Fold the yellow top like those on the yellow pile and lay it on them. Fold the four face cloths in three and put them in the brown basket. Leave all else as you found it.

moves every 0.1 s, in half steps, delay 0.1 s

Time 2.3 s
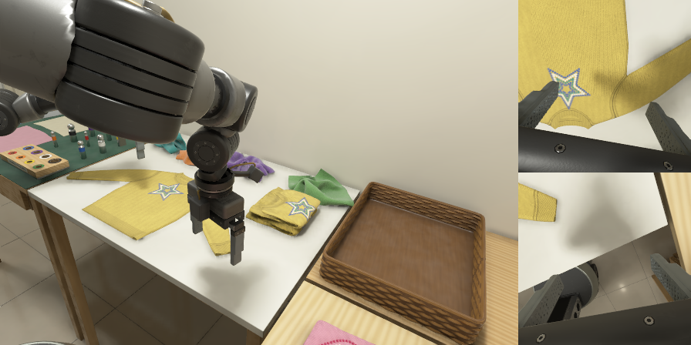C528 R485609378500600500571500430110e475515324 L408608479500600500429500570110e337572454

hold
L501498502
L509496508505504496500
L520488516513512494500
L537480528521518488500
L554468534530526481500
L570458537536534475500
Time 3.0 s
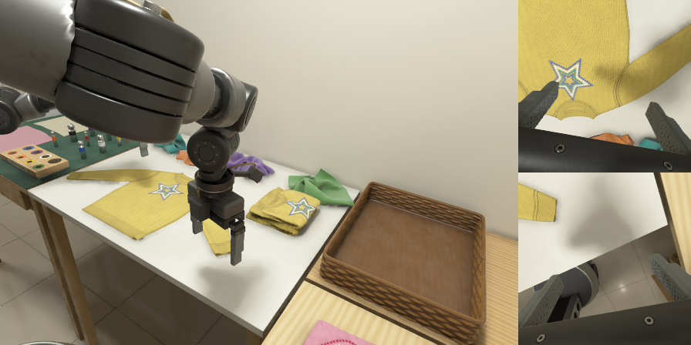C528 R485609378500600500571500430110e475515324 L412606483505600508434497575110e338571456

L585444532541544471500
L596434520542552469500
L605426498543562466500e509478544
L608422469543572464500e510470554
L607424436541584465500e513458568
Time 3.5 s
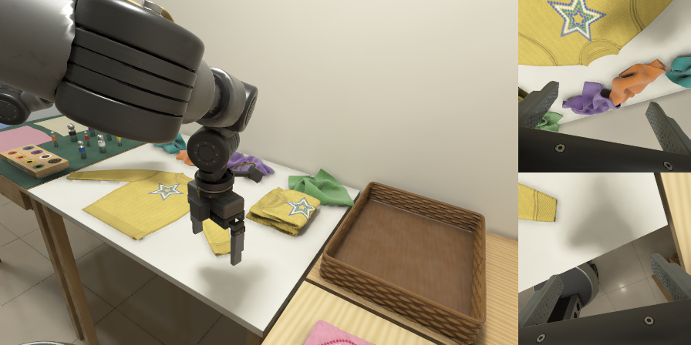C528 R485609378500600500571500430110e475515324 L434591489536587533465480591110e340567465

L593442407535590471500e516446573
L566472397526584483500e522436575
L531504407518574496500e522428575
L498534427511566509500e519422574
L465560453507558521500e514418571
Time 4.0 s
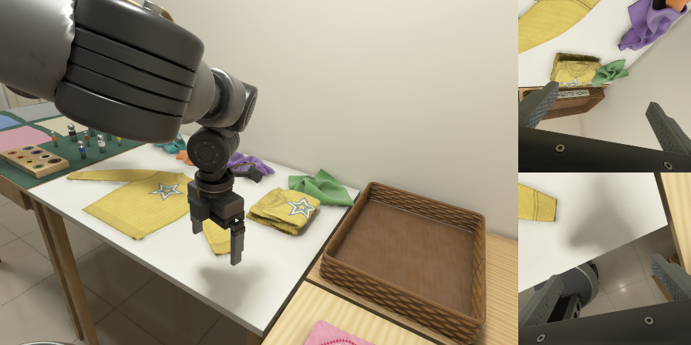C528 R485609378500600500571500430110e475515324 L454581468571569515524455586110e345553484

L434576487505548532500e510416566
L408582523504538541500e507412563
L391578552504526547500e503412558
L378568576503516552500e500414551
L373554592504506554500e498418543
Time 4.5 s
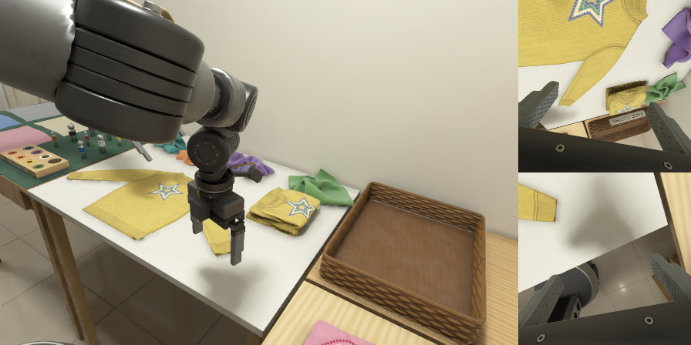C528 R485609378500600500571500430110e475515324 L437598467552586494566465566110e347532500

L373536598504498549500e496424537
L381520596505492545500e493436530
L391508590505488540500e493444523
L410500575503488535500e495456516
L430496556503490527500e498466511
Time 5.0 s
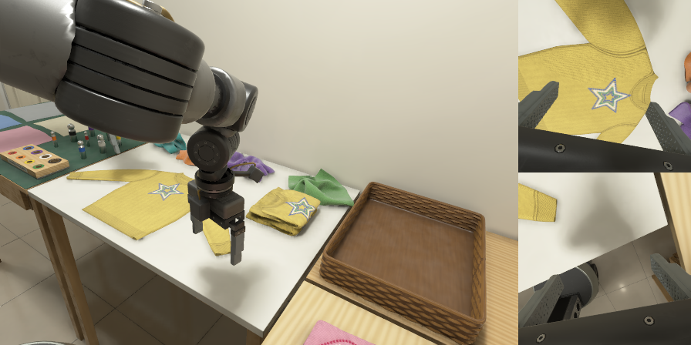C528 R485609378500600500571500430110e475515324 L407607490514599498574491567110e344514509

L454494537502492518500e498476507
L476496521e501486504
L490498508501498504500
hold
hold
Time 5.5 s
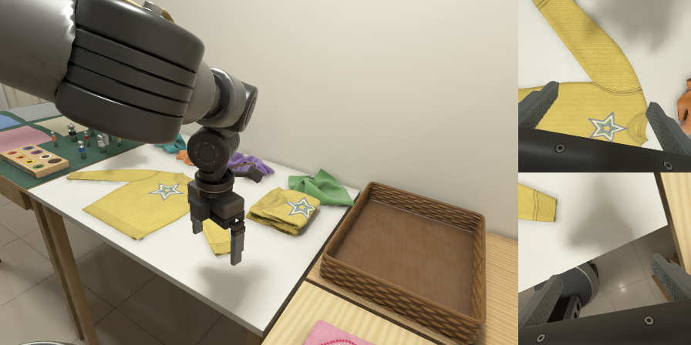C528 R485609378500600500571500430110e475515324 L396606499500600500570500571110e343509512

hold
R491498511500494500497 L500500500500500500497
R482498527500486500491 L500500500500500500491
R473498545500476500500
R466498556500470500489 L498500501500500500495
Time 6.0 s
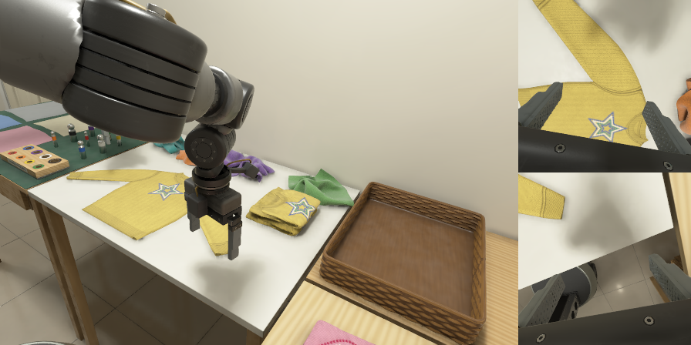C528 R483609382500600500576500435101e476516326 L396606498500600500570500571101e344509511

R462498562500466500500e506504559
R460498562500466500495e507492563 L500500500500500500494
R461498564500466500500e506492566 L500500500
R460498562500466500494e502498567 L500500500500500500494
R460498562500466500500e501492570
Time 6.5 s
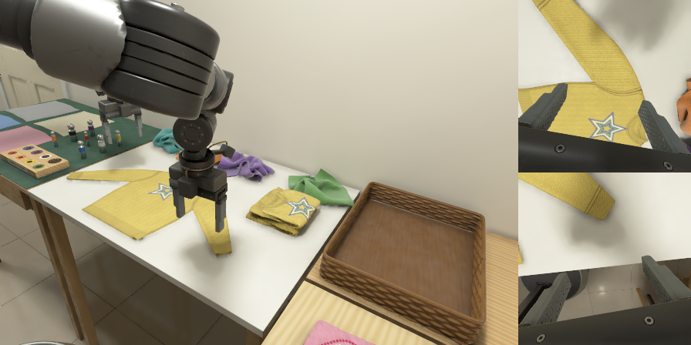C528 R473608397500600500592500460085e477516341 L396606498500600500570500571084e344509511

R462496562500466500494e499486570 L500498500500500500495
R462496562500466500500 L500500500
R462498562500466500495 L500500500500500500494
R462498562500466500500
R460498562500466500494 L500500500500500500494
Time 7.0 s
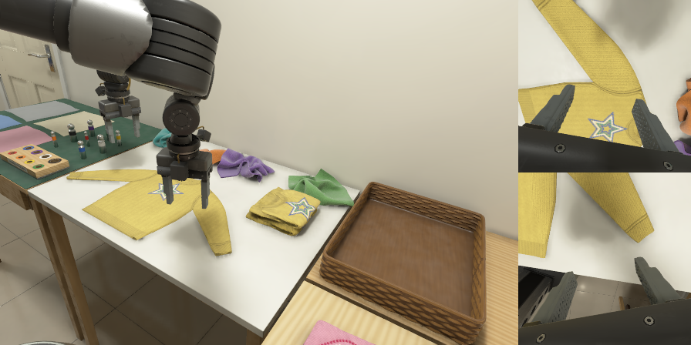C528 R463608413500600500599500489073e476514358 L396606499500600500570500571073e344509511

R460498562500466500500e484492569
R462498562500468500494e482480576 L498500501500500500494
R462496562500468500500e480482570
R460496562500466500494e475492568 L500500500500500500495
R460496562500466500500e471496565
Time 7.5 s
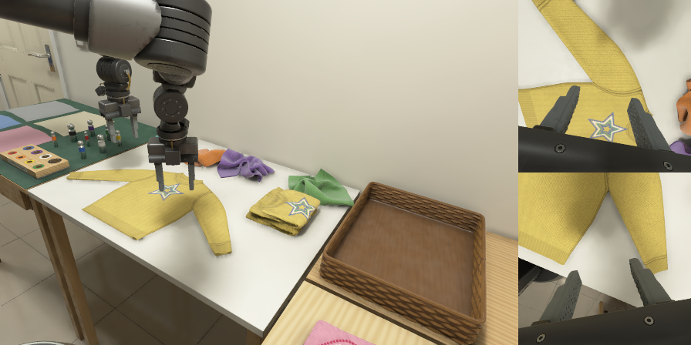C528 R454607428500600500599500516061e471512376 L396606499500600500570500571061e344509511

R462498562500466500495e469496564 L499500498500500500494
R464498561500466500500e466496562
R463498564502466499494e464494563 L500500500500500500494
R460496562502466499500
R462496562500466500494 L500498500500500500495
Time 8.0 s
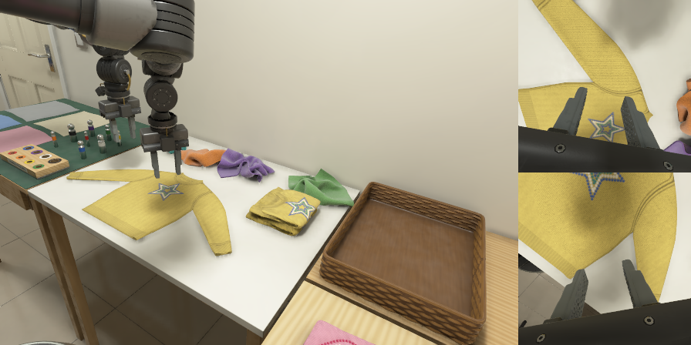C528 R444607445500600500588500548045e463511393 L396607499500600500570500571044e344509511

R462496562500466500500
R463498559500468500500 L500500500500500500497
R468498549500474500500
R478498535500482500500
R489500517502490499500
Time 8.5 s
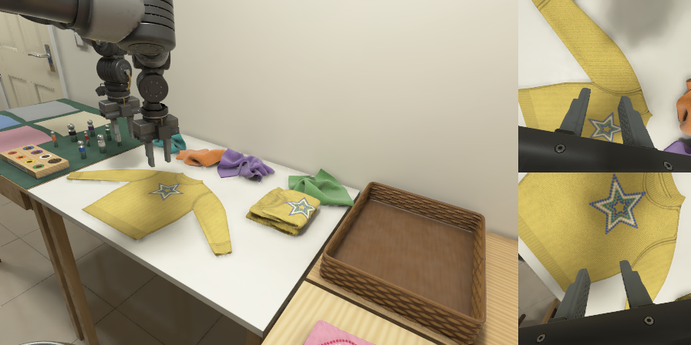C528 R435606460500600499572501569039e452510407 L396606499500600500570500571036e344509511

R498500505502496499497
hold
hold
hold
hold
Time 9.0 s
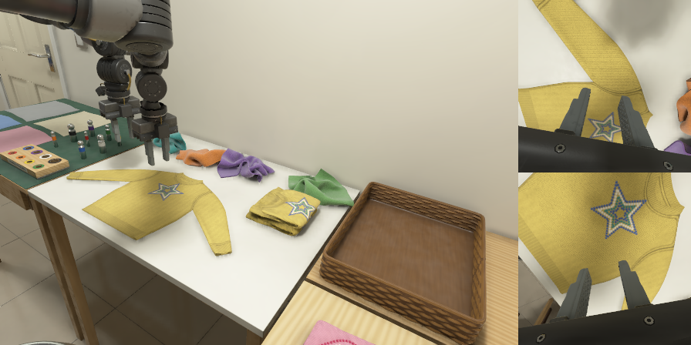C528 R434606461500600500570500571036e450510409 L396606499500600500570500571036e344509511

hold
hold
hold
B500500498
B500500492
B501500482
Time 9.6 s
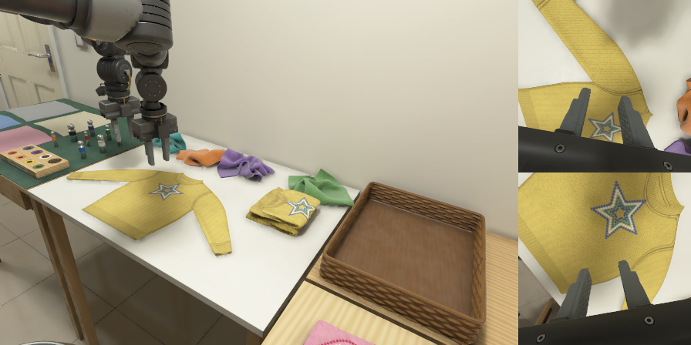C528 R434606461500600500570500571036e450510409 L396606498500600500571500571036e344509511

B502500472
R503500497 L503498497 B502500463
B502500455
L503500497 B502500447
B503500439
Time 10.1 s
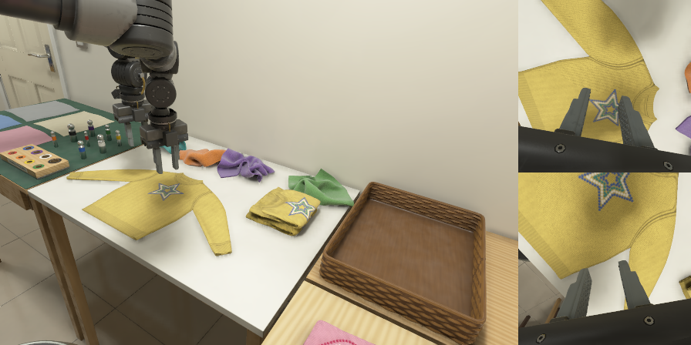C528 R445606447500600500579500562036e454510396 L412606489500600500579500562036e359509509

R501500497 B503500433
R501500497 L501498497 B504500428
R501500497500502500500 B504500423
B504500419
B504500418
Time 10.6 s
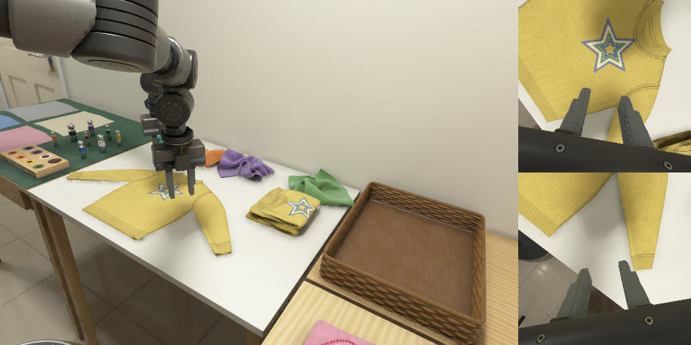C528 R461606415500600500592500539036e456510365 L440606464500600500592500539036e393509498

B504500416
B504500416
B504500417
B504500418
B504500420
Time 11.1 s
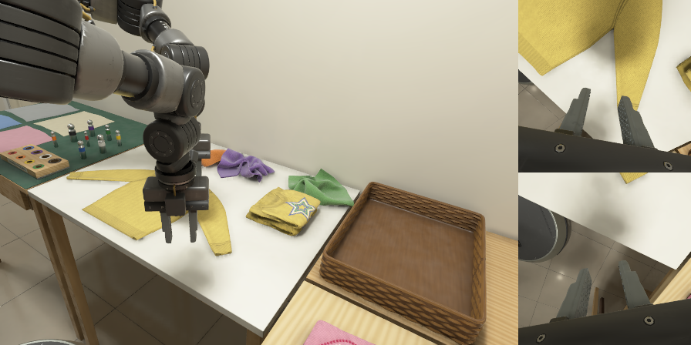C528 R468606374500600500600500509036e449510328 L463606427500600500600500510036e428509473

B504500426
B504500431
B503500437
B503500444
L499500503 B502500452
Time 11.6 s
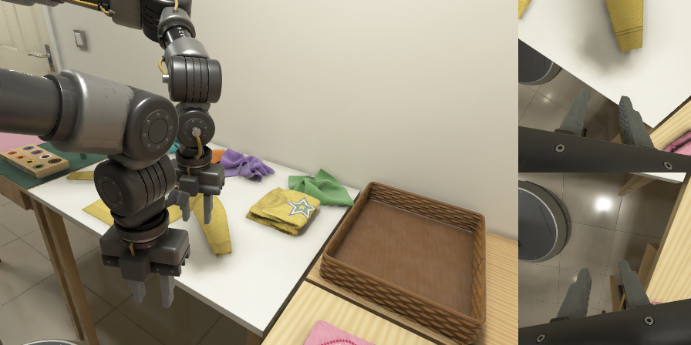C528 R465606342500600500599500486036e433510298 L473606395500600500599500486036e452509444

B502500460
B502500469
B502500478
R501500504 L501500504 B501500488
R502500506500498500500 B503500496
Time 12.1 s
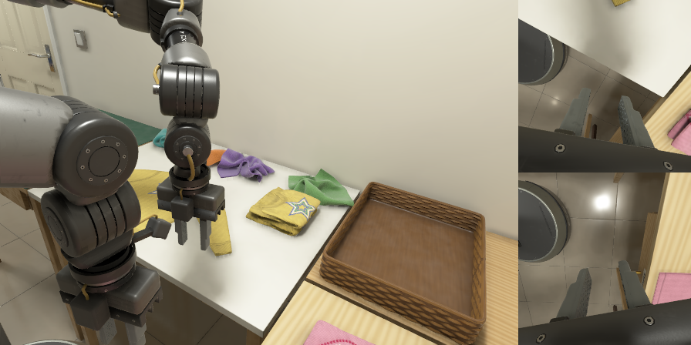C528 R460606324500600500596500472036e423510285 L475606376500600500596500473036e461509427

L499500504 B512500500
B526500500
B540500499
B549500499
B554500499
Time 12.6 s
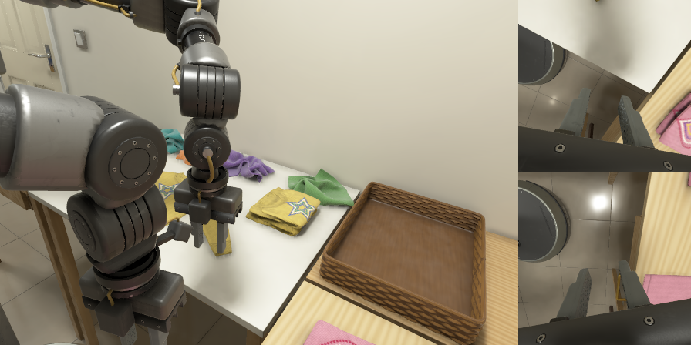C528 R471606321501600500596499473036e432510282 L486606372500600500596500472036e470509424

B554500499
B549500499
R492494503 B540500499
B527500499
hold
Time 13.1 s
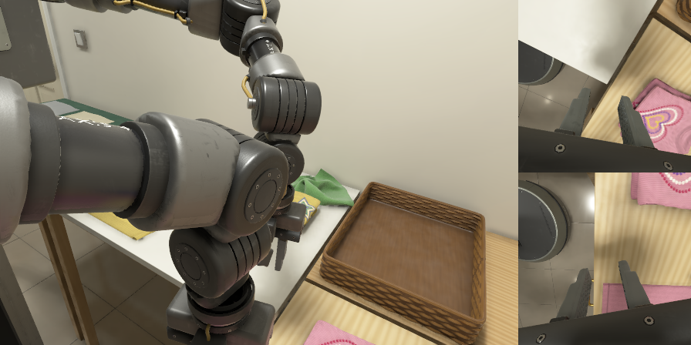C528 R496607313500600500596500472036e456510275 L511607365500600500596501472036e495509417

B502500504
B500500512
B501500522
B501500530
R507504502 L508504504 B501500537
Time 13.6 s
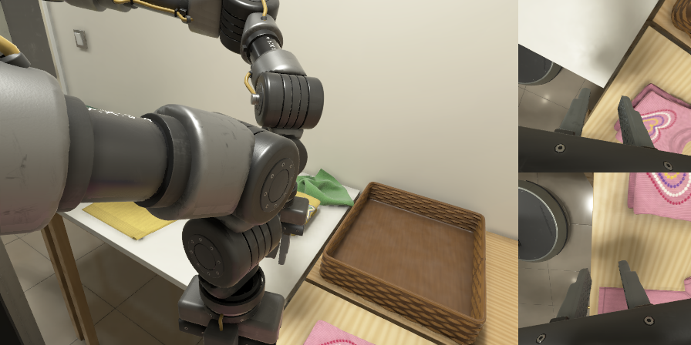C528 R498606318501600500597500476036e462510276 L511606369500600500597500476036e497509419

R505502502 L505502502500498500500 B502500544
L499498503 B502500551
B502500557
R497498503 B502500563
B502500568
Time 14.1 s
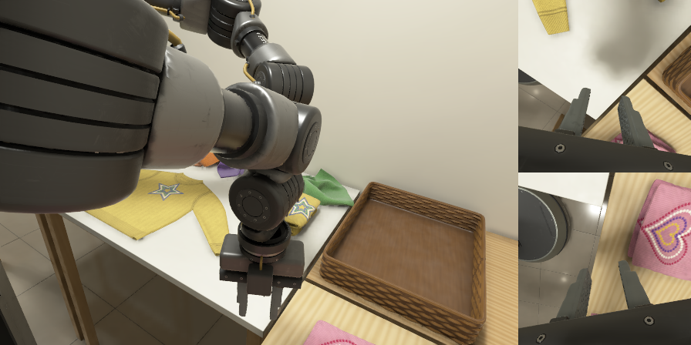C528 R507606341500600500600500494036e476510293 L510606395500600500600500494036e487509440

L501502502 B503500573
B503500578
B503500580
B503500583
B504500585
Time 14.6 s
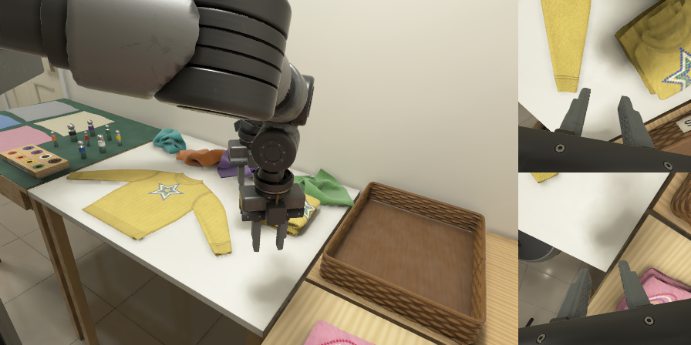C528 R511606376500600500598500518036e494510324 L501607428500600500598500519036e465509469

B504500586
B503500586
R500500500 B503500586
B503500583
B503500582
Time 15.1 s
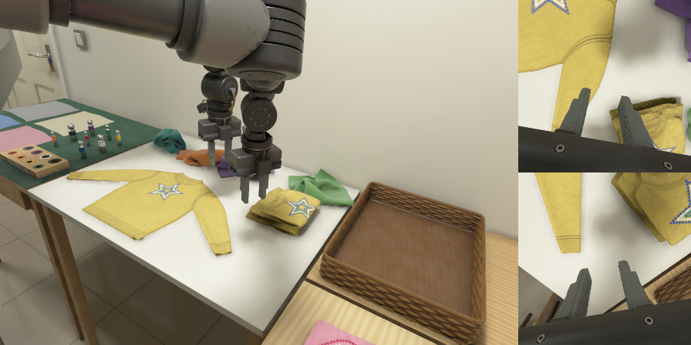C528 R501606422500600500586500551036e503510364 L474607468500600500586500551036e431509492

B503500579
B503500576
B503500570
B503500564
B503500559
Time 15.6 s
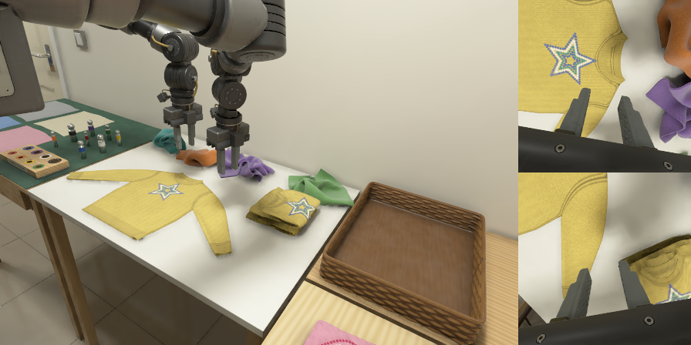C528 R482606456500600500569500572036e500510401 L444607493500600500569500572036e395509504

B502500552
R501500497 B502500545
L501498497 B502500538
B501500530
L504500499 B501500522
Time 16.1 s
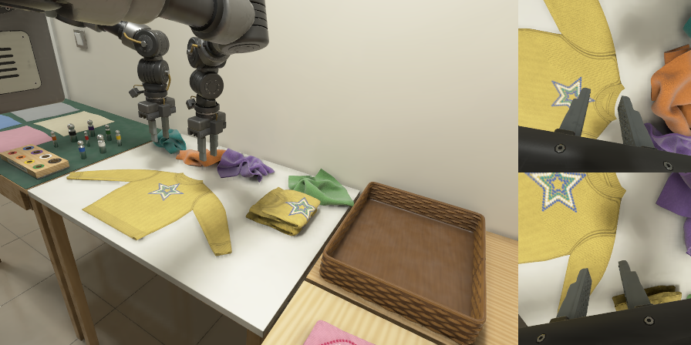C528 R467606473500600500556500583036e493510424 L422606503500600500555500583036e370509506

B500500513
R503498497 L504500499 B500500506
hold
L501498497
hold
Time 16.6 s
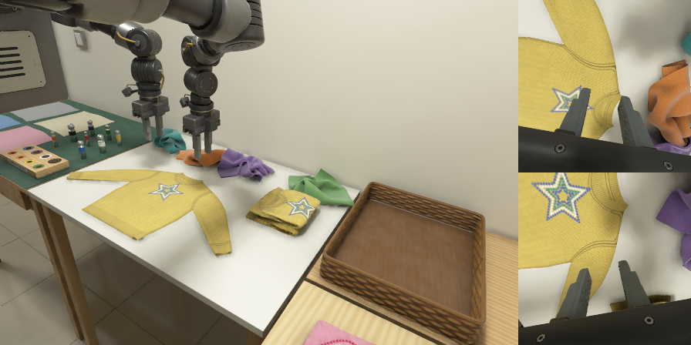C528 R463606476500600500553500585036e490510429 L418606504500600500552500585036e365509505

hold
hold
R500512500 L500512500
R501526502 L503526501
R500544506 L504544501
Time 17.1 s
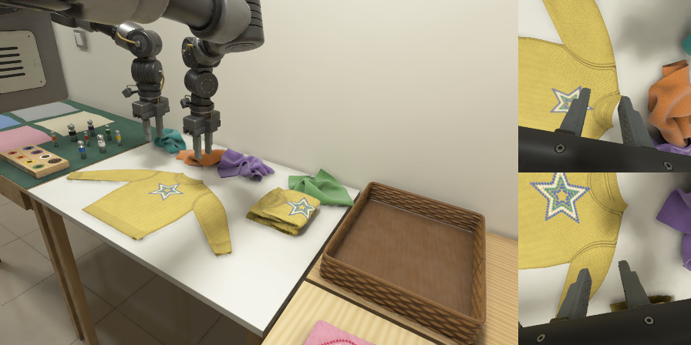C528 R463607476500600500553500585036e490511429 L418607504500600500552500585036e365510505

R499554509 L505554502
R499562509 L505562502
R501562508 L504562505
R499560509 L505560502
R501560508 L505558502
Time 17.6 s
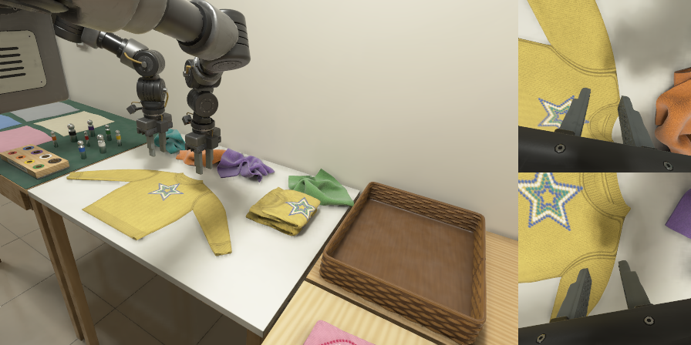C528 R463621478500600500553500585036e484520430 L419621505499600500553500585036e368519501

R500562506 L505560502
R501560508 L504560505
R500546506 L504546505
R499532504 L503532501
R499516503 L502516499
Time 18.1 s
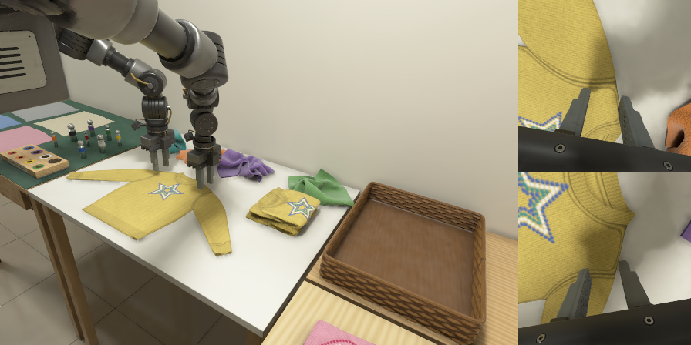C528 R464635480500600500553500585036e472530431 L421635506499600500552500585036e373529495

hold
hold
hold
R500502500 L501502502
R500504500 L501506502
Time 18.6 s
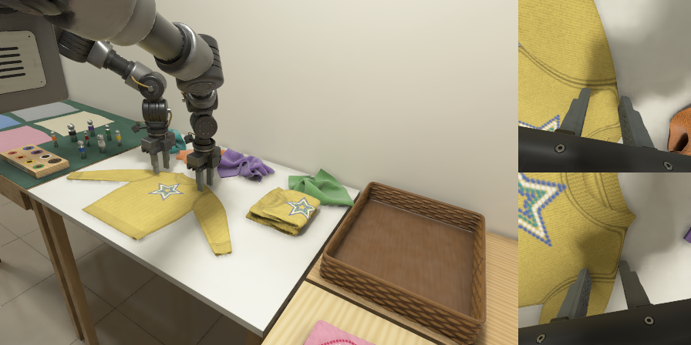C528 R463637480500600500553500585036e470532431 L421637506500600500553500585036e374530494

R500508500 L500508500
R502508499 L499508498
R500510500 L499510498
R500508500 L500510500
R500510500 L502508499499500498500
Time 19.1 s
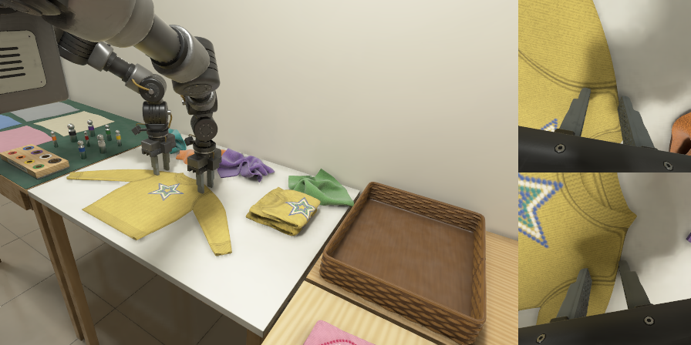C528 R464640480500600500553500585036e468533431 L421640506500600500553500585036e375532492

R500510500 L502508499
R500510500 L500508500
R500500500 L500500500
hold
hold
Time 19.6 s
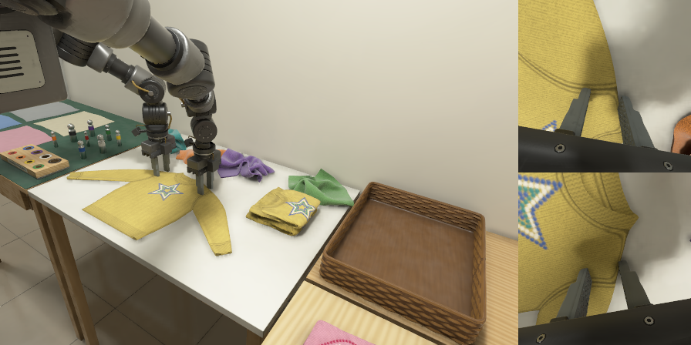C528 R463640480500600500553500585036e465535431 L421640506501600500553500585036e375533492

hold
R500500500
hold
hold
R501502502 L500502500
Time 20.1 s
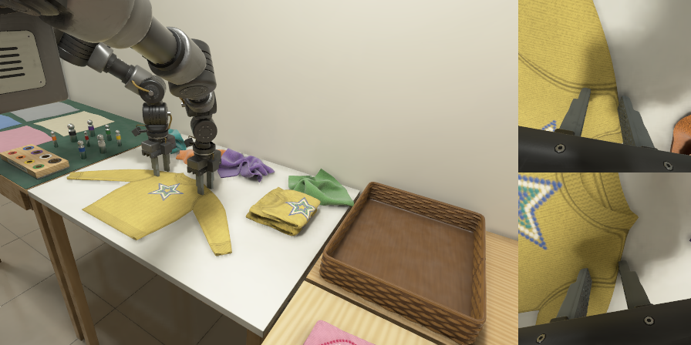C528 R464641480500600500553500585036e466535430 L421641506500600500553500585036e375533492

R500504500 L500504500
hold
R500504500 L500504500
R500506500 L500506500
R500506500500498500496 L500506500500500500495
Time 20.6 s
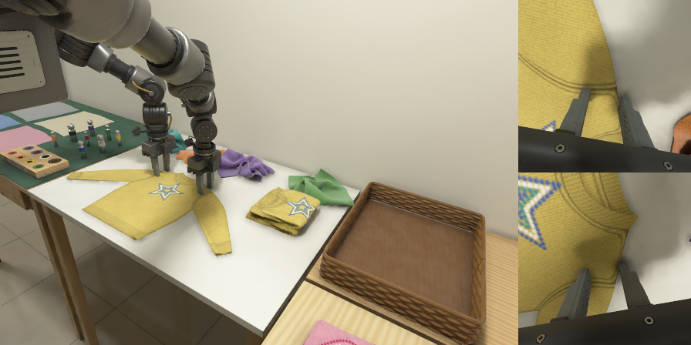C528 R464641480500600500553500585035e465535431 L421641506500600500553500585036e375533492

hold
hold
hold
R501506502500500500495 L501506502500500500496
hold
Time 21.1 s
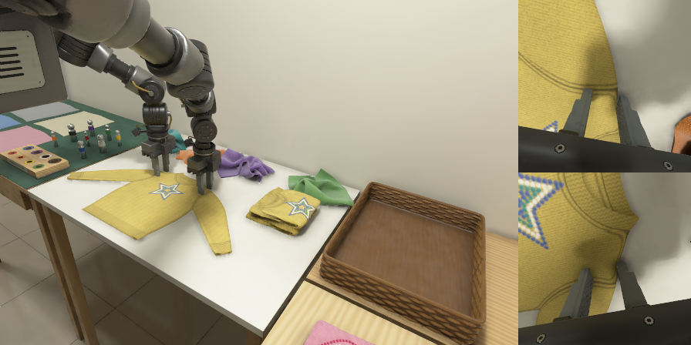C528 R463641480500600500552500585027e465535431 L421641506500600500553500585027e375533492

R501506502500502500496 L501508502502500499495
hold
R501506502500500500497 L501506502
L501506502500500500500
R501506502501500497497 L501506502500500500495
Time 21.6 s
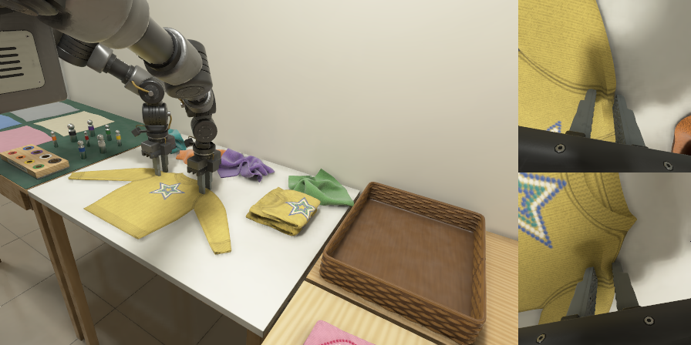C528 R463641480499600499552501585021e464535431 L421641506500600500553500585023e375533492

hold
R503506501500500500495 L499506503500500500495
hold
R501506502500500500496 L499508504500500500496
hold
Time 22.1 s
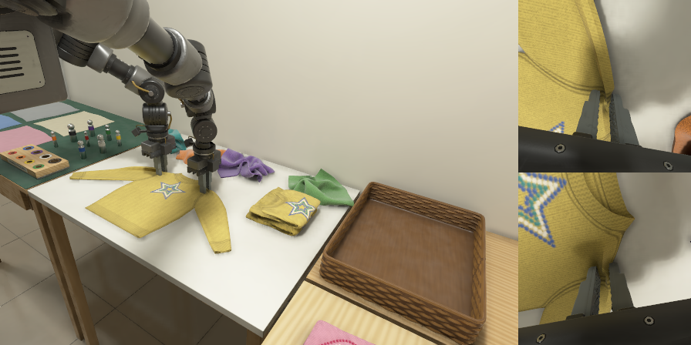C528 R463641480500600500552500585010e463535431 L421641506500600500553500585011e375533492

L501506502502500499497
hold
R501506502500500500497 L499508503500500500497
hold
R502506499 L499506503
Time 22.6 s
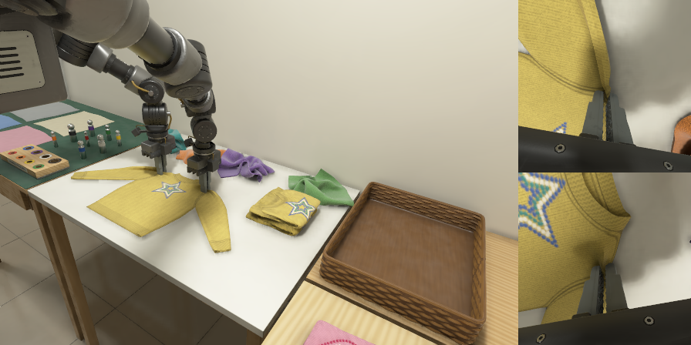C528 R463641480500600500552500585006e463535431 L421641506501600500553500585006e375533492

hold
hold
L499506503500500500490
hold
hold
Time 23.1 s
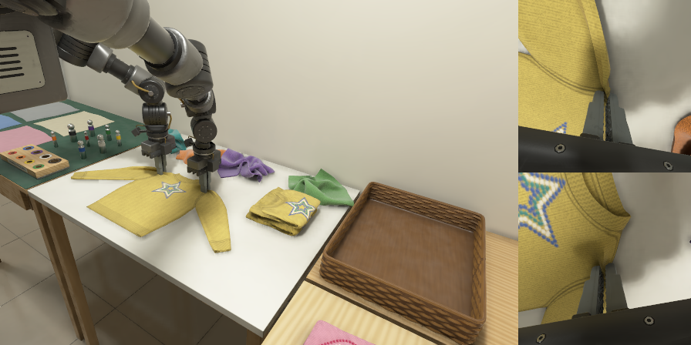C528 R463641480500600500552500585006e464535431 L421641506501600500553500585005e375533492

hold
hold
L501508502
hold
L499506503
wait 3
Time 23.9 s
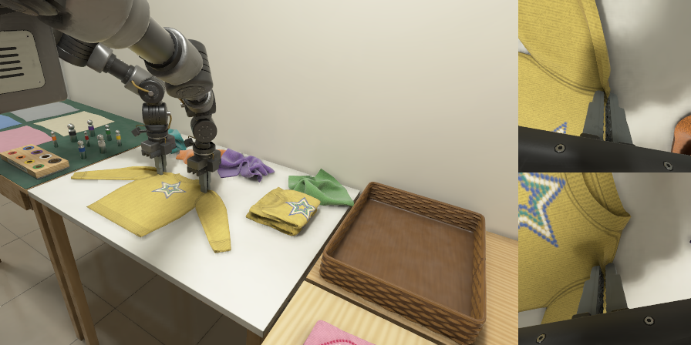C528 R463641480500600500552500585006e464535431 L421641506501600500553500585005e375533492

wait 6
L501508502
hold
L499506503
hold
R500508500
hold
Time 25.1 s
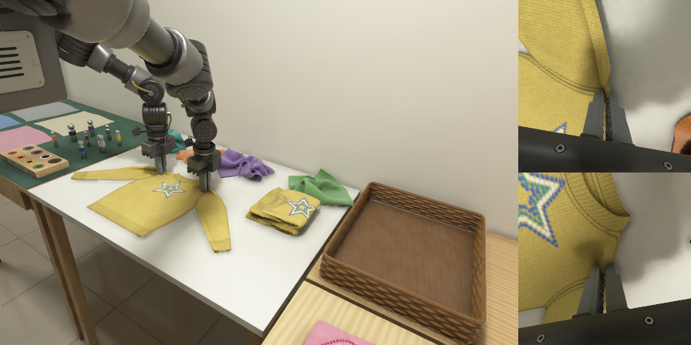C528 R463641480500600500552500585006e464535431 L421641506501600500553500585005e375533492

R502506499
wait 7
L499508503
hold
L499506503
hold
hold
hold
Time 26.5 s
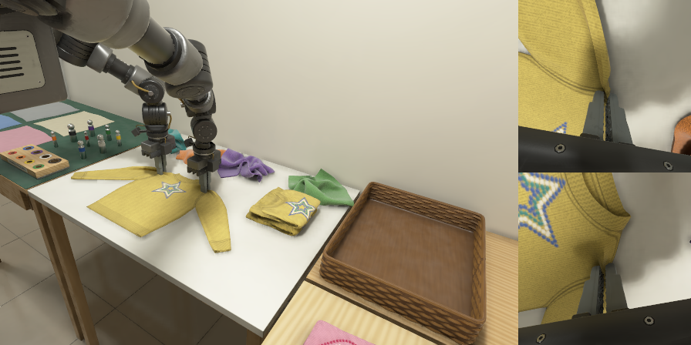C528 R463641480500600500552500585006e464535431 L421641506501600500553500585005e375533492

hold
hold
hold
hold
L501508502
hold
L499506503
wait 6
L499508503
hold
hold
R502490499 L501492502
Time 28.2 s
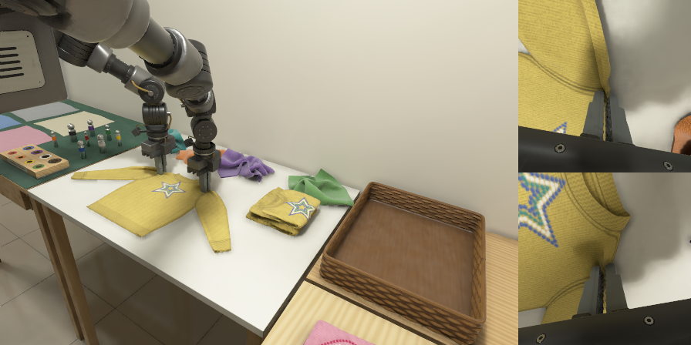C528 R463641480500600500552500585006e464535431 L421641506501600500553500585005e375533492

R502474499 L501474502501500502500
R503450501 L501450504
R499432498500500500495 L501434502
R502420499502500499500 L501422502502500499500
R500422500502500499500 L499424503
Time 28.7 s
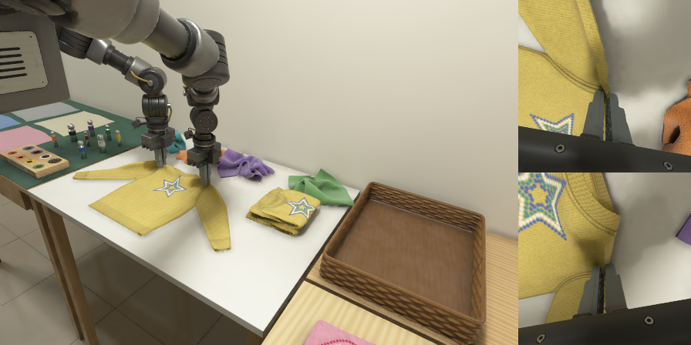C528 R464632480500600500553500585005e474528431 L421632507500600500553500585005e372527496

R501424502503500497500 L501424504504500499500
R501426504505500496500 L504426507506500498500
R504426505507500496500 L504426507508500497500e486448522
R504424505507500496500e531446498 L504424507507500496500e488446521
R504424507507500496500 L504424507507500496500
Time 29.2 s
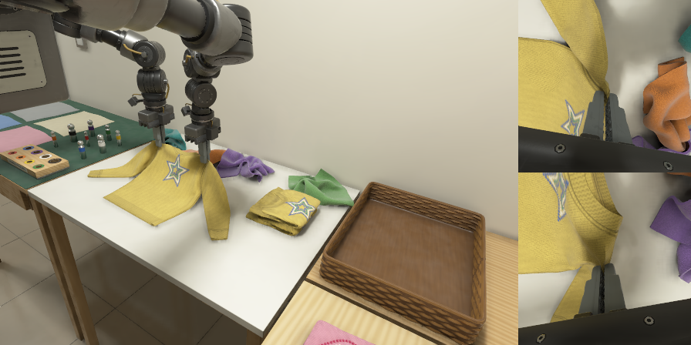C528 R464612481503600504552495585003e486516430 L422612508502600505553495585005e367515503

R506426506505500496500 L505424509507500496500
R505424509505500496500 L506424511507500496500
R506426511507500496500 L508426510507500496500
R508426512507500496500e510434503 L508426510507500496500
R508426512507502496500e507430502 L508426512508500497500e499442504
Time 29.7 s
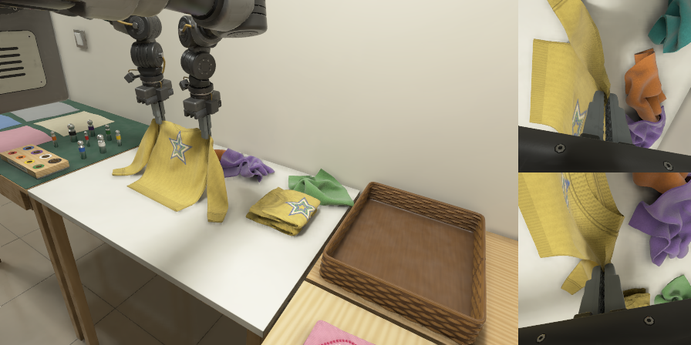C528 R465593483507599510552487585003e492503429 L423593510507599511552487584005e363502507

R509422514507500496500e504428501 L508424512508500497500e501428504
R509426514507500496500e500432500 L508426512507500496500e498428501
R510426516507500496500e501432497 L509426514505500496500e499426496
R510426516507500496500e501440496 L510426516505500496500e498430494
R510426516507500496500e498444494 L510426516508500497500
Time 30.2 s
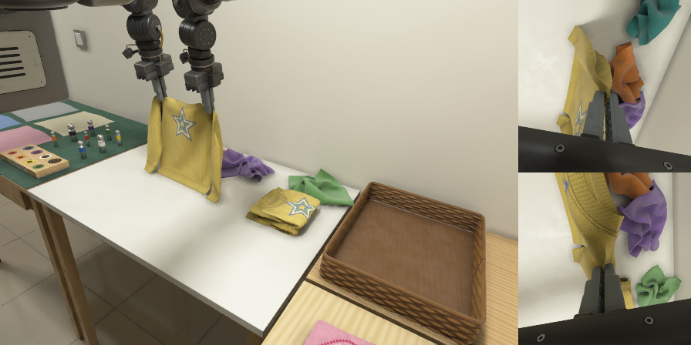C528 R468575486510598516552481583003e493485429 L425576513510598517552480583005e362485508

R510428516507500496500e492434494 L509428514508500497500
R509440514505500496500e492442494 L508440512505500496500e497454492
R508458510 L505460509503500497500e497458492
R502480506502500499500 L502480506504500499500e500472494
hold
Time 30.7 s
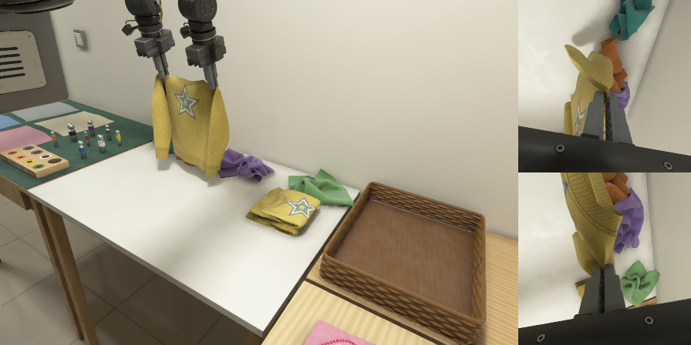C528 R470558490514597521551475582003e492472428 L428558517513597522551475582005e362472506

hold
hold
R500498500
hold
hold
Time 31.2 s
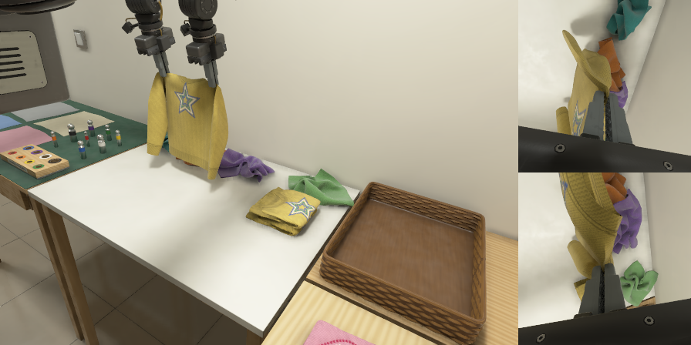C528 R470557491514597522551474582003e492471427 L428557517513597523551474582005e362471506

R499498498 L499498498
hold
hold
hold
hold
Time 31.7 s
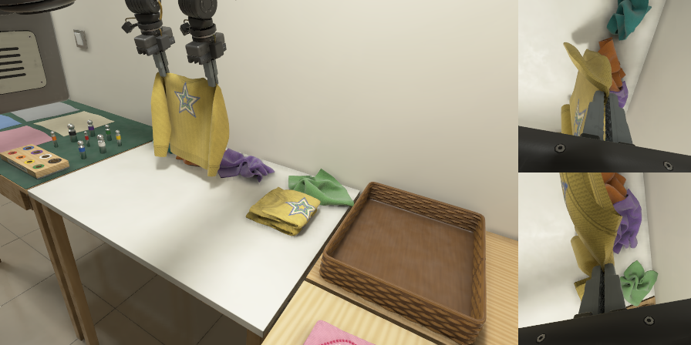C528 R470556491514597522551474582003e492471427 L428557517513597523551474582005e362470506

hold
hold
hold
hold
hold
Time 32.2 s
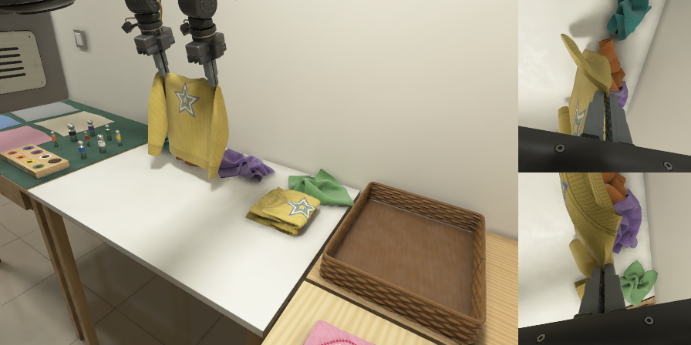C528 R470556491514597522551474582003e492471427 L428557517513597523551474582005e362470506

hold
hold
hold
hold
hold
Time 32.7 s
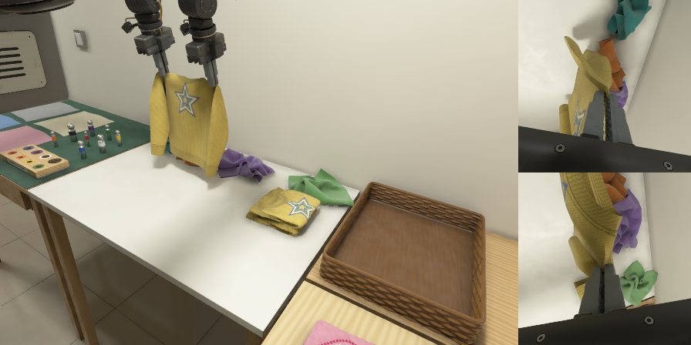C528 R470556491514597522551474582003e492471427 L428557517513597523551474582005e362470506

hold
hold
hold
hold
hold
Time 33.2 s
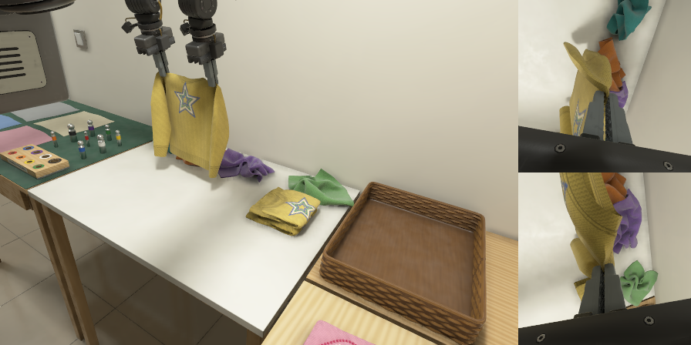C528 R470556491514597522551474582003e492471427 L428557517513597523551474582005e362470506

hold
hold
hold
hold
hold
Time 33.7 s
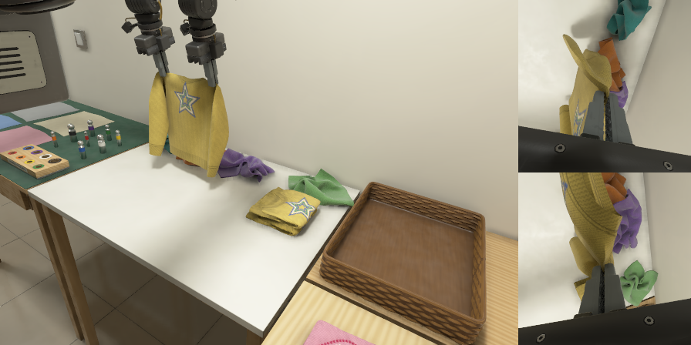C528 R470556491514597522551474582003e492471427 L428557517513597523551474582005e362470506

hold
R500500500499494498500 L500500500501506502500
R500500500499488496500 L500500500501512502500
R500500500498480494500 L500500500503522503500
R500500500496472493500 L498500501504528505500
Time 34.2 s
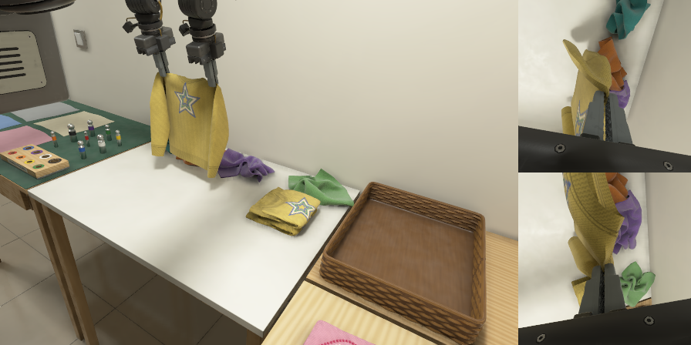C528 R470557491514597522547474584003e492471427 L428557517513597522555474580005e362470506

R500502500496470493500 L498502501504530507500
R500502500496470493500 L500502500504530507500
R499502498496468493500 L502502499504530507500
R499502498496468493500 L501500497504530507500
R500502500496470493500 L499500498504530507500
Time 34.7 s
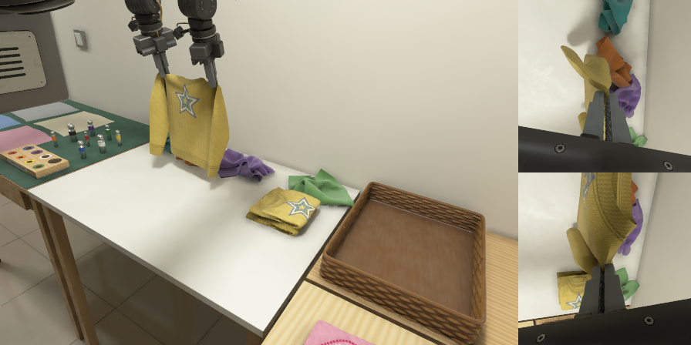C528 R470557491514597522520476595003e491470428 L428558517514597522576476560005e362470506

R500500500496470493500 L499500498504532507500
R500500500496470493500 L500500500504532507500
R500502500496470493500 L500500500504530507500e503490497
R500502500496468493500 L500502500504530507500
R500502500497470492500 L500502500504530507500
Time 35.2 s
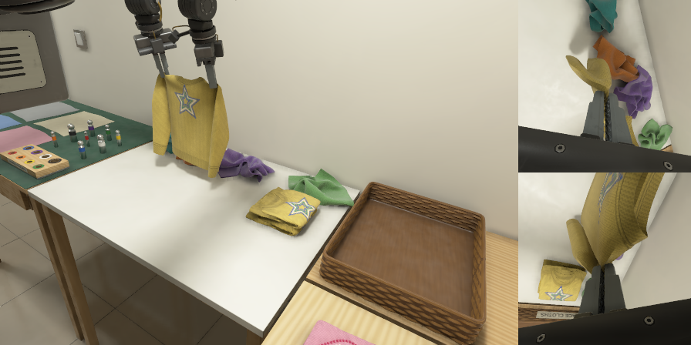C528 R470558491514597522492479598003e490468428 L428558517514597522591479536005e362468505

R499500498498476494500 L500502500504524505500
R499500498497484497500 L500500500501518504500
R499500498497490499500
Re497494499
R500500500
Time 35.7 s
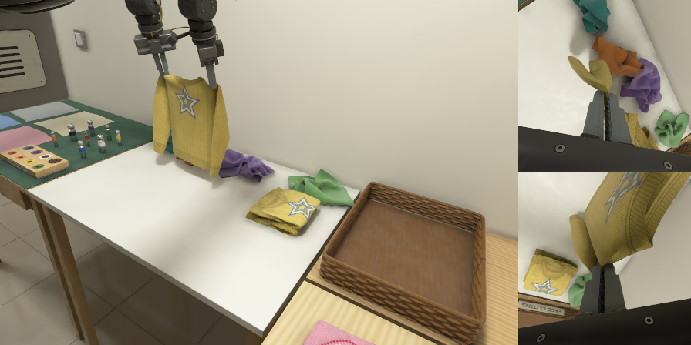C528 R470558491514597522476482595003e490467428 L428558517514597521596482521004e362467505

hold
hold
hold
hold
hold
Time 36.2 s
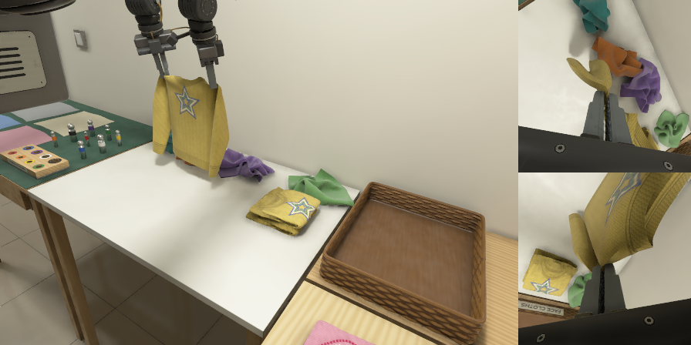C528 R470558491514597522476482595003e489467428 L428558517514597521596482521004e362467505

hold
hold
hold
hold
hold
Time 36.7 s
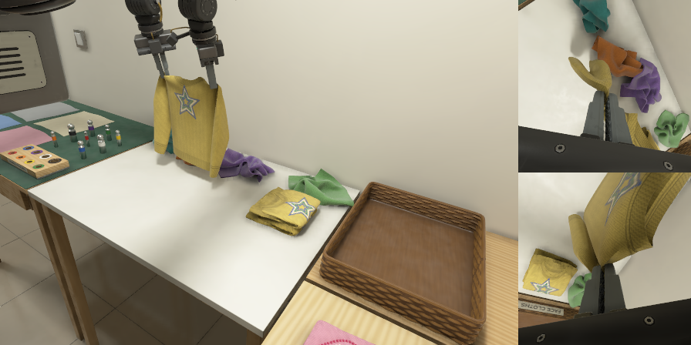C528 R470558491514597522476482595003e489467428 L428558517514597521596482521004e362467505

hold
hold
hold
hold
hold
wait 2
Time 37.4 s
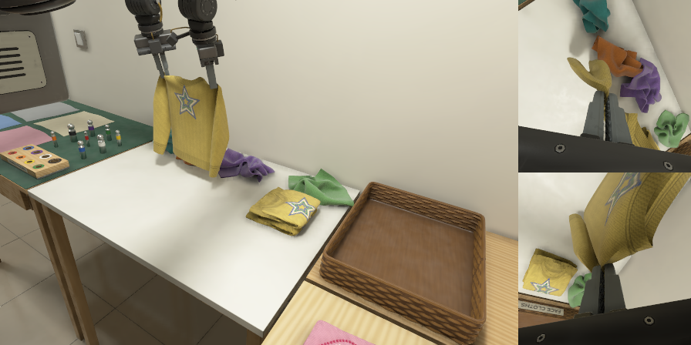C528 R470558491514597522476482595003e489467428 L428558517514597521596482521004e362467505

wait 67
R500508500 L499502498
R499520498 L497508499
R499534498 L497516499
R497542497 L497522497503502501500
R496546495 L496528495
R494546494502500499500 L496530493
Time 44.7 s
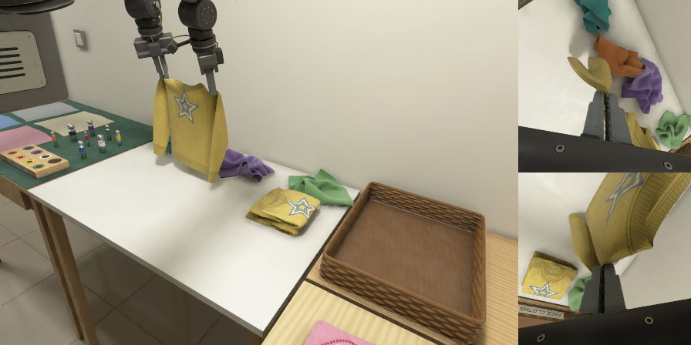C528 R469564491513597522476482595003e489471429 L428561517514597522596482521004e363469505

R487544494 L489530493502500499500e496516506
R479540494503500497500 L480532492e488516508
R471534495 L472532493503500497500e482512508
R465532495 L466532495e478514510
R464528493502500499500 L464532493e474516511
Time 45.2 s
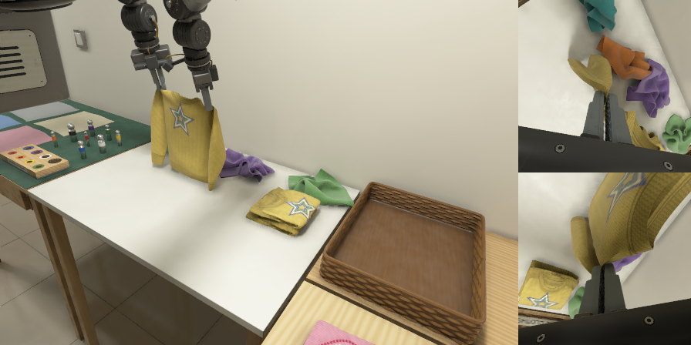C528 R466575490515596523476481595003e488478431 L424569515514596524596481520004e361474507

R466528493504500499500 L465532491502500499500e476518510
R468528488504502499500 L468532488504500499500e476520510
R470528485504504499500 L470530485503498497500
R471526484504504499500 L471530483501496497500
R468526481504504499500 L468530481501494497500
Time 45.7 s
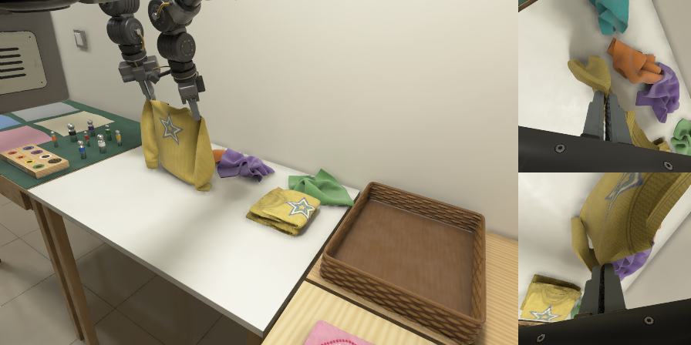C528 R458581488516595525476479595003e484484434 L417577513516595526596479520004e355478509

R468522481504506501500 L470528481503494497500
R469522477504506501500e486514507 L469528479503494497500
R473522476504504499500e484514508 L471526476503496497500
R473518476504504499500e482512508 L471524476501496497500
R478514480502504499500 L476520481501496497500
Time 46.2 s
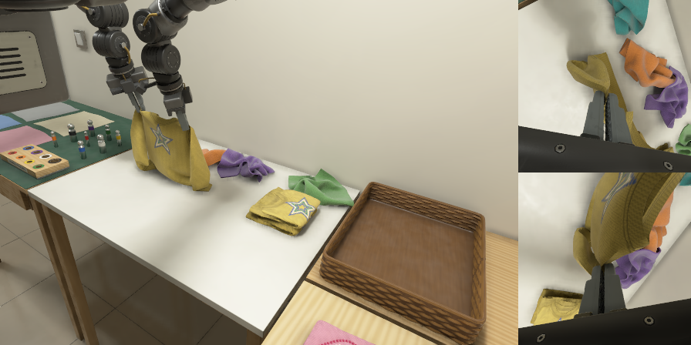C528 R449588482518594528481475595003e480488436 L408585507517594528594475525004e351484511

R484510484502504499500 L482514485
R493504492 L493506492
hold
L500500500
hold
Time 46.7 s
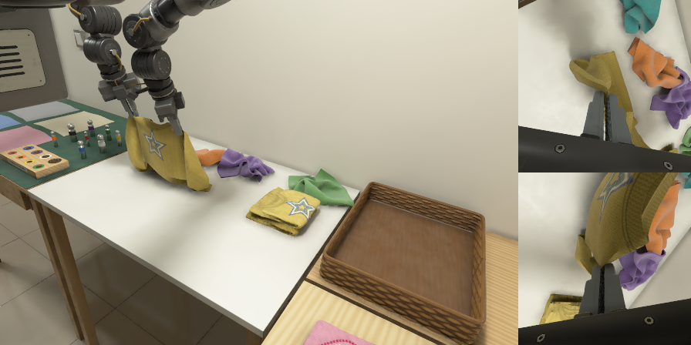C528 R446591479519594529483474595003e478490437 L404588504518594529593474527004e350487511

hold
hold
hold
R500502500
hold
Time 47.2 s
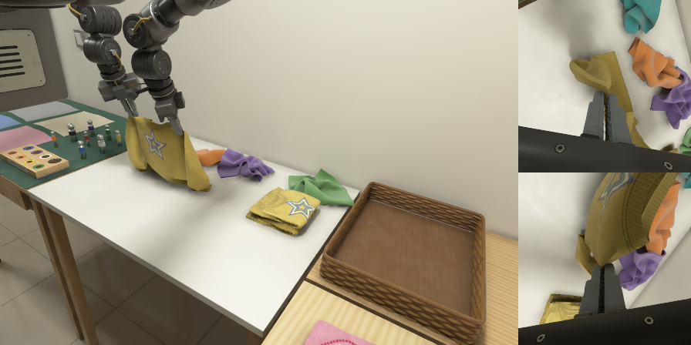C528 R446591479519594529483474595003e478490437 L404588504518594529593474527004e350487511

hold
hold
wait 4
R501506489501502502500 L501508491499496498500
R499512479503504501500 L500518481501494497500
R499522466503508503500 L499528466501492496500
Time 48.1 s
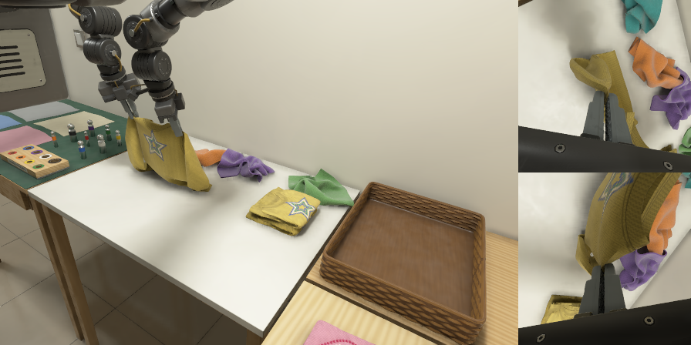C528 R446591479519594529484473595003e478491437 L404589504518594529592474528004e350487511

R498528458503510503500 L500534458501490496500
R498532452503512503500 L497540454500488494500
R496534453505512502500 L495542455500488494500
R491536455505512502500 L491542456500488494500
R485536456505512502500 L488542458500488494500e528540488
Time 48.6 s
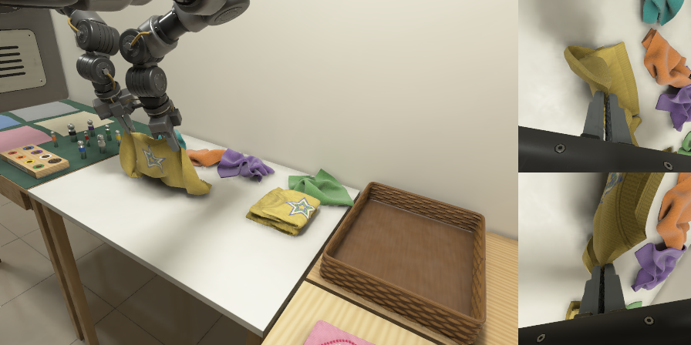C528 R445599467519593531494469595003e480497436 L404599493520593531588469537005e356497510

R482538460505514502500 L482542460500486494500e517552488
R482538460506516504500 L478542461498484494500e497568491
R479540463506516504500 L478544461497482492500
R477540464508516504500e473542503 L479544463499482490500
R479542463508518504500e471546502 L478542465501482489500
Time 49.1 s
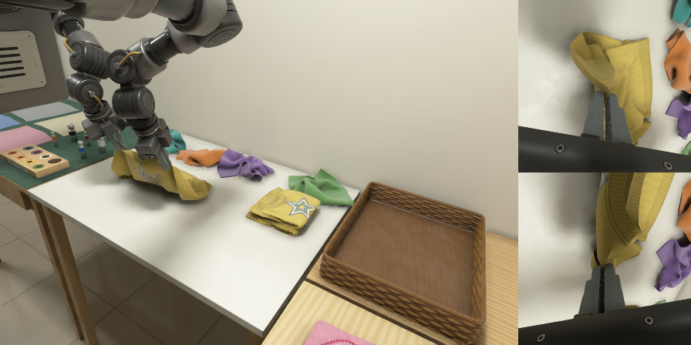C528 R440609457520592533508465593003e477508436 L399610483521592533580464549005e359511507

R479542463508518506500e474546498 L477542464499482492500
R479542463508518506500 L479542463499482492500
R478542461508518504500 L477542464499482492500
R476542462508518504500 L476540462499482492500
R474540462508518504500 L476538462499482490500
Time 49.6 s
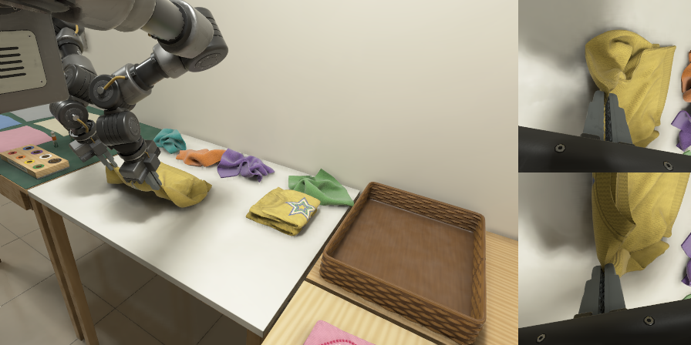C528 R435620447522591536524459588003e470521435 L393621474522591536568459561004e360525502

R476538460508518504500 L474538460499484492500
R475536458506516504500 L474538460499484492500
R475534458506514504500 L473536458499486492500e502558461
R472534457506514504500 L471534457499486492500e497562461
R471532457508514504500 L471532459499486492500e486566458
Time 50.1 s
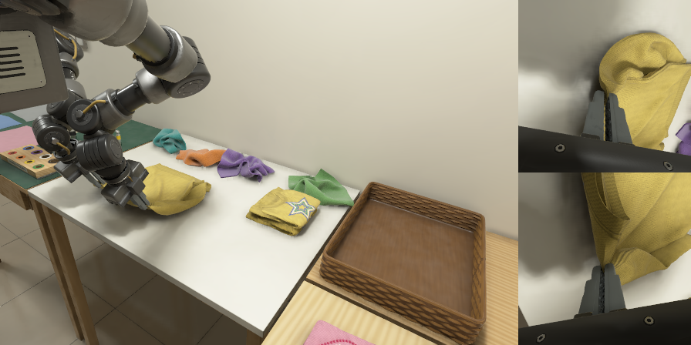C528 R428630437523589538538456581003e461534432 L387630463524589538556455570004e360540495

R471530459508514504500 L471532459500486494500e441582459
R476524466505510502500e458528489 L476526468500488494500e419572462
R483516476503508501500e465512497 L478518478501492496500e428552474
R492508488501504502500e479502501 Le460524488
L497502497
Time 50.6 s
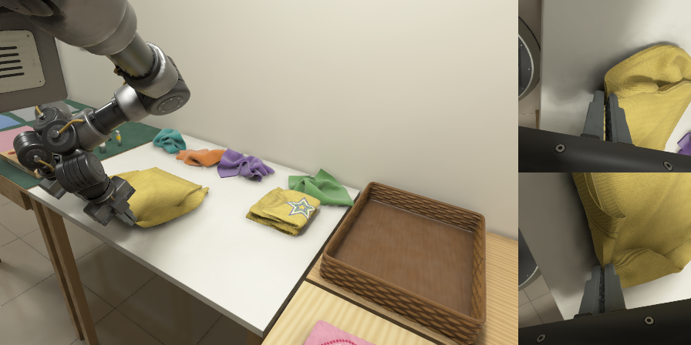C528 R422636429525588540546453575003e450544428 L380637455525588540546453575004e347557485

hold
hold
hold
hold
R498500501500500500510 L498498501500500500510
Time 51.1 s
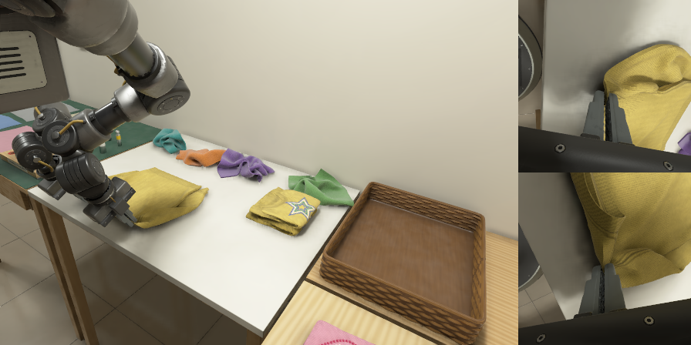C528 R422636429524589540547454575003e450543429 L381637455525588540546453575004e345557485

R500500500500500500517 L498498501500500500516
Le483504500
R502498499502500499531 L500498500500498500515
Re491496503 L497498499
Le487496505
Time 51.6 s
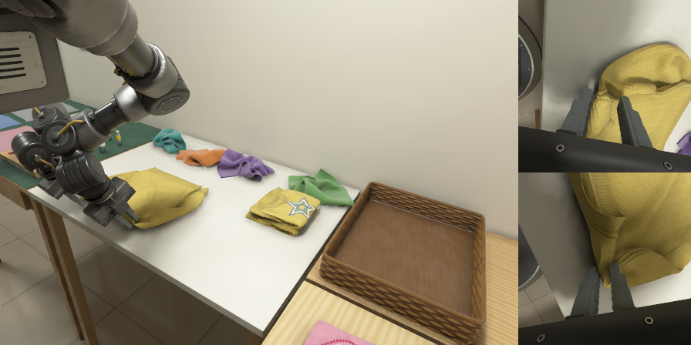C528 R423636429524588540546453575022e449543429 L380636455524588540546453575034e342559484

L497498499e488486515
Le483484518
Le481484519
Le484480520
Le488480519
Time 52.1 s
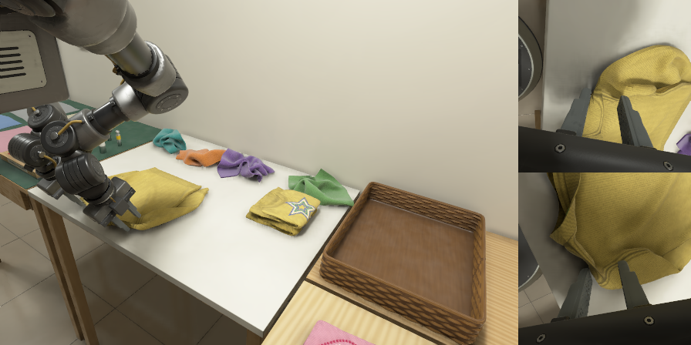C528 R423636429524588540546453575034e449543429 L380636455524588541546453575034e337557487

Le489482518
Le493482517
hold
Le498482513
L502498499
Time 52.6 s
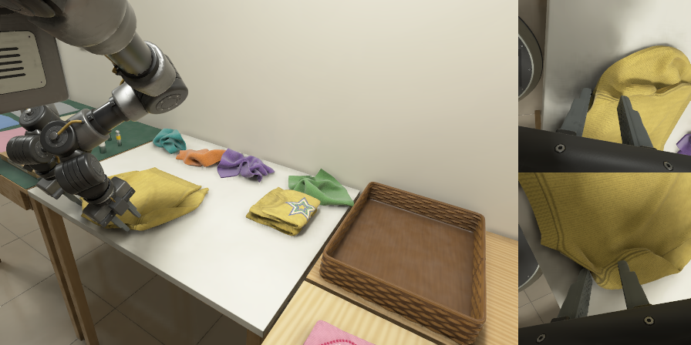C528 R422636429524588540546453575034e449543429 L380636455524588540546453575034e333554490

Le499484511
hold
hold
Le506492506
hold
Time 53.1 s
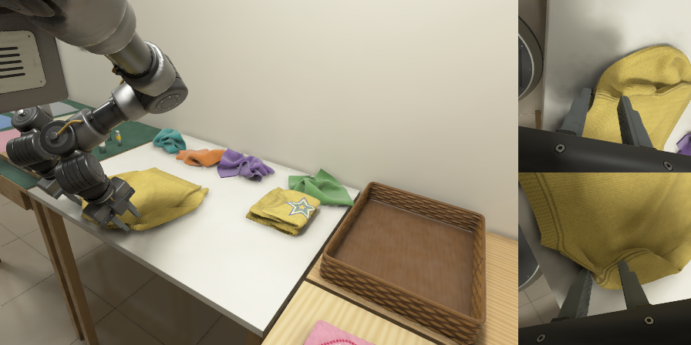C528 R422636429524588540546453575034e449543429 L380636455524588540546453575034e333551492

Le507496502
R500500500500502500506 L500500500500502500506e513502500
Le508502499
Le499504498
L497500499e496506499
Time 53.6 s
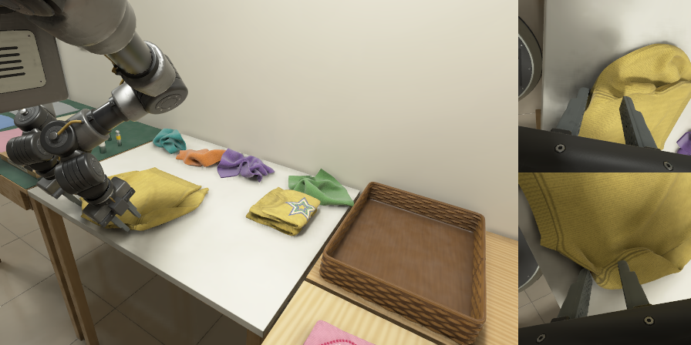C528 R423636429525588540547453575040e448543429 L380636455525588540547453575040e335550493

Le498504501
R499494496496500501500 L497496497496500499500
R497486492491500505500 L498490494489500498500e470488506
R498476488484500510500 L499480492480502492500e431488509
R499466485479500512500 L498472488475506488500e385492497
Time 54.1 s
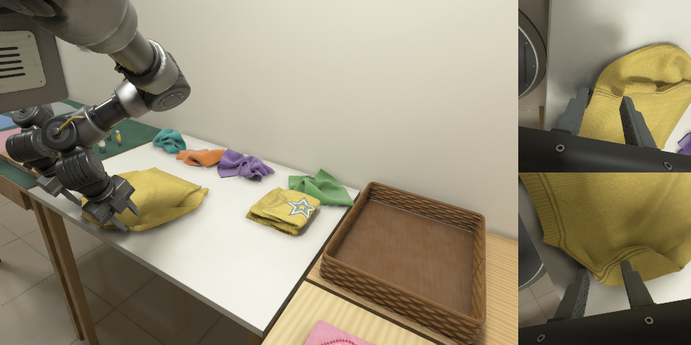C528 R422634428523590537548457576040e450542430 L380635454526590536546456577040e332550493

R502458487475500515500 L498458494471508484500e372482495
R506454487477500514500 L501450504474506486500e410466508
R514452493479500513500 L508454506478506491500
R534446499477500514500e585436502 L509448514478504497500
R549438507477500514500 L510442522477504501500
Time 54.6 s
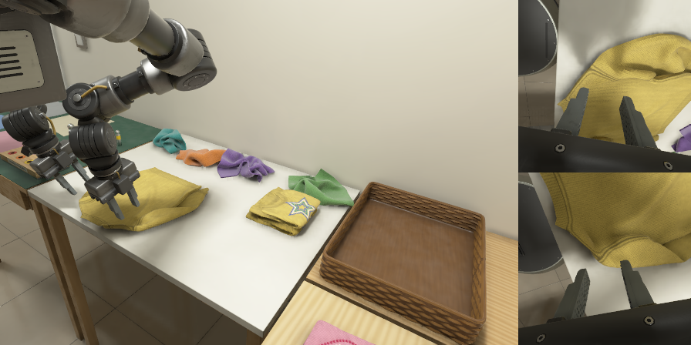C528 R424623425512598518552478583040e465531433 L379625453535592514547469583040e310544494

R558438514479500513500 L512440534478504503500
R561444517481500513500 L509446539480504505500
R564450520484500510500 L507448546484502508500
R570454525488500508500 L504452556487502513500
R573462528 L502458567493502515500
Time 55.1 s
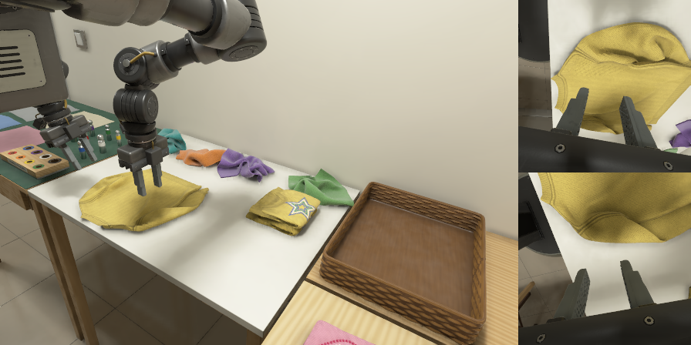C528 R439608429502600502553497585040e490514428 L382610463532595498550485585040e316525506

R576468529 L497462577498500518500
R571472528 L488466582500500517500
R567476528 L482470584500500517500
R560480528e535466473 L479476586501500515500
R559484530 L479480587501500515500
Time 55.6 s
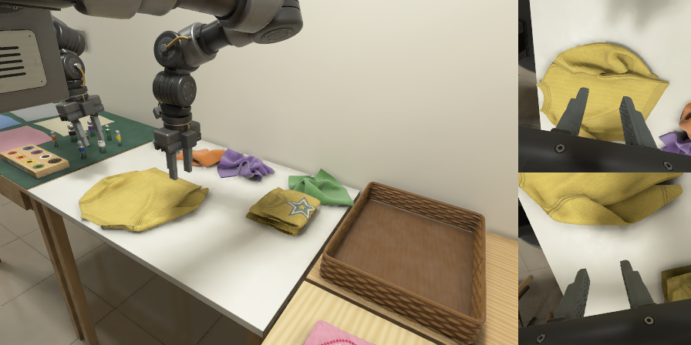C528 R457601436500600500553500585040e506503418 L380602483519598495552495585040e317508511

R559488530 L479486586501502515500
R556494527 L479490581500502513500
R545496520 L483494567501500510500e499478503
R528498514 L488498544500500506500e507486502
R513498506 L493500522
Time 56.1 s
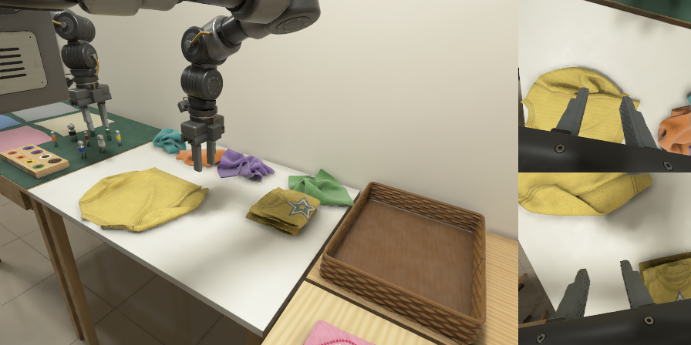C528 R470599443500600500553500585040e512498412 L375599502509600495552500585040e315500512

L496500508501500502500
R500500500
hold
hold
hold
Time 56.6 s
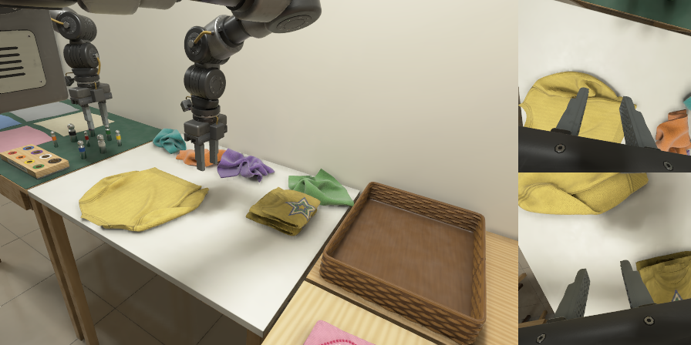C528 R471599443500600500553500585040e513498412 L374599504507600495553500585040e316499512

hold
hold
L502500499
hold
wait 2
R497500497500492500500 L512500498500506500503
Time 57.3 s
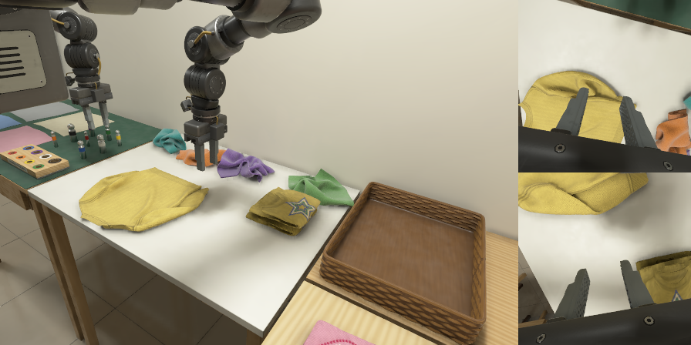C528 R471599443500600500553500585040e513498412 L374599504507600495553500585040e316499512

R491500492500484500500 L525500493503514501506
R485500488500476500500 L543498490503524501500
R482500485500470500497 L555498488503530501505
R482500485500468500500 L561498487503534501500
R480500486498466501500 L561500486505534502505
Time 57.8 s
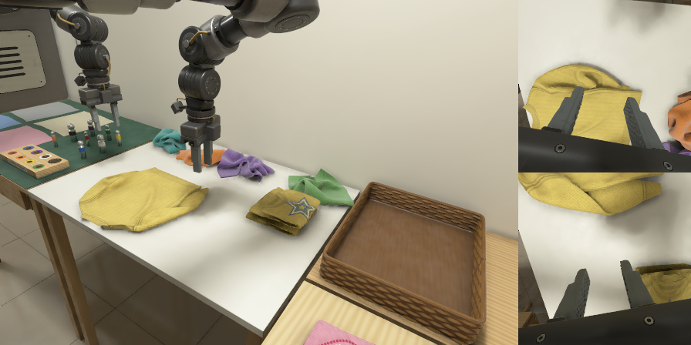C528 R469599441500600501539499592040e512498413 L382599502506600495565500576051e325500513

R478500486498466501500 L559500486505534502500
R476500485500466500500e487494513 L560500484503534503504e579492496
R478500486500466500500 L558500484503532501500
R479500488500466500496 L560498484503532501505
R479500488500466500500 L558500484503534503500
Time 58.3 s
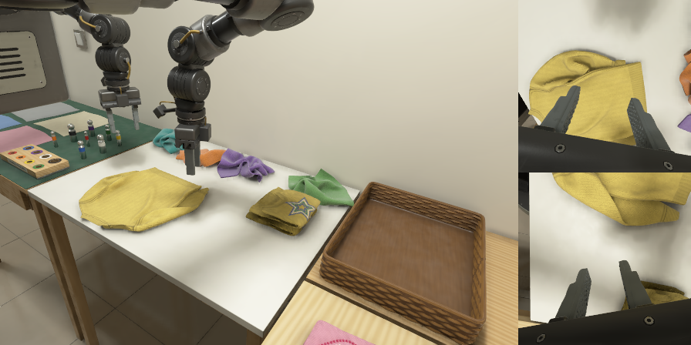C528 R463599437500600500507500600033e510497415 L399599498503600497586499551065e344499512

R477500489500468500500 L560500484505534502505
R477500489500466500500 L560500484504534501500
R477500489500466500500 L560498484503534501500
R475500489498466501500 L561500481503534501500
R471502491498466501500 L567502479502534499500
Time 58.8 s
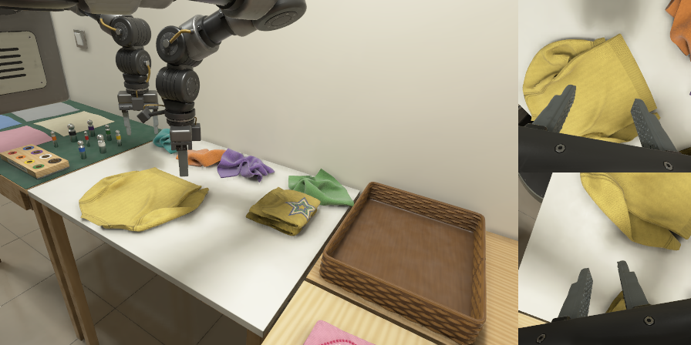C528 R457599435500600500477500597033e507497418 L414599494500600500597500523070e362498508

R471504491500466500500 L568504477500532500500
R471506491500468500500 L569506479500532500500e569496466
R471508491500468500500 L568508477500534500500
R470510491500466500500e476504521 L569508479502534499500
R468512494500466500500e472504522 L568510477500534500500
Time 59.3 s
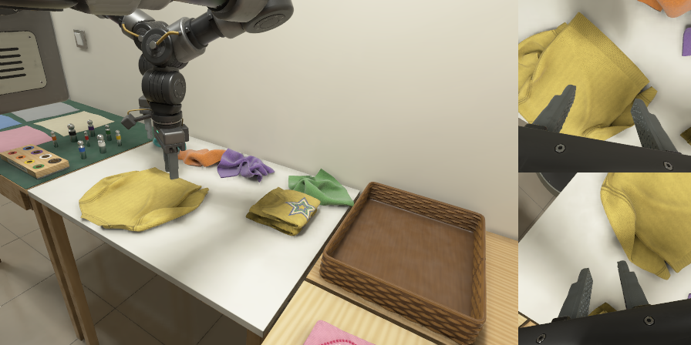C528 R450600432500600500449501586033e501499423 L432600488500600500600500493070e380498500

R469512496500466500500 L568512477500534500500
R467514496500466500500 L567514475499534498500
R467514496500466500500 L569514474501534497500
R467514496500466500500 L567514475502534499500
R469516496500468500500 L567516475500534500500
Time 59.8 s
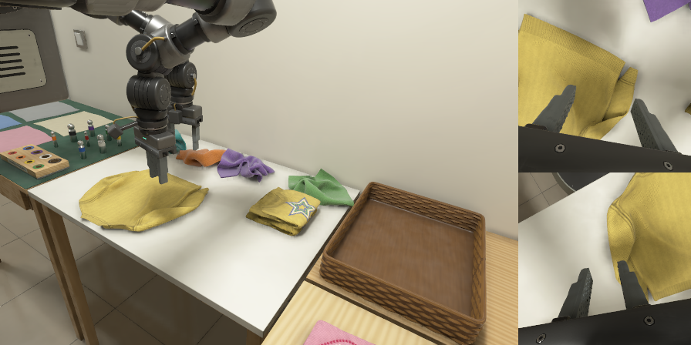C528 R442604431500600499425501567033e494502428 L449604482500600500593500463070e396501487

R476512498500474500500 L552512480500526500500e543530447
R481508500501482502500 L537508485502518499500e523528462
R490504501501490502500 L517506494
L506502500
L500500500499500498500
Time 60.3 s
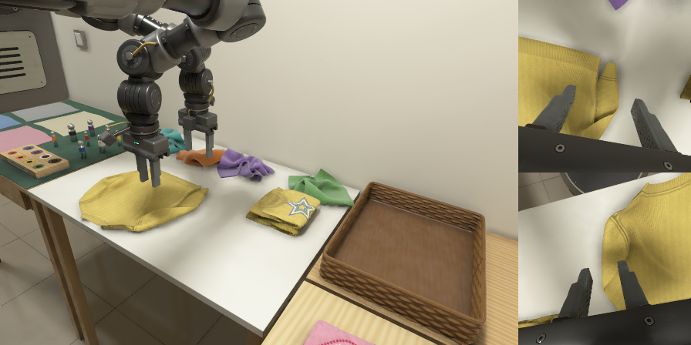C528 R437606431500600500415500552033e489504431 L460606478500600500585500448070e406506475

hold
L498500501500500500500
R498504501 L500504500
R498516501e495514504 L500516500e502516499
R499532498e497530503 L500532500e499532503
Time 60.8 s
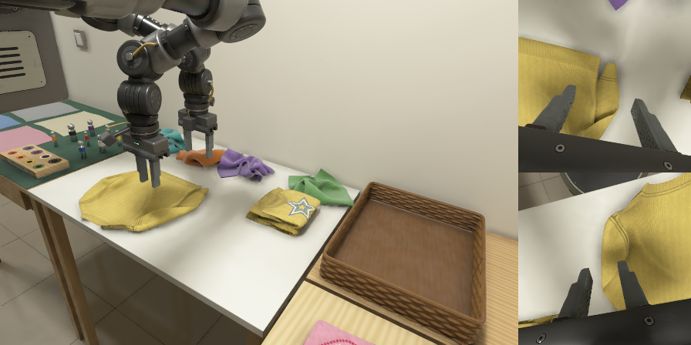C528 R437607431500600500415500553033e489505431 L460607478500600500585500448070e406507475

R499548498e498548501 L500548500e499548503
R501556502e500556500 L500556500e499554498
R501560502e497560499 L500560500e501558496
R500556500e497556499 L500558500e501556496
R499548498e498550501 L500548500e500550500
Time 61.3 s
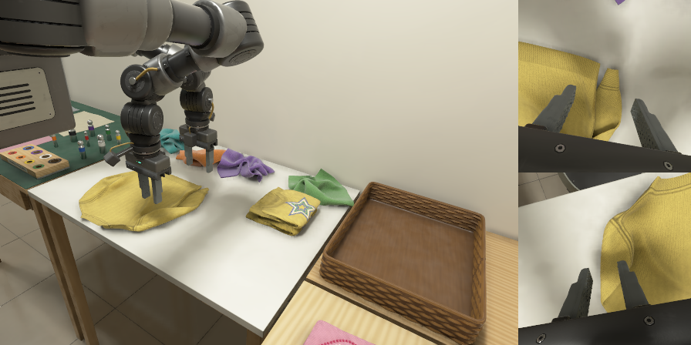C528 R437620431500600500415500553033e488516431 L460620478500600500585500448070e406519475

R500534500e499538503 L499534498e498538505
R500518500 L500516500
hold
hold
hold
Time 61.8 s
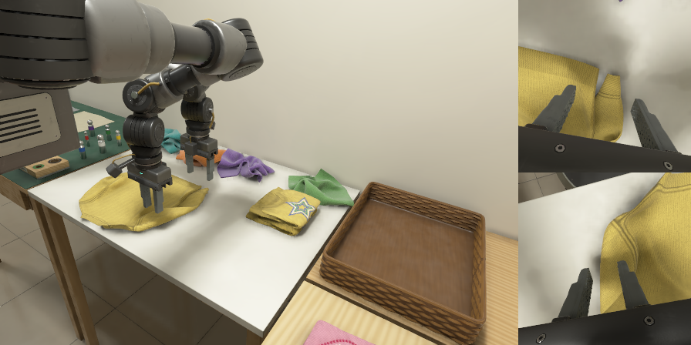C528 R437626431500600500415500553033e489524431 L460626479500600500585500448070e406526475

hold
hold
R500508500 L500510500
R500516500 L500520500
R500528500 L499532498501500502500
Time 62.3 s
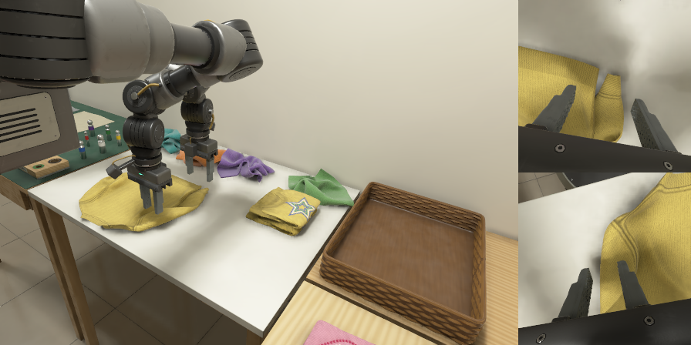C528 R437627431500600500415500553033e489525431 L460627478500600500585500448070e406527475

R500534500 L500538500503500503500e508540474
R500538500 L499544498503502503500e510546469
R501538502501500497500 L500542500
R499530503 L498534501501500502500
R498520501 L498524501501500502500
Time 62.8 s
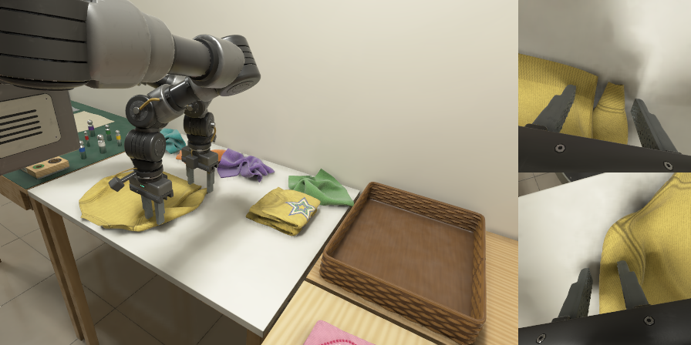C528 R437636431500600500415501553033e488532430 L460637478498600501585502447070e408536468

R500510500 L499512498
L502504499
hold
hold
hold
hold
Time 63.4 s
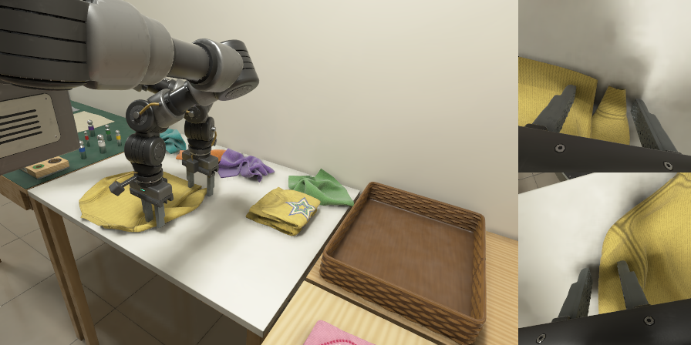C528 R437638432501600500415500553033e487534430 L460640478497600502585503447070e409539465

hold
R499502498 L500502500
R499504498 L500504500
R500506500 L499506498
L498506501
R500504500 L498506501
R498506501 L500506500
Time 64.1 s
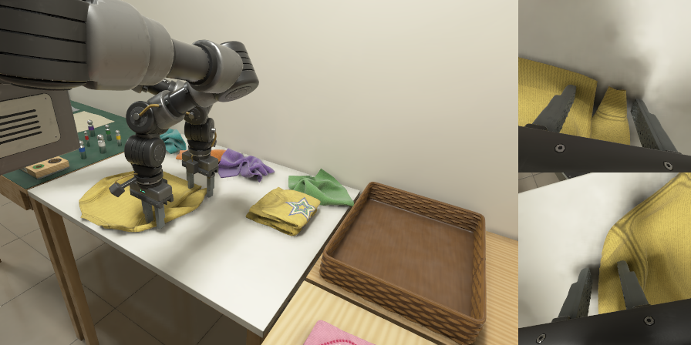C528 R437639431501600500415501553033e487535430 L459641478497600502585503447070e409540464

R500506500 L500506500
R500504500
R500504500
R500506500 L500506500501500502495
R500506500 L498506501
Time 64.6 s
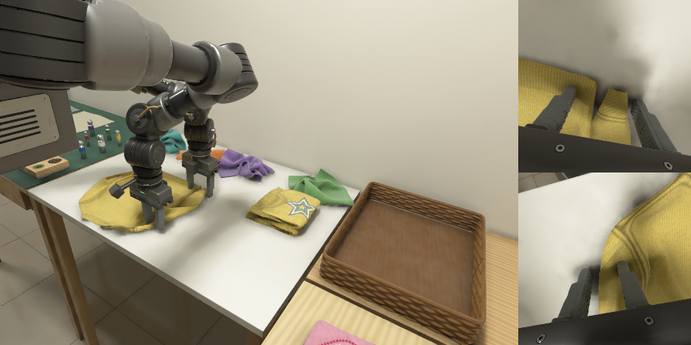C528 R437640431501600500415501553033e487536429 L459641478497600502585503447070e409540464

R500506500 L496506501500500500489
L493504504
L491504505500500500494
L491506505
L493506504500500500495
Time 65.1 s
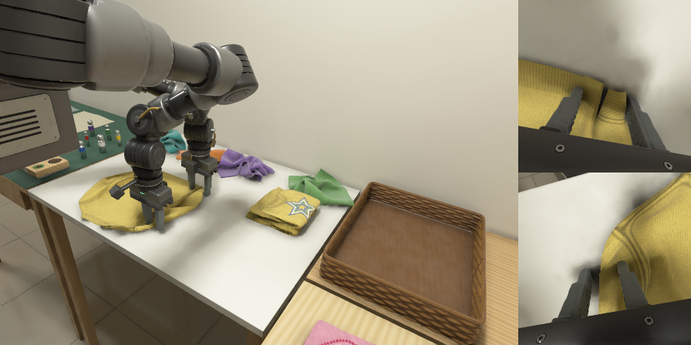C528 R436641431500600500415500553033e487536429 L459641479497600502585503447054e409540465

L493504504
L494506502500500500495
L493506504
L493506504498500501495
L493506504
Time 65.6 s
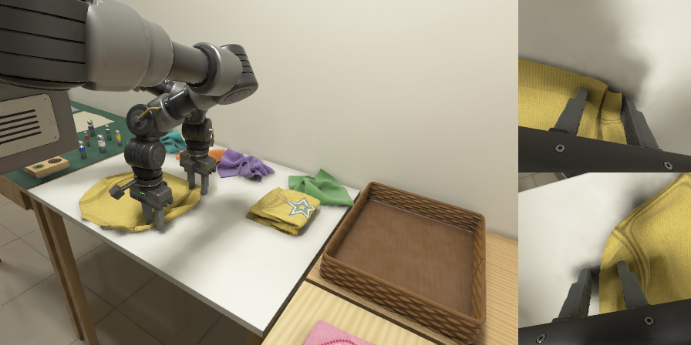C528 R436641431501600500415500553033e487536429 L457641479497600503585504447043e408540467

R500504500498500501496 L494506502500500500494
L493506504
R499506503500500500492 L494506502499500498495
R497504503 L493506504
R497504503500500500496 L494506502497500499495
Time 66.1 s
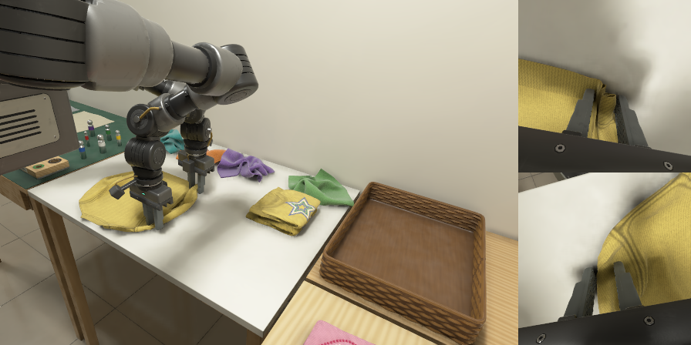C528 R436641432500600500415500553024e487536429 L456641480497600503585504447027e407539469

R497506503 L493506504
R497504503498500501495 L493506504498500501494
R495504504 L493506504
R497506503499500498496 L494506502500500500495
R497506503 L492506503
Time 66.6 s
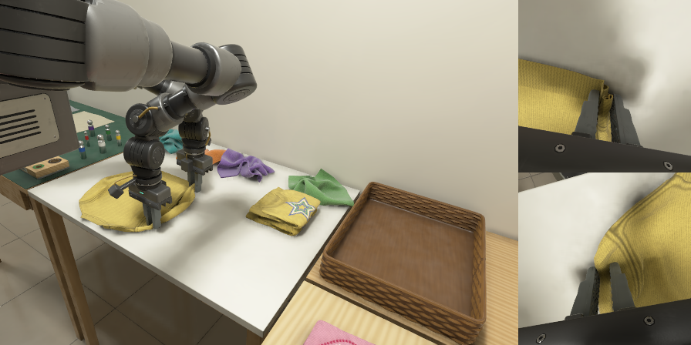C528 R435641432500600500415500553015e486536430 L455641481497600502585503447015e405539471

R496504501500500500494 L492506503500500500495
R497504503498500501494 L493506504498500501495
R496504501 L495506504
R496506501500500500500
R498506501
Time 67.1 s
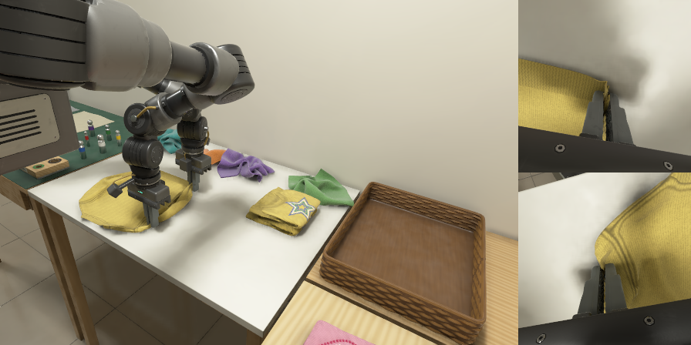C528 R435641433500600500415501553005e485536430 L454641482497600502585503447006e404538473

R498504501500500500490 L497506503500500500490
hold
hold
hold
hold
R498498501 L497500503499500496500
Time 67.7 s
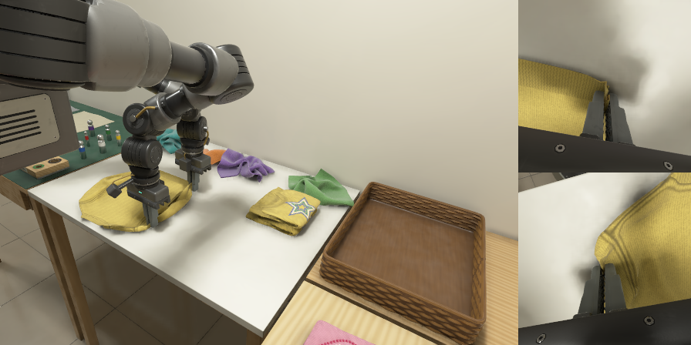C528 R434641433501600500415500553004e484537430 L453641482497600502585503447005e404538473

R497490503497500499500 L495494504496500493500
R493478504 L493486504492498488500
R489468506497500497500 L493478504490498484500
R487464506496500495500 L489474506489500480500
R484468510496500495500 L489476506487500479500
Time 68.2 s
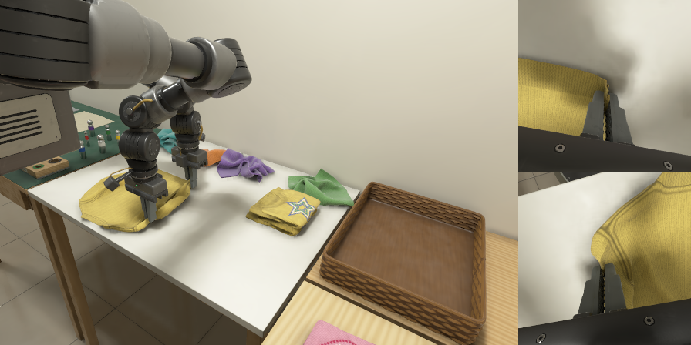C528 R433636434502600499415503553004e483534432 L452638483506600497585493448005e397536482

R481474513496500493500 L486482507483500476500
R476480517496500493500 L486486509483500474500
R472486518496500493500 L482488510485500475500
R470488517496500493500 L482492510486500477500
R470492517496500493500 L482494510486500477500
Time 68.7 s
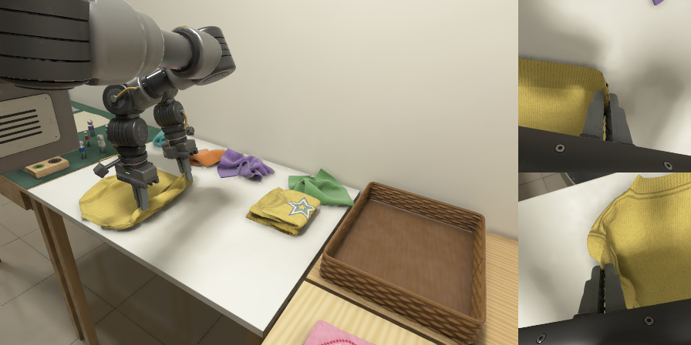C528 R427630437508600494415509552004e474529437 L448633485526595485581470450005e379535497

R470494519497500492500 L482496510486500477500
R470498519498500494500 L482496510487500479500
R470502519496500495500 L482500510487500479500
R470510517496500495500 L484504510487500479500
R472516516498500494500 L484508510487500481500
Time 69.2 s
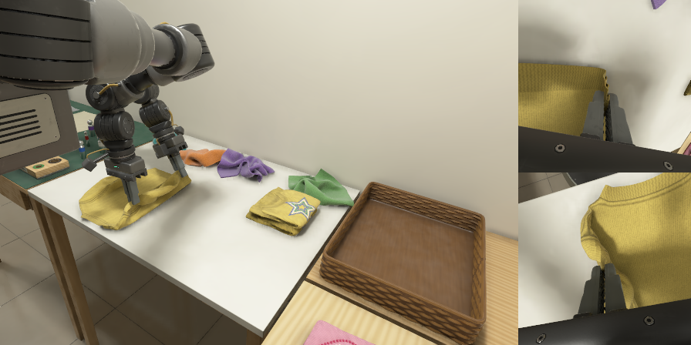C528 R419629442513599491416516552004e462528441 L444633488543587474574450455005e362539504

R475520515498500494500 L484512510490500482500
R477522514498500494500 L486512507490500484500
R483518512 L489510506494500487500
R487514506499500498500 L493508504495500491500
hold
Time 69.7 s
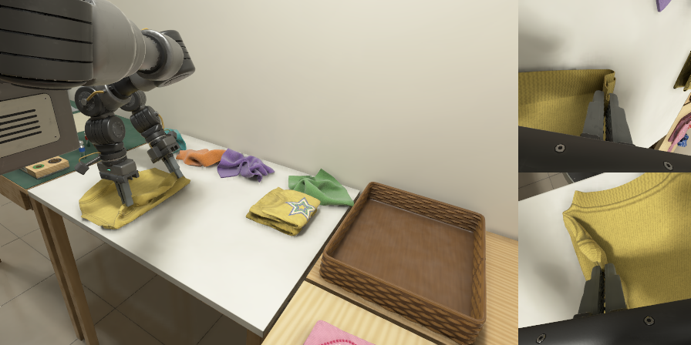C528 R414634446517598489417520552004e451532442 L440635490554578467566437459005e351545505

R498504501
R500500500500500500500
R500500500
hold
hold
hold
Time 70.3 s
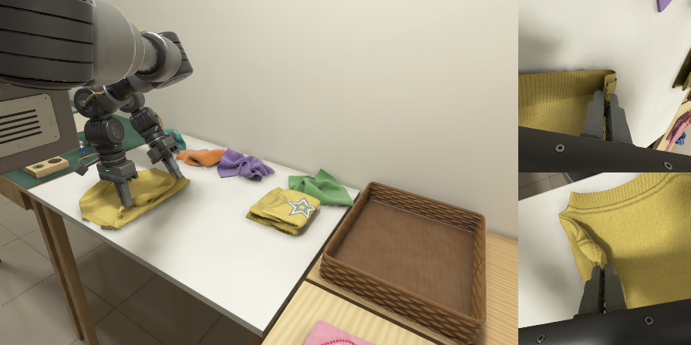C528 R413635446517598489417520552004e449533442 L440636490554577467565436460005e350546505

R504502499499500498500 L504500499499500496500
R507504496 L505502496496500495500
R510508492497500497500 L507504496495500491500
R512510492496500495500 L509504495494500489500
R510510492 L509504495495500491500
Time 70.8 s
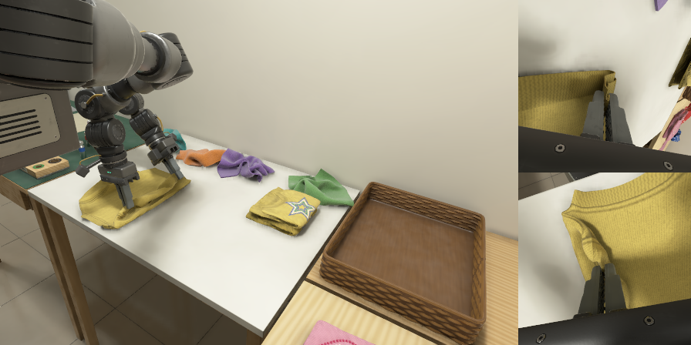C528 R415636445519597488417522551004e450533442 L441636489558574465563432461005e350548504

R508506493499500496510 L505504496496500493510
R505502496499500498505 L503500497497500497504
hold
hold
hold
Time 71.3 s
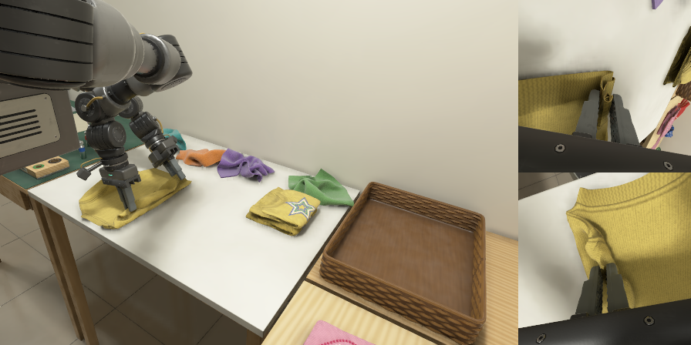C528 R416637444521597487418524551008e449534441 L442637489560571463560429463015e349550503

hold
hold
L500500500500500500497
hold
L500500500500500500503
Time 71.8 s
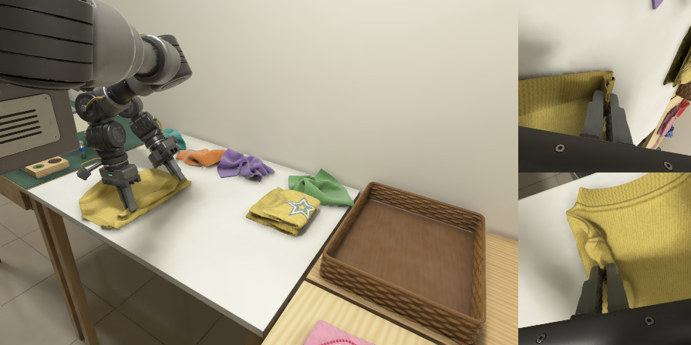C528 R416637444521597487418524551008e449534441 L442637489560571462560429463005e349550503

R500500500500500500516 L500500500500500500516
L500498500
R502500499500500500519 L498496501500500500510
hold
hold
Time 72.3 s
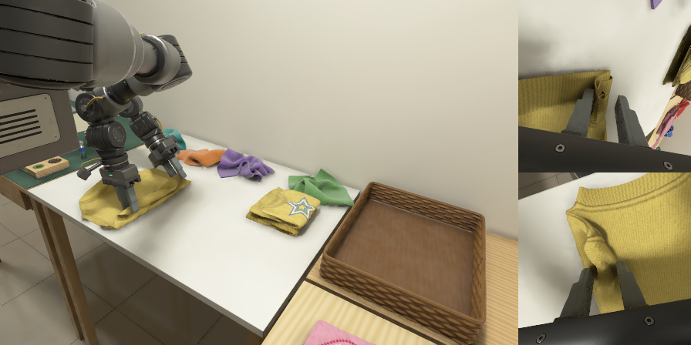C528 R416637444521597487418525551030e449534441 L442636489560571462560429463028e349550503

hold
R500498500
hold
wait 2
R496494501 L495496504502500499500
R494488502e497484503 L487490506
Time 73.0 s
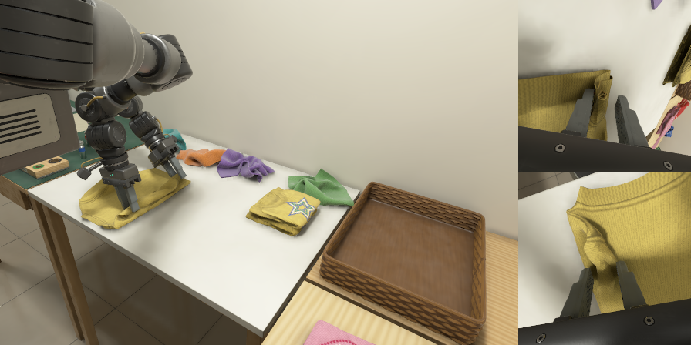C528 R416637444521597487418524551030e449534441 L442636489560571462560429463028e349550503

R492478503 L479486512
R492472503 L475484515
R492470503 L472480516
R496470501 L472478516
R501466502501500504500 L470474519501500504500
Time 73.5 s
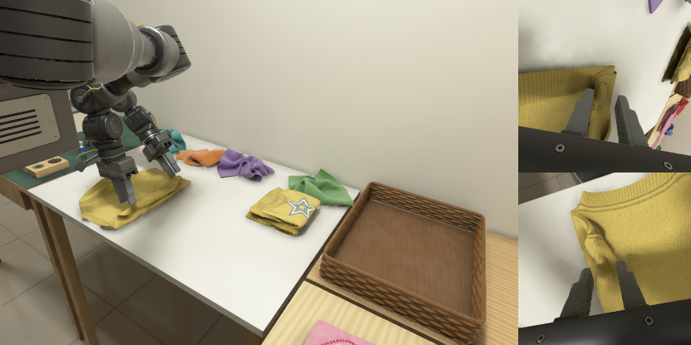C528 R415631445521597487418524551030e448530442 L436632492560571463560429463028e344547506

R504464501504500507503 L467468522505500509504e481456517
R517462500505500509500 L465458521510500516500
R532460500506500511500 L463450521513500519506
R546458499509500514500 L459448522514500523500
R553460501509500514505 L455450524515500525500
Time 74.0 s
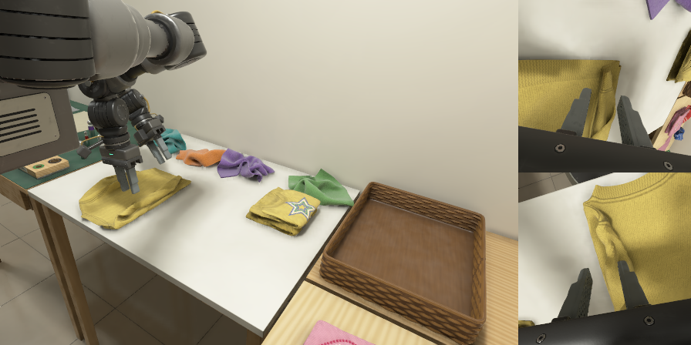C528 R419621445514599491416516552033e458523442 L427622498552579469567439458034e338536510

R562462508506500513500 L445454525514496529500
R568464515505500509504 L433460527514492529503
R575466523504500507500 L419462523513490532500
R578468530504500505503 L411466518512490530500
R581472538502500506500 L408472510512490530500e476448504
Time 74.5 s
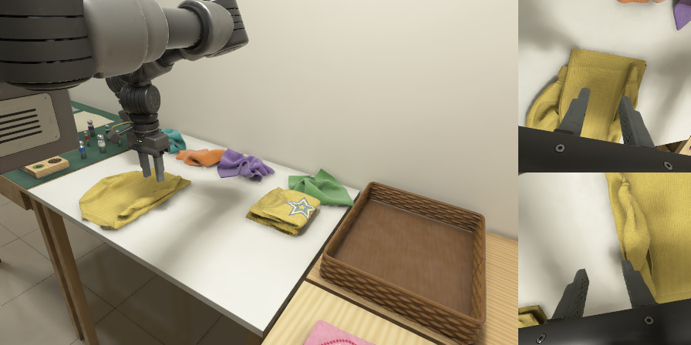C528 R436612449505600497415506552046e481514436 L411611504532593482582463456037e333520513

R580476542502500506503e558468465 L406478505512488528500e475454502
R579482545502500506500 L406484498511488526500
R575486546503500503500 L410488497510490524503
R562494538503502503500 L424496494507492521500
R541496528 L450496496505496513500
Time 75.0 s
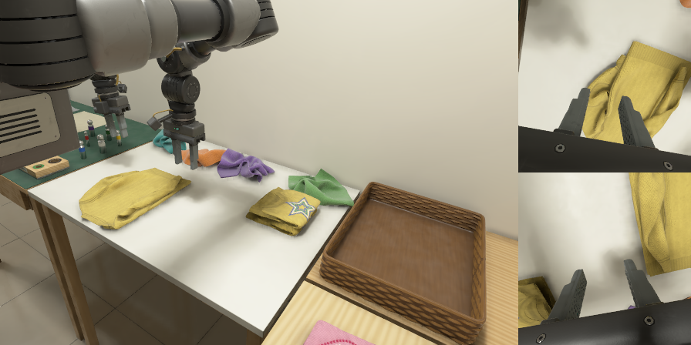C528 R456607460501600499415501552048e495507428 L387606505512599494591486462040e325510513

R523498518 L474500498503498508500
R508500506
hold
L499500498
hold
hold
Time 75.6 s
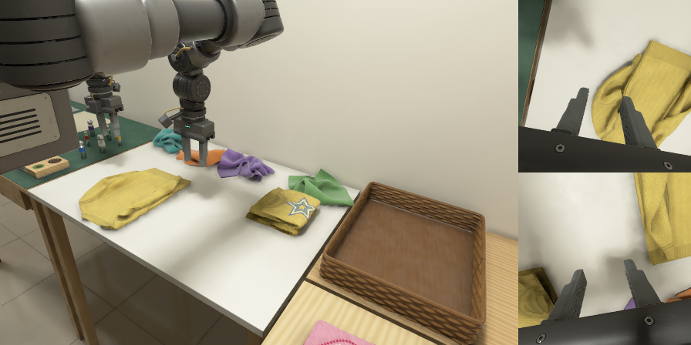C528 R460606463500600500415500553048e498507426 L383606504508600496593491463040e324508513

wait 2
R498500501500498500500 L503500501 B500500502
R497500503 L504500501 B500500505
R493500504500498500500 L506500500500502500500 B500500508
R492500507 L508500499 B500500510
R492498507500498500500 L512500498500504500500 B500500512
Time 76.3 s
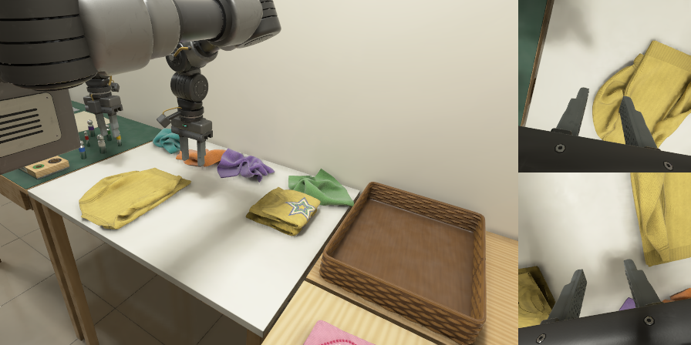C528 R458606464500600500414500551048e496507428 L382606504508600496593491464040e323508512

R494498506 L516498499 B500500514
R493500504500498500500 L523498499500504500500 B500500516
R493500504500498500500 L525500500500506500500 B500500518
R493500504500498500500 L529500498500508500500 B500500520
R493500504500498500500 L532500500500506500500 B500500521
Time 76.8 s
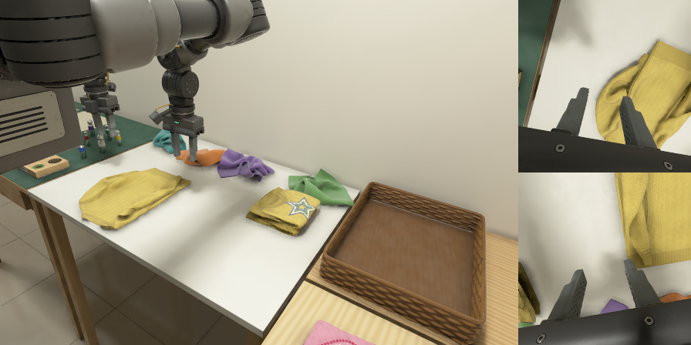C528 R450606470500600500410500544048e491507435 L379606504508600496593491465040e320509510

R495500504500498500500 L535500498500506500500 B500500522
R497500503 L539500497500508500500 B500500523
R496500501 L544500498500510500500 B500500524
R496500501 L544500498500510500500e543496502 B500500524
R496500501500498500500 L544500498500510500500e547494503 B500500525
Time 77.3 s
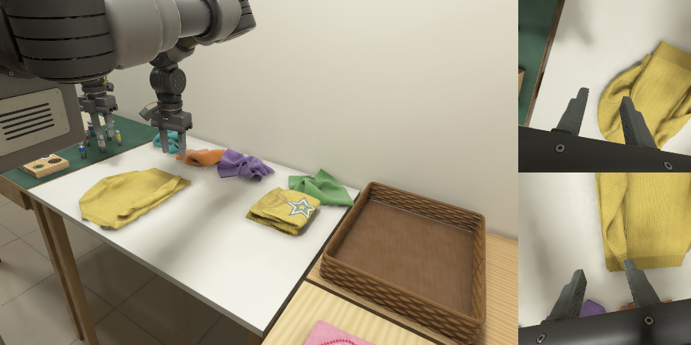C528 R440606477500600500407500536048e484507445 L378606504508600496594491467040e318509506

L544498500502510499500 B500500524
L547498501502510499500 B500500524
L546502497500510500500 B500500523
R502498499 L546498499500508500500 B500500523
R504498499 L544498500500508500500 B500500521
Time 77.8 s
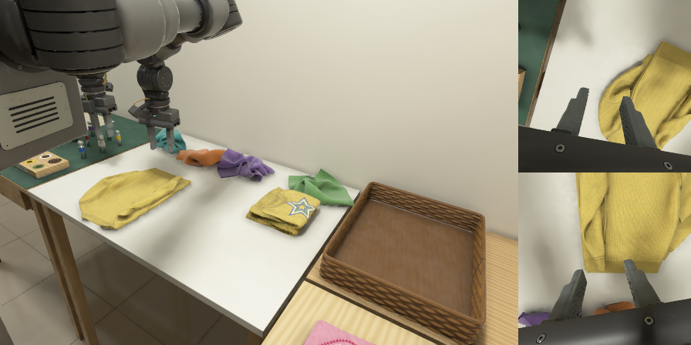C528 R430606482500600500404500526048e476507454 L377606504508600496594491466040e318508501

R503500497500502500500 L544500498500510500500 B500500520
R505500496 L542500498500510500500 B500500519
R506500498 L539500497500508500500 B500500517
R506500498 L535498498500506500500 B500500515
R508500497500502500500 L534498499502506499500 B500500513
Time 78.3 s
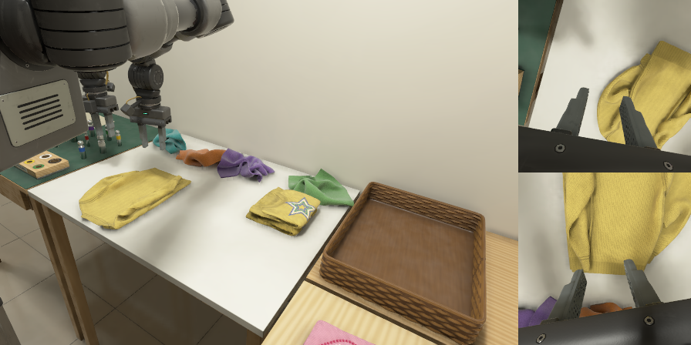C528 R423606485500600500402500521048e471507461 L379606504507600496594491466040e320509497

R509500497 L530500500502506499500 B500500511
R509500497500502500500 L527500499500506500500 B500500508
R509500495500502500500 L521500499500506500500 B500500506
R509500495500504500500 L518500498
R509498495 L512500498500502500500
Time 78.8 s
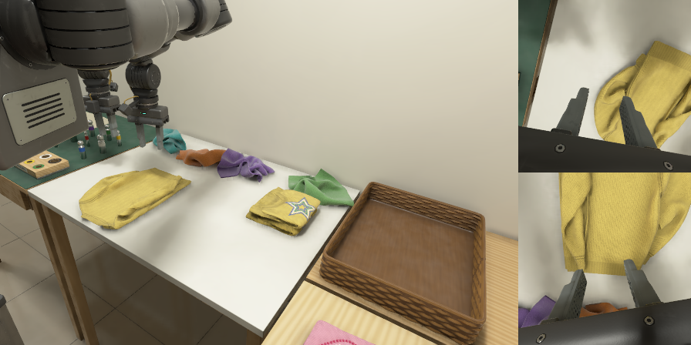C528 R422606486500600500402500519048e470507464 L381606504507600496593492464040e322509495

R509498495500502500500 L510500499500502500500
R508500497 L508500499
hold
R502500499
hold
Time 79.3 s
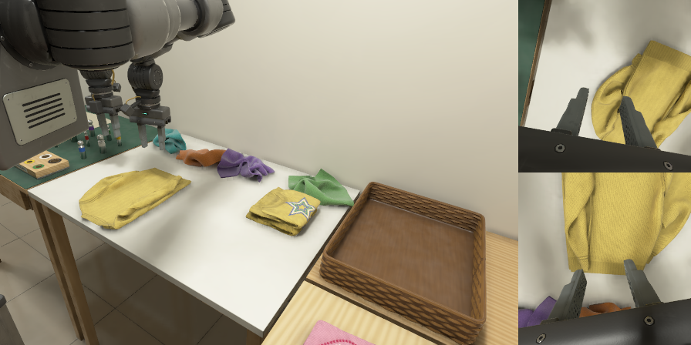C528 R423606485500600500402500521048e471507464 L383606504507600496593492463040e325510495

hold
hold
R502502506500504500500 L492504484500502500500
R502506512500506500500 L484508465501504502497
R499512522500512500500 L475516445501508504500
R493516528500516500500 L468522433503510503500
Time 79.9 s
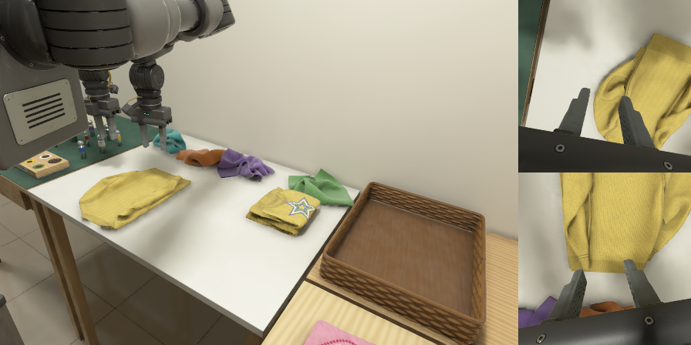C528 R424607486500600500403500523048e471507463 L382607501507600496592492462037e323510495

R485524537500518500500 L468528424504510505500
R476528540502520499500 L470532426504512505500
R462538545502522499500 L480538429502512506500
R453542548502524499500 L484542434501510504496
R445546549500522500500 L492542446501508504500
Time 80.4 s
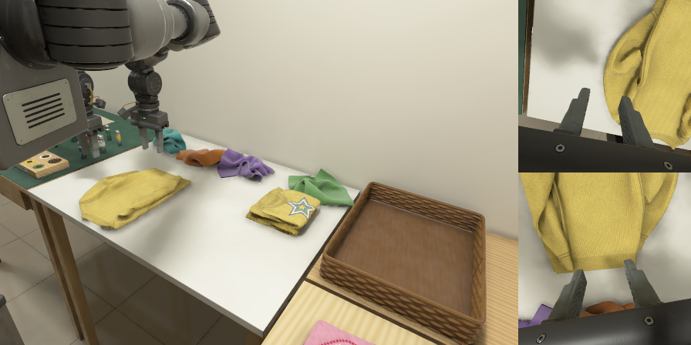C528 R417615497500600500409500540048e462514466 L374616481502600499588497452037e321515495

R444544547500518500500 L496540457501508504500e526530495
R453534535502514499500 L501530472501506504500e527516497
R466522524503510501500 L504520482501504502500e518510498
R483512512 Le506510498
hold
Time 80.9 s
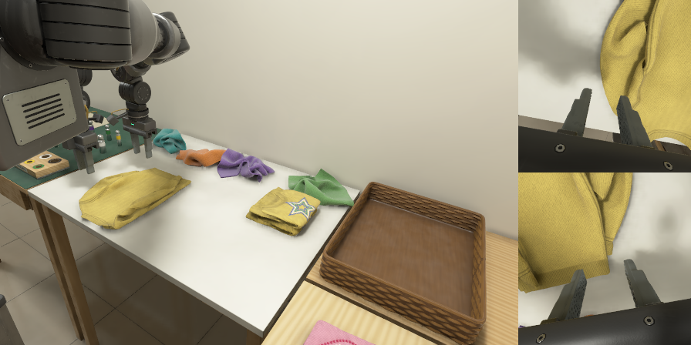C528 R406623506500600500415500552048e443524466 L374624473500600500585500448033e326522494

hold
hold
hold
R498510501499500498500 L500510500
R498522501 L501522497
R497536499499500498500 L501536497
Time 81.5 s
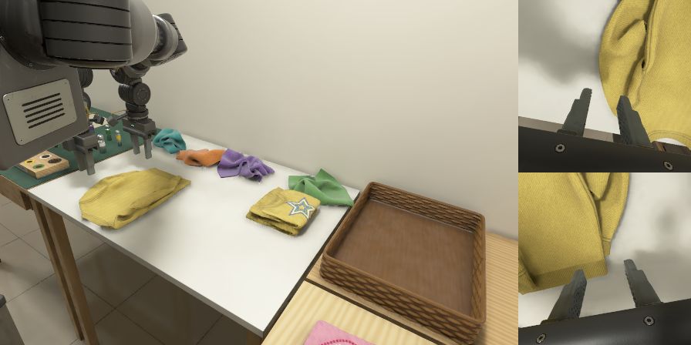C528 R406625506500600500415500552048e442525466 L374625473500600500585500448033e326523494

R500544500499500496500 L502546499
R497550499 L504552499
R498548501499500496500 L504548499
R498540501 L502538499
R498528501 L500528500
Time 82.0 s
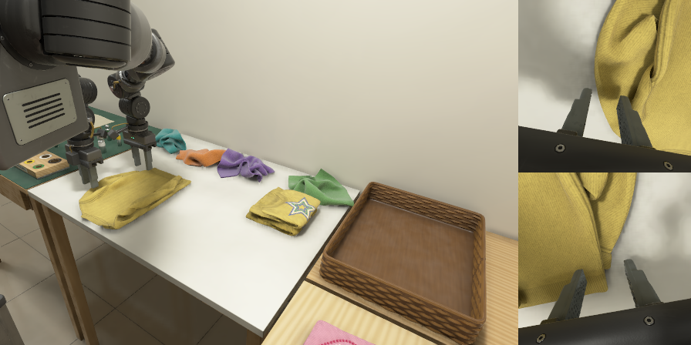C528 R405637506503600498415503552048e433534464 L375637473500600500585500448033e327532492

R500514500
L501504497
hold
hold
hold
R500500500 L500500500
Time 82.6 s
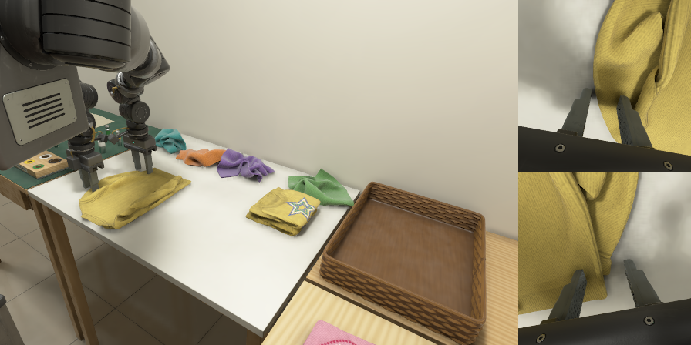C528 R405639506503600498415503552048e430537462 L375639473500600500585500448033e328535491

R500502500 L500502500
R502506499 L500504500
R500506500 L500506500
R500506500 L500506500
R500506500 L500506500
R502506499 L500506500
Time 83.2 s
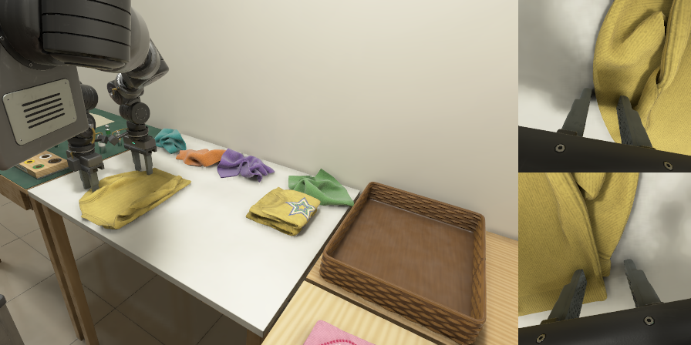C528 R405640506503600498415503552048e430538462 L375640473500600500585500448033e328536491

L500506500
R502506499500500500495
R503506497
R505506496500500500490
R507506496
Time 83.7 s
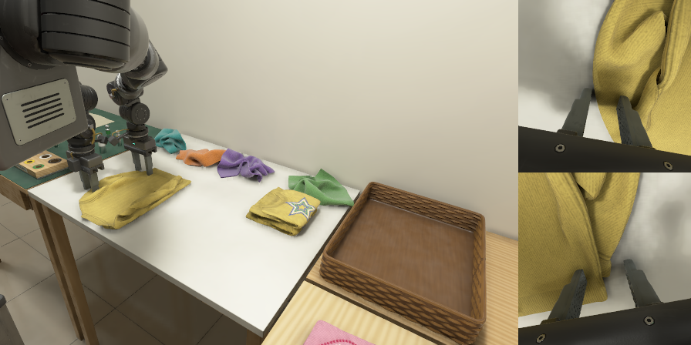C528 R405640506503600498415504552046e429539462 L375641473500600500585500448033e327536491

R506506498500500500494 L500504500500500500496
R508506497 L502504499
R505504496500500500495 L504504499501500502491
R507504496 L506504498
R508506497501500502494 L504504499501500502496
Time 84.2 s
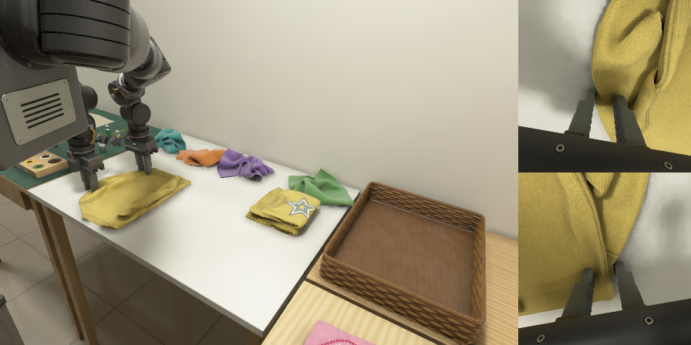C528 R407640505504600498415504552027e432538462 L375641472501600500585499448024e328536491

R508506497 L506506498
R508506497500500500495 L503506497500500500495
R507504496 L505504496
R507506496500500500495 L504506499500500500496
R508506497 L503506497
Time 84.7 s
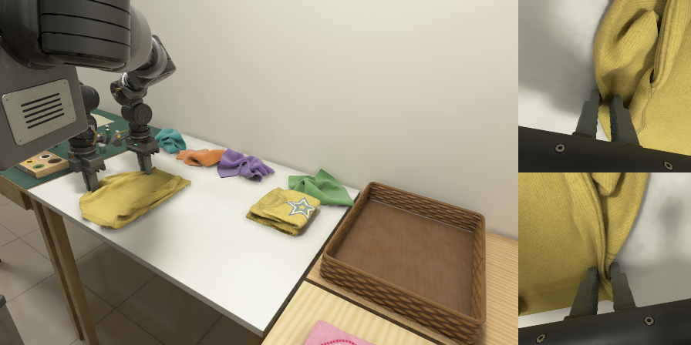C528 R408640504504600499415504552016e435537463 L376641472500600500585500448015e329536490

R508506497498500501494 L503504497500500500495
R508506497498500501494 L505506496500500500495
R507506496 L504506499
hold
hold
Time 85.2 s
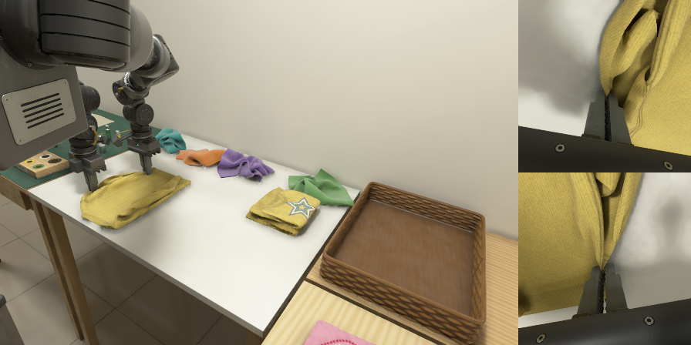C528 R409640504503600498415504552005e437537463 L377641471500600500585500448003e330537490

R502506499500500500490
hold
hold
R504502499501500502500 L502498499
R504500499504500505500 L503488497501500502500
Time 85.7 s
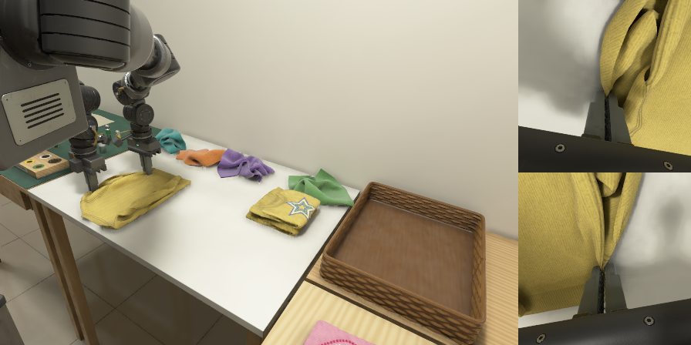C528 R409640503503600498415504552005e437537463 L377641471500600500585500448003e330537490

R506496498506500511500 L505476496
R508488497507500514500 L507464496501500504500
R508484499510502516500 L509460495
R506484500510500518500 L512462492501502504500
R506486498510500518500 L514464491501500504500
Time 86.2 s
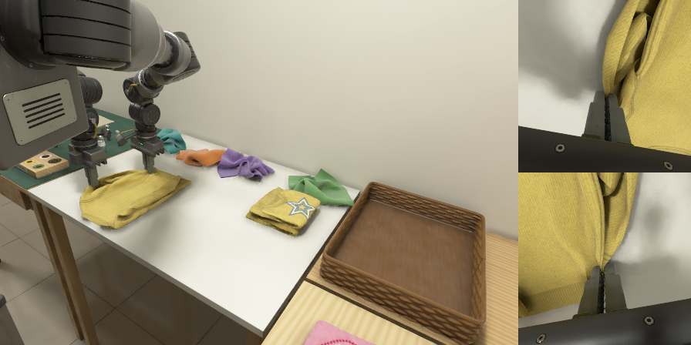C528 R411638503495600504415494552004e450535464 L378634470498600501585502448003e333532491

R508488497511500520500 L516468490501500504500
R511490496513500521500 L521472487501500504500
R513492494514500523500 L526478483502500506500
R511494494512500523500 L531482481504500505500
R511496496512500521500 L533486480504500505500
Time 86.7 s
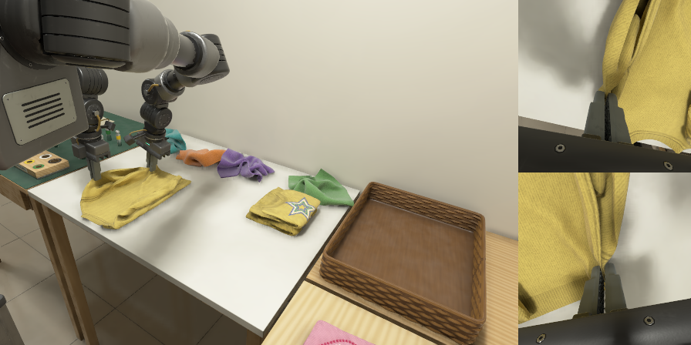C528 R413635502476596515418472550004e469534461 L384626467495600503585506448003e340527490

R509496497510500518500 L531490481
R509496495510500518500 L531492479501500504500
R509498495510500518500 L531494479501500504500e555484481
R509498495510500518500 L533494480503500503500e558484478
R511498494510500518500 L533496480504500505500e552490478
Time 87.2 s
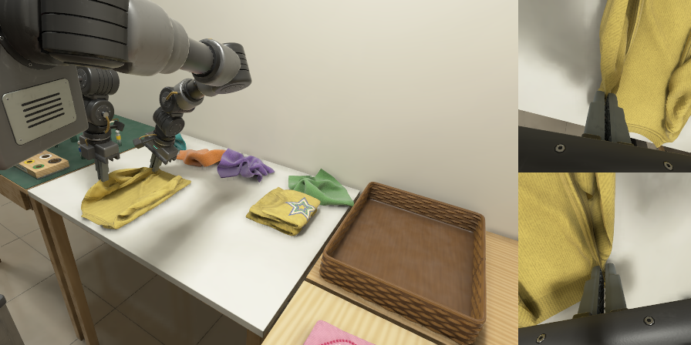C528 R416634501462589524424455547004e484538454 L392624462491599505585510448003e353525487

R511498494513500519500 L533502478
R511500496513500519500 L531510481501500504500
R509504497510500518500 L528518482501500504500
R509506497510500518500 L522526484503500503500
R509508495510500516500 L519530487503500503500
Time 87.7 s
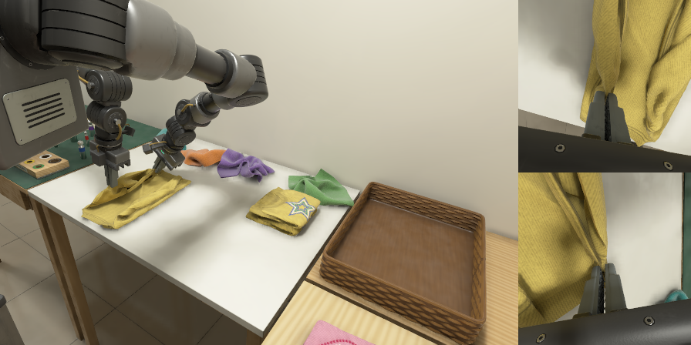C528 R418634500449580532432440542004e494543446 L400626457487599507584514448003e365526481

R507508496509500514500 L518534490
R507508496508500512500 L518534490501502502500
R506506498506500511500 L512528492503500501500
R504504499504500507500 L506518494503500501500
L503508497
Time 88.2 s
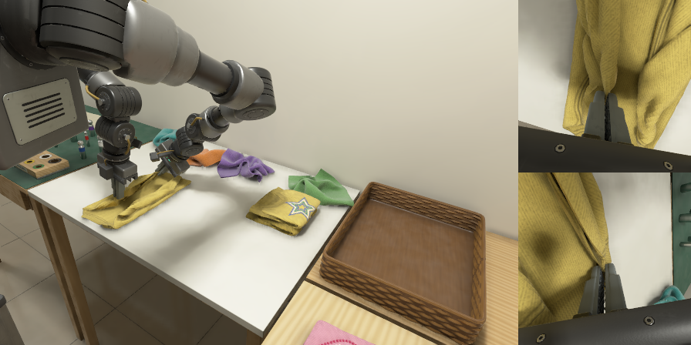C528 R420636499440571537439430538004e499549440 L404634454485599509584517448003e371532475

hold
hold
hold
R500502500501500502500 L497502503
R500502500501500504500 L495504504501500502500
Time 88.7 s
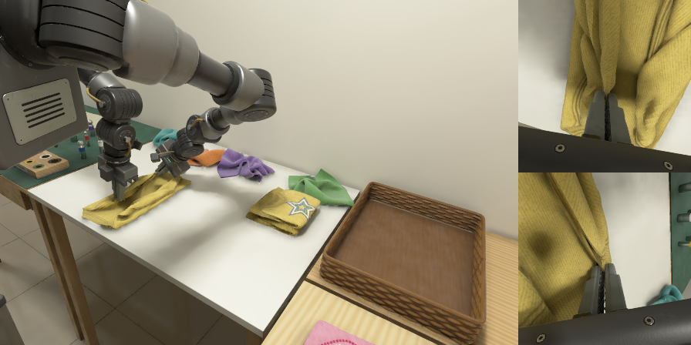C528 R420636499440571537440429537004e499549439 L404634454485598509584517448003e372533474

R498502501504500505500 L491508505
R496500501504500507500 L489510506501500504500
R498502501505500509500 L486510509
R498502501504500507500 L486508509503500503500
R498502501504500505500 L490508508
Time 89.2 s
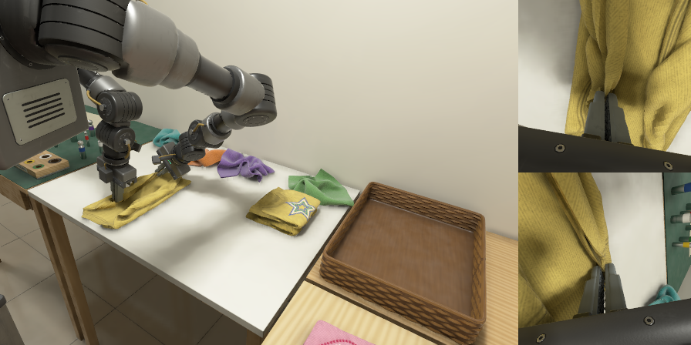C528 R420637499436566539444425535004e500552437 L402636456483598510583520448003e371534474

R498500501501500504510 L493506504501500502506
R500500500501500504504
hold
R499500498
hold
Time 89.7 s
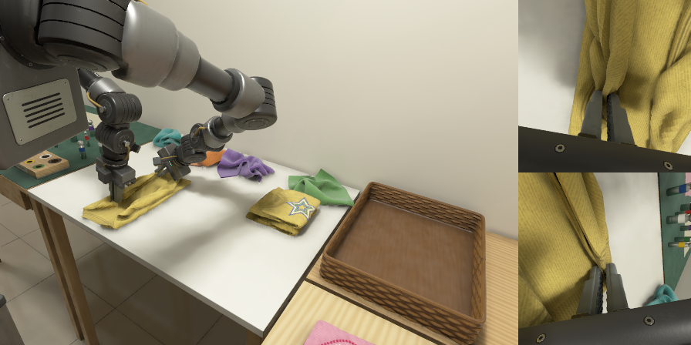C528 R420637500434564540446423533007e500553436 L400637457482598511583521448008e371535474

hold
hold
R500500500
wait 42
R500500500500500500512 L500500500500500500515
R500498500 L500498500
R502496499500500500517 L500498500500500500522
hold
R501500497
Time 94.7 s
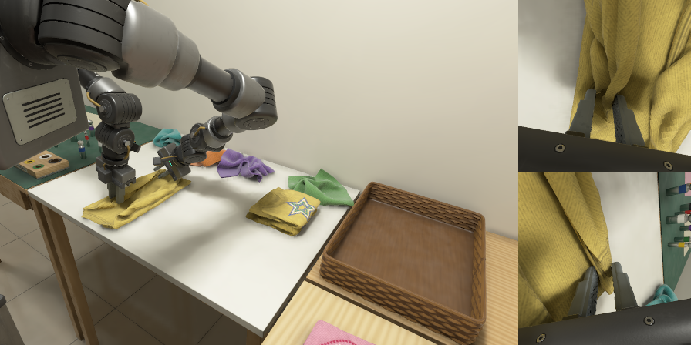C528 R420636500434564540446423533023e500553436 L401637457482598511583521448030e371535474

R499500498
hold
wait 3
R507498496499500498500 L501492497
R514494491 L503484497501498497500
R521488488e521482493 L507474496
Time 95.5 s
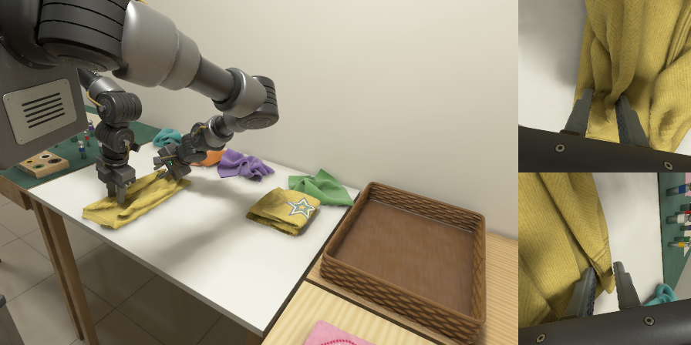C528 R421636499435564540445424534024e501553436 L401636456482598511583521448030e371535474

R526484485 L507470496
R528482484 L505468496
R528482482497502499503 L503468497
R531476481494504494500 L500466500497496497500
R535468478488506489506 L495464504496492493503
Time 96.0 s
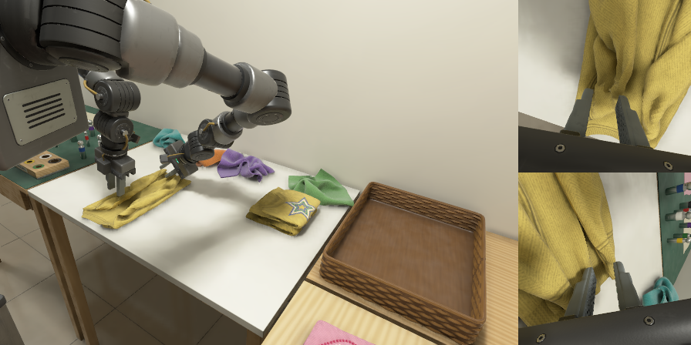C528 R428632495436565540445424535024e507548433 L402628455483598511584520449030e371530476

R533460474482508483500 L485462512494488487500
R535454471476510481504 L477460519492486484504
R533452467473512477500 L470462523492484482500
R532452464473514477500e506430519 L466466524492484482500
R531460462474516479500e504434518 L465472522491480486500
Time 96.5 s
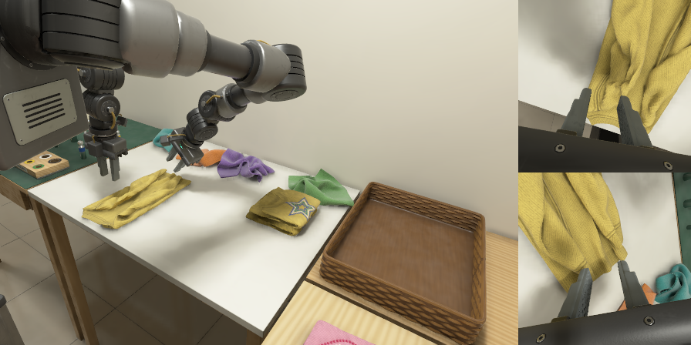C528 R437621487450581532438441552034e514535432 L397619459495600504591506459034e358523485

R535468460475518483503 L467476522492478490503
R536474456478522484500 L469478519494474494500
R534474450480526486500 L469480519496472495500e446482516
R532476445480528486500 L469482519497472497500
R530478441478528486500 L467482520497472497500
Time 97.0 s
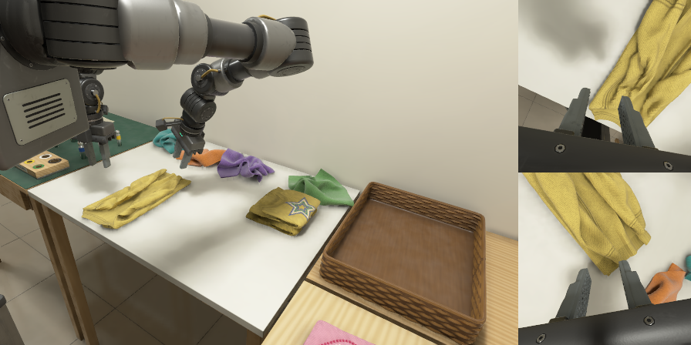C528 R445613476468592523444462573037e516522434 L389613465503600498598497479037e339520492

R527482436478528486500 L465484521495470498500
R525484432480528486503 L465486521495470498503
R526488428480528486500 L467490520497472497500
R526490428481528488500e492474507 L469492519497472497500
R518494437484522491500 L474494515497478497500
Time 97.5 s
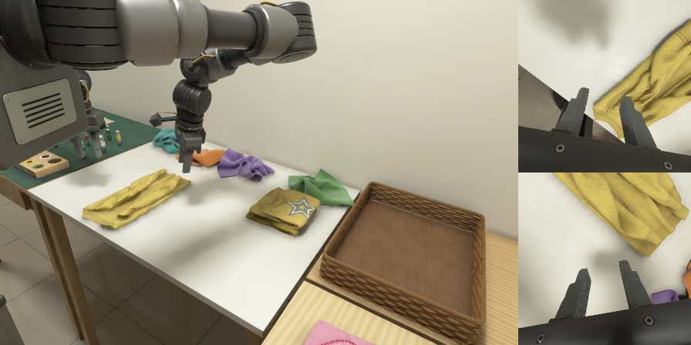C528 R452609459483598513461481590040e517515434 L380609470506600496600494505040e326517494

R512498454487516492500 L480498511497484499500
R506500475 L491500505
R504500492
hold
hold
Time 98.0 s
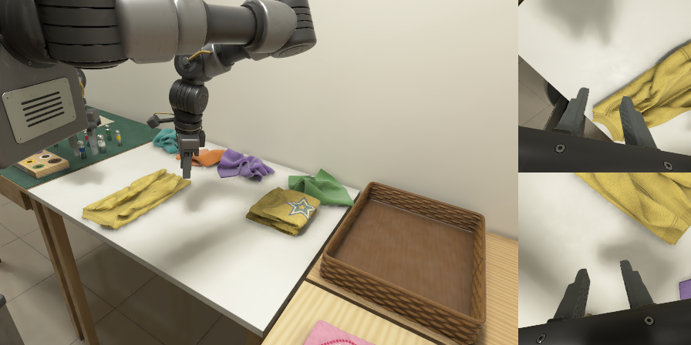C528 R455608451489599507469490595040e516512435 L377609472508600495599493515040e319517495

hold
B500500495
B500500482
B500500463
B500500448
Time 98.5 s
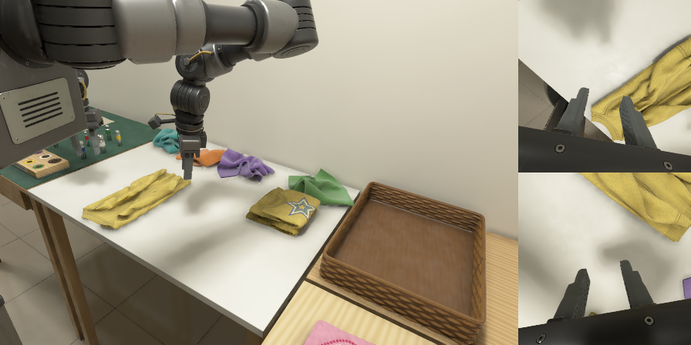C528 R457608449489599507472490595040e517512432 L380609472508600495599493511040e321517496

R505500496 B500500439
B500500439
L502500499 B500500447
L498500501 B500500462
B500500480
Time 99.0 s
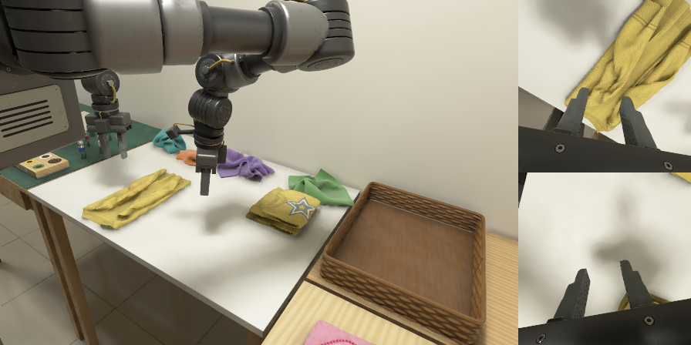C528 R472609430490599510492490599040e527512403 L402609469506600494599494491040e348517504

R497500503
R497500503 L496500501
L496500501
hold
hold
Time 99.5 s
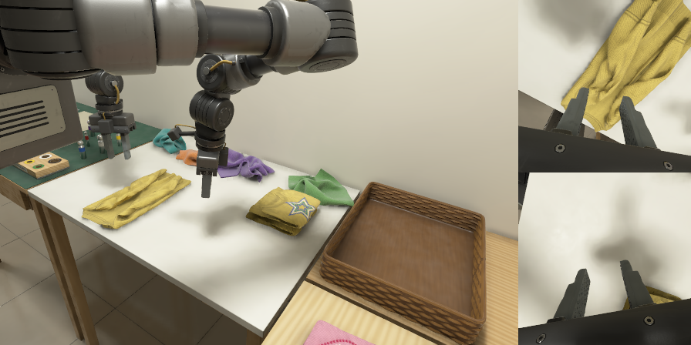C528 R473608429491599510494490599040e528512398 L403609469506600494599493489040e353517505

R487504500500504500500 L496502495500494500500
R471506502498508501500 L492506490498484501500
R454510501498512501500 L486512484498476501500
R442514503498516501500 L483516481498470501500
R435518501497520503500 L480516477498466501500
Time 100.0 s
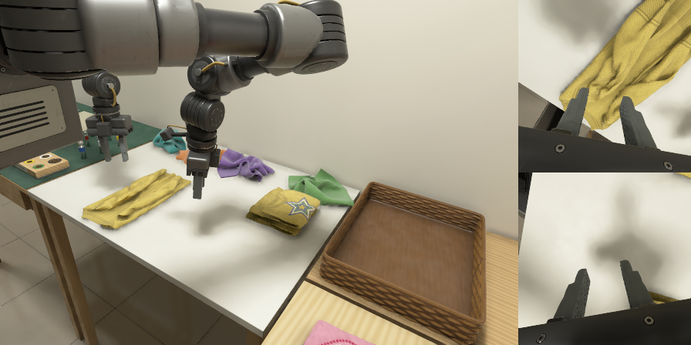C528 R466610429491599509500491600040e525514403 L401610467506600494600494502040e352519505

R435516501497520503500 L481516475496464501500
R435516501497520503500 L481516477496464501500
R436516503496518501500 L481516477496464501497
R435516501496518501500e441516562 L480516477496466501500
R436516503498518501500 L480516477498466501497
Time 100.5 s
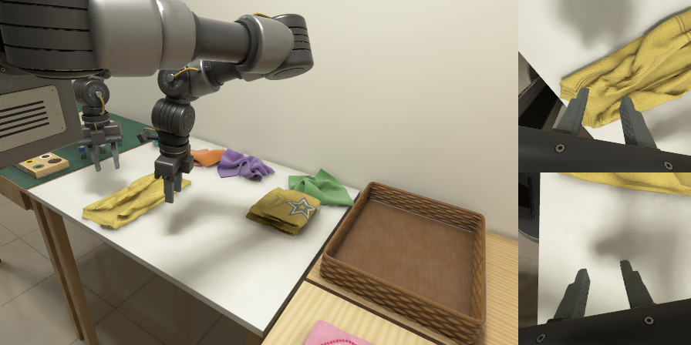C528 R450615430490599508517494598040e513520418 L396615461508599493594495533040e350525505

R435516501499520503500 L481516477498466501500
R435516501497520503497 L483516476496466501500
R435516501497520503500 L483516476496464501500
R436516503496518501500 L481516477496464501500
R436516503498518501500 L480516477498466501500e502516495
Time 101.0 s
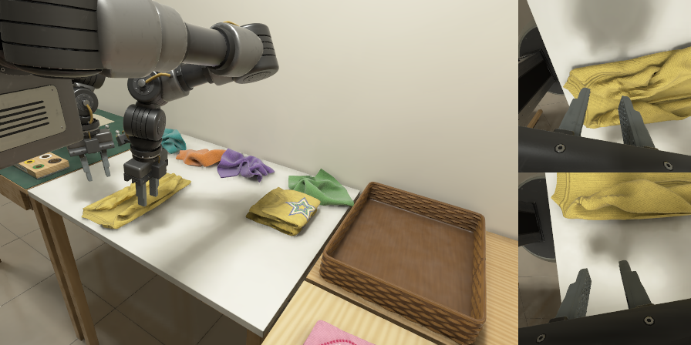C528 R433619430490599507535497594037e497526432 L392619455509599493579497561037e348531504

R435516501498518501500 L480516477496466501500
R435516501497520503500 L481516477496466501500
R439514502497518503500 L482514479496466501500
R450512502499514503500 L485512482498472501500
R464508500498510501500 L491508486498480501500
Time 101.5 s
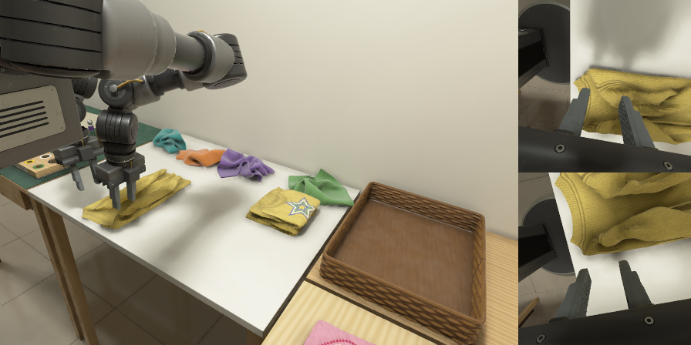C528 R417623431489599506549500587037e481532440 L387623449510599493558500582037e348536503

R481504500 L496504493
R494502500500502500500 L499502496
hold
hold
hold
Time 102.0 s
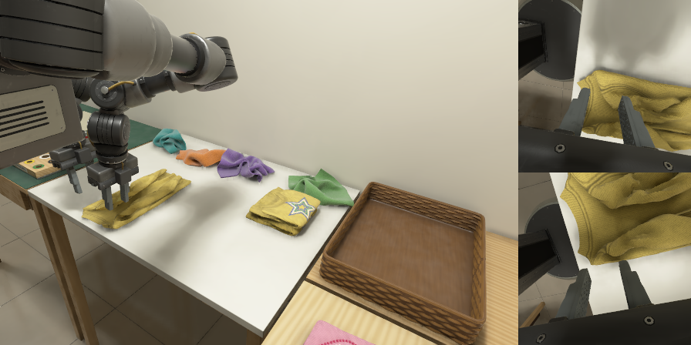C528 R413624431490599506552500585037e476534441 L386624448511599493553500585037e348538502

R499510498 L499510498
R497522497e493512498 L499522496503500501500
R494536496 L498536494
R492542496499500498500 L498542494
R492548494 L497548492501498502500
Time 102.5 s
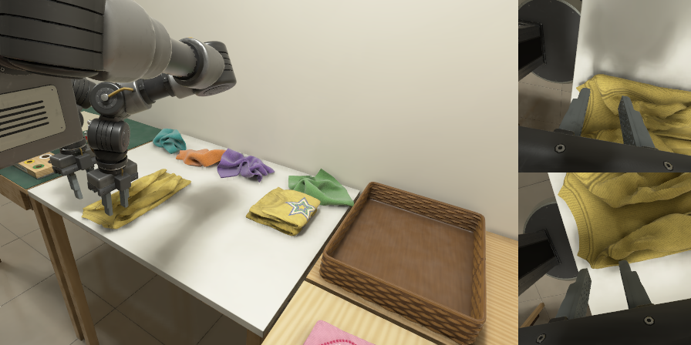C528 R413628431490599506552500585037e475536441 L386628447510599494553500585037e348541501

R490546495 L497546492
R492538496 L499538492
R497526497 L498526494
R499514498499500498500 L499514496
hold
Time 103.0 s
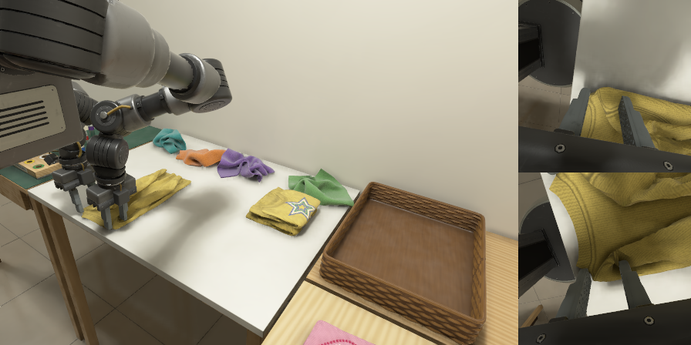C528 R411638430491599506552500585037e473545438 L385638446509599494552500585037e346550498

R500500500500500500500
L500500500500500500497
R500500500 L500500500501500502509
hold
hold
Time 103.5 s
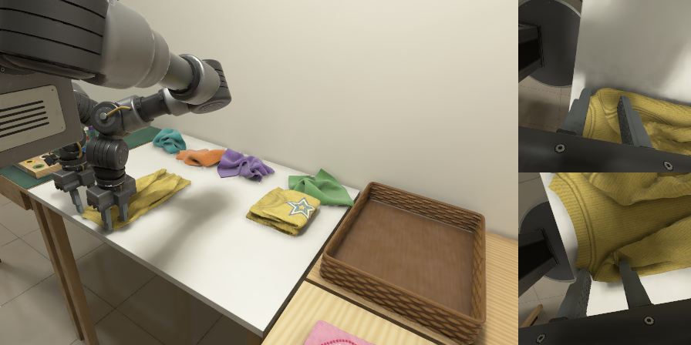C528 R411639430491599506552500585037e472546438 L385639445508600495552500585036e346551497

hold
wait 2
R500502500 L502502499
R500504500 L502504499
R500506500 L500506500
R500506500 L500506500
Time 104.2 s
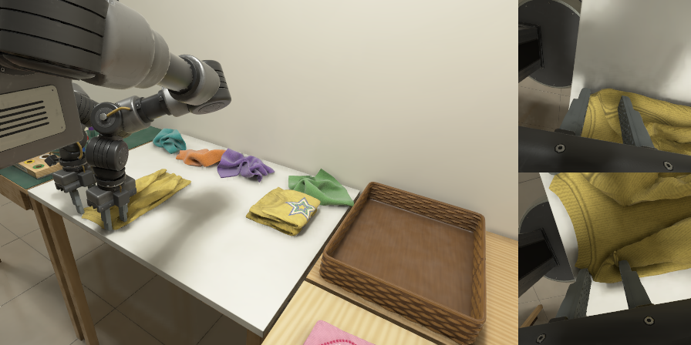C528 R411639430491599506552500585037e472546438 L385639445508600495552500585036e346551497

L500506500
R500504500
L500504500
R500504500500500500494 L500506500500500500495
R501502502 L503504501
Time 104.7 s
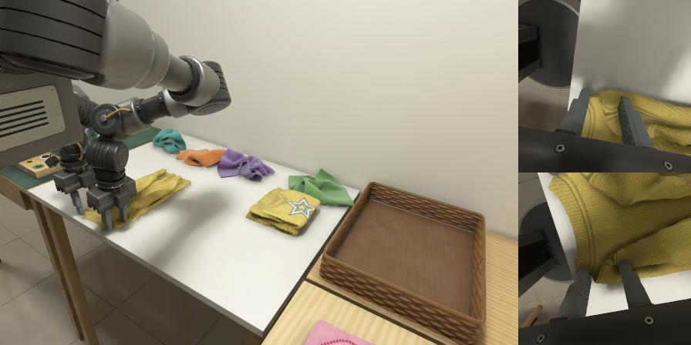C528 R411640430491599506552500585037e472547438 L385640446508600495552500585036e346552497

R501504504498500501490 L503504503500500500490
R502504506 L504504505
R504504507500500500490 L501504504498502501495
R503504503500500500494 L502504506
R504504505498500501490 L501504504500500500495
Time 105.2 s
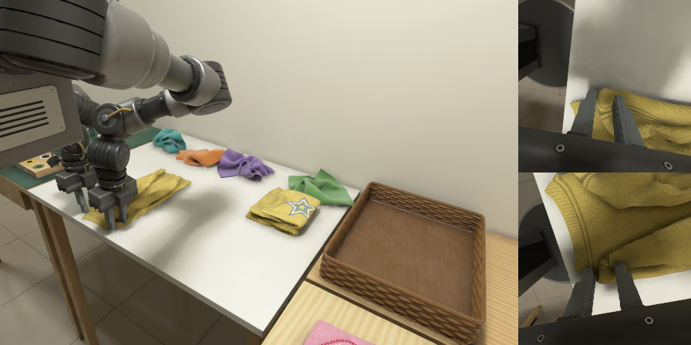C528 R411640431491599506553499585022e473546438 L386640446509600495552500585021e346551497

L502504506
R504504505498500501495 L501504504498500501494
R504504505500500500500 L504504505
R504504505500500500494 L502506506500500500494
R504504507500500500494 L503504508500500500494
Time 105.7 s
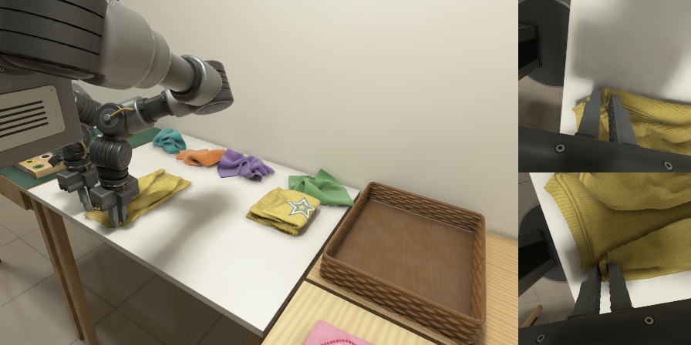C528 R412640432491599506553500585007e474546438 L387640447509599495552500585006e345551497

L502504506
hold
hold
R503506501499500498490
hold
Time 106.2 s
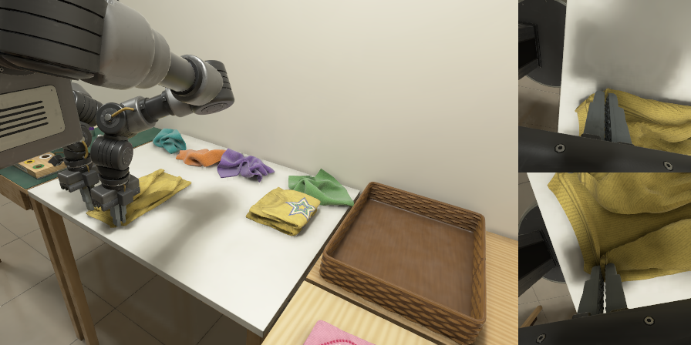C528 R412640432491599506553500585005e474546438 L387640448509599495552500585004e345551498

hold
R503496503 L501496504
R506484504498498501500 L501484504
R506468506 L503468508498500501500
R507456508496500501500 L506454511497500503500
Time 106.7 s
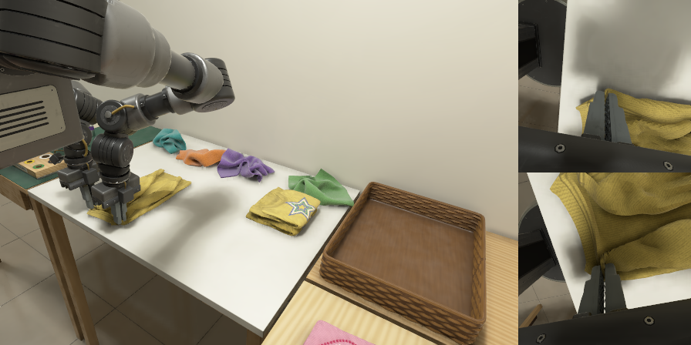C528 R413638433491599505552501585004e474545438 L387638448509599494552500585003e345550498

R508450512497500503500 L506450513495500504500
R512452515494500502500 L508452516495500504500
R513456521494500502500 L512456521494500502500
R514460527495500504500 L513458525495500504500
R514464529495498504500 L516462528495500504500
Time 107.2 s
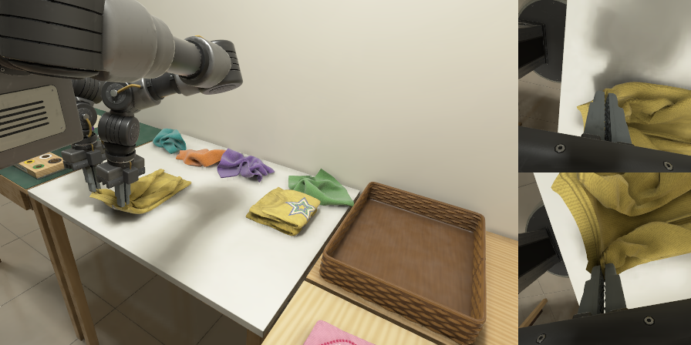C528 R415626437489599501552505585004e479535440 L389626453507599490552505585003e346540502

R517466530495498504500 L519466531
R520470533494500502500e519462500 L520470533496502501500
R521474537494500502500 L521474535495502504500
R522478541495500504500 L522480541493500504500
R522484541493500504500 L522486541493500504500
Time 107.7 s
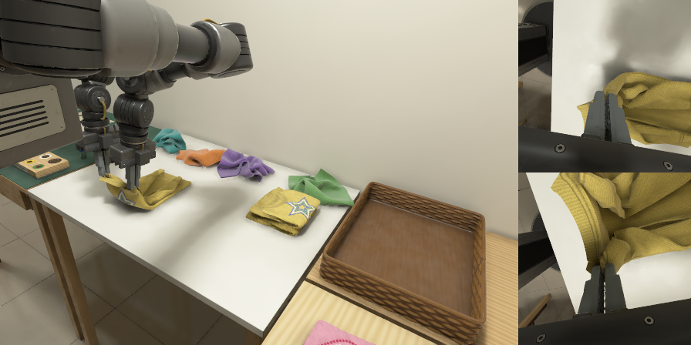C528 R420618445486599497551509585004e484526439 L394618460504599487553509585003e346531505

R525488542493500504500 L523488543493500504500
R525490542493500504500 L526488544493500504500e510476503
R525492542493500504500 L525492542493500504500
R525494542491500505500 L525494542493500504500
R525498542491498505500 L524498540493500504500
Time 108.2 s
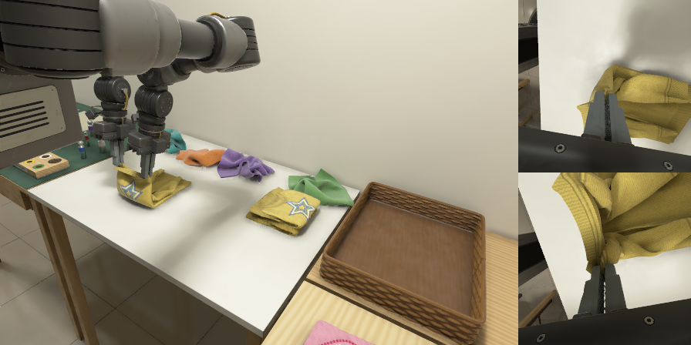C528 R426615456482598490551518584004e488522438 L400615472499598480552518584003e347526505

R525502542493500504500 L523502543491500505500
R522508541493500504500 L523508543491502505500
R522516539493500504500 L522514541493502504500
R521522537491498505500 L521520537493500504500
R521524537491500505500 L521526537493500504500
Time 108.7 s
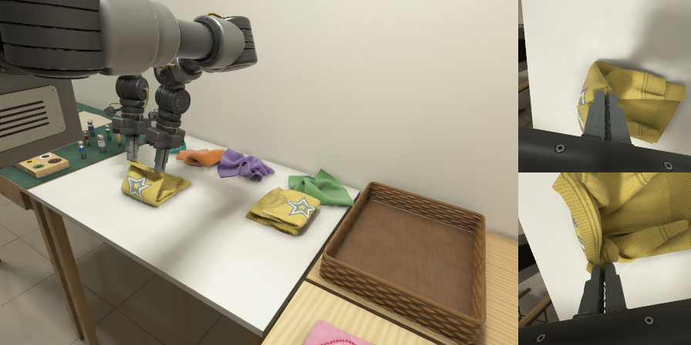C528 R432617467478596483549526583004e487522439 L407617483495596472552526581003e354525504

R521526537493500504500 L521528537493500504500
R520530533493500504500 L521528535493500504500
R519532531491500505500 L517530532491500505500
R517532532491500505500 L517532532492500507500
R517534530492498503500 L517536530494500506500
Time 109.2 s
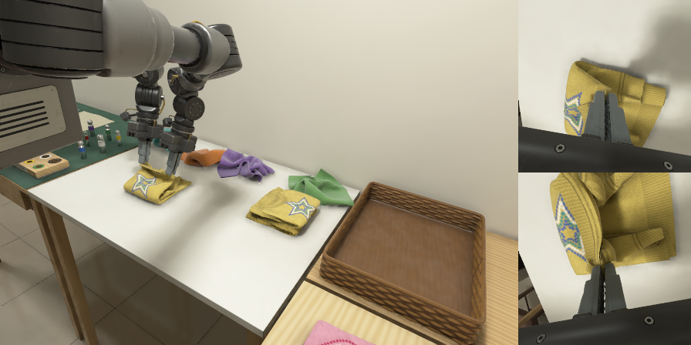C528 R437624476473593476547535581004e478527442 L412624492491593465550535579003e366529499

R515536526492498503500 L515538526493500504500
R513530521494500502500 L510532522495500504500e571532442
R508522516497500503500 L510520516
L506508511
R501504502 L503502503500502500500
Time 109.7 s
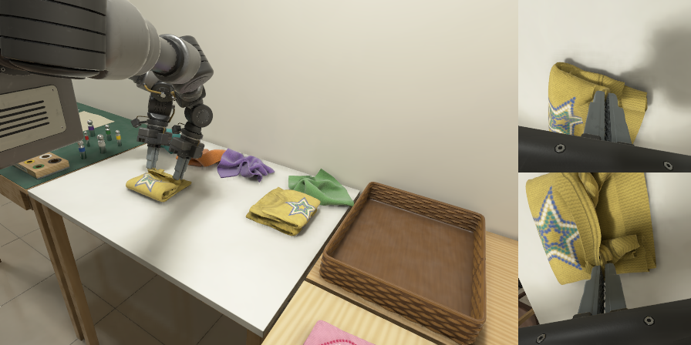C528 R441632482470591471546541579004e460535445 L415632497488591460549540577003e384536485

hold
hold
hold
hold
R500498500498500501510 L498500501500500500506
R500498500498500501521 L501500502500500500521
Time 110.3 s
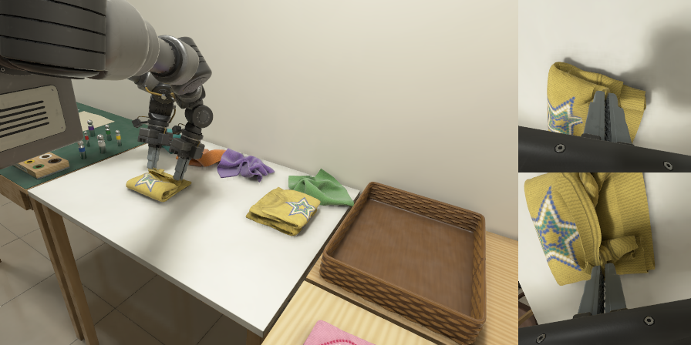C528 R441632482470591471546540579004e459536445 L415632497487591460550541577003e385537484

R500500500498500501500 L501502504498498501500
R503500501498500501513 L503502501498500501528
R503500501 L503500501498500501500
R501500502498500501500
L500500500
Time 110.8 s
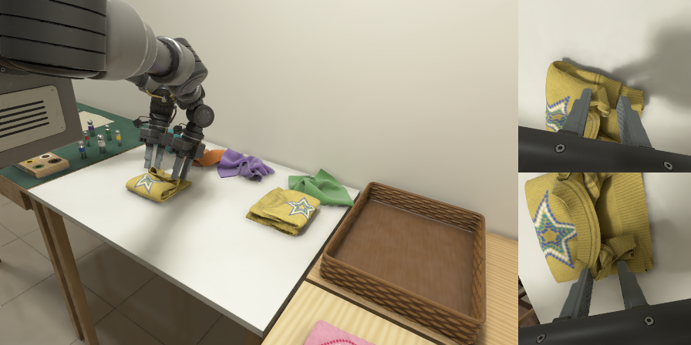C528 R441632482470590469545542579032e457537445 L415632498487590459549542576032e387538482

hold
hold
hold
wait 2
R499504498506502498500 L497506499505498496500e479490524
R498506501513502495500 L502506499510498492500e452480544
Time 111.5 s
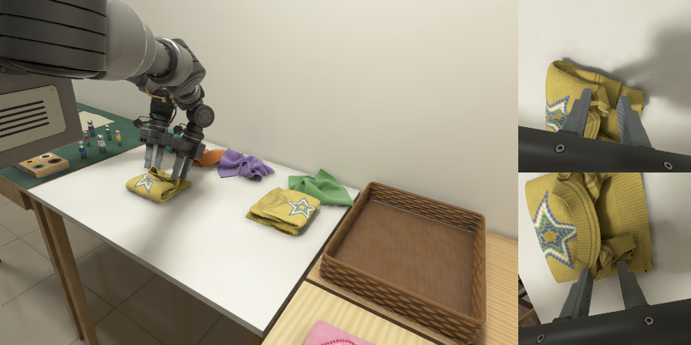C528 R441632482469590469545542578032e455537446 L415632498487590459549542576032e387538482

R499506504523502492500 L507504502516498484500
R499504511530502490500 L511502502523500480500
R501500515533504486500 L513500508528498478500
R500500517533504485500 L515500507528496478500
R505502520532504483500 L515502514528496478500
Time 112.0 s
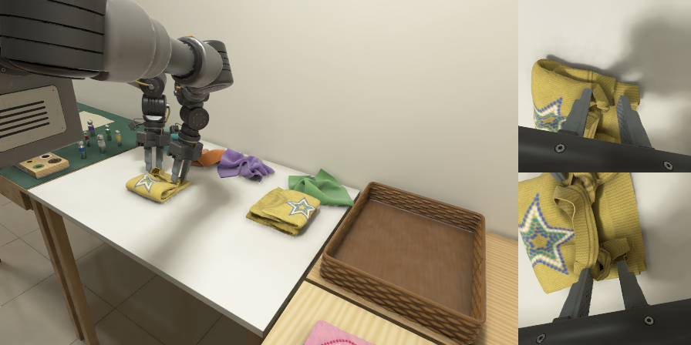C528 R441633483475596485549526583032e475535441 L417633498498596471552526581032e369534496

R508504523532502483500 L517502518529498480500
R511504526530502483500 L518504521530498481500
R513504525526502485500 L518504521526498483500
R515504525523502486500 L516504522523498486500
R514504523519502487500e502496499 L515504525520498489500
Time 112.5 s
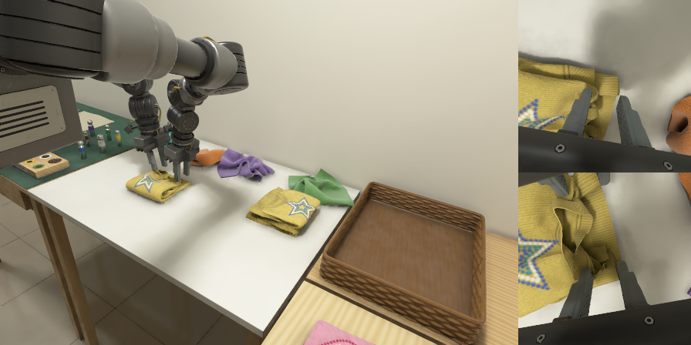C528 R443634490491598515553492584032e483535438 L422634503517599499552492585032e356535501

R514502523516502490500 L514502523516498490500
R514500523513502494500 L514500523510498492500
R514500523509500495500 L513500521507500496500
R514498523505500496500 L513498521505500496500
R513494521 L512496523505500496500
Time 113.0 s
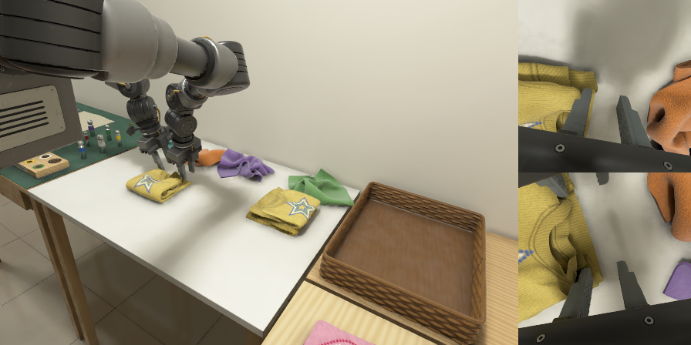C528 R447634496499596528553477582032e483535438 L425634509524596511550478584032e355536501

R516490522502500499500 L512490523
R516474516500500500500 L508474523498500501500
R520458508496500501500 L500456519495500504500
R521444495491500503500 L487444517492500507500
R519442483485500505500 L474442515491500510500
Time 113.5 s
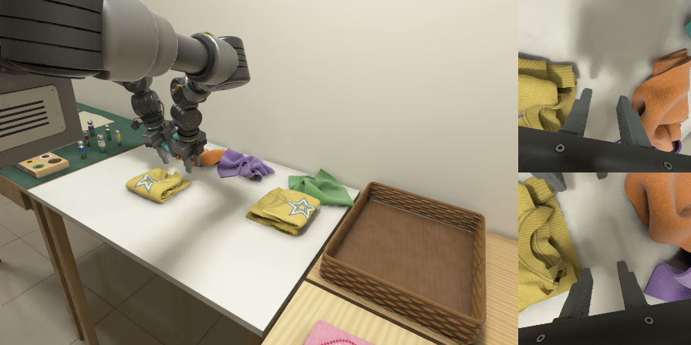C528 R451629500499596528553477582032e484532438 L427629515525596511549477584032e356533501

R519440468481500506500e526450495 L459442516488500515500
R519444456479498505500e528450495 L444444515487502517500e491444511
R516452442479498505500e532458489 L432450513485502518500e479448512
R513460434480500505500 L427460510486500515500e473456514
R508472442484500503500 L438474504489500512500e474470509
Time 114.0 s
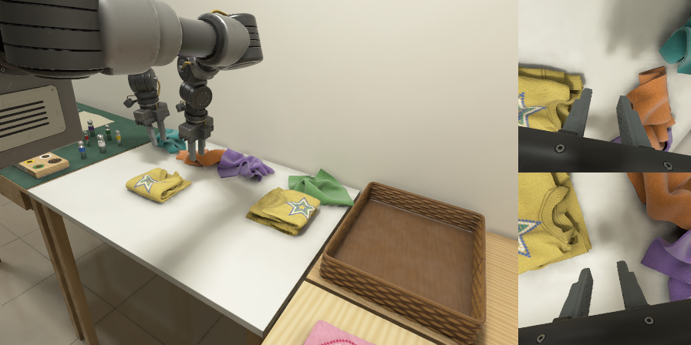C528 R456615491495599513553492585032e491520437 L416615519513599501552492585032e353520505

R503484459490500501500 L454482503492500509500e479484505
R500496475 L475494500e489498504
R501498491496500501500 Le496498501
L500500500
hold
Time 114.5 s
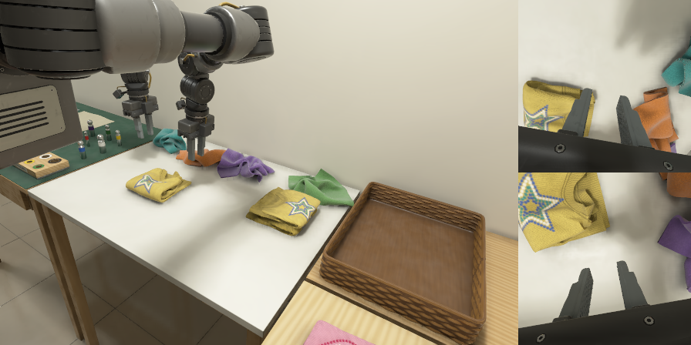C528 R457611482493600505553499585032e495517434 L406611519507600495552500585032e348517506

hold
R502500493 L503500490500508500503
R506500487 L509500482503516501510
R512498479 L516500473503526501500
R516498473 L521502468503532501512
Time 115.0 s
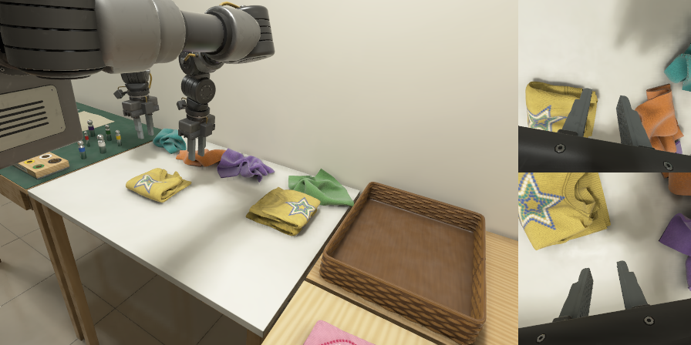C528 R457611481493600504553500585032e496517434 L407611518507600495557500582038e349516506

R517498469 L519504464503536503500
R514498468 L519504464503536503507
R512498468 L520504466503536501500
R512498468 L518504466503536501507
R510498469500498500500 L516506467503536501500
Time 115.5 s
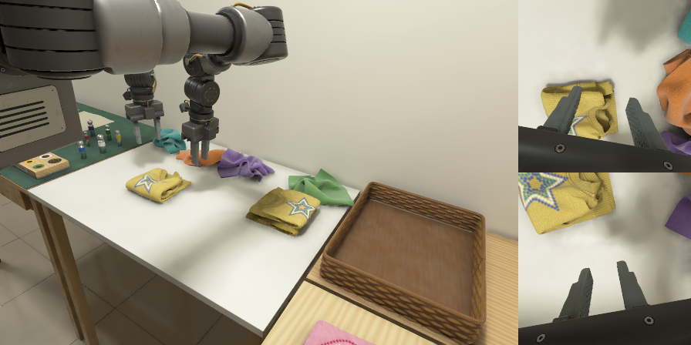C528 R461611474493600505553500585032e503517429 L412612509504600497579499562057e355515504

R508498468 L517506469503536503507
R505498466 L517506469503536503500
R505498466 L517506469503536501507
R505500466 L515508470503536501500
R504500467 L514508472503536501504
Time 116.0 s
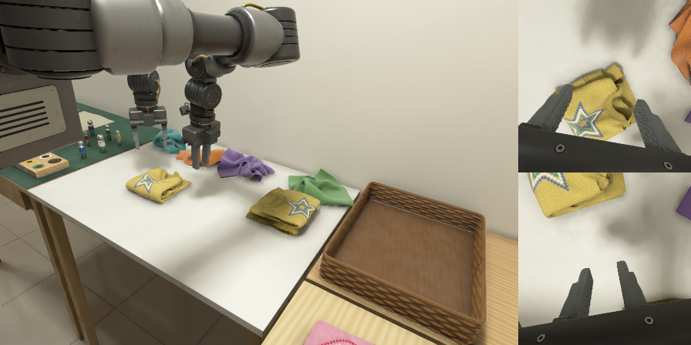C528 R463610465493600505552500585032e508517424 L416614501501600498594500533078e362514502

R501500466 L514508472503534501500e528492488
R499500466 L516508471503534501500
R498500463 L514508468502536499500
R496500459e516494484 L514510468500538500503
R496500457 L512512468500536500500
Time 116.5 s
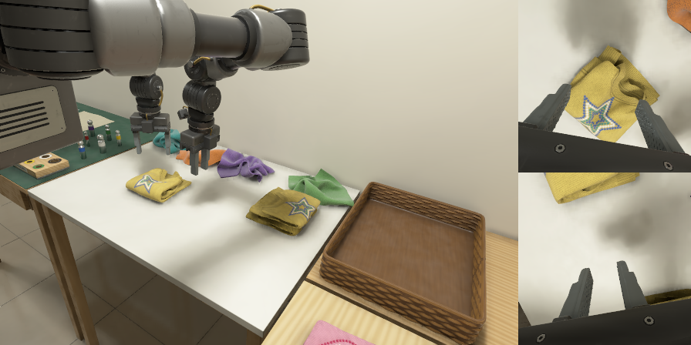C528 R463610457493600505552500585032e513517420 L420616494500600501600500502082e369513499

R492498458 L514512468500536500500
R494500458 L513514470500536500500
R492500458 L512516473500536500504
R491500461 L509518478500536500500
R488500464 L507520483500536500500
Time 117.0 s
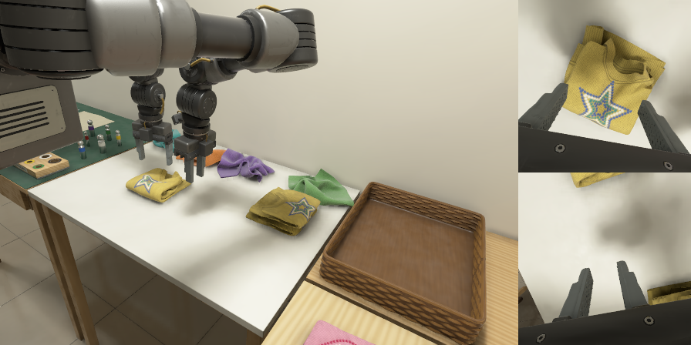C528 R462610446493600505552500585032e516517416 L424620486500600501595500470089e375515496

R487500468 L505524490500532500500
R486500473500500500504 L502526495500524500500
R488500479 L499530498500514500500
R490500484500500500505 L499532498
R492500488 L500534500
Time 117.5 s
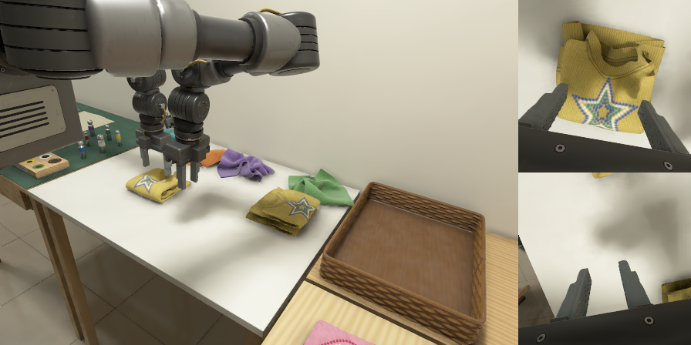C528 R459610438493600505552499585036e516518415 L425626483500600501585501447089e378518494

R492500490 L500534500
R495500491 L500532500
R496500493500500500503 L500532500
R496500493 L500526500e495528498
L500518500e493526498
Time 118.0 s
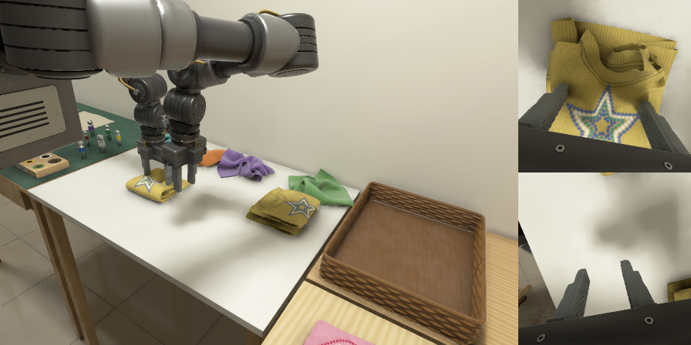C528 R457610436493600505552500585040e516519416 L425634483500600501585501447089e379525492

hold
hold
R499500498
hold
hold
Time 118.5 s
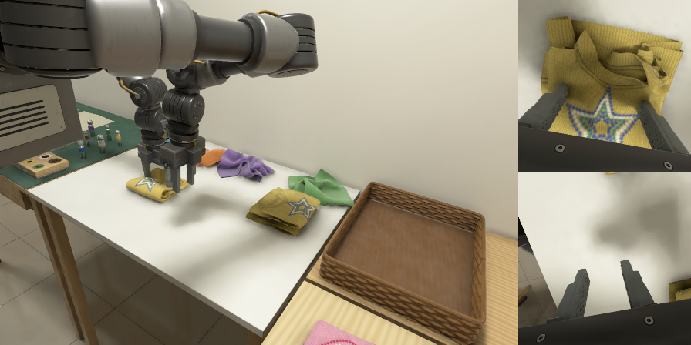C528 R457610435493600505552500585040e516519416 L425637483500600501585500447089e378528492

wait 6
L500502500
hold
hold
L498502501
hold
L500504500
L500502500
hold
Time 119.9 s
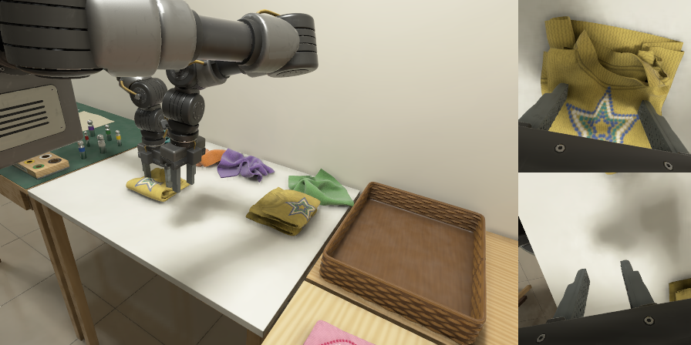C528 R457610435493600505552500585040e516519416 L425637483500600501585500447089e378528492

L500502500
L500504500500496500500
L500502500500488500500
L498502501500478500500
L498502501500470500500
L498502501500466500500
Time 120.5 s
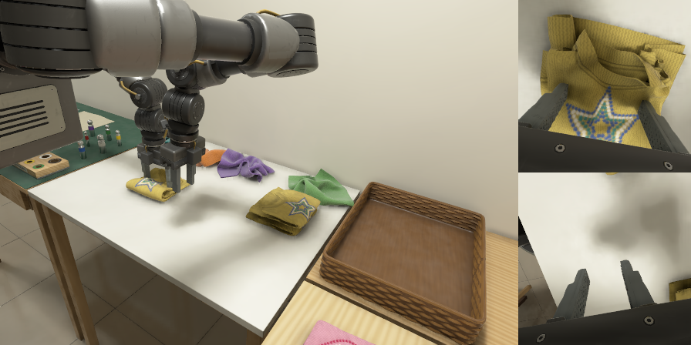C528 R457610435493600505552500585040e516519416 L425637483500600500589500454089e378529492

L501502502500466500500
L500502500500466500500
L500502500500464500500
L500504500500466500500
L500504500500472500500
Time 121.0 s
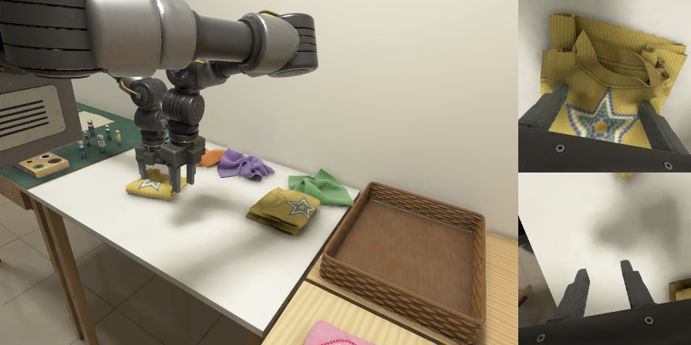C528 R457610435493600505552500585040e516519416 L425637483500600500598500479089e376532492

L500502500500480500500
hold
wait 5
L500504500
hold
L500502500
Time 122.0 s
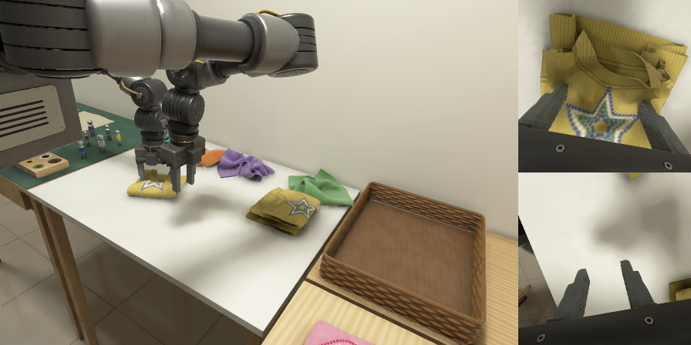C528 R457610435493600505552500585040e516519416 L425638483500600500600500496089e375534492

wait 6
L500504500501492502500
L500504500501484502500
L500502500500476500500
L499502503500470500500
L499502503500466500500
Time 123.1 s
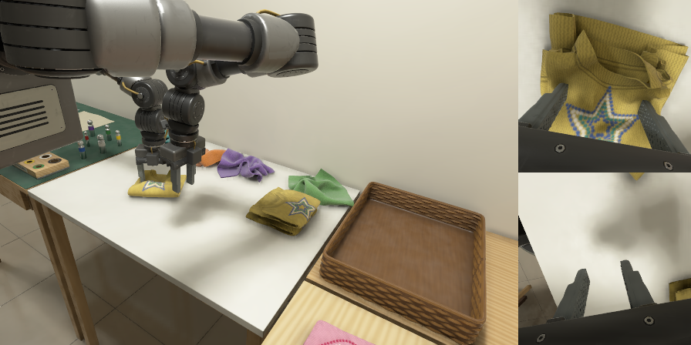C528 R457610435493600505552499585040e516519416 L425637483500600500600500506089e375534492

L500504500500464500500
L500504500500464500500
L500502500500462500500
L498502501501460502500
L498504501501458502500
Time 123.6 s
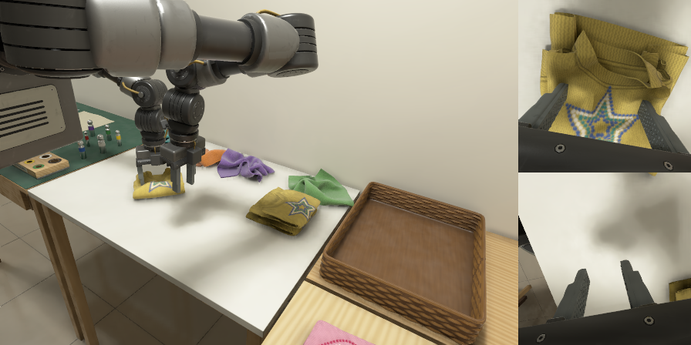C528 R457610435493600505552500585040e516519416 L425638483501600500595499532089e373537492

L500504500500458500500
L498502501500460500500
L498502501500460500500
L500504500500460500500
L500504500501460502500
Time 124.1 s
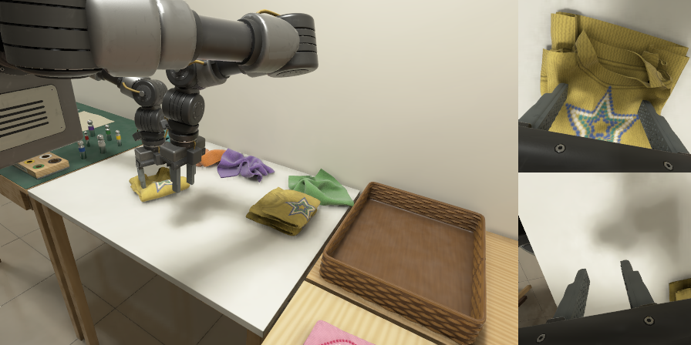C528 R457610435493600505552500585040e516519416 L425637483500600500576499566089e371540492

L500502500501464502500
L500502500500470500500
L498504501500476500500
L498504501498484501500
hold
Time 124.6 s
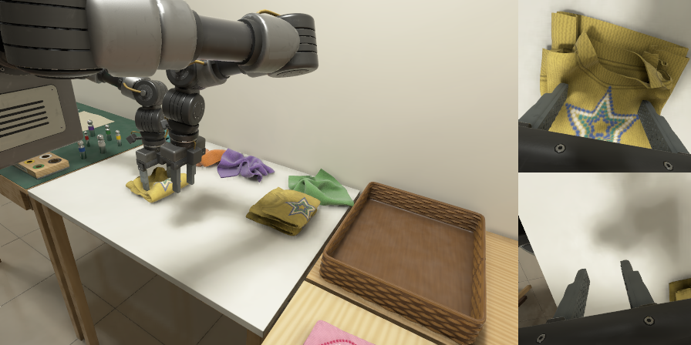C528 R457610435493600505552500585040e516519416 L425638483500600501554499584089e371543492

hold
hold
hold
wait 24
R490504508501500497500 L500490500
R479508513504500494500 L500474500
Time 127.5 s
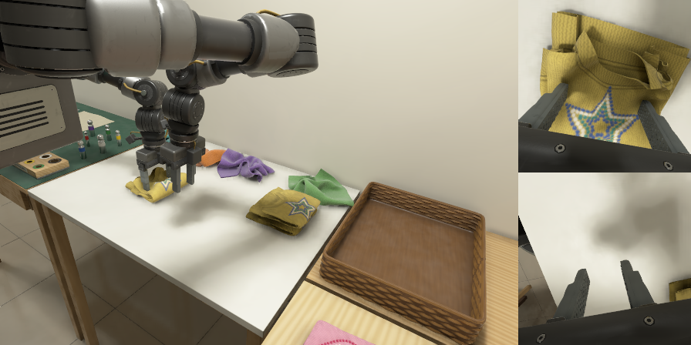C528 R457610435493600505552499585040e516519416 L425638483500600500551500586089e371543491

R464512523509500490500 L500456500500500500500e501462515
R453516529513500487500e432506566 L498446501500500500496e502448518
R444516534513500487500e411492579 L501450502498502501500e509446514
R441516537513502487500e400488579 L501462502495502504490
R438514542513502487500e397500569 L504474507493500504500
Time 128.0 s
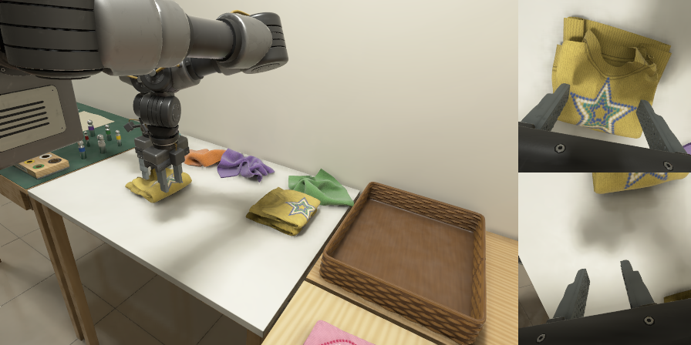C528 R446614442502599514552487585040e502520429 L425627483500600500552501585078e371534495

R437516545513500489500e394500560 L507480514491500505490
R437516545513500489500e394500553 L512484521489500506500e523476492
R436514547513500489500e389494546 L515486526490500508490e533468486
R437512545513500489500e392500537 L518488534490500508500e542468479
R438510547513500489500e398506529 L522490541489500506490e550476472
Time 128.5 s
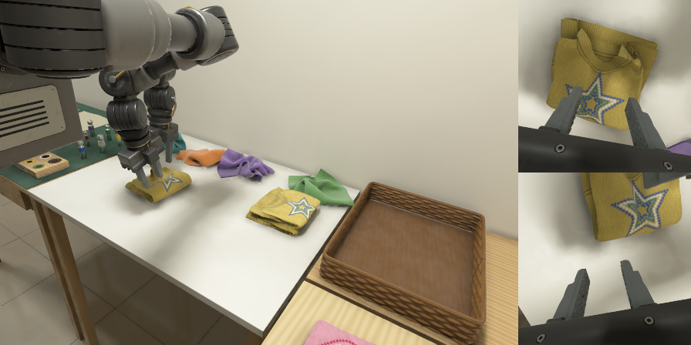C528 R430618454512596524551473582040e475519444 L427622488494599491552511585055e376527493

R438510547513500489500e402512521 L525492548489500506500e558488461
R440508546511502490500 L526496550491500505495
R450506538510500492500 L522498541493500504500
R465502529507500496500 L517498532495500504500
R484500514 L512496517
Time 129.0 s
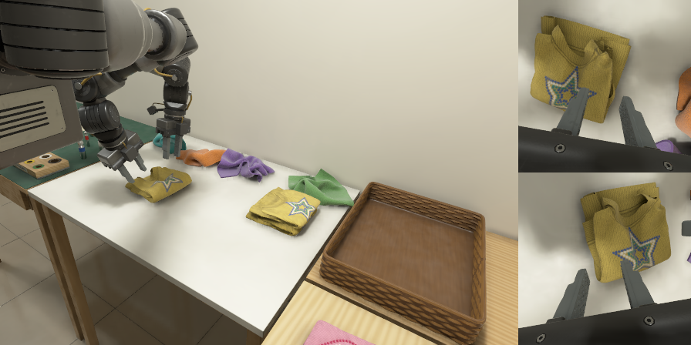C528 R415620465520592533548461579040e451522449 L433621499489598482551521584040e391526482

R495500504502500499500
hold
L499502503
hold
hold
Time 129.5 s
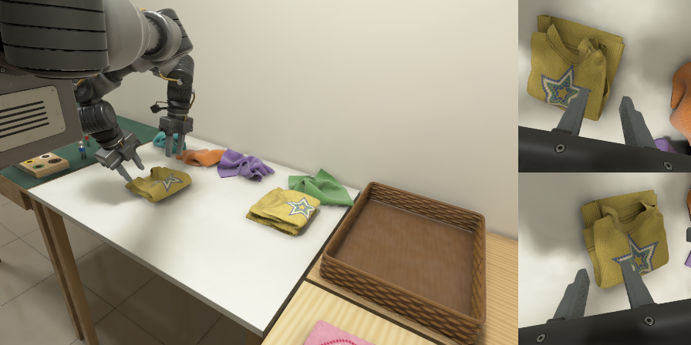C528 R414620466521592534548460578040e448522449 L434620501489598482551521583040e396528476

hold
hold
R499506504500500500503 L496510495
R499514511501500497508 L495520491502500499497
R501526515 L494534487
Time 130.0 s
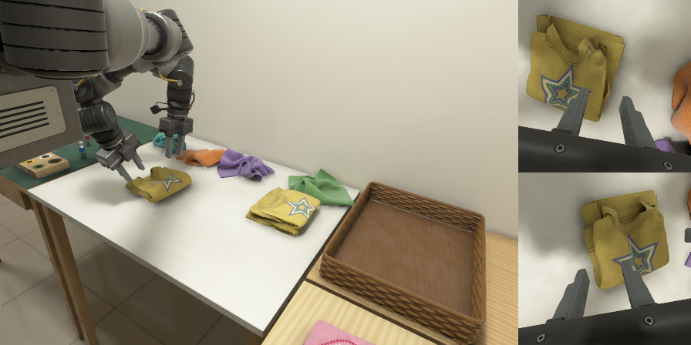C528 R414621466521592535548460578048e448522449 L434622500489598482551521584040e396529476

R501534516503500497500 L492540490
R501536510 L495542491
R499532504 L499534496
R500528500 L501530497
R502528499e506528494 L499530498
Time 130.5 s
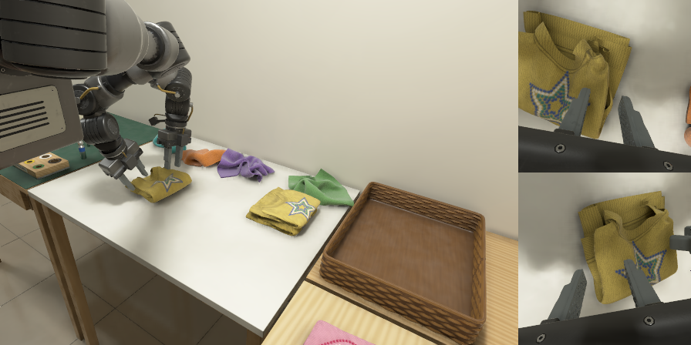C528 R414628469523591536547458577048e446529448 L433630499489598483551520584037e395535475

R500528500e508534491 L499530498
R500528500e509536490 L500528500e500520487
R500522500e509530490 L500522500e499512496
R500516500e510524492 L500516500e497506499
R500508500
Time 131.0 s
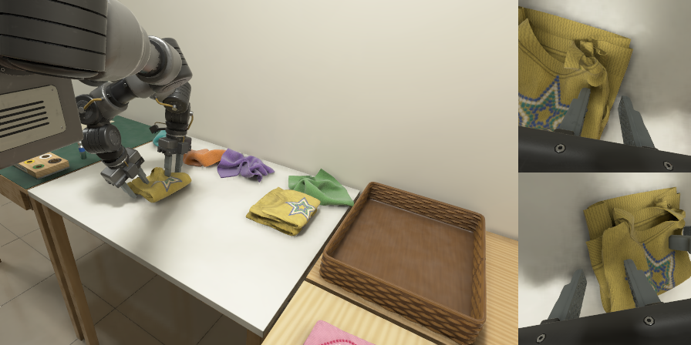C528 R414635469523591536547458577048e448537446 L432637498489598483551520584037e396541471

hold
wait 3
L500502500
R500502500
R501504502 L500504500
L500504500
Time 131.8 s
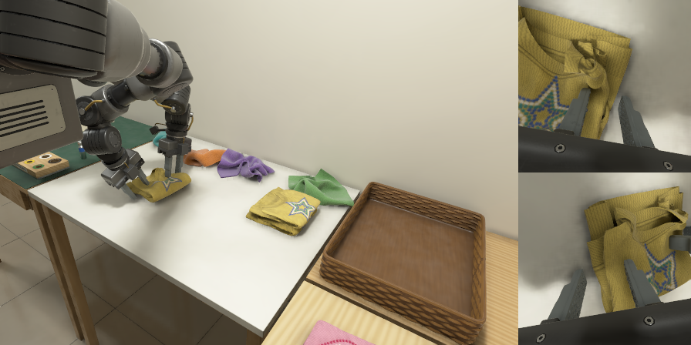C528 R414636469523591536547458577048e449538446 L432638498489598483551520584037e396541471

R503504501 L499506498
R503504501
R501504502
R501504502 L500504500
R501504502500500500494
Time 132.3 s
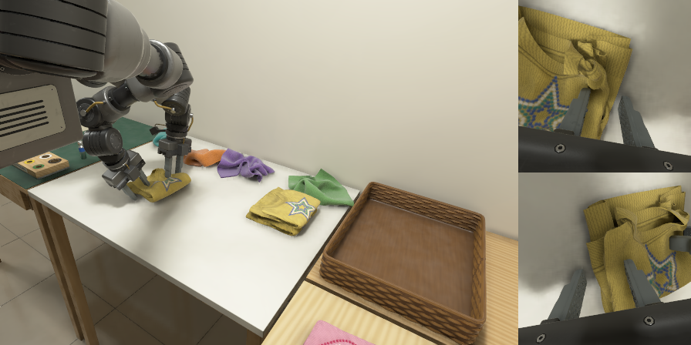C528 R415638470523591536547458577048e449539446 L432639498489598483551520584037e396541470

R501506504 L499506498
R504506505500500500489
R504504507
R502502506500502500495 L500506500499500498495
R503502508 L499508496
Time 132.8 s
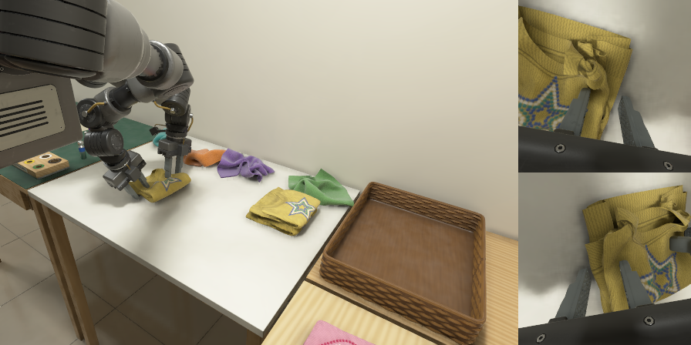C528 R415638470522591536547458578037e449539445 L432639498489598483551520584037e396542470

R502502506500500500495 L496506495500500500490
R504502507 L496506495
R504504505500500500494 L499508496500500500494
R504504505 L498506494
R504502505500500500495 L496506495500500500494
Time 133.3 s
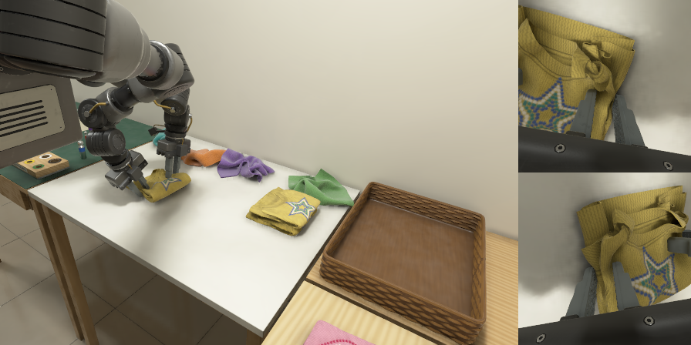C528 R416639471523591536547458577022e449539445 L432639497489598482551521584022e396541471

R504502507 L496508495
R504504507501500502494 L496508495502500499494
R504504507 L496506495
R504504505500500500494 L496506495500500500494
R504504507500500500494 L496508493498500501494
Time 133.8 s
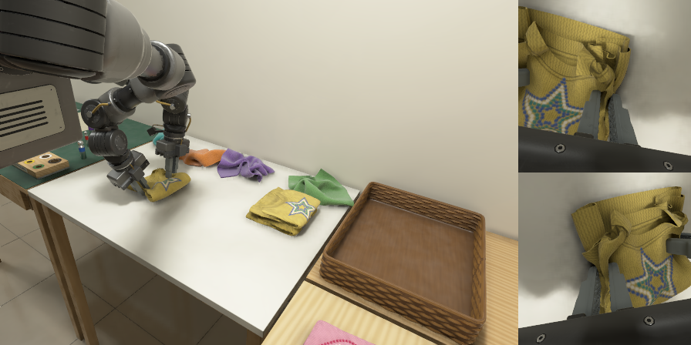C528 R417639473522591536548458577012e450539445 L431638496489598483551520584012e394539474

hold
L496506495
hold
hold
hold
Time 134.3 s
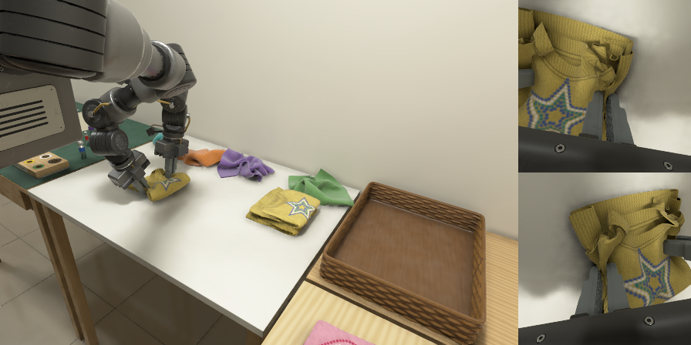C528 R417639473522590536548457577008e451539445 L431638495489598483551520584007e393539475

L499506498
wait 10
R503494501 L499498498
R503484501e509496501 L499486498
R501470502e510490503 L498472501
R500460500 L498460501
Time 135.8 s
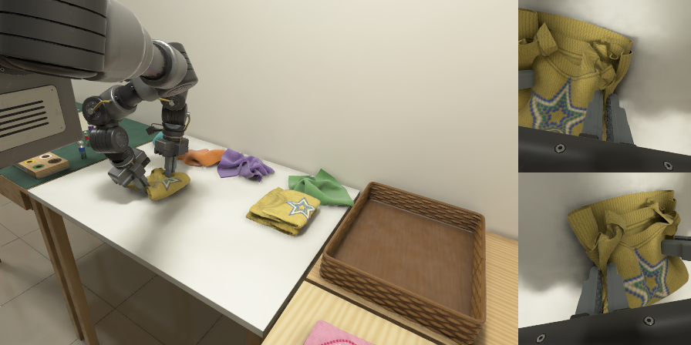C528 R417637473522591536548458577008e451539445 L431637495489598482551521584006e393537477

R500452500 L500452500
R500452500499500498500 L499452498500502500500
R499452498 L500452500
R498454501e493454511 L498454501
R498454501e492440513 L501452502
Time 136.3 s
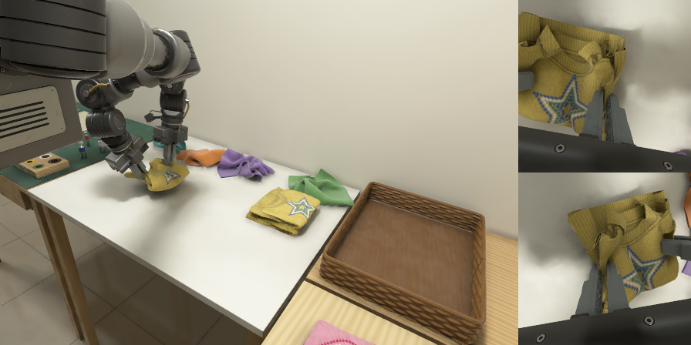C528 R417625473523591536548458577008e453532447 L431625495489598483552520583006e389528484

R498452501e487434513 L500452500
R499452498e492444509 L499454498
R499454498e494448506 L500456500
R500464500e491450505 L500464500
R502476499e493460504 L500474500
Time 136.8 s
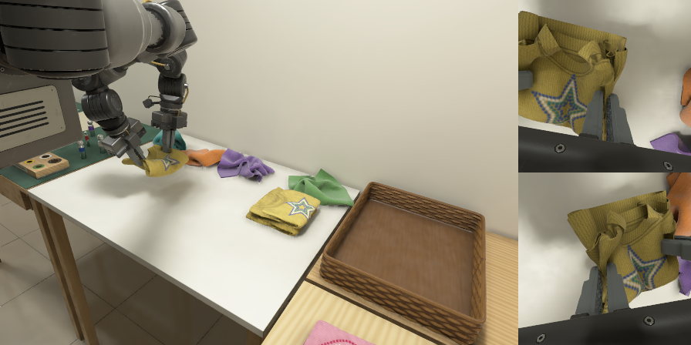C528 R417613473523591536548458577008e451518450 L431613495489598483552520583006e386519488

R500488500e497478503
L500496500
R500498500
hold
hold
hold
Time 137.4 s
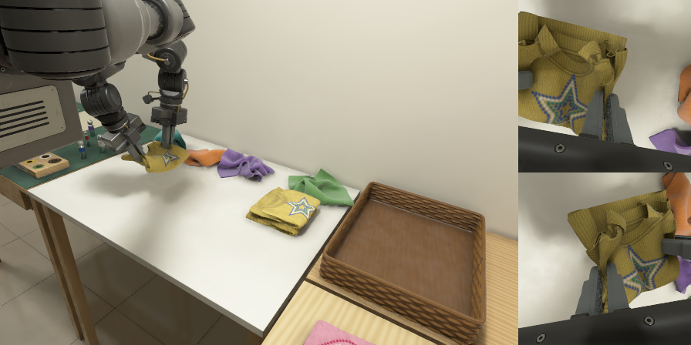C528 R417610473523591536548458577008e450512450 L431611496489598483552521583006e386516488

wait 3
B500500497
B501500488
B501500476
B502500463
R504500499 L505500496 B502500451
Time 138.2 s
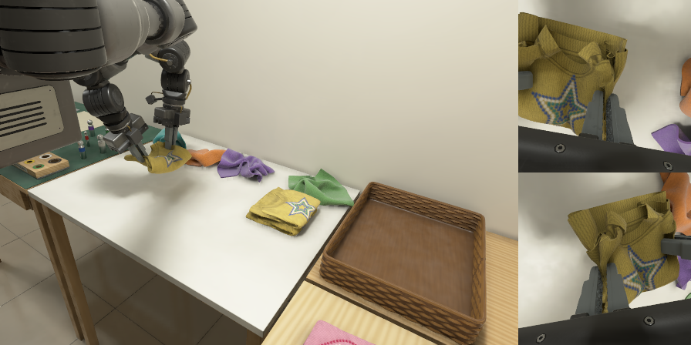C528 R420610472524591535550458576008e452512448 L434611494489598483554521581006e390516488

B503500441
R503500497 B503500433
B504500426
B504500422
L502498499 B504500421
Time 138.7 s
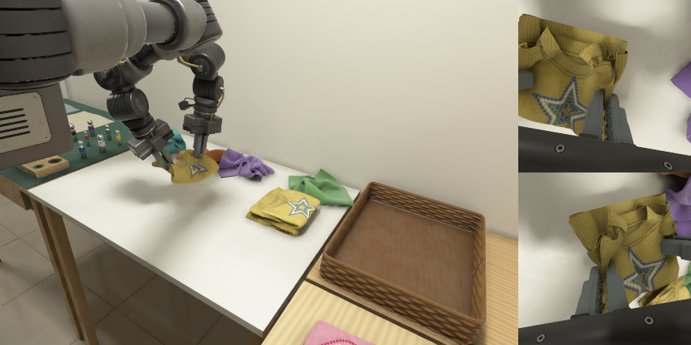C528 R443611461531591529565458563008e469512431 L462611479485598486571521568006e416516484

B504500421
B504500423
B504500428
B503500435
L498500501 B503500443
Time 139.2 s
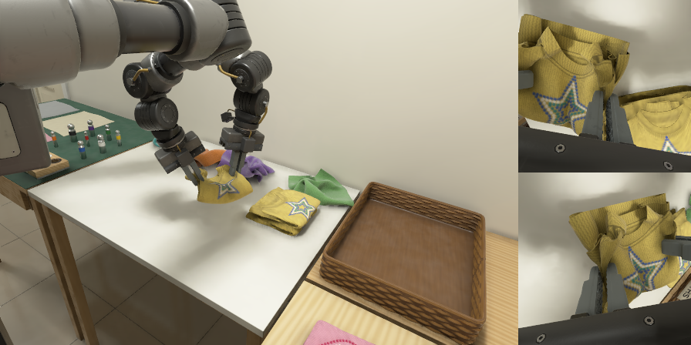C528 R467611441538591519580458542008e484512405 L490611453482598491587521545006e448516470

B502500454
B502500466
L497500503 B501500478
B502500491
R498500505 L498500505 B509500500
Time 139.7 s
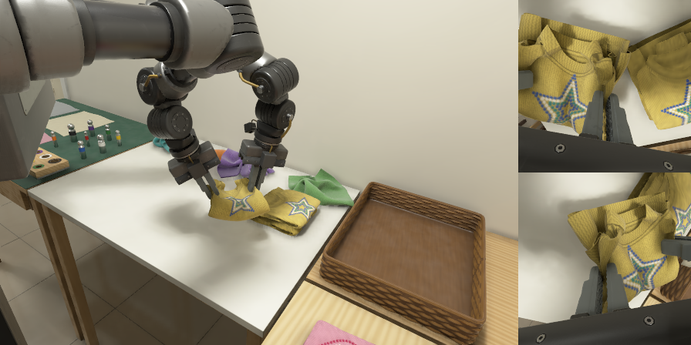C528 R478611427540591513586458529008e488512389 L502611435480598494593521531006e463516459

B523500504
B538500505
B549500505
B553500506
L504502501 B550500506
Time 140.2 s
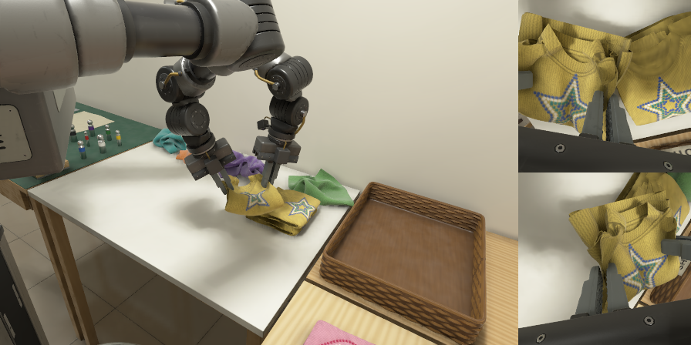C528 R489610434541590514585457530008e501512396 L514611443481598493592520532006e475516466

R495496498 B542500506
B527500504
B512500502
hold
R494496496
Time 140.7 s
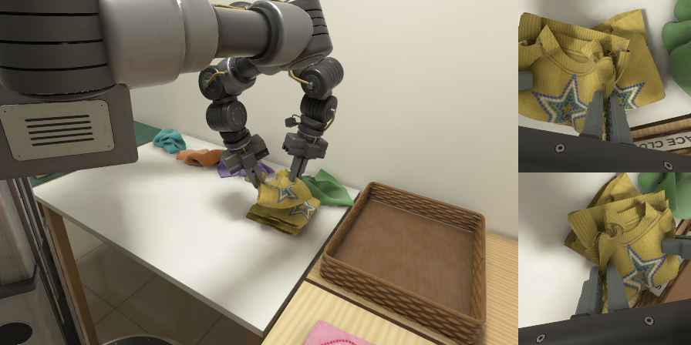C528 R506611444540591514585458532008e517512405 L531611453480598493592521534006e490516474

hold
hold
hold
hold
hold
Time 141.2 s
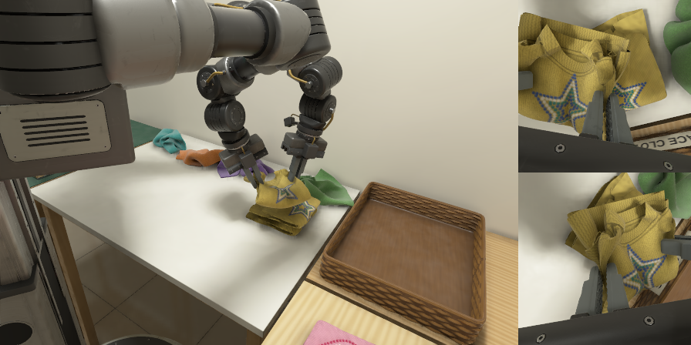C528 R506611443540591514585458532008e517512405 L530611452481598493592521534006e490516474

hold
R502500499500494500500 L501500504500494500500
R506502500500488500500 L506502511500486500500
R512504498501480502500 L506502519500478500500
R513504495501472502500 L508502523500474500500
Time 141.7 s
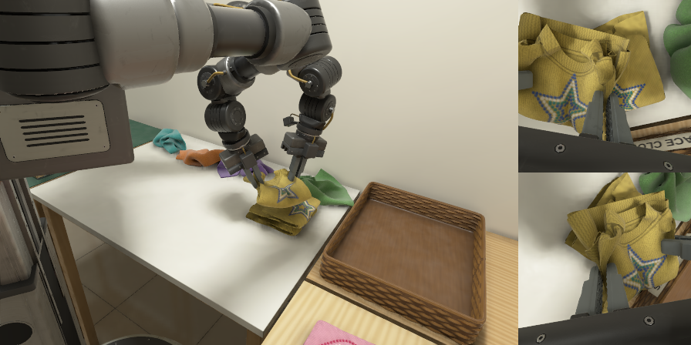C528 R506611443540591516583457535008e518512404 L530611453481598492590521538006e490517475

R515504495500468500500 L508502523500470500500
R516504497502468499500e539508459 L508504523498468501500
R518506498503470501500e541522448 L504506524500468500500
R520506497501470502500e541520446 L504508524500468500500
R520506497500468500500e534508452 L503506522500470500500
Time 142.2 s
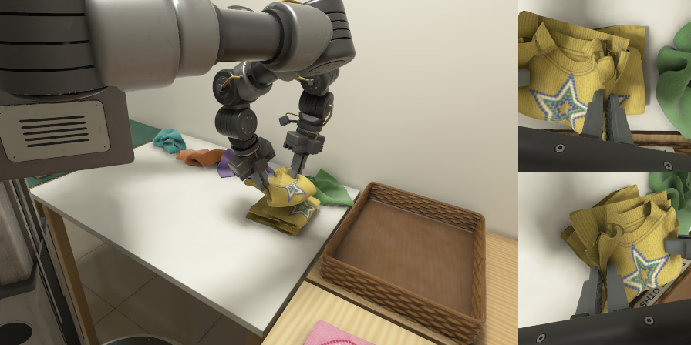C528 R510612442534591526572458555008e527514394 L532612459483598487577521560006e488519480

R521504499500468500500 L503504522500470500500
R521506499500468500500 L501504523500468500490
R521506499500470500500 L501506521500470500500
R519504500500476500500 L500506517500476500500
R513502500500482500500 L500504513500484500500
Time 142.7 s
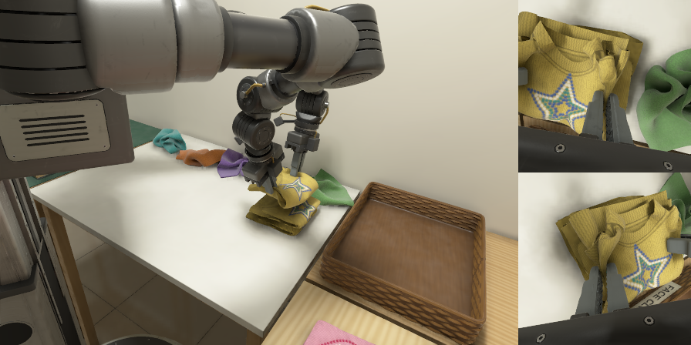C528 R516614442525591534554458573008e535515383 L532614465487598483558521579005e486522486

R506500500 L500500506500490500500
hold
hold
hold
hold
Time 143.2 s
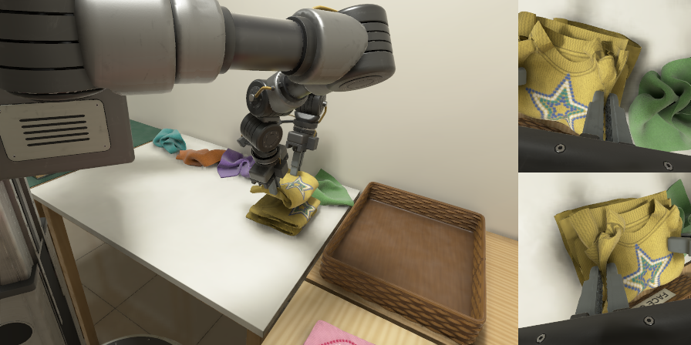C528 R517614442523591535548458577008e537515380 L533614466489598482552521583005e485523489

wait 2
R499506498 L500506500
R501512497500498500500 L501512497
R503520497 L501520497
R503524497 L504524499
R502528495 L504528499
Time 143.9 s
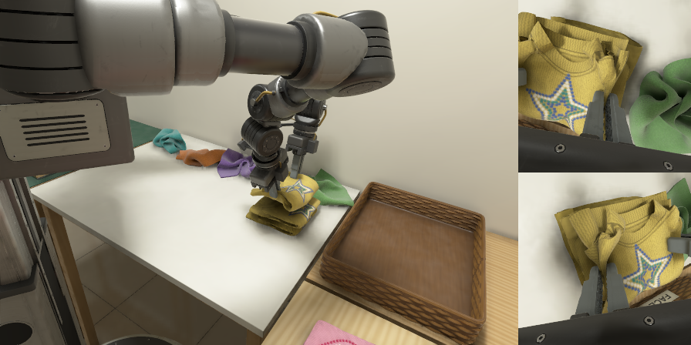C528 R518617442522591536548458577008e537517379 L533617466488598482552521583005e485524487

R502526495 L504526499501498497500
R501522496e499514498 L503520497
R499516498e500508500 L501514497
Re501500502
L500504500
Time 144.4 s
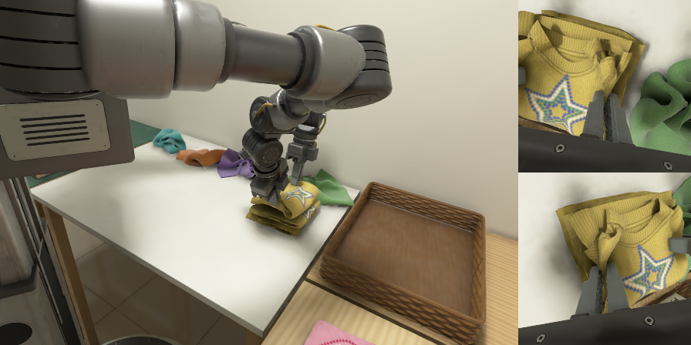C528 R518623441522591536548458577008e537521378 L534622465490598483552520583005e485528484

hold
L500500500
hold
R500502500 L500502500
R500506500 L500506500
R500510500 L500510500
R500512500 L500512500
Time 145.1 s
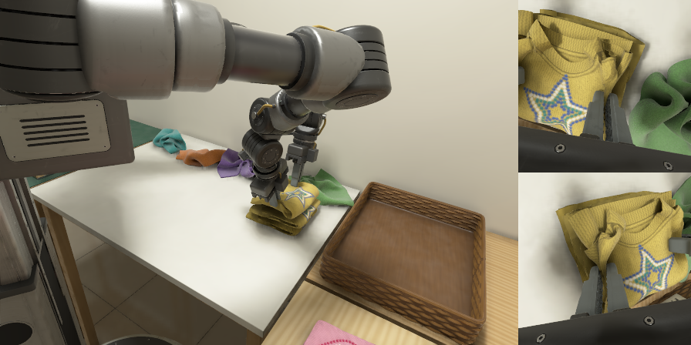C528 R518623441522591536548458577008e536522379 L534623465490598483552520583005e485529484

R500512500 L500512500498500501500
R499512498502500499500 L499512498
R502512499 L499512498
R500500500500500500500 L500500500
hold
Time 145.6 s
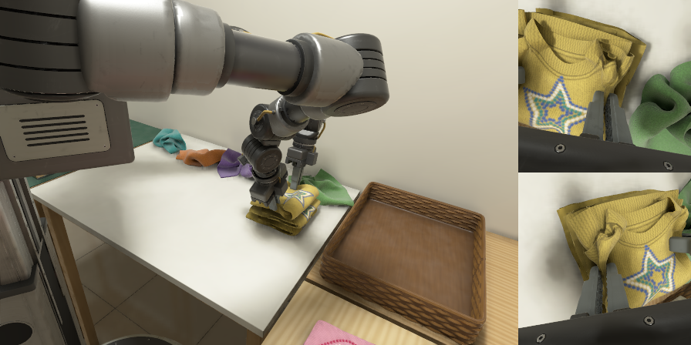C528 R518626441522590536548457577008e536524378 L534626465489598482552521583005e486531482

hold
hold
hold
hold
L500500500500500500510
R499498498498500501500 L501500502503500501503
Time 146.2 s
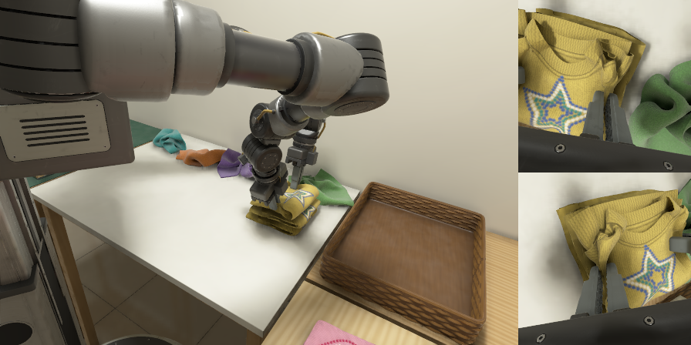C528 R518625441522591536548458577008e536524378 L534625466489598482552521583005e486531482

R498498494497500503510 L503500503503500501513
R497496491495500504500 L506500506504500499500
R494496487491500505521 L506498511503500497515
R492494488486500509500 L507496514507500496500
R492494488482500510500 L507496514511500494500
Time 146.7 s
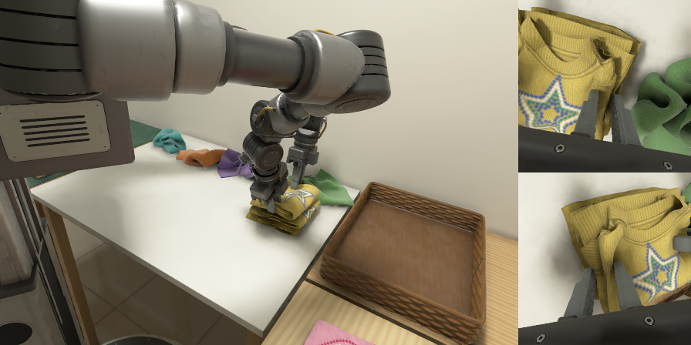C528 R518625439520592533549462578029e536523378 L535625467490598484552519583024e486531481

R491494486477500514500 L509494514516500490500
R488494483474500515500 L509490514518500490500
R487494481477500514500 L512490515516500490500
R487496479481500513500 L513492521514500491500
R487498479484500510500 L514494523514500491500
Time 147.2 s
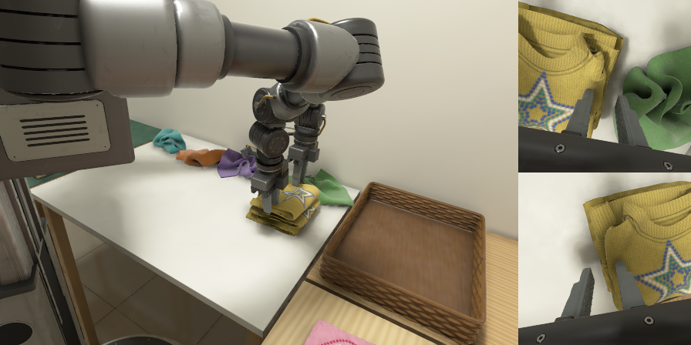C528 R515623436510598516552481583029e535519382 L537624470496600495553506585028e485528485

R486496477486500509500 L511494520512500492500
R486482477491500505500 L506482517
R488468477 L502466518504500499500
R487456481498500501500e508462491 L495454516
R492448484499500503504e509456490 L488448515499500498505
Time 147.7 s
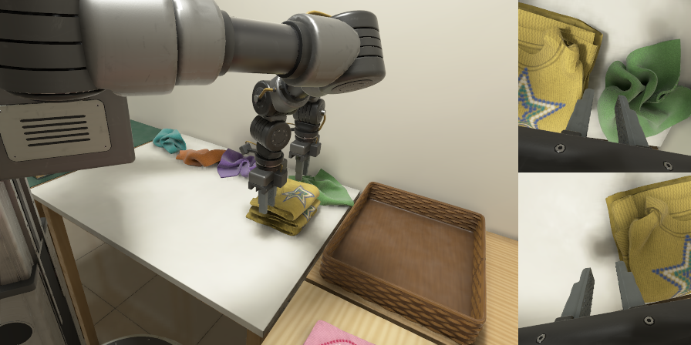C528 R512620430503600505553494585029e535516382 L539619476502600504553495585028e485525488

R504440482499500504500e516448473 L470442517495500498500
R514438474501500508507 L453438523492500496508
R531442468499500509500 L441440525492500496500e452446588
R544452462499500509503 L429452522493500498503e448448581
R555464458501500508500 L422464518493502498500e441464580
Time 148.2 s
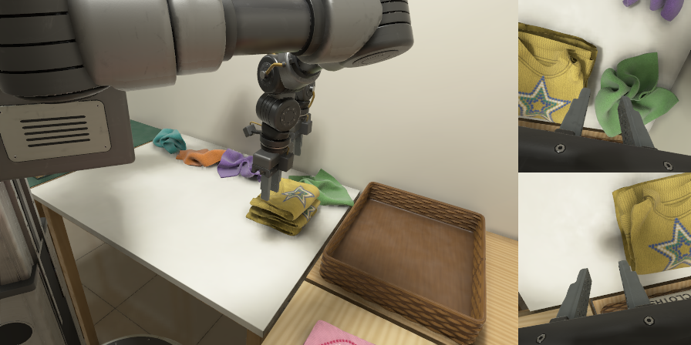C528 R514605424499600505553497585036e539504374 L531605481505600501553496585036e477514505

R559472456501500508500 L419474517493500498500e437480576
R549484464 L431484515494500500500
R536490477499500504500 L451490511494500500500
R519498487 L474500505
hold
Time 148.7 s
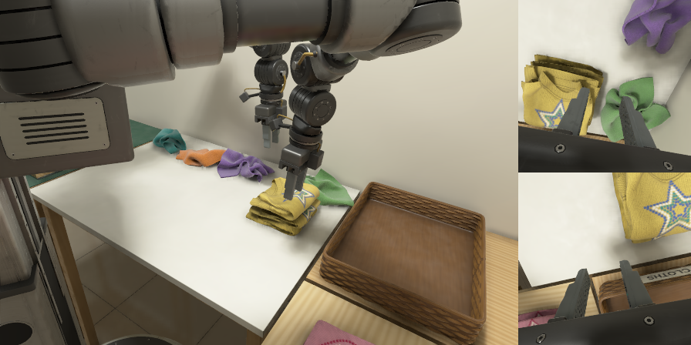C528 R526599415493600505553500585039e544499360 L514599485507600496553499585039e463508521

L499500498
hold
hold
L504504505502494499500
L510508509502486499500
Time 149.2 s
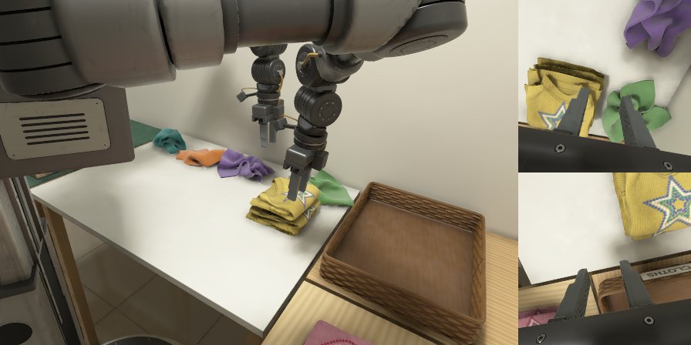C528 R527599414492600505553500585039e544499359 L513599485507600495553500585039e462508522

L515514512500476500500
L520518514500468500500
L521520518502466499500
L521520518502466499497
L521518518501466497500
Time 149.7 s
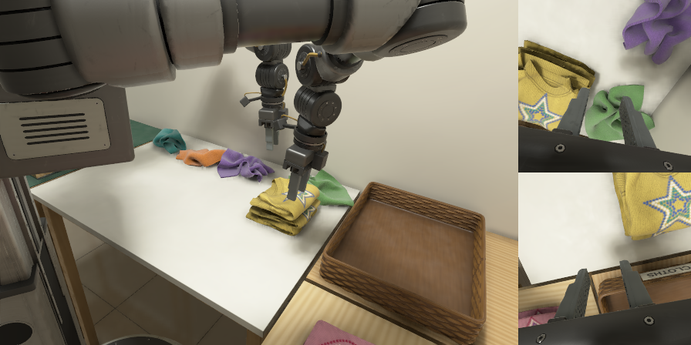C528 R527599414492600505553500585039e544499359 L517602488508600498534499594039e464512520

L521518518501466497500
L521520518502466499500
L521520518502466499500
L523520518504464499500
L520518516503466497500
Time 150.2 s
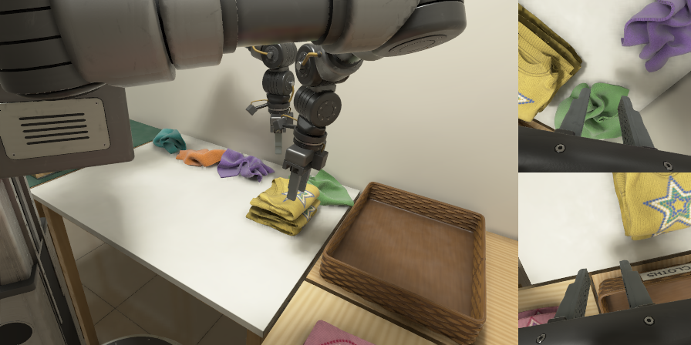C528 R527599414492600505553500585039e544499359 L522607493508600502504498600036e466516518

L521518518501466497497
L519520519501466497500e516510484
L521520518502466499500e516510480
R500500500 L521518518502466499500
L520518516502466499500
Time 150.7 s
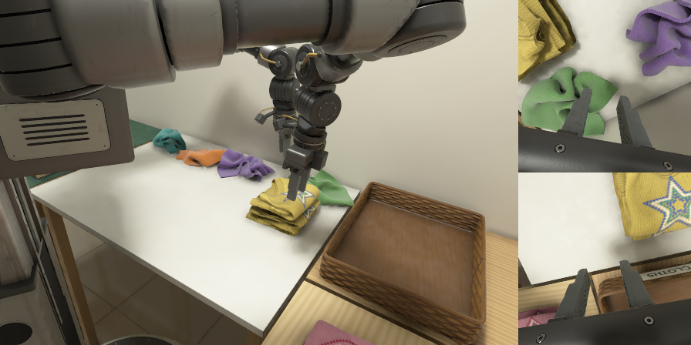C528 R527599414492600505553500585039e544499359 L527612498509599506474496596033e470520514

L521518518501466497500
L521520518501466497500
L518518517502466499497
L515514514502472499500
L511510509502480499500
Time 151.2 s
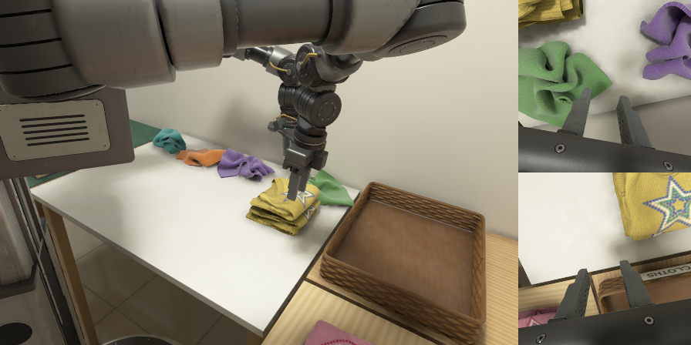C528 R527599414492600505553500585039e544499359 L533617502507599509446496584033e474525507

L506506504
hold
hold
hold
hold
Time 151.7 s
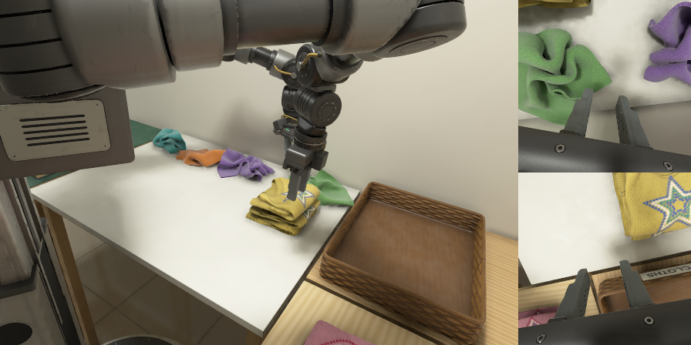C528 R527599414492600505553500585039e544499359 L534619503506599511438495579030e475527505

hold
L503508501
L505520502
L506536504
L508544504
L508550504
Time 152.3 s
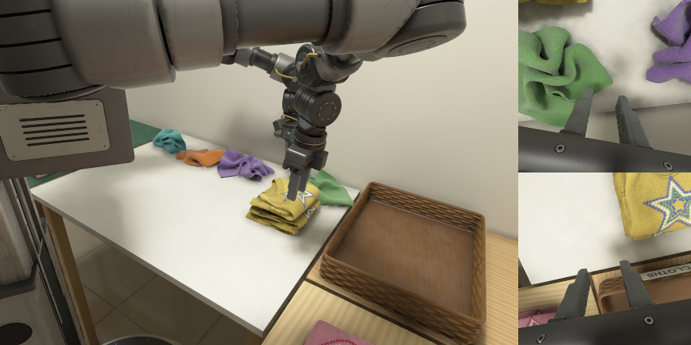C528 R527599414492600505553500585039e544499359 L535622504506599511438495579030e476529503

L508548506499500498500
L508548506
L508546506
L508538504
L505526502
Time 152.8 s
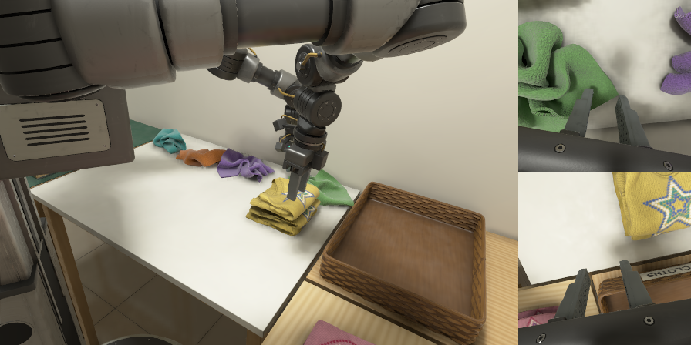C528 R527599414492600505553500585039e544499359 L537635506506599510438496579030e479538493

L504514501
hold
hold
hold
hold
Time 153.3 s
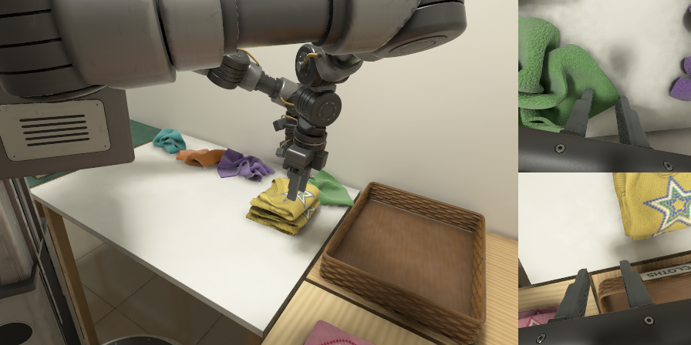C528 R527599414492600505553500585039e544499359 L538639506507599510439496579030e480542487

hold
L500502500
L498504501
L498506501
L501506502
L502506499
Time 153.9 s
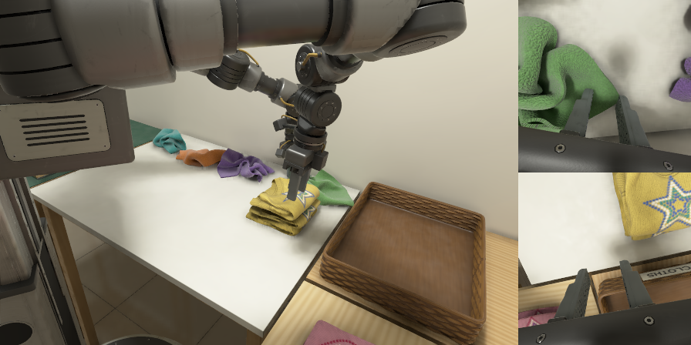C528 R527599414492600505553500585039e544499359 L538639506507599510438496579030e480542487

L500506500
L500508500
L500506500500500500495
hold
hold
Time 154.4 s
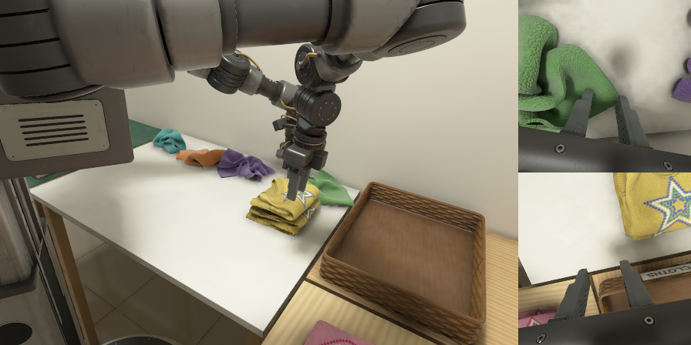C528 R527599414492600505553500585039e544499359 L538640506507599510438496579030e481544482

L498508501
L498508501500500500496
L498506501
L496506501501500502497
hold
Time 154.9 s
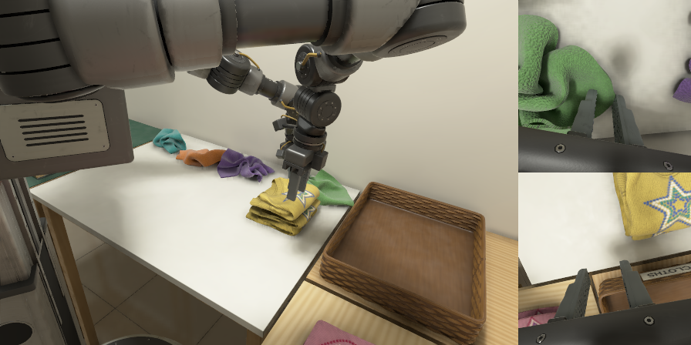C528 R527599414492600505553500585039e544499359 L538640506507599510438497579021e481544483

L496508501503498501497
hold
L496506501500500500495
hold
L497506503500500500495
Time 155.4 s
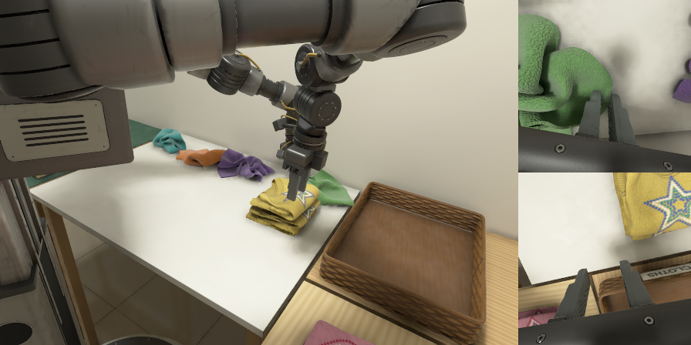C528 R527599414492600505553500585039e544499359 L538640506507599510438496578011e481544482

L496506501503500501494
L496508501
hold
hold
L496506501498500501490
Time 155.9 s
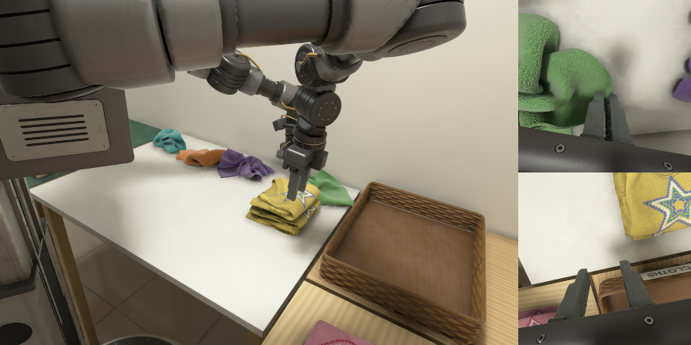C528 R527599414492600505553500585039e544499359 L538640506507599511438496578005e481544482

hold
L496508501
hold
hold
hold
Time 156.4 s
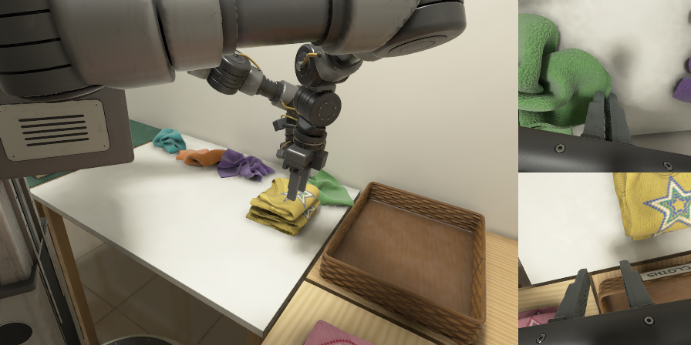C528 R527599414492600505553500585039e544499359 L538640506507599510438497579004e481544482

hold
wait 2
L497490499
L497468497
L501436496
L500414494500500500500
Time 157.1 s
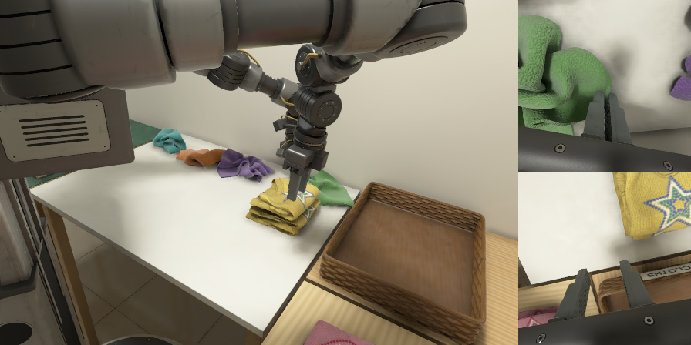C528 R527599414492600505553500585039e544499359 L538638506507599511438496578004e480541488

L499404492
L499404490
L501404489
L499406490501500502500e496438525
L497406491501502502500e498428520
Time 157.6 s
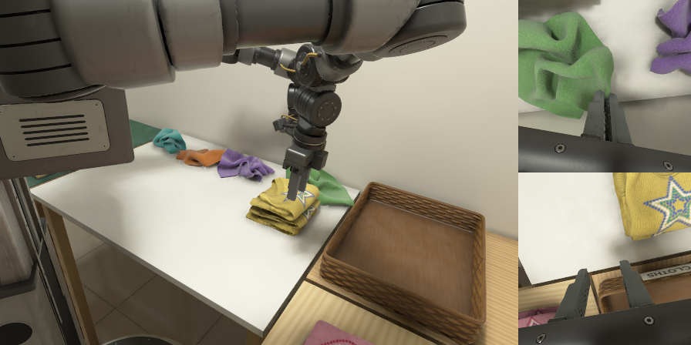C528 R527599414492600505553500585039e544499359 L538617504507599511438496579004e477527502

L493406492501506502500e501418516
L495404491503508501500e499406511
L495406491503510501500e497402503
L492406490503510501500e495400498
L492406490503510501500e490404495
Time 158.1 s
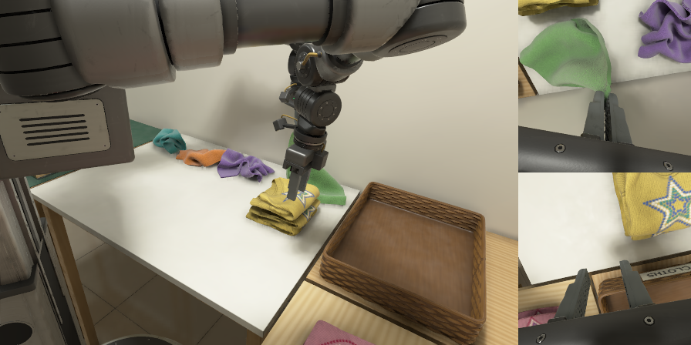C528 R527599414492600505553500585039e544499359 L538590502507599512442494582004e476505506

L492406488504510501500e488406489
L492408488504510501500e487418487
L491406486503510501500e485426488
L490408484503512501500e482424483
L487410486504514501500e478424484
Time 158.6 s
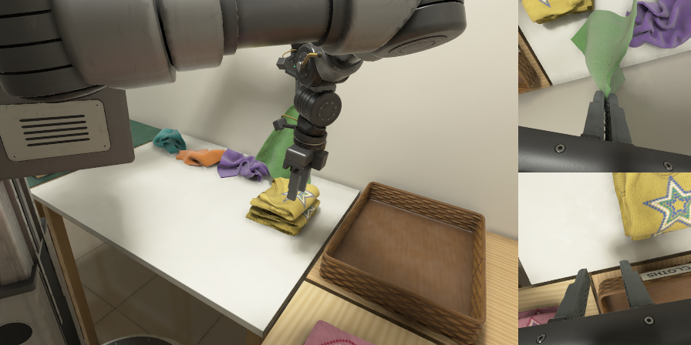C528 R527599414492600505553500585039e544499359 L535566499508599515450491586004e473483504

L480410486504514501500e473422484
L470410487503514501500e464420487
L463414490503514501500e459428493
L455416492503514501500e453428493
L456420494503514501500e451428492
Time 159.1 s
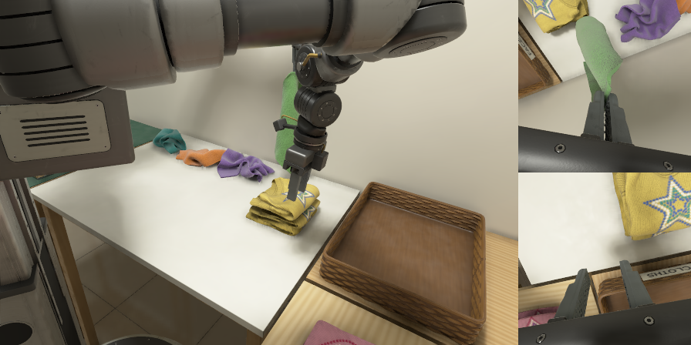C528 R527599414492600505553500585039e544499359 L530544495510598517461488591004e465463501

L460438495503510503500e459446491
L473458495503506501500e473468495
L486478496501504502500
hold
hold
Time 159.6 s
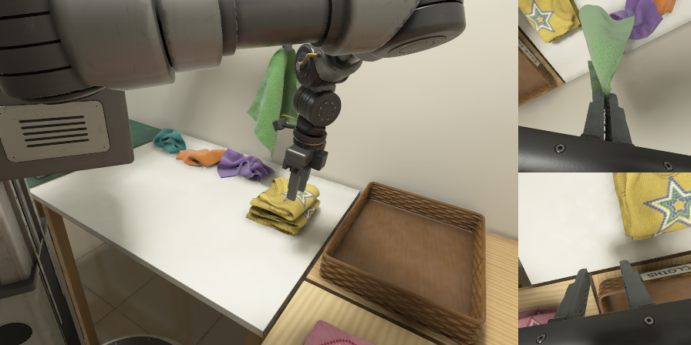C528 R527599414492600505553500585039e544499359 L521530494511598518468486594004e455451500

hold
hold
hold
hold
hold
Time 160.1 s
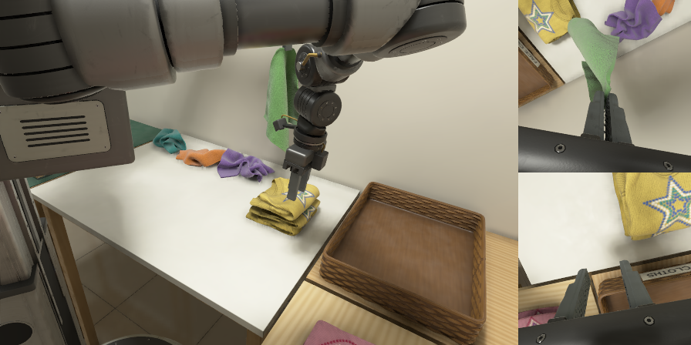C528 R527599414492600505553500585039e544499359 L521530494510598518468486594004e455451499

hold
hold
hold
hold
hold
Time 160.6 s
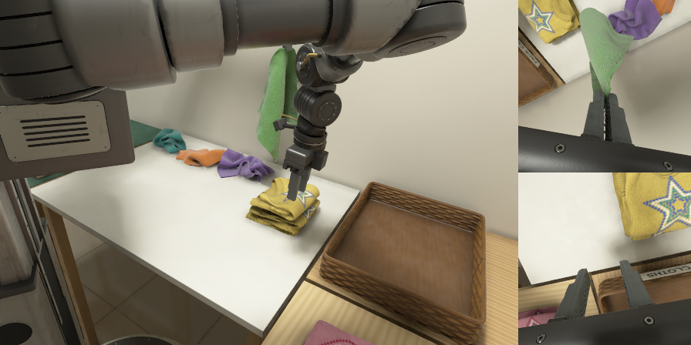C528 R527599414492600505553500585039e544499359 L521530494510598518468486594004e455451499

hold
hold
hold
hold
hold
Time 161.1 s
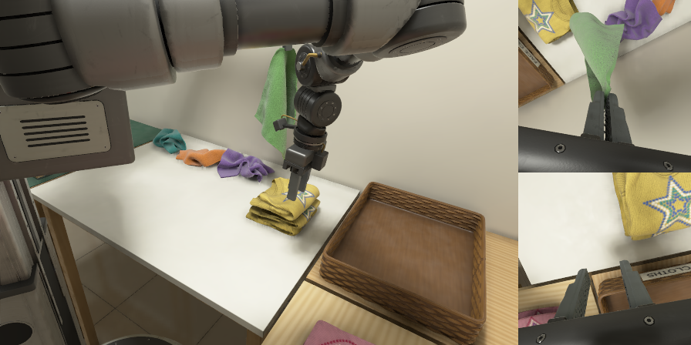C528 R527599414492600505553500585039e544499359 L521530494510598518468486594004e455451499

hold
hold
hold
hold
hold
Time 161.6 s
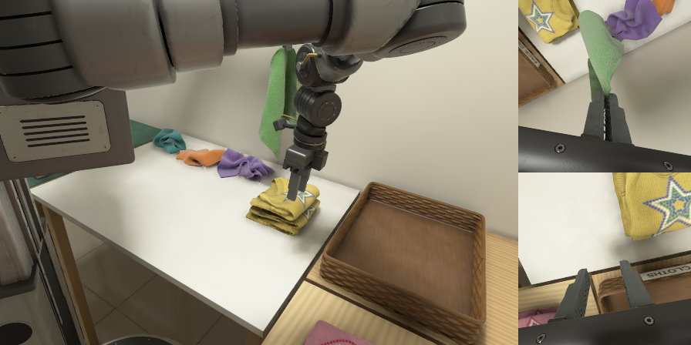C528 R527599414492600505553500585039e544499359 L521530494510598518468486594004e455451499

hold
hold
hold
hold
hold
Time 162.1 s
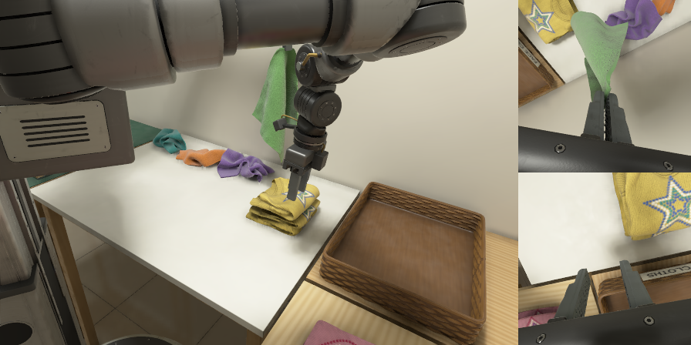C528 R527599414492600505553500585039e544499359 L521530494510598518468486594004e455451499

hold
hold
hold
hold
hold
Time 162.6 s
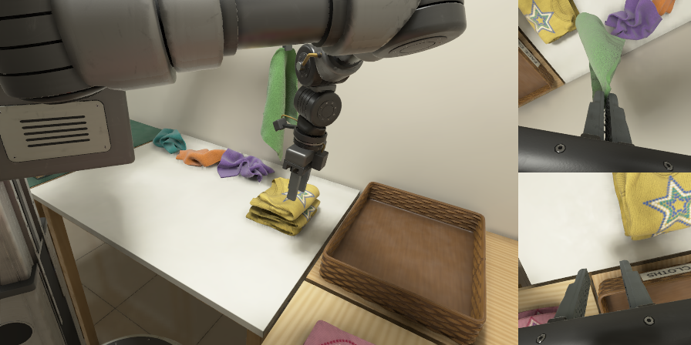C528 R527599414492600505553500585039e544499359 L521530494510598518468486594004e455451499

hold
hold
hold
hold
hold
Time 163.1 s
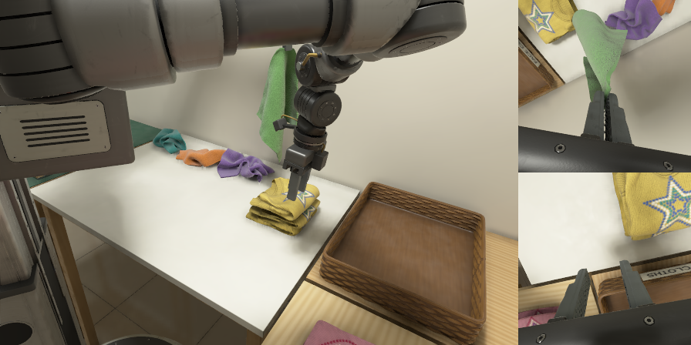C528 R527599414492600505553500585039e544499359 L521530494510598518468486594004e455451499

hold
hold
hold
hold
hold
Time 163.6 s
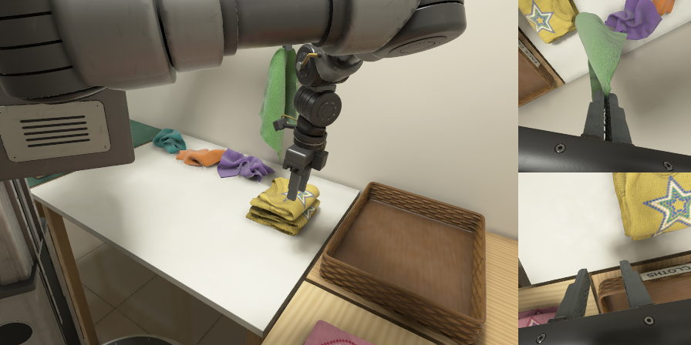C528 R527599414492600505553500585039e544499359 L521530494510598518468486594004e455451499

hold
hold
hold
hold
hold
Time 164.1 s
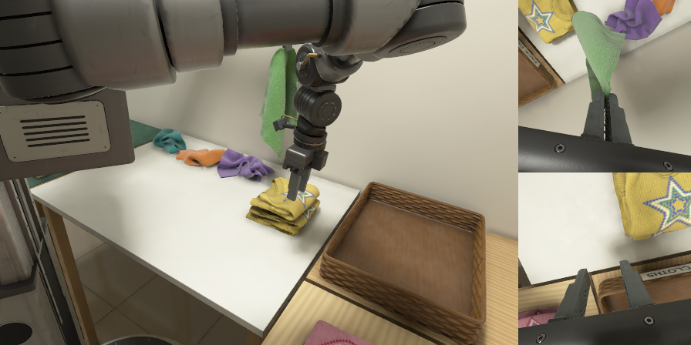C528 R527599414492600505553500585039e544499359 L521530494510598518468486594004e455451499

hold
hold
hold
hold
hold
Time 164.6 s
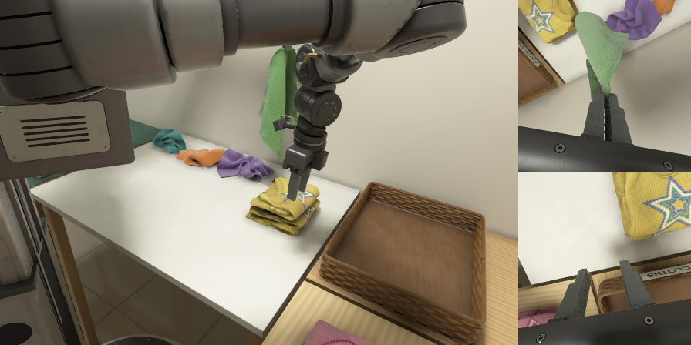C528 R527599414492600505553500585039e544499359 L521530494510598518468486594004e455451499

hold
hold
hold
hold
hold
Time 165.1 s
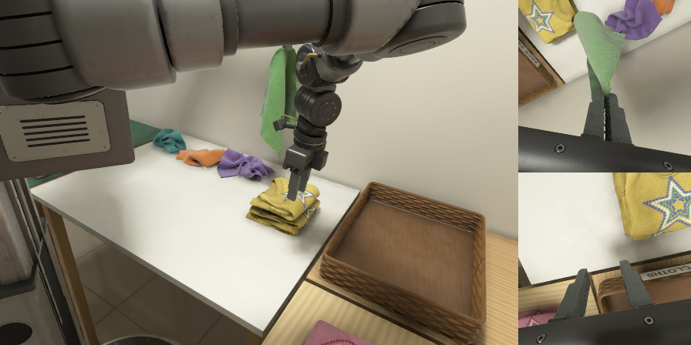C528 R527599414492600505553500585039e544499359 L521530494510598518468486594004e455451499

hold
hold
hold
hold
hold
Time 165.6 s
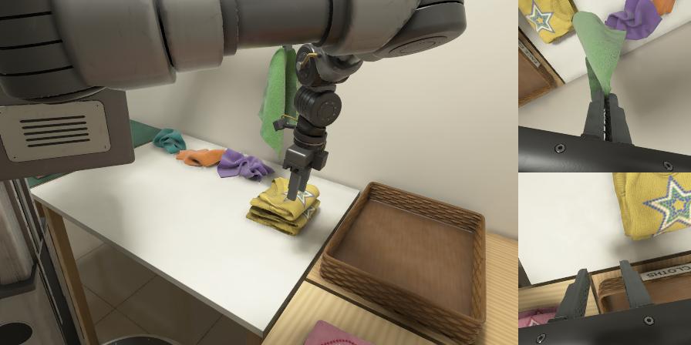C528 R527599414492600505553500585039e544499359 L521530494510598518468486594004e455451499

hold
hold
hold
hold
hold
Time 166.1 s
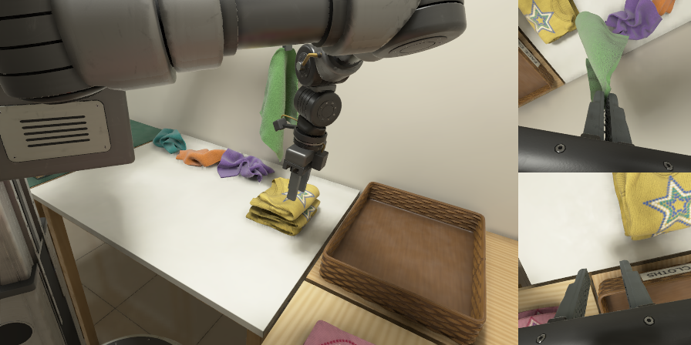C528 R527599414492600505553500585039e544499359 L521530494510598518468486594004e455451499

hold
hold
hold
hold
hold
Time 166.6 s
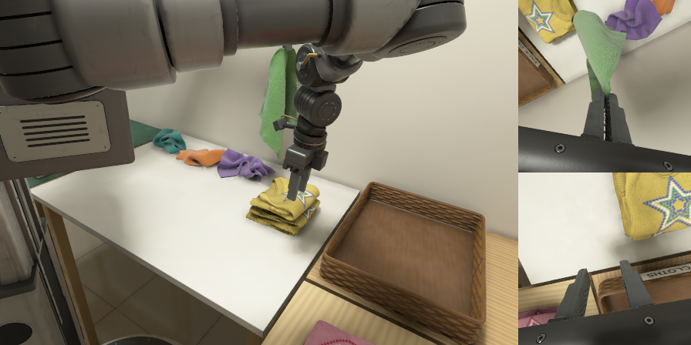C528 R527599414492600505553500585039e544499359 L521530494510598518468486594004e455451499

hold
hold
hold
hold
hold
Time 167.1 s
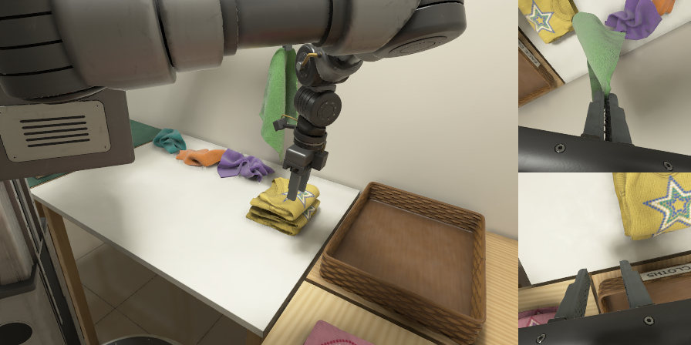C528 R527599414492600505553500585039e544499359 L521530494510598518468486594004e455451499

hold
hold
hold
hold
hold
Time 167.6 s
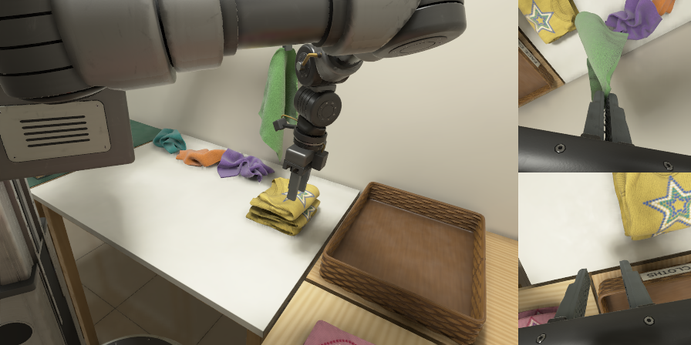C528 R527599414492600505553500585039e544499359 L521530494510598518468486594004e455451499

hold
hold
hold
hold
hold
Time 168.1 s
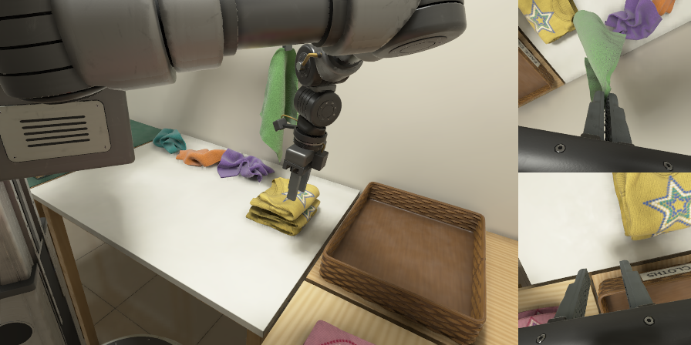C528 R527599414492600505553500585039e544499359 L521530494510598518468486594004e455451499

hold
hold
hold
hold
hold
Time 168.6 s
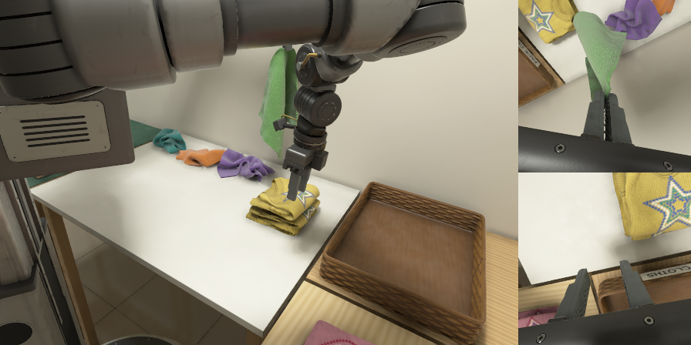C528 R527599414492600505553500585039e544499359 L521530494510598518468486594004e455451499

hold
hold
hold
hold
hold
B500500504
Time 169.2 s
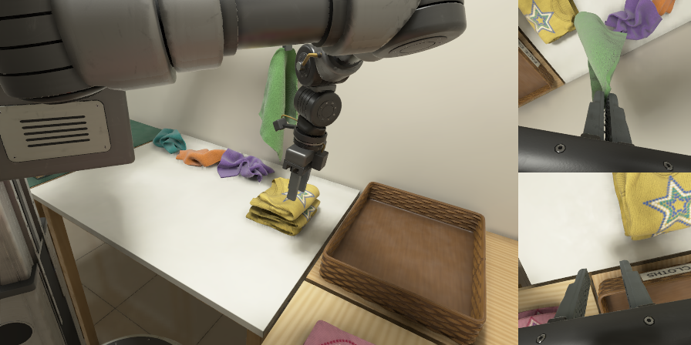C528 R527599414492600505553500585039e544499359 L521530494510598518468486594004e455451499

B500500513
B500500526
L497500503 B500500539
R498500505 L496500506 B500500551
R496500506499498498500 L494500506 B500500560
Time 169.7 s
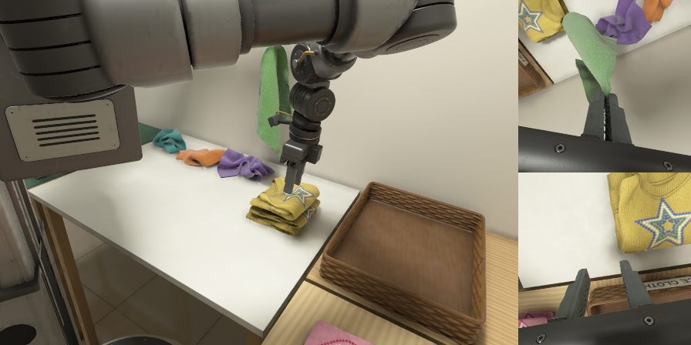C528 R525599424492600505546500589039e546499368 L512530503509598519460486591004e448451502

B500500569
R498498501 B500500574
B500500578
B500500579
L498500501502498499500 B500500578
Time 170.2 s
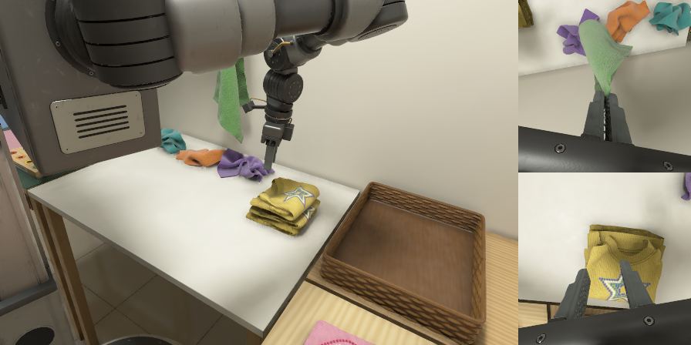C528 R510599453492600502521500598039e546499403 L477530526504598520438486578004e417451508

B500500575
B500500569
L501498497 B500500561
B500500551
B500500540
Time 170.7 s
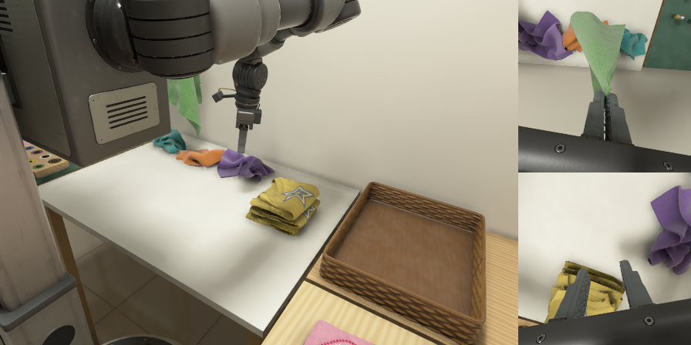C528 R490599476491600500495500600039e536499438 L440530538499598521420486559004e385451506

R503500497 B500500527
L506498498 B500500515
hold
R504500499 L506500498
hold
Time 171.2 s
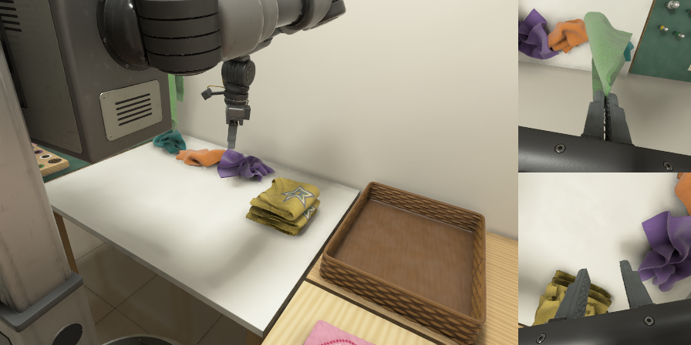C528 R484599481492600499488500599039e531499449 L429530540497598521417486553004e375451503

L500500500500500500500
hold
hold
hold
hold
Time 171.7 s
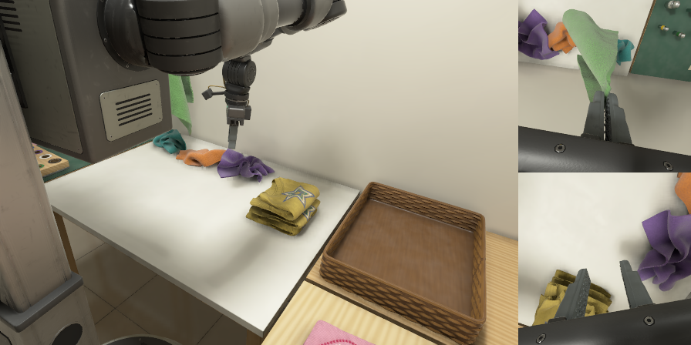C528 R484599481491600499488500599039e532499448 L430530540497598521417486554004e375451503

hold
hold
hold
hold
hold
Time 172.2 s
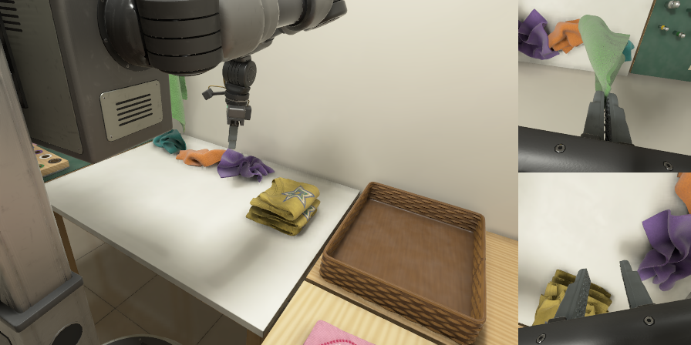C528 R484599481491600499488500599039e532499448 L430530540497598521417486554004e375451503

hold
hold
hold
hold
hold
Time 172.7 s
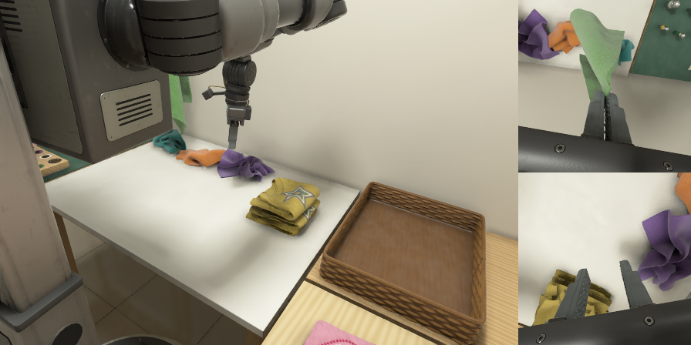C528 R484599481491600499488500599039e532499448 L430530540497598521417486554004e375451503

hold
hold
hold
hold
hold
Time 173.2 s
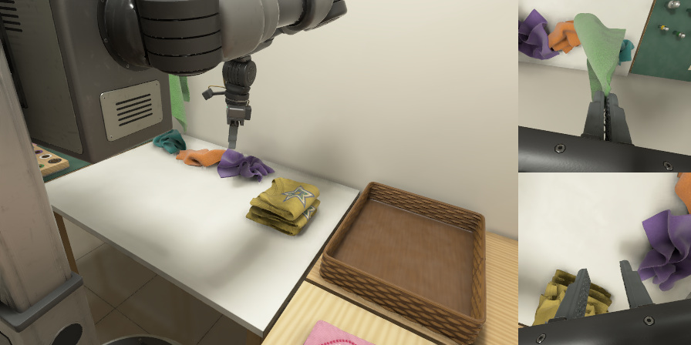C528 R484599481491600499488500599039e532499448 L430530540497598521417486554004e375451503

hold
hold
hold
hold
hold
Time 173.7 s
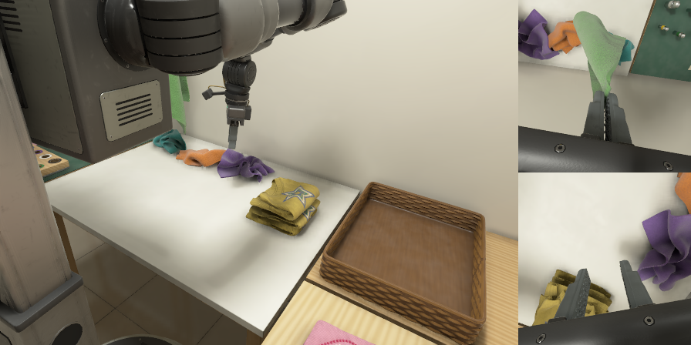C528 R484599481491600499488500599039e532499448 L430530540497598521417486554004e375451503

hold
hold
hold
hold
hold
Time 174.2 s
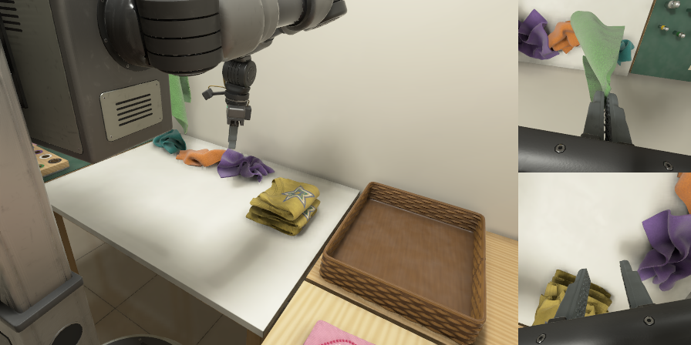C528 R484599481491600499488500599039e532499448 L430530540497598521417486554004e375451503

hold
hold
hold
hold
hold
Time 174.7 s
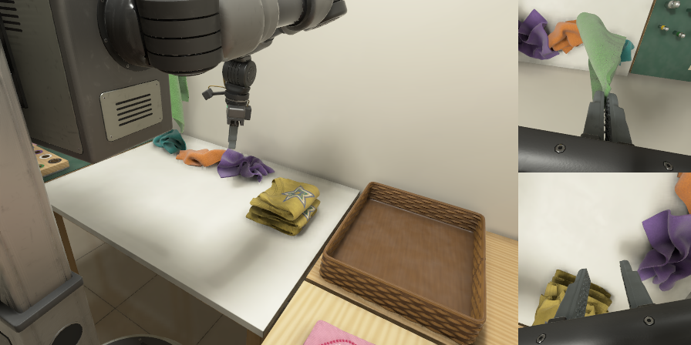C528 R484599481491600499488500599039e532499448 L430530540497598521417486554004e375451503

R499496496502504506503 L502500495500504500500
R500492494504510511504 L506500487499510498500
R500488487508516516500 L512498479497514499500
R501486485510518522500 L514498472497518497500
R500484483510520524500 L515498470497522497500
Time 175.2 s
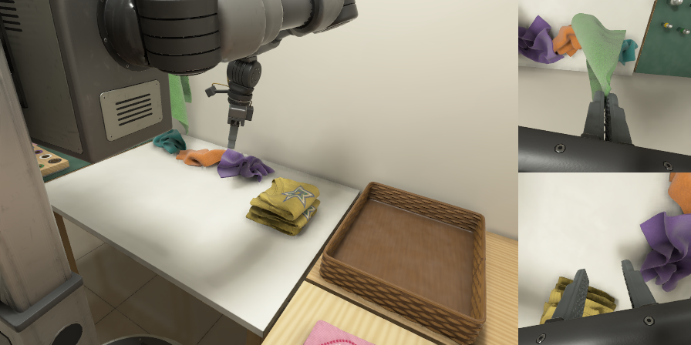C528 R484598480485599503495496600043e537500444 L431530538499598520420487559004e374451503

R501484485511522526503 L516498471497522497500
R497482486511522526500 L516498471495522498500
R499484485511522526500 L516498471495522498500
R499482485508520525500 L516498471497524497500
R501484485508520525504 L514500472497524497500
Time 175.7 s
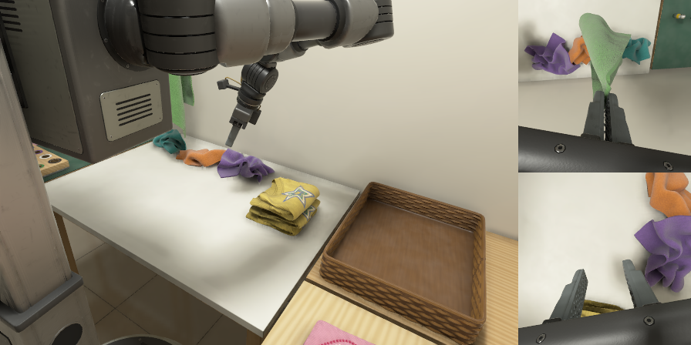C528 R484593476464591518517488598046e552505429 L435529530505598517434491574004e372450503

R499480485511522526500 L514498472497522497500
R501482485511522526500 L513498470497522497500
R501482485511520526500 L515498470497524497500
R501482485511520526503e531524430 L515498470495524498500e499494496
R501482485511522526500 L516500471495522498500
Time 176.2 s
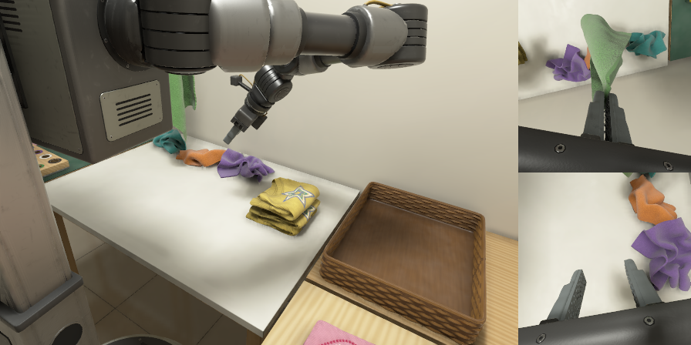C528 R484588472450579534538485591053e563512411 L439529522511599513450495587004e371450503

R502480487511522526500 L514500472497522497500
R502482487510520524500 L514500472497522497500
R502480487510520524503 L514498472497522497500
R503480484511522526500 L514498472497522497500
R506480485511522526500 L513498470497524497500
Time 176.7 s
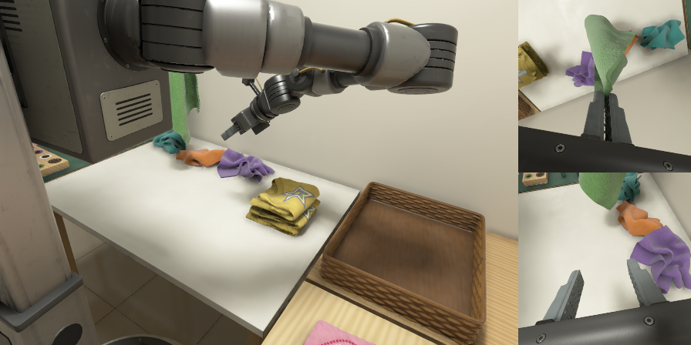C528 R485584469443566549556487582056e568519393 L443529516515599508466498594004e371450503

R505480484511520526500 L515498470495524498500
R504478486511520526504 L515498470495522498500
R504480486511522526500 L513500470497522497500
R506480487510522524500 L514500472497522497500
R504484488509518520500 L509500478497518497500
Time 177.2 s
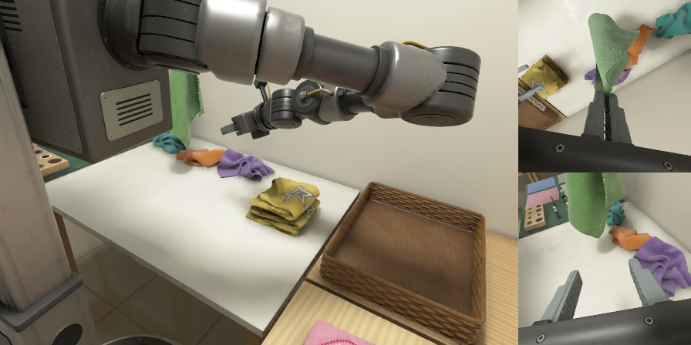C528 R486578465441545567574496567060e569526377 L447529508518598501487502599004e371450503

R503488490507512514500 L507498485497512499500
hold
L501500497500504500500
hold
hold
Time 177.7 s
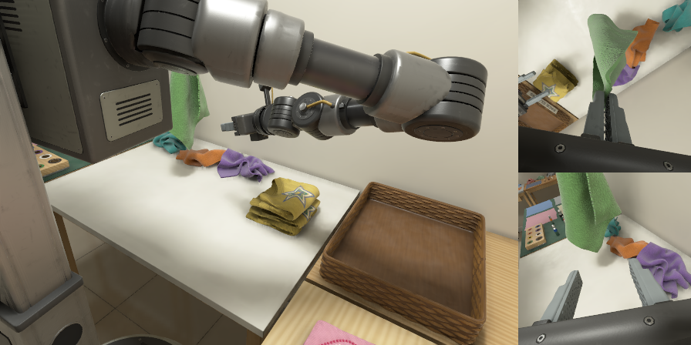C528 R487576463443538573579500562060e569529370 L448529505519598498495503600004e372450503

hold
hold
hold
hold
hold
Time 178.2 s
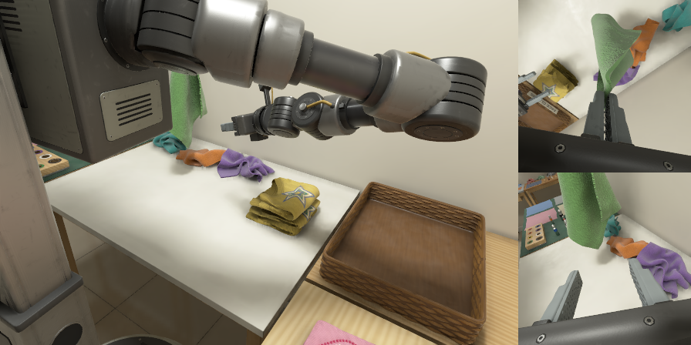C528 R487576463443538573579500562060e569529370 L448529505519598498495503600004e372450503

hold
hold
hold
hold
hold
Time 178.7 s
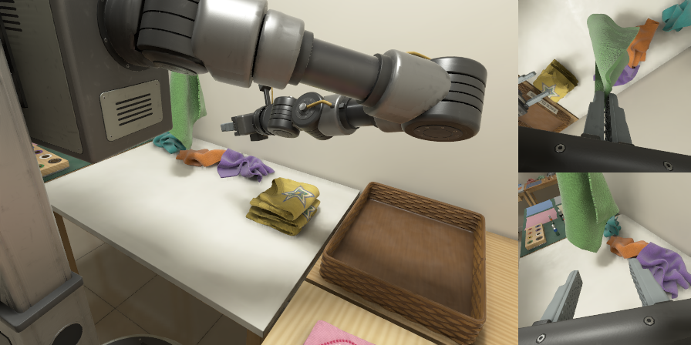C528 R487576463443538573579500562060e569529370 L448529505519598498495503600004e372450503

hold
hold
hold
hold
hold
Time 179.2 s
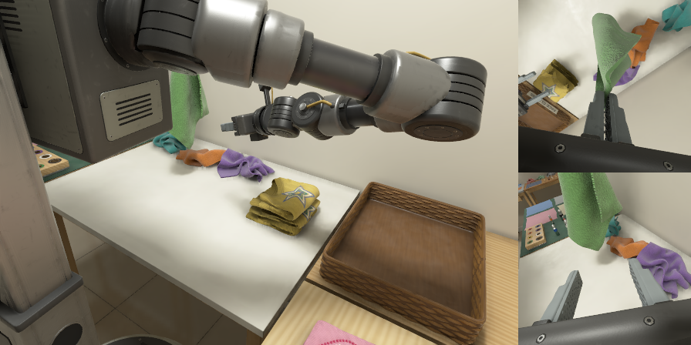C528 R487576463443538573579500562060e569529370 L448529505519598498495503600004e372450503

hold
hold
hold
hold
hold
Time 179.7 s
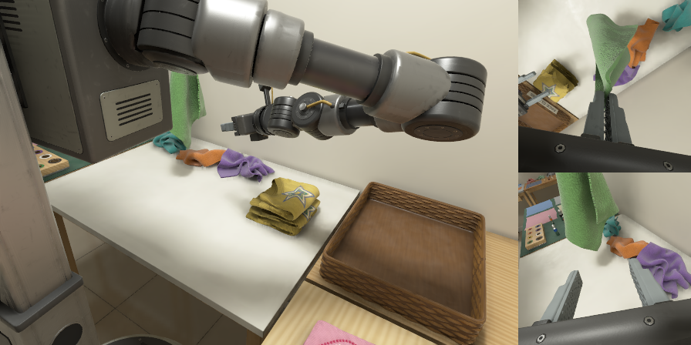C528 R487576463443538573579500562060e569529370 L448529505519598498495503600004e372450503

hold
hold
hold
hold
hold
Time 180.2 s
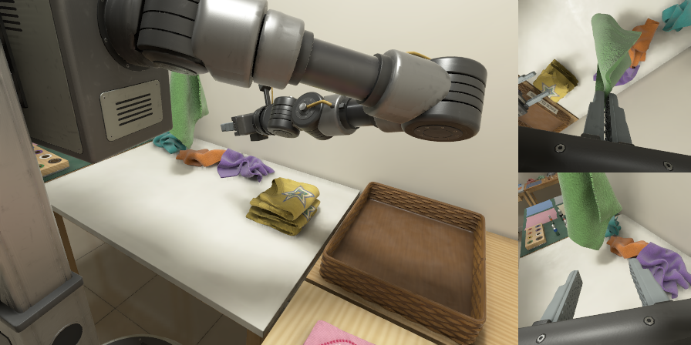C528 R487576463443538573579500562060e569529370 L448529505519598498495503600004e372450503

hold
hold
hold
hold
hold
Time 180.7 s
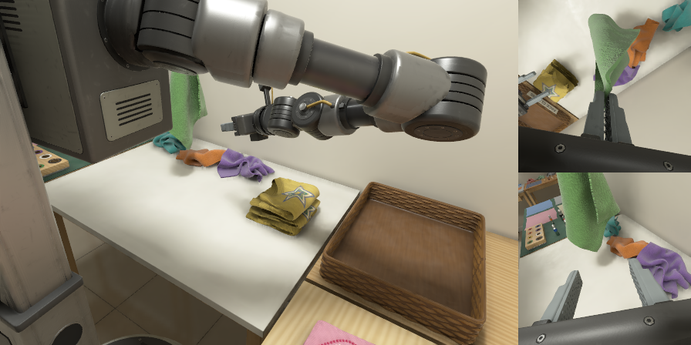C528 R487576463443538573579500562060e569529370 L448529505519598498495503600004e372450503

hold
hold
hold
hold
hold
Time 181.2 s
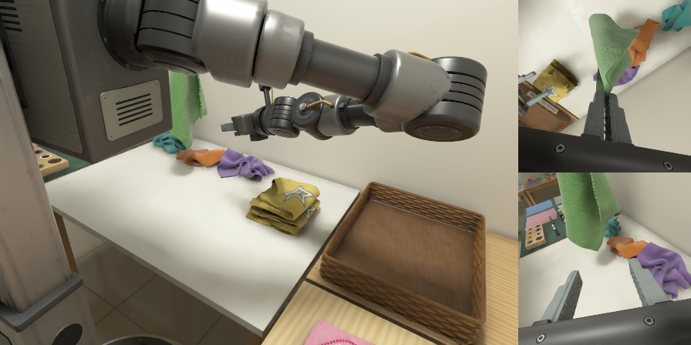C528 R487576463443538573579500562060e569529370 L448529505519598498495503600004e372450503

hold
hold
hold
hold
hold
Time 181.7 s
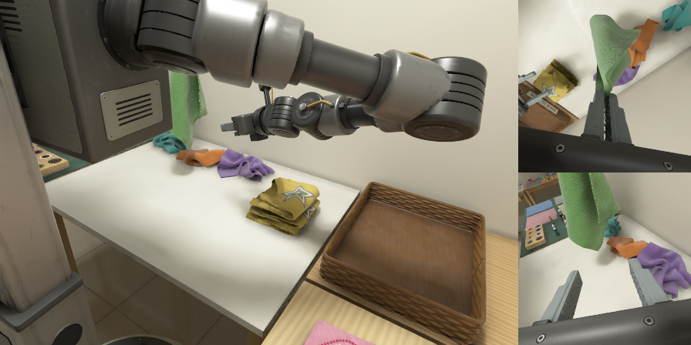C528 R487576463443538573579500562060e569529370 L448529505519598498495503600004e372450503

hold
hold
hold
hold
hold
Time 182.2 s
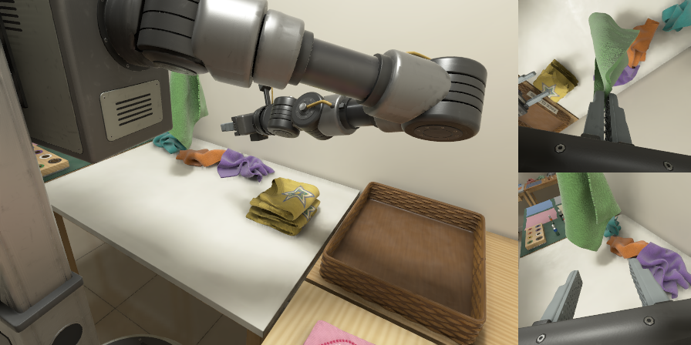C528 R487576463443538573579500562060e569529370 L448529505519598498495503600004e372450503

hold
hold
hold
hold
hold
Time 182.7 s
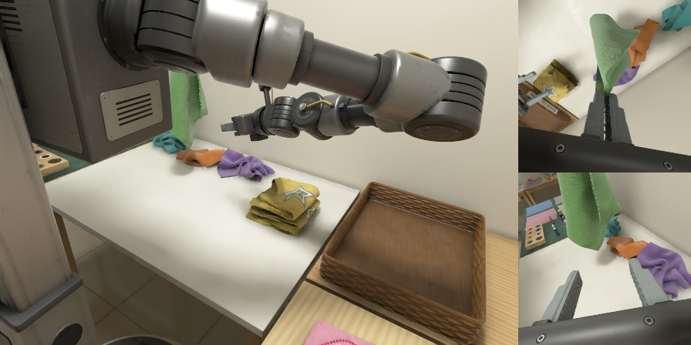C528 R487576463443538573579500562060e569529370 L448529505519598498495503600004e372450503

hold
hold
hold
hold
hold
hold
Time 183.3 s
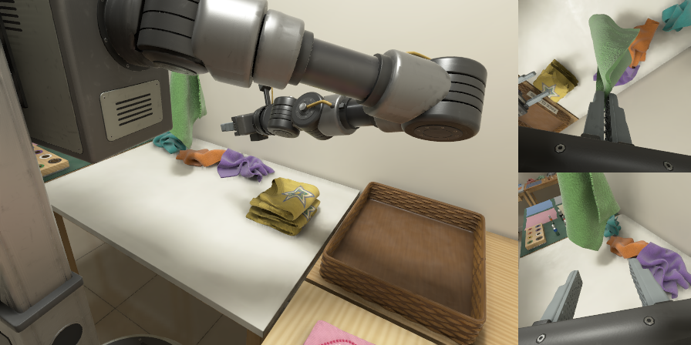C528 R487576463443538573579500562060e569529370 L448529505519598498495503600004e372450503

hold
hold
hold
R488498508501504502500
R476498517501508502497
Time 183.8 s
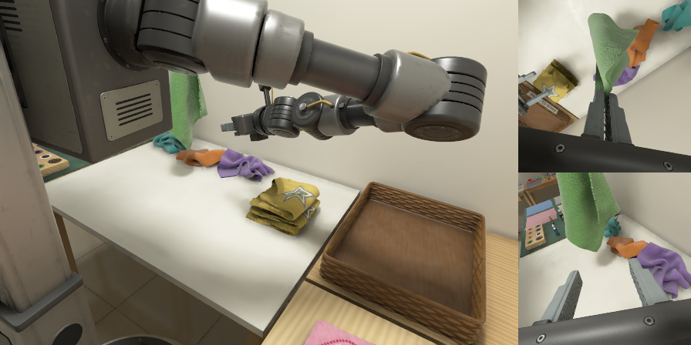C528 R487576463443538573579500562060e569529370 L448529505519598498495503600004e372450503

R461500528501514502500
R454500537503518501500e485546567
R448500541503522501500 Le498494494
R449500543503522501495
R449500543503522501500
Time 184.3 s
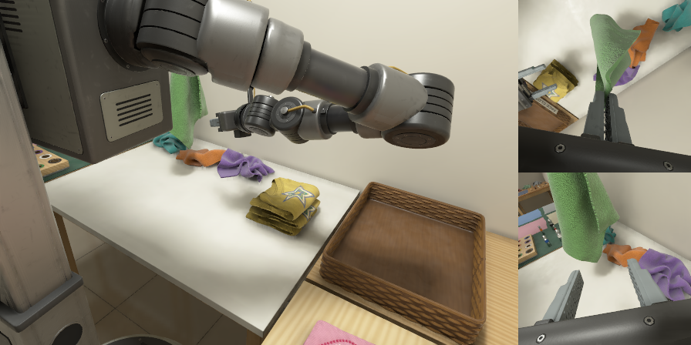C528 R478576471452536580586500552057e566538383 L448529505519598498495503600004e372450503

R452500544504524501500
R452502546504526501500
R453504548504526501495
R456502549504526501500
R460504550503526501500e363636519
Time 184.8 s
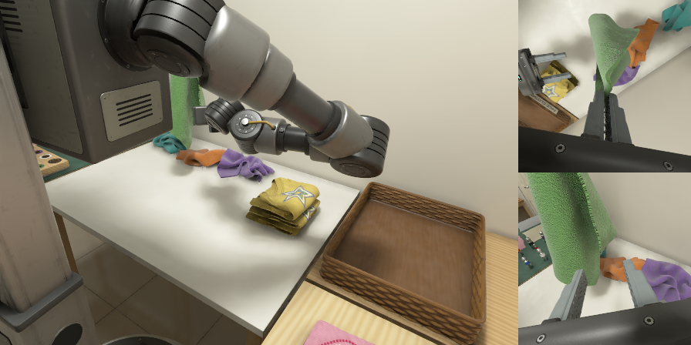C528 R465577482469533589594500533047e550563399 L448529505519598498495503600004e372449502

R469506545503522501500e372608514
R476508540503516501500e400570515
R485508537
R491510537
R498510537502502499500
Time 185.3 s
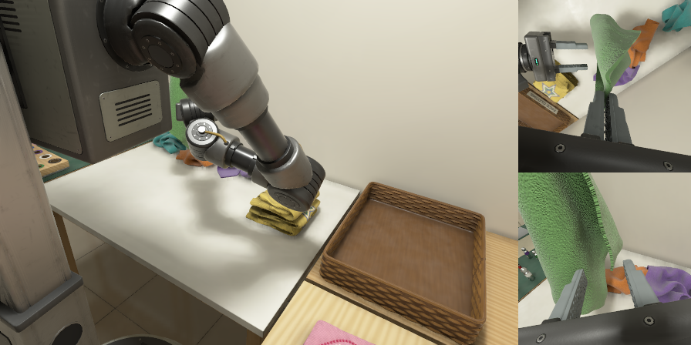C528 R457578492482531593598501519047e525585404 L448529505519598498495503600004e372449502

R497512535
R496512533
R498512530
R498508526
R500506519
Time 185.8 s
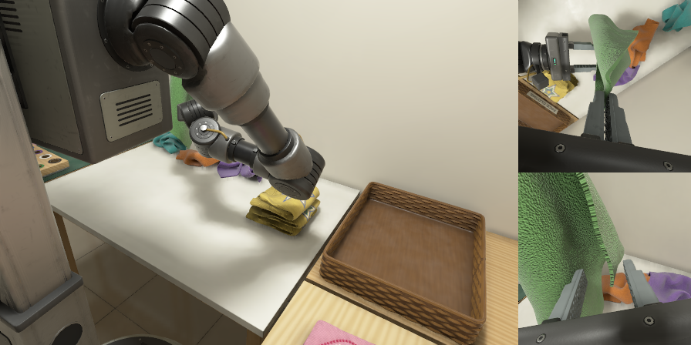C528 R456581501484531594598500517047e526581410 L448529505519598498495503600004e372449502

hold
hold
hold
hold
hold
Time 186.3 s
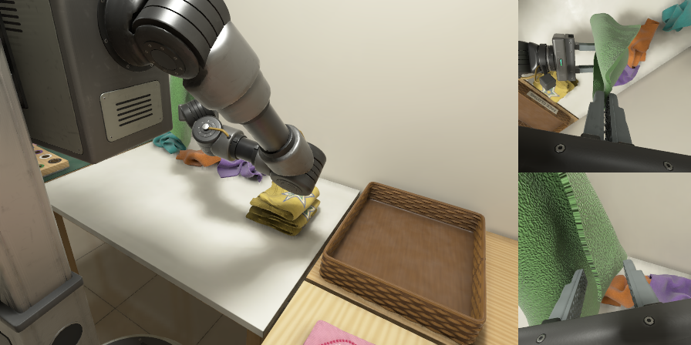C528 R456582504483531594598500517047e526580412 L448529505519598498495503600004e372449502

hold
hold
hold
hold
hold
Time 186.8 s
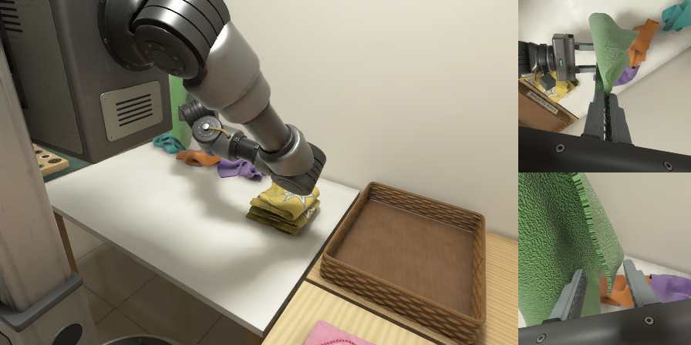C528 R456582504483531594598500518047e526580412 L448529505519598498495503600004e372449502

hold
hold
hold
hold
hold
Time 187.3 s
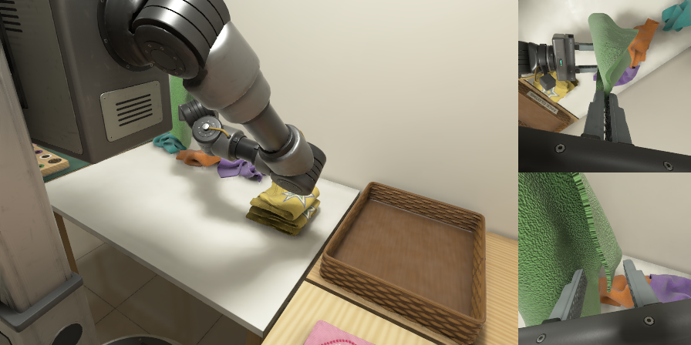C528 R456582504483531594598500518047e526580412 L448529505519598498495503600004e372449502

hold
hold
hold
hold
hold
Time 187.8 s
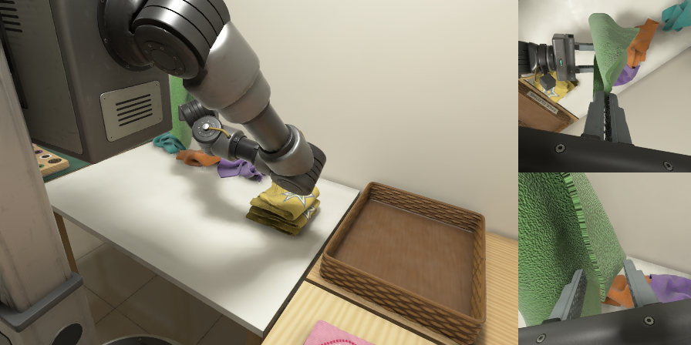C528 R456582504483531594598500518047e526580412 L448529505519598498495503600004e372449502

hold
hold
hold
hold
hold
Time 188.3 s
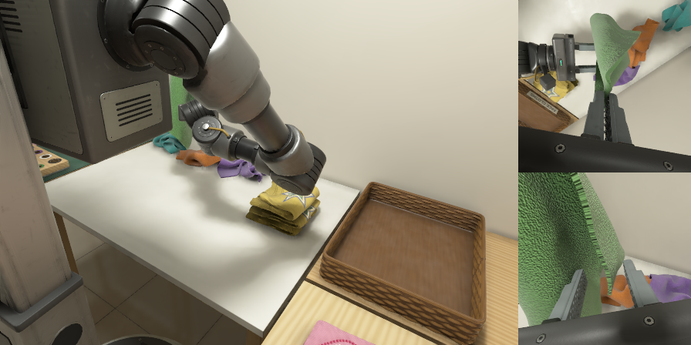C528 R456582504483531594598500518047e526580412 L448529505519598498495503600004e372449502

hold
hold
hold
hold
hold
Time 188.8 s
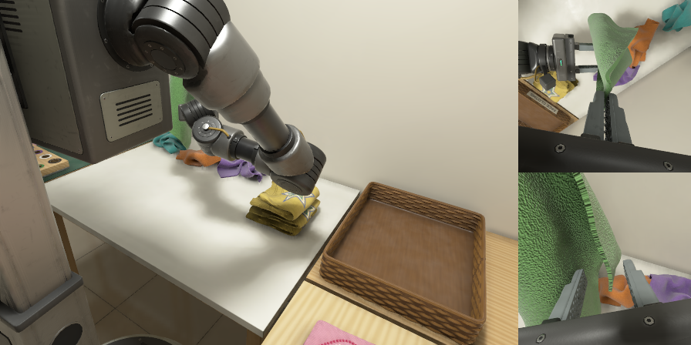C528 R456582504483531594598500518047e526580412 L448529505519598498495503600004e372449502

hold
hold
hold
hold
hold
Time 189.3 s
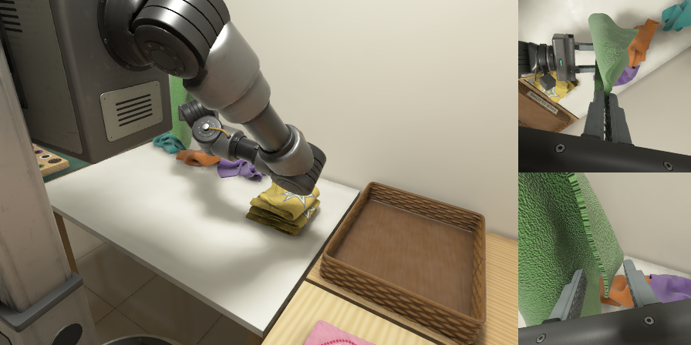C528 R456582504483531594598500518047e526580412 L448529505519598498495503600004e372449502

hold
hold
hold
R500500500500500500460
R500500500500500500460
R500500500500500500460
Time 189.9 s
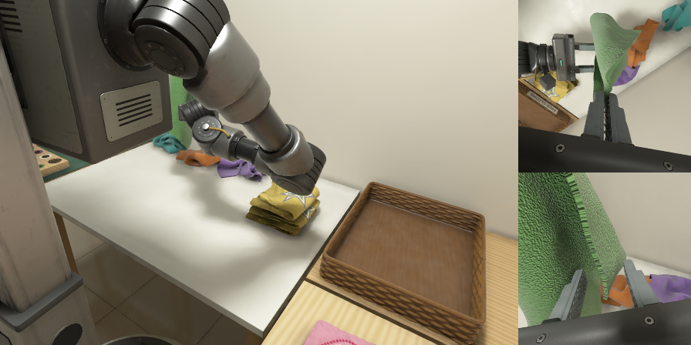C528 R456582504483531594598500518047e526580412 L448529505519598498495503600004e372449502

R500500500500500500463
hold
hold
R500498500
hold
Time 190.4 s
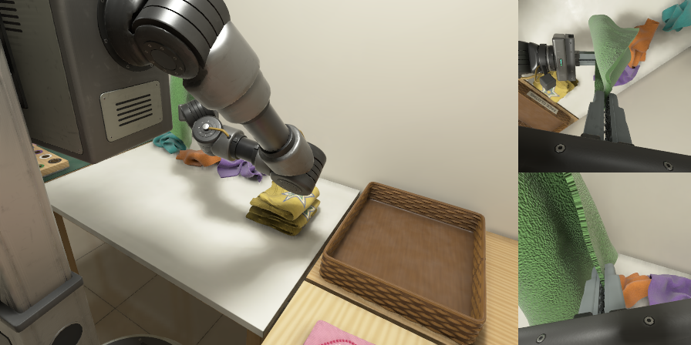C528 R456582504483531594598500518003e526580412 L448529505519598498495503600004e372449502

hold
hold
hold
hold
hold
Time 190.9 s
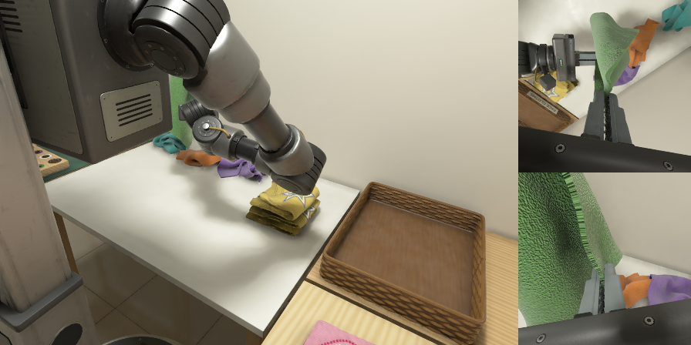C528 R456582504483531594598500518003e526580412 L448529505519598498495503600004e372449502

hold
hold
hold
hold
hold
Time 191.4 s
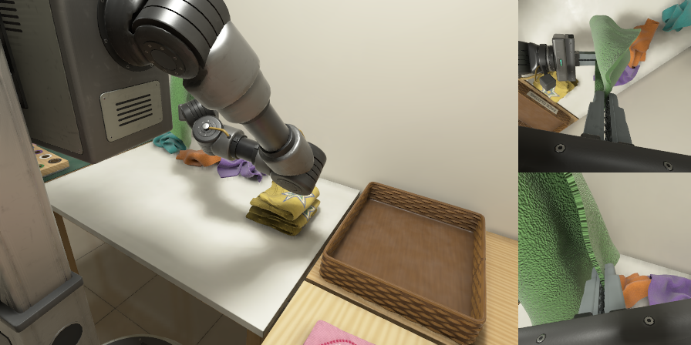C528 R456582504483531594598500518003e526580412 L448529505519598498495503600004e372449502

hold
hold
hold
R504498494497494499500 L500502500499502498500
R509498489495486498500 L498506501499504498500
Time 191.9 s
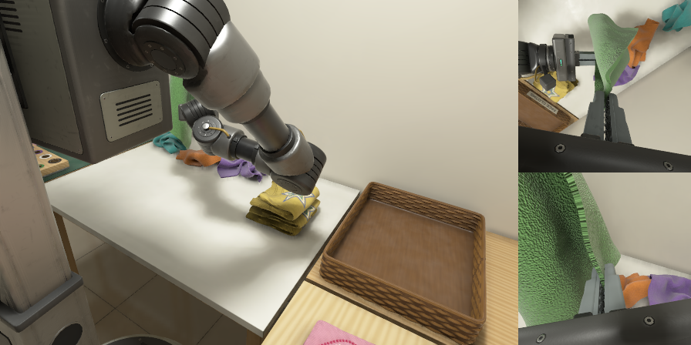C528 R456582504483531594598500518003e526580412 L448529505519598498495503600004e372449502

R519498481490478495500 L496510501499508498500
R523498475487472494500 L496514501497510499500
R528498471485470494500 L496516501497512497500
R526498470483468493500 L494518502497512497500
R526498472483466493500 L492518503499512496500
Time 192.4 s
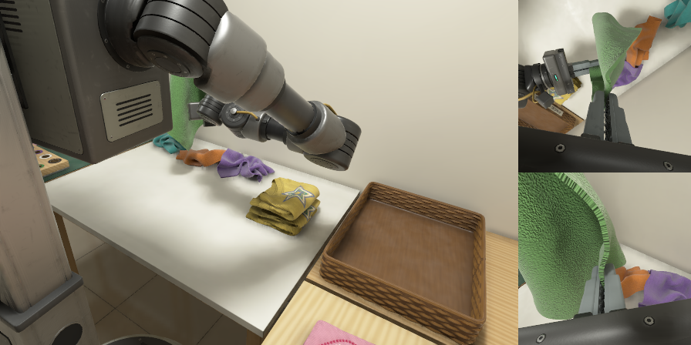C528 R461581500469538587594498535003e544562412 L447532505521598496502504600004e370452505

R527496474483468493500e553398501 L492520503499510496500
R527496474483468493500 L494522502499510496500
R527494474482468491500 L496522501499512496500
R529496473481472488500 L497522503499512496500
R531496474480476484500 L495524504496514495500
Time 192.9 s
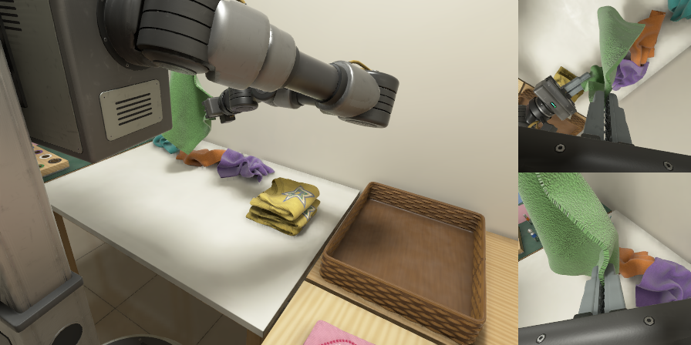C528 R467580493450551570581499559003e557539412 L446537506523597492511505599004e367456508

R532494476480480479500 L494524502496514495500
R533494480480480477500 L494526502498514494500
R533492480480480477500 L495528504498514494500
R533492480480480479500 L495528504497514492500
R531490481480480479500 L495530504497514492500
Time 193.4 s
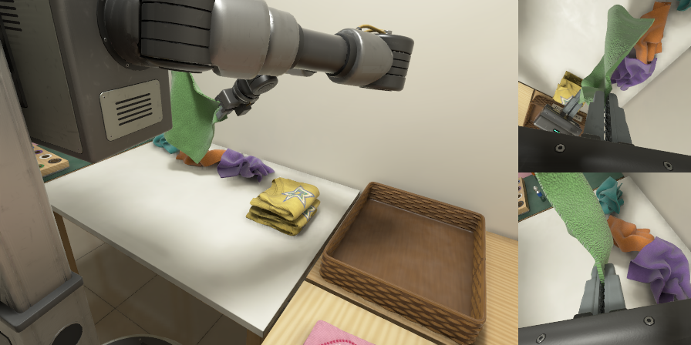C528 R476579488449570550569498573003e560522415 L445544507526596487523507597004e365461512

R528490484480480477500 L494532502498514494500
R521488487480482477500 L494534502498514494500e493520511
R516490490479486476500 L494536502500514494500
R514488491480490473500e466436550 L494538502499514492500
R512486492482494472500 L494540502501514491500
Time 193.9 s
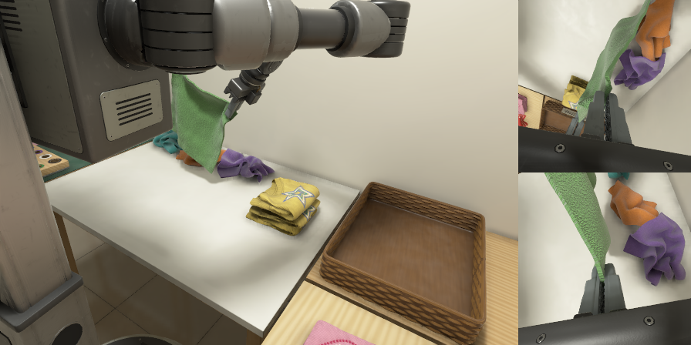C528 R482576484458586529557500582003e556508423 L444552508530594482536506593004e362467515

R512486492481498470500 L495542504501514491500
R512484492481498470500 L494546502502516493500
R510484492480496471500 L496548501501514491500
R508482493482496472500e438438549 L496548501501514491500
R507484496486498477500e448440535 L496540501502512493500
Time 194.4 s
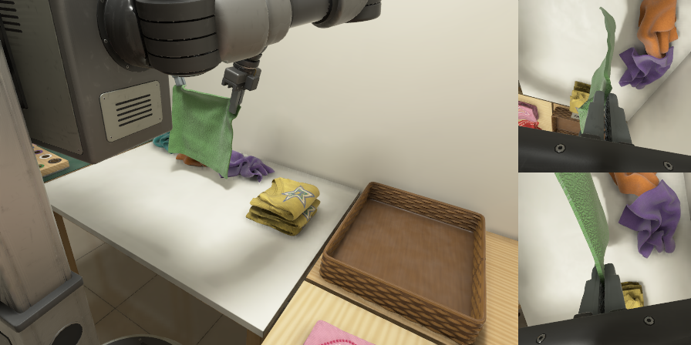C528 R485572482480597512554500584003e545494435 L443563508534592479547503588004e360477519

R506488498490500482500e460454524 L496528501502508495500
R503494497e477476512 L497514499
hold
R501500497500498500500
L502500499
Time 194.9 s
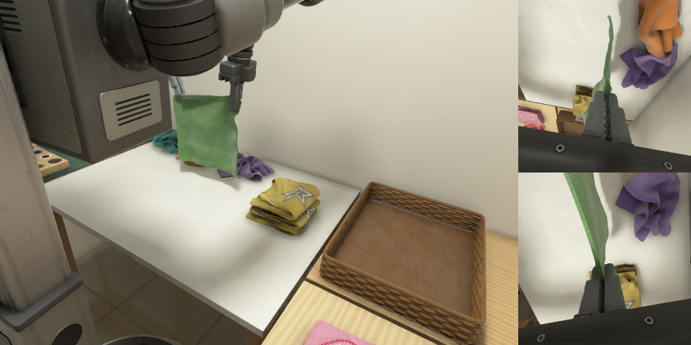C528 R486570481493600505553500585003e537484440 L442570508536590478552500585004e359481521

hold
hold
hold
R500500500 L498498501
R500502500
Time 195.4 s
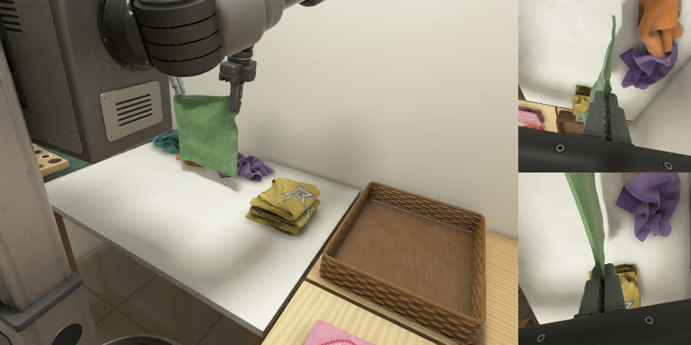C528 R486570481493600504553500585003e537484440 L442570509536591478552500585004e359481521

hold
hold
hold
L500500500
hold
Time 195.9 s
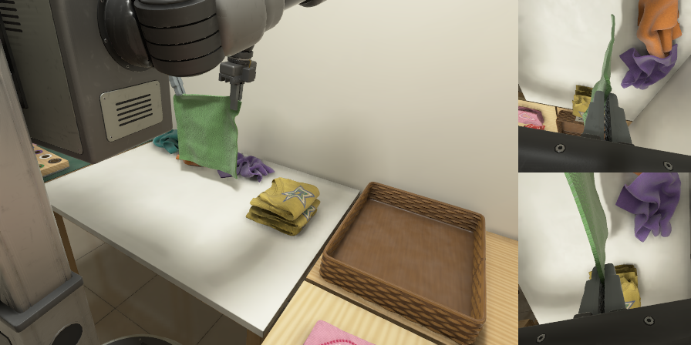C528 R486570481493600504553500585003e537484441 L442570509536591478552500585004e358481521

hold
hold
hold
hold
hold
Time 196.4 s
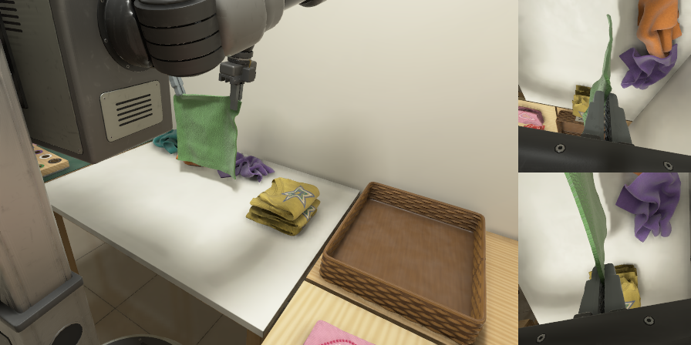C528 R486570481493600504553500585003e537484441 L442570509536591478552500585004e359481521

hold
hold
hold
hold
hold
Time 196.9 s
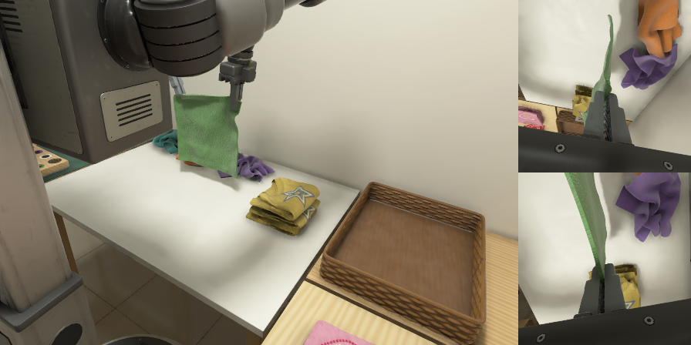C528 R486570481493600505553500585003e537484441 L442570509536591478552500585004e359481521

hold
hold
hold
hold
hold
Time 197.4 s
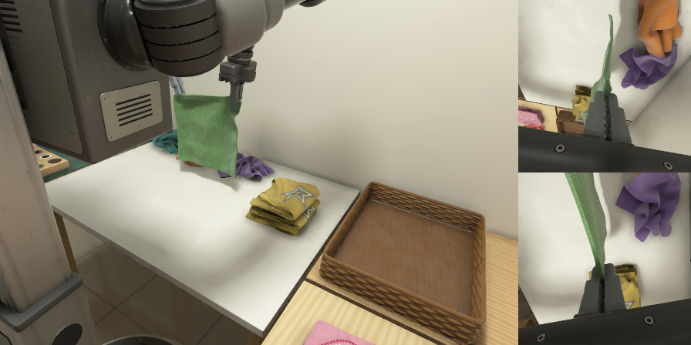C528 R486570481493600504553500585003e537484441 L442570509536591478552500585004e359481521

hold
hold
R504508507502500499500 L504510507502502499500
R512522515504500499500 L510524516504500499500
R515540518507500496500 L512544521507500496500e511522507
R514554516511500494500 L512556521513498494500
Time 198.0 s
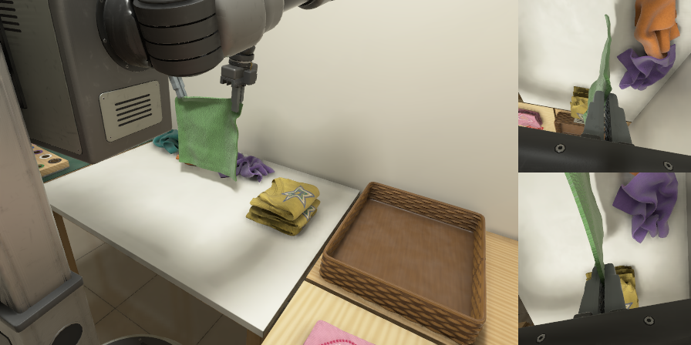C528 R488573483493600506553498585003e537486441 L443573511537591479552498585004e360483521

R506556504513500494500 L502558506513498494500
R496550489513500494500 L492550490513498495500
R485540474513500494500 L483540474511498496500
R478534465510500492500 L478534465511498496500
R476528462508500493500 L476530462511498496500
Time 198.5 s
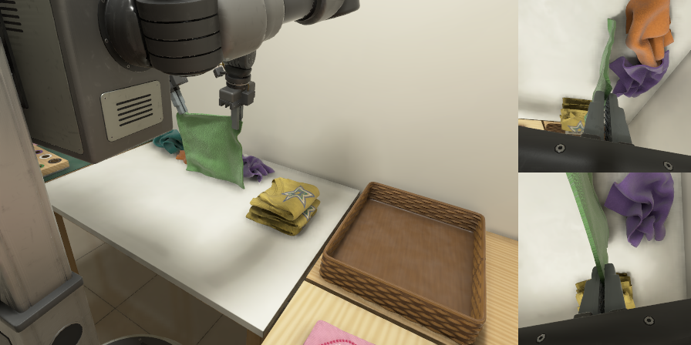C528 R487586481499599516553487584003e537494443 L442586509541591489551488585004e360491523

R476528462509500495500 L476528462510498499500
R476530462507500496500 L474530462510498499500e499516503
R476532460507500496500 L476532460508498499500
R475534458505500496500e470520525 L475534458506498500500e494542506
R472536457505500496500 L473536458506498500500e494554506
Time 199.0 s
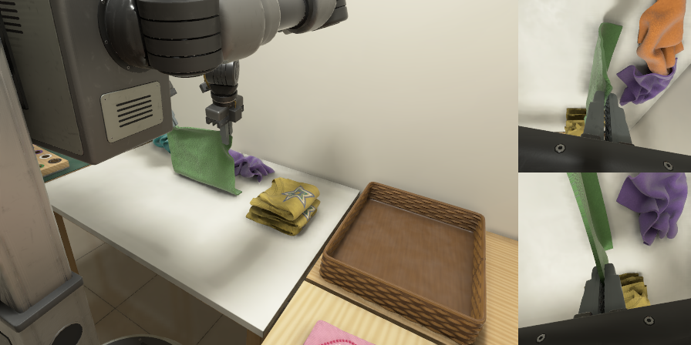C528 R481594471504597523552479583003e533500447 L436594499543590497549480585004e359496524

R472540457e460526531 L471540459
R473542458502500499500e455516530 L473542458504500501500
R476542460e457518528 L475542458
R478544459498500501500 L475546458501500504500
R478544459 L476544460499500504500
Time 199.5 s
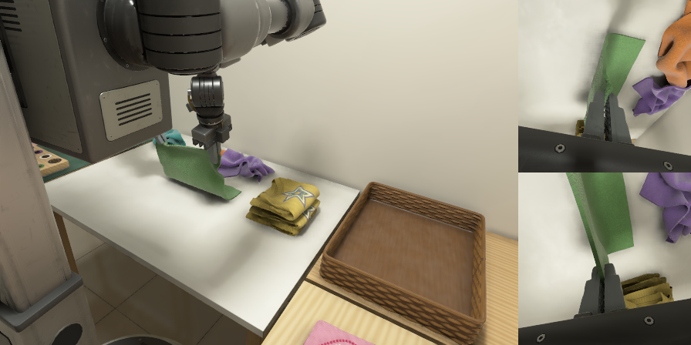C528 R474605461505597524552477582003e523505455 L429605489542591501548477585004e359508525

R476546462496500501500 L474546462498500505500e497556499
R476546462495500504500 L474546462496502506500e488566496
R476544462491500505500 L474544462494502506500
R476542462487500506500 L476544462491502510500
R476540462486498509500e518560483 L476542462487502511500
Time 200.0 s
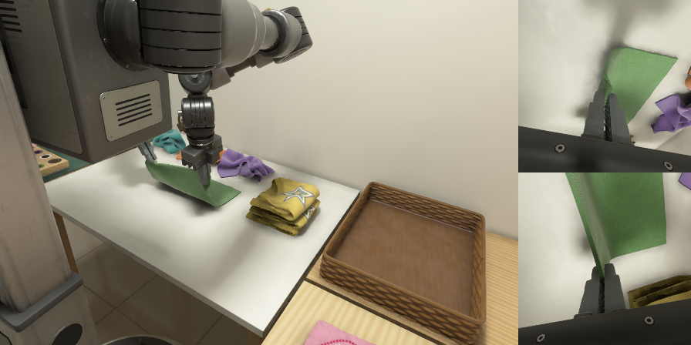C528 R468616451502598519553483583003e517518457 L423616479538593497550483585004e358523524

R479542463483498512500e531558474 L477542464484504514500
R482542466481500513500e536554471 L481540469482504515500
R488538479475500515500e543538466 L487538479479504518500
R496530493472498516500 L496532495475506519500
R504524507470498519500 L504526507474506522500
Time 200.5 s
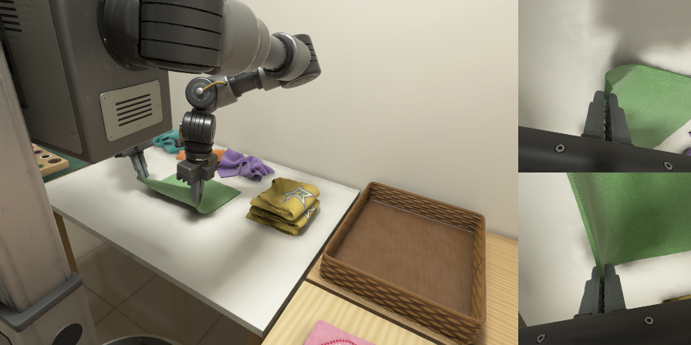C528 R463626443491600502553503585003e523531452 L418627471525595481554503584004e361529523

R512522515471498520500 L510520516474506522500
R513518521475498519500 L513518519477504519500
R514516523478500516500 L514518523478504516500
R512514523481500513500 L512518523482504515500
R514514523482500510500 L512514523484504514500
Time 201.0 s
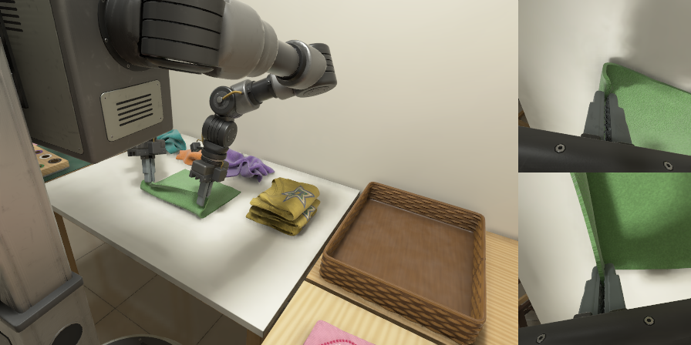C528 R466631447478596481549528582003e532535445 L421632475510592461555527579004e369530523

R513514521484498510500 L511514520487504513500
R513512519487498506500 L513512519489502510500
R512512517489500506500 L511510520491502510500
R512510517489500506500 L511508520492502509500
R509508514491500505500 L509506514494502506500
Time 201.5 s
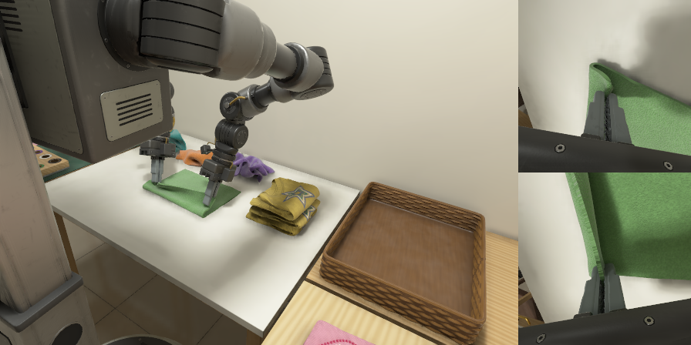C528 R469635453470590468546543578003e531536445 L424635481499587450553543573004e378532521

R506504511495500504500 L506506511496502506500
R504502505
hold
hold
hold
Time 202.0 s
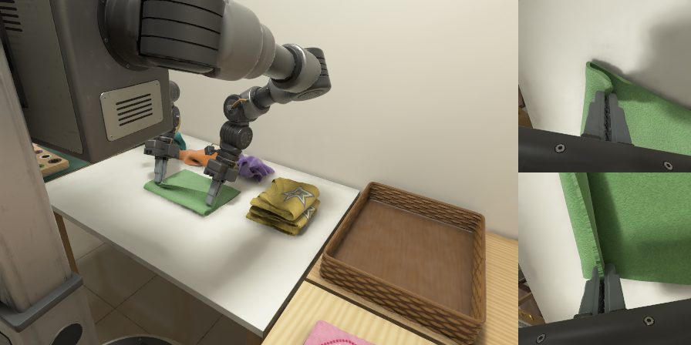C528 R471636455468588465545546576003e529537446 L425636483496585448552546572004e382533520

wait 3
R502498499
hold
hold
L500500500
hold
hold
R503500501498500501500 L501500502499500503500
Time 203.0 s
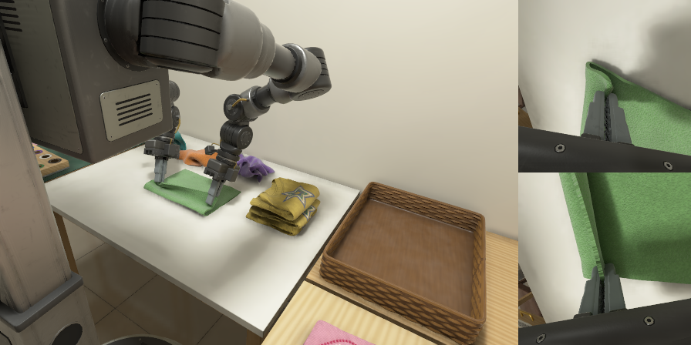C528 R471636455468588465545546576003e530537446 L425636483496585448552546572004e382533520

R503502503496500501500 L504500505499500504500
R504502507494498502500 L507500508498502507500
R506502511494498502500 L508500512498502507500
R505502509 L508500510500502506500
R504502507499500503510 L506500506499500504510
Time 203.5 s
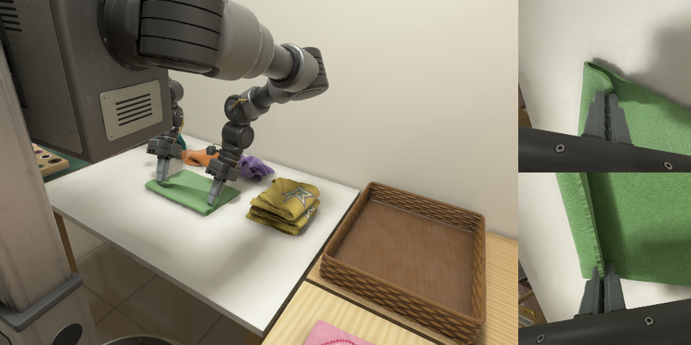C528 R472636456467587462544549575003e528537447 L427636484493584447551549571004e386533519

R504500505500500500505 L504500505503500503505
R504500505501500497519 L504500505508502504514
R503500508506500494500 L505500509512502504500
R506500511509500490500 L508500512518502502500
R509500514517500488500 L508502512521500495500
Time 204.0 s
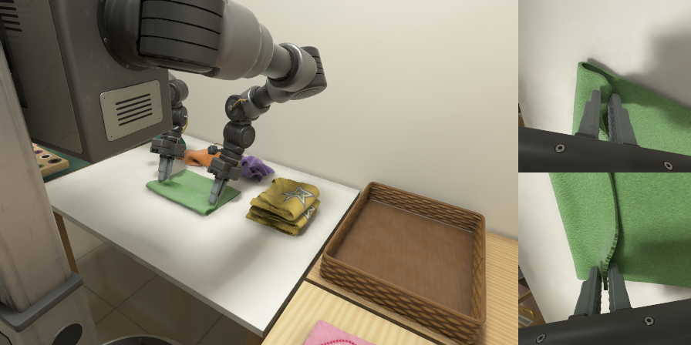C528 R473636458469588463545548576018e527537447 L428636486489587451550547573019e390532518

R509502514524500483500 L508502512525498487497
R508504512528502482500e513486495 L506504513528498484500
R506504513528502482500e508486499 L507504514528498484500
R509504514528502482500 L509504514528498482500
R510502516528502484500 L509502514528498482500
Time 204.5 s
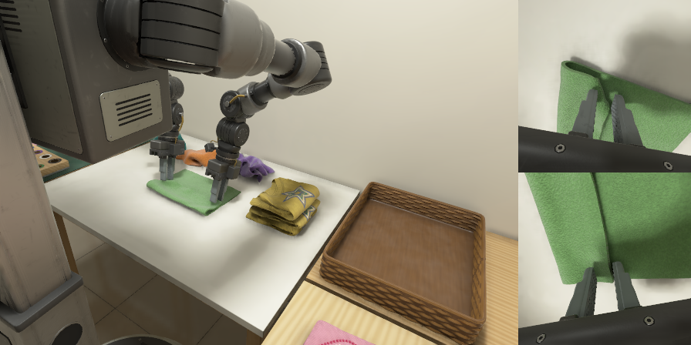C528 R475637461481597482550525583022e530534447 L430637490498596471553525581020e386529519

R510502516528500484500 L512502515528498482500e474508505
R510502516528500482500 L510502518528498482500e472516503
R511500520526500483500 L511500520526498483503e475516502
R514496523523502486500 L514496523523498486504e485510501
R519492530514502491500 L518492528514498493500e500498500
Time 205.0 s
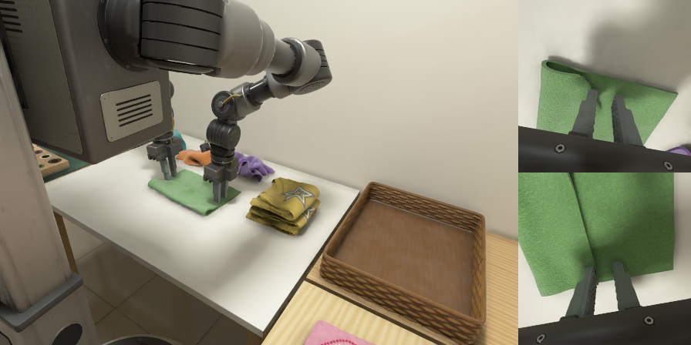C528 R477638465496600506553497585022e529533447 L433638494514599495553497585020e379531521

R521486531505500496504 L519486531508498499503
R522474535496500501500 L519474536501500508500
R524462534491500505507 L515462537496500512500
R521452531487500506500 L510450537493500515500
R517448524489498504500 L503448528492500513504
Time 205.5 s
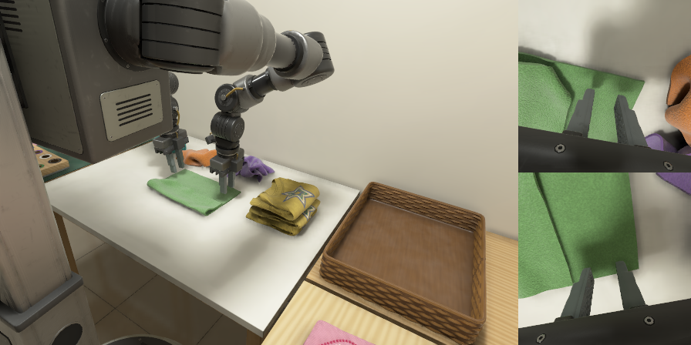C528 R483632474498600509553493584029e530528448 L437632502513599501552493585027e382527521

R510454516491498503500 L500454519495500510500
R505466509494500502500 L498468511498500507500
L498484505
R500494500498500501500 L501494502
hold
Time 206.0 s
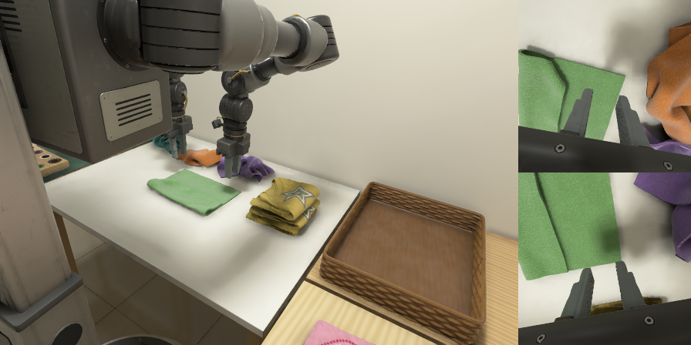C528 R485623477496600503553500585029e532521448 L437623507505600497552500585031e385519521

hold
R500500500
R500506500 L500506500
R501516502 L501516502501500502500
R501530504499500498500e487516506 L503530503501502504497
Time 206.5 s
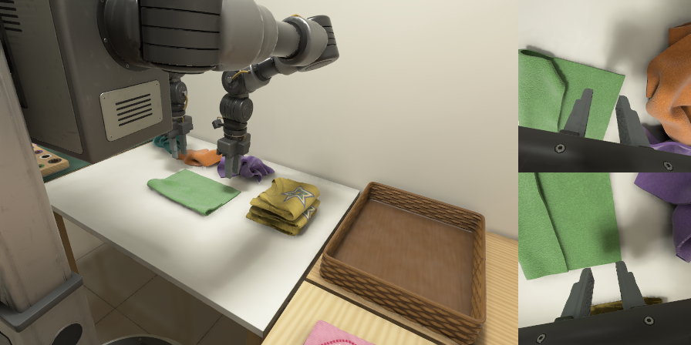C528 R485623477495600502553501585029e532521448 L437623507505600497552500585031e385519521

R504544505499500496500e479522512 L506542506501502504500
R504552507498500494500e476532510 L507550508501500504500
R503552508e477538508 L506554506504500505500
R502546506499502496497 L508546506
R501536504499502496497 L505536502503500503500
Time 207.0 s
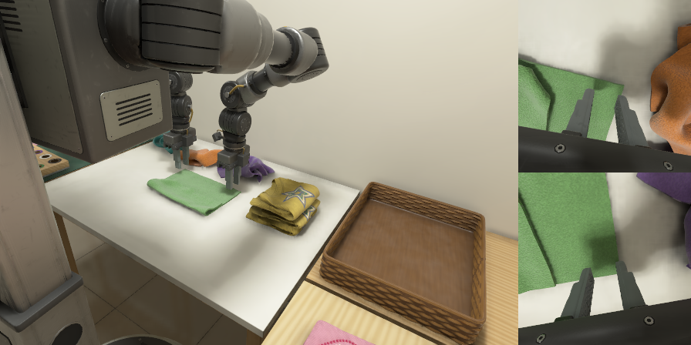C528 R486635479499600500553500585029e527527450 L439635509501600499553501585028e391526518

R501522502 L501522504
hold
L500502500
hold
hold
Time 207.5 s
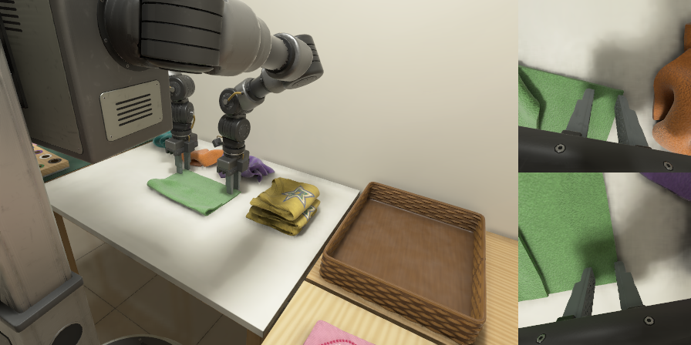C528 R486639480500600500553500585026e525531451 L439639509500600500553501585028e393530517

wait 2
R500502500 L500500500
L500502500
R500504500 L500504500
R500506500 L500506500
R500506500 L500506500
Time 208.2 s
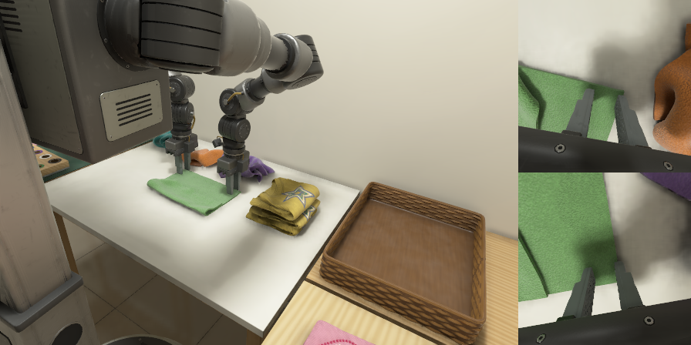C528 R486639480500600500553500585026e524532451 L440639509500600500553501585028e393531517

R500506500 L500506500500500500497
R499506498500500500496 L499506498500500500494
R499504496 L499506496
R496504493500500500490 L496506495500500500494
R496504493 L496506493
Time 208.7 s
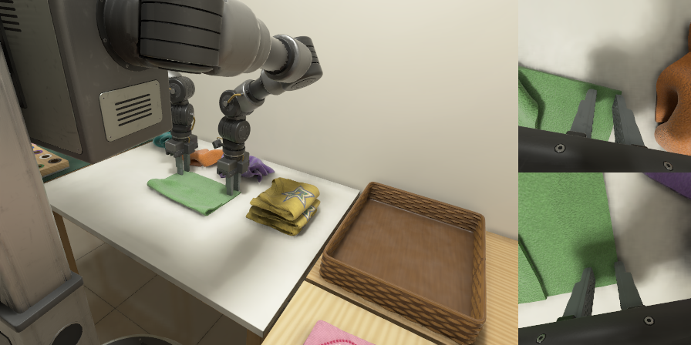C528 R486640480500600500553500585026e524532451 L439640509500600500553500585022e393532516

R496506495500500500495 L496506493500500500494
R498506494 L496506493
R497504492500498500494 L496506493498500501494
R497504492500500500494 L496506493498500501494
R498506494500500500500 L494506496
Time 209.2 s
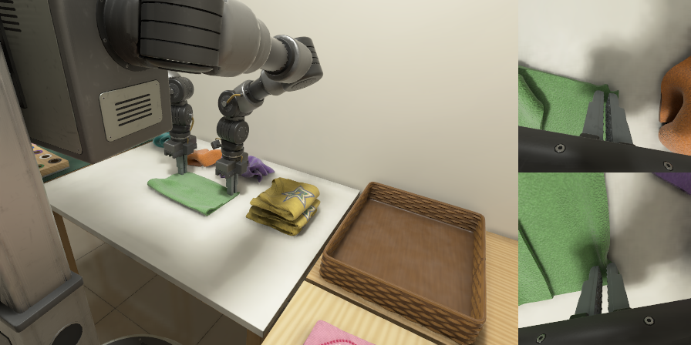C528 R485640478500600500553500585008e525533451 L439640508500600500553500585005e393532517

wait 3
R499504498
L497506499
hold
hold
R499500496 L497502497500500500500
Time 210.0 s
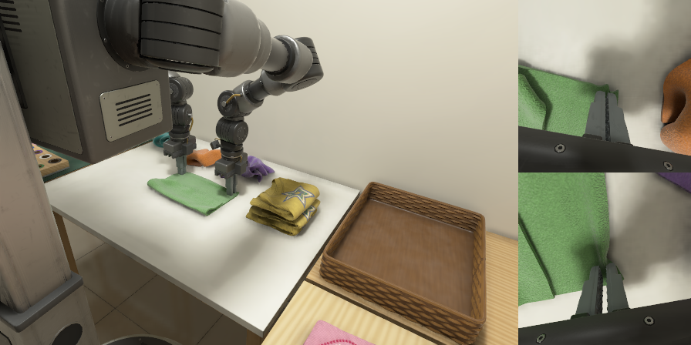C528 R485640478500600501553499585007e525533450 L438640507500600500553500585002e392532517

R498496494 L496496495
R498490494502500499500 L494490496501500497500
R498484494503500501500 L494484496
R497480492503500501500 L496480495501500497500
R496480493503500501500 L498480494501500497500
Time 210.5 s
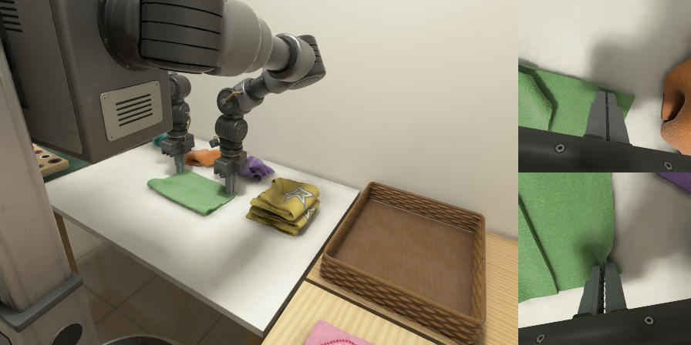C528 R484638476500600502553499585004e526531450 L437638506501600500553499585001e390530518

R496486495502500499500 L499486496501500497500
R499494498
hold
R500500500500500500504 L500500500500500500508
R501500502498500501500 L501500502
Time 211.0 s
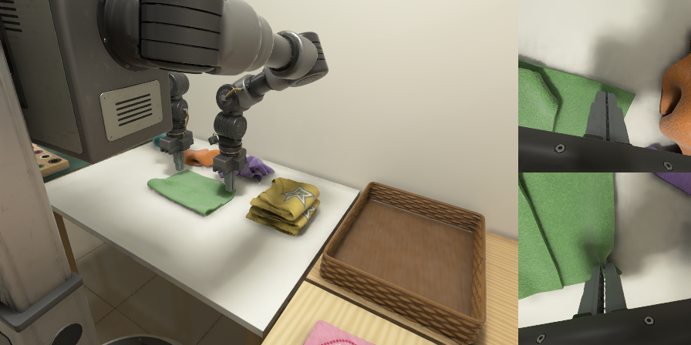C528 R484635476500600503553498585004e527530450 L437636506503600501553498585001e389529519

R501498504496500501516 L503498503499500503520
R505498509494500502500 L505498509495500504500
R506496513495500504515 L508496512493500504514
R509496514493500504500 L509496514494500506500
R509496514492500503507 L511496513494500506507
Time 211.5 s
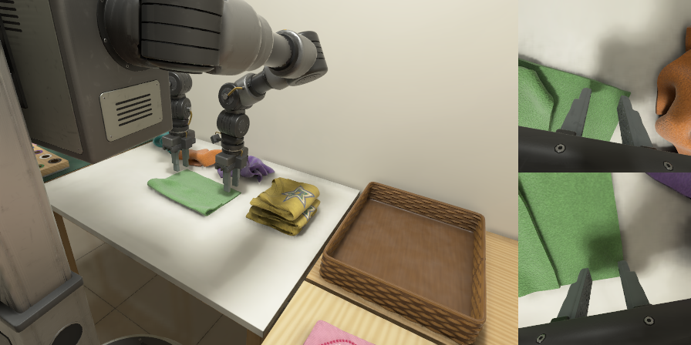C528 R485635478498600499553502585035e527529450 L438635508500600498553502585035e390528518

R506498513492500503500 L508496510494500506500
R505498509494500502500 L505496509
R504498505
L501500502
hold
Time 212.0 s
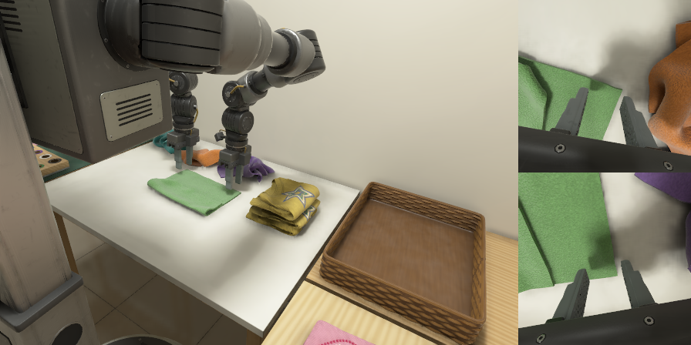C528 R486634480496600494553507585041e525529451 L440634510497600495553506585041e394528517

L499500498498500501500
hold
L500500500
R500502500 L500502500
R501506497 L502506499
R502512495 L502512499
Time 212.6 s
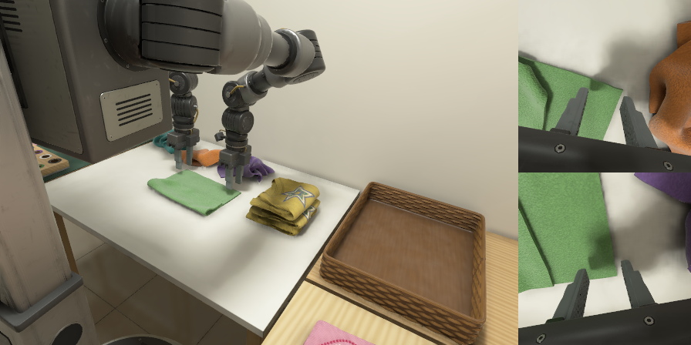C528 R487635480496600494553507585041e525529451 L440635510496600494553507585041e394528517

R504518494 L504518501
R504522494 L504522501502500499500
R505518496 L504518501
R503512497500498500500 L502512499
R501506497 L502506499
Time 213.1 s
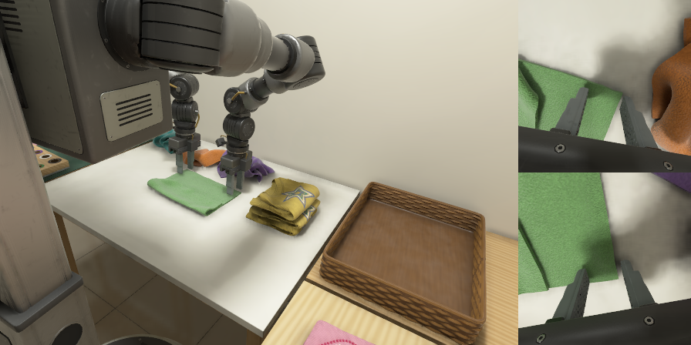C528 R488639479496600494553507585041e526532450 L441639510497600494553507585041e395531516

hold
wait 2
R500502500 L500502500
R500504500 L500504500
R500506500 L499506498
R500506500 L499508498
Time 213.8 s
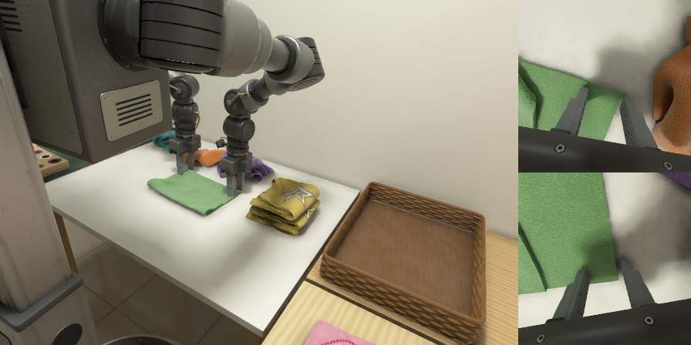C528 R488640479496600494552507585041e525533450 L441640510497600494553507585041e396532515

R500508500 L499508498
R500508500500500500496 L499508498500500500496
R499510498 L497508499
R499508496498500501493 L497508497498500501490
R498508494 L496508495
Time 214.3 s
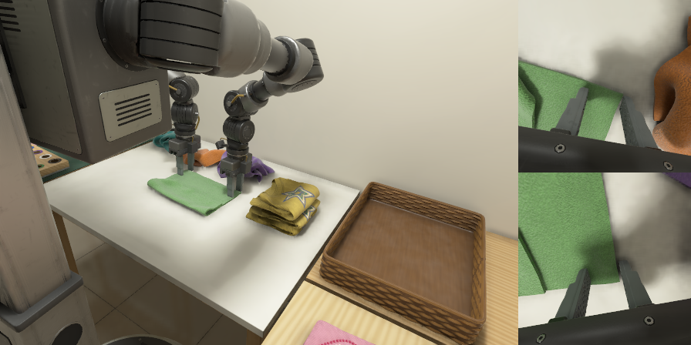C528 R488641478497600494552507585038e525533450 L441640510497600495553506585037e396533515

R496508495500500500496 L496508495498500501497
R496508493 L496508493
R497506492500500500496 L496508493498500501496
R497506492 L496506493
R498508494500500500497 L496506495498500501496
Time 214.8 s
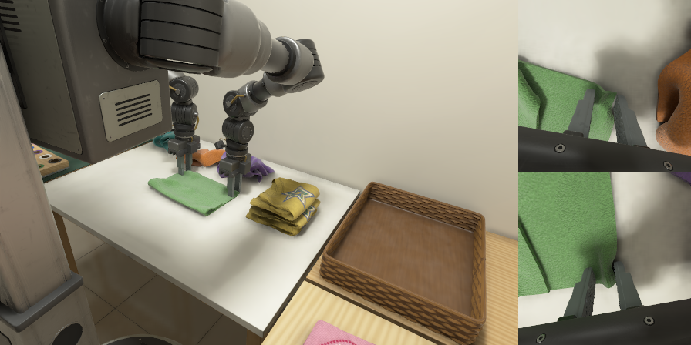C528 R487641478496600494552507585025e525533450 L441640509497600495553506585025e395533515

R496508495 L494508494
R496508495500500500496 L494508494500500500496
R496508493
R498508494500500500496 L496508495499500503495
R497506492 L496506493
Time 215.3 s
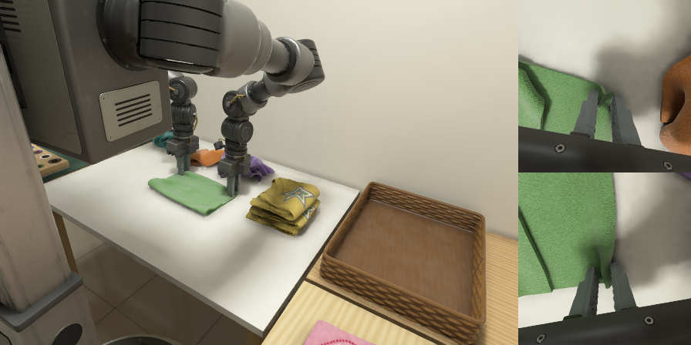C528 R486641477496600494552507585017e526534450 L440641508497600495553506585017e394533516

R498508494 L496508495
L496508495
R498506494498500501493 L497508497500500500493
R498506494498500501493 L497506497500500500493
R499508498 L498508501500500500495
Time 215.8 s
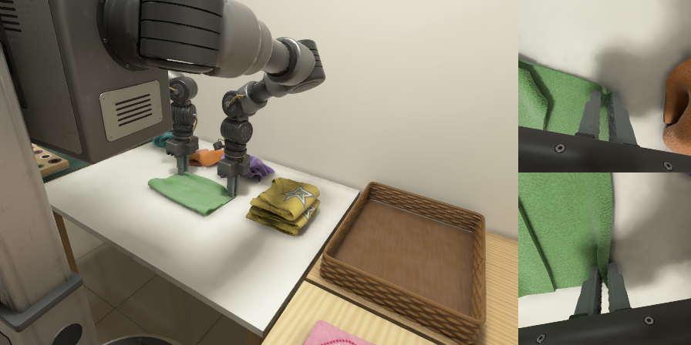C528 R486640476496600494552507585007e526534449 L439640507496600495553506585010e395533515

L498508501498500501495
hold
hold
hold
L498508501500500500490
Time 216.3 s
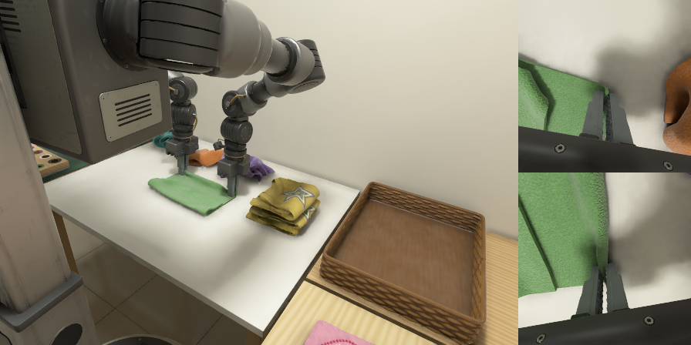C528 R486641476496600494552507585007e526534449 L439640507496600494552507585006e395533515

hold
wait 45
R497502499504500499500 L497500499501500497500
R497494497508500497500 L496492499504502494500
R496484495511500496500 L495482498508502491500
R494474494515500495490 L494472494511500490500
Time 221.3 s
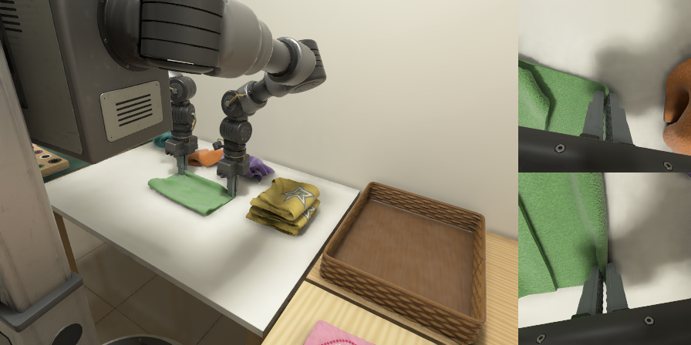C528 R486640475497600496553505585006e527533449 L439640507498600496553505585005e393532516

R492468488517500494500 L490470489513500487500
R490470484515500495500 L489472487511500488500
R488476483515500495500 L488476485509500489500
R485480482513502495500 L488478483509500490500
R485484480515502495500 L484484478511500490500
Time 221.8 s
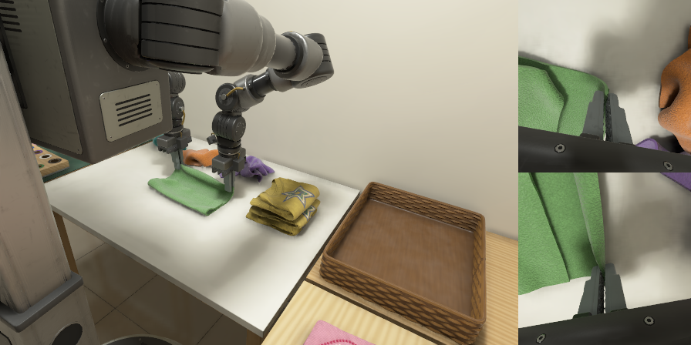C528 R483633472501600510552491585004e530530448 L437633504508600505553492585005e385528520

R483486476514500493500 L483488476513500489500
R483490474514500493500 L483492474513500489500
R483494474514500493500 L483494474513500489500
R483498474514500493500e472508516 L483496474513500489500e494506502
R484500472514500493500e465508521 L483498474513500489500
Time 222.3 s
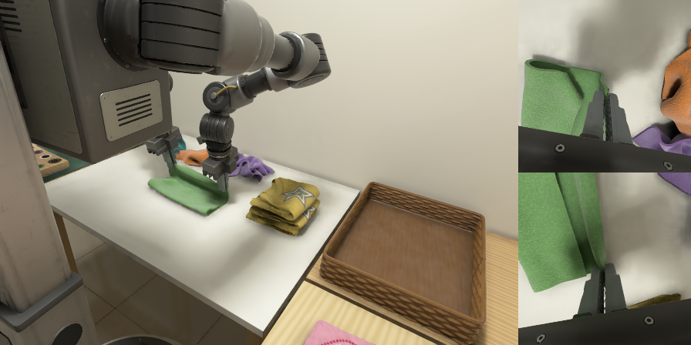C528 R479630467507597522552478582004e528531449 L433630498517597516551478583005e381529521

R483504474514500491500e453518523 L483502476513500489500
R483508474516500490500e445528523 L481508477514500491500
R483512476516500490500e434530525 L483512476514498491500
R484516478516500490500e418522532 L483516476514498491500
R487520479515502488500e394518536 L487520479516498490500e500554487
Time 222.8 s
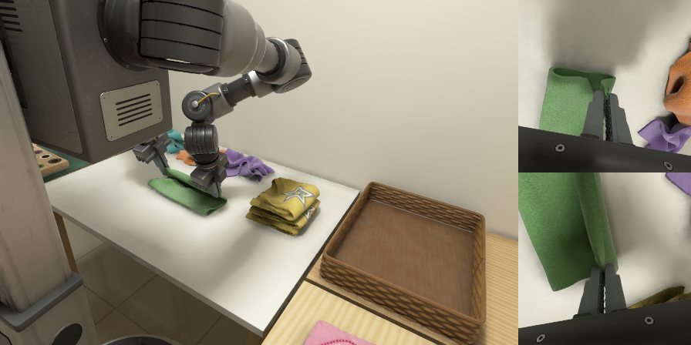C528 R475631460513593535550464579004e516535454 L428631492525593527549464580005e381533520

R488520483515502488500e381518535 L486520484518500490500e487564481
R490516489514502491500e394518524 L488518489516500490500e488554483
R494512494510500492500e420516513 L493512492511500494500e496532489
R499508496507500496500e454510507 L499506496506500498500
Re480504503
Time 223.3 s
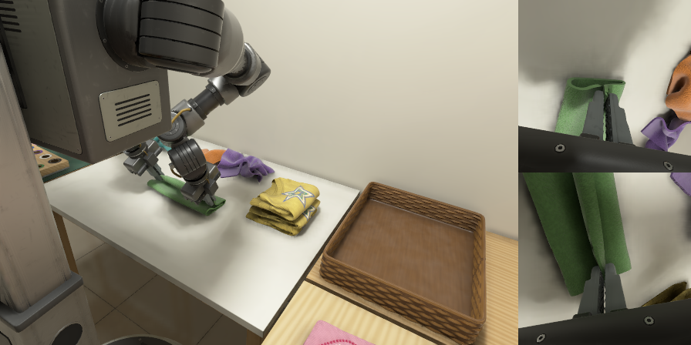C528 R472635456520587544548452573004e492540461 L425635488532587537545452575005e380545516

hold
hold
hold
hold
R499496498498500501500
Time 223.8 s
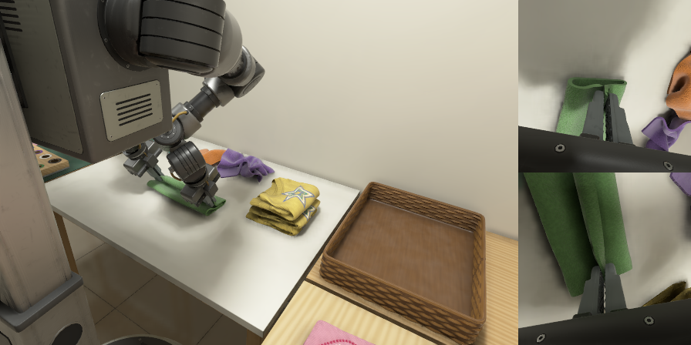C528 R472636456521586546547450573004e490540461 L425635488532587538545451574005e380546516

R498494494496500501500 L502498499499498498500
R496494495496500501500
R496494495496500501510 L499498498498498501510
R496496495496500501505 L498498494497500503504
R496498493495500504516 L499496492497500503512
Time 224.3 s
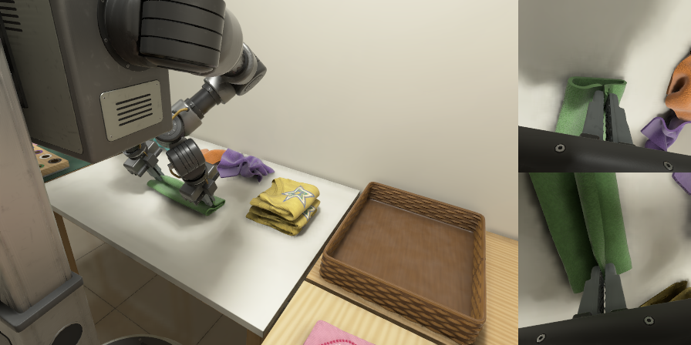C528 R471635455520588544548452574004e491538462 L425635488532587538544451575008e380546516

R492500490491500505500 L498498488491500505500
R491500486488500508500 L495500485484500510500
R490502484479500513500 L490502484477502514500
R488502483472500518500e604492471 L490502482472502518500
R488502483469498519500e611502460 L490502482469502519500
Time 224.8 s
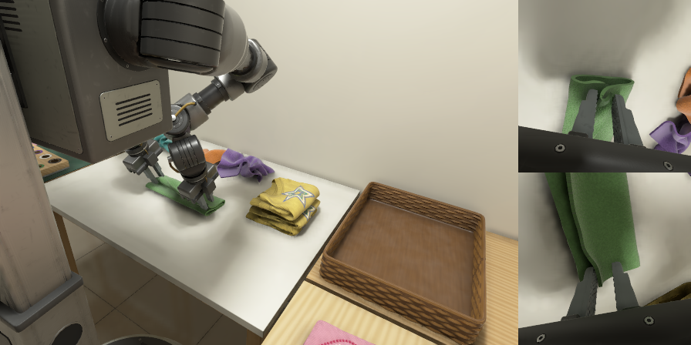C528 R469635452514593535550463578020e500536460 L424635485526592528548463580020e380543517

R489502480469498519500e596506459 L489502480469502519500
R489502480469498521500e574500462 L488502479469502519500
R484502478471498520500 L486502477470502519500
R481498477474500517500 L483500476474500515500
R483496474477498514503 L483496474477502514503
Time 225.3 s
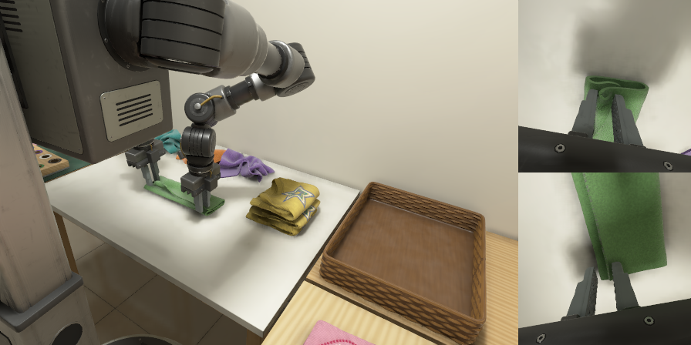C528 R466635447498600509553494585020e521536452 L421635480509600502553493585020e377539519

R487492481486488509500 L487492481486512509500
R497488491495478504500 L493488492495522504505e508484504
R503482501500470500500 L496484501500530500500e508476506
R506480506504466499506 L499480509503534497503
R509478508506464498500 L498478513505536496500
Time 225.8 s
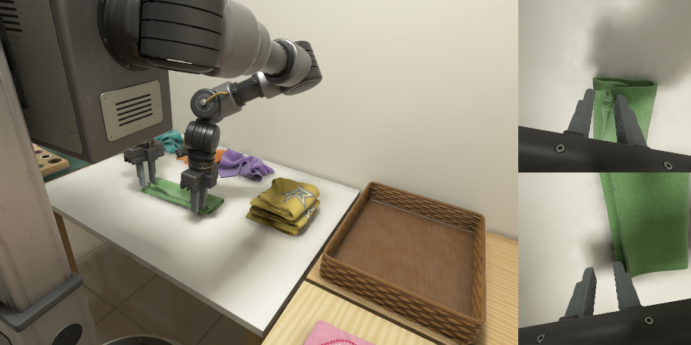C528 R464633444491600498544506590023e524534451 L418634476502600491561506579025e378536520

R512478511507466496503 L497478516507534496503
R513478513507466496500 L500476517507534496500
R513480513505464496503 L500478517507534496503
R513480513505464496500 L501480516507536496500
R510484511506464498500e502472506 L502484512505536496500
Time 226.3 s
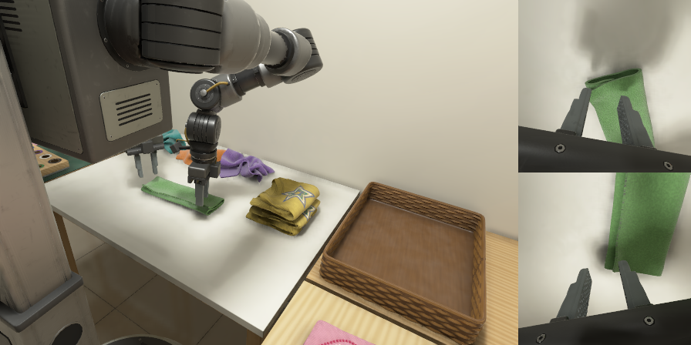C528 R466628446494600500514500599035e524528452 L418628480504600495582500557035e377530521

R508486512506466498500e501478504 L504488511503536497500
R510488509504464499500e504480501 L505490509504536499500
R509490508502464499500 L505490509502536499500
R509492508502464499503 L507490508502536499503
R507492508502464499500 L505490509501536497500
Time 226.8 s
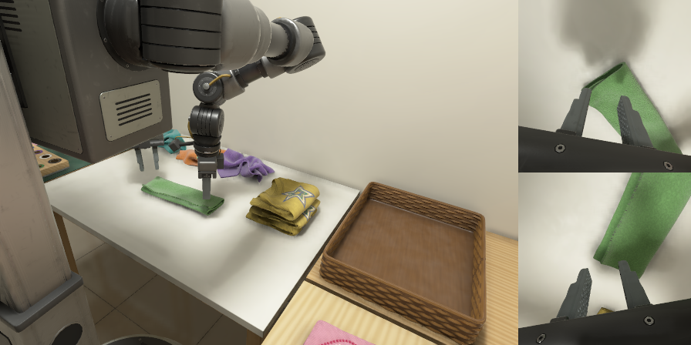C528 R469624449496600503479496598035e525522453 L419624483505600497597496524034e377526522

R508490510502464499500 L504490507501536497504
R508490510502466499500 L504492507501534497500e503484501
R507492508504466499500 L507492508501534497500
R507494508502464499500 L507492508502536499500
R507494508502464499500 L505494509502536499500
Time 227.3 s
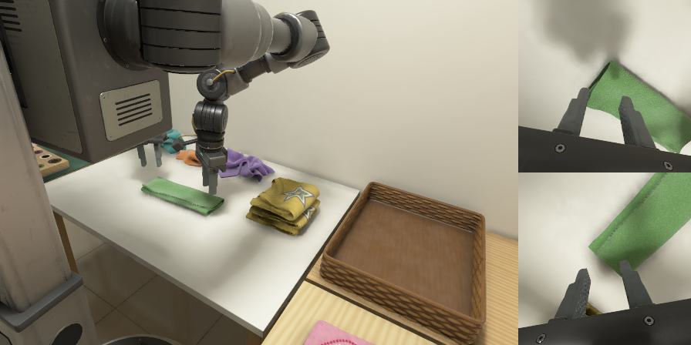C528 R471621452495600503449495586038e526519452 L421622485506600497600494493038e377522523

R508494510502464499503 L504496507501536497500
R507494508502464499500 L503496509501536497503
R507496508502464499500 L505494509503536497500
R507498508502466499500e504490499 L504496507504534499500
R506500506502472499500e502492499 L504498505502528499500
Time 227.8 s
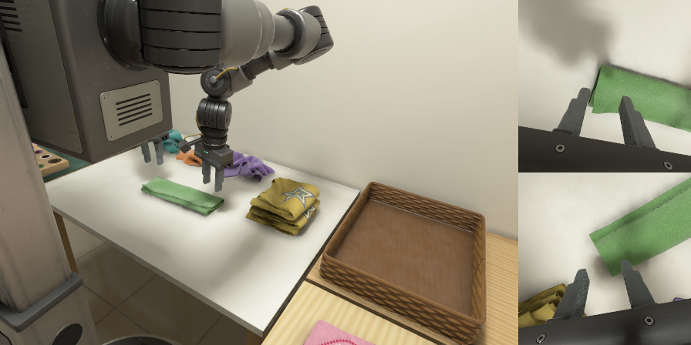C528 R473620454495600503424494565041e528517451 L422620487506600497592493461039e377520523

R504498505503480501500e499492498 L504500505500520500500
hold
R500500500500496500500
hold
R500500500
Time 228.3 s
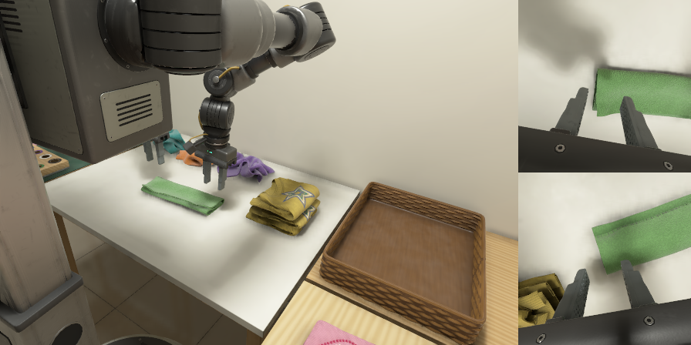C528 R474620455494600504415493553041e528515451 L423620488506600496585493448041e377519523

hold
R498502501503500501500 L498502494501500497500
R496508501507500502500 L495508487502498493500
R494516500513500502500 L491516480504496488500
R492524503518498504500 L488524472504494482500
R492532503521498506500e525556474 L488532472506492479500
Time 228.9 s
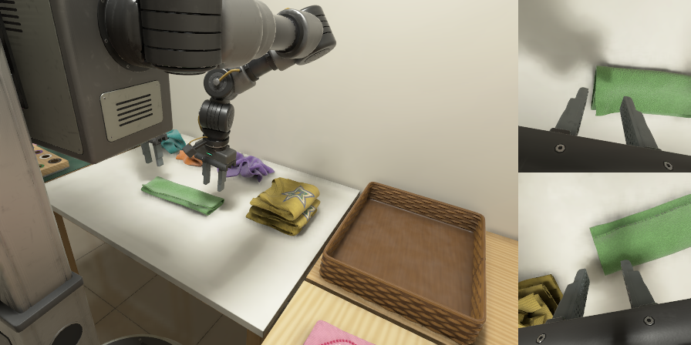C528 R473621455493599508415490552041e529517451 L422622486511599498585490449041e375522523

R493538504521498506500e533574461 L495536480506492479500
R495540504516498505500e531572460 L501538489505494484500
R497538503 L502536495
R499536503 L501536497
R498536501 L502534499e498522494
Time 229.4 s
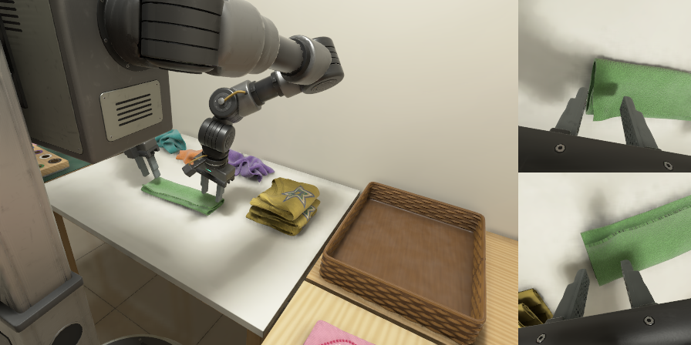C528 R472631456489597522415480548041e535533443 L421631482525597503586480453041e365535522

R498530501 L500530500
R500522500502500499500 L502522499
R500514500 L501514497
L500506500
R500500500
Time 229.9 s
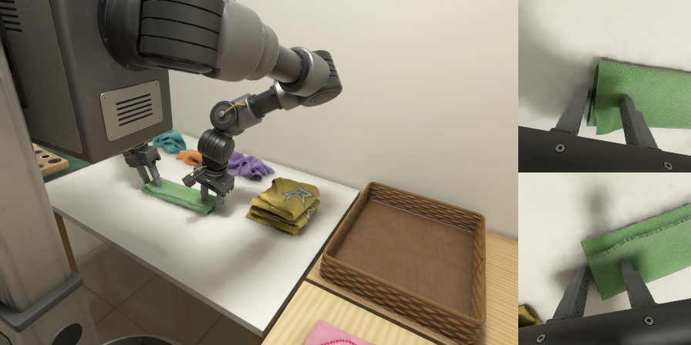C528 R472638456489597523415480548041e534539441 L421638481525597503586479453041e365540520

hold
hold
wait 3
L502500499
hold
hold
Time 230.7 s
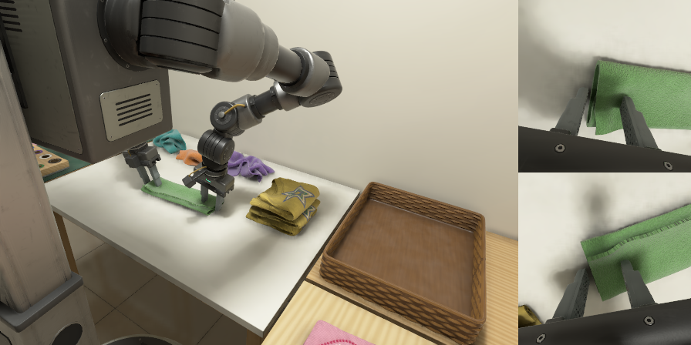C528 R472638456489597523415479548041e534539441 L421638482525597503586479453041e365540520

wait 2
R500502500 L499502498
R498506501 L500504500
R498506501 L502506499
R498506501 L502506499
R500506500 L502506499
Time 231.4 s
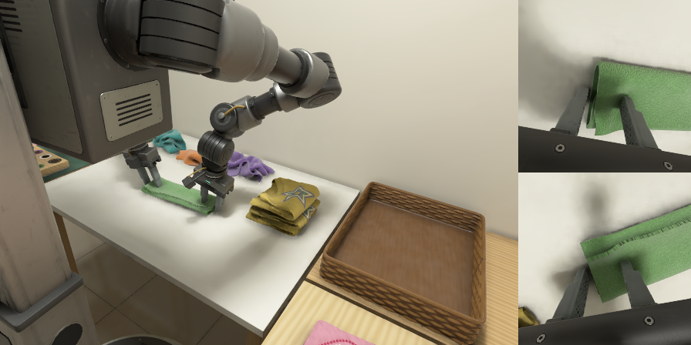C528 R471639456490597523415480548041e534539441 L421639482525597503586479453041e365540520

R498506501500500500495 L502506499500500500495
R497506503 L504506499
R495506504500500500491 L506506498500500500491
R493504504 L508506497
R493504504501500502487 L506504498500500500495
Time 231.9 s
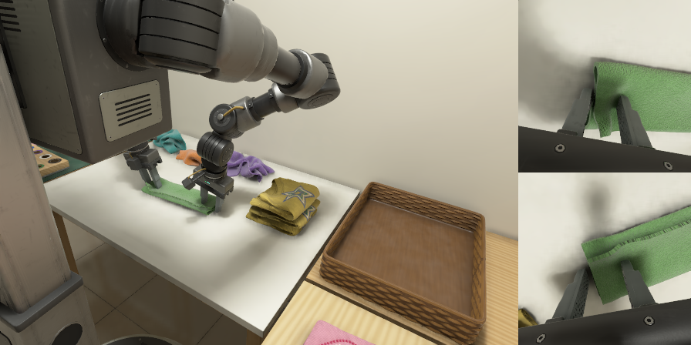C528 R471639457490597522415480548042e534540441 L422640481525597503586480453033e366541520

R491504505
R491504505501500502489 L504504499500500500497
R495502504 L504504499
R497504503500500500495 L504504499500500500495
R497504503 L506504498
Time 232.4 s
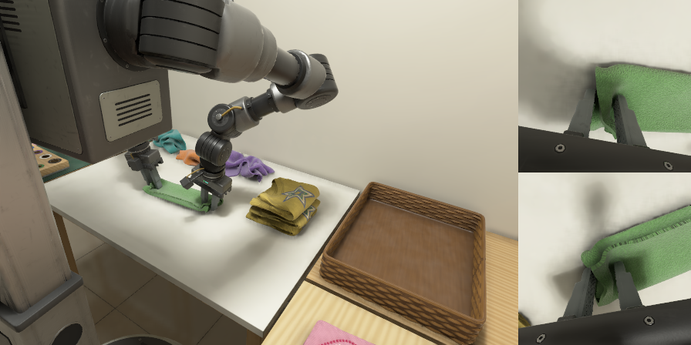C528 R470640458489597523415479548021e533540442 L423640481525597503586479453021e367542519

R497504503500500500496 L504506499500500500496
R497506503 L504506499
R497506503500500500495 L504506499500500500495
hold
R498506501 L502506499
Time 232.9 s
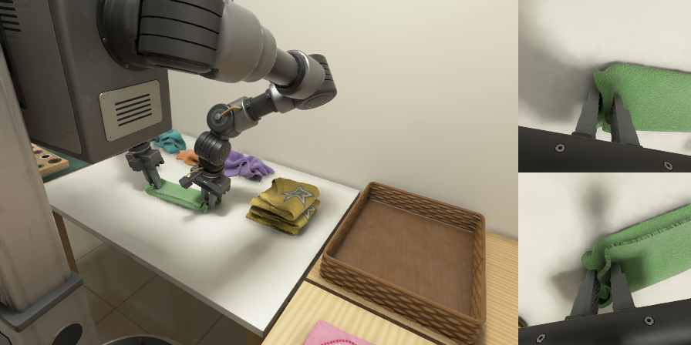C528 R469640458489597523415479548015e532541442 L424640480526597503585479452015e368542519

hold
R498504501497500499493 L503504501501500502492
R500504500497500499493 L503504501501500502492
R502506499500500500494 L501506502501500502494
R502508499500500500494 L499506503501500502494
R502508499499500498495 L499506503501500502494
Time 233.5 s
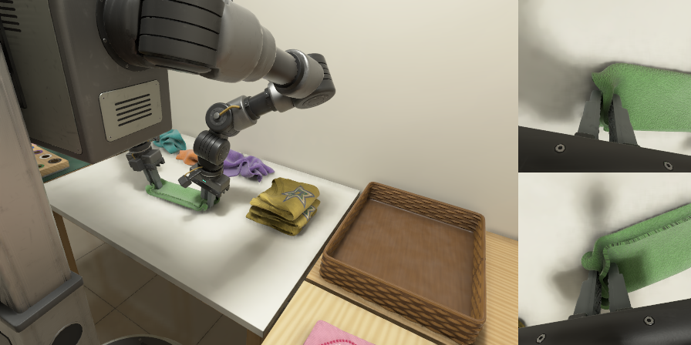C528 R468639458489597523415479548010e532540443 L425639480525597503585479452011e369542519

R501506497497500499495
R503506497497500499495
hold
hold
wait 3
R502498499500496500500 L499498503500498500500
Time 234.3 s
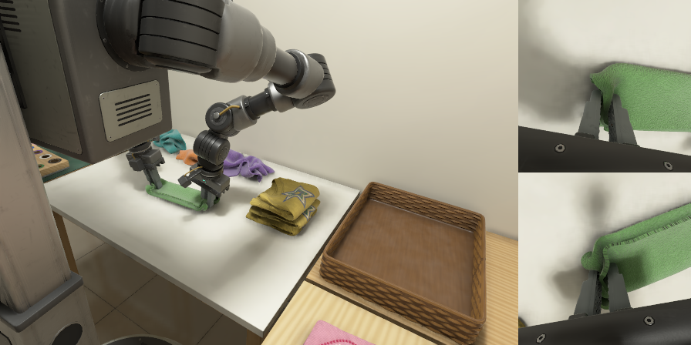C528 R468639458489597523415479548010e532540443 L425639480525597503585479452011e369542519

R502488499500494500500 L501486502
R504476499497492499500 L501474502499498503500
R504464501497490499500 L501462504499498503500
R504452505499490498500 L502452506
R504446507 L501446508
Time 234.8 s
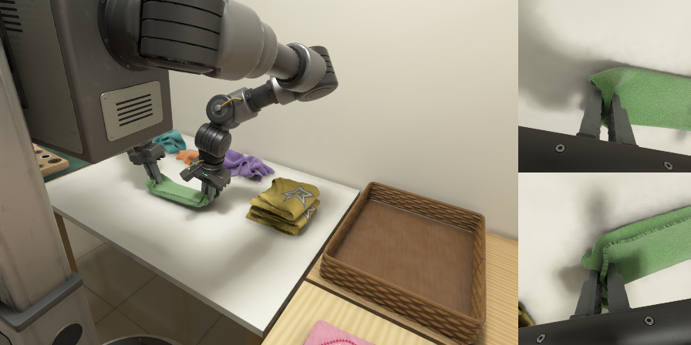C528 R469633459488597522412479543009e532536444 L425633480525597503586479454010e370538520

R502442512501500497500 L501442515503504501500
R501438521501506497500 L500436525505508502500
R498438530501508496500e475434532 L500436536505508502500e500428513
R493440536501508496500e471436531 L498440545505508502500
R490446539501508496500e467440528 L496448550505508502500
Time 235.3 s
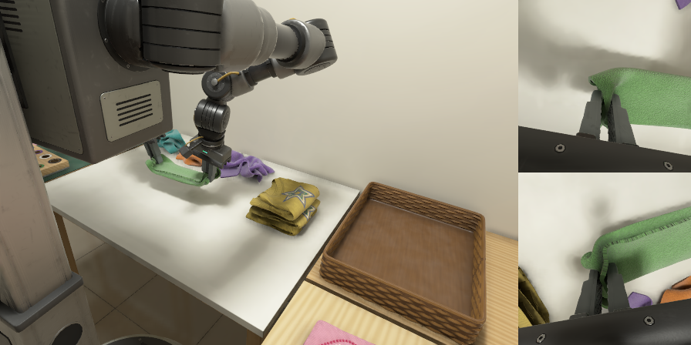C528 R469619463490597523413480545009e531523449 L425619485524597504585481450010e371524524

R489452542501510497500 L495452554504508501500
R488458546503508497500 L495456559504508501500
R488460551503508497500 L496460563504508501500
R486464551501508497500 L495466565503506501500
R485468554501508497500 L496470567503506501500
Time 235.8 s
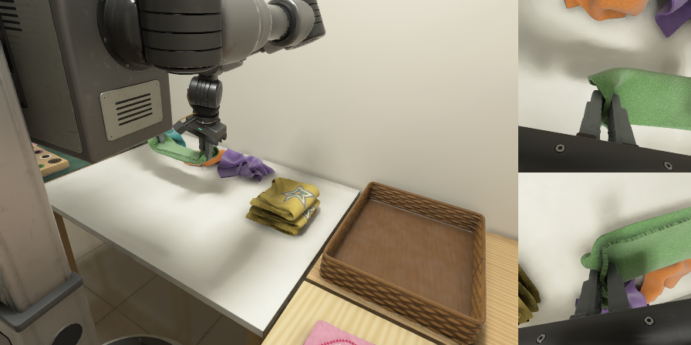C528 R466607474494597525416482550009e523510455 L424607499524597506581484444010e363511525

R483472555501506497500 L494474570504506501500
R484476552501506497500 L494476568504506501500
R486484541501506497500 L495482554503504501500
R491488530 L497488541503504501500
L499494522
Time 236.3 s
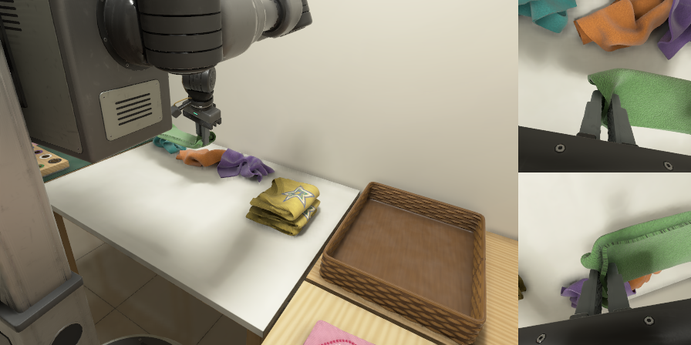C528 R461600488498597526418484555008e516505458 L423600517523597507578486439009e354505525

R501498504
hold
R502500499500502500500
hold
hold
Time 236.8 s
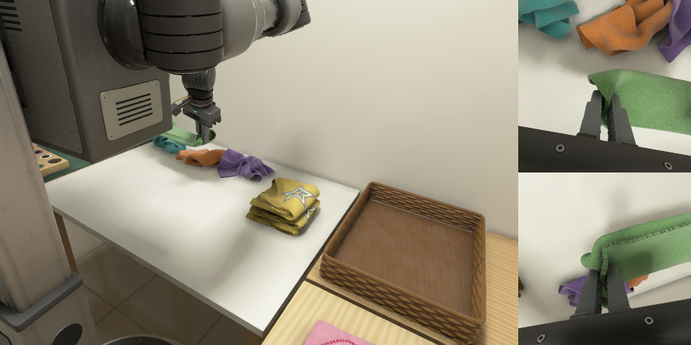C528 R462600489498596526419483556008e515504459 L423600518523597508578486439009e353505525

B500500498
R499500498 B500500492
B500500483
B500500473
R504500499 L504500499 B500500465
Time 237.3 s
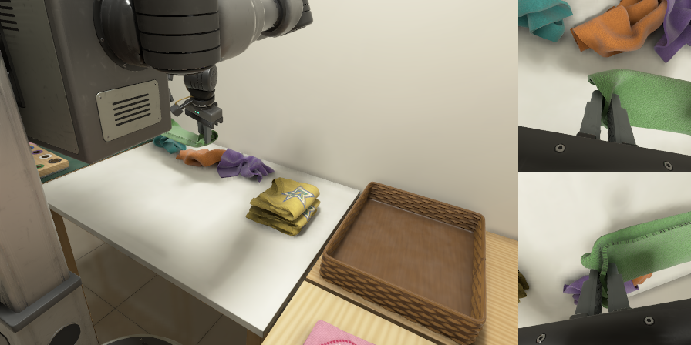C528 R464600488499596526421484559008e516504456 L427600518523597507576486436009e357505526

B500500456
R504500499 B500500449
R503500497 B500500442
B500500435
L502500499 B500500429
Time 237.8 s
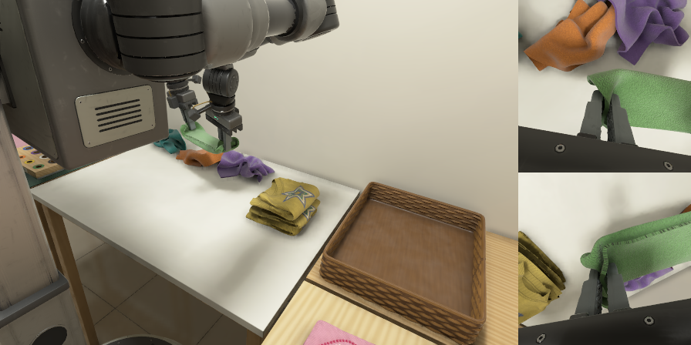C528 R482600476504596526432483572008e527504438 L451600513524597503563486424009e381505533

B500500425
B500500421
B500500418
B500500416
B500500416
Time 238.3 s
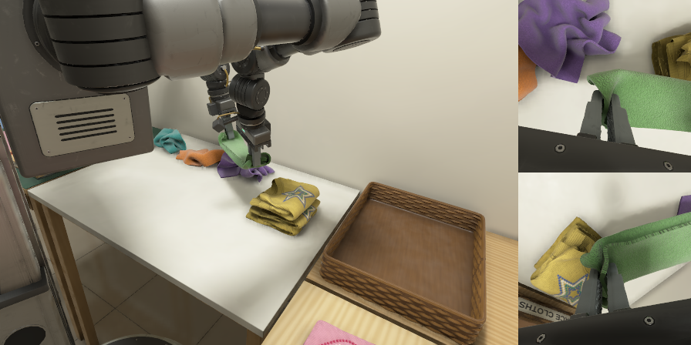C528 R505600452511596524455483588008e537504403 L485600496524597496539486409009e423505535

B500500416
B500500417
B500500418
B500500421
B500500426
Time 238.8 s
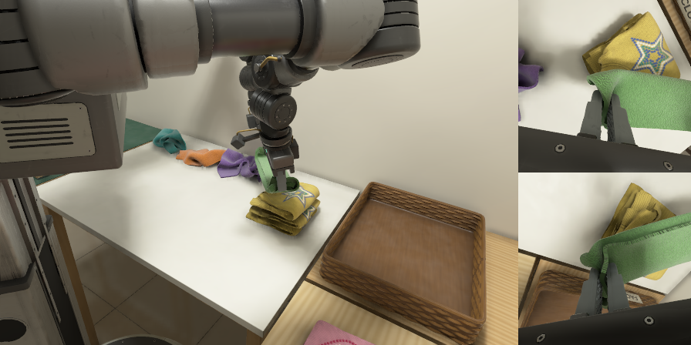C528 R520600420518596520484483597008e536504364 L515600468521597489510486401009e468505524

L498498501 B500500431
B500500437
B500500444
B500500451
L499500503 B500500458
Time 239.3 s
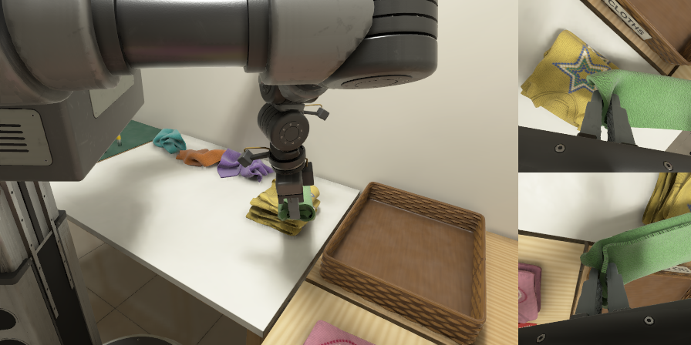C528 R525600393522596515507483598008e527504334 L531600441518597484487486402008e499505506

B500500468
B500500477
R499498503 B500500486
R499498504 L498500505 B501500494
B510500499
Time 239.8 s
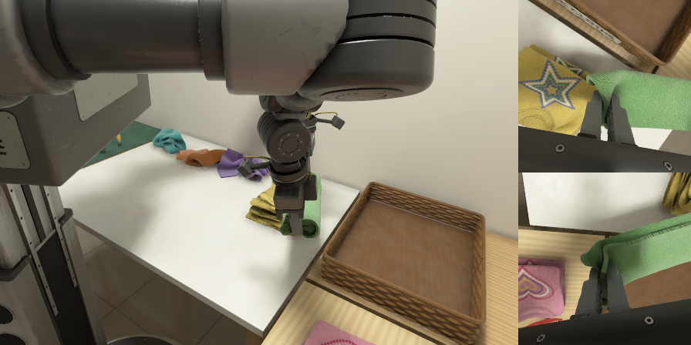C528 R525600383523596513516483597008e521504322 L536600430517597482478486403008e512505496

B521500501
L506502500 B527500501
B521500501
hold
R491496499
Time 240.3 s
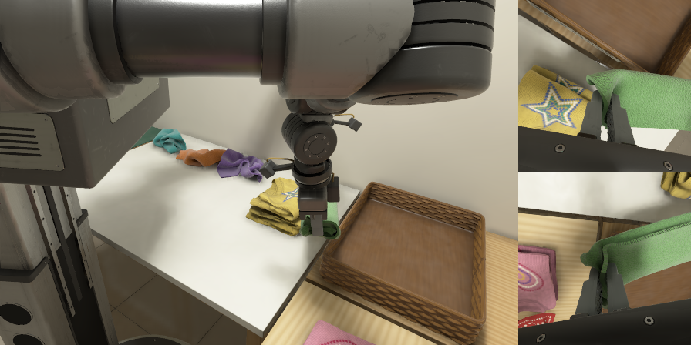C528 R537601383522597513516483597008e530504322 L547601430516597482478486403008e521505496

hold
hold
hold
hold
hold
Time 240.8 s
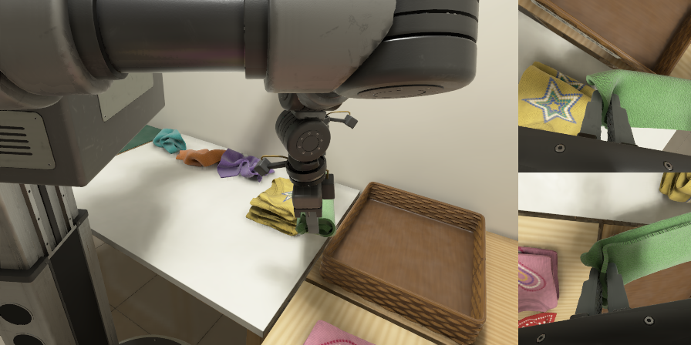C528 R533599383524596513516483597008e530504322 L543599430517597482478486403008e521505496

hold
hold
hold
R500500500500500500500 L500500500500500500500
hold
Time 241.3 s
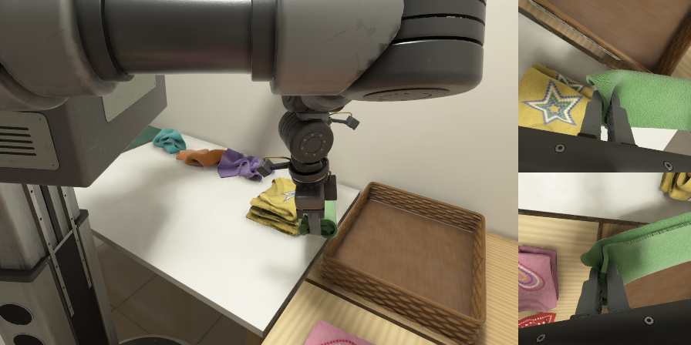C528 R534600383523596513516483597008e530504322 L544599430517597482478486403008e521505496

hold
hold
hold
R508498497499504498500 L512498498501504497500
R524498496499506498500 L532498495501506497500
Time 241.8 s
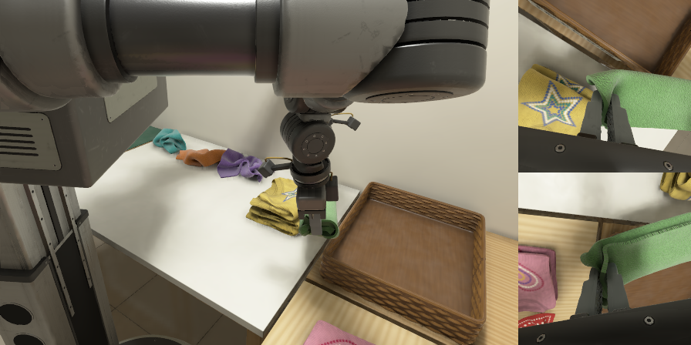C528 R535600383523596513516483597008e530504321 L545600430517597482478486403008e521505496

R541500496499510496500 L557500493502508495500
R552502497496512495500 L573502492502512493500
R556502498496514495500 L580502492501514491500
R556500498498516494500 L580500492501514491500
R558502497498516494500 L580500492503512490500
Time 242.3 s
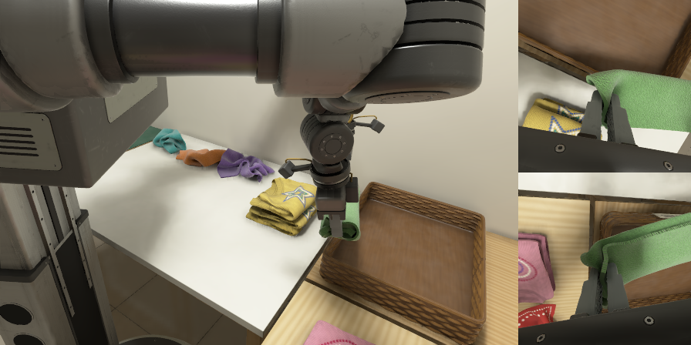C528 R547600383528596509524484596008e530505323 L561600428520596482469488406008e524506491

R560502496496514493500 L579502490503512490500e517496458
R562504496496514493500 L579502490501512491500e516500461
R562504496497514492500 L582502491501514491500
R561504498498514494500 L580504492504512492500
R559508499496514495500 L578510492504510492500
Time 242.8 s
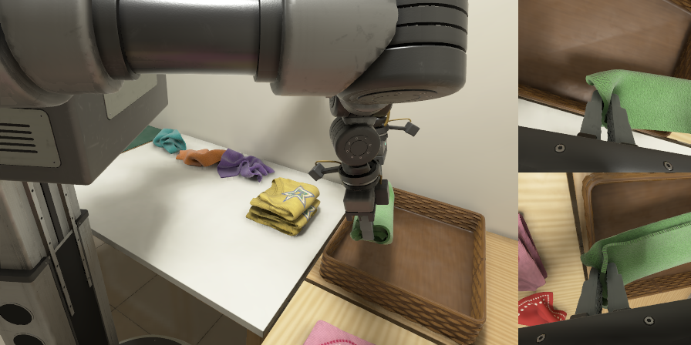C528 R562601382534594503535485593008e530506327 L582601426524595481458492410008e528506482

R563510498496512495500 L579508490503508490500
R562514496496510495500 L579514490503508490500
R562518496497510497500 L577518490503508490500
R563522498497510497500 L577522490504508492500
R563524498496510495500 L576526493504508492500
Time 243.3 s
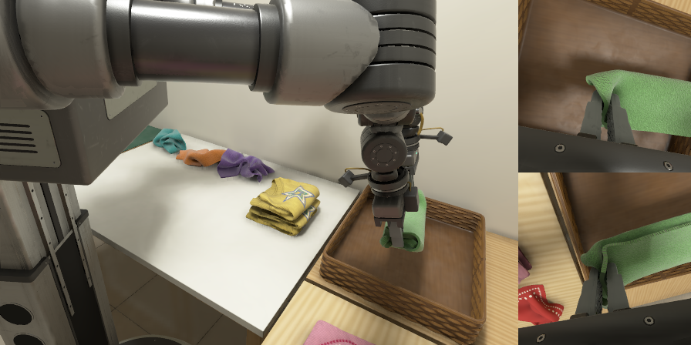C528 R578604381536593497543487589008e529510334 L602604423529594481451497413008e532512466

R559524499496510495500 L573526492504506492500
R548520498499510496500 L559520494504504492500e493564399
R533516497499506496500 L542512494502504493500e488560415
R516508499 L525504498
R504500501
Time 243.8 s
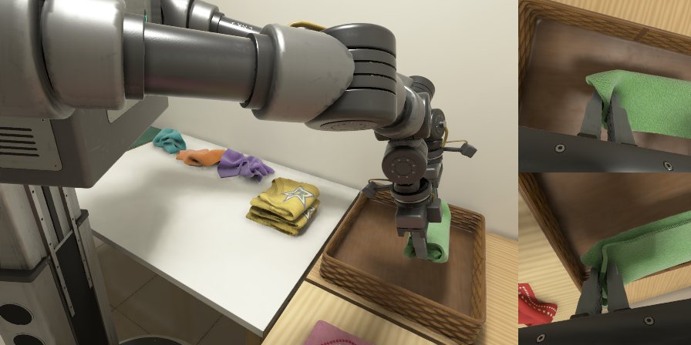C528 R591610381539592492548487587008e526519345 L616610421532593481447501415008e531527442

R498500501500502500500
hold
hold
hold
hold
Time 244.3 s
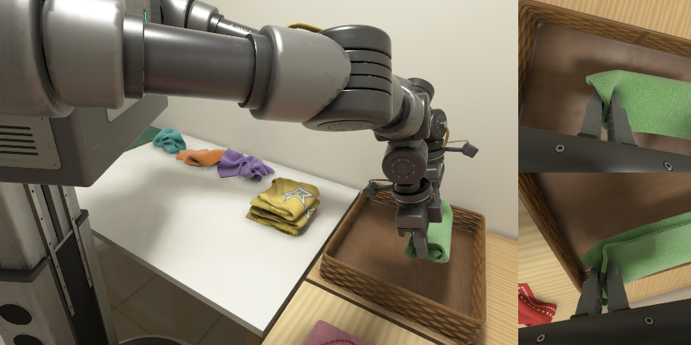C528 R591610381539592492549487586008e526520346 L617610421532593481447501415008e530529439

hold
hold
R499502498e499510498 L503504501e500510494
R499516498e499522498 L503516501e500522494
R499534498e500536500 L500534500e499534496
R500548500e498546505 L500546500e496548495
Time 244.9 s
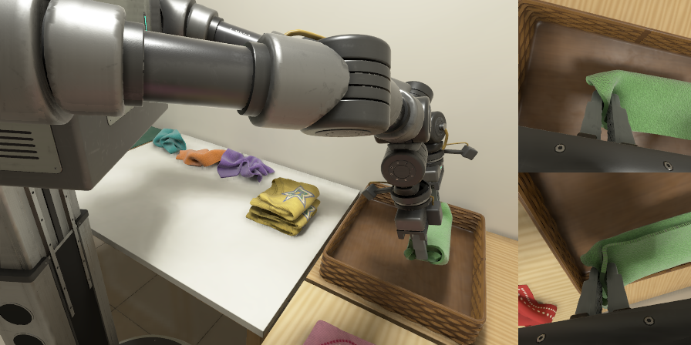C528 R591612381539592492549487586008e526522346 L617612421532593481447501415008e530531438

R500548500e498546505 L501548502e496550495
R498542501e499542503 L502542499e499544496
R499538498e501538502 L502538499e499540498
R497536499e500538500 L499536498502502499500e500538500
R499536498e501538502 L500538500e500538500
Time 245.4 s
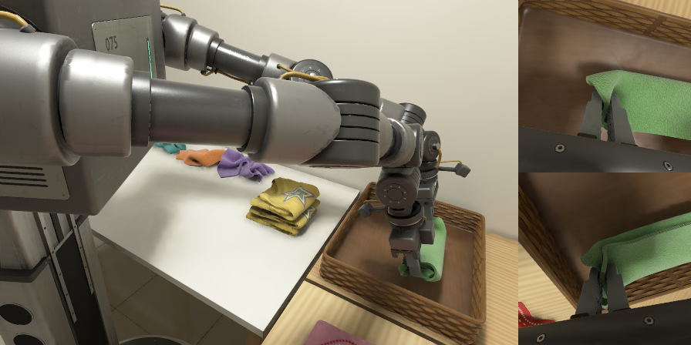C528 R591624381539592492549487586008e526533346 L617624421532593481447501415008e529543437

R499536498e500538500 L500536500e500536500
R499526498e502530499 L501526502e504524505
Re502514499 L501510502e504508507
Le504500505
hold
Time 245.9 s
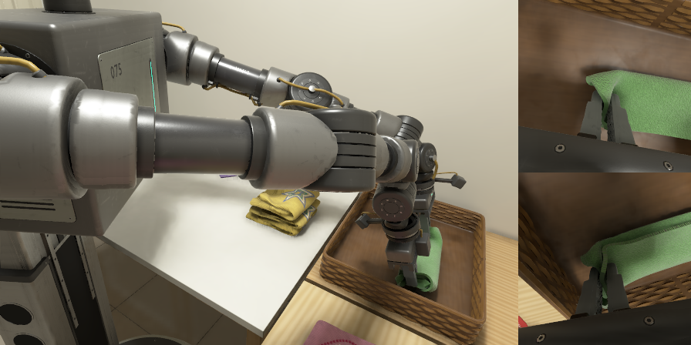C528 R591630381539592492549487586008e526540346 L617630421532593481447501415008e530550438

L498500501
R500500500
hold
hold
R499500503 L501502504
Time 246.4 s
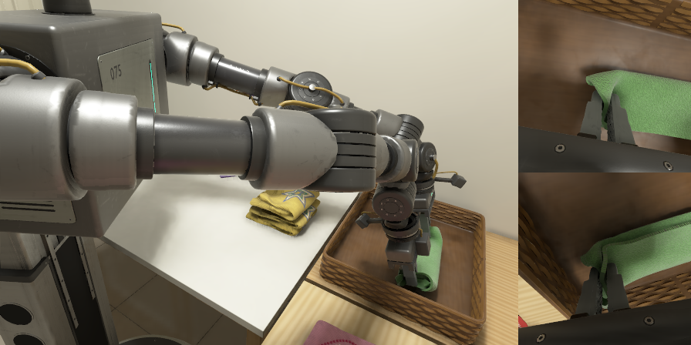C528 R591630381539592492549487586008e526540346 L617630421532593481447501415008e530549438

R502502506498502501500 L503502508501500497500
R505506513496502501500 L505506513503498497500
R506510517494502500500 L506508519503498497500
R503514514494502500500 L506514519503500497500
R503518508494504502500 L507516514502500495500
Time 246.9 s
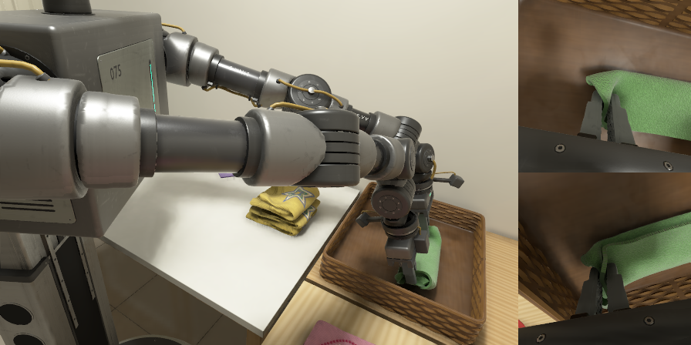C528 R592631383539592490549489586008e523543352 L618631423534592482448503415008e530551439

R501522502 L506520506
R500522500 L504524505
R499518498499500498500 L501520502
R499514498 L498514501
R499508496e502498495 Le501500504
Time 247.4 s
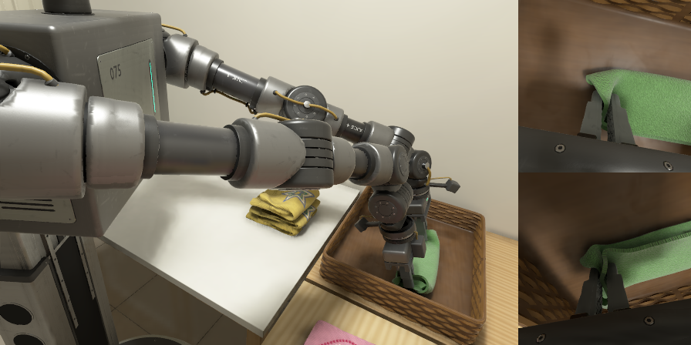C528 R593636385539591488550490586008e518550362 L619636425536592483448505415008e528557439

R497508497e502498499 L498508501
Re502500499
hold
hold
R496504493499502503505 L500506500501500502504
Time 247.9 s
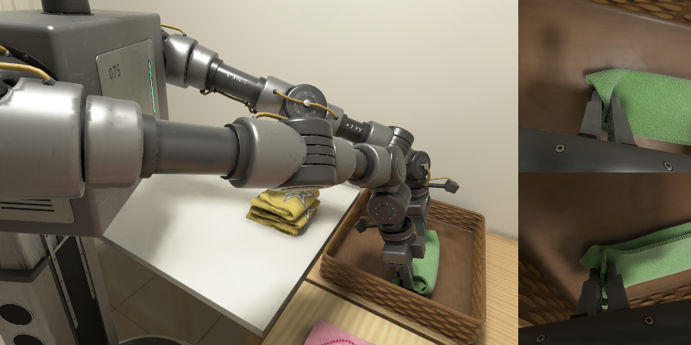C528 R593636385539591488550490586008e518550361 L618636425536592483448505415008e528556439

hold
R496504493
R497502497501500502496 L499506498502500499497
hold
L497504499500500500497
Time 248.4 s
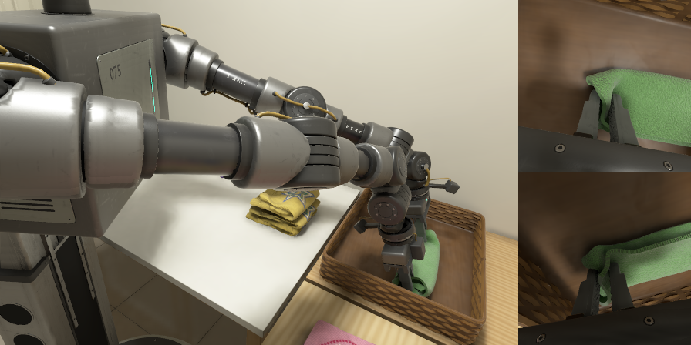C528 R592636384538592488551490586011e519549360 L619636426536592483448505415013e528557439

L497504499500500500497
hold
hold
hold
L500504500501500502496
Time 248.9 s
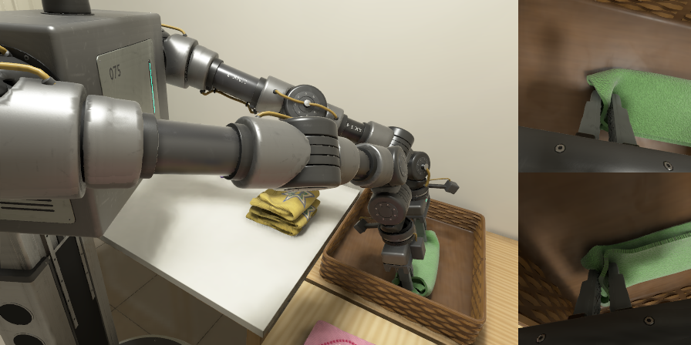C528 R592636384538592488551490586011e520549359 L618636425536592483448505415011e528556439

L500504500501500502509
R499502498498500501500
hold
hold
hold
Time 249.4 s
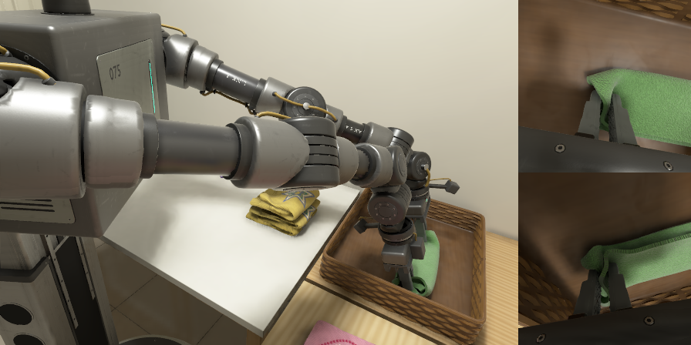C528 R592636384538592487551491586011e519549360 L619636426536592483448505415011e528557439

hold
Re495514504
hold
Re493518504
hold
hold
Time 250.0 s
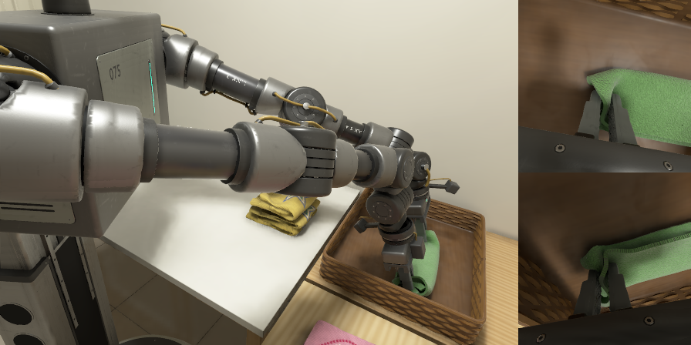C528 R592636384538592487550491586011e518551360 L619636426536592483448505415011e528557439

Re502508487
Re505512477
Re509512471
Re507514472
Re507518470 L500504500500500500500
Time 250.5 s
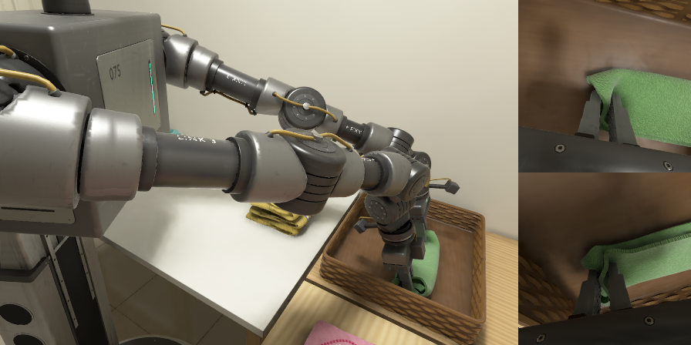C528 R592636384538592487550491586011e519553357 L619636425536592483448505415011e528557439

Re504522469
Re502526470
Re500530470
Re497534472
Re495538472
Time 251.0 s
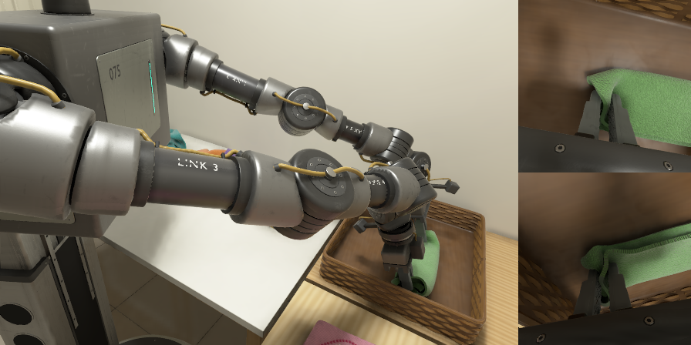C528 R592636384538592487551491586011e521559350 L619636425536592483448505415011e528557439

Re490542476
Re487544479
R501502497500500500506e486542484 L501502502502500499505
R501500496496502501500e490522497 L501502504502496495500e507482508
R500498494495504504509e497500510 L502498506506494492509
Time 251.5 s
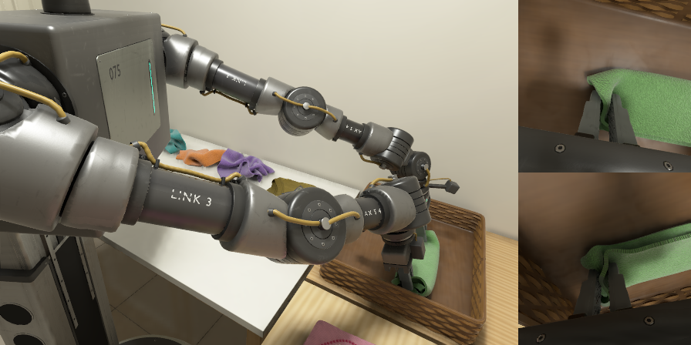C528 R592636384538592488550491586011e518569344 L619636426536592483448505415011e528557439

R498494494491504505500 L505492509508494491500e510468522
R495490491489504506500 L506488513511496490497e507476521
R490490484489504506500 L511488520511494490500
R488490479489506506500 L511490520510494492500
R485494475489506506500 L514494523511494494500
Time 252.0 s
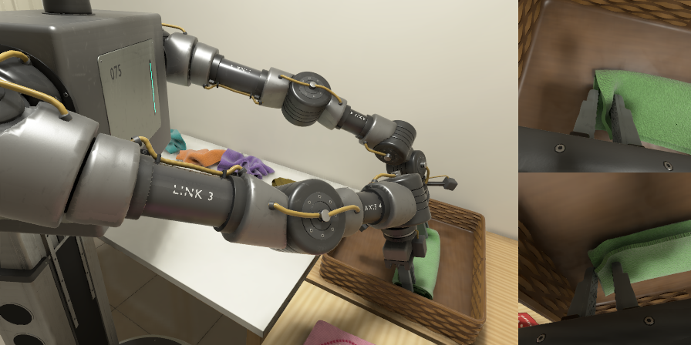C528 R590635381533592479554500584020e518567347 L621634429545589492453516413018e530551443

R483492476489504506500 L514492523511494494500
R481474488493502504500 L505476520
R482448498 L495450516
R486432507 L489430512499500498503
R488434508 L486432509
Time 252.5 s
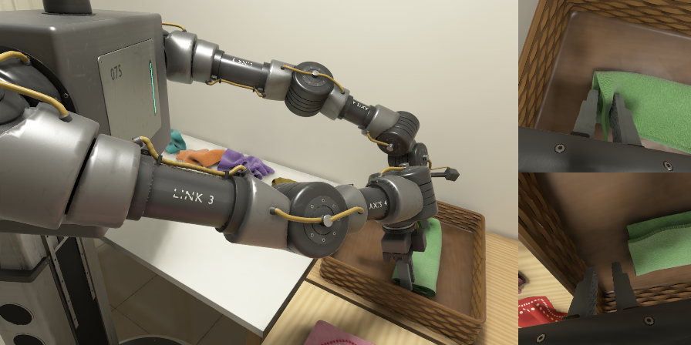C528 R586627377529592473556507583020e519566347 L622627434548588499457522413018e532546448

R490446508 L489446506
R492464503 L492464503501500502497
R498482501 L496482499
R500494500
hold
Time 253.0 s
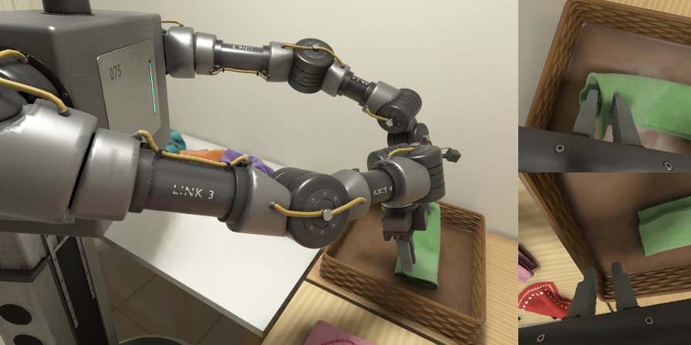C528 R585617379529592473556507583020e519563349 L620617435548588499457522413018e533534458

hold
L500500500
L500500500500500500503
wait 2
L500498500500500500497
hold
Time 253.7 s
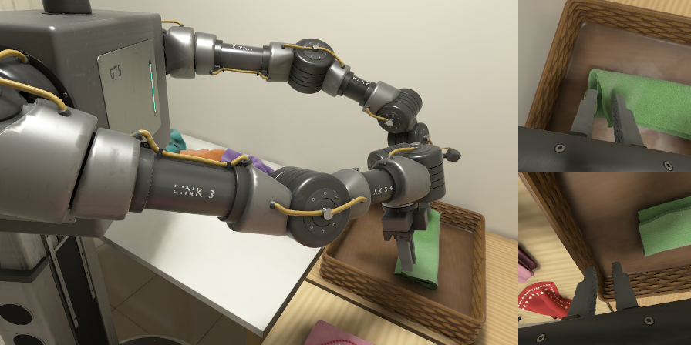C528 R585617379529592473556507583020e520562349 L620617435548588499457522413021e533534457

hold
hold
hold
R500498500
R500490500e500492500 L500492500e499492503
R500474500e500478500 L500476500500500500503e499476503
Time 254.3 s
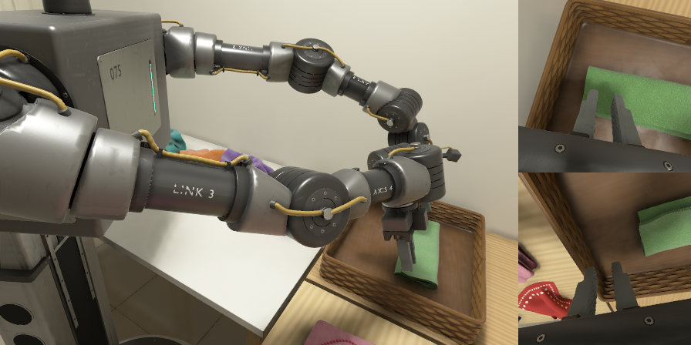C528 R585617379529592473556507583020e520562349 L620617435548588499457522413018e533534457

R498458501e500464500 L500456500e499460504
R497446499e501454502 L497446499e499450504
R497452499e501454502 L497452499e499454504
R500460500e500458500 L498460501e501460502
R500462500e500460500 L501462502e501460502
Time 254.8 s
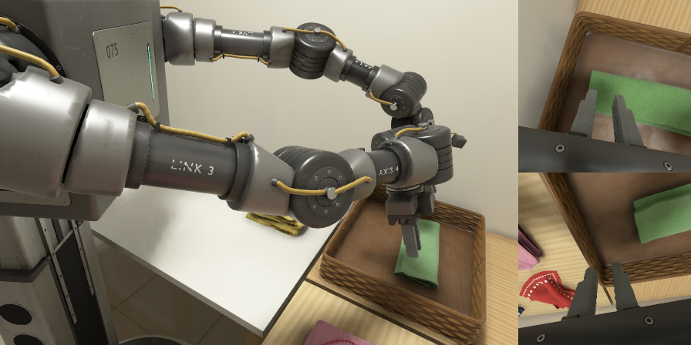C528 R585607379529592473556507583020e520553349 L620607435548588499457522413021e533525458

R500462500e499462498 L503462501e500460500
R500462500e499462498 L500462500e500462500
R497470499e499464496 L497470499e499466498
R499484498e499478496 L497482499
R500496500 L499496498
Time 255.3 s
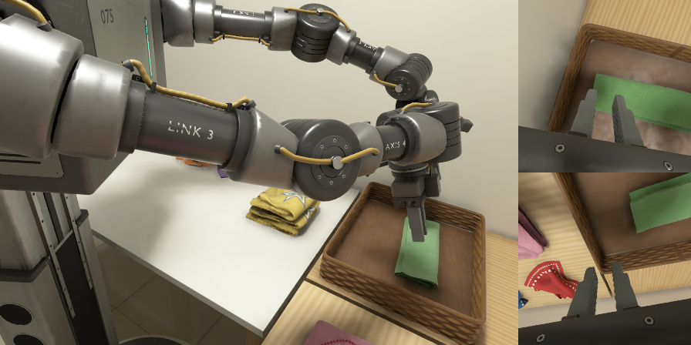C528 R585598379529592473556507583020e520543349 L620597435548588499457522413021e533515458

hold
hold
hold
hold
hold
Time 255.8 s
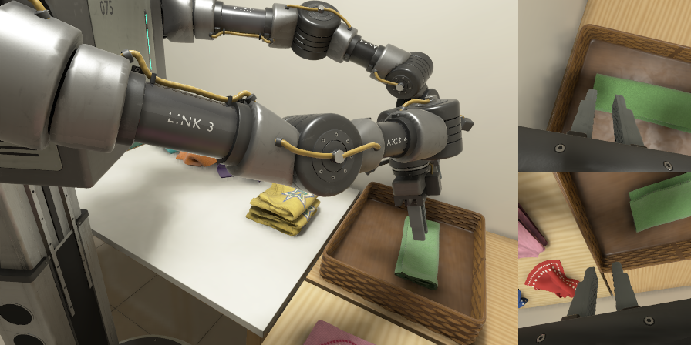C528 R585597379529592473556507583020e519542349 L620597435548588499457522413021e533514457

R504494501503504497500
R516486503508506491500
R529474505513510483500e507492485
R537460509518514477500e512486479
R543448515524518473500e514484474
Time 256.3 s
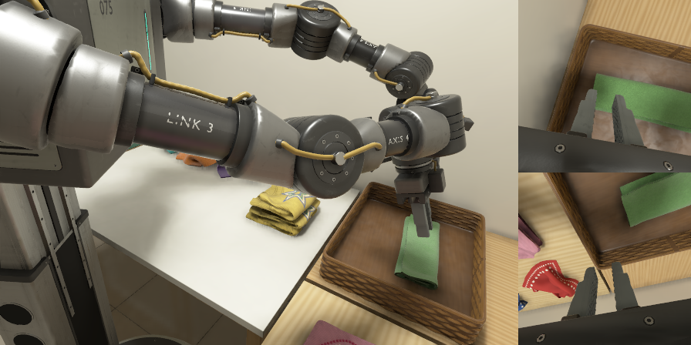C528 R588595379534591476559499581020e520542347 L620597435548588499457522413021e533514457

R545440520531518468500e516484465
R543432527537516466500e517480458 L500500500
R535430534542514469500e517478452
R522432539546512474500e518474447
R508438531546512480500e518468443
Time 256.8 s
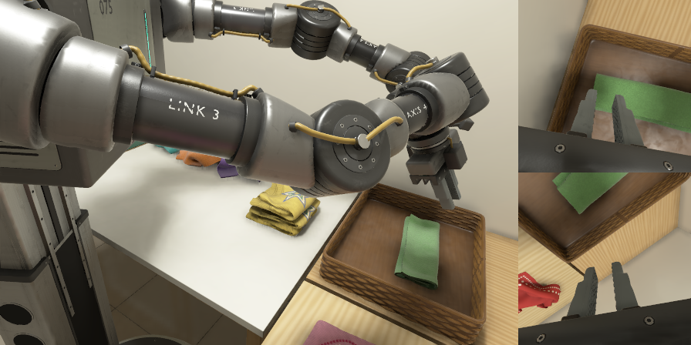C528 R598579385555583494565461565020e524537339 L620597435548588499457522413021e533514457

R498444520544512485500e520462434
R484460508540510493500e517458426
R464482500537508502500e514452423
R445506487534508514500e510450418
R429528472529510524500e504454420
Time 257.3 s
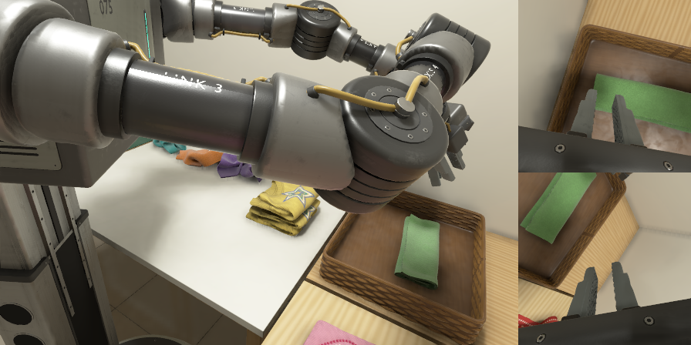C528 R596567390565574517565435539020e528528322 L620597435548588499457522413021e533514457

R412548454524514534500e500452420
R400562437516518541500e497450423
R392570419510522547500e493452424
R388568407504526549500e489454432
R383566400500530551500e486460435
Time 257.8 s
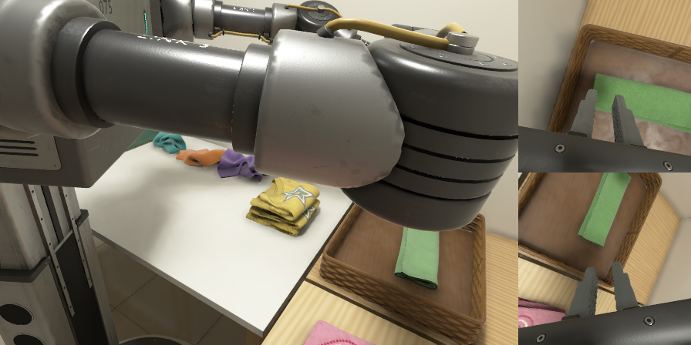C528 R574580378545586525585450517020e528516302 L620597435548588499457522413021e533514457

R386556402495532548500e487466443
R391548404492530545500e485470450 Le500500500
R400536412492528539500e483472457
R416526427492526532500e486476467
R434518442492520526500e490482476
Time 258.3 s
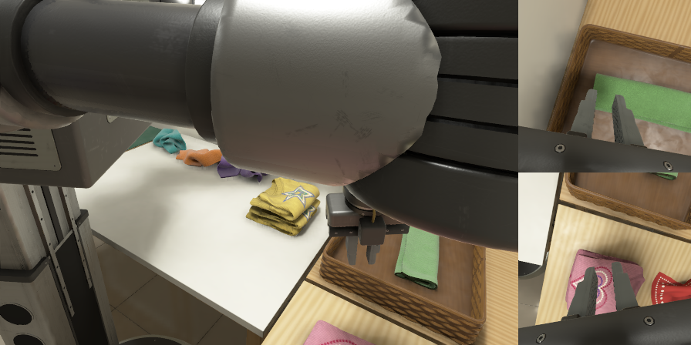C528 R546594353514598514599487492020e524508287 L620597435548588499457522413021e533514457

R454512459493514517500e493488486
R476504479495508510500e497498491
R491500492e499502498
hold
hold
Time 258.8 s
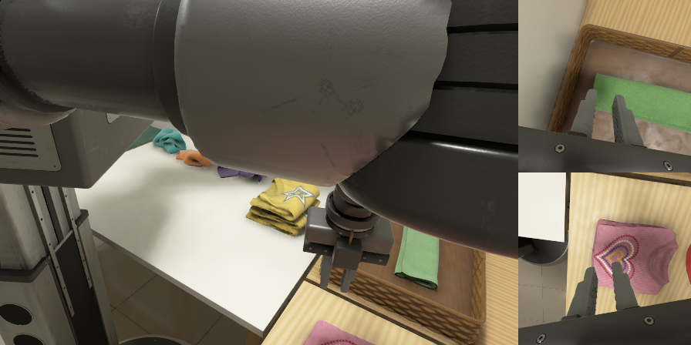C528 R535596344502600508598500481020e523505283 L620597435548588499457522413021e533514457

hold
L490500495498494501500
R500500500500500500503 L478500491494484502500
L466500486493474504500
L458502483492468507503
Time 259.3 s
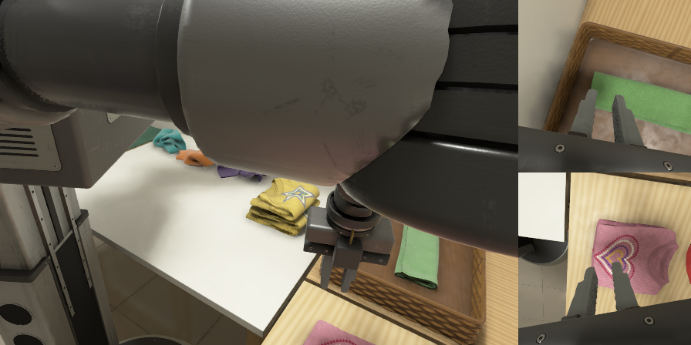C528 R535596344502600508598500481023e523505283 L618597434547588500461520410021e533513458

L454500478492464507500
R500500500500500500503 L452500478491462505500
L452500478491464505500
L452502478492464507500
L452502478490464508500
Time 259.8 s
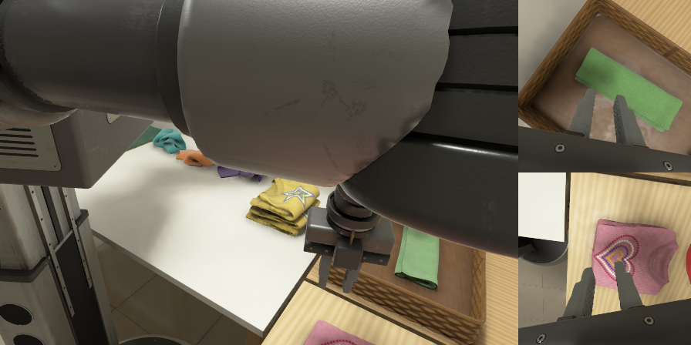C528 R535596344501600508598500481026e523505283 L607597429542591506490512401024e532512460

R498500501500498500504 L452502476490462508503
L452502476492462507500
L452502476492464507500
L452502476492464507500
R500500500500502500503 L452502478492462507503e499500490
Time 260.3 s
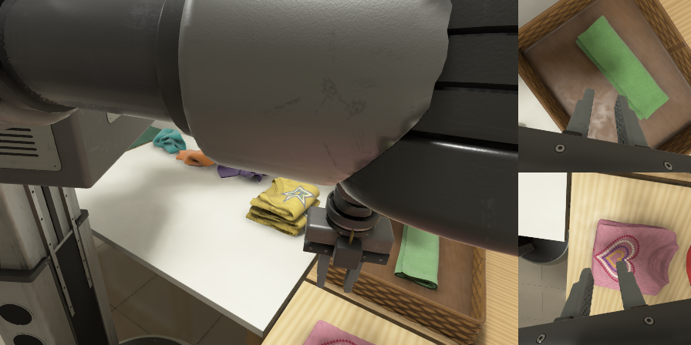C528 R535596344501600508598500482030e523505283 L596598424534593511519505402027e533513458

L450502477490462508500e503494484
L450500477490462508500e503486484
Re500496500 L451500474490464508500e501484485
R500498500502498499503 L452500476492464507500e501484485
L450502477492462507500e502490487
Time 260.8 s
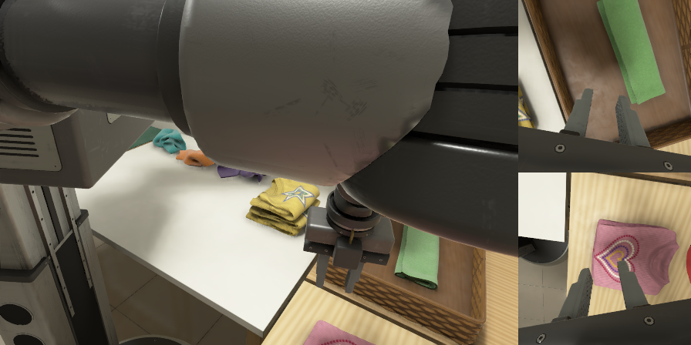C528 R535596344501600508598500481033e523505283 L582598417524596513552498415030e533512455

R500500500500500500500 L452502476490462508504e501486491
Re500500500 L451500474489464506500e499486492
R500500500500500500504 L451500474491464505505e499484492
L451502474492462507500e502490493
L451502474490462508500e501486496
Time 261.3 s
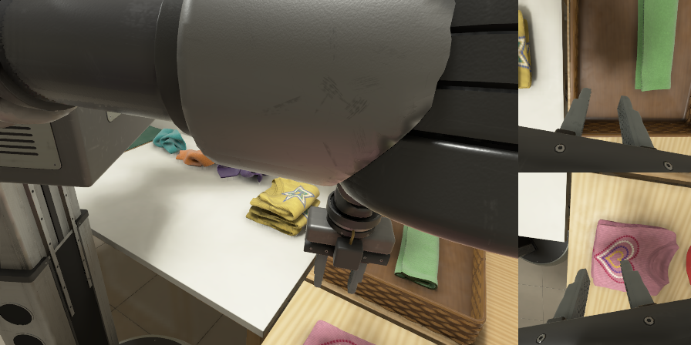C528 R535596344501600509598500481040e523505283 L571598411516598511575495434035e533508452

L454500476490464508500e499486498
R501498502500500500503 L454498476490464508503e499486496
L451502474490462508500e499490498
L451500474490462508500e499486498
L452500476492464507500e499488498
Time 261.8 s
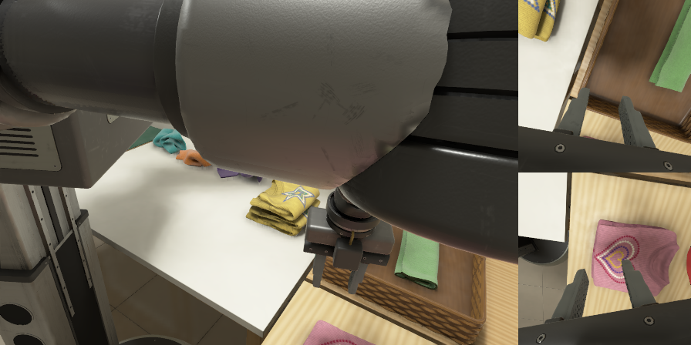C528 R535596344501600509598500482043e523505283 L557598404506600506594496466038e533505451

L454500476491466505500e499488504
L463500479491472505500
R500498500500500500503 L474500486495478504503
L487500492497488503500
R500500500 L495500498
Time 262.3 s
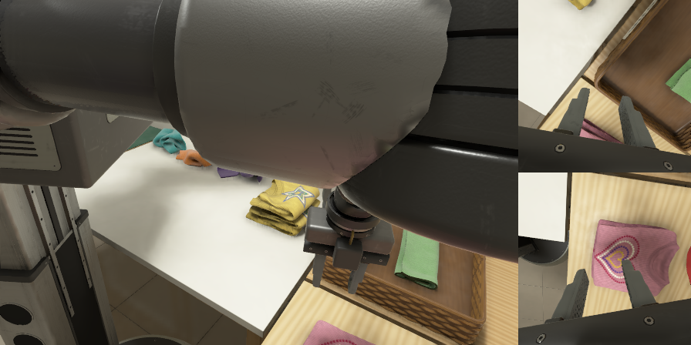C528 R535596344501600509598500482043e523505283 L547599399501600500600499493038e533503452

hold
hold
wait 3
B500500502
B500500507
B500500516
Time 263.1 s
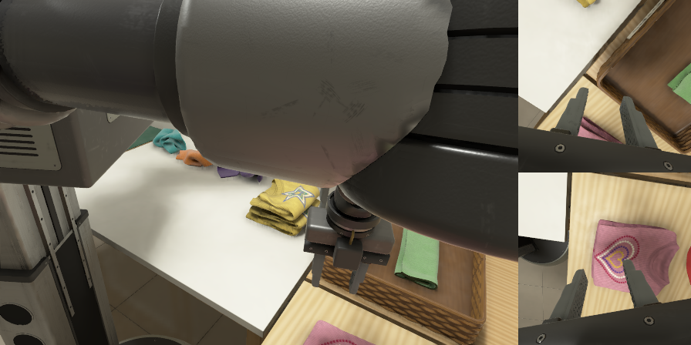C528 R535596345501600509598500482046e523506283 L547599399500600500600500495041e533504452

B500500526
L499500504 B500500535
R499500504 B500500542
R499500504 B500500549
B500500557
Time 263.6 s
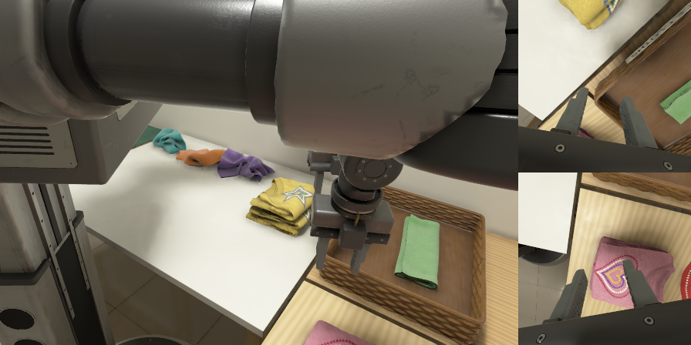C528 R539596356500600509600500492046e532506294 L545599411500600500600500505041e525504464

B500500563
L499500503 B500500568
R501498502 B500500573
B500500578
R499498503 B500500581
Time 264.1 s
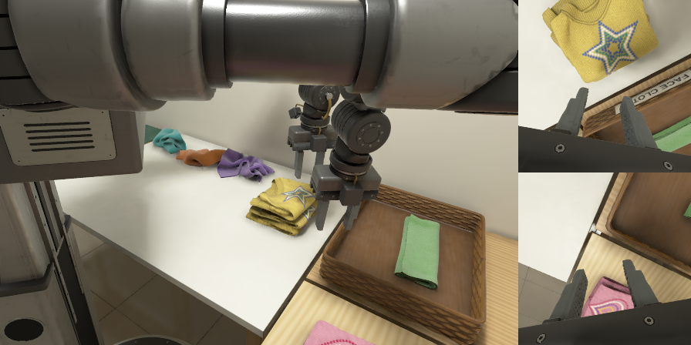C528 R542596385498600509599500515046e551506323 L535599440500600500596500528041e504504486

B500500584
R498500501 B500500585
B500500586
B500500585
B500500584
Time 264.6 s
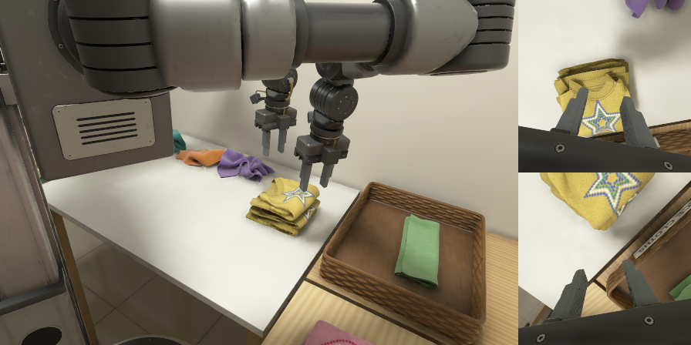C528 R537596423496600508590500544046e563506366 L513599473500600500583500556041e470504507

B500500583
B500500578
B500500574
B500500570
B500500565
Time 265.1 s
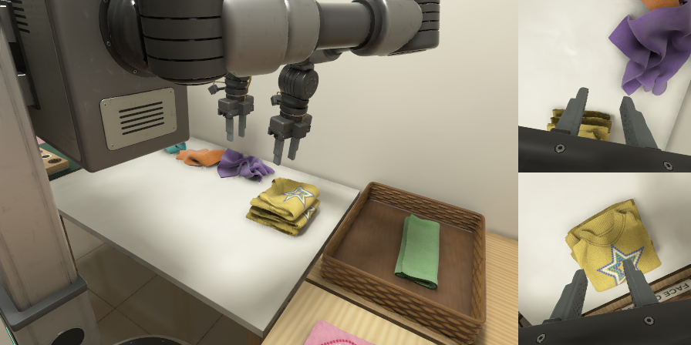C528 R521596455494600506573500568046e563506409 L484599496501600500563500577041e432504517

B500500558
B500500552
B500500544
R501500497 B500500536
B500500527
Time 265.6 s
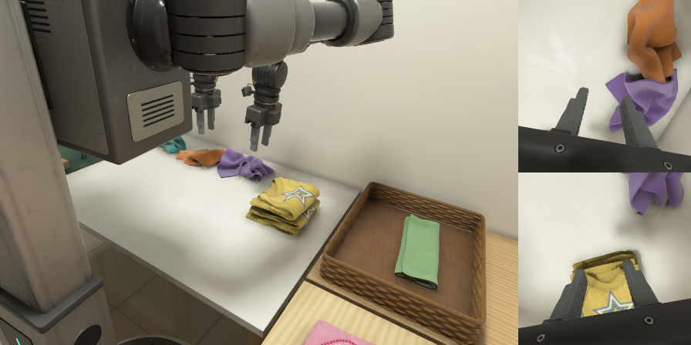C528 R504596475493600505557500582046e555506438 L459599507501600500546500589041e405504517

R503500497 L504500499 B500500519
B500500511
hold
hold
hold
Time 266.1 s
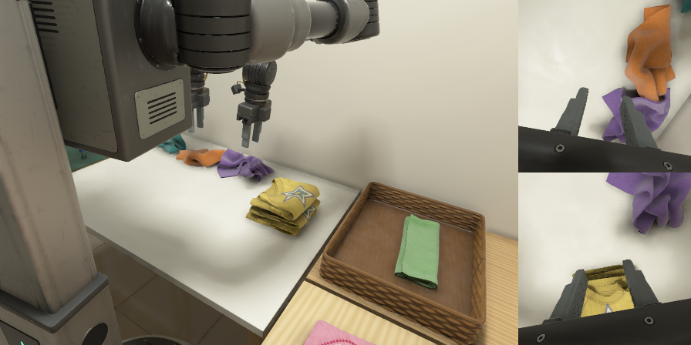C528 R498596479492600504552500585046e551506446 L452599509501600500540500591041e397504515

L513508495
L529518492502500499497
L549532488504502499500
L561542486
L564554484504502499500
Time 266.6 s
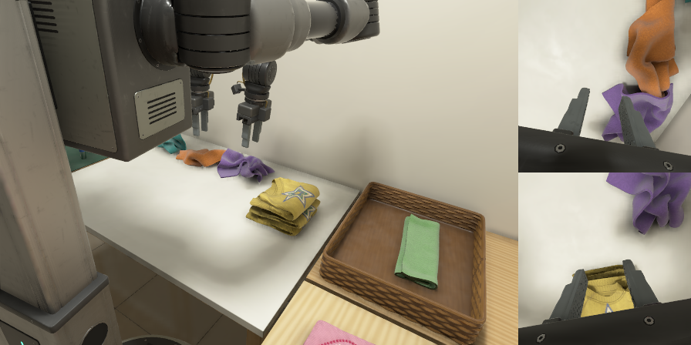C528 R499596479492600504552500585046e552506446 L458602508501600501541499591038e403507513

L559558488506500498500
R498500501 L550564491506500498500
L541568496505502496500
L528568503505502496500
L519564506
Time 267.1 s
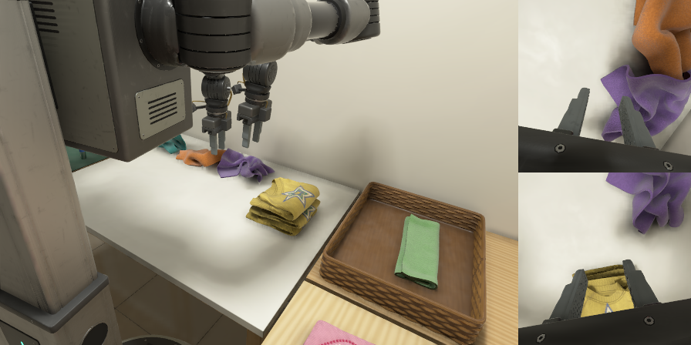C528 R499596479492600504552500585046e551506446 L471616505501600504542496591038e417519505

L510552505
L504542505502500499500e510524486
L502538506
L501538504
L501538504
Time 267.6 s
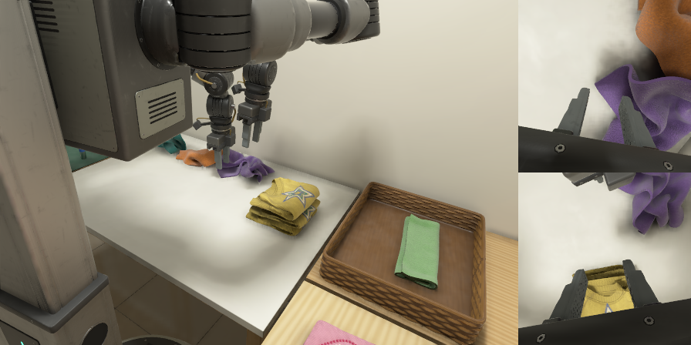C528 R499596479492600504552500585046e551506446 L475631507503600506542493590038e421528501

L501534504
L501528504
L501520502
L499510503
hold
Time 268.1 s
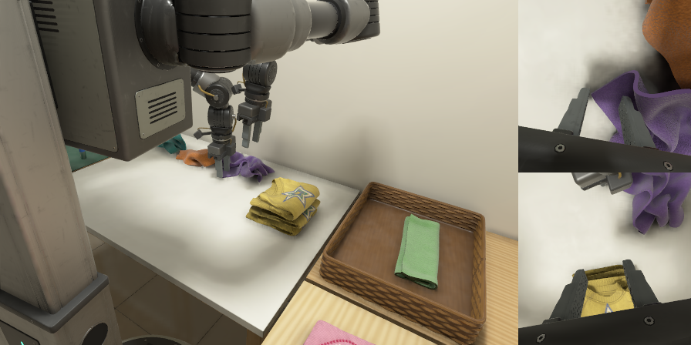C528 R499596479492600504552500585046e551506446 L475639507503600506542493590038e423535497

hold
L500500500500500500497
hold
hold
hold
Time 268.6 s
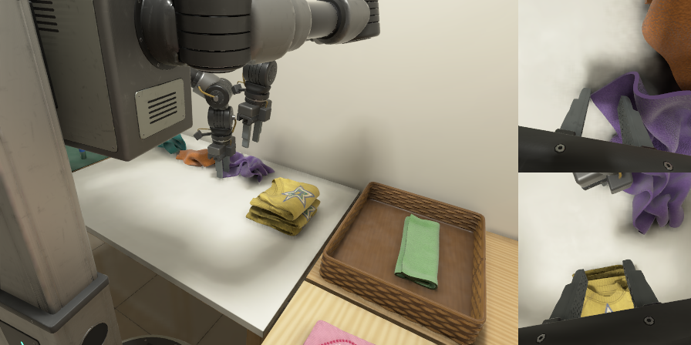C528 R499596479492600504552500585046e551506446 L475639508503600506542493590035e423535497

hold
hold
L499500498
L499500498500500500503
L499500498500500500503
L499498498500500500503
L499498498500500500497
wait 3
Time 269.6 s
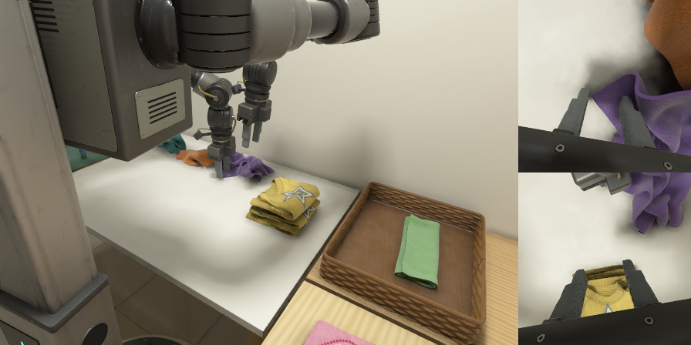C528 R499596479492600504552500585046e551506446 L475639507503600506542493590038e423535497

hold
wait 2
L500502500
L500504500
L500506500500500500503
L500506500
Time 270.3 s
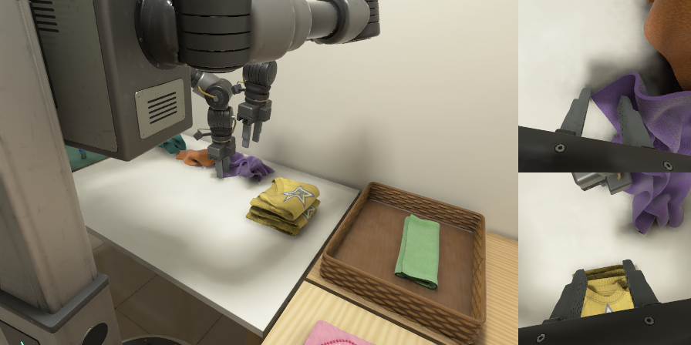C528 R499596479492600504552500585046e551506446 L475640507503600506542493590035e423535497

L500506500
L500508500500500500497
L501508502500500500495
hold
L502506506500500500495
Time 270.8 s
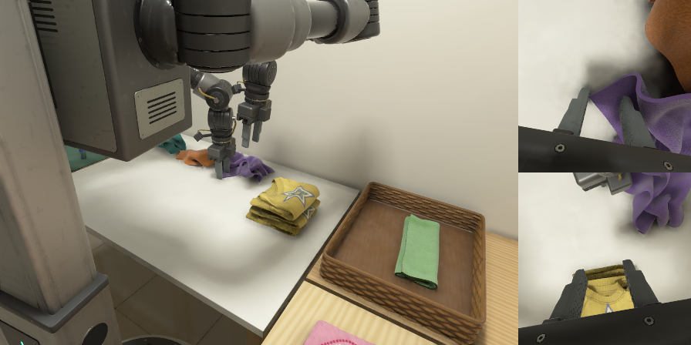C528 R498596479492600504552500585046e551506446 L475640507503600506542493590033e423536497

hold
L502506506500500500496
L503506508
L503506508502500499496
hold
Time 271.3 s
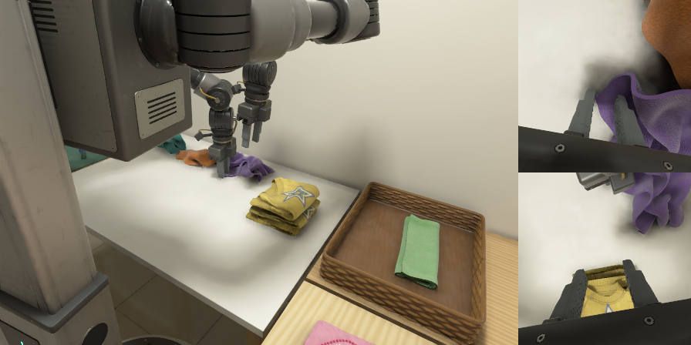C528 R499596479492600504552500585046e551506446 L476640508503600506542494590025e424536496

L500506506500500500496
L501506508
L503506508500500500496
hold
L501506504
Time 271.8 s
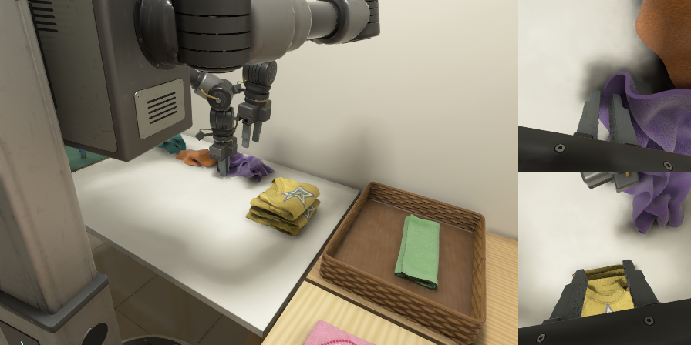C528 R499596479492600504552500585046e551506446 L476641510503600506543493590013e425536495

hold
L499506503500500500494
L499506503500500500494
hold
hold
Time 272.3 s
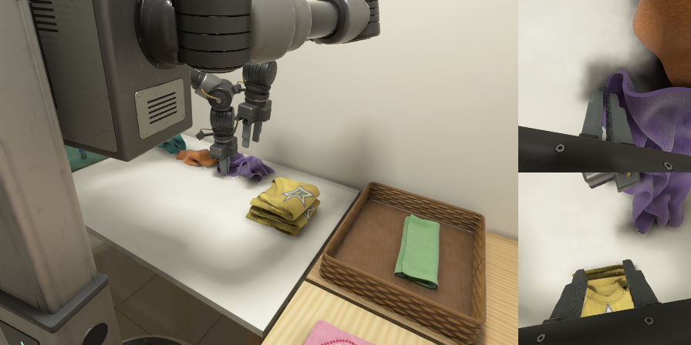C528 R499596479492600504552500585046e551506446 L476641510503600507543493590006e425536495

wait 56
L500500500
hold
hold
hold
hold
L500500500
hold
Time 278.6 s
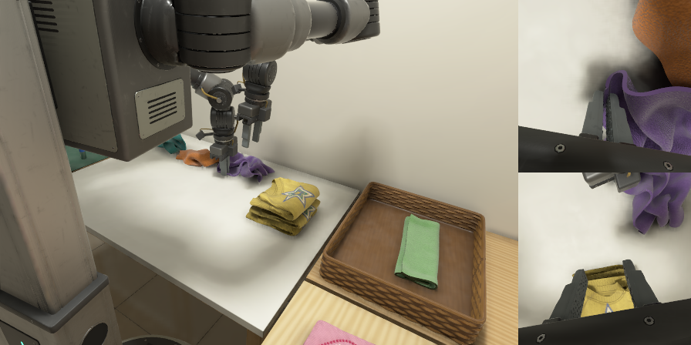C528 R499596479492600504552500585046e551506446 L477640510503600506543493590006e425536495

hold
hold
L500500500500500500504
hold
L500500500500500500495
L500500500500500500495
L500500500500500500495
L500502500500500500495
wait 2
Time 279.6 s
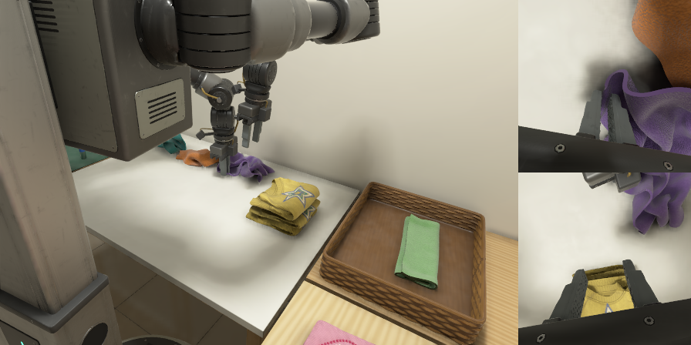C528 R499596479492600504552500585046e551506446 L477640510503600506543493590010e425536495

L500500500
hold
hold
hold
L500500500500500500490
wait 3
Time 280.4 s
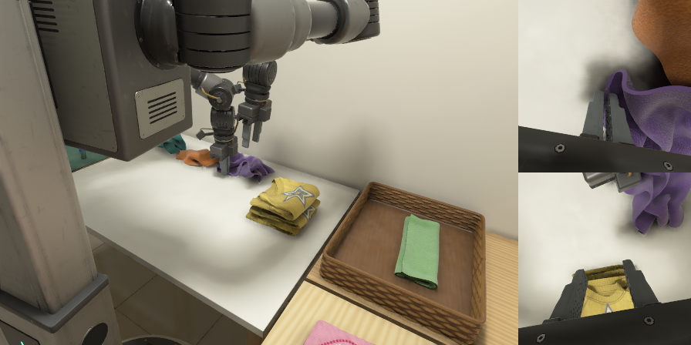C528 R499596479492600504552500585046e551506446 L477640510503600506543493590005e425536495

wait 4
R501496496503500501500 L497494499
R502492489506502504500 L497484499
R505488484507504508500 L495466498
R507484477510504509500 L495452498498502501500
R507484477512504511500 L495444498
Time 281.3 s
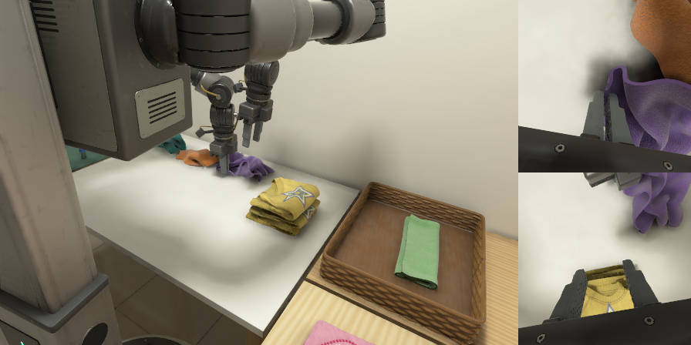C528 R499595478489599508553499585046e555506442 L476637510503600506542493590005e424534497

R505484477512504511500 L494444496
R502486480510504511500 L492442496497500499500
R498486482511504513500 L490438497497502499500
R496486482512506515500 L486432496496504501500
R495484479512508517500 L481426494e482444521
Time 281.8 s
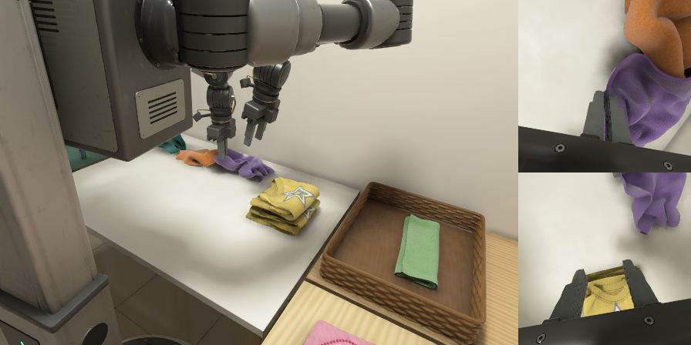C528 R500591472480596518557496582046e564507431 L475622509504600505544494590005e419523504

R495484479513508519500 L477424493497504503500e477440520
R493486479513508519500 L473424490e474440522
R494488481513508519500 L470426491496504501500
R492488484513508519500 L468426492496504501500
R491488486513508519500 L466428493497504503500e470442512
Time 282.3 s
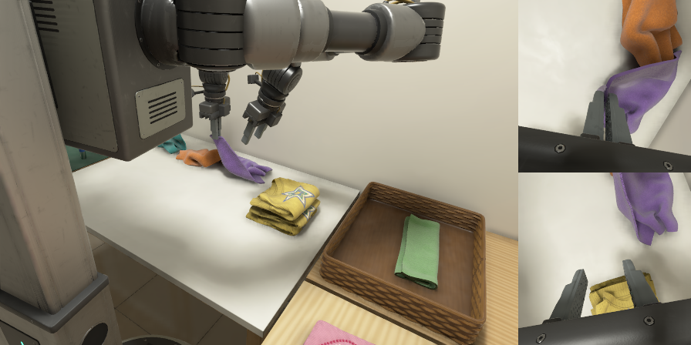C528 R499588467467590530563497578046e573511416 L469603507502600503547496588005e412508509

R491488486513508519500 L468426492497504503500e473428507
R493488486513508519500 L468426492e472426503
R491486486513506519500 L470426491496504501500e471434502
R490486489512506517500 L470430493e467448503
R489486493513506514500 L473432496498504501500e465452503
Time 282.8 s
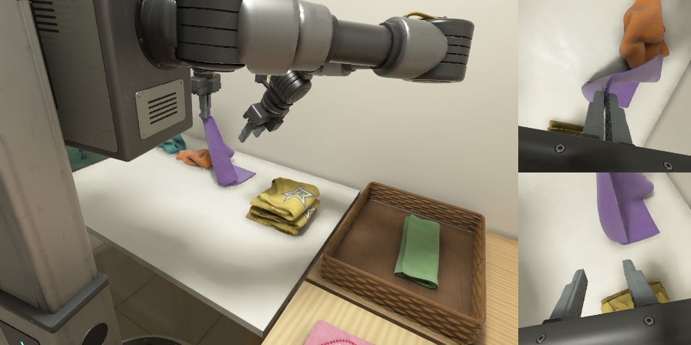C528 R497584463456579542569499573046e578517400 L460584505501600501549499587005e403492511

R488490496513506514500 L472436499497504499500e467440496
R488488496513506514500 L474438498e466436493
R488488496513506514500 L476438498497502497500e462446494
R488488496515506514500 L475440496497502497500e461456497
R486488496515506514500 L477438500
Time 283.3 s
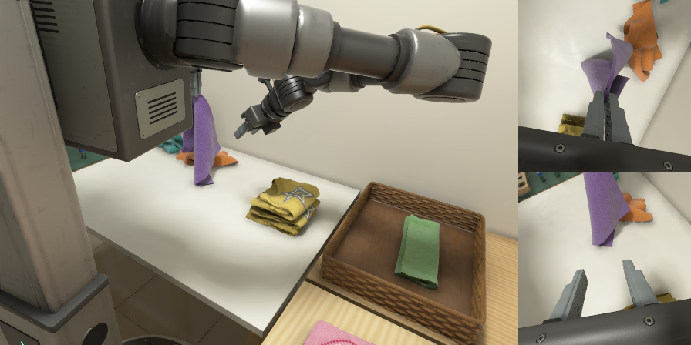C528 R494581462449568553572500569046e579522389 L454568505502600499551499586005e394478511

R485488499515506514500 L481438500497504499500
R487490500513504514500 L485438499497504499500
R489492499513504513500 L489438499497502497500
R490492501512504511500 L493440498e477454482
R490492501512504511500 L494442500e483446474
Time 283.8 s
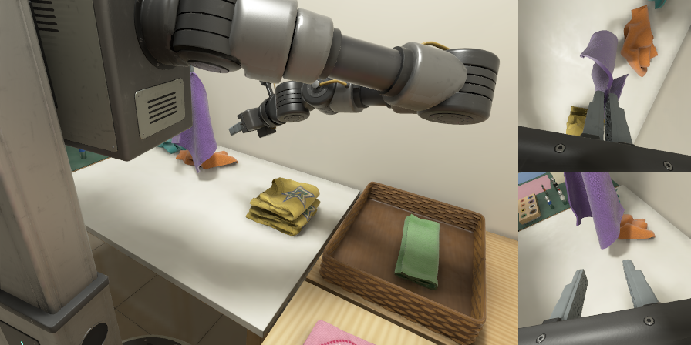C528 R491579462445556562575500566046e579527381 L449553504505600498553499585005e386468509

R490492501512504511500 L494444500499500498500e485450474
R490492501511504509500 L496444499
R488492502511504509500 L496442499497502497500
R489494504511504509500 L498444501
R492496503509504508500 L498456501
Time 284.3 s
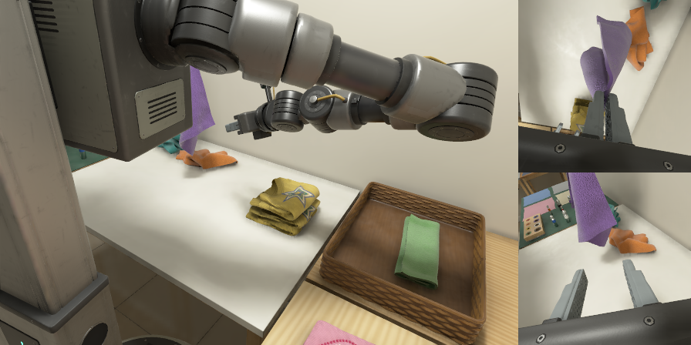C528 R488577462443544570578500563046e578532377 L448538504507600497553499585005e381457503

R496496501506502504500 L500470500
R498498501 L500484500500500500500
hold
L498500501
hold
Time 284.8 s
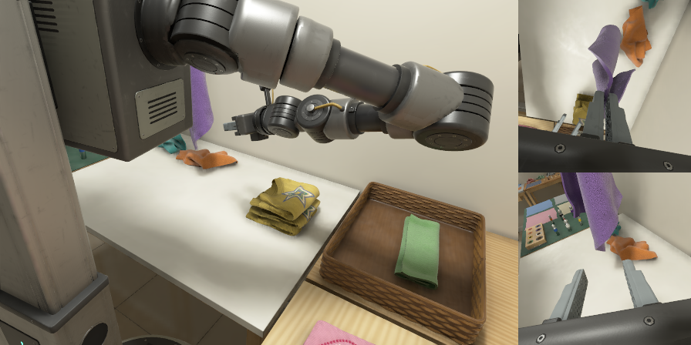C528 R487576463443538573579500562046e577535376 L448530504507600496553500585005e380453501

hold
hold
hold
R499500498
hold
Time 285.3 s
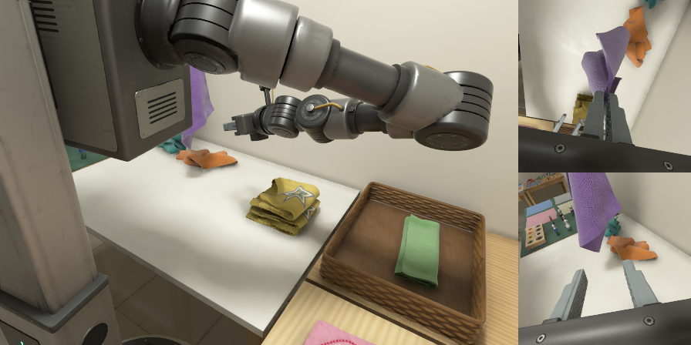C528 R487576463443538573579500562046e577535376 L448530504507600496553500585005e380453501

hold
hold
hold
hold
hold
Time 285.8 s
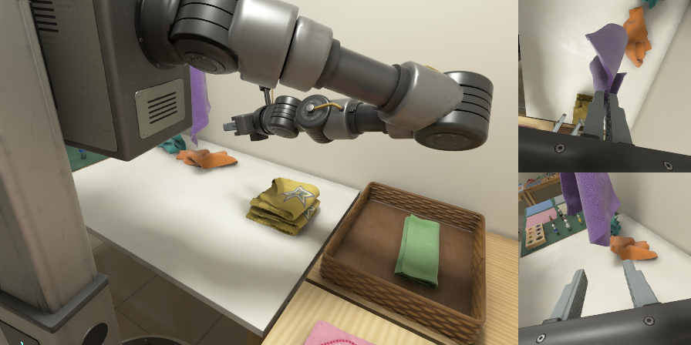C528 R487576463443538573579500562046e577535376 L448530504507600496553500585005e380453501

hold
hold
hold
hold
hold
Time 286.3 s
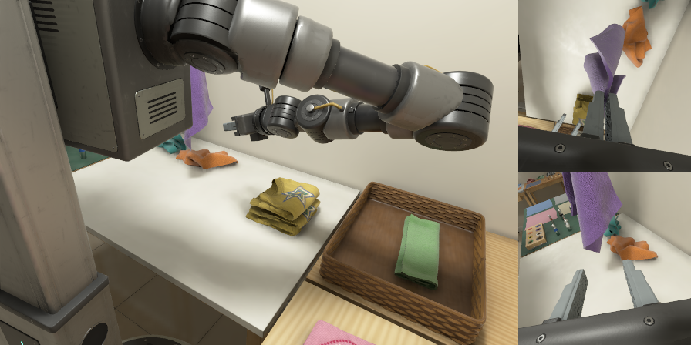C528 R487576463443538573579500562046e577535376 L448530505507600496553500585005e380453501

hold
hold
hold
hold
hold
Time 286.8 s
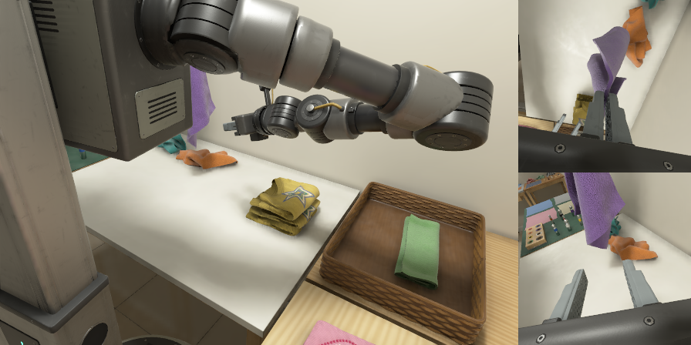C528 R487576463443538573579500562046e577535376 L448530505507600496553500585005e380453501

hold
hold
hold
hold
hold
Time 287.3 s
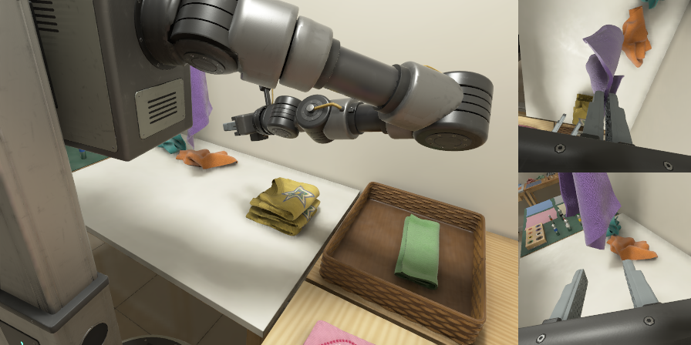C528 R487576463443538573579500562046e577535376 L448530505507600496553500585005e380453501

hold
hold
hold
hold
hold
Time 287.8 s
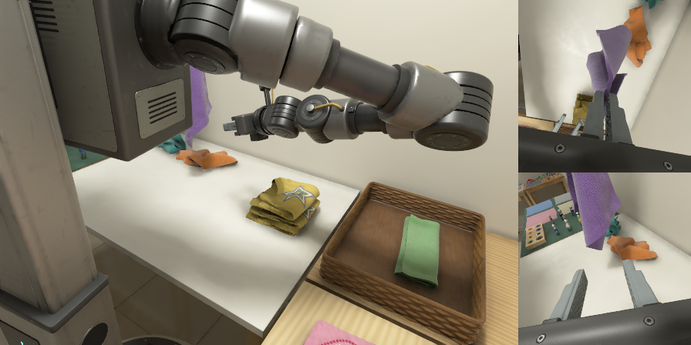C528 R487576463443538573579500562046e577535376 L448530504507600496553500585005e380453501

hold
hold
hold
hold
hold
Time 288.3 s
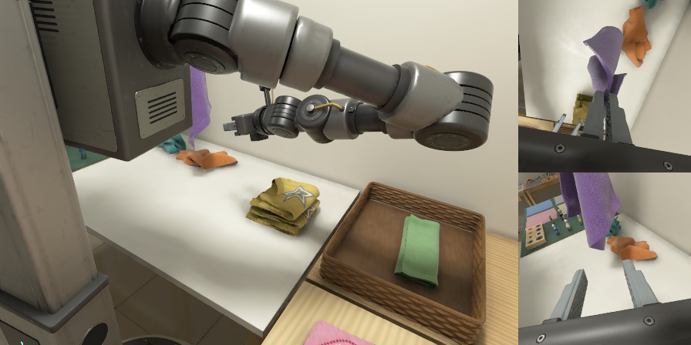C528 R487576463443538573579500562046e577535376 L448530504507600496553500585005e380453501

hold
hold
hold
hold
hold
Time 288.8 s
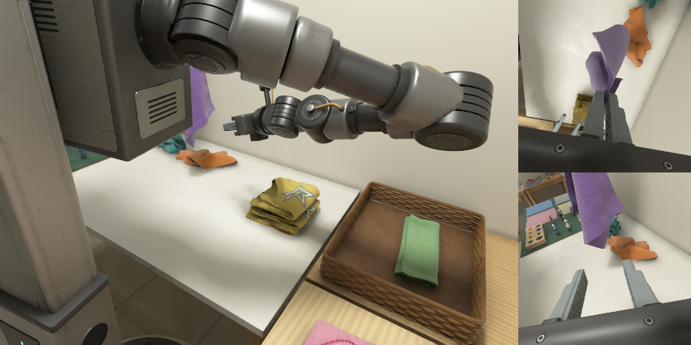C528 R487576463443538573579500562046e577535376 L448530504507600496553500585005e380453501

hold
hold
hold
hold
hold
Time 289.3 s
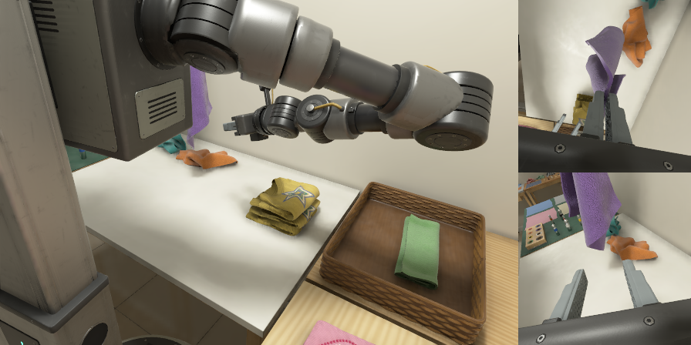C528 R487576463443538573579500562046e577535376 L448530504507600496553500585005e380453501

hold
hold
hold
hold
hold
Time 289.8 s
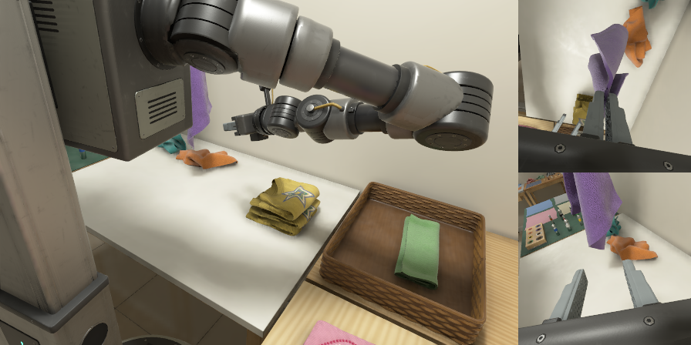C528 R487576463443538573579500562046e577535376 L448530504507600496553500585005e380453501

hold
hold
hold
hold
hold
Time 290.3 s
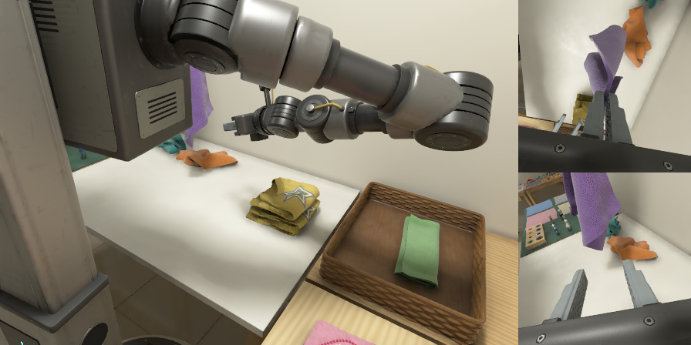C528 R487576463443538573579500562046e577535376 L448530504507600496553500585005e380453501

hold
hold
hold
hold
hold
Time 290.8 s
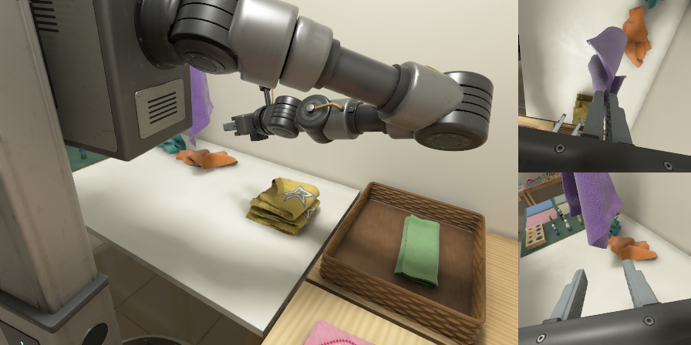C528 R487576463443538573579500562046e577535376 L448530505507600496553500585005e380453501

hold
hold
hold
hold
hold
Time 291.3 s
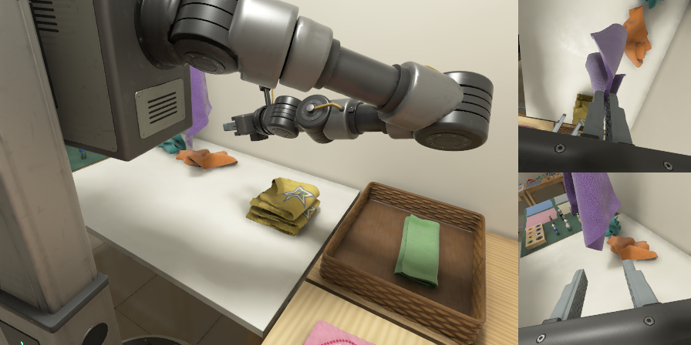C528 R487576463443538573579500562046e577535376 L448530504507600496553500585005e380453501

hold
hold
hold
hold
hold
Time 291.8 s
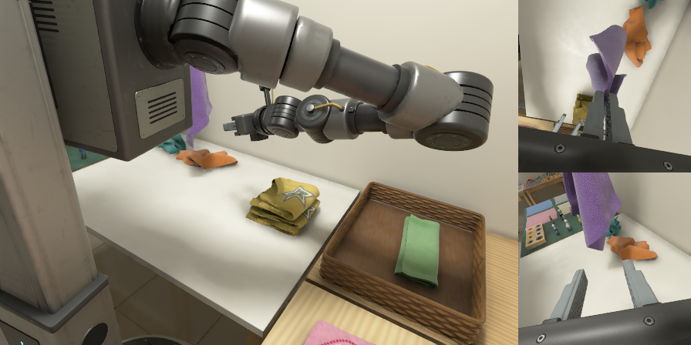C528 R487576463443538573579500562046e577535376 L448530504507600496553500585005e380453501

hold
hold
hold
hold
hold
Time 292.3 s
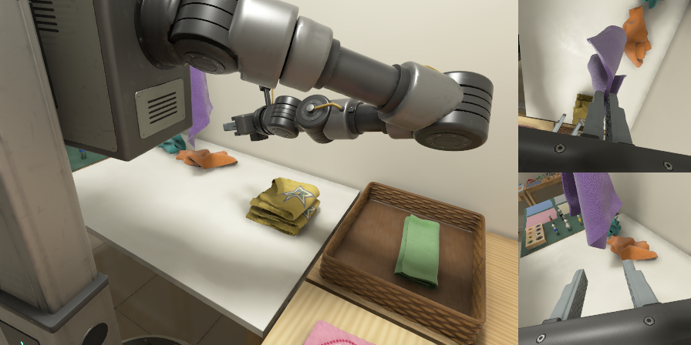C528 R487576463443538573579500562046e577535376 L448530504507600496553500585005e380453501

hold
hold
hold
hold
hold
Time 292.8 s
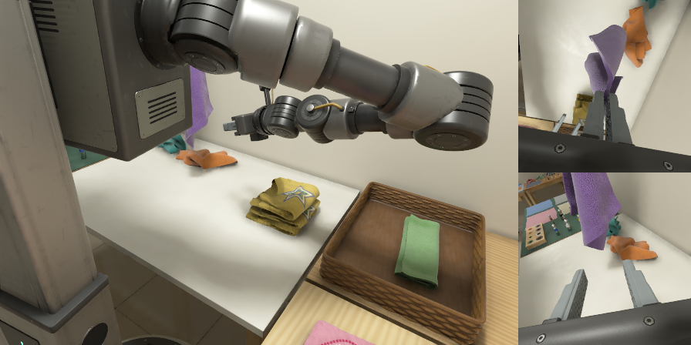C528 R487576463443538573579500562046e577535376 L448530504507600496553500585005e380453501

hold
hold
hold
hold
hold
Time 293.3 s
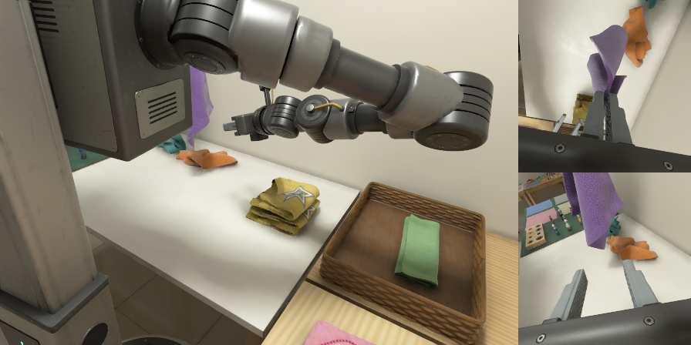C528 R487576463443538573579500562046e577535376 L448530505507600496553500585005e380453501

hold
hold
hold
hold
hold
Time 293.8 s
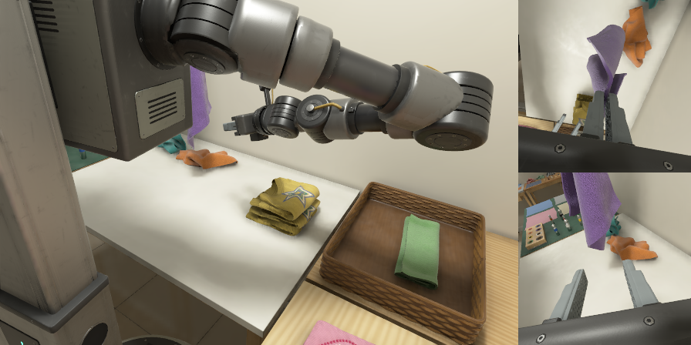C528 R487576463443538573579500562046e577535376 L448530504507600496553500585005e380453501

hold
hold
hold
hold
hold
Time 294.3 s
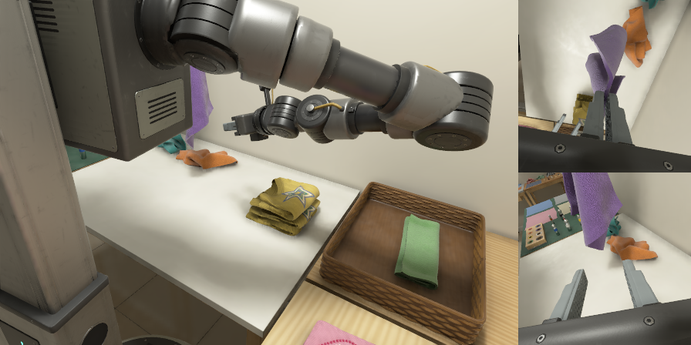C528 R487576463443538573579500562046e577535376 L448530504507600496553500585005e380453501

hold
hold
hold
hold
hold
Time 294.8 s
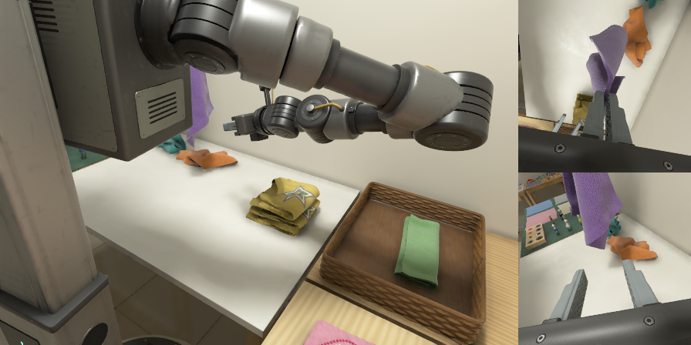C528 R487576463443538573579500562046e577535376 L448530504507600496553500585005e380453501

hold
hold
hold
hold
hold
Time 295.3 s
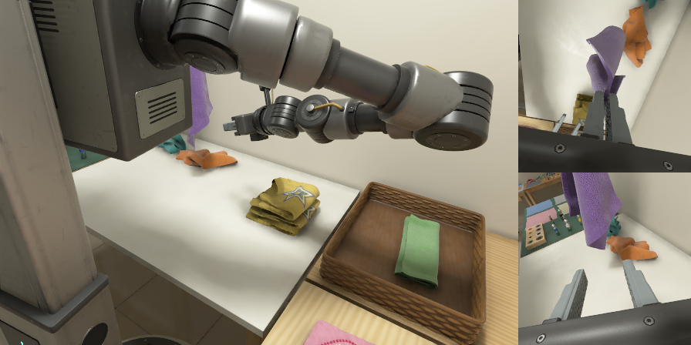C528 R487576463443538573579500562046e577535376 L448530505507600496553500585005e380453501

hold
hold
hold
hold
hold
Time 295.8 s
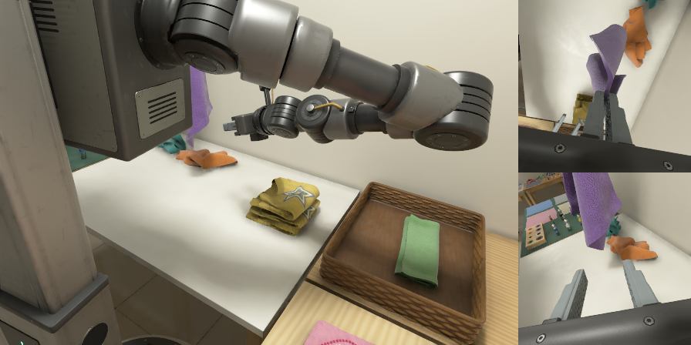C528 R487576463443538573579500562046e577535376 L448530504507600496553500585005e380453501

hold
R498500501 L500500500500506500500
R499500503 L500500500500512500500
R497498503501496502500 L501500502500518500500
R498498505 L501498502502524499500
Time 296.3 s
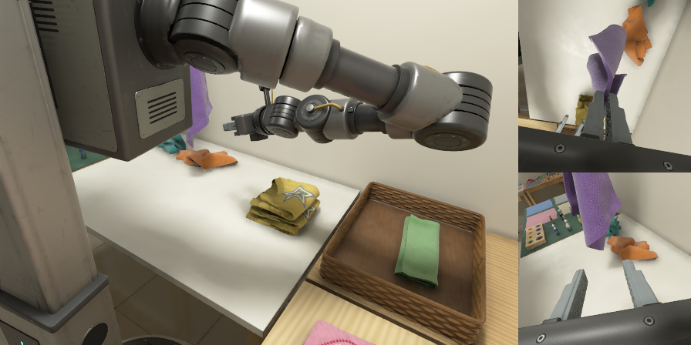C528 R487576463443538573579500562046e577535377 L448530505507600495557500582005e380453501

R498500505502496499500 L503498501502528499500
R499500504502496499500 L502498499502528499500
R499498504500494500500 L500498500502526499500
R498498505500494500500 L501498502503526501500
R497500503500494500500 L501500502501526502500
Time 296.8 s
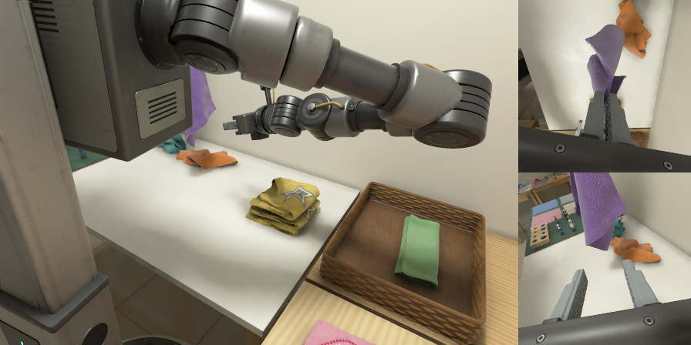C528 R486576464439537570576500565046e578534378 L448530505507600495574498567004e381452500

R497500503 L501500502501528502500e507490489
R499498504501496502500 L501498502502528499500
R498498505501496502500 L501498502502526499500
R498500505500494500500 L502498499502526499500
R498500505500494500500 L501498502502526499500
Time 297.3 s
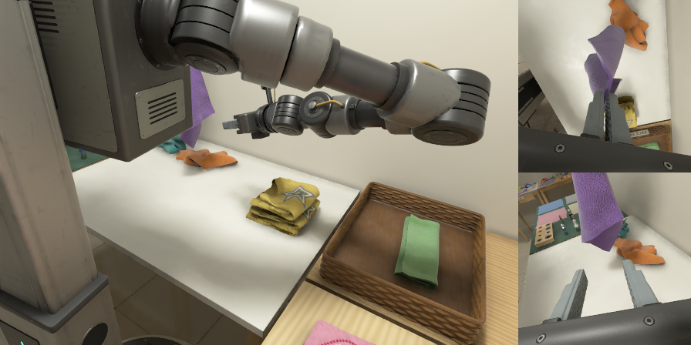C528 R486576465436536568573501568046e578534379 L449530505505600495588498547004e383450498

R498498505 L501500502502528499500
R497498503500496500500 L501500502501526502500
R497498503502494499500 L501498502503526501500
R498500505 L501498502502526499500
R498500505500496500500 L503500501502528499500
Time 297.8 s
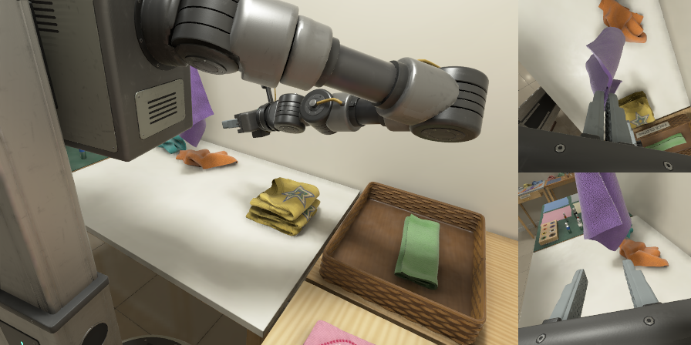C528 R485576466433536565570500571046e578534381 L449529506503600496596498528004e384449497

R498498505500494500500 L501500502502528499500
R498498505 L501498502503526501500
R498500505501496502500 L501498502501526502500
R499500503501496502500 L503498501500526500500
R499498503500494500500 L501498502502526499500
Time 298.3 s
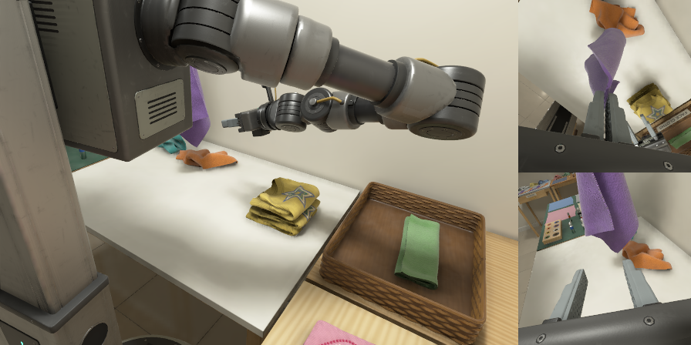C528 R485576468430535563567500574046e578534383 L449529506502600496600498502004e386448495

R498498505500494500500 L501500502502528499500e502488489
R496498506500494500500 L501500502502528499500
R498500505 L501498502502526499500
R499500503500496500500 L501498502503526501500
R497500503501494502500 L500498500503528501500
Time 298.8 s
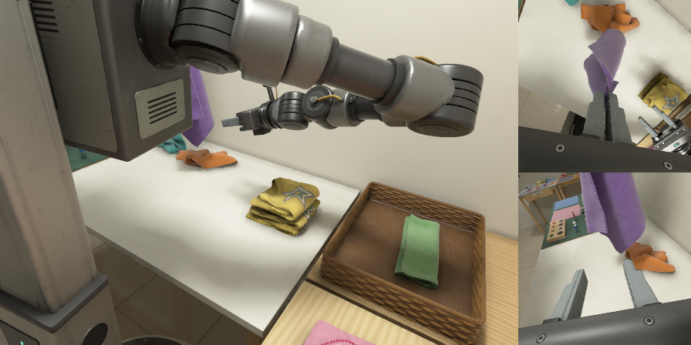C528 R484575469428535560564500577046e578533385 L450529507502600497598498479004e387446493

R498498505 L502498499502528499500
R498498505502496499500e500492513 L501500502500526500500
R497498503502496499500e501492510 L501500504500526500500
R498498505500494500500 L501500502502526499500
R499500504500494500500 L501498502503528501500
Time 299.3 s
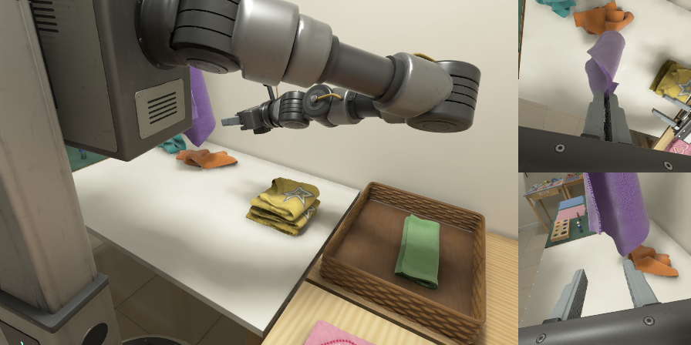C528 R484575470425534557560500580046e578532387 L450529508501600498590498456004e388445492

R499498504 L501498502503528501500
R499500503500496500500 L503498501502526499500
R497500503500496500500 L500500500502520499500
L500500500500514500500
R498500501500498500500 L500500500500508500500
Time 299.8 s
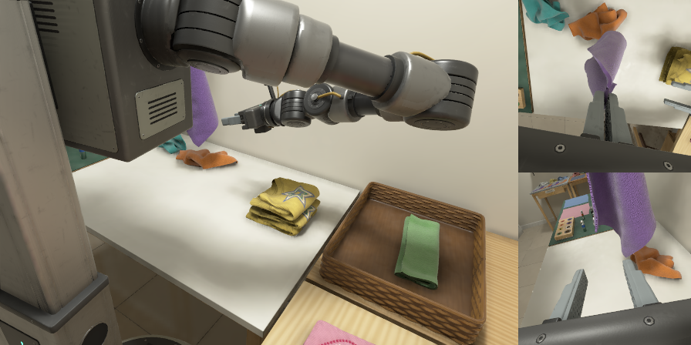C528 R483575471423534554557500582046e578532389 L450529508500600500579500439004e389443490

L500498500
hold
R500500500
hold
hold
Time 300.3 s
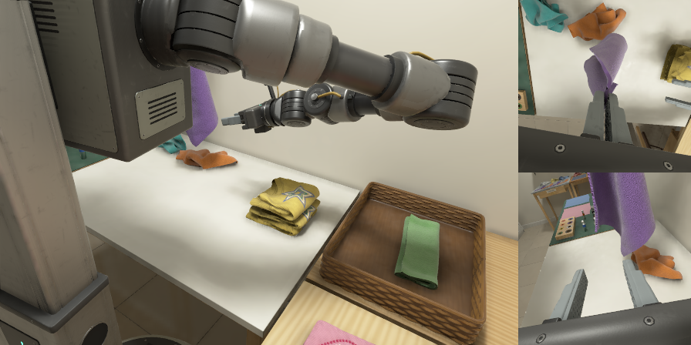C528 R483575471422534553556500583046e577532389 L450529508500600500578500437004e389443490

hold
hold
hold
hold
hold
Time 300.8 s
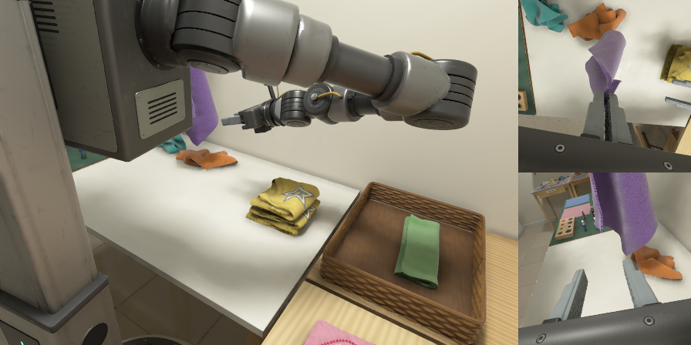C528 R483575471422534553556500583046e577532389 L450529508500600500578500437004e389443490

hold
hold
hold
hold
hold
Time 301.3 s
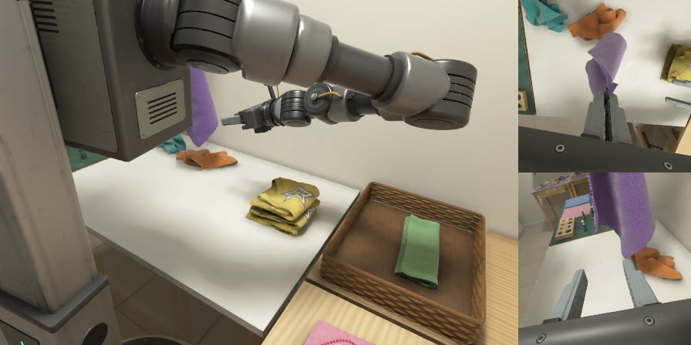C528 R483575471422534553556500583046e577532389 L450529508500600500578500437004e389443490

hold
hold
hold
hold
hold
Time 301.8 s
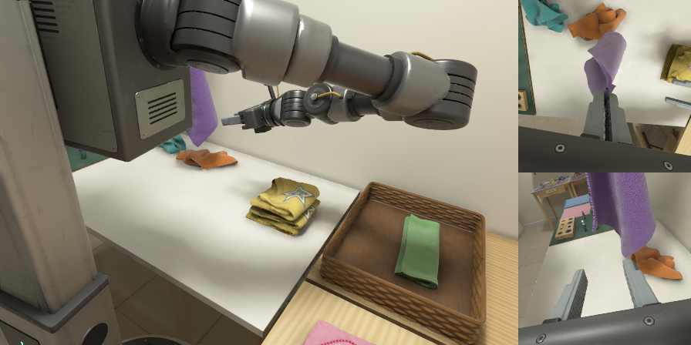C528 R483575471422534553556500583046e577532389 L450529508500600500578500437004e389443490

hold
hold
hold
hold
hold
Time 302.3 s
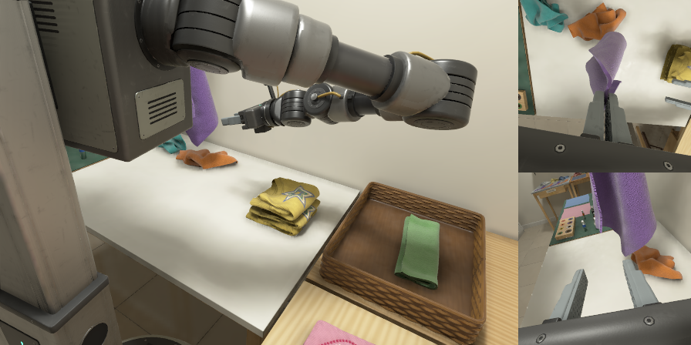C528 R483575471422534553556500583046e577532389 L450529508500600500578500437004e389443490

hold
R488498508
R477498519501500502500
R462498530501498502500
R449498536501496502500
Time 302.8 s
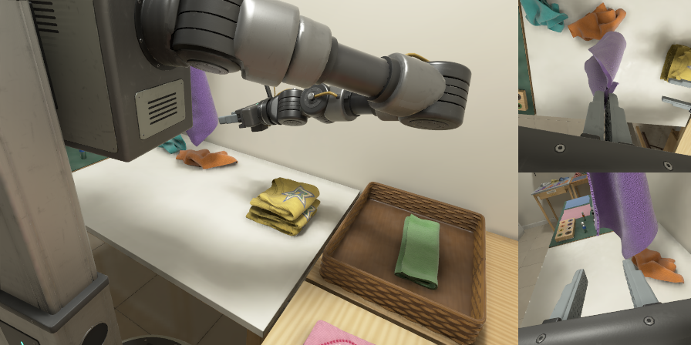C528 R480575473422533553556500583046e577533392 L450529508500600500578500437004e389443490

R442498541
R442498541501498502500
R443498538501498504500
R445498536e471516563
R452500531503498501500
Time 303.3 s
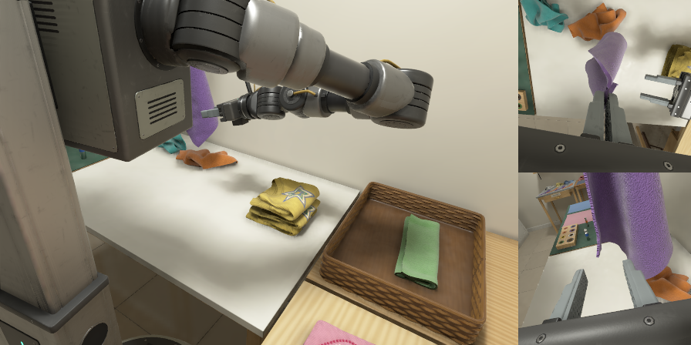C528 R466574483420531551554501584046e571539408 L450529508500600500578500437004e389443490

R458504525
R464510523
R465512521
R467514520
R469514519
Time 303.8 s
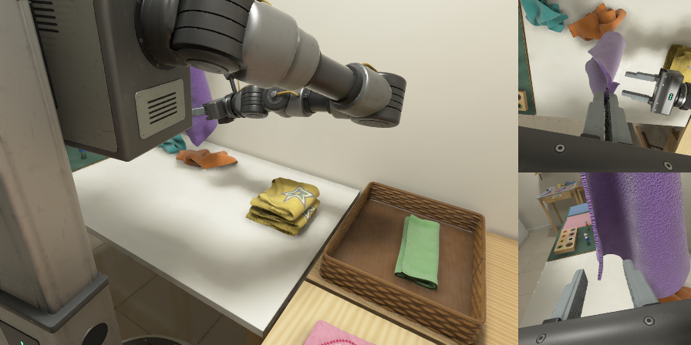C528 R456576490419531551553500585046e564543420 L450529508500600500578500437004e389443490

R474512515
R482510510
R491506505
hold
hold
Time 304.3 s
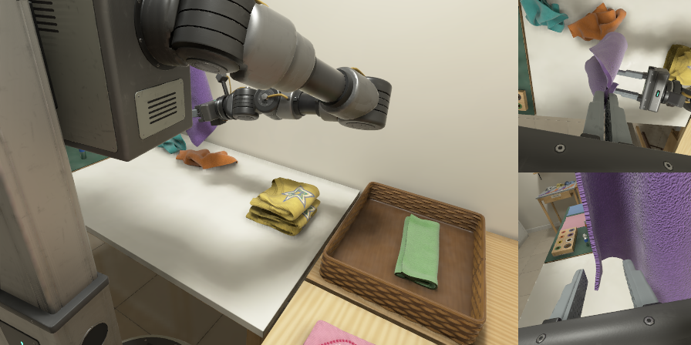C528 R451579493419531551553500585046e559547425 L450529508500600500578499437004e389443490

hold
hold
hold
hold
hold
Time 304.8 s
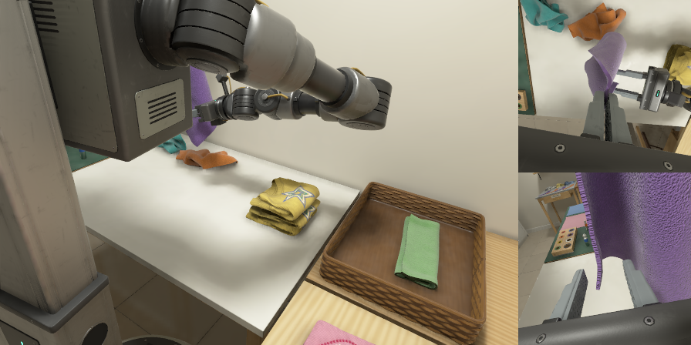C528 R451579493419531551553500585046e559547425 L450529508500600500578499437004e389443490

hold
R500498500500500500460
R498500501500500500460
R498500501500500500460
R499500498500500500471
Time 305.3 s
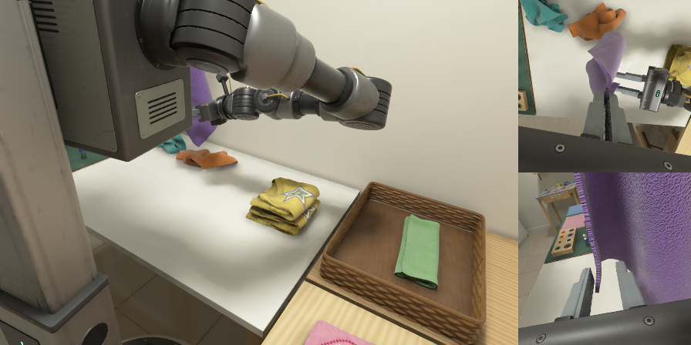C528 R451579493419531551553500585022e559547425 L450529508500600500578500437004e389443490

hold
hold
R500500500
hold
hold
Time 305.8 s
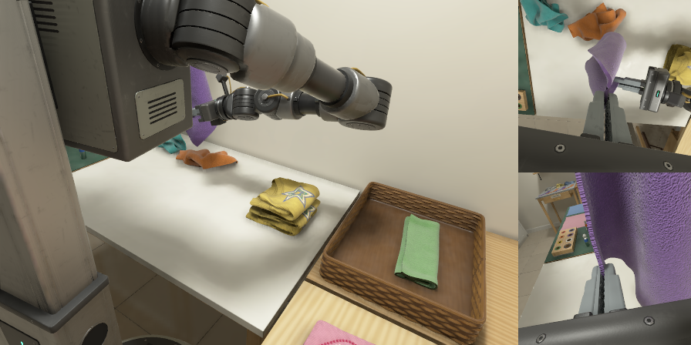C528 R451579493419530551553500585003e559547424 L450529508500600500578500437004e389443490

hold
hold
hold
hold
hold
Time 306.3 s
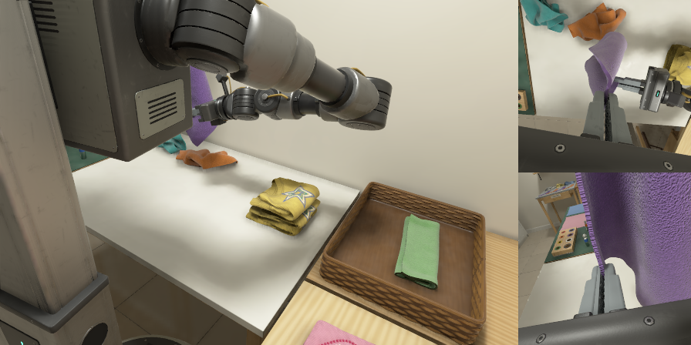C528 R451579493419530551553500585003e559547424 L450529508500600500578500437004e389443490

hold
hold
hold
hold
hold
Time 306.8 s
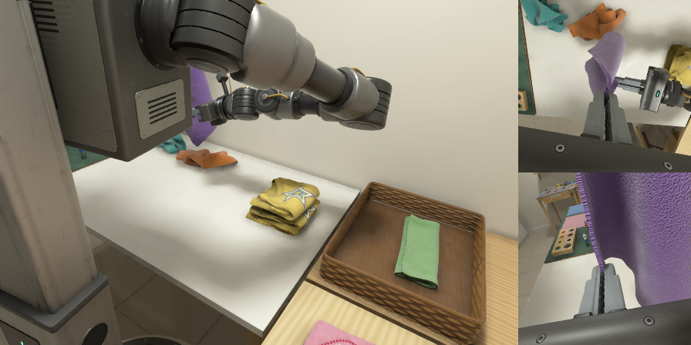C528 R451579493419530551553500585003e559547424 L450529508500600500578500437004e389443490

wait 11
R507498496497500497500 L498502501500496500500
R516498490495500491500 L498504501500488500500
R525496487491500486500 L496508499498480501500
R530494483490500484500 L496510499497472499500
R532494483487500481500e520442504 L496512501499470498500
R532494483487500481500e517440507 L494514502499470498500
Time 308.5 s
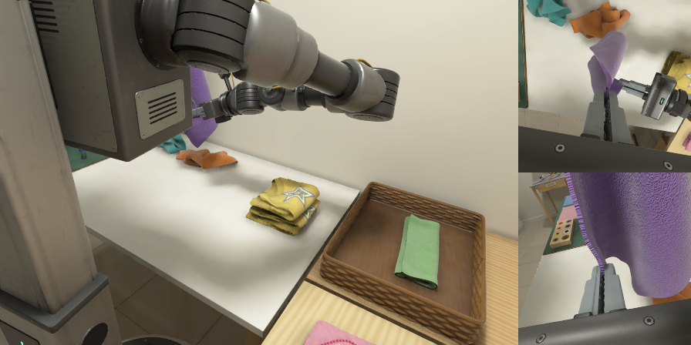C528 R455578491422538550554500584003e563540424 L450530508500600499584499445004e388445492

R531492485487500481500 L494514502500468500500
R530496483487500481500 L494516500497468499500
R529494486489500480500 L496516499497468499500
R529494486489500480500 L496518499497468497500
R528494488488500483500 L494518502497470497500
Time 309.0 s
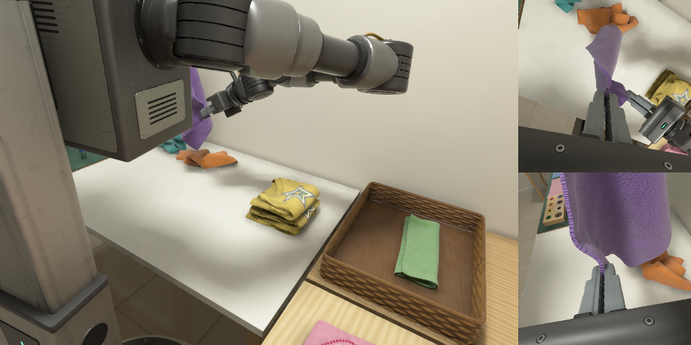C528 R464577486431557544554500584003e566527425 L449534508502600498596497473004e386449496

R528494488488498483500 L494522502495470498500e487516517
R526494489487498481500 L494522502494470496500
R526494491489500480500 L496522501494468496500
R525494492490500482500 L494524500496468495500
R523494492488500483500 L494524500497470497500
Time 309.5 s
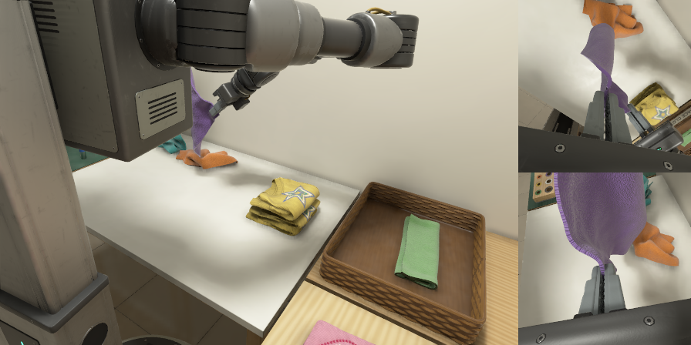C528 R471575484441571538554500584003e566515428 L448540509506600495600494500004e382453501

R523494492487500481500 L496526499494470496500
R523494492487500481500 L496526501492470496500
R521496495490500482500 L494528502490470495500
R520494495490500482500 L494526502490472495500
R521494495490500482500e479456520 L494528500490470495500
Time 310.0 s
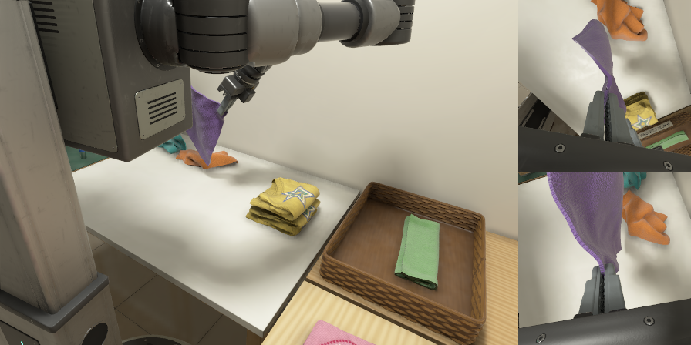C528 R477574482452583530554500584003e563504432 L446546509511599492596491527004e378460506

R519494494488500483500 L496528499492470494500
R518494496488500483500 L496530499492470494500
R516494497488500483500 L496530499492472494500
R515494499490500482500 L496530501489472493500
R513496500490498482500 L496530501487472494500e475532515
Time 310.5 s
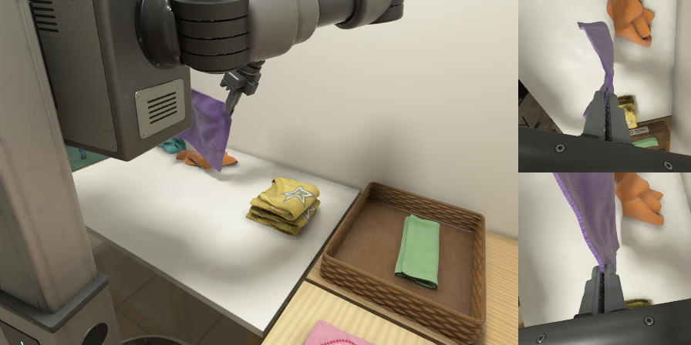C528 R481572481464591522554500584003e558494437 L445553509518598488587490549004e372469512

R511494502490500482500 L494532502485472494500
R511494502488500483500 L494532502485472494500
R511494502490500482500 L496534499485472494500
R511496502490500482500 L496534499485474494500
R510496503490500482500 L496534499485474494500
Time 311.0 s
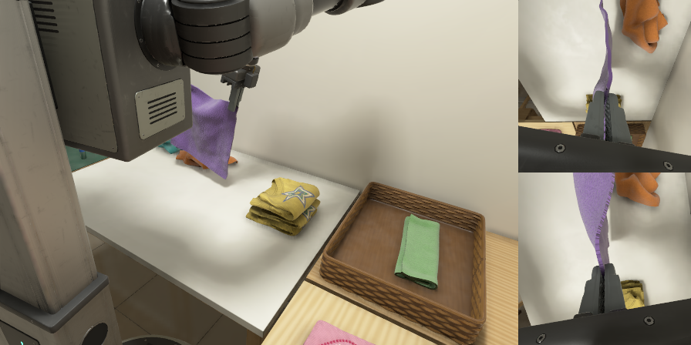C528 R485571481480597513554500584003e550487443 L444562509527594481570494571004e365478516

R510494503490500484500 L494532502485474494500
R507494502492500488500 L496526501488478496500
R504496501495500491500 L498518501492484496500
R502500499496500495500 L500508500
hold
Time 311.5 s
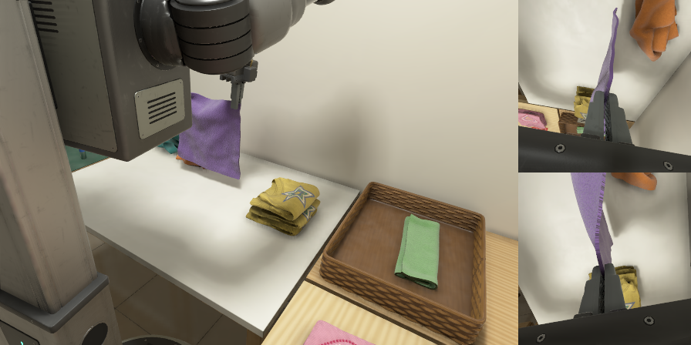C528 R487570482492600505554500584003e543483448 L443570510535591477554500584004e359488518

hold
hold
hold
hold
hold
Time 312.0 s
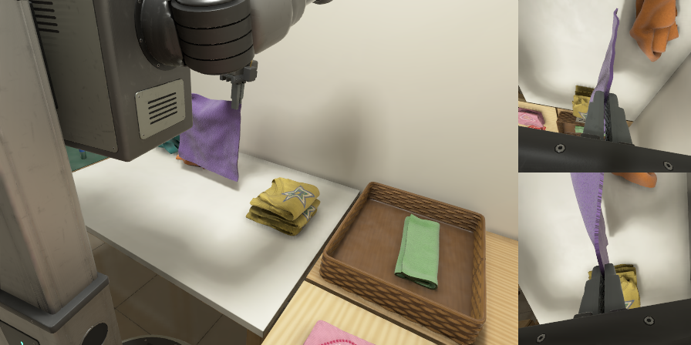C528 R487570482493600504554500584003e542482449 L443570510535591478554500584004e359488518

hold
hold
hold
hold
L499500498498498501500
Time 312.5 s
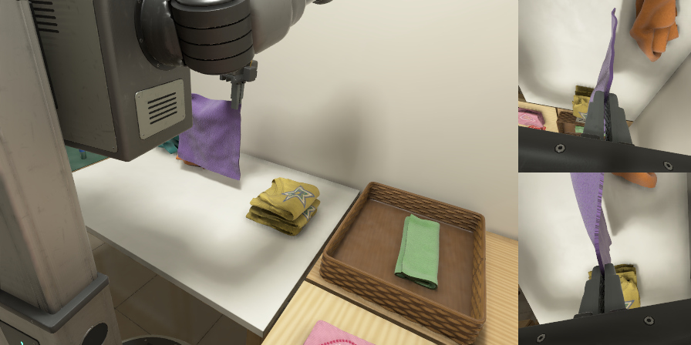C528 R487570482493600504554500584003e542482449 L443570510535591478554500584004e359488518

hold
L500500500
hold
hold
hold
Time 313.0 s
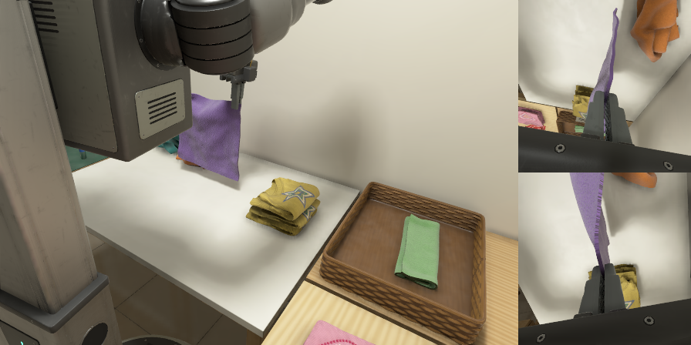C528 R487570482493600504554500584003e542482449 L443570510535591477553501585004e359488518

hold
hold
R506510506502500499500 L503510508501500497500
R512522515505500496500 L508524516504498494500
R515542520509500495500e499520509 L510542522506496492500
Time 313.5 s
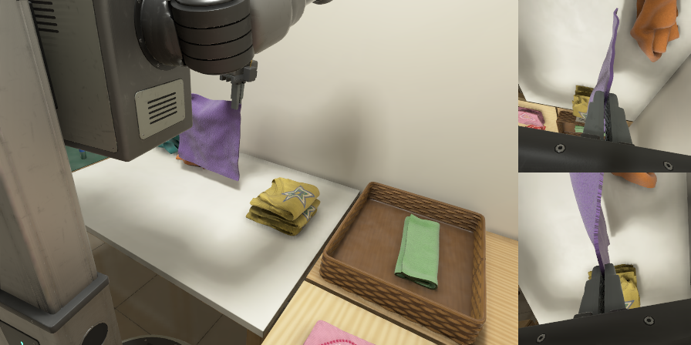C528 R487571482493600505554500584003e542483449 L443571510536591477554500584004e359489519

R515554518513498494500 L507554521507496489500
R506554504513500494500 L498556507509496490500
R493548486512500492500 L489550487513496494500e480528503
R482538472510500492500 L483538470511496496500
R479534463511500494500 L479532463511496496500
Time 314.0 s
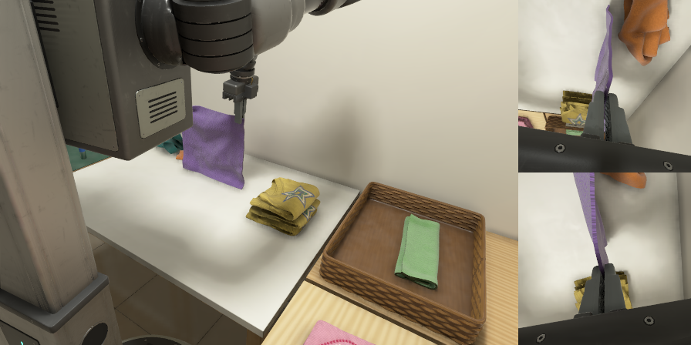C528 R489583484498599513553490584003e541490452 L444583513542589485551490586004e356498520

R476530462509500495500 L476530462509496497500
R476528462509500495500 L477528464509498497500
R476528462507500496500 L474528462510498499500
R476532460507500496500 L474532460508498499500
R475536458505500496500 L475534458508498499500
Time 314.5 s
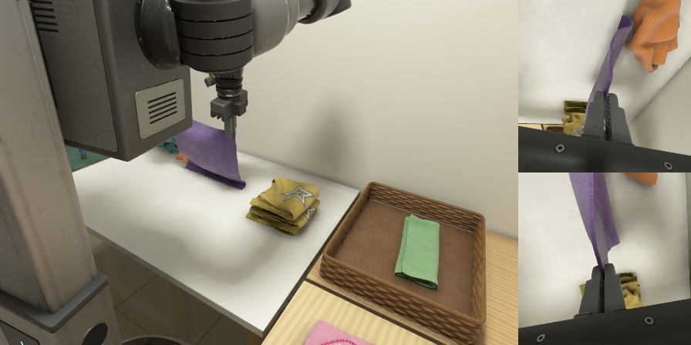C528 R483591475503598521553481583003e535495457 L438591503545589494548482586004e351504520

R473538458505500496500e441514533 L474538456e494526500
R475540458e433504533 L473540458504500501500e499532498
R473540458e434516531 L473542458e496536499
R474542460e449538524 L474542460503500501500
R476544460498500501500e456548519 L476544460501500504500
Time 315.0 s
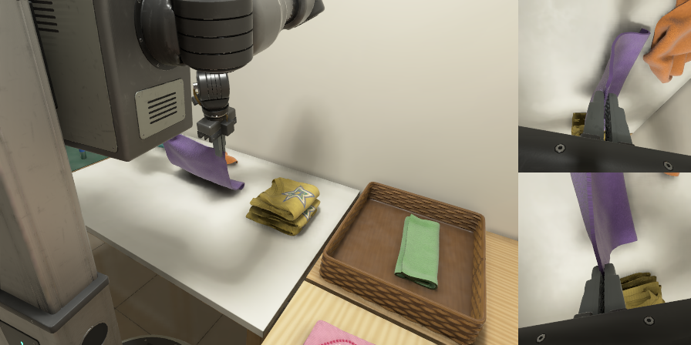C528 R477601464505597525552476582003e521500465 L431601492545589498548478585004e350512520

R478546459 L478546459499500504500
R478546461497500503500 L478546459498500505500
R476546462495500504500 L476544462496500506500
R476544462491500505500 L474544462492502507500
R476542462488500508500 L474542462489502510500
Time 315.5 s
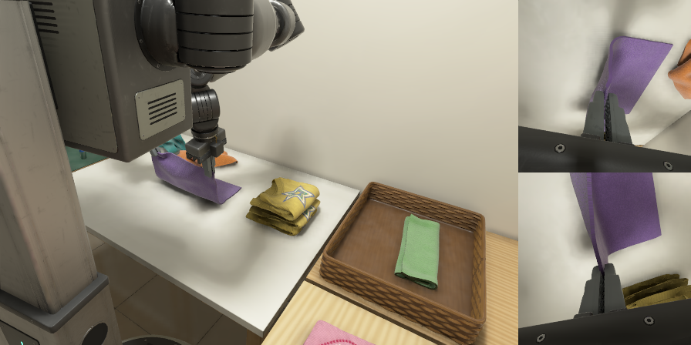C528 R471612454503598522552480583003e512514468 L425612482541591497549481585004e350522519

R477540464484500510500e528560484 L476542462487502511500
R479542465482498510500 L479542463484504514500
R481542469479498513500 L483542468482506515500
R488540479476500517500 L489540480477506519500
R498534494472500518500 L496534495475506519500
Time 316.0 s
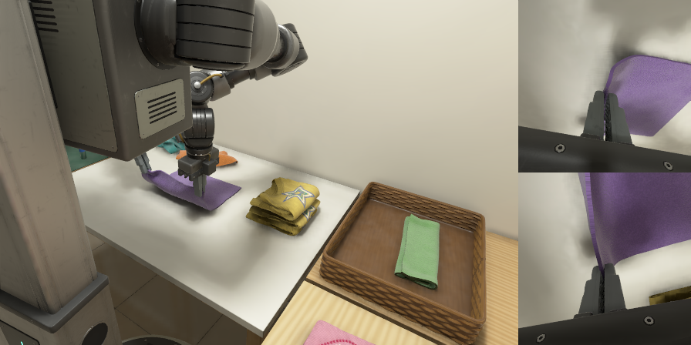C528 R465622446497599510553493585003e518528465 L420622474533593486552494585004e353530518

R507528508470498519500 L505526509474506522500e549492507
R510522516472498518500 L510522516476506521500
R511518520476498517500 L513520519477504519500
R512518521480500515500 L511518520480504515500
R512516523481500513500 L512516521482504515500
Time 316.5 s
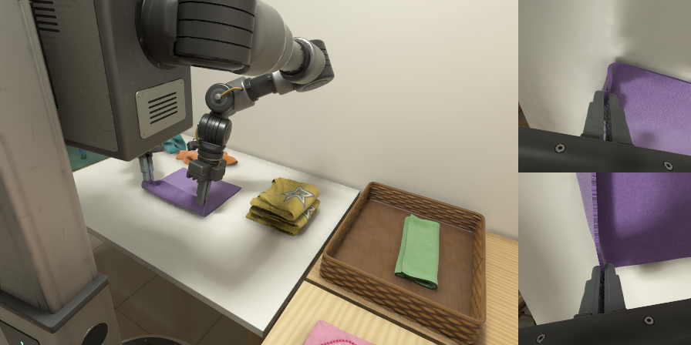C528 R466631447481597485550523583003e533534456 L421631475514592463555524580004e364530519

R514514523483500512500 L514514523484504514500
R513512521486500509500 L514514523489504510500
R515510520488500508500 L513512521492502509500
R513508519491500505500 L513508519494502506500
R513508519493500504500 L511506520494502506500
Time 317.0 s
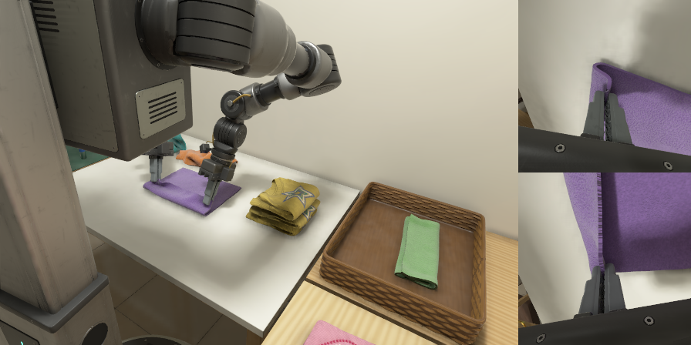C528 R469634453472592471547539579003e536536453 L424634480504587452554539575004e374532518

R511508520493500504500 L512506521494502506500
R513506521493498504500 L513506521494502506500
R512504515494498502500 L512506515496502506500
R508502512496500501500 L508504510497500503500
L502500506
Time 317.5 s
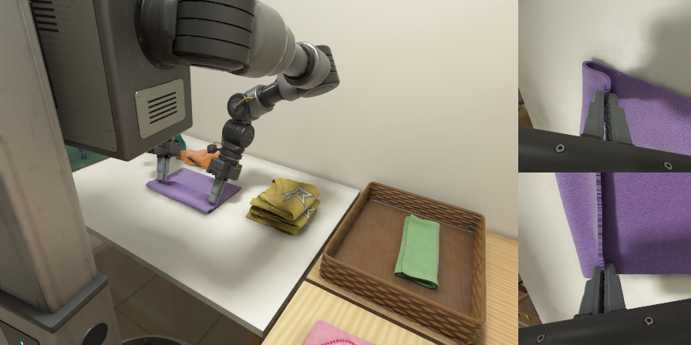C528 R473636457469589466545545577003e535537453 L427636485499585447553546572004e382533517

R499500503498500501500 L501498502498500501500
hold
hold
hold
hold
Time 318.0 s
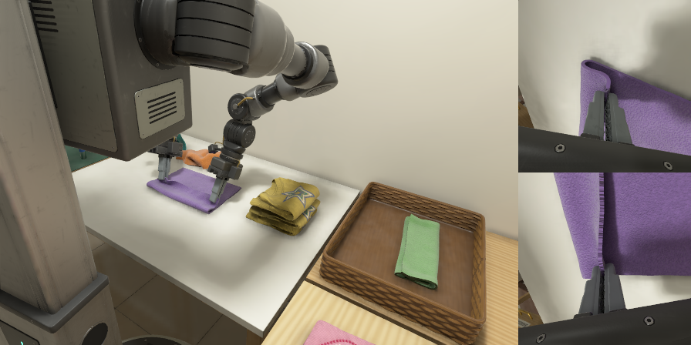C528 R473636458468588465545547576003e535537454 L428636486498584446552547571004e384533516

hold
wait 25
R503500501 L498500501
R504500507
R506500511501498502500 L499502503501498502500
R507500514
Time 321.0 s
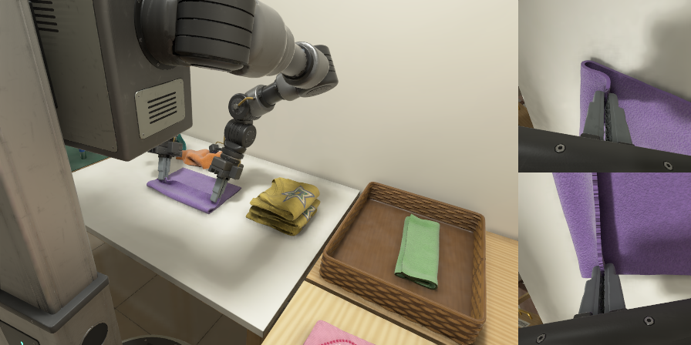C528 R474636459468588465545547576003e535537454 L427636486498584446552547571004e383533516

R508500516501498502500 L499500503501498502500
R508500516501496502500 L499500503501498502500
R506500513
R503500509500498500510 L498500501501498502510
R503500508502500499507e496494506 L499500503504500505505
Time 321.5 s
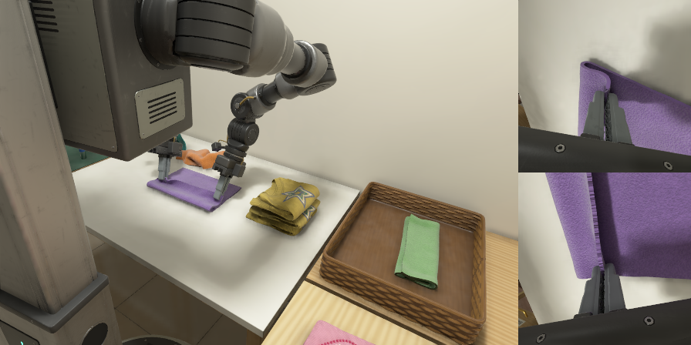C528 R475636463468588465542547578003e534536455 L427636487498585447551547573004e383533516

R503500508504500499519e501490502 L500500506509500508518
R504500507509500495500 L503502509515502506500
R508502510514500491500 L505502513520502504500
R508504512521502487500 L506504513526500495500
R509504514526502483500 L507504514530498488500e475482508
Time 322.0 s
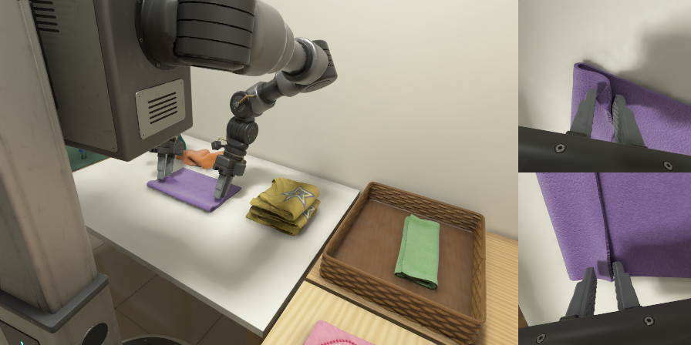C528 R477636465472592471544539581022e534534455 L428637489494590457549540577022e386531516

R509504514530502481500 L507504514530496483500
R507504514530502481500 L508502516530496481500
R510504516530502481500 L510502516530498481500
R510502518531500481500 L512502517531498481500e463512502
R513500519530500481500 L513500519530496481500e460524499
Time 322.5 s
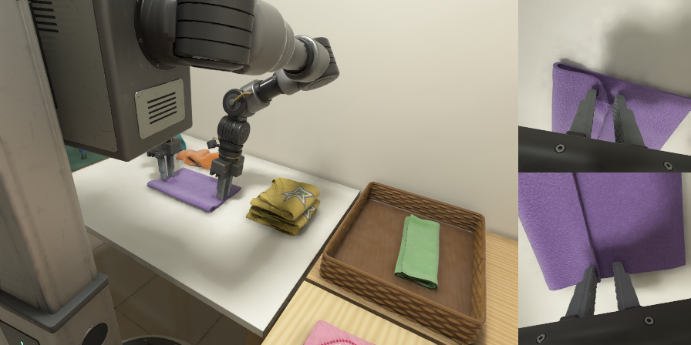C528 R479638469487599496550510586022e535533455 L430638493509598483551510585022e379529518

R514498523528502484500 L512500521528496482500e466520499
R515496526521502487500 L515496526521498487500
R516490528512500492509 L517492530513498494509
R519480530499498496500e497470510 L521480535504498505500
R521470531486498503516 L518470540495500516516
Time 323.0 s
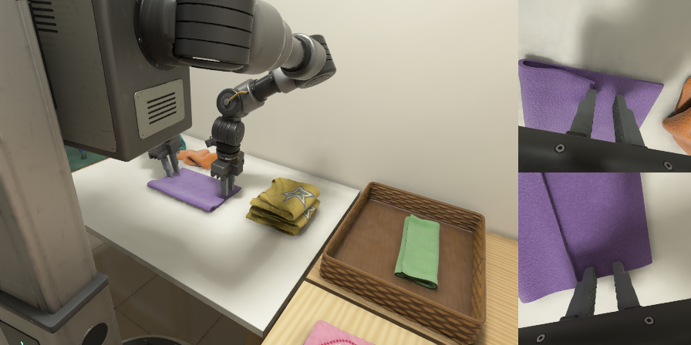C528 R483636475499599514550488586022e533532457 L434637500520598501549489587023e373532518

R514458529480498505500 L518458540491500522500
R510454522480498505503 L510454537491498522503
R503458516487498505500 L507458525495498516500
R501470508491500503500 L501468515497500510500
R499484503 L500484506498500505500
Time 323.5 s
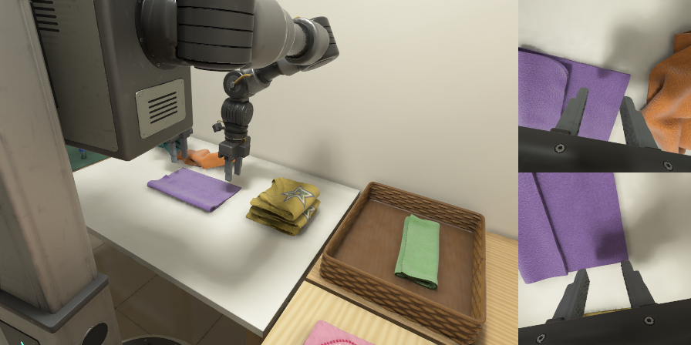C528 R486626481495600500549502587041e533522458 L437627508504600495549502587041e384522518

L499494503
hold
R500500500 L500500500
hold
hold
R501508504499498498500 L501508504501500502500
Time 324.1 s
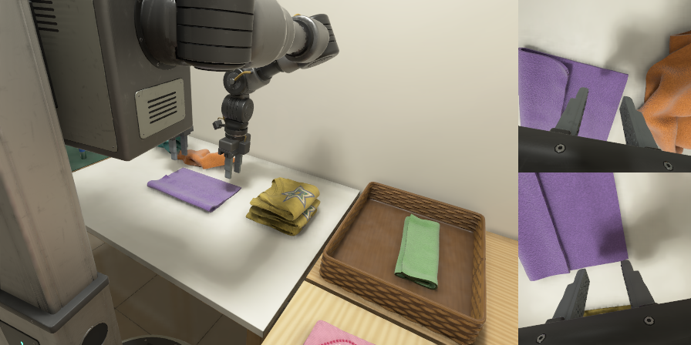C528 R485625481495600499549503587041e533521459 L437625509503600494549504587041e385521518

R505516509497498499500 L503516508499500504500
R509530514495498498500 L504530511500500506500
R510538516493500498500 L503538514500500506500
R506540513495500498500 L504540511500500506500
R505536509497500499500 L503536508500498506500
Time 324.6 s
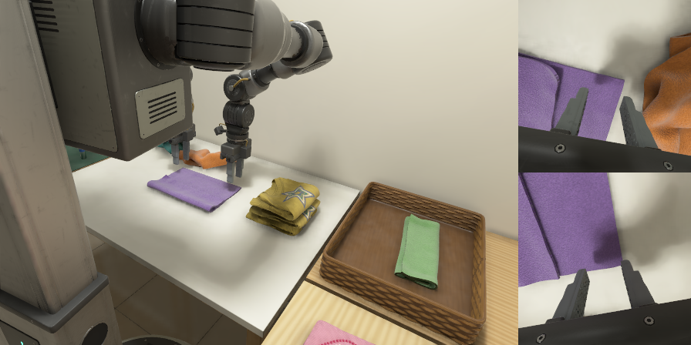C528 R487631484496600495548506587041e530524460 L437632512498600494549506587041e389524517

R503534503497498499500 L501532504
R503528501 L501528502
R501522502 L501522502
R501514502e494504502 L500514500e508504497
L500508500
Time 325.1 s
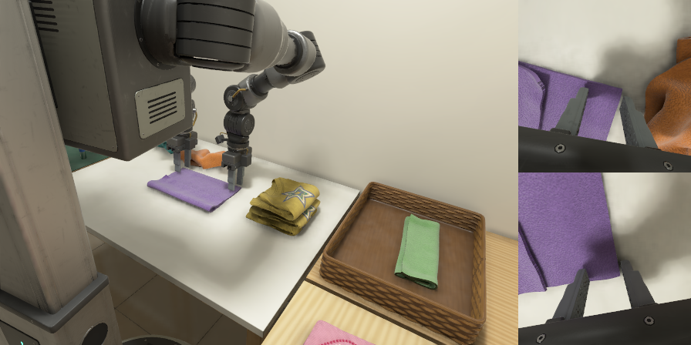C528 R488639485497600493547507588041e527530460 L438639512496600494548507588041e393530515

hold
R500500500
hold
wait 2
R499504498 L498504501
R499506498 L499506498
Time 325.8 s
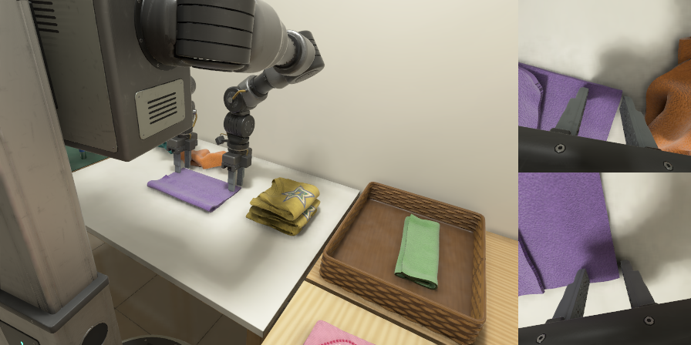C528 R488639485497600494547507588041e526530461 L438640512496600494548507588041e394530514

R499508498 L499508498
R498508501 L499508498
R498508501 L499510498
R497508499500500500496 L499508498500502500496
R497508497 L497508497
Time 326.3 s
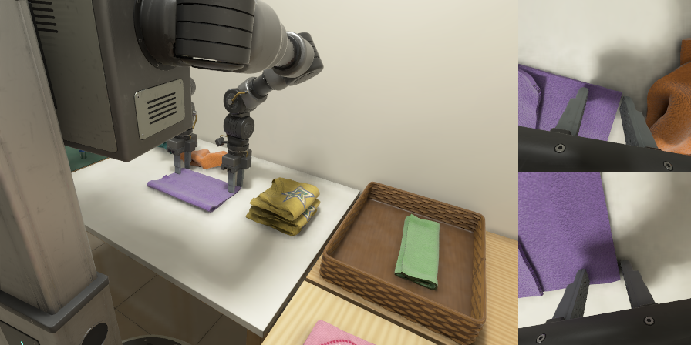C528 R488641485497600494548507588041e526531461 L438641512496600495548507588041e394531514

R496508495501500502491 L496508495498500501491
R498508494 L496508495
R498506494500500500497 L496508495500500500497
R497506492 L496508493
R498508494500500500496 L496506495500500500496
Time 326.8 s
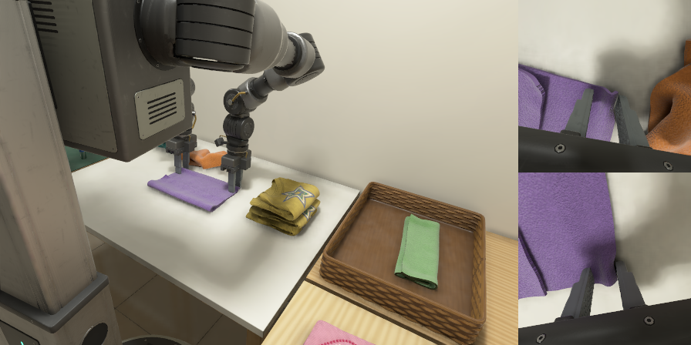C528 R487641484497600494547507588029e526531460 L438641511497600494548507588029e394531514

R498508494 L496508495
R499508496500500500496 L497508497500500500496
R498506494 L496508495
R498508494499500498496 L497508497500500500496
R498508494 L496508495
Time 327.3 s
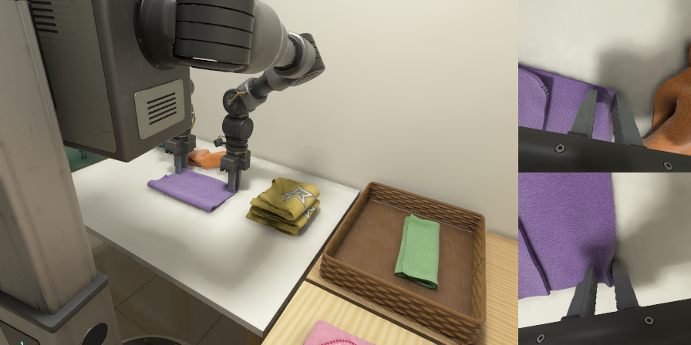C528 R486641483497600494547507588017e527532460 L437641510496600494548507587017e393531514

R498508494500500500496 L496508495500500500496
R497508492
L497508497
R499506496
R499506496498500501493 L497508497500500500493
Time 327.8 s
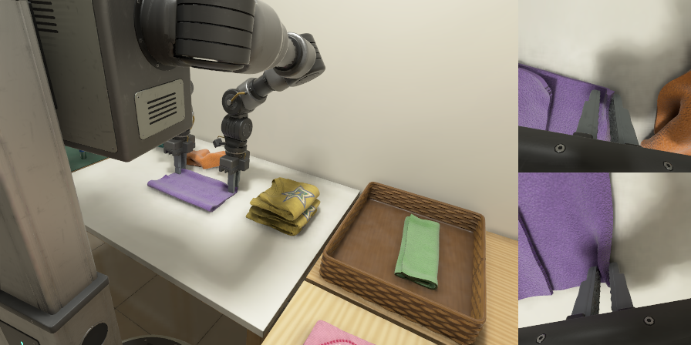C528 R486641482497600495547506588013e527532460 L437641510497600494548507588014e392531515

R499508498498500501493 L497506497500500500493
hold
R500508500
hold
hold
L501508502
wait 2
R500506500
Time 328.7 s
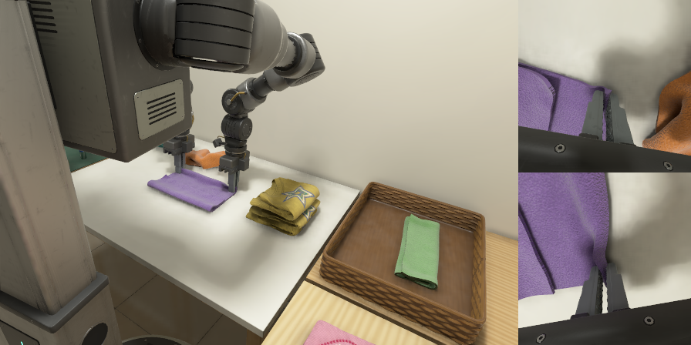C528 R486640482497600494547507588007e527532460 L436640509497600494548507588006e392531515

hold
R500508500
L499506503
hold
L501508502500500500490
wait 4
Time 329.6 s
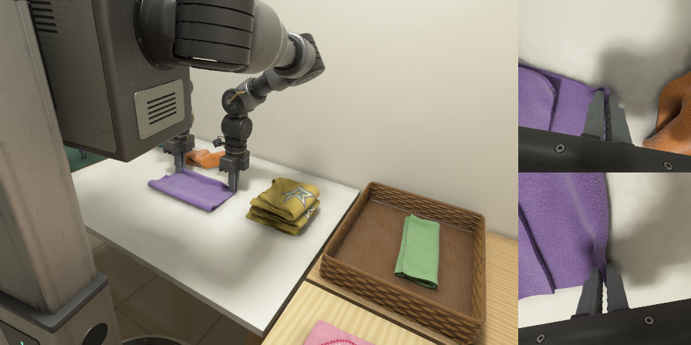C528 R486640482497600494547507588007e527532460 L436640509497600494548507588004e392531515

hold
hold
hold
hold
hold
hold
L501506502
hold
L501508502
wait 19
L501510502
L501508502
hold
hold
hold
hold
hold
R500508500500500500503
hold
R500508500500500500495
R500506500500500500495
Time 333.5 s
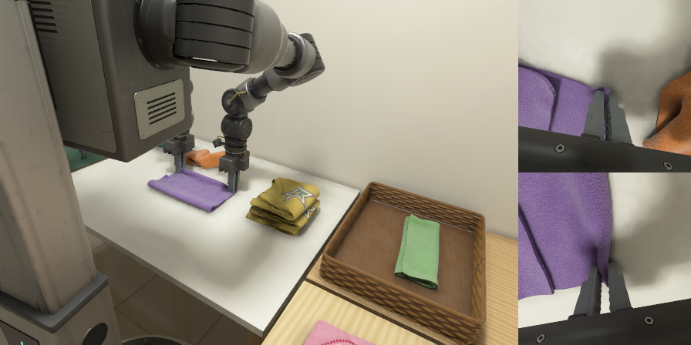C528 R486641482497600494547507588010e527532460 L436640509497600494548507588004e392531515

R500506500500500500495
R500506500500500500495
hold
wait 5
R502500499504502499500 L500502500503500497500
R499490498508502497500 L500494500507502496500
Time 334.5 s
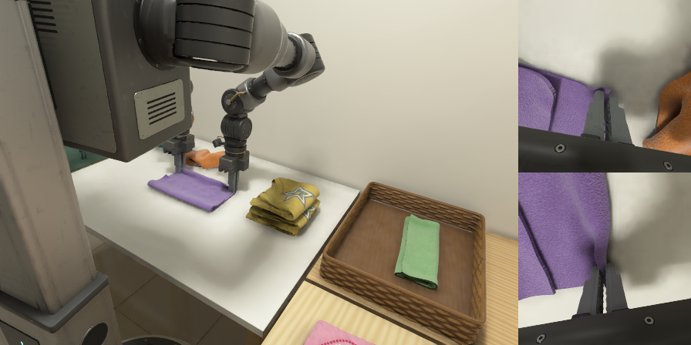C528 R486641482497600494547507588006e527532460 L436640509497600494548507588004e392531515

R498480494513502495490 L497484497510502492500
R494470489517502494500 L495474491513502487500
R492468484517502494500 L493468486513500487500
R489470480515500495500 L490470482513500487500
R488476479513500495500 L488476479511500490500
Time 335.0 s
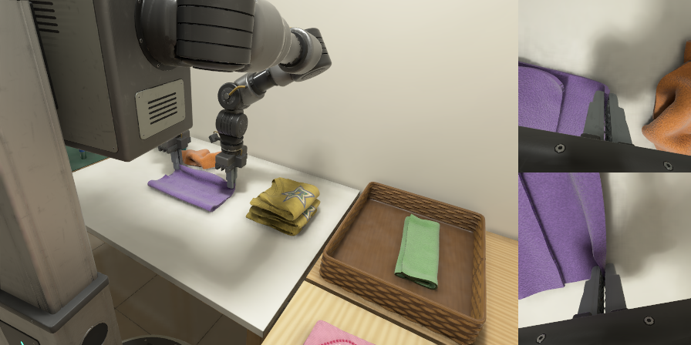C528 R485634480501600507549494587004e530528459 L435634507505600504549494587004e385528517

R486480477513500495500 L488480477509500490500
R485484474513500495500 L485484475509500490500
R484490472514500493500 L485488474511500488500
R483494470514500493500 L482494472513500489500
R481494470514500493500e463506517 L482496472513500489500e489506498
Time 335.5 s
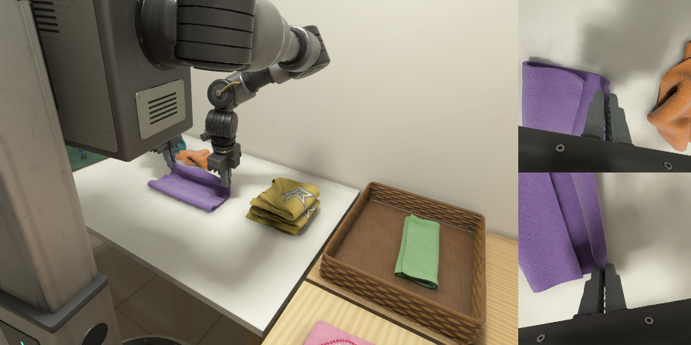C528 R481630473505598518548481585004e529527460 L431630501515598513547482586004e378526519

R481496470514502493500e454506520 L484498472511500490500
R483500470514502493500 L484498472511500490500
R483506470514500491500 L482504472514500491500
R481508470514500491500 L485508474514500491500
R482512472514500491500 L485512474514500491500e487546487
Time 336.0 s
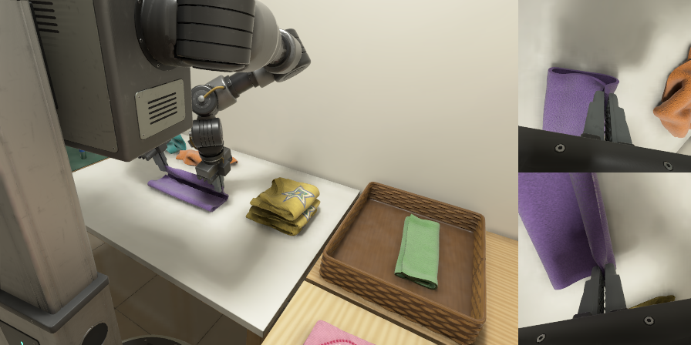C528 R476630465511595530547468582004e518530464 L427630494523594524545468583004e375530519

R485514474514500491500e405524518 L485514474514500491500e473558484
R487518475515500488500e388528513 L488518477516498490500
R486520477517502488500e376532509 L489520480517498488500
R490518482516502490500e388526500 L492518484516500490500e471548484
R494512489512500492500e408512498 L494514487511500494500e466540488
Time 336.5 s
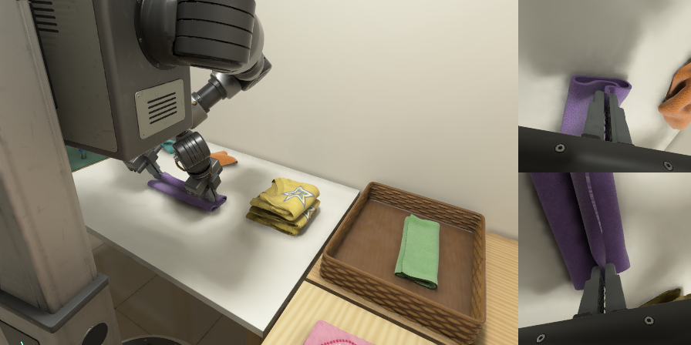C528 R473634459518589541545455578004e494537468 L424634488530589534542456579004e371542515

Re447502499 L498506494505500496500
L499502498
R503502501 L502500499502500499500
L502500499
hold
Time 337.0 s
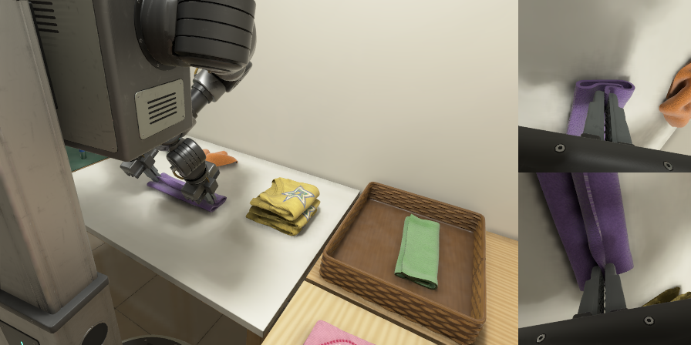C528 R472635458521587545543450575004e482539467 L423636487532586539541451577004e366547513

hold
hold
hold
R499498496497500503510 L501498496494500502510
R497496492490500508516 L499496492489500506516e504498501
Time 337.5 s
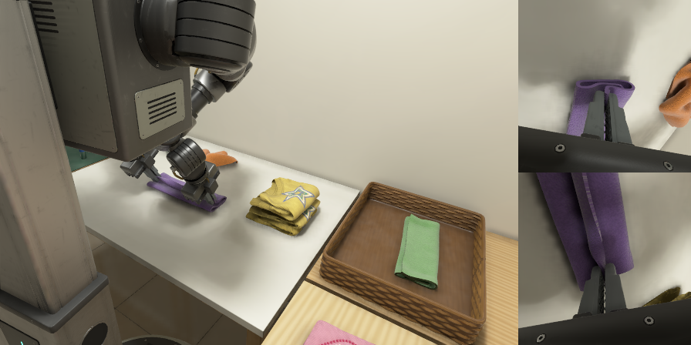C528 R472635458521587545543450575004e482539467 L423636487532587539541451577004e367548513

R495496487483500512500 L497494486482500510500e514490504
R492498482475500515500e603484499 L492496484475500515500e520480508
R488498479470500519500e624496487 L489496480471502520500e518472511
R487498479467498522500e628498477 L487498479467502522500e513470508
R484500478467498522500e616506469 L486500477467502522500e510472509
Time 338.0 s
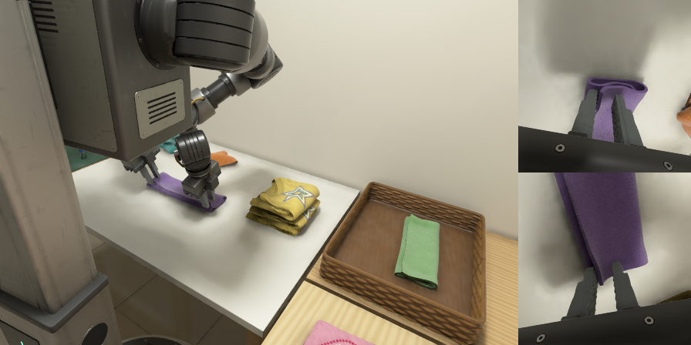C528 R470635454510596528548471583020e501535467 L421634483521596520546472584020e369544515

R484500478467498522500e603516462 L483502476467500522500
R483498474469498521500e581516464 L483498474469500519500
R483496474473498520500e559506474 L485496474472502518500
R484492478480492515500 L487490479479508513500
R489486487488484508503 L492486488487516506503
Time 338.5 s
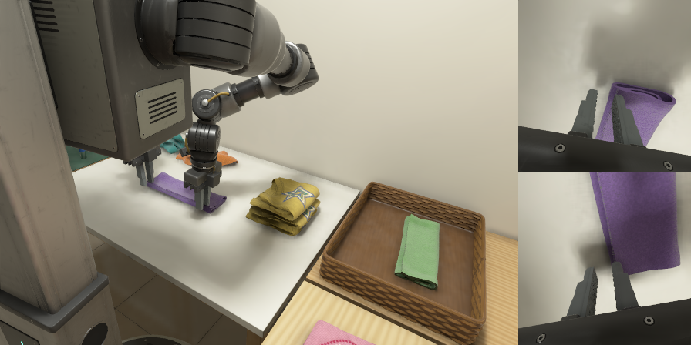C528 R466634448493600502549502587020e524537460 L417634477504600494549503587020e371539516

R497480497497474503500 L495480498496526499500
R503478503504468501505 L499480504502534495500
R508478510508466499500 L504478511504536494500
R510478511508464499500 L507478514504538494504
R511478513508464499500 L508478516506538492500
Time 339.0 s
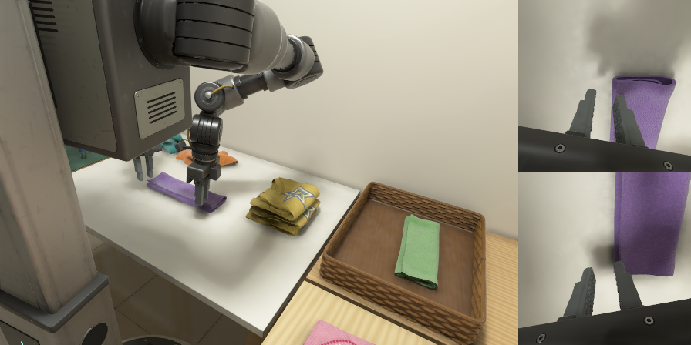C528 R466629448491600500525502597025e526533460 L417629477504600492570503571027e372534518

R512478515508464499504 L508478516506538492500
R510480516509464497500 L505480515506536492500
R507484514509464497500 L505484513504536492504
R506488513509464497500e501480504 L506488513506538494500e496484506
R508490512508464497503e503482503 L508490512506538494500e497484503
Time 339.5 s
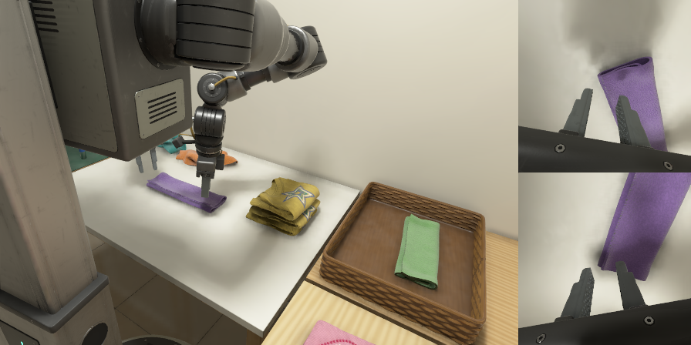C528 R468624452492600505496495600029e528527461 L419624481508599494588496547031e369530519

R508490512509464497500e501484502 L508490510508536493500e497486503
R506492511509464497500e501488502 L506492511508536493503
R503492509509464497500 L505492509510536492500
R505492509511464496503 L505494509510536492500
R506494511511464496500 L505494509508536493500
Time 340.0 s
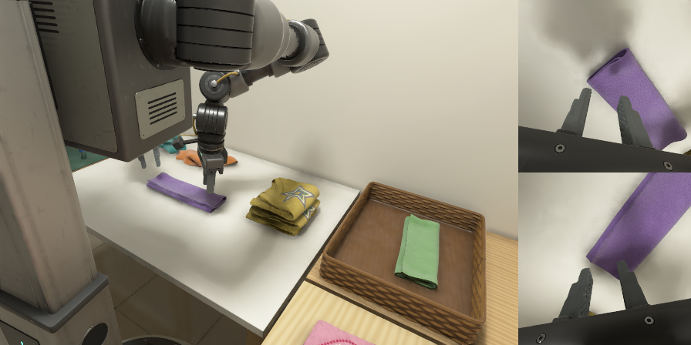C528 R470622455492599511461487591035e528524461 L420622484513599498598487512034e368527520

R505494509511464494500 L507494508509536495500
R503494509509464495500 L507494508508536493500
R503494509509464495503 L506494506510536492504
R503496509509466497500 L504496507510536492500
R503496509511464496500 L504496507510538492505
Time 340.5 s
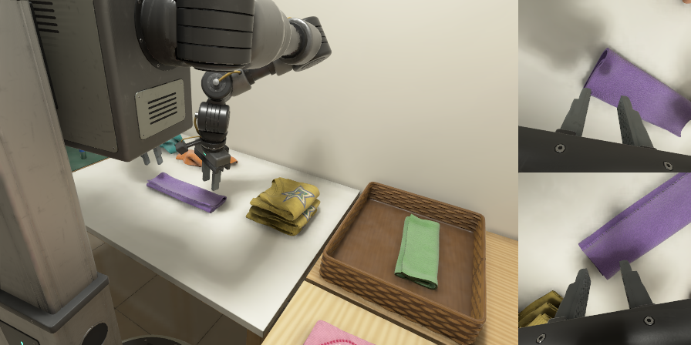C528 R471620458492598517434482573038e529522461 L422621486519598501596482479038e365526520

R503498508511464496500 L504496505508538493500
R503498508509466497500e509496495 L506496504508534493500e485494499
R502498506508472497500e506496494 L506498504507528496500
R502498506506480498503 L503500503505520496500
R501500502504490499500
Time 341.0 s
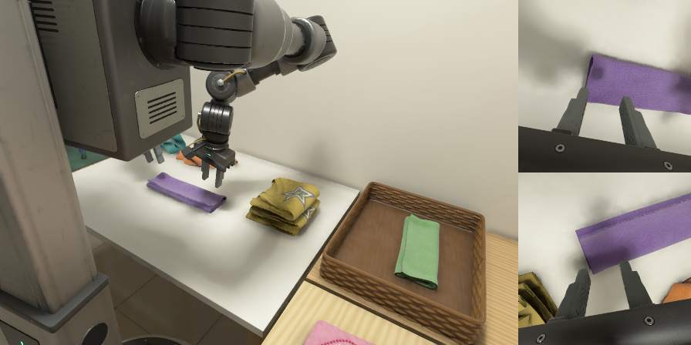C528 R472620459489597522416479550038e532522459 L423620487524597501585480451040e361525520

L500500500502504499500
hold
L500500500500500500500
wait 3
R502508499 L500508500
R506518498500498500500 L500518500
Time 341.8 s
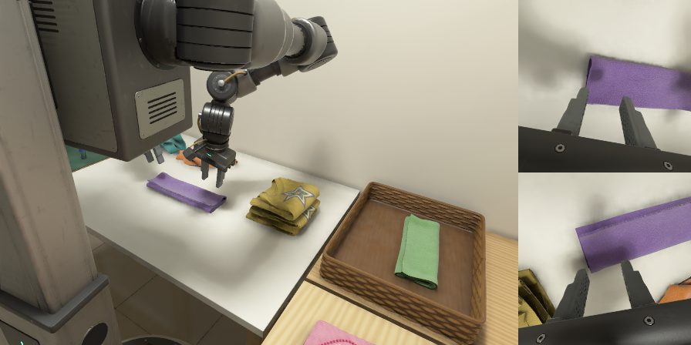C528 R472620460489597523414479547041e532522459 L423620487525597502583479448040e360526520

R510532499498496501500 L498530501500498500500
R511540501 L501536502500496500500
R506540500 L500538500
R502534499500498500500 L500536500
R500532500 L500534500
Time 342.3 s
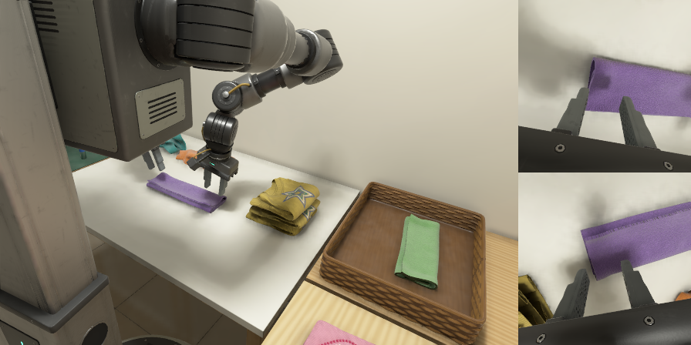C528 R474627460488597522413479546041e536530455 L423626488525597502584479450040e360532518

R497530499 L500530500
R498530501 L502530499
R498530501 L501528497
R500524500 L501524497
R500516500 L502516499
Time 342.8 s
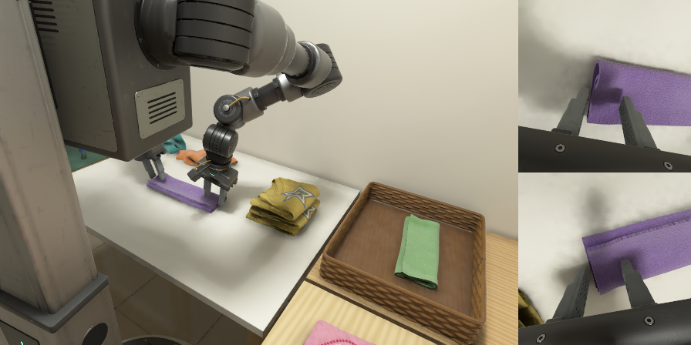C528 R473636460488597521413479545041e536537453 L424636488525597502584479450040e359538516

hold
R498502501 L500502500
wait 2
R500500500500500500497
hold
R500502500 L502502499
R500504500500500500509 L502506499
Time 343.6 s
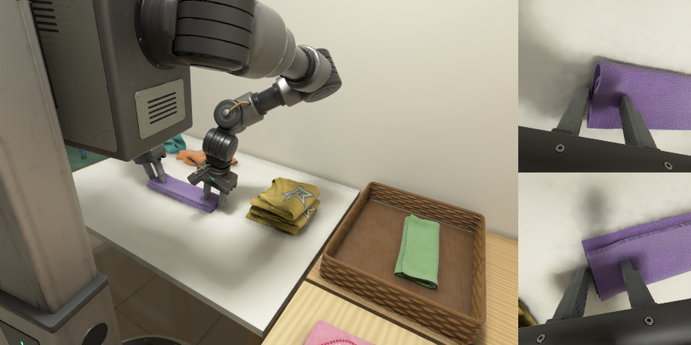C528 R473638460488597522413479545041e536539452 L424638487525597502584479450040e359540516

R500506500 L502506499
R500506500 L502506499
R500506500 L502506499
R499506503500500500496 L502506499500500500496
R497506503 L502506499
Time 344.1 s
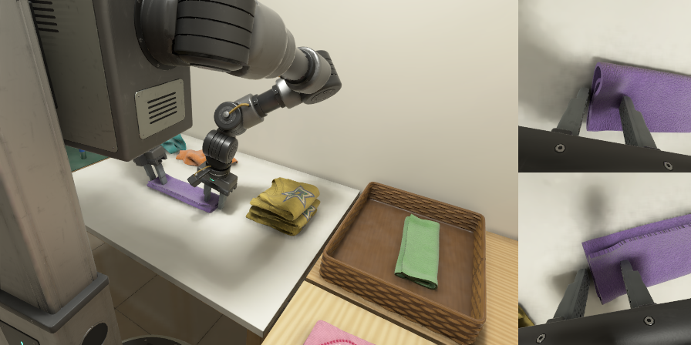C528 R473639460488597522413479545040e536540452 L424639487525597502584479450040e360541515

R495506504500500500492 L504508499500500500492
R493506504 L506506498
R495504504500500500496 L506506498498500501496
hold
R497502503500500500496 L504504499500500500496
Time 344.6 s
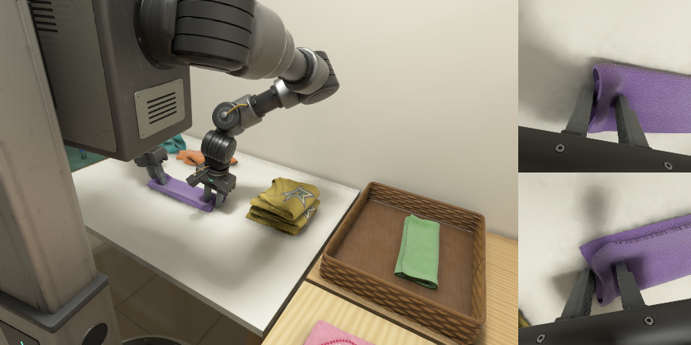C528 R472640461488597521413480545029e535540452 L425640487525597502584479450028e361542515

R495504504 L506504498
R495504504500500500496 L504504499500500500496
R495504504 L506506498
R497506503500500500495 L504506499500500500496
R497506503 L504506499
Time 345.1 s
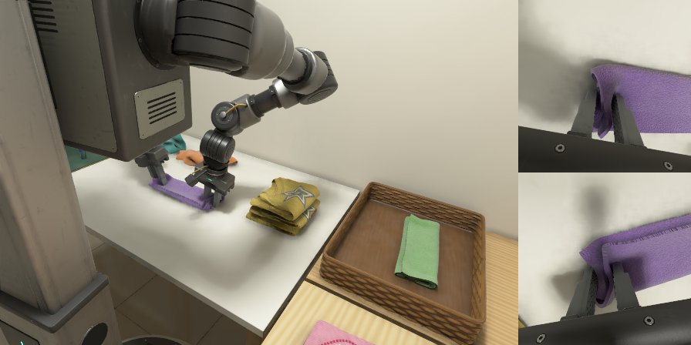C528 R471640461488597522413479545021e534540453 L426640486525597501584479450021e362542515

R497506503499500498496 L504506499501500502495
L505506496
R497504503
hold
R498504501500500500492 L500506500500500500492
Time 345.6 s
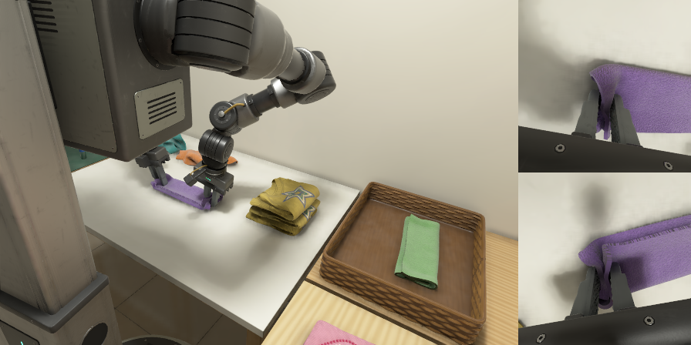C528 R470640462488597522413480545015e533540453 L427640486525597502584479450015e363542515

R500504500500502500492 L500506500500500500492
R502506499500500500494 L498508501501500502494
R502506499497500499494 L498506501499500503494
R502508499497500499495 L496506501499500503494
L496508501
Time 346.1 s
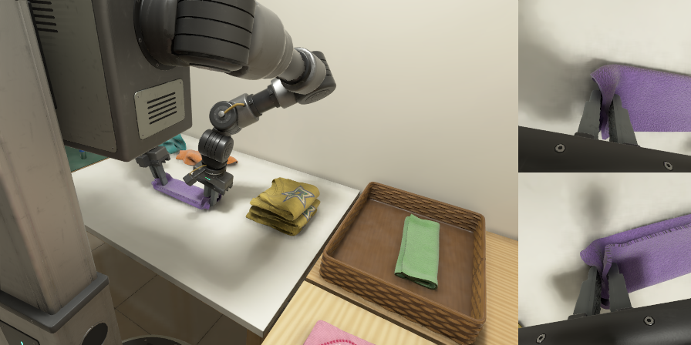C528 R470639462488597522413479545011e534540453 L427639486525597501584479450012e363542515

R502506499
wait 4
R502498499 L498500501
R503488501 L499490503
R503474501499500498500 L499476503
R503462501 L499466504
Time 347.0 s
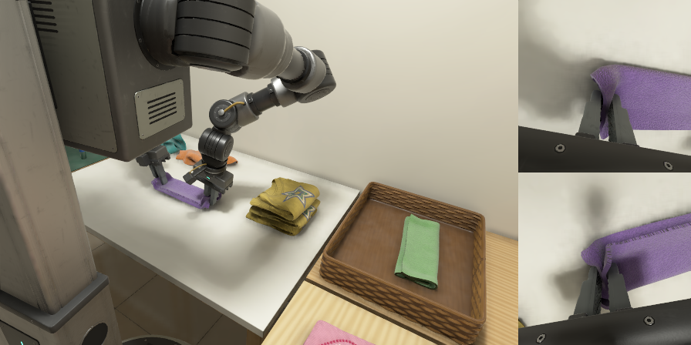C528 R470638462488597522413479545010e533539454 L427638486525597501584479450010e363541516

R501454504 L499456504503500501500
R502452506501502497500 L499452504
R501446510501504496500 L502444512503504501500
R499438515501506496500 L503438520503506503500
R496436525501508496500e470432529 L500438530505508502500
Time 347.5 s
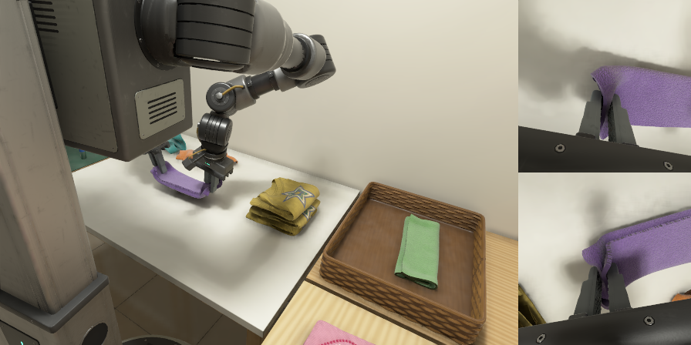C528 R470627463490597523414480547010e532530457 L428627487525597502583480449010e364533518

R493440530501508496500e469432527 L497442535504508501500
R491444535501508496500 L495444542504508501500
R488448538501508496500 L495448548504508501500e485440505
R487454542503508497500 L495454553505506502500e484450503
R486458545503508497500 L494456557505506502500e477458501
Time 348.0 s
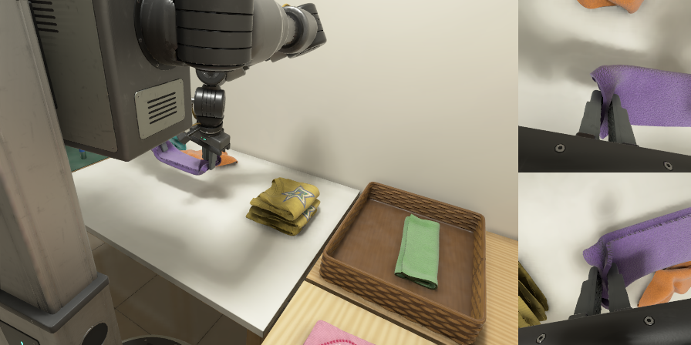C528 R468611471494597524417482552010e525514463 L427612496524597504580483443010e362519521

R485462548501506497500 L492462558504506501500e471462502
R483464550501506497500 L492464562504506501500e473464501
R483468550501506497500 L492468562503506501500
R483470548501506497500 L494468561503506501500
R488478540501506497500 L494478551503506501500
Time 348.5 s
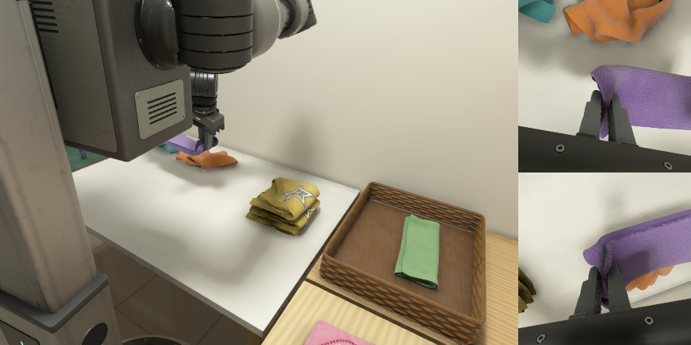C528 R465602482497597526419483556010e519505466 L426603510523597507578485439010e355509521

R490486527 L496486537
R496494514 L498494520503502501500
R499498504
hold
L499500498
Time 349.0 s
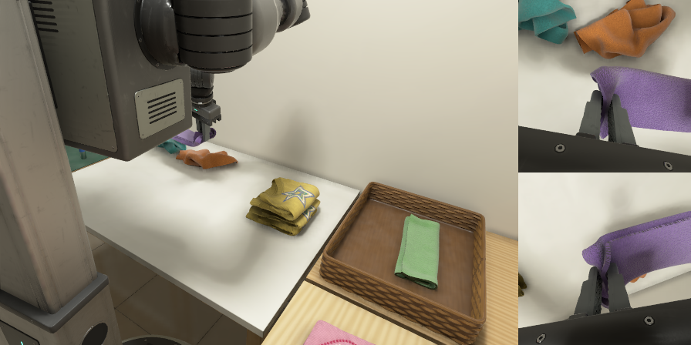C528 R462598490499596527420483558010e516502467 L425599520523597507576487436010e353507520

hold
hold
hold
B500500496
B500500488
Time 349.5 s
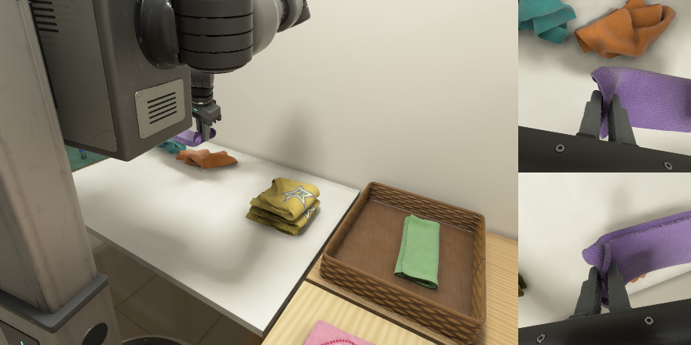C528 R462598490499596527420483558010e516502467 L425599520523597507576487436010e353507520

B500500478
B500500468
R504500499500502500500 L504498499 B500500460
B500500453
B500500446
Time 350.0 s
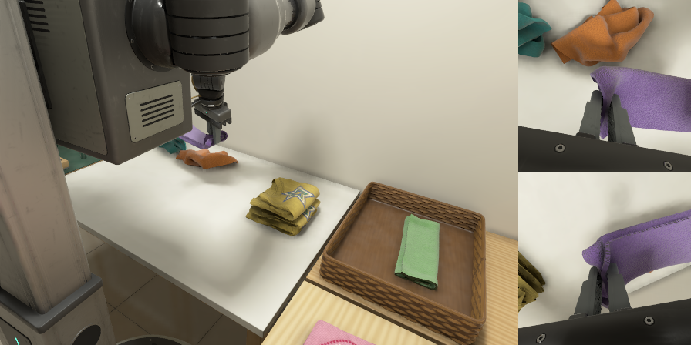C528 R473598485502596527427483566010e522502458 L439599518524597505569487429010e365507526

R501498497 L500500500 B500500438
L502500499 B500500432
B500500426
R503500497 B500500423
B500500420
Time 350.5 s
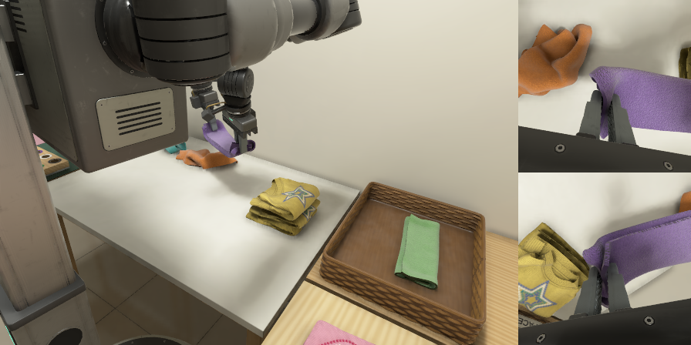C528 R495598469509596525445483582009e536502433 L470599510524597499550487414010e399507534

B500500418
B500500415
B500500416
B500500415
B500500417
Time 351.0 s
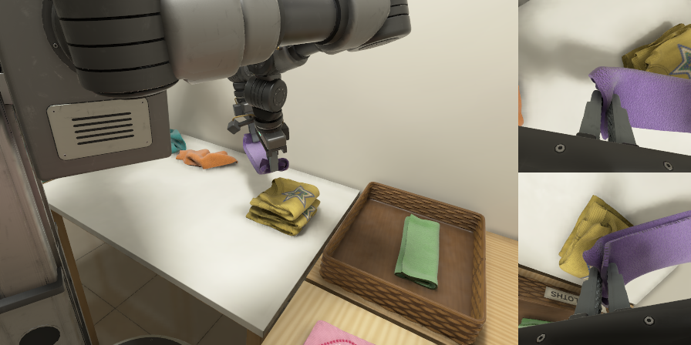C528 R517598442516596522472483595009e545502395 L505599489523597492522487403010e444507533

B500500419
B500500423
B500500429
B500500434
B500500440
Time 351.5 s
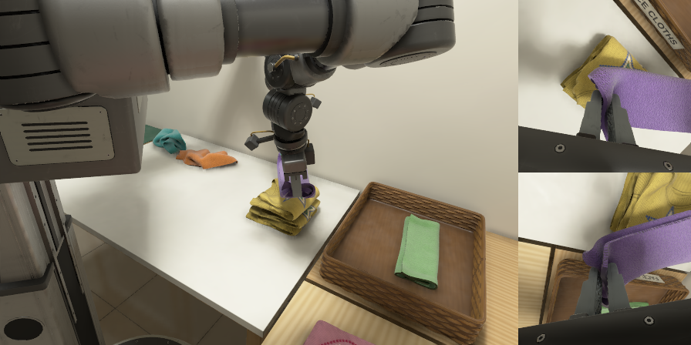C528 R529598412521596516500483599009e543502359 L531599460519597486494487401009e485507520

B500500447
B500500454
R499500503 B500500462
L499500503 B500500471
B500500480
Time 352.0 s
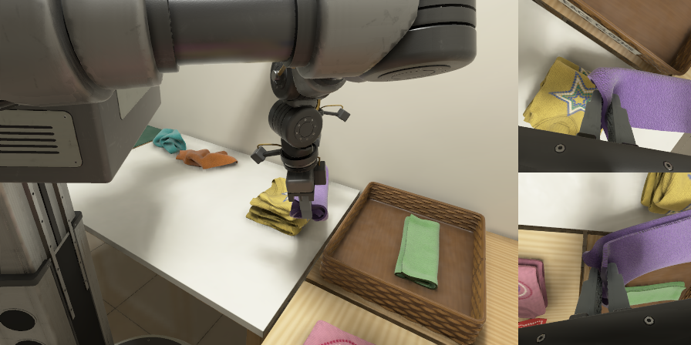C528 R532598393524596513517483597009e536502337 L542599440517597483477487404009e509507505

L499500504 B500500489
hold
L499498503
hold
R500500500
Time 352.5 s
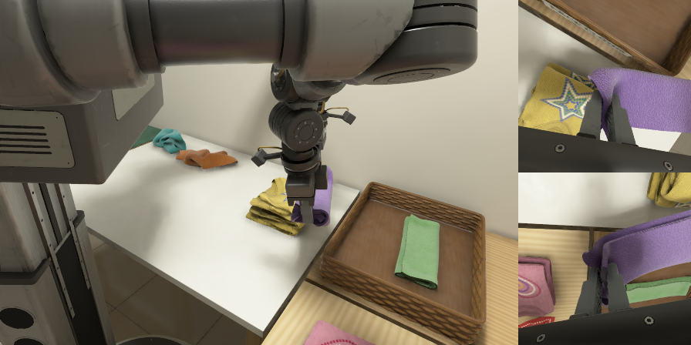C528 R532598390524596512520483597009e534502332 L543598437516597482474487404009e514507502

L500500500
hold
hold
R511500501500502500500 L515500501500502500500
R522500503500506500500 L532500502502506499500
R538502506500510500500 L553500501502510499500
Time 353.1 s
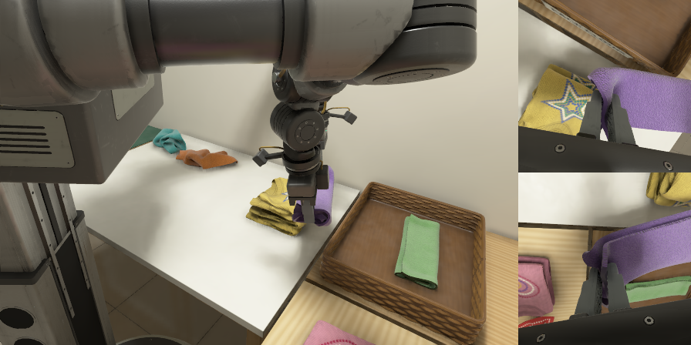C528 R533598391524596512520483596009e534502332 L545598437516597482474487404009e514507502

R549502507498514501500 L566502503504512499500
R554504509498514501500 L575504504503512497500
R553506512498514501500 L575506504503514497500
R553508513500514500500 L573506504503514497500
R553506513500514500500 L574506506503514497500
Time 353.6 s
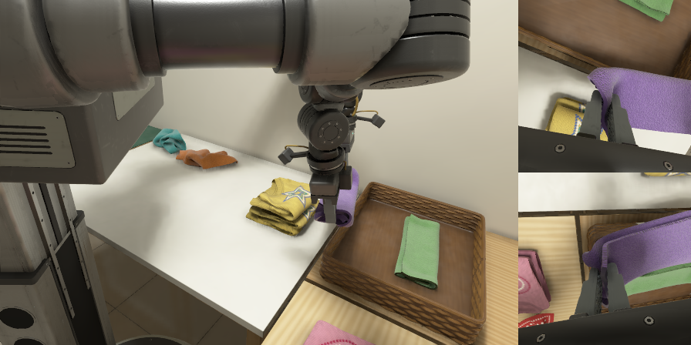C528 R545600393525597508531485594009e534504334 L562600438515597483463489408009e517507496

R553508513500516500500 L574508506504514499500
R554510515500516500500 L574510506504514499500
R553516518498516501500 L575514508503514497500
R551520519498514501500 L573520509505512496500
R550526521498514501500 L569526510505512496500
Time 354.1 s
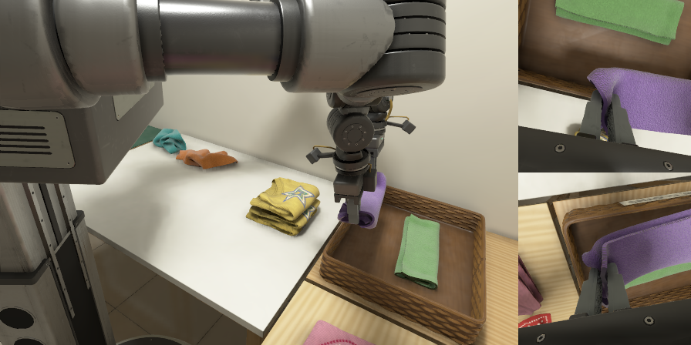C528 R558602397525597505542485590009e533508340 L580602440514598483454492412009e523509483

R546528518497514499500 L565528511507512496500
R537526515497512499500 L554524509505510496500
R525518512500508500500 L538518506503506497500
R513510506500504500500 L518508504
L507502502501502497500
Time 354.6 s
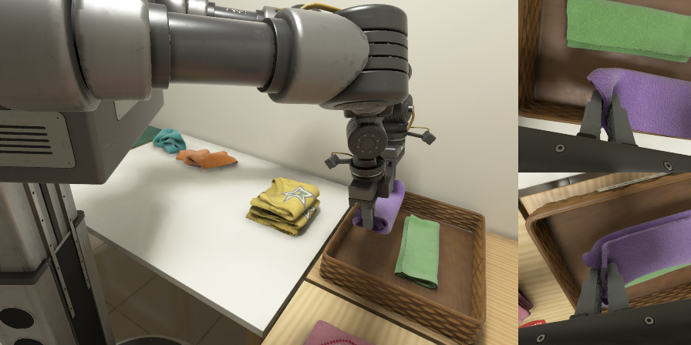C528 R569609401524597501551486585009e530514350 L595609442515598485446495416009e527517466

hold
hold
hold
R501504497 L500504500
R499514498e499510503 L498516501e501510502
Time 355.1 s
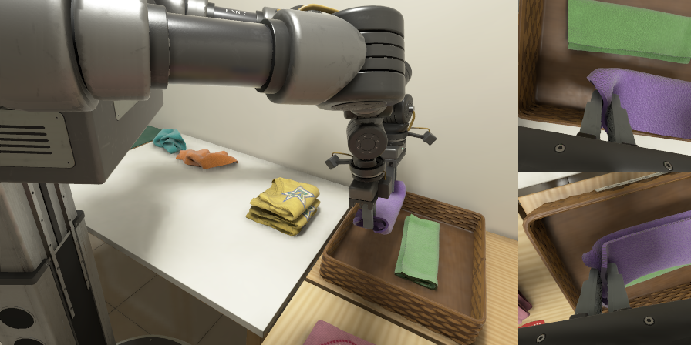C528 R569609402525597501551486585009e530515351 L595609442515598486445496416009e527517465

R497532499e499526504 L498532501e500526500
R498548501e498542505 L500548500e501542497
R502550499e499546503 L502550499e501548497
R502548499e500548500 L500548500e500548500
R499542498e500544500 L500542500e500544500
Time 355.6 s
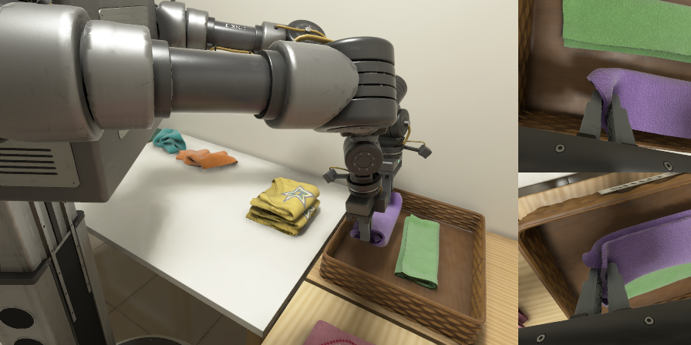C528 R569619402525597501551486585009e530522352 L595619442515598486445496416009e527525464

R497536499e500538500 L498538501e500538500
R497534499e500536500 L500534500e500536500
R500532500e500536500 L500532500e501534502
R500524500e502528499 L500522500e499526504
hold
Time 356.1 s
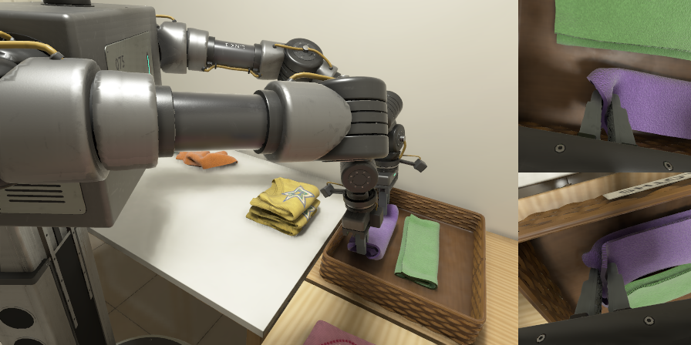C528 R569628402525597501551486585009e530533351 L595628442515598486445496416009e527535465

hold
hold
hold
hold
R499506498 L503508501502500499500
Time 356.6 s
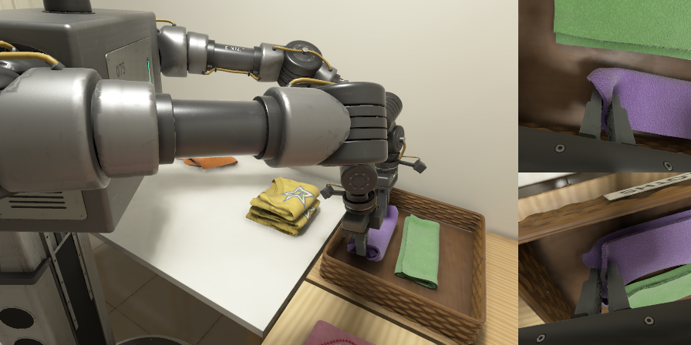C528 R569629402525597501551486585009e530534351 L595629442515598486445496416009e527536465

R499510498498502501500 L501512502
R499518496 L500518500503500497500
R499522498496502501500 L503522501505500496500
R499526496 L503526501505500496500
R501524497497502503500 L503526501505500496500
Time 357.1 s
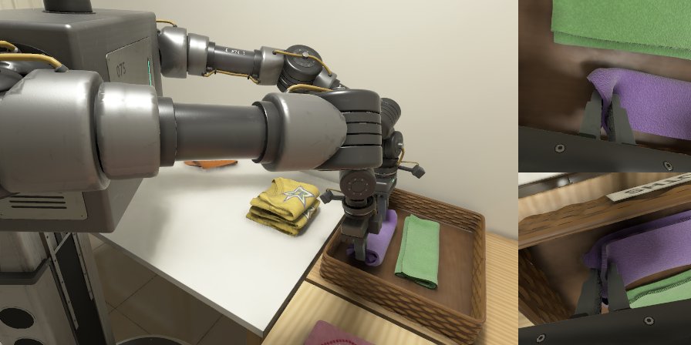C528 R569633401524597499552488585009e529537353 L595633442517598488446499416009e527539464

R501520496 L503520503
R497514499 L503512501504498499500
R499508498498500501500 L501508502
R499504498
hold
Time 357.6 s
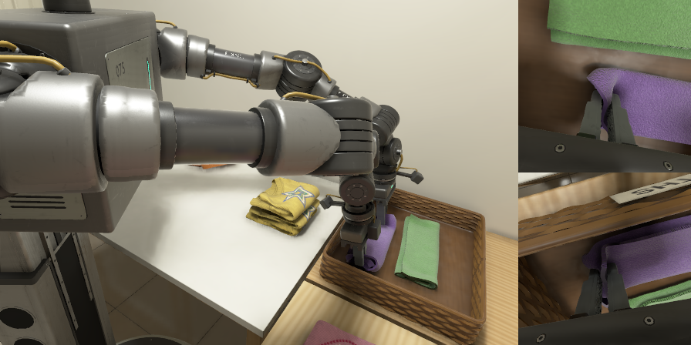C528 R569636401523597498552489585009e528540355 L596636442518598490447501416009e527542462

hold
hold
R499500496496502501504 L501502504503500497510
R496500495493502504511 L502500506507500496511
R492496490491502505500 L506498511511498494500
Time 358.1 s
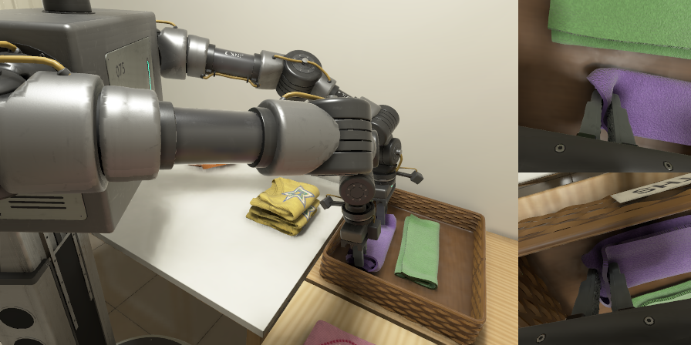C528 R569636401523597497552490585013e528540355 L596636442519598490446502416009e527542462

R490492489490502508500 L509494514513498494500
R490488484488504508500 L510488516512498492500
R487486481488504508500 L510486518510498492500
R485490480489502506500 L512490521510498492500
R484492478489502506500 L512492523511498494500
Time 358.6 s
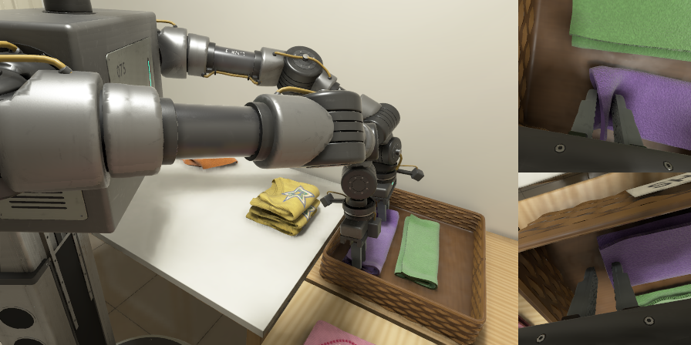C528 R566634397516598487555502584020e526539360 L598634446525597500449514415020e527539463

R484476484491502505500 L506476519509498495500
R485452494 L498452513
R484436503 L491436511
R486434507e506444494 L487434511
R488448508e499446503 L487446506
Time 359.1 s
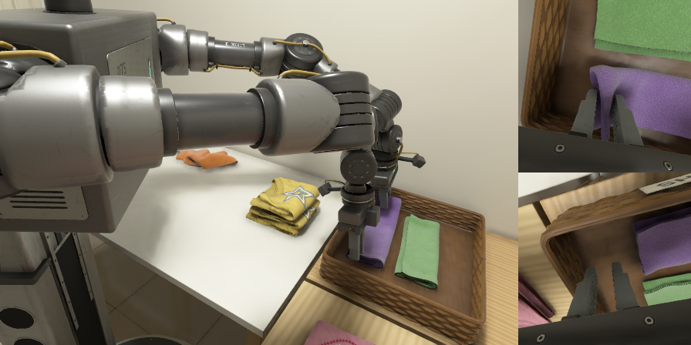C528 R563624395514598483555507583020e527533359 L598624451528596506450520416020e527532467

R493464504 L491462503
R496482501 L496482501
hold
hold
hold
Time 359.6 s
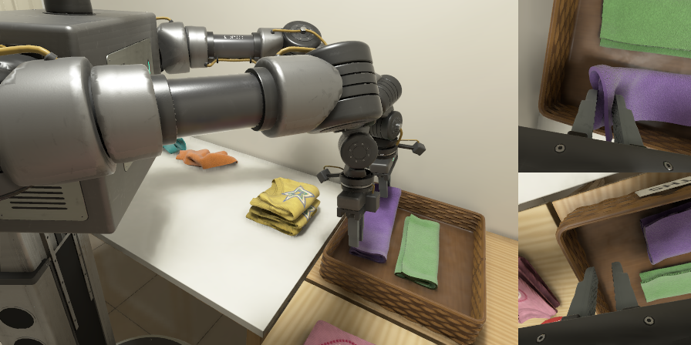C528 R561617396514598482555507583020e527525359 L597617451528596505450519416020e526526471

hold
L502506499
L508514497
L511522496
R500500500 L513530495497500499500
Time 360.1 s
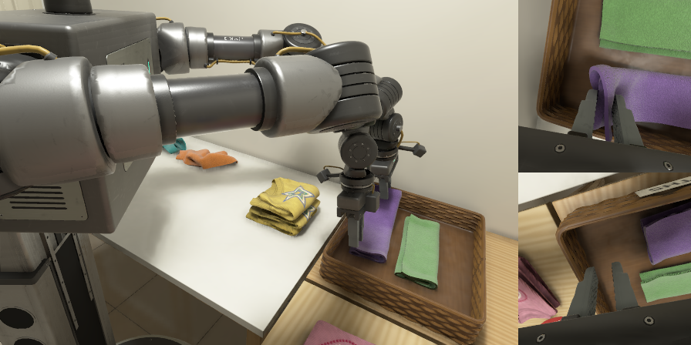C528 R561617396514598482555507583020e527525359 L598619451528596505450519416020e526527470

L512534498
L511534501
L509530501499498498500
L507528502
L505526502501500496500
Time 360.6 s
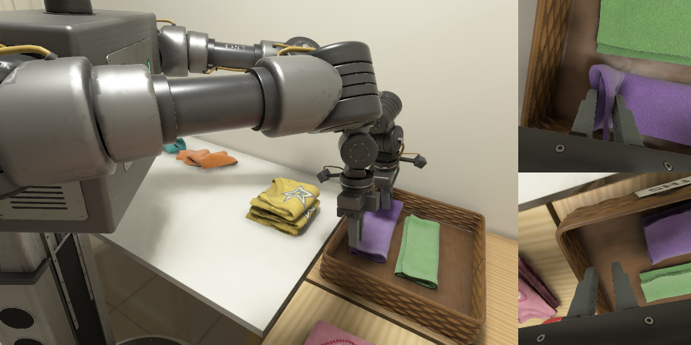C528 R561617396514598482555507583020e527525359 L601627451529596504451519415020e527534466

L505524502501500496515
L506516506
L507506508501498497533
L506498506503500497500
L504496505504500499518
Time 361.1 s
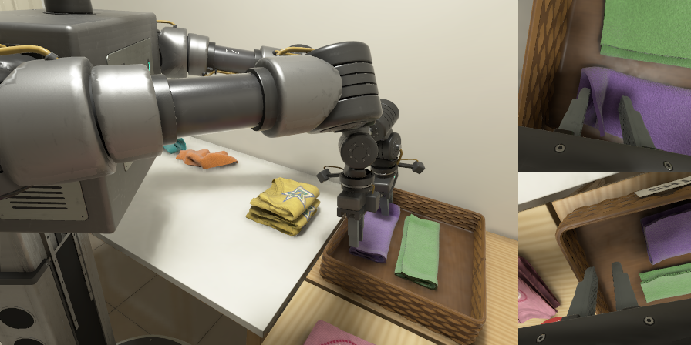C528 R561617396514598482555507583020e527525359 L602632452531595505452520415044e527539465

L501484504502500499500
L501472502
L499464503
L496466501
L498472501
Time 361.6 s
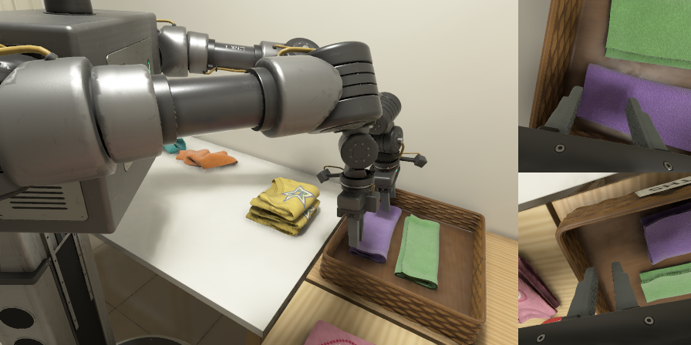C528 R561617396514598482555507583020e527525359 L603627453532595506452522415055e527535466

L500478500
hold
hold
hold
L500498500
R500490500e499490503 L498490501e500484500
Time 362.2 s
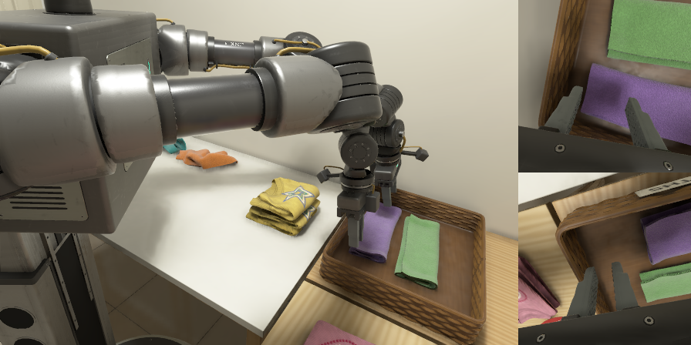C528 R561617396514598482555507583020e527525359 L602623453532595506452522415055e527532468

R500476500e501472502 L499474498e500472500
R500458500e500458500 L499456498e500458500
R497446499e501452497 L497448499e501452502
R497444499e500448500 L498446501e501448502
R500450500e500450500 L500450500e500452500
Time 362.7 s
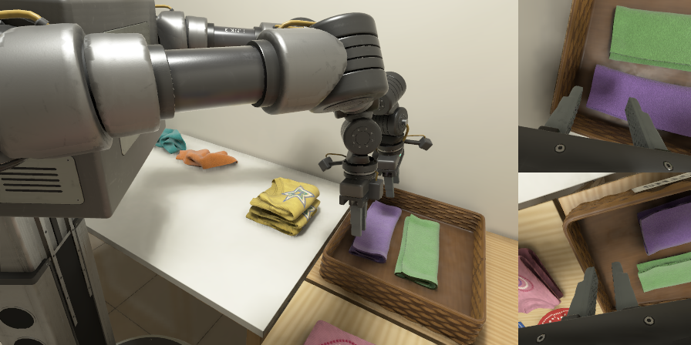C528 R561608396514598482555507583020e527517359 L602613453532595506452522415055e527524468

R500456500e501456502 L500456500e500454500
R500456500e501456502 L500458500e500456500
R500464500e501462502 L500464500e501462497
R500480500e499478503 L500478500e501476496
hold
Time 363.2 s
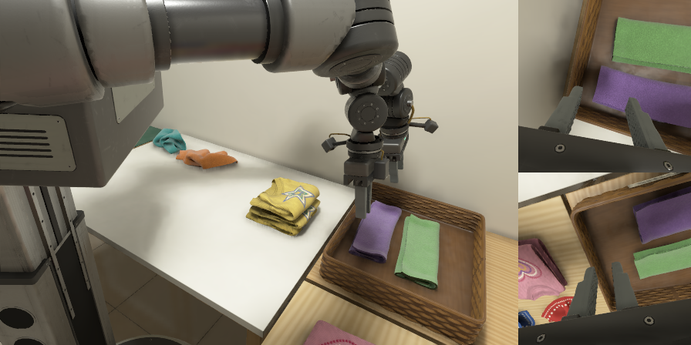C528 R561598396514598482555507583020e527505359 L602603453532595506452522415055e527512468

L500502500
hold
hold
hold
R496498495502504499500 L491496499498492501500
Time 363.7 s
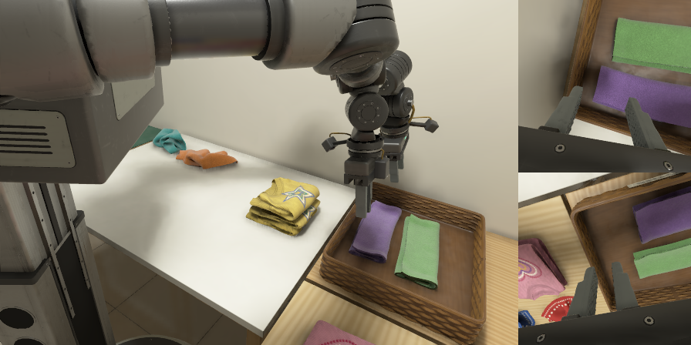C528 R561598396514598482555507583020e527505359 L602603453532595506452522415055e527511467

R493498492503510501503 L483496500496484501497
R491498486504518501500 L474498498494474502500
R488500483507522502505e512494468 L467498496495466504500
R487498479507524502500e512490466 L463498498493462504500
R487498479507524502500e510486467 L463498496493464504500
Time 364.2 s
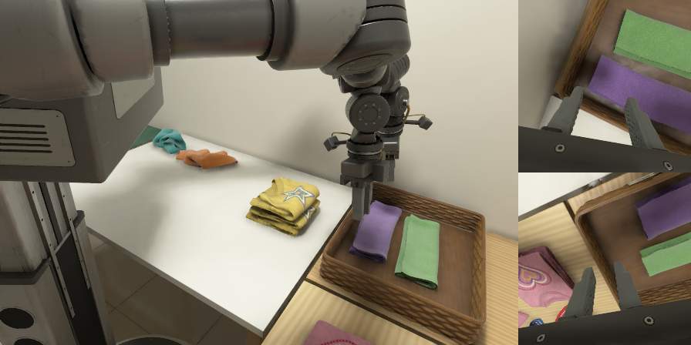C528 R559597393511598485566505575025e529504354 L597602453528595509470518406052e526510470

R487500481507524502500 L461498497493464504500
R487498481507524502504e509490470 L461496498493462504497
R485498482507524502500 L461498498493462504500
R487498479507524502500 L461500497493462504500
R487498479507524502500 L463498496493462504500
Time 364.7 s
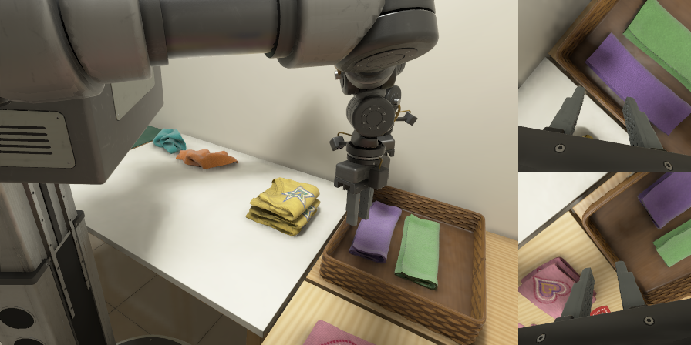C528 R556597388507599489580501560029e531501346 L587602452522597511502511401049e525510475

R487498481507524502504e507496466 L463498496493462504497
R487498481507522502500e507494464 L463498496493462504500
R487498481507524502500 L463498496493462504500
R486500484507524502500 L463498496493464504500
R487500481507524502504 L463498496491464505497
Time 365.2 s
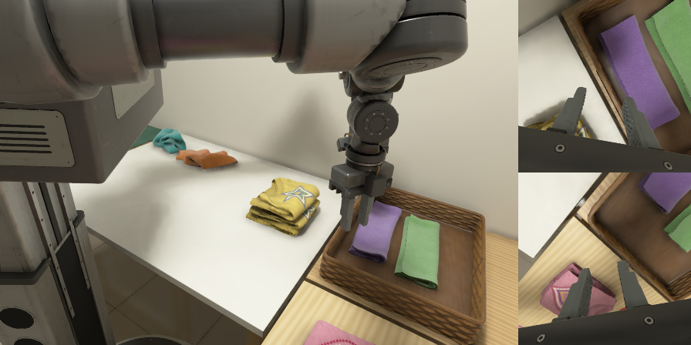C528 R553597383504600494591499541033e533501336 L578601451515598511535505406046e524511479

R487498481507524502500 L463498496491462505500e496498518
R487498481507524502500 L461498497493462504500e494486515
R487498481507522502500 L463496496493464504500e496482514
R487498481507524502504 L463494496493462504497e494482515
R485500482507524502500 L462498494493462504500
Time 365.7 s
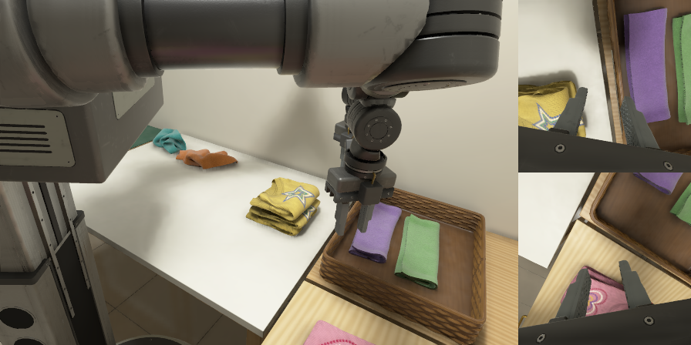C528 R549596378502600500598498521041e534503326 L568600450508599508563501423040e523509483

R488498483507524502500 L462498494493462504500
R490496482507524502500 L465496495491462505500
R487500481507524502503 L463498496493462504500e493480517
R487500481507524502500 L463498496493464504500e493474517
R487498481507522502500 L465496495493464504497
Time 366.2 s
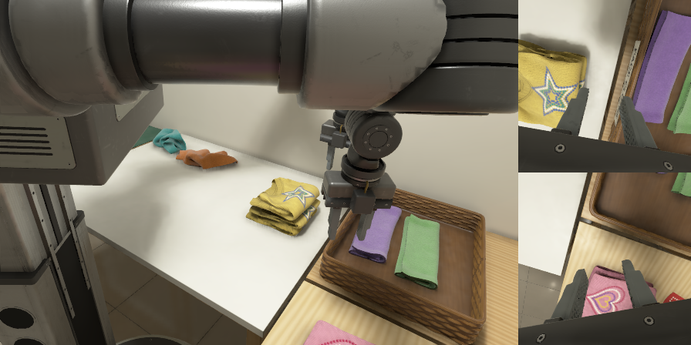C528 R546596374501600505600499500044e534505316 L559600449503600504586499448040e521508488

R490498484504518501500 L469500496493470504500
R493500492503512501500 L480500496495480504500
R497500497 L489500499498490501500
R499500498500502500500
L500500500500500500500
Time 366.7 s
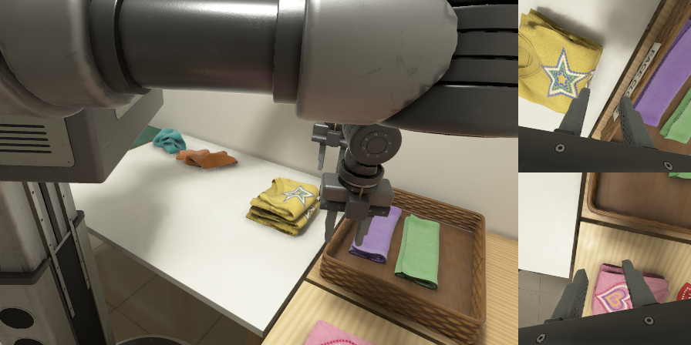C528 R545596371501600508599500488044e534506309 L553600448501600500594499466037e519507492

hold
hold
hold
hold
B500500502
B500500508
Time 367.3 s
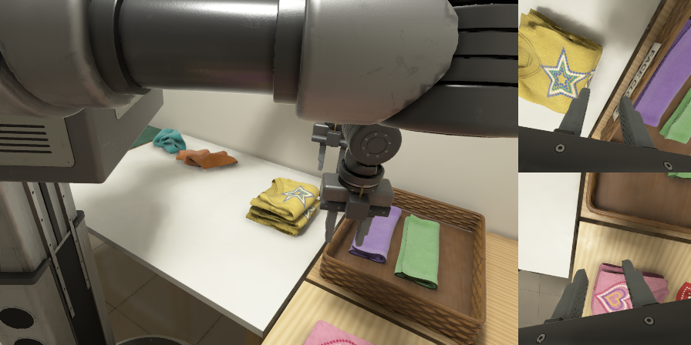C528 R545596371501600508599500488044e534506309 L553600448500600500594500466037e519507492

B500500517
B500500526
R499500504 L497500503 B500500535
B500500544
L499500503 B500500552
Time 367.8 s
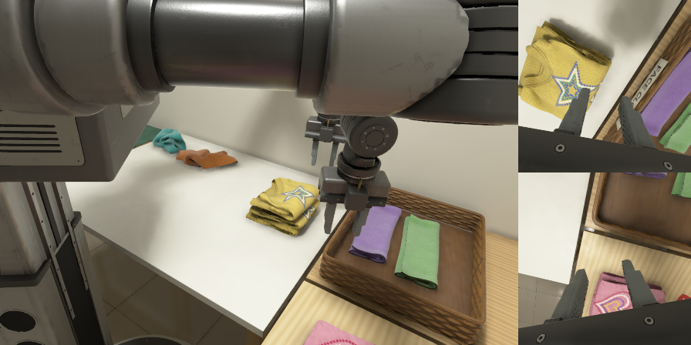C528 R545596380501600509600500495044e539506317 L548600457500600500596500472037e511507499

R499498503 L499498503 B500500558
B500500565
B500500570
L499500503 B500500575
R498500501 B500500579
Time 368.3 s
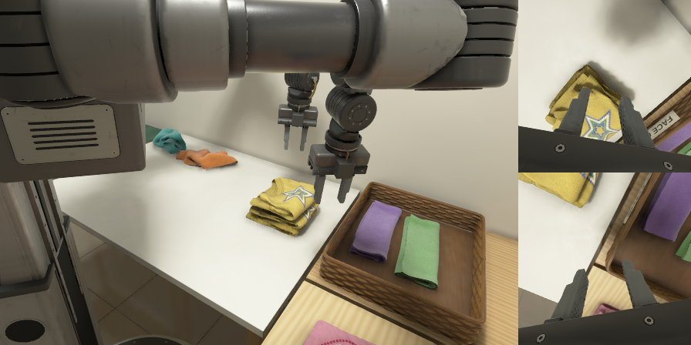C528 R544596408499600508599500517044e551506346 L529600484500600500600500494037e484507517

R498500501 L498500501 B500500582
B500500585
B500500585
B500500585
B500500584
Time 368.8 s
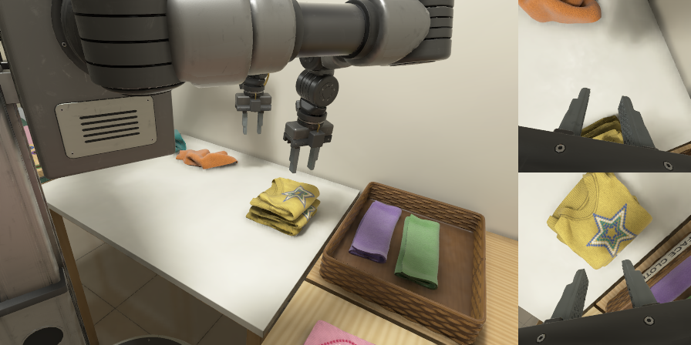C528 R531596444496600508589500545044e557506387 L495600512500600500597500524037e442507530

B500500582
B500500578
B500500575
B500500570
B500500564
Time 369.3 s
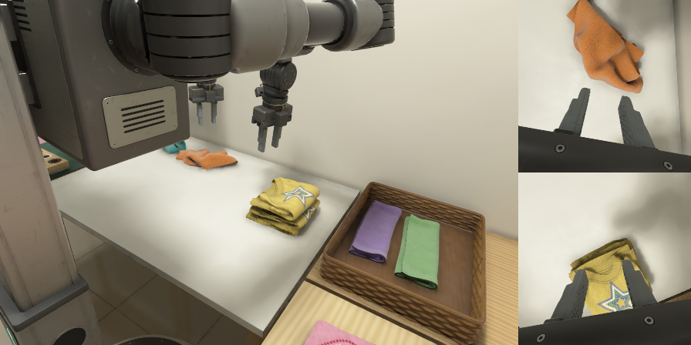C528 R509596474494600506572500569044e550506427 L455600529500600500586500551037e399507531

B500500557
B500500549
B500500542
L504500499 B500500535
R501500497 B500500525
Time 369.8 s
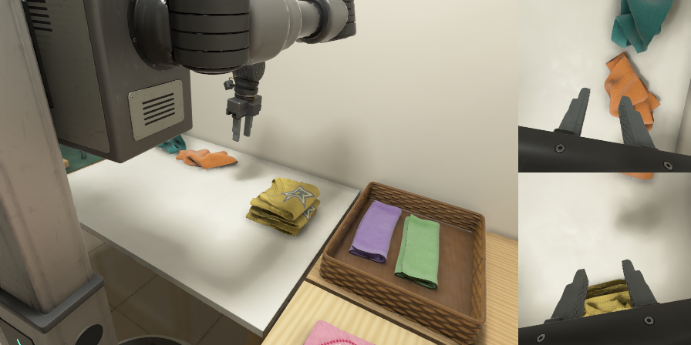C528 R490596490493600505557500582044e539506452 L425600533500600500574500567037e370507524

R503500497 B500500516
L504498499 B500500507
R504500499
hold
hold
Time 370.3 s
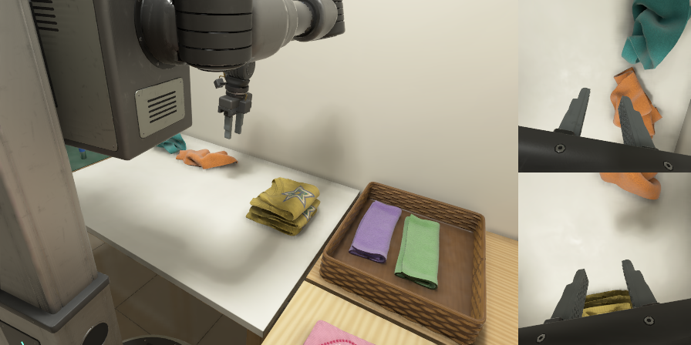C528 R484596494493600505552500585044e536506458 L418600533500600500570500571037e363507521

hold
hold
B508500500
B523500500
B537500500
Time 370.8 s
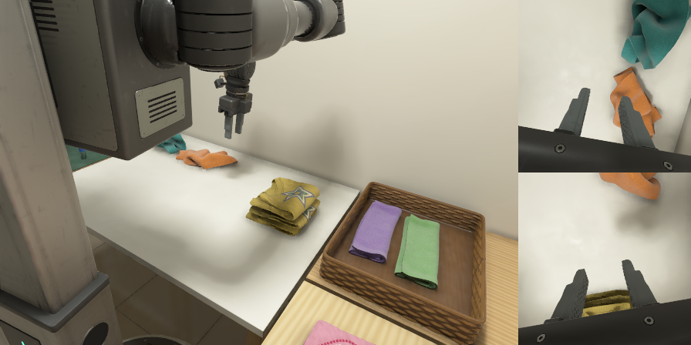C528 R484596494493600505553500585044e537506459 L418600533500600500570500571037e364507522

B543500500
B540500500
B528500500
hold
hold
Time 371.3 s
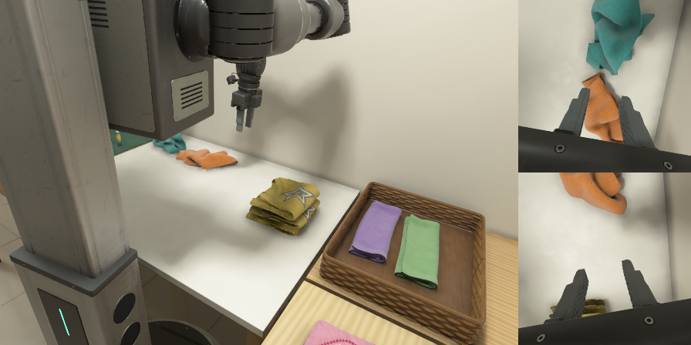C528 R493597514493600504553501585044e543506476 L426601554500600499570501571037e371507539

hold
hold
hold
hold
hold
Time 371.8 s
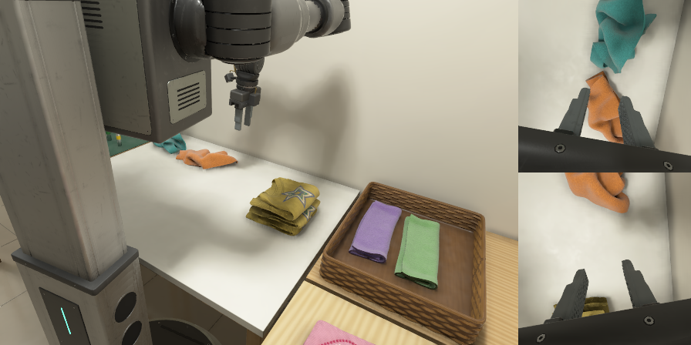C528 R491595510493600506552499585044e544506476 L424598550501600501570499571037e370507539

hold
hold
hold
L501494491502508499500
L508502499500516500500
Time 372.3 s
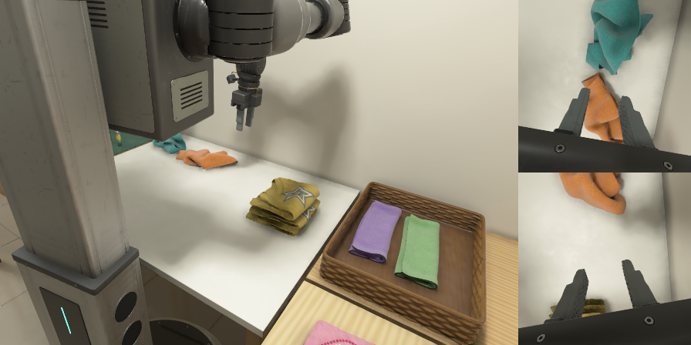C528 R492596512493600505552500585044e544506477 L425600552500600500570500571037e371507539

L516506503498526501500
L520504502498534501500
L520500497500538500500
R499498496 L519498494502538499500
L519500494502538499500
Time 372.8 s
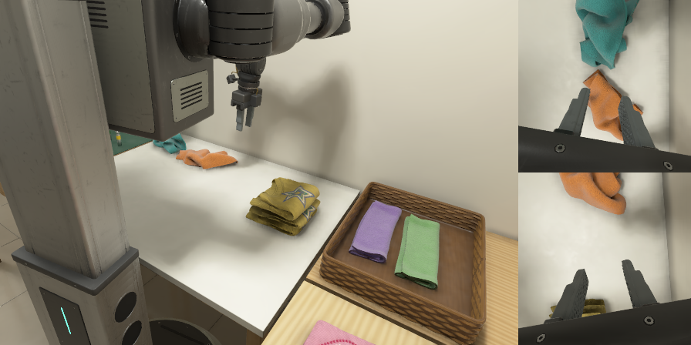C528 R492596512493600504553500585044e544506477 L429600552500600500585500552037e375507539

L518504498500538500500
L519506500500538500500
L520504497500536500497
L520504495500536500497
L520504495500538500500
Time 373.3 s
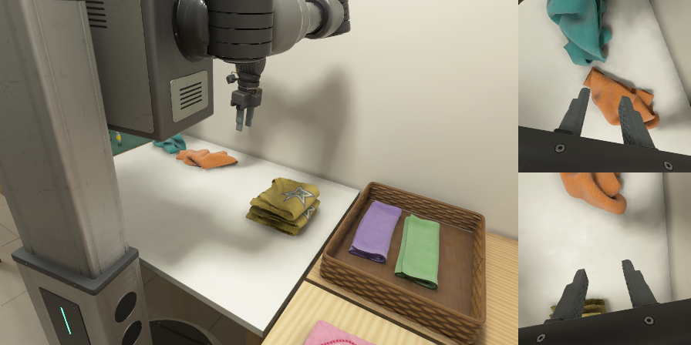C528 R492596512493600505553500585044e543507477 L434601551500600500598500521034e380506539

L518504496500538500500
L518504498500538500500
L520506497500538500500e523490499
L520508497500538500500
L520506495502538499500
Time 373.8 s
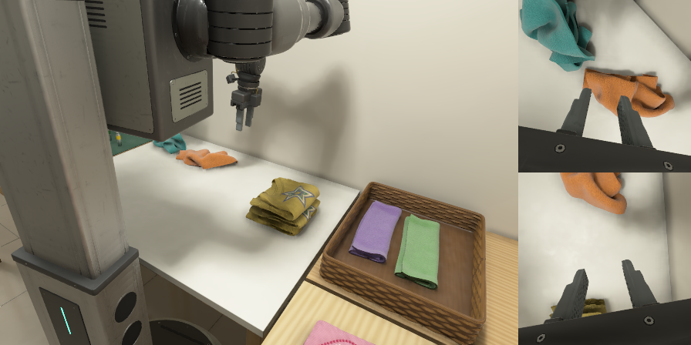C528 R492596512493600505553500585044e543506477 L439602550500600500599500487034e386505538

L518508496502538499500
L518506498500538500500
L520506497500538500500
L520506497500536500500
L520506495500536500500
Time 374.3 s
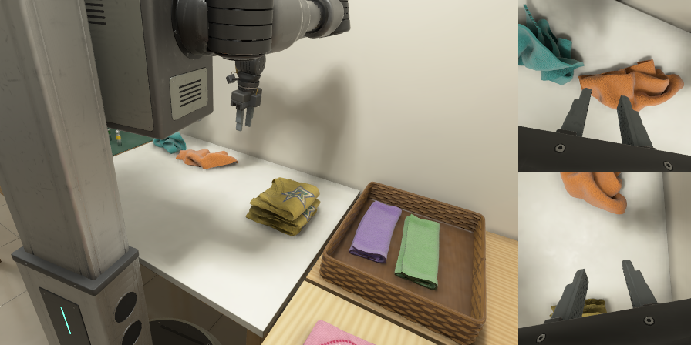C528 R492596512493600505553500585044e543506477 L444604549500600500589500455034e392504537

L518508496500538500500
L518508496500538500500
L518508498500538500500
L520508497500538500500
L520510495497538499500
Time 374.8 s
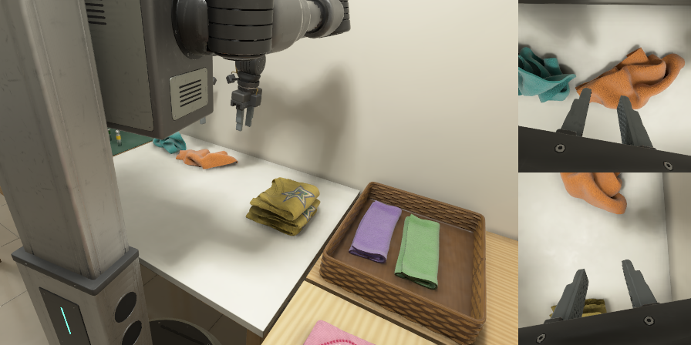C528 R492596512493600505553500585044e543506477 L449606548500600500569500428034e398504536

L518510496497536499500
L518512496498536501500
L520514497500538500497
L520514495500538500500
L520514495499538498500e517512494
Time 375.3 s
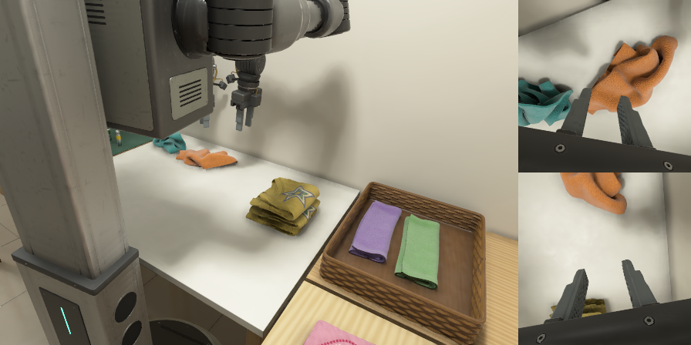C528 R492596512493600505553500585044e543506477 L454609547500600499542499409033e404505534

L520516495497538499500e521514493
L518516496498538501500e523518494
L518514498500538500500e520518491
L518518496500538500500e521522493
L518518498497536499500e523520492
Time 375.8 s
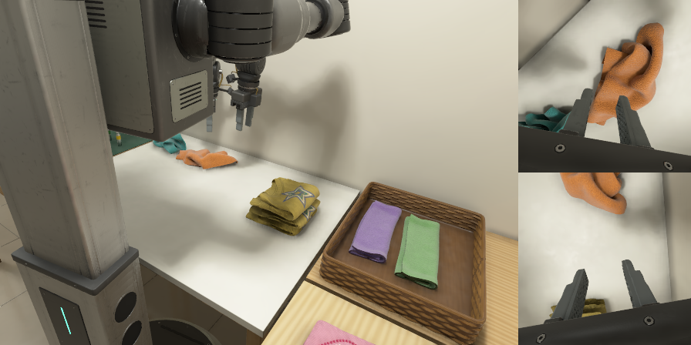C528 R492596512493600505553500585044e543506477 L458613547499600498512498401031e410509532

L518520496498538501500e526522489
L518520498500538500500e523522488
L520520495500538500500e523522486
L520520495497538499500e525522487
L518520496497538499500e521524487
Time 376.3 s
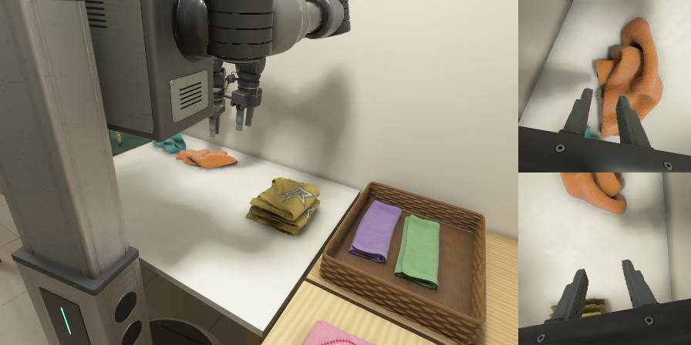C528 R492596512493600505553500585044e543506477 L463618546498600497475496403031e416515529

L518520496500538500500e523528486
L518520496500536500500e522528484
L516516497500528500500
L510512499500520500500
hold
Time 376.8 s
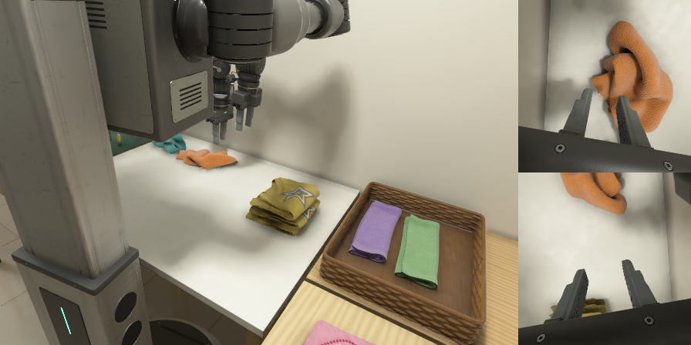C528 R492596512493600505553500585044e543507477 L468623545497600496446495416031e421521525

L500502500500504500500
hold
hold
hold
L501508504
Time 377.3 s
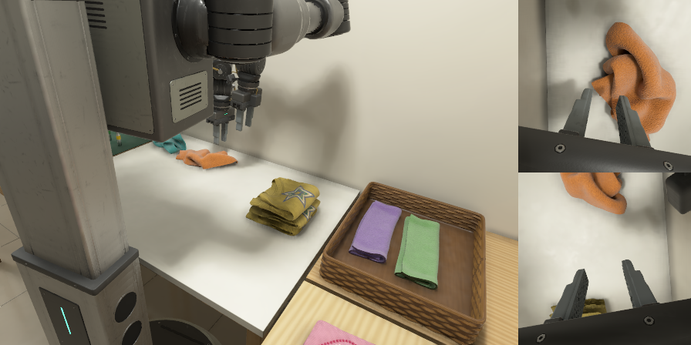C528 R492596512493600505553500585044e544507477 L468624545497600496442495419031e423521524

L502516506
L503528508498502501500e518540483
L503534508496502501500e523550475
L501536504e521546476
L501530502
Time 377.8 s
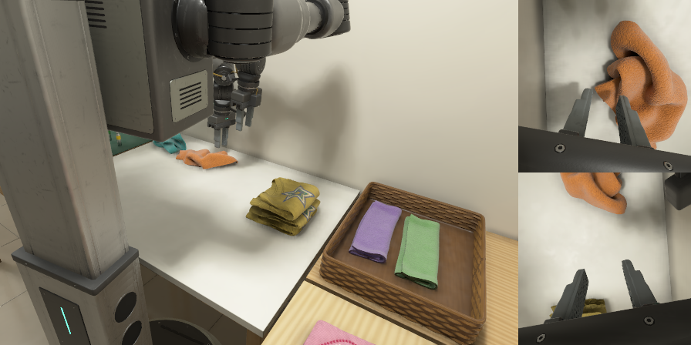C528 R492596512493600505553500585044e543506477 L469629546497600494442494419031e426528521

L500526500
L500524500
L499524498
L499524498
L499520498
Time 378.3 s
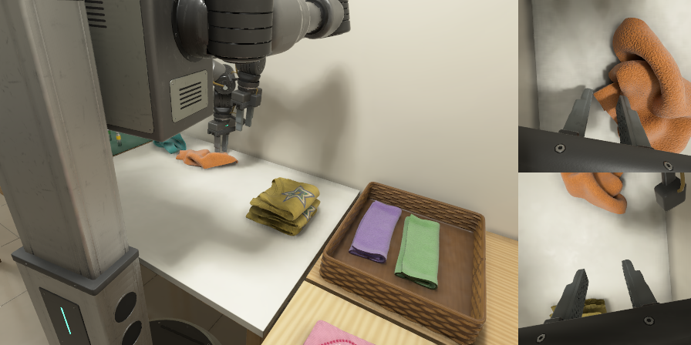C528 R492596512493600505553500585044e543506477 L469637546496600494441493419031e429535517

L499514498
hold
hold
hold
L500506500
hold
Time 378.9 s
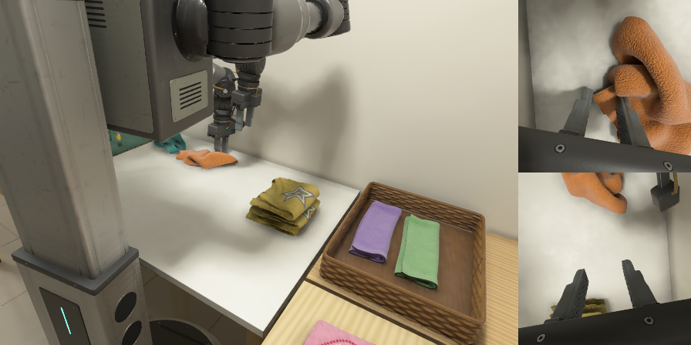C528 R492596512493600505553500585044e543506477 L469639546497600494441493419031e429537515

hold
hold
L500506500500500500496
L497506499
L497506497500502500492
L497506497
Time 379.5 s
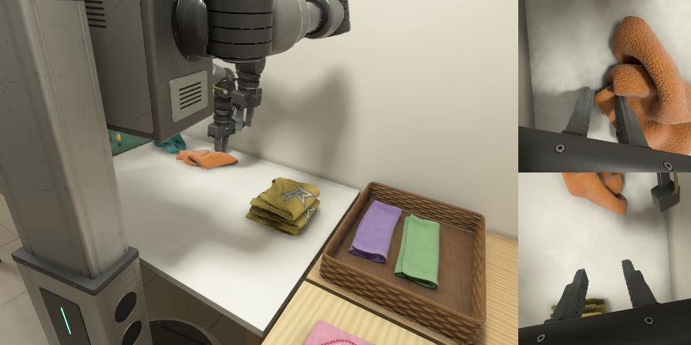C528 R492596512493600505553500585044e543507477 L469639546496600494441493419027e430538515

L497506497502500499497
hold
L497506497500500500496
L496506495
L496506495501500502496
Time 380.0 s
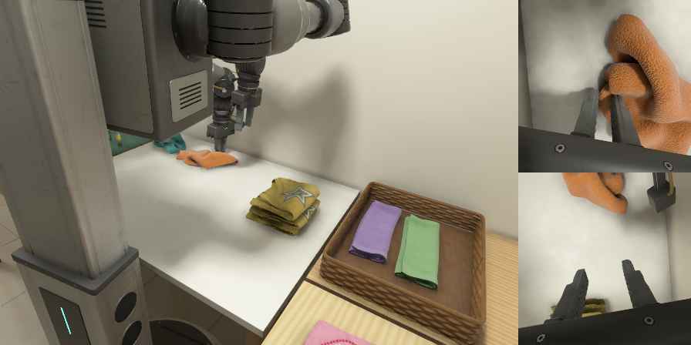C528 R492596512493600505553500585044e543507477 L468639545496600494441493420017e428537516

L496506495
L497506497
hold
L497506497500500500494
L497506497500500500494
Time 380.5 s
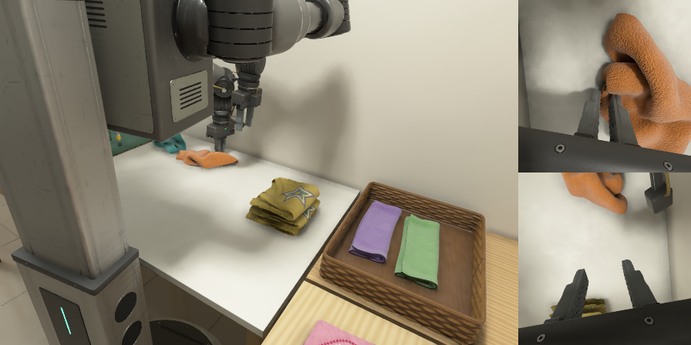C528 R492596512493600505553500585044e543506477 L468639545496600494441493420012e428536517

hold
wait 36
L500504500
L500506500
hold
hold
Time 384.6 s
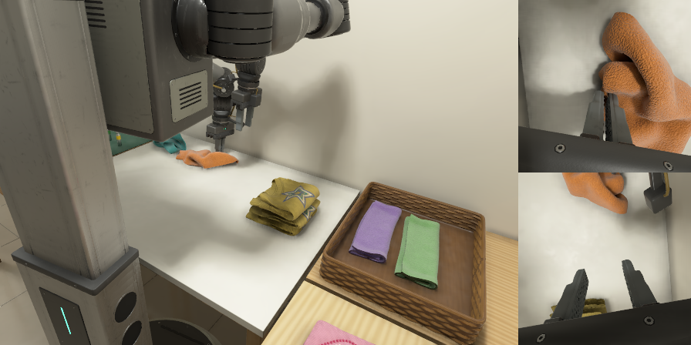C528 R492596512493600505553500585044e543506477 L467639544496600494441493420005e427536517

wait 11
L500506500500500500504
hold
L500506500502500499495
hold
hold
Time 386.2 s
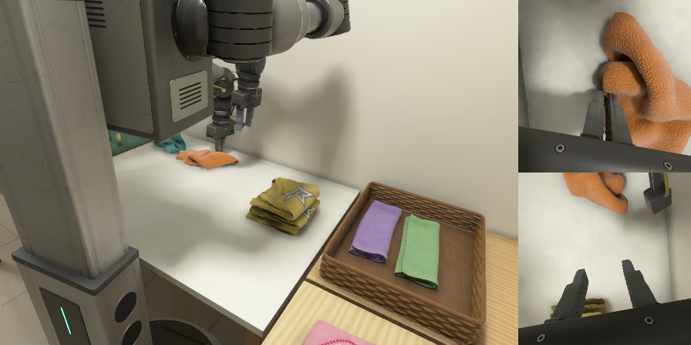C528 R492596512493600505553500585044e543506477 L467639544496600495441493420004e427536517

L500508500
hold
L500506500
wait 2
L500500500
L498492501499498498500
L499482503
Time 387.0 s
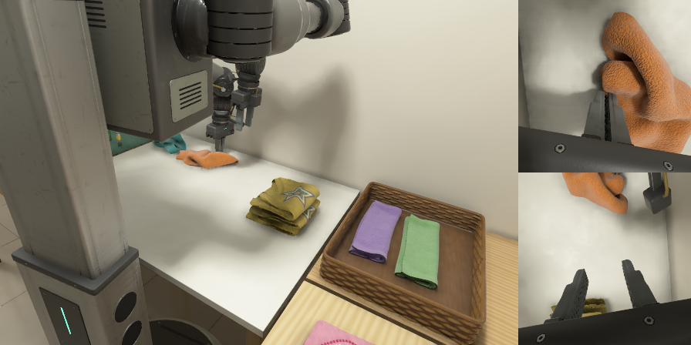C528 R492596512493600505553500585044e543507477 L467638544496600495441493419003e427535518

L499472503501498497500
L500466500502498499500
L497462499502496499500
L496454499502492499500
L495448498503490497500
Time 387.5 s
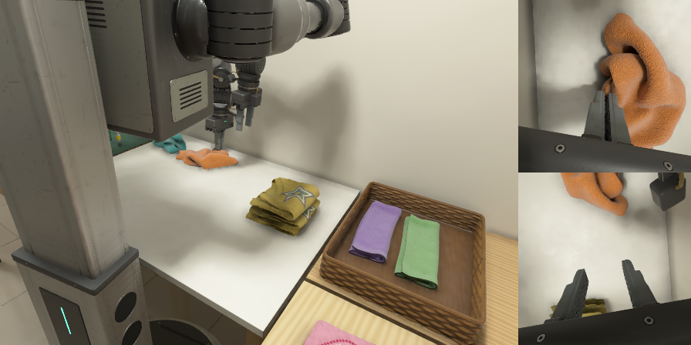C528 R492596512493600505553500585044e544506477 L467630544497600496443495418003e423529523

L492446494503490497500
L489446491504490499500
L487448487504488499500
L488452483502490499500
L489462487502492499500
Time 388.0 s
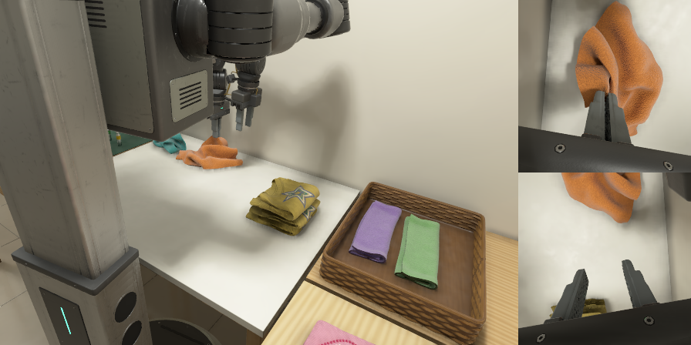C528 R492596512493600505552500585044e543506477 L464617542500600499451499413003e414519529

L490474491502494499500
L496486495
hold
L500500500
hold
hold
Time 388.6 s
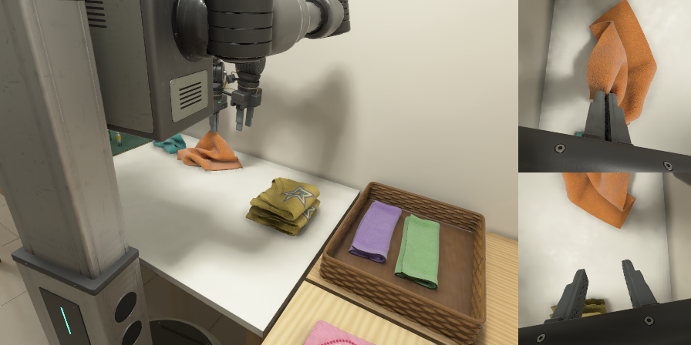C528 R492596512493600505553500585044e543506477 L463612541500600500454500411003e410514532

hold
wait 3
R506496492501500504500 L497488497500494500500
R509492484505500509500 L494474494500486500500
R516488473509500514500 L492456490500480500500
R518484466513502519500 L493444486500476500500
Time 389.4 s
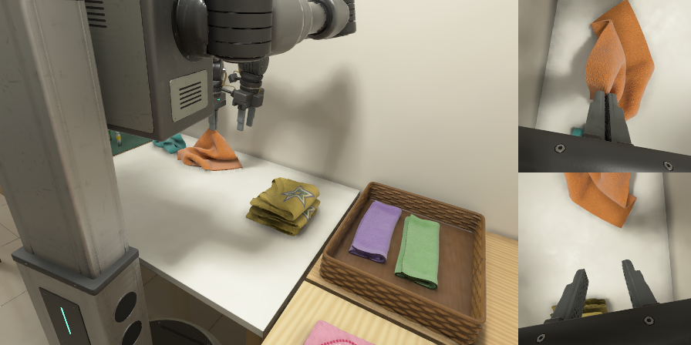C528 R493595510489599507552500585044e547507474 L462609540500600500459500409003e408513532

R519482462512502521500 L491440486500474500500
R517482464512500521500 L491440486498472501500e488452502
R514482468512500521500 L491440486498472501500e488448502
R511482471513500521500 L492438488500472500500e489444499
R508482474513502521500 L492438488500472500500e490442497
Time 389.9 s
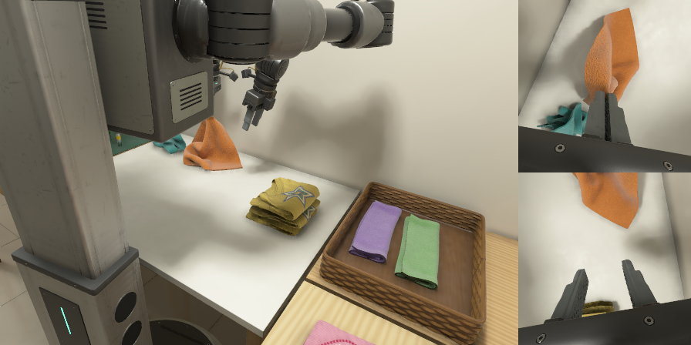C528 R497591501472594518553500585044e565510459 L460593537500600500482500402003e404503534

R504486475511500520500 L492442488498472501500e492446494
R504484480511500520500 L494442487498472501500e491446492
R502484480510500518500 L494446489500474500500e495450491
R500486481510502518500 L494446489501474502500e495454491
R500486481512502517500 L496446489500472500500e494452489
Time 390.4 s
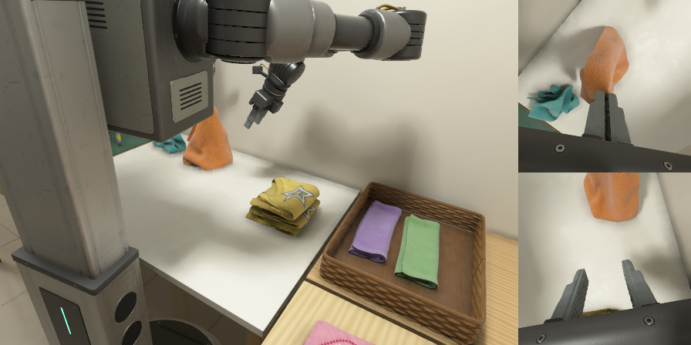C528 R499587496457586527554500584044e576514443 L459579534500600500506500400003e401489532

R500486481513500519500 L498446488498472501500e495450487
R499486484513500519500 L498446488498472501500e494456487
R497488486510500518500 L498446488500474500500e494462487
R496488489510502518500 L499446490500474500500e495458485
R494486489510502518500 L499444492500472500500e495450480
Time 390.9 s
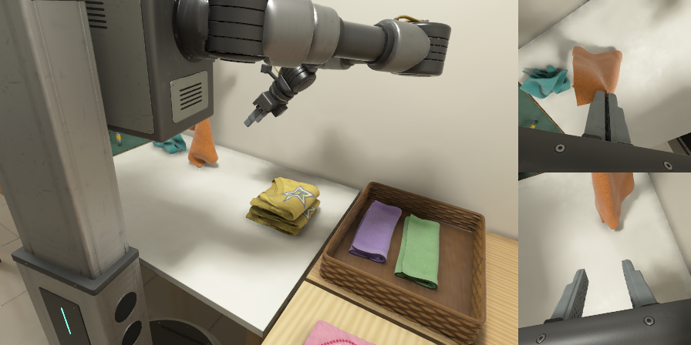C528 R498583492445575536554500584044e582519428 L458565531500600500530500404002e399477529

R494486489513500519500 L500446494500472500500e496456482
R495488491513500519500 L500448494500474500500e495464485
R494490494512502517500 L498450494498476501500e495460480
R492490496510502518500 L499450496500478500500e498456475
R492490496510500518500 L499450498500478500500e499460477
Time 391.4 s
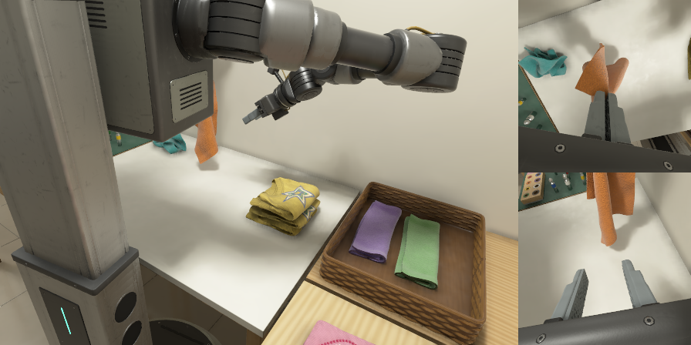C528 R497580490435562544556500583044e585523417 L458552529500600500551499414002e398466525

R492490496512500517500 L499450498500478500500e498466482
R492490496512500517500 L501450496500476500500e499464477
R493492498512502517500 L501450496500476500500e499460473
R495492498510502518500 L499450498500478500500e499462473
R493492498510502518500 L499450498500478500500
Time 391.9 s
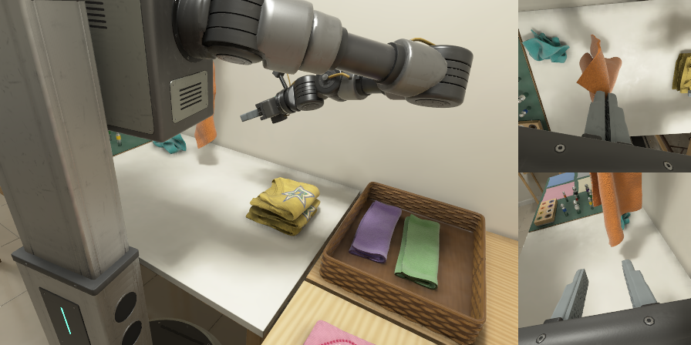C528 R495578489427548549556500583044e586528409 L458540528500600500566500425002e397456519

R494492500512500515500 L499452498500478500500e500470477
R494494502508500512500 L500460500498482501500e502472476
R496496499505500509500 L500472500498488501500e504476480
R497498499504500505500 L500486500
hold
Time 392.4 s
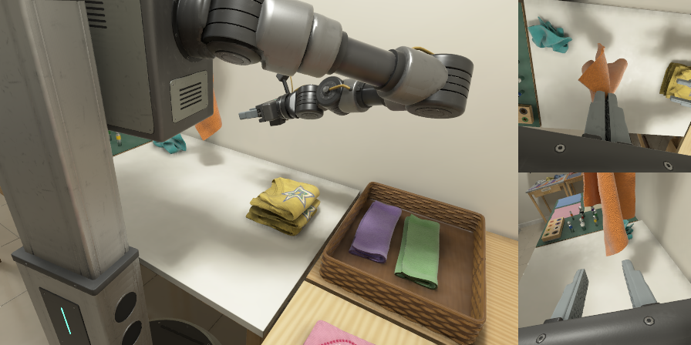C528 R494576489422535553556500583044e585532405 L458529528500600499577499437002e397449513

hold
hold
hold
hold
R499500503
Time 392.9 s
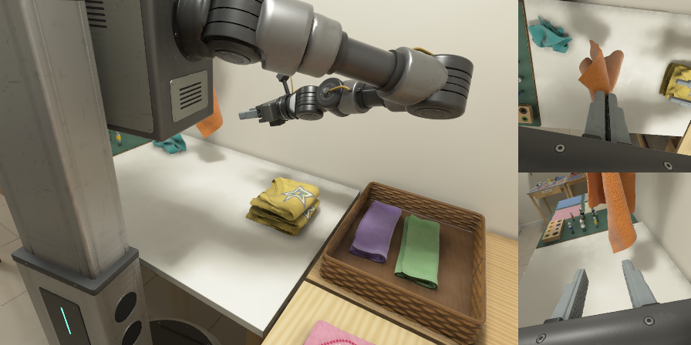C528 R494576489422534553556500583044e585532405 L458529528500600499577499437002e397448513

hold
hold
R500498500
hold
L499500498502498499500
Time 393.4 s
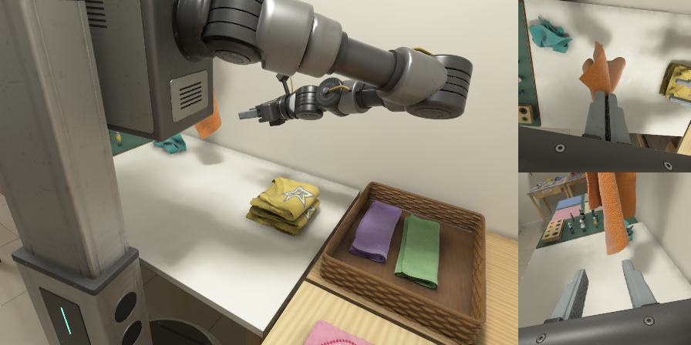C528 R494576489422534553556500583044e585532405 L458529528500600499577499436002e397448513

hold
hold
hold
hold
hold
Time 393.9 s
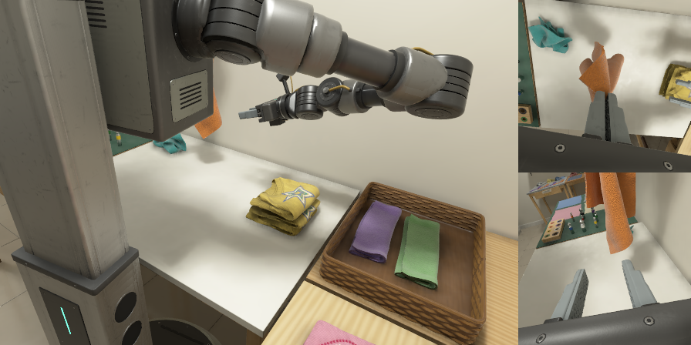C528 R494576489422534553556500583044e585532405 L458529528500600500578500437002e396448513

hold
hold
hold
hold
hold
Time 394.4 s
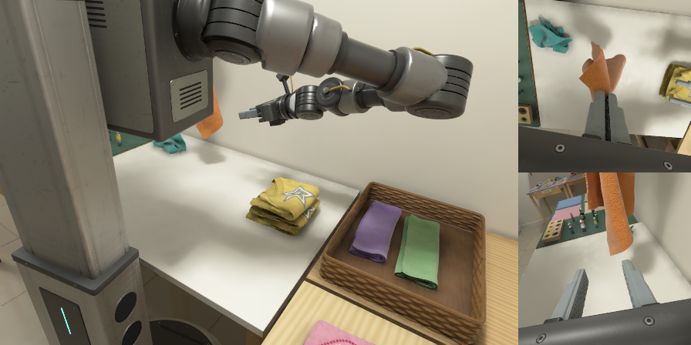C528 R494576489422534553556500583044e585532405 L458529528500600500578500437002e396448513

hold
hold
hold
hold
hold
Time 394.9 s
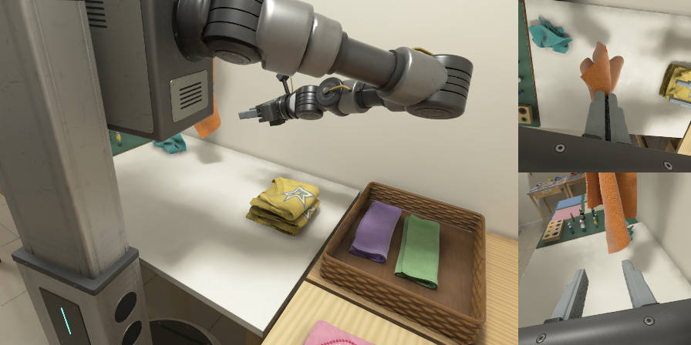C528 R494576489422534553556500583044e585532405 L458529528500600500578500437002e396448513

hold
hold
hold
hold
hold
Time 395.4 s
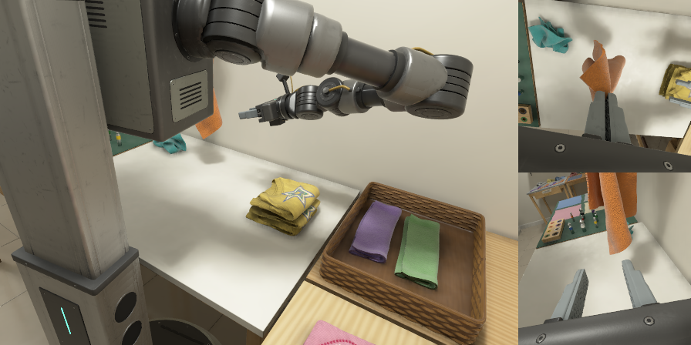C528 R494576489422534553556500583044e585532405 L458529528500600500578500437002e396448513

hold
hold
hold
hold
hold
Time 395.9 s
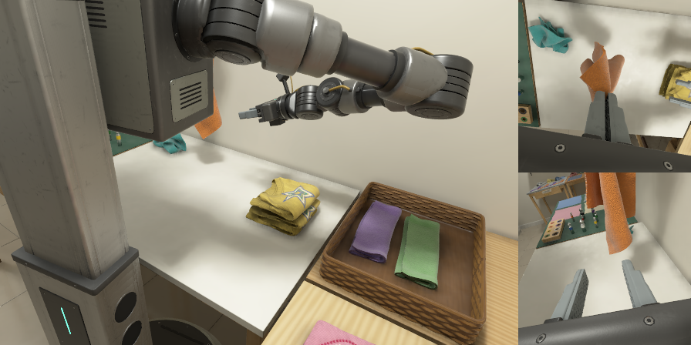C528 R494576489422534553556500583044e585532405 L458529528500600500578500437002e396448513

hold
hold
hold
hold
hold
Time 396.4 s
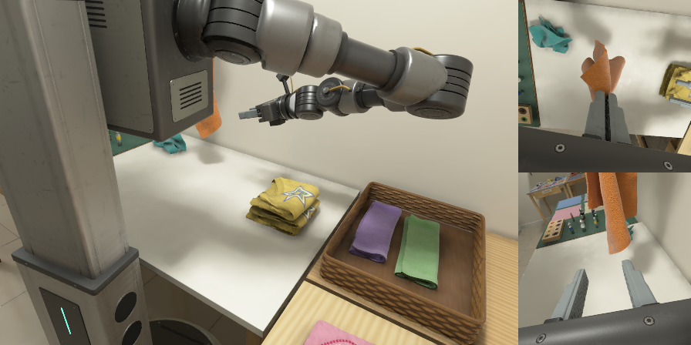C528 R494576489422534553556500583044e585532405 L458529528500600500578500437002e396448513

hold
hold
hold
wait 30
R498498501 L500498500500496500500
R496498501500502500500 L500498500500490500500
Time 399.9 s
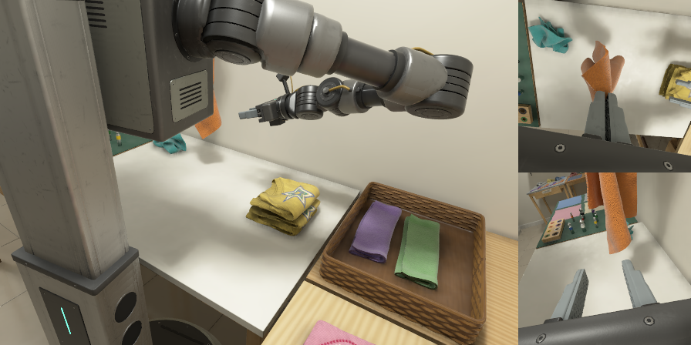C528 R494576489422534553556500583044e585532405 L458529528500600500578500437002e396448513

R493494504 L500500500500484500500
R490494508 L500500500500480500500
R490492508500502500500 L500500500500478500500
R490492508 L498500501501478502500
R489492506 L498500501501478502500
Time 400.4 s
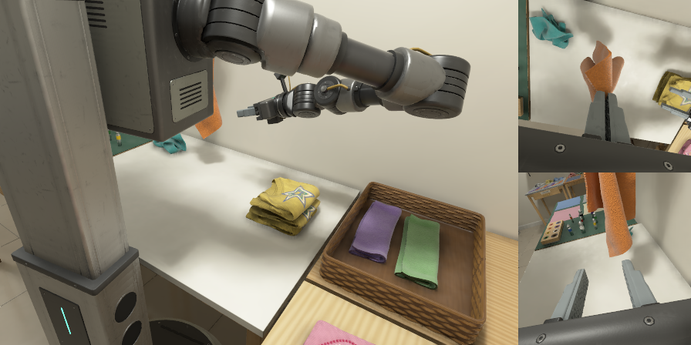C528 R492575490423534554557500582044e585532407 L458529528501600500586500448002e397449513

R490492508500502500500 L499500498500478500500
R490492508 L499500498500478500500
R490492508 L500498500500478500500e500494494
R489492506500502500500 L500498500500478500500e502488487
R489492506 L500498500500476500500
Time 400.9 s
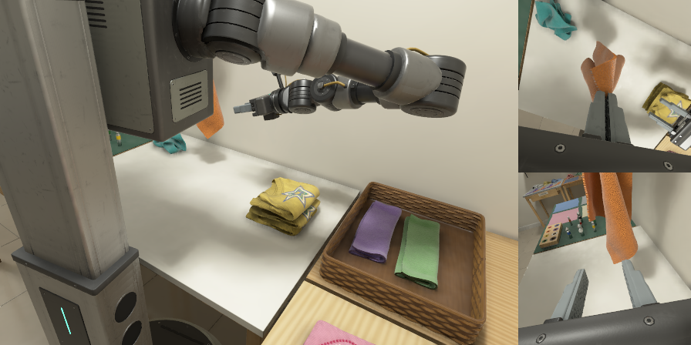C528 R490573492424534555558500581044e584533410 L458529528500600500594500466002e397449514

R489492506 L499500498500478500500
R490494508500502500500 L500500500500478500500
R490494508 L500500500500478500500
R490492508 L500500500500476500500
R490492508500502500500 L499500498500478500500
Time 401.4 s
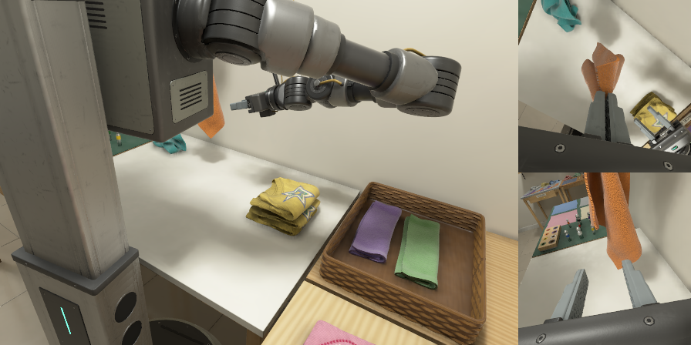C528 R487571494424534556560500580044e584533412 L458529528500600500599500485002e397449513

R490492508 L499500498500478500500
R490492508 L500500500500478500500
R492492507500502500500 L500498500500478500500e500492494
R493494504 L500498500500482500500
R494494502 L499498498502488499500e501486489
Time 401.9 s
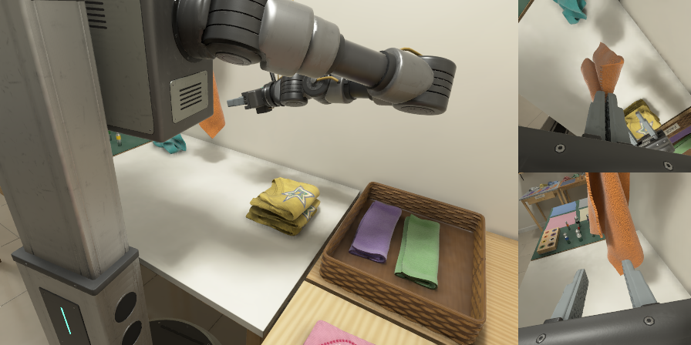C528 R485570496425534557560500580044e583534415 L458529528500600500600500503002e397449514

R496496501 L499500498500494500500
hold
hold
hold
hold
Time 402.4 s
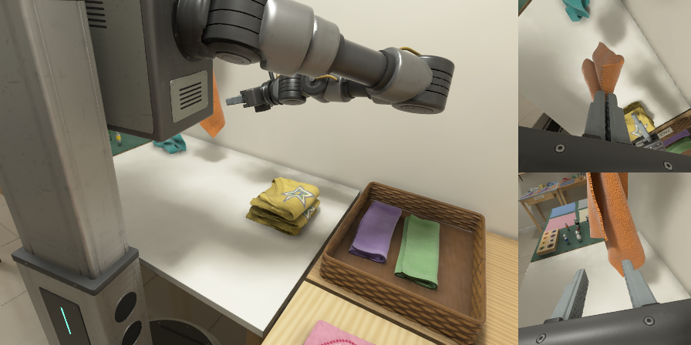C528 R484569497425534557561500579044e583534416 L458529528500600500599500510002e397448512

hold
R499500498
hold
hold
hold
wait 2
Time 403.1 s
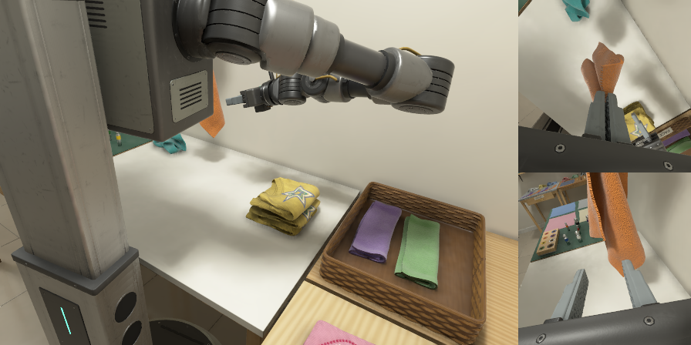C528 R484569497425534557561500579044e583534416 L458529528500600500599500510002e397448512

hold
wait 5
R490496508500498500500
R479492518500496500494
R464490531500494500500
R454490539499494498488e479498568
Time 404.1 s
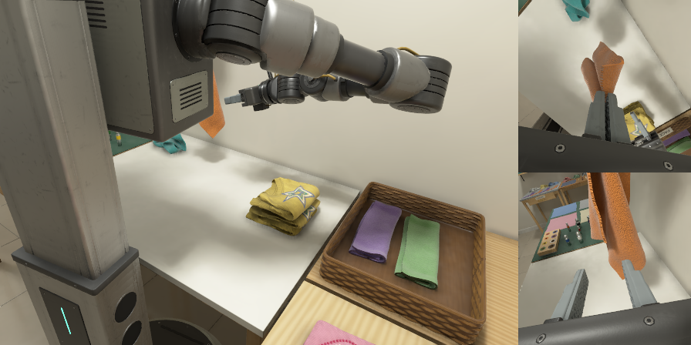C528 R482568498425534556560500580044e582534419 L458529528500600500599500510002e397448512

R448492541501492497500e475498574
R447498537502492499500e471502569
R453502531e473508556
R462504526e476512542
R467508522
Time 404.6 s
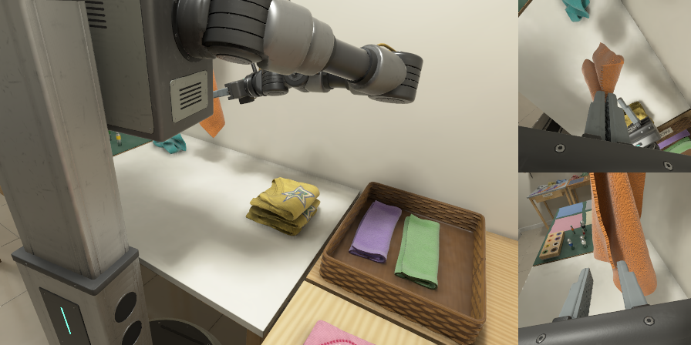C528 R470567508421534552555500584032e576535436 L458529528500600500599500510002e397448512

R469512521 L500500500
R469516519
R469518519
R475516515
R484512510
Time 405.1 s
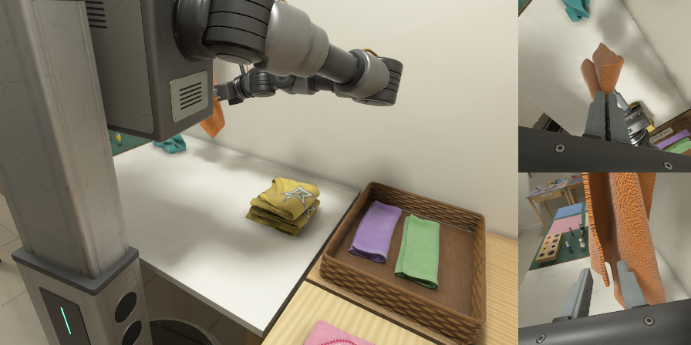C528 R461570513422534552555500584032e569539444 L458529528500600500599500510002e397448512

R491506505
hold
hold
hold
hold
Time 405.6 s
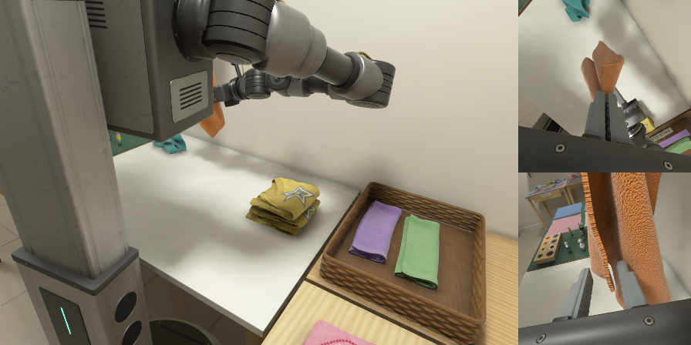C528 R459572515422534552555500583032e567541446 L458529528500600500599500510002e397448512

hold
hold
hold
R500498500500500500468
hold
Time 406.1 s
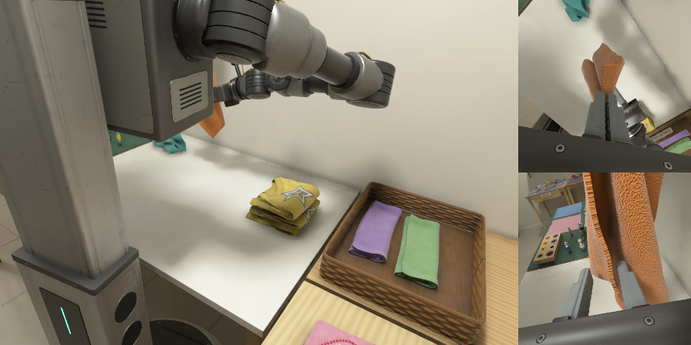C528 R459572515422534552555500583032e567541446 L458529528500600500599500510002e397448512

hold
R499500498
hold
hold
R500500500
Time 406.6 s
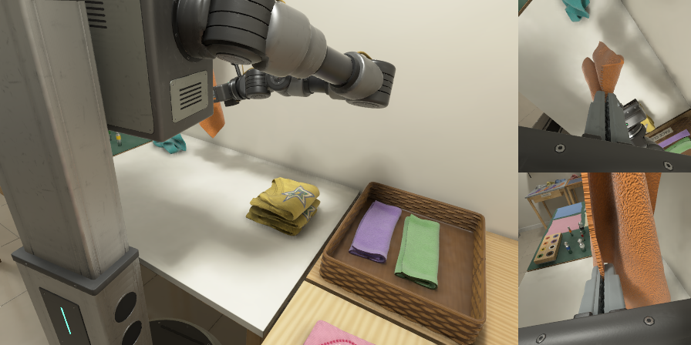C528 R459572515422534552555500583003e568541446 L458529528500600500599500510002e397448512

hold
hold
hold
hold
hold
hold
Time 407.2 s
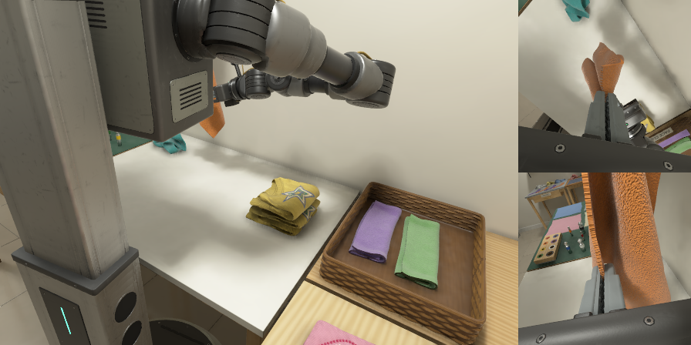C528 R459572515422534552555500583003e568541446 L458529528500600500599500510002e397448512

hold
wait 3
R507500496496500495500 L499502498500494500500
R518500490492500490500 L499506498500490500500
R527500486488498485500 L497512499499486498500
R532500483487498481500 L497516499499482498500
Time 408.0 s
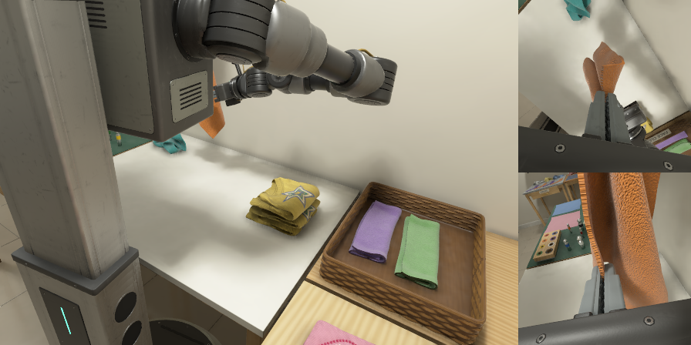C528 R461572514423538551555500583003e569538446 L458529528500600500599500513002e397448513

R536498481486498477500 L497520499499478498500
R536498481483500476500 L497522499499478498500
R534500482483500476500 L499522498499480498500
R532500483486500477500 L499522496497480499500
R533500485486498477500e497436516 L499524496497478497500
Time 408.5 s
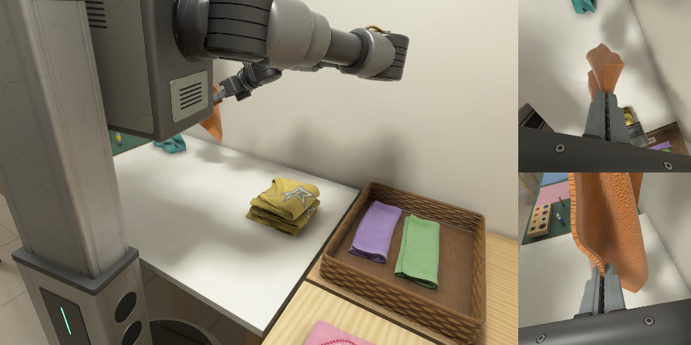C528 R470572509431557545555500584003e572524448 L458534527501600500595499530002e396452517

R533500486484498478500 L497526497497478497500
R532498487484500478500 L497528499497478497500
R530500488485500475500 L497530499496480495500
R530498488485500475500 L497530499496478495500
R530498490486498477500 L497530499496478495500
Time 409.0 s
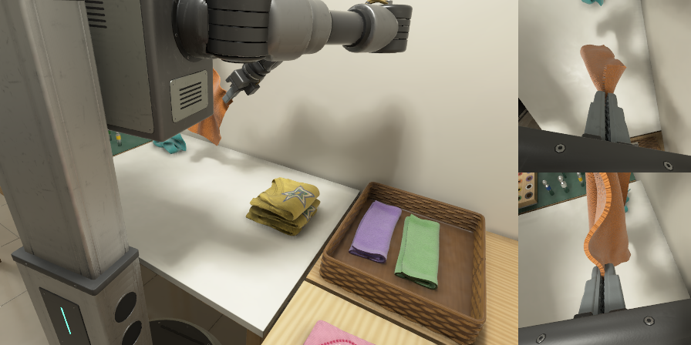C528 R478572505444575536555500584003e571510451 L457541527504600497588497548002e393458522

R528500490484498478500 L497532499494478496500
R528500490484500478500 L499534496494480496500
R526500491485500475500 L497534499494480494500
R525498492485500475500 L497534499494478494500e482526517
R523498494486500477500 L497536497494478494500
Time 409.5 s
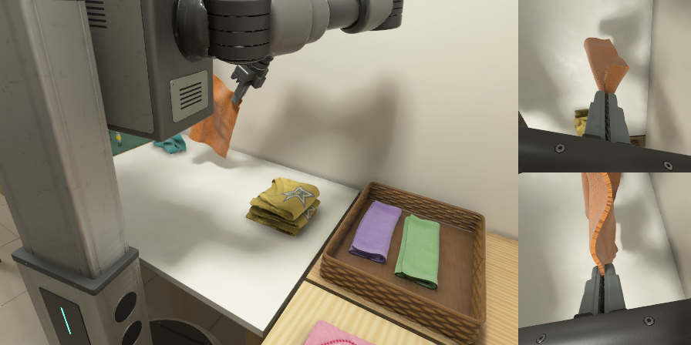C528 R486571503460588525554500584003e566498456 L457550526509599494577496563002e390466527

R523500494486500477500 L497536497494478494500
R521500495486498477500 L499538496492480494500
R522500497486498477500 L499540498491480492500
R520500497486500477500e457460528 L499542498491478492500
R518498498486500477500e455464528 L497542499491478492500
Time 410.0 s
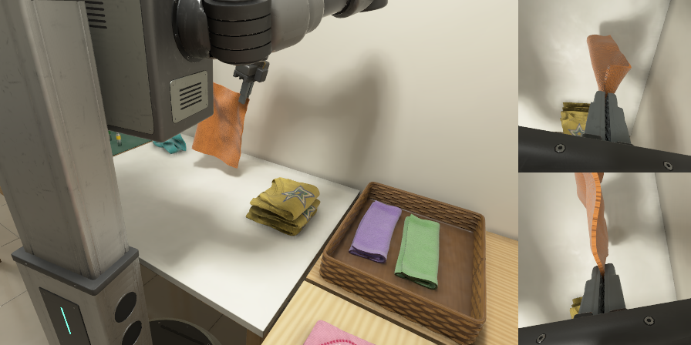C528 R492571501479597513554500584003e558490463 L457560526516598490564497577002e385474532

R514498497487500481500 L497534499492484494500
R508500499491500486500 L497524499494490496500
R506500500 L499512498497494499500
hold
hold
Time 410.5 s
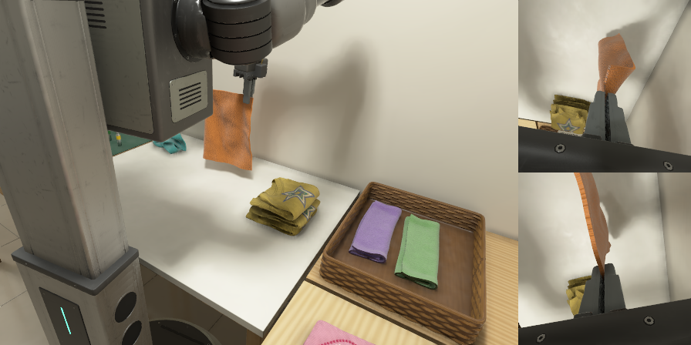C528 R495571501493600504554500584003e549484468 L456567526522597486554500584002e381482535

hold
hold
hold
hold
hold
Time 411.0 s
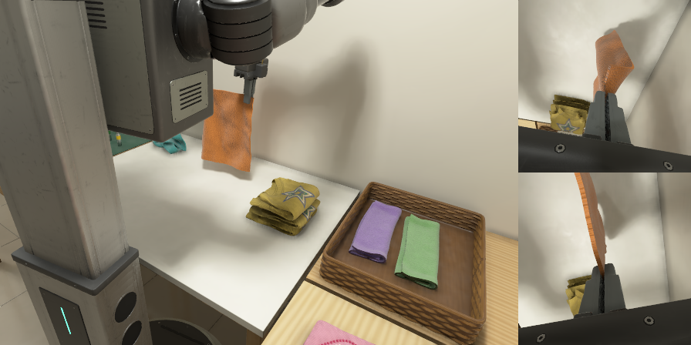C528 R495571501493600505554500584003e550484468 L456567526522597487554500584002e381482535

hold
hold
L500500500
hold
hold
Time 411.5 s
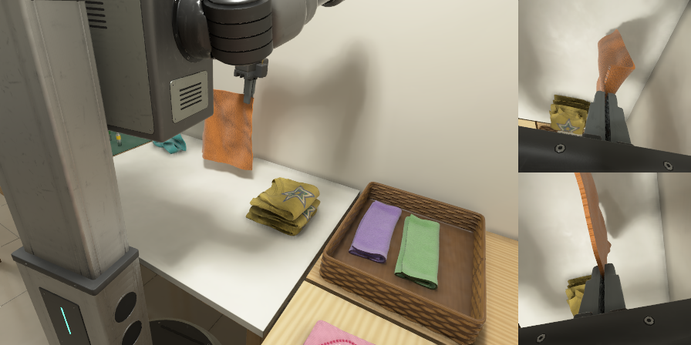C528 R495571501493600505554500584003e550484468 L456567526522597487554500584002e381482535

hold
hold
hold
hold
hold
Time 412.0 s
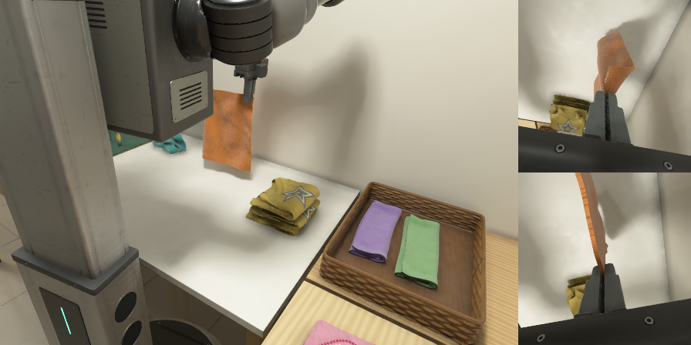C528 R495571501493600505554500584003e550484468 L456567526522597487554500584002e381482535

hold
hold
hold
hold
hold
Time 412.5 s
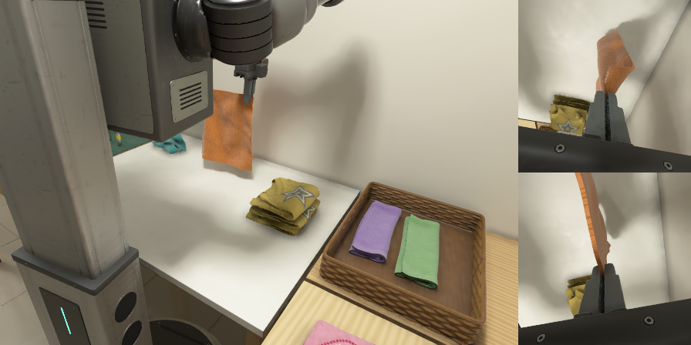C528 R495571501493600505554500584003e550484468 L456567526522597487554500584002e381482535

hold
hold
hold
hold
hold
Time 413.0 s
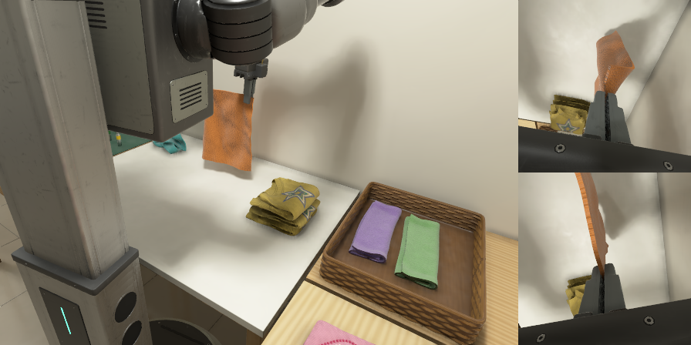C528 R495571501493600505554500584003e550484468 L456567526522597487554500584002e381482535

hold
hold
hold
hold
hold
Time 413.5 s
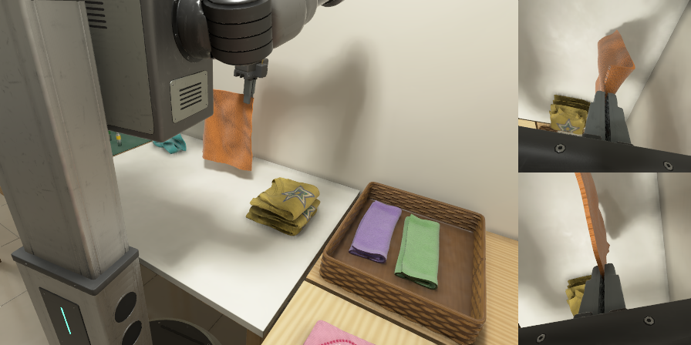C528 R495571501493600505554500584003e550484468 L456567526522597487554500584002e381482535

hold
hold
hold
R500502500500498500500 L501502502498498494500
R500506500 L501506502494498489500
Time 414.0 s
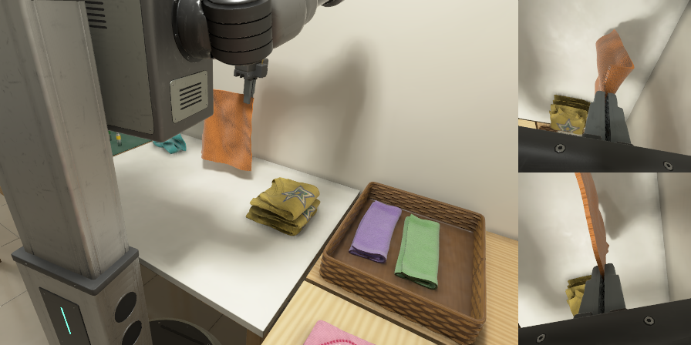C528 R495571501493600505554500584003e550484468 L456567526522597487554500584002e381482535

R501510502502500499500 L499512504492500482500
R501514504 L500516506488500479500
R502514506502500499500 L500518506488498477500
R504514505503500497500 L502516506487498475500
R503514503 L502516506487500475500
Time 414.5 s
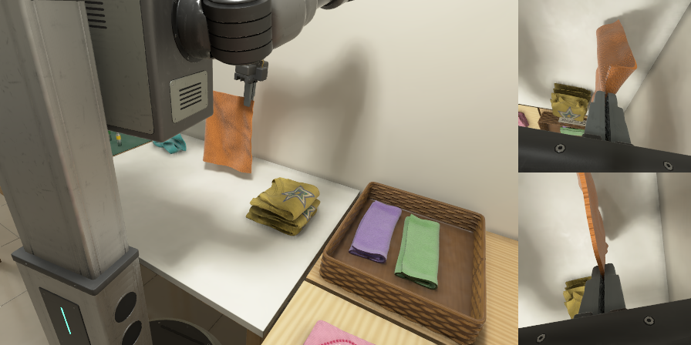C528 R495574502493600506553499585003e550486469 L456570527536591480553498585002e371491537

R503514503504500499500 L502516506487500475500
R503514503 L502514506489500474500
R503514503502498499500 L502514506490498476500e459542497
R503512503501498497500 L501512504492498482500
R503508503 L501508502493500486500
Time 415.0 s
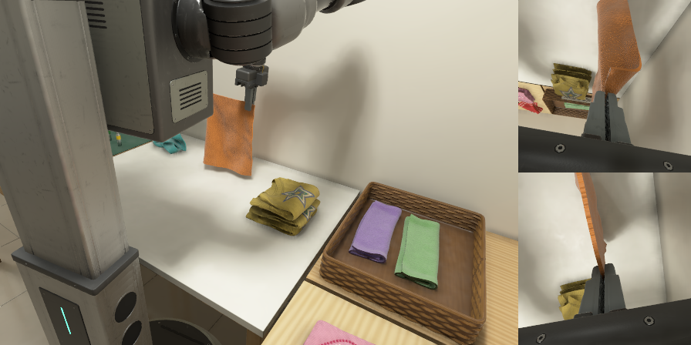C528 R496577503494600508553496585003e550488469 L457574528554579471552496585002e359503538

R502504499502500499500
L500500500
hold
R500498500
hold
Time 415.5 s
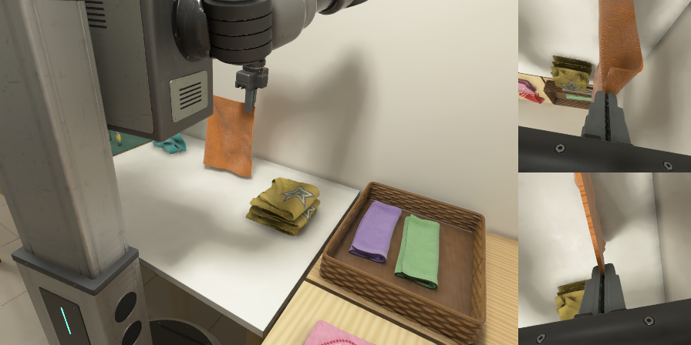C528 R496579503495599509553495585003e550489470 L457575529559574468552495585002e356506538

hold
R500500500
hold
hold
hold
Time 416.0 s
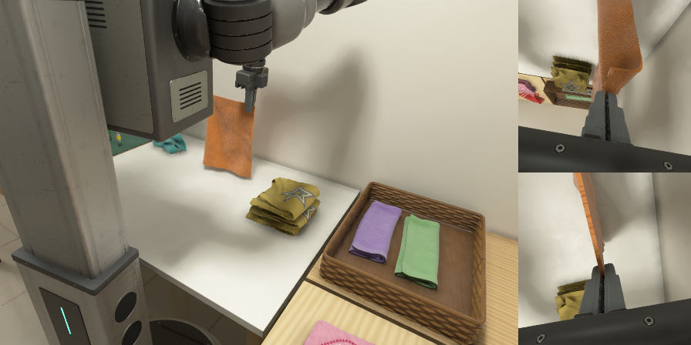C528 R496579504495599509553495585003e550489470 L457575529559574468552495585002e356506538

hold
hold
hold
hold
hold
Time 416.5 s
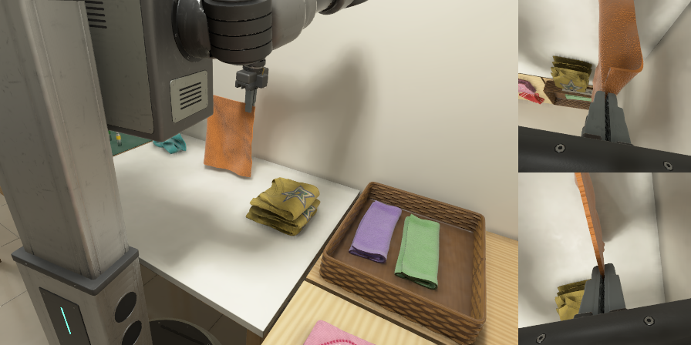C528 R496579504495599509553495585003e550489470 L457575529559574468552495585002e356506538

hold
hold
hold
hold
hold
L500500500502498506500
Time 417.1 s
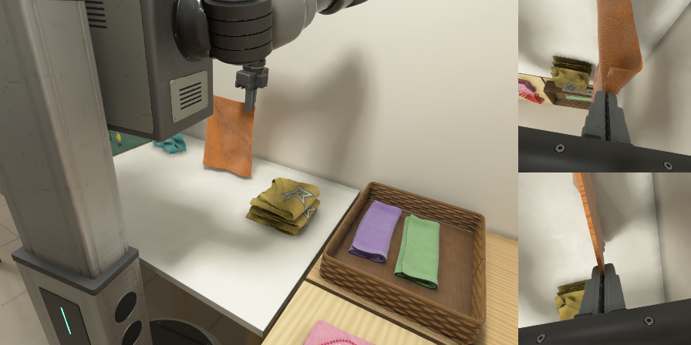C528 R496579503495599509553495585003e550489470 L457575529559574468552495585002e356506538

L500500500506496511500
L502500499510494518500
L502500499512494523500
L502498499513494525500
L502498499515492526500
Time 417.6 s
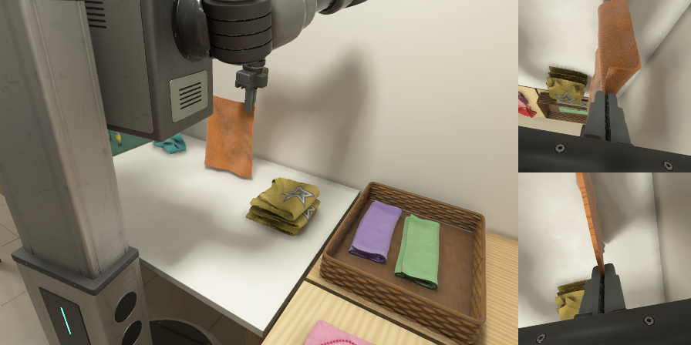C528 R496579504495600509553495585003e550489470 L457576529551582475550496587002e361502538

L500500500515492526500
L500498500514494527500
L500498500514494527500
R500500500500502500500 L500498500515492526500e566454488
L500498500515492526500
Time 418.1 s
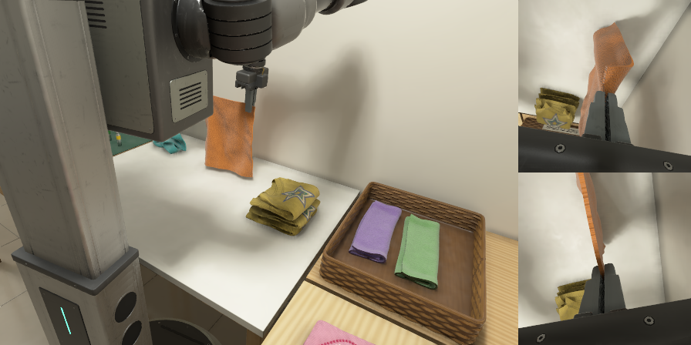C528 R496579504495599509553495585003e550489470 L457575529530595489545496589002e376492538

R502498499 L499496498514492527500
L499496498514494527500
L500496500514494527500
L500496500515492525500
L497496499515492525500
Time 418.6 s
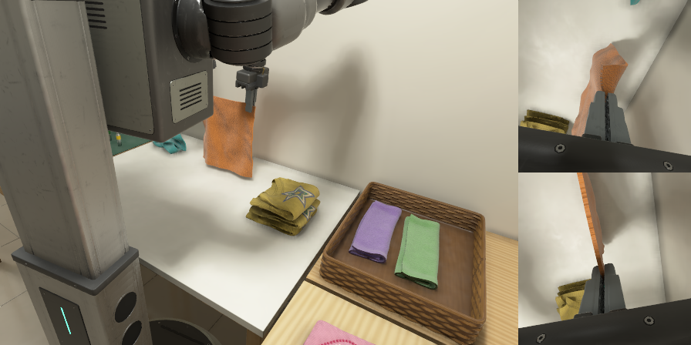C528 R497578504495600509554495584003e550489470 L457575529507600503541495591002e394483533

R500500500 L497496499511494520500
L500496500507496514500
hold
L498500501501500504500
hold
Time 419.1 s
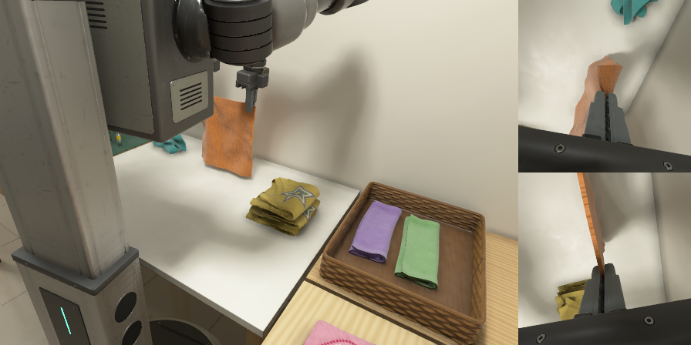C528 R497579504495599509554495584003e550489470 L457574529494599510538493592002e406480528

hold
hold
hold
hold
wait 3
R499506498503500497500 L499508496502500499500
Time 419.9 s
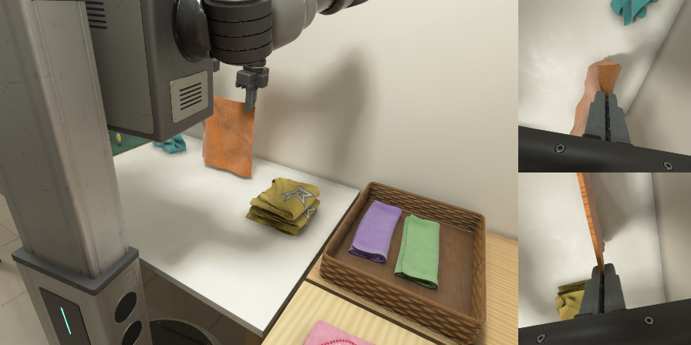C528 R497579504495600509554495584003e550489470 L457574529494599510538493592002e406480528

R496516495505500496500 L498518494506502498500
R494526489507500496500 L494530489507504496500
R491530486511500494500 L491536486509504495500
R487532481513500494500 L487538479511504494500
R483532474511500494500 L482536472510504492500
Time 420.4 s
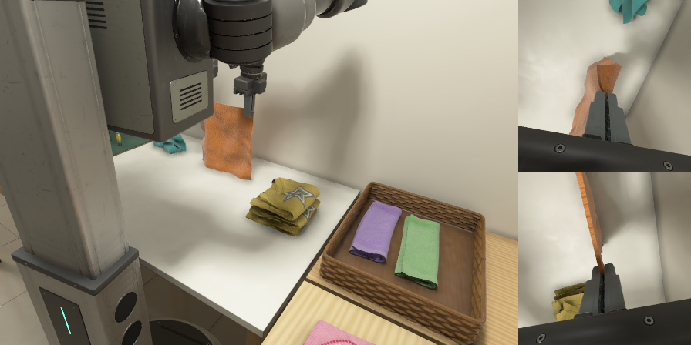C528 R496583502498599514554489584003e549492471 L456579527497599514540488591002e406483529

R480530467510500492500 L480530467510502492500
R476528462508500493500e464510525 L476528462509500495500e505510502
R473530458507500496500e453496529 L474528460507500496500e512512498
R473532458507502496500e445496531 L474532460507500496500
R475536458e449514530 L473536458
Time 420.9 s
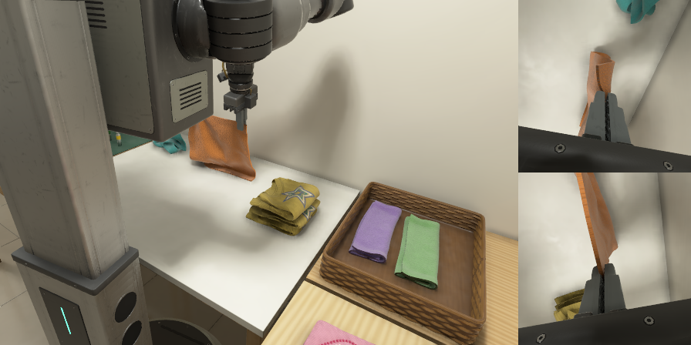C528 R490591494504598522553480582003e541495477 L451588518502597522541479589002e407487530

R473540458503500497500e451530530 L472540457504502499500
R476540460e452538527 L473540458
R475542458e450542526 L475542458502500499500
R476540460e454542520 L476542460
R476542462498500501500e460546518 L473546458498500501500
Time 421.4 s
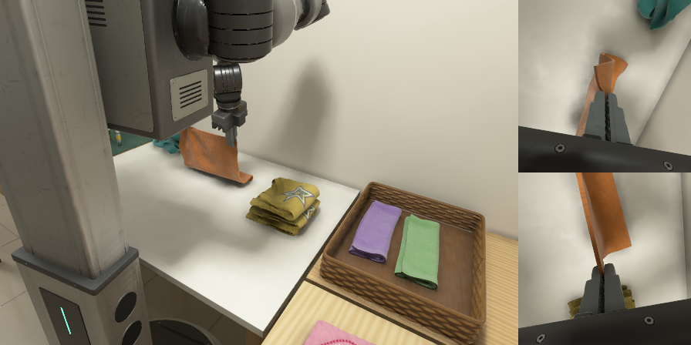C528 R484601483506597524553476582003e528502484 L444597508504597525541475588002e412495530

R477542464e466546512 L473546458496500501500
R478540465499500503500e465546510 L474544462496500501500
R478544465497500503500 L474546460494500502500
R479544465493500504500 L476546460492500503500
R480534467489498506500 L477538464491500505500
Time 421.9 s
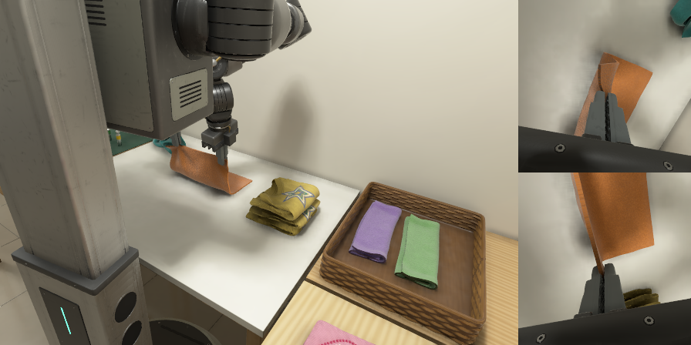C528 R478612474504597522553479582003e519515487 L437610497503598522541479589002e416508528

R479536465488498508500 L476542462487498506500
R478536467486500509500 L476540462486498507500
R479536469484500510500e534554482 L477540464484500510500
R483538474480500511500 L481540470479500512500
R489538480477498514500 L487538481475498513500
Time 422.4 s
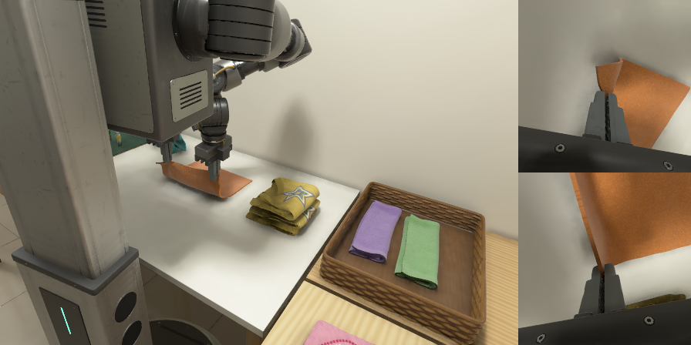C528 R472622465498599512554491584003e522527485 L432620488497599512541491591002e415520529

R499530496474498517500 L497530497473498514500
R507522508474498517500 L506524511474500515500
R510516516476500517500 L515518520475500513500
R510514516480500515500 L516514522479498512500
R510512516483500512500 L515512525482498508500
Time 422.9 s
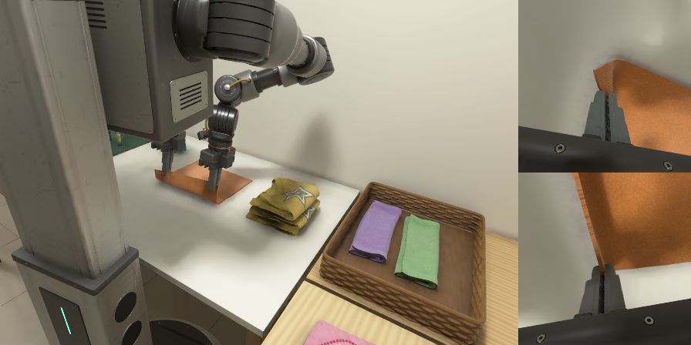C528 R472629464486599492552514584003e538535476 L431627487486599491541514590002e407525531

R512512517486500509500 L515512526486498507500e504500499
R512510517488500508500 L515512526487500506500
R510510518488500508500 L518512528487500506500
R510510518488500508500 L517512526487500506500
R512510517488500508500 L517510526489500506500
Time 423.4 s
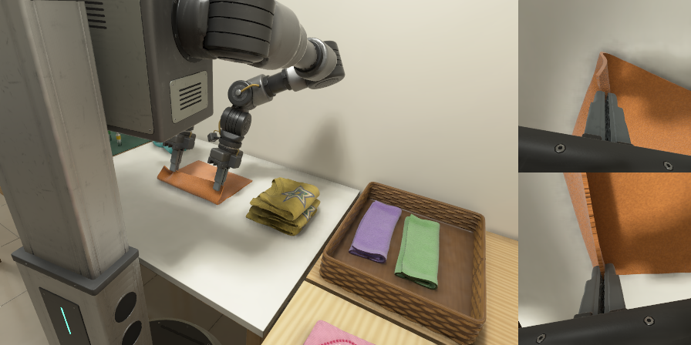C528 R475632469476595478550531581003e543536472 L436631494479595476538531587002e407526531

R512508517491500505500 L515510525491500505500
R512506517493498504500 L513508521493500504500
R510506518495498504500 L511508520495500504500
R510506516495500504500 L512508521495500504500
R510506516495500504500 L512510521494498502500
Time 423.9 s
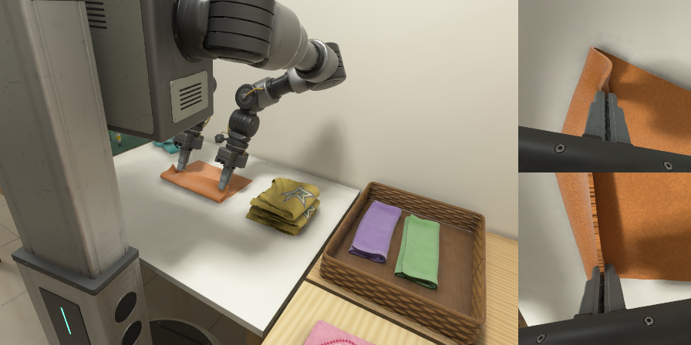C528 R478634474471591471547540579003e544537472 L440633500475591468536539584002e411528529

R512506517495500504500 L513510521494498502500
R513506519492500503500 L513508521494500502500
R512504517494500502500 L513508521495500504500
R509504514496500501500 L510506518497500503500e516516486
R506502511496500501500 L508504510496500501500e509516490
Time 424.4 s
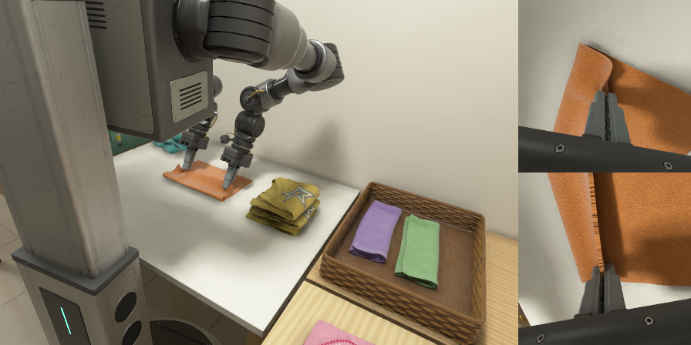C528 R481636478469589466546545576003e543537472 L443635506473589463535544583002e416531526

Le505510496
R501500502
L500500500
L500500500
hold
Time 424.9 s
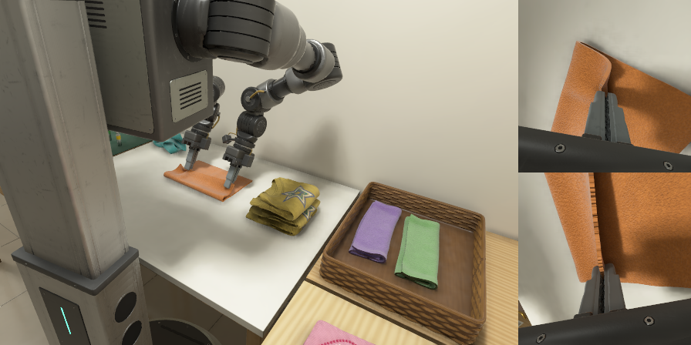C528 R482636479468588465546547576003e542537473 L444636507472588462534546582002e417533525

hold
R501500502503500501510 L499500503499502498510
R501500504504500499519 L500500506501502496520
R504500507508500497500 L499502509505504490500
R508500510513500494500 L499502509508504487500
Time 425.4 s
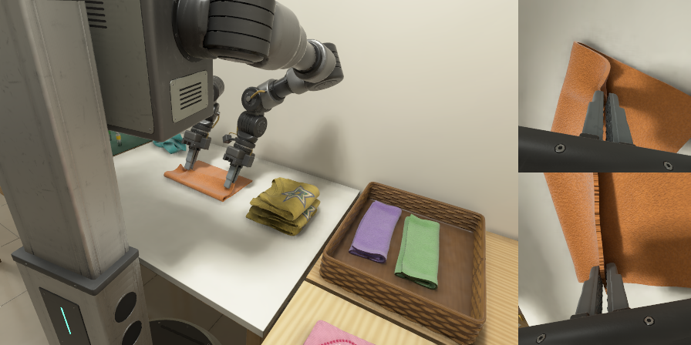C528 R482636480469589467546545577015e542537472 L444636508474589463536545582012e417533525

R508504512519500487500 L498504511518502483500
R508504512524502483500e503486503 L496504514526500483500
R508504512528502482500 L496504514528500482500
R509502514530502481500 L498502513530500481500
R510504516530502481500 L497502516530500481500
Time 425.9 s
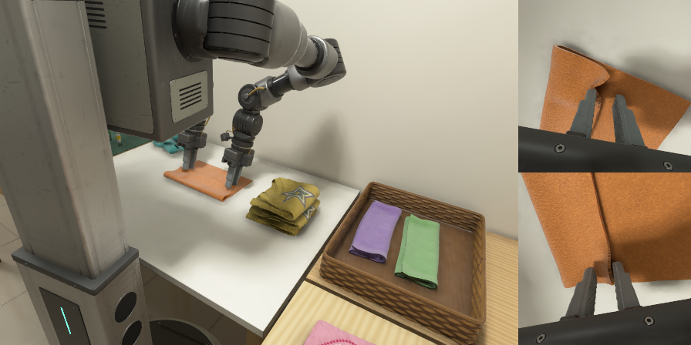C528 R484637483480597485551523583022e544535473 L443637511487597481543523587022e407530530

R510502516530502481500 L498502518530500481500
R510502518530502481500 L496502520530500481500
R513500521530500481500 L497500522528500482500
R515498525525500485500 L498496526522500484500
R517492526516500490509 L503492528515502488509
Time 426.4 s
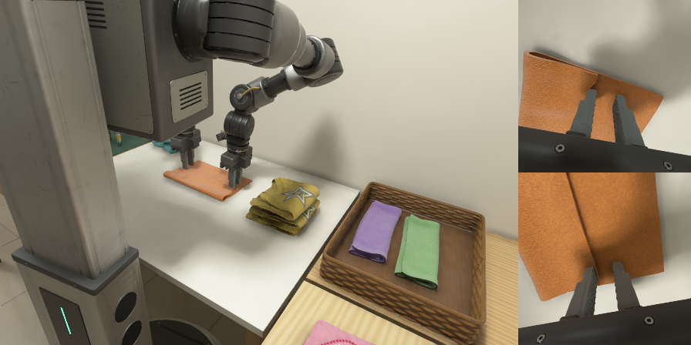C528 R487638488496599511553493584022e542535474 L443638516503600506544493589022e398530533

R522480528499502496500 L513482532501506497500
R527470529486502503514e510458505 L520470533487512505516e510462505
R526458525481502506500 L524456532482514508500
R523452518481502506503 L520452527482514508505
R513458508484500503500 L514458516487510505500
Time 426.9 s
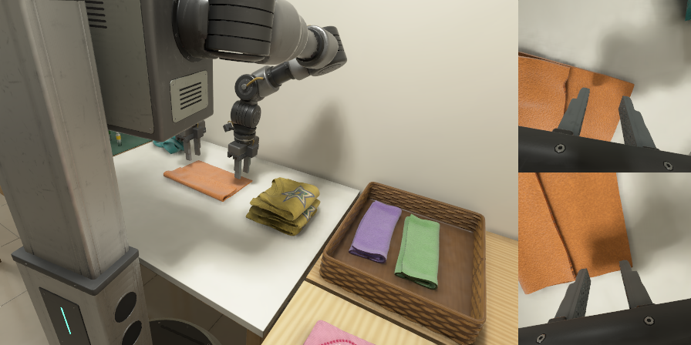C528 R493630495496600506555497584041e543528475 L447630524503600501551498586041e398523535

R508468504490500501500 L508468510491508503500
R502484499494500502500 L504482505
hold
hold
hold
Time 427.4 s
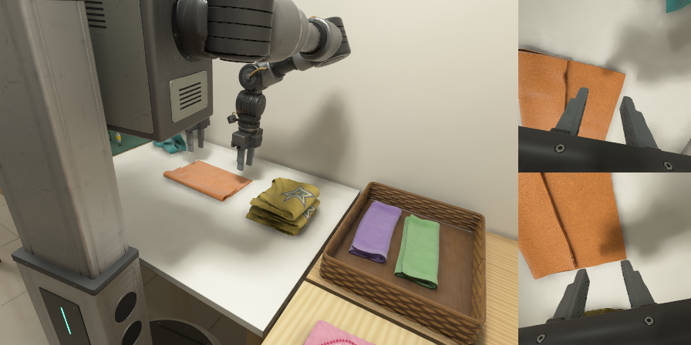C528 R494625495494600499555504584041e545522475 L448625526501600495555504583041e399518535

hold
R501508504499500498500 L499508503
R504518507497500499500 L500518506499498503500
R508530510495498498500 L499532509498498505500
R508538512493498498500 L501540510498498507500
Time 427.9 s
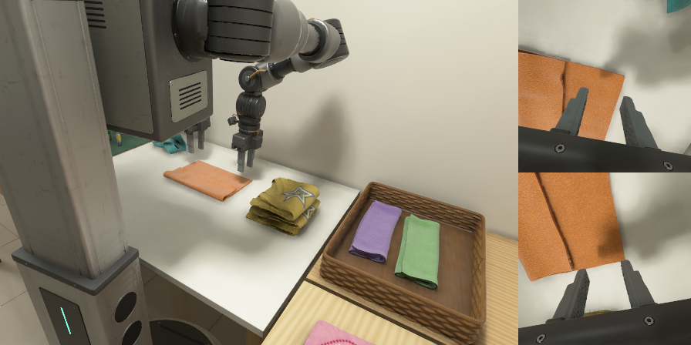C528 R495627496495600498555504584041e544523475 L448626527500600495555504584041e400519535

R506540511495498498500 L501540510
R504536507497500499500 L500538506501500504500
R501530504499500498500 L499532504501500502500
R501528502 L500528500
R501522502500500500500 L503520501
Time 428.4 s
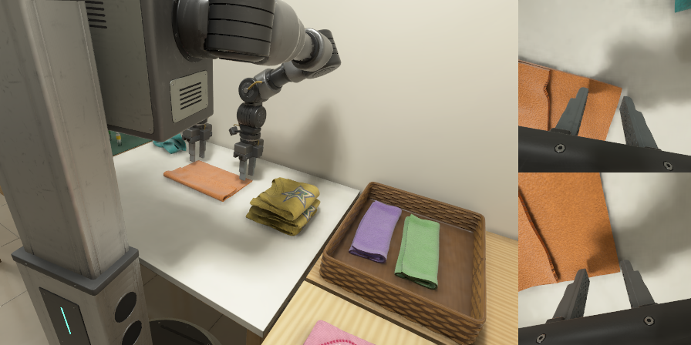C528 R496637498497600494554507584041e540530476 L448637529496600494554507584041e404527532

R502514499 L503514501
R503506501 L500506500
hold
L500500500
L500500500
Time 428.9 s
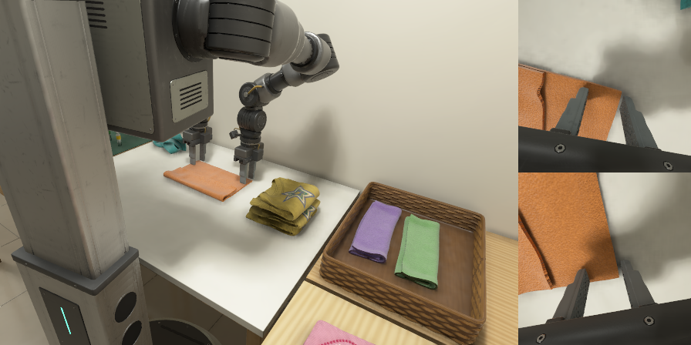C528 R497639499497600494554507584041e539532476 L448640529496600494554507584041e405529531

hold
R500502500 L500502500
R499504498 L500504500
R499506498 L499506498
R499506498 L500508500
R498508501 L500508500
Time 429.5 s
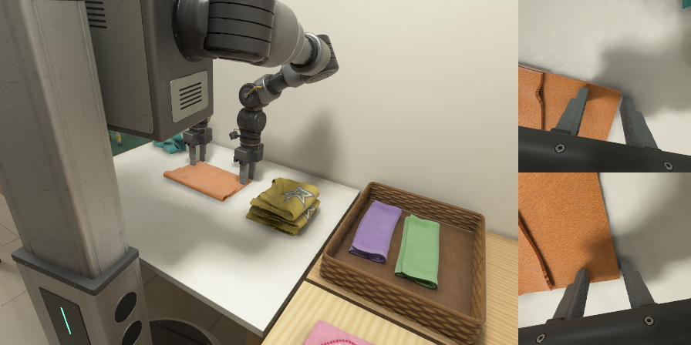C528 R497640498497600494554507584041e539533476 L449640529496600494554507584041e405530531

R498508501 L499508498
R499508498500500500495 L499510498500500500495
R497510497 L497508497
R496508495498500501491 L496508495498500501490
R496508493 L496508493
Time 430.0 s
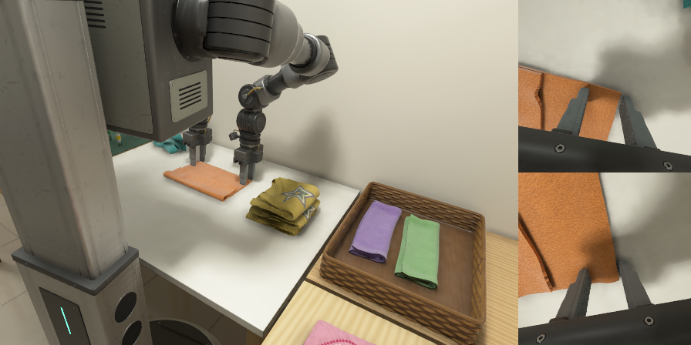C528 R496641498497600495554506584032e539533476 L448641529496600494554507584033e405530531

R496508495500500500495 L496508495500500500495
R496508493 L496508493
R496506495500500500495 L496508495500500500495
R496508493 L496508493
R498508494500500500496 L496508495500500500495
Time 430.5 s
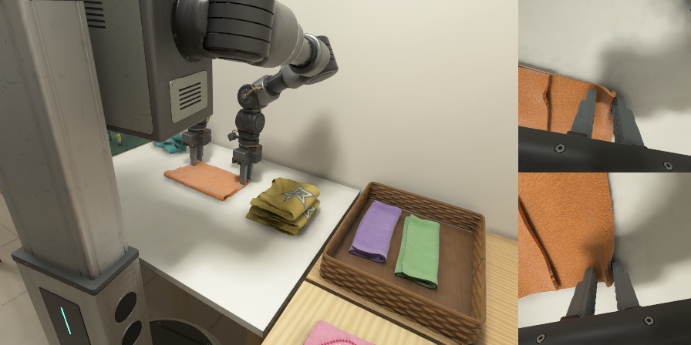C528 R496641497497600494554507584021e539534476 L448641528496600494554507584021e404530531

R496506493 L496508493
R498508494500500500495 L496510495500500500495
R496508493 L496508493
R498508494500500500496 L496508493500500500496
R497508492 L496508493
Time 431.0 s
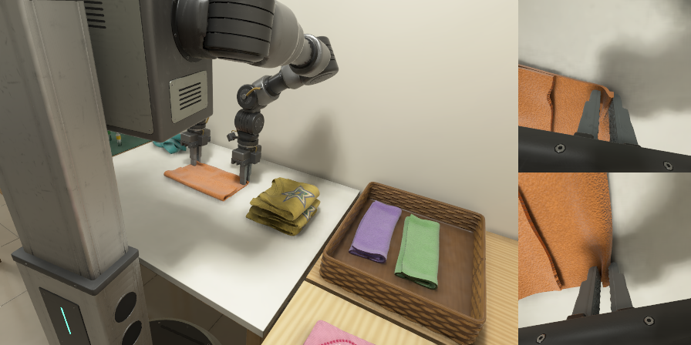C528 R495641496496600494554507584010e539534476 L447641526496600494554507584010e404530531

R498508494 L496510495
R498506494 L496508495
R499506496497500499495
R499508496497500499495
L497508499
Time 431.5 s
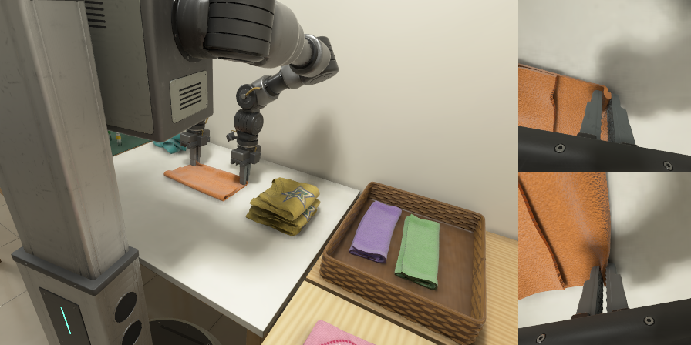C528 R494640495497600494554507584006e539534476 L447640526496600494554507584009e403530532

R499508498500500500500
hold
R499506498
hold
hold
hold
R499508498
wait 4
L497510499
hold
R499506498 L497508499
hold
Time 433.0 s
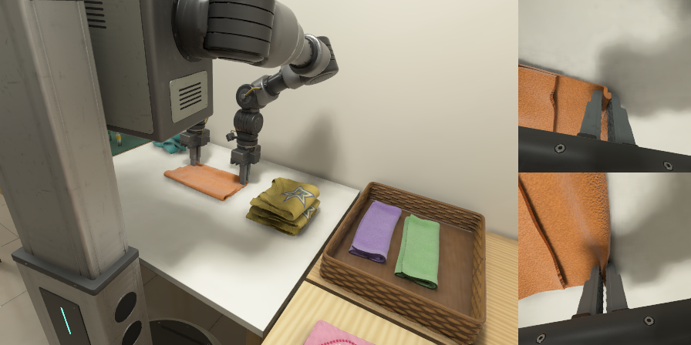C528 R494640495497600494554506584006e539534476 L447641526496600494554507584009e403530532

R500508500
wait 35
L497510499500500500503
hold
L497508499500500500495
L497508499499500503494
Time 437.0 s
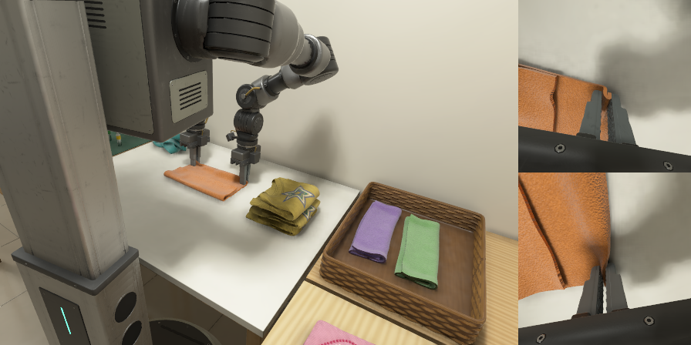C528 R494640495497600494554507584006e539534476 L447641526497600494554506584012e403530532

L497508499499500503494
L497506499500500500494
hold
hold
hold
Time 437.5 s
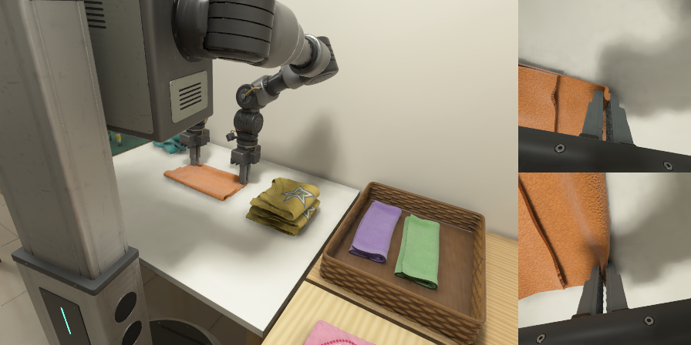C528 R494640495497600494554507584006e539534476 L447640525497600494554507584006e403530532

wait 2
L498506501
hold
L499508503501498502490
hold
L498506501500500500500
hold
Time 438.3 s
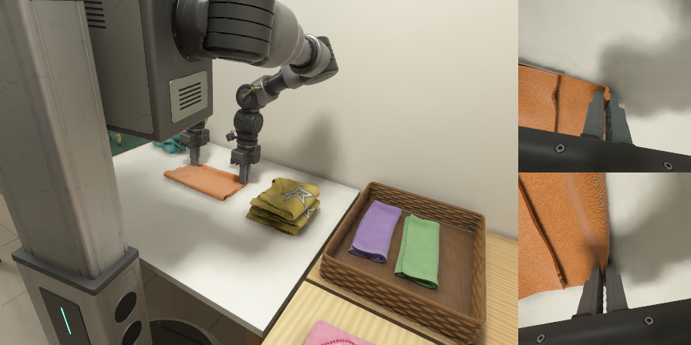C528 R494640495497600494554506584006e539534476 L446640525496600494554507584005e403530532

hold
hold
hold
R499498498504500499500 L499500503504500499500
R499490496508500497500 L498492501507498496500
R497480492513498495500 L494480496512498492500
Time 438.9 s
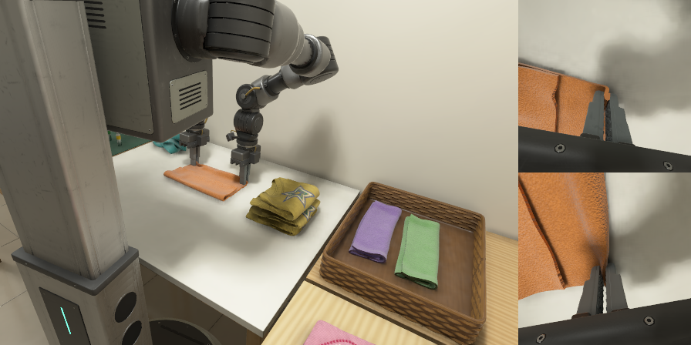C528 R494640495497600495554506584005e539534475 L446640525497600495554506584005e403530532

R494472489517498494490 L492470490514498487500
R489466487517500494500 L491466486514500487500
R488468483517500494500 L487470481513500487500
R487474479515500495500 L486476477511500488500
R485482475515500495500 L483480474511500488500
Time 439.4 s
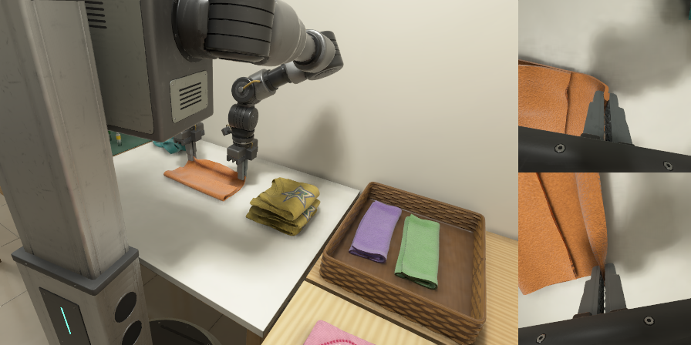C528 R492633492501600509553492584004e542530475 L444633523507600506553492584004e395526535

R483486474517500494500 L482486472513500487500
R481490470516500492500 L481490470513500489500
R481494469516500492500 L481494469513500489500e490504501
R481498469516500490500 L479496469515500488500e489512499
R481502470516500490500 L480500471515500488500e480532496
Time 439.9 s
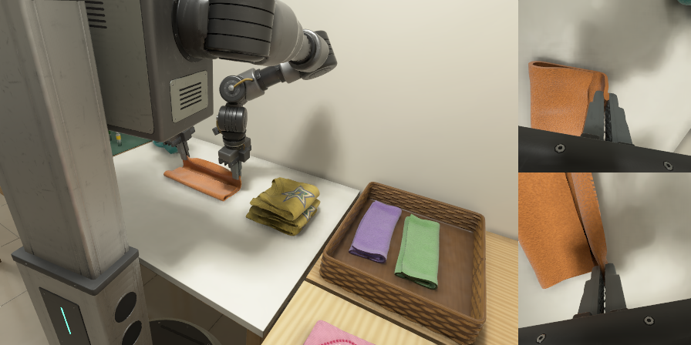C528 R488629485506597522553478582004e537531478 L440630516517597516552478583004e389525536

R480506473516502490500e419516530 L480506471515500488500e477548493
R482510472516502490500e401512532 L482512472516498490500e489550491
R483514474515500488500e382510532 L482516472516498490500
R485520475517500488500e365518525 L485520474518500490500e487558486
R487522479517502488500e357528513 L486522477519500487500e467568478
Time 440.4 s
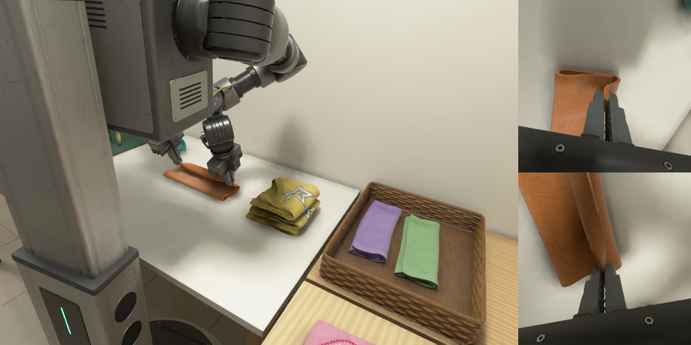C528 R484631478514593535551463578004e516535485 L435631508525592529548462579004e385535535

R489518487516502490500e382524502 L488520485516500490500e466558482
R492514494510500492500e419514498 L492514490512500492500e476536487
R497510499505500496500 Le487516494
L501502497
hold
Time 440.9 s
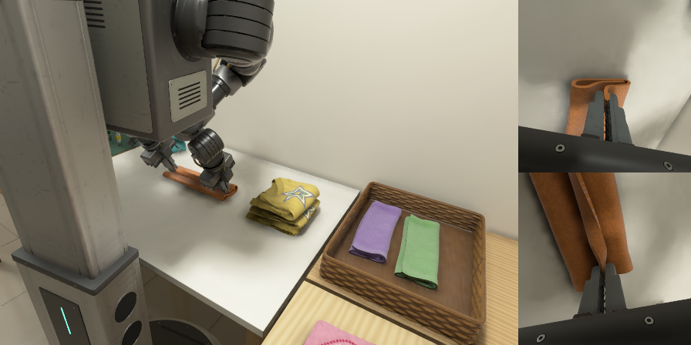C528 R481635475520587545548451573004e491539486 L432635505532586539545450574004e379547531

hold
hold
hold
R498496494496500501510 L499498496495500504510
R499496490493500504516 L497498492489500506516
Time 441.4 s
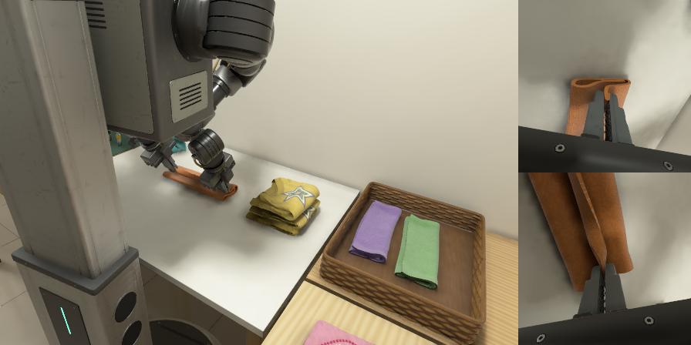C528 R481635475520587545548451573004e491539486 L433635505532586539545450574004e379547531

R497496484486500509500 L495496487482500510500
R492496482477500514500 L490496484475500515500
R488496479472500518500e620482493 L489496480470500519500
R487498479469500521500e638498476 L487500479469502521500
R486502477467498522500e635514462 L488500477467502522500
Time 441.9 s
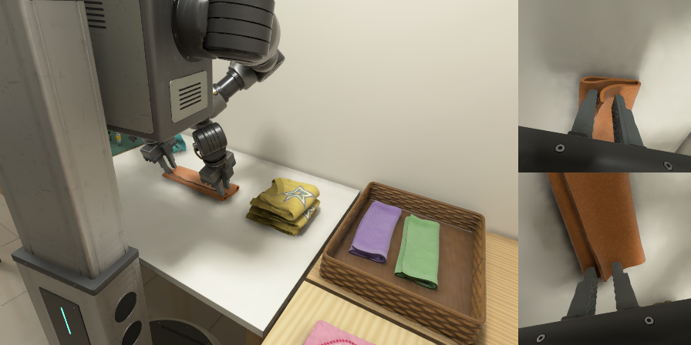C528 R479634471513594531552467579020e507535486 L431635501523594523549468581020e380542533

R484502478467498522500e618522455 L488500477467502522500
R483500476469498521500 L483498474469500519500
R483496474471498520500 L483496474472502518500
R484490478480492515500 L485492480479508513500
R490484484488484508503 L491486486486516507503
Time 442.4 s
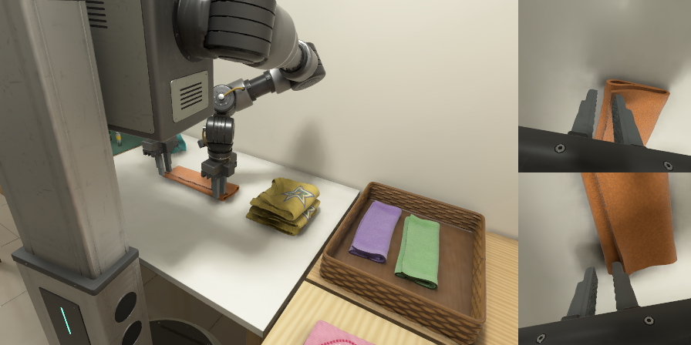C528 R476634465495600505554499584020e532538478 L427634495506600497553500585020e382538534

R497480497497474503500 L497480497496524499500
R504478505504466501505 L501478504502532495500
R507478508508464499500 L506478511504536494500
R510478511508464499500 L506478513504536494504
R511478513508462497500 L510478516506536492500
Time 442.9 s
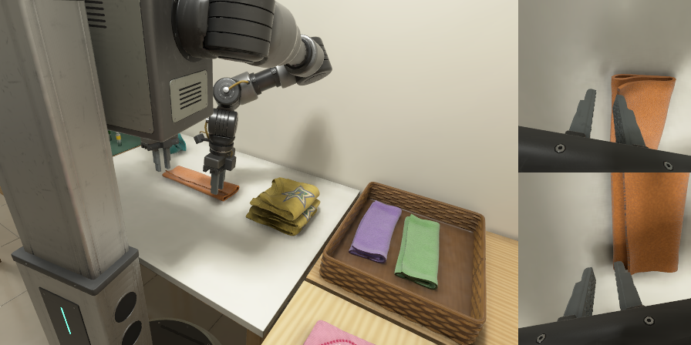C528 R475630465491600501533502594025e535534478 L426630495503600492571504570023e382533536

R510480516508462497504 L507480514506536492500
R507482514508462497500e502476506 L507482514506536494500
R509484514508464499500e503476501 L507482514504538494504
R508486512510464499500 L508486512504538494500
R508488510509464497503 L508490512506536492500
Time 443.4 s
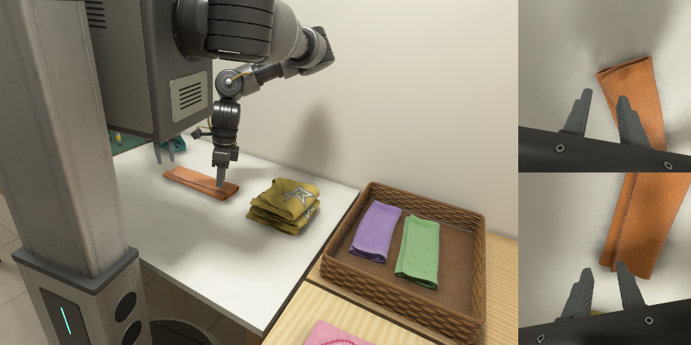C528 R477625468492600504503496600029e536528479 L428625498507600494588496547031e381528537

R506490511509464495500 L508492510508536491500
R506492511511464494500 L506492511508536493500e497486503
R505494509511464494500 L505492509508536493500
R505494509509464495503 L507492508508536493504
R505492509509464495500 L507494508510536492500
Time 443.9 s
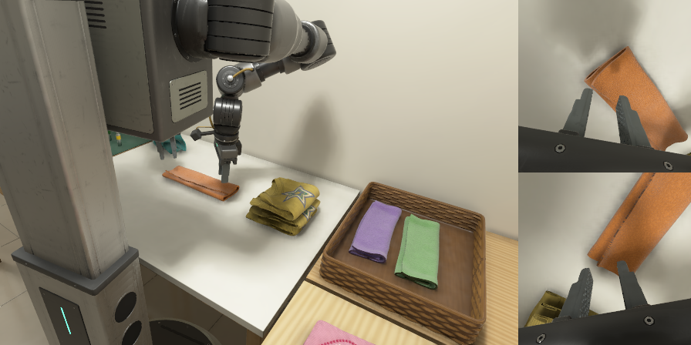C528 R479622471493599511468487594032e536525479 L430622501512599497599488512031e379525538

R503492509509464497500 L505494509510536492505
R503494509511464496500 L504494507508536493500
R503496509511466494503 L504494507508536493500
R503496509511464494500 L506496506508536493500
R501496508509464495500 L506496506508536493503
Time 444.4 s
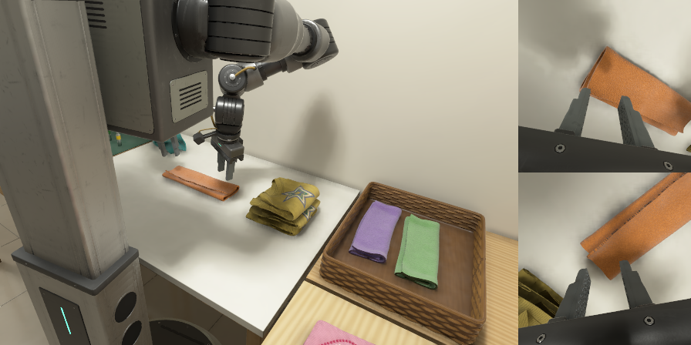C528 R480621473493598518439482577038e537524479 L432621503518598500596482479036e376525538

R501496508509464495500e506496498 L506496506508536493500e487494500
R500498506509466495500e504496499 L504496507508536493500
R502498506508472497500 L504498505507528496500
R501498504506480498503 L501500502505520496500
R501500502504490499500 L502500499503510497500
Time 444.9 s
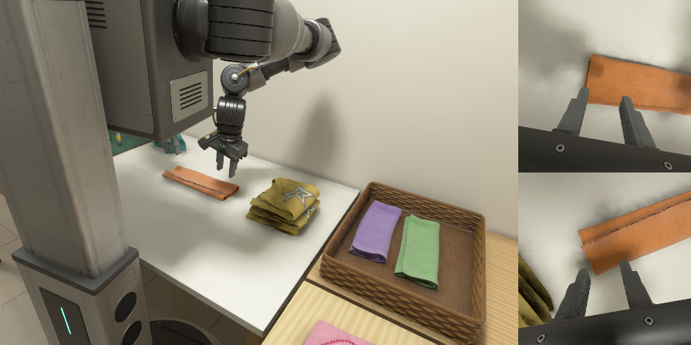C528 R480620475491597522419480556038e539524478 L433620505523597501585480451039e372524538

hold
L500500500500500500500
hold
hold
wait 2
R504508501 L496508501
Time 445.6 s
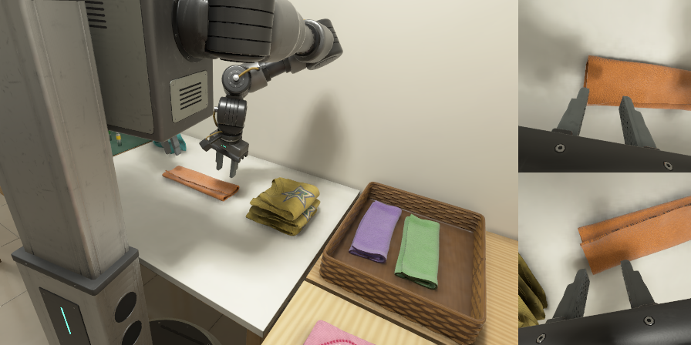C528 R480620476490597524416479550041e540524477 L433620505525597501581480446039e372524538

R508518504498498501500 L494518502500498500500
R510530505498494501500 L493530504500496500500
R511536507498494501500 L495536504500494500500
R508538504498496501500 L494538502
R503536501500496500500 L498536501
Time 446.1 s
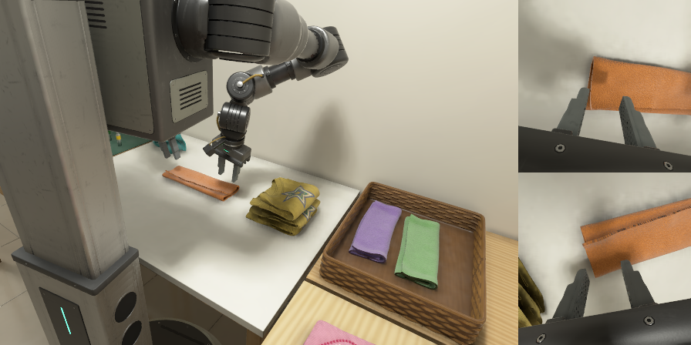C528 R482625477490597522415480548041e544529474 L432625506525597501583480448039e370529537

R500534500 L500534500
R500532500 L499532498
R497530499 L502530499
R498528501 L502528499
R498524501 L502522499
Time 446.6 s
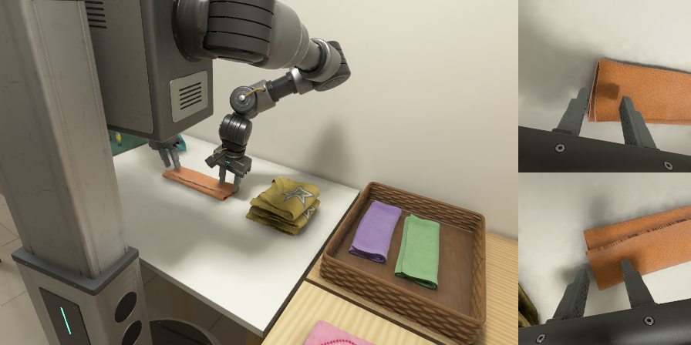C528 R483634477489597522414480546041e546537470 L432634506525597501583480448039e369536535

R500516500 L501516497
R498508501
hold
R500500500 L500500500
hold
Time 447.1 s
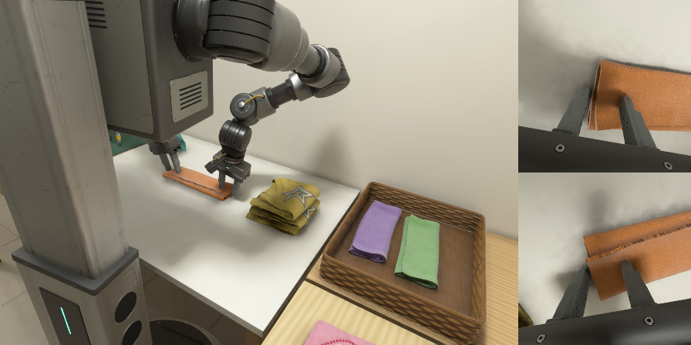C528 R482638477489597522414480546041e546540469 L432638505525597502583480448039e369539534

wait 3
R500502500 L500502500
R498504501 L500504500
R498506501 L502506499
R499504503 L502506499
R501504502 L502506499
R501504502500500500495 L502506499500498500497
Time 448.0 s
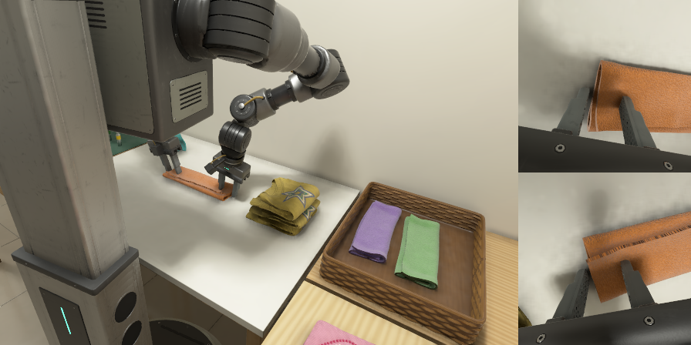C528 R482639477489597522414480546041e545541469 L432639506525597502583480448039e369540534

R498506501 L504506499
R496506501500500500491 L504506499500500500493
R495506504 L506506498
R495506504498500501496 L504504499500500500496
R495506504 L506504498
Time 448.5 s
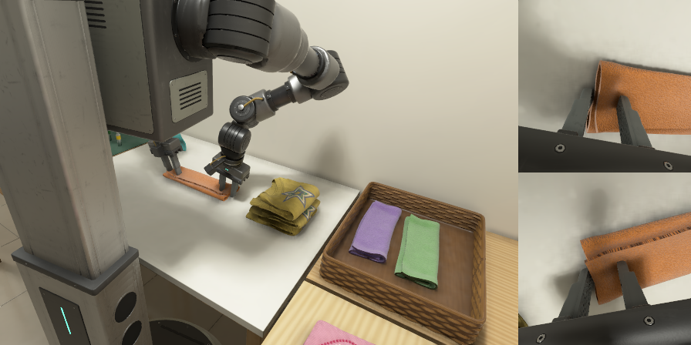C528 R482640478489597522414480546032e545541469 L433640505524597502583480448033e370540534

R496506501500500500496 L504504499500500500496
R495506504 L506506498
R496504501500500500496 L504506499500500500496
R494506502 L506504498
R496506501500500500495 L504506499500500500495
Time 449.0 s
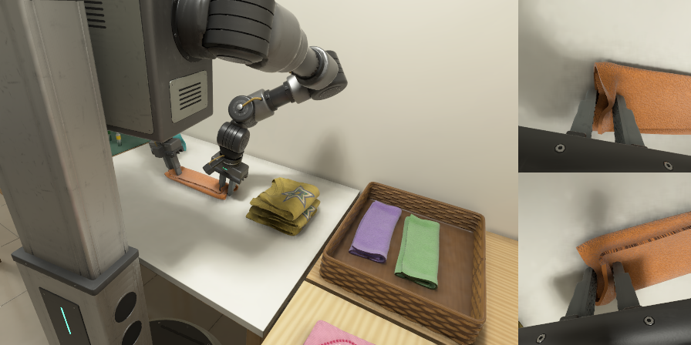C528 R480640478489597523414479546022e544542469 L434640505525597502583479449021e371541534

R496506501 L506506498
R496506501497500499495 L504506499500500500496
L504506499
R496508501 L504506499
R498506501
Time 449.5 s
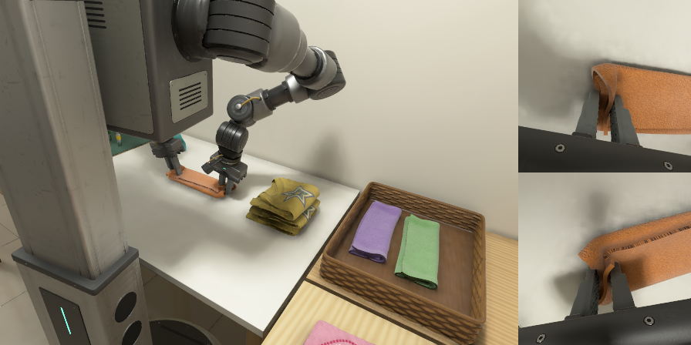C528 R479639479489597522414479546015e543542470 L435640504526597501583479449015e371541534

R497506499500500500492 L502504499501500502493
R499506498500500500493 L500504500501500502493
R501506497497500499494 L500506500501500502494
R501506497497500499494 L498506501501500502494
R501508497497500499494 L498506501501500502495
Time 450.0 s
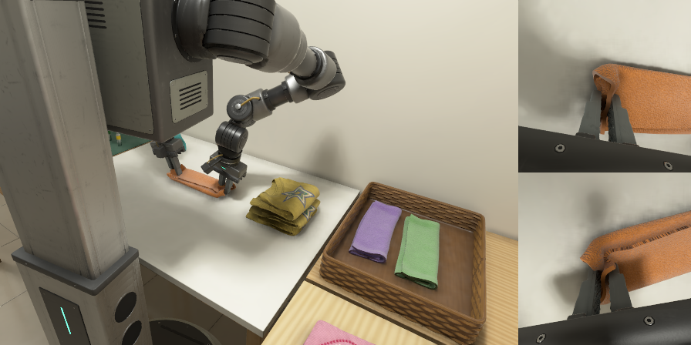C528 R479639479488597523414479547012e543542470 L436639504525597502583479449010e372541534

R501508497499500498495 L498506501500502500495
R502508499499500498495 L498506501500502500495
R501508497497500499495
L498506501501500502500
hold
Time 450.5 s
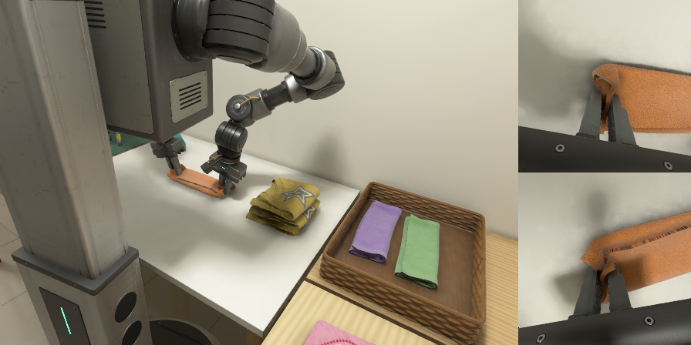C528 R479639479489597523414479547010e543542470 L436639504526597501583478448010e372541534

hold
hold
R502498499 L499498503
R502488499499498498500 L499486503
R502474499 L501472502501500502500
R501462502499498498500 L501460502501498502500
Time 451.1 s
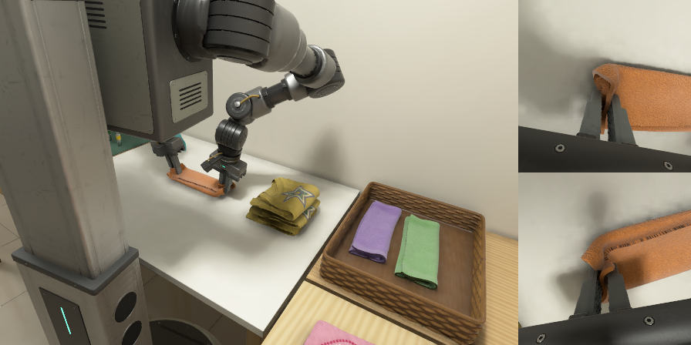C528 R479638479489597522414479546010e543541471 L435638504525597501583479448009e372540534

R501452504 L503452503
R502448506 L503448508501500504500
R500442513501500497500 L501442515504502505500
R497438522503502497500e476436529 L500436523508504504500
R491438530503504497500 L494436532508504504500
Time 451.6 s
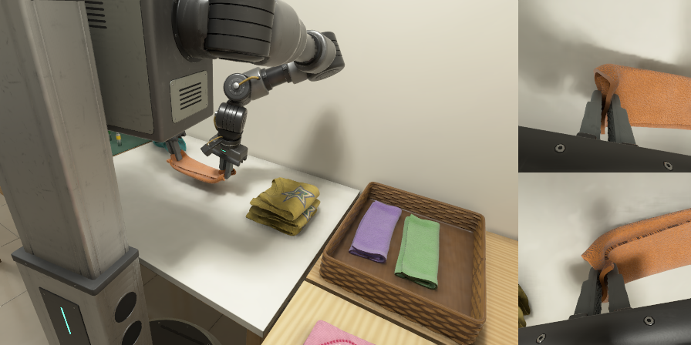C528 R479624481490597523413480546009e542531475 L436624506523597503584482448009e374531537

R487440536502506495500 L488440540508504504500
R483444542502506495500 L486444547508502504500e486438509
R480448545503504497500 L486450551508502504500e484438508
R477454550503504497500 L485454556508504504500e478446503
R478458554503504497500 L482458559508504504500
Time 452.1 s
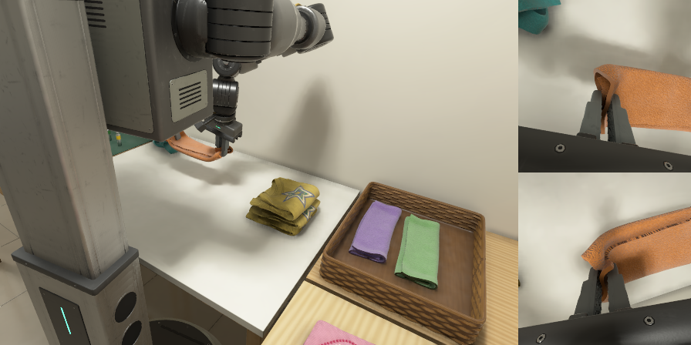C528 R475610492494596526415481549009e534515482 L433610517521597509583487445009e372515539

R475462555503504497500 L481462562508504504500
R473466556503504497500 L480466564507502502500
R473470556503504497500 L478470565507502502500
R473474556504504499500 L480474564505502502500
R480480547504502499500 L484480552505502502500
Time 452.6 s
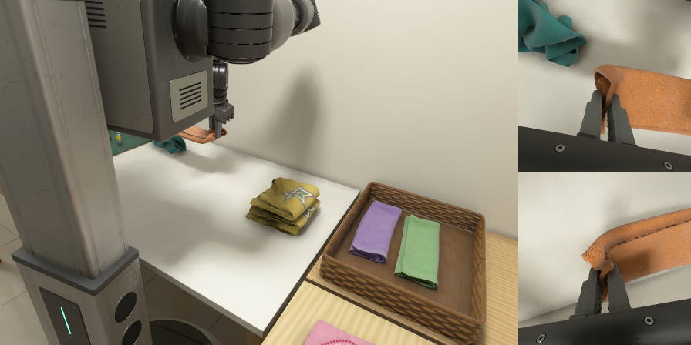C528 R469601506497596528416482551009e525506485 L428601533519597514581492442009e363506539

R486488532 L490486537
R493494517 L494494519503502501500
hold
hold
hold
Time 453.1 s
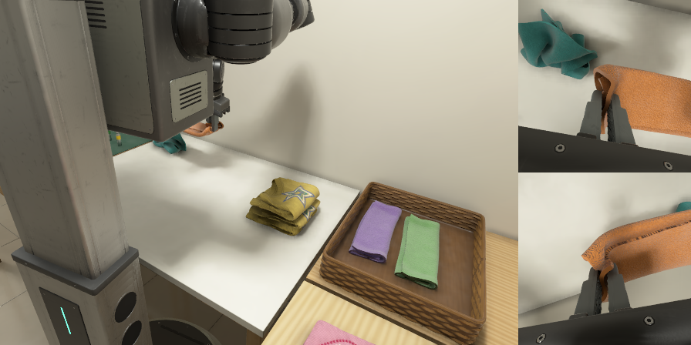C528 R466599512498595530416482552009e521505487 L426598540519597516581494441009e359504538

R502500499499502498500
hold
B491500500
B476500500
B460500500
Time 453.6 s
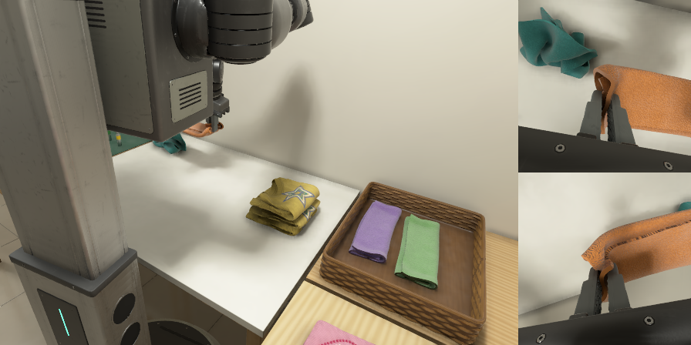C528 R466599512498596529417483552009e520504486 L426599540519597515581494441009e359504537

B452500500
B453500500
R497496491502500499500 B461500500
B477500500
B493500498
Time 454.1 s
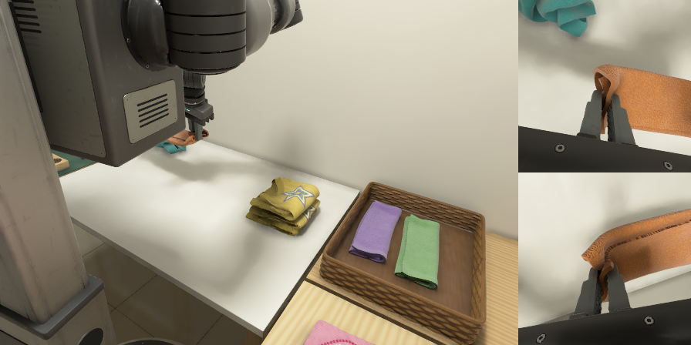C528 R456597489499595531416482552009e512504466 L417597517519597517581494441009e350504517

B501500492
B502500484
B502500474
R500492487 B502500466
B502500458
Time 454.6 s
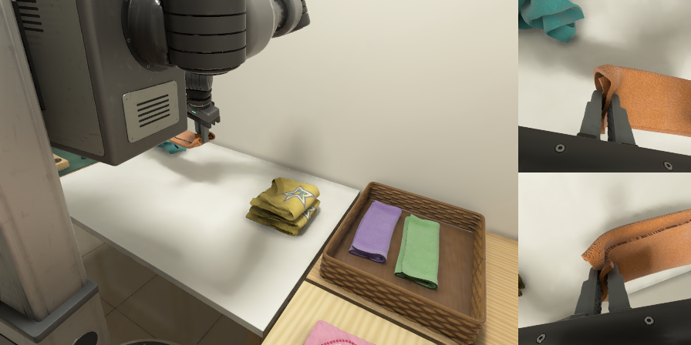C528 R463599487500596530419483557009e515505460 L424598518520597514577494437009e356504518

L505502502 B502500450
B503500443
B504500437
R501498496 B504500431
L501496496 B504500426
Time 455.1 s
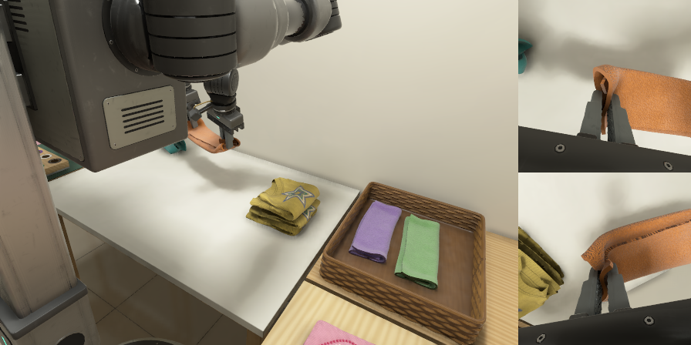C528 R481599479505596529431483570009e529504441 L449599516522597511565494424009e384504529

B504500421
R502500499500502500500 L502500499 B505500419
B505500417
B505500416
B505500414
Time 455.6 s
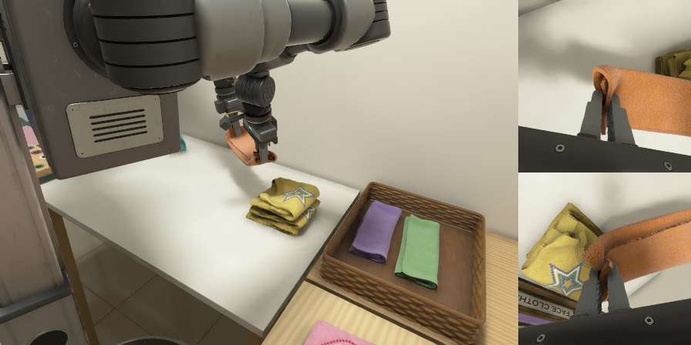C528 R510599456514595526456482588009e543504409 L491599501524597504538494408009e428504534

B505500414
L499498498 B505500416
R499500498 B505500419
B504500422
B504500426
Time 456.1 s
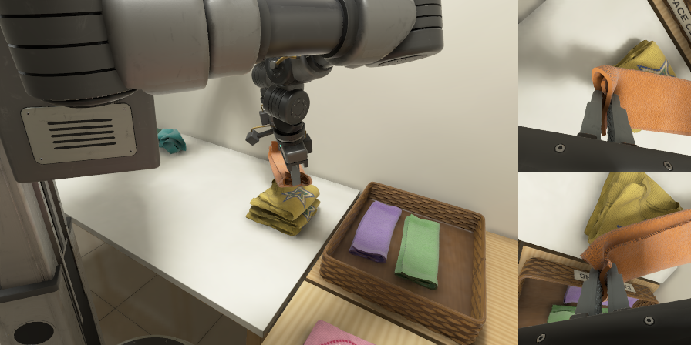C528 R530599426521595521485482597008e547504372 L525598475524597496509494401008e475504526

B504500432
B504500438
B503500445
L499500503 B503500451
R499500503 B503500460
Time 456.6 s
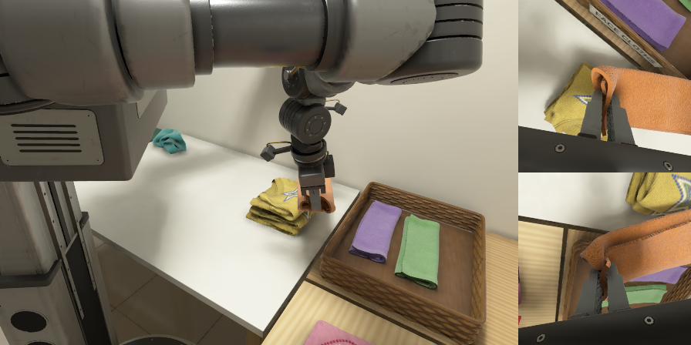C528 R538599401526595515508482598008e542505343 L545598449523597491486494401008e509504509

B502500467
L499500503 B501500476
R498498501500500500500 B501500485
R499498503 L497498503
hold
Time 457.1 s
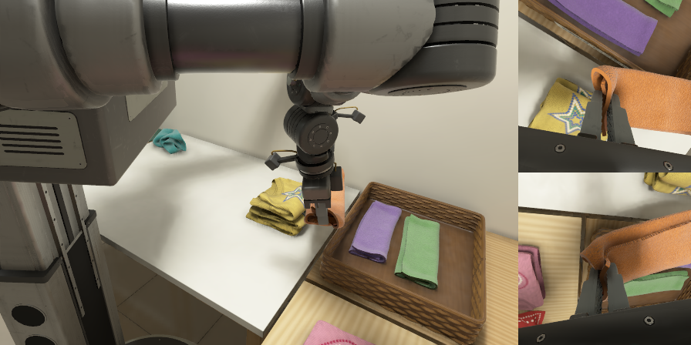C528 R539599390527595513517482597008e537505330 L551598438522597489477494403008e523504499

L499500503
hold
hold
hold
R513500500499502498500 L515500499501502497500
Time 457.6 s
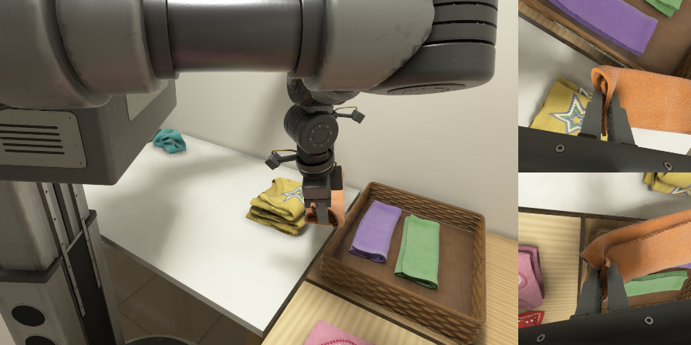C528 R540599391527595513516482597008e537505330 L550598438522597489477494403008e523504499

R526500502499504496500 L534500501502504495500
R544500504501508496500 L555500500506506494500
R556500504500508494500 L570500501508506491500
R564500501501510491500 L578500499507506489500
R564500501501510491500 L580500500507506489500
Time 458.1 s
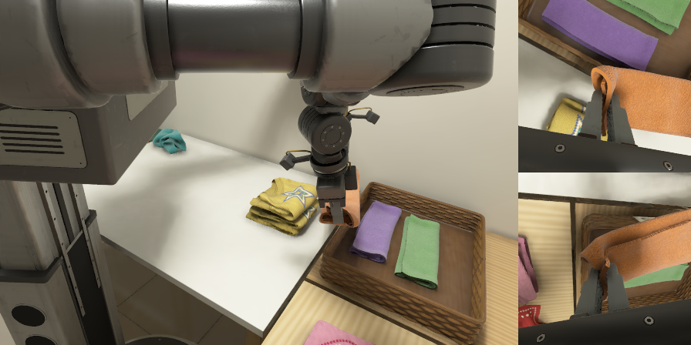C528 R549599392531594511520482596008e537505330 L563598438526596492473499404008e525504496

R563498504501510491500 L578498501507506489500
R563498504499510492500 L578498501506508487500e517496464
R563500504499510492500 L578500501508508487500e517498463
R565502503499510492500 L578500501509506489500
R565502505501508491500 L578502499507504489500
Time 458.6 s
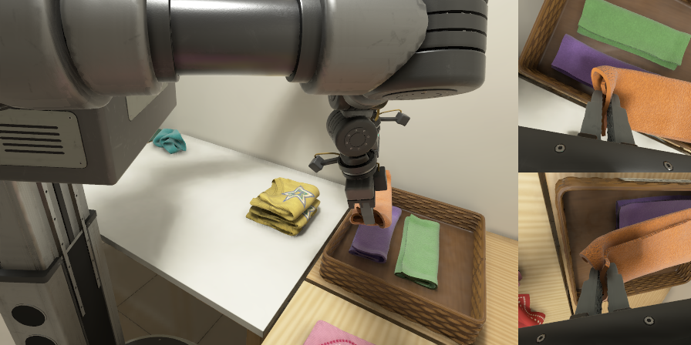C528 R566599392539592508527480594008e537506332 L583599438535594495468507406008e529504488

R567500504499506492500 L580502498506504487500
R566502503499506492500e500504523 L580504500508504487500
R567504504499506492500 L578504501508502487500
R567506504499506490500 L577506501508502487500
R566510503499508490500 L578508501506502485500
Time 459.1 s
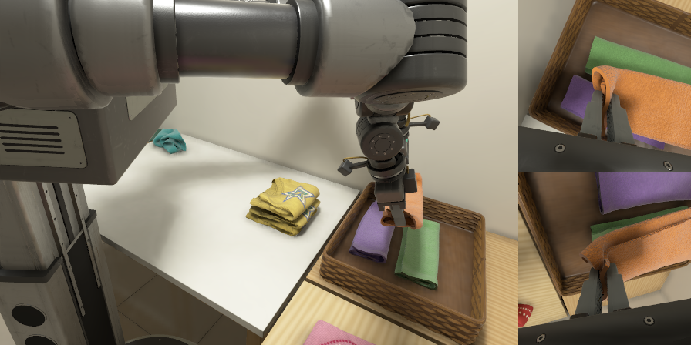C528 R583600393545589506531479593008e536508337 L603600438543590500466516407008e533508477

R567510504499508490500 L578510501506502487500
R565510505499506492500 L574512500506502487500
R554508505500504494500 L561508498507502489500
R537506502500504494500 L542506500506500492500
R517502500 L522500501
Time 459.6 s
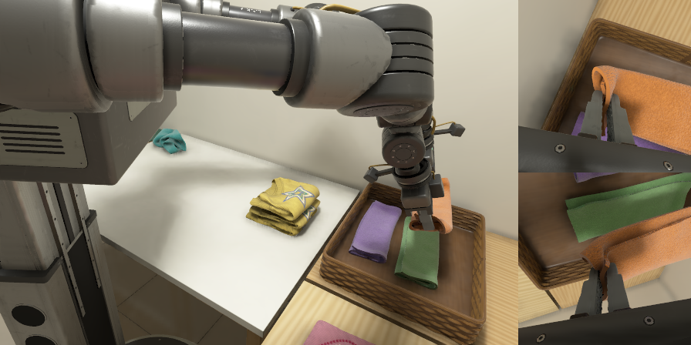C528 R598602394551586503533478592008e535514345 L620602438551586502466522409008e536515464

R504500501 L506500500
L502498499501500497500
hold
hold
hold
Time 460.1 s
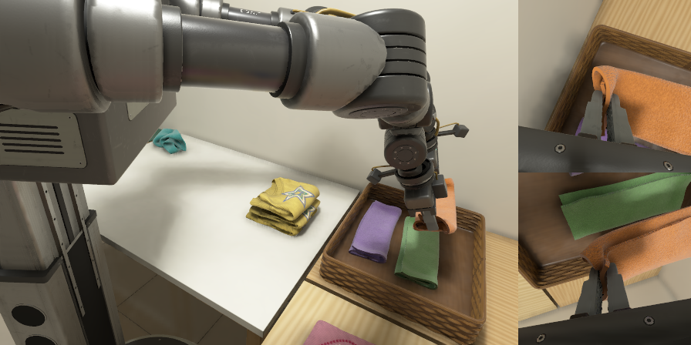C528 R600602395552585502534477591008e534515347 L623602438553585504467524409008e536517460

hold
R499500496 L497498499
hold
hold
hold
R498504501 L500504500
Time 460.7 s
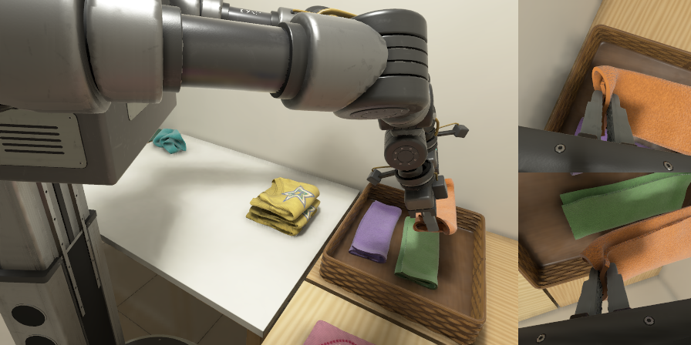C528 R600603394552585502534477591008e534515346 L622602438553585504467524409008e536517461

R498516501e499512504 L500516500e499514498
R498532501e499530504 L500532500e499532498
R500546500e499544503 L501548502e499544498
R502554499e499552503 L503554501e499550498
R500550500e500550500 L500552500e499548498
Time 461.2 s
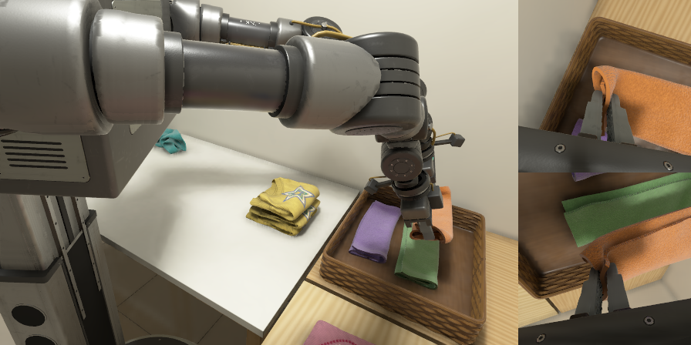C528 R600610394552585502534477591008e534521347 L623610438553585504467524409008e536522460

R499544498e500546500 L500544500e500546500
R499542498e500544500 L498542501e500544500
R497540499e500542500 L498540501e500542500
R500530500e500532500 L501530502e501532502
Re502516499 Le499518504
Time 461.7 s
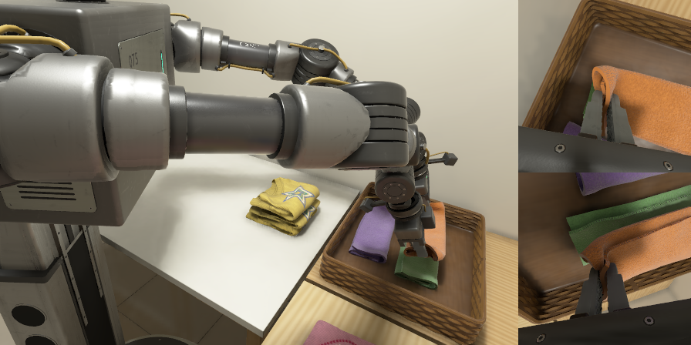C528 R600622394552585502534477591008e534533347 L622622438553585504467524409008e536534460

R500502500 L500502500
hold
hold
hold
hold
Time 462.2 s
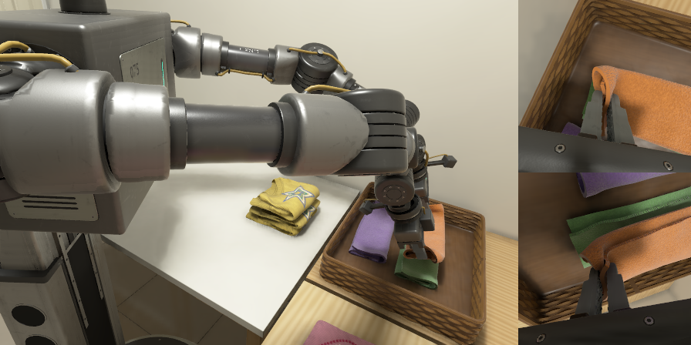C528 R600622394552585502534477591008e534535347 L622622438553585504467524409008e536537460

R500506500 L501506502
R498510501 L501510502
R498516501 L501518502
R500522500 L501522502
R500526500 L501526504
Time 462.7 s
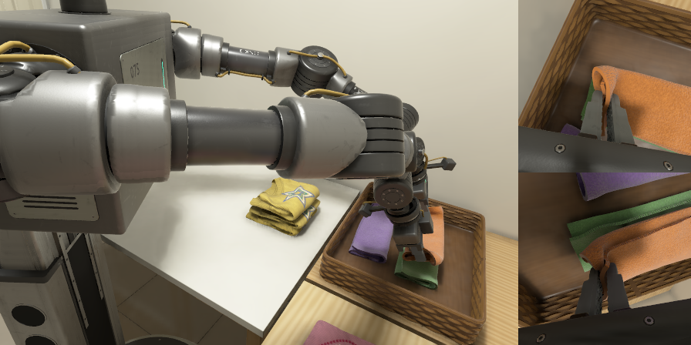C528 R600625395552585502534477591008e534536347 L623625438553585504467524409008e536538460

R501526502 L501526504
R499526503 L501526504
R499524503 L499524504
R500518500e497522503 L501520504
R500514500e497522499 L501514502
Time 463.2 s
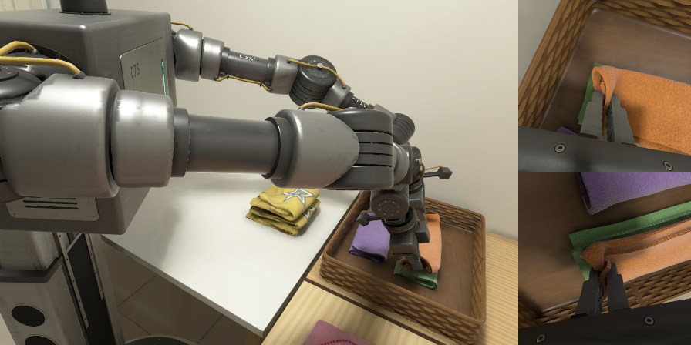C528 R600631395552585502534477591008e533542349 L623631439553585504467524409008e535544458

R499508498498502501500 L500510500
hold
hold
hold
L499502504500500500504
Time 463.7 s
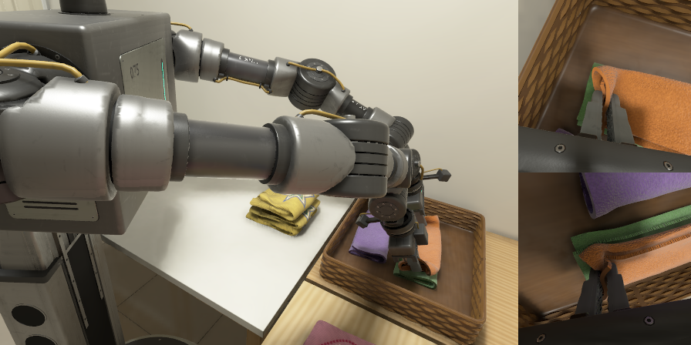C528 R600633395552585501534478591008e532545350 L623633439553585504467524409008e535545457

R501502496501500502515 L500500506500500500516
R500502494 L501496510
R497500492502498499520 L501494510500500500514
R497498491 L502494512
R495496487500500500511 L502494512500500500511
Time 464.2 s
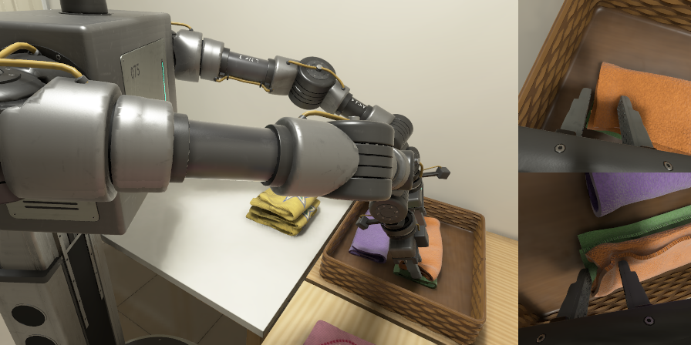C528 R600633394552585503533477591035e533544348 L624632441553585504467524409035e535545459

R495494487 L504492511
R496492489500500500504 L504492511500500500504
R497494491 L503494509
R498496494 L502496506
R499498496 L503496503
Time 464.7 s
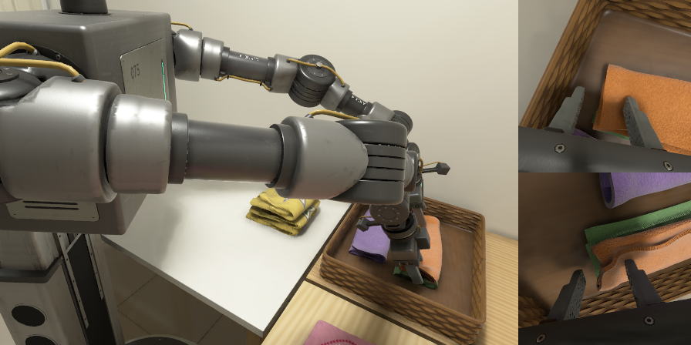C528 R599632391552585503533477591050e534542343 L624630444553585504467524409050e535544461

R499496498 L501496502
R498490501 L498488501
R496480501 L496478501
R494466502 L494464502
R492456503 L493454504
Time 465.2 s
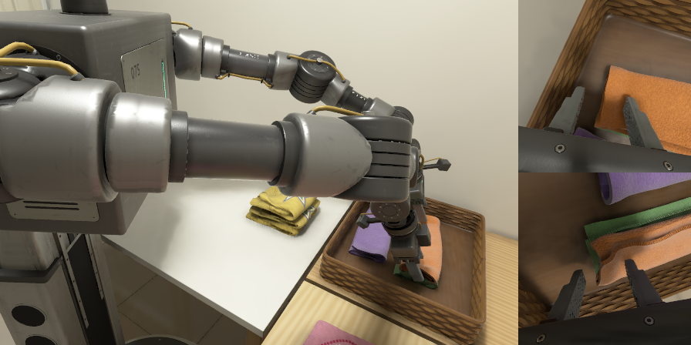C528 R598629391552585503534477591050e535541342 L624627444553585504467524409050e535541462

R493452504 L493446504
R493454504 L492450503
R495462504 L494460502
R494474502 L496472501
L496486501
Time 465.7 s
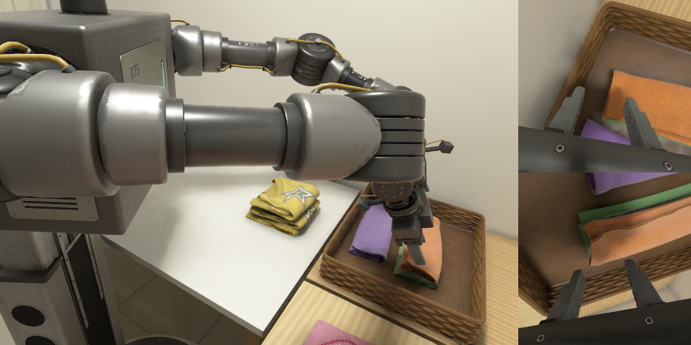C528 R597618392552585503533477591050e536533340 L622615445553585504467524409050e535532468

R500496500
L500500500
hold
hold
R499496498 L500496500e499492498
R499484498e499480503 L500484500e501480496
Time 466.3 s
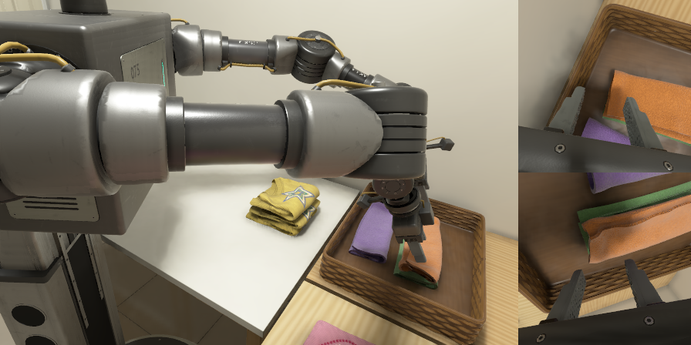C528 R597617392552585503534477591050e536532340 L622614445553585504467524409050e535530469

R500466500e499464503 L499466498e501462497
R498450501e500452500 L497450499e501452502
R496446501e500454500 L498446501e501450504
R500454500e500458500 L501454502e501458502
R502466499e501466502 L500466500e502466499
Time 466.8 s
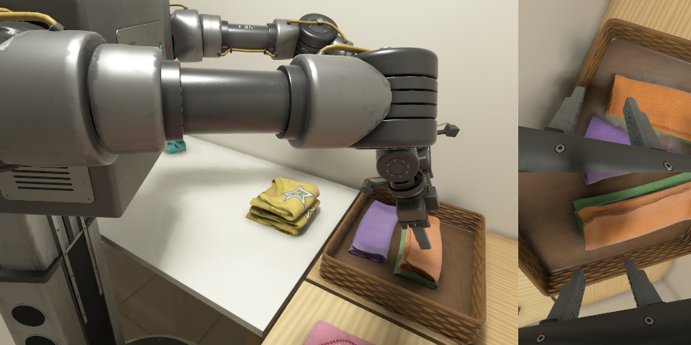C528 R596608392552585503533477591050e536523340 L622605445553585504467524409050e535521469

R501470497e500468500 L500470500e501468502
R500470500e500470500 L500470500e501468502
R498466501e500468500 L500466500e500466500
R498470501e499470503 L500468500e502468499
R500480500e499476503 L500480500e501476497
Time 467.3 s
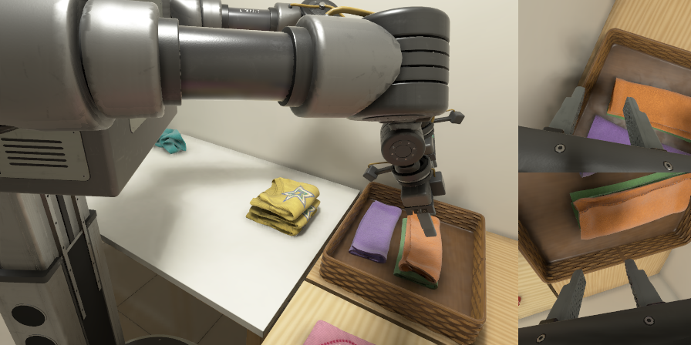C528 R596598392552585503534477591050e536514340 L622596445553585504467524409050e535513469

Re499492503 Le501494497
hold
hold
hold
hold
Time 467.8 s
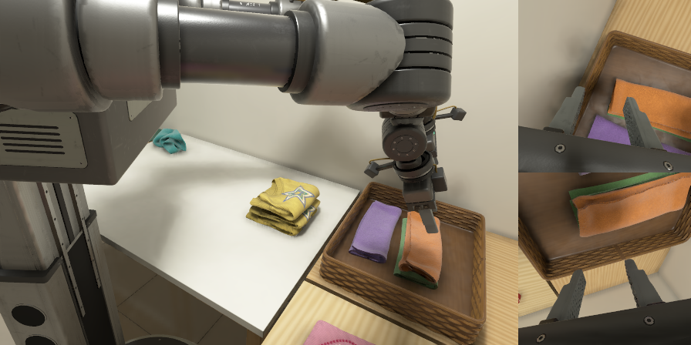C528 R597597392552585502534477591050e536512340 L623594445553585504467524409050e535510468

R490498497503506503500 L489498499501504502500
R481498494509512508500 L481500500502508506500
R471500489515518512500 L470502500503512509500
R464502487516524516500 L461504498504514511497
R459502486518526517500 L458504500503516514500
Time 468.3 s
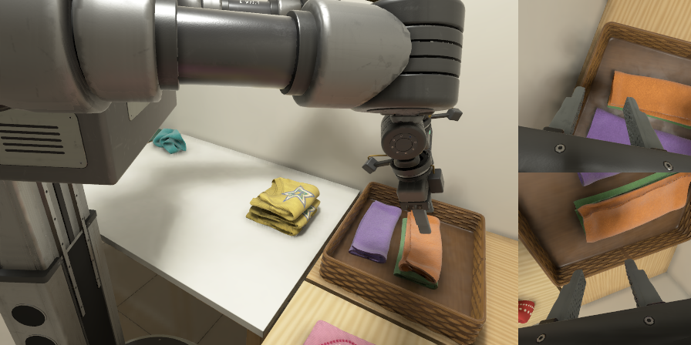C528 R592597390547588504543473586050e536511337 L618595445549587502461524411050e535508470

R458500487518528517500 L456504502503516514500
R459500486520528516500 L456506502503516514500
R458500489521528518500 L456506500505516513500
R459500486519526519500 L458504500505516513500
R460500488519526519497 L457502498505516513497
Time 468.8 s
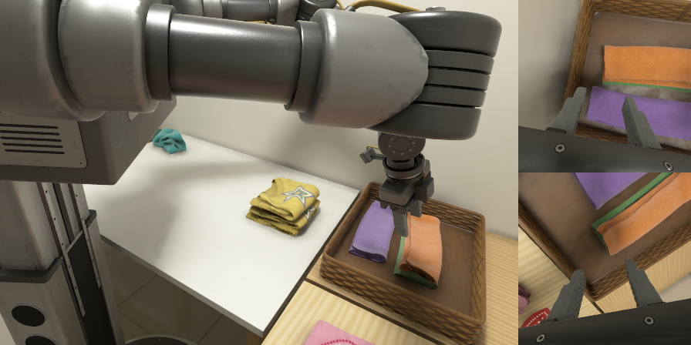C528 R582597387535593510567468567050e538514327 L607596445539592498446522419047e533505476

R458500489519526519500 L456504500503516514500
R458500489518526517500 L458504502503516514500
R458500489518528517500 L458504502503516514500
R460500488520528516500 L458504500505518513500
R460498488521528518500 L456504500505518513500
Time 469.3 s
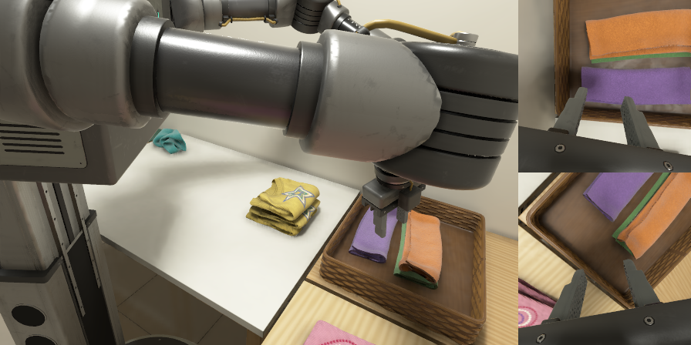C528 R572597385525595517584470546047e537518316 L597597445529596497434517427044e532502479

R460498488521526518500 L456504502505516513497
R461498490519526519500 L456504502505516513500
R459500491518526517500 L456504502503516514496
R461498490520526516500e487520450 L456504502503516514500
R460498488520526516500 L456504502505516513500
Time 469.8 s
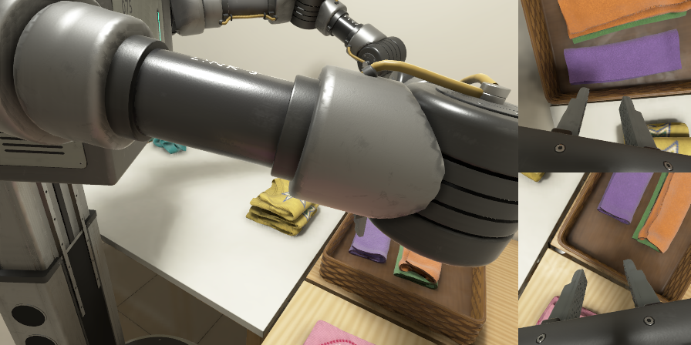C528 R562597382516594529596478519047e535524304 L586598446518598497422512439040e531499481

R462498488521526518500 L458504500505516513500
R461498490519526519497 L456504500505516513500
R461498490519528519500 L456504502505516513500
R461498490518526517497 L458502502503516514497e498504507
R470498491515520514500 L466502501501512510500e498504507
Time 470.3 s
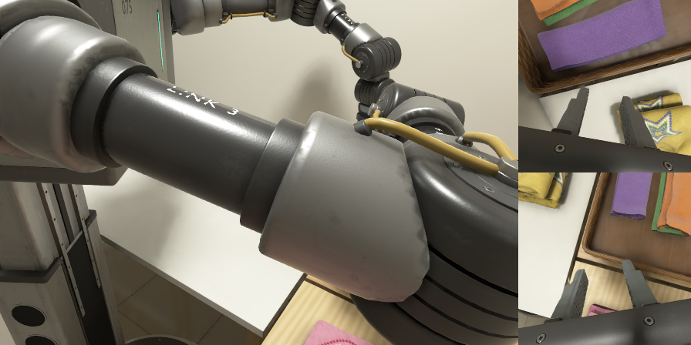C528 R551596379511589544599493489044e531530291 L574599446505600499412504452040e531498482

R479498494511514509500 L475502502503508508500
hold
R496500499503502501500 L496500501
hold
hold
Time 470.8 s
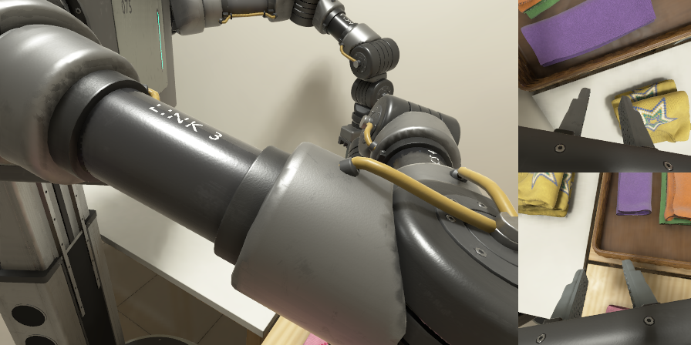C528 R547596378510587549598499481044e527534285 L570600447500600500410500457037e531498482

hold
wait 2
B500500501
B500500507
B500500517
B500500527
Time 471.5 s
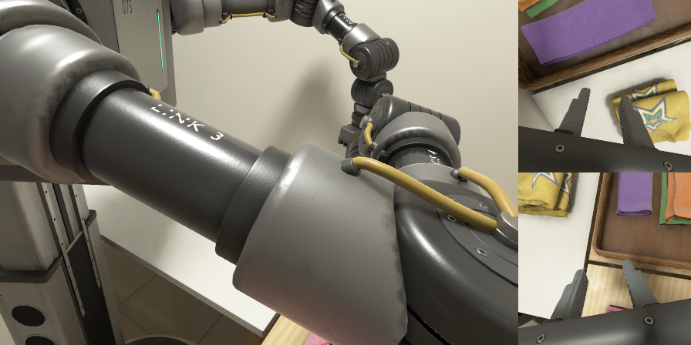C528 R547596378510587549598500481044e528534285 L569600447500600500410500456037e530498483

R499500504 B500500535
L499500504 B500500543
B500500550
B500500557
R499498503 L498500501 B500500563
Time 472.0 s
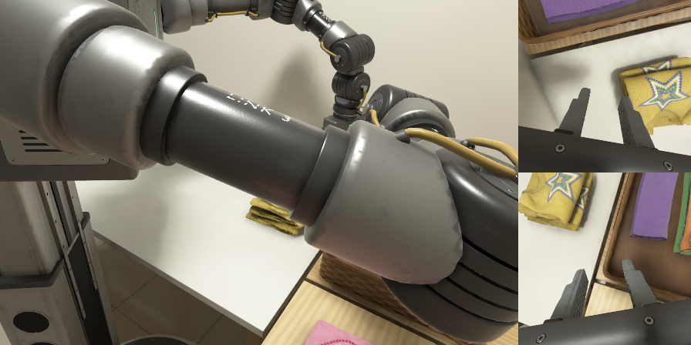C528 R547596395503587550600500495044e540534300 L560600467500600500417500444037e516498496

B500500569
L497500503 B500500574
B500500580
B500500582
R498500501 B500500583
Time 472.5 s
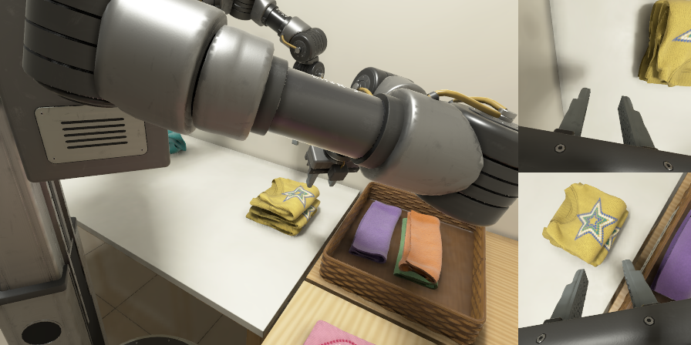C528 R541596427490587549598500521044e559534333 L534600499500600500434500425037e484498516

B500500585
B500500586
B500500585
B500500583
B500500579
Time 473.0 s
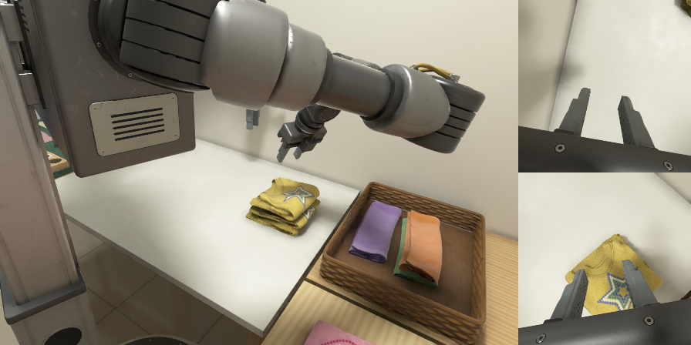C528 R523596460476587543587500550044e568534376 L495600527500600500460500408037e442498528

B500500577
B500500573
B500500567
B500500561
B500500553
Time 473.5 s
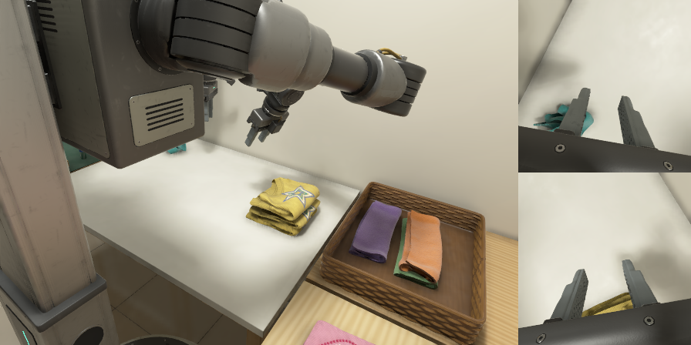C528 R499596484465587535570500571044e566534416 L454600541500600500486500401037e403498528

B500500546
L504498499 B500500538
R504500499 B500500530
B500500521
L502500499 B500500512
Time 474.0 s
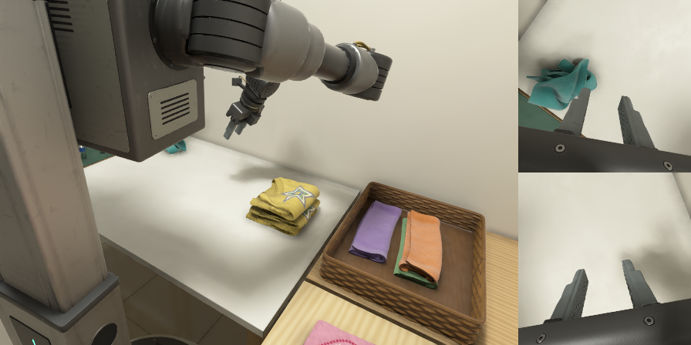C528 R482596495460587529558500581044e559534438 L429600543500600500502500400037e381498522

R503500497 L504500499
hold
hold
R500498500
hold
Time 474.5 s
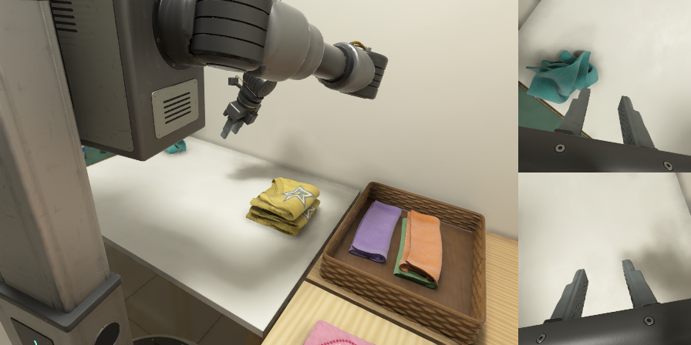C528 R481596495459587528556500583044e558534440 L426600543500600500505500400037e378498521

hold
hold
hold
L491500505499496496500
L481500513497490491503
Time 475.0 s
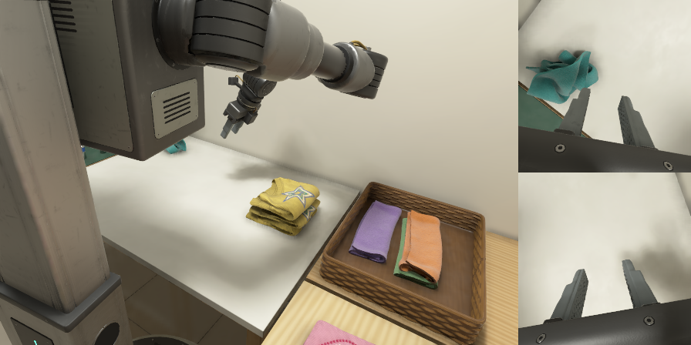C528 R481596495459587528556500583044e558534440 L426600543500600500505500400037e378498521

L469502521495482485500
L462504526493478479500
L458506527492476477500
L459506529492474477500
L465506527493476479500
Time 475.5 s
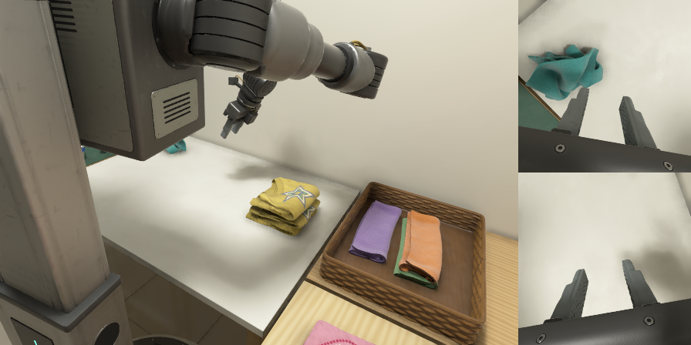C528 R481596495459587528556500583044e558534440 L420600548512599497517495402040e363501521

L467510526493476479503
L467510528492476477500
L467512528492476477500
L469512526492476477500
L470514525492474477500
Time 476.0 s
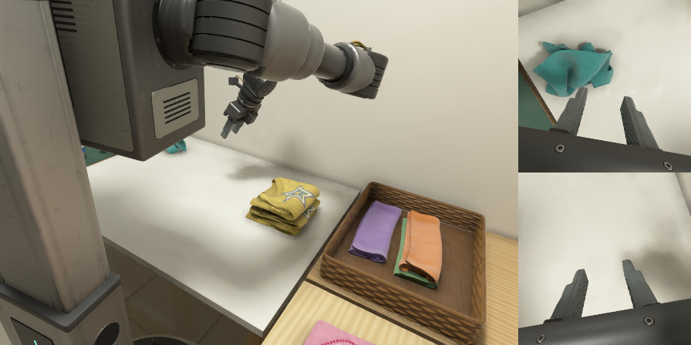C528 R481596495459587528556500583044e558534440 L410603556534594495538481409043e348508519

L471514527493474479500
L474518528493476479503
L477524531492476477500
L476532536492476477504
L479538537493476479500
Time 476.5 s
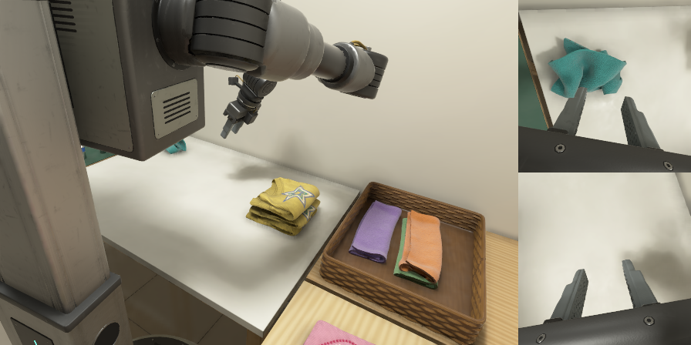C528 R481596495459587528556500583044e558534440 L403607563552586498551467421046e338517516

L481540536493476479500
L484542535493476479500
L488544534494478481500
L493536528497482484500
L496526520498486488500
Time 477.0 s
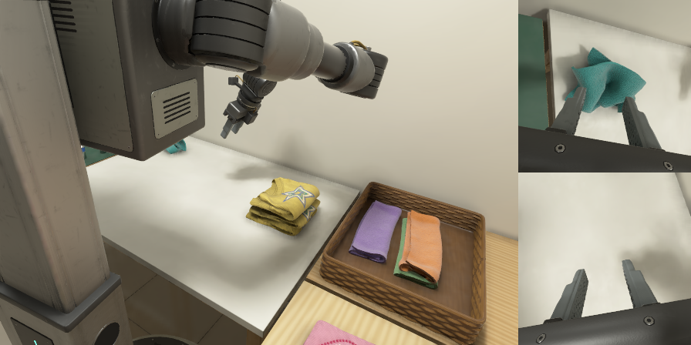C528 R481596495459587528556500583044e558534440 L398618572566575504559451435047e338531513

L498514511
hold
hold
hold
L504504499
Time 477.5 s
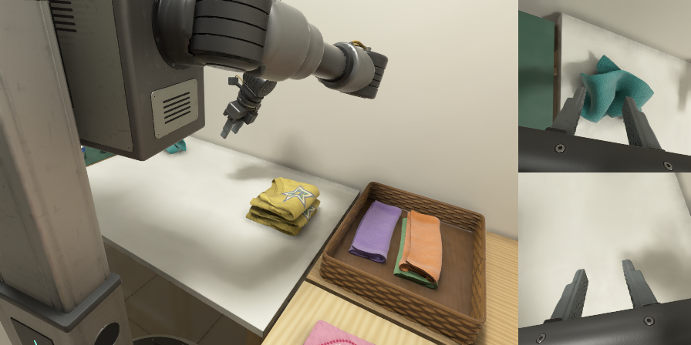C528 R481596495459587528556500583044e558534440 L398621575570571507560448440047e340536513

L509510501
L513518502
L518522504
L520526504
L523524505
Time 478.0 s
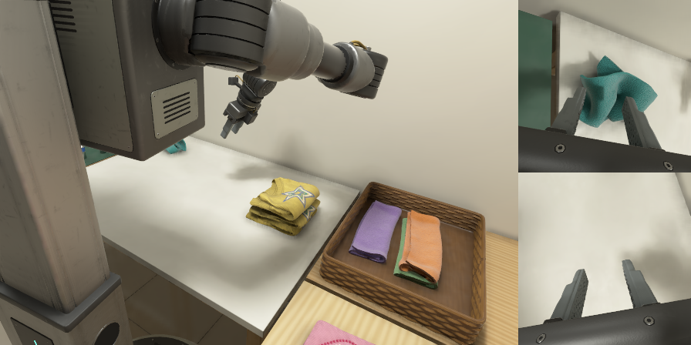C528 R481596495459587528556500583044e558534440 L400625575570571507560448440047e344539513

L520524504
L518524504
L516520503
L511512502
L506506500
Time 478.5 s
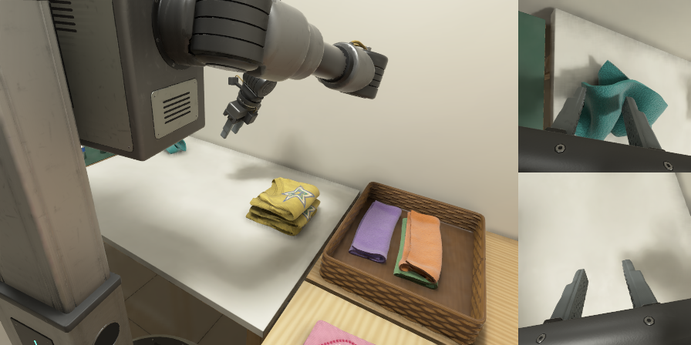C528 R481596495459587528556500583044e558534440 L405631576570571507560448439047e352544513

hold
L500500500
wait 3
L500500500500500500490
L500500500500500500490
L500500500500500500490
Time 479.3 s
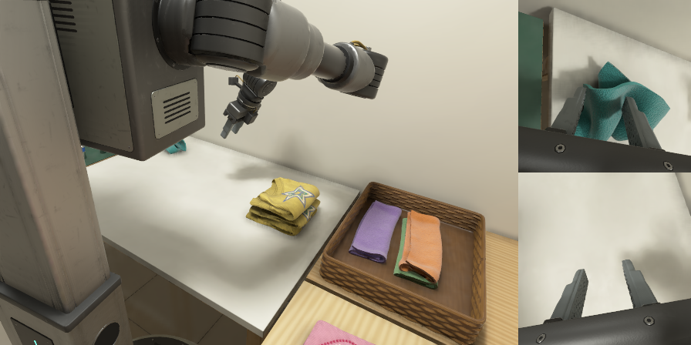C528 R481596495459587528556500583044e558534440 L406631577570571507560448439047e354545513

hold
L499500498500500500490
L499500498500500500490
L500498500500500500490
L500498500500500500490
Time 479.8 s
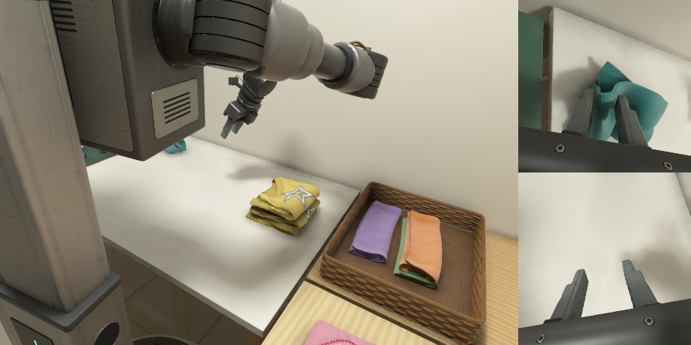C528 R481596495459587528556500583044e558534440 L406632576570571507560448439027e353545513

L500500500500500500490
L500500500500500500490
L502500499500500500492
L500498500500500500494
hold
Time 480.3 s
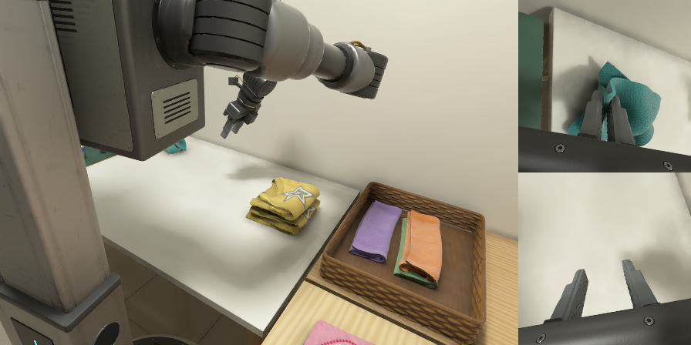C528 R481596495459587528556500583044e558534440 L406631577570571507560448439008e354545513

hold
hold
hold
L502500499500500500490
hold
hold
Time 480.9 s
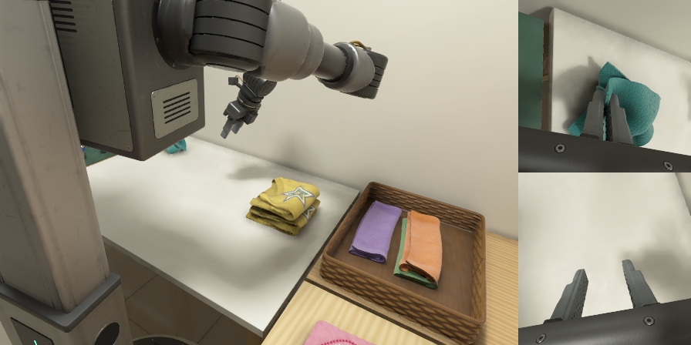C528 R481596495459587528556500583044e558534440 L406631577570571507560448440005e354545513

hold
hold
hold
L497500499
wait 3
R502498495501500502500 L499488498497498503500
R506496492503500503500 L501474496494496506500
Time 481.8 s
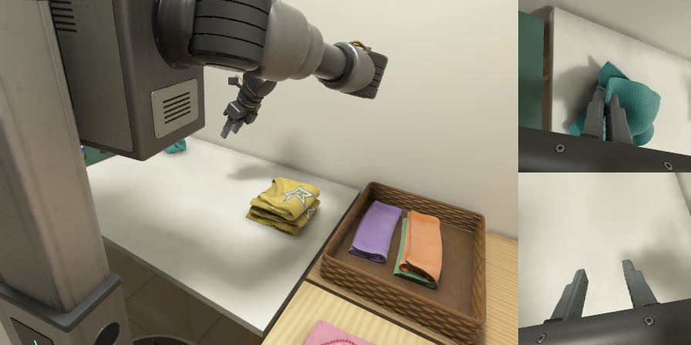C528 R481596495459587528556500583044e558534440 L406631576570571507560448440005e353545513

R508494487504500507500 L503458490489494512500
R511492482505500509500 L505448484486492515500
R512490479506500511500 L506442481485490518500
R512488481508500510500 L507442478485490518500
R511488482508500510500 L511444475483490518500
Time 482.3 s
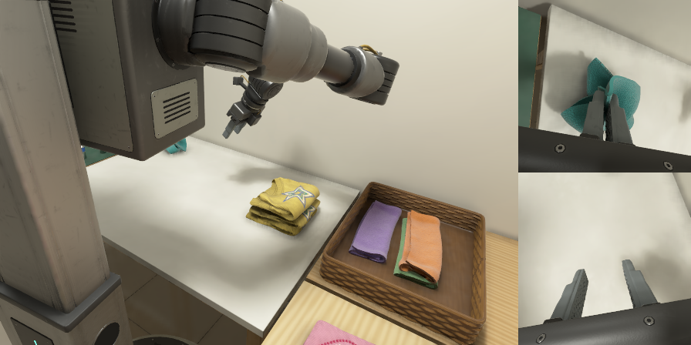C528 R483594492454583531556500583044e563535433 L407621574562579505569449448005e347534516

R512490479506500511500 L514444472483492518500
R512486479506500513500 L519444464488494521500
R513484476508500512500 L525442456494496521500
R511484477508498512500 L531444447496496520500
R511482477508500512500 L536448445498498520500
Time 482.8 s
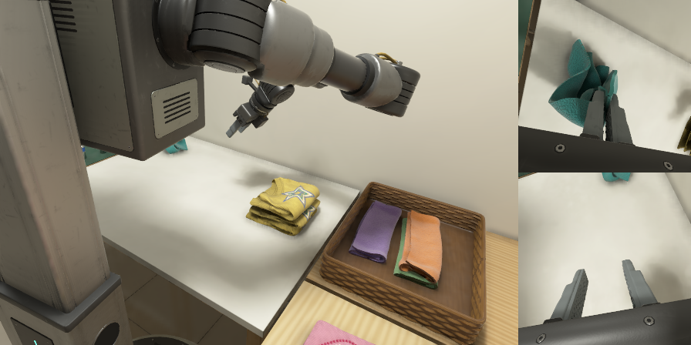C528 R486591487447576537556500583044e570538422 L411607566547588500580457458005e345520518

R510484480508500510500 L540452444498498520500e520454508
R511484482506500511500 L539456442498498520500
R509484482506500511500 L541458440496498518500
R509484482508500510500 L541458440496498518500
R506486481508500510500 L543458441498498518500
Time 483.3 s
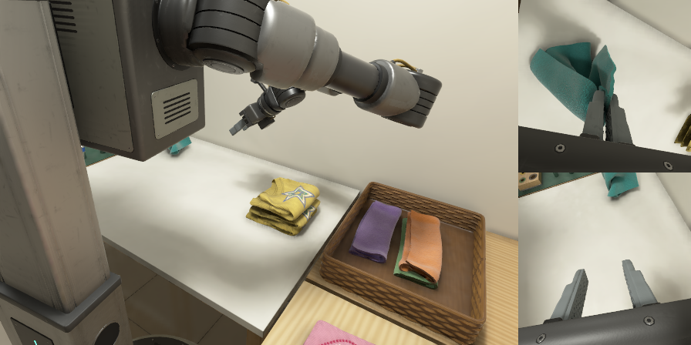C528 R489587482440568541557500582044e575539411 L420595551532595500587470461005e349510519

R506486485508500510500 L541458441498498520500
R506486485506500511500 L540460444498498518500
R506488485506500511500 L541460446498498513500
R506488485505500509500 L541462448499498511500e551460501
R504488488507500508500 L541466448499498511500e561448498
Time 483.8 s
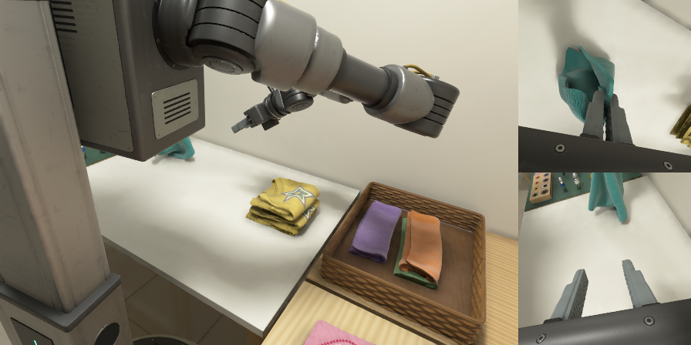C528 R490583478434560545556500583044e578540401 L431584536518598499591482463005e361502521

R504488488507500508500 L543468445499498511500e560450496
R504490486505500509500 L543468445501498510500e563454493
R504490488504500507500 L543468447501498510500e564452489
R504490488505500509500 L542466450501498508500e565456486
R502490489505500509500 L540462450499498509500e564454482
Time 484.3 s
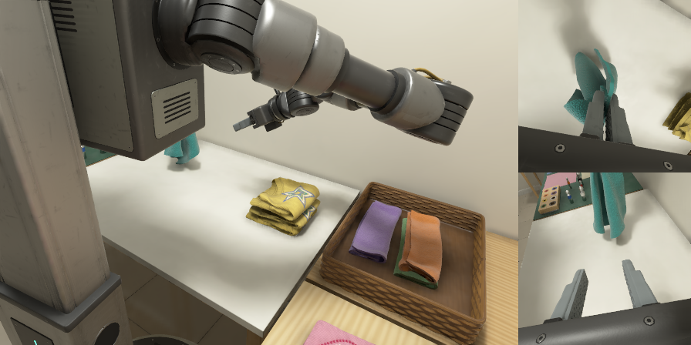C528 R491580475430553548557500582044e580540394 L442576523510600500593491464005e377489520

R501488489507500508500 L538458451499496511500e566442475
R499488490508498510500 L532452457500496513500e562440470
R499488492508500510500 L526444464501498510500e550438468
R498490494505500509500 L517444475500498506500e531438468
R497492497504500505500 L509446484e516446473
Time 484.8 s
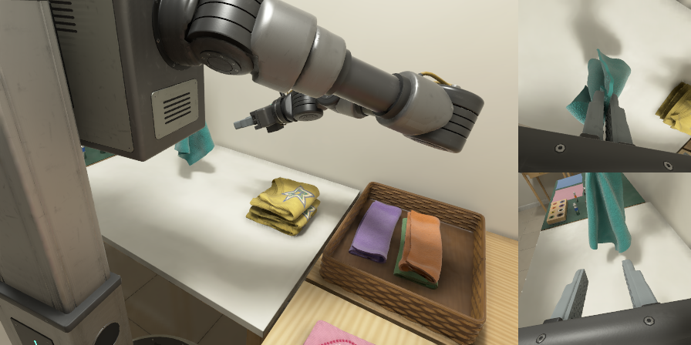C528 R492578472426545550556500583044e581541387 L451565512501600500594499467005e391476514

R497494497501500504500 L505450490
R496492499502500506500 L506450492500498500500
R496494499504500505500 L506450492
R497496499503500503500 L508448491e502458474
R499494496503500503500 L506446492501498502500e504448467
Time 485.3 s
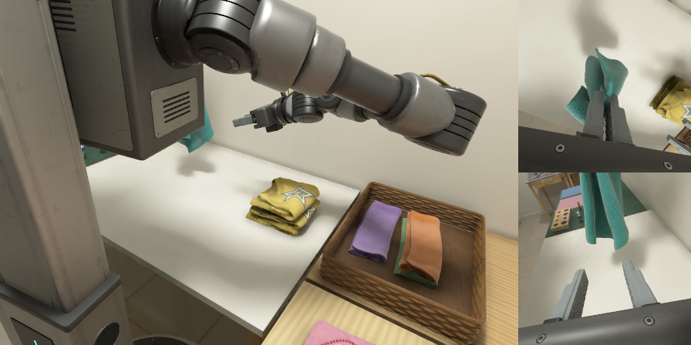C528 R491576472424540551556500583044e581541385 L453551508501600500595499468005e393465508

R499494496 L504446494e502452470
R497494497501500504500 L502448495498498501500e498464475
R496496499501500504500 L501448497498498501500
R496496501503500503500 L499448498
R498494501503500503500 L502448499e499462473
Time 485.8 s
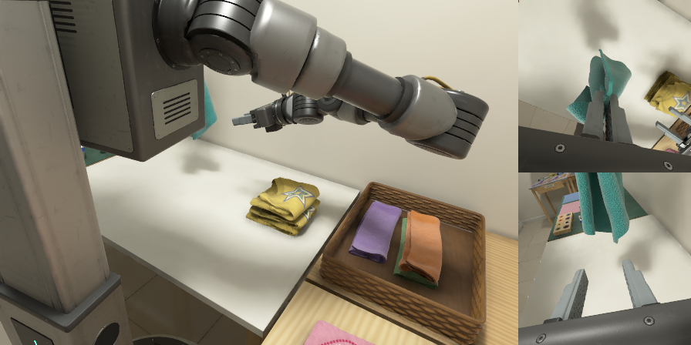C528 R490575471423537552556500583044e581542384 L454538507500600500595500469005e393454502

L501460497500498500500e499464473
R499498498501500502500 L501470497e500472477
Le500486487
hold
L499500503
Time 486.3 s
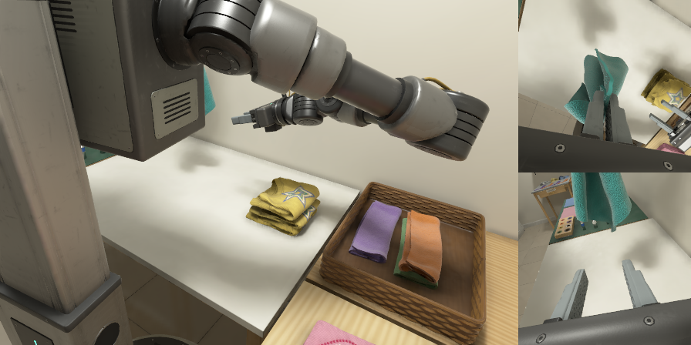C528 R490574471422534553556500583044e580542383 L454529506500600500595500470005e392447496

hold
hold
hold
hold
R498498501
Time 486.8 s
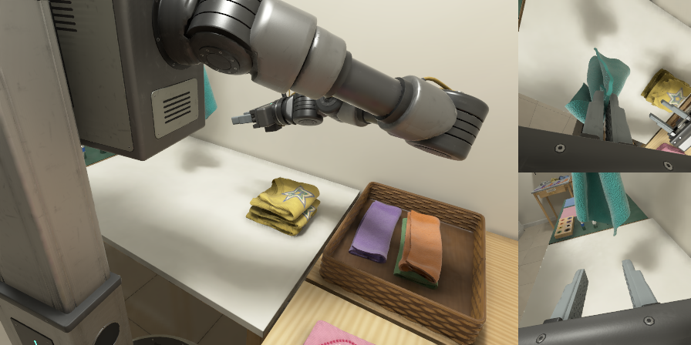C528 R490574471422534553556500583044e580542383 L454529507500600500595500470005e392447496

hold
hold
hold
hold
hold
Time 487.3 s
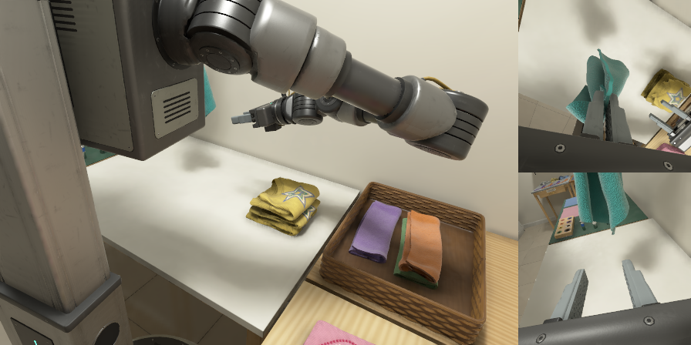C528 R490574471422534553556500583044e580542383 L454529507500600500595500470005e392447496

hold
hold
hold
hold
hold
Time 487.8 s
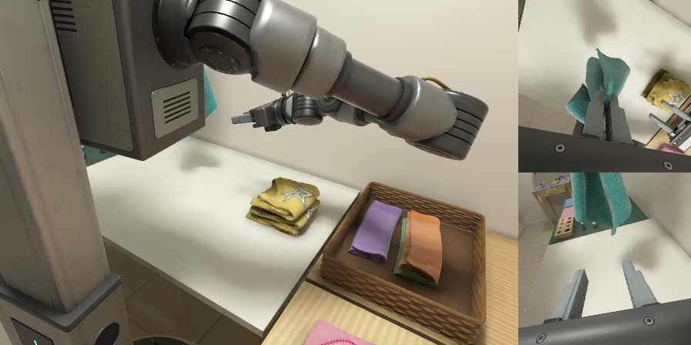C528 R490574471422534553556500583044e580542383 L454529507500600500595500470005e392447496

hold
hold
hold
hold
hold
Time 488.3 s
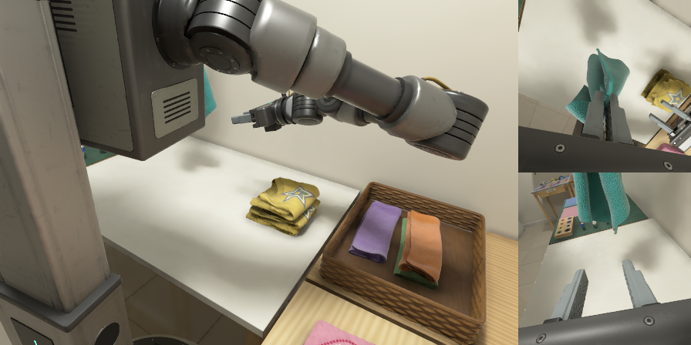C528 R490574471422534553556500583044e580542383 L454529507500600500595500470005e392447496

hold
hold
hold
hold
hold
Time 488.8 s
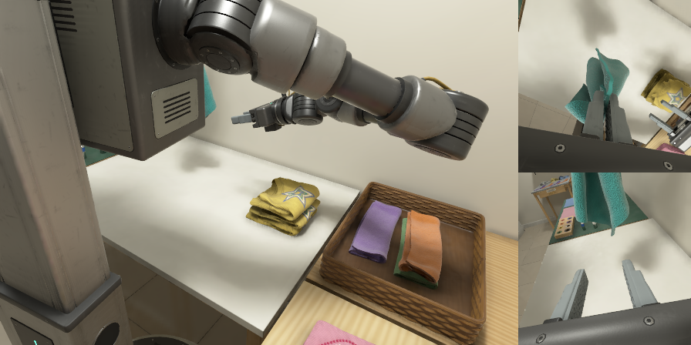C528 R490574471422534553556500583044e580542383 L454529507500600500595500470005e392447496

hold
hold
hold
hold
hold
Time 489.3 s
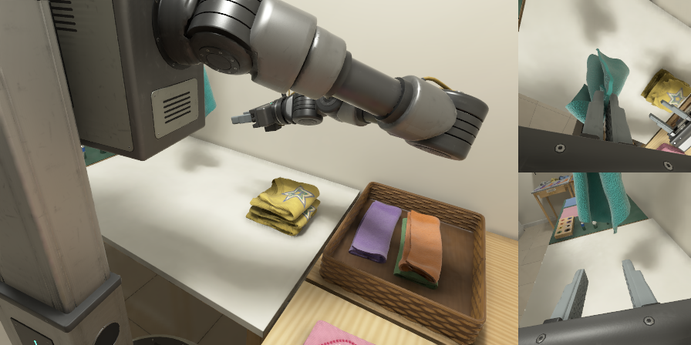C528 R490574471422534553556500583044e580542383 L454529507500600500595500470005e392447496

hold
hold
hold
hold
hold
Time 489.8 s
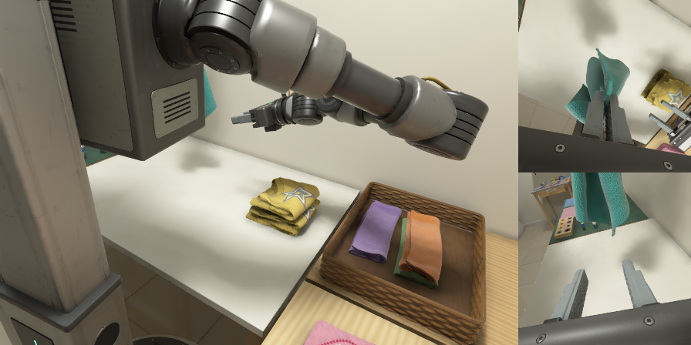C528 R490574471422534553556500583044e580542383 L454529507500600500595500470005e392447496

hold
hold
hold
hold
hold
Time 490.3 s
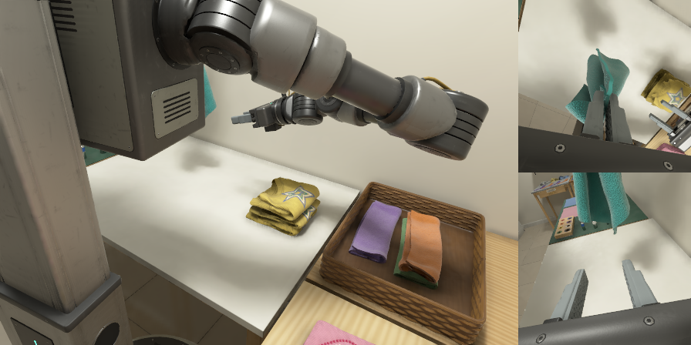C528 R490574471422534553556500583044e580542383 L454529507500600500595500470005e392447496

hold
hold
hold
hold
hold
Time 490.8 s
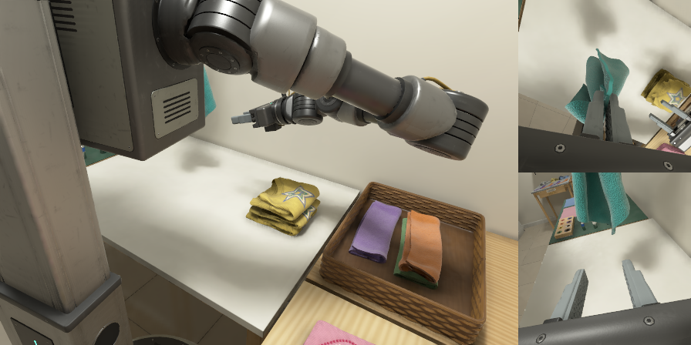C528 R490574471422534553556500583044e580542383 L454529507500600500595500470005e392447496

hold
hold
hold
hold
hold
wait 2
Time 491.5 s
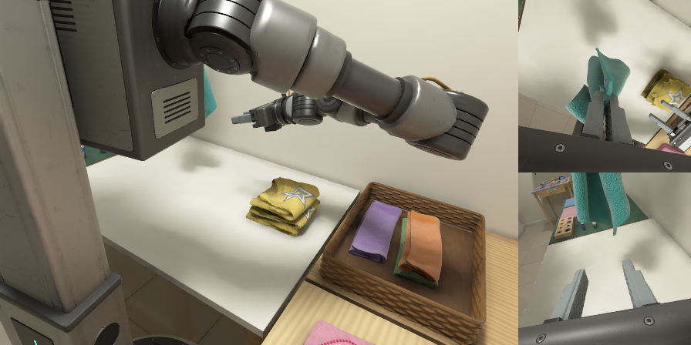C528 R490574471422534553556500583044e580542383 L454529507500600500595500470005e392447496

hold
hold
hold
hold
hold
L499500498501494502500
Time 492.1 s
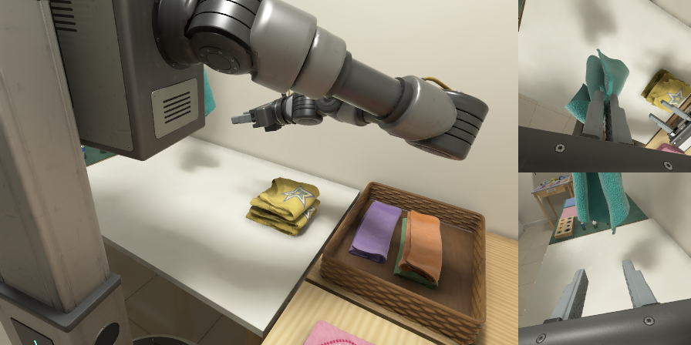C528 R490574471422534553556500583044e580542383 L454529507500600500595500470005e392447496

R499500503500502500500 L497500499501486502500
R499498504 L499500498500478500500
R499498504500502500500 L499500498500472500500
R500498506500504500500 L497500499500470500500
R500498506 L497500499500468500500
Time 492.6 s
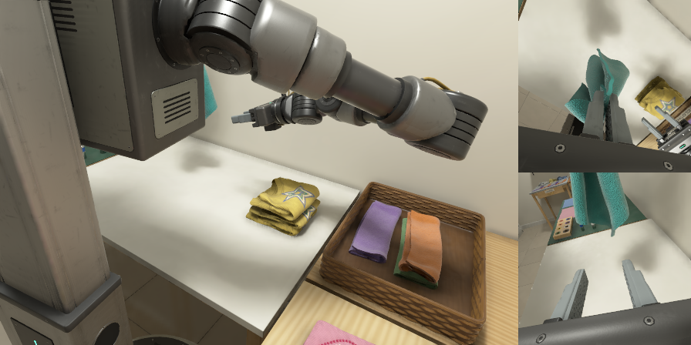C528 R490573472423534554557500582044e580542384 L454529506500600500599500486005e392448497

R499496504500504500500 L499500498500468500500
R499496504 L499500498500470500500e500494494
R499498504500504500500 L499498498500470500500e500488487
R502498506 L499498498500468500500
R499498504502504499500 L499498498500468500500
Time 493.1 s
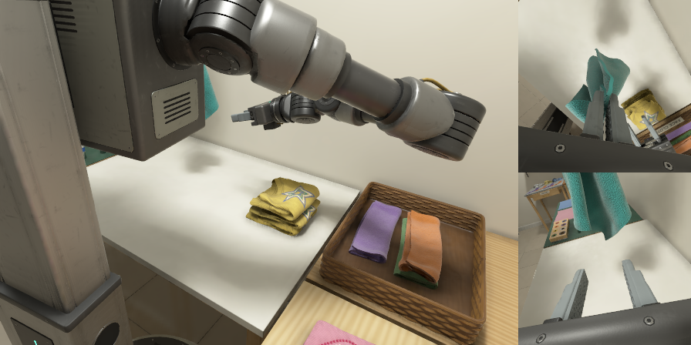C528 R490573473425534556560500580044e580543384 L454529506500600500599500514005e392447496

R500496506 L497500499500468500500
R498498507500502500500 L497500499500468500500
R500498506500504500500 L497500499500468500500
R500498506 L499500498500470500500
R499498504500504500500 L499500498500470500500e500498500
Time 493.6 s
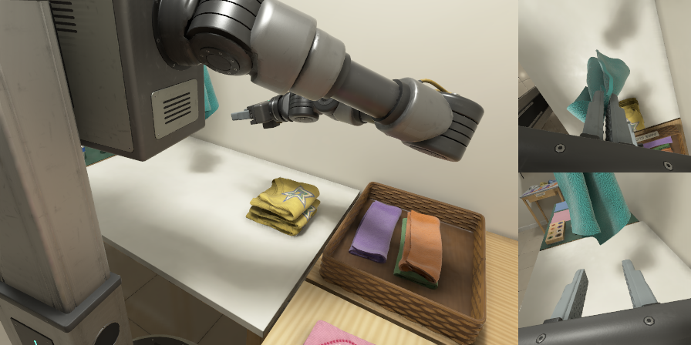C528 R490572475427534559562500578044e580543385 L454529506500600500591500541005e392448497

R499498504 L499500498500468500500e500490494
R499498504500504500500 L497500497500468500500e499486490
R500498506 L497500497500468500500
R498498507500502500500 L499498498500470500500
R498498507500502500500 L499498498500470500500
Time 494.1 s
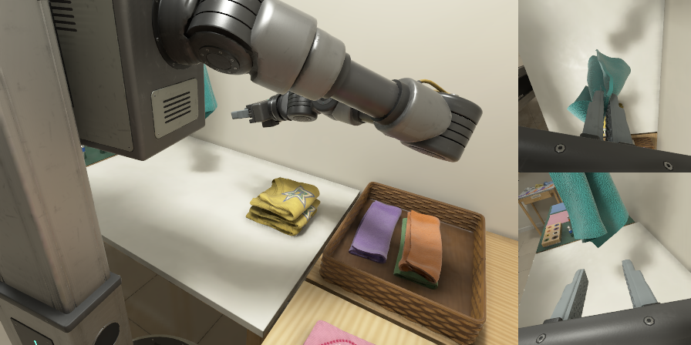C528 R490572476428534561564500577044e580544385 L453529505500600500577500564005e391447496

R498498507500504500500 L499500498500468500500
R499498504500504500500 L497500499500468500500
R499498504500504500500 L497500499500470500500
R498498505 L499500498500470500500e499500498
R498498507500502500500 L499500498500468500500e499492492
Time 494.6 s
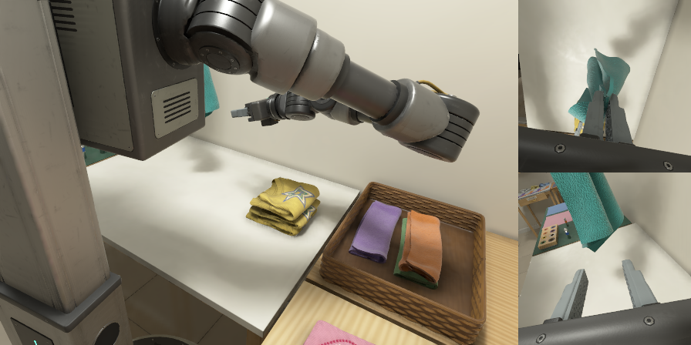C528 R490571478430534563567500575044e579544386 L453529505500600500557500582005e391448497

R500498506500504500500 L499500498500468500500e501488489
R500498506 L499498498500468500500
R498498505500504500500 L497498497500468500500
R498498507 L497500499500468500500
R498498507500504500500 L497500499500470500500
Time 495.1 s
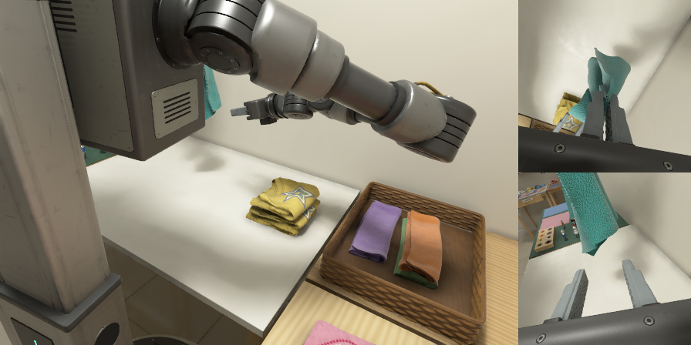C528 R489571479431534564568500573044e579545388 L453529504500600500534500594005e391447496

R499498509 L499500498500470500500
R498498507500502500500 L499500498500470500500
R498498507500504500500 L499500498500468500500e498500501
R498498505 L497500499500468500500e497492492
R498498505500504500500 L497500499500468500500e498486488
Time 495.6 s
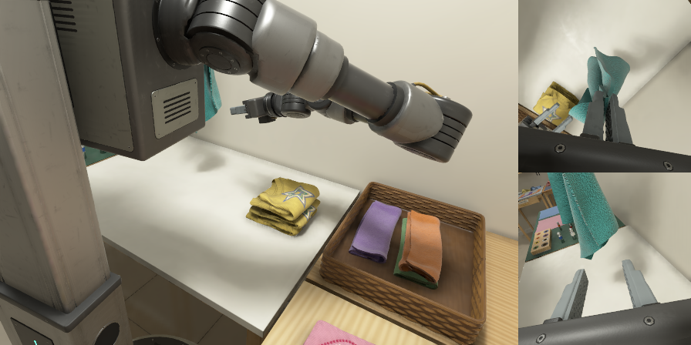C528 R489571481434534566571500571044e578546389 L453529504500600500505500600005e391448497

R498498507 L499498496500468500500
R498498507500504500500 L499498496500468500500
R496498508 L499500498500468500500
R496498508500504500500 L498500501500468500500
R496498508 L497500499502470499500
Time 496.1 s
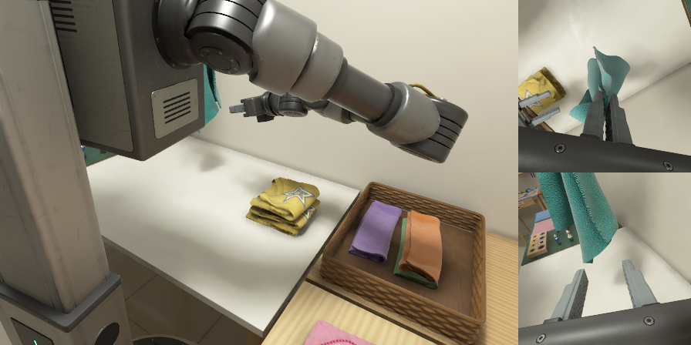C528 R488570483435534568572500569044e578547390 L452529503499600500477500597005e391447496

R496498508500502500500 L497500499502470499500
R496496508500502500500 L499500496500468500500
R498498507500504500500 L499498498500468500500
R498498507500504500500 L499500498500468500500e498500501
R496498508500504500500 L499500498500470500500
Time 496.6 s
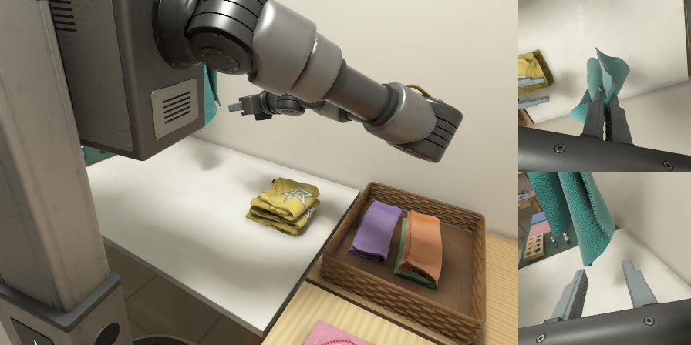C528 R488570485437534570574500567044e577548392 L452529503499600501452499588005e390448498

R496498508 L499500498500470500500
R496498508500502500500 L499500498499468498500e497496497
R496498508500504500500 L497500499499468498500e494488489
R496498508 L497498499500470500500
R498498505500502500500 L497498497500476500500
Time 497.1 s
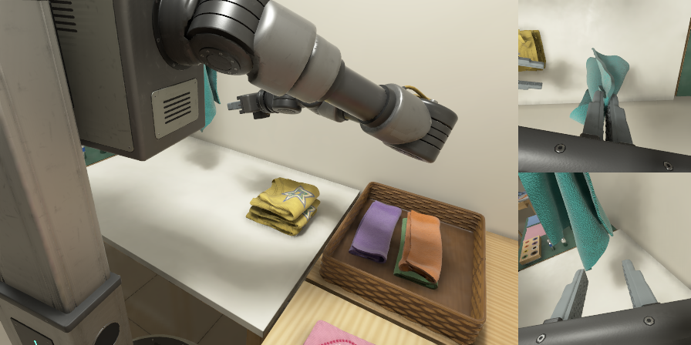C528 R487569487439534571576500565044e576549394 L452529503500600500432500573005e390447497

R499498504500502500500 L499498498500482500500
R499500503
hold
hold
hold
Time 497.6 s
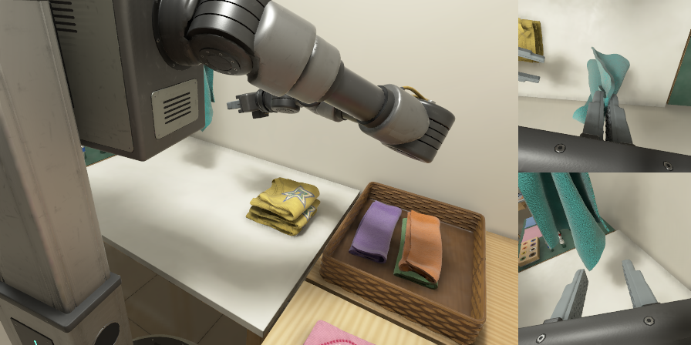C528 R487569488440534572577500564044e576549395 L452529503500600500423500564005e390447497

hold
hold
hold
hold
hold
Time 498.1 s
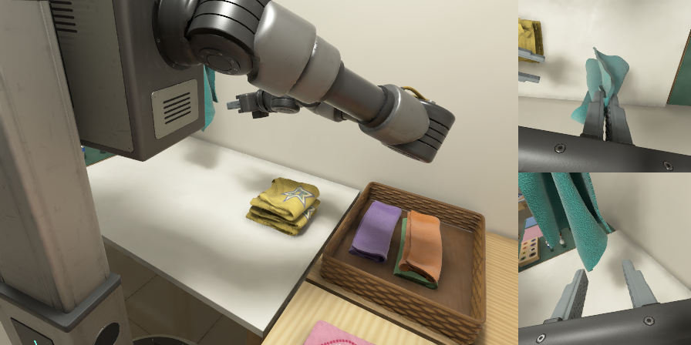C528 R487569488440534572577500564044e576549395 L452529503500600500423500564005e390447497

hold
hold
hold
hold
hold
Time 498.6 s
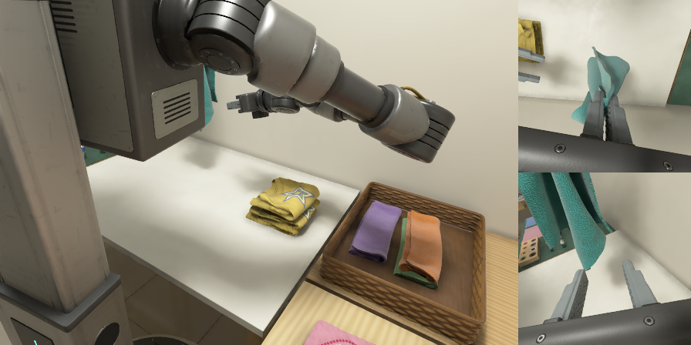C528 R487569488440534572577500564044e576549395 L452529503500600500423500564005e390447497

hold
hold
hold
hold
hold
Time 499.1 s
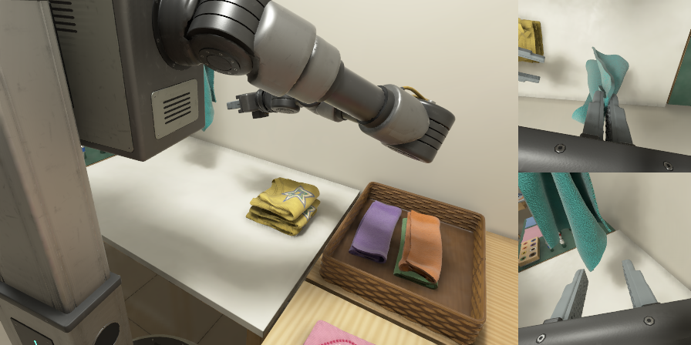C528 R487569488440534572577500564044e576549395 L452529503500600500423500564005e390447497

hold
hold
hold
hold
hold
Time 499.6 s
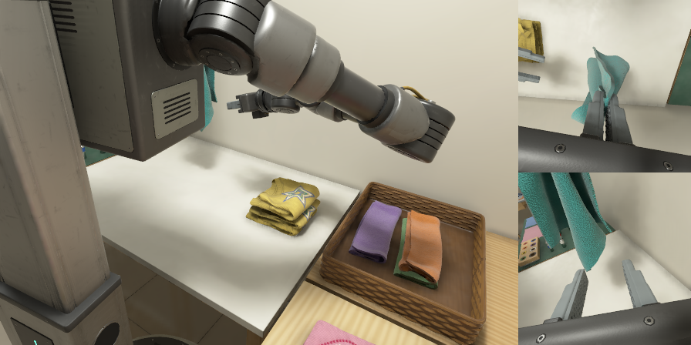C528 R487569488440534572577500564044e576549395 L452529503500600500423500564005e390447497

hold
hold
hold
R498498511500496500500
R496496525500492500494e498490526
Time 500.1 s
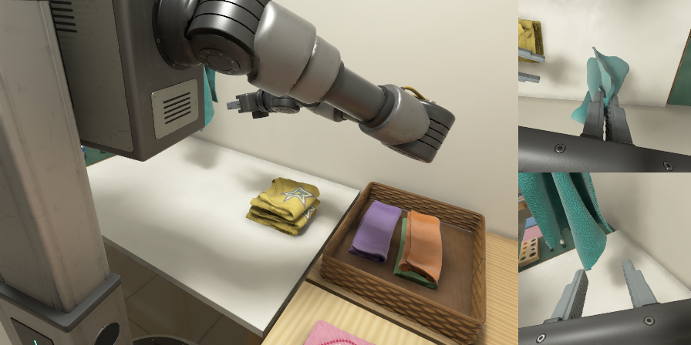C528 R487569488440534572577500564044e576549395 L452529502500600500423500564005e390447497

R492496543500488500500e494488544 L500500500500498500500
R487496553500484500489
R482496559500482500500
R480496558500480500494
R471496552499480498500
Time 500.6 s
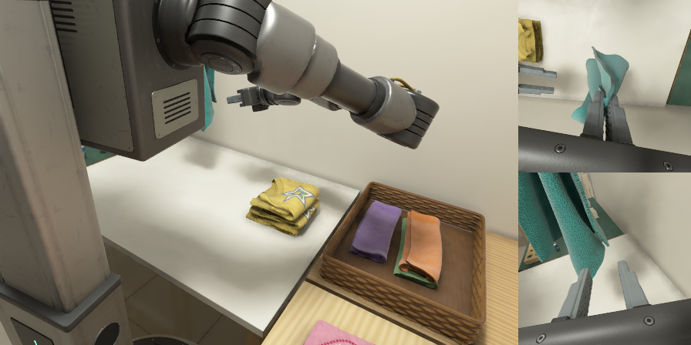C528 R484568500431534564568500573028e573547407 L452529503499600500423499563005e390447497

R466496548499480498500
R463498540500484500500
R462502532500488500500
R466506524
R469508519500498500497
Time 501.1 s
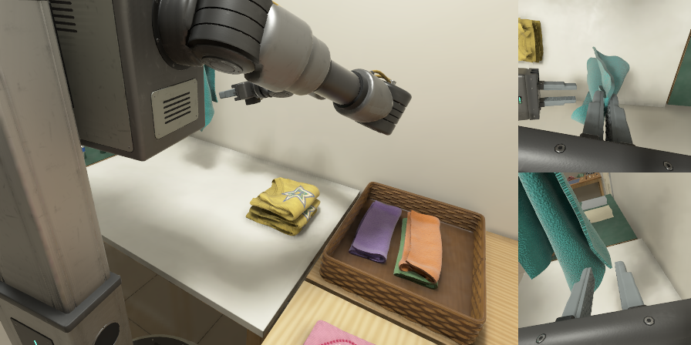C528 R476568510423534554557500582027e567547422 L452529503499600500423499563005e390447497

R472512518
R472514518
R472514518
R474514517
R479512513
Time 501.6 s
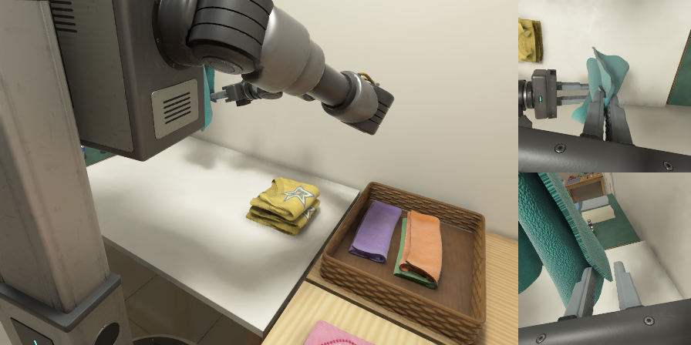C528 R468571515422534553556500583024e561549429 L452529502499600500423499563005e390447497

R486508509
R493504504
R496502501
hold
hold
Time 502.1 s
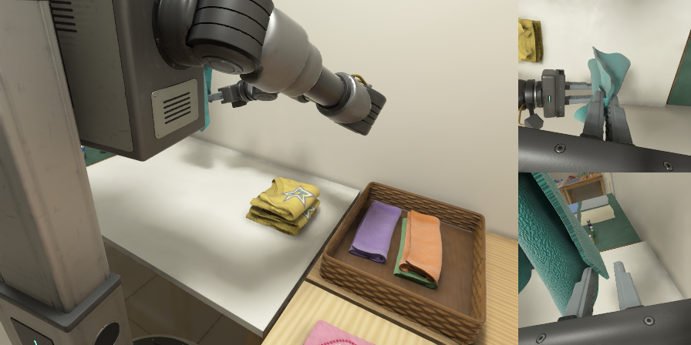C528 R465573517422534553556500583024e558551431 L452529502500600500423500563005e390447497

hold
hold
hold
hold
hold
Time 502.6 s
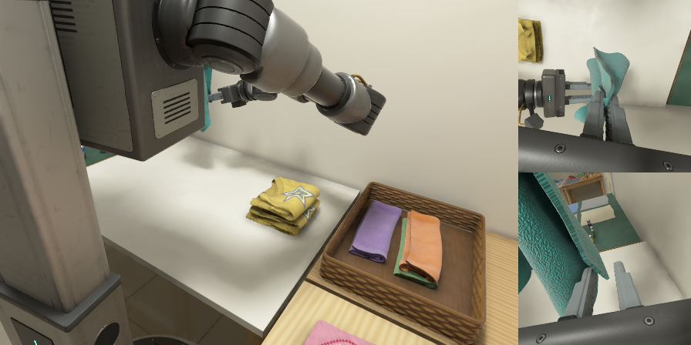C528 R465573517422534553556500583024e558551431 L452529502500600500423500563005e390447497

hold
hold
hold
hold
hold
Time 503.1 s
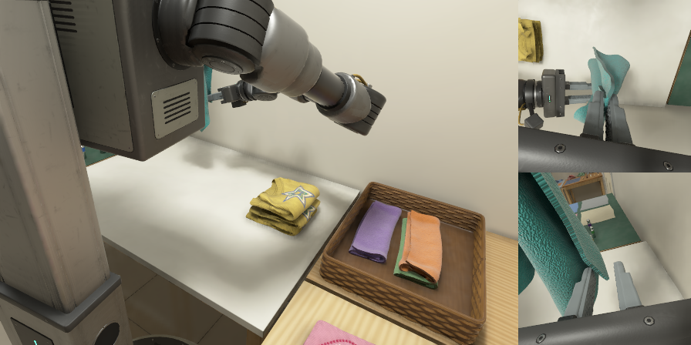C528 R465573517422534553556500583024e558551431 L452529502500600500423500563005e390447497

hold
hold
hold
hold
hold
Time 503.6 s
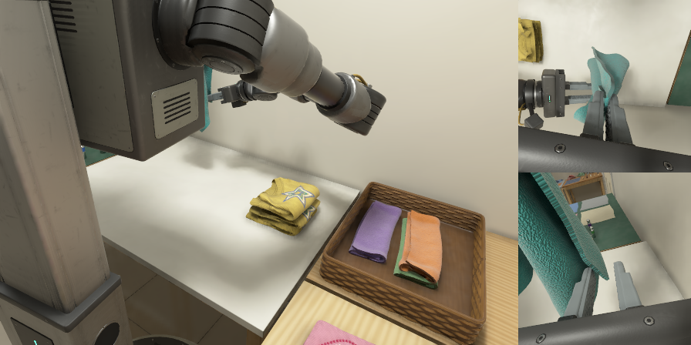C528 R465573517422534553556500583024e558551431 L452529502500600500423500563005e390447497

hold
hold
hold
R505498496505498496500
R508496493509496495500e511488494
R513494489512494492500
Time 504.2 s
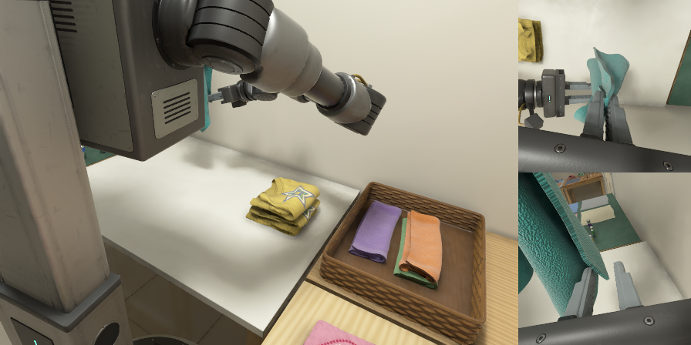C528 R465573517422534553556500583024e558551431 L452529502500600500423500563005e390447497

R517494488516490490503
R519492487519490487500
R519492487519490487500
R518492485519490487500
R518494485519490487500
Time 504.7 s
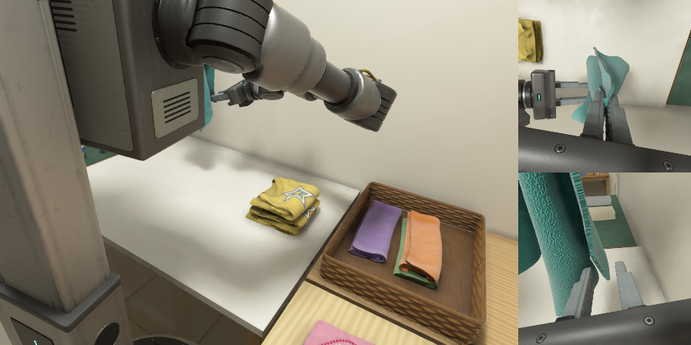C528 R469571514422534552549482585027e562547428 L452529502500600500423500563005e390447497

R518492485519490487500
R516492486517490488500
R516494490514492491500
R510496492511494494500
R505498496
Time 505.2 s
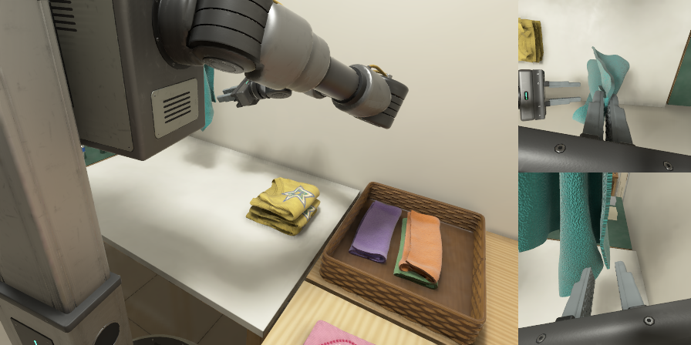C528 R474569511421534551539464585027e566544425 L452529502500600500423500563005e390447497

hold
hold
hold
hold
hold
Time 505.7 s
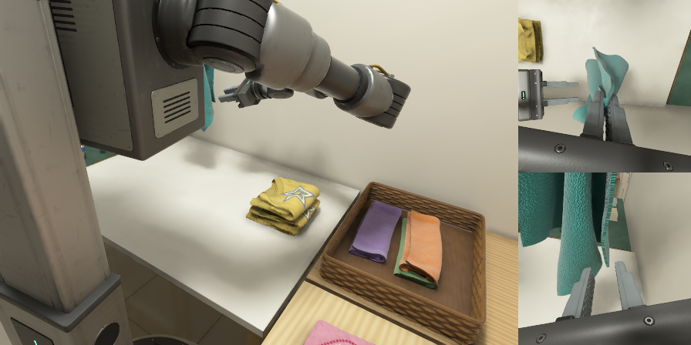C528 R474569510421534550537462585027e566544424 L452529502500600500423500563005e390447497

hold
hold
hold
hold
hold
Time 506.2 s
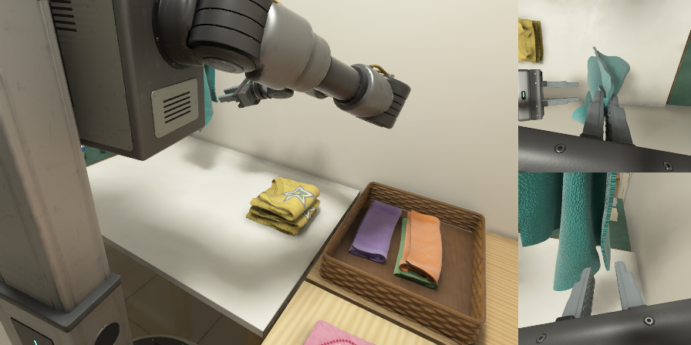C528 R474569510421534550537462585027e566544424 L452529502500600500423500563005e390447497

hold
hold
hold
hold
hold
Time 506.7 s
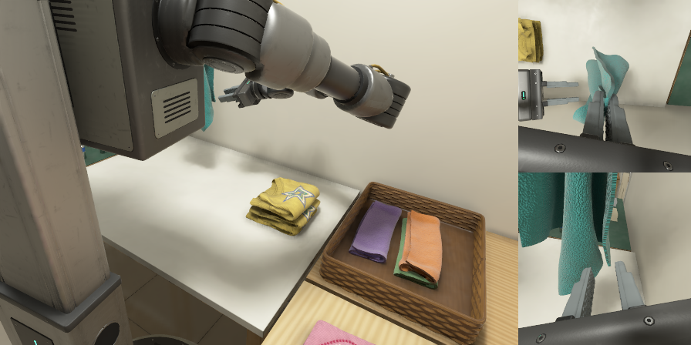C528 R474569510421534550537462585027e566544424 L452529502500600500423500563005e390447497

hold
hold
hold
hold
hold
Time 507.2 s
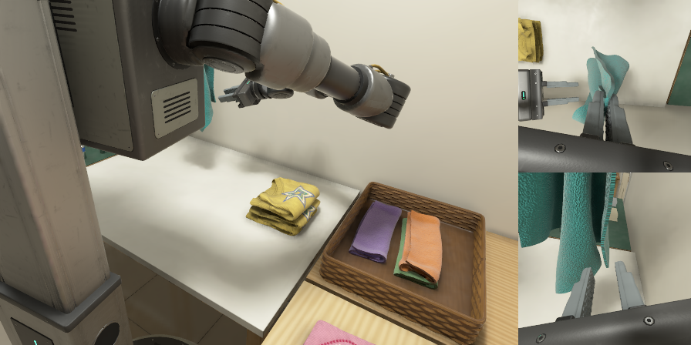C528 R474569510421534550537462585027e566544424 L452529502500600500423500563005e390447497

hold
hold
hold
hold
hold
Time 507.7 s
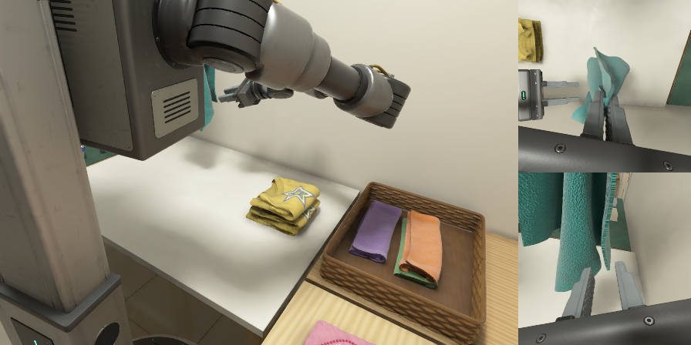C528 R474569510421534550537462585027e566544424 L452529502500600500423500563005e390447497

hold
hold
hold
hold
hold
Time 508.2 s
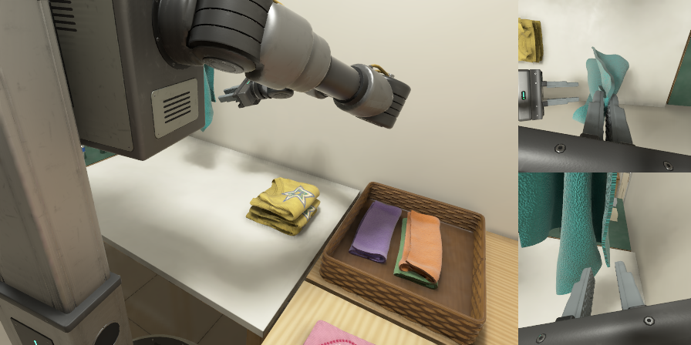C528 R474569510421534550537462585027e566544424 L452529502500600500423500563005e390447497

hold
hold
hold
hold
hold
hold
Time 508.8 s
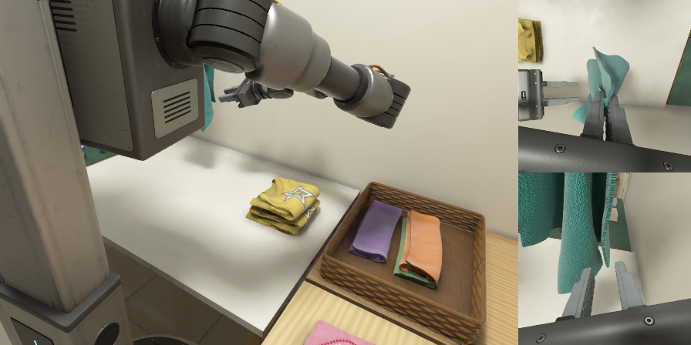C528 R474569510421534550537462585027e566544424 L452529502500600500423500563005e390447497

hold
hold
hold
hold
R495502504
R488504508
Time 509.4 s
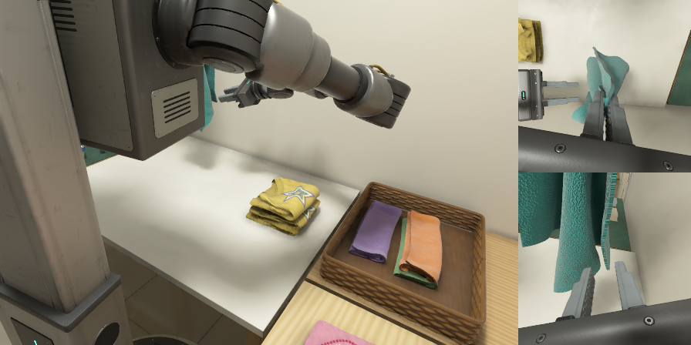C528 R474569510421534550537462585027e566544424 L452529502500600500423500563005e390447497

R481508513
R475512515
R472514516
R472514518
R472512518
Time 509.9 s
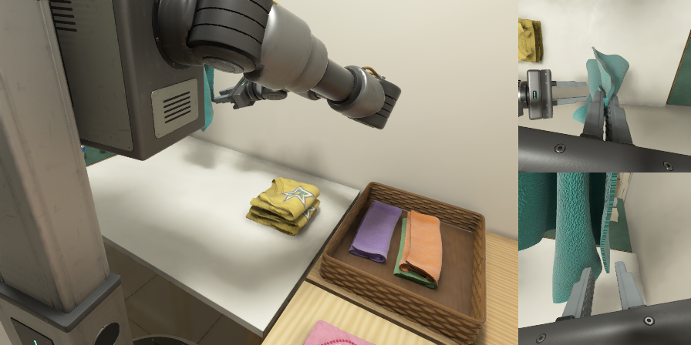C528 R470572513421534550537462585027e563546428 L452529502499600500423499563005e390447497

R474512517
R479510513
R484506510499500498500
R493504504
hold
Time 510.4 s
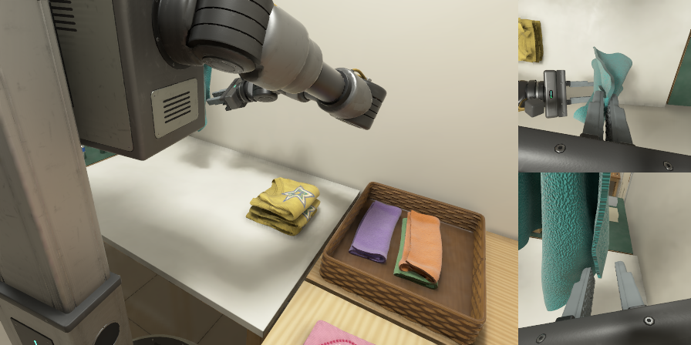C528 R464574517421534550537462585027e558548433 L452529503500600500423500563005e390447497

R499500498
hold
hold
hold
hold
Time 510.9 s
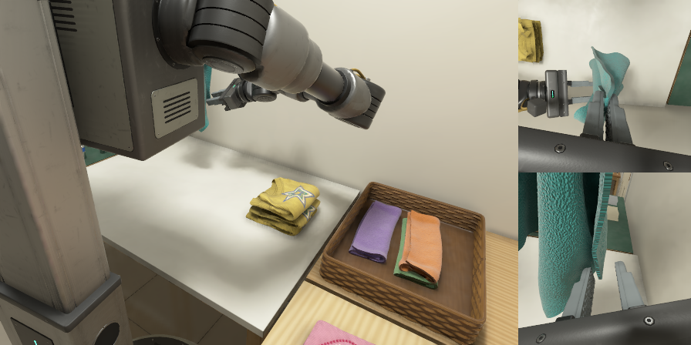C528 R464575518421535550537462585027e557548433 L452529502500600500423500563005e390447497

hold
hold
hold
hold
hold
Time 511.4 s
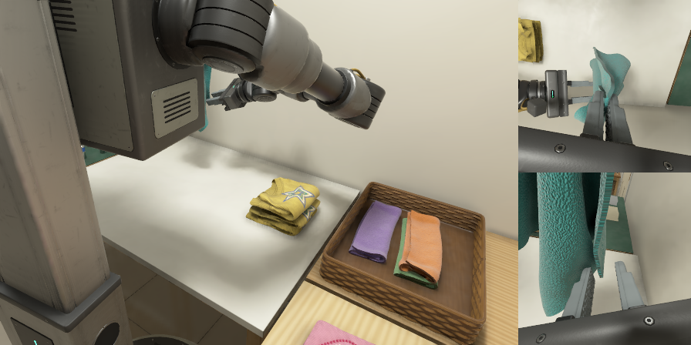C528 R464574518421535550537462585027e557548433 L452529502500600500423500563005e390447497

hold
hold
hold
hold
hold
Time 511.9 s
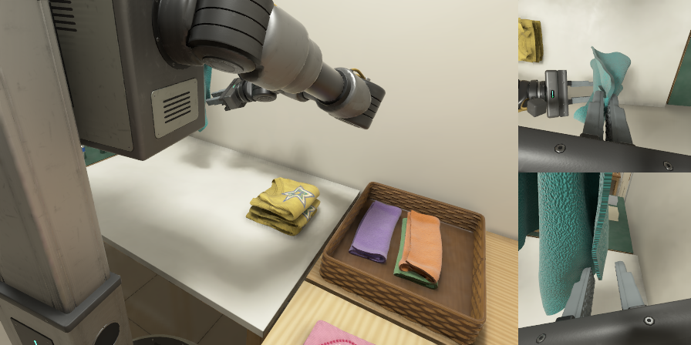C528 R464574518421535550537462585027e557548433 L452529502500600500423500563005e390447497

hold
hold
hold
hold
hold
hold
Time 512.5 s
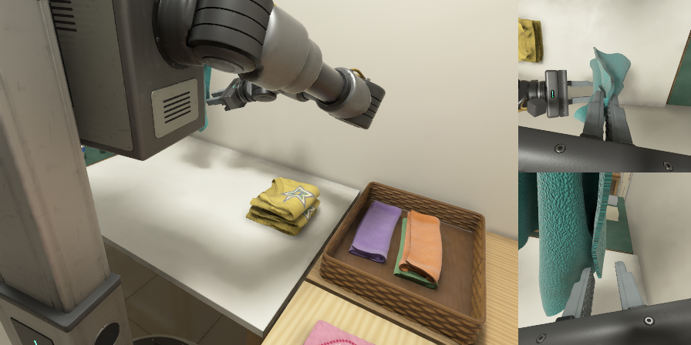C528 R464574518421535550537462585027e557548433 L452529502500600500423500563005e390447497

hold
hold
hold
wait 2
R499500503
R499498504500500500495
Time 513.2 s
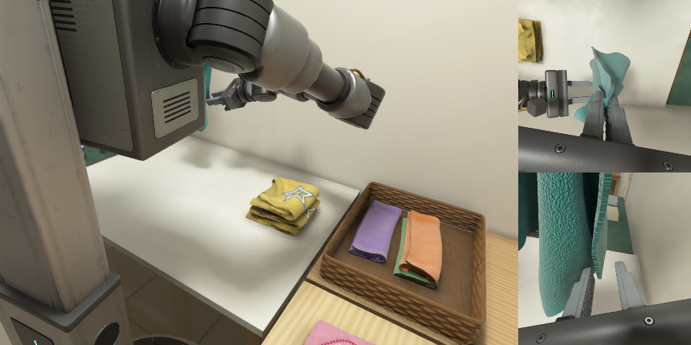C528 R464575518421535550537462585027e557548433 L452529502500600500423500563005e390447497

R498496507
R497496510501500502491
R496498512
R498498511
R499496509
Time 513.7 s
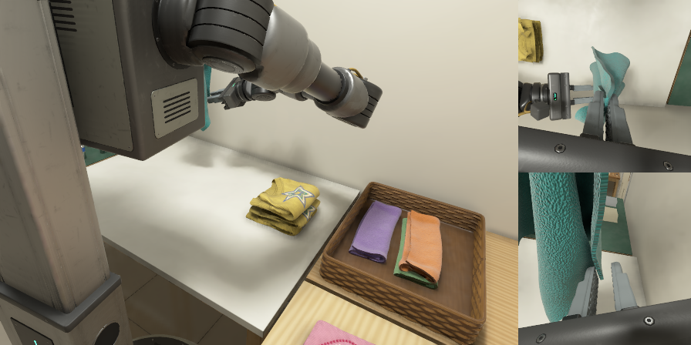C528 R463574520420534550537462585018e556548435 L452529502500600500423500563005e390447497

R500498506
hold
hold
hold
hold
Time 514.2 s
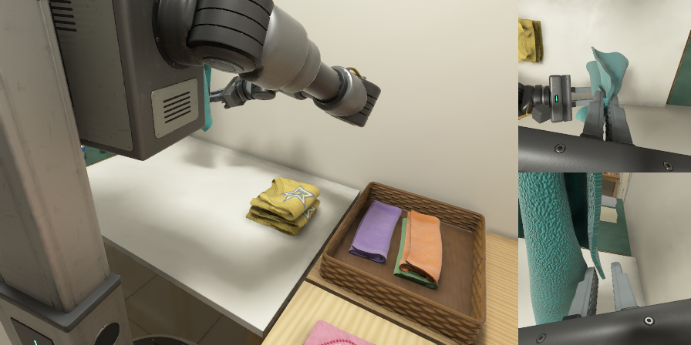C528 R463574521420534550537462585018e556548436 L452529502500600500423500563005e390447497

hold
hold
hold
hold
hold
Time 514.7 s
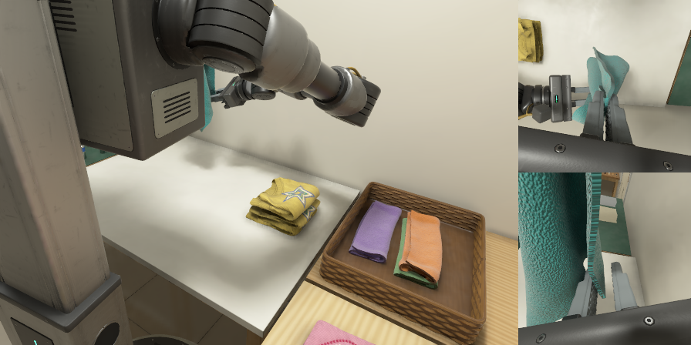C528 R463574521420534550537462585018e556548436 L452529502500600500423500563005e390447497

hold
hold
hold
hold
hold
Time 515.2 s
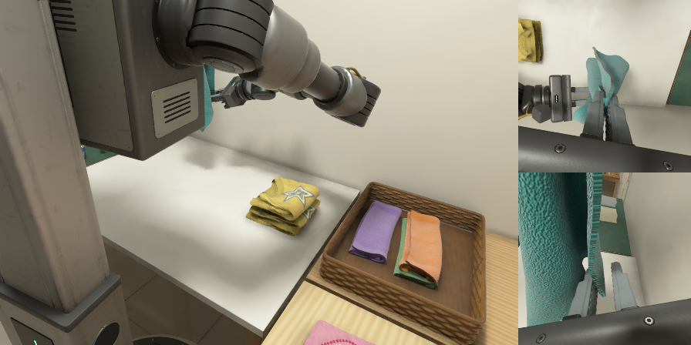C528 R463574521420534550537462585018e556548436 L452529502500600500423500563005e390447497

hold
hold
R500498500500498500482
hold
hold
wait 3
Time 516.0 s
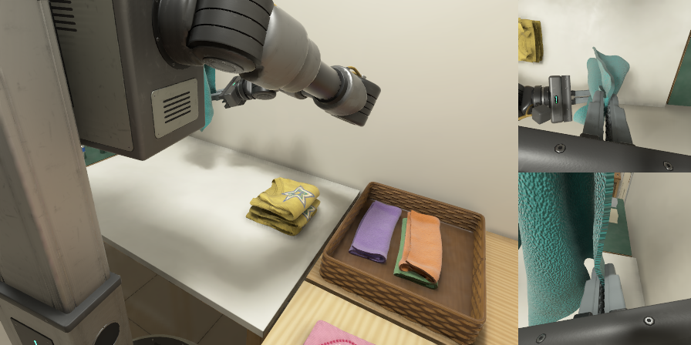C528 R463574521420534550536462585003e556548436 L452529502500600500423500563005e390447497

hold
hold
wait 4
R501500497 L500500500500500500500
R508500493497502497500 L498502501500506500500
R521500487491504492500 L499504503500514500500
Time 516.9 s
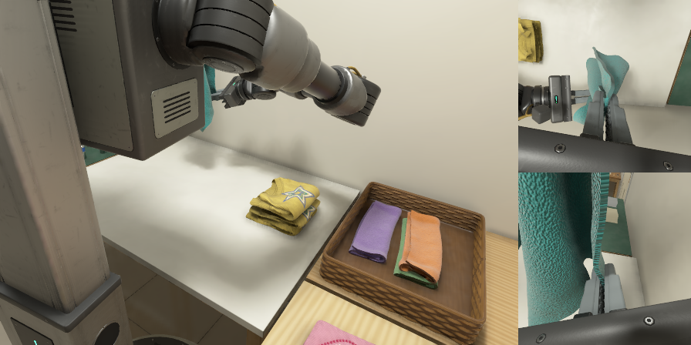C528 R463574521420534550537462585003e556548436 L452529503500600500423500564005e390447497

R535498478485506486500e528460495 L498508505500522500500
R543498471480506484500 L498510505499530498500
R544498468475506483500 L496514506499534498500
R542500469475506483500 L496516506499534498500
R540500469477506482500 L496520508500534500500
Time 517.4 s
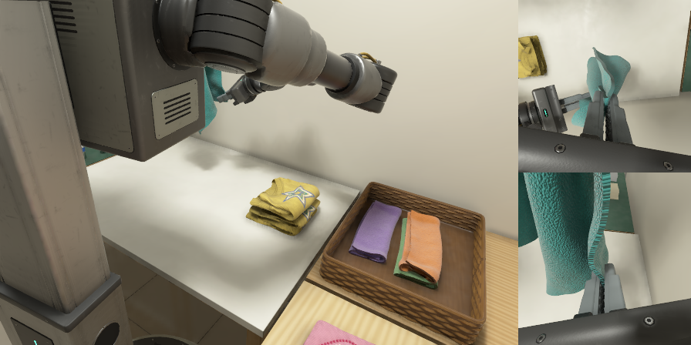C528 R471573515427549548537470588003e562539434 L451531504500600500437500578005e389448498

R538500468477506482500 L496522508502534499500e499502504
R537500466477506482500 L498526507501536497500e499504504
R537498466477508482500 L498528505499536498500
R533498466476508481500 L496530506499534498500
R529498467478508480500 L496532508499534498500
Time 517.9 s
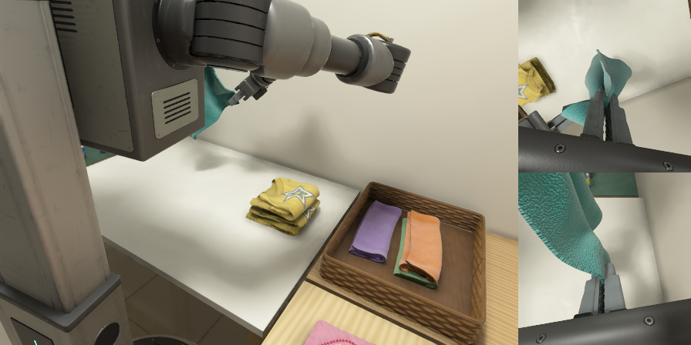C528 R482573506440569540540483590003e566528433 L450538506501600500467501594005e389450500

R524500466478506480500 L496536508499534498500
R522500467479506482500 L496538508499534498500
R521498468479508482500 L498540505501534497500
R520500466480508479500 L498542505501534497500
R518500466480508479500 L496544506501534497500
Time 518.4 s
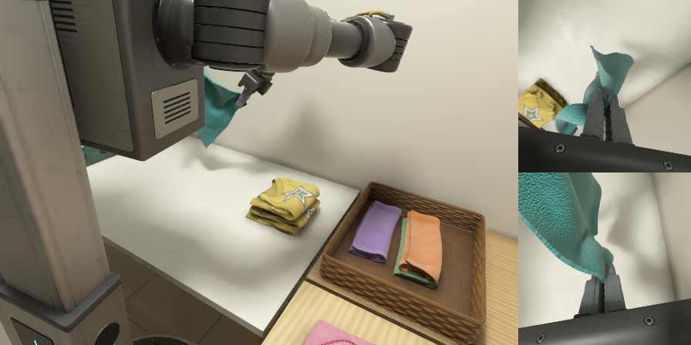C528 R489573498455585529544492590003e565517436 L450548507503600499496501600005e389455503

R514498468480508479500e481454525 L496546508499536498500e505520513
R509498471482508479500e476444527 L496548508499536498500e506522513
R505498473482508479500e471438531 L498548507501534497500e505524513
R504500473482508479500e464436531 L496552506501534496500e503530516
R500498475484506478500e459438533 L496552508501534496500
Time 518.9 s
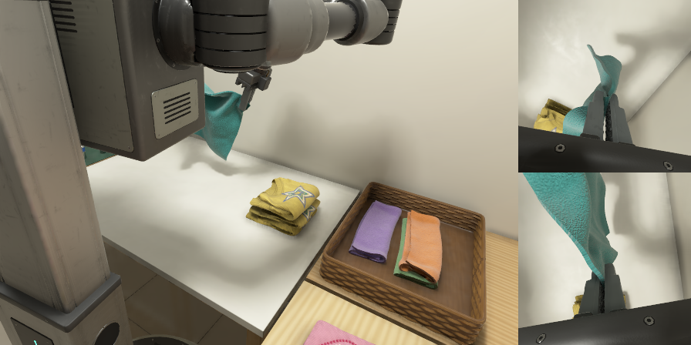C528 R492573490474595518549497587003e560505443 L449560509504600498527501596005e390461507

R497498473484506478500e456438532 L496554506501534496500
R495498474485506480500e453438529 L498552505501532497500
R497498480488506483500e459450522 L498544505499526498500
R499500485490504489500e466470518 L499530503499518498500
R499500492e482482508 L501514502501510497500
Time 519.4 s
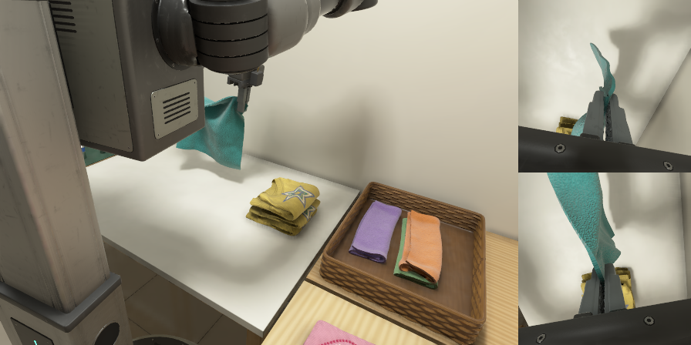C528 R491573484491599507553499585003e549490450 L448573511506600496551500586005e391469511

Re494492502 L500506500
R499498498500500500500
hold
R500500500
hold
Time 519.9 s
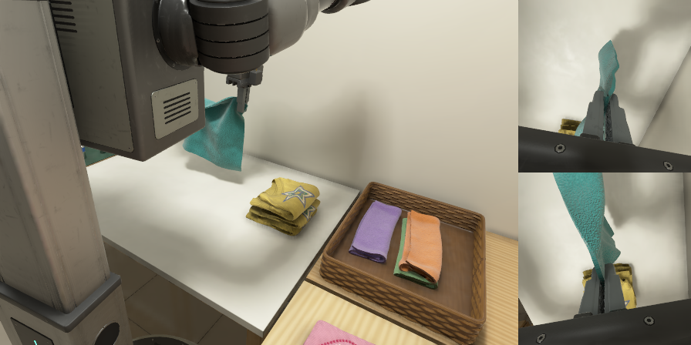C528 R491573483493600505554500584003e547488451 L448574511506600497553499585005e391470512

hold
hold
hold
hold
hold
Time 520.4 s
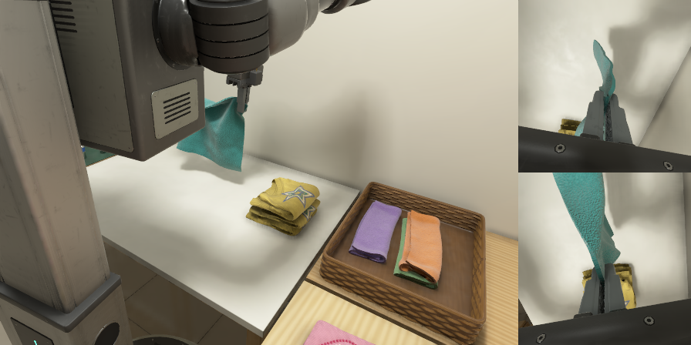C528 R491573483493600505554500584003e547488451 L448574511506600497553499585005e391470512

hold
hold
hold
hold
hold
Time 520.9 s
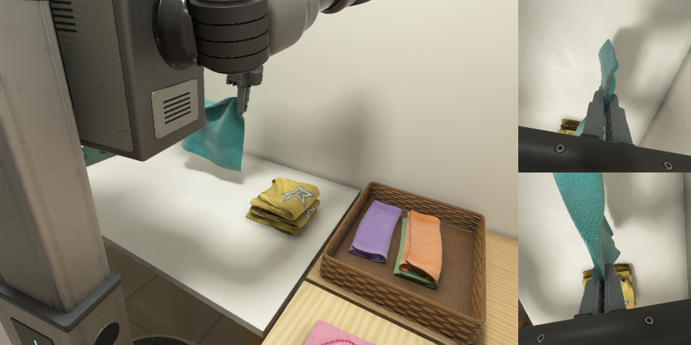C528 R491573483493600505554500584003e547488451 L448574511506600497553499585005e391470512

hold
hold
hold
hold
hold
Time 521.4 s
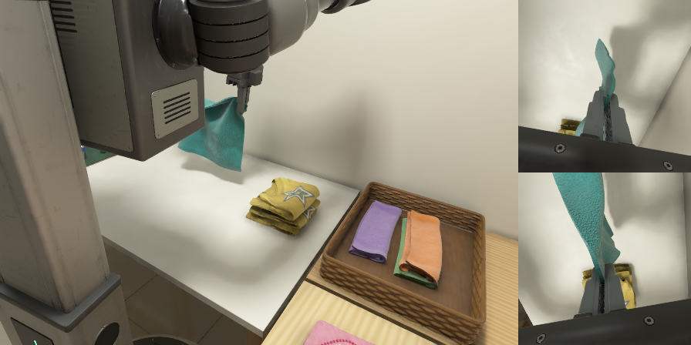C528 R491573483493600505554500584003e547488451 L448574511506600497553499585005e391470512

hold
hold
hold
hold
hold
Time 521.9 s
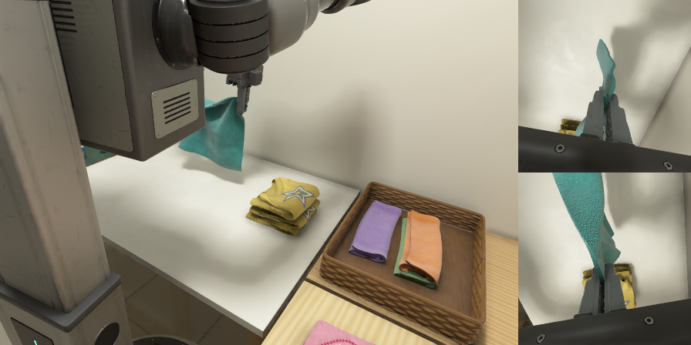C528 R491573483493600505554500584003e547488451 L448574511506600497553499585005e391470512

hold
hold
hold
hold
hold
R497488499500506500500 L502498499496498495500
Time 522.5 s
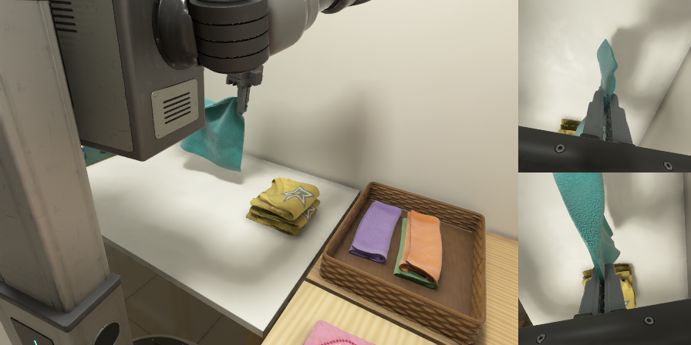C528 R491573483493600505554500584003e547488451 L448574511506600497553499585005e391470512

R496474499498514501500e490470497 L504496501492496490500
R492460501496520499500e484450495 L509496501489492480500
R491450503496526499500e477438493 L511496501486488473500
R490446501496530499500e477436489 L510496499484486472500
R491444503496530499500e479442488 L512494498484486472500
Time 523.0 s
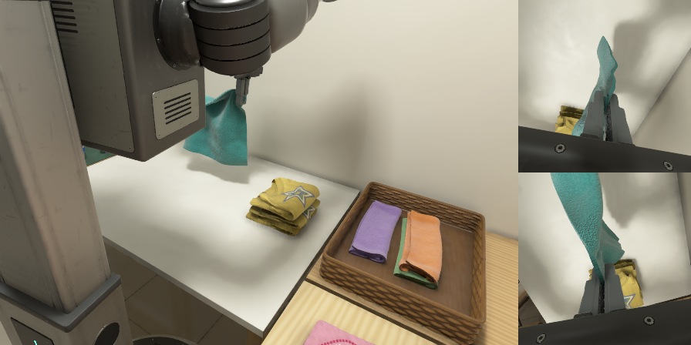C528 R490566483494600504564501577003e544479450 L450573511519598491548499588005e382474515

R492446501496530499500 L516496497487486468500
R494448502497530499500e480456490 L520496495489488468500
R494452502497530499500e476450487 L521496493491488467500
R492452503497530497500 L521494493491488467500
R490452501497530497500 L521494493493488467500
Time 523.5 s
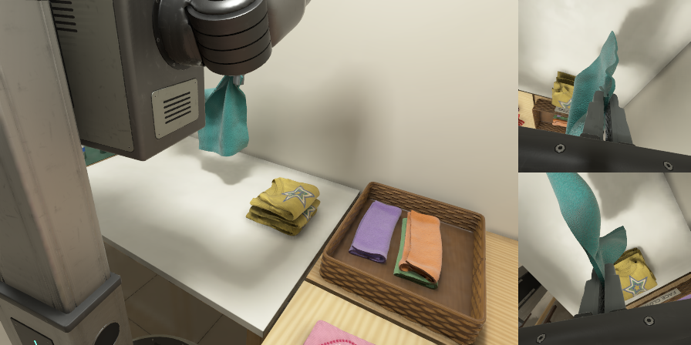C528 R488552484495600503582502557003e539466447 L454572510545588483538498593005e366484518

R490454501497530499500 L521496493495488466500
R492456501497532499500e480464486 L524496490497488465500
R494456502497532499500e473454482 L526496489498490465500
R492458503497530499500e473460484 L528494488501490466500
R490460501499530498500 L525494487503490465500
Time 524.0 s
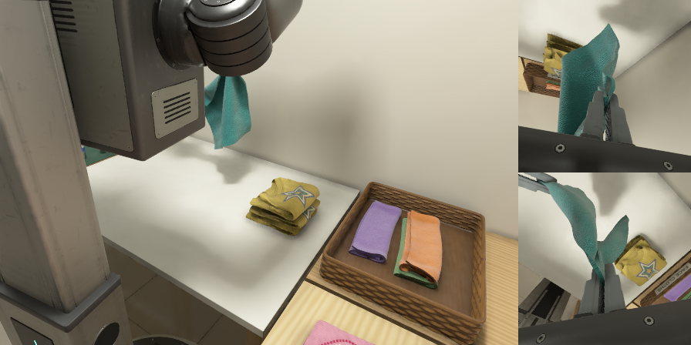C528 R486540485498600501594502533003e533456444 L460571508570570485527493596005e354497520

R492462501499530496500 L527494486505488466500
R494464502499528498500 L527496486505488466500
R494474502497522499500 L523496488505492473500
R496482501499518498500e485482493 L516498492504494480500e495538498
R498490501e487484494 Le499516498
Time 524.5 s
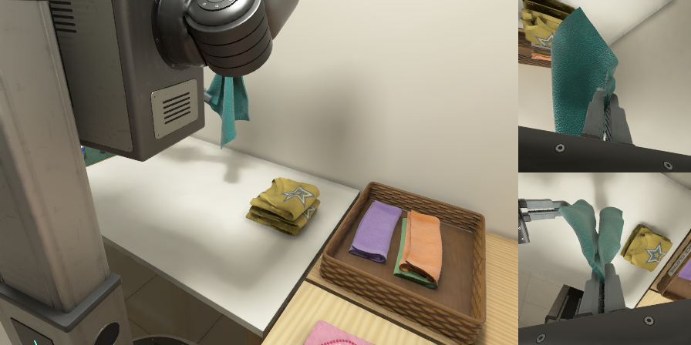C528 R484531485500600500600500509003e529451442 L466570505587548494516483597005e348513519

Re496492495
hold
hold
hold
hold
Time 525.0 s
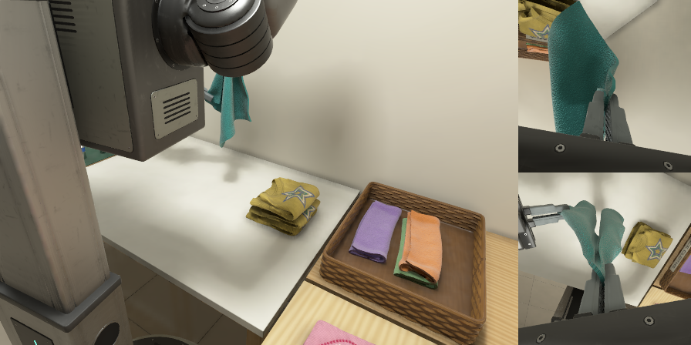C528 R484530485500600500600500505003e527449441 L468570504590544496514482597005e348515519

hold
hold
L499500498502498499500
hold
L500500500
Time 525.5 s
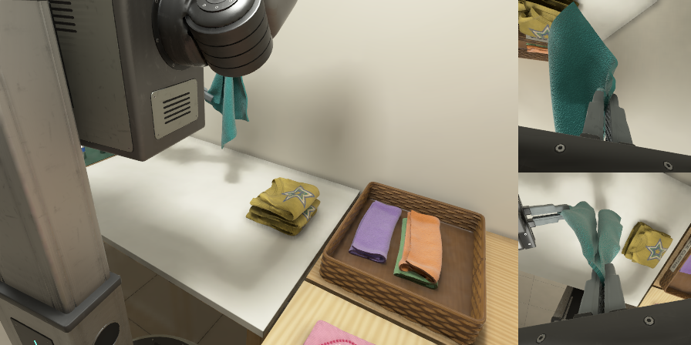C528 R484530485500600500600500505003e527449441 L467570504590544496513482597005e348515519

L501498502500500500510
L500498500500500500505
L500498500502498499518
L497500499
L496498499499500498529
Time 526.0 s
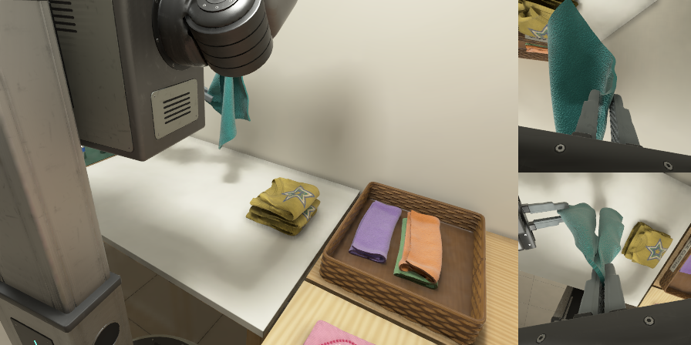C528 R484530485500600500600500505003e527449441 L467570504590544496513481597015e348515519

L492498501
L484498501501500496500
L471496502502500493500
L461496503504502492500
L457496504504502492500
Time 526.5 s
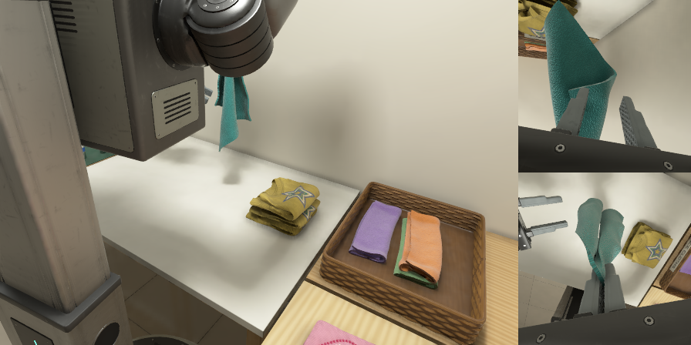C528 R484530485500600500600500505003e527449441 L464569505591541497512480597040e343517517

L458496506501500491500
L458498506501500491500
L462498507502502493500e460498482
L472498503e470494487
L482498502501500497500
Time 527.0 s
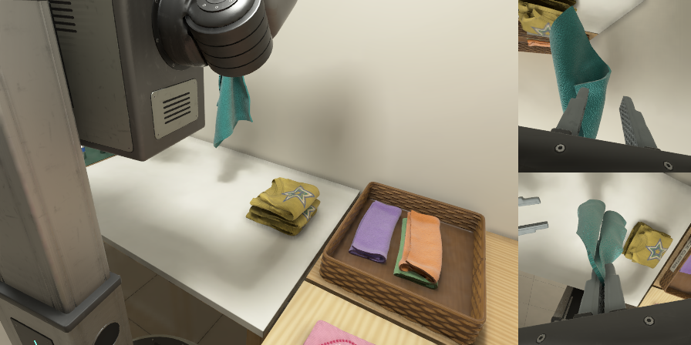C528 R483530485500600500600500505003e527449441 L453569506594535497512477597040e330519512

L492500501499500498500
L498500501
hold
hold
hold
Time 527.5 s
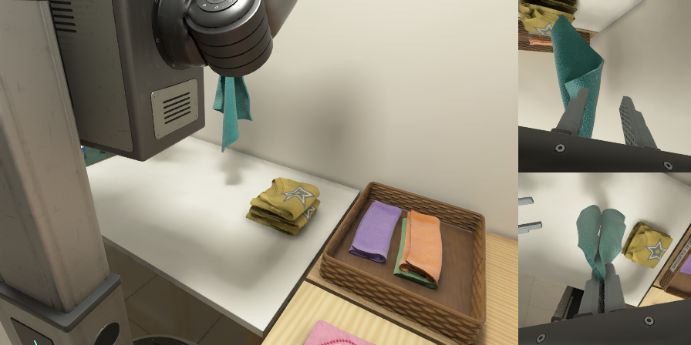C528 R484530485500600500600500505003e527449441 L451569506594534497512477597040e328519511

hold
hold
hold
hold
hold
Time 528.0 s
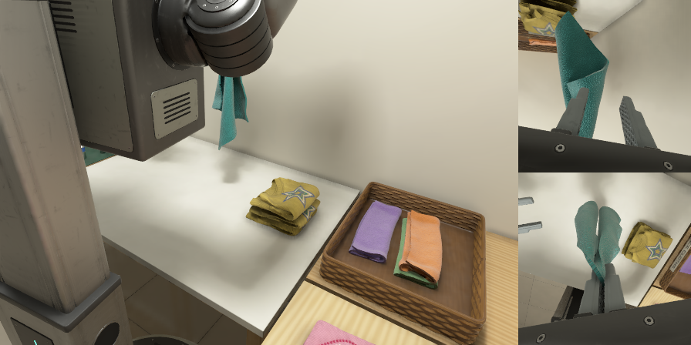C528 R484530485500600500600500505003e527449441 L451569506594534497512477597040e328519511

hold
hold
hold
hold
hold
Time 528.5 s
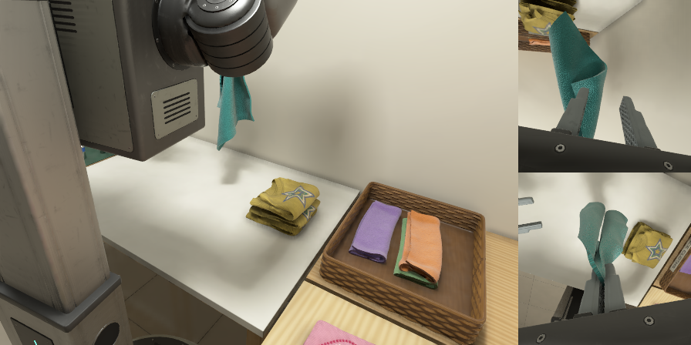C528 R484530485500600500600500505003e527449441 L451569506594534497512477597040e328519511

hold
hold
hold
hold
hold
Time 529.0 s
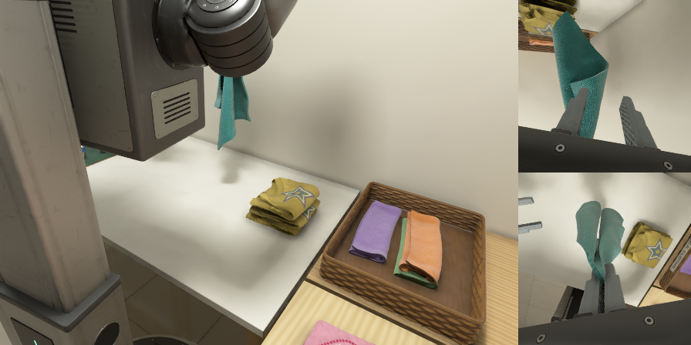C528 R484530485500600500600500505003e527449441 L451569506594534497512477597040e328519511

hold
hold
hold
hold
hold
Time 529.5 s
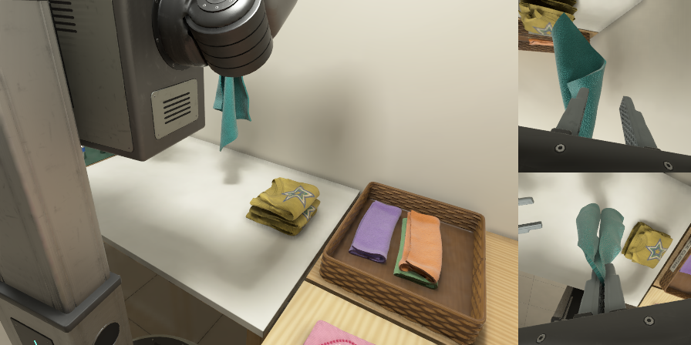C528 R484530485500600500600500505003e527449441 L451569506594534497512477597040e328519511

hold
hold
hold
hold
hold
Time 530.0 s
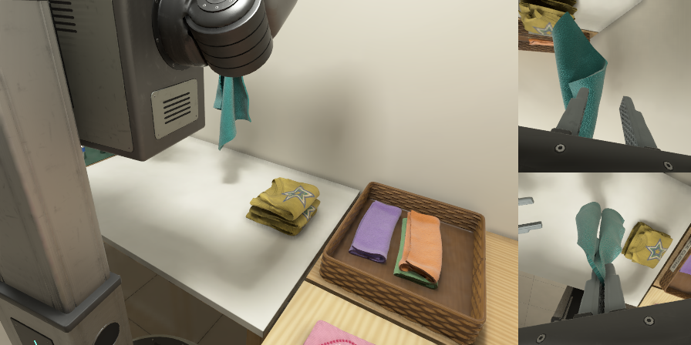C528 R484530485500600500600500505003e527449441 L451569506594534497512477597040e328519511

hold
hold
hold
hold
hold
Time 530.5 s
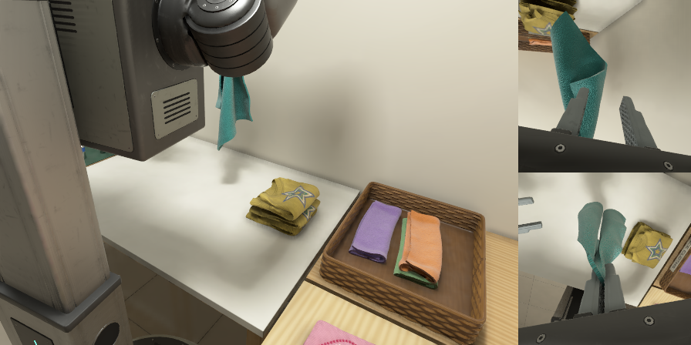C528 R484530485500600500600500505003e527449441 L451569506594534497512477597040e328519511

hold
hold
hold
hold
hold
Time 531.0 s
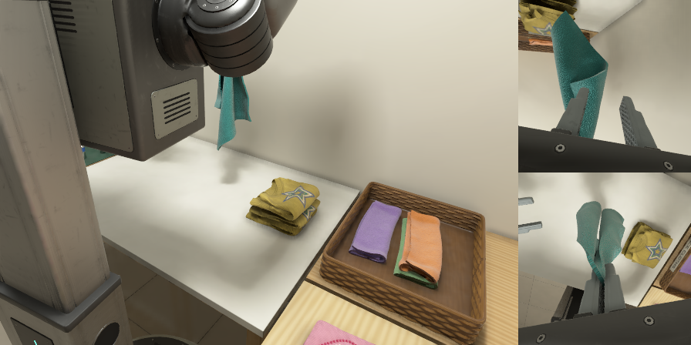C528 R484530485500600500600500505003e527449441 L451569506594534497512477597040e328519511

hold
hold
hold
hold
hold
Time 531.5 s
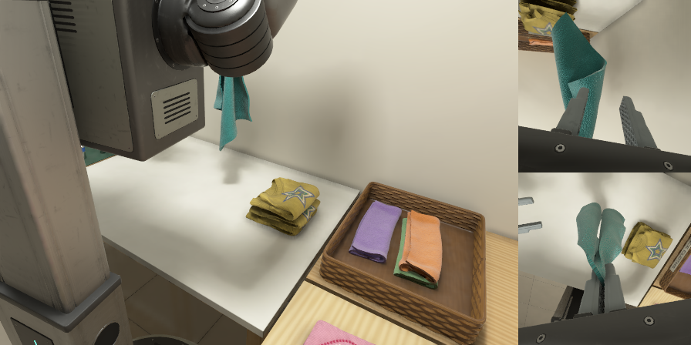C528 R484530485500600500600500505003e527449441 L451569506594534497512477597040e328519511

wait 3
R504500494496498499500 L502500495
R508500487490494497500 L508500491498502501500
R514500478485490494500e482484496 L514502485498504501500
R517498475483486493500e471474491 L516502480496504501497
R518498473481484494500e470478493 L518502477497504503500
R519498470478484493500e472484497 L518502477497504503500
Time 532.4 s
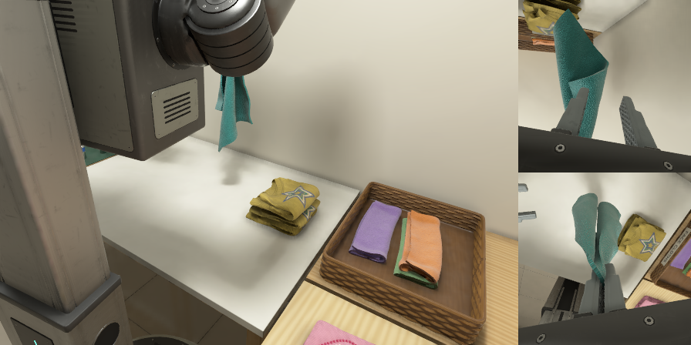C528 R486530482504600491599497512003e524446440 L453569504594534494514479597040e330519512

R521500469478484493500e465482497 L520502478496504501500
R522500471480484492500e458478495 L518504479496506501500
R520500472480484492500e459482497 L518504477496506501500
R520498472480484492500 L518502477496504501500
R520498472478482493500 L519502476496504501500
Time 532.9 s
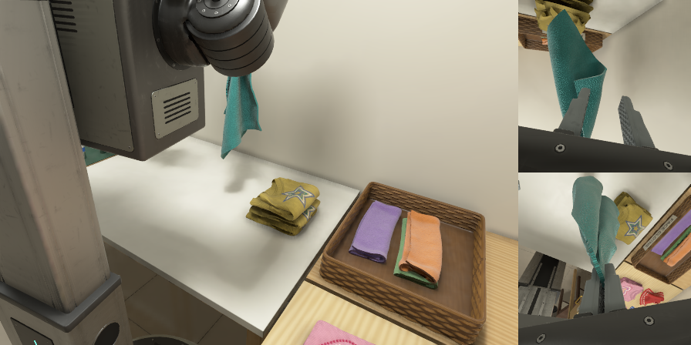C528 R491530474512596475596495527003e516442439 L458570498593536489518482597037e336520515

R520498472478482493500 L518502477496504501497
R520498472480484492500 L518504479497504503500
R522498471480484492500 L518502477497506503500
R523496473480484492500 L518502477496506501500
R521496474478484493500e446492502 L519502476496504501500
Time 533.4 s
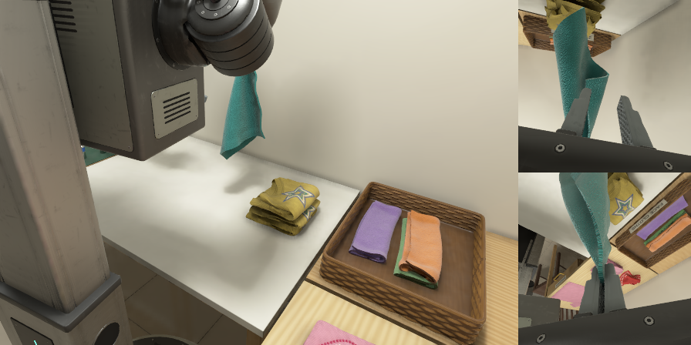C528 R496530467523589461591495541003e507440441 L462570492592537484522485596034e342521517

R521498474478482493500e443492500 L520502478496504501500
R520498472480482492500 L518502479496504501500
R520496472480482492500 L516502478496504501497
R521496474480484492500 L518502477498504501497
R518498479485488493500 L515502482498504501500e525496506
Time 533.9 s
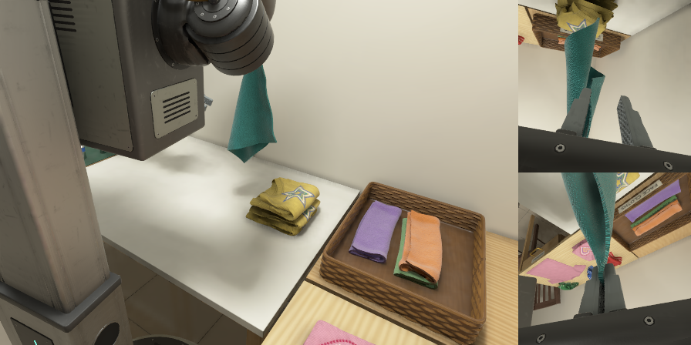C528 R502529460535579450583498555003e495439441 L467571487591537480526489596034e348522518

R512498485488490496500 L511502488e519492506
R506498494 L506500494498502501500e510496503
L501500497e500502500
hold
hold
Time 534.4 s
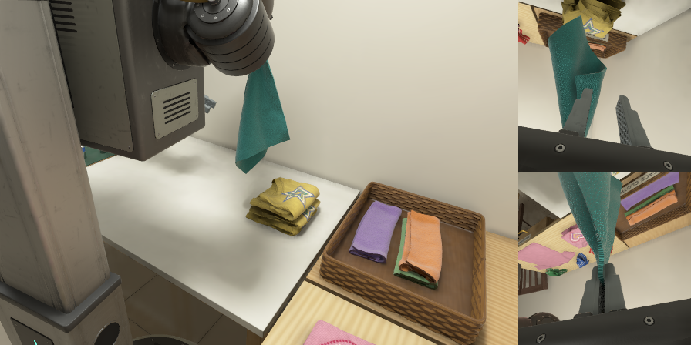C528 R505529457541573446579500561003e490440442 L470571484590537477528491595031e352522519

hold
hold
hold
hold
hold
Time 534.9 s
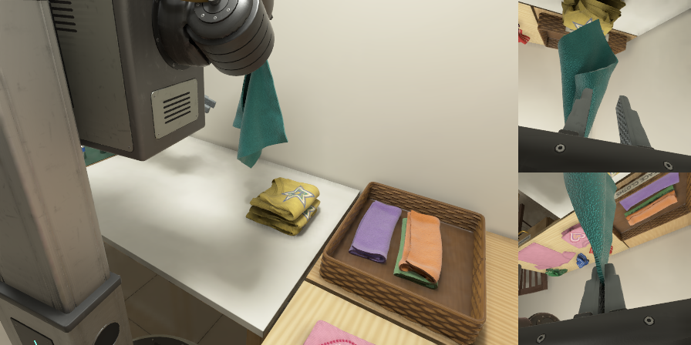C528 R505529457541573446579500561003e490440442 L470571484590537477528491595031e352522519

hold
hold
hold
hold
hold
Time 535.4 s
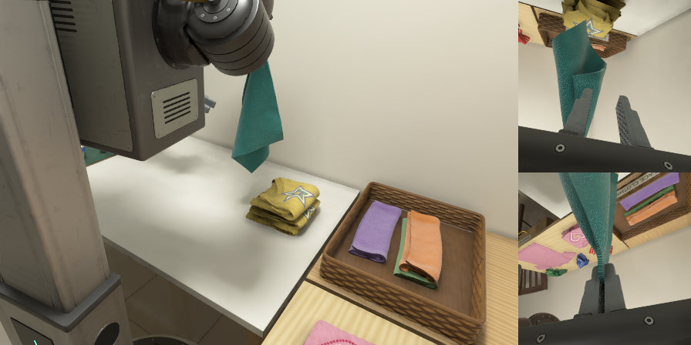C528 R504529457541573446579500561003e490440442 L469571484590537477528491595031e352522519

hold
hold
hold
hold
hold
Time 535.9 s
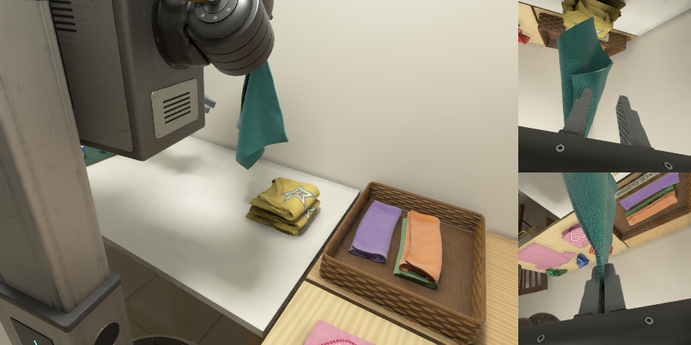C528 R504529457541573446579500561003e490440442 L469571484590537477528491595031e352522519

hold
hold
hold
hold
hold
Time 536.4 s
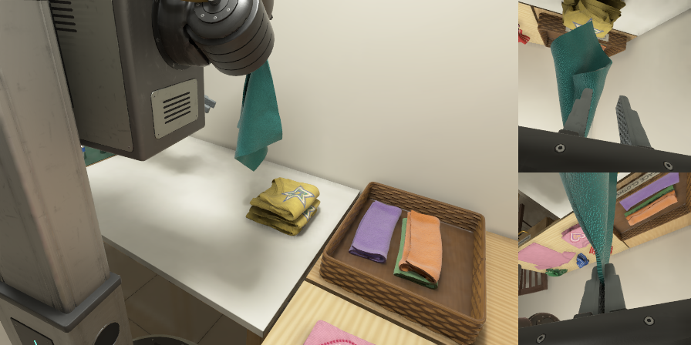C528 R504529457541573446579500561003e490440442 L469571484590537477528491595031e352522519

hold
hold
hold
hold
hold
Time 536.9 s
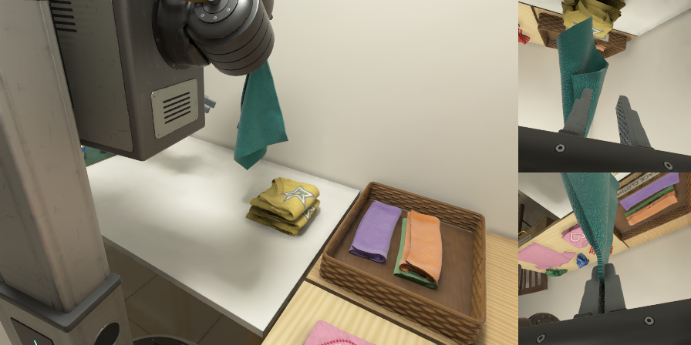C528 R504529457541573446579500561003e490440442 L469571484590537477528491595031e352522519

hold
hold
hold
hold
hold
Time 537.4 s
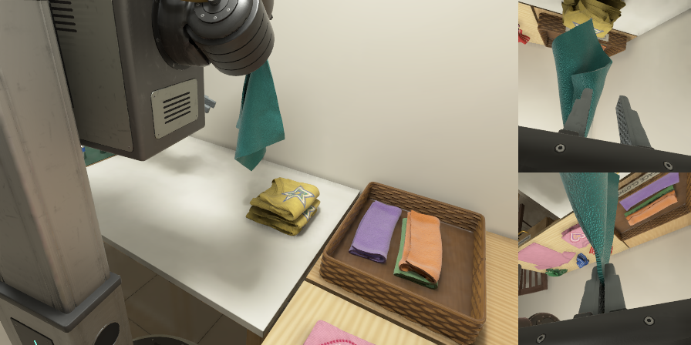C528 R504529457541573446579500561003e490440442 L469571484590537477528491595031e352522519

hold
hold
hold
hold
hold
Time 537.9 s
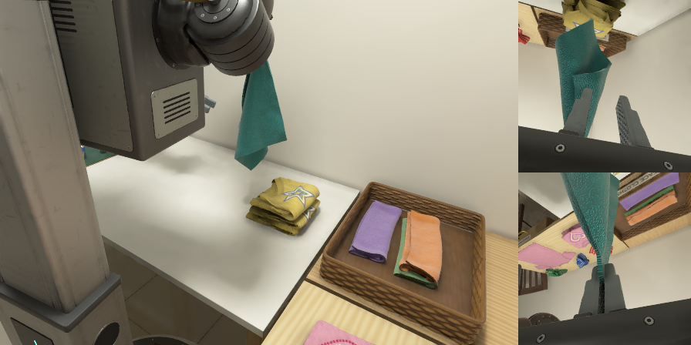C528 R504529457541573446579500561003e490440442 L469571484590537477528491595031e352522519

hold
hold
hold
hold
hold
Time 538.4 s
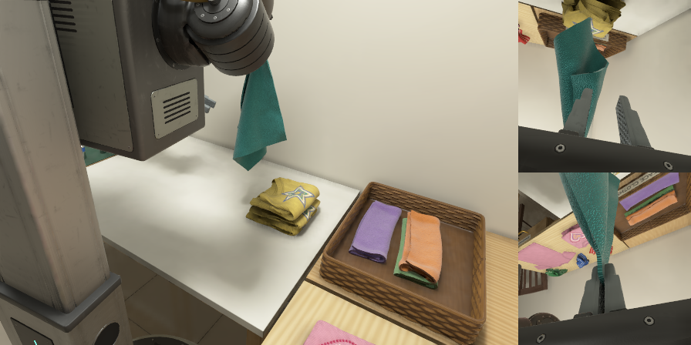C528 R504529457541573446579500561003e490440442 L469571484590537477528491595031e352522519

hold
hold
hold
hold
hold
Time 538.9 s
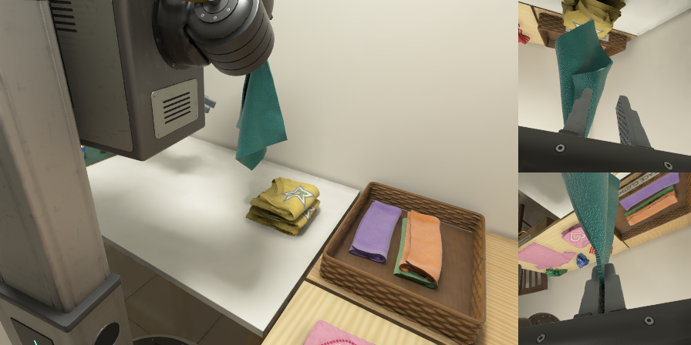C528 R504529457541573446579500561003e490440442 L469571484590537477528491595031e352522519

hold
hold
hold
hold
hold
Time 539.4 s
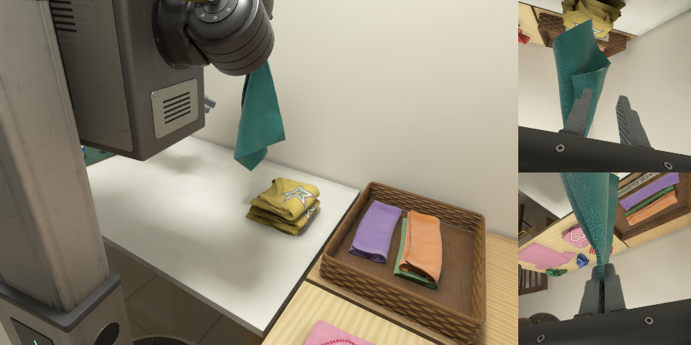C528 R504529457541573446579500561003e490440442 L469571484590537477528491595031e352522519

hold
hold
hold
hold
hold
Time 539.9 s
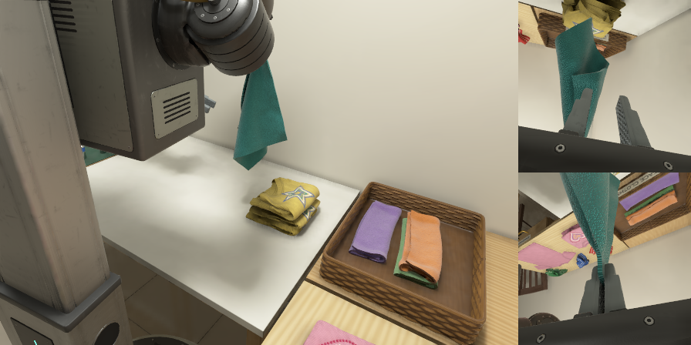C528 R504529457541573446579500561003e490440442 L469571484590537477528491595031e352522519

hold
hold
hold
hold
hold
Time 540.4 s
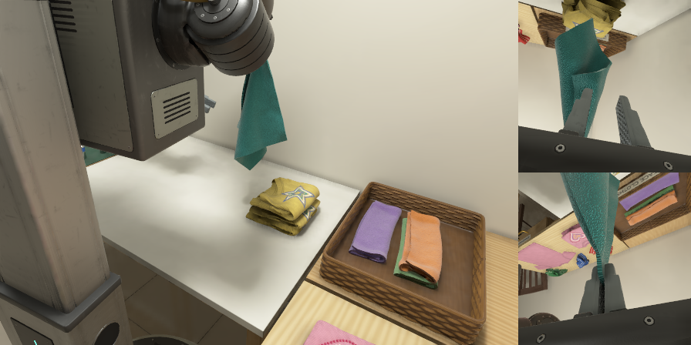C528 R504529457541573446579500561003e490440442 L469571484590537477528491595031e352522519

hold
hold
hold
hold
R501500502501492502500
R501500502504484505500
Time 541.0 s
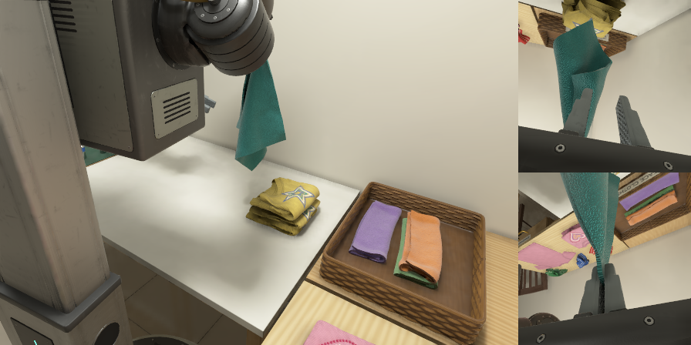C528 R505529457541573446579500561003e490440442 L469571484590537477528491595031e352522519

R501500504505474509500
R502500506506466511500
R503500508506464513500
R503500508506464513500
R503500508506464513500
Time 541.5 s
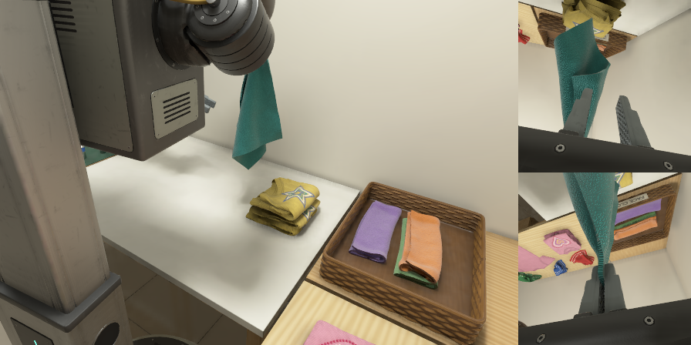C528 R505529459547579461561503579003e493436438 L469571484590537477528491595031e352522519

R503500509506464513500
R501500510507464514500e543488479
R501500510507464514500e546490480
R503500509506464513500e541490478
R503500509506464513500e533488474
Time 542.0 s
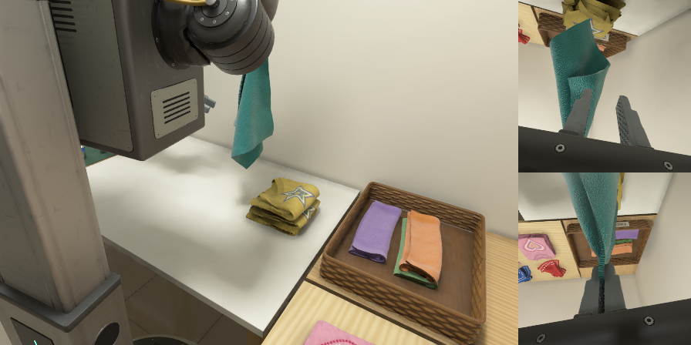C528 R505529461547586479536504593003e502432432 L469571484590537477528491595031e352522519

R499500511506464513500e535490473
R499498511506464513500e548496479
R499498511504464511500e555506488
R501500510502464512500
R503502509499464511500
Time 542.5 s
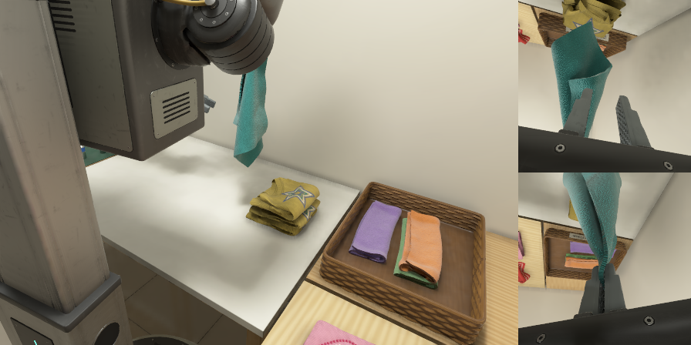C528 R506529464540592499501501600003e513431426 L469571484590537477528491595031e352522519

R502500512497462510500
R499498511497462510500
R500498513495462510500
R502500512495464510500
R503500514497464510500
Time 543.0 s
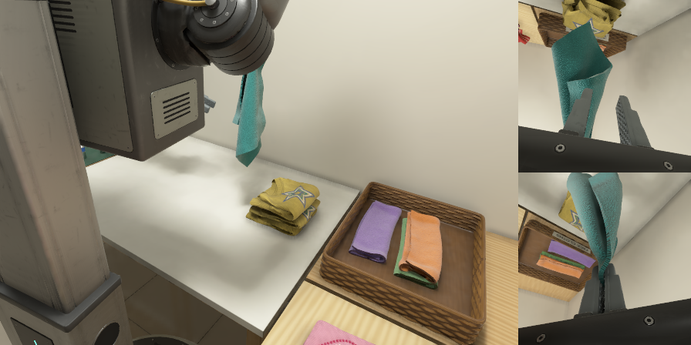C528 R506529467531595508468503595003e522432422 L469571484590537477528491595031e352522519

R503500514497464510500
R502500512497462510500
R502500512495462510500e530506488
R500500513495462510500
R500498513497464510500
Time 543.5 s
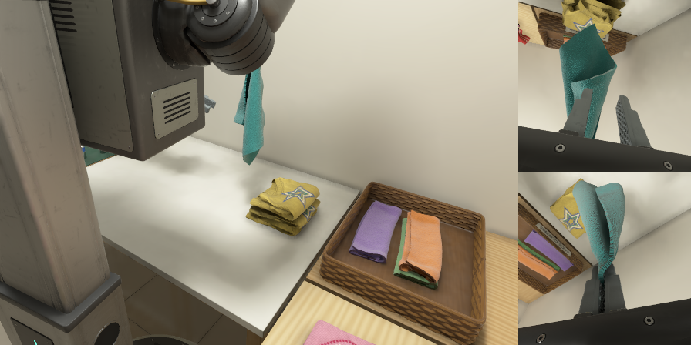C528 R506529470520597512442502581003e531434420 L469571484590537477528491595031e352522519

R500500513497464510500
R501500510496462506500
R501500510495462504500
R500498513494462502500
R500500513494462502500
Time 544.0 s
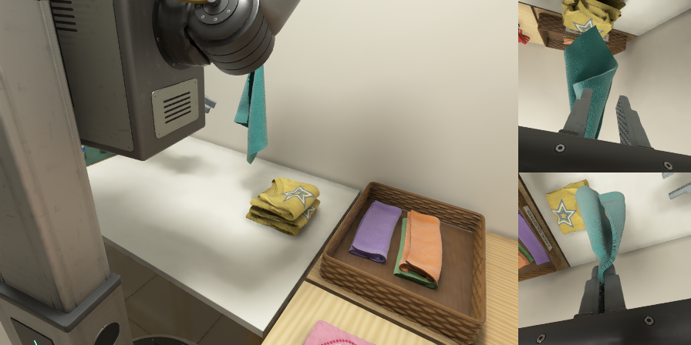C528 R507529474509599513417501555003e537437418 L470571484590537477528491595031e352522519

R500500513494462502500e499504504
R500500513492462503500e497502503
R500498513494462502500
R499500511494462502500
R499500511494462502500
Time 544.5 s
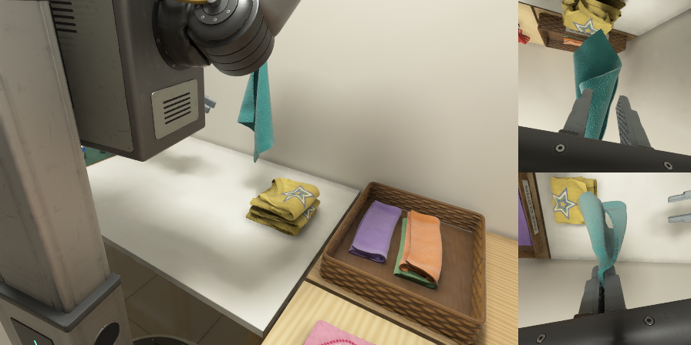C528 R507529477504600509403501524003e537438420 L470571484590537477528491595031e352522519

R499500509494462502500
R499500509494462502500
R499500509494462502500
R499498509496462501500
R500498506498462501500
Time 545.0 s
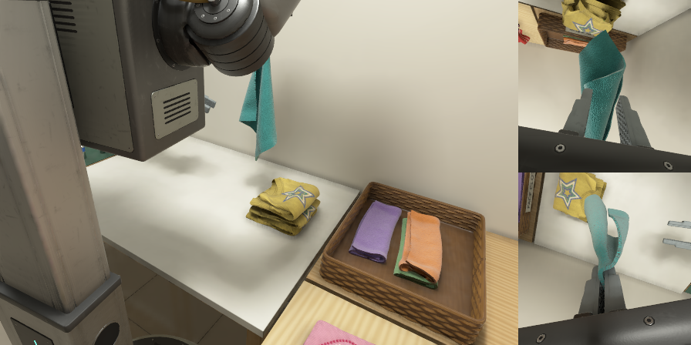C528 R507529479500600505400500494003e537439422 L470571484590537477528491595031e352522519

R500500506500462500500e507508508
R500500506500460500500
R500500506501462502500
R498500507503462501500
R498500505503462501500
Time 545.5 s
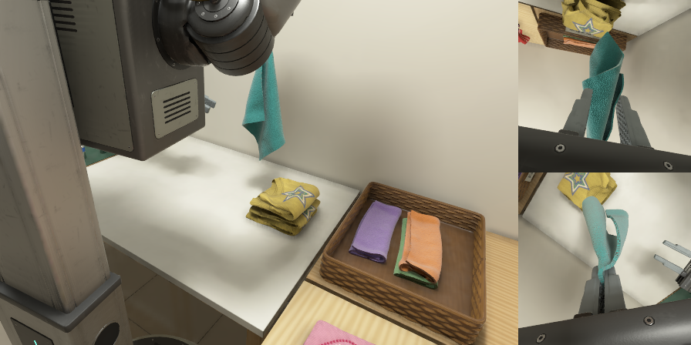C528 R507529481497600504409499458003e537440424 L470571484590537477528491595031e352522519

R498498505502462499500
R499498504500462500500
R499500504501460502500
R499500503503460501500
R499500503503462501500
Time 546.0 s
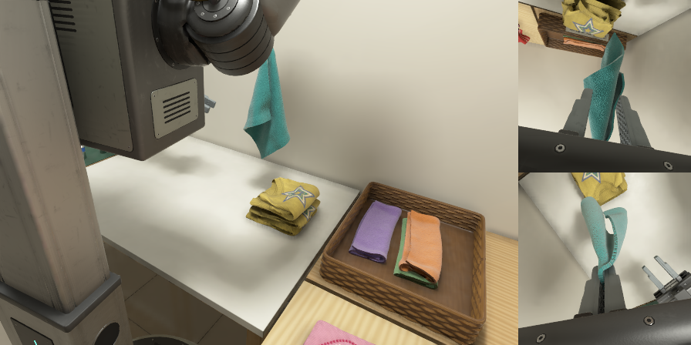C528 R506529483495600504429499430003e537440424 L469571484590537477528491595031e352522519

R499500503500470500500e506508504
R498500501500480500500
R498500501500490500500
R500500500500496500500
hold
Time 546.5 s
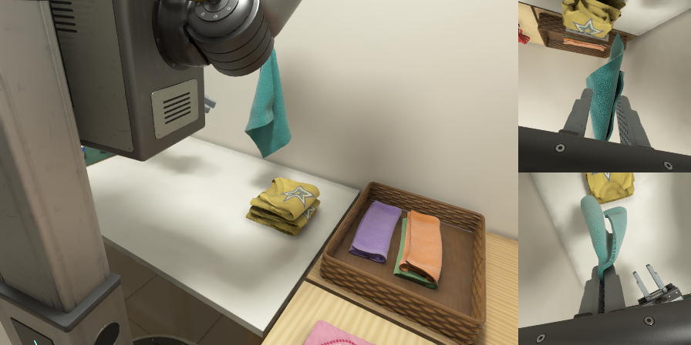C528 R506529483494600504444500417003e538441424 L470571484590537477528491595031e352522519

hold
hold
hold
hold
hold
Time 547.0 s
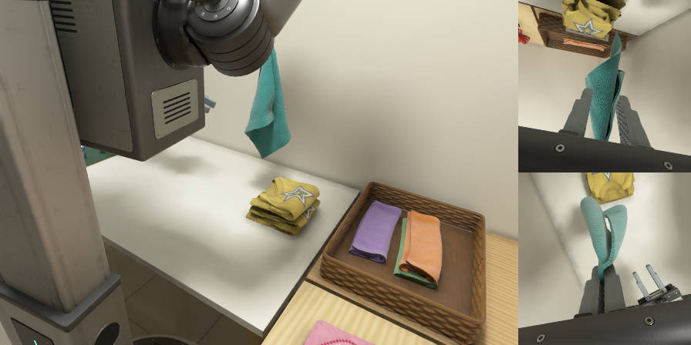C528 R506529483494600504444500417003e538441424 L470571484590537477528491595031e352522519

hold
hold
hold
hold
hold
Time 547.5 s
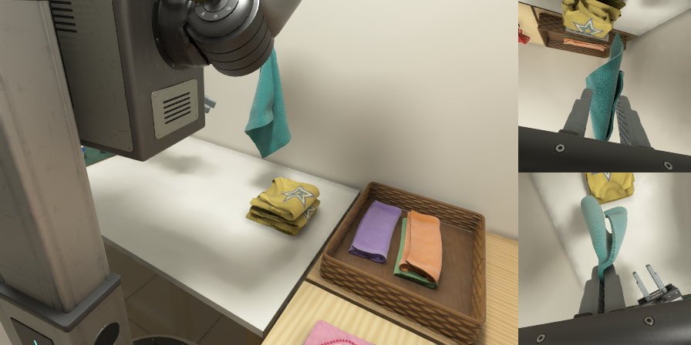C528 R506529483494600504444500417003e538441424 L470571484590537477528491595031e352522519

hold
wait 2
L511500501500494500500
L524500502497486499497
L538500506493478498500
L549502508493470498497
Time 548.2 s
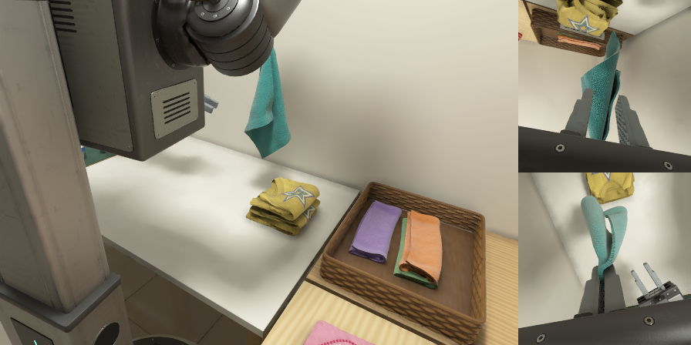C528 R506529483494600504444500417003e538441424 L473571484591537482522492597028e353523519

L552504510493468498500
L552504510493466498500
L550506510493468498500
L547508507493472498500e559534494
L542508507
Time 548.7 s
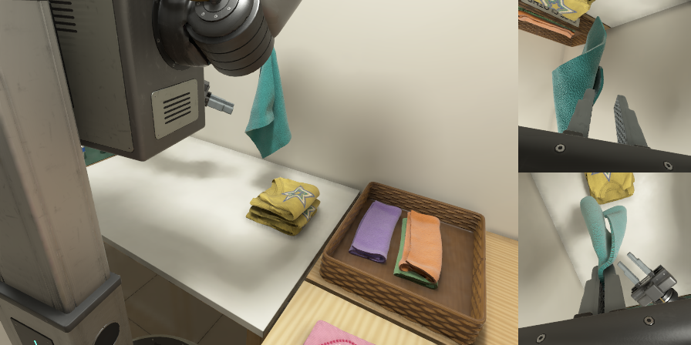C528 R506529483494600504444500417003e538441424 L484572487594535503497498600026e366533519

L537508504499494498497
L533510504
L530512502
L524510502
L517508500
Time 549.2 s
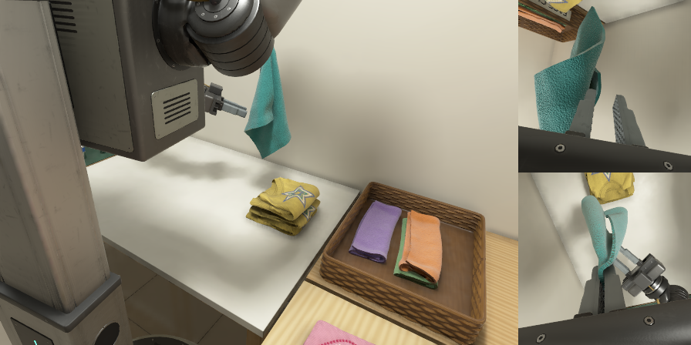C528 R506529483494600504444500417003e538441424 L495575488594534509490499600023e376537518

L509504501
hold
hold
hold
hold
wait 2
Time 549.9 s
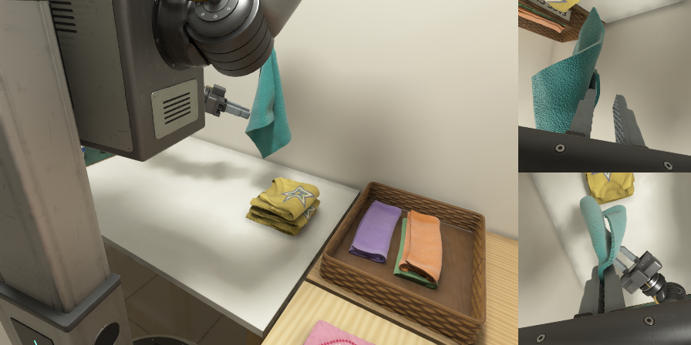C528 R506529483494600504444500417003e538441424 L496576488594534509490499600023e378538518

L504500499
L506500500
L512502498498500501500
L516502497
L518502498
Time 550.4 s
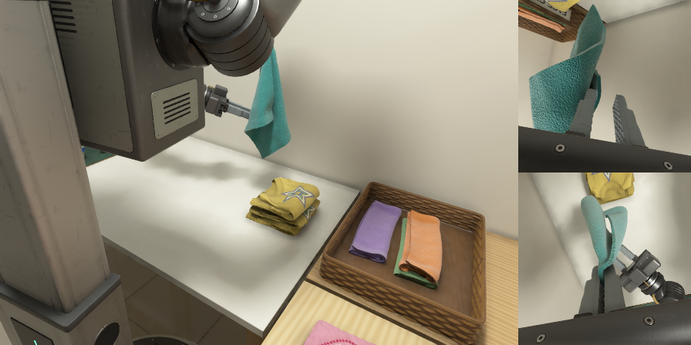C528 R506529483494600504444500417003e538441424 L498576488594534509490500600023e380538517

L516504499e521494499
L516506499e520498497
L515506501
L515506501
L516506503
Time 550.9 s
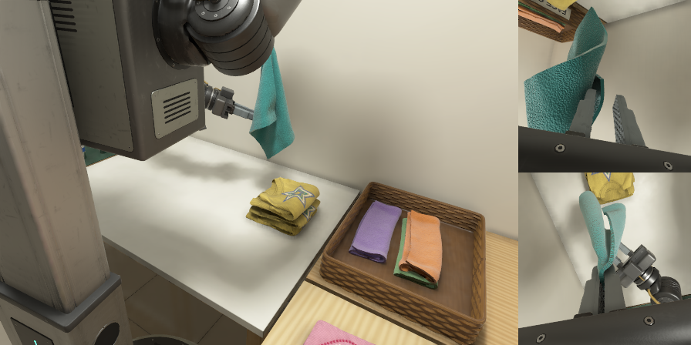C528 R506529483494600504444500417003e538441424 L503578488593534509490500600023e384538517

L516506503
L515506506500498500496
L515508506
L513508506500500500500
L510506505
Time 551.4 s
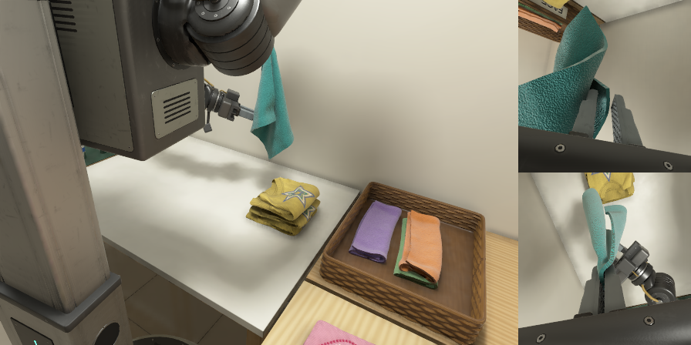C528 R506529483494600504444500417003e538441424 L507579489593534510489500599019e387539516

L508504504
hold
L501500502
hold
hold
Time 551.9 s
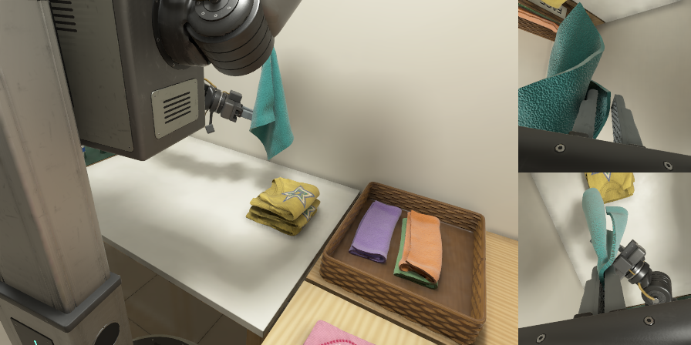C528 R506529483494600504444500417003e538441424 L508580490593534510490500599019e389539516

hold
hold
hold
hold
hold
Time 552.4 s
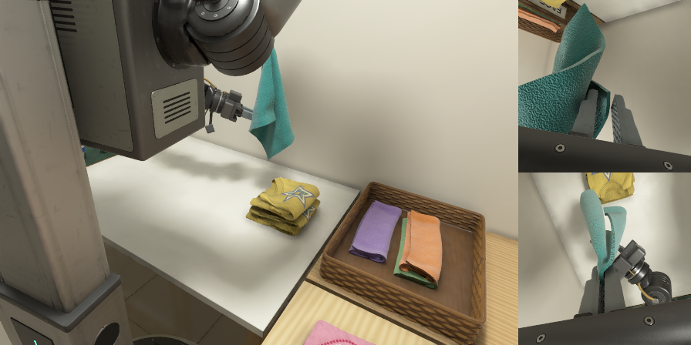C528 R506529483494600504444500417003e538441424 L508580490593534510490500599019e389539516

hold
hold
hold
hold
hold
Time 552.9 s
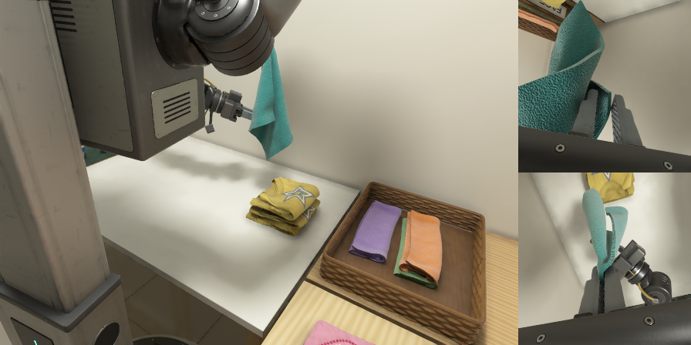C528 R506529483494600504444500417003e538441424 L508580490593534510490500599019e389539516

hold
hold
hold
hold
hold
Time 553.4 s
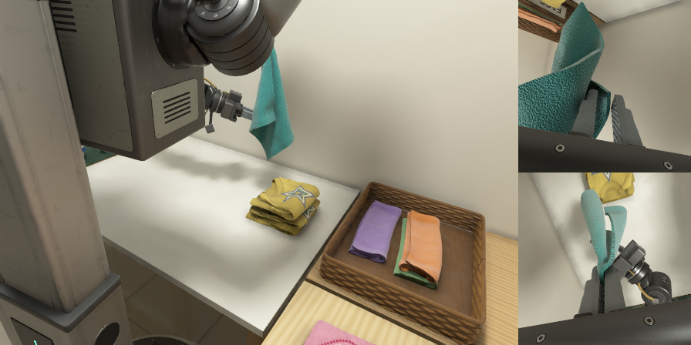C528 R506529483494600504444500417003e538441424 L508580490593534510490500599019e389539516

hold
L500500500500500500481
hold
hold
hold
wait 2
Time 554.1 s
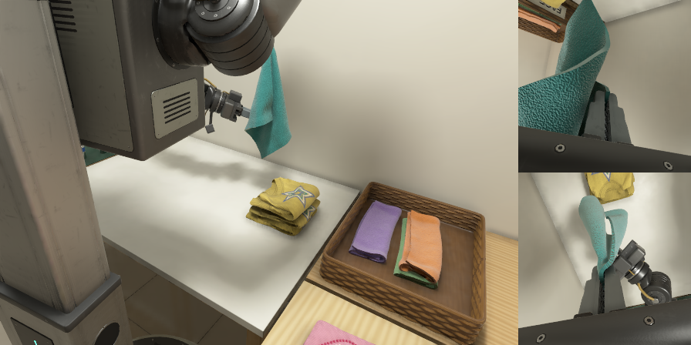C528 R506529483494600504444500417003e538441424 L508580490593534510490500599003e389539516

hold
hold
hold
hold
hold
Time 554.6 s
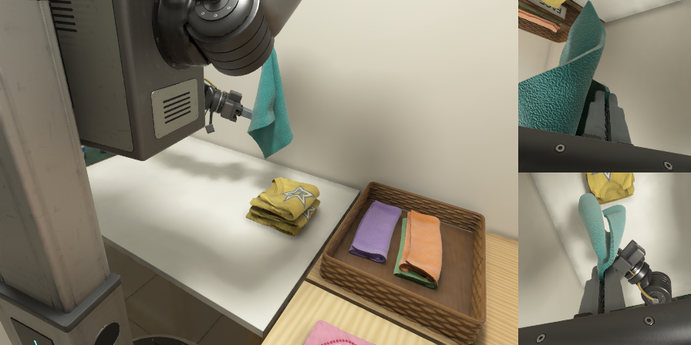C528 R506529483494600504444500417003e538441424 L508580490593534510490500599003e389539516

hold
hold
hold
hold
hold
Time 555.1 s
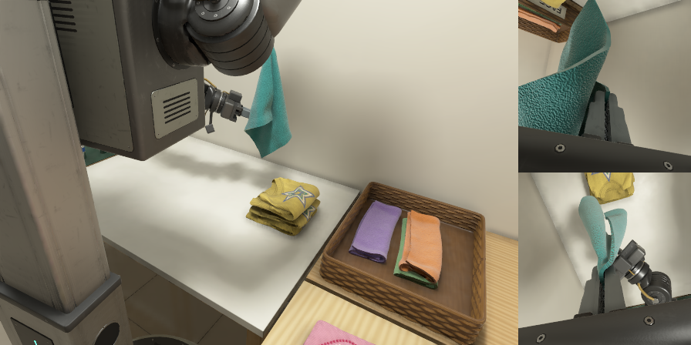C528 R506529483494600504444500417003e538441424 L508580490593534510490500599003e389539516

hold
hold
hold
hold
hold
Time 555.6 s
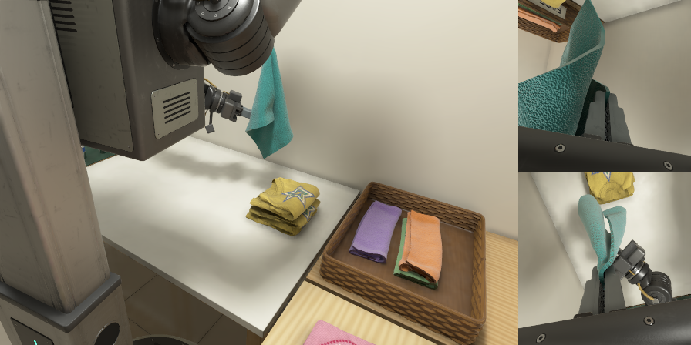C528 R506529483494600504444500417003e538441424 L508580490593534510490500599003e389539516

hold
hold
hold
hold
hold
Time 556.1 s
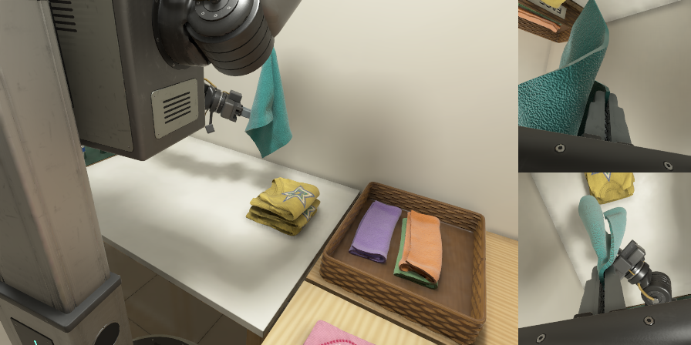C528 R506529483494600504444500417003e538441424 L508580490593534510490500599003e389539516

hold
hold
hold
hold
hold
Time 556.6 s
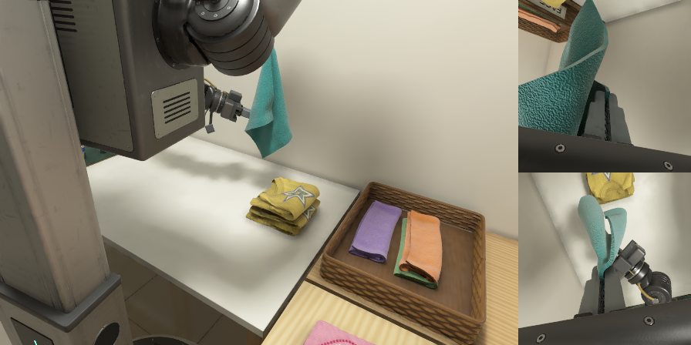C528 R506529483494600504444500417003e538441424 L508580490593534510490500599003e389539516

hold
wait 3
R496500501503500503500 L487498505499502504500
R491500503504500507500 L475498513501506508500
R485502505506498511500 L459496522500510513500e467444522
R479506507509498514500 L446496527500514517500
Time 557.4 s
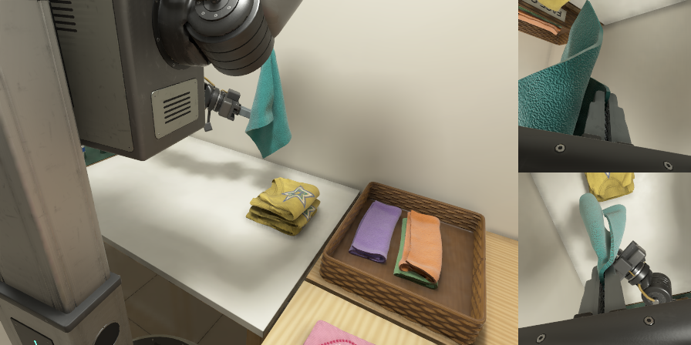C528 R505529483492600505444500417003e539441424 L506580491593537508491500600003e386537517

R477508508512498515500 L439494532499516522500
R480510509512500515500 L439496532499516522500
R480510509510500516500 L438494530501516521500
R477512508510498516500 L438496530501516521500e461434509
R477514508510498516500 L439496532501516523500
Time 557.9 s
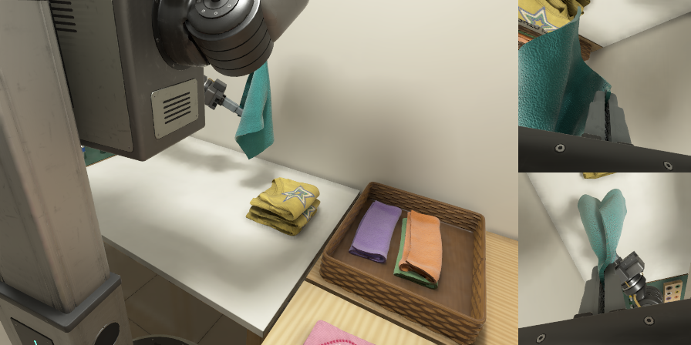C528 R500531486480597514444500417003e547447423 L491579499586551497504500600003e375521521

R477518508510498518500 L439494532501516523500
R478520510512500517500 L438492530503518522500
R478524510512500517500 L438494530503518522500
R475526508512500517500 L438494530504518524500e478442497
R474528509513498519500 L434494531506518523500e485442494
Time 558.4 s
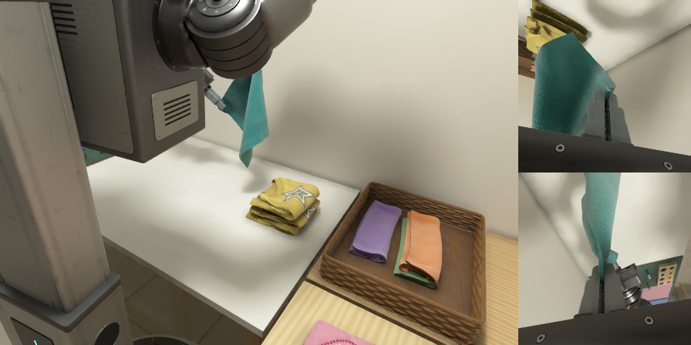C528 R494536488466591523445500417003e554455423 L475577506573567487518500598003e366506522

R474532509513498519500 L436494528507520525500
R474534511513498521500 L435496526507520525500
R472538512513498521500 L433494527509520526500
R472540512513500521500 L434494529509520526500
R470544510513500521500 L436492528511520526500e507444489
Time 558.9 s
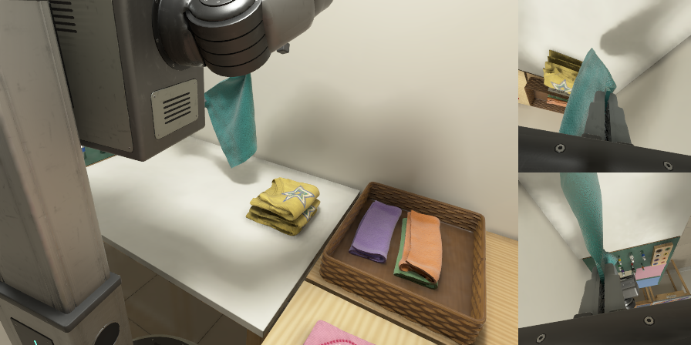C528 R487545491451581532446500416003e562467425 L458576514555582481534500594003e363493520

R470546510514498523500 L436494524511522526500
R470548512514498523500 L438494523513522525500
R472552512514498523500 L441494520514520527500
R470552512513498521500 L445492519514514527500
R470554512513500521500 L447492518515508525500e510478492
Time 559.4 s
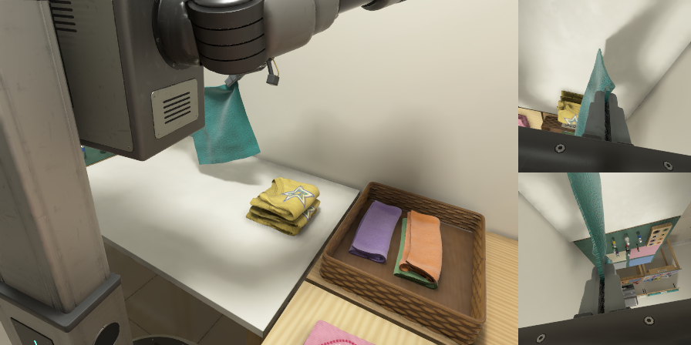C528 R480557494437566540446500416003e568487429 L442574520532593482550500587003e365481518

R470556512513500521500 L450494515515504525500
R472556510513500521500e506586506 L453494512514502523500
R477544508512498517500 L465494510511502520500
R487532505508498512500 L476496504509500514500e508494499
R494516502504500507500 L488498502
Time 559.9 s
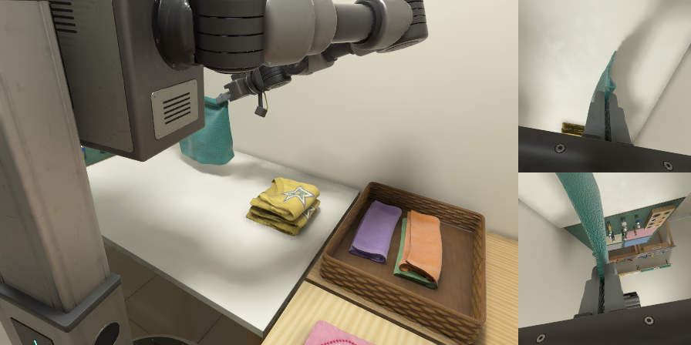C528 R472570497427550546447500415003e570508431 L430573524512599492553500585003e368475515

R498506501
hold
hold
hold
hold
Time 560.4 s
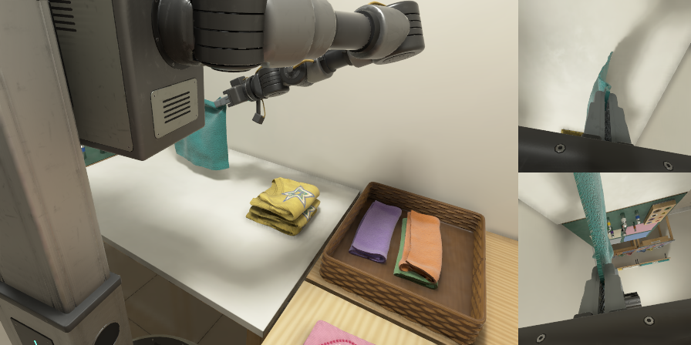C528 R471572497425546548446500416003e570512431 L428572524509599495553500585003e368475516

hold
hold
hold
hold
hold
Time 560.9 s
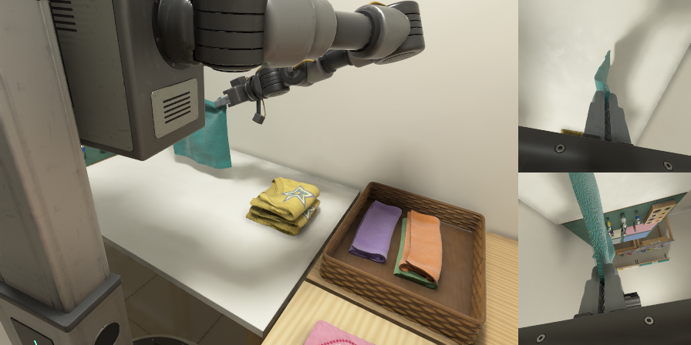C528 R472572497425546547446500416003e570512431 L429572524509599495553500585003e368475516

hold
hold
hold
hold
hold
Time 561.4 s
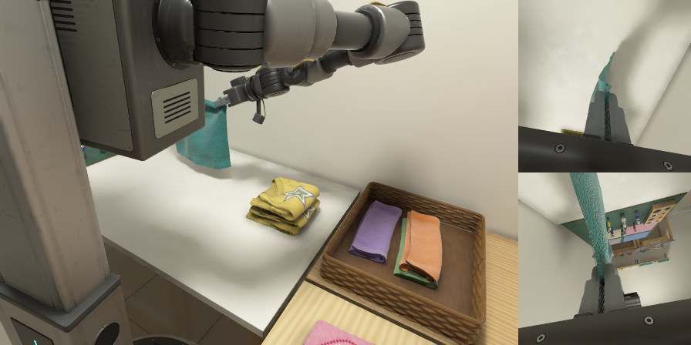C528 R472572497425546547446500416003e570512431 L429572524509599495553500585003e368475516

hold
hold
hold
hold
hold
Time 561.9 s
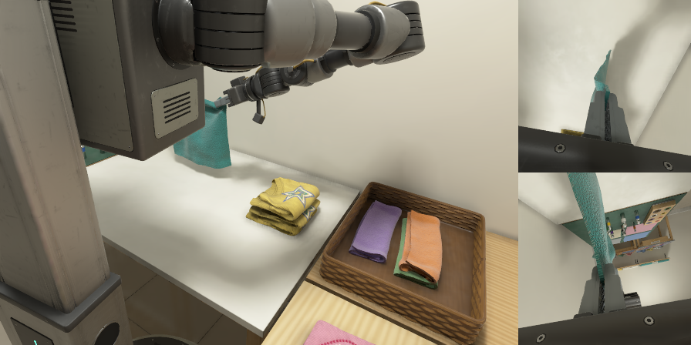C528 R472572497425546547446500416003e570512431 L429572524509599495553500585003e368475516

hold
hold
hold
hold
hold
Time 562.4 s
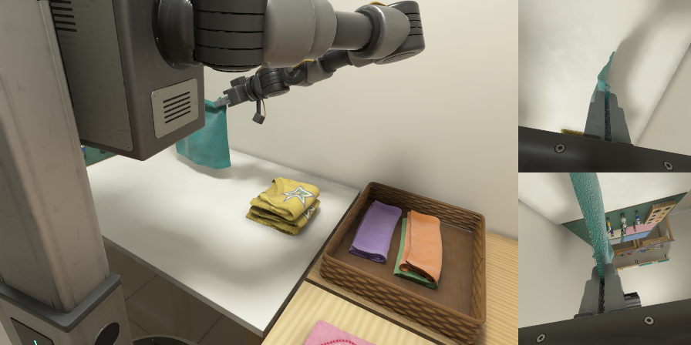C528 R472572497425546547446500416003e570512431 L429572524509599495553500585003e368475516

hold
hold
hold
hold
hold
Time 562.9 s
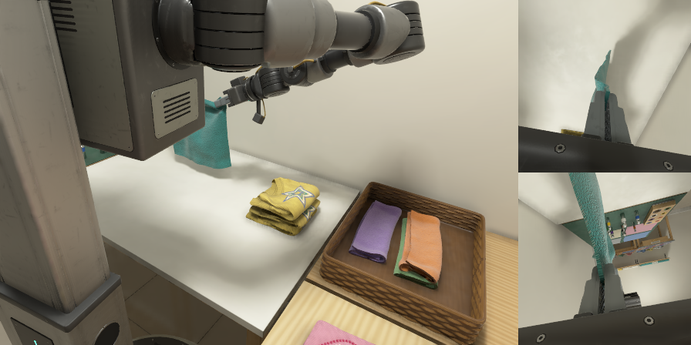C528 R472572497425546547446500416003e570512431 L429572524509599495553500585003e368475516

hold
hold
hold
hold
hold
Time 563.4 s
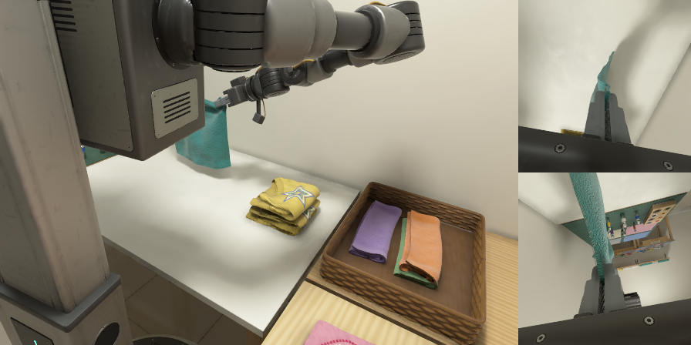C528 R472572497425546547446500416003e570512431 L429572524509599495553500585003e368475516

hold
hold
hold
hold
hold
R506510506501498497500 L504508507502502499500
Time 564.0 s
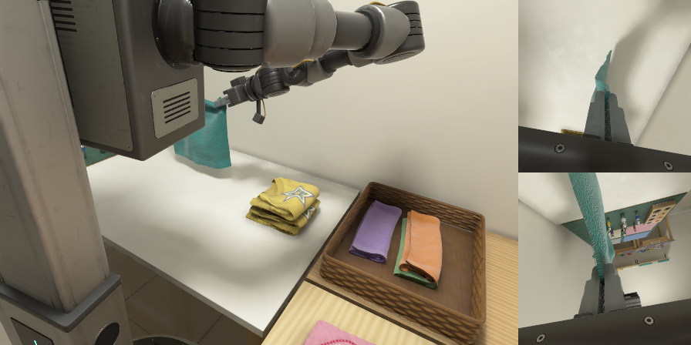C528 R472572497425546547446500416003e570512431 L429572524509599495553500585003e368475516

R512522515505498496500 L510520516506502498500
R513542521508498493500 L513538521509500495500
R512554517511500490500 L511550520513500494500
R499554498512500492500 L498550501514500491500
R488544477510500492500 L485542480512500492500
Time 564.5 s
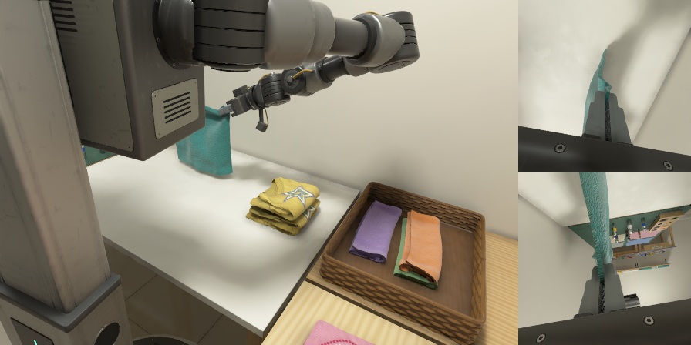C528 R474581501427547550448508415003e568516432 L431581528512599501553493584003e369480518

R479536463509500490500 L475534464510500492500
R478532459507502489500 L474530460509500495500e462534507
R476530460506502487500 L474530460509498495500e464538506
R478530461504502488500 L474530462509498495500
R476532460502502489500 L474532462507500496500
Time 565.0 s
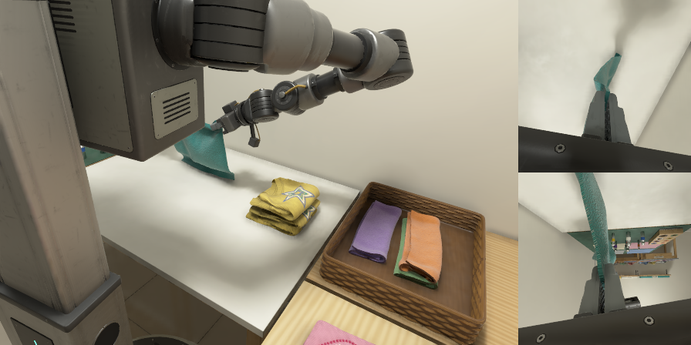C528 R468590492432550554448518417003e567525432 L425589519518598510552482584003e362488519

R474536456501502489500e486528509 L473536458505500496500
R474538454501500489500 L471538457506500498500
R474540456501500489500 L470540455506500498500e480546505
R475542458497502492500 L472542457e478556503
R475544458496502493500 L473544458500500500500
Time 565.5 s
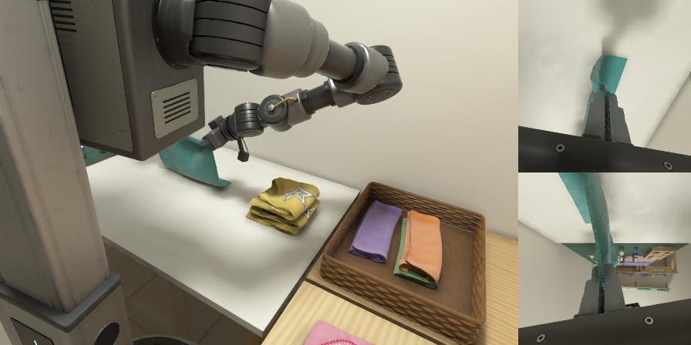C528 R462598482436554554449523417003e564533434 L419598509521597514552477583003e357497520

R475546458494502496500 L472546461498500501500
R478546459494502496500 L474546460497500503500
R477548457494502496500 L473548458
R478548459494502496500 L474548460497500503500e489556498
R478546461489502499500 L472544461493500504500e479558494
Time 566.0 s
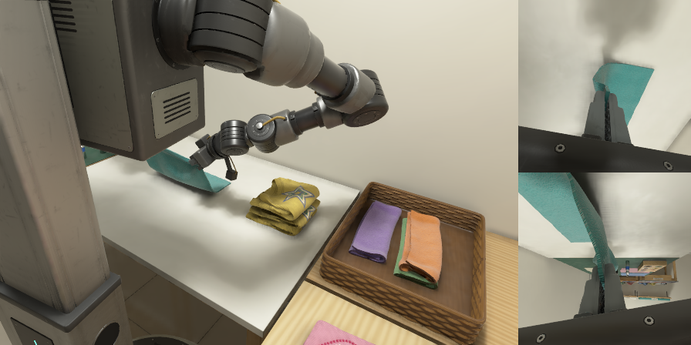C528 R455611471440560553448521417003e559546433 L412611498520597512552479583003e355510521

R478544461484500503500e486542484 L472544463488500508500e485548493
R478542461480500505500e488536485 L472542463484502510500e496536495
R483542462479500505500e486524496 L477540464483502512500
R485542467475500507500 L481542469479502513500
R490540476473500507500 L484542478476502517500
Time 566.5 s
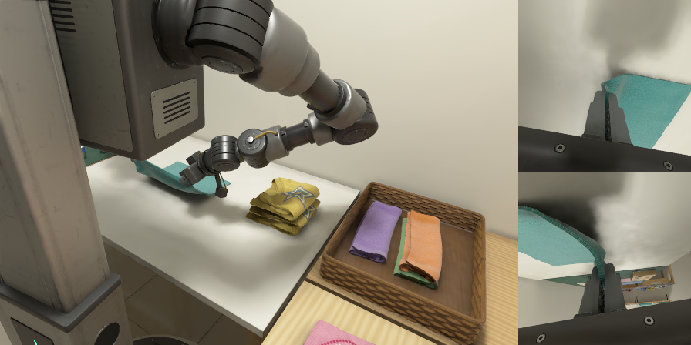C528 R449622461438565544448507415003e555556430 L406622488512599501553493584003e353521519

R496534493470500506500 L492536494472502518500
R504526507468500507500 L501526508470502519500
R512522517471500508500 L510520518470502519500
R517520518475500508500 L513518521474500517500
R517518519479500507500 L516516522479500513500
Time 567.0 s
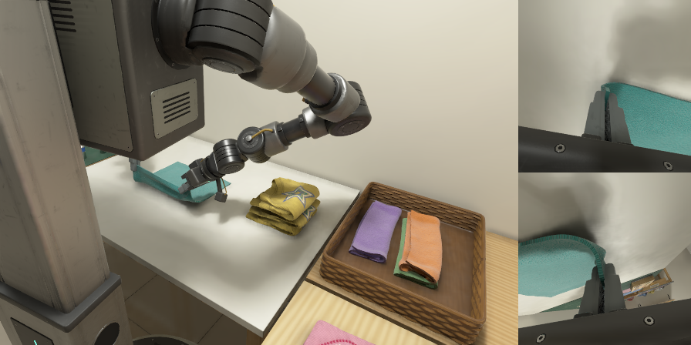C528 R449629461434569529448486416003e552553435 L405629488499598479554518582003e359525520

R516516522482500508500 L514514523481502513500
R517512524486500507500 L515514525483502512500
R517510526487500506500 L515514526486500509500
R517508524489500506500 L515512525490500508500
R515506520489500506500 L512508523491500505500
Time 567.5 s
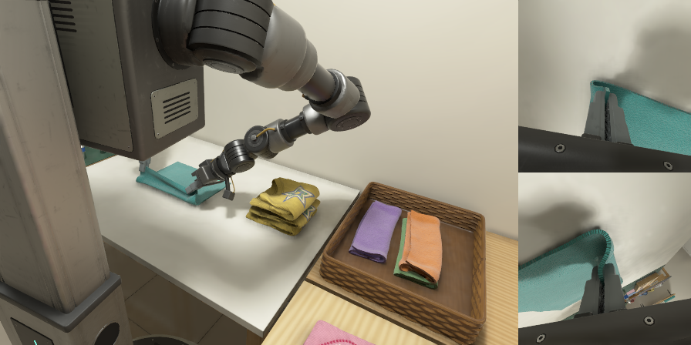C528 R453633467429568520449471419003e552551437 L409633494489592464551537577003e371528520

R513502519491500505500 L512508521493502504500
R513502521493500504500 L512508521493502504500
R513502521492500503500 L513508521494500506500
R515502520492500503500 L513506521494500506500
R512500517495500504500 L510504516495500504500
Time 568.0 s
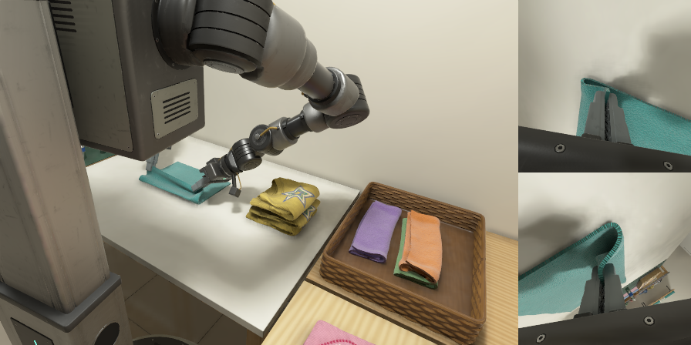C528 R456634472426566514451462422003e552550438 L413635500484589457550545574003e380530519

R508500512497500503500 L508502510496500501500
R504500505 L502500506
hold
hold
hold
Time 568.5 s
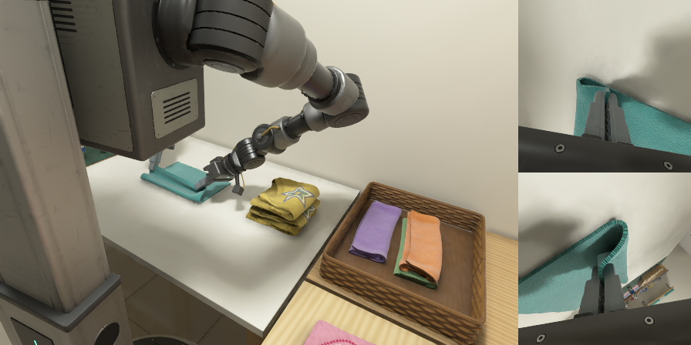C528 R458634475425565513451460422003e552549439 L414636502483588455549547573003e384531519

R503500501501500496510 L503500503502500499510
R506500504505498490519 L506502504504500499519
R510502509509496482500e491474524 L508502506507500496500
R510504511511496475500e487470530 L511504507512500492500
R512504511511496471500 L510504511521498487500e464486506
R513506508512496468500 L508504512528498482500e454484507
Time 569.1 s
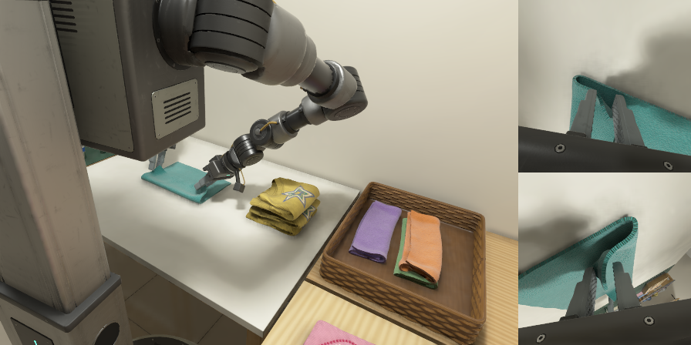C528 R460635476432572516449469420022e550545443 L416636503486590460551542575022e382531519

R515504507512494466500 L507502514530498481500
R515506507509496465500 L509502514530498481500
R518506509507498466500 L510502516530498481500
R518504511505498465500 L510504516528498482500
R519504512505498465500e454480537 L512502517528498482500
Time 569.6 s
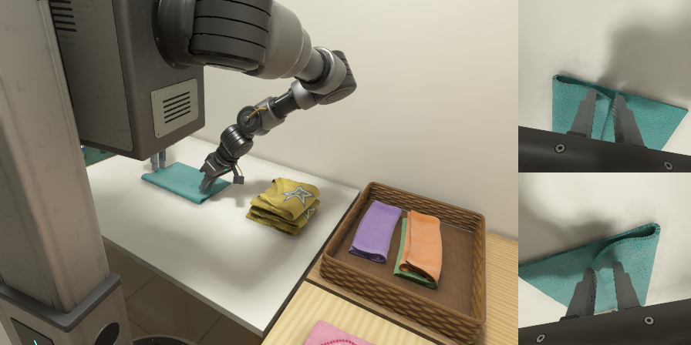C528 R463636478455587521446492416022e544538451 L418637507501599484554513583022e371528520

R518502515504500463500e452490533 L513500519526498483500
R517502513500502464500e443488537 L511498520521498487500
R518498515495502466505e434476542 L510496518514500491505
R521492518488502470500e435468539 L513492521506500500500
R521486518480502477512e447468531 L515486525498500507511
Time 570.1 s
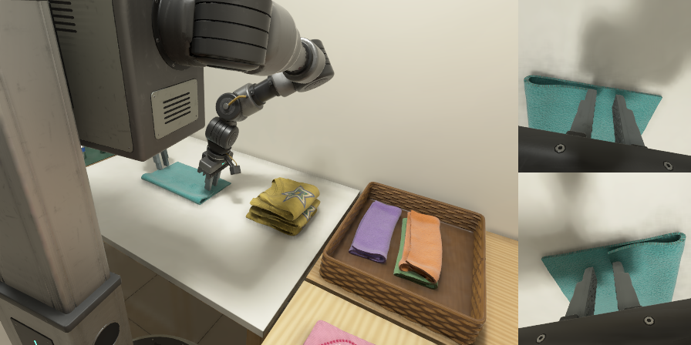C528 R468637481480595522447509416022e531534460 L421637511513599502553491584022e364529520

R522476520476502485500e464464523 L519476525494500515500
R524468519474500492505e476464517 L521466524491500518505
R521460518475500496500 L523458524489500518500
R520460514478500497500 L520458523489500517500
R513466514482500498500 L517464518492500513500
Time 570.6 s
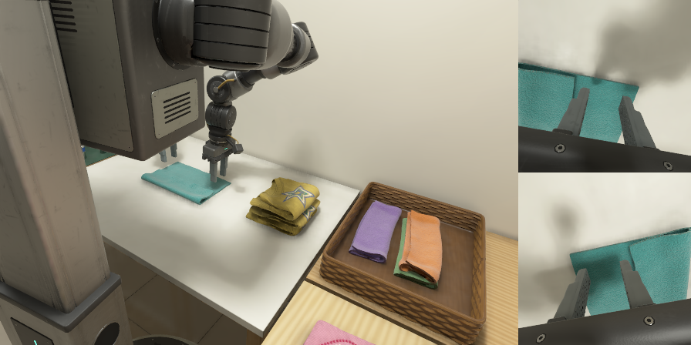C528 R474630487495600502447500415039e522525466 L426631518503600498553500585039e376523521

R508476510489500498500 L511474513496500508500
R504488505
R503494501497500499503 L501494502499500503503
hold
hold
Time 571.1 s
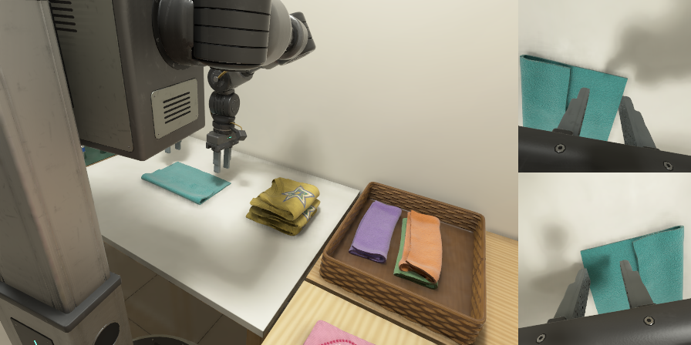C528 R476625489497600493447493415039e520520467 L428625521496600494553507584039e382519521

hold
hold
hold
R501508504 L503510503
R505518509503502501500 L504520507502502499500
R508532512 L507530508
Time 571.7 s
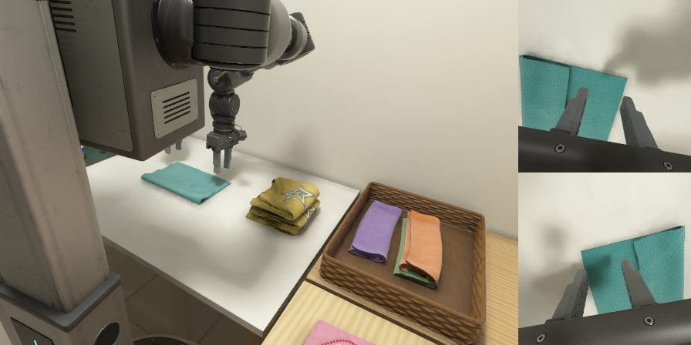C528 R476626489497600493447492415042e520521467 L428626521496600494553508584042e383519521

R509538514 L508536510499502498500
R504540511500502500500 L505540509499502498500
R503538509502502499500 L503538508e515522495
R501534504 L503534503
R501528502 L503528501
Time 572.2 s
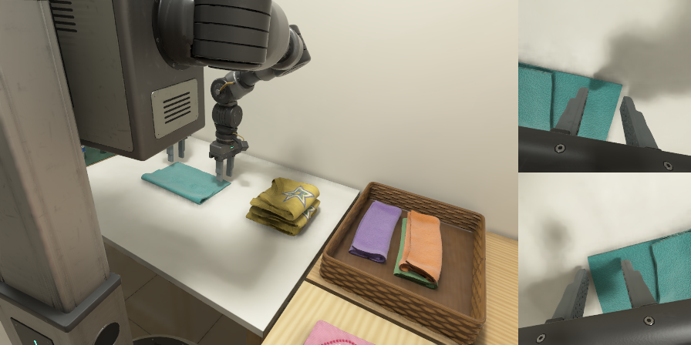C528 R478635492497600494446493416042e518528466 L430635524497600494555507583042e386526520

R503520501 L500522500
R503514501 L500514500
R500508500 L501506502
hold
hold
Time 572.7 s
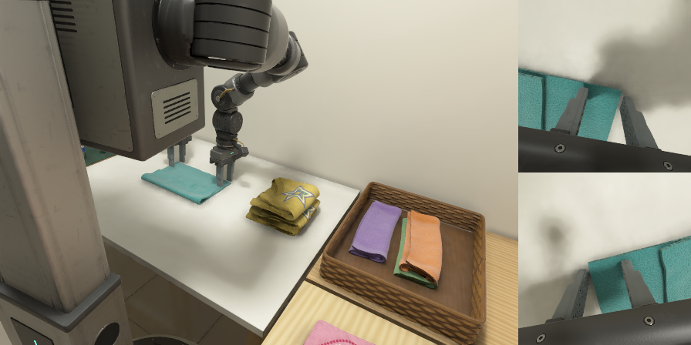C528 R478640493496600495446494416042e517531466 L430640524497600494555507584042e387529519

hold
R500500500 L499502498
R500504500 L499504498
R500506500 L500508500
R499508498500500500497 L500508500
R500508500 L499508498500500500497
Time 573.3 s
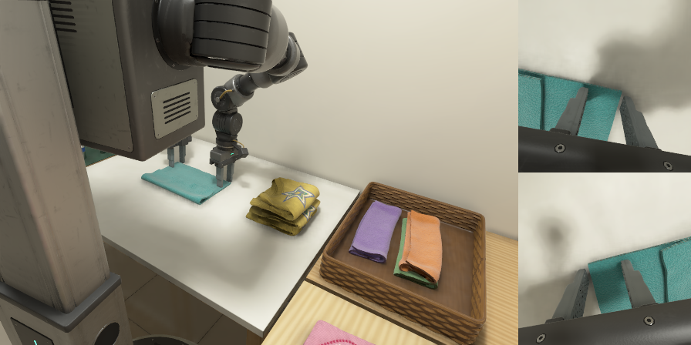C528 R478640493496600495446494416042e517532466 L430641524497600494555507584042e388530519

R500508500 L499508498500500500509
R499508498500500500497 L499510498500500500505
R499508496 L499510496
R499508496500500500497 L497508497500500500504
R496508495 L496508495500500500506
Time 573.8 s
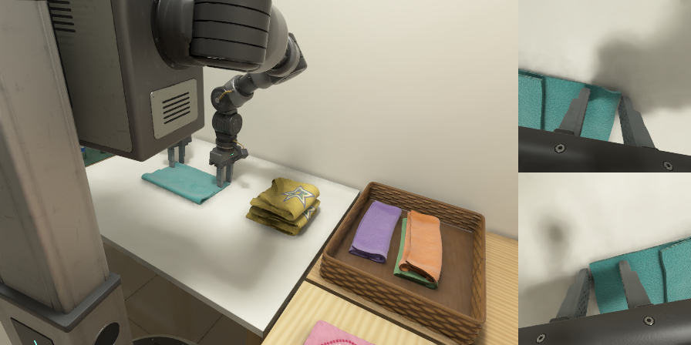C528 R477641492496600495446494416034e517532466 L430641523497600495555506584034e388530518

R497508497500500500496 L496508495500500500505
R496506495 L496508493
R499508496500500500496 L496508495500500500496
R498508494 L496508495
R499506496500500500496 L497510497500500500497
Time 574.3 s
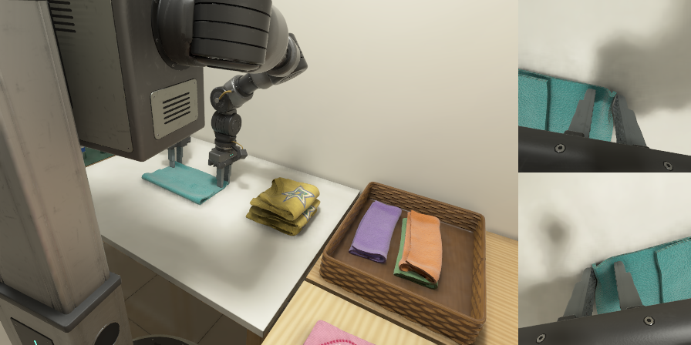C528 R477641491496600495446493416025e517532466 L429641522496600495555506584024e387530519

R498506494 L496508495
R499508496500500500496 L496508495500500500495
R496508495 L496510493
R499508496500500500496 L496510495500500500496
R496508495 L496508493
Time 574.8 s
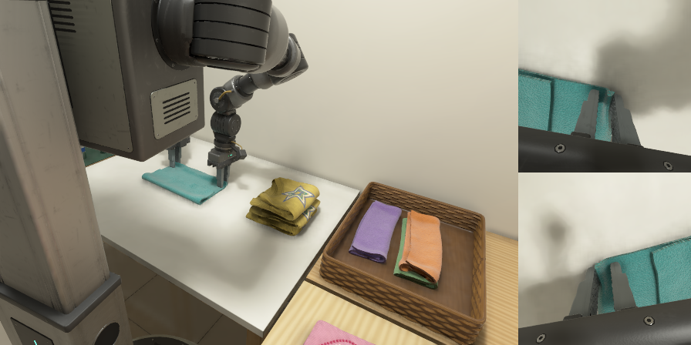C528 R476641490496600494446493416014e517532466 L429641521496600495555506584014e386530519

R499508496
R499506496
R499506496499500498493 L497508497498500501493
R499508498499500498493 L497508497498500501493
R501508502
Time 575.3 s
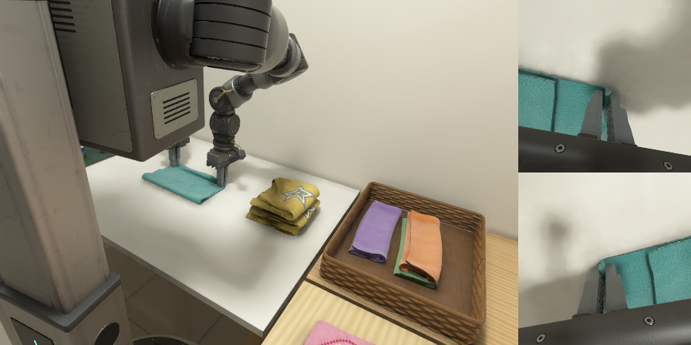C528 R476640489496600495446493416005e517532466 L429640521496600495555506584008e386530519

L496510499500500500500
hold
R501506502500500500490
hold
hold
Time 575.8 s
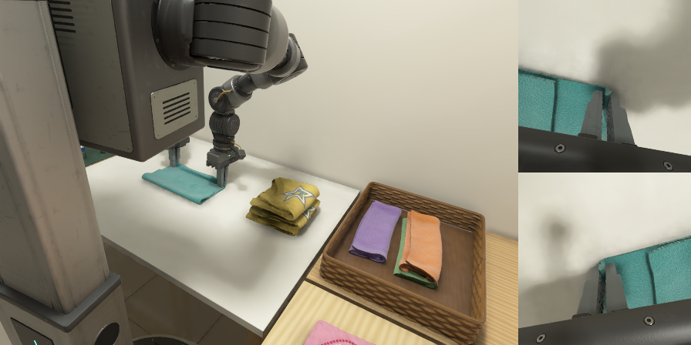C528 R476641489496600494446493416006e517532466 L429640521497600495555506584008e386530519

R503508501
L496508499
hold
hold
L497510499
R501506502
hold
R501508502
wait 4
L496508499
R503506501
hold
R501508502 L497510499
hold
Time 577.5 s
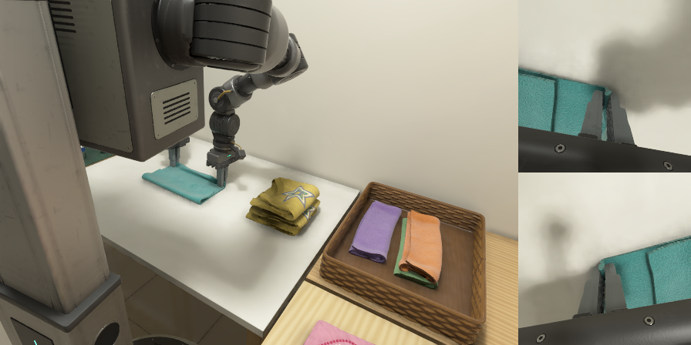C528 R476641489496600494446493416004e517532466 L429640521497600495555506584007e386530519

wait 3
L496508499
hold
hold
R503506501
L497510499
hold
R501508502
hold
L496508499
hold
L496510499
hold
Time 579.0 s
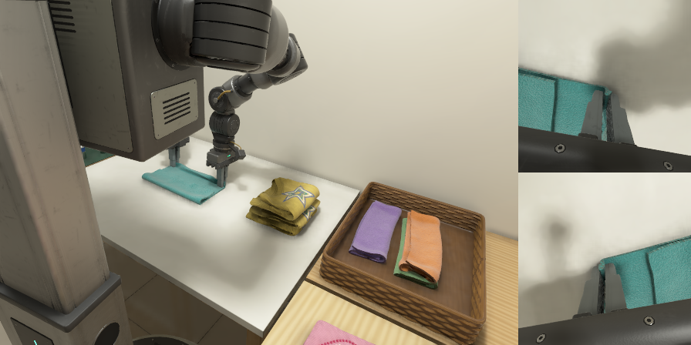C528 R476641489496600494446493416004e517532466 L429640521497600495555506584007e386530519

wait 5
R503506501 L497508499
hold
R501508502
L496510499
hold
hold
L496508499
hold
hold
L497508499498500501503
hold
L496508499500500500495
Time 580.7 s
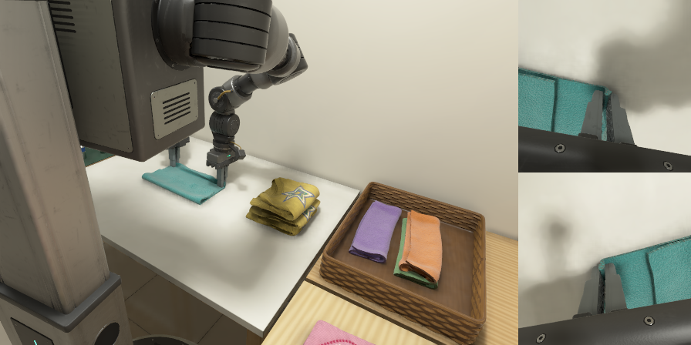C528 R476641489496600494446493416004e517532466 L429640521497600495555506584007e385530519

L497508499500500500495
L498506501500500500495
L498506501498500501495
hold
L498508501
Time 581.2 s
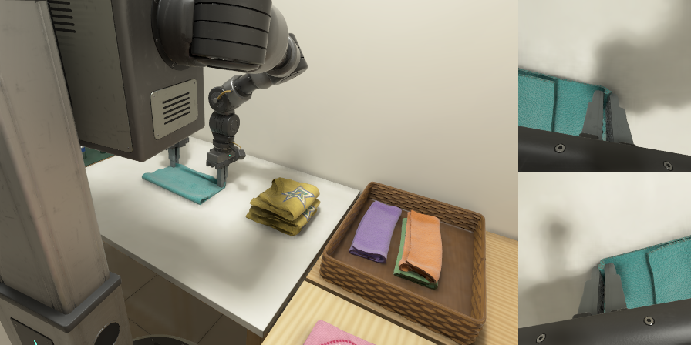C528 R476641489496600494446493416004e517532466 L428640521497600494554506584006e385530519

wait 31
L498506501
hold
L498508501
hold
hold
hold
hold
L498506501
hold
L498508501
hold
hold
hold
hold
hold
L498506501
hold
hold
R500498500504500499500 L497498499504500499500
R499488498509500497500 L497488497509500495500
R496476495515498495500 L494476494511498490490
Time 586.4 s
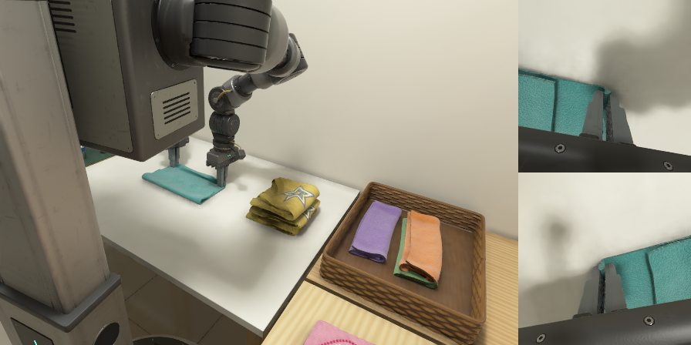C528 R476640489496600495446494416004e517532466 L428640521497600495554506584005e385530519

R492464490519498494500 L492466488514498487500
R489462480519498494500 L489462480514498487500
R488466477519500494500 L485466475513500487500
R485476474517500494500 L482476472512500485500
R482482472518500492500 L481484470514500485500
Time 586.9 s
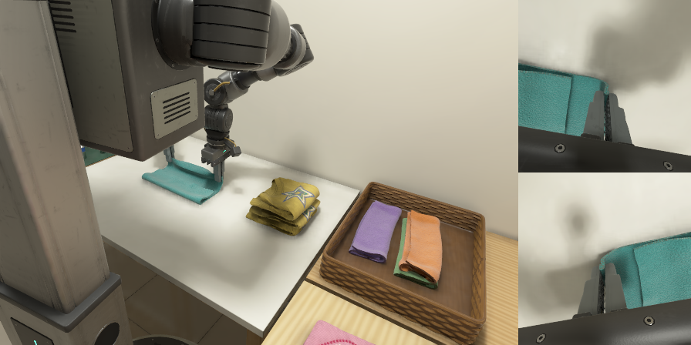C528 R474633486501599510447509416004e520527466 L426632517507600506553491584004e373525521

R479488469518500492500 L478490467514500487500
R478492465518500492500 L478492465514500487500
R479498465518502490500 L478496465516500486500e462510494
R480502467518502490500 L479502465517500488500e465522491
R481510469518500490500 L480508467517500488500e461534486
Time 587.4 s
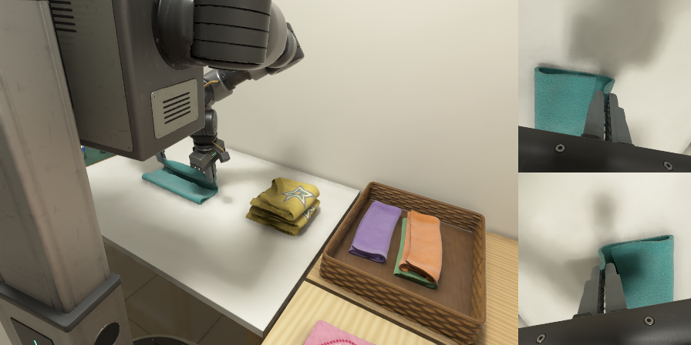C528 R469629478508596526448526419004e513527468 L421630509519596519551474582004e361526520

R481516470517500488500 L481514469517498488500e449552480
R482520472519500487500 L483520470519500487500e434568468
R483522474521502487500 L484524472519500487500e422572459
R487520481517502488500 L487520479517500488500
R492516488514500491500 L490514489514498491500
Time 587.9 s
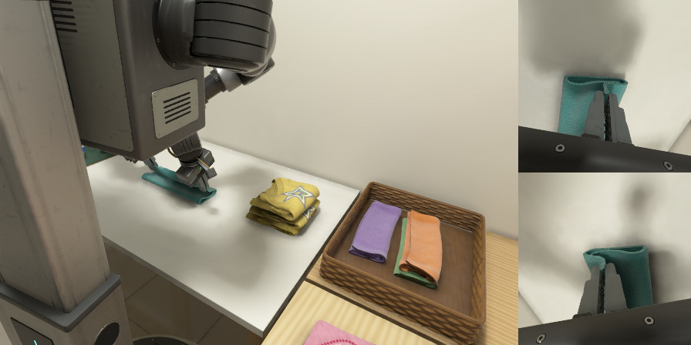C528 R464633471517590541450544425004e494535468 L416633501529590533547456577004e348540514

hold
L503502501
hold
hold
hold
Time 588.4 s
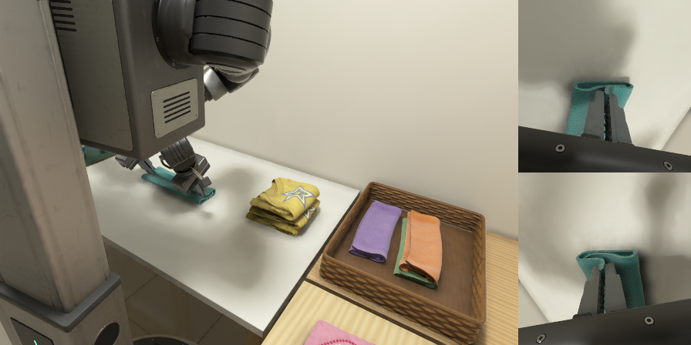C528 R463635469521586546452550428004e486539467 L415635499532587539545450574004e341545510

R497500499
R499500498498500501510 L501498497498502501510
R499498496492500503506 L501498496495502504506
R497496492486500507516 L499496492487500506512
R494496487479500513500 L495496487479500512500
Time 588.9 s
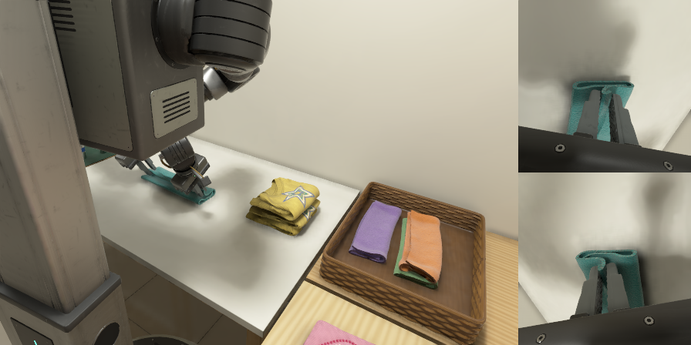C528 R463635469520588544452548427014e488538467 L415635499531587537546452575012e342544510

R490498482476500517500 L490498484474500517500
R489498480472500518500 L486498484471500520500
R487500479470498519500 L485500480471500520500
R487500479469498519500 L484500478469502521500
R484500478469498521500 L484502478469502521500
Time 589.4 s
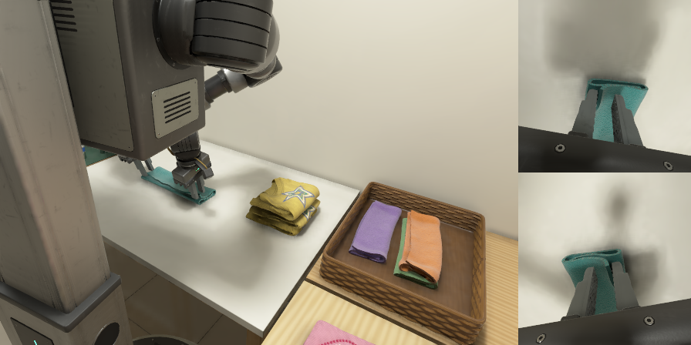C528 R460635465508597524447524419020e503535468 L412635495520597517551475582020e353536516

R485500475469500521500 L484500478469502521500
R485496475472502518500 L483498476473502520500
R486490477477506514500 L486490477477506514500
R488486485487514511503 L490486484486516507503
R496484495496524506500 L496484495496526501500
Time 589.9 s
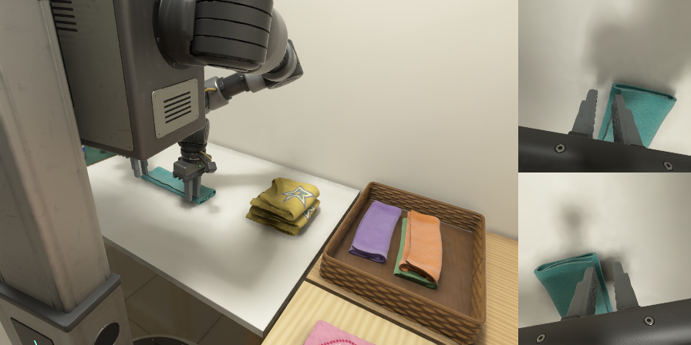C528 R456634459492600500445495417020e515535465 L409634489504600493555504583020e359532518

R503484503499532503504 L501484504503532497505e506480506
R507484508500534500500 L505484509504534494500
R508486512502536499500e507488502 L508484512504534492500
R509484514502536499500 L509484514504534492500
R508486512501534497504 L506486513506534494503
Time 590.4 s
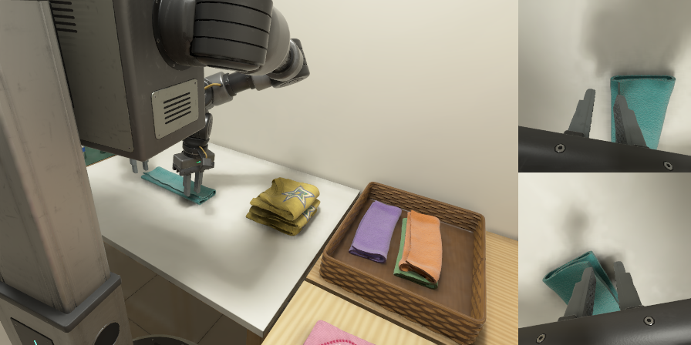C528 R457630460489599501425492434024e519534465 L409630490504600492575502566025e360528520

R508486512501534497500 L506486513506534494500
R508488512502534499500 L508486512504536492500
R510488511502536499500 L508486512504536492500
R508488510503534501503 L508488510506534494504
R505488509503534503500 L506490511508534493500
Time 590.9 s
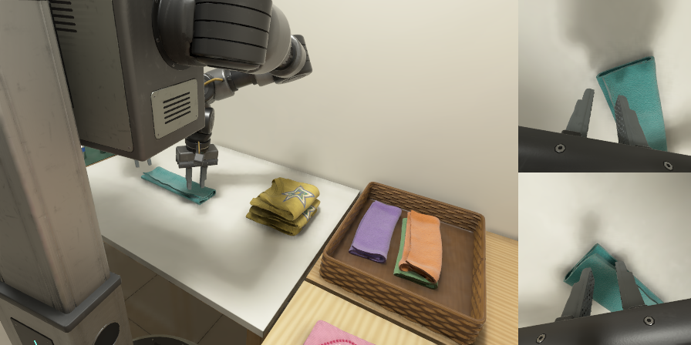C528 R459626463491599505408494461028e521532465 L411626493508599494592495539028e358525520

R504490507502534506500 L505490509508534493500e494484502
R504492507502534506500 L505490509508534493500e494488500
R505492509504532505503 L505490509506532494500e493492498
R504492507504532505500 L505492509507532496500e487496500
R504490507504534505500 L505492509508534493504e487490500
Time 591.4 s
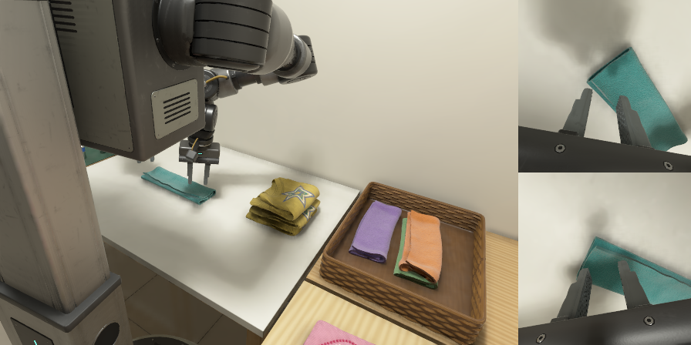C528 R460624465490599509401491486035e524532463 L412624496512599498598488512032e356522520

R504492507502534506500 L504492507508534493500e489494498
R504492507502532506500 L504492507508534493505e485492499
R504492507502532506500 L506492506508534493500e484498497
R504492505504534505504 L504492507508534493500e486496496
R504494505504534505500 L504492505508534493500
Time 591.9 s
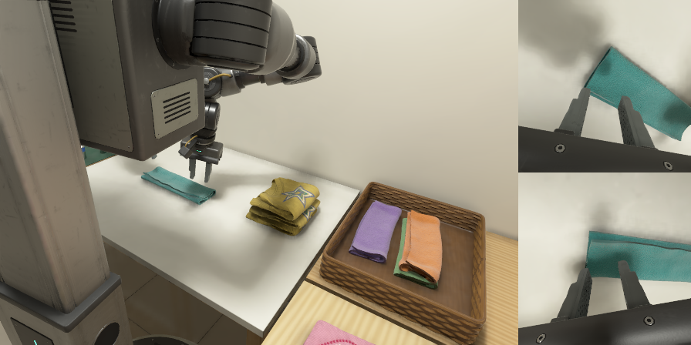C528 R462622467489598516403486518034e527532462 L414622498518598500596482479037e353520520

R504494505504532505503 L504494505508534493503
R504494505502532506500 L504494505508534493500
R504496505501530504500 L504496505507530496500
R503498503501524504500 L503496503505522496500
R501498502503514501500 L501498502503512497500
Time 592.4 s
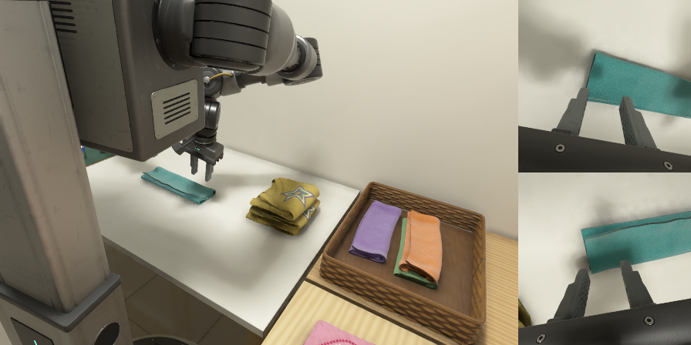C528 R463620468490597521413481545039e527533462 L414620499524597501584480450040e349520519

hold
L500500500
R500500500 L502500499500500500500
hold
hold
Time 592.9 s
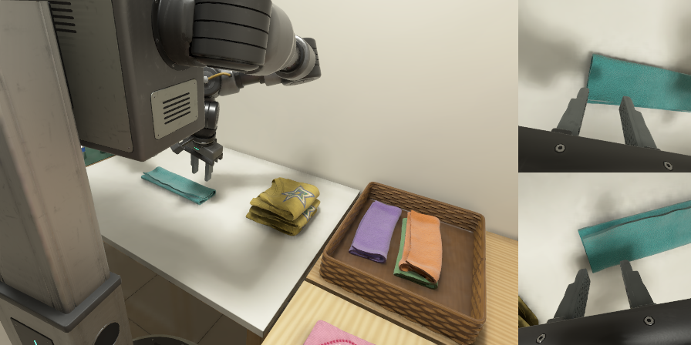C528 R463620468490597523416480550039e526533462 L415620500525597501581479445040e348520519

hold
R502508499 L500508500
R503518501 L501518502500502500500
R505532502 L501532504
R505540502499502503500 L501540504
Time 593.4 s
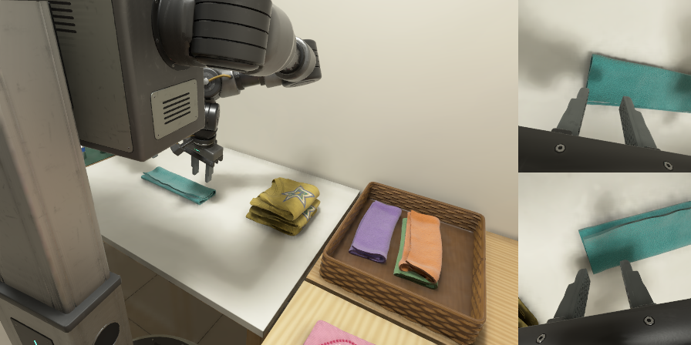C528 R463622469490597523416480550039e527535462 L415622500525597501581479445040e348521518

R504540499 L501540502
R502534499 L500534500
R500532500e499518492 L500530500500500500500
R498530501 L502530499
R498530501 L502530499
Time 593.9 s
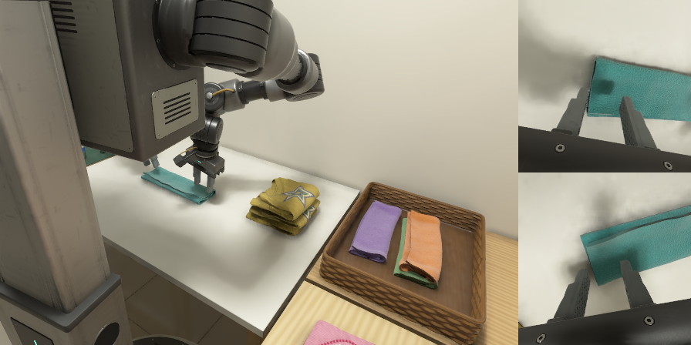C528 R464631469490597522417479551039e529542458 L415631500525597500581479444040e349528517

R500528500 L501528497
R500522500 L501522497
R500516500 L502516499
hold
L500502500
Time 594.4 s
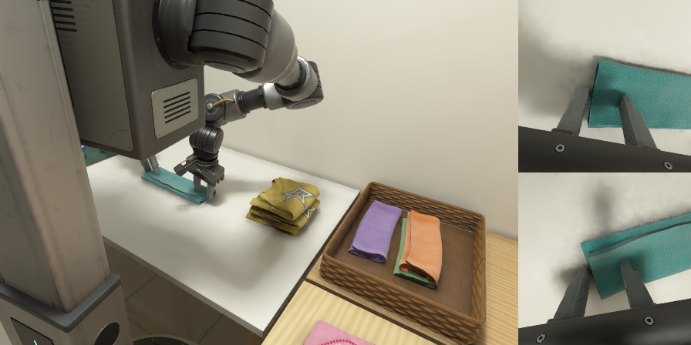C528 R463638469490597522416479551039e528546456 L415638500525597500581480444040e350533517

R500500500
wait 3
R500502500 L502502499
R498506501 L502506499
R498506501 L502506499
R500506500 L502506499
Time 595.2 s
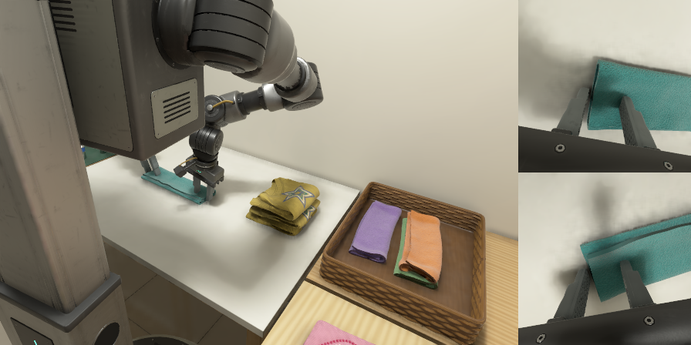C528 R463638469490597522416479551039e528547456 L416638500525597500581479444040e350534516

R500504500 L502506499
R499506503500500500497 L502506499500500500497
R497506503 L504506499
R497506503500500500493 L506506498500500500493
R493506504 L506506498
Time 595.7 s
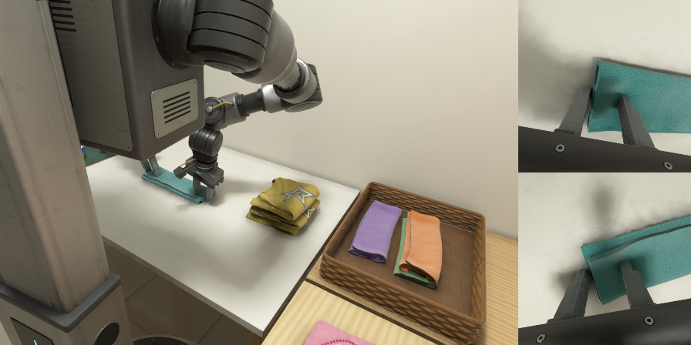C528 R463639469490597522416480551038e528548456 L416639500525597500581479444037e351534516

R496504506500500500496 L504506499500500500496
R494504506 L505506496
R495504504500500500496 L503504497500500500495
R495504504 L505506496
R497504503500500500496 L503506497498500501496
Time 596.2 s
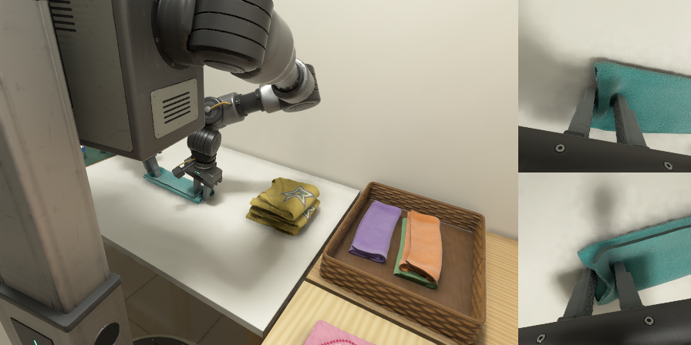C528 R462640470490597522416479551025e527548456 L417640499525597501581480444024e352535516

R495504504 L503506497
R497506503500500500495 L504506499500500500496
R495506504 L503506497
R497504503499500498496 L503506497501500502495
R497506503
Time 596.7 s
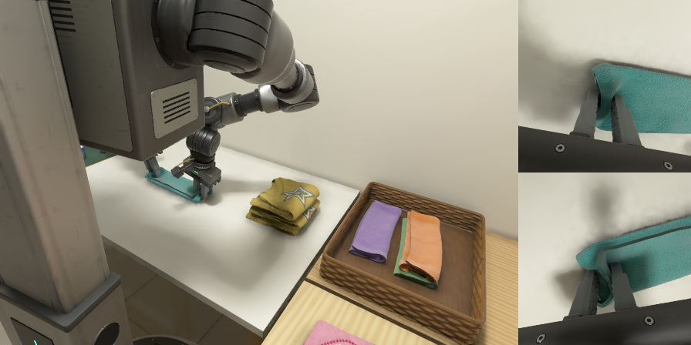C528 R461640471489597523417479551017e526548457 L418640499526597500581479445018e353535516

R497506503 L502508499
R499504503500500500500
R499504503500500500492 L500506500500502500493
R501506502500500500492 L500506500500502500493
R503506501499500498494 L498506501501500502494
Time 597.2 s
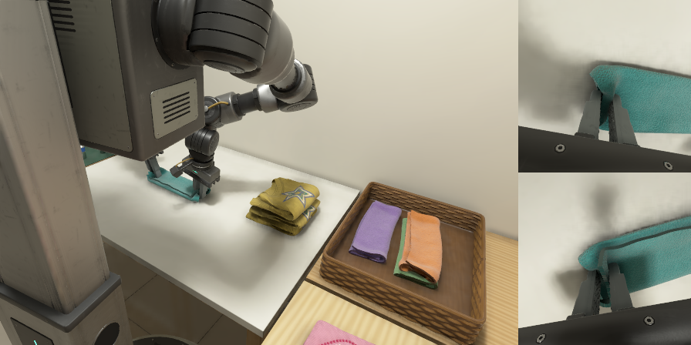C528 R460639471489597523417479551012e525548457 L419639498525597500580479444011e354535517

R502506499499500498494 L498508501501500502494
R502506499499500498494 L498508501500500500494
hold
hold
L498506501
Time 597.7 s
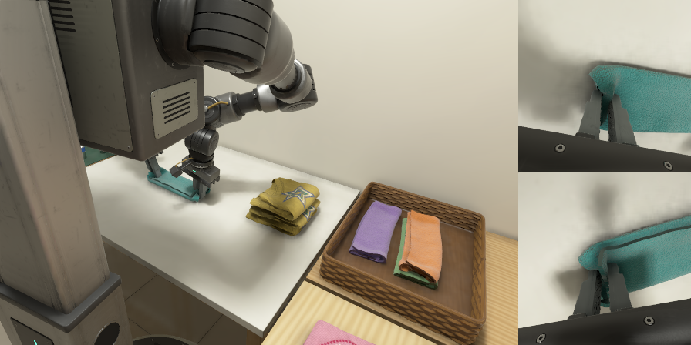C528 R460639471490597523417479551011e525548457 L419639498526597500580479444010e353535517

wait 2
R503498501 L498498501
R503488501 L498488501
R503476501 L501476502499500503500
R503464501497500499500 L501464502
R503456503 L503454503501500502500
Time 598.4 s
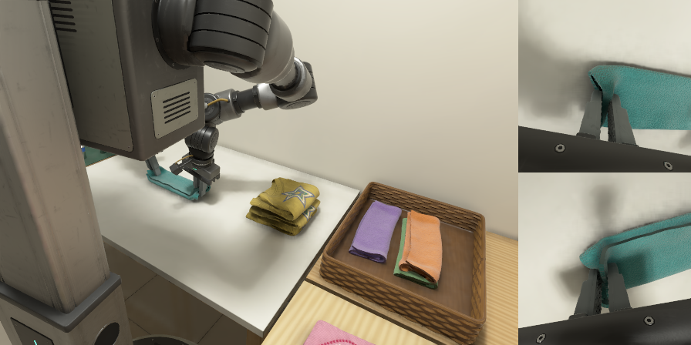C528 R460637471490597523416479551010e525546458 L419638498525597500580479444010e353534517

R504452505 L502452506
R503444509501502497500 L506444511505502502500
R505438515503502497500 L508438516508502504500
R508436523505502496500e489432525 L510436524508502504500e521440512
R510438528504502494500e484416527 L512438530508502504500e522440514
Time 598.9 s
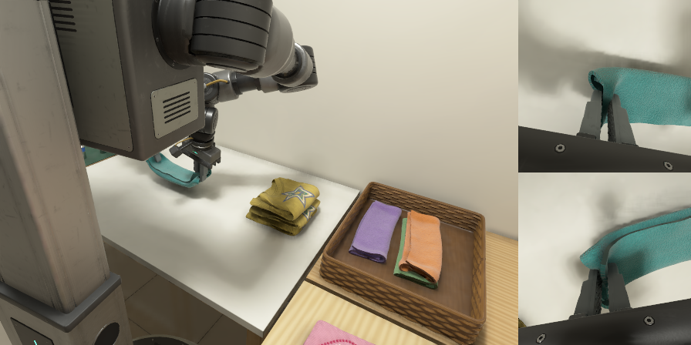C528 R461623474491597523417480552010e525536462 L420623500523597503580482443006e354524519

R511442532502504495500e486422522 L514442535510502503500
R510444537502504495500e494434515 L516444539510502503500
R514448540502502495500 L515448544508500504500
R515450544502502495500 L519450549508500504500
R516454545503504497500 L519454550508502504500
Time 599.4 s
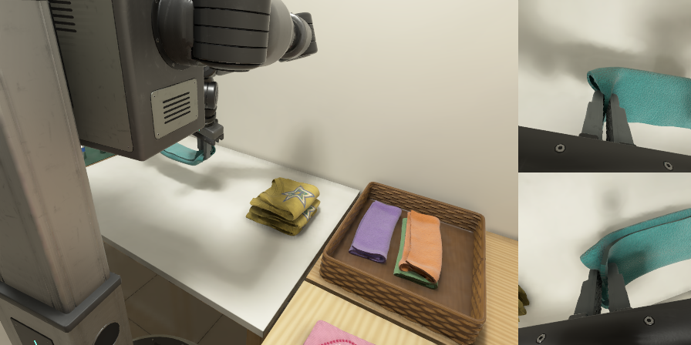C528 R464608482496596527417482553010e523518466 L423609510521597510580488441006e359510521

R514458546503504497500e499450504 L519458550508502504500
R512466540503502497500e495452504 L516466541508500504500
R507476527e492456503 L512478530505500502500
R505488513502502499500 L505490515
hold
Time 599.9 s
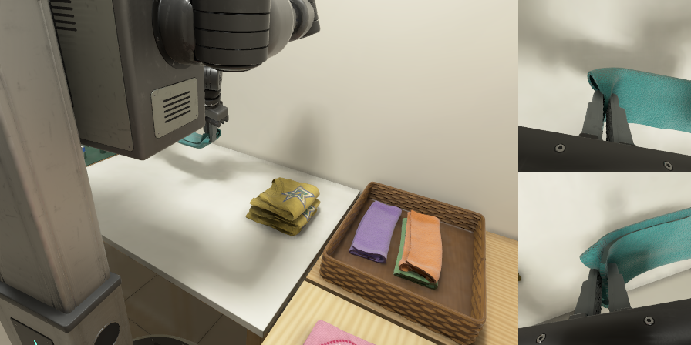C528 R467599492499596529418482554010e523507467 L428599521519597515580494440006e362502521

hold
L500500500
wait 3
B500500496
B500500488
B500500478
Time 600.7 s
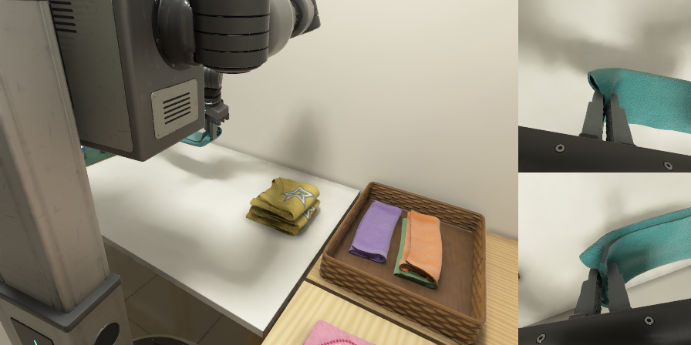C528 R467598493499595530418482554010e523506467 L428599522519597515580494440006e363502522

B500500469
R504500499 L504500499 B500500460
R504500499 B500500452
B500500445
L502498499 B500500439
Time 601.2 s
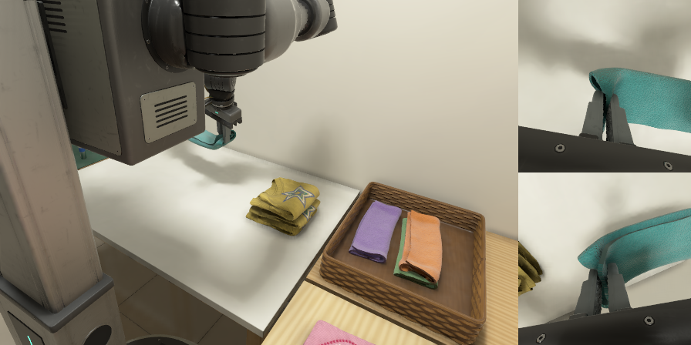C528 R480598487502596530425482564010e532506454 L445599520520597513572494430006e380502528

R501500497 B500500432
L502498499500502500500 B500500428
L501500497 B500500423
L501500497 B500500419
B500500417
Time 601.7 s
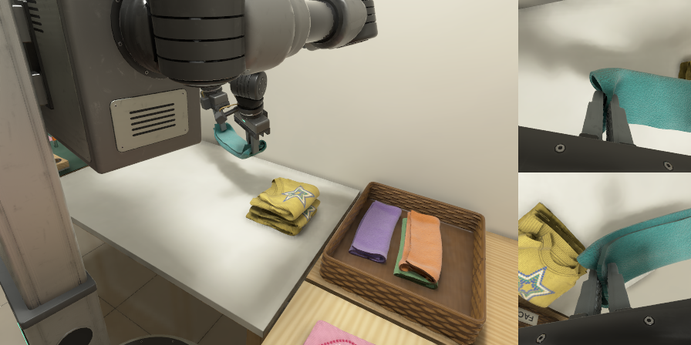C528 R504598470510595528443482580009e546506425 L478599511523597507552494415006e416502535

B500500416
B500500416
L500498500502500499490 B500500416
B500500417
B500500419
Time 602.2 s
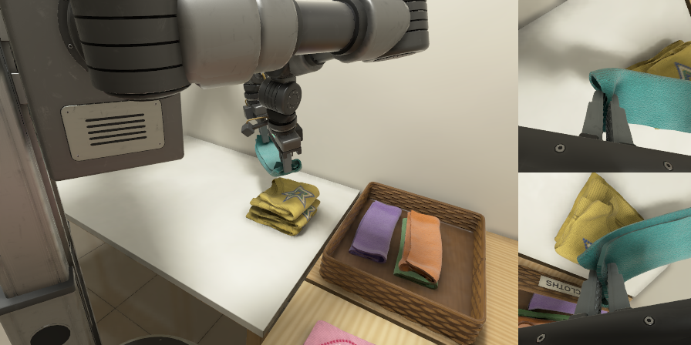C528 R525598442518595524471482594009e552506387 L513599489524597500523494403006e462502530

L497500499 B500500423
B500500427
L498500501 B500500433
B500500438
L499500503 B500500445
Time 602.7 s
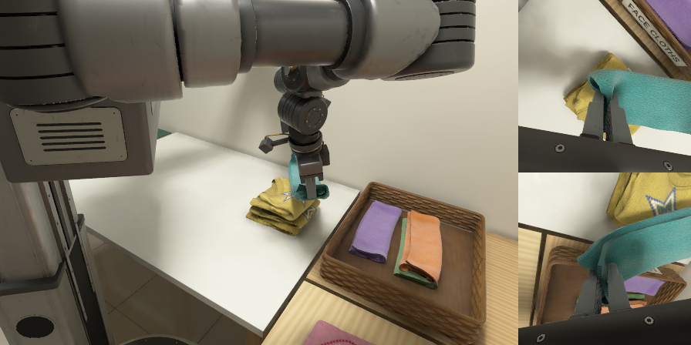C528 R537598412523595518497482598009e547506352 L538599460523597494496495400005e501502514

B500500453
B500500462
B500500470
R499500503 L497498503 B500500478
B500500487
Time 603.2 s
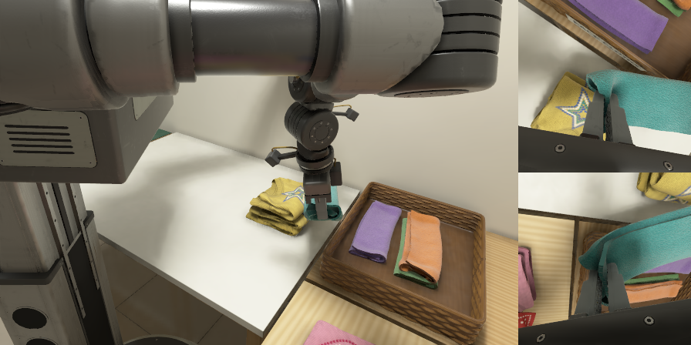C528 R540598395526595514512482598009e540506333 L548599442522597490481495402005e520502500

R499500503 L499500504
hold
hold
hold
hold
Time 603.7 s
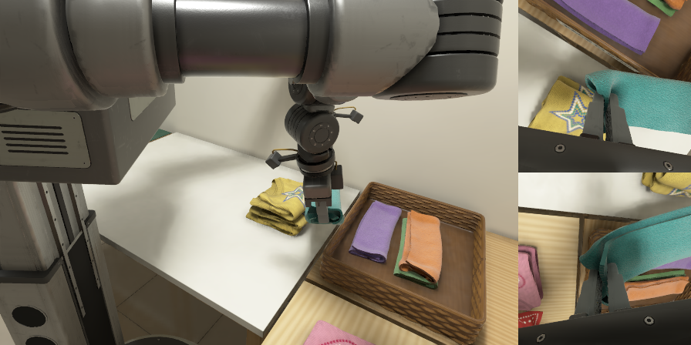C528 R540599392527595513516482597009e539506330 L550599439522597489477494403005e523502499

R510500503500502500500 L511500502502502499500
R520502510500506500500 L526502508504504499500
R532504519500508500500 L545504514506506498500
R539504522500510500500 L557504518508508497500
R546504524502510499500 L564504520509508495500
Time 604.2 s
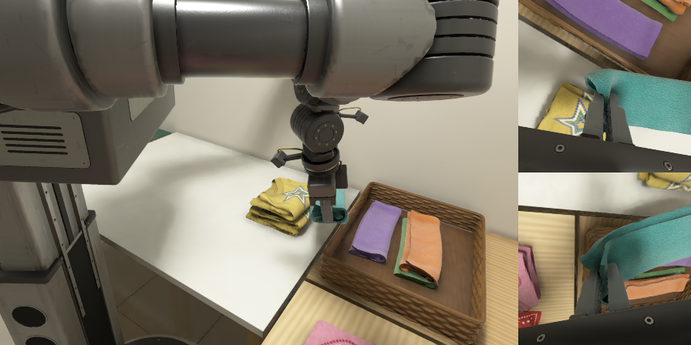C528 R542599393527595513518482597009e539507332 L553599440522597491476496403005e523502498

R546504524502510499500 L562504519509508495500
R546504524501510497500 L561504517509508495500
R546504524501512497500 L563504518509508495500
R546504524502512499500 L562504521509508497500
R544506525502510499500 L562504521509508497500e513496470
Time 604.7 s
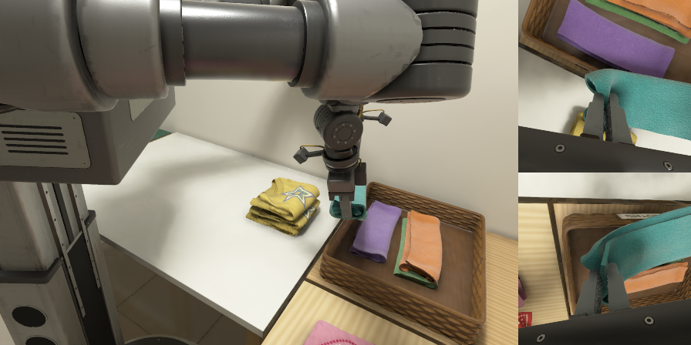C528 R554600399528595512526481595009e538509337 L569600445524597496469504405005e526503493

R546504524501510497500 L563504518509508495500
R546504522501510497500 L563504517509508495500
R546502524502512499500 L562504519511508494500
R544504525500512500500 L562504521511508494500
R544504525500510500500 L563504518509510495500
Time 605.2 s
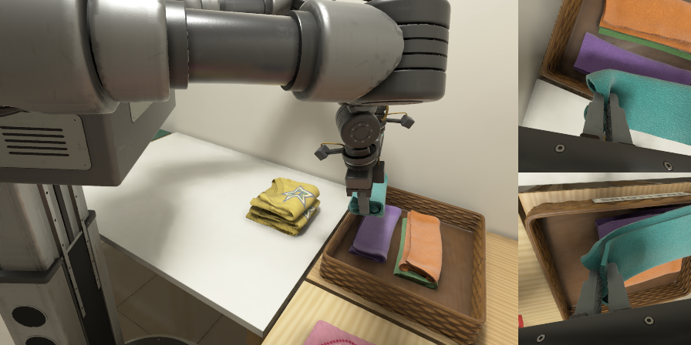C528 R567602406530595510535479591009e536512344 L587602450527596502463513408005e529504485

R544506523501510497500 L560504520509508497500
R536504517501508497500 L548502515508506497500
R525502512501506497500 L533500510505504496500
R513500506500504500500 L518498504
hold
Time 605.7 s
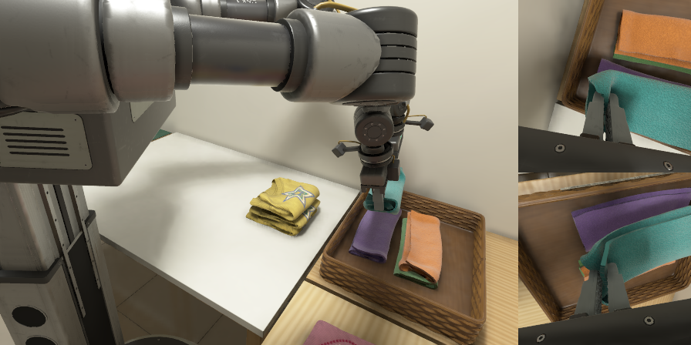C528 R577603412531595509541478588009e533514354 L600603454530595506458519411005e532507477

L500500500502502499500
hold
L500500500
hold
hold
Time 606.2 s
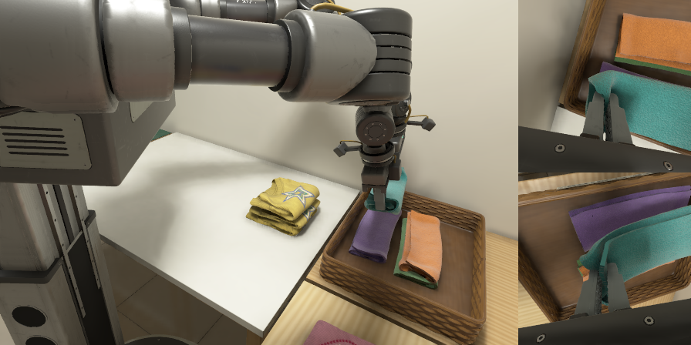C528 R578603412531595508542478588009e533515355 L601603454531595506457520412005e532507476

R499500496
hold
hold
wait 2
R500504500 L499504503
R500516500e498510501 L501516502e501512497
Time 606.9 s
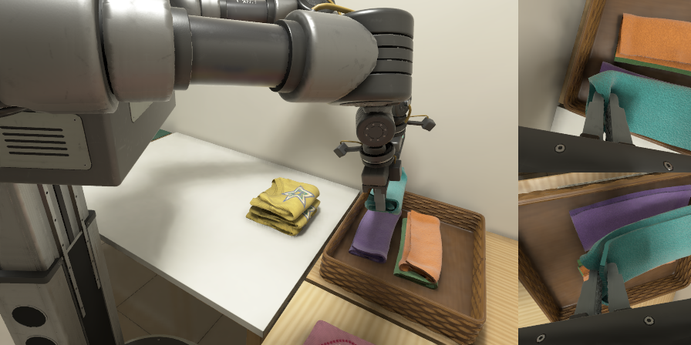C528 R578603412531595508542478588009e533515354 L601603454531595506457520412005e532507476

R497532499e499528498 L500532500e501530497
R499546498e501544497 L500546500e501546497
R502554499e500552500 L503554501e501554497
R500560500e499556503 L501562502e501558497
R498554501e500552500 L500556500e501554497
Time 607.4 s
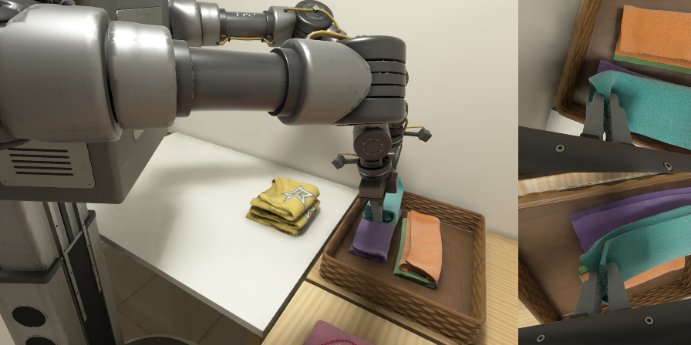C528 R578610412531595508542478588009e533523354 L601610454531595506457520412005e532516476

R497548499e501548497 L498548501e500548500
R499534498e501538497 L500532500e499538503
R499518498 L500518500
hold
hold
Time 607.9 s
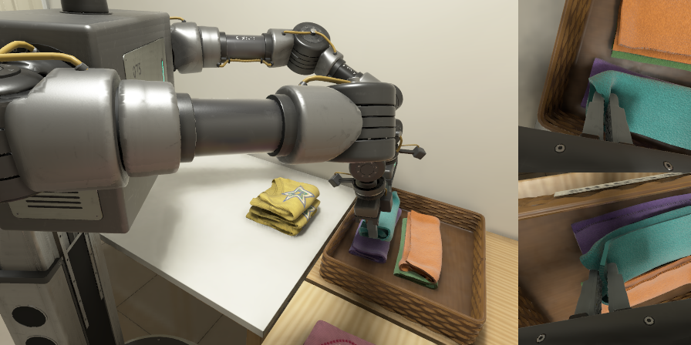C528 R578623412531595508542478588009e533534354 L601622454531595506457520412005e532527476

hold
hold
R500506500 L501506502
R500512500 L503512501
R500518500 L503518501
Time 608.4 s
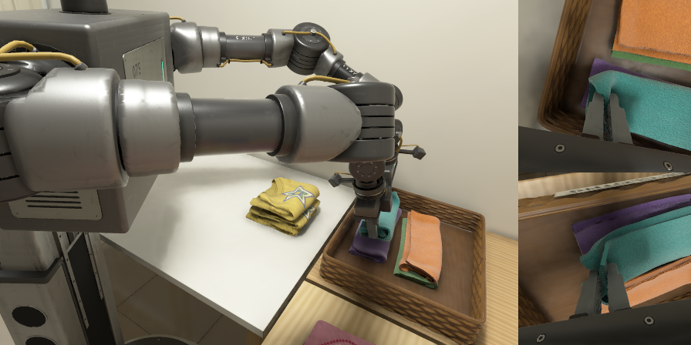C528 R578623412531595508542478588009e533534354 L601623454531595506457520412005e532527476

R500522500500502500500 L503522501
R500524500 L504524501
R500524500 L505524502
R502526499500502500500 L504526501502502499500
R502526499 L505524502
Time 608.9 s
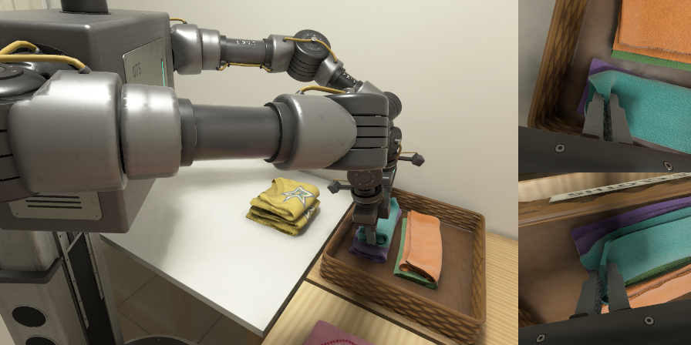C528 R578628412531595508543478588009e532538356 L602629455530595506457520412005e533531474

R501520497500502500500 L504520501
R499514498 L503514501
hold
hold
L501502502
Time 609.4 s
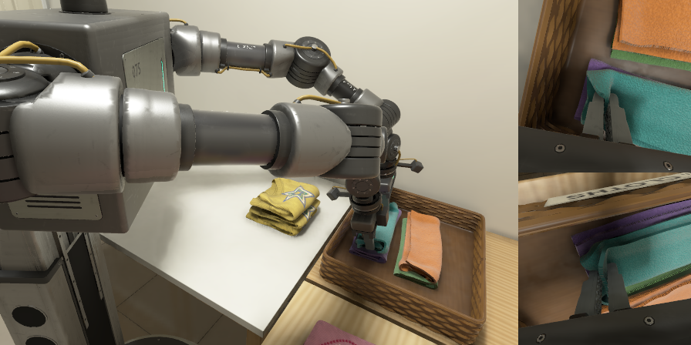C528 R578633412532594508543478587009e531541357 L602633455531595506456520412005e533535473

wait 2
R499502496498502501500 L501502504502500499510
R496502495498502501516 L504500505502502499520
R495502491 L505496509
R494500489500500500533 L506494511500502500527
R493498486 L506490513500500500500
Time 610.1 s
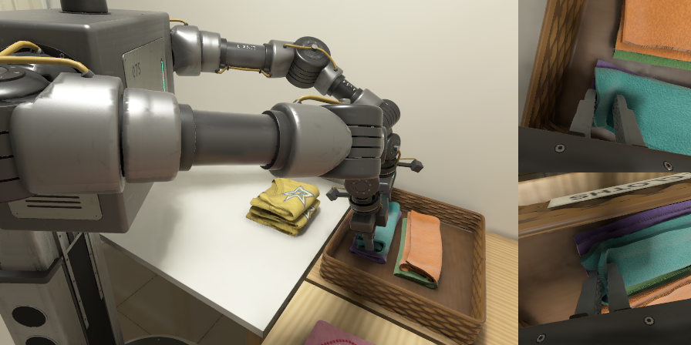C528 R578633411532595508544478587015e532541356 L603632456531595507456521413025e533535473

R492494484500500500521 L507490514500500500511
R493494486 L506490513
R497494491 L506494511
R497496497
R499498498
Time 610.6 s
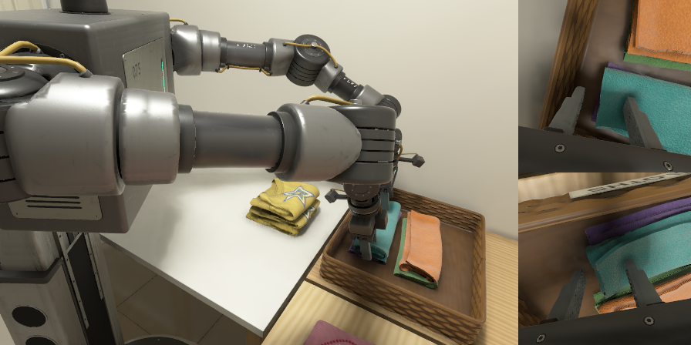C528 R576632408532595508544478587050e534540351 L605630459531595507455521413050e533534474

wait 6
L499500498
hold
hold
hold
R498492501 L500492500
R496484501 L498482501
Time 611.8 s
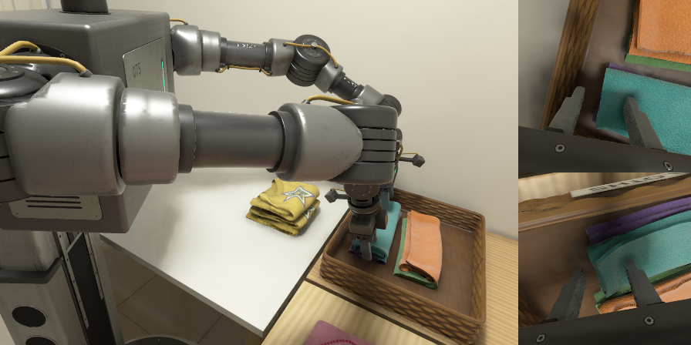C528 R576632408532595508544478587050e534540351 L605630459531595507456521413050e533534474

R496472501 L497470503
R494466502 L493464504
R495462504 L494458502
R495464504 L492460503
R496462501 L494458502498498501500
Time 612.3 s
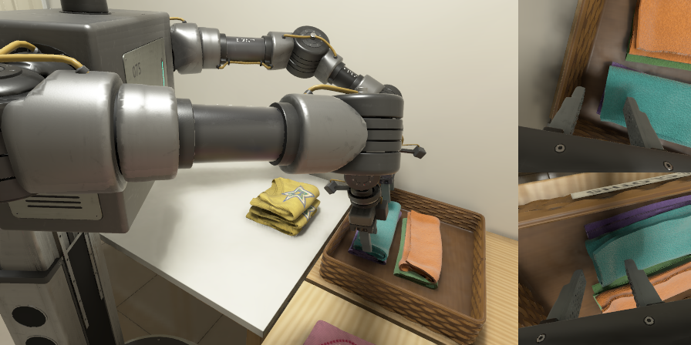C528 R575625408532595508544478587050e534535350 L604623460531595507456521413050e532528477

R494464502 L494462502
R494470502 L496468501
R494480502 L497478503
R499490503 L498488501
hold
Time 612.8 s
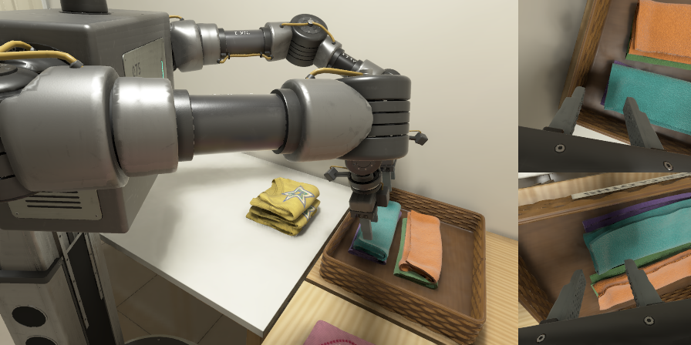C528 R574618409532595508544478587050e535530349 L603615460531595506456520412050e531522480

R500500500
hold
hold
R500494500 L500496500
R500484500e500478500 L500484500e499488503
R500468500e500462500 L500466500e499472503
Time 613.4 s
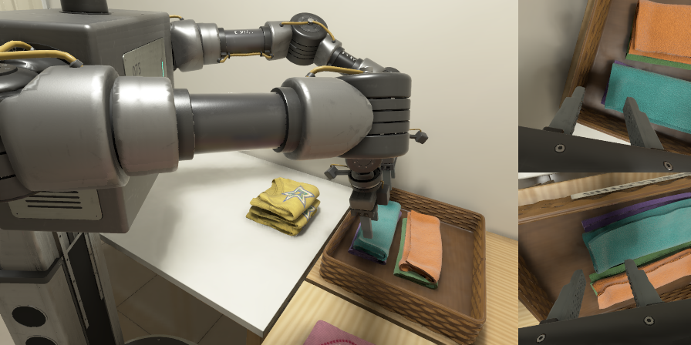C528 R574616409532595508544478587050e535529350 L602614460531595506456520412050e531521480

R500452500e500454500 L500450500e499458503
R497450499e499456498 L497450499e499454503
R499454498e499456498 L500454500e500456500
R500460500e500460500 L500460500e500460500
R500460500e500460500 L502460499e500460500
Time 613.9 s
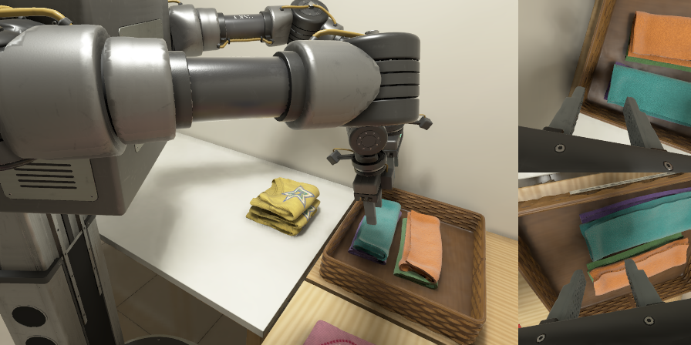C528 R574606409532595508544478587050e535519349 L602603460531595506456520412050e530512481

R500458500e500458500 L500458500e500458500
R500464500e500460500 L498462501e502460499
R498478501e499472503 L497476499e500472500
hold
L500502500
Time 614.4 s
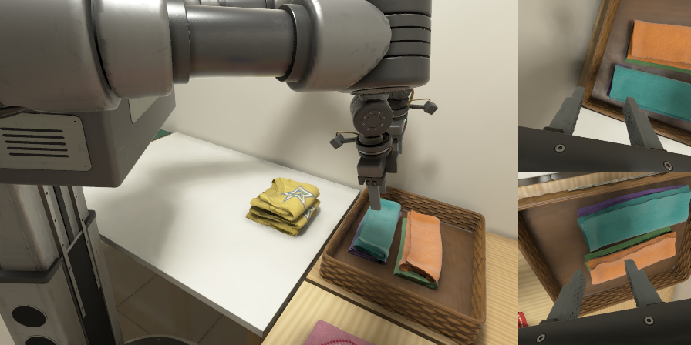C528 R574597409532595508544478587050e535509350 L602594460531595506456520412050e531502481

hold
hold
hold
R491490492500498500503 L488492496500498500504
R480484486498496501510 L473486490498498501510
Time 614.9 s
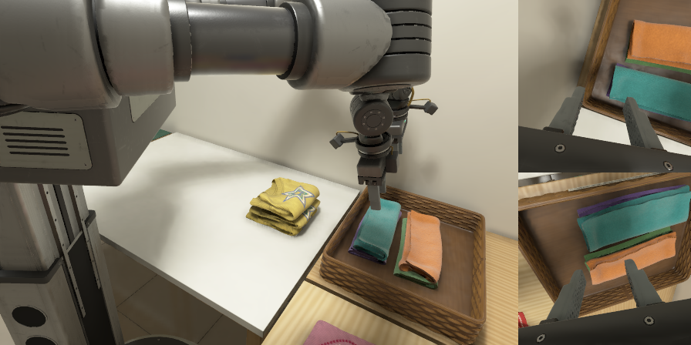C528 R574597409532595508544478587050e535509350 L603594460531595506456520412050e531502480

R469476479498492501500 L457478485496496501500
R461470473496490501507 L444472483494494502516
R455464469496490501500 L436468480492492501500
R455466469496490499506 L436468480494492500507
R456466471496490499500 L438468479494492502500
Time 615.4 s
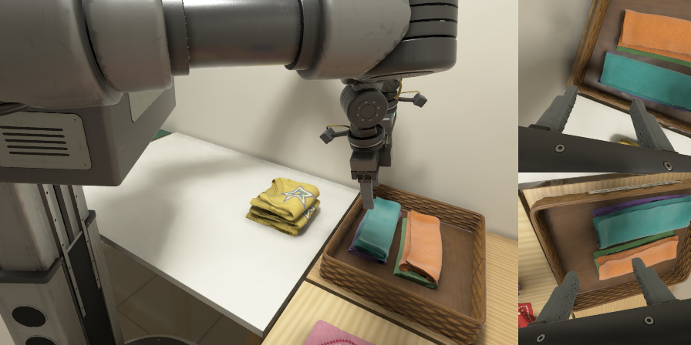C528 R566591404531595508538480590067e537503342 L591589457530595504460516410066e527497489

R458468470496488501507e501460472 L440470480495492504507
R457466468496490501500e499454473 L440470480492494503500
R455466469496490501507e497452478 L438470479492494503507
R454466471496490501500e495454479 L436470480492492503500
R456466471494488502507e492448482 L436470480494492502506
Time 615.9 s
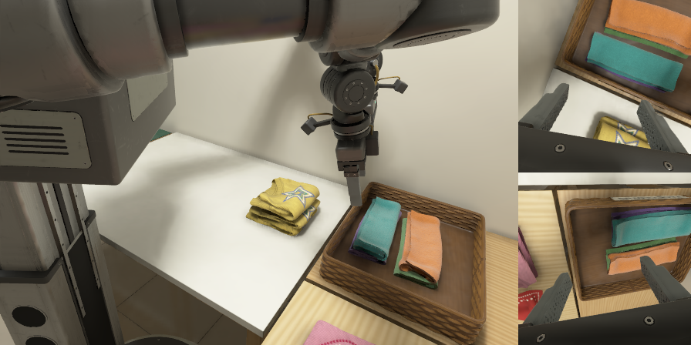C528 R555582396531595508529483594087e537493335 L576581452529596500466511407087e522490496

R457468468494490502500e490452484 L438470481494492502500
R457466468496490501506e490454482 L438470479494492502507
R456466471496490501500e485444486 L440470478492492503500
R456466471496488501507e481440488 L440468478492494503507
R455466469496490499500 L438470481495494504500
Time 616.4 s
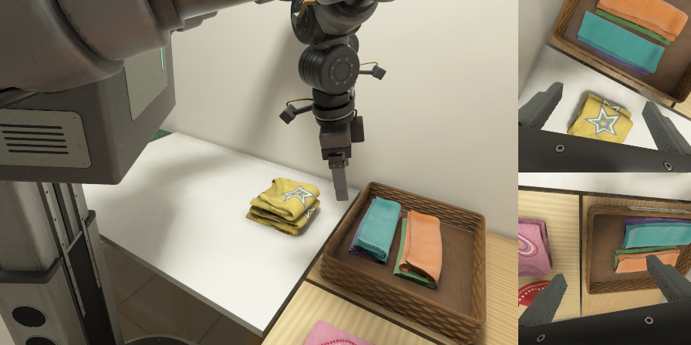C528 R544573388529595507520486597100e534480330 L560573447528596497473505404100e518485501

R456468471496490501503 L438472481495494504503
R466474476496492501500 L452476483494494502500
R479482482496494501500 L466484488496496501500
R490490491 L484492495
hold
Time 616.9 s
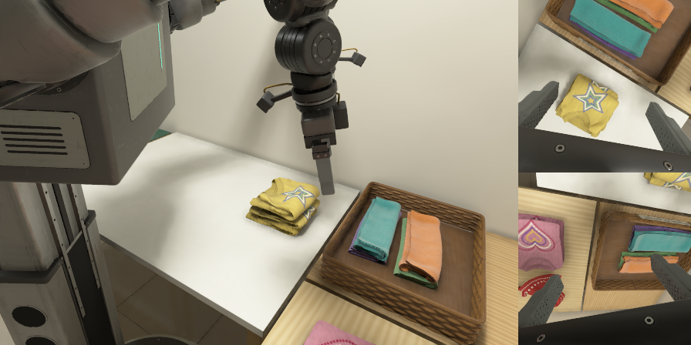C528 R535566382529595507513489599110e531471327 L547566442528596494477500403110e515480502

hold
hold
hold
hold
hold
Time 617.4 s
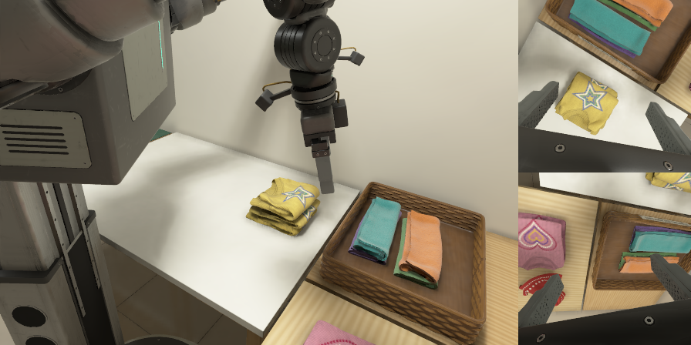C528 R534566381529596506512490599110e531471327 L546566442527596494477500403110e515480502

hold
hold
hold
hold
hold
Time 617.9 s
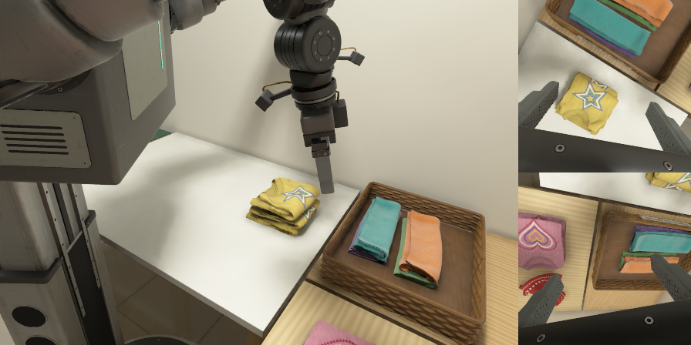C528 R534566381529596506512490599110e531471327 L546566442527596494477500403110e515480502

hold
hold
hold
hold
hold
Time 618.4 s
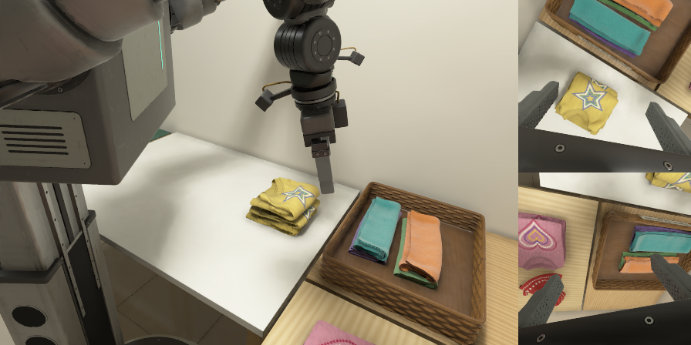C528 R534566381529596506512490599110e531471327 L546566442527596494477500403110e515480502

done
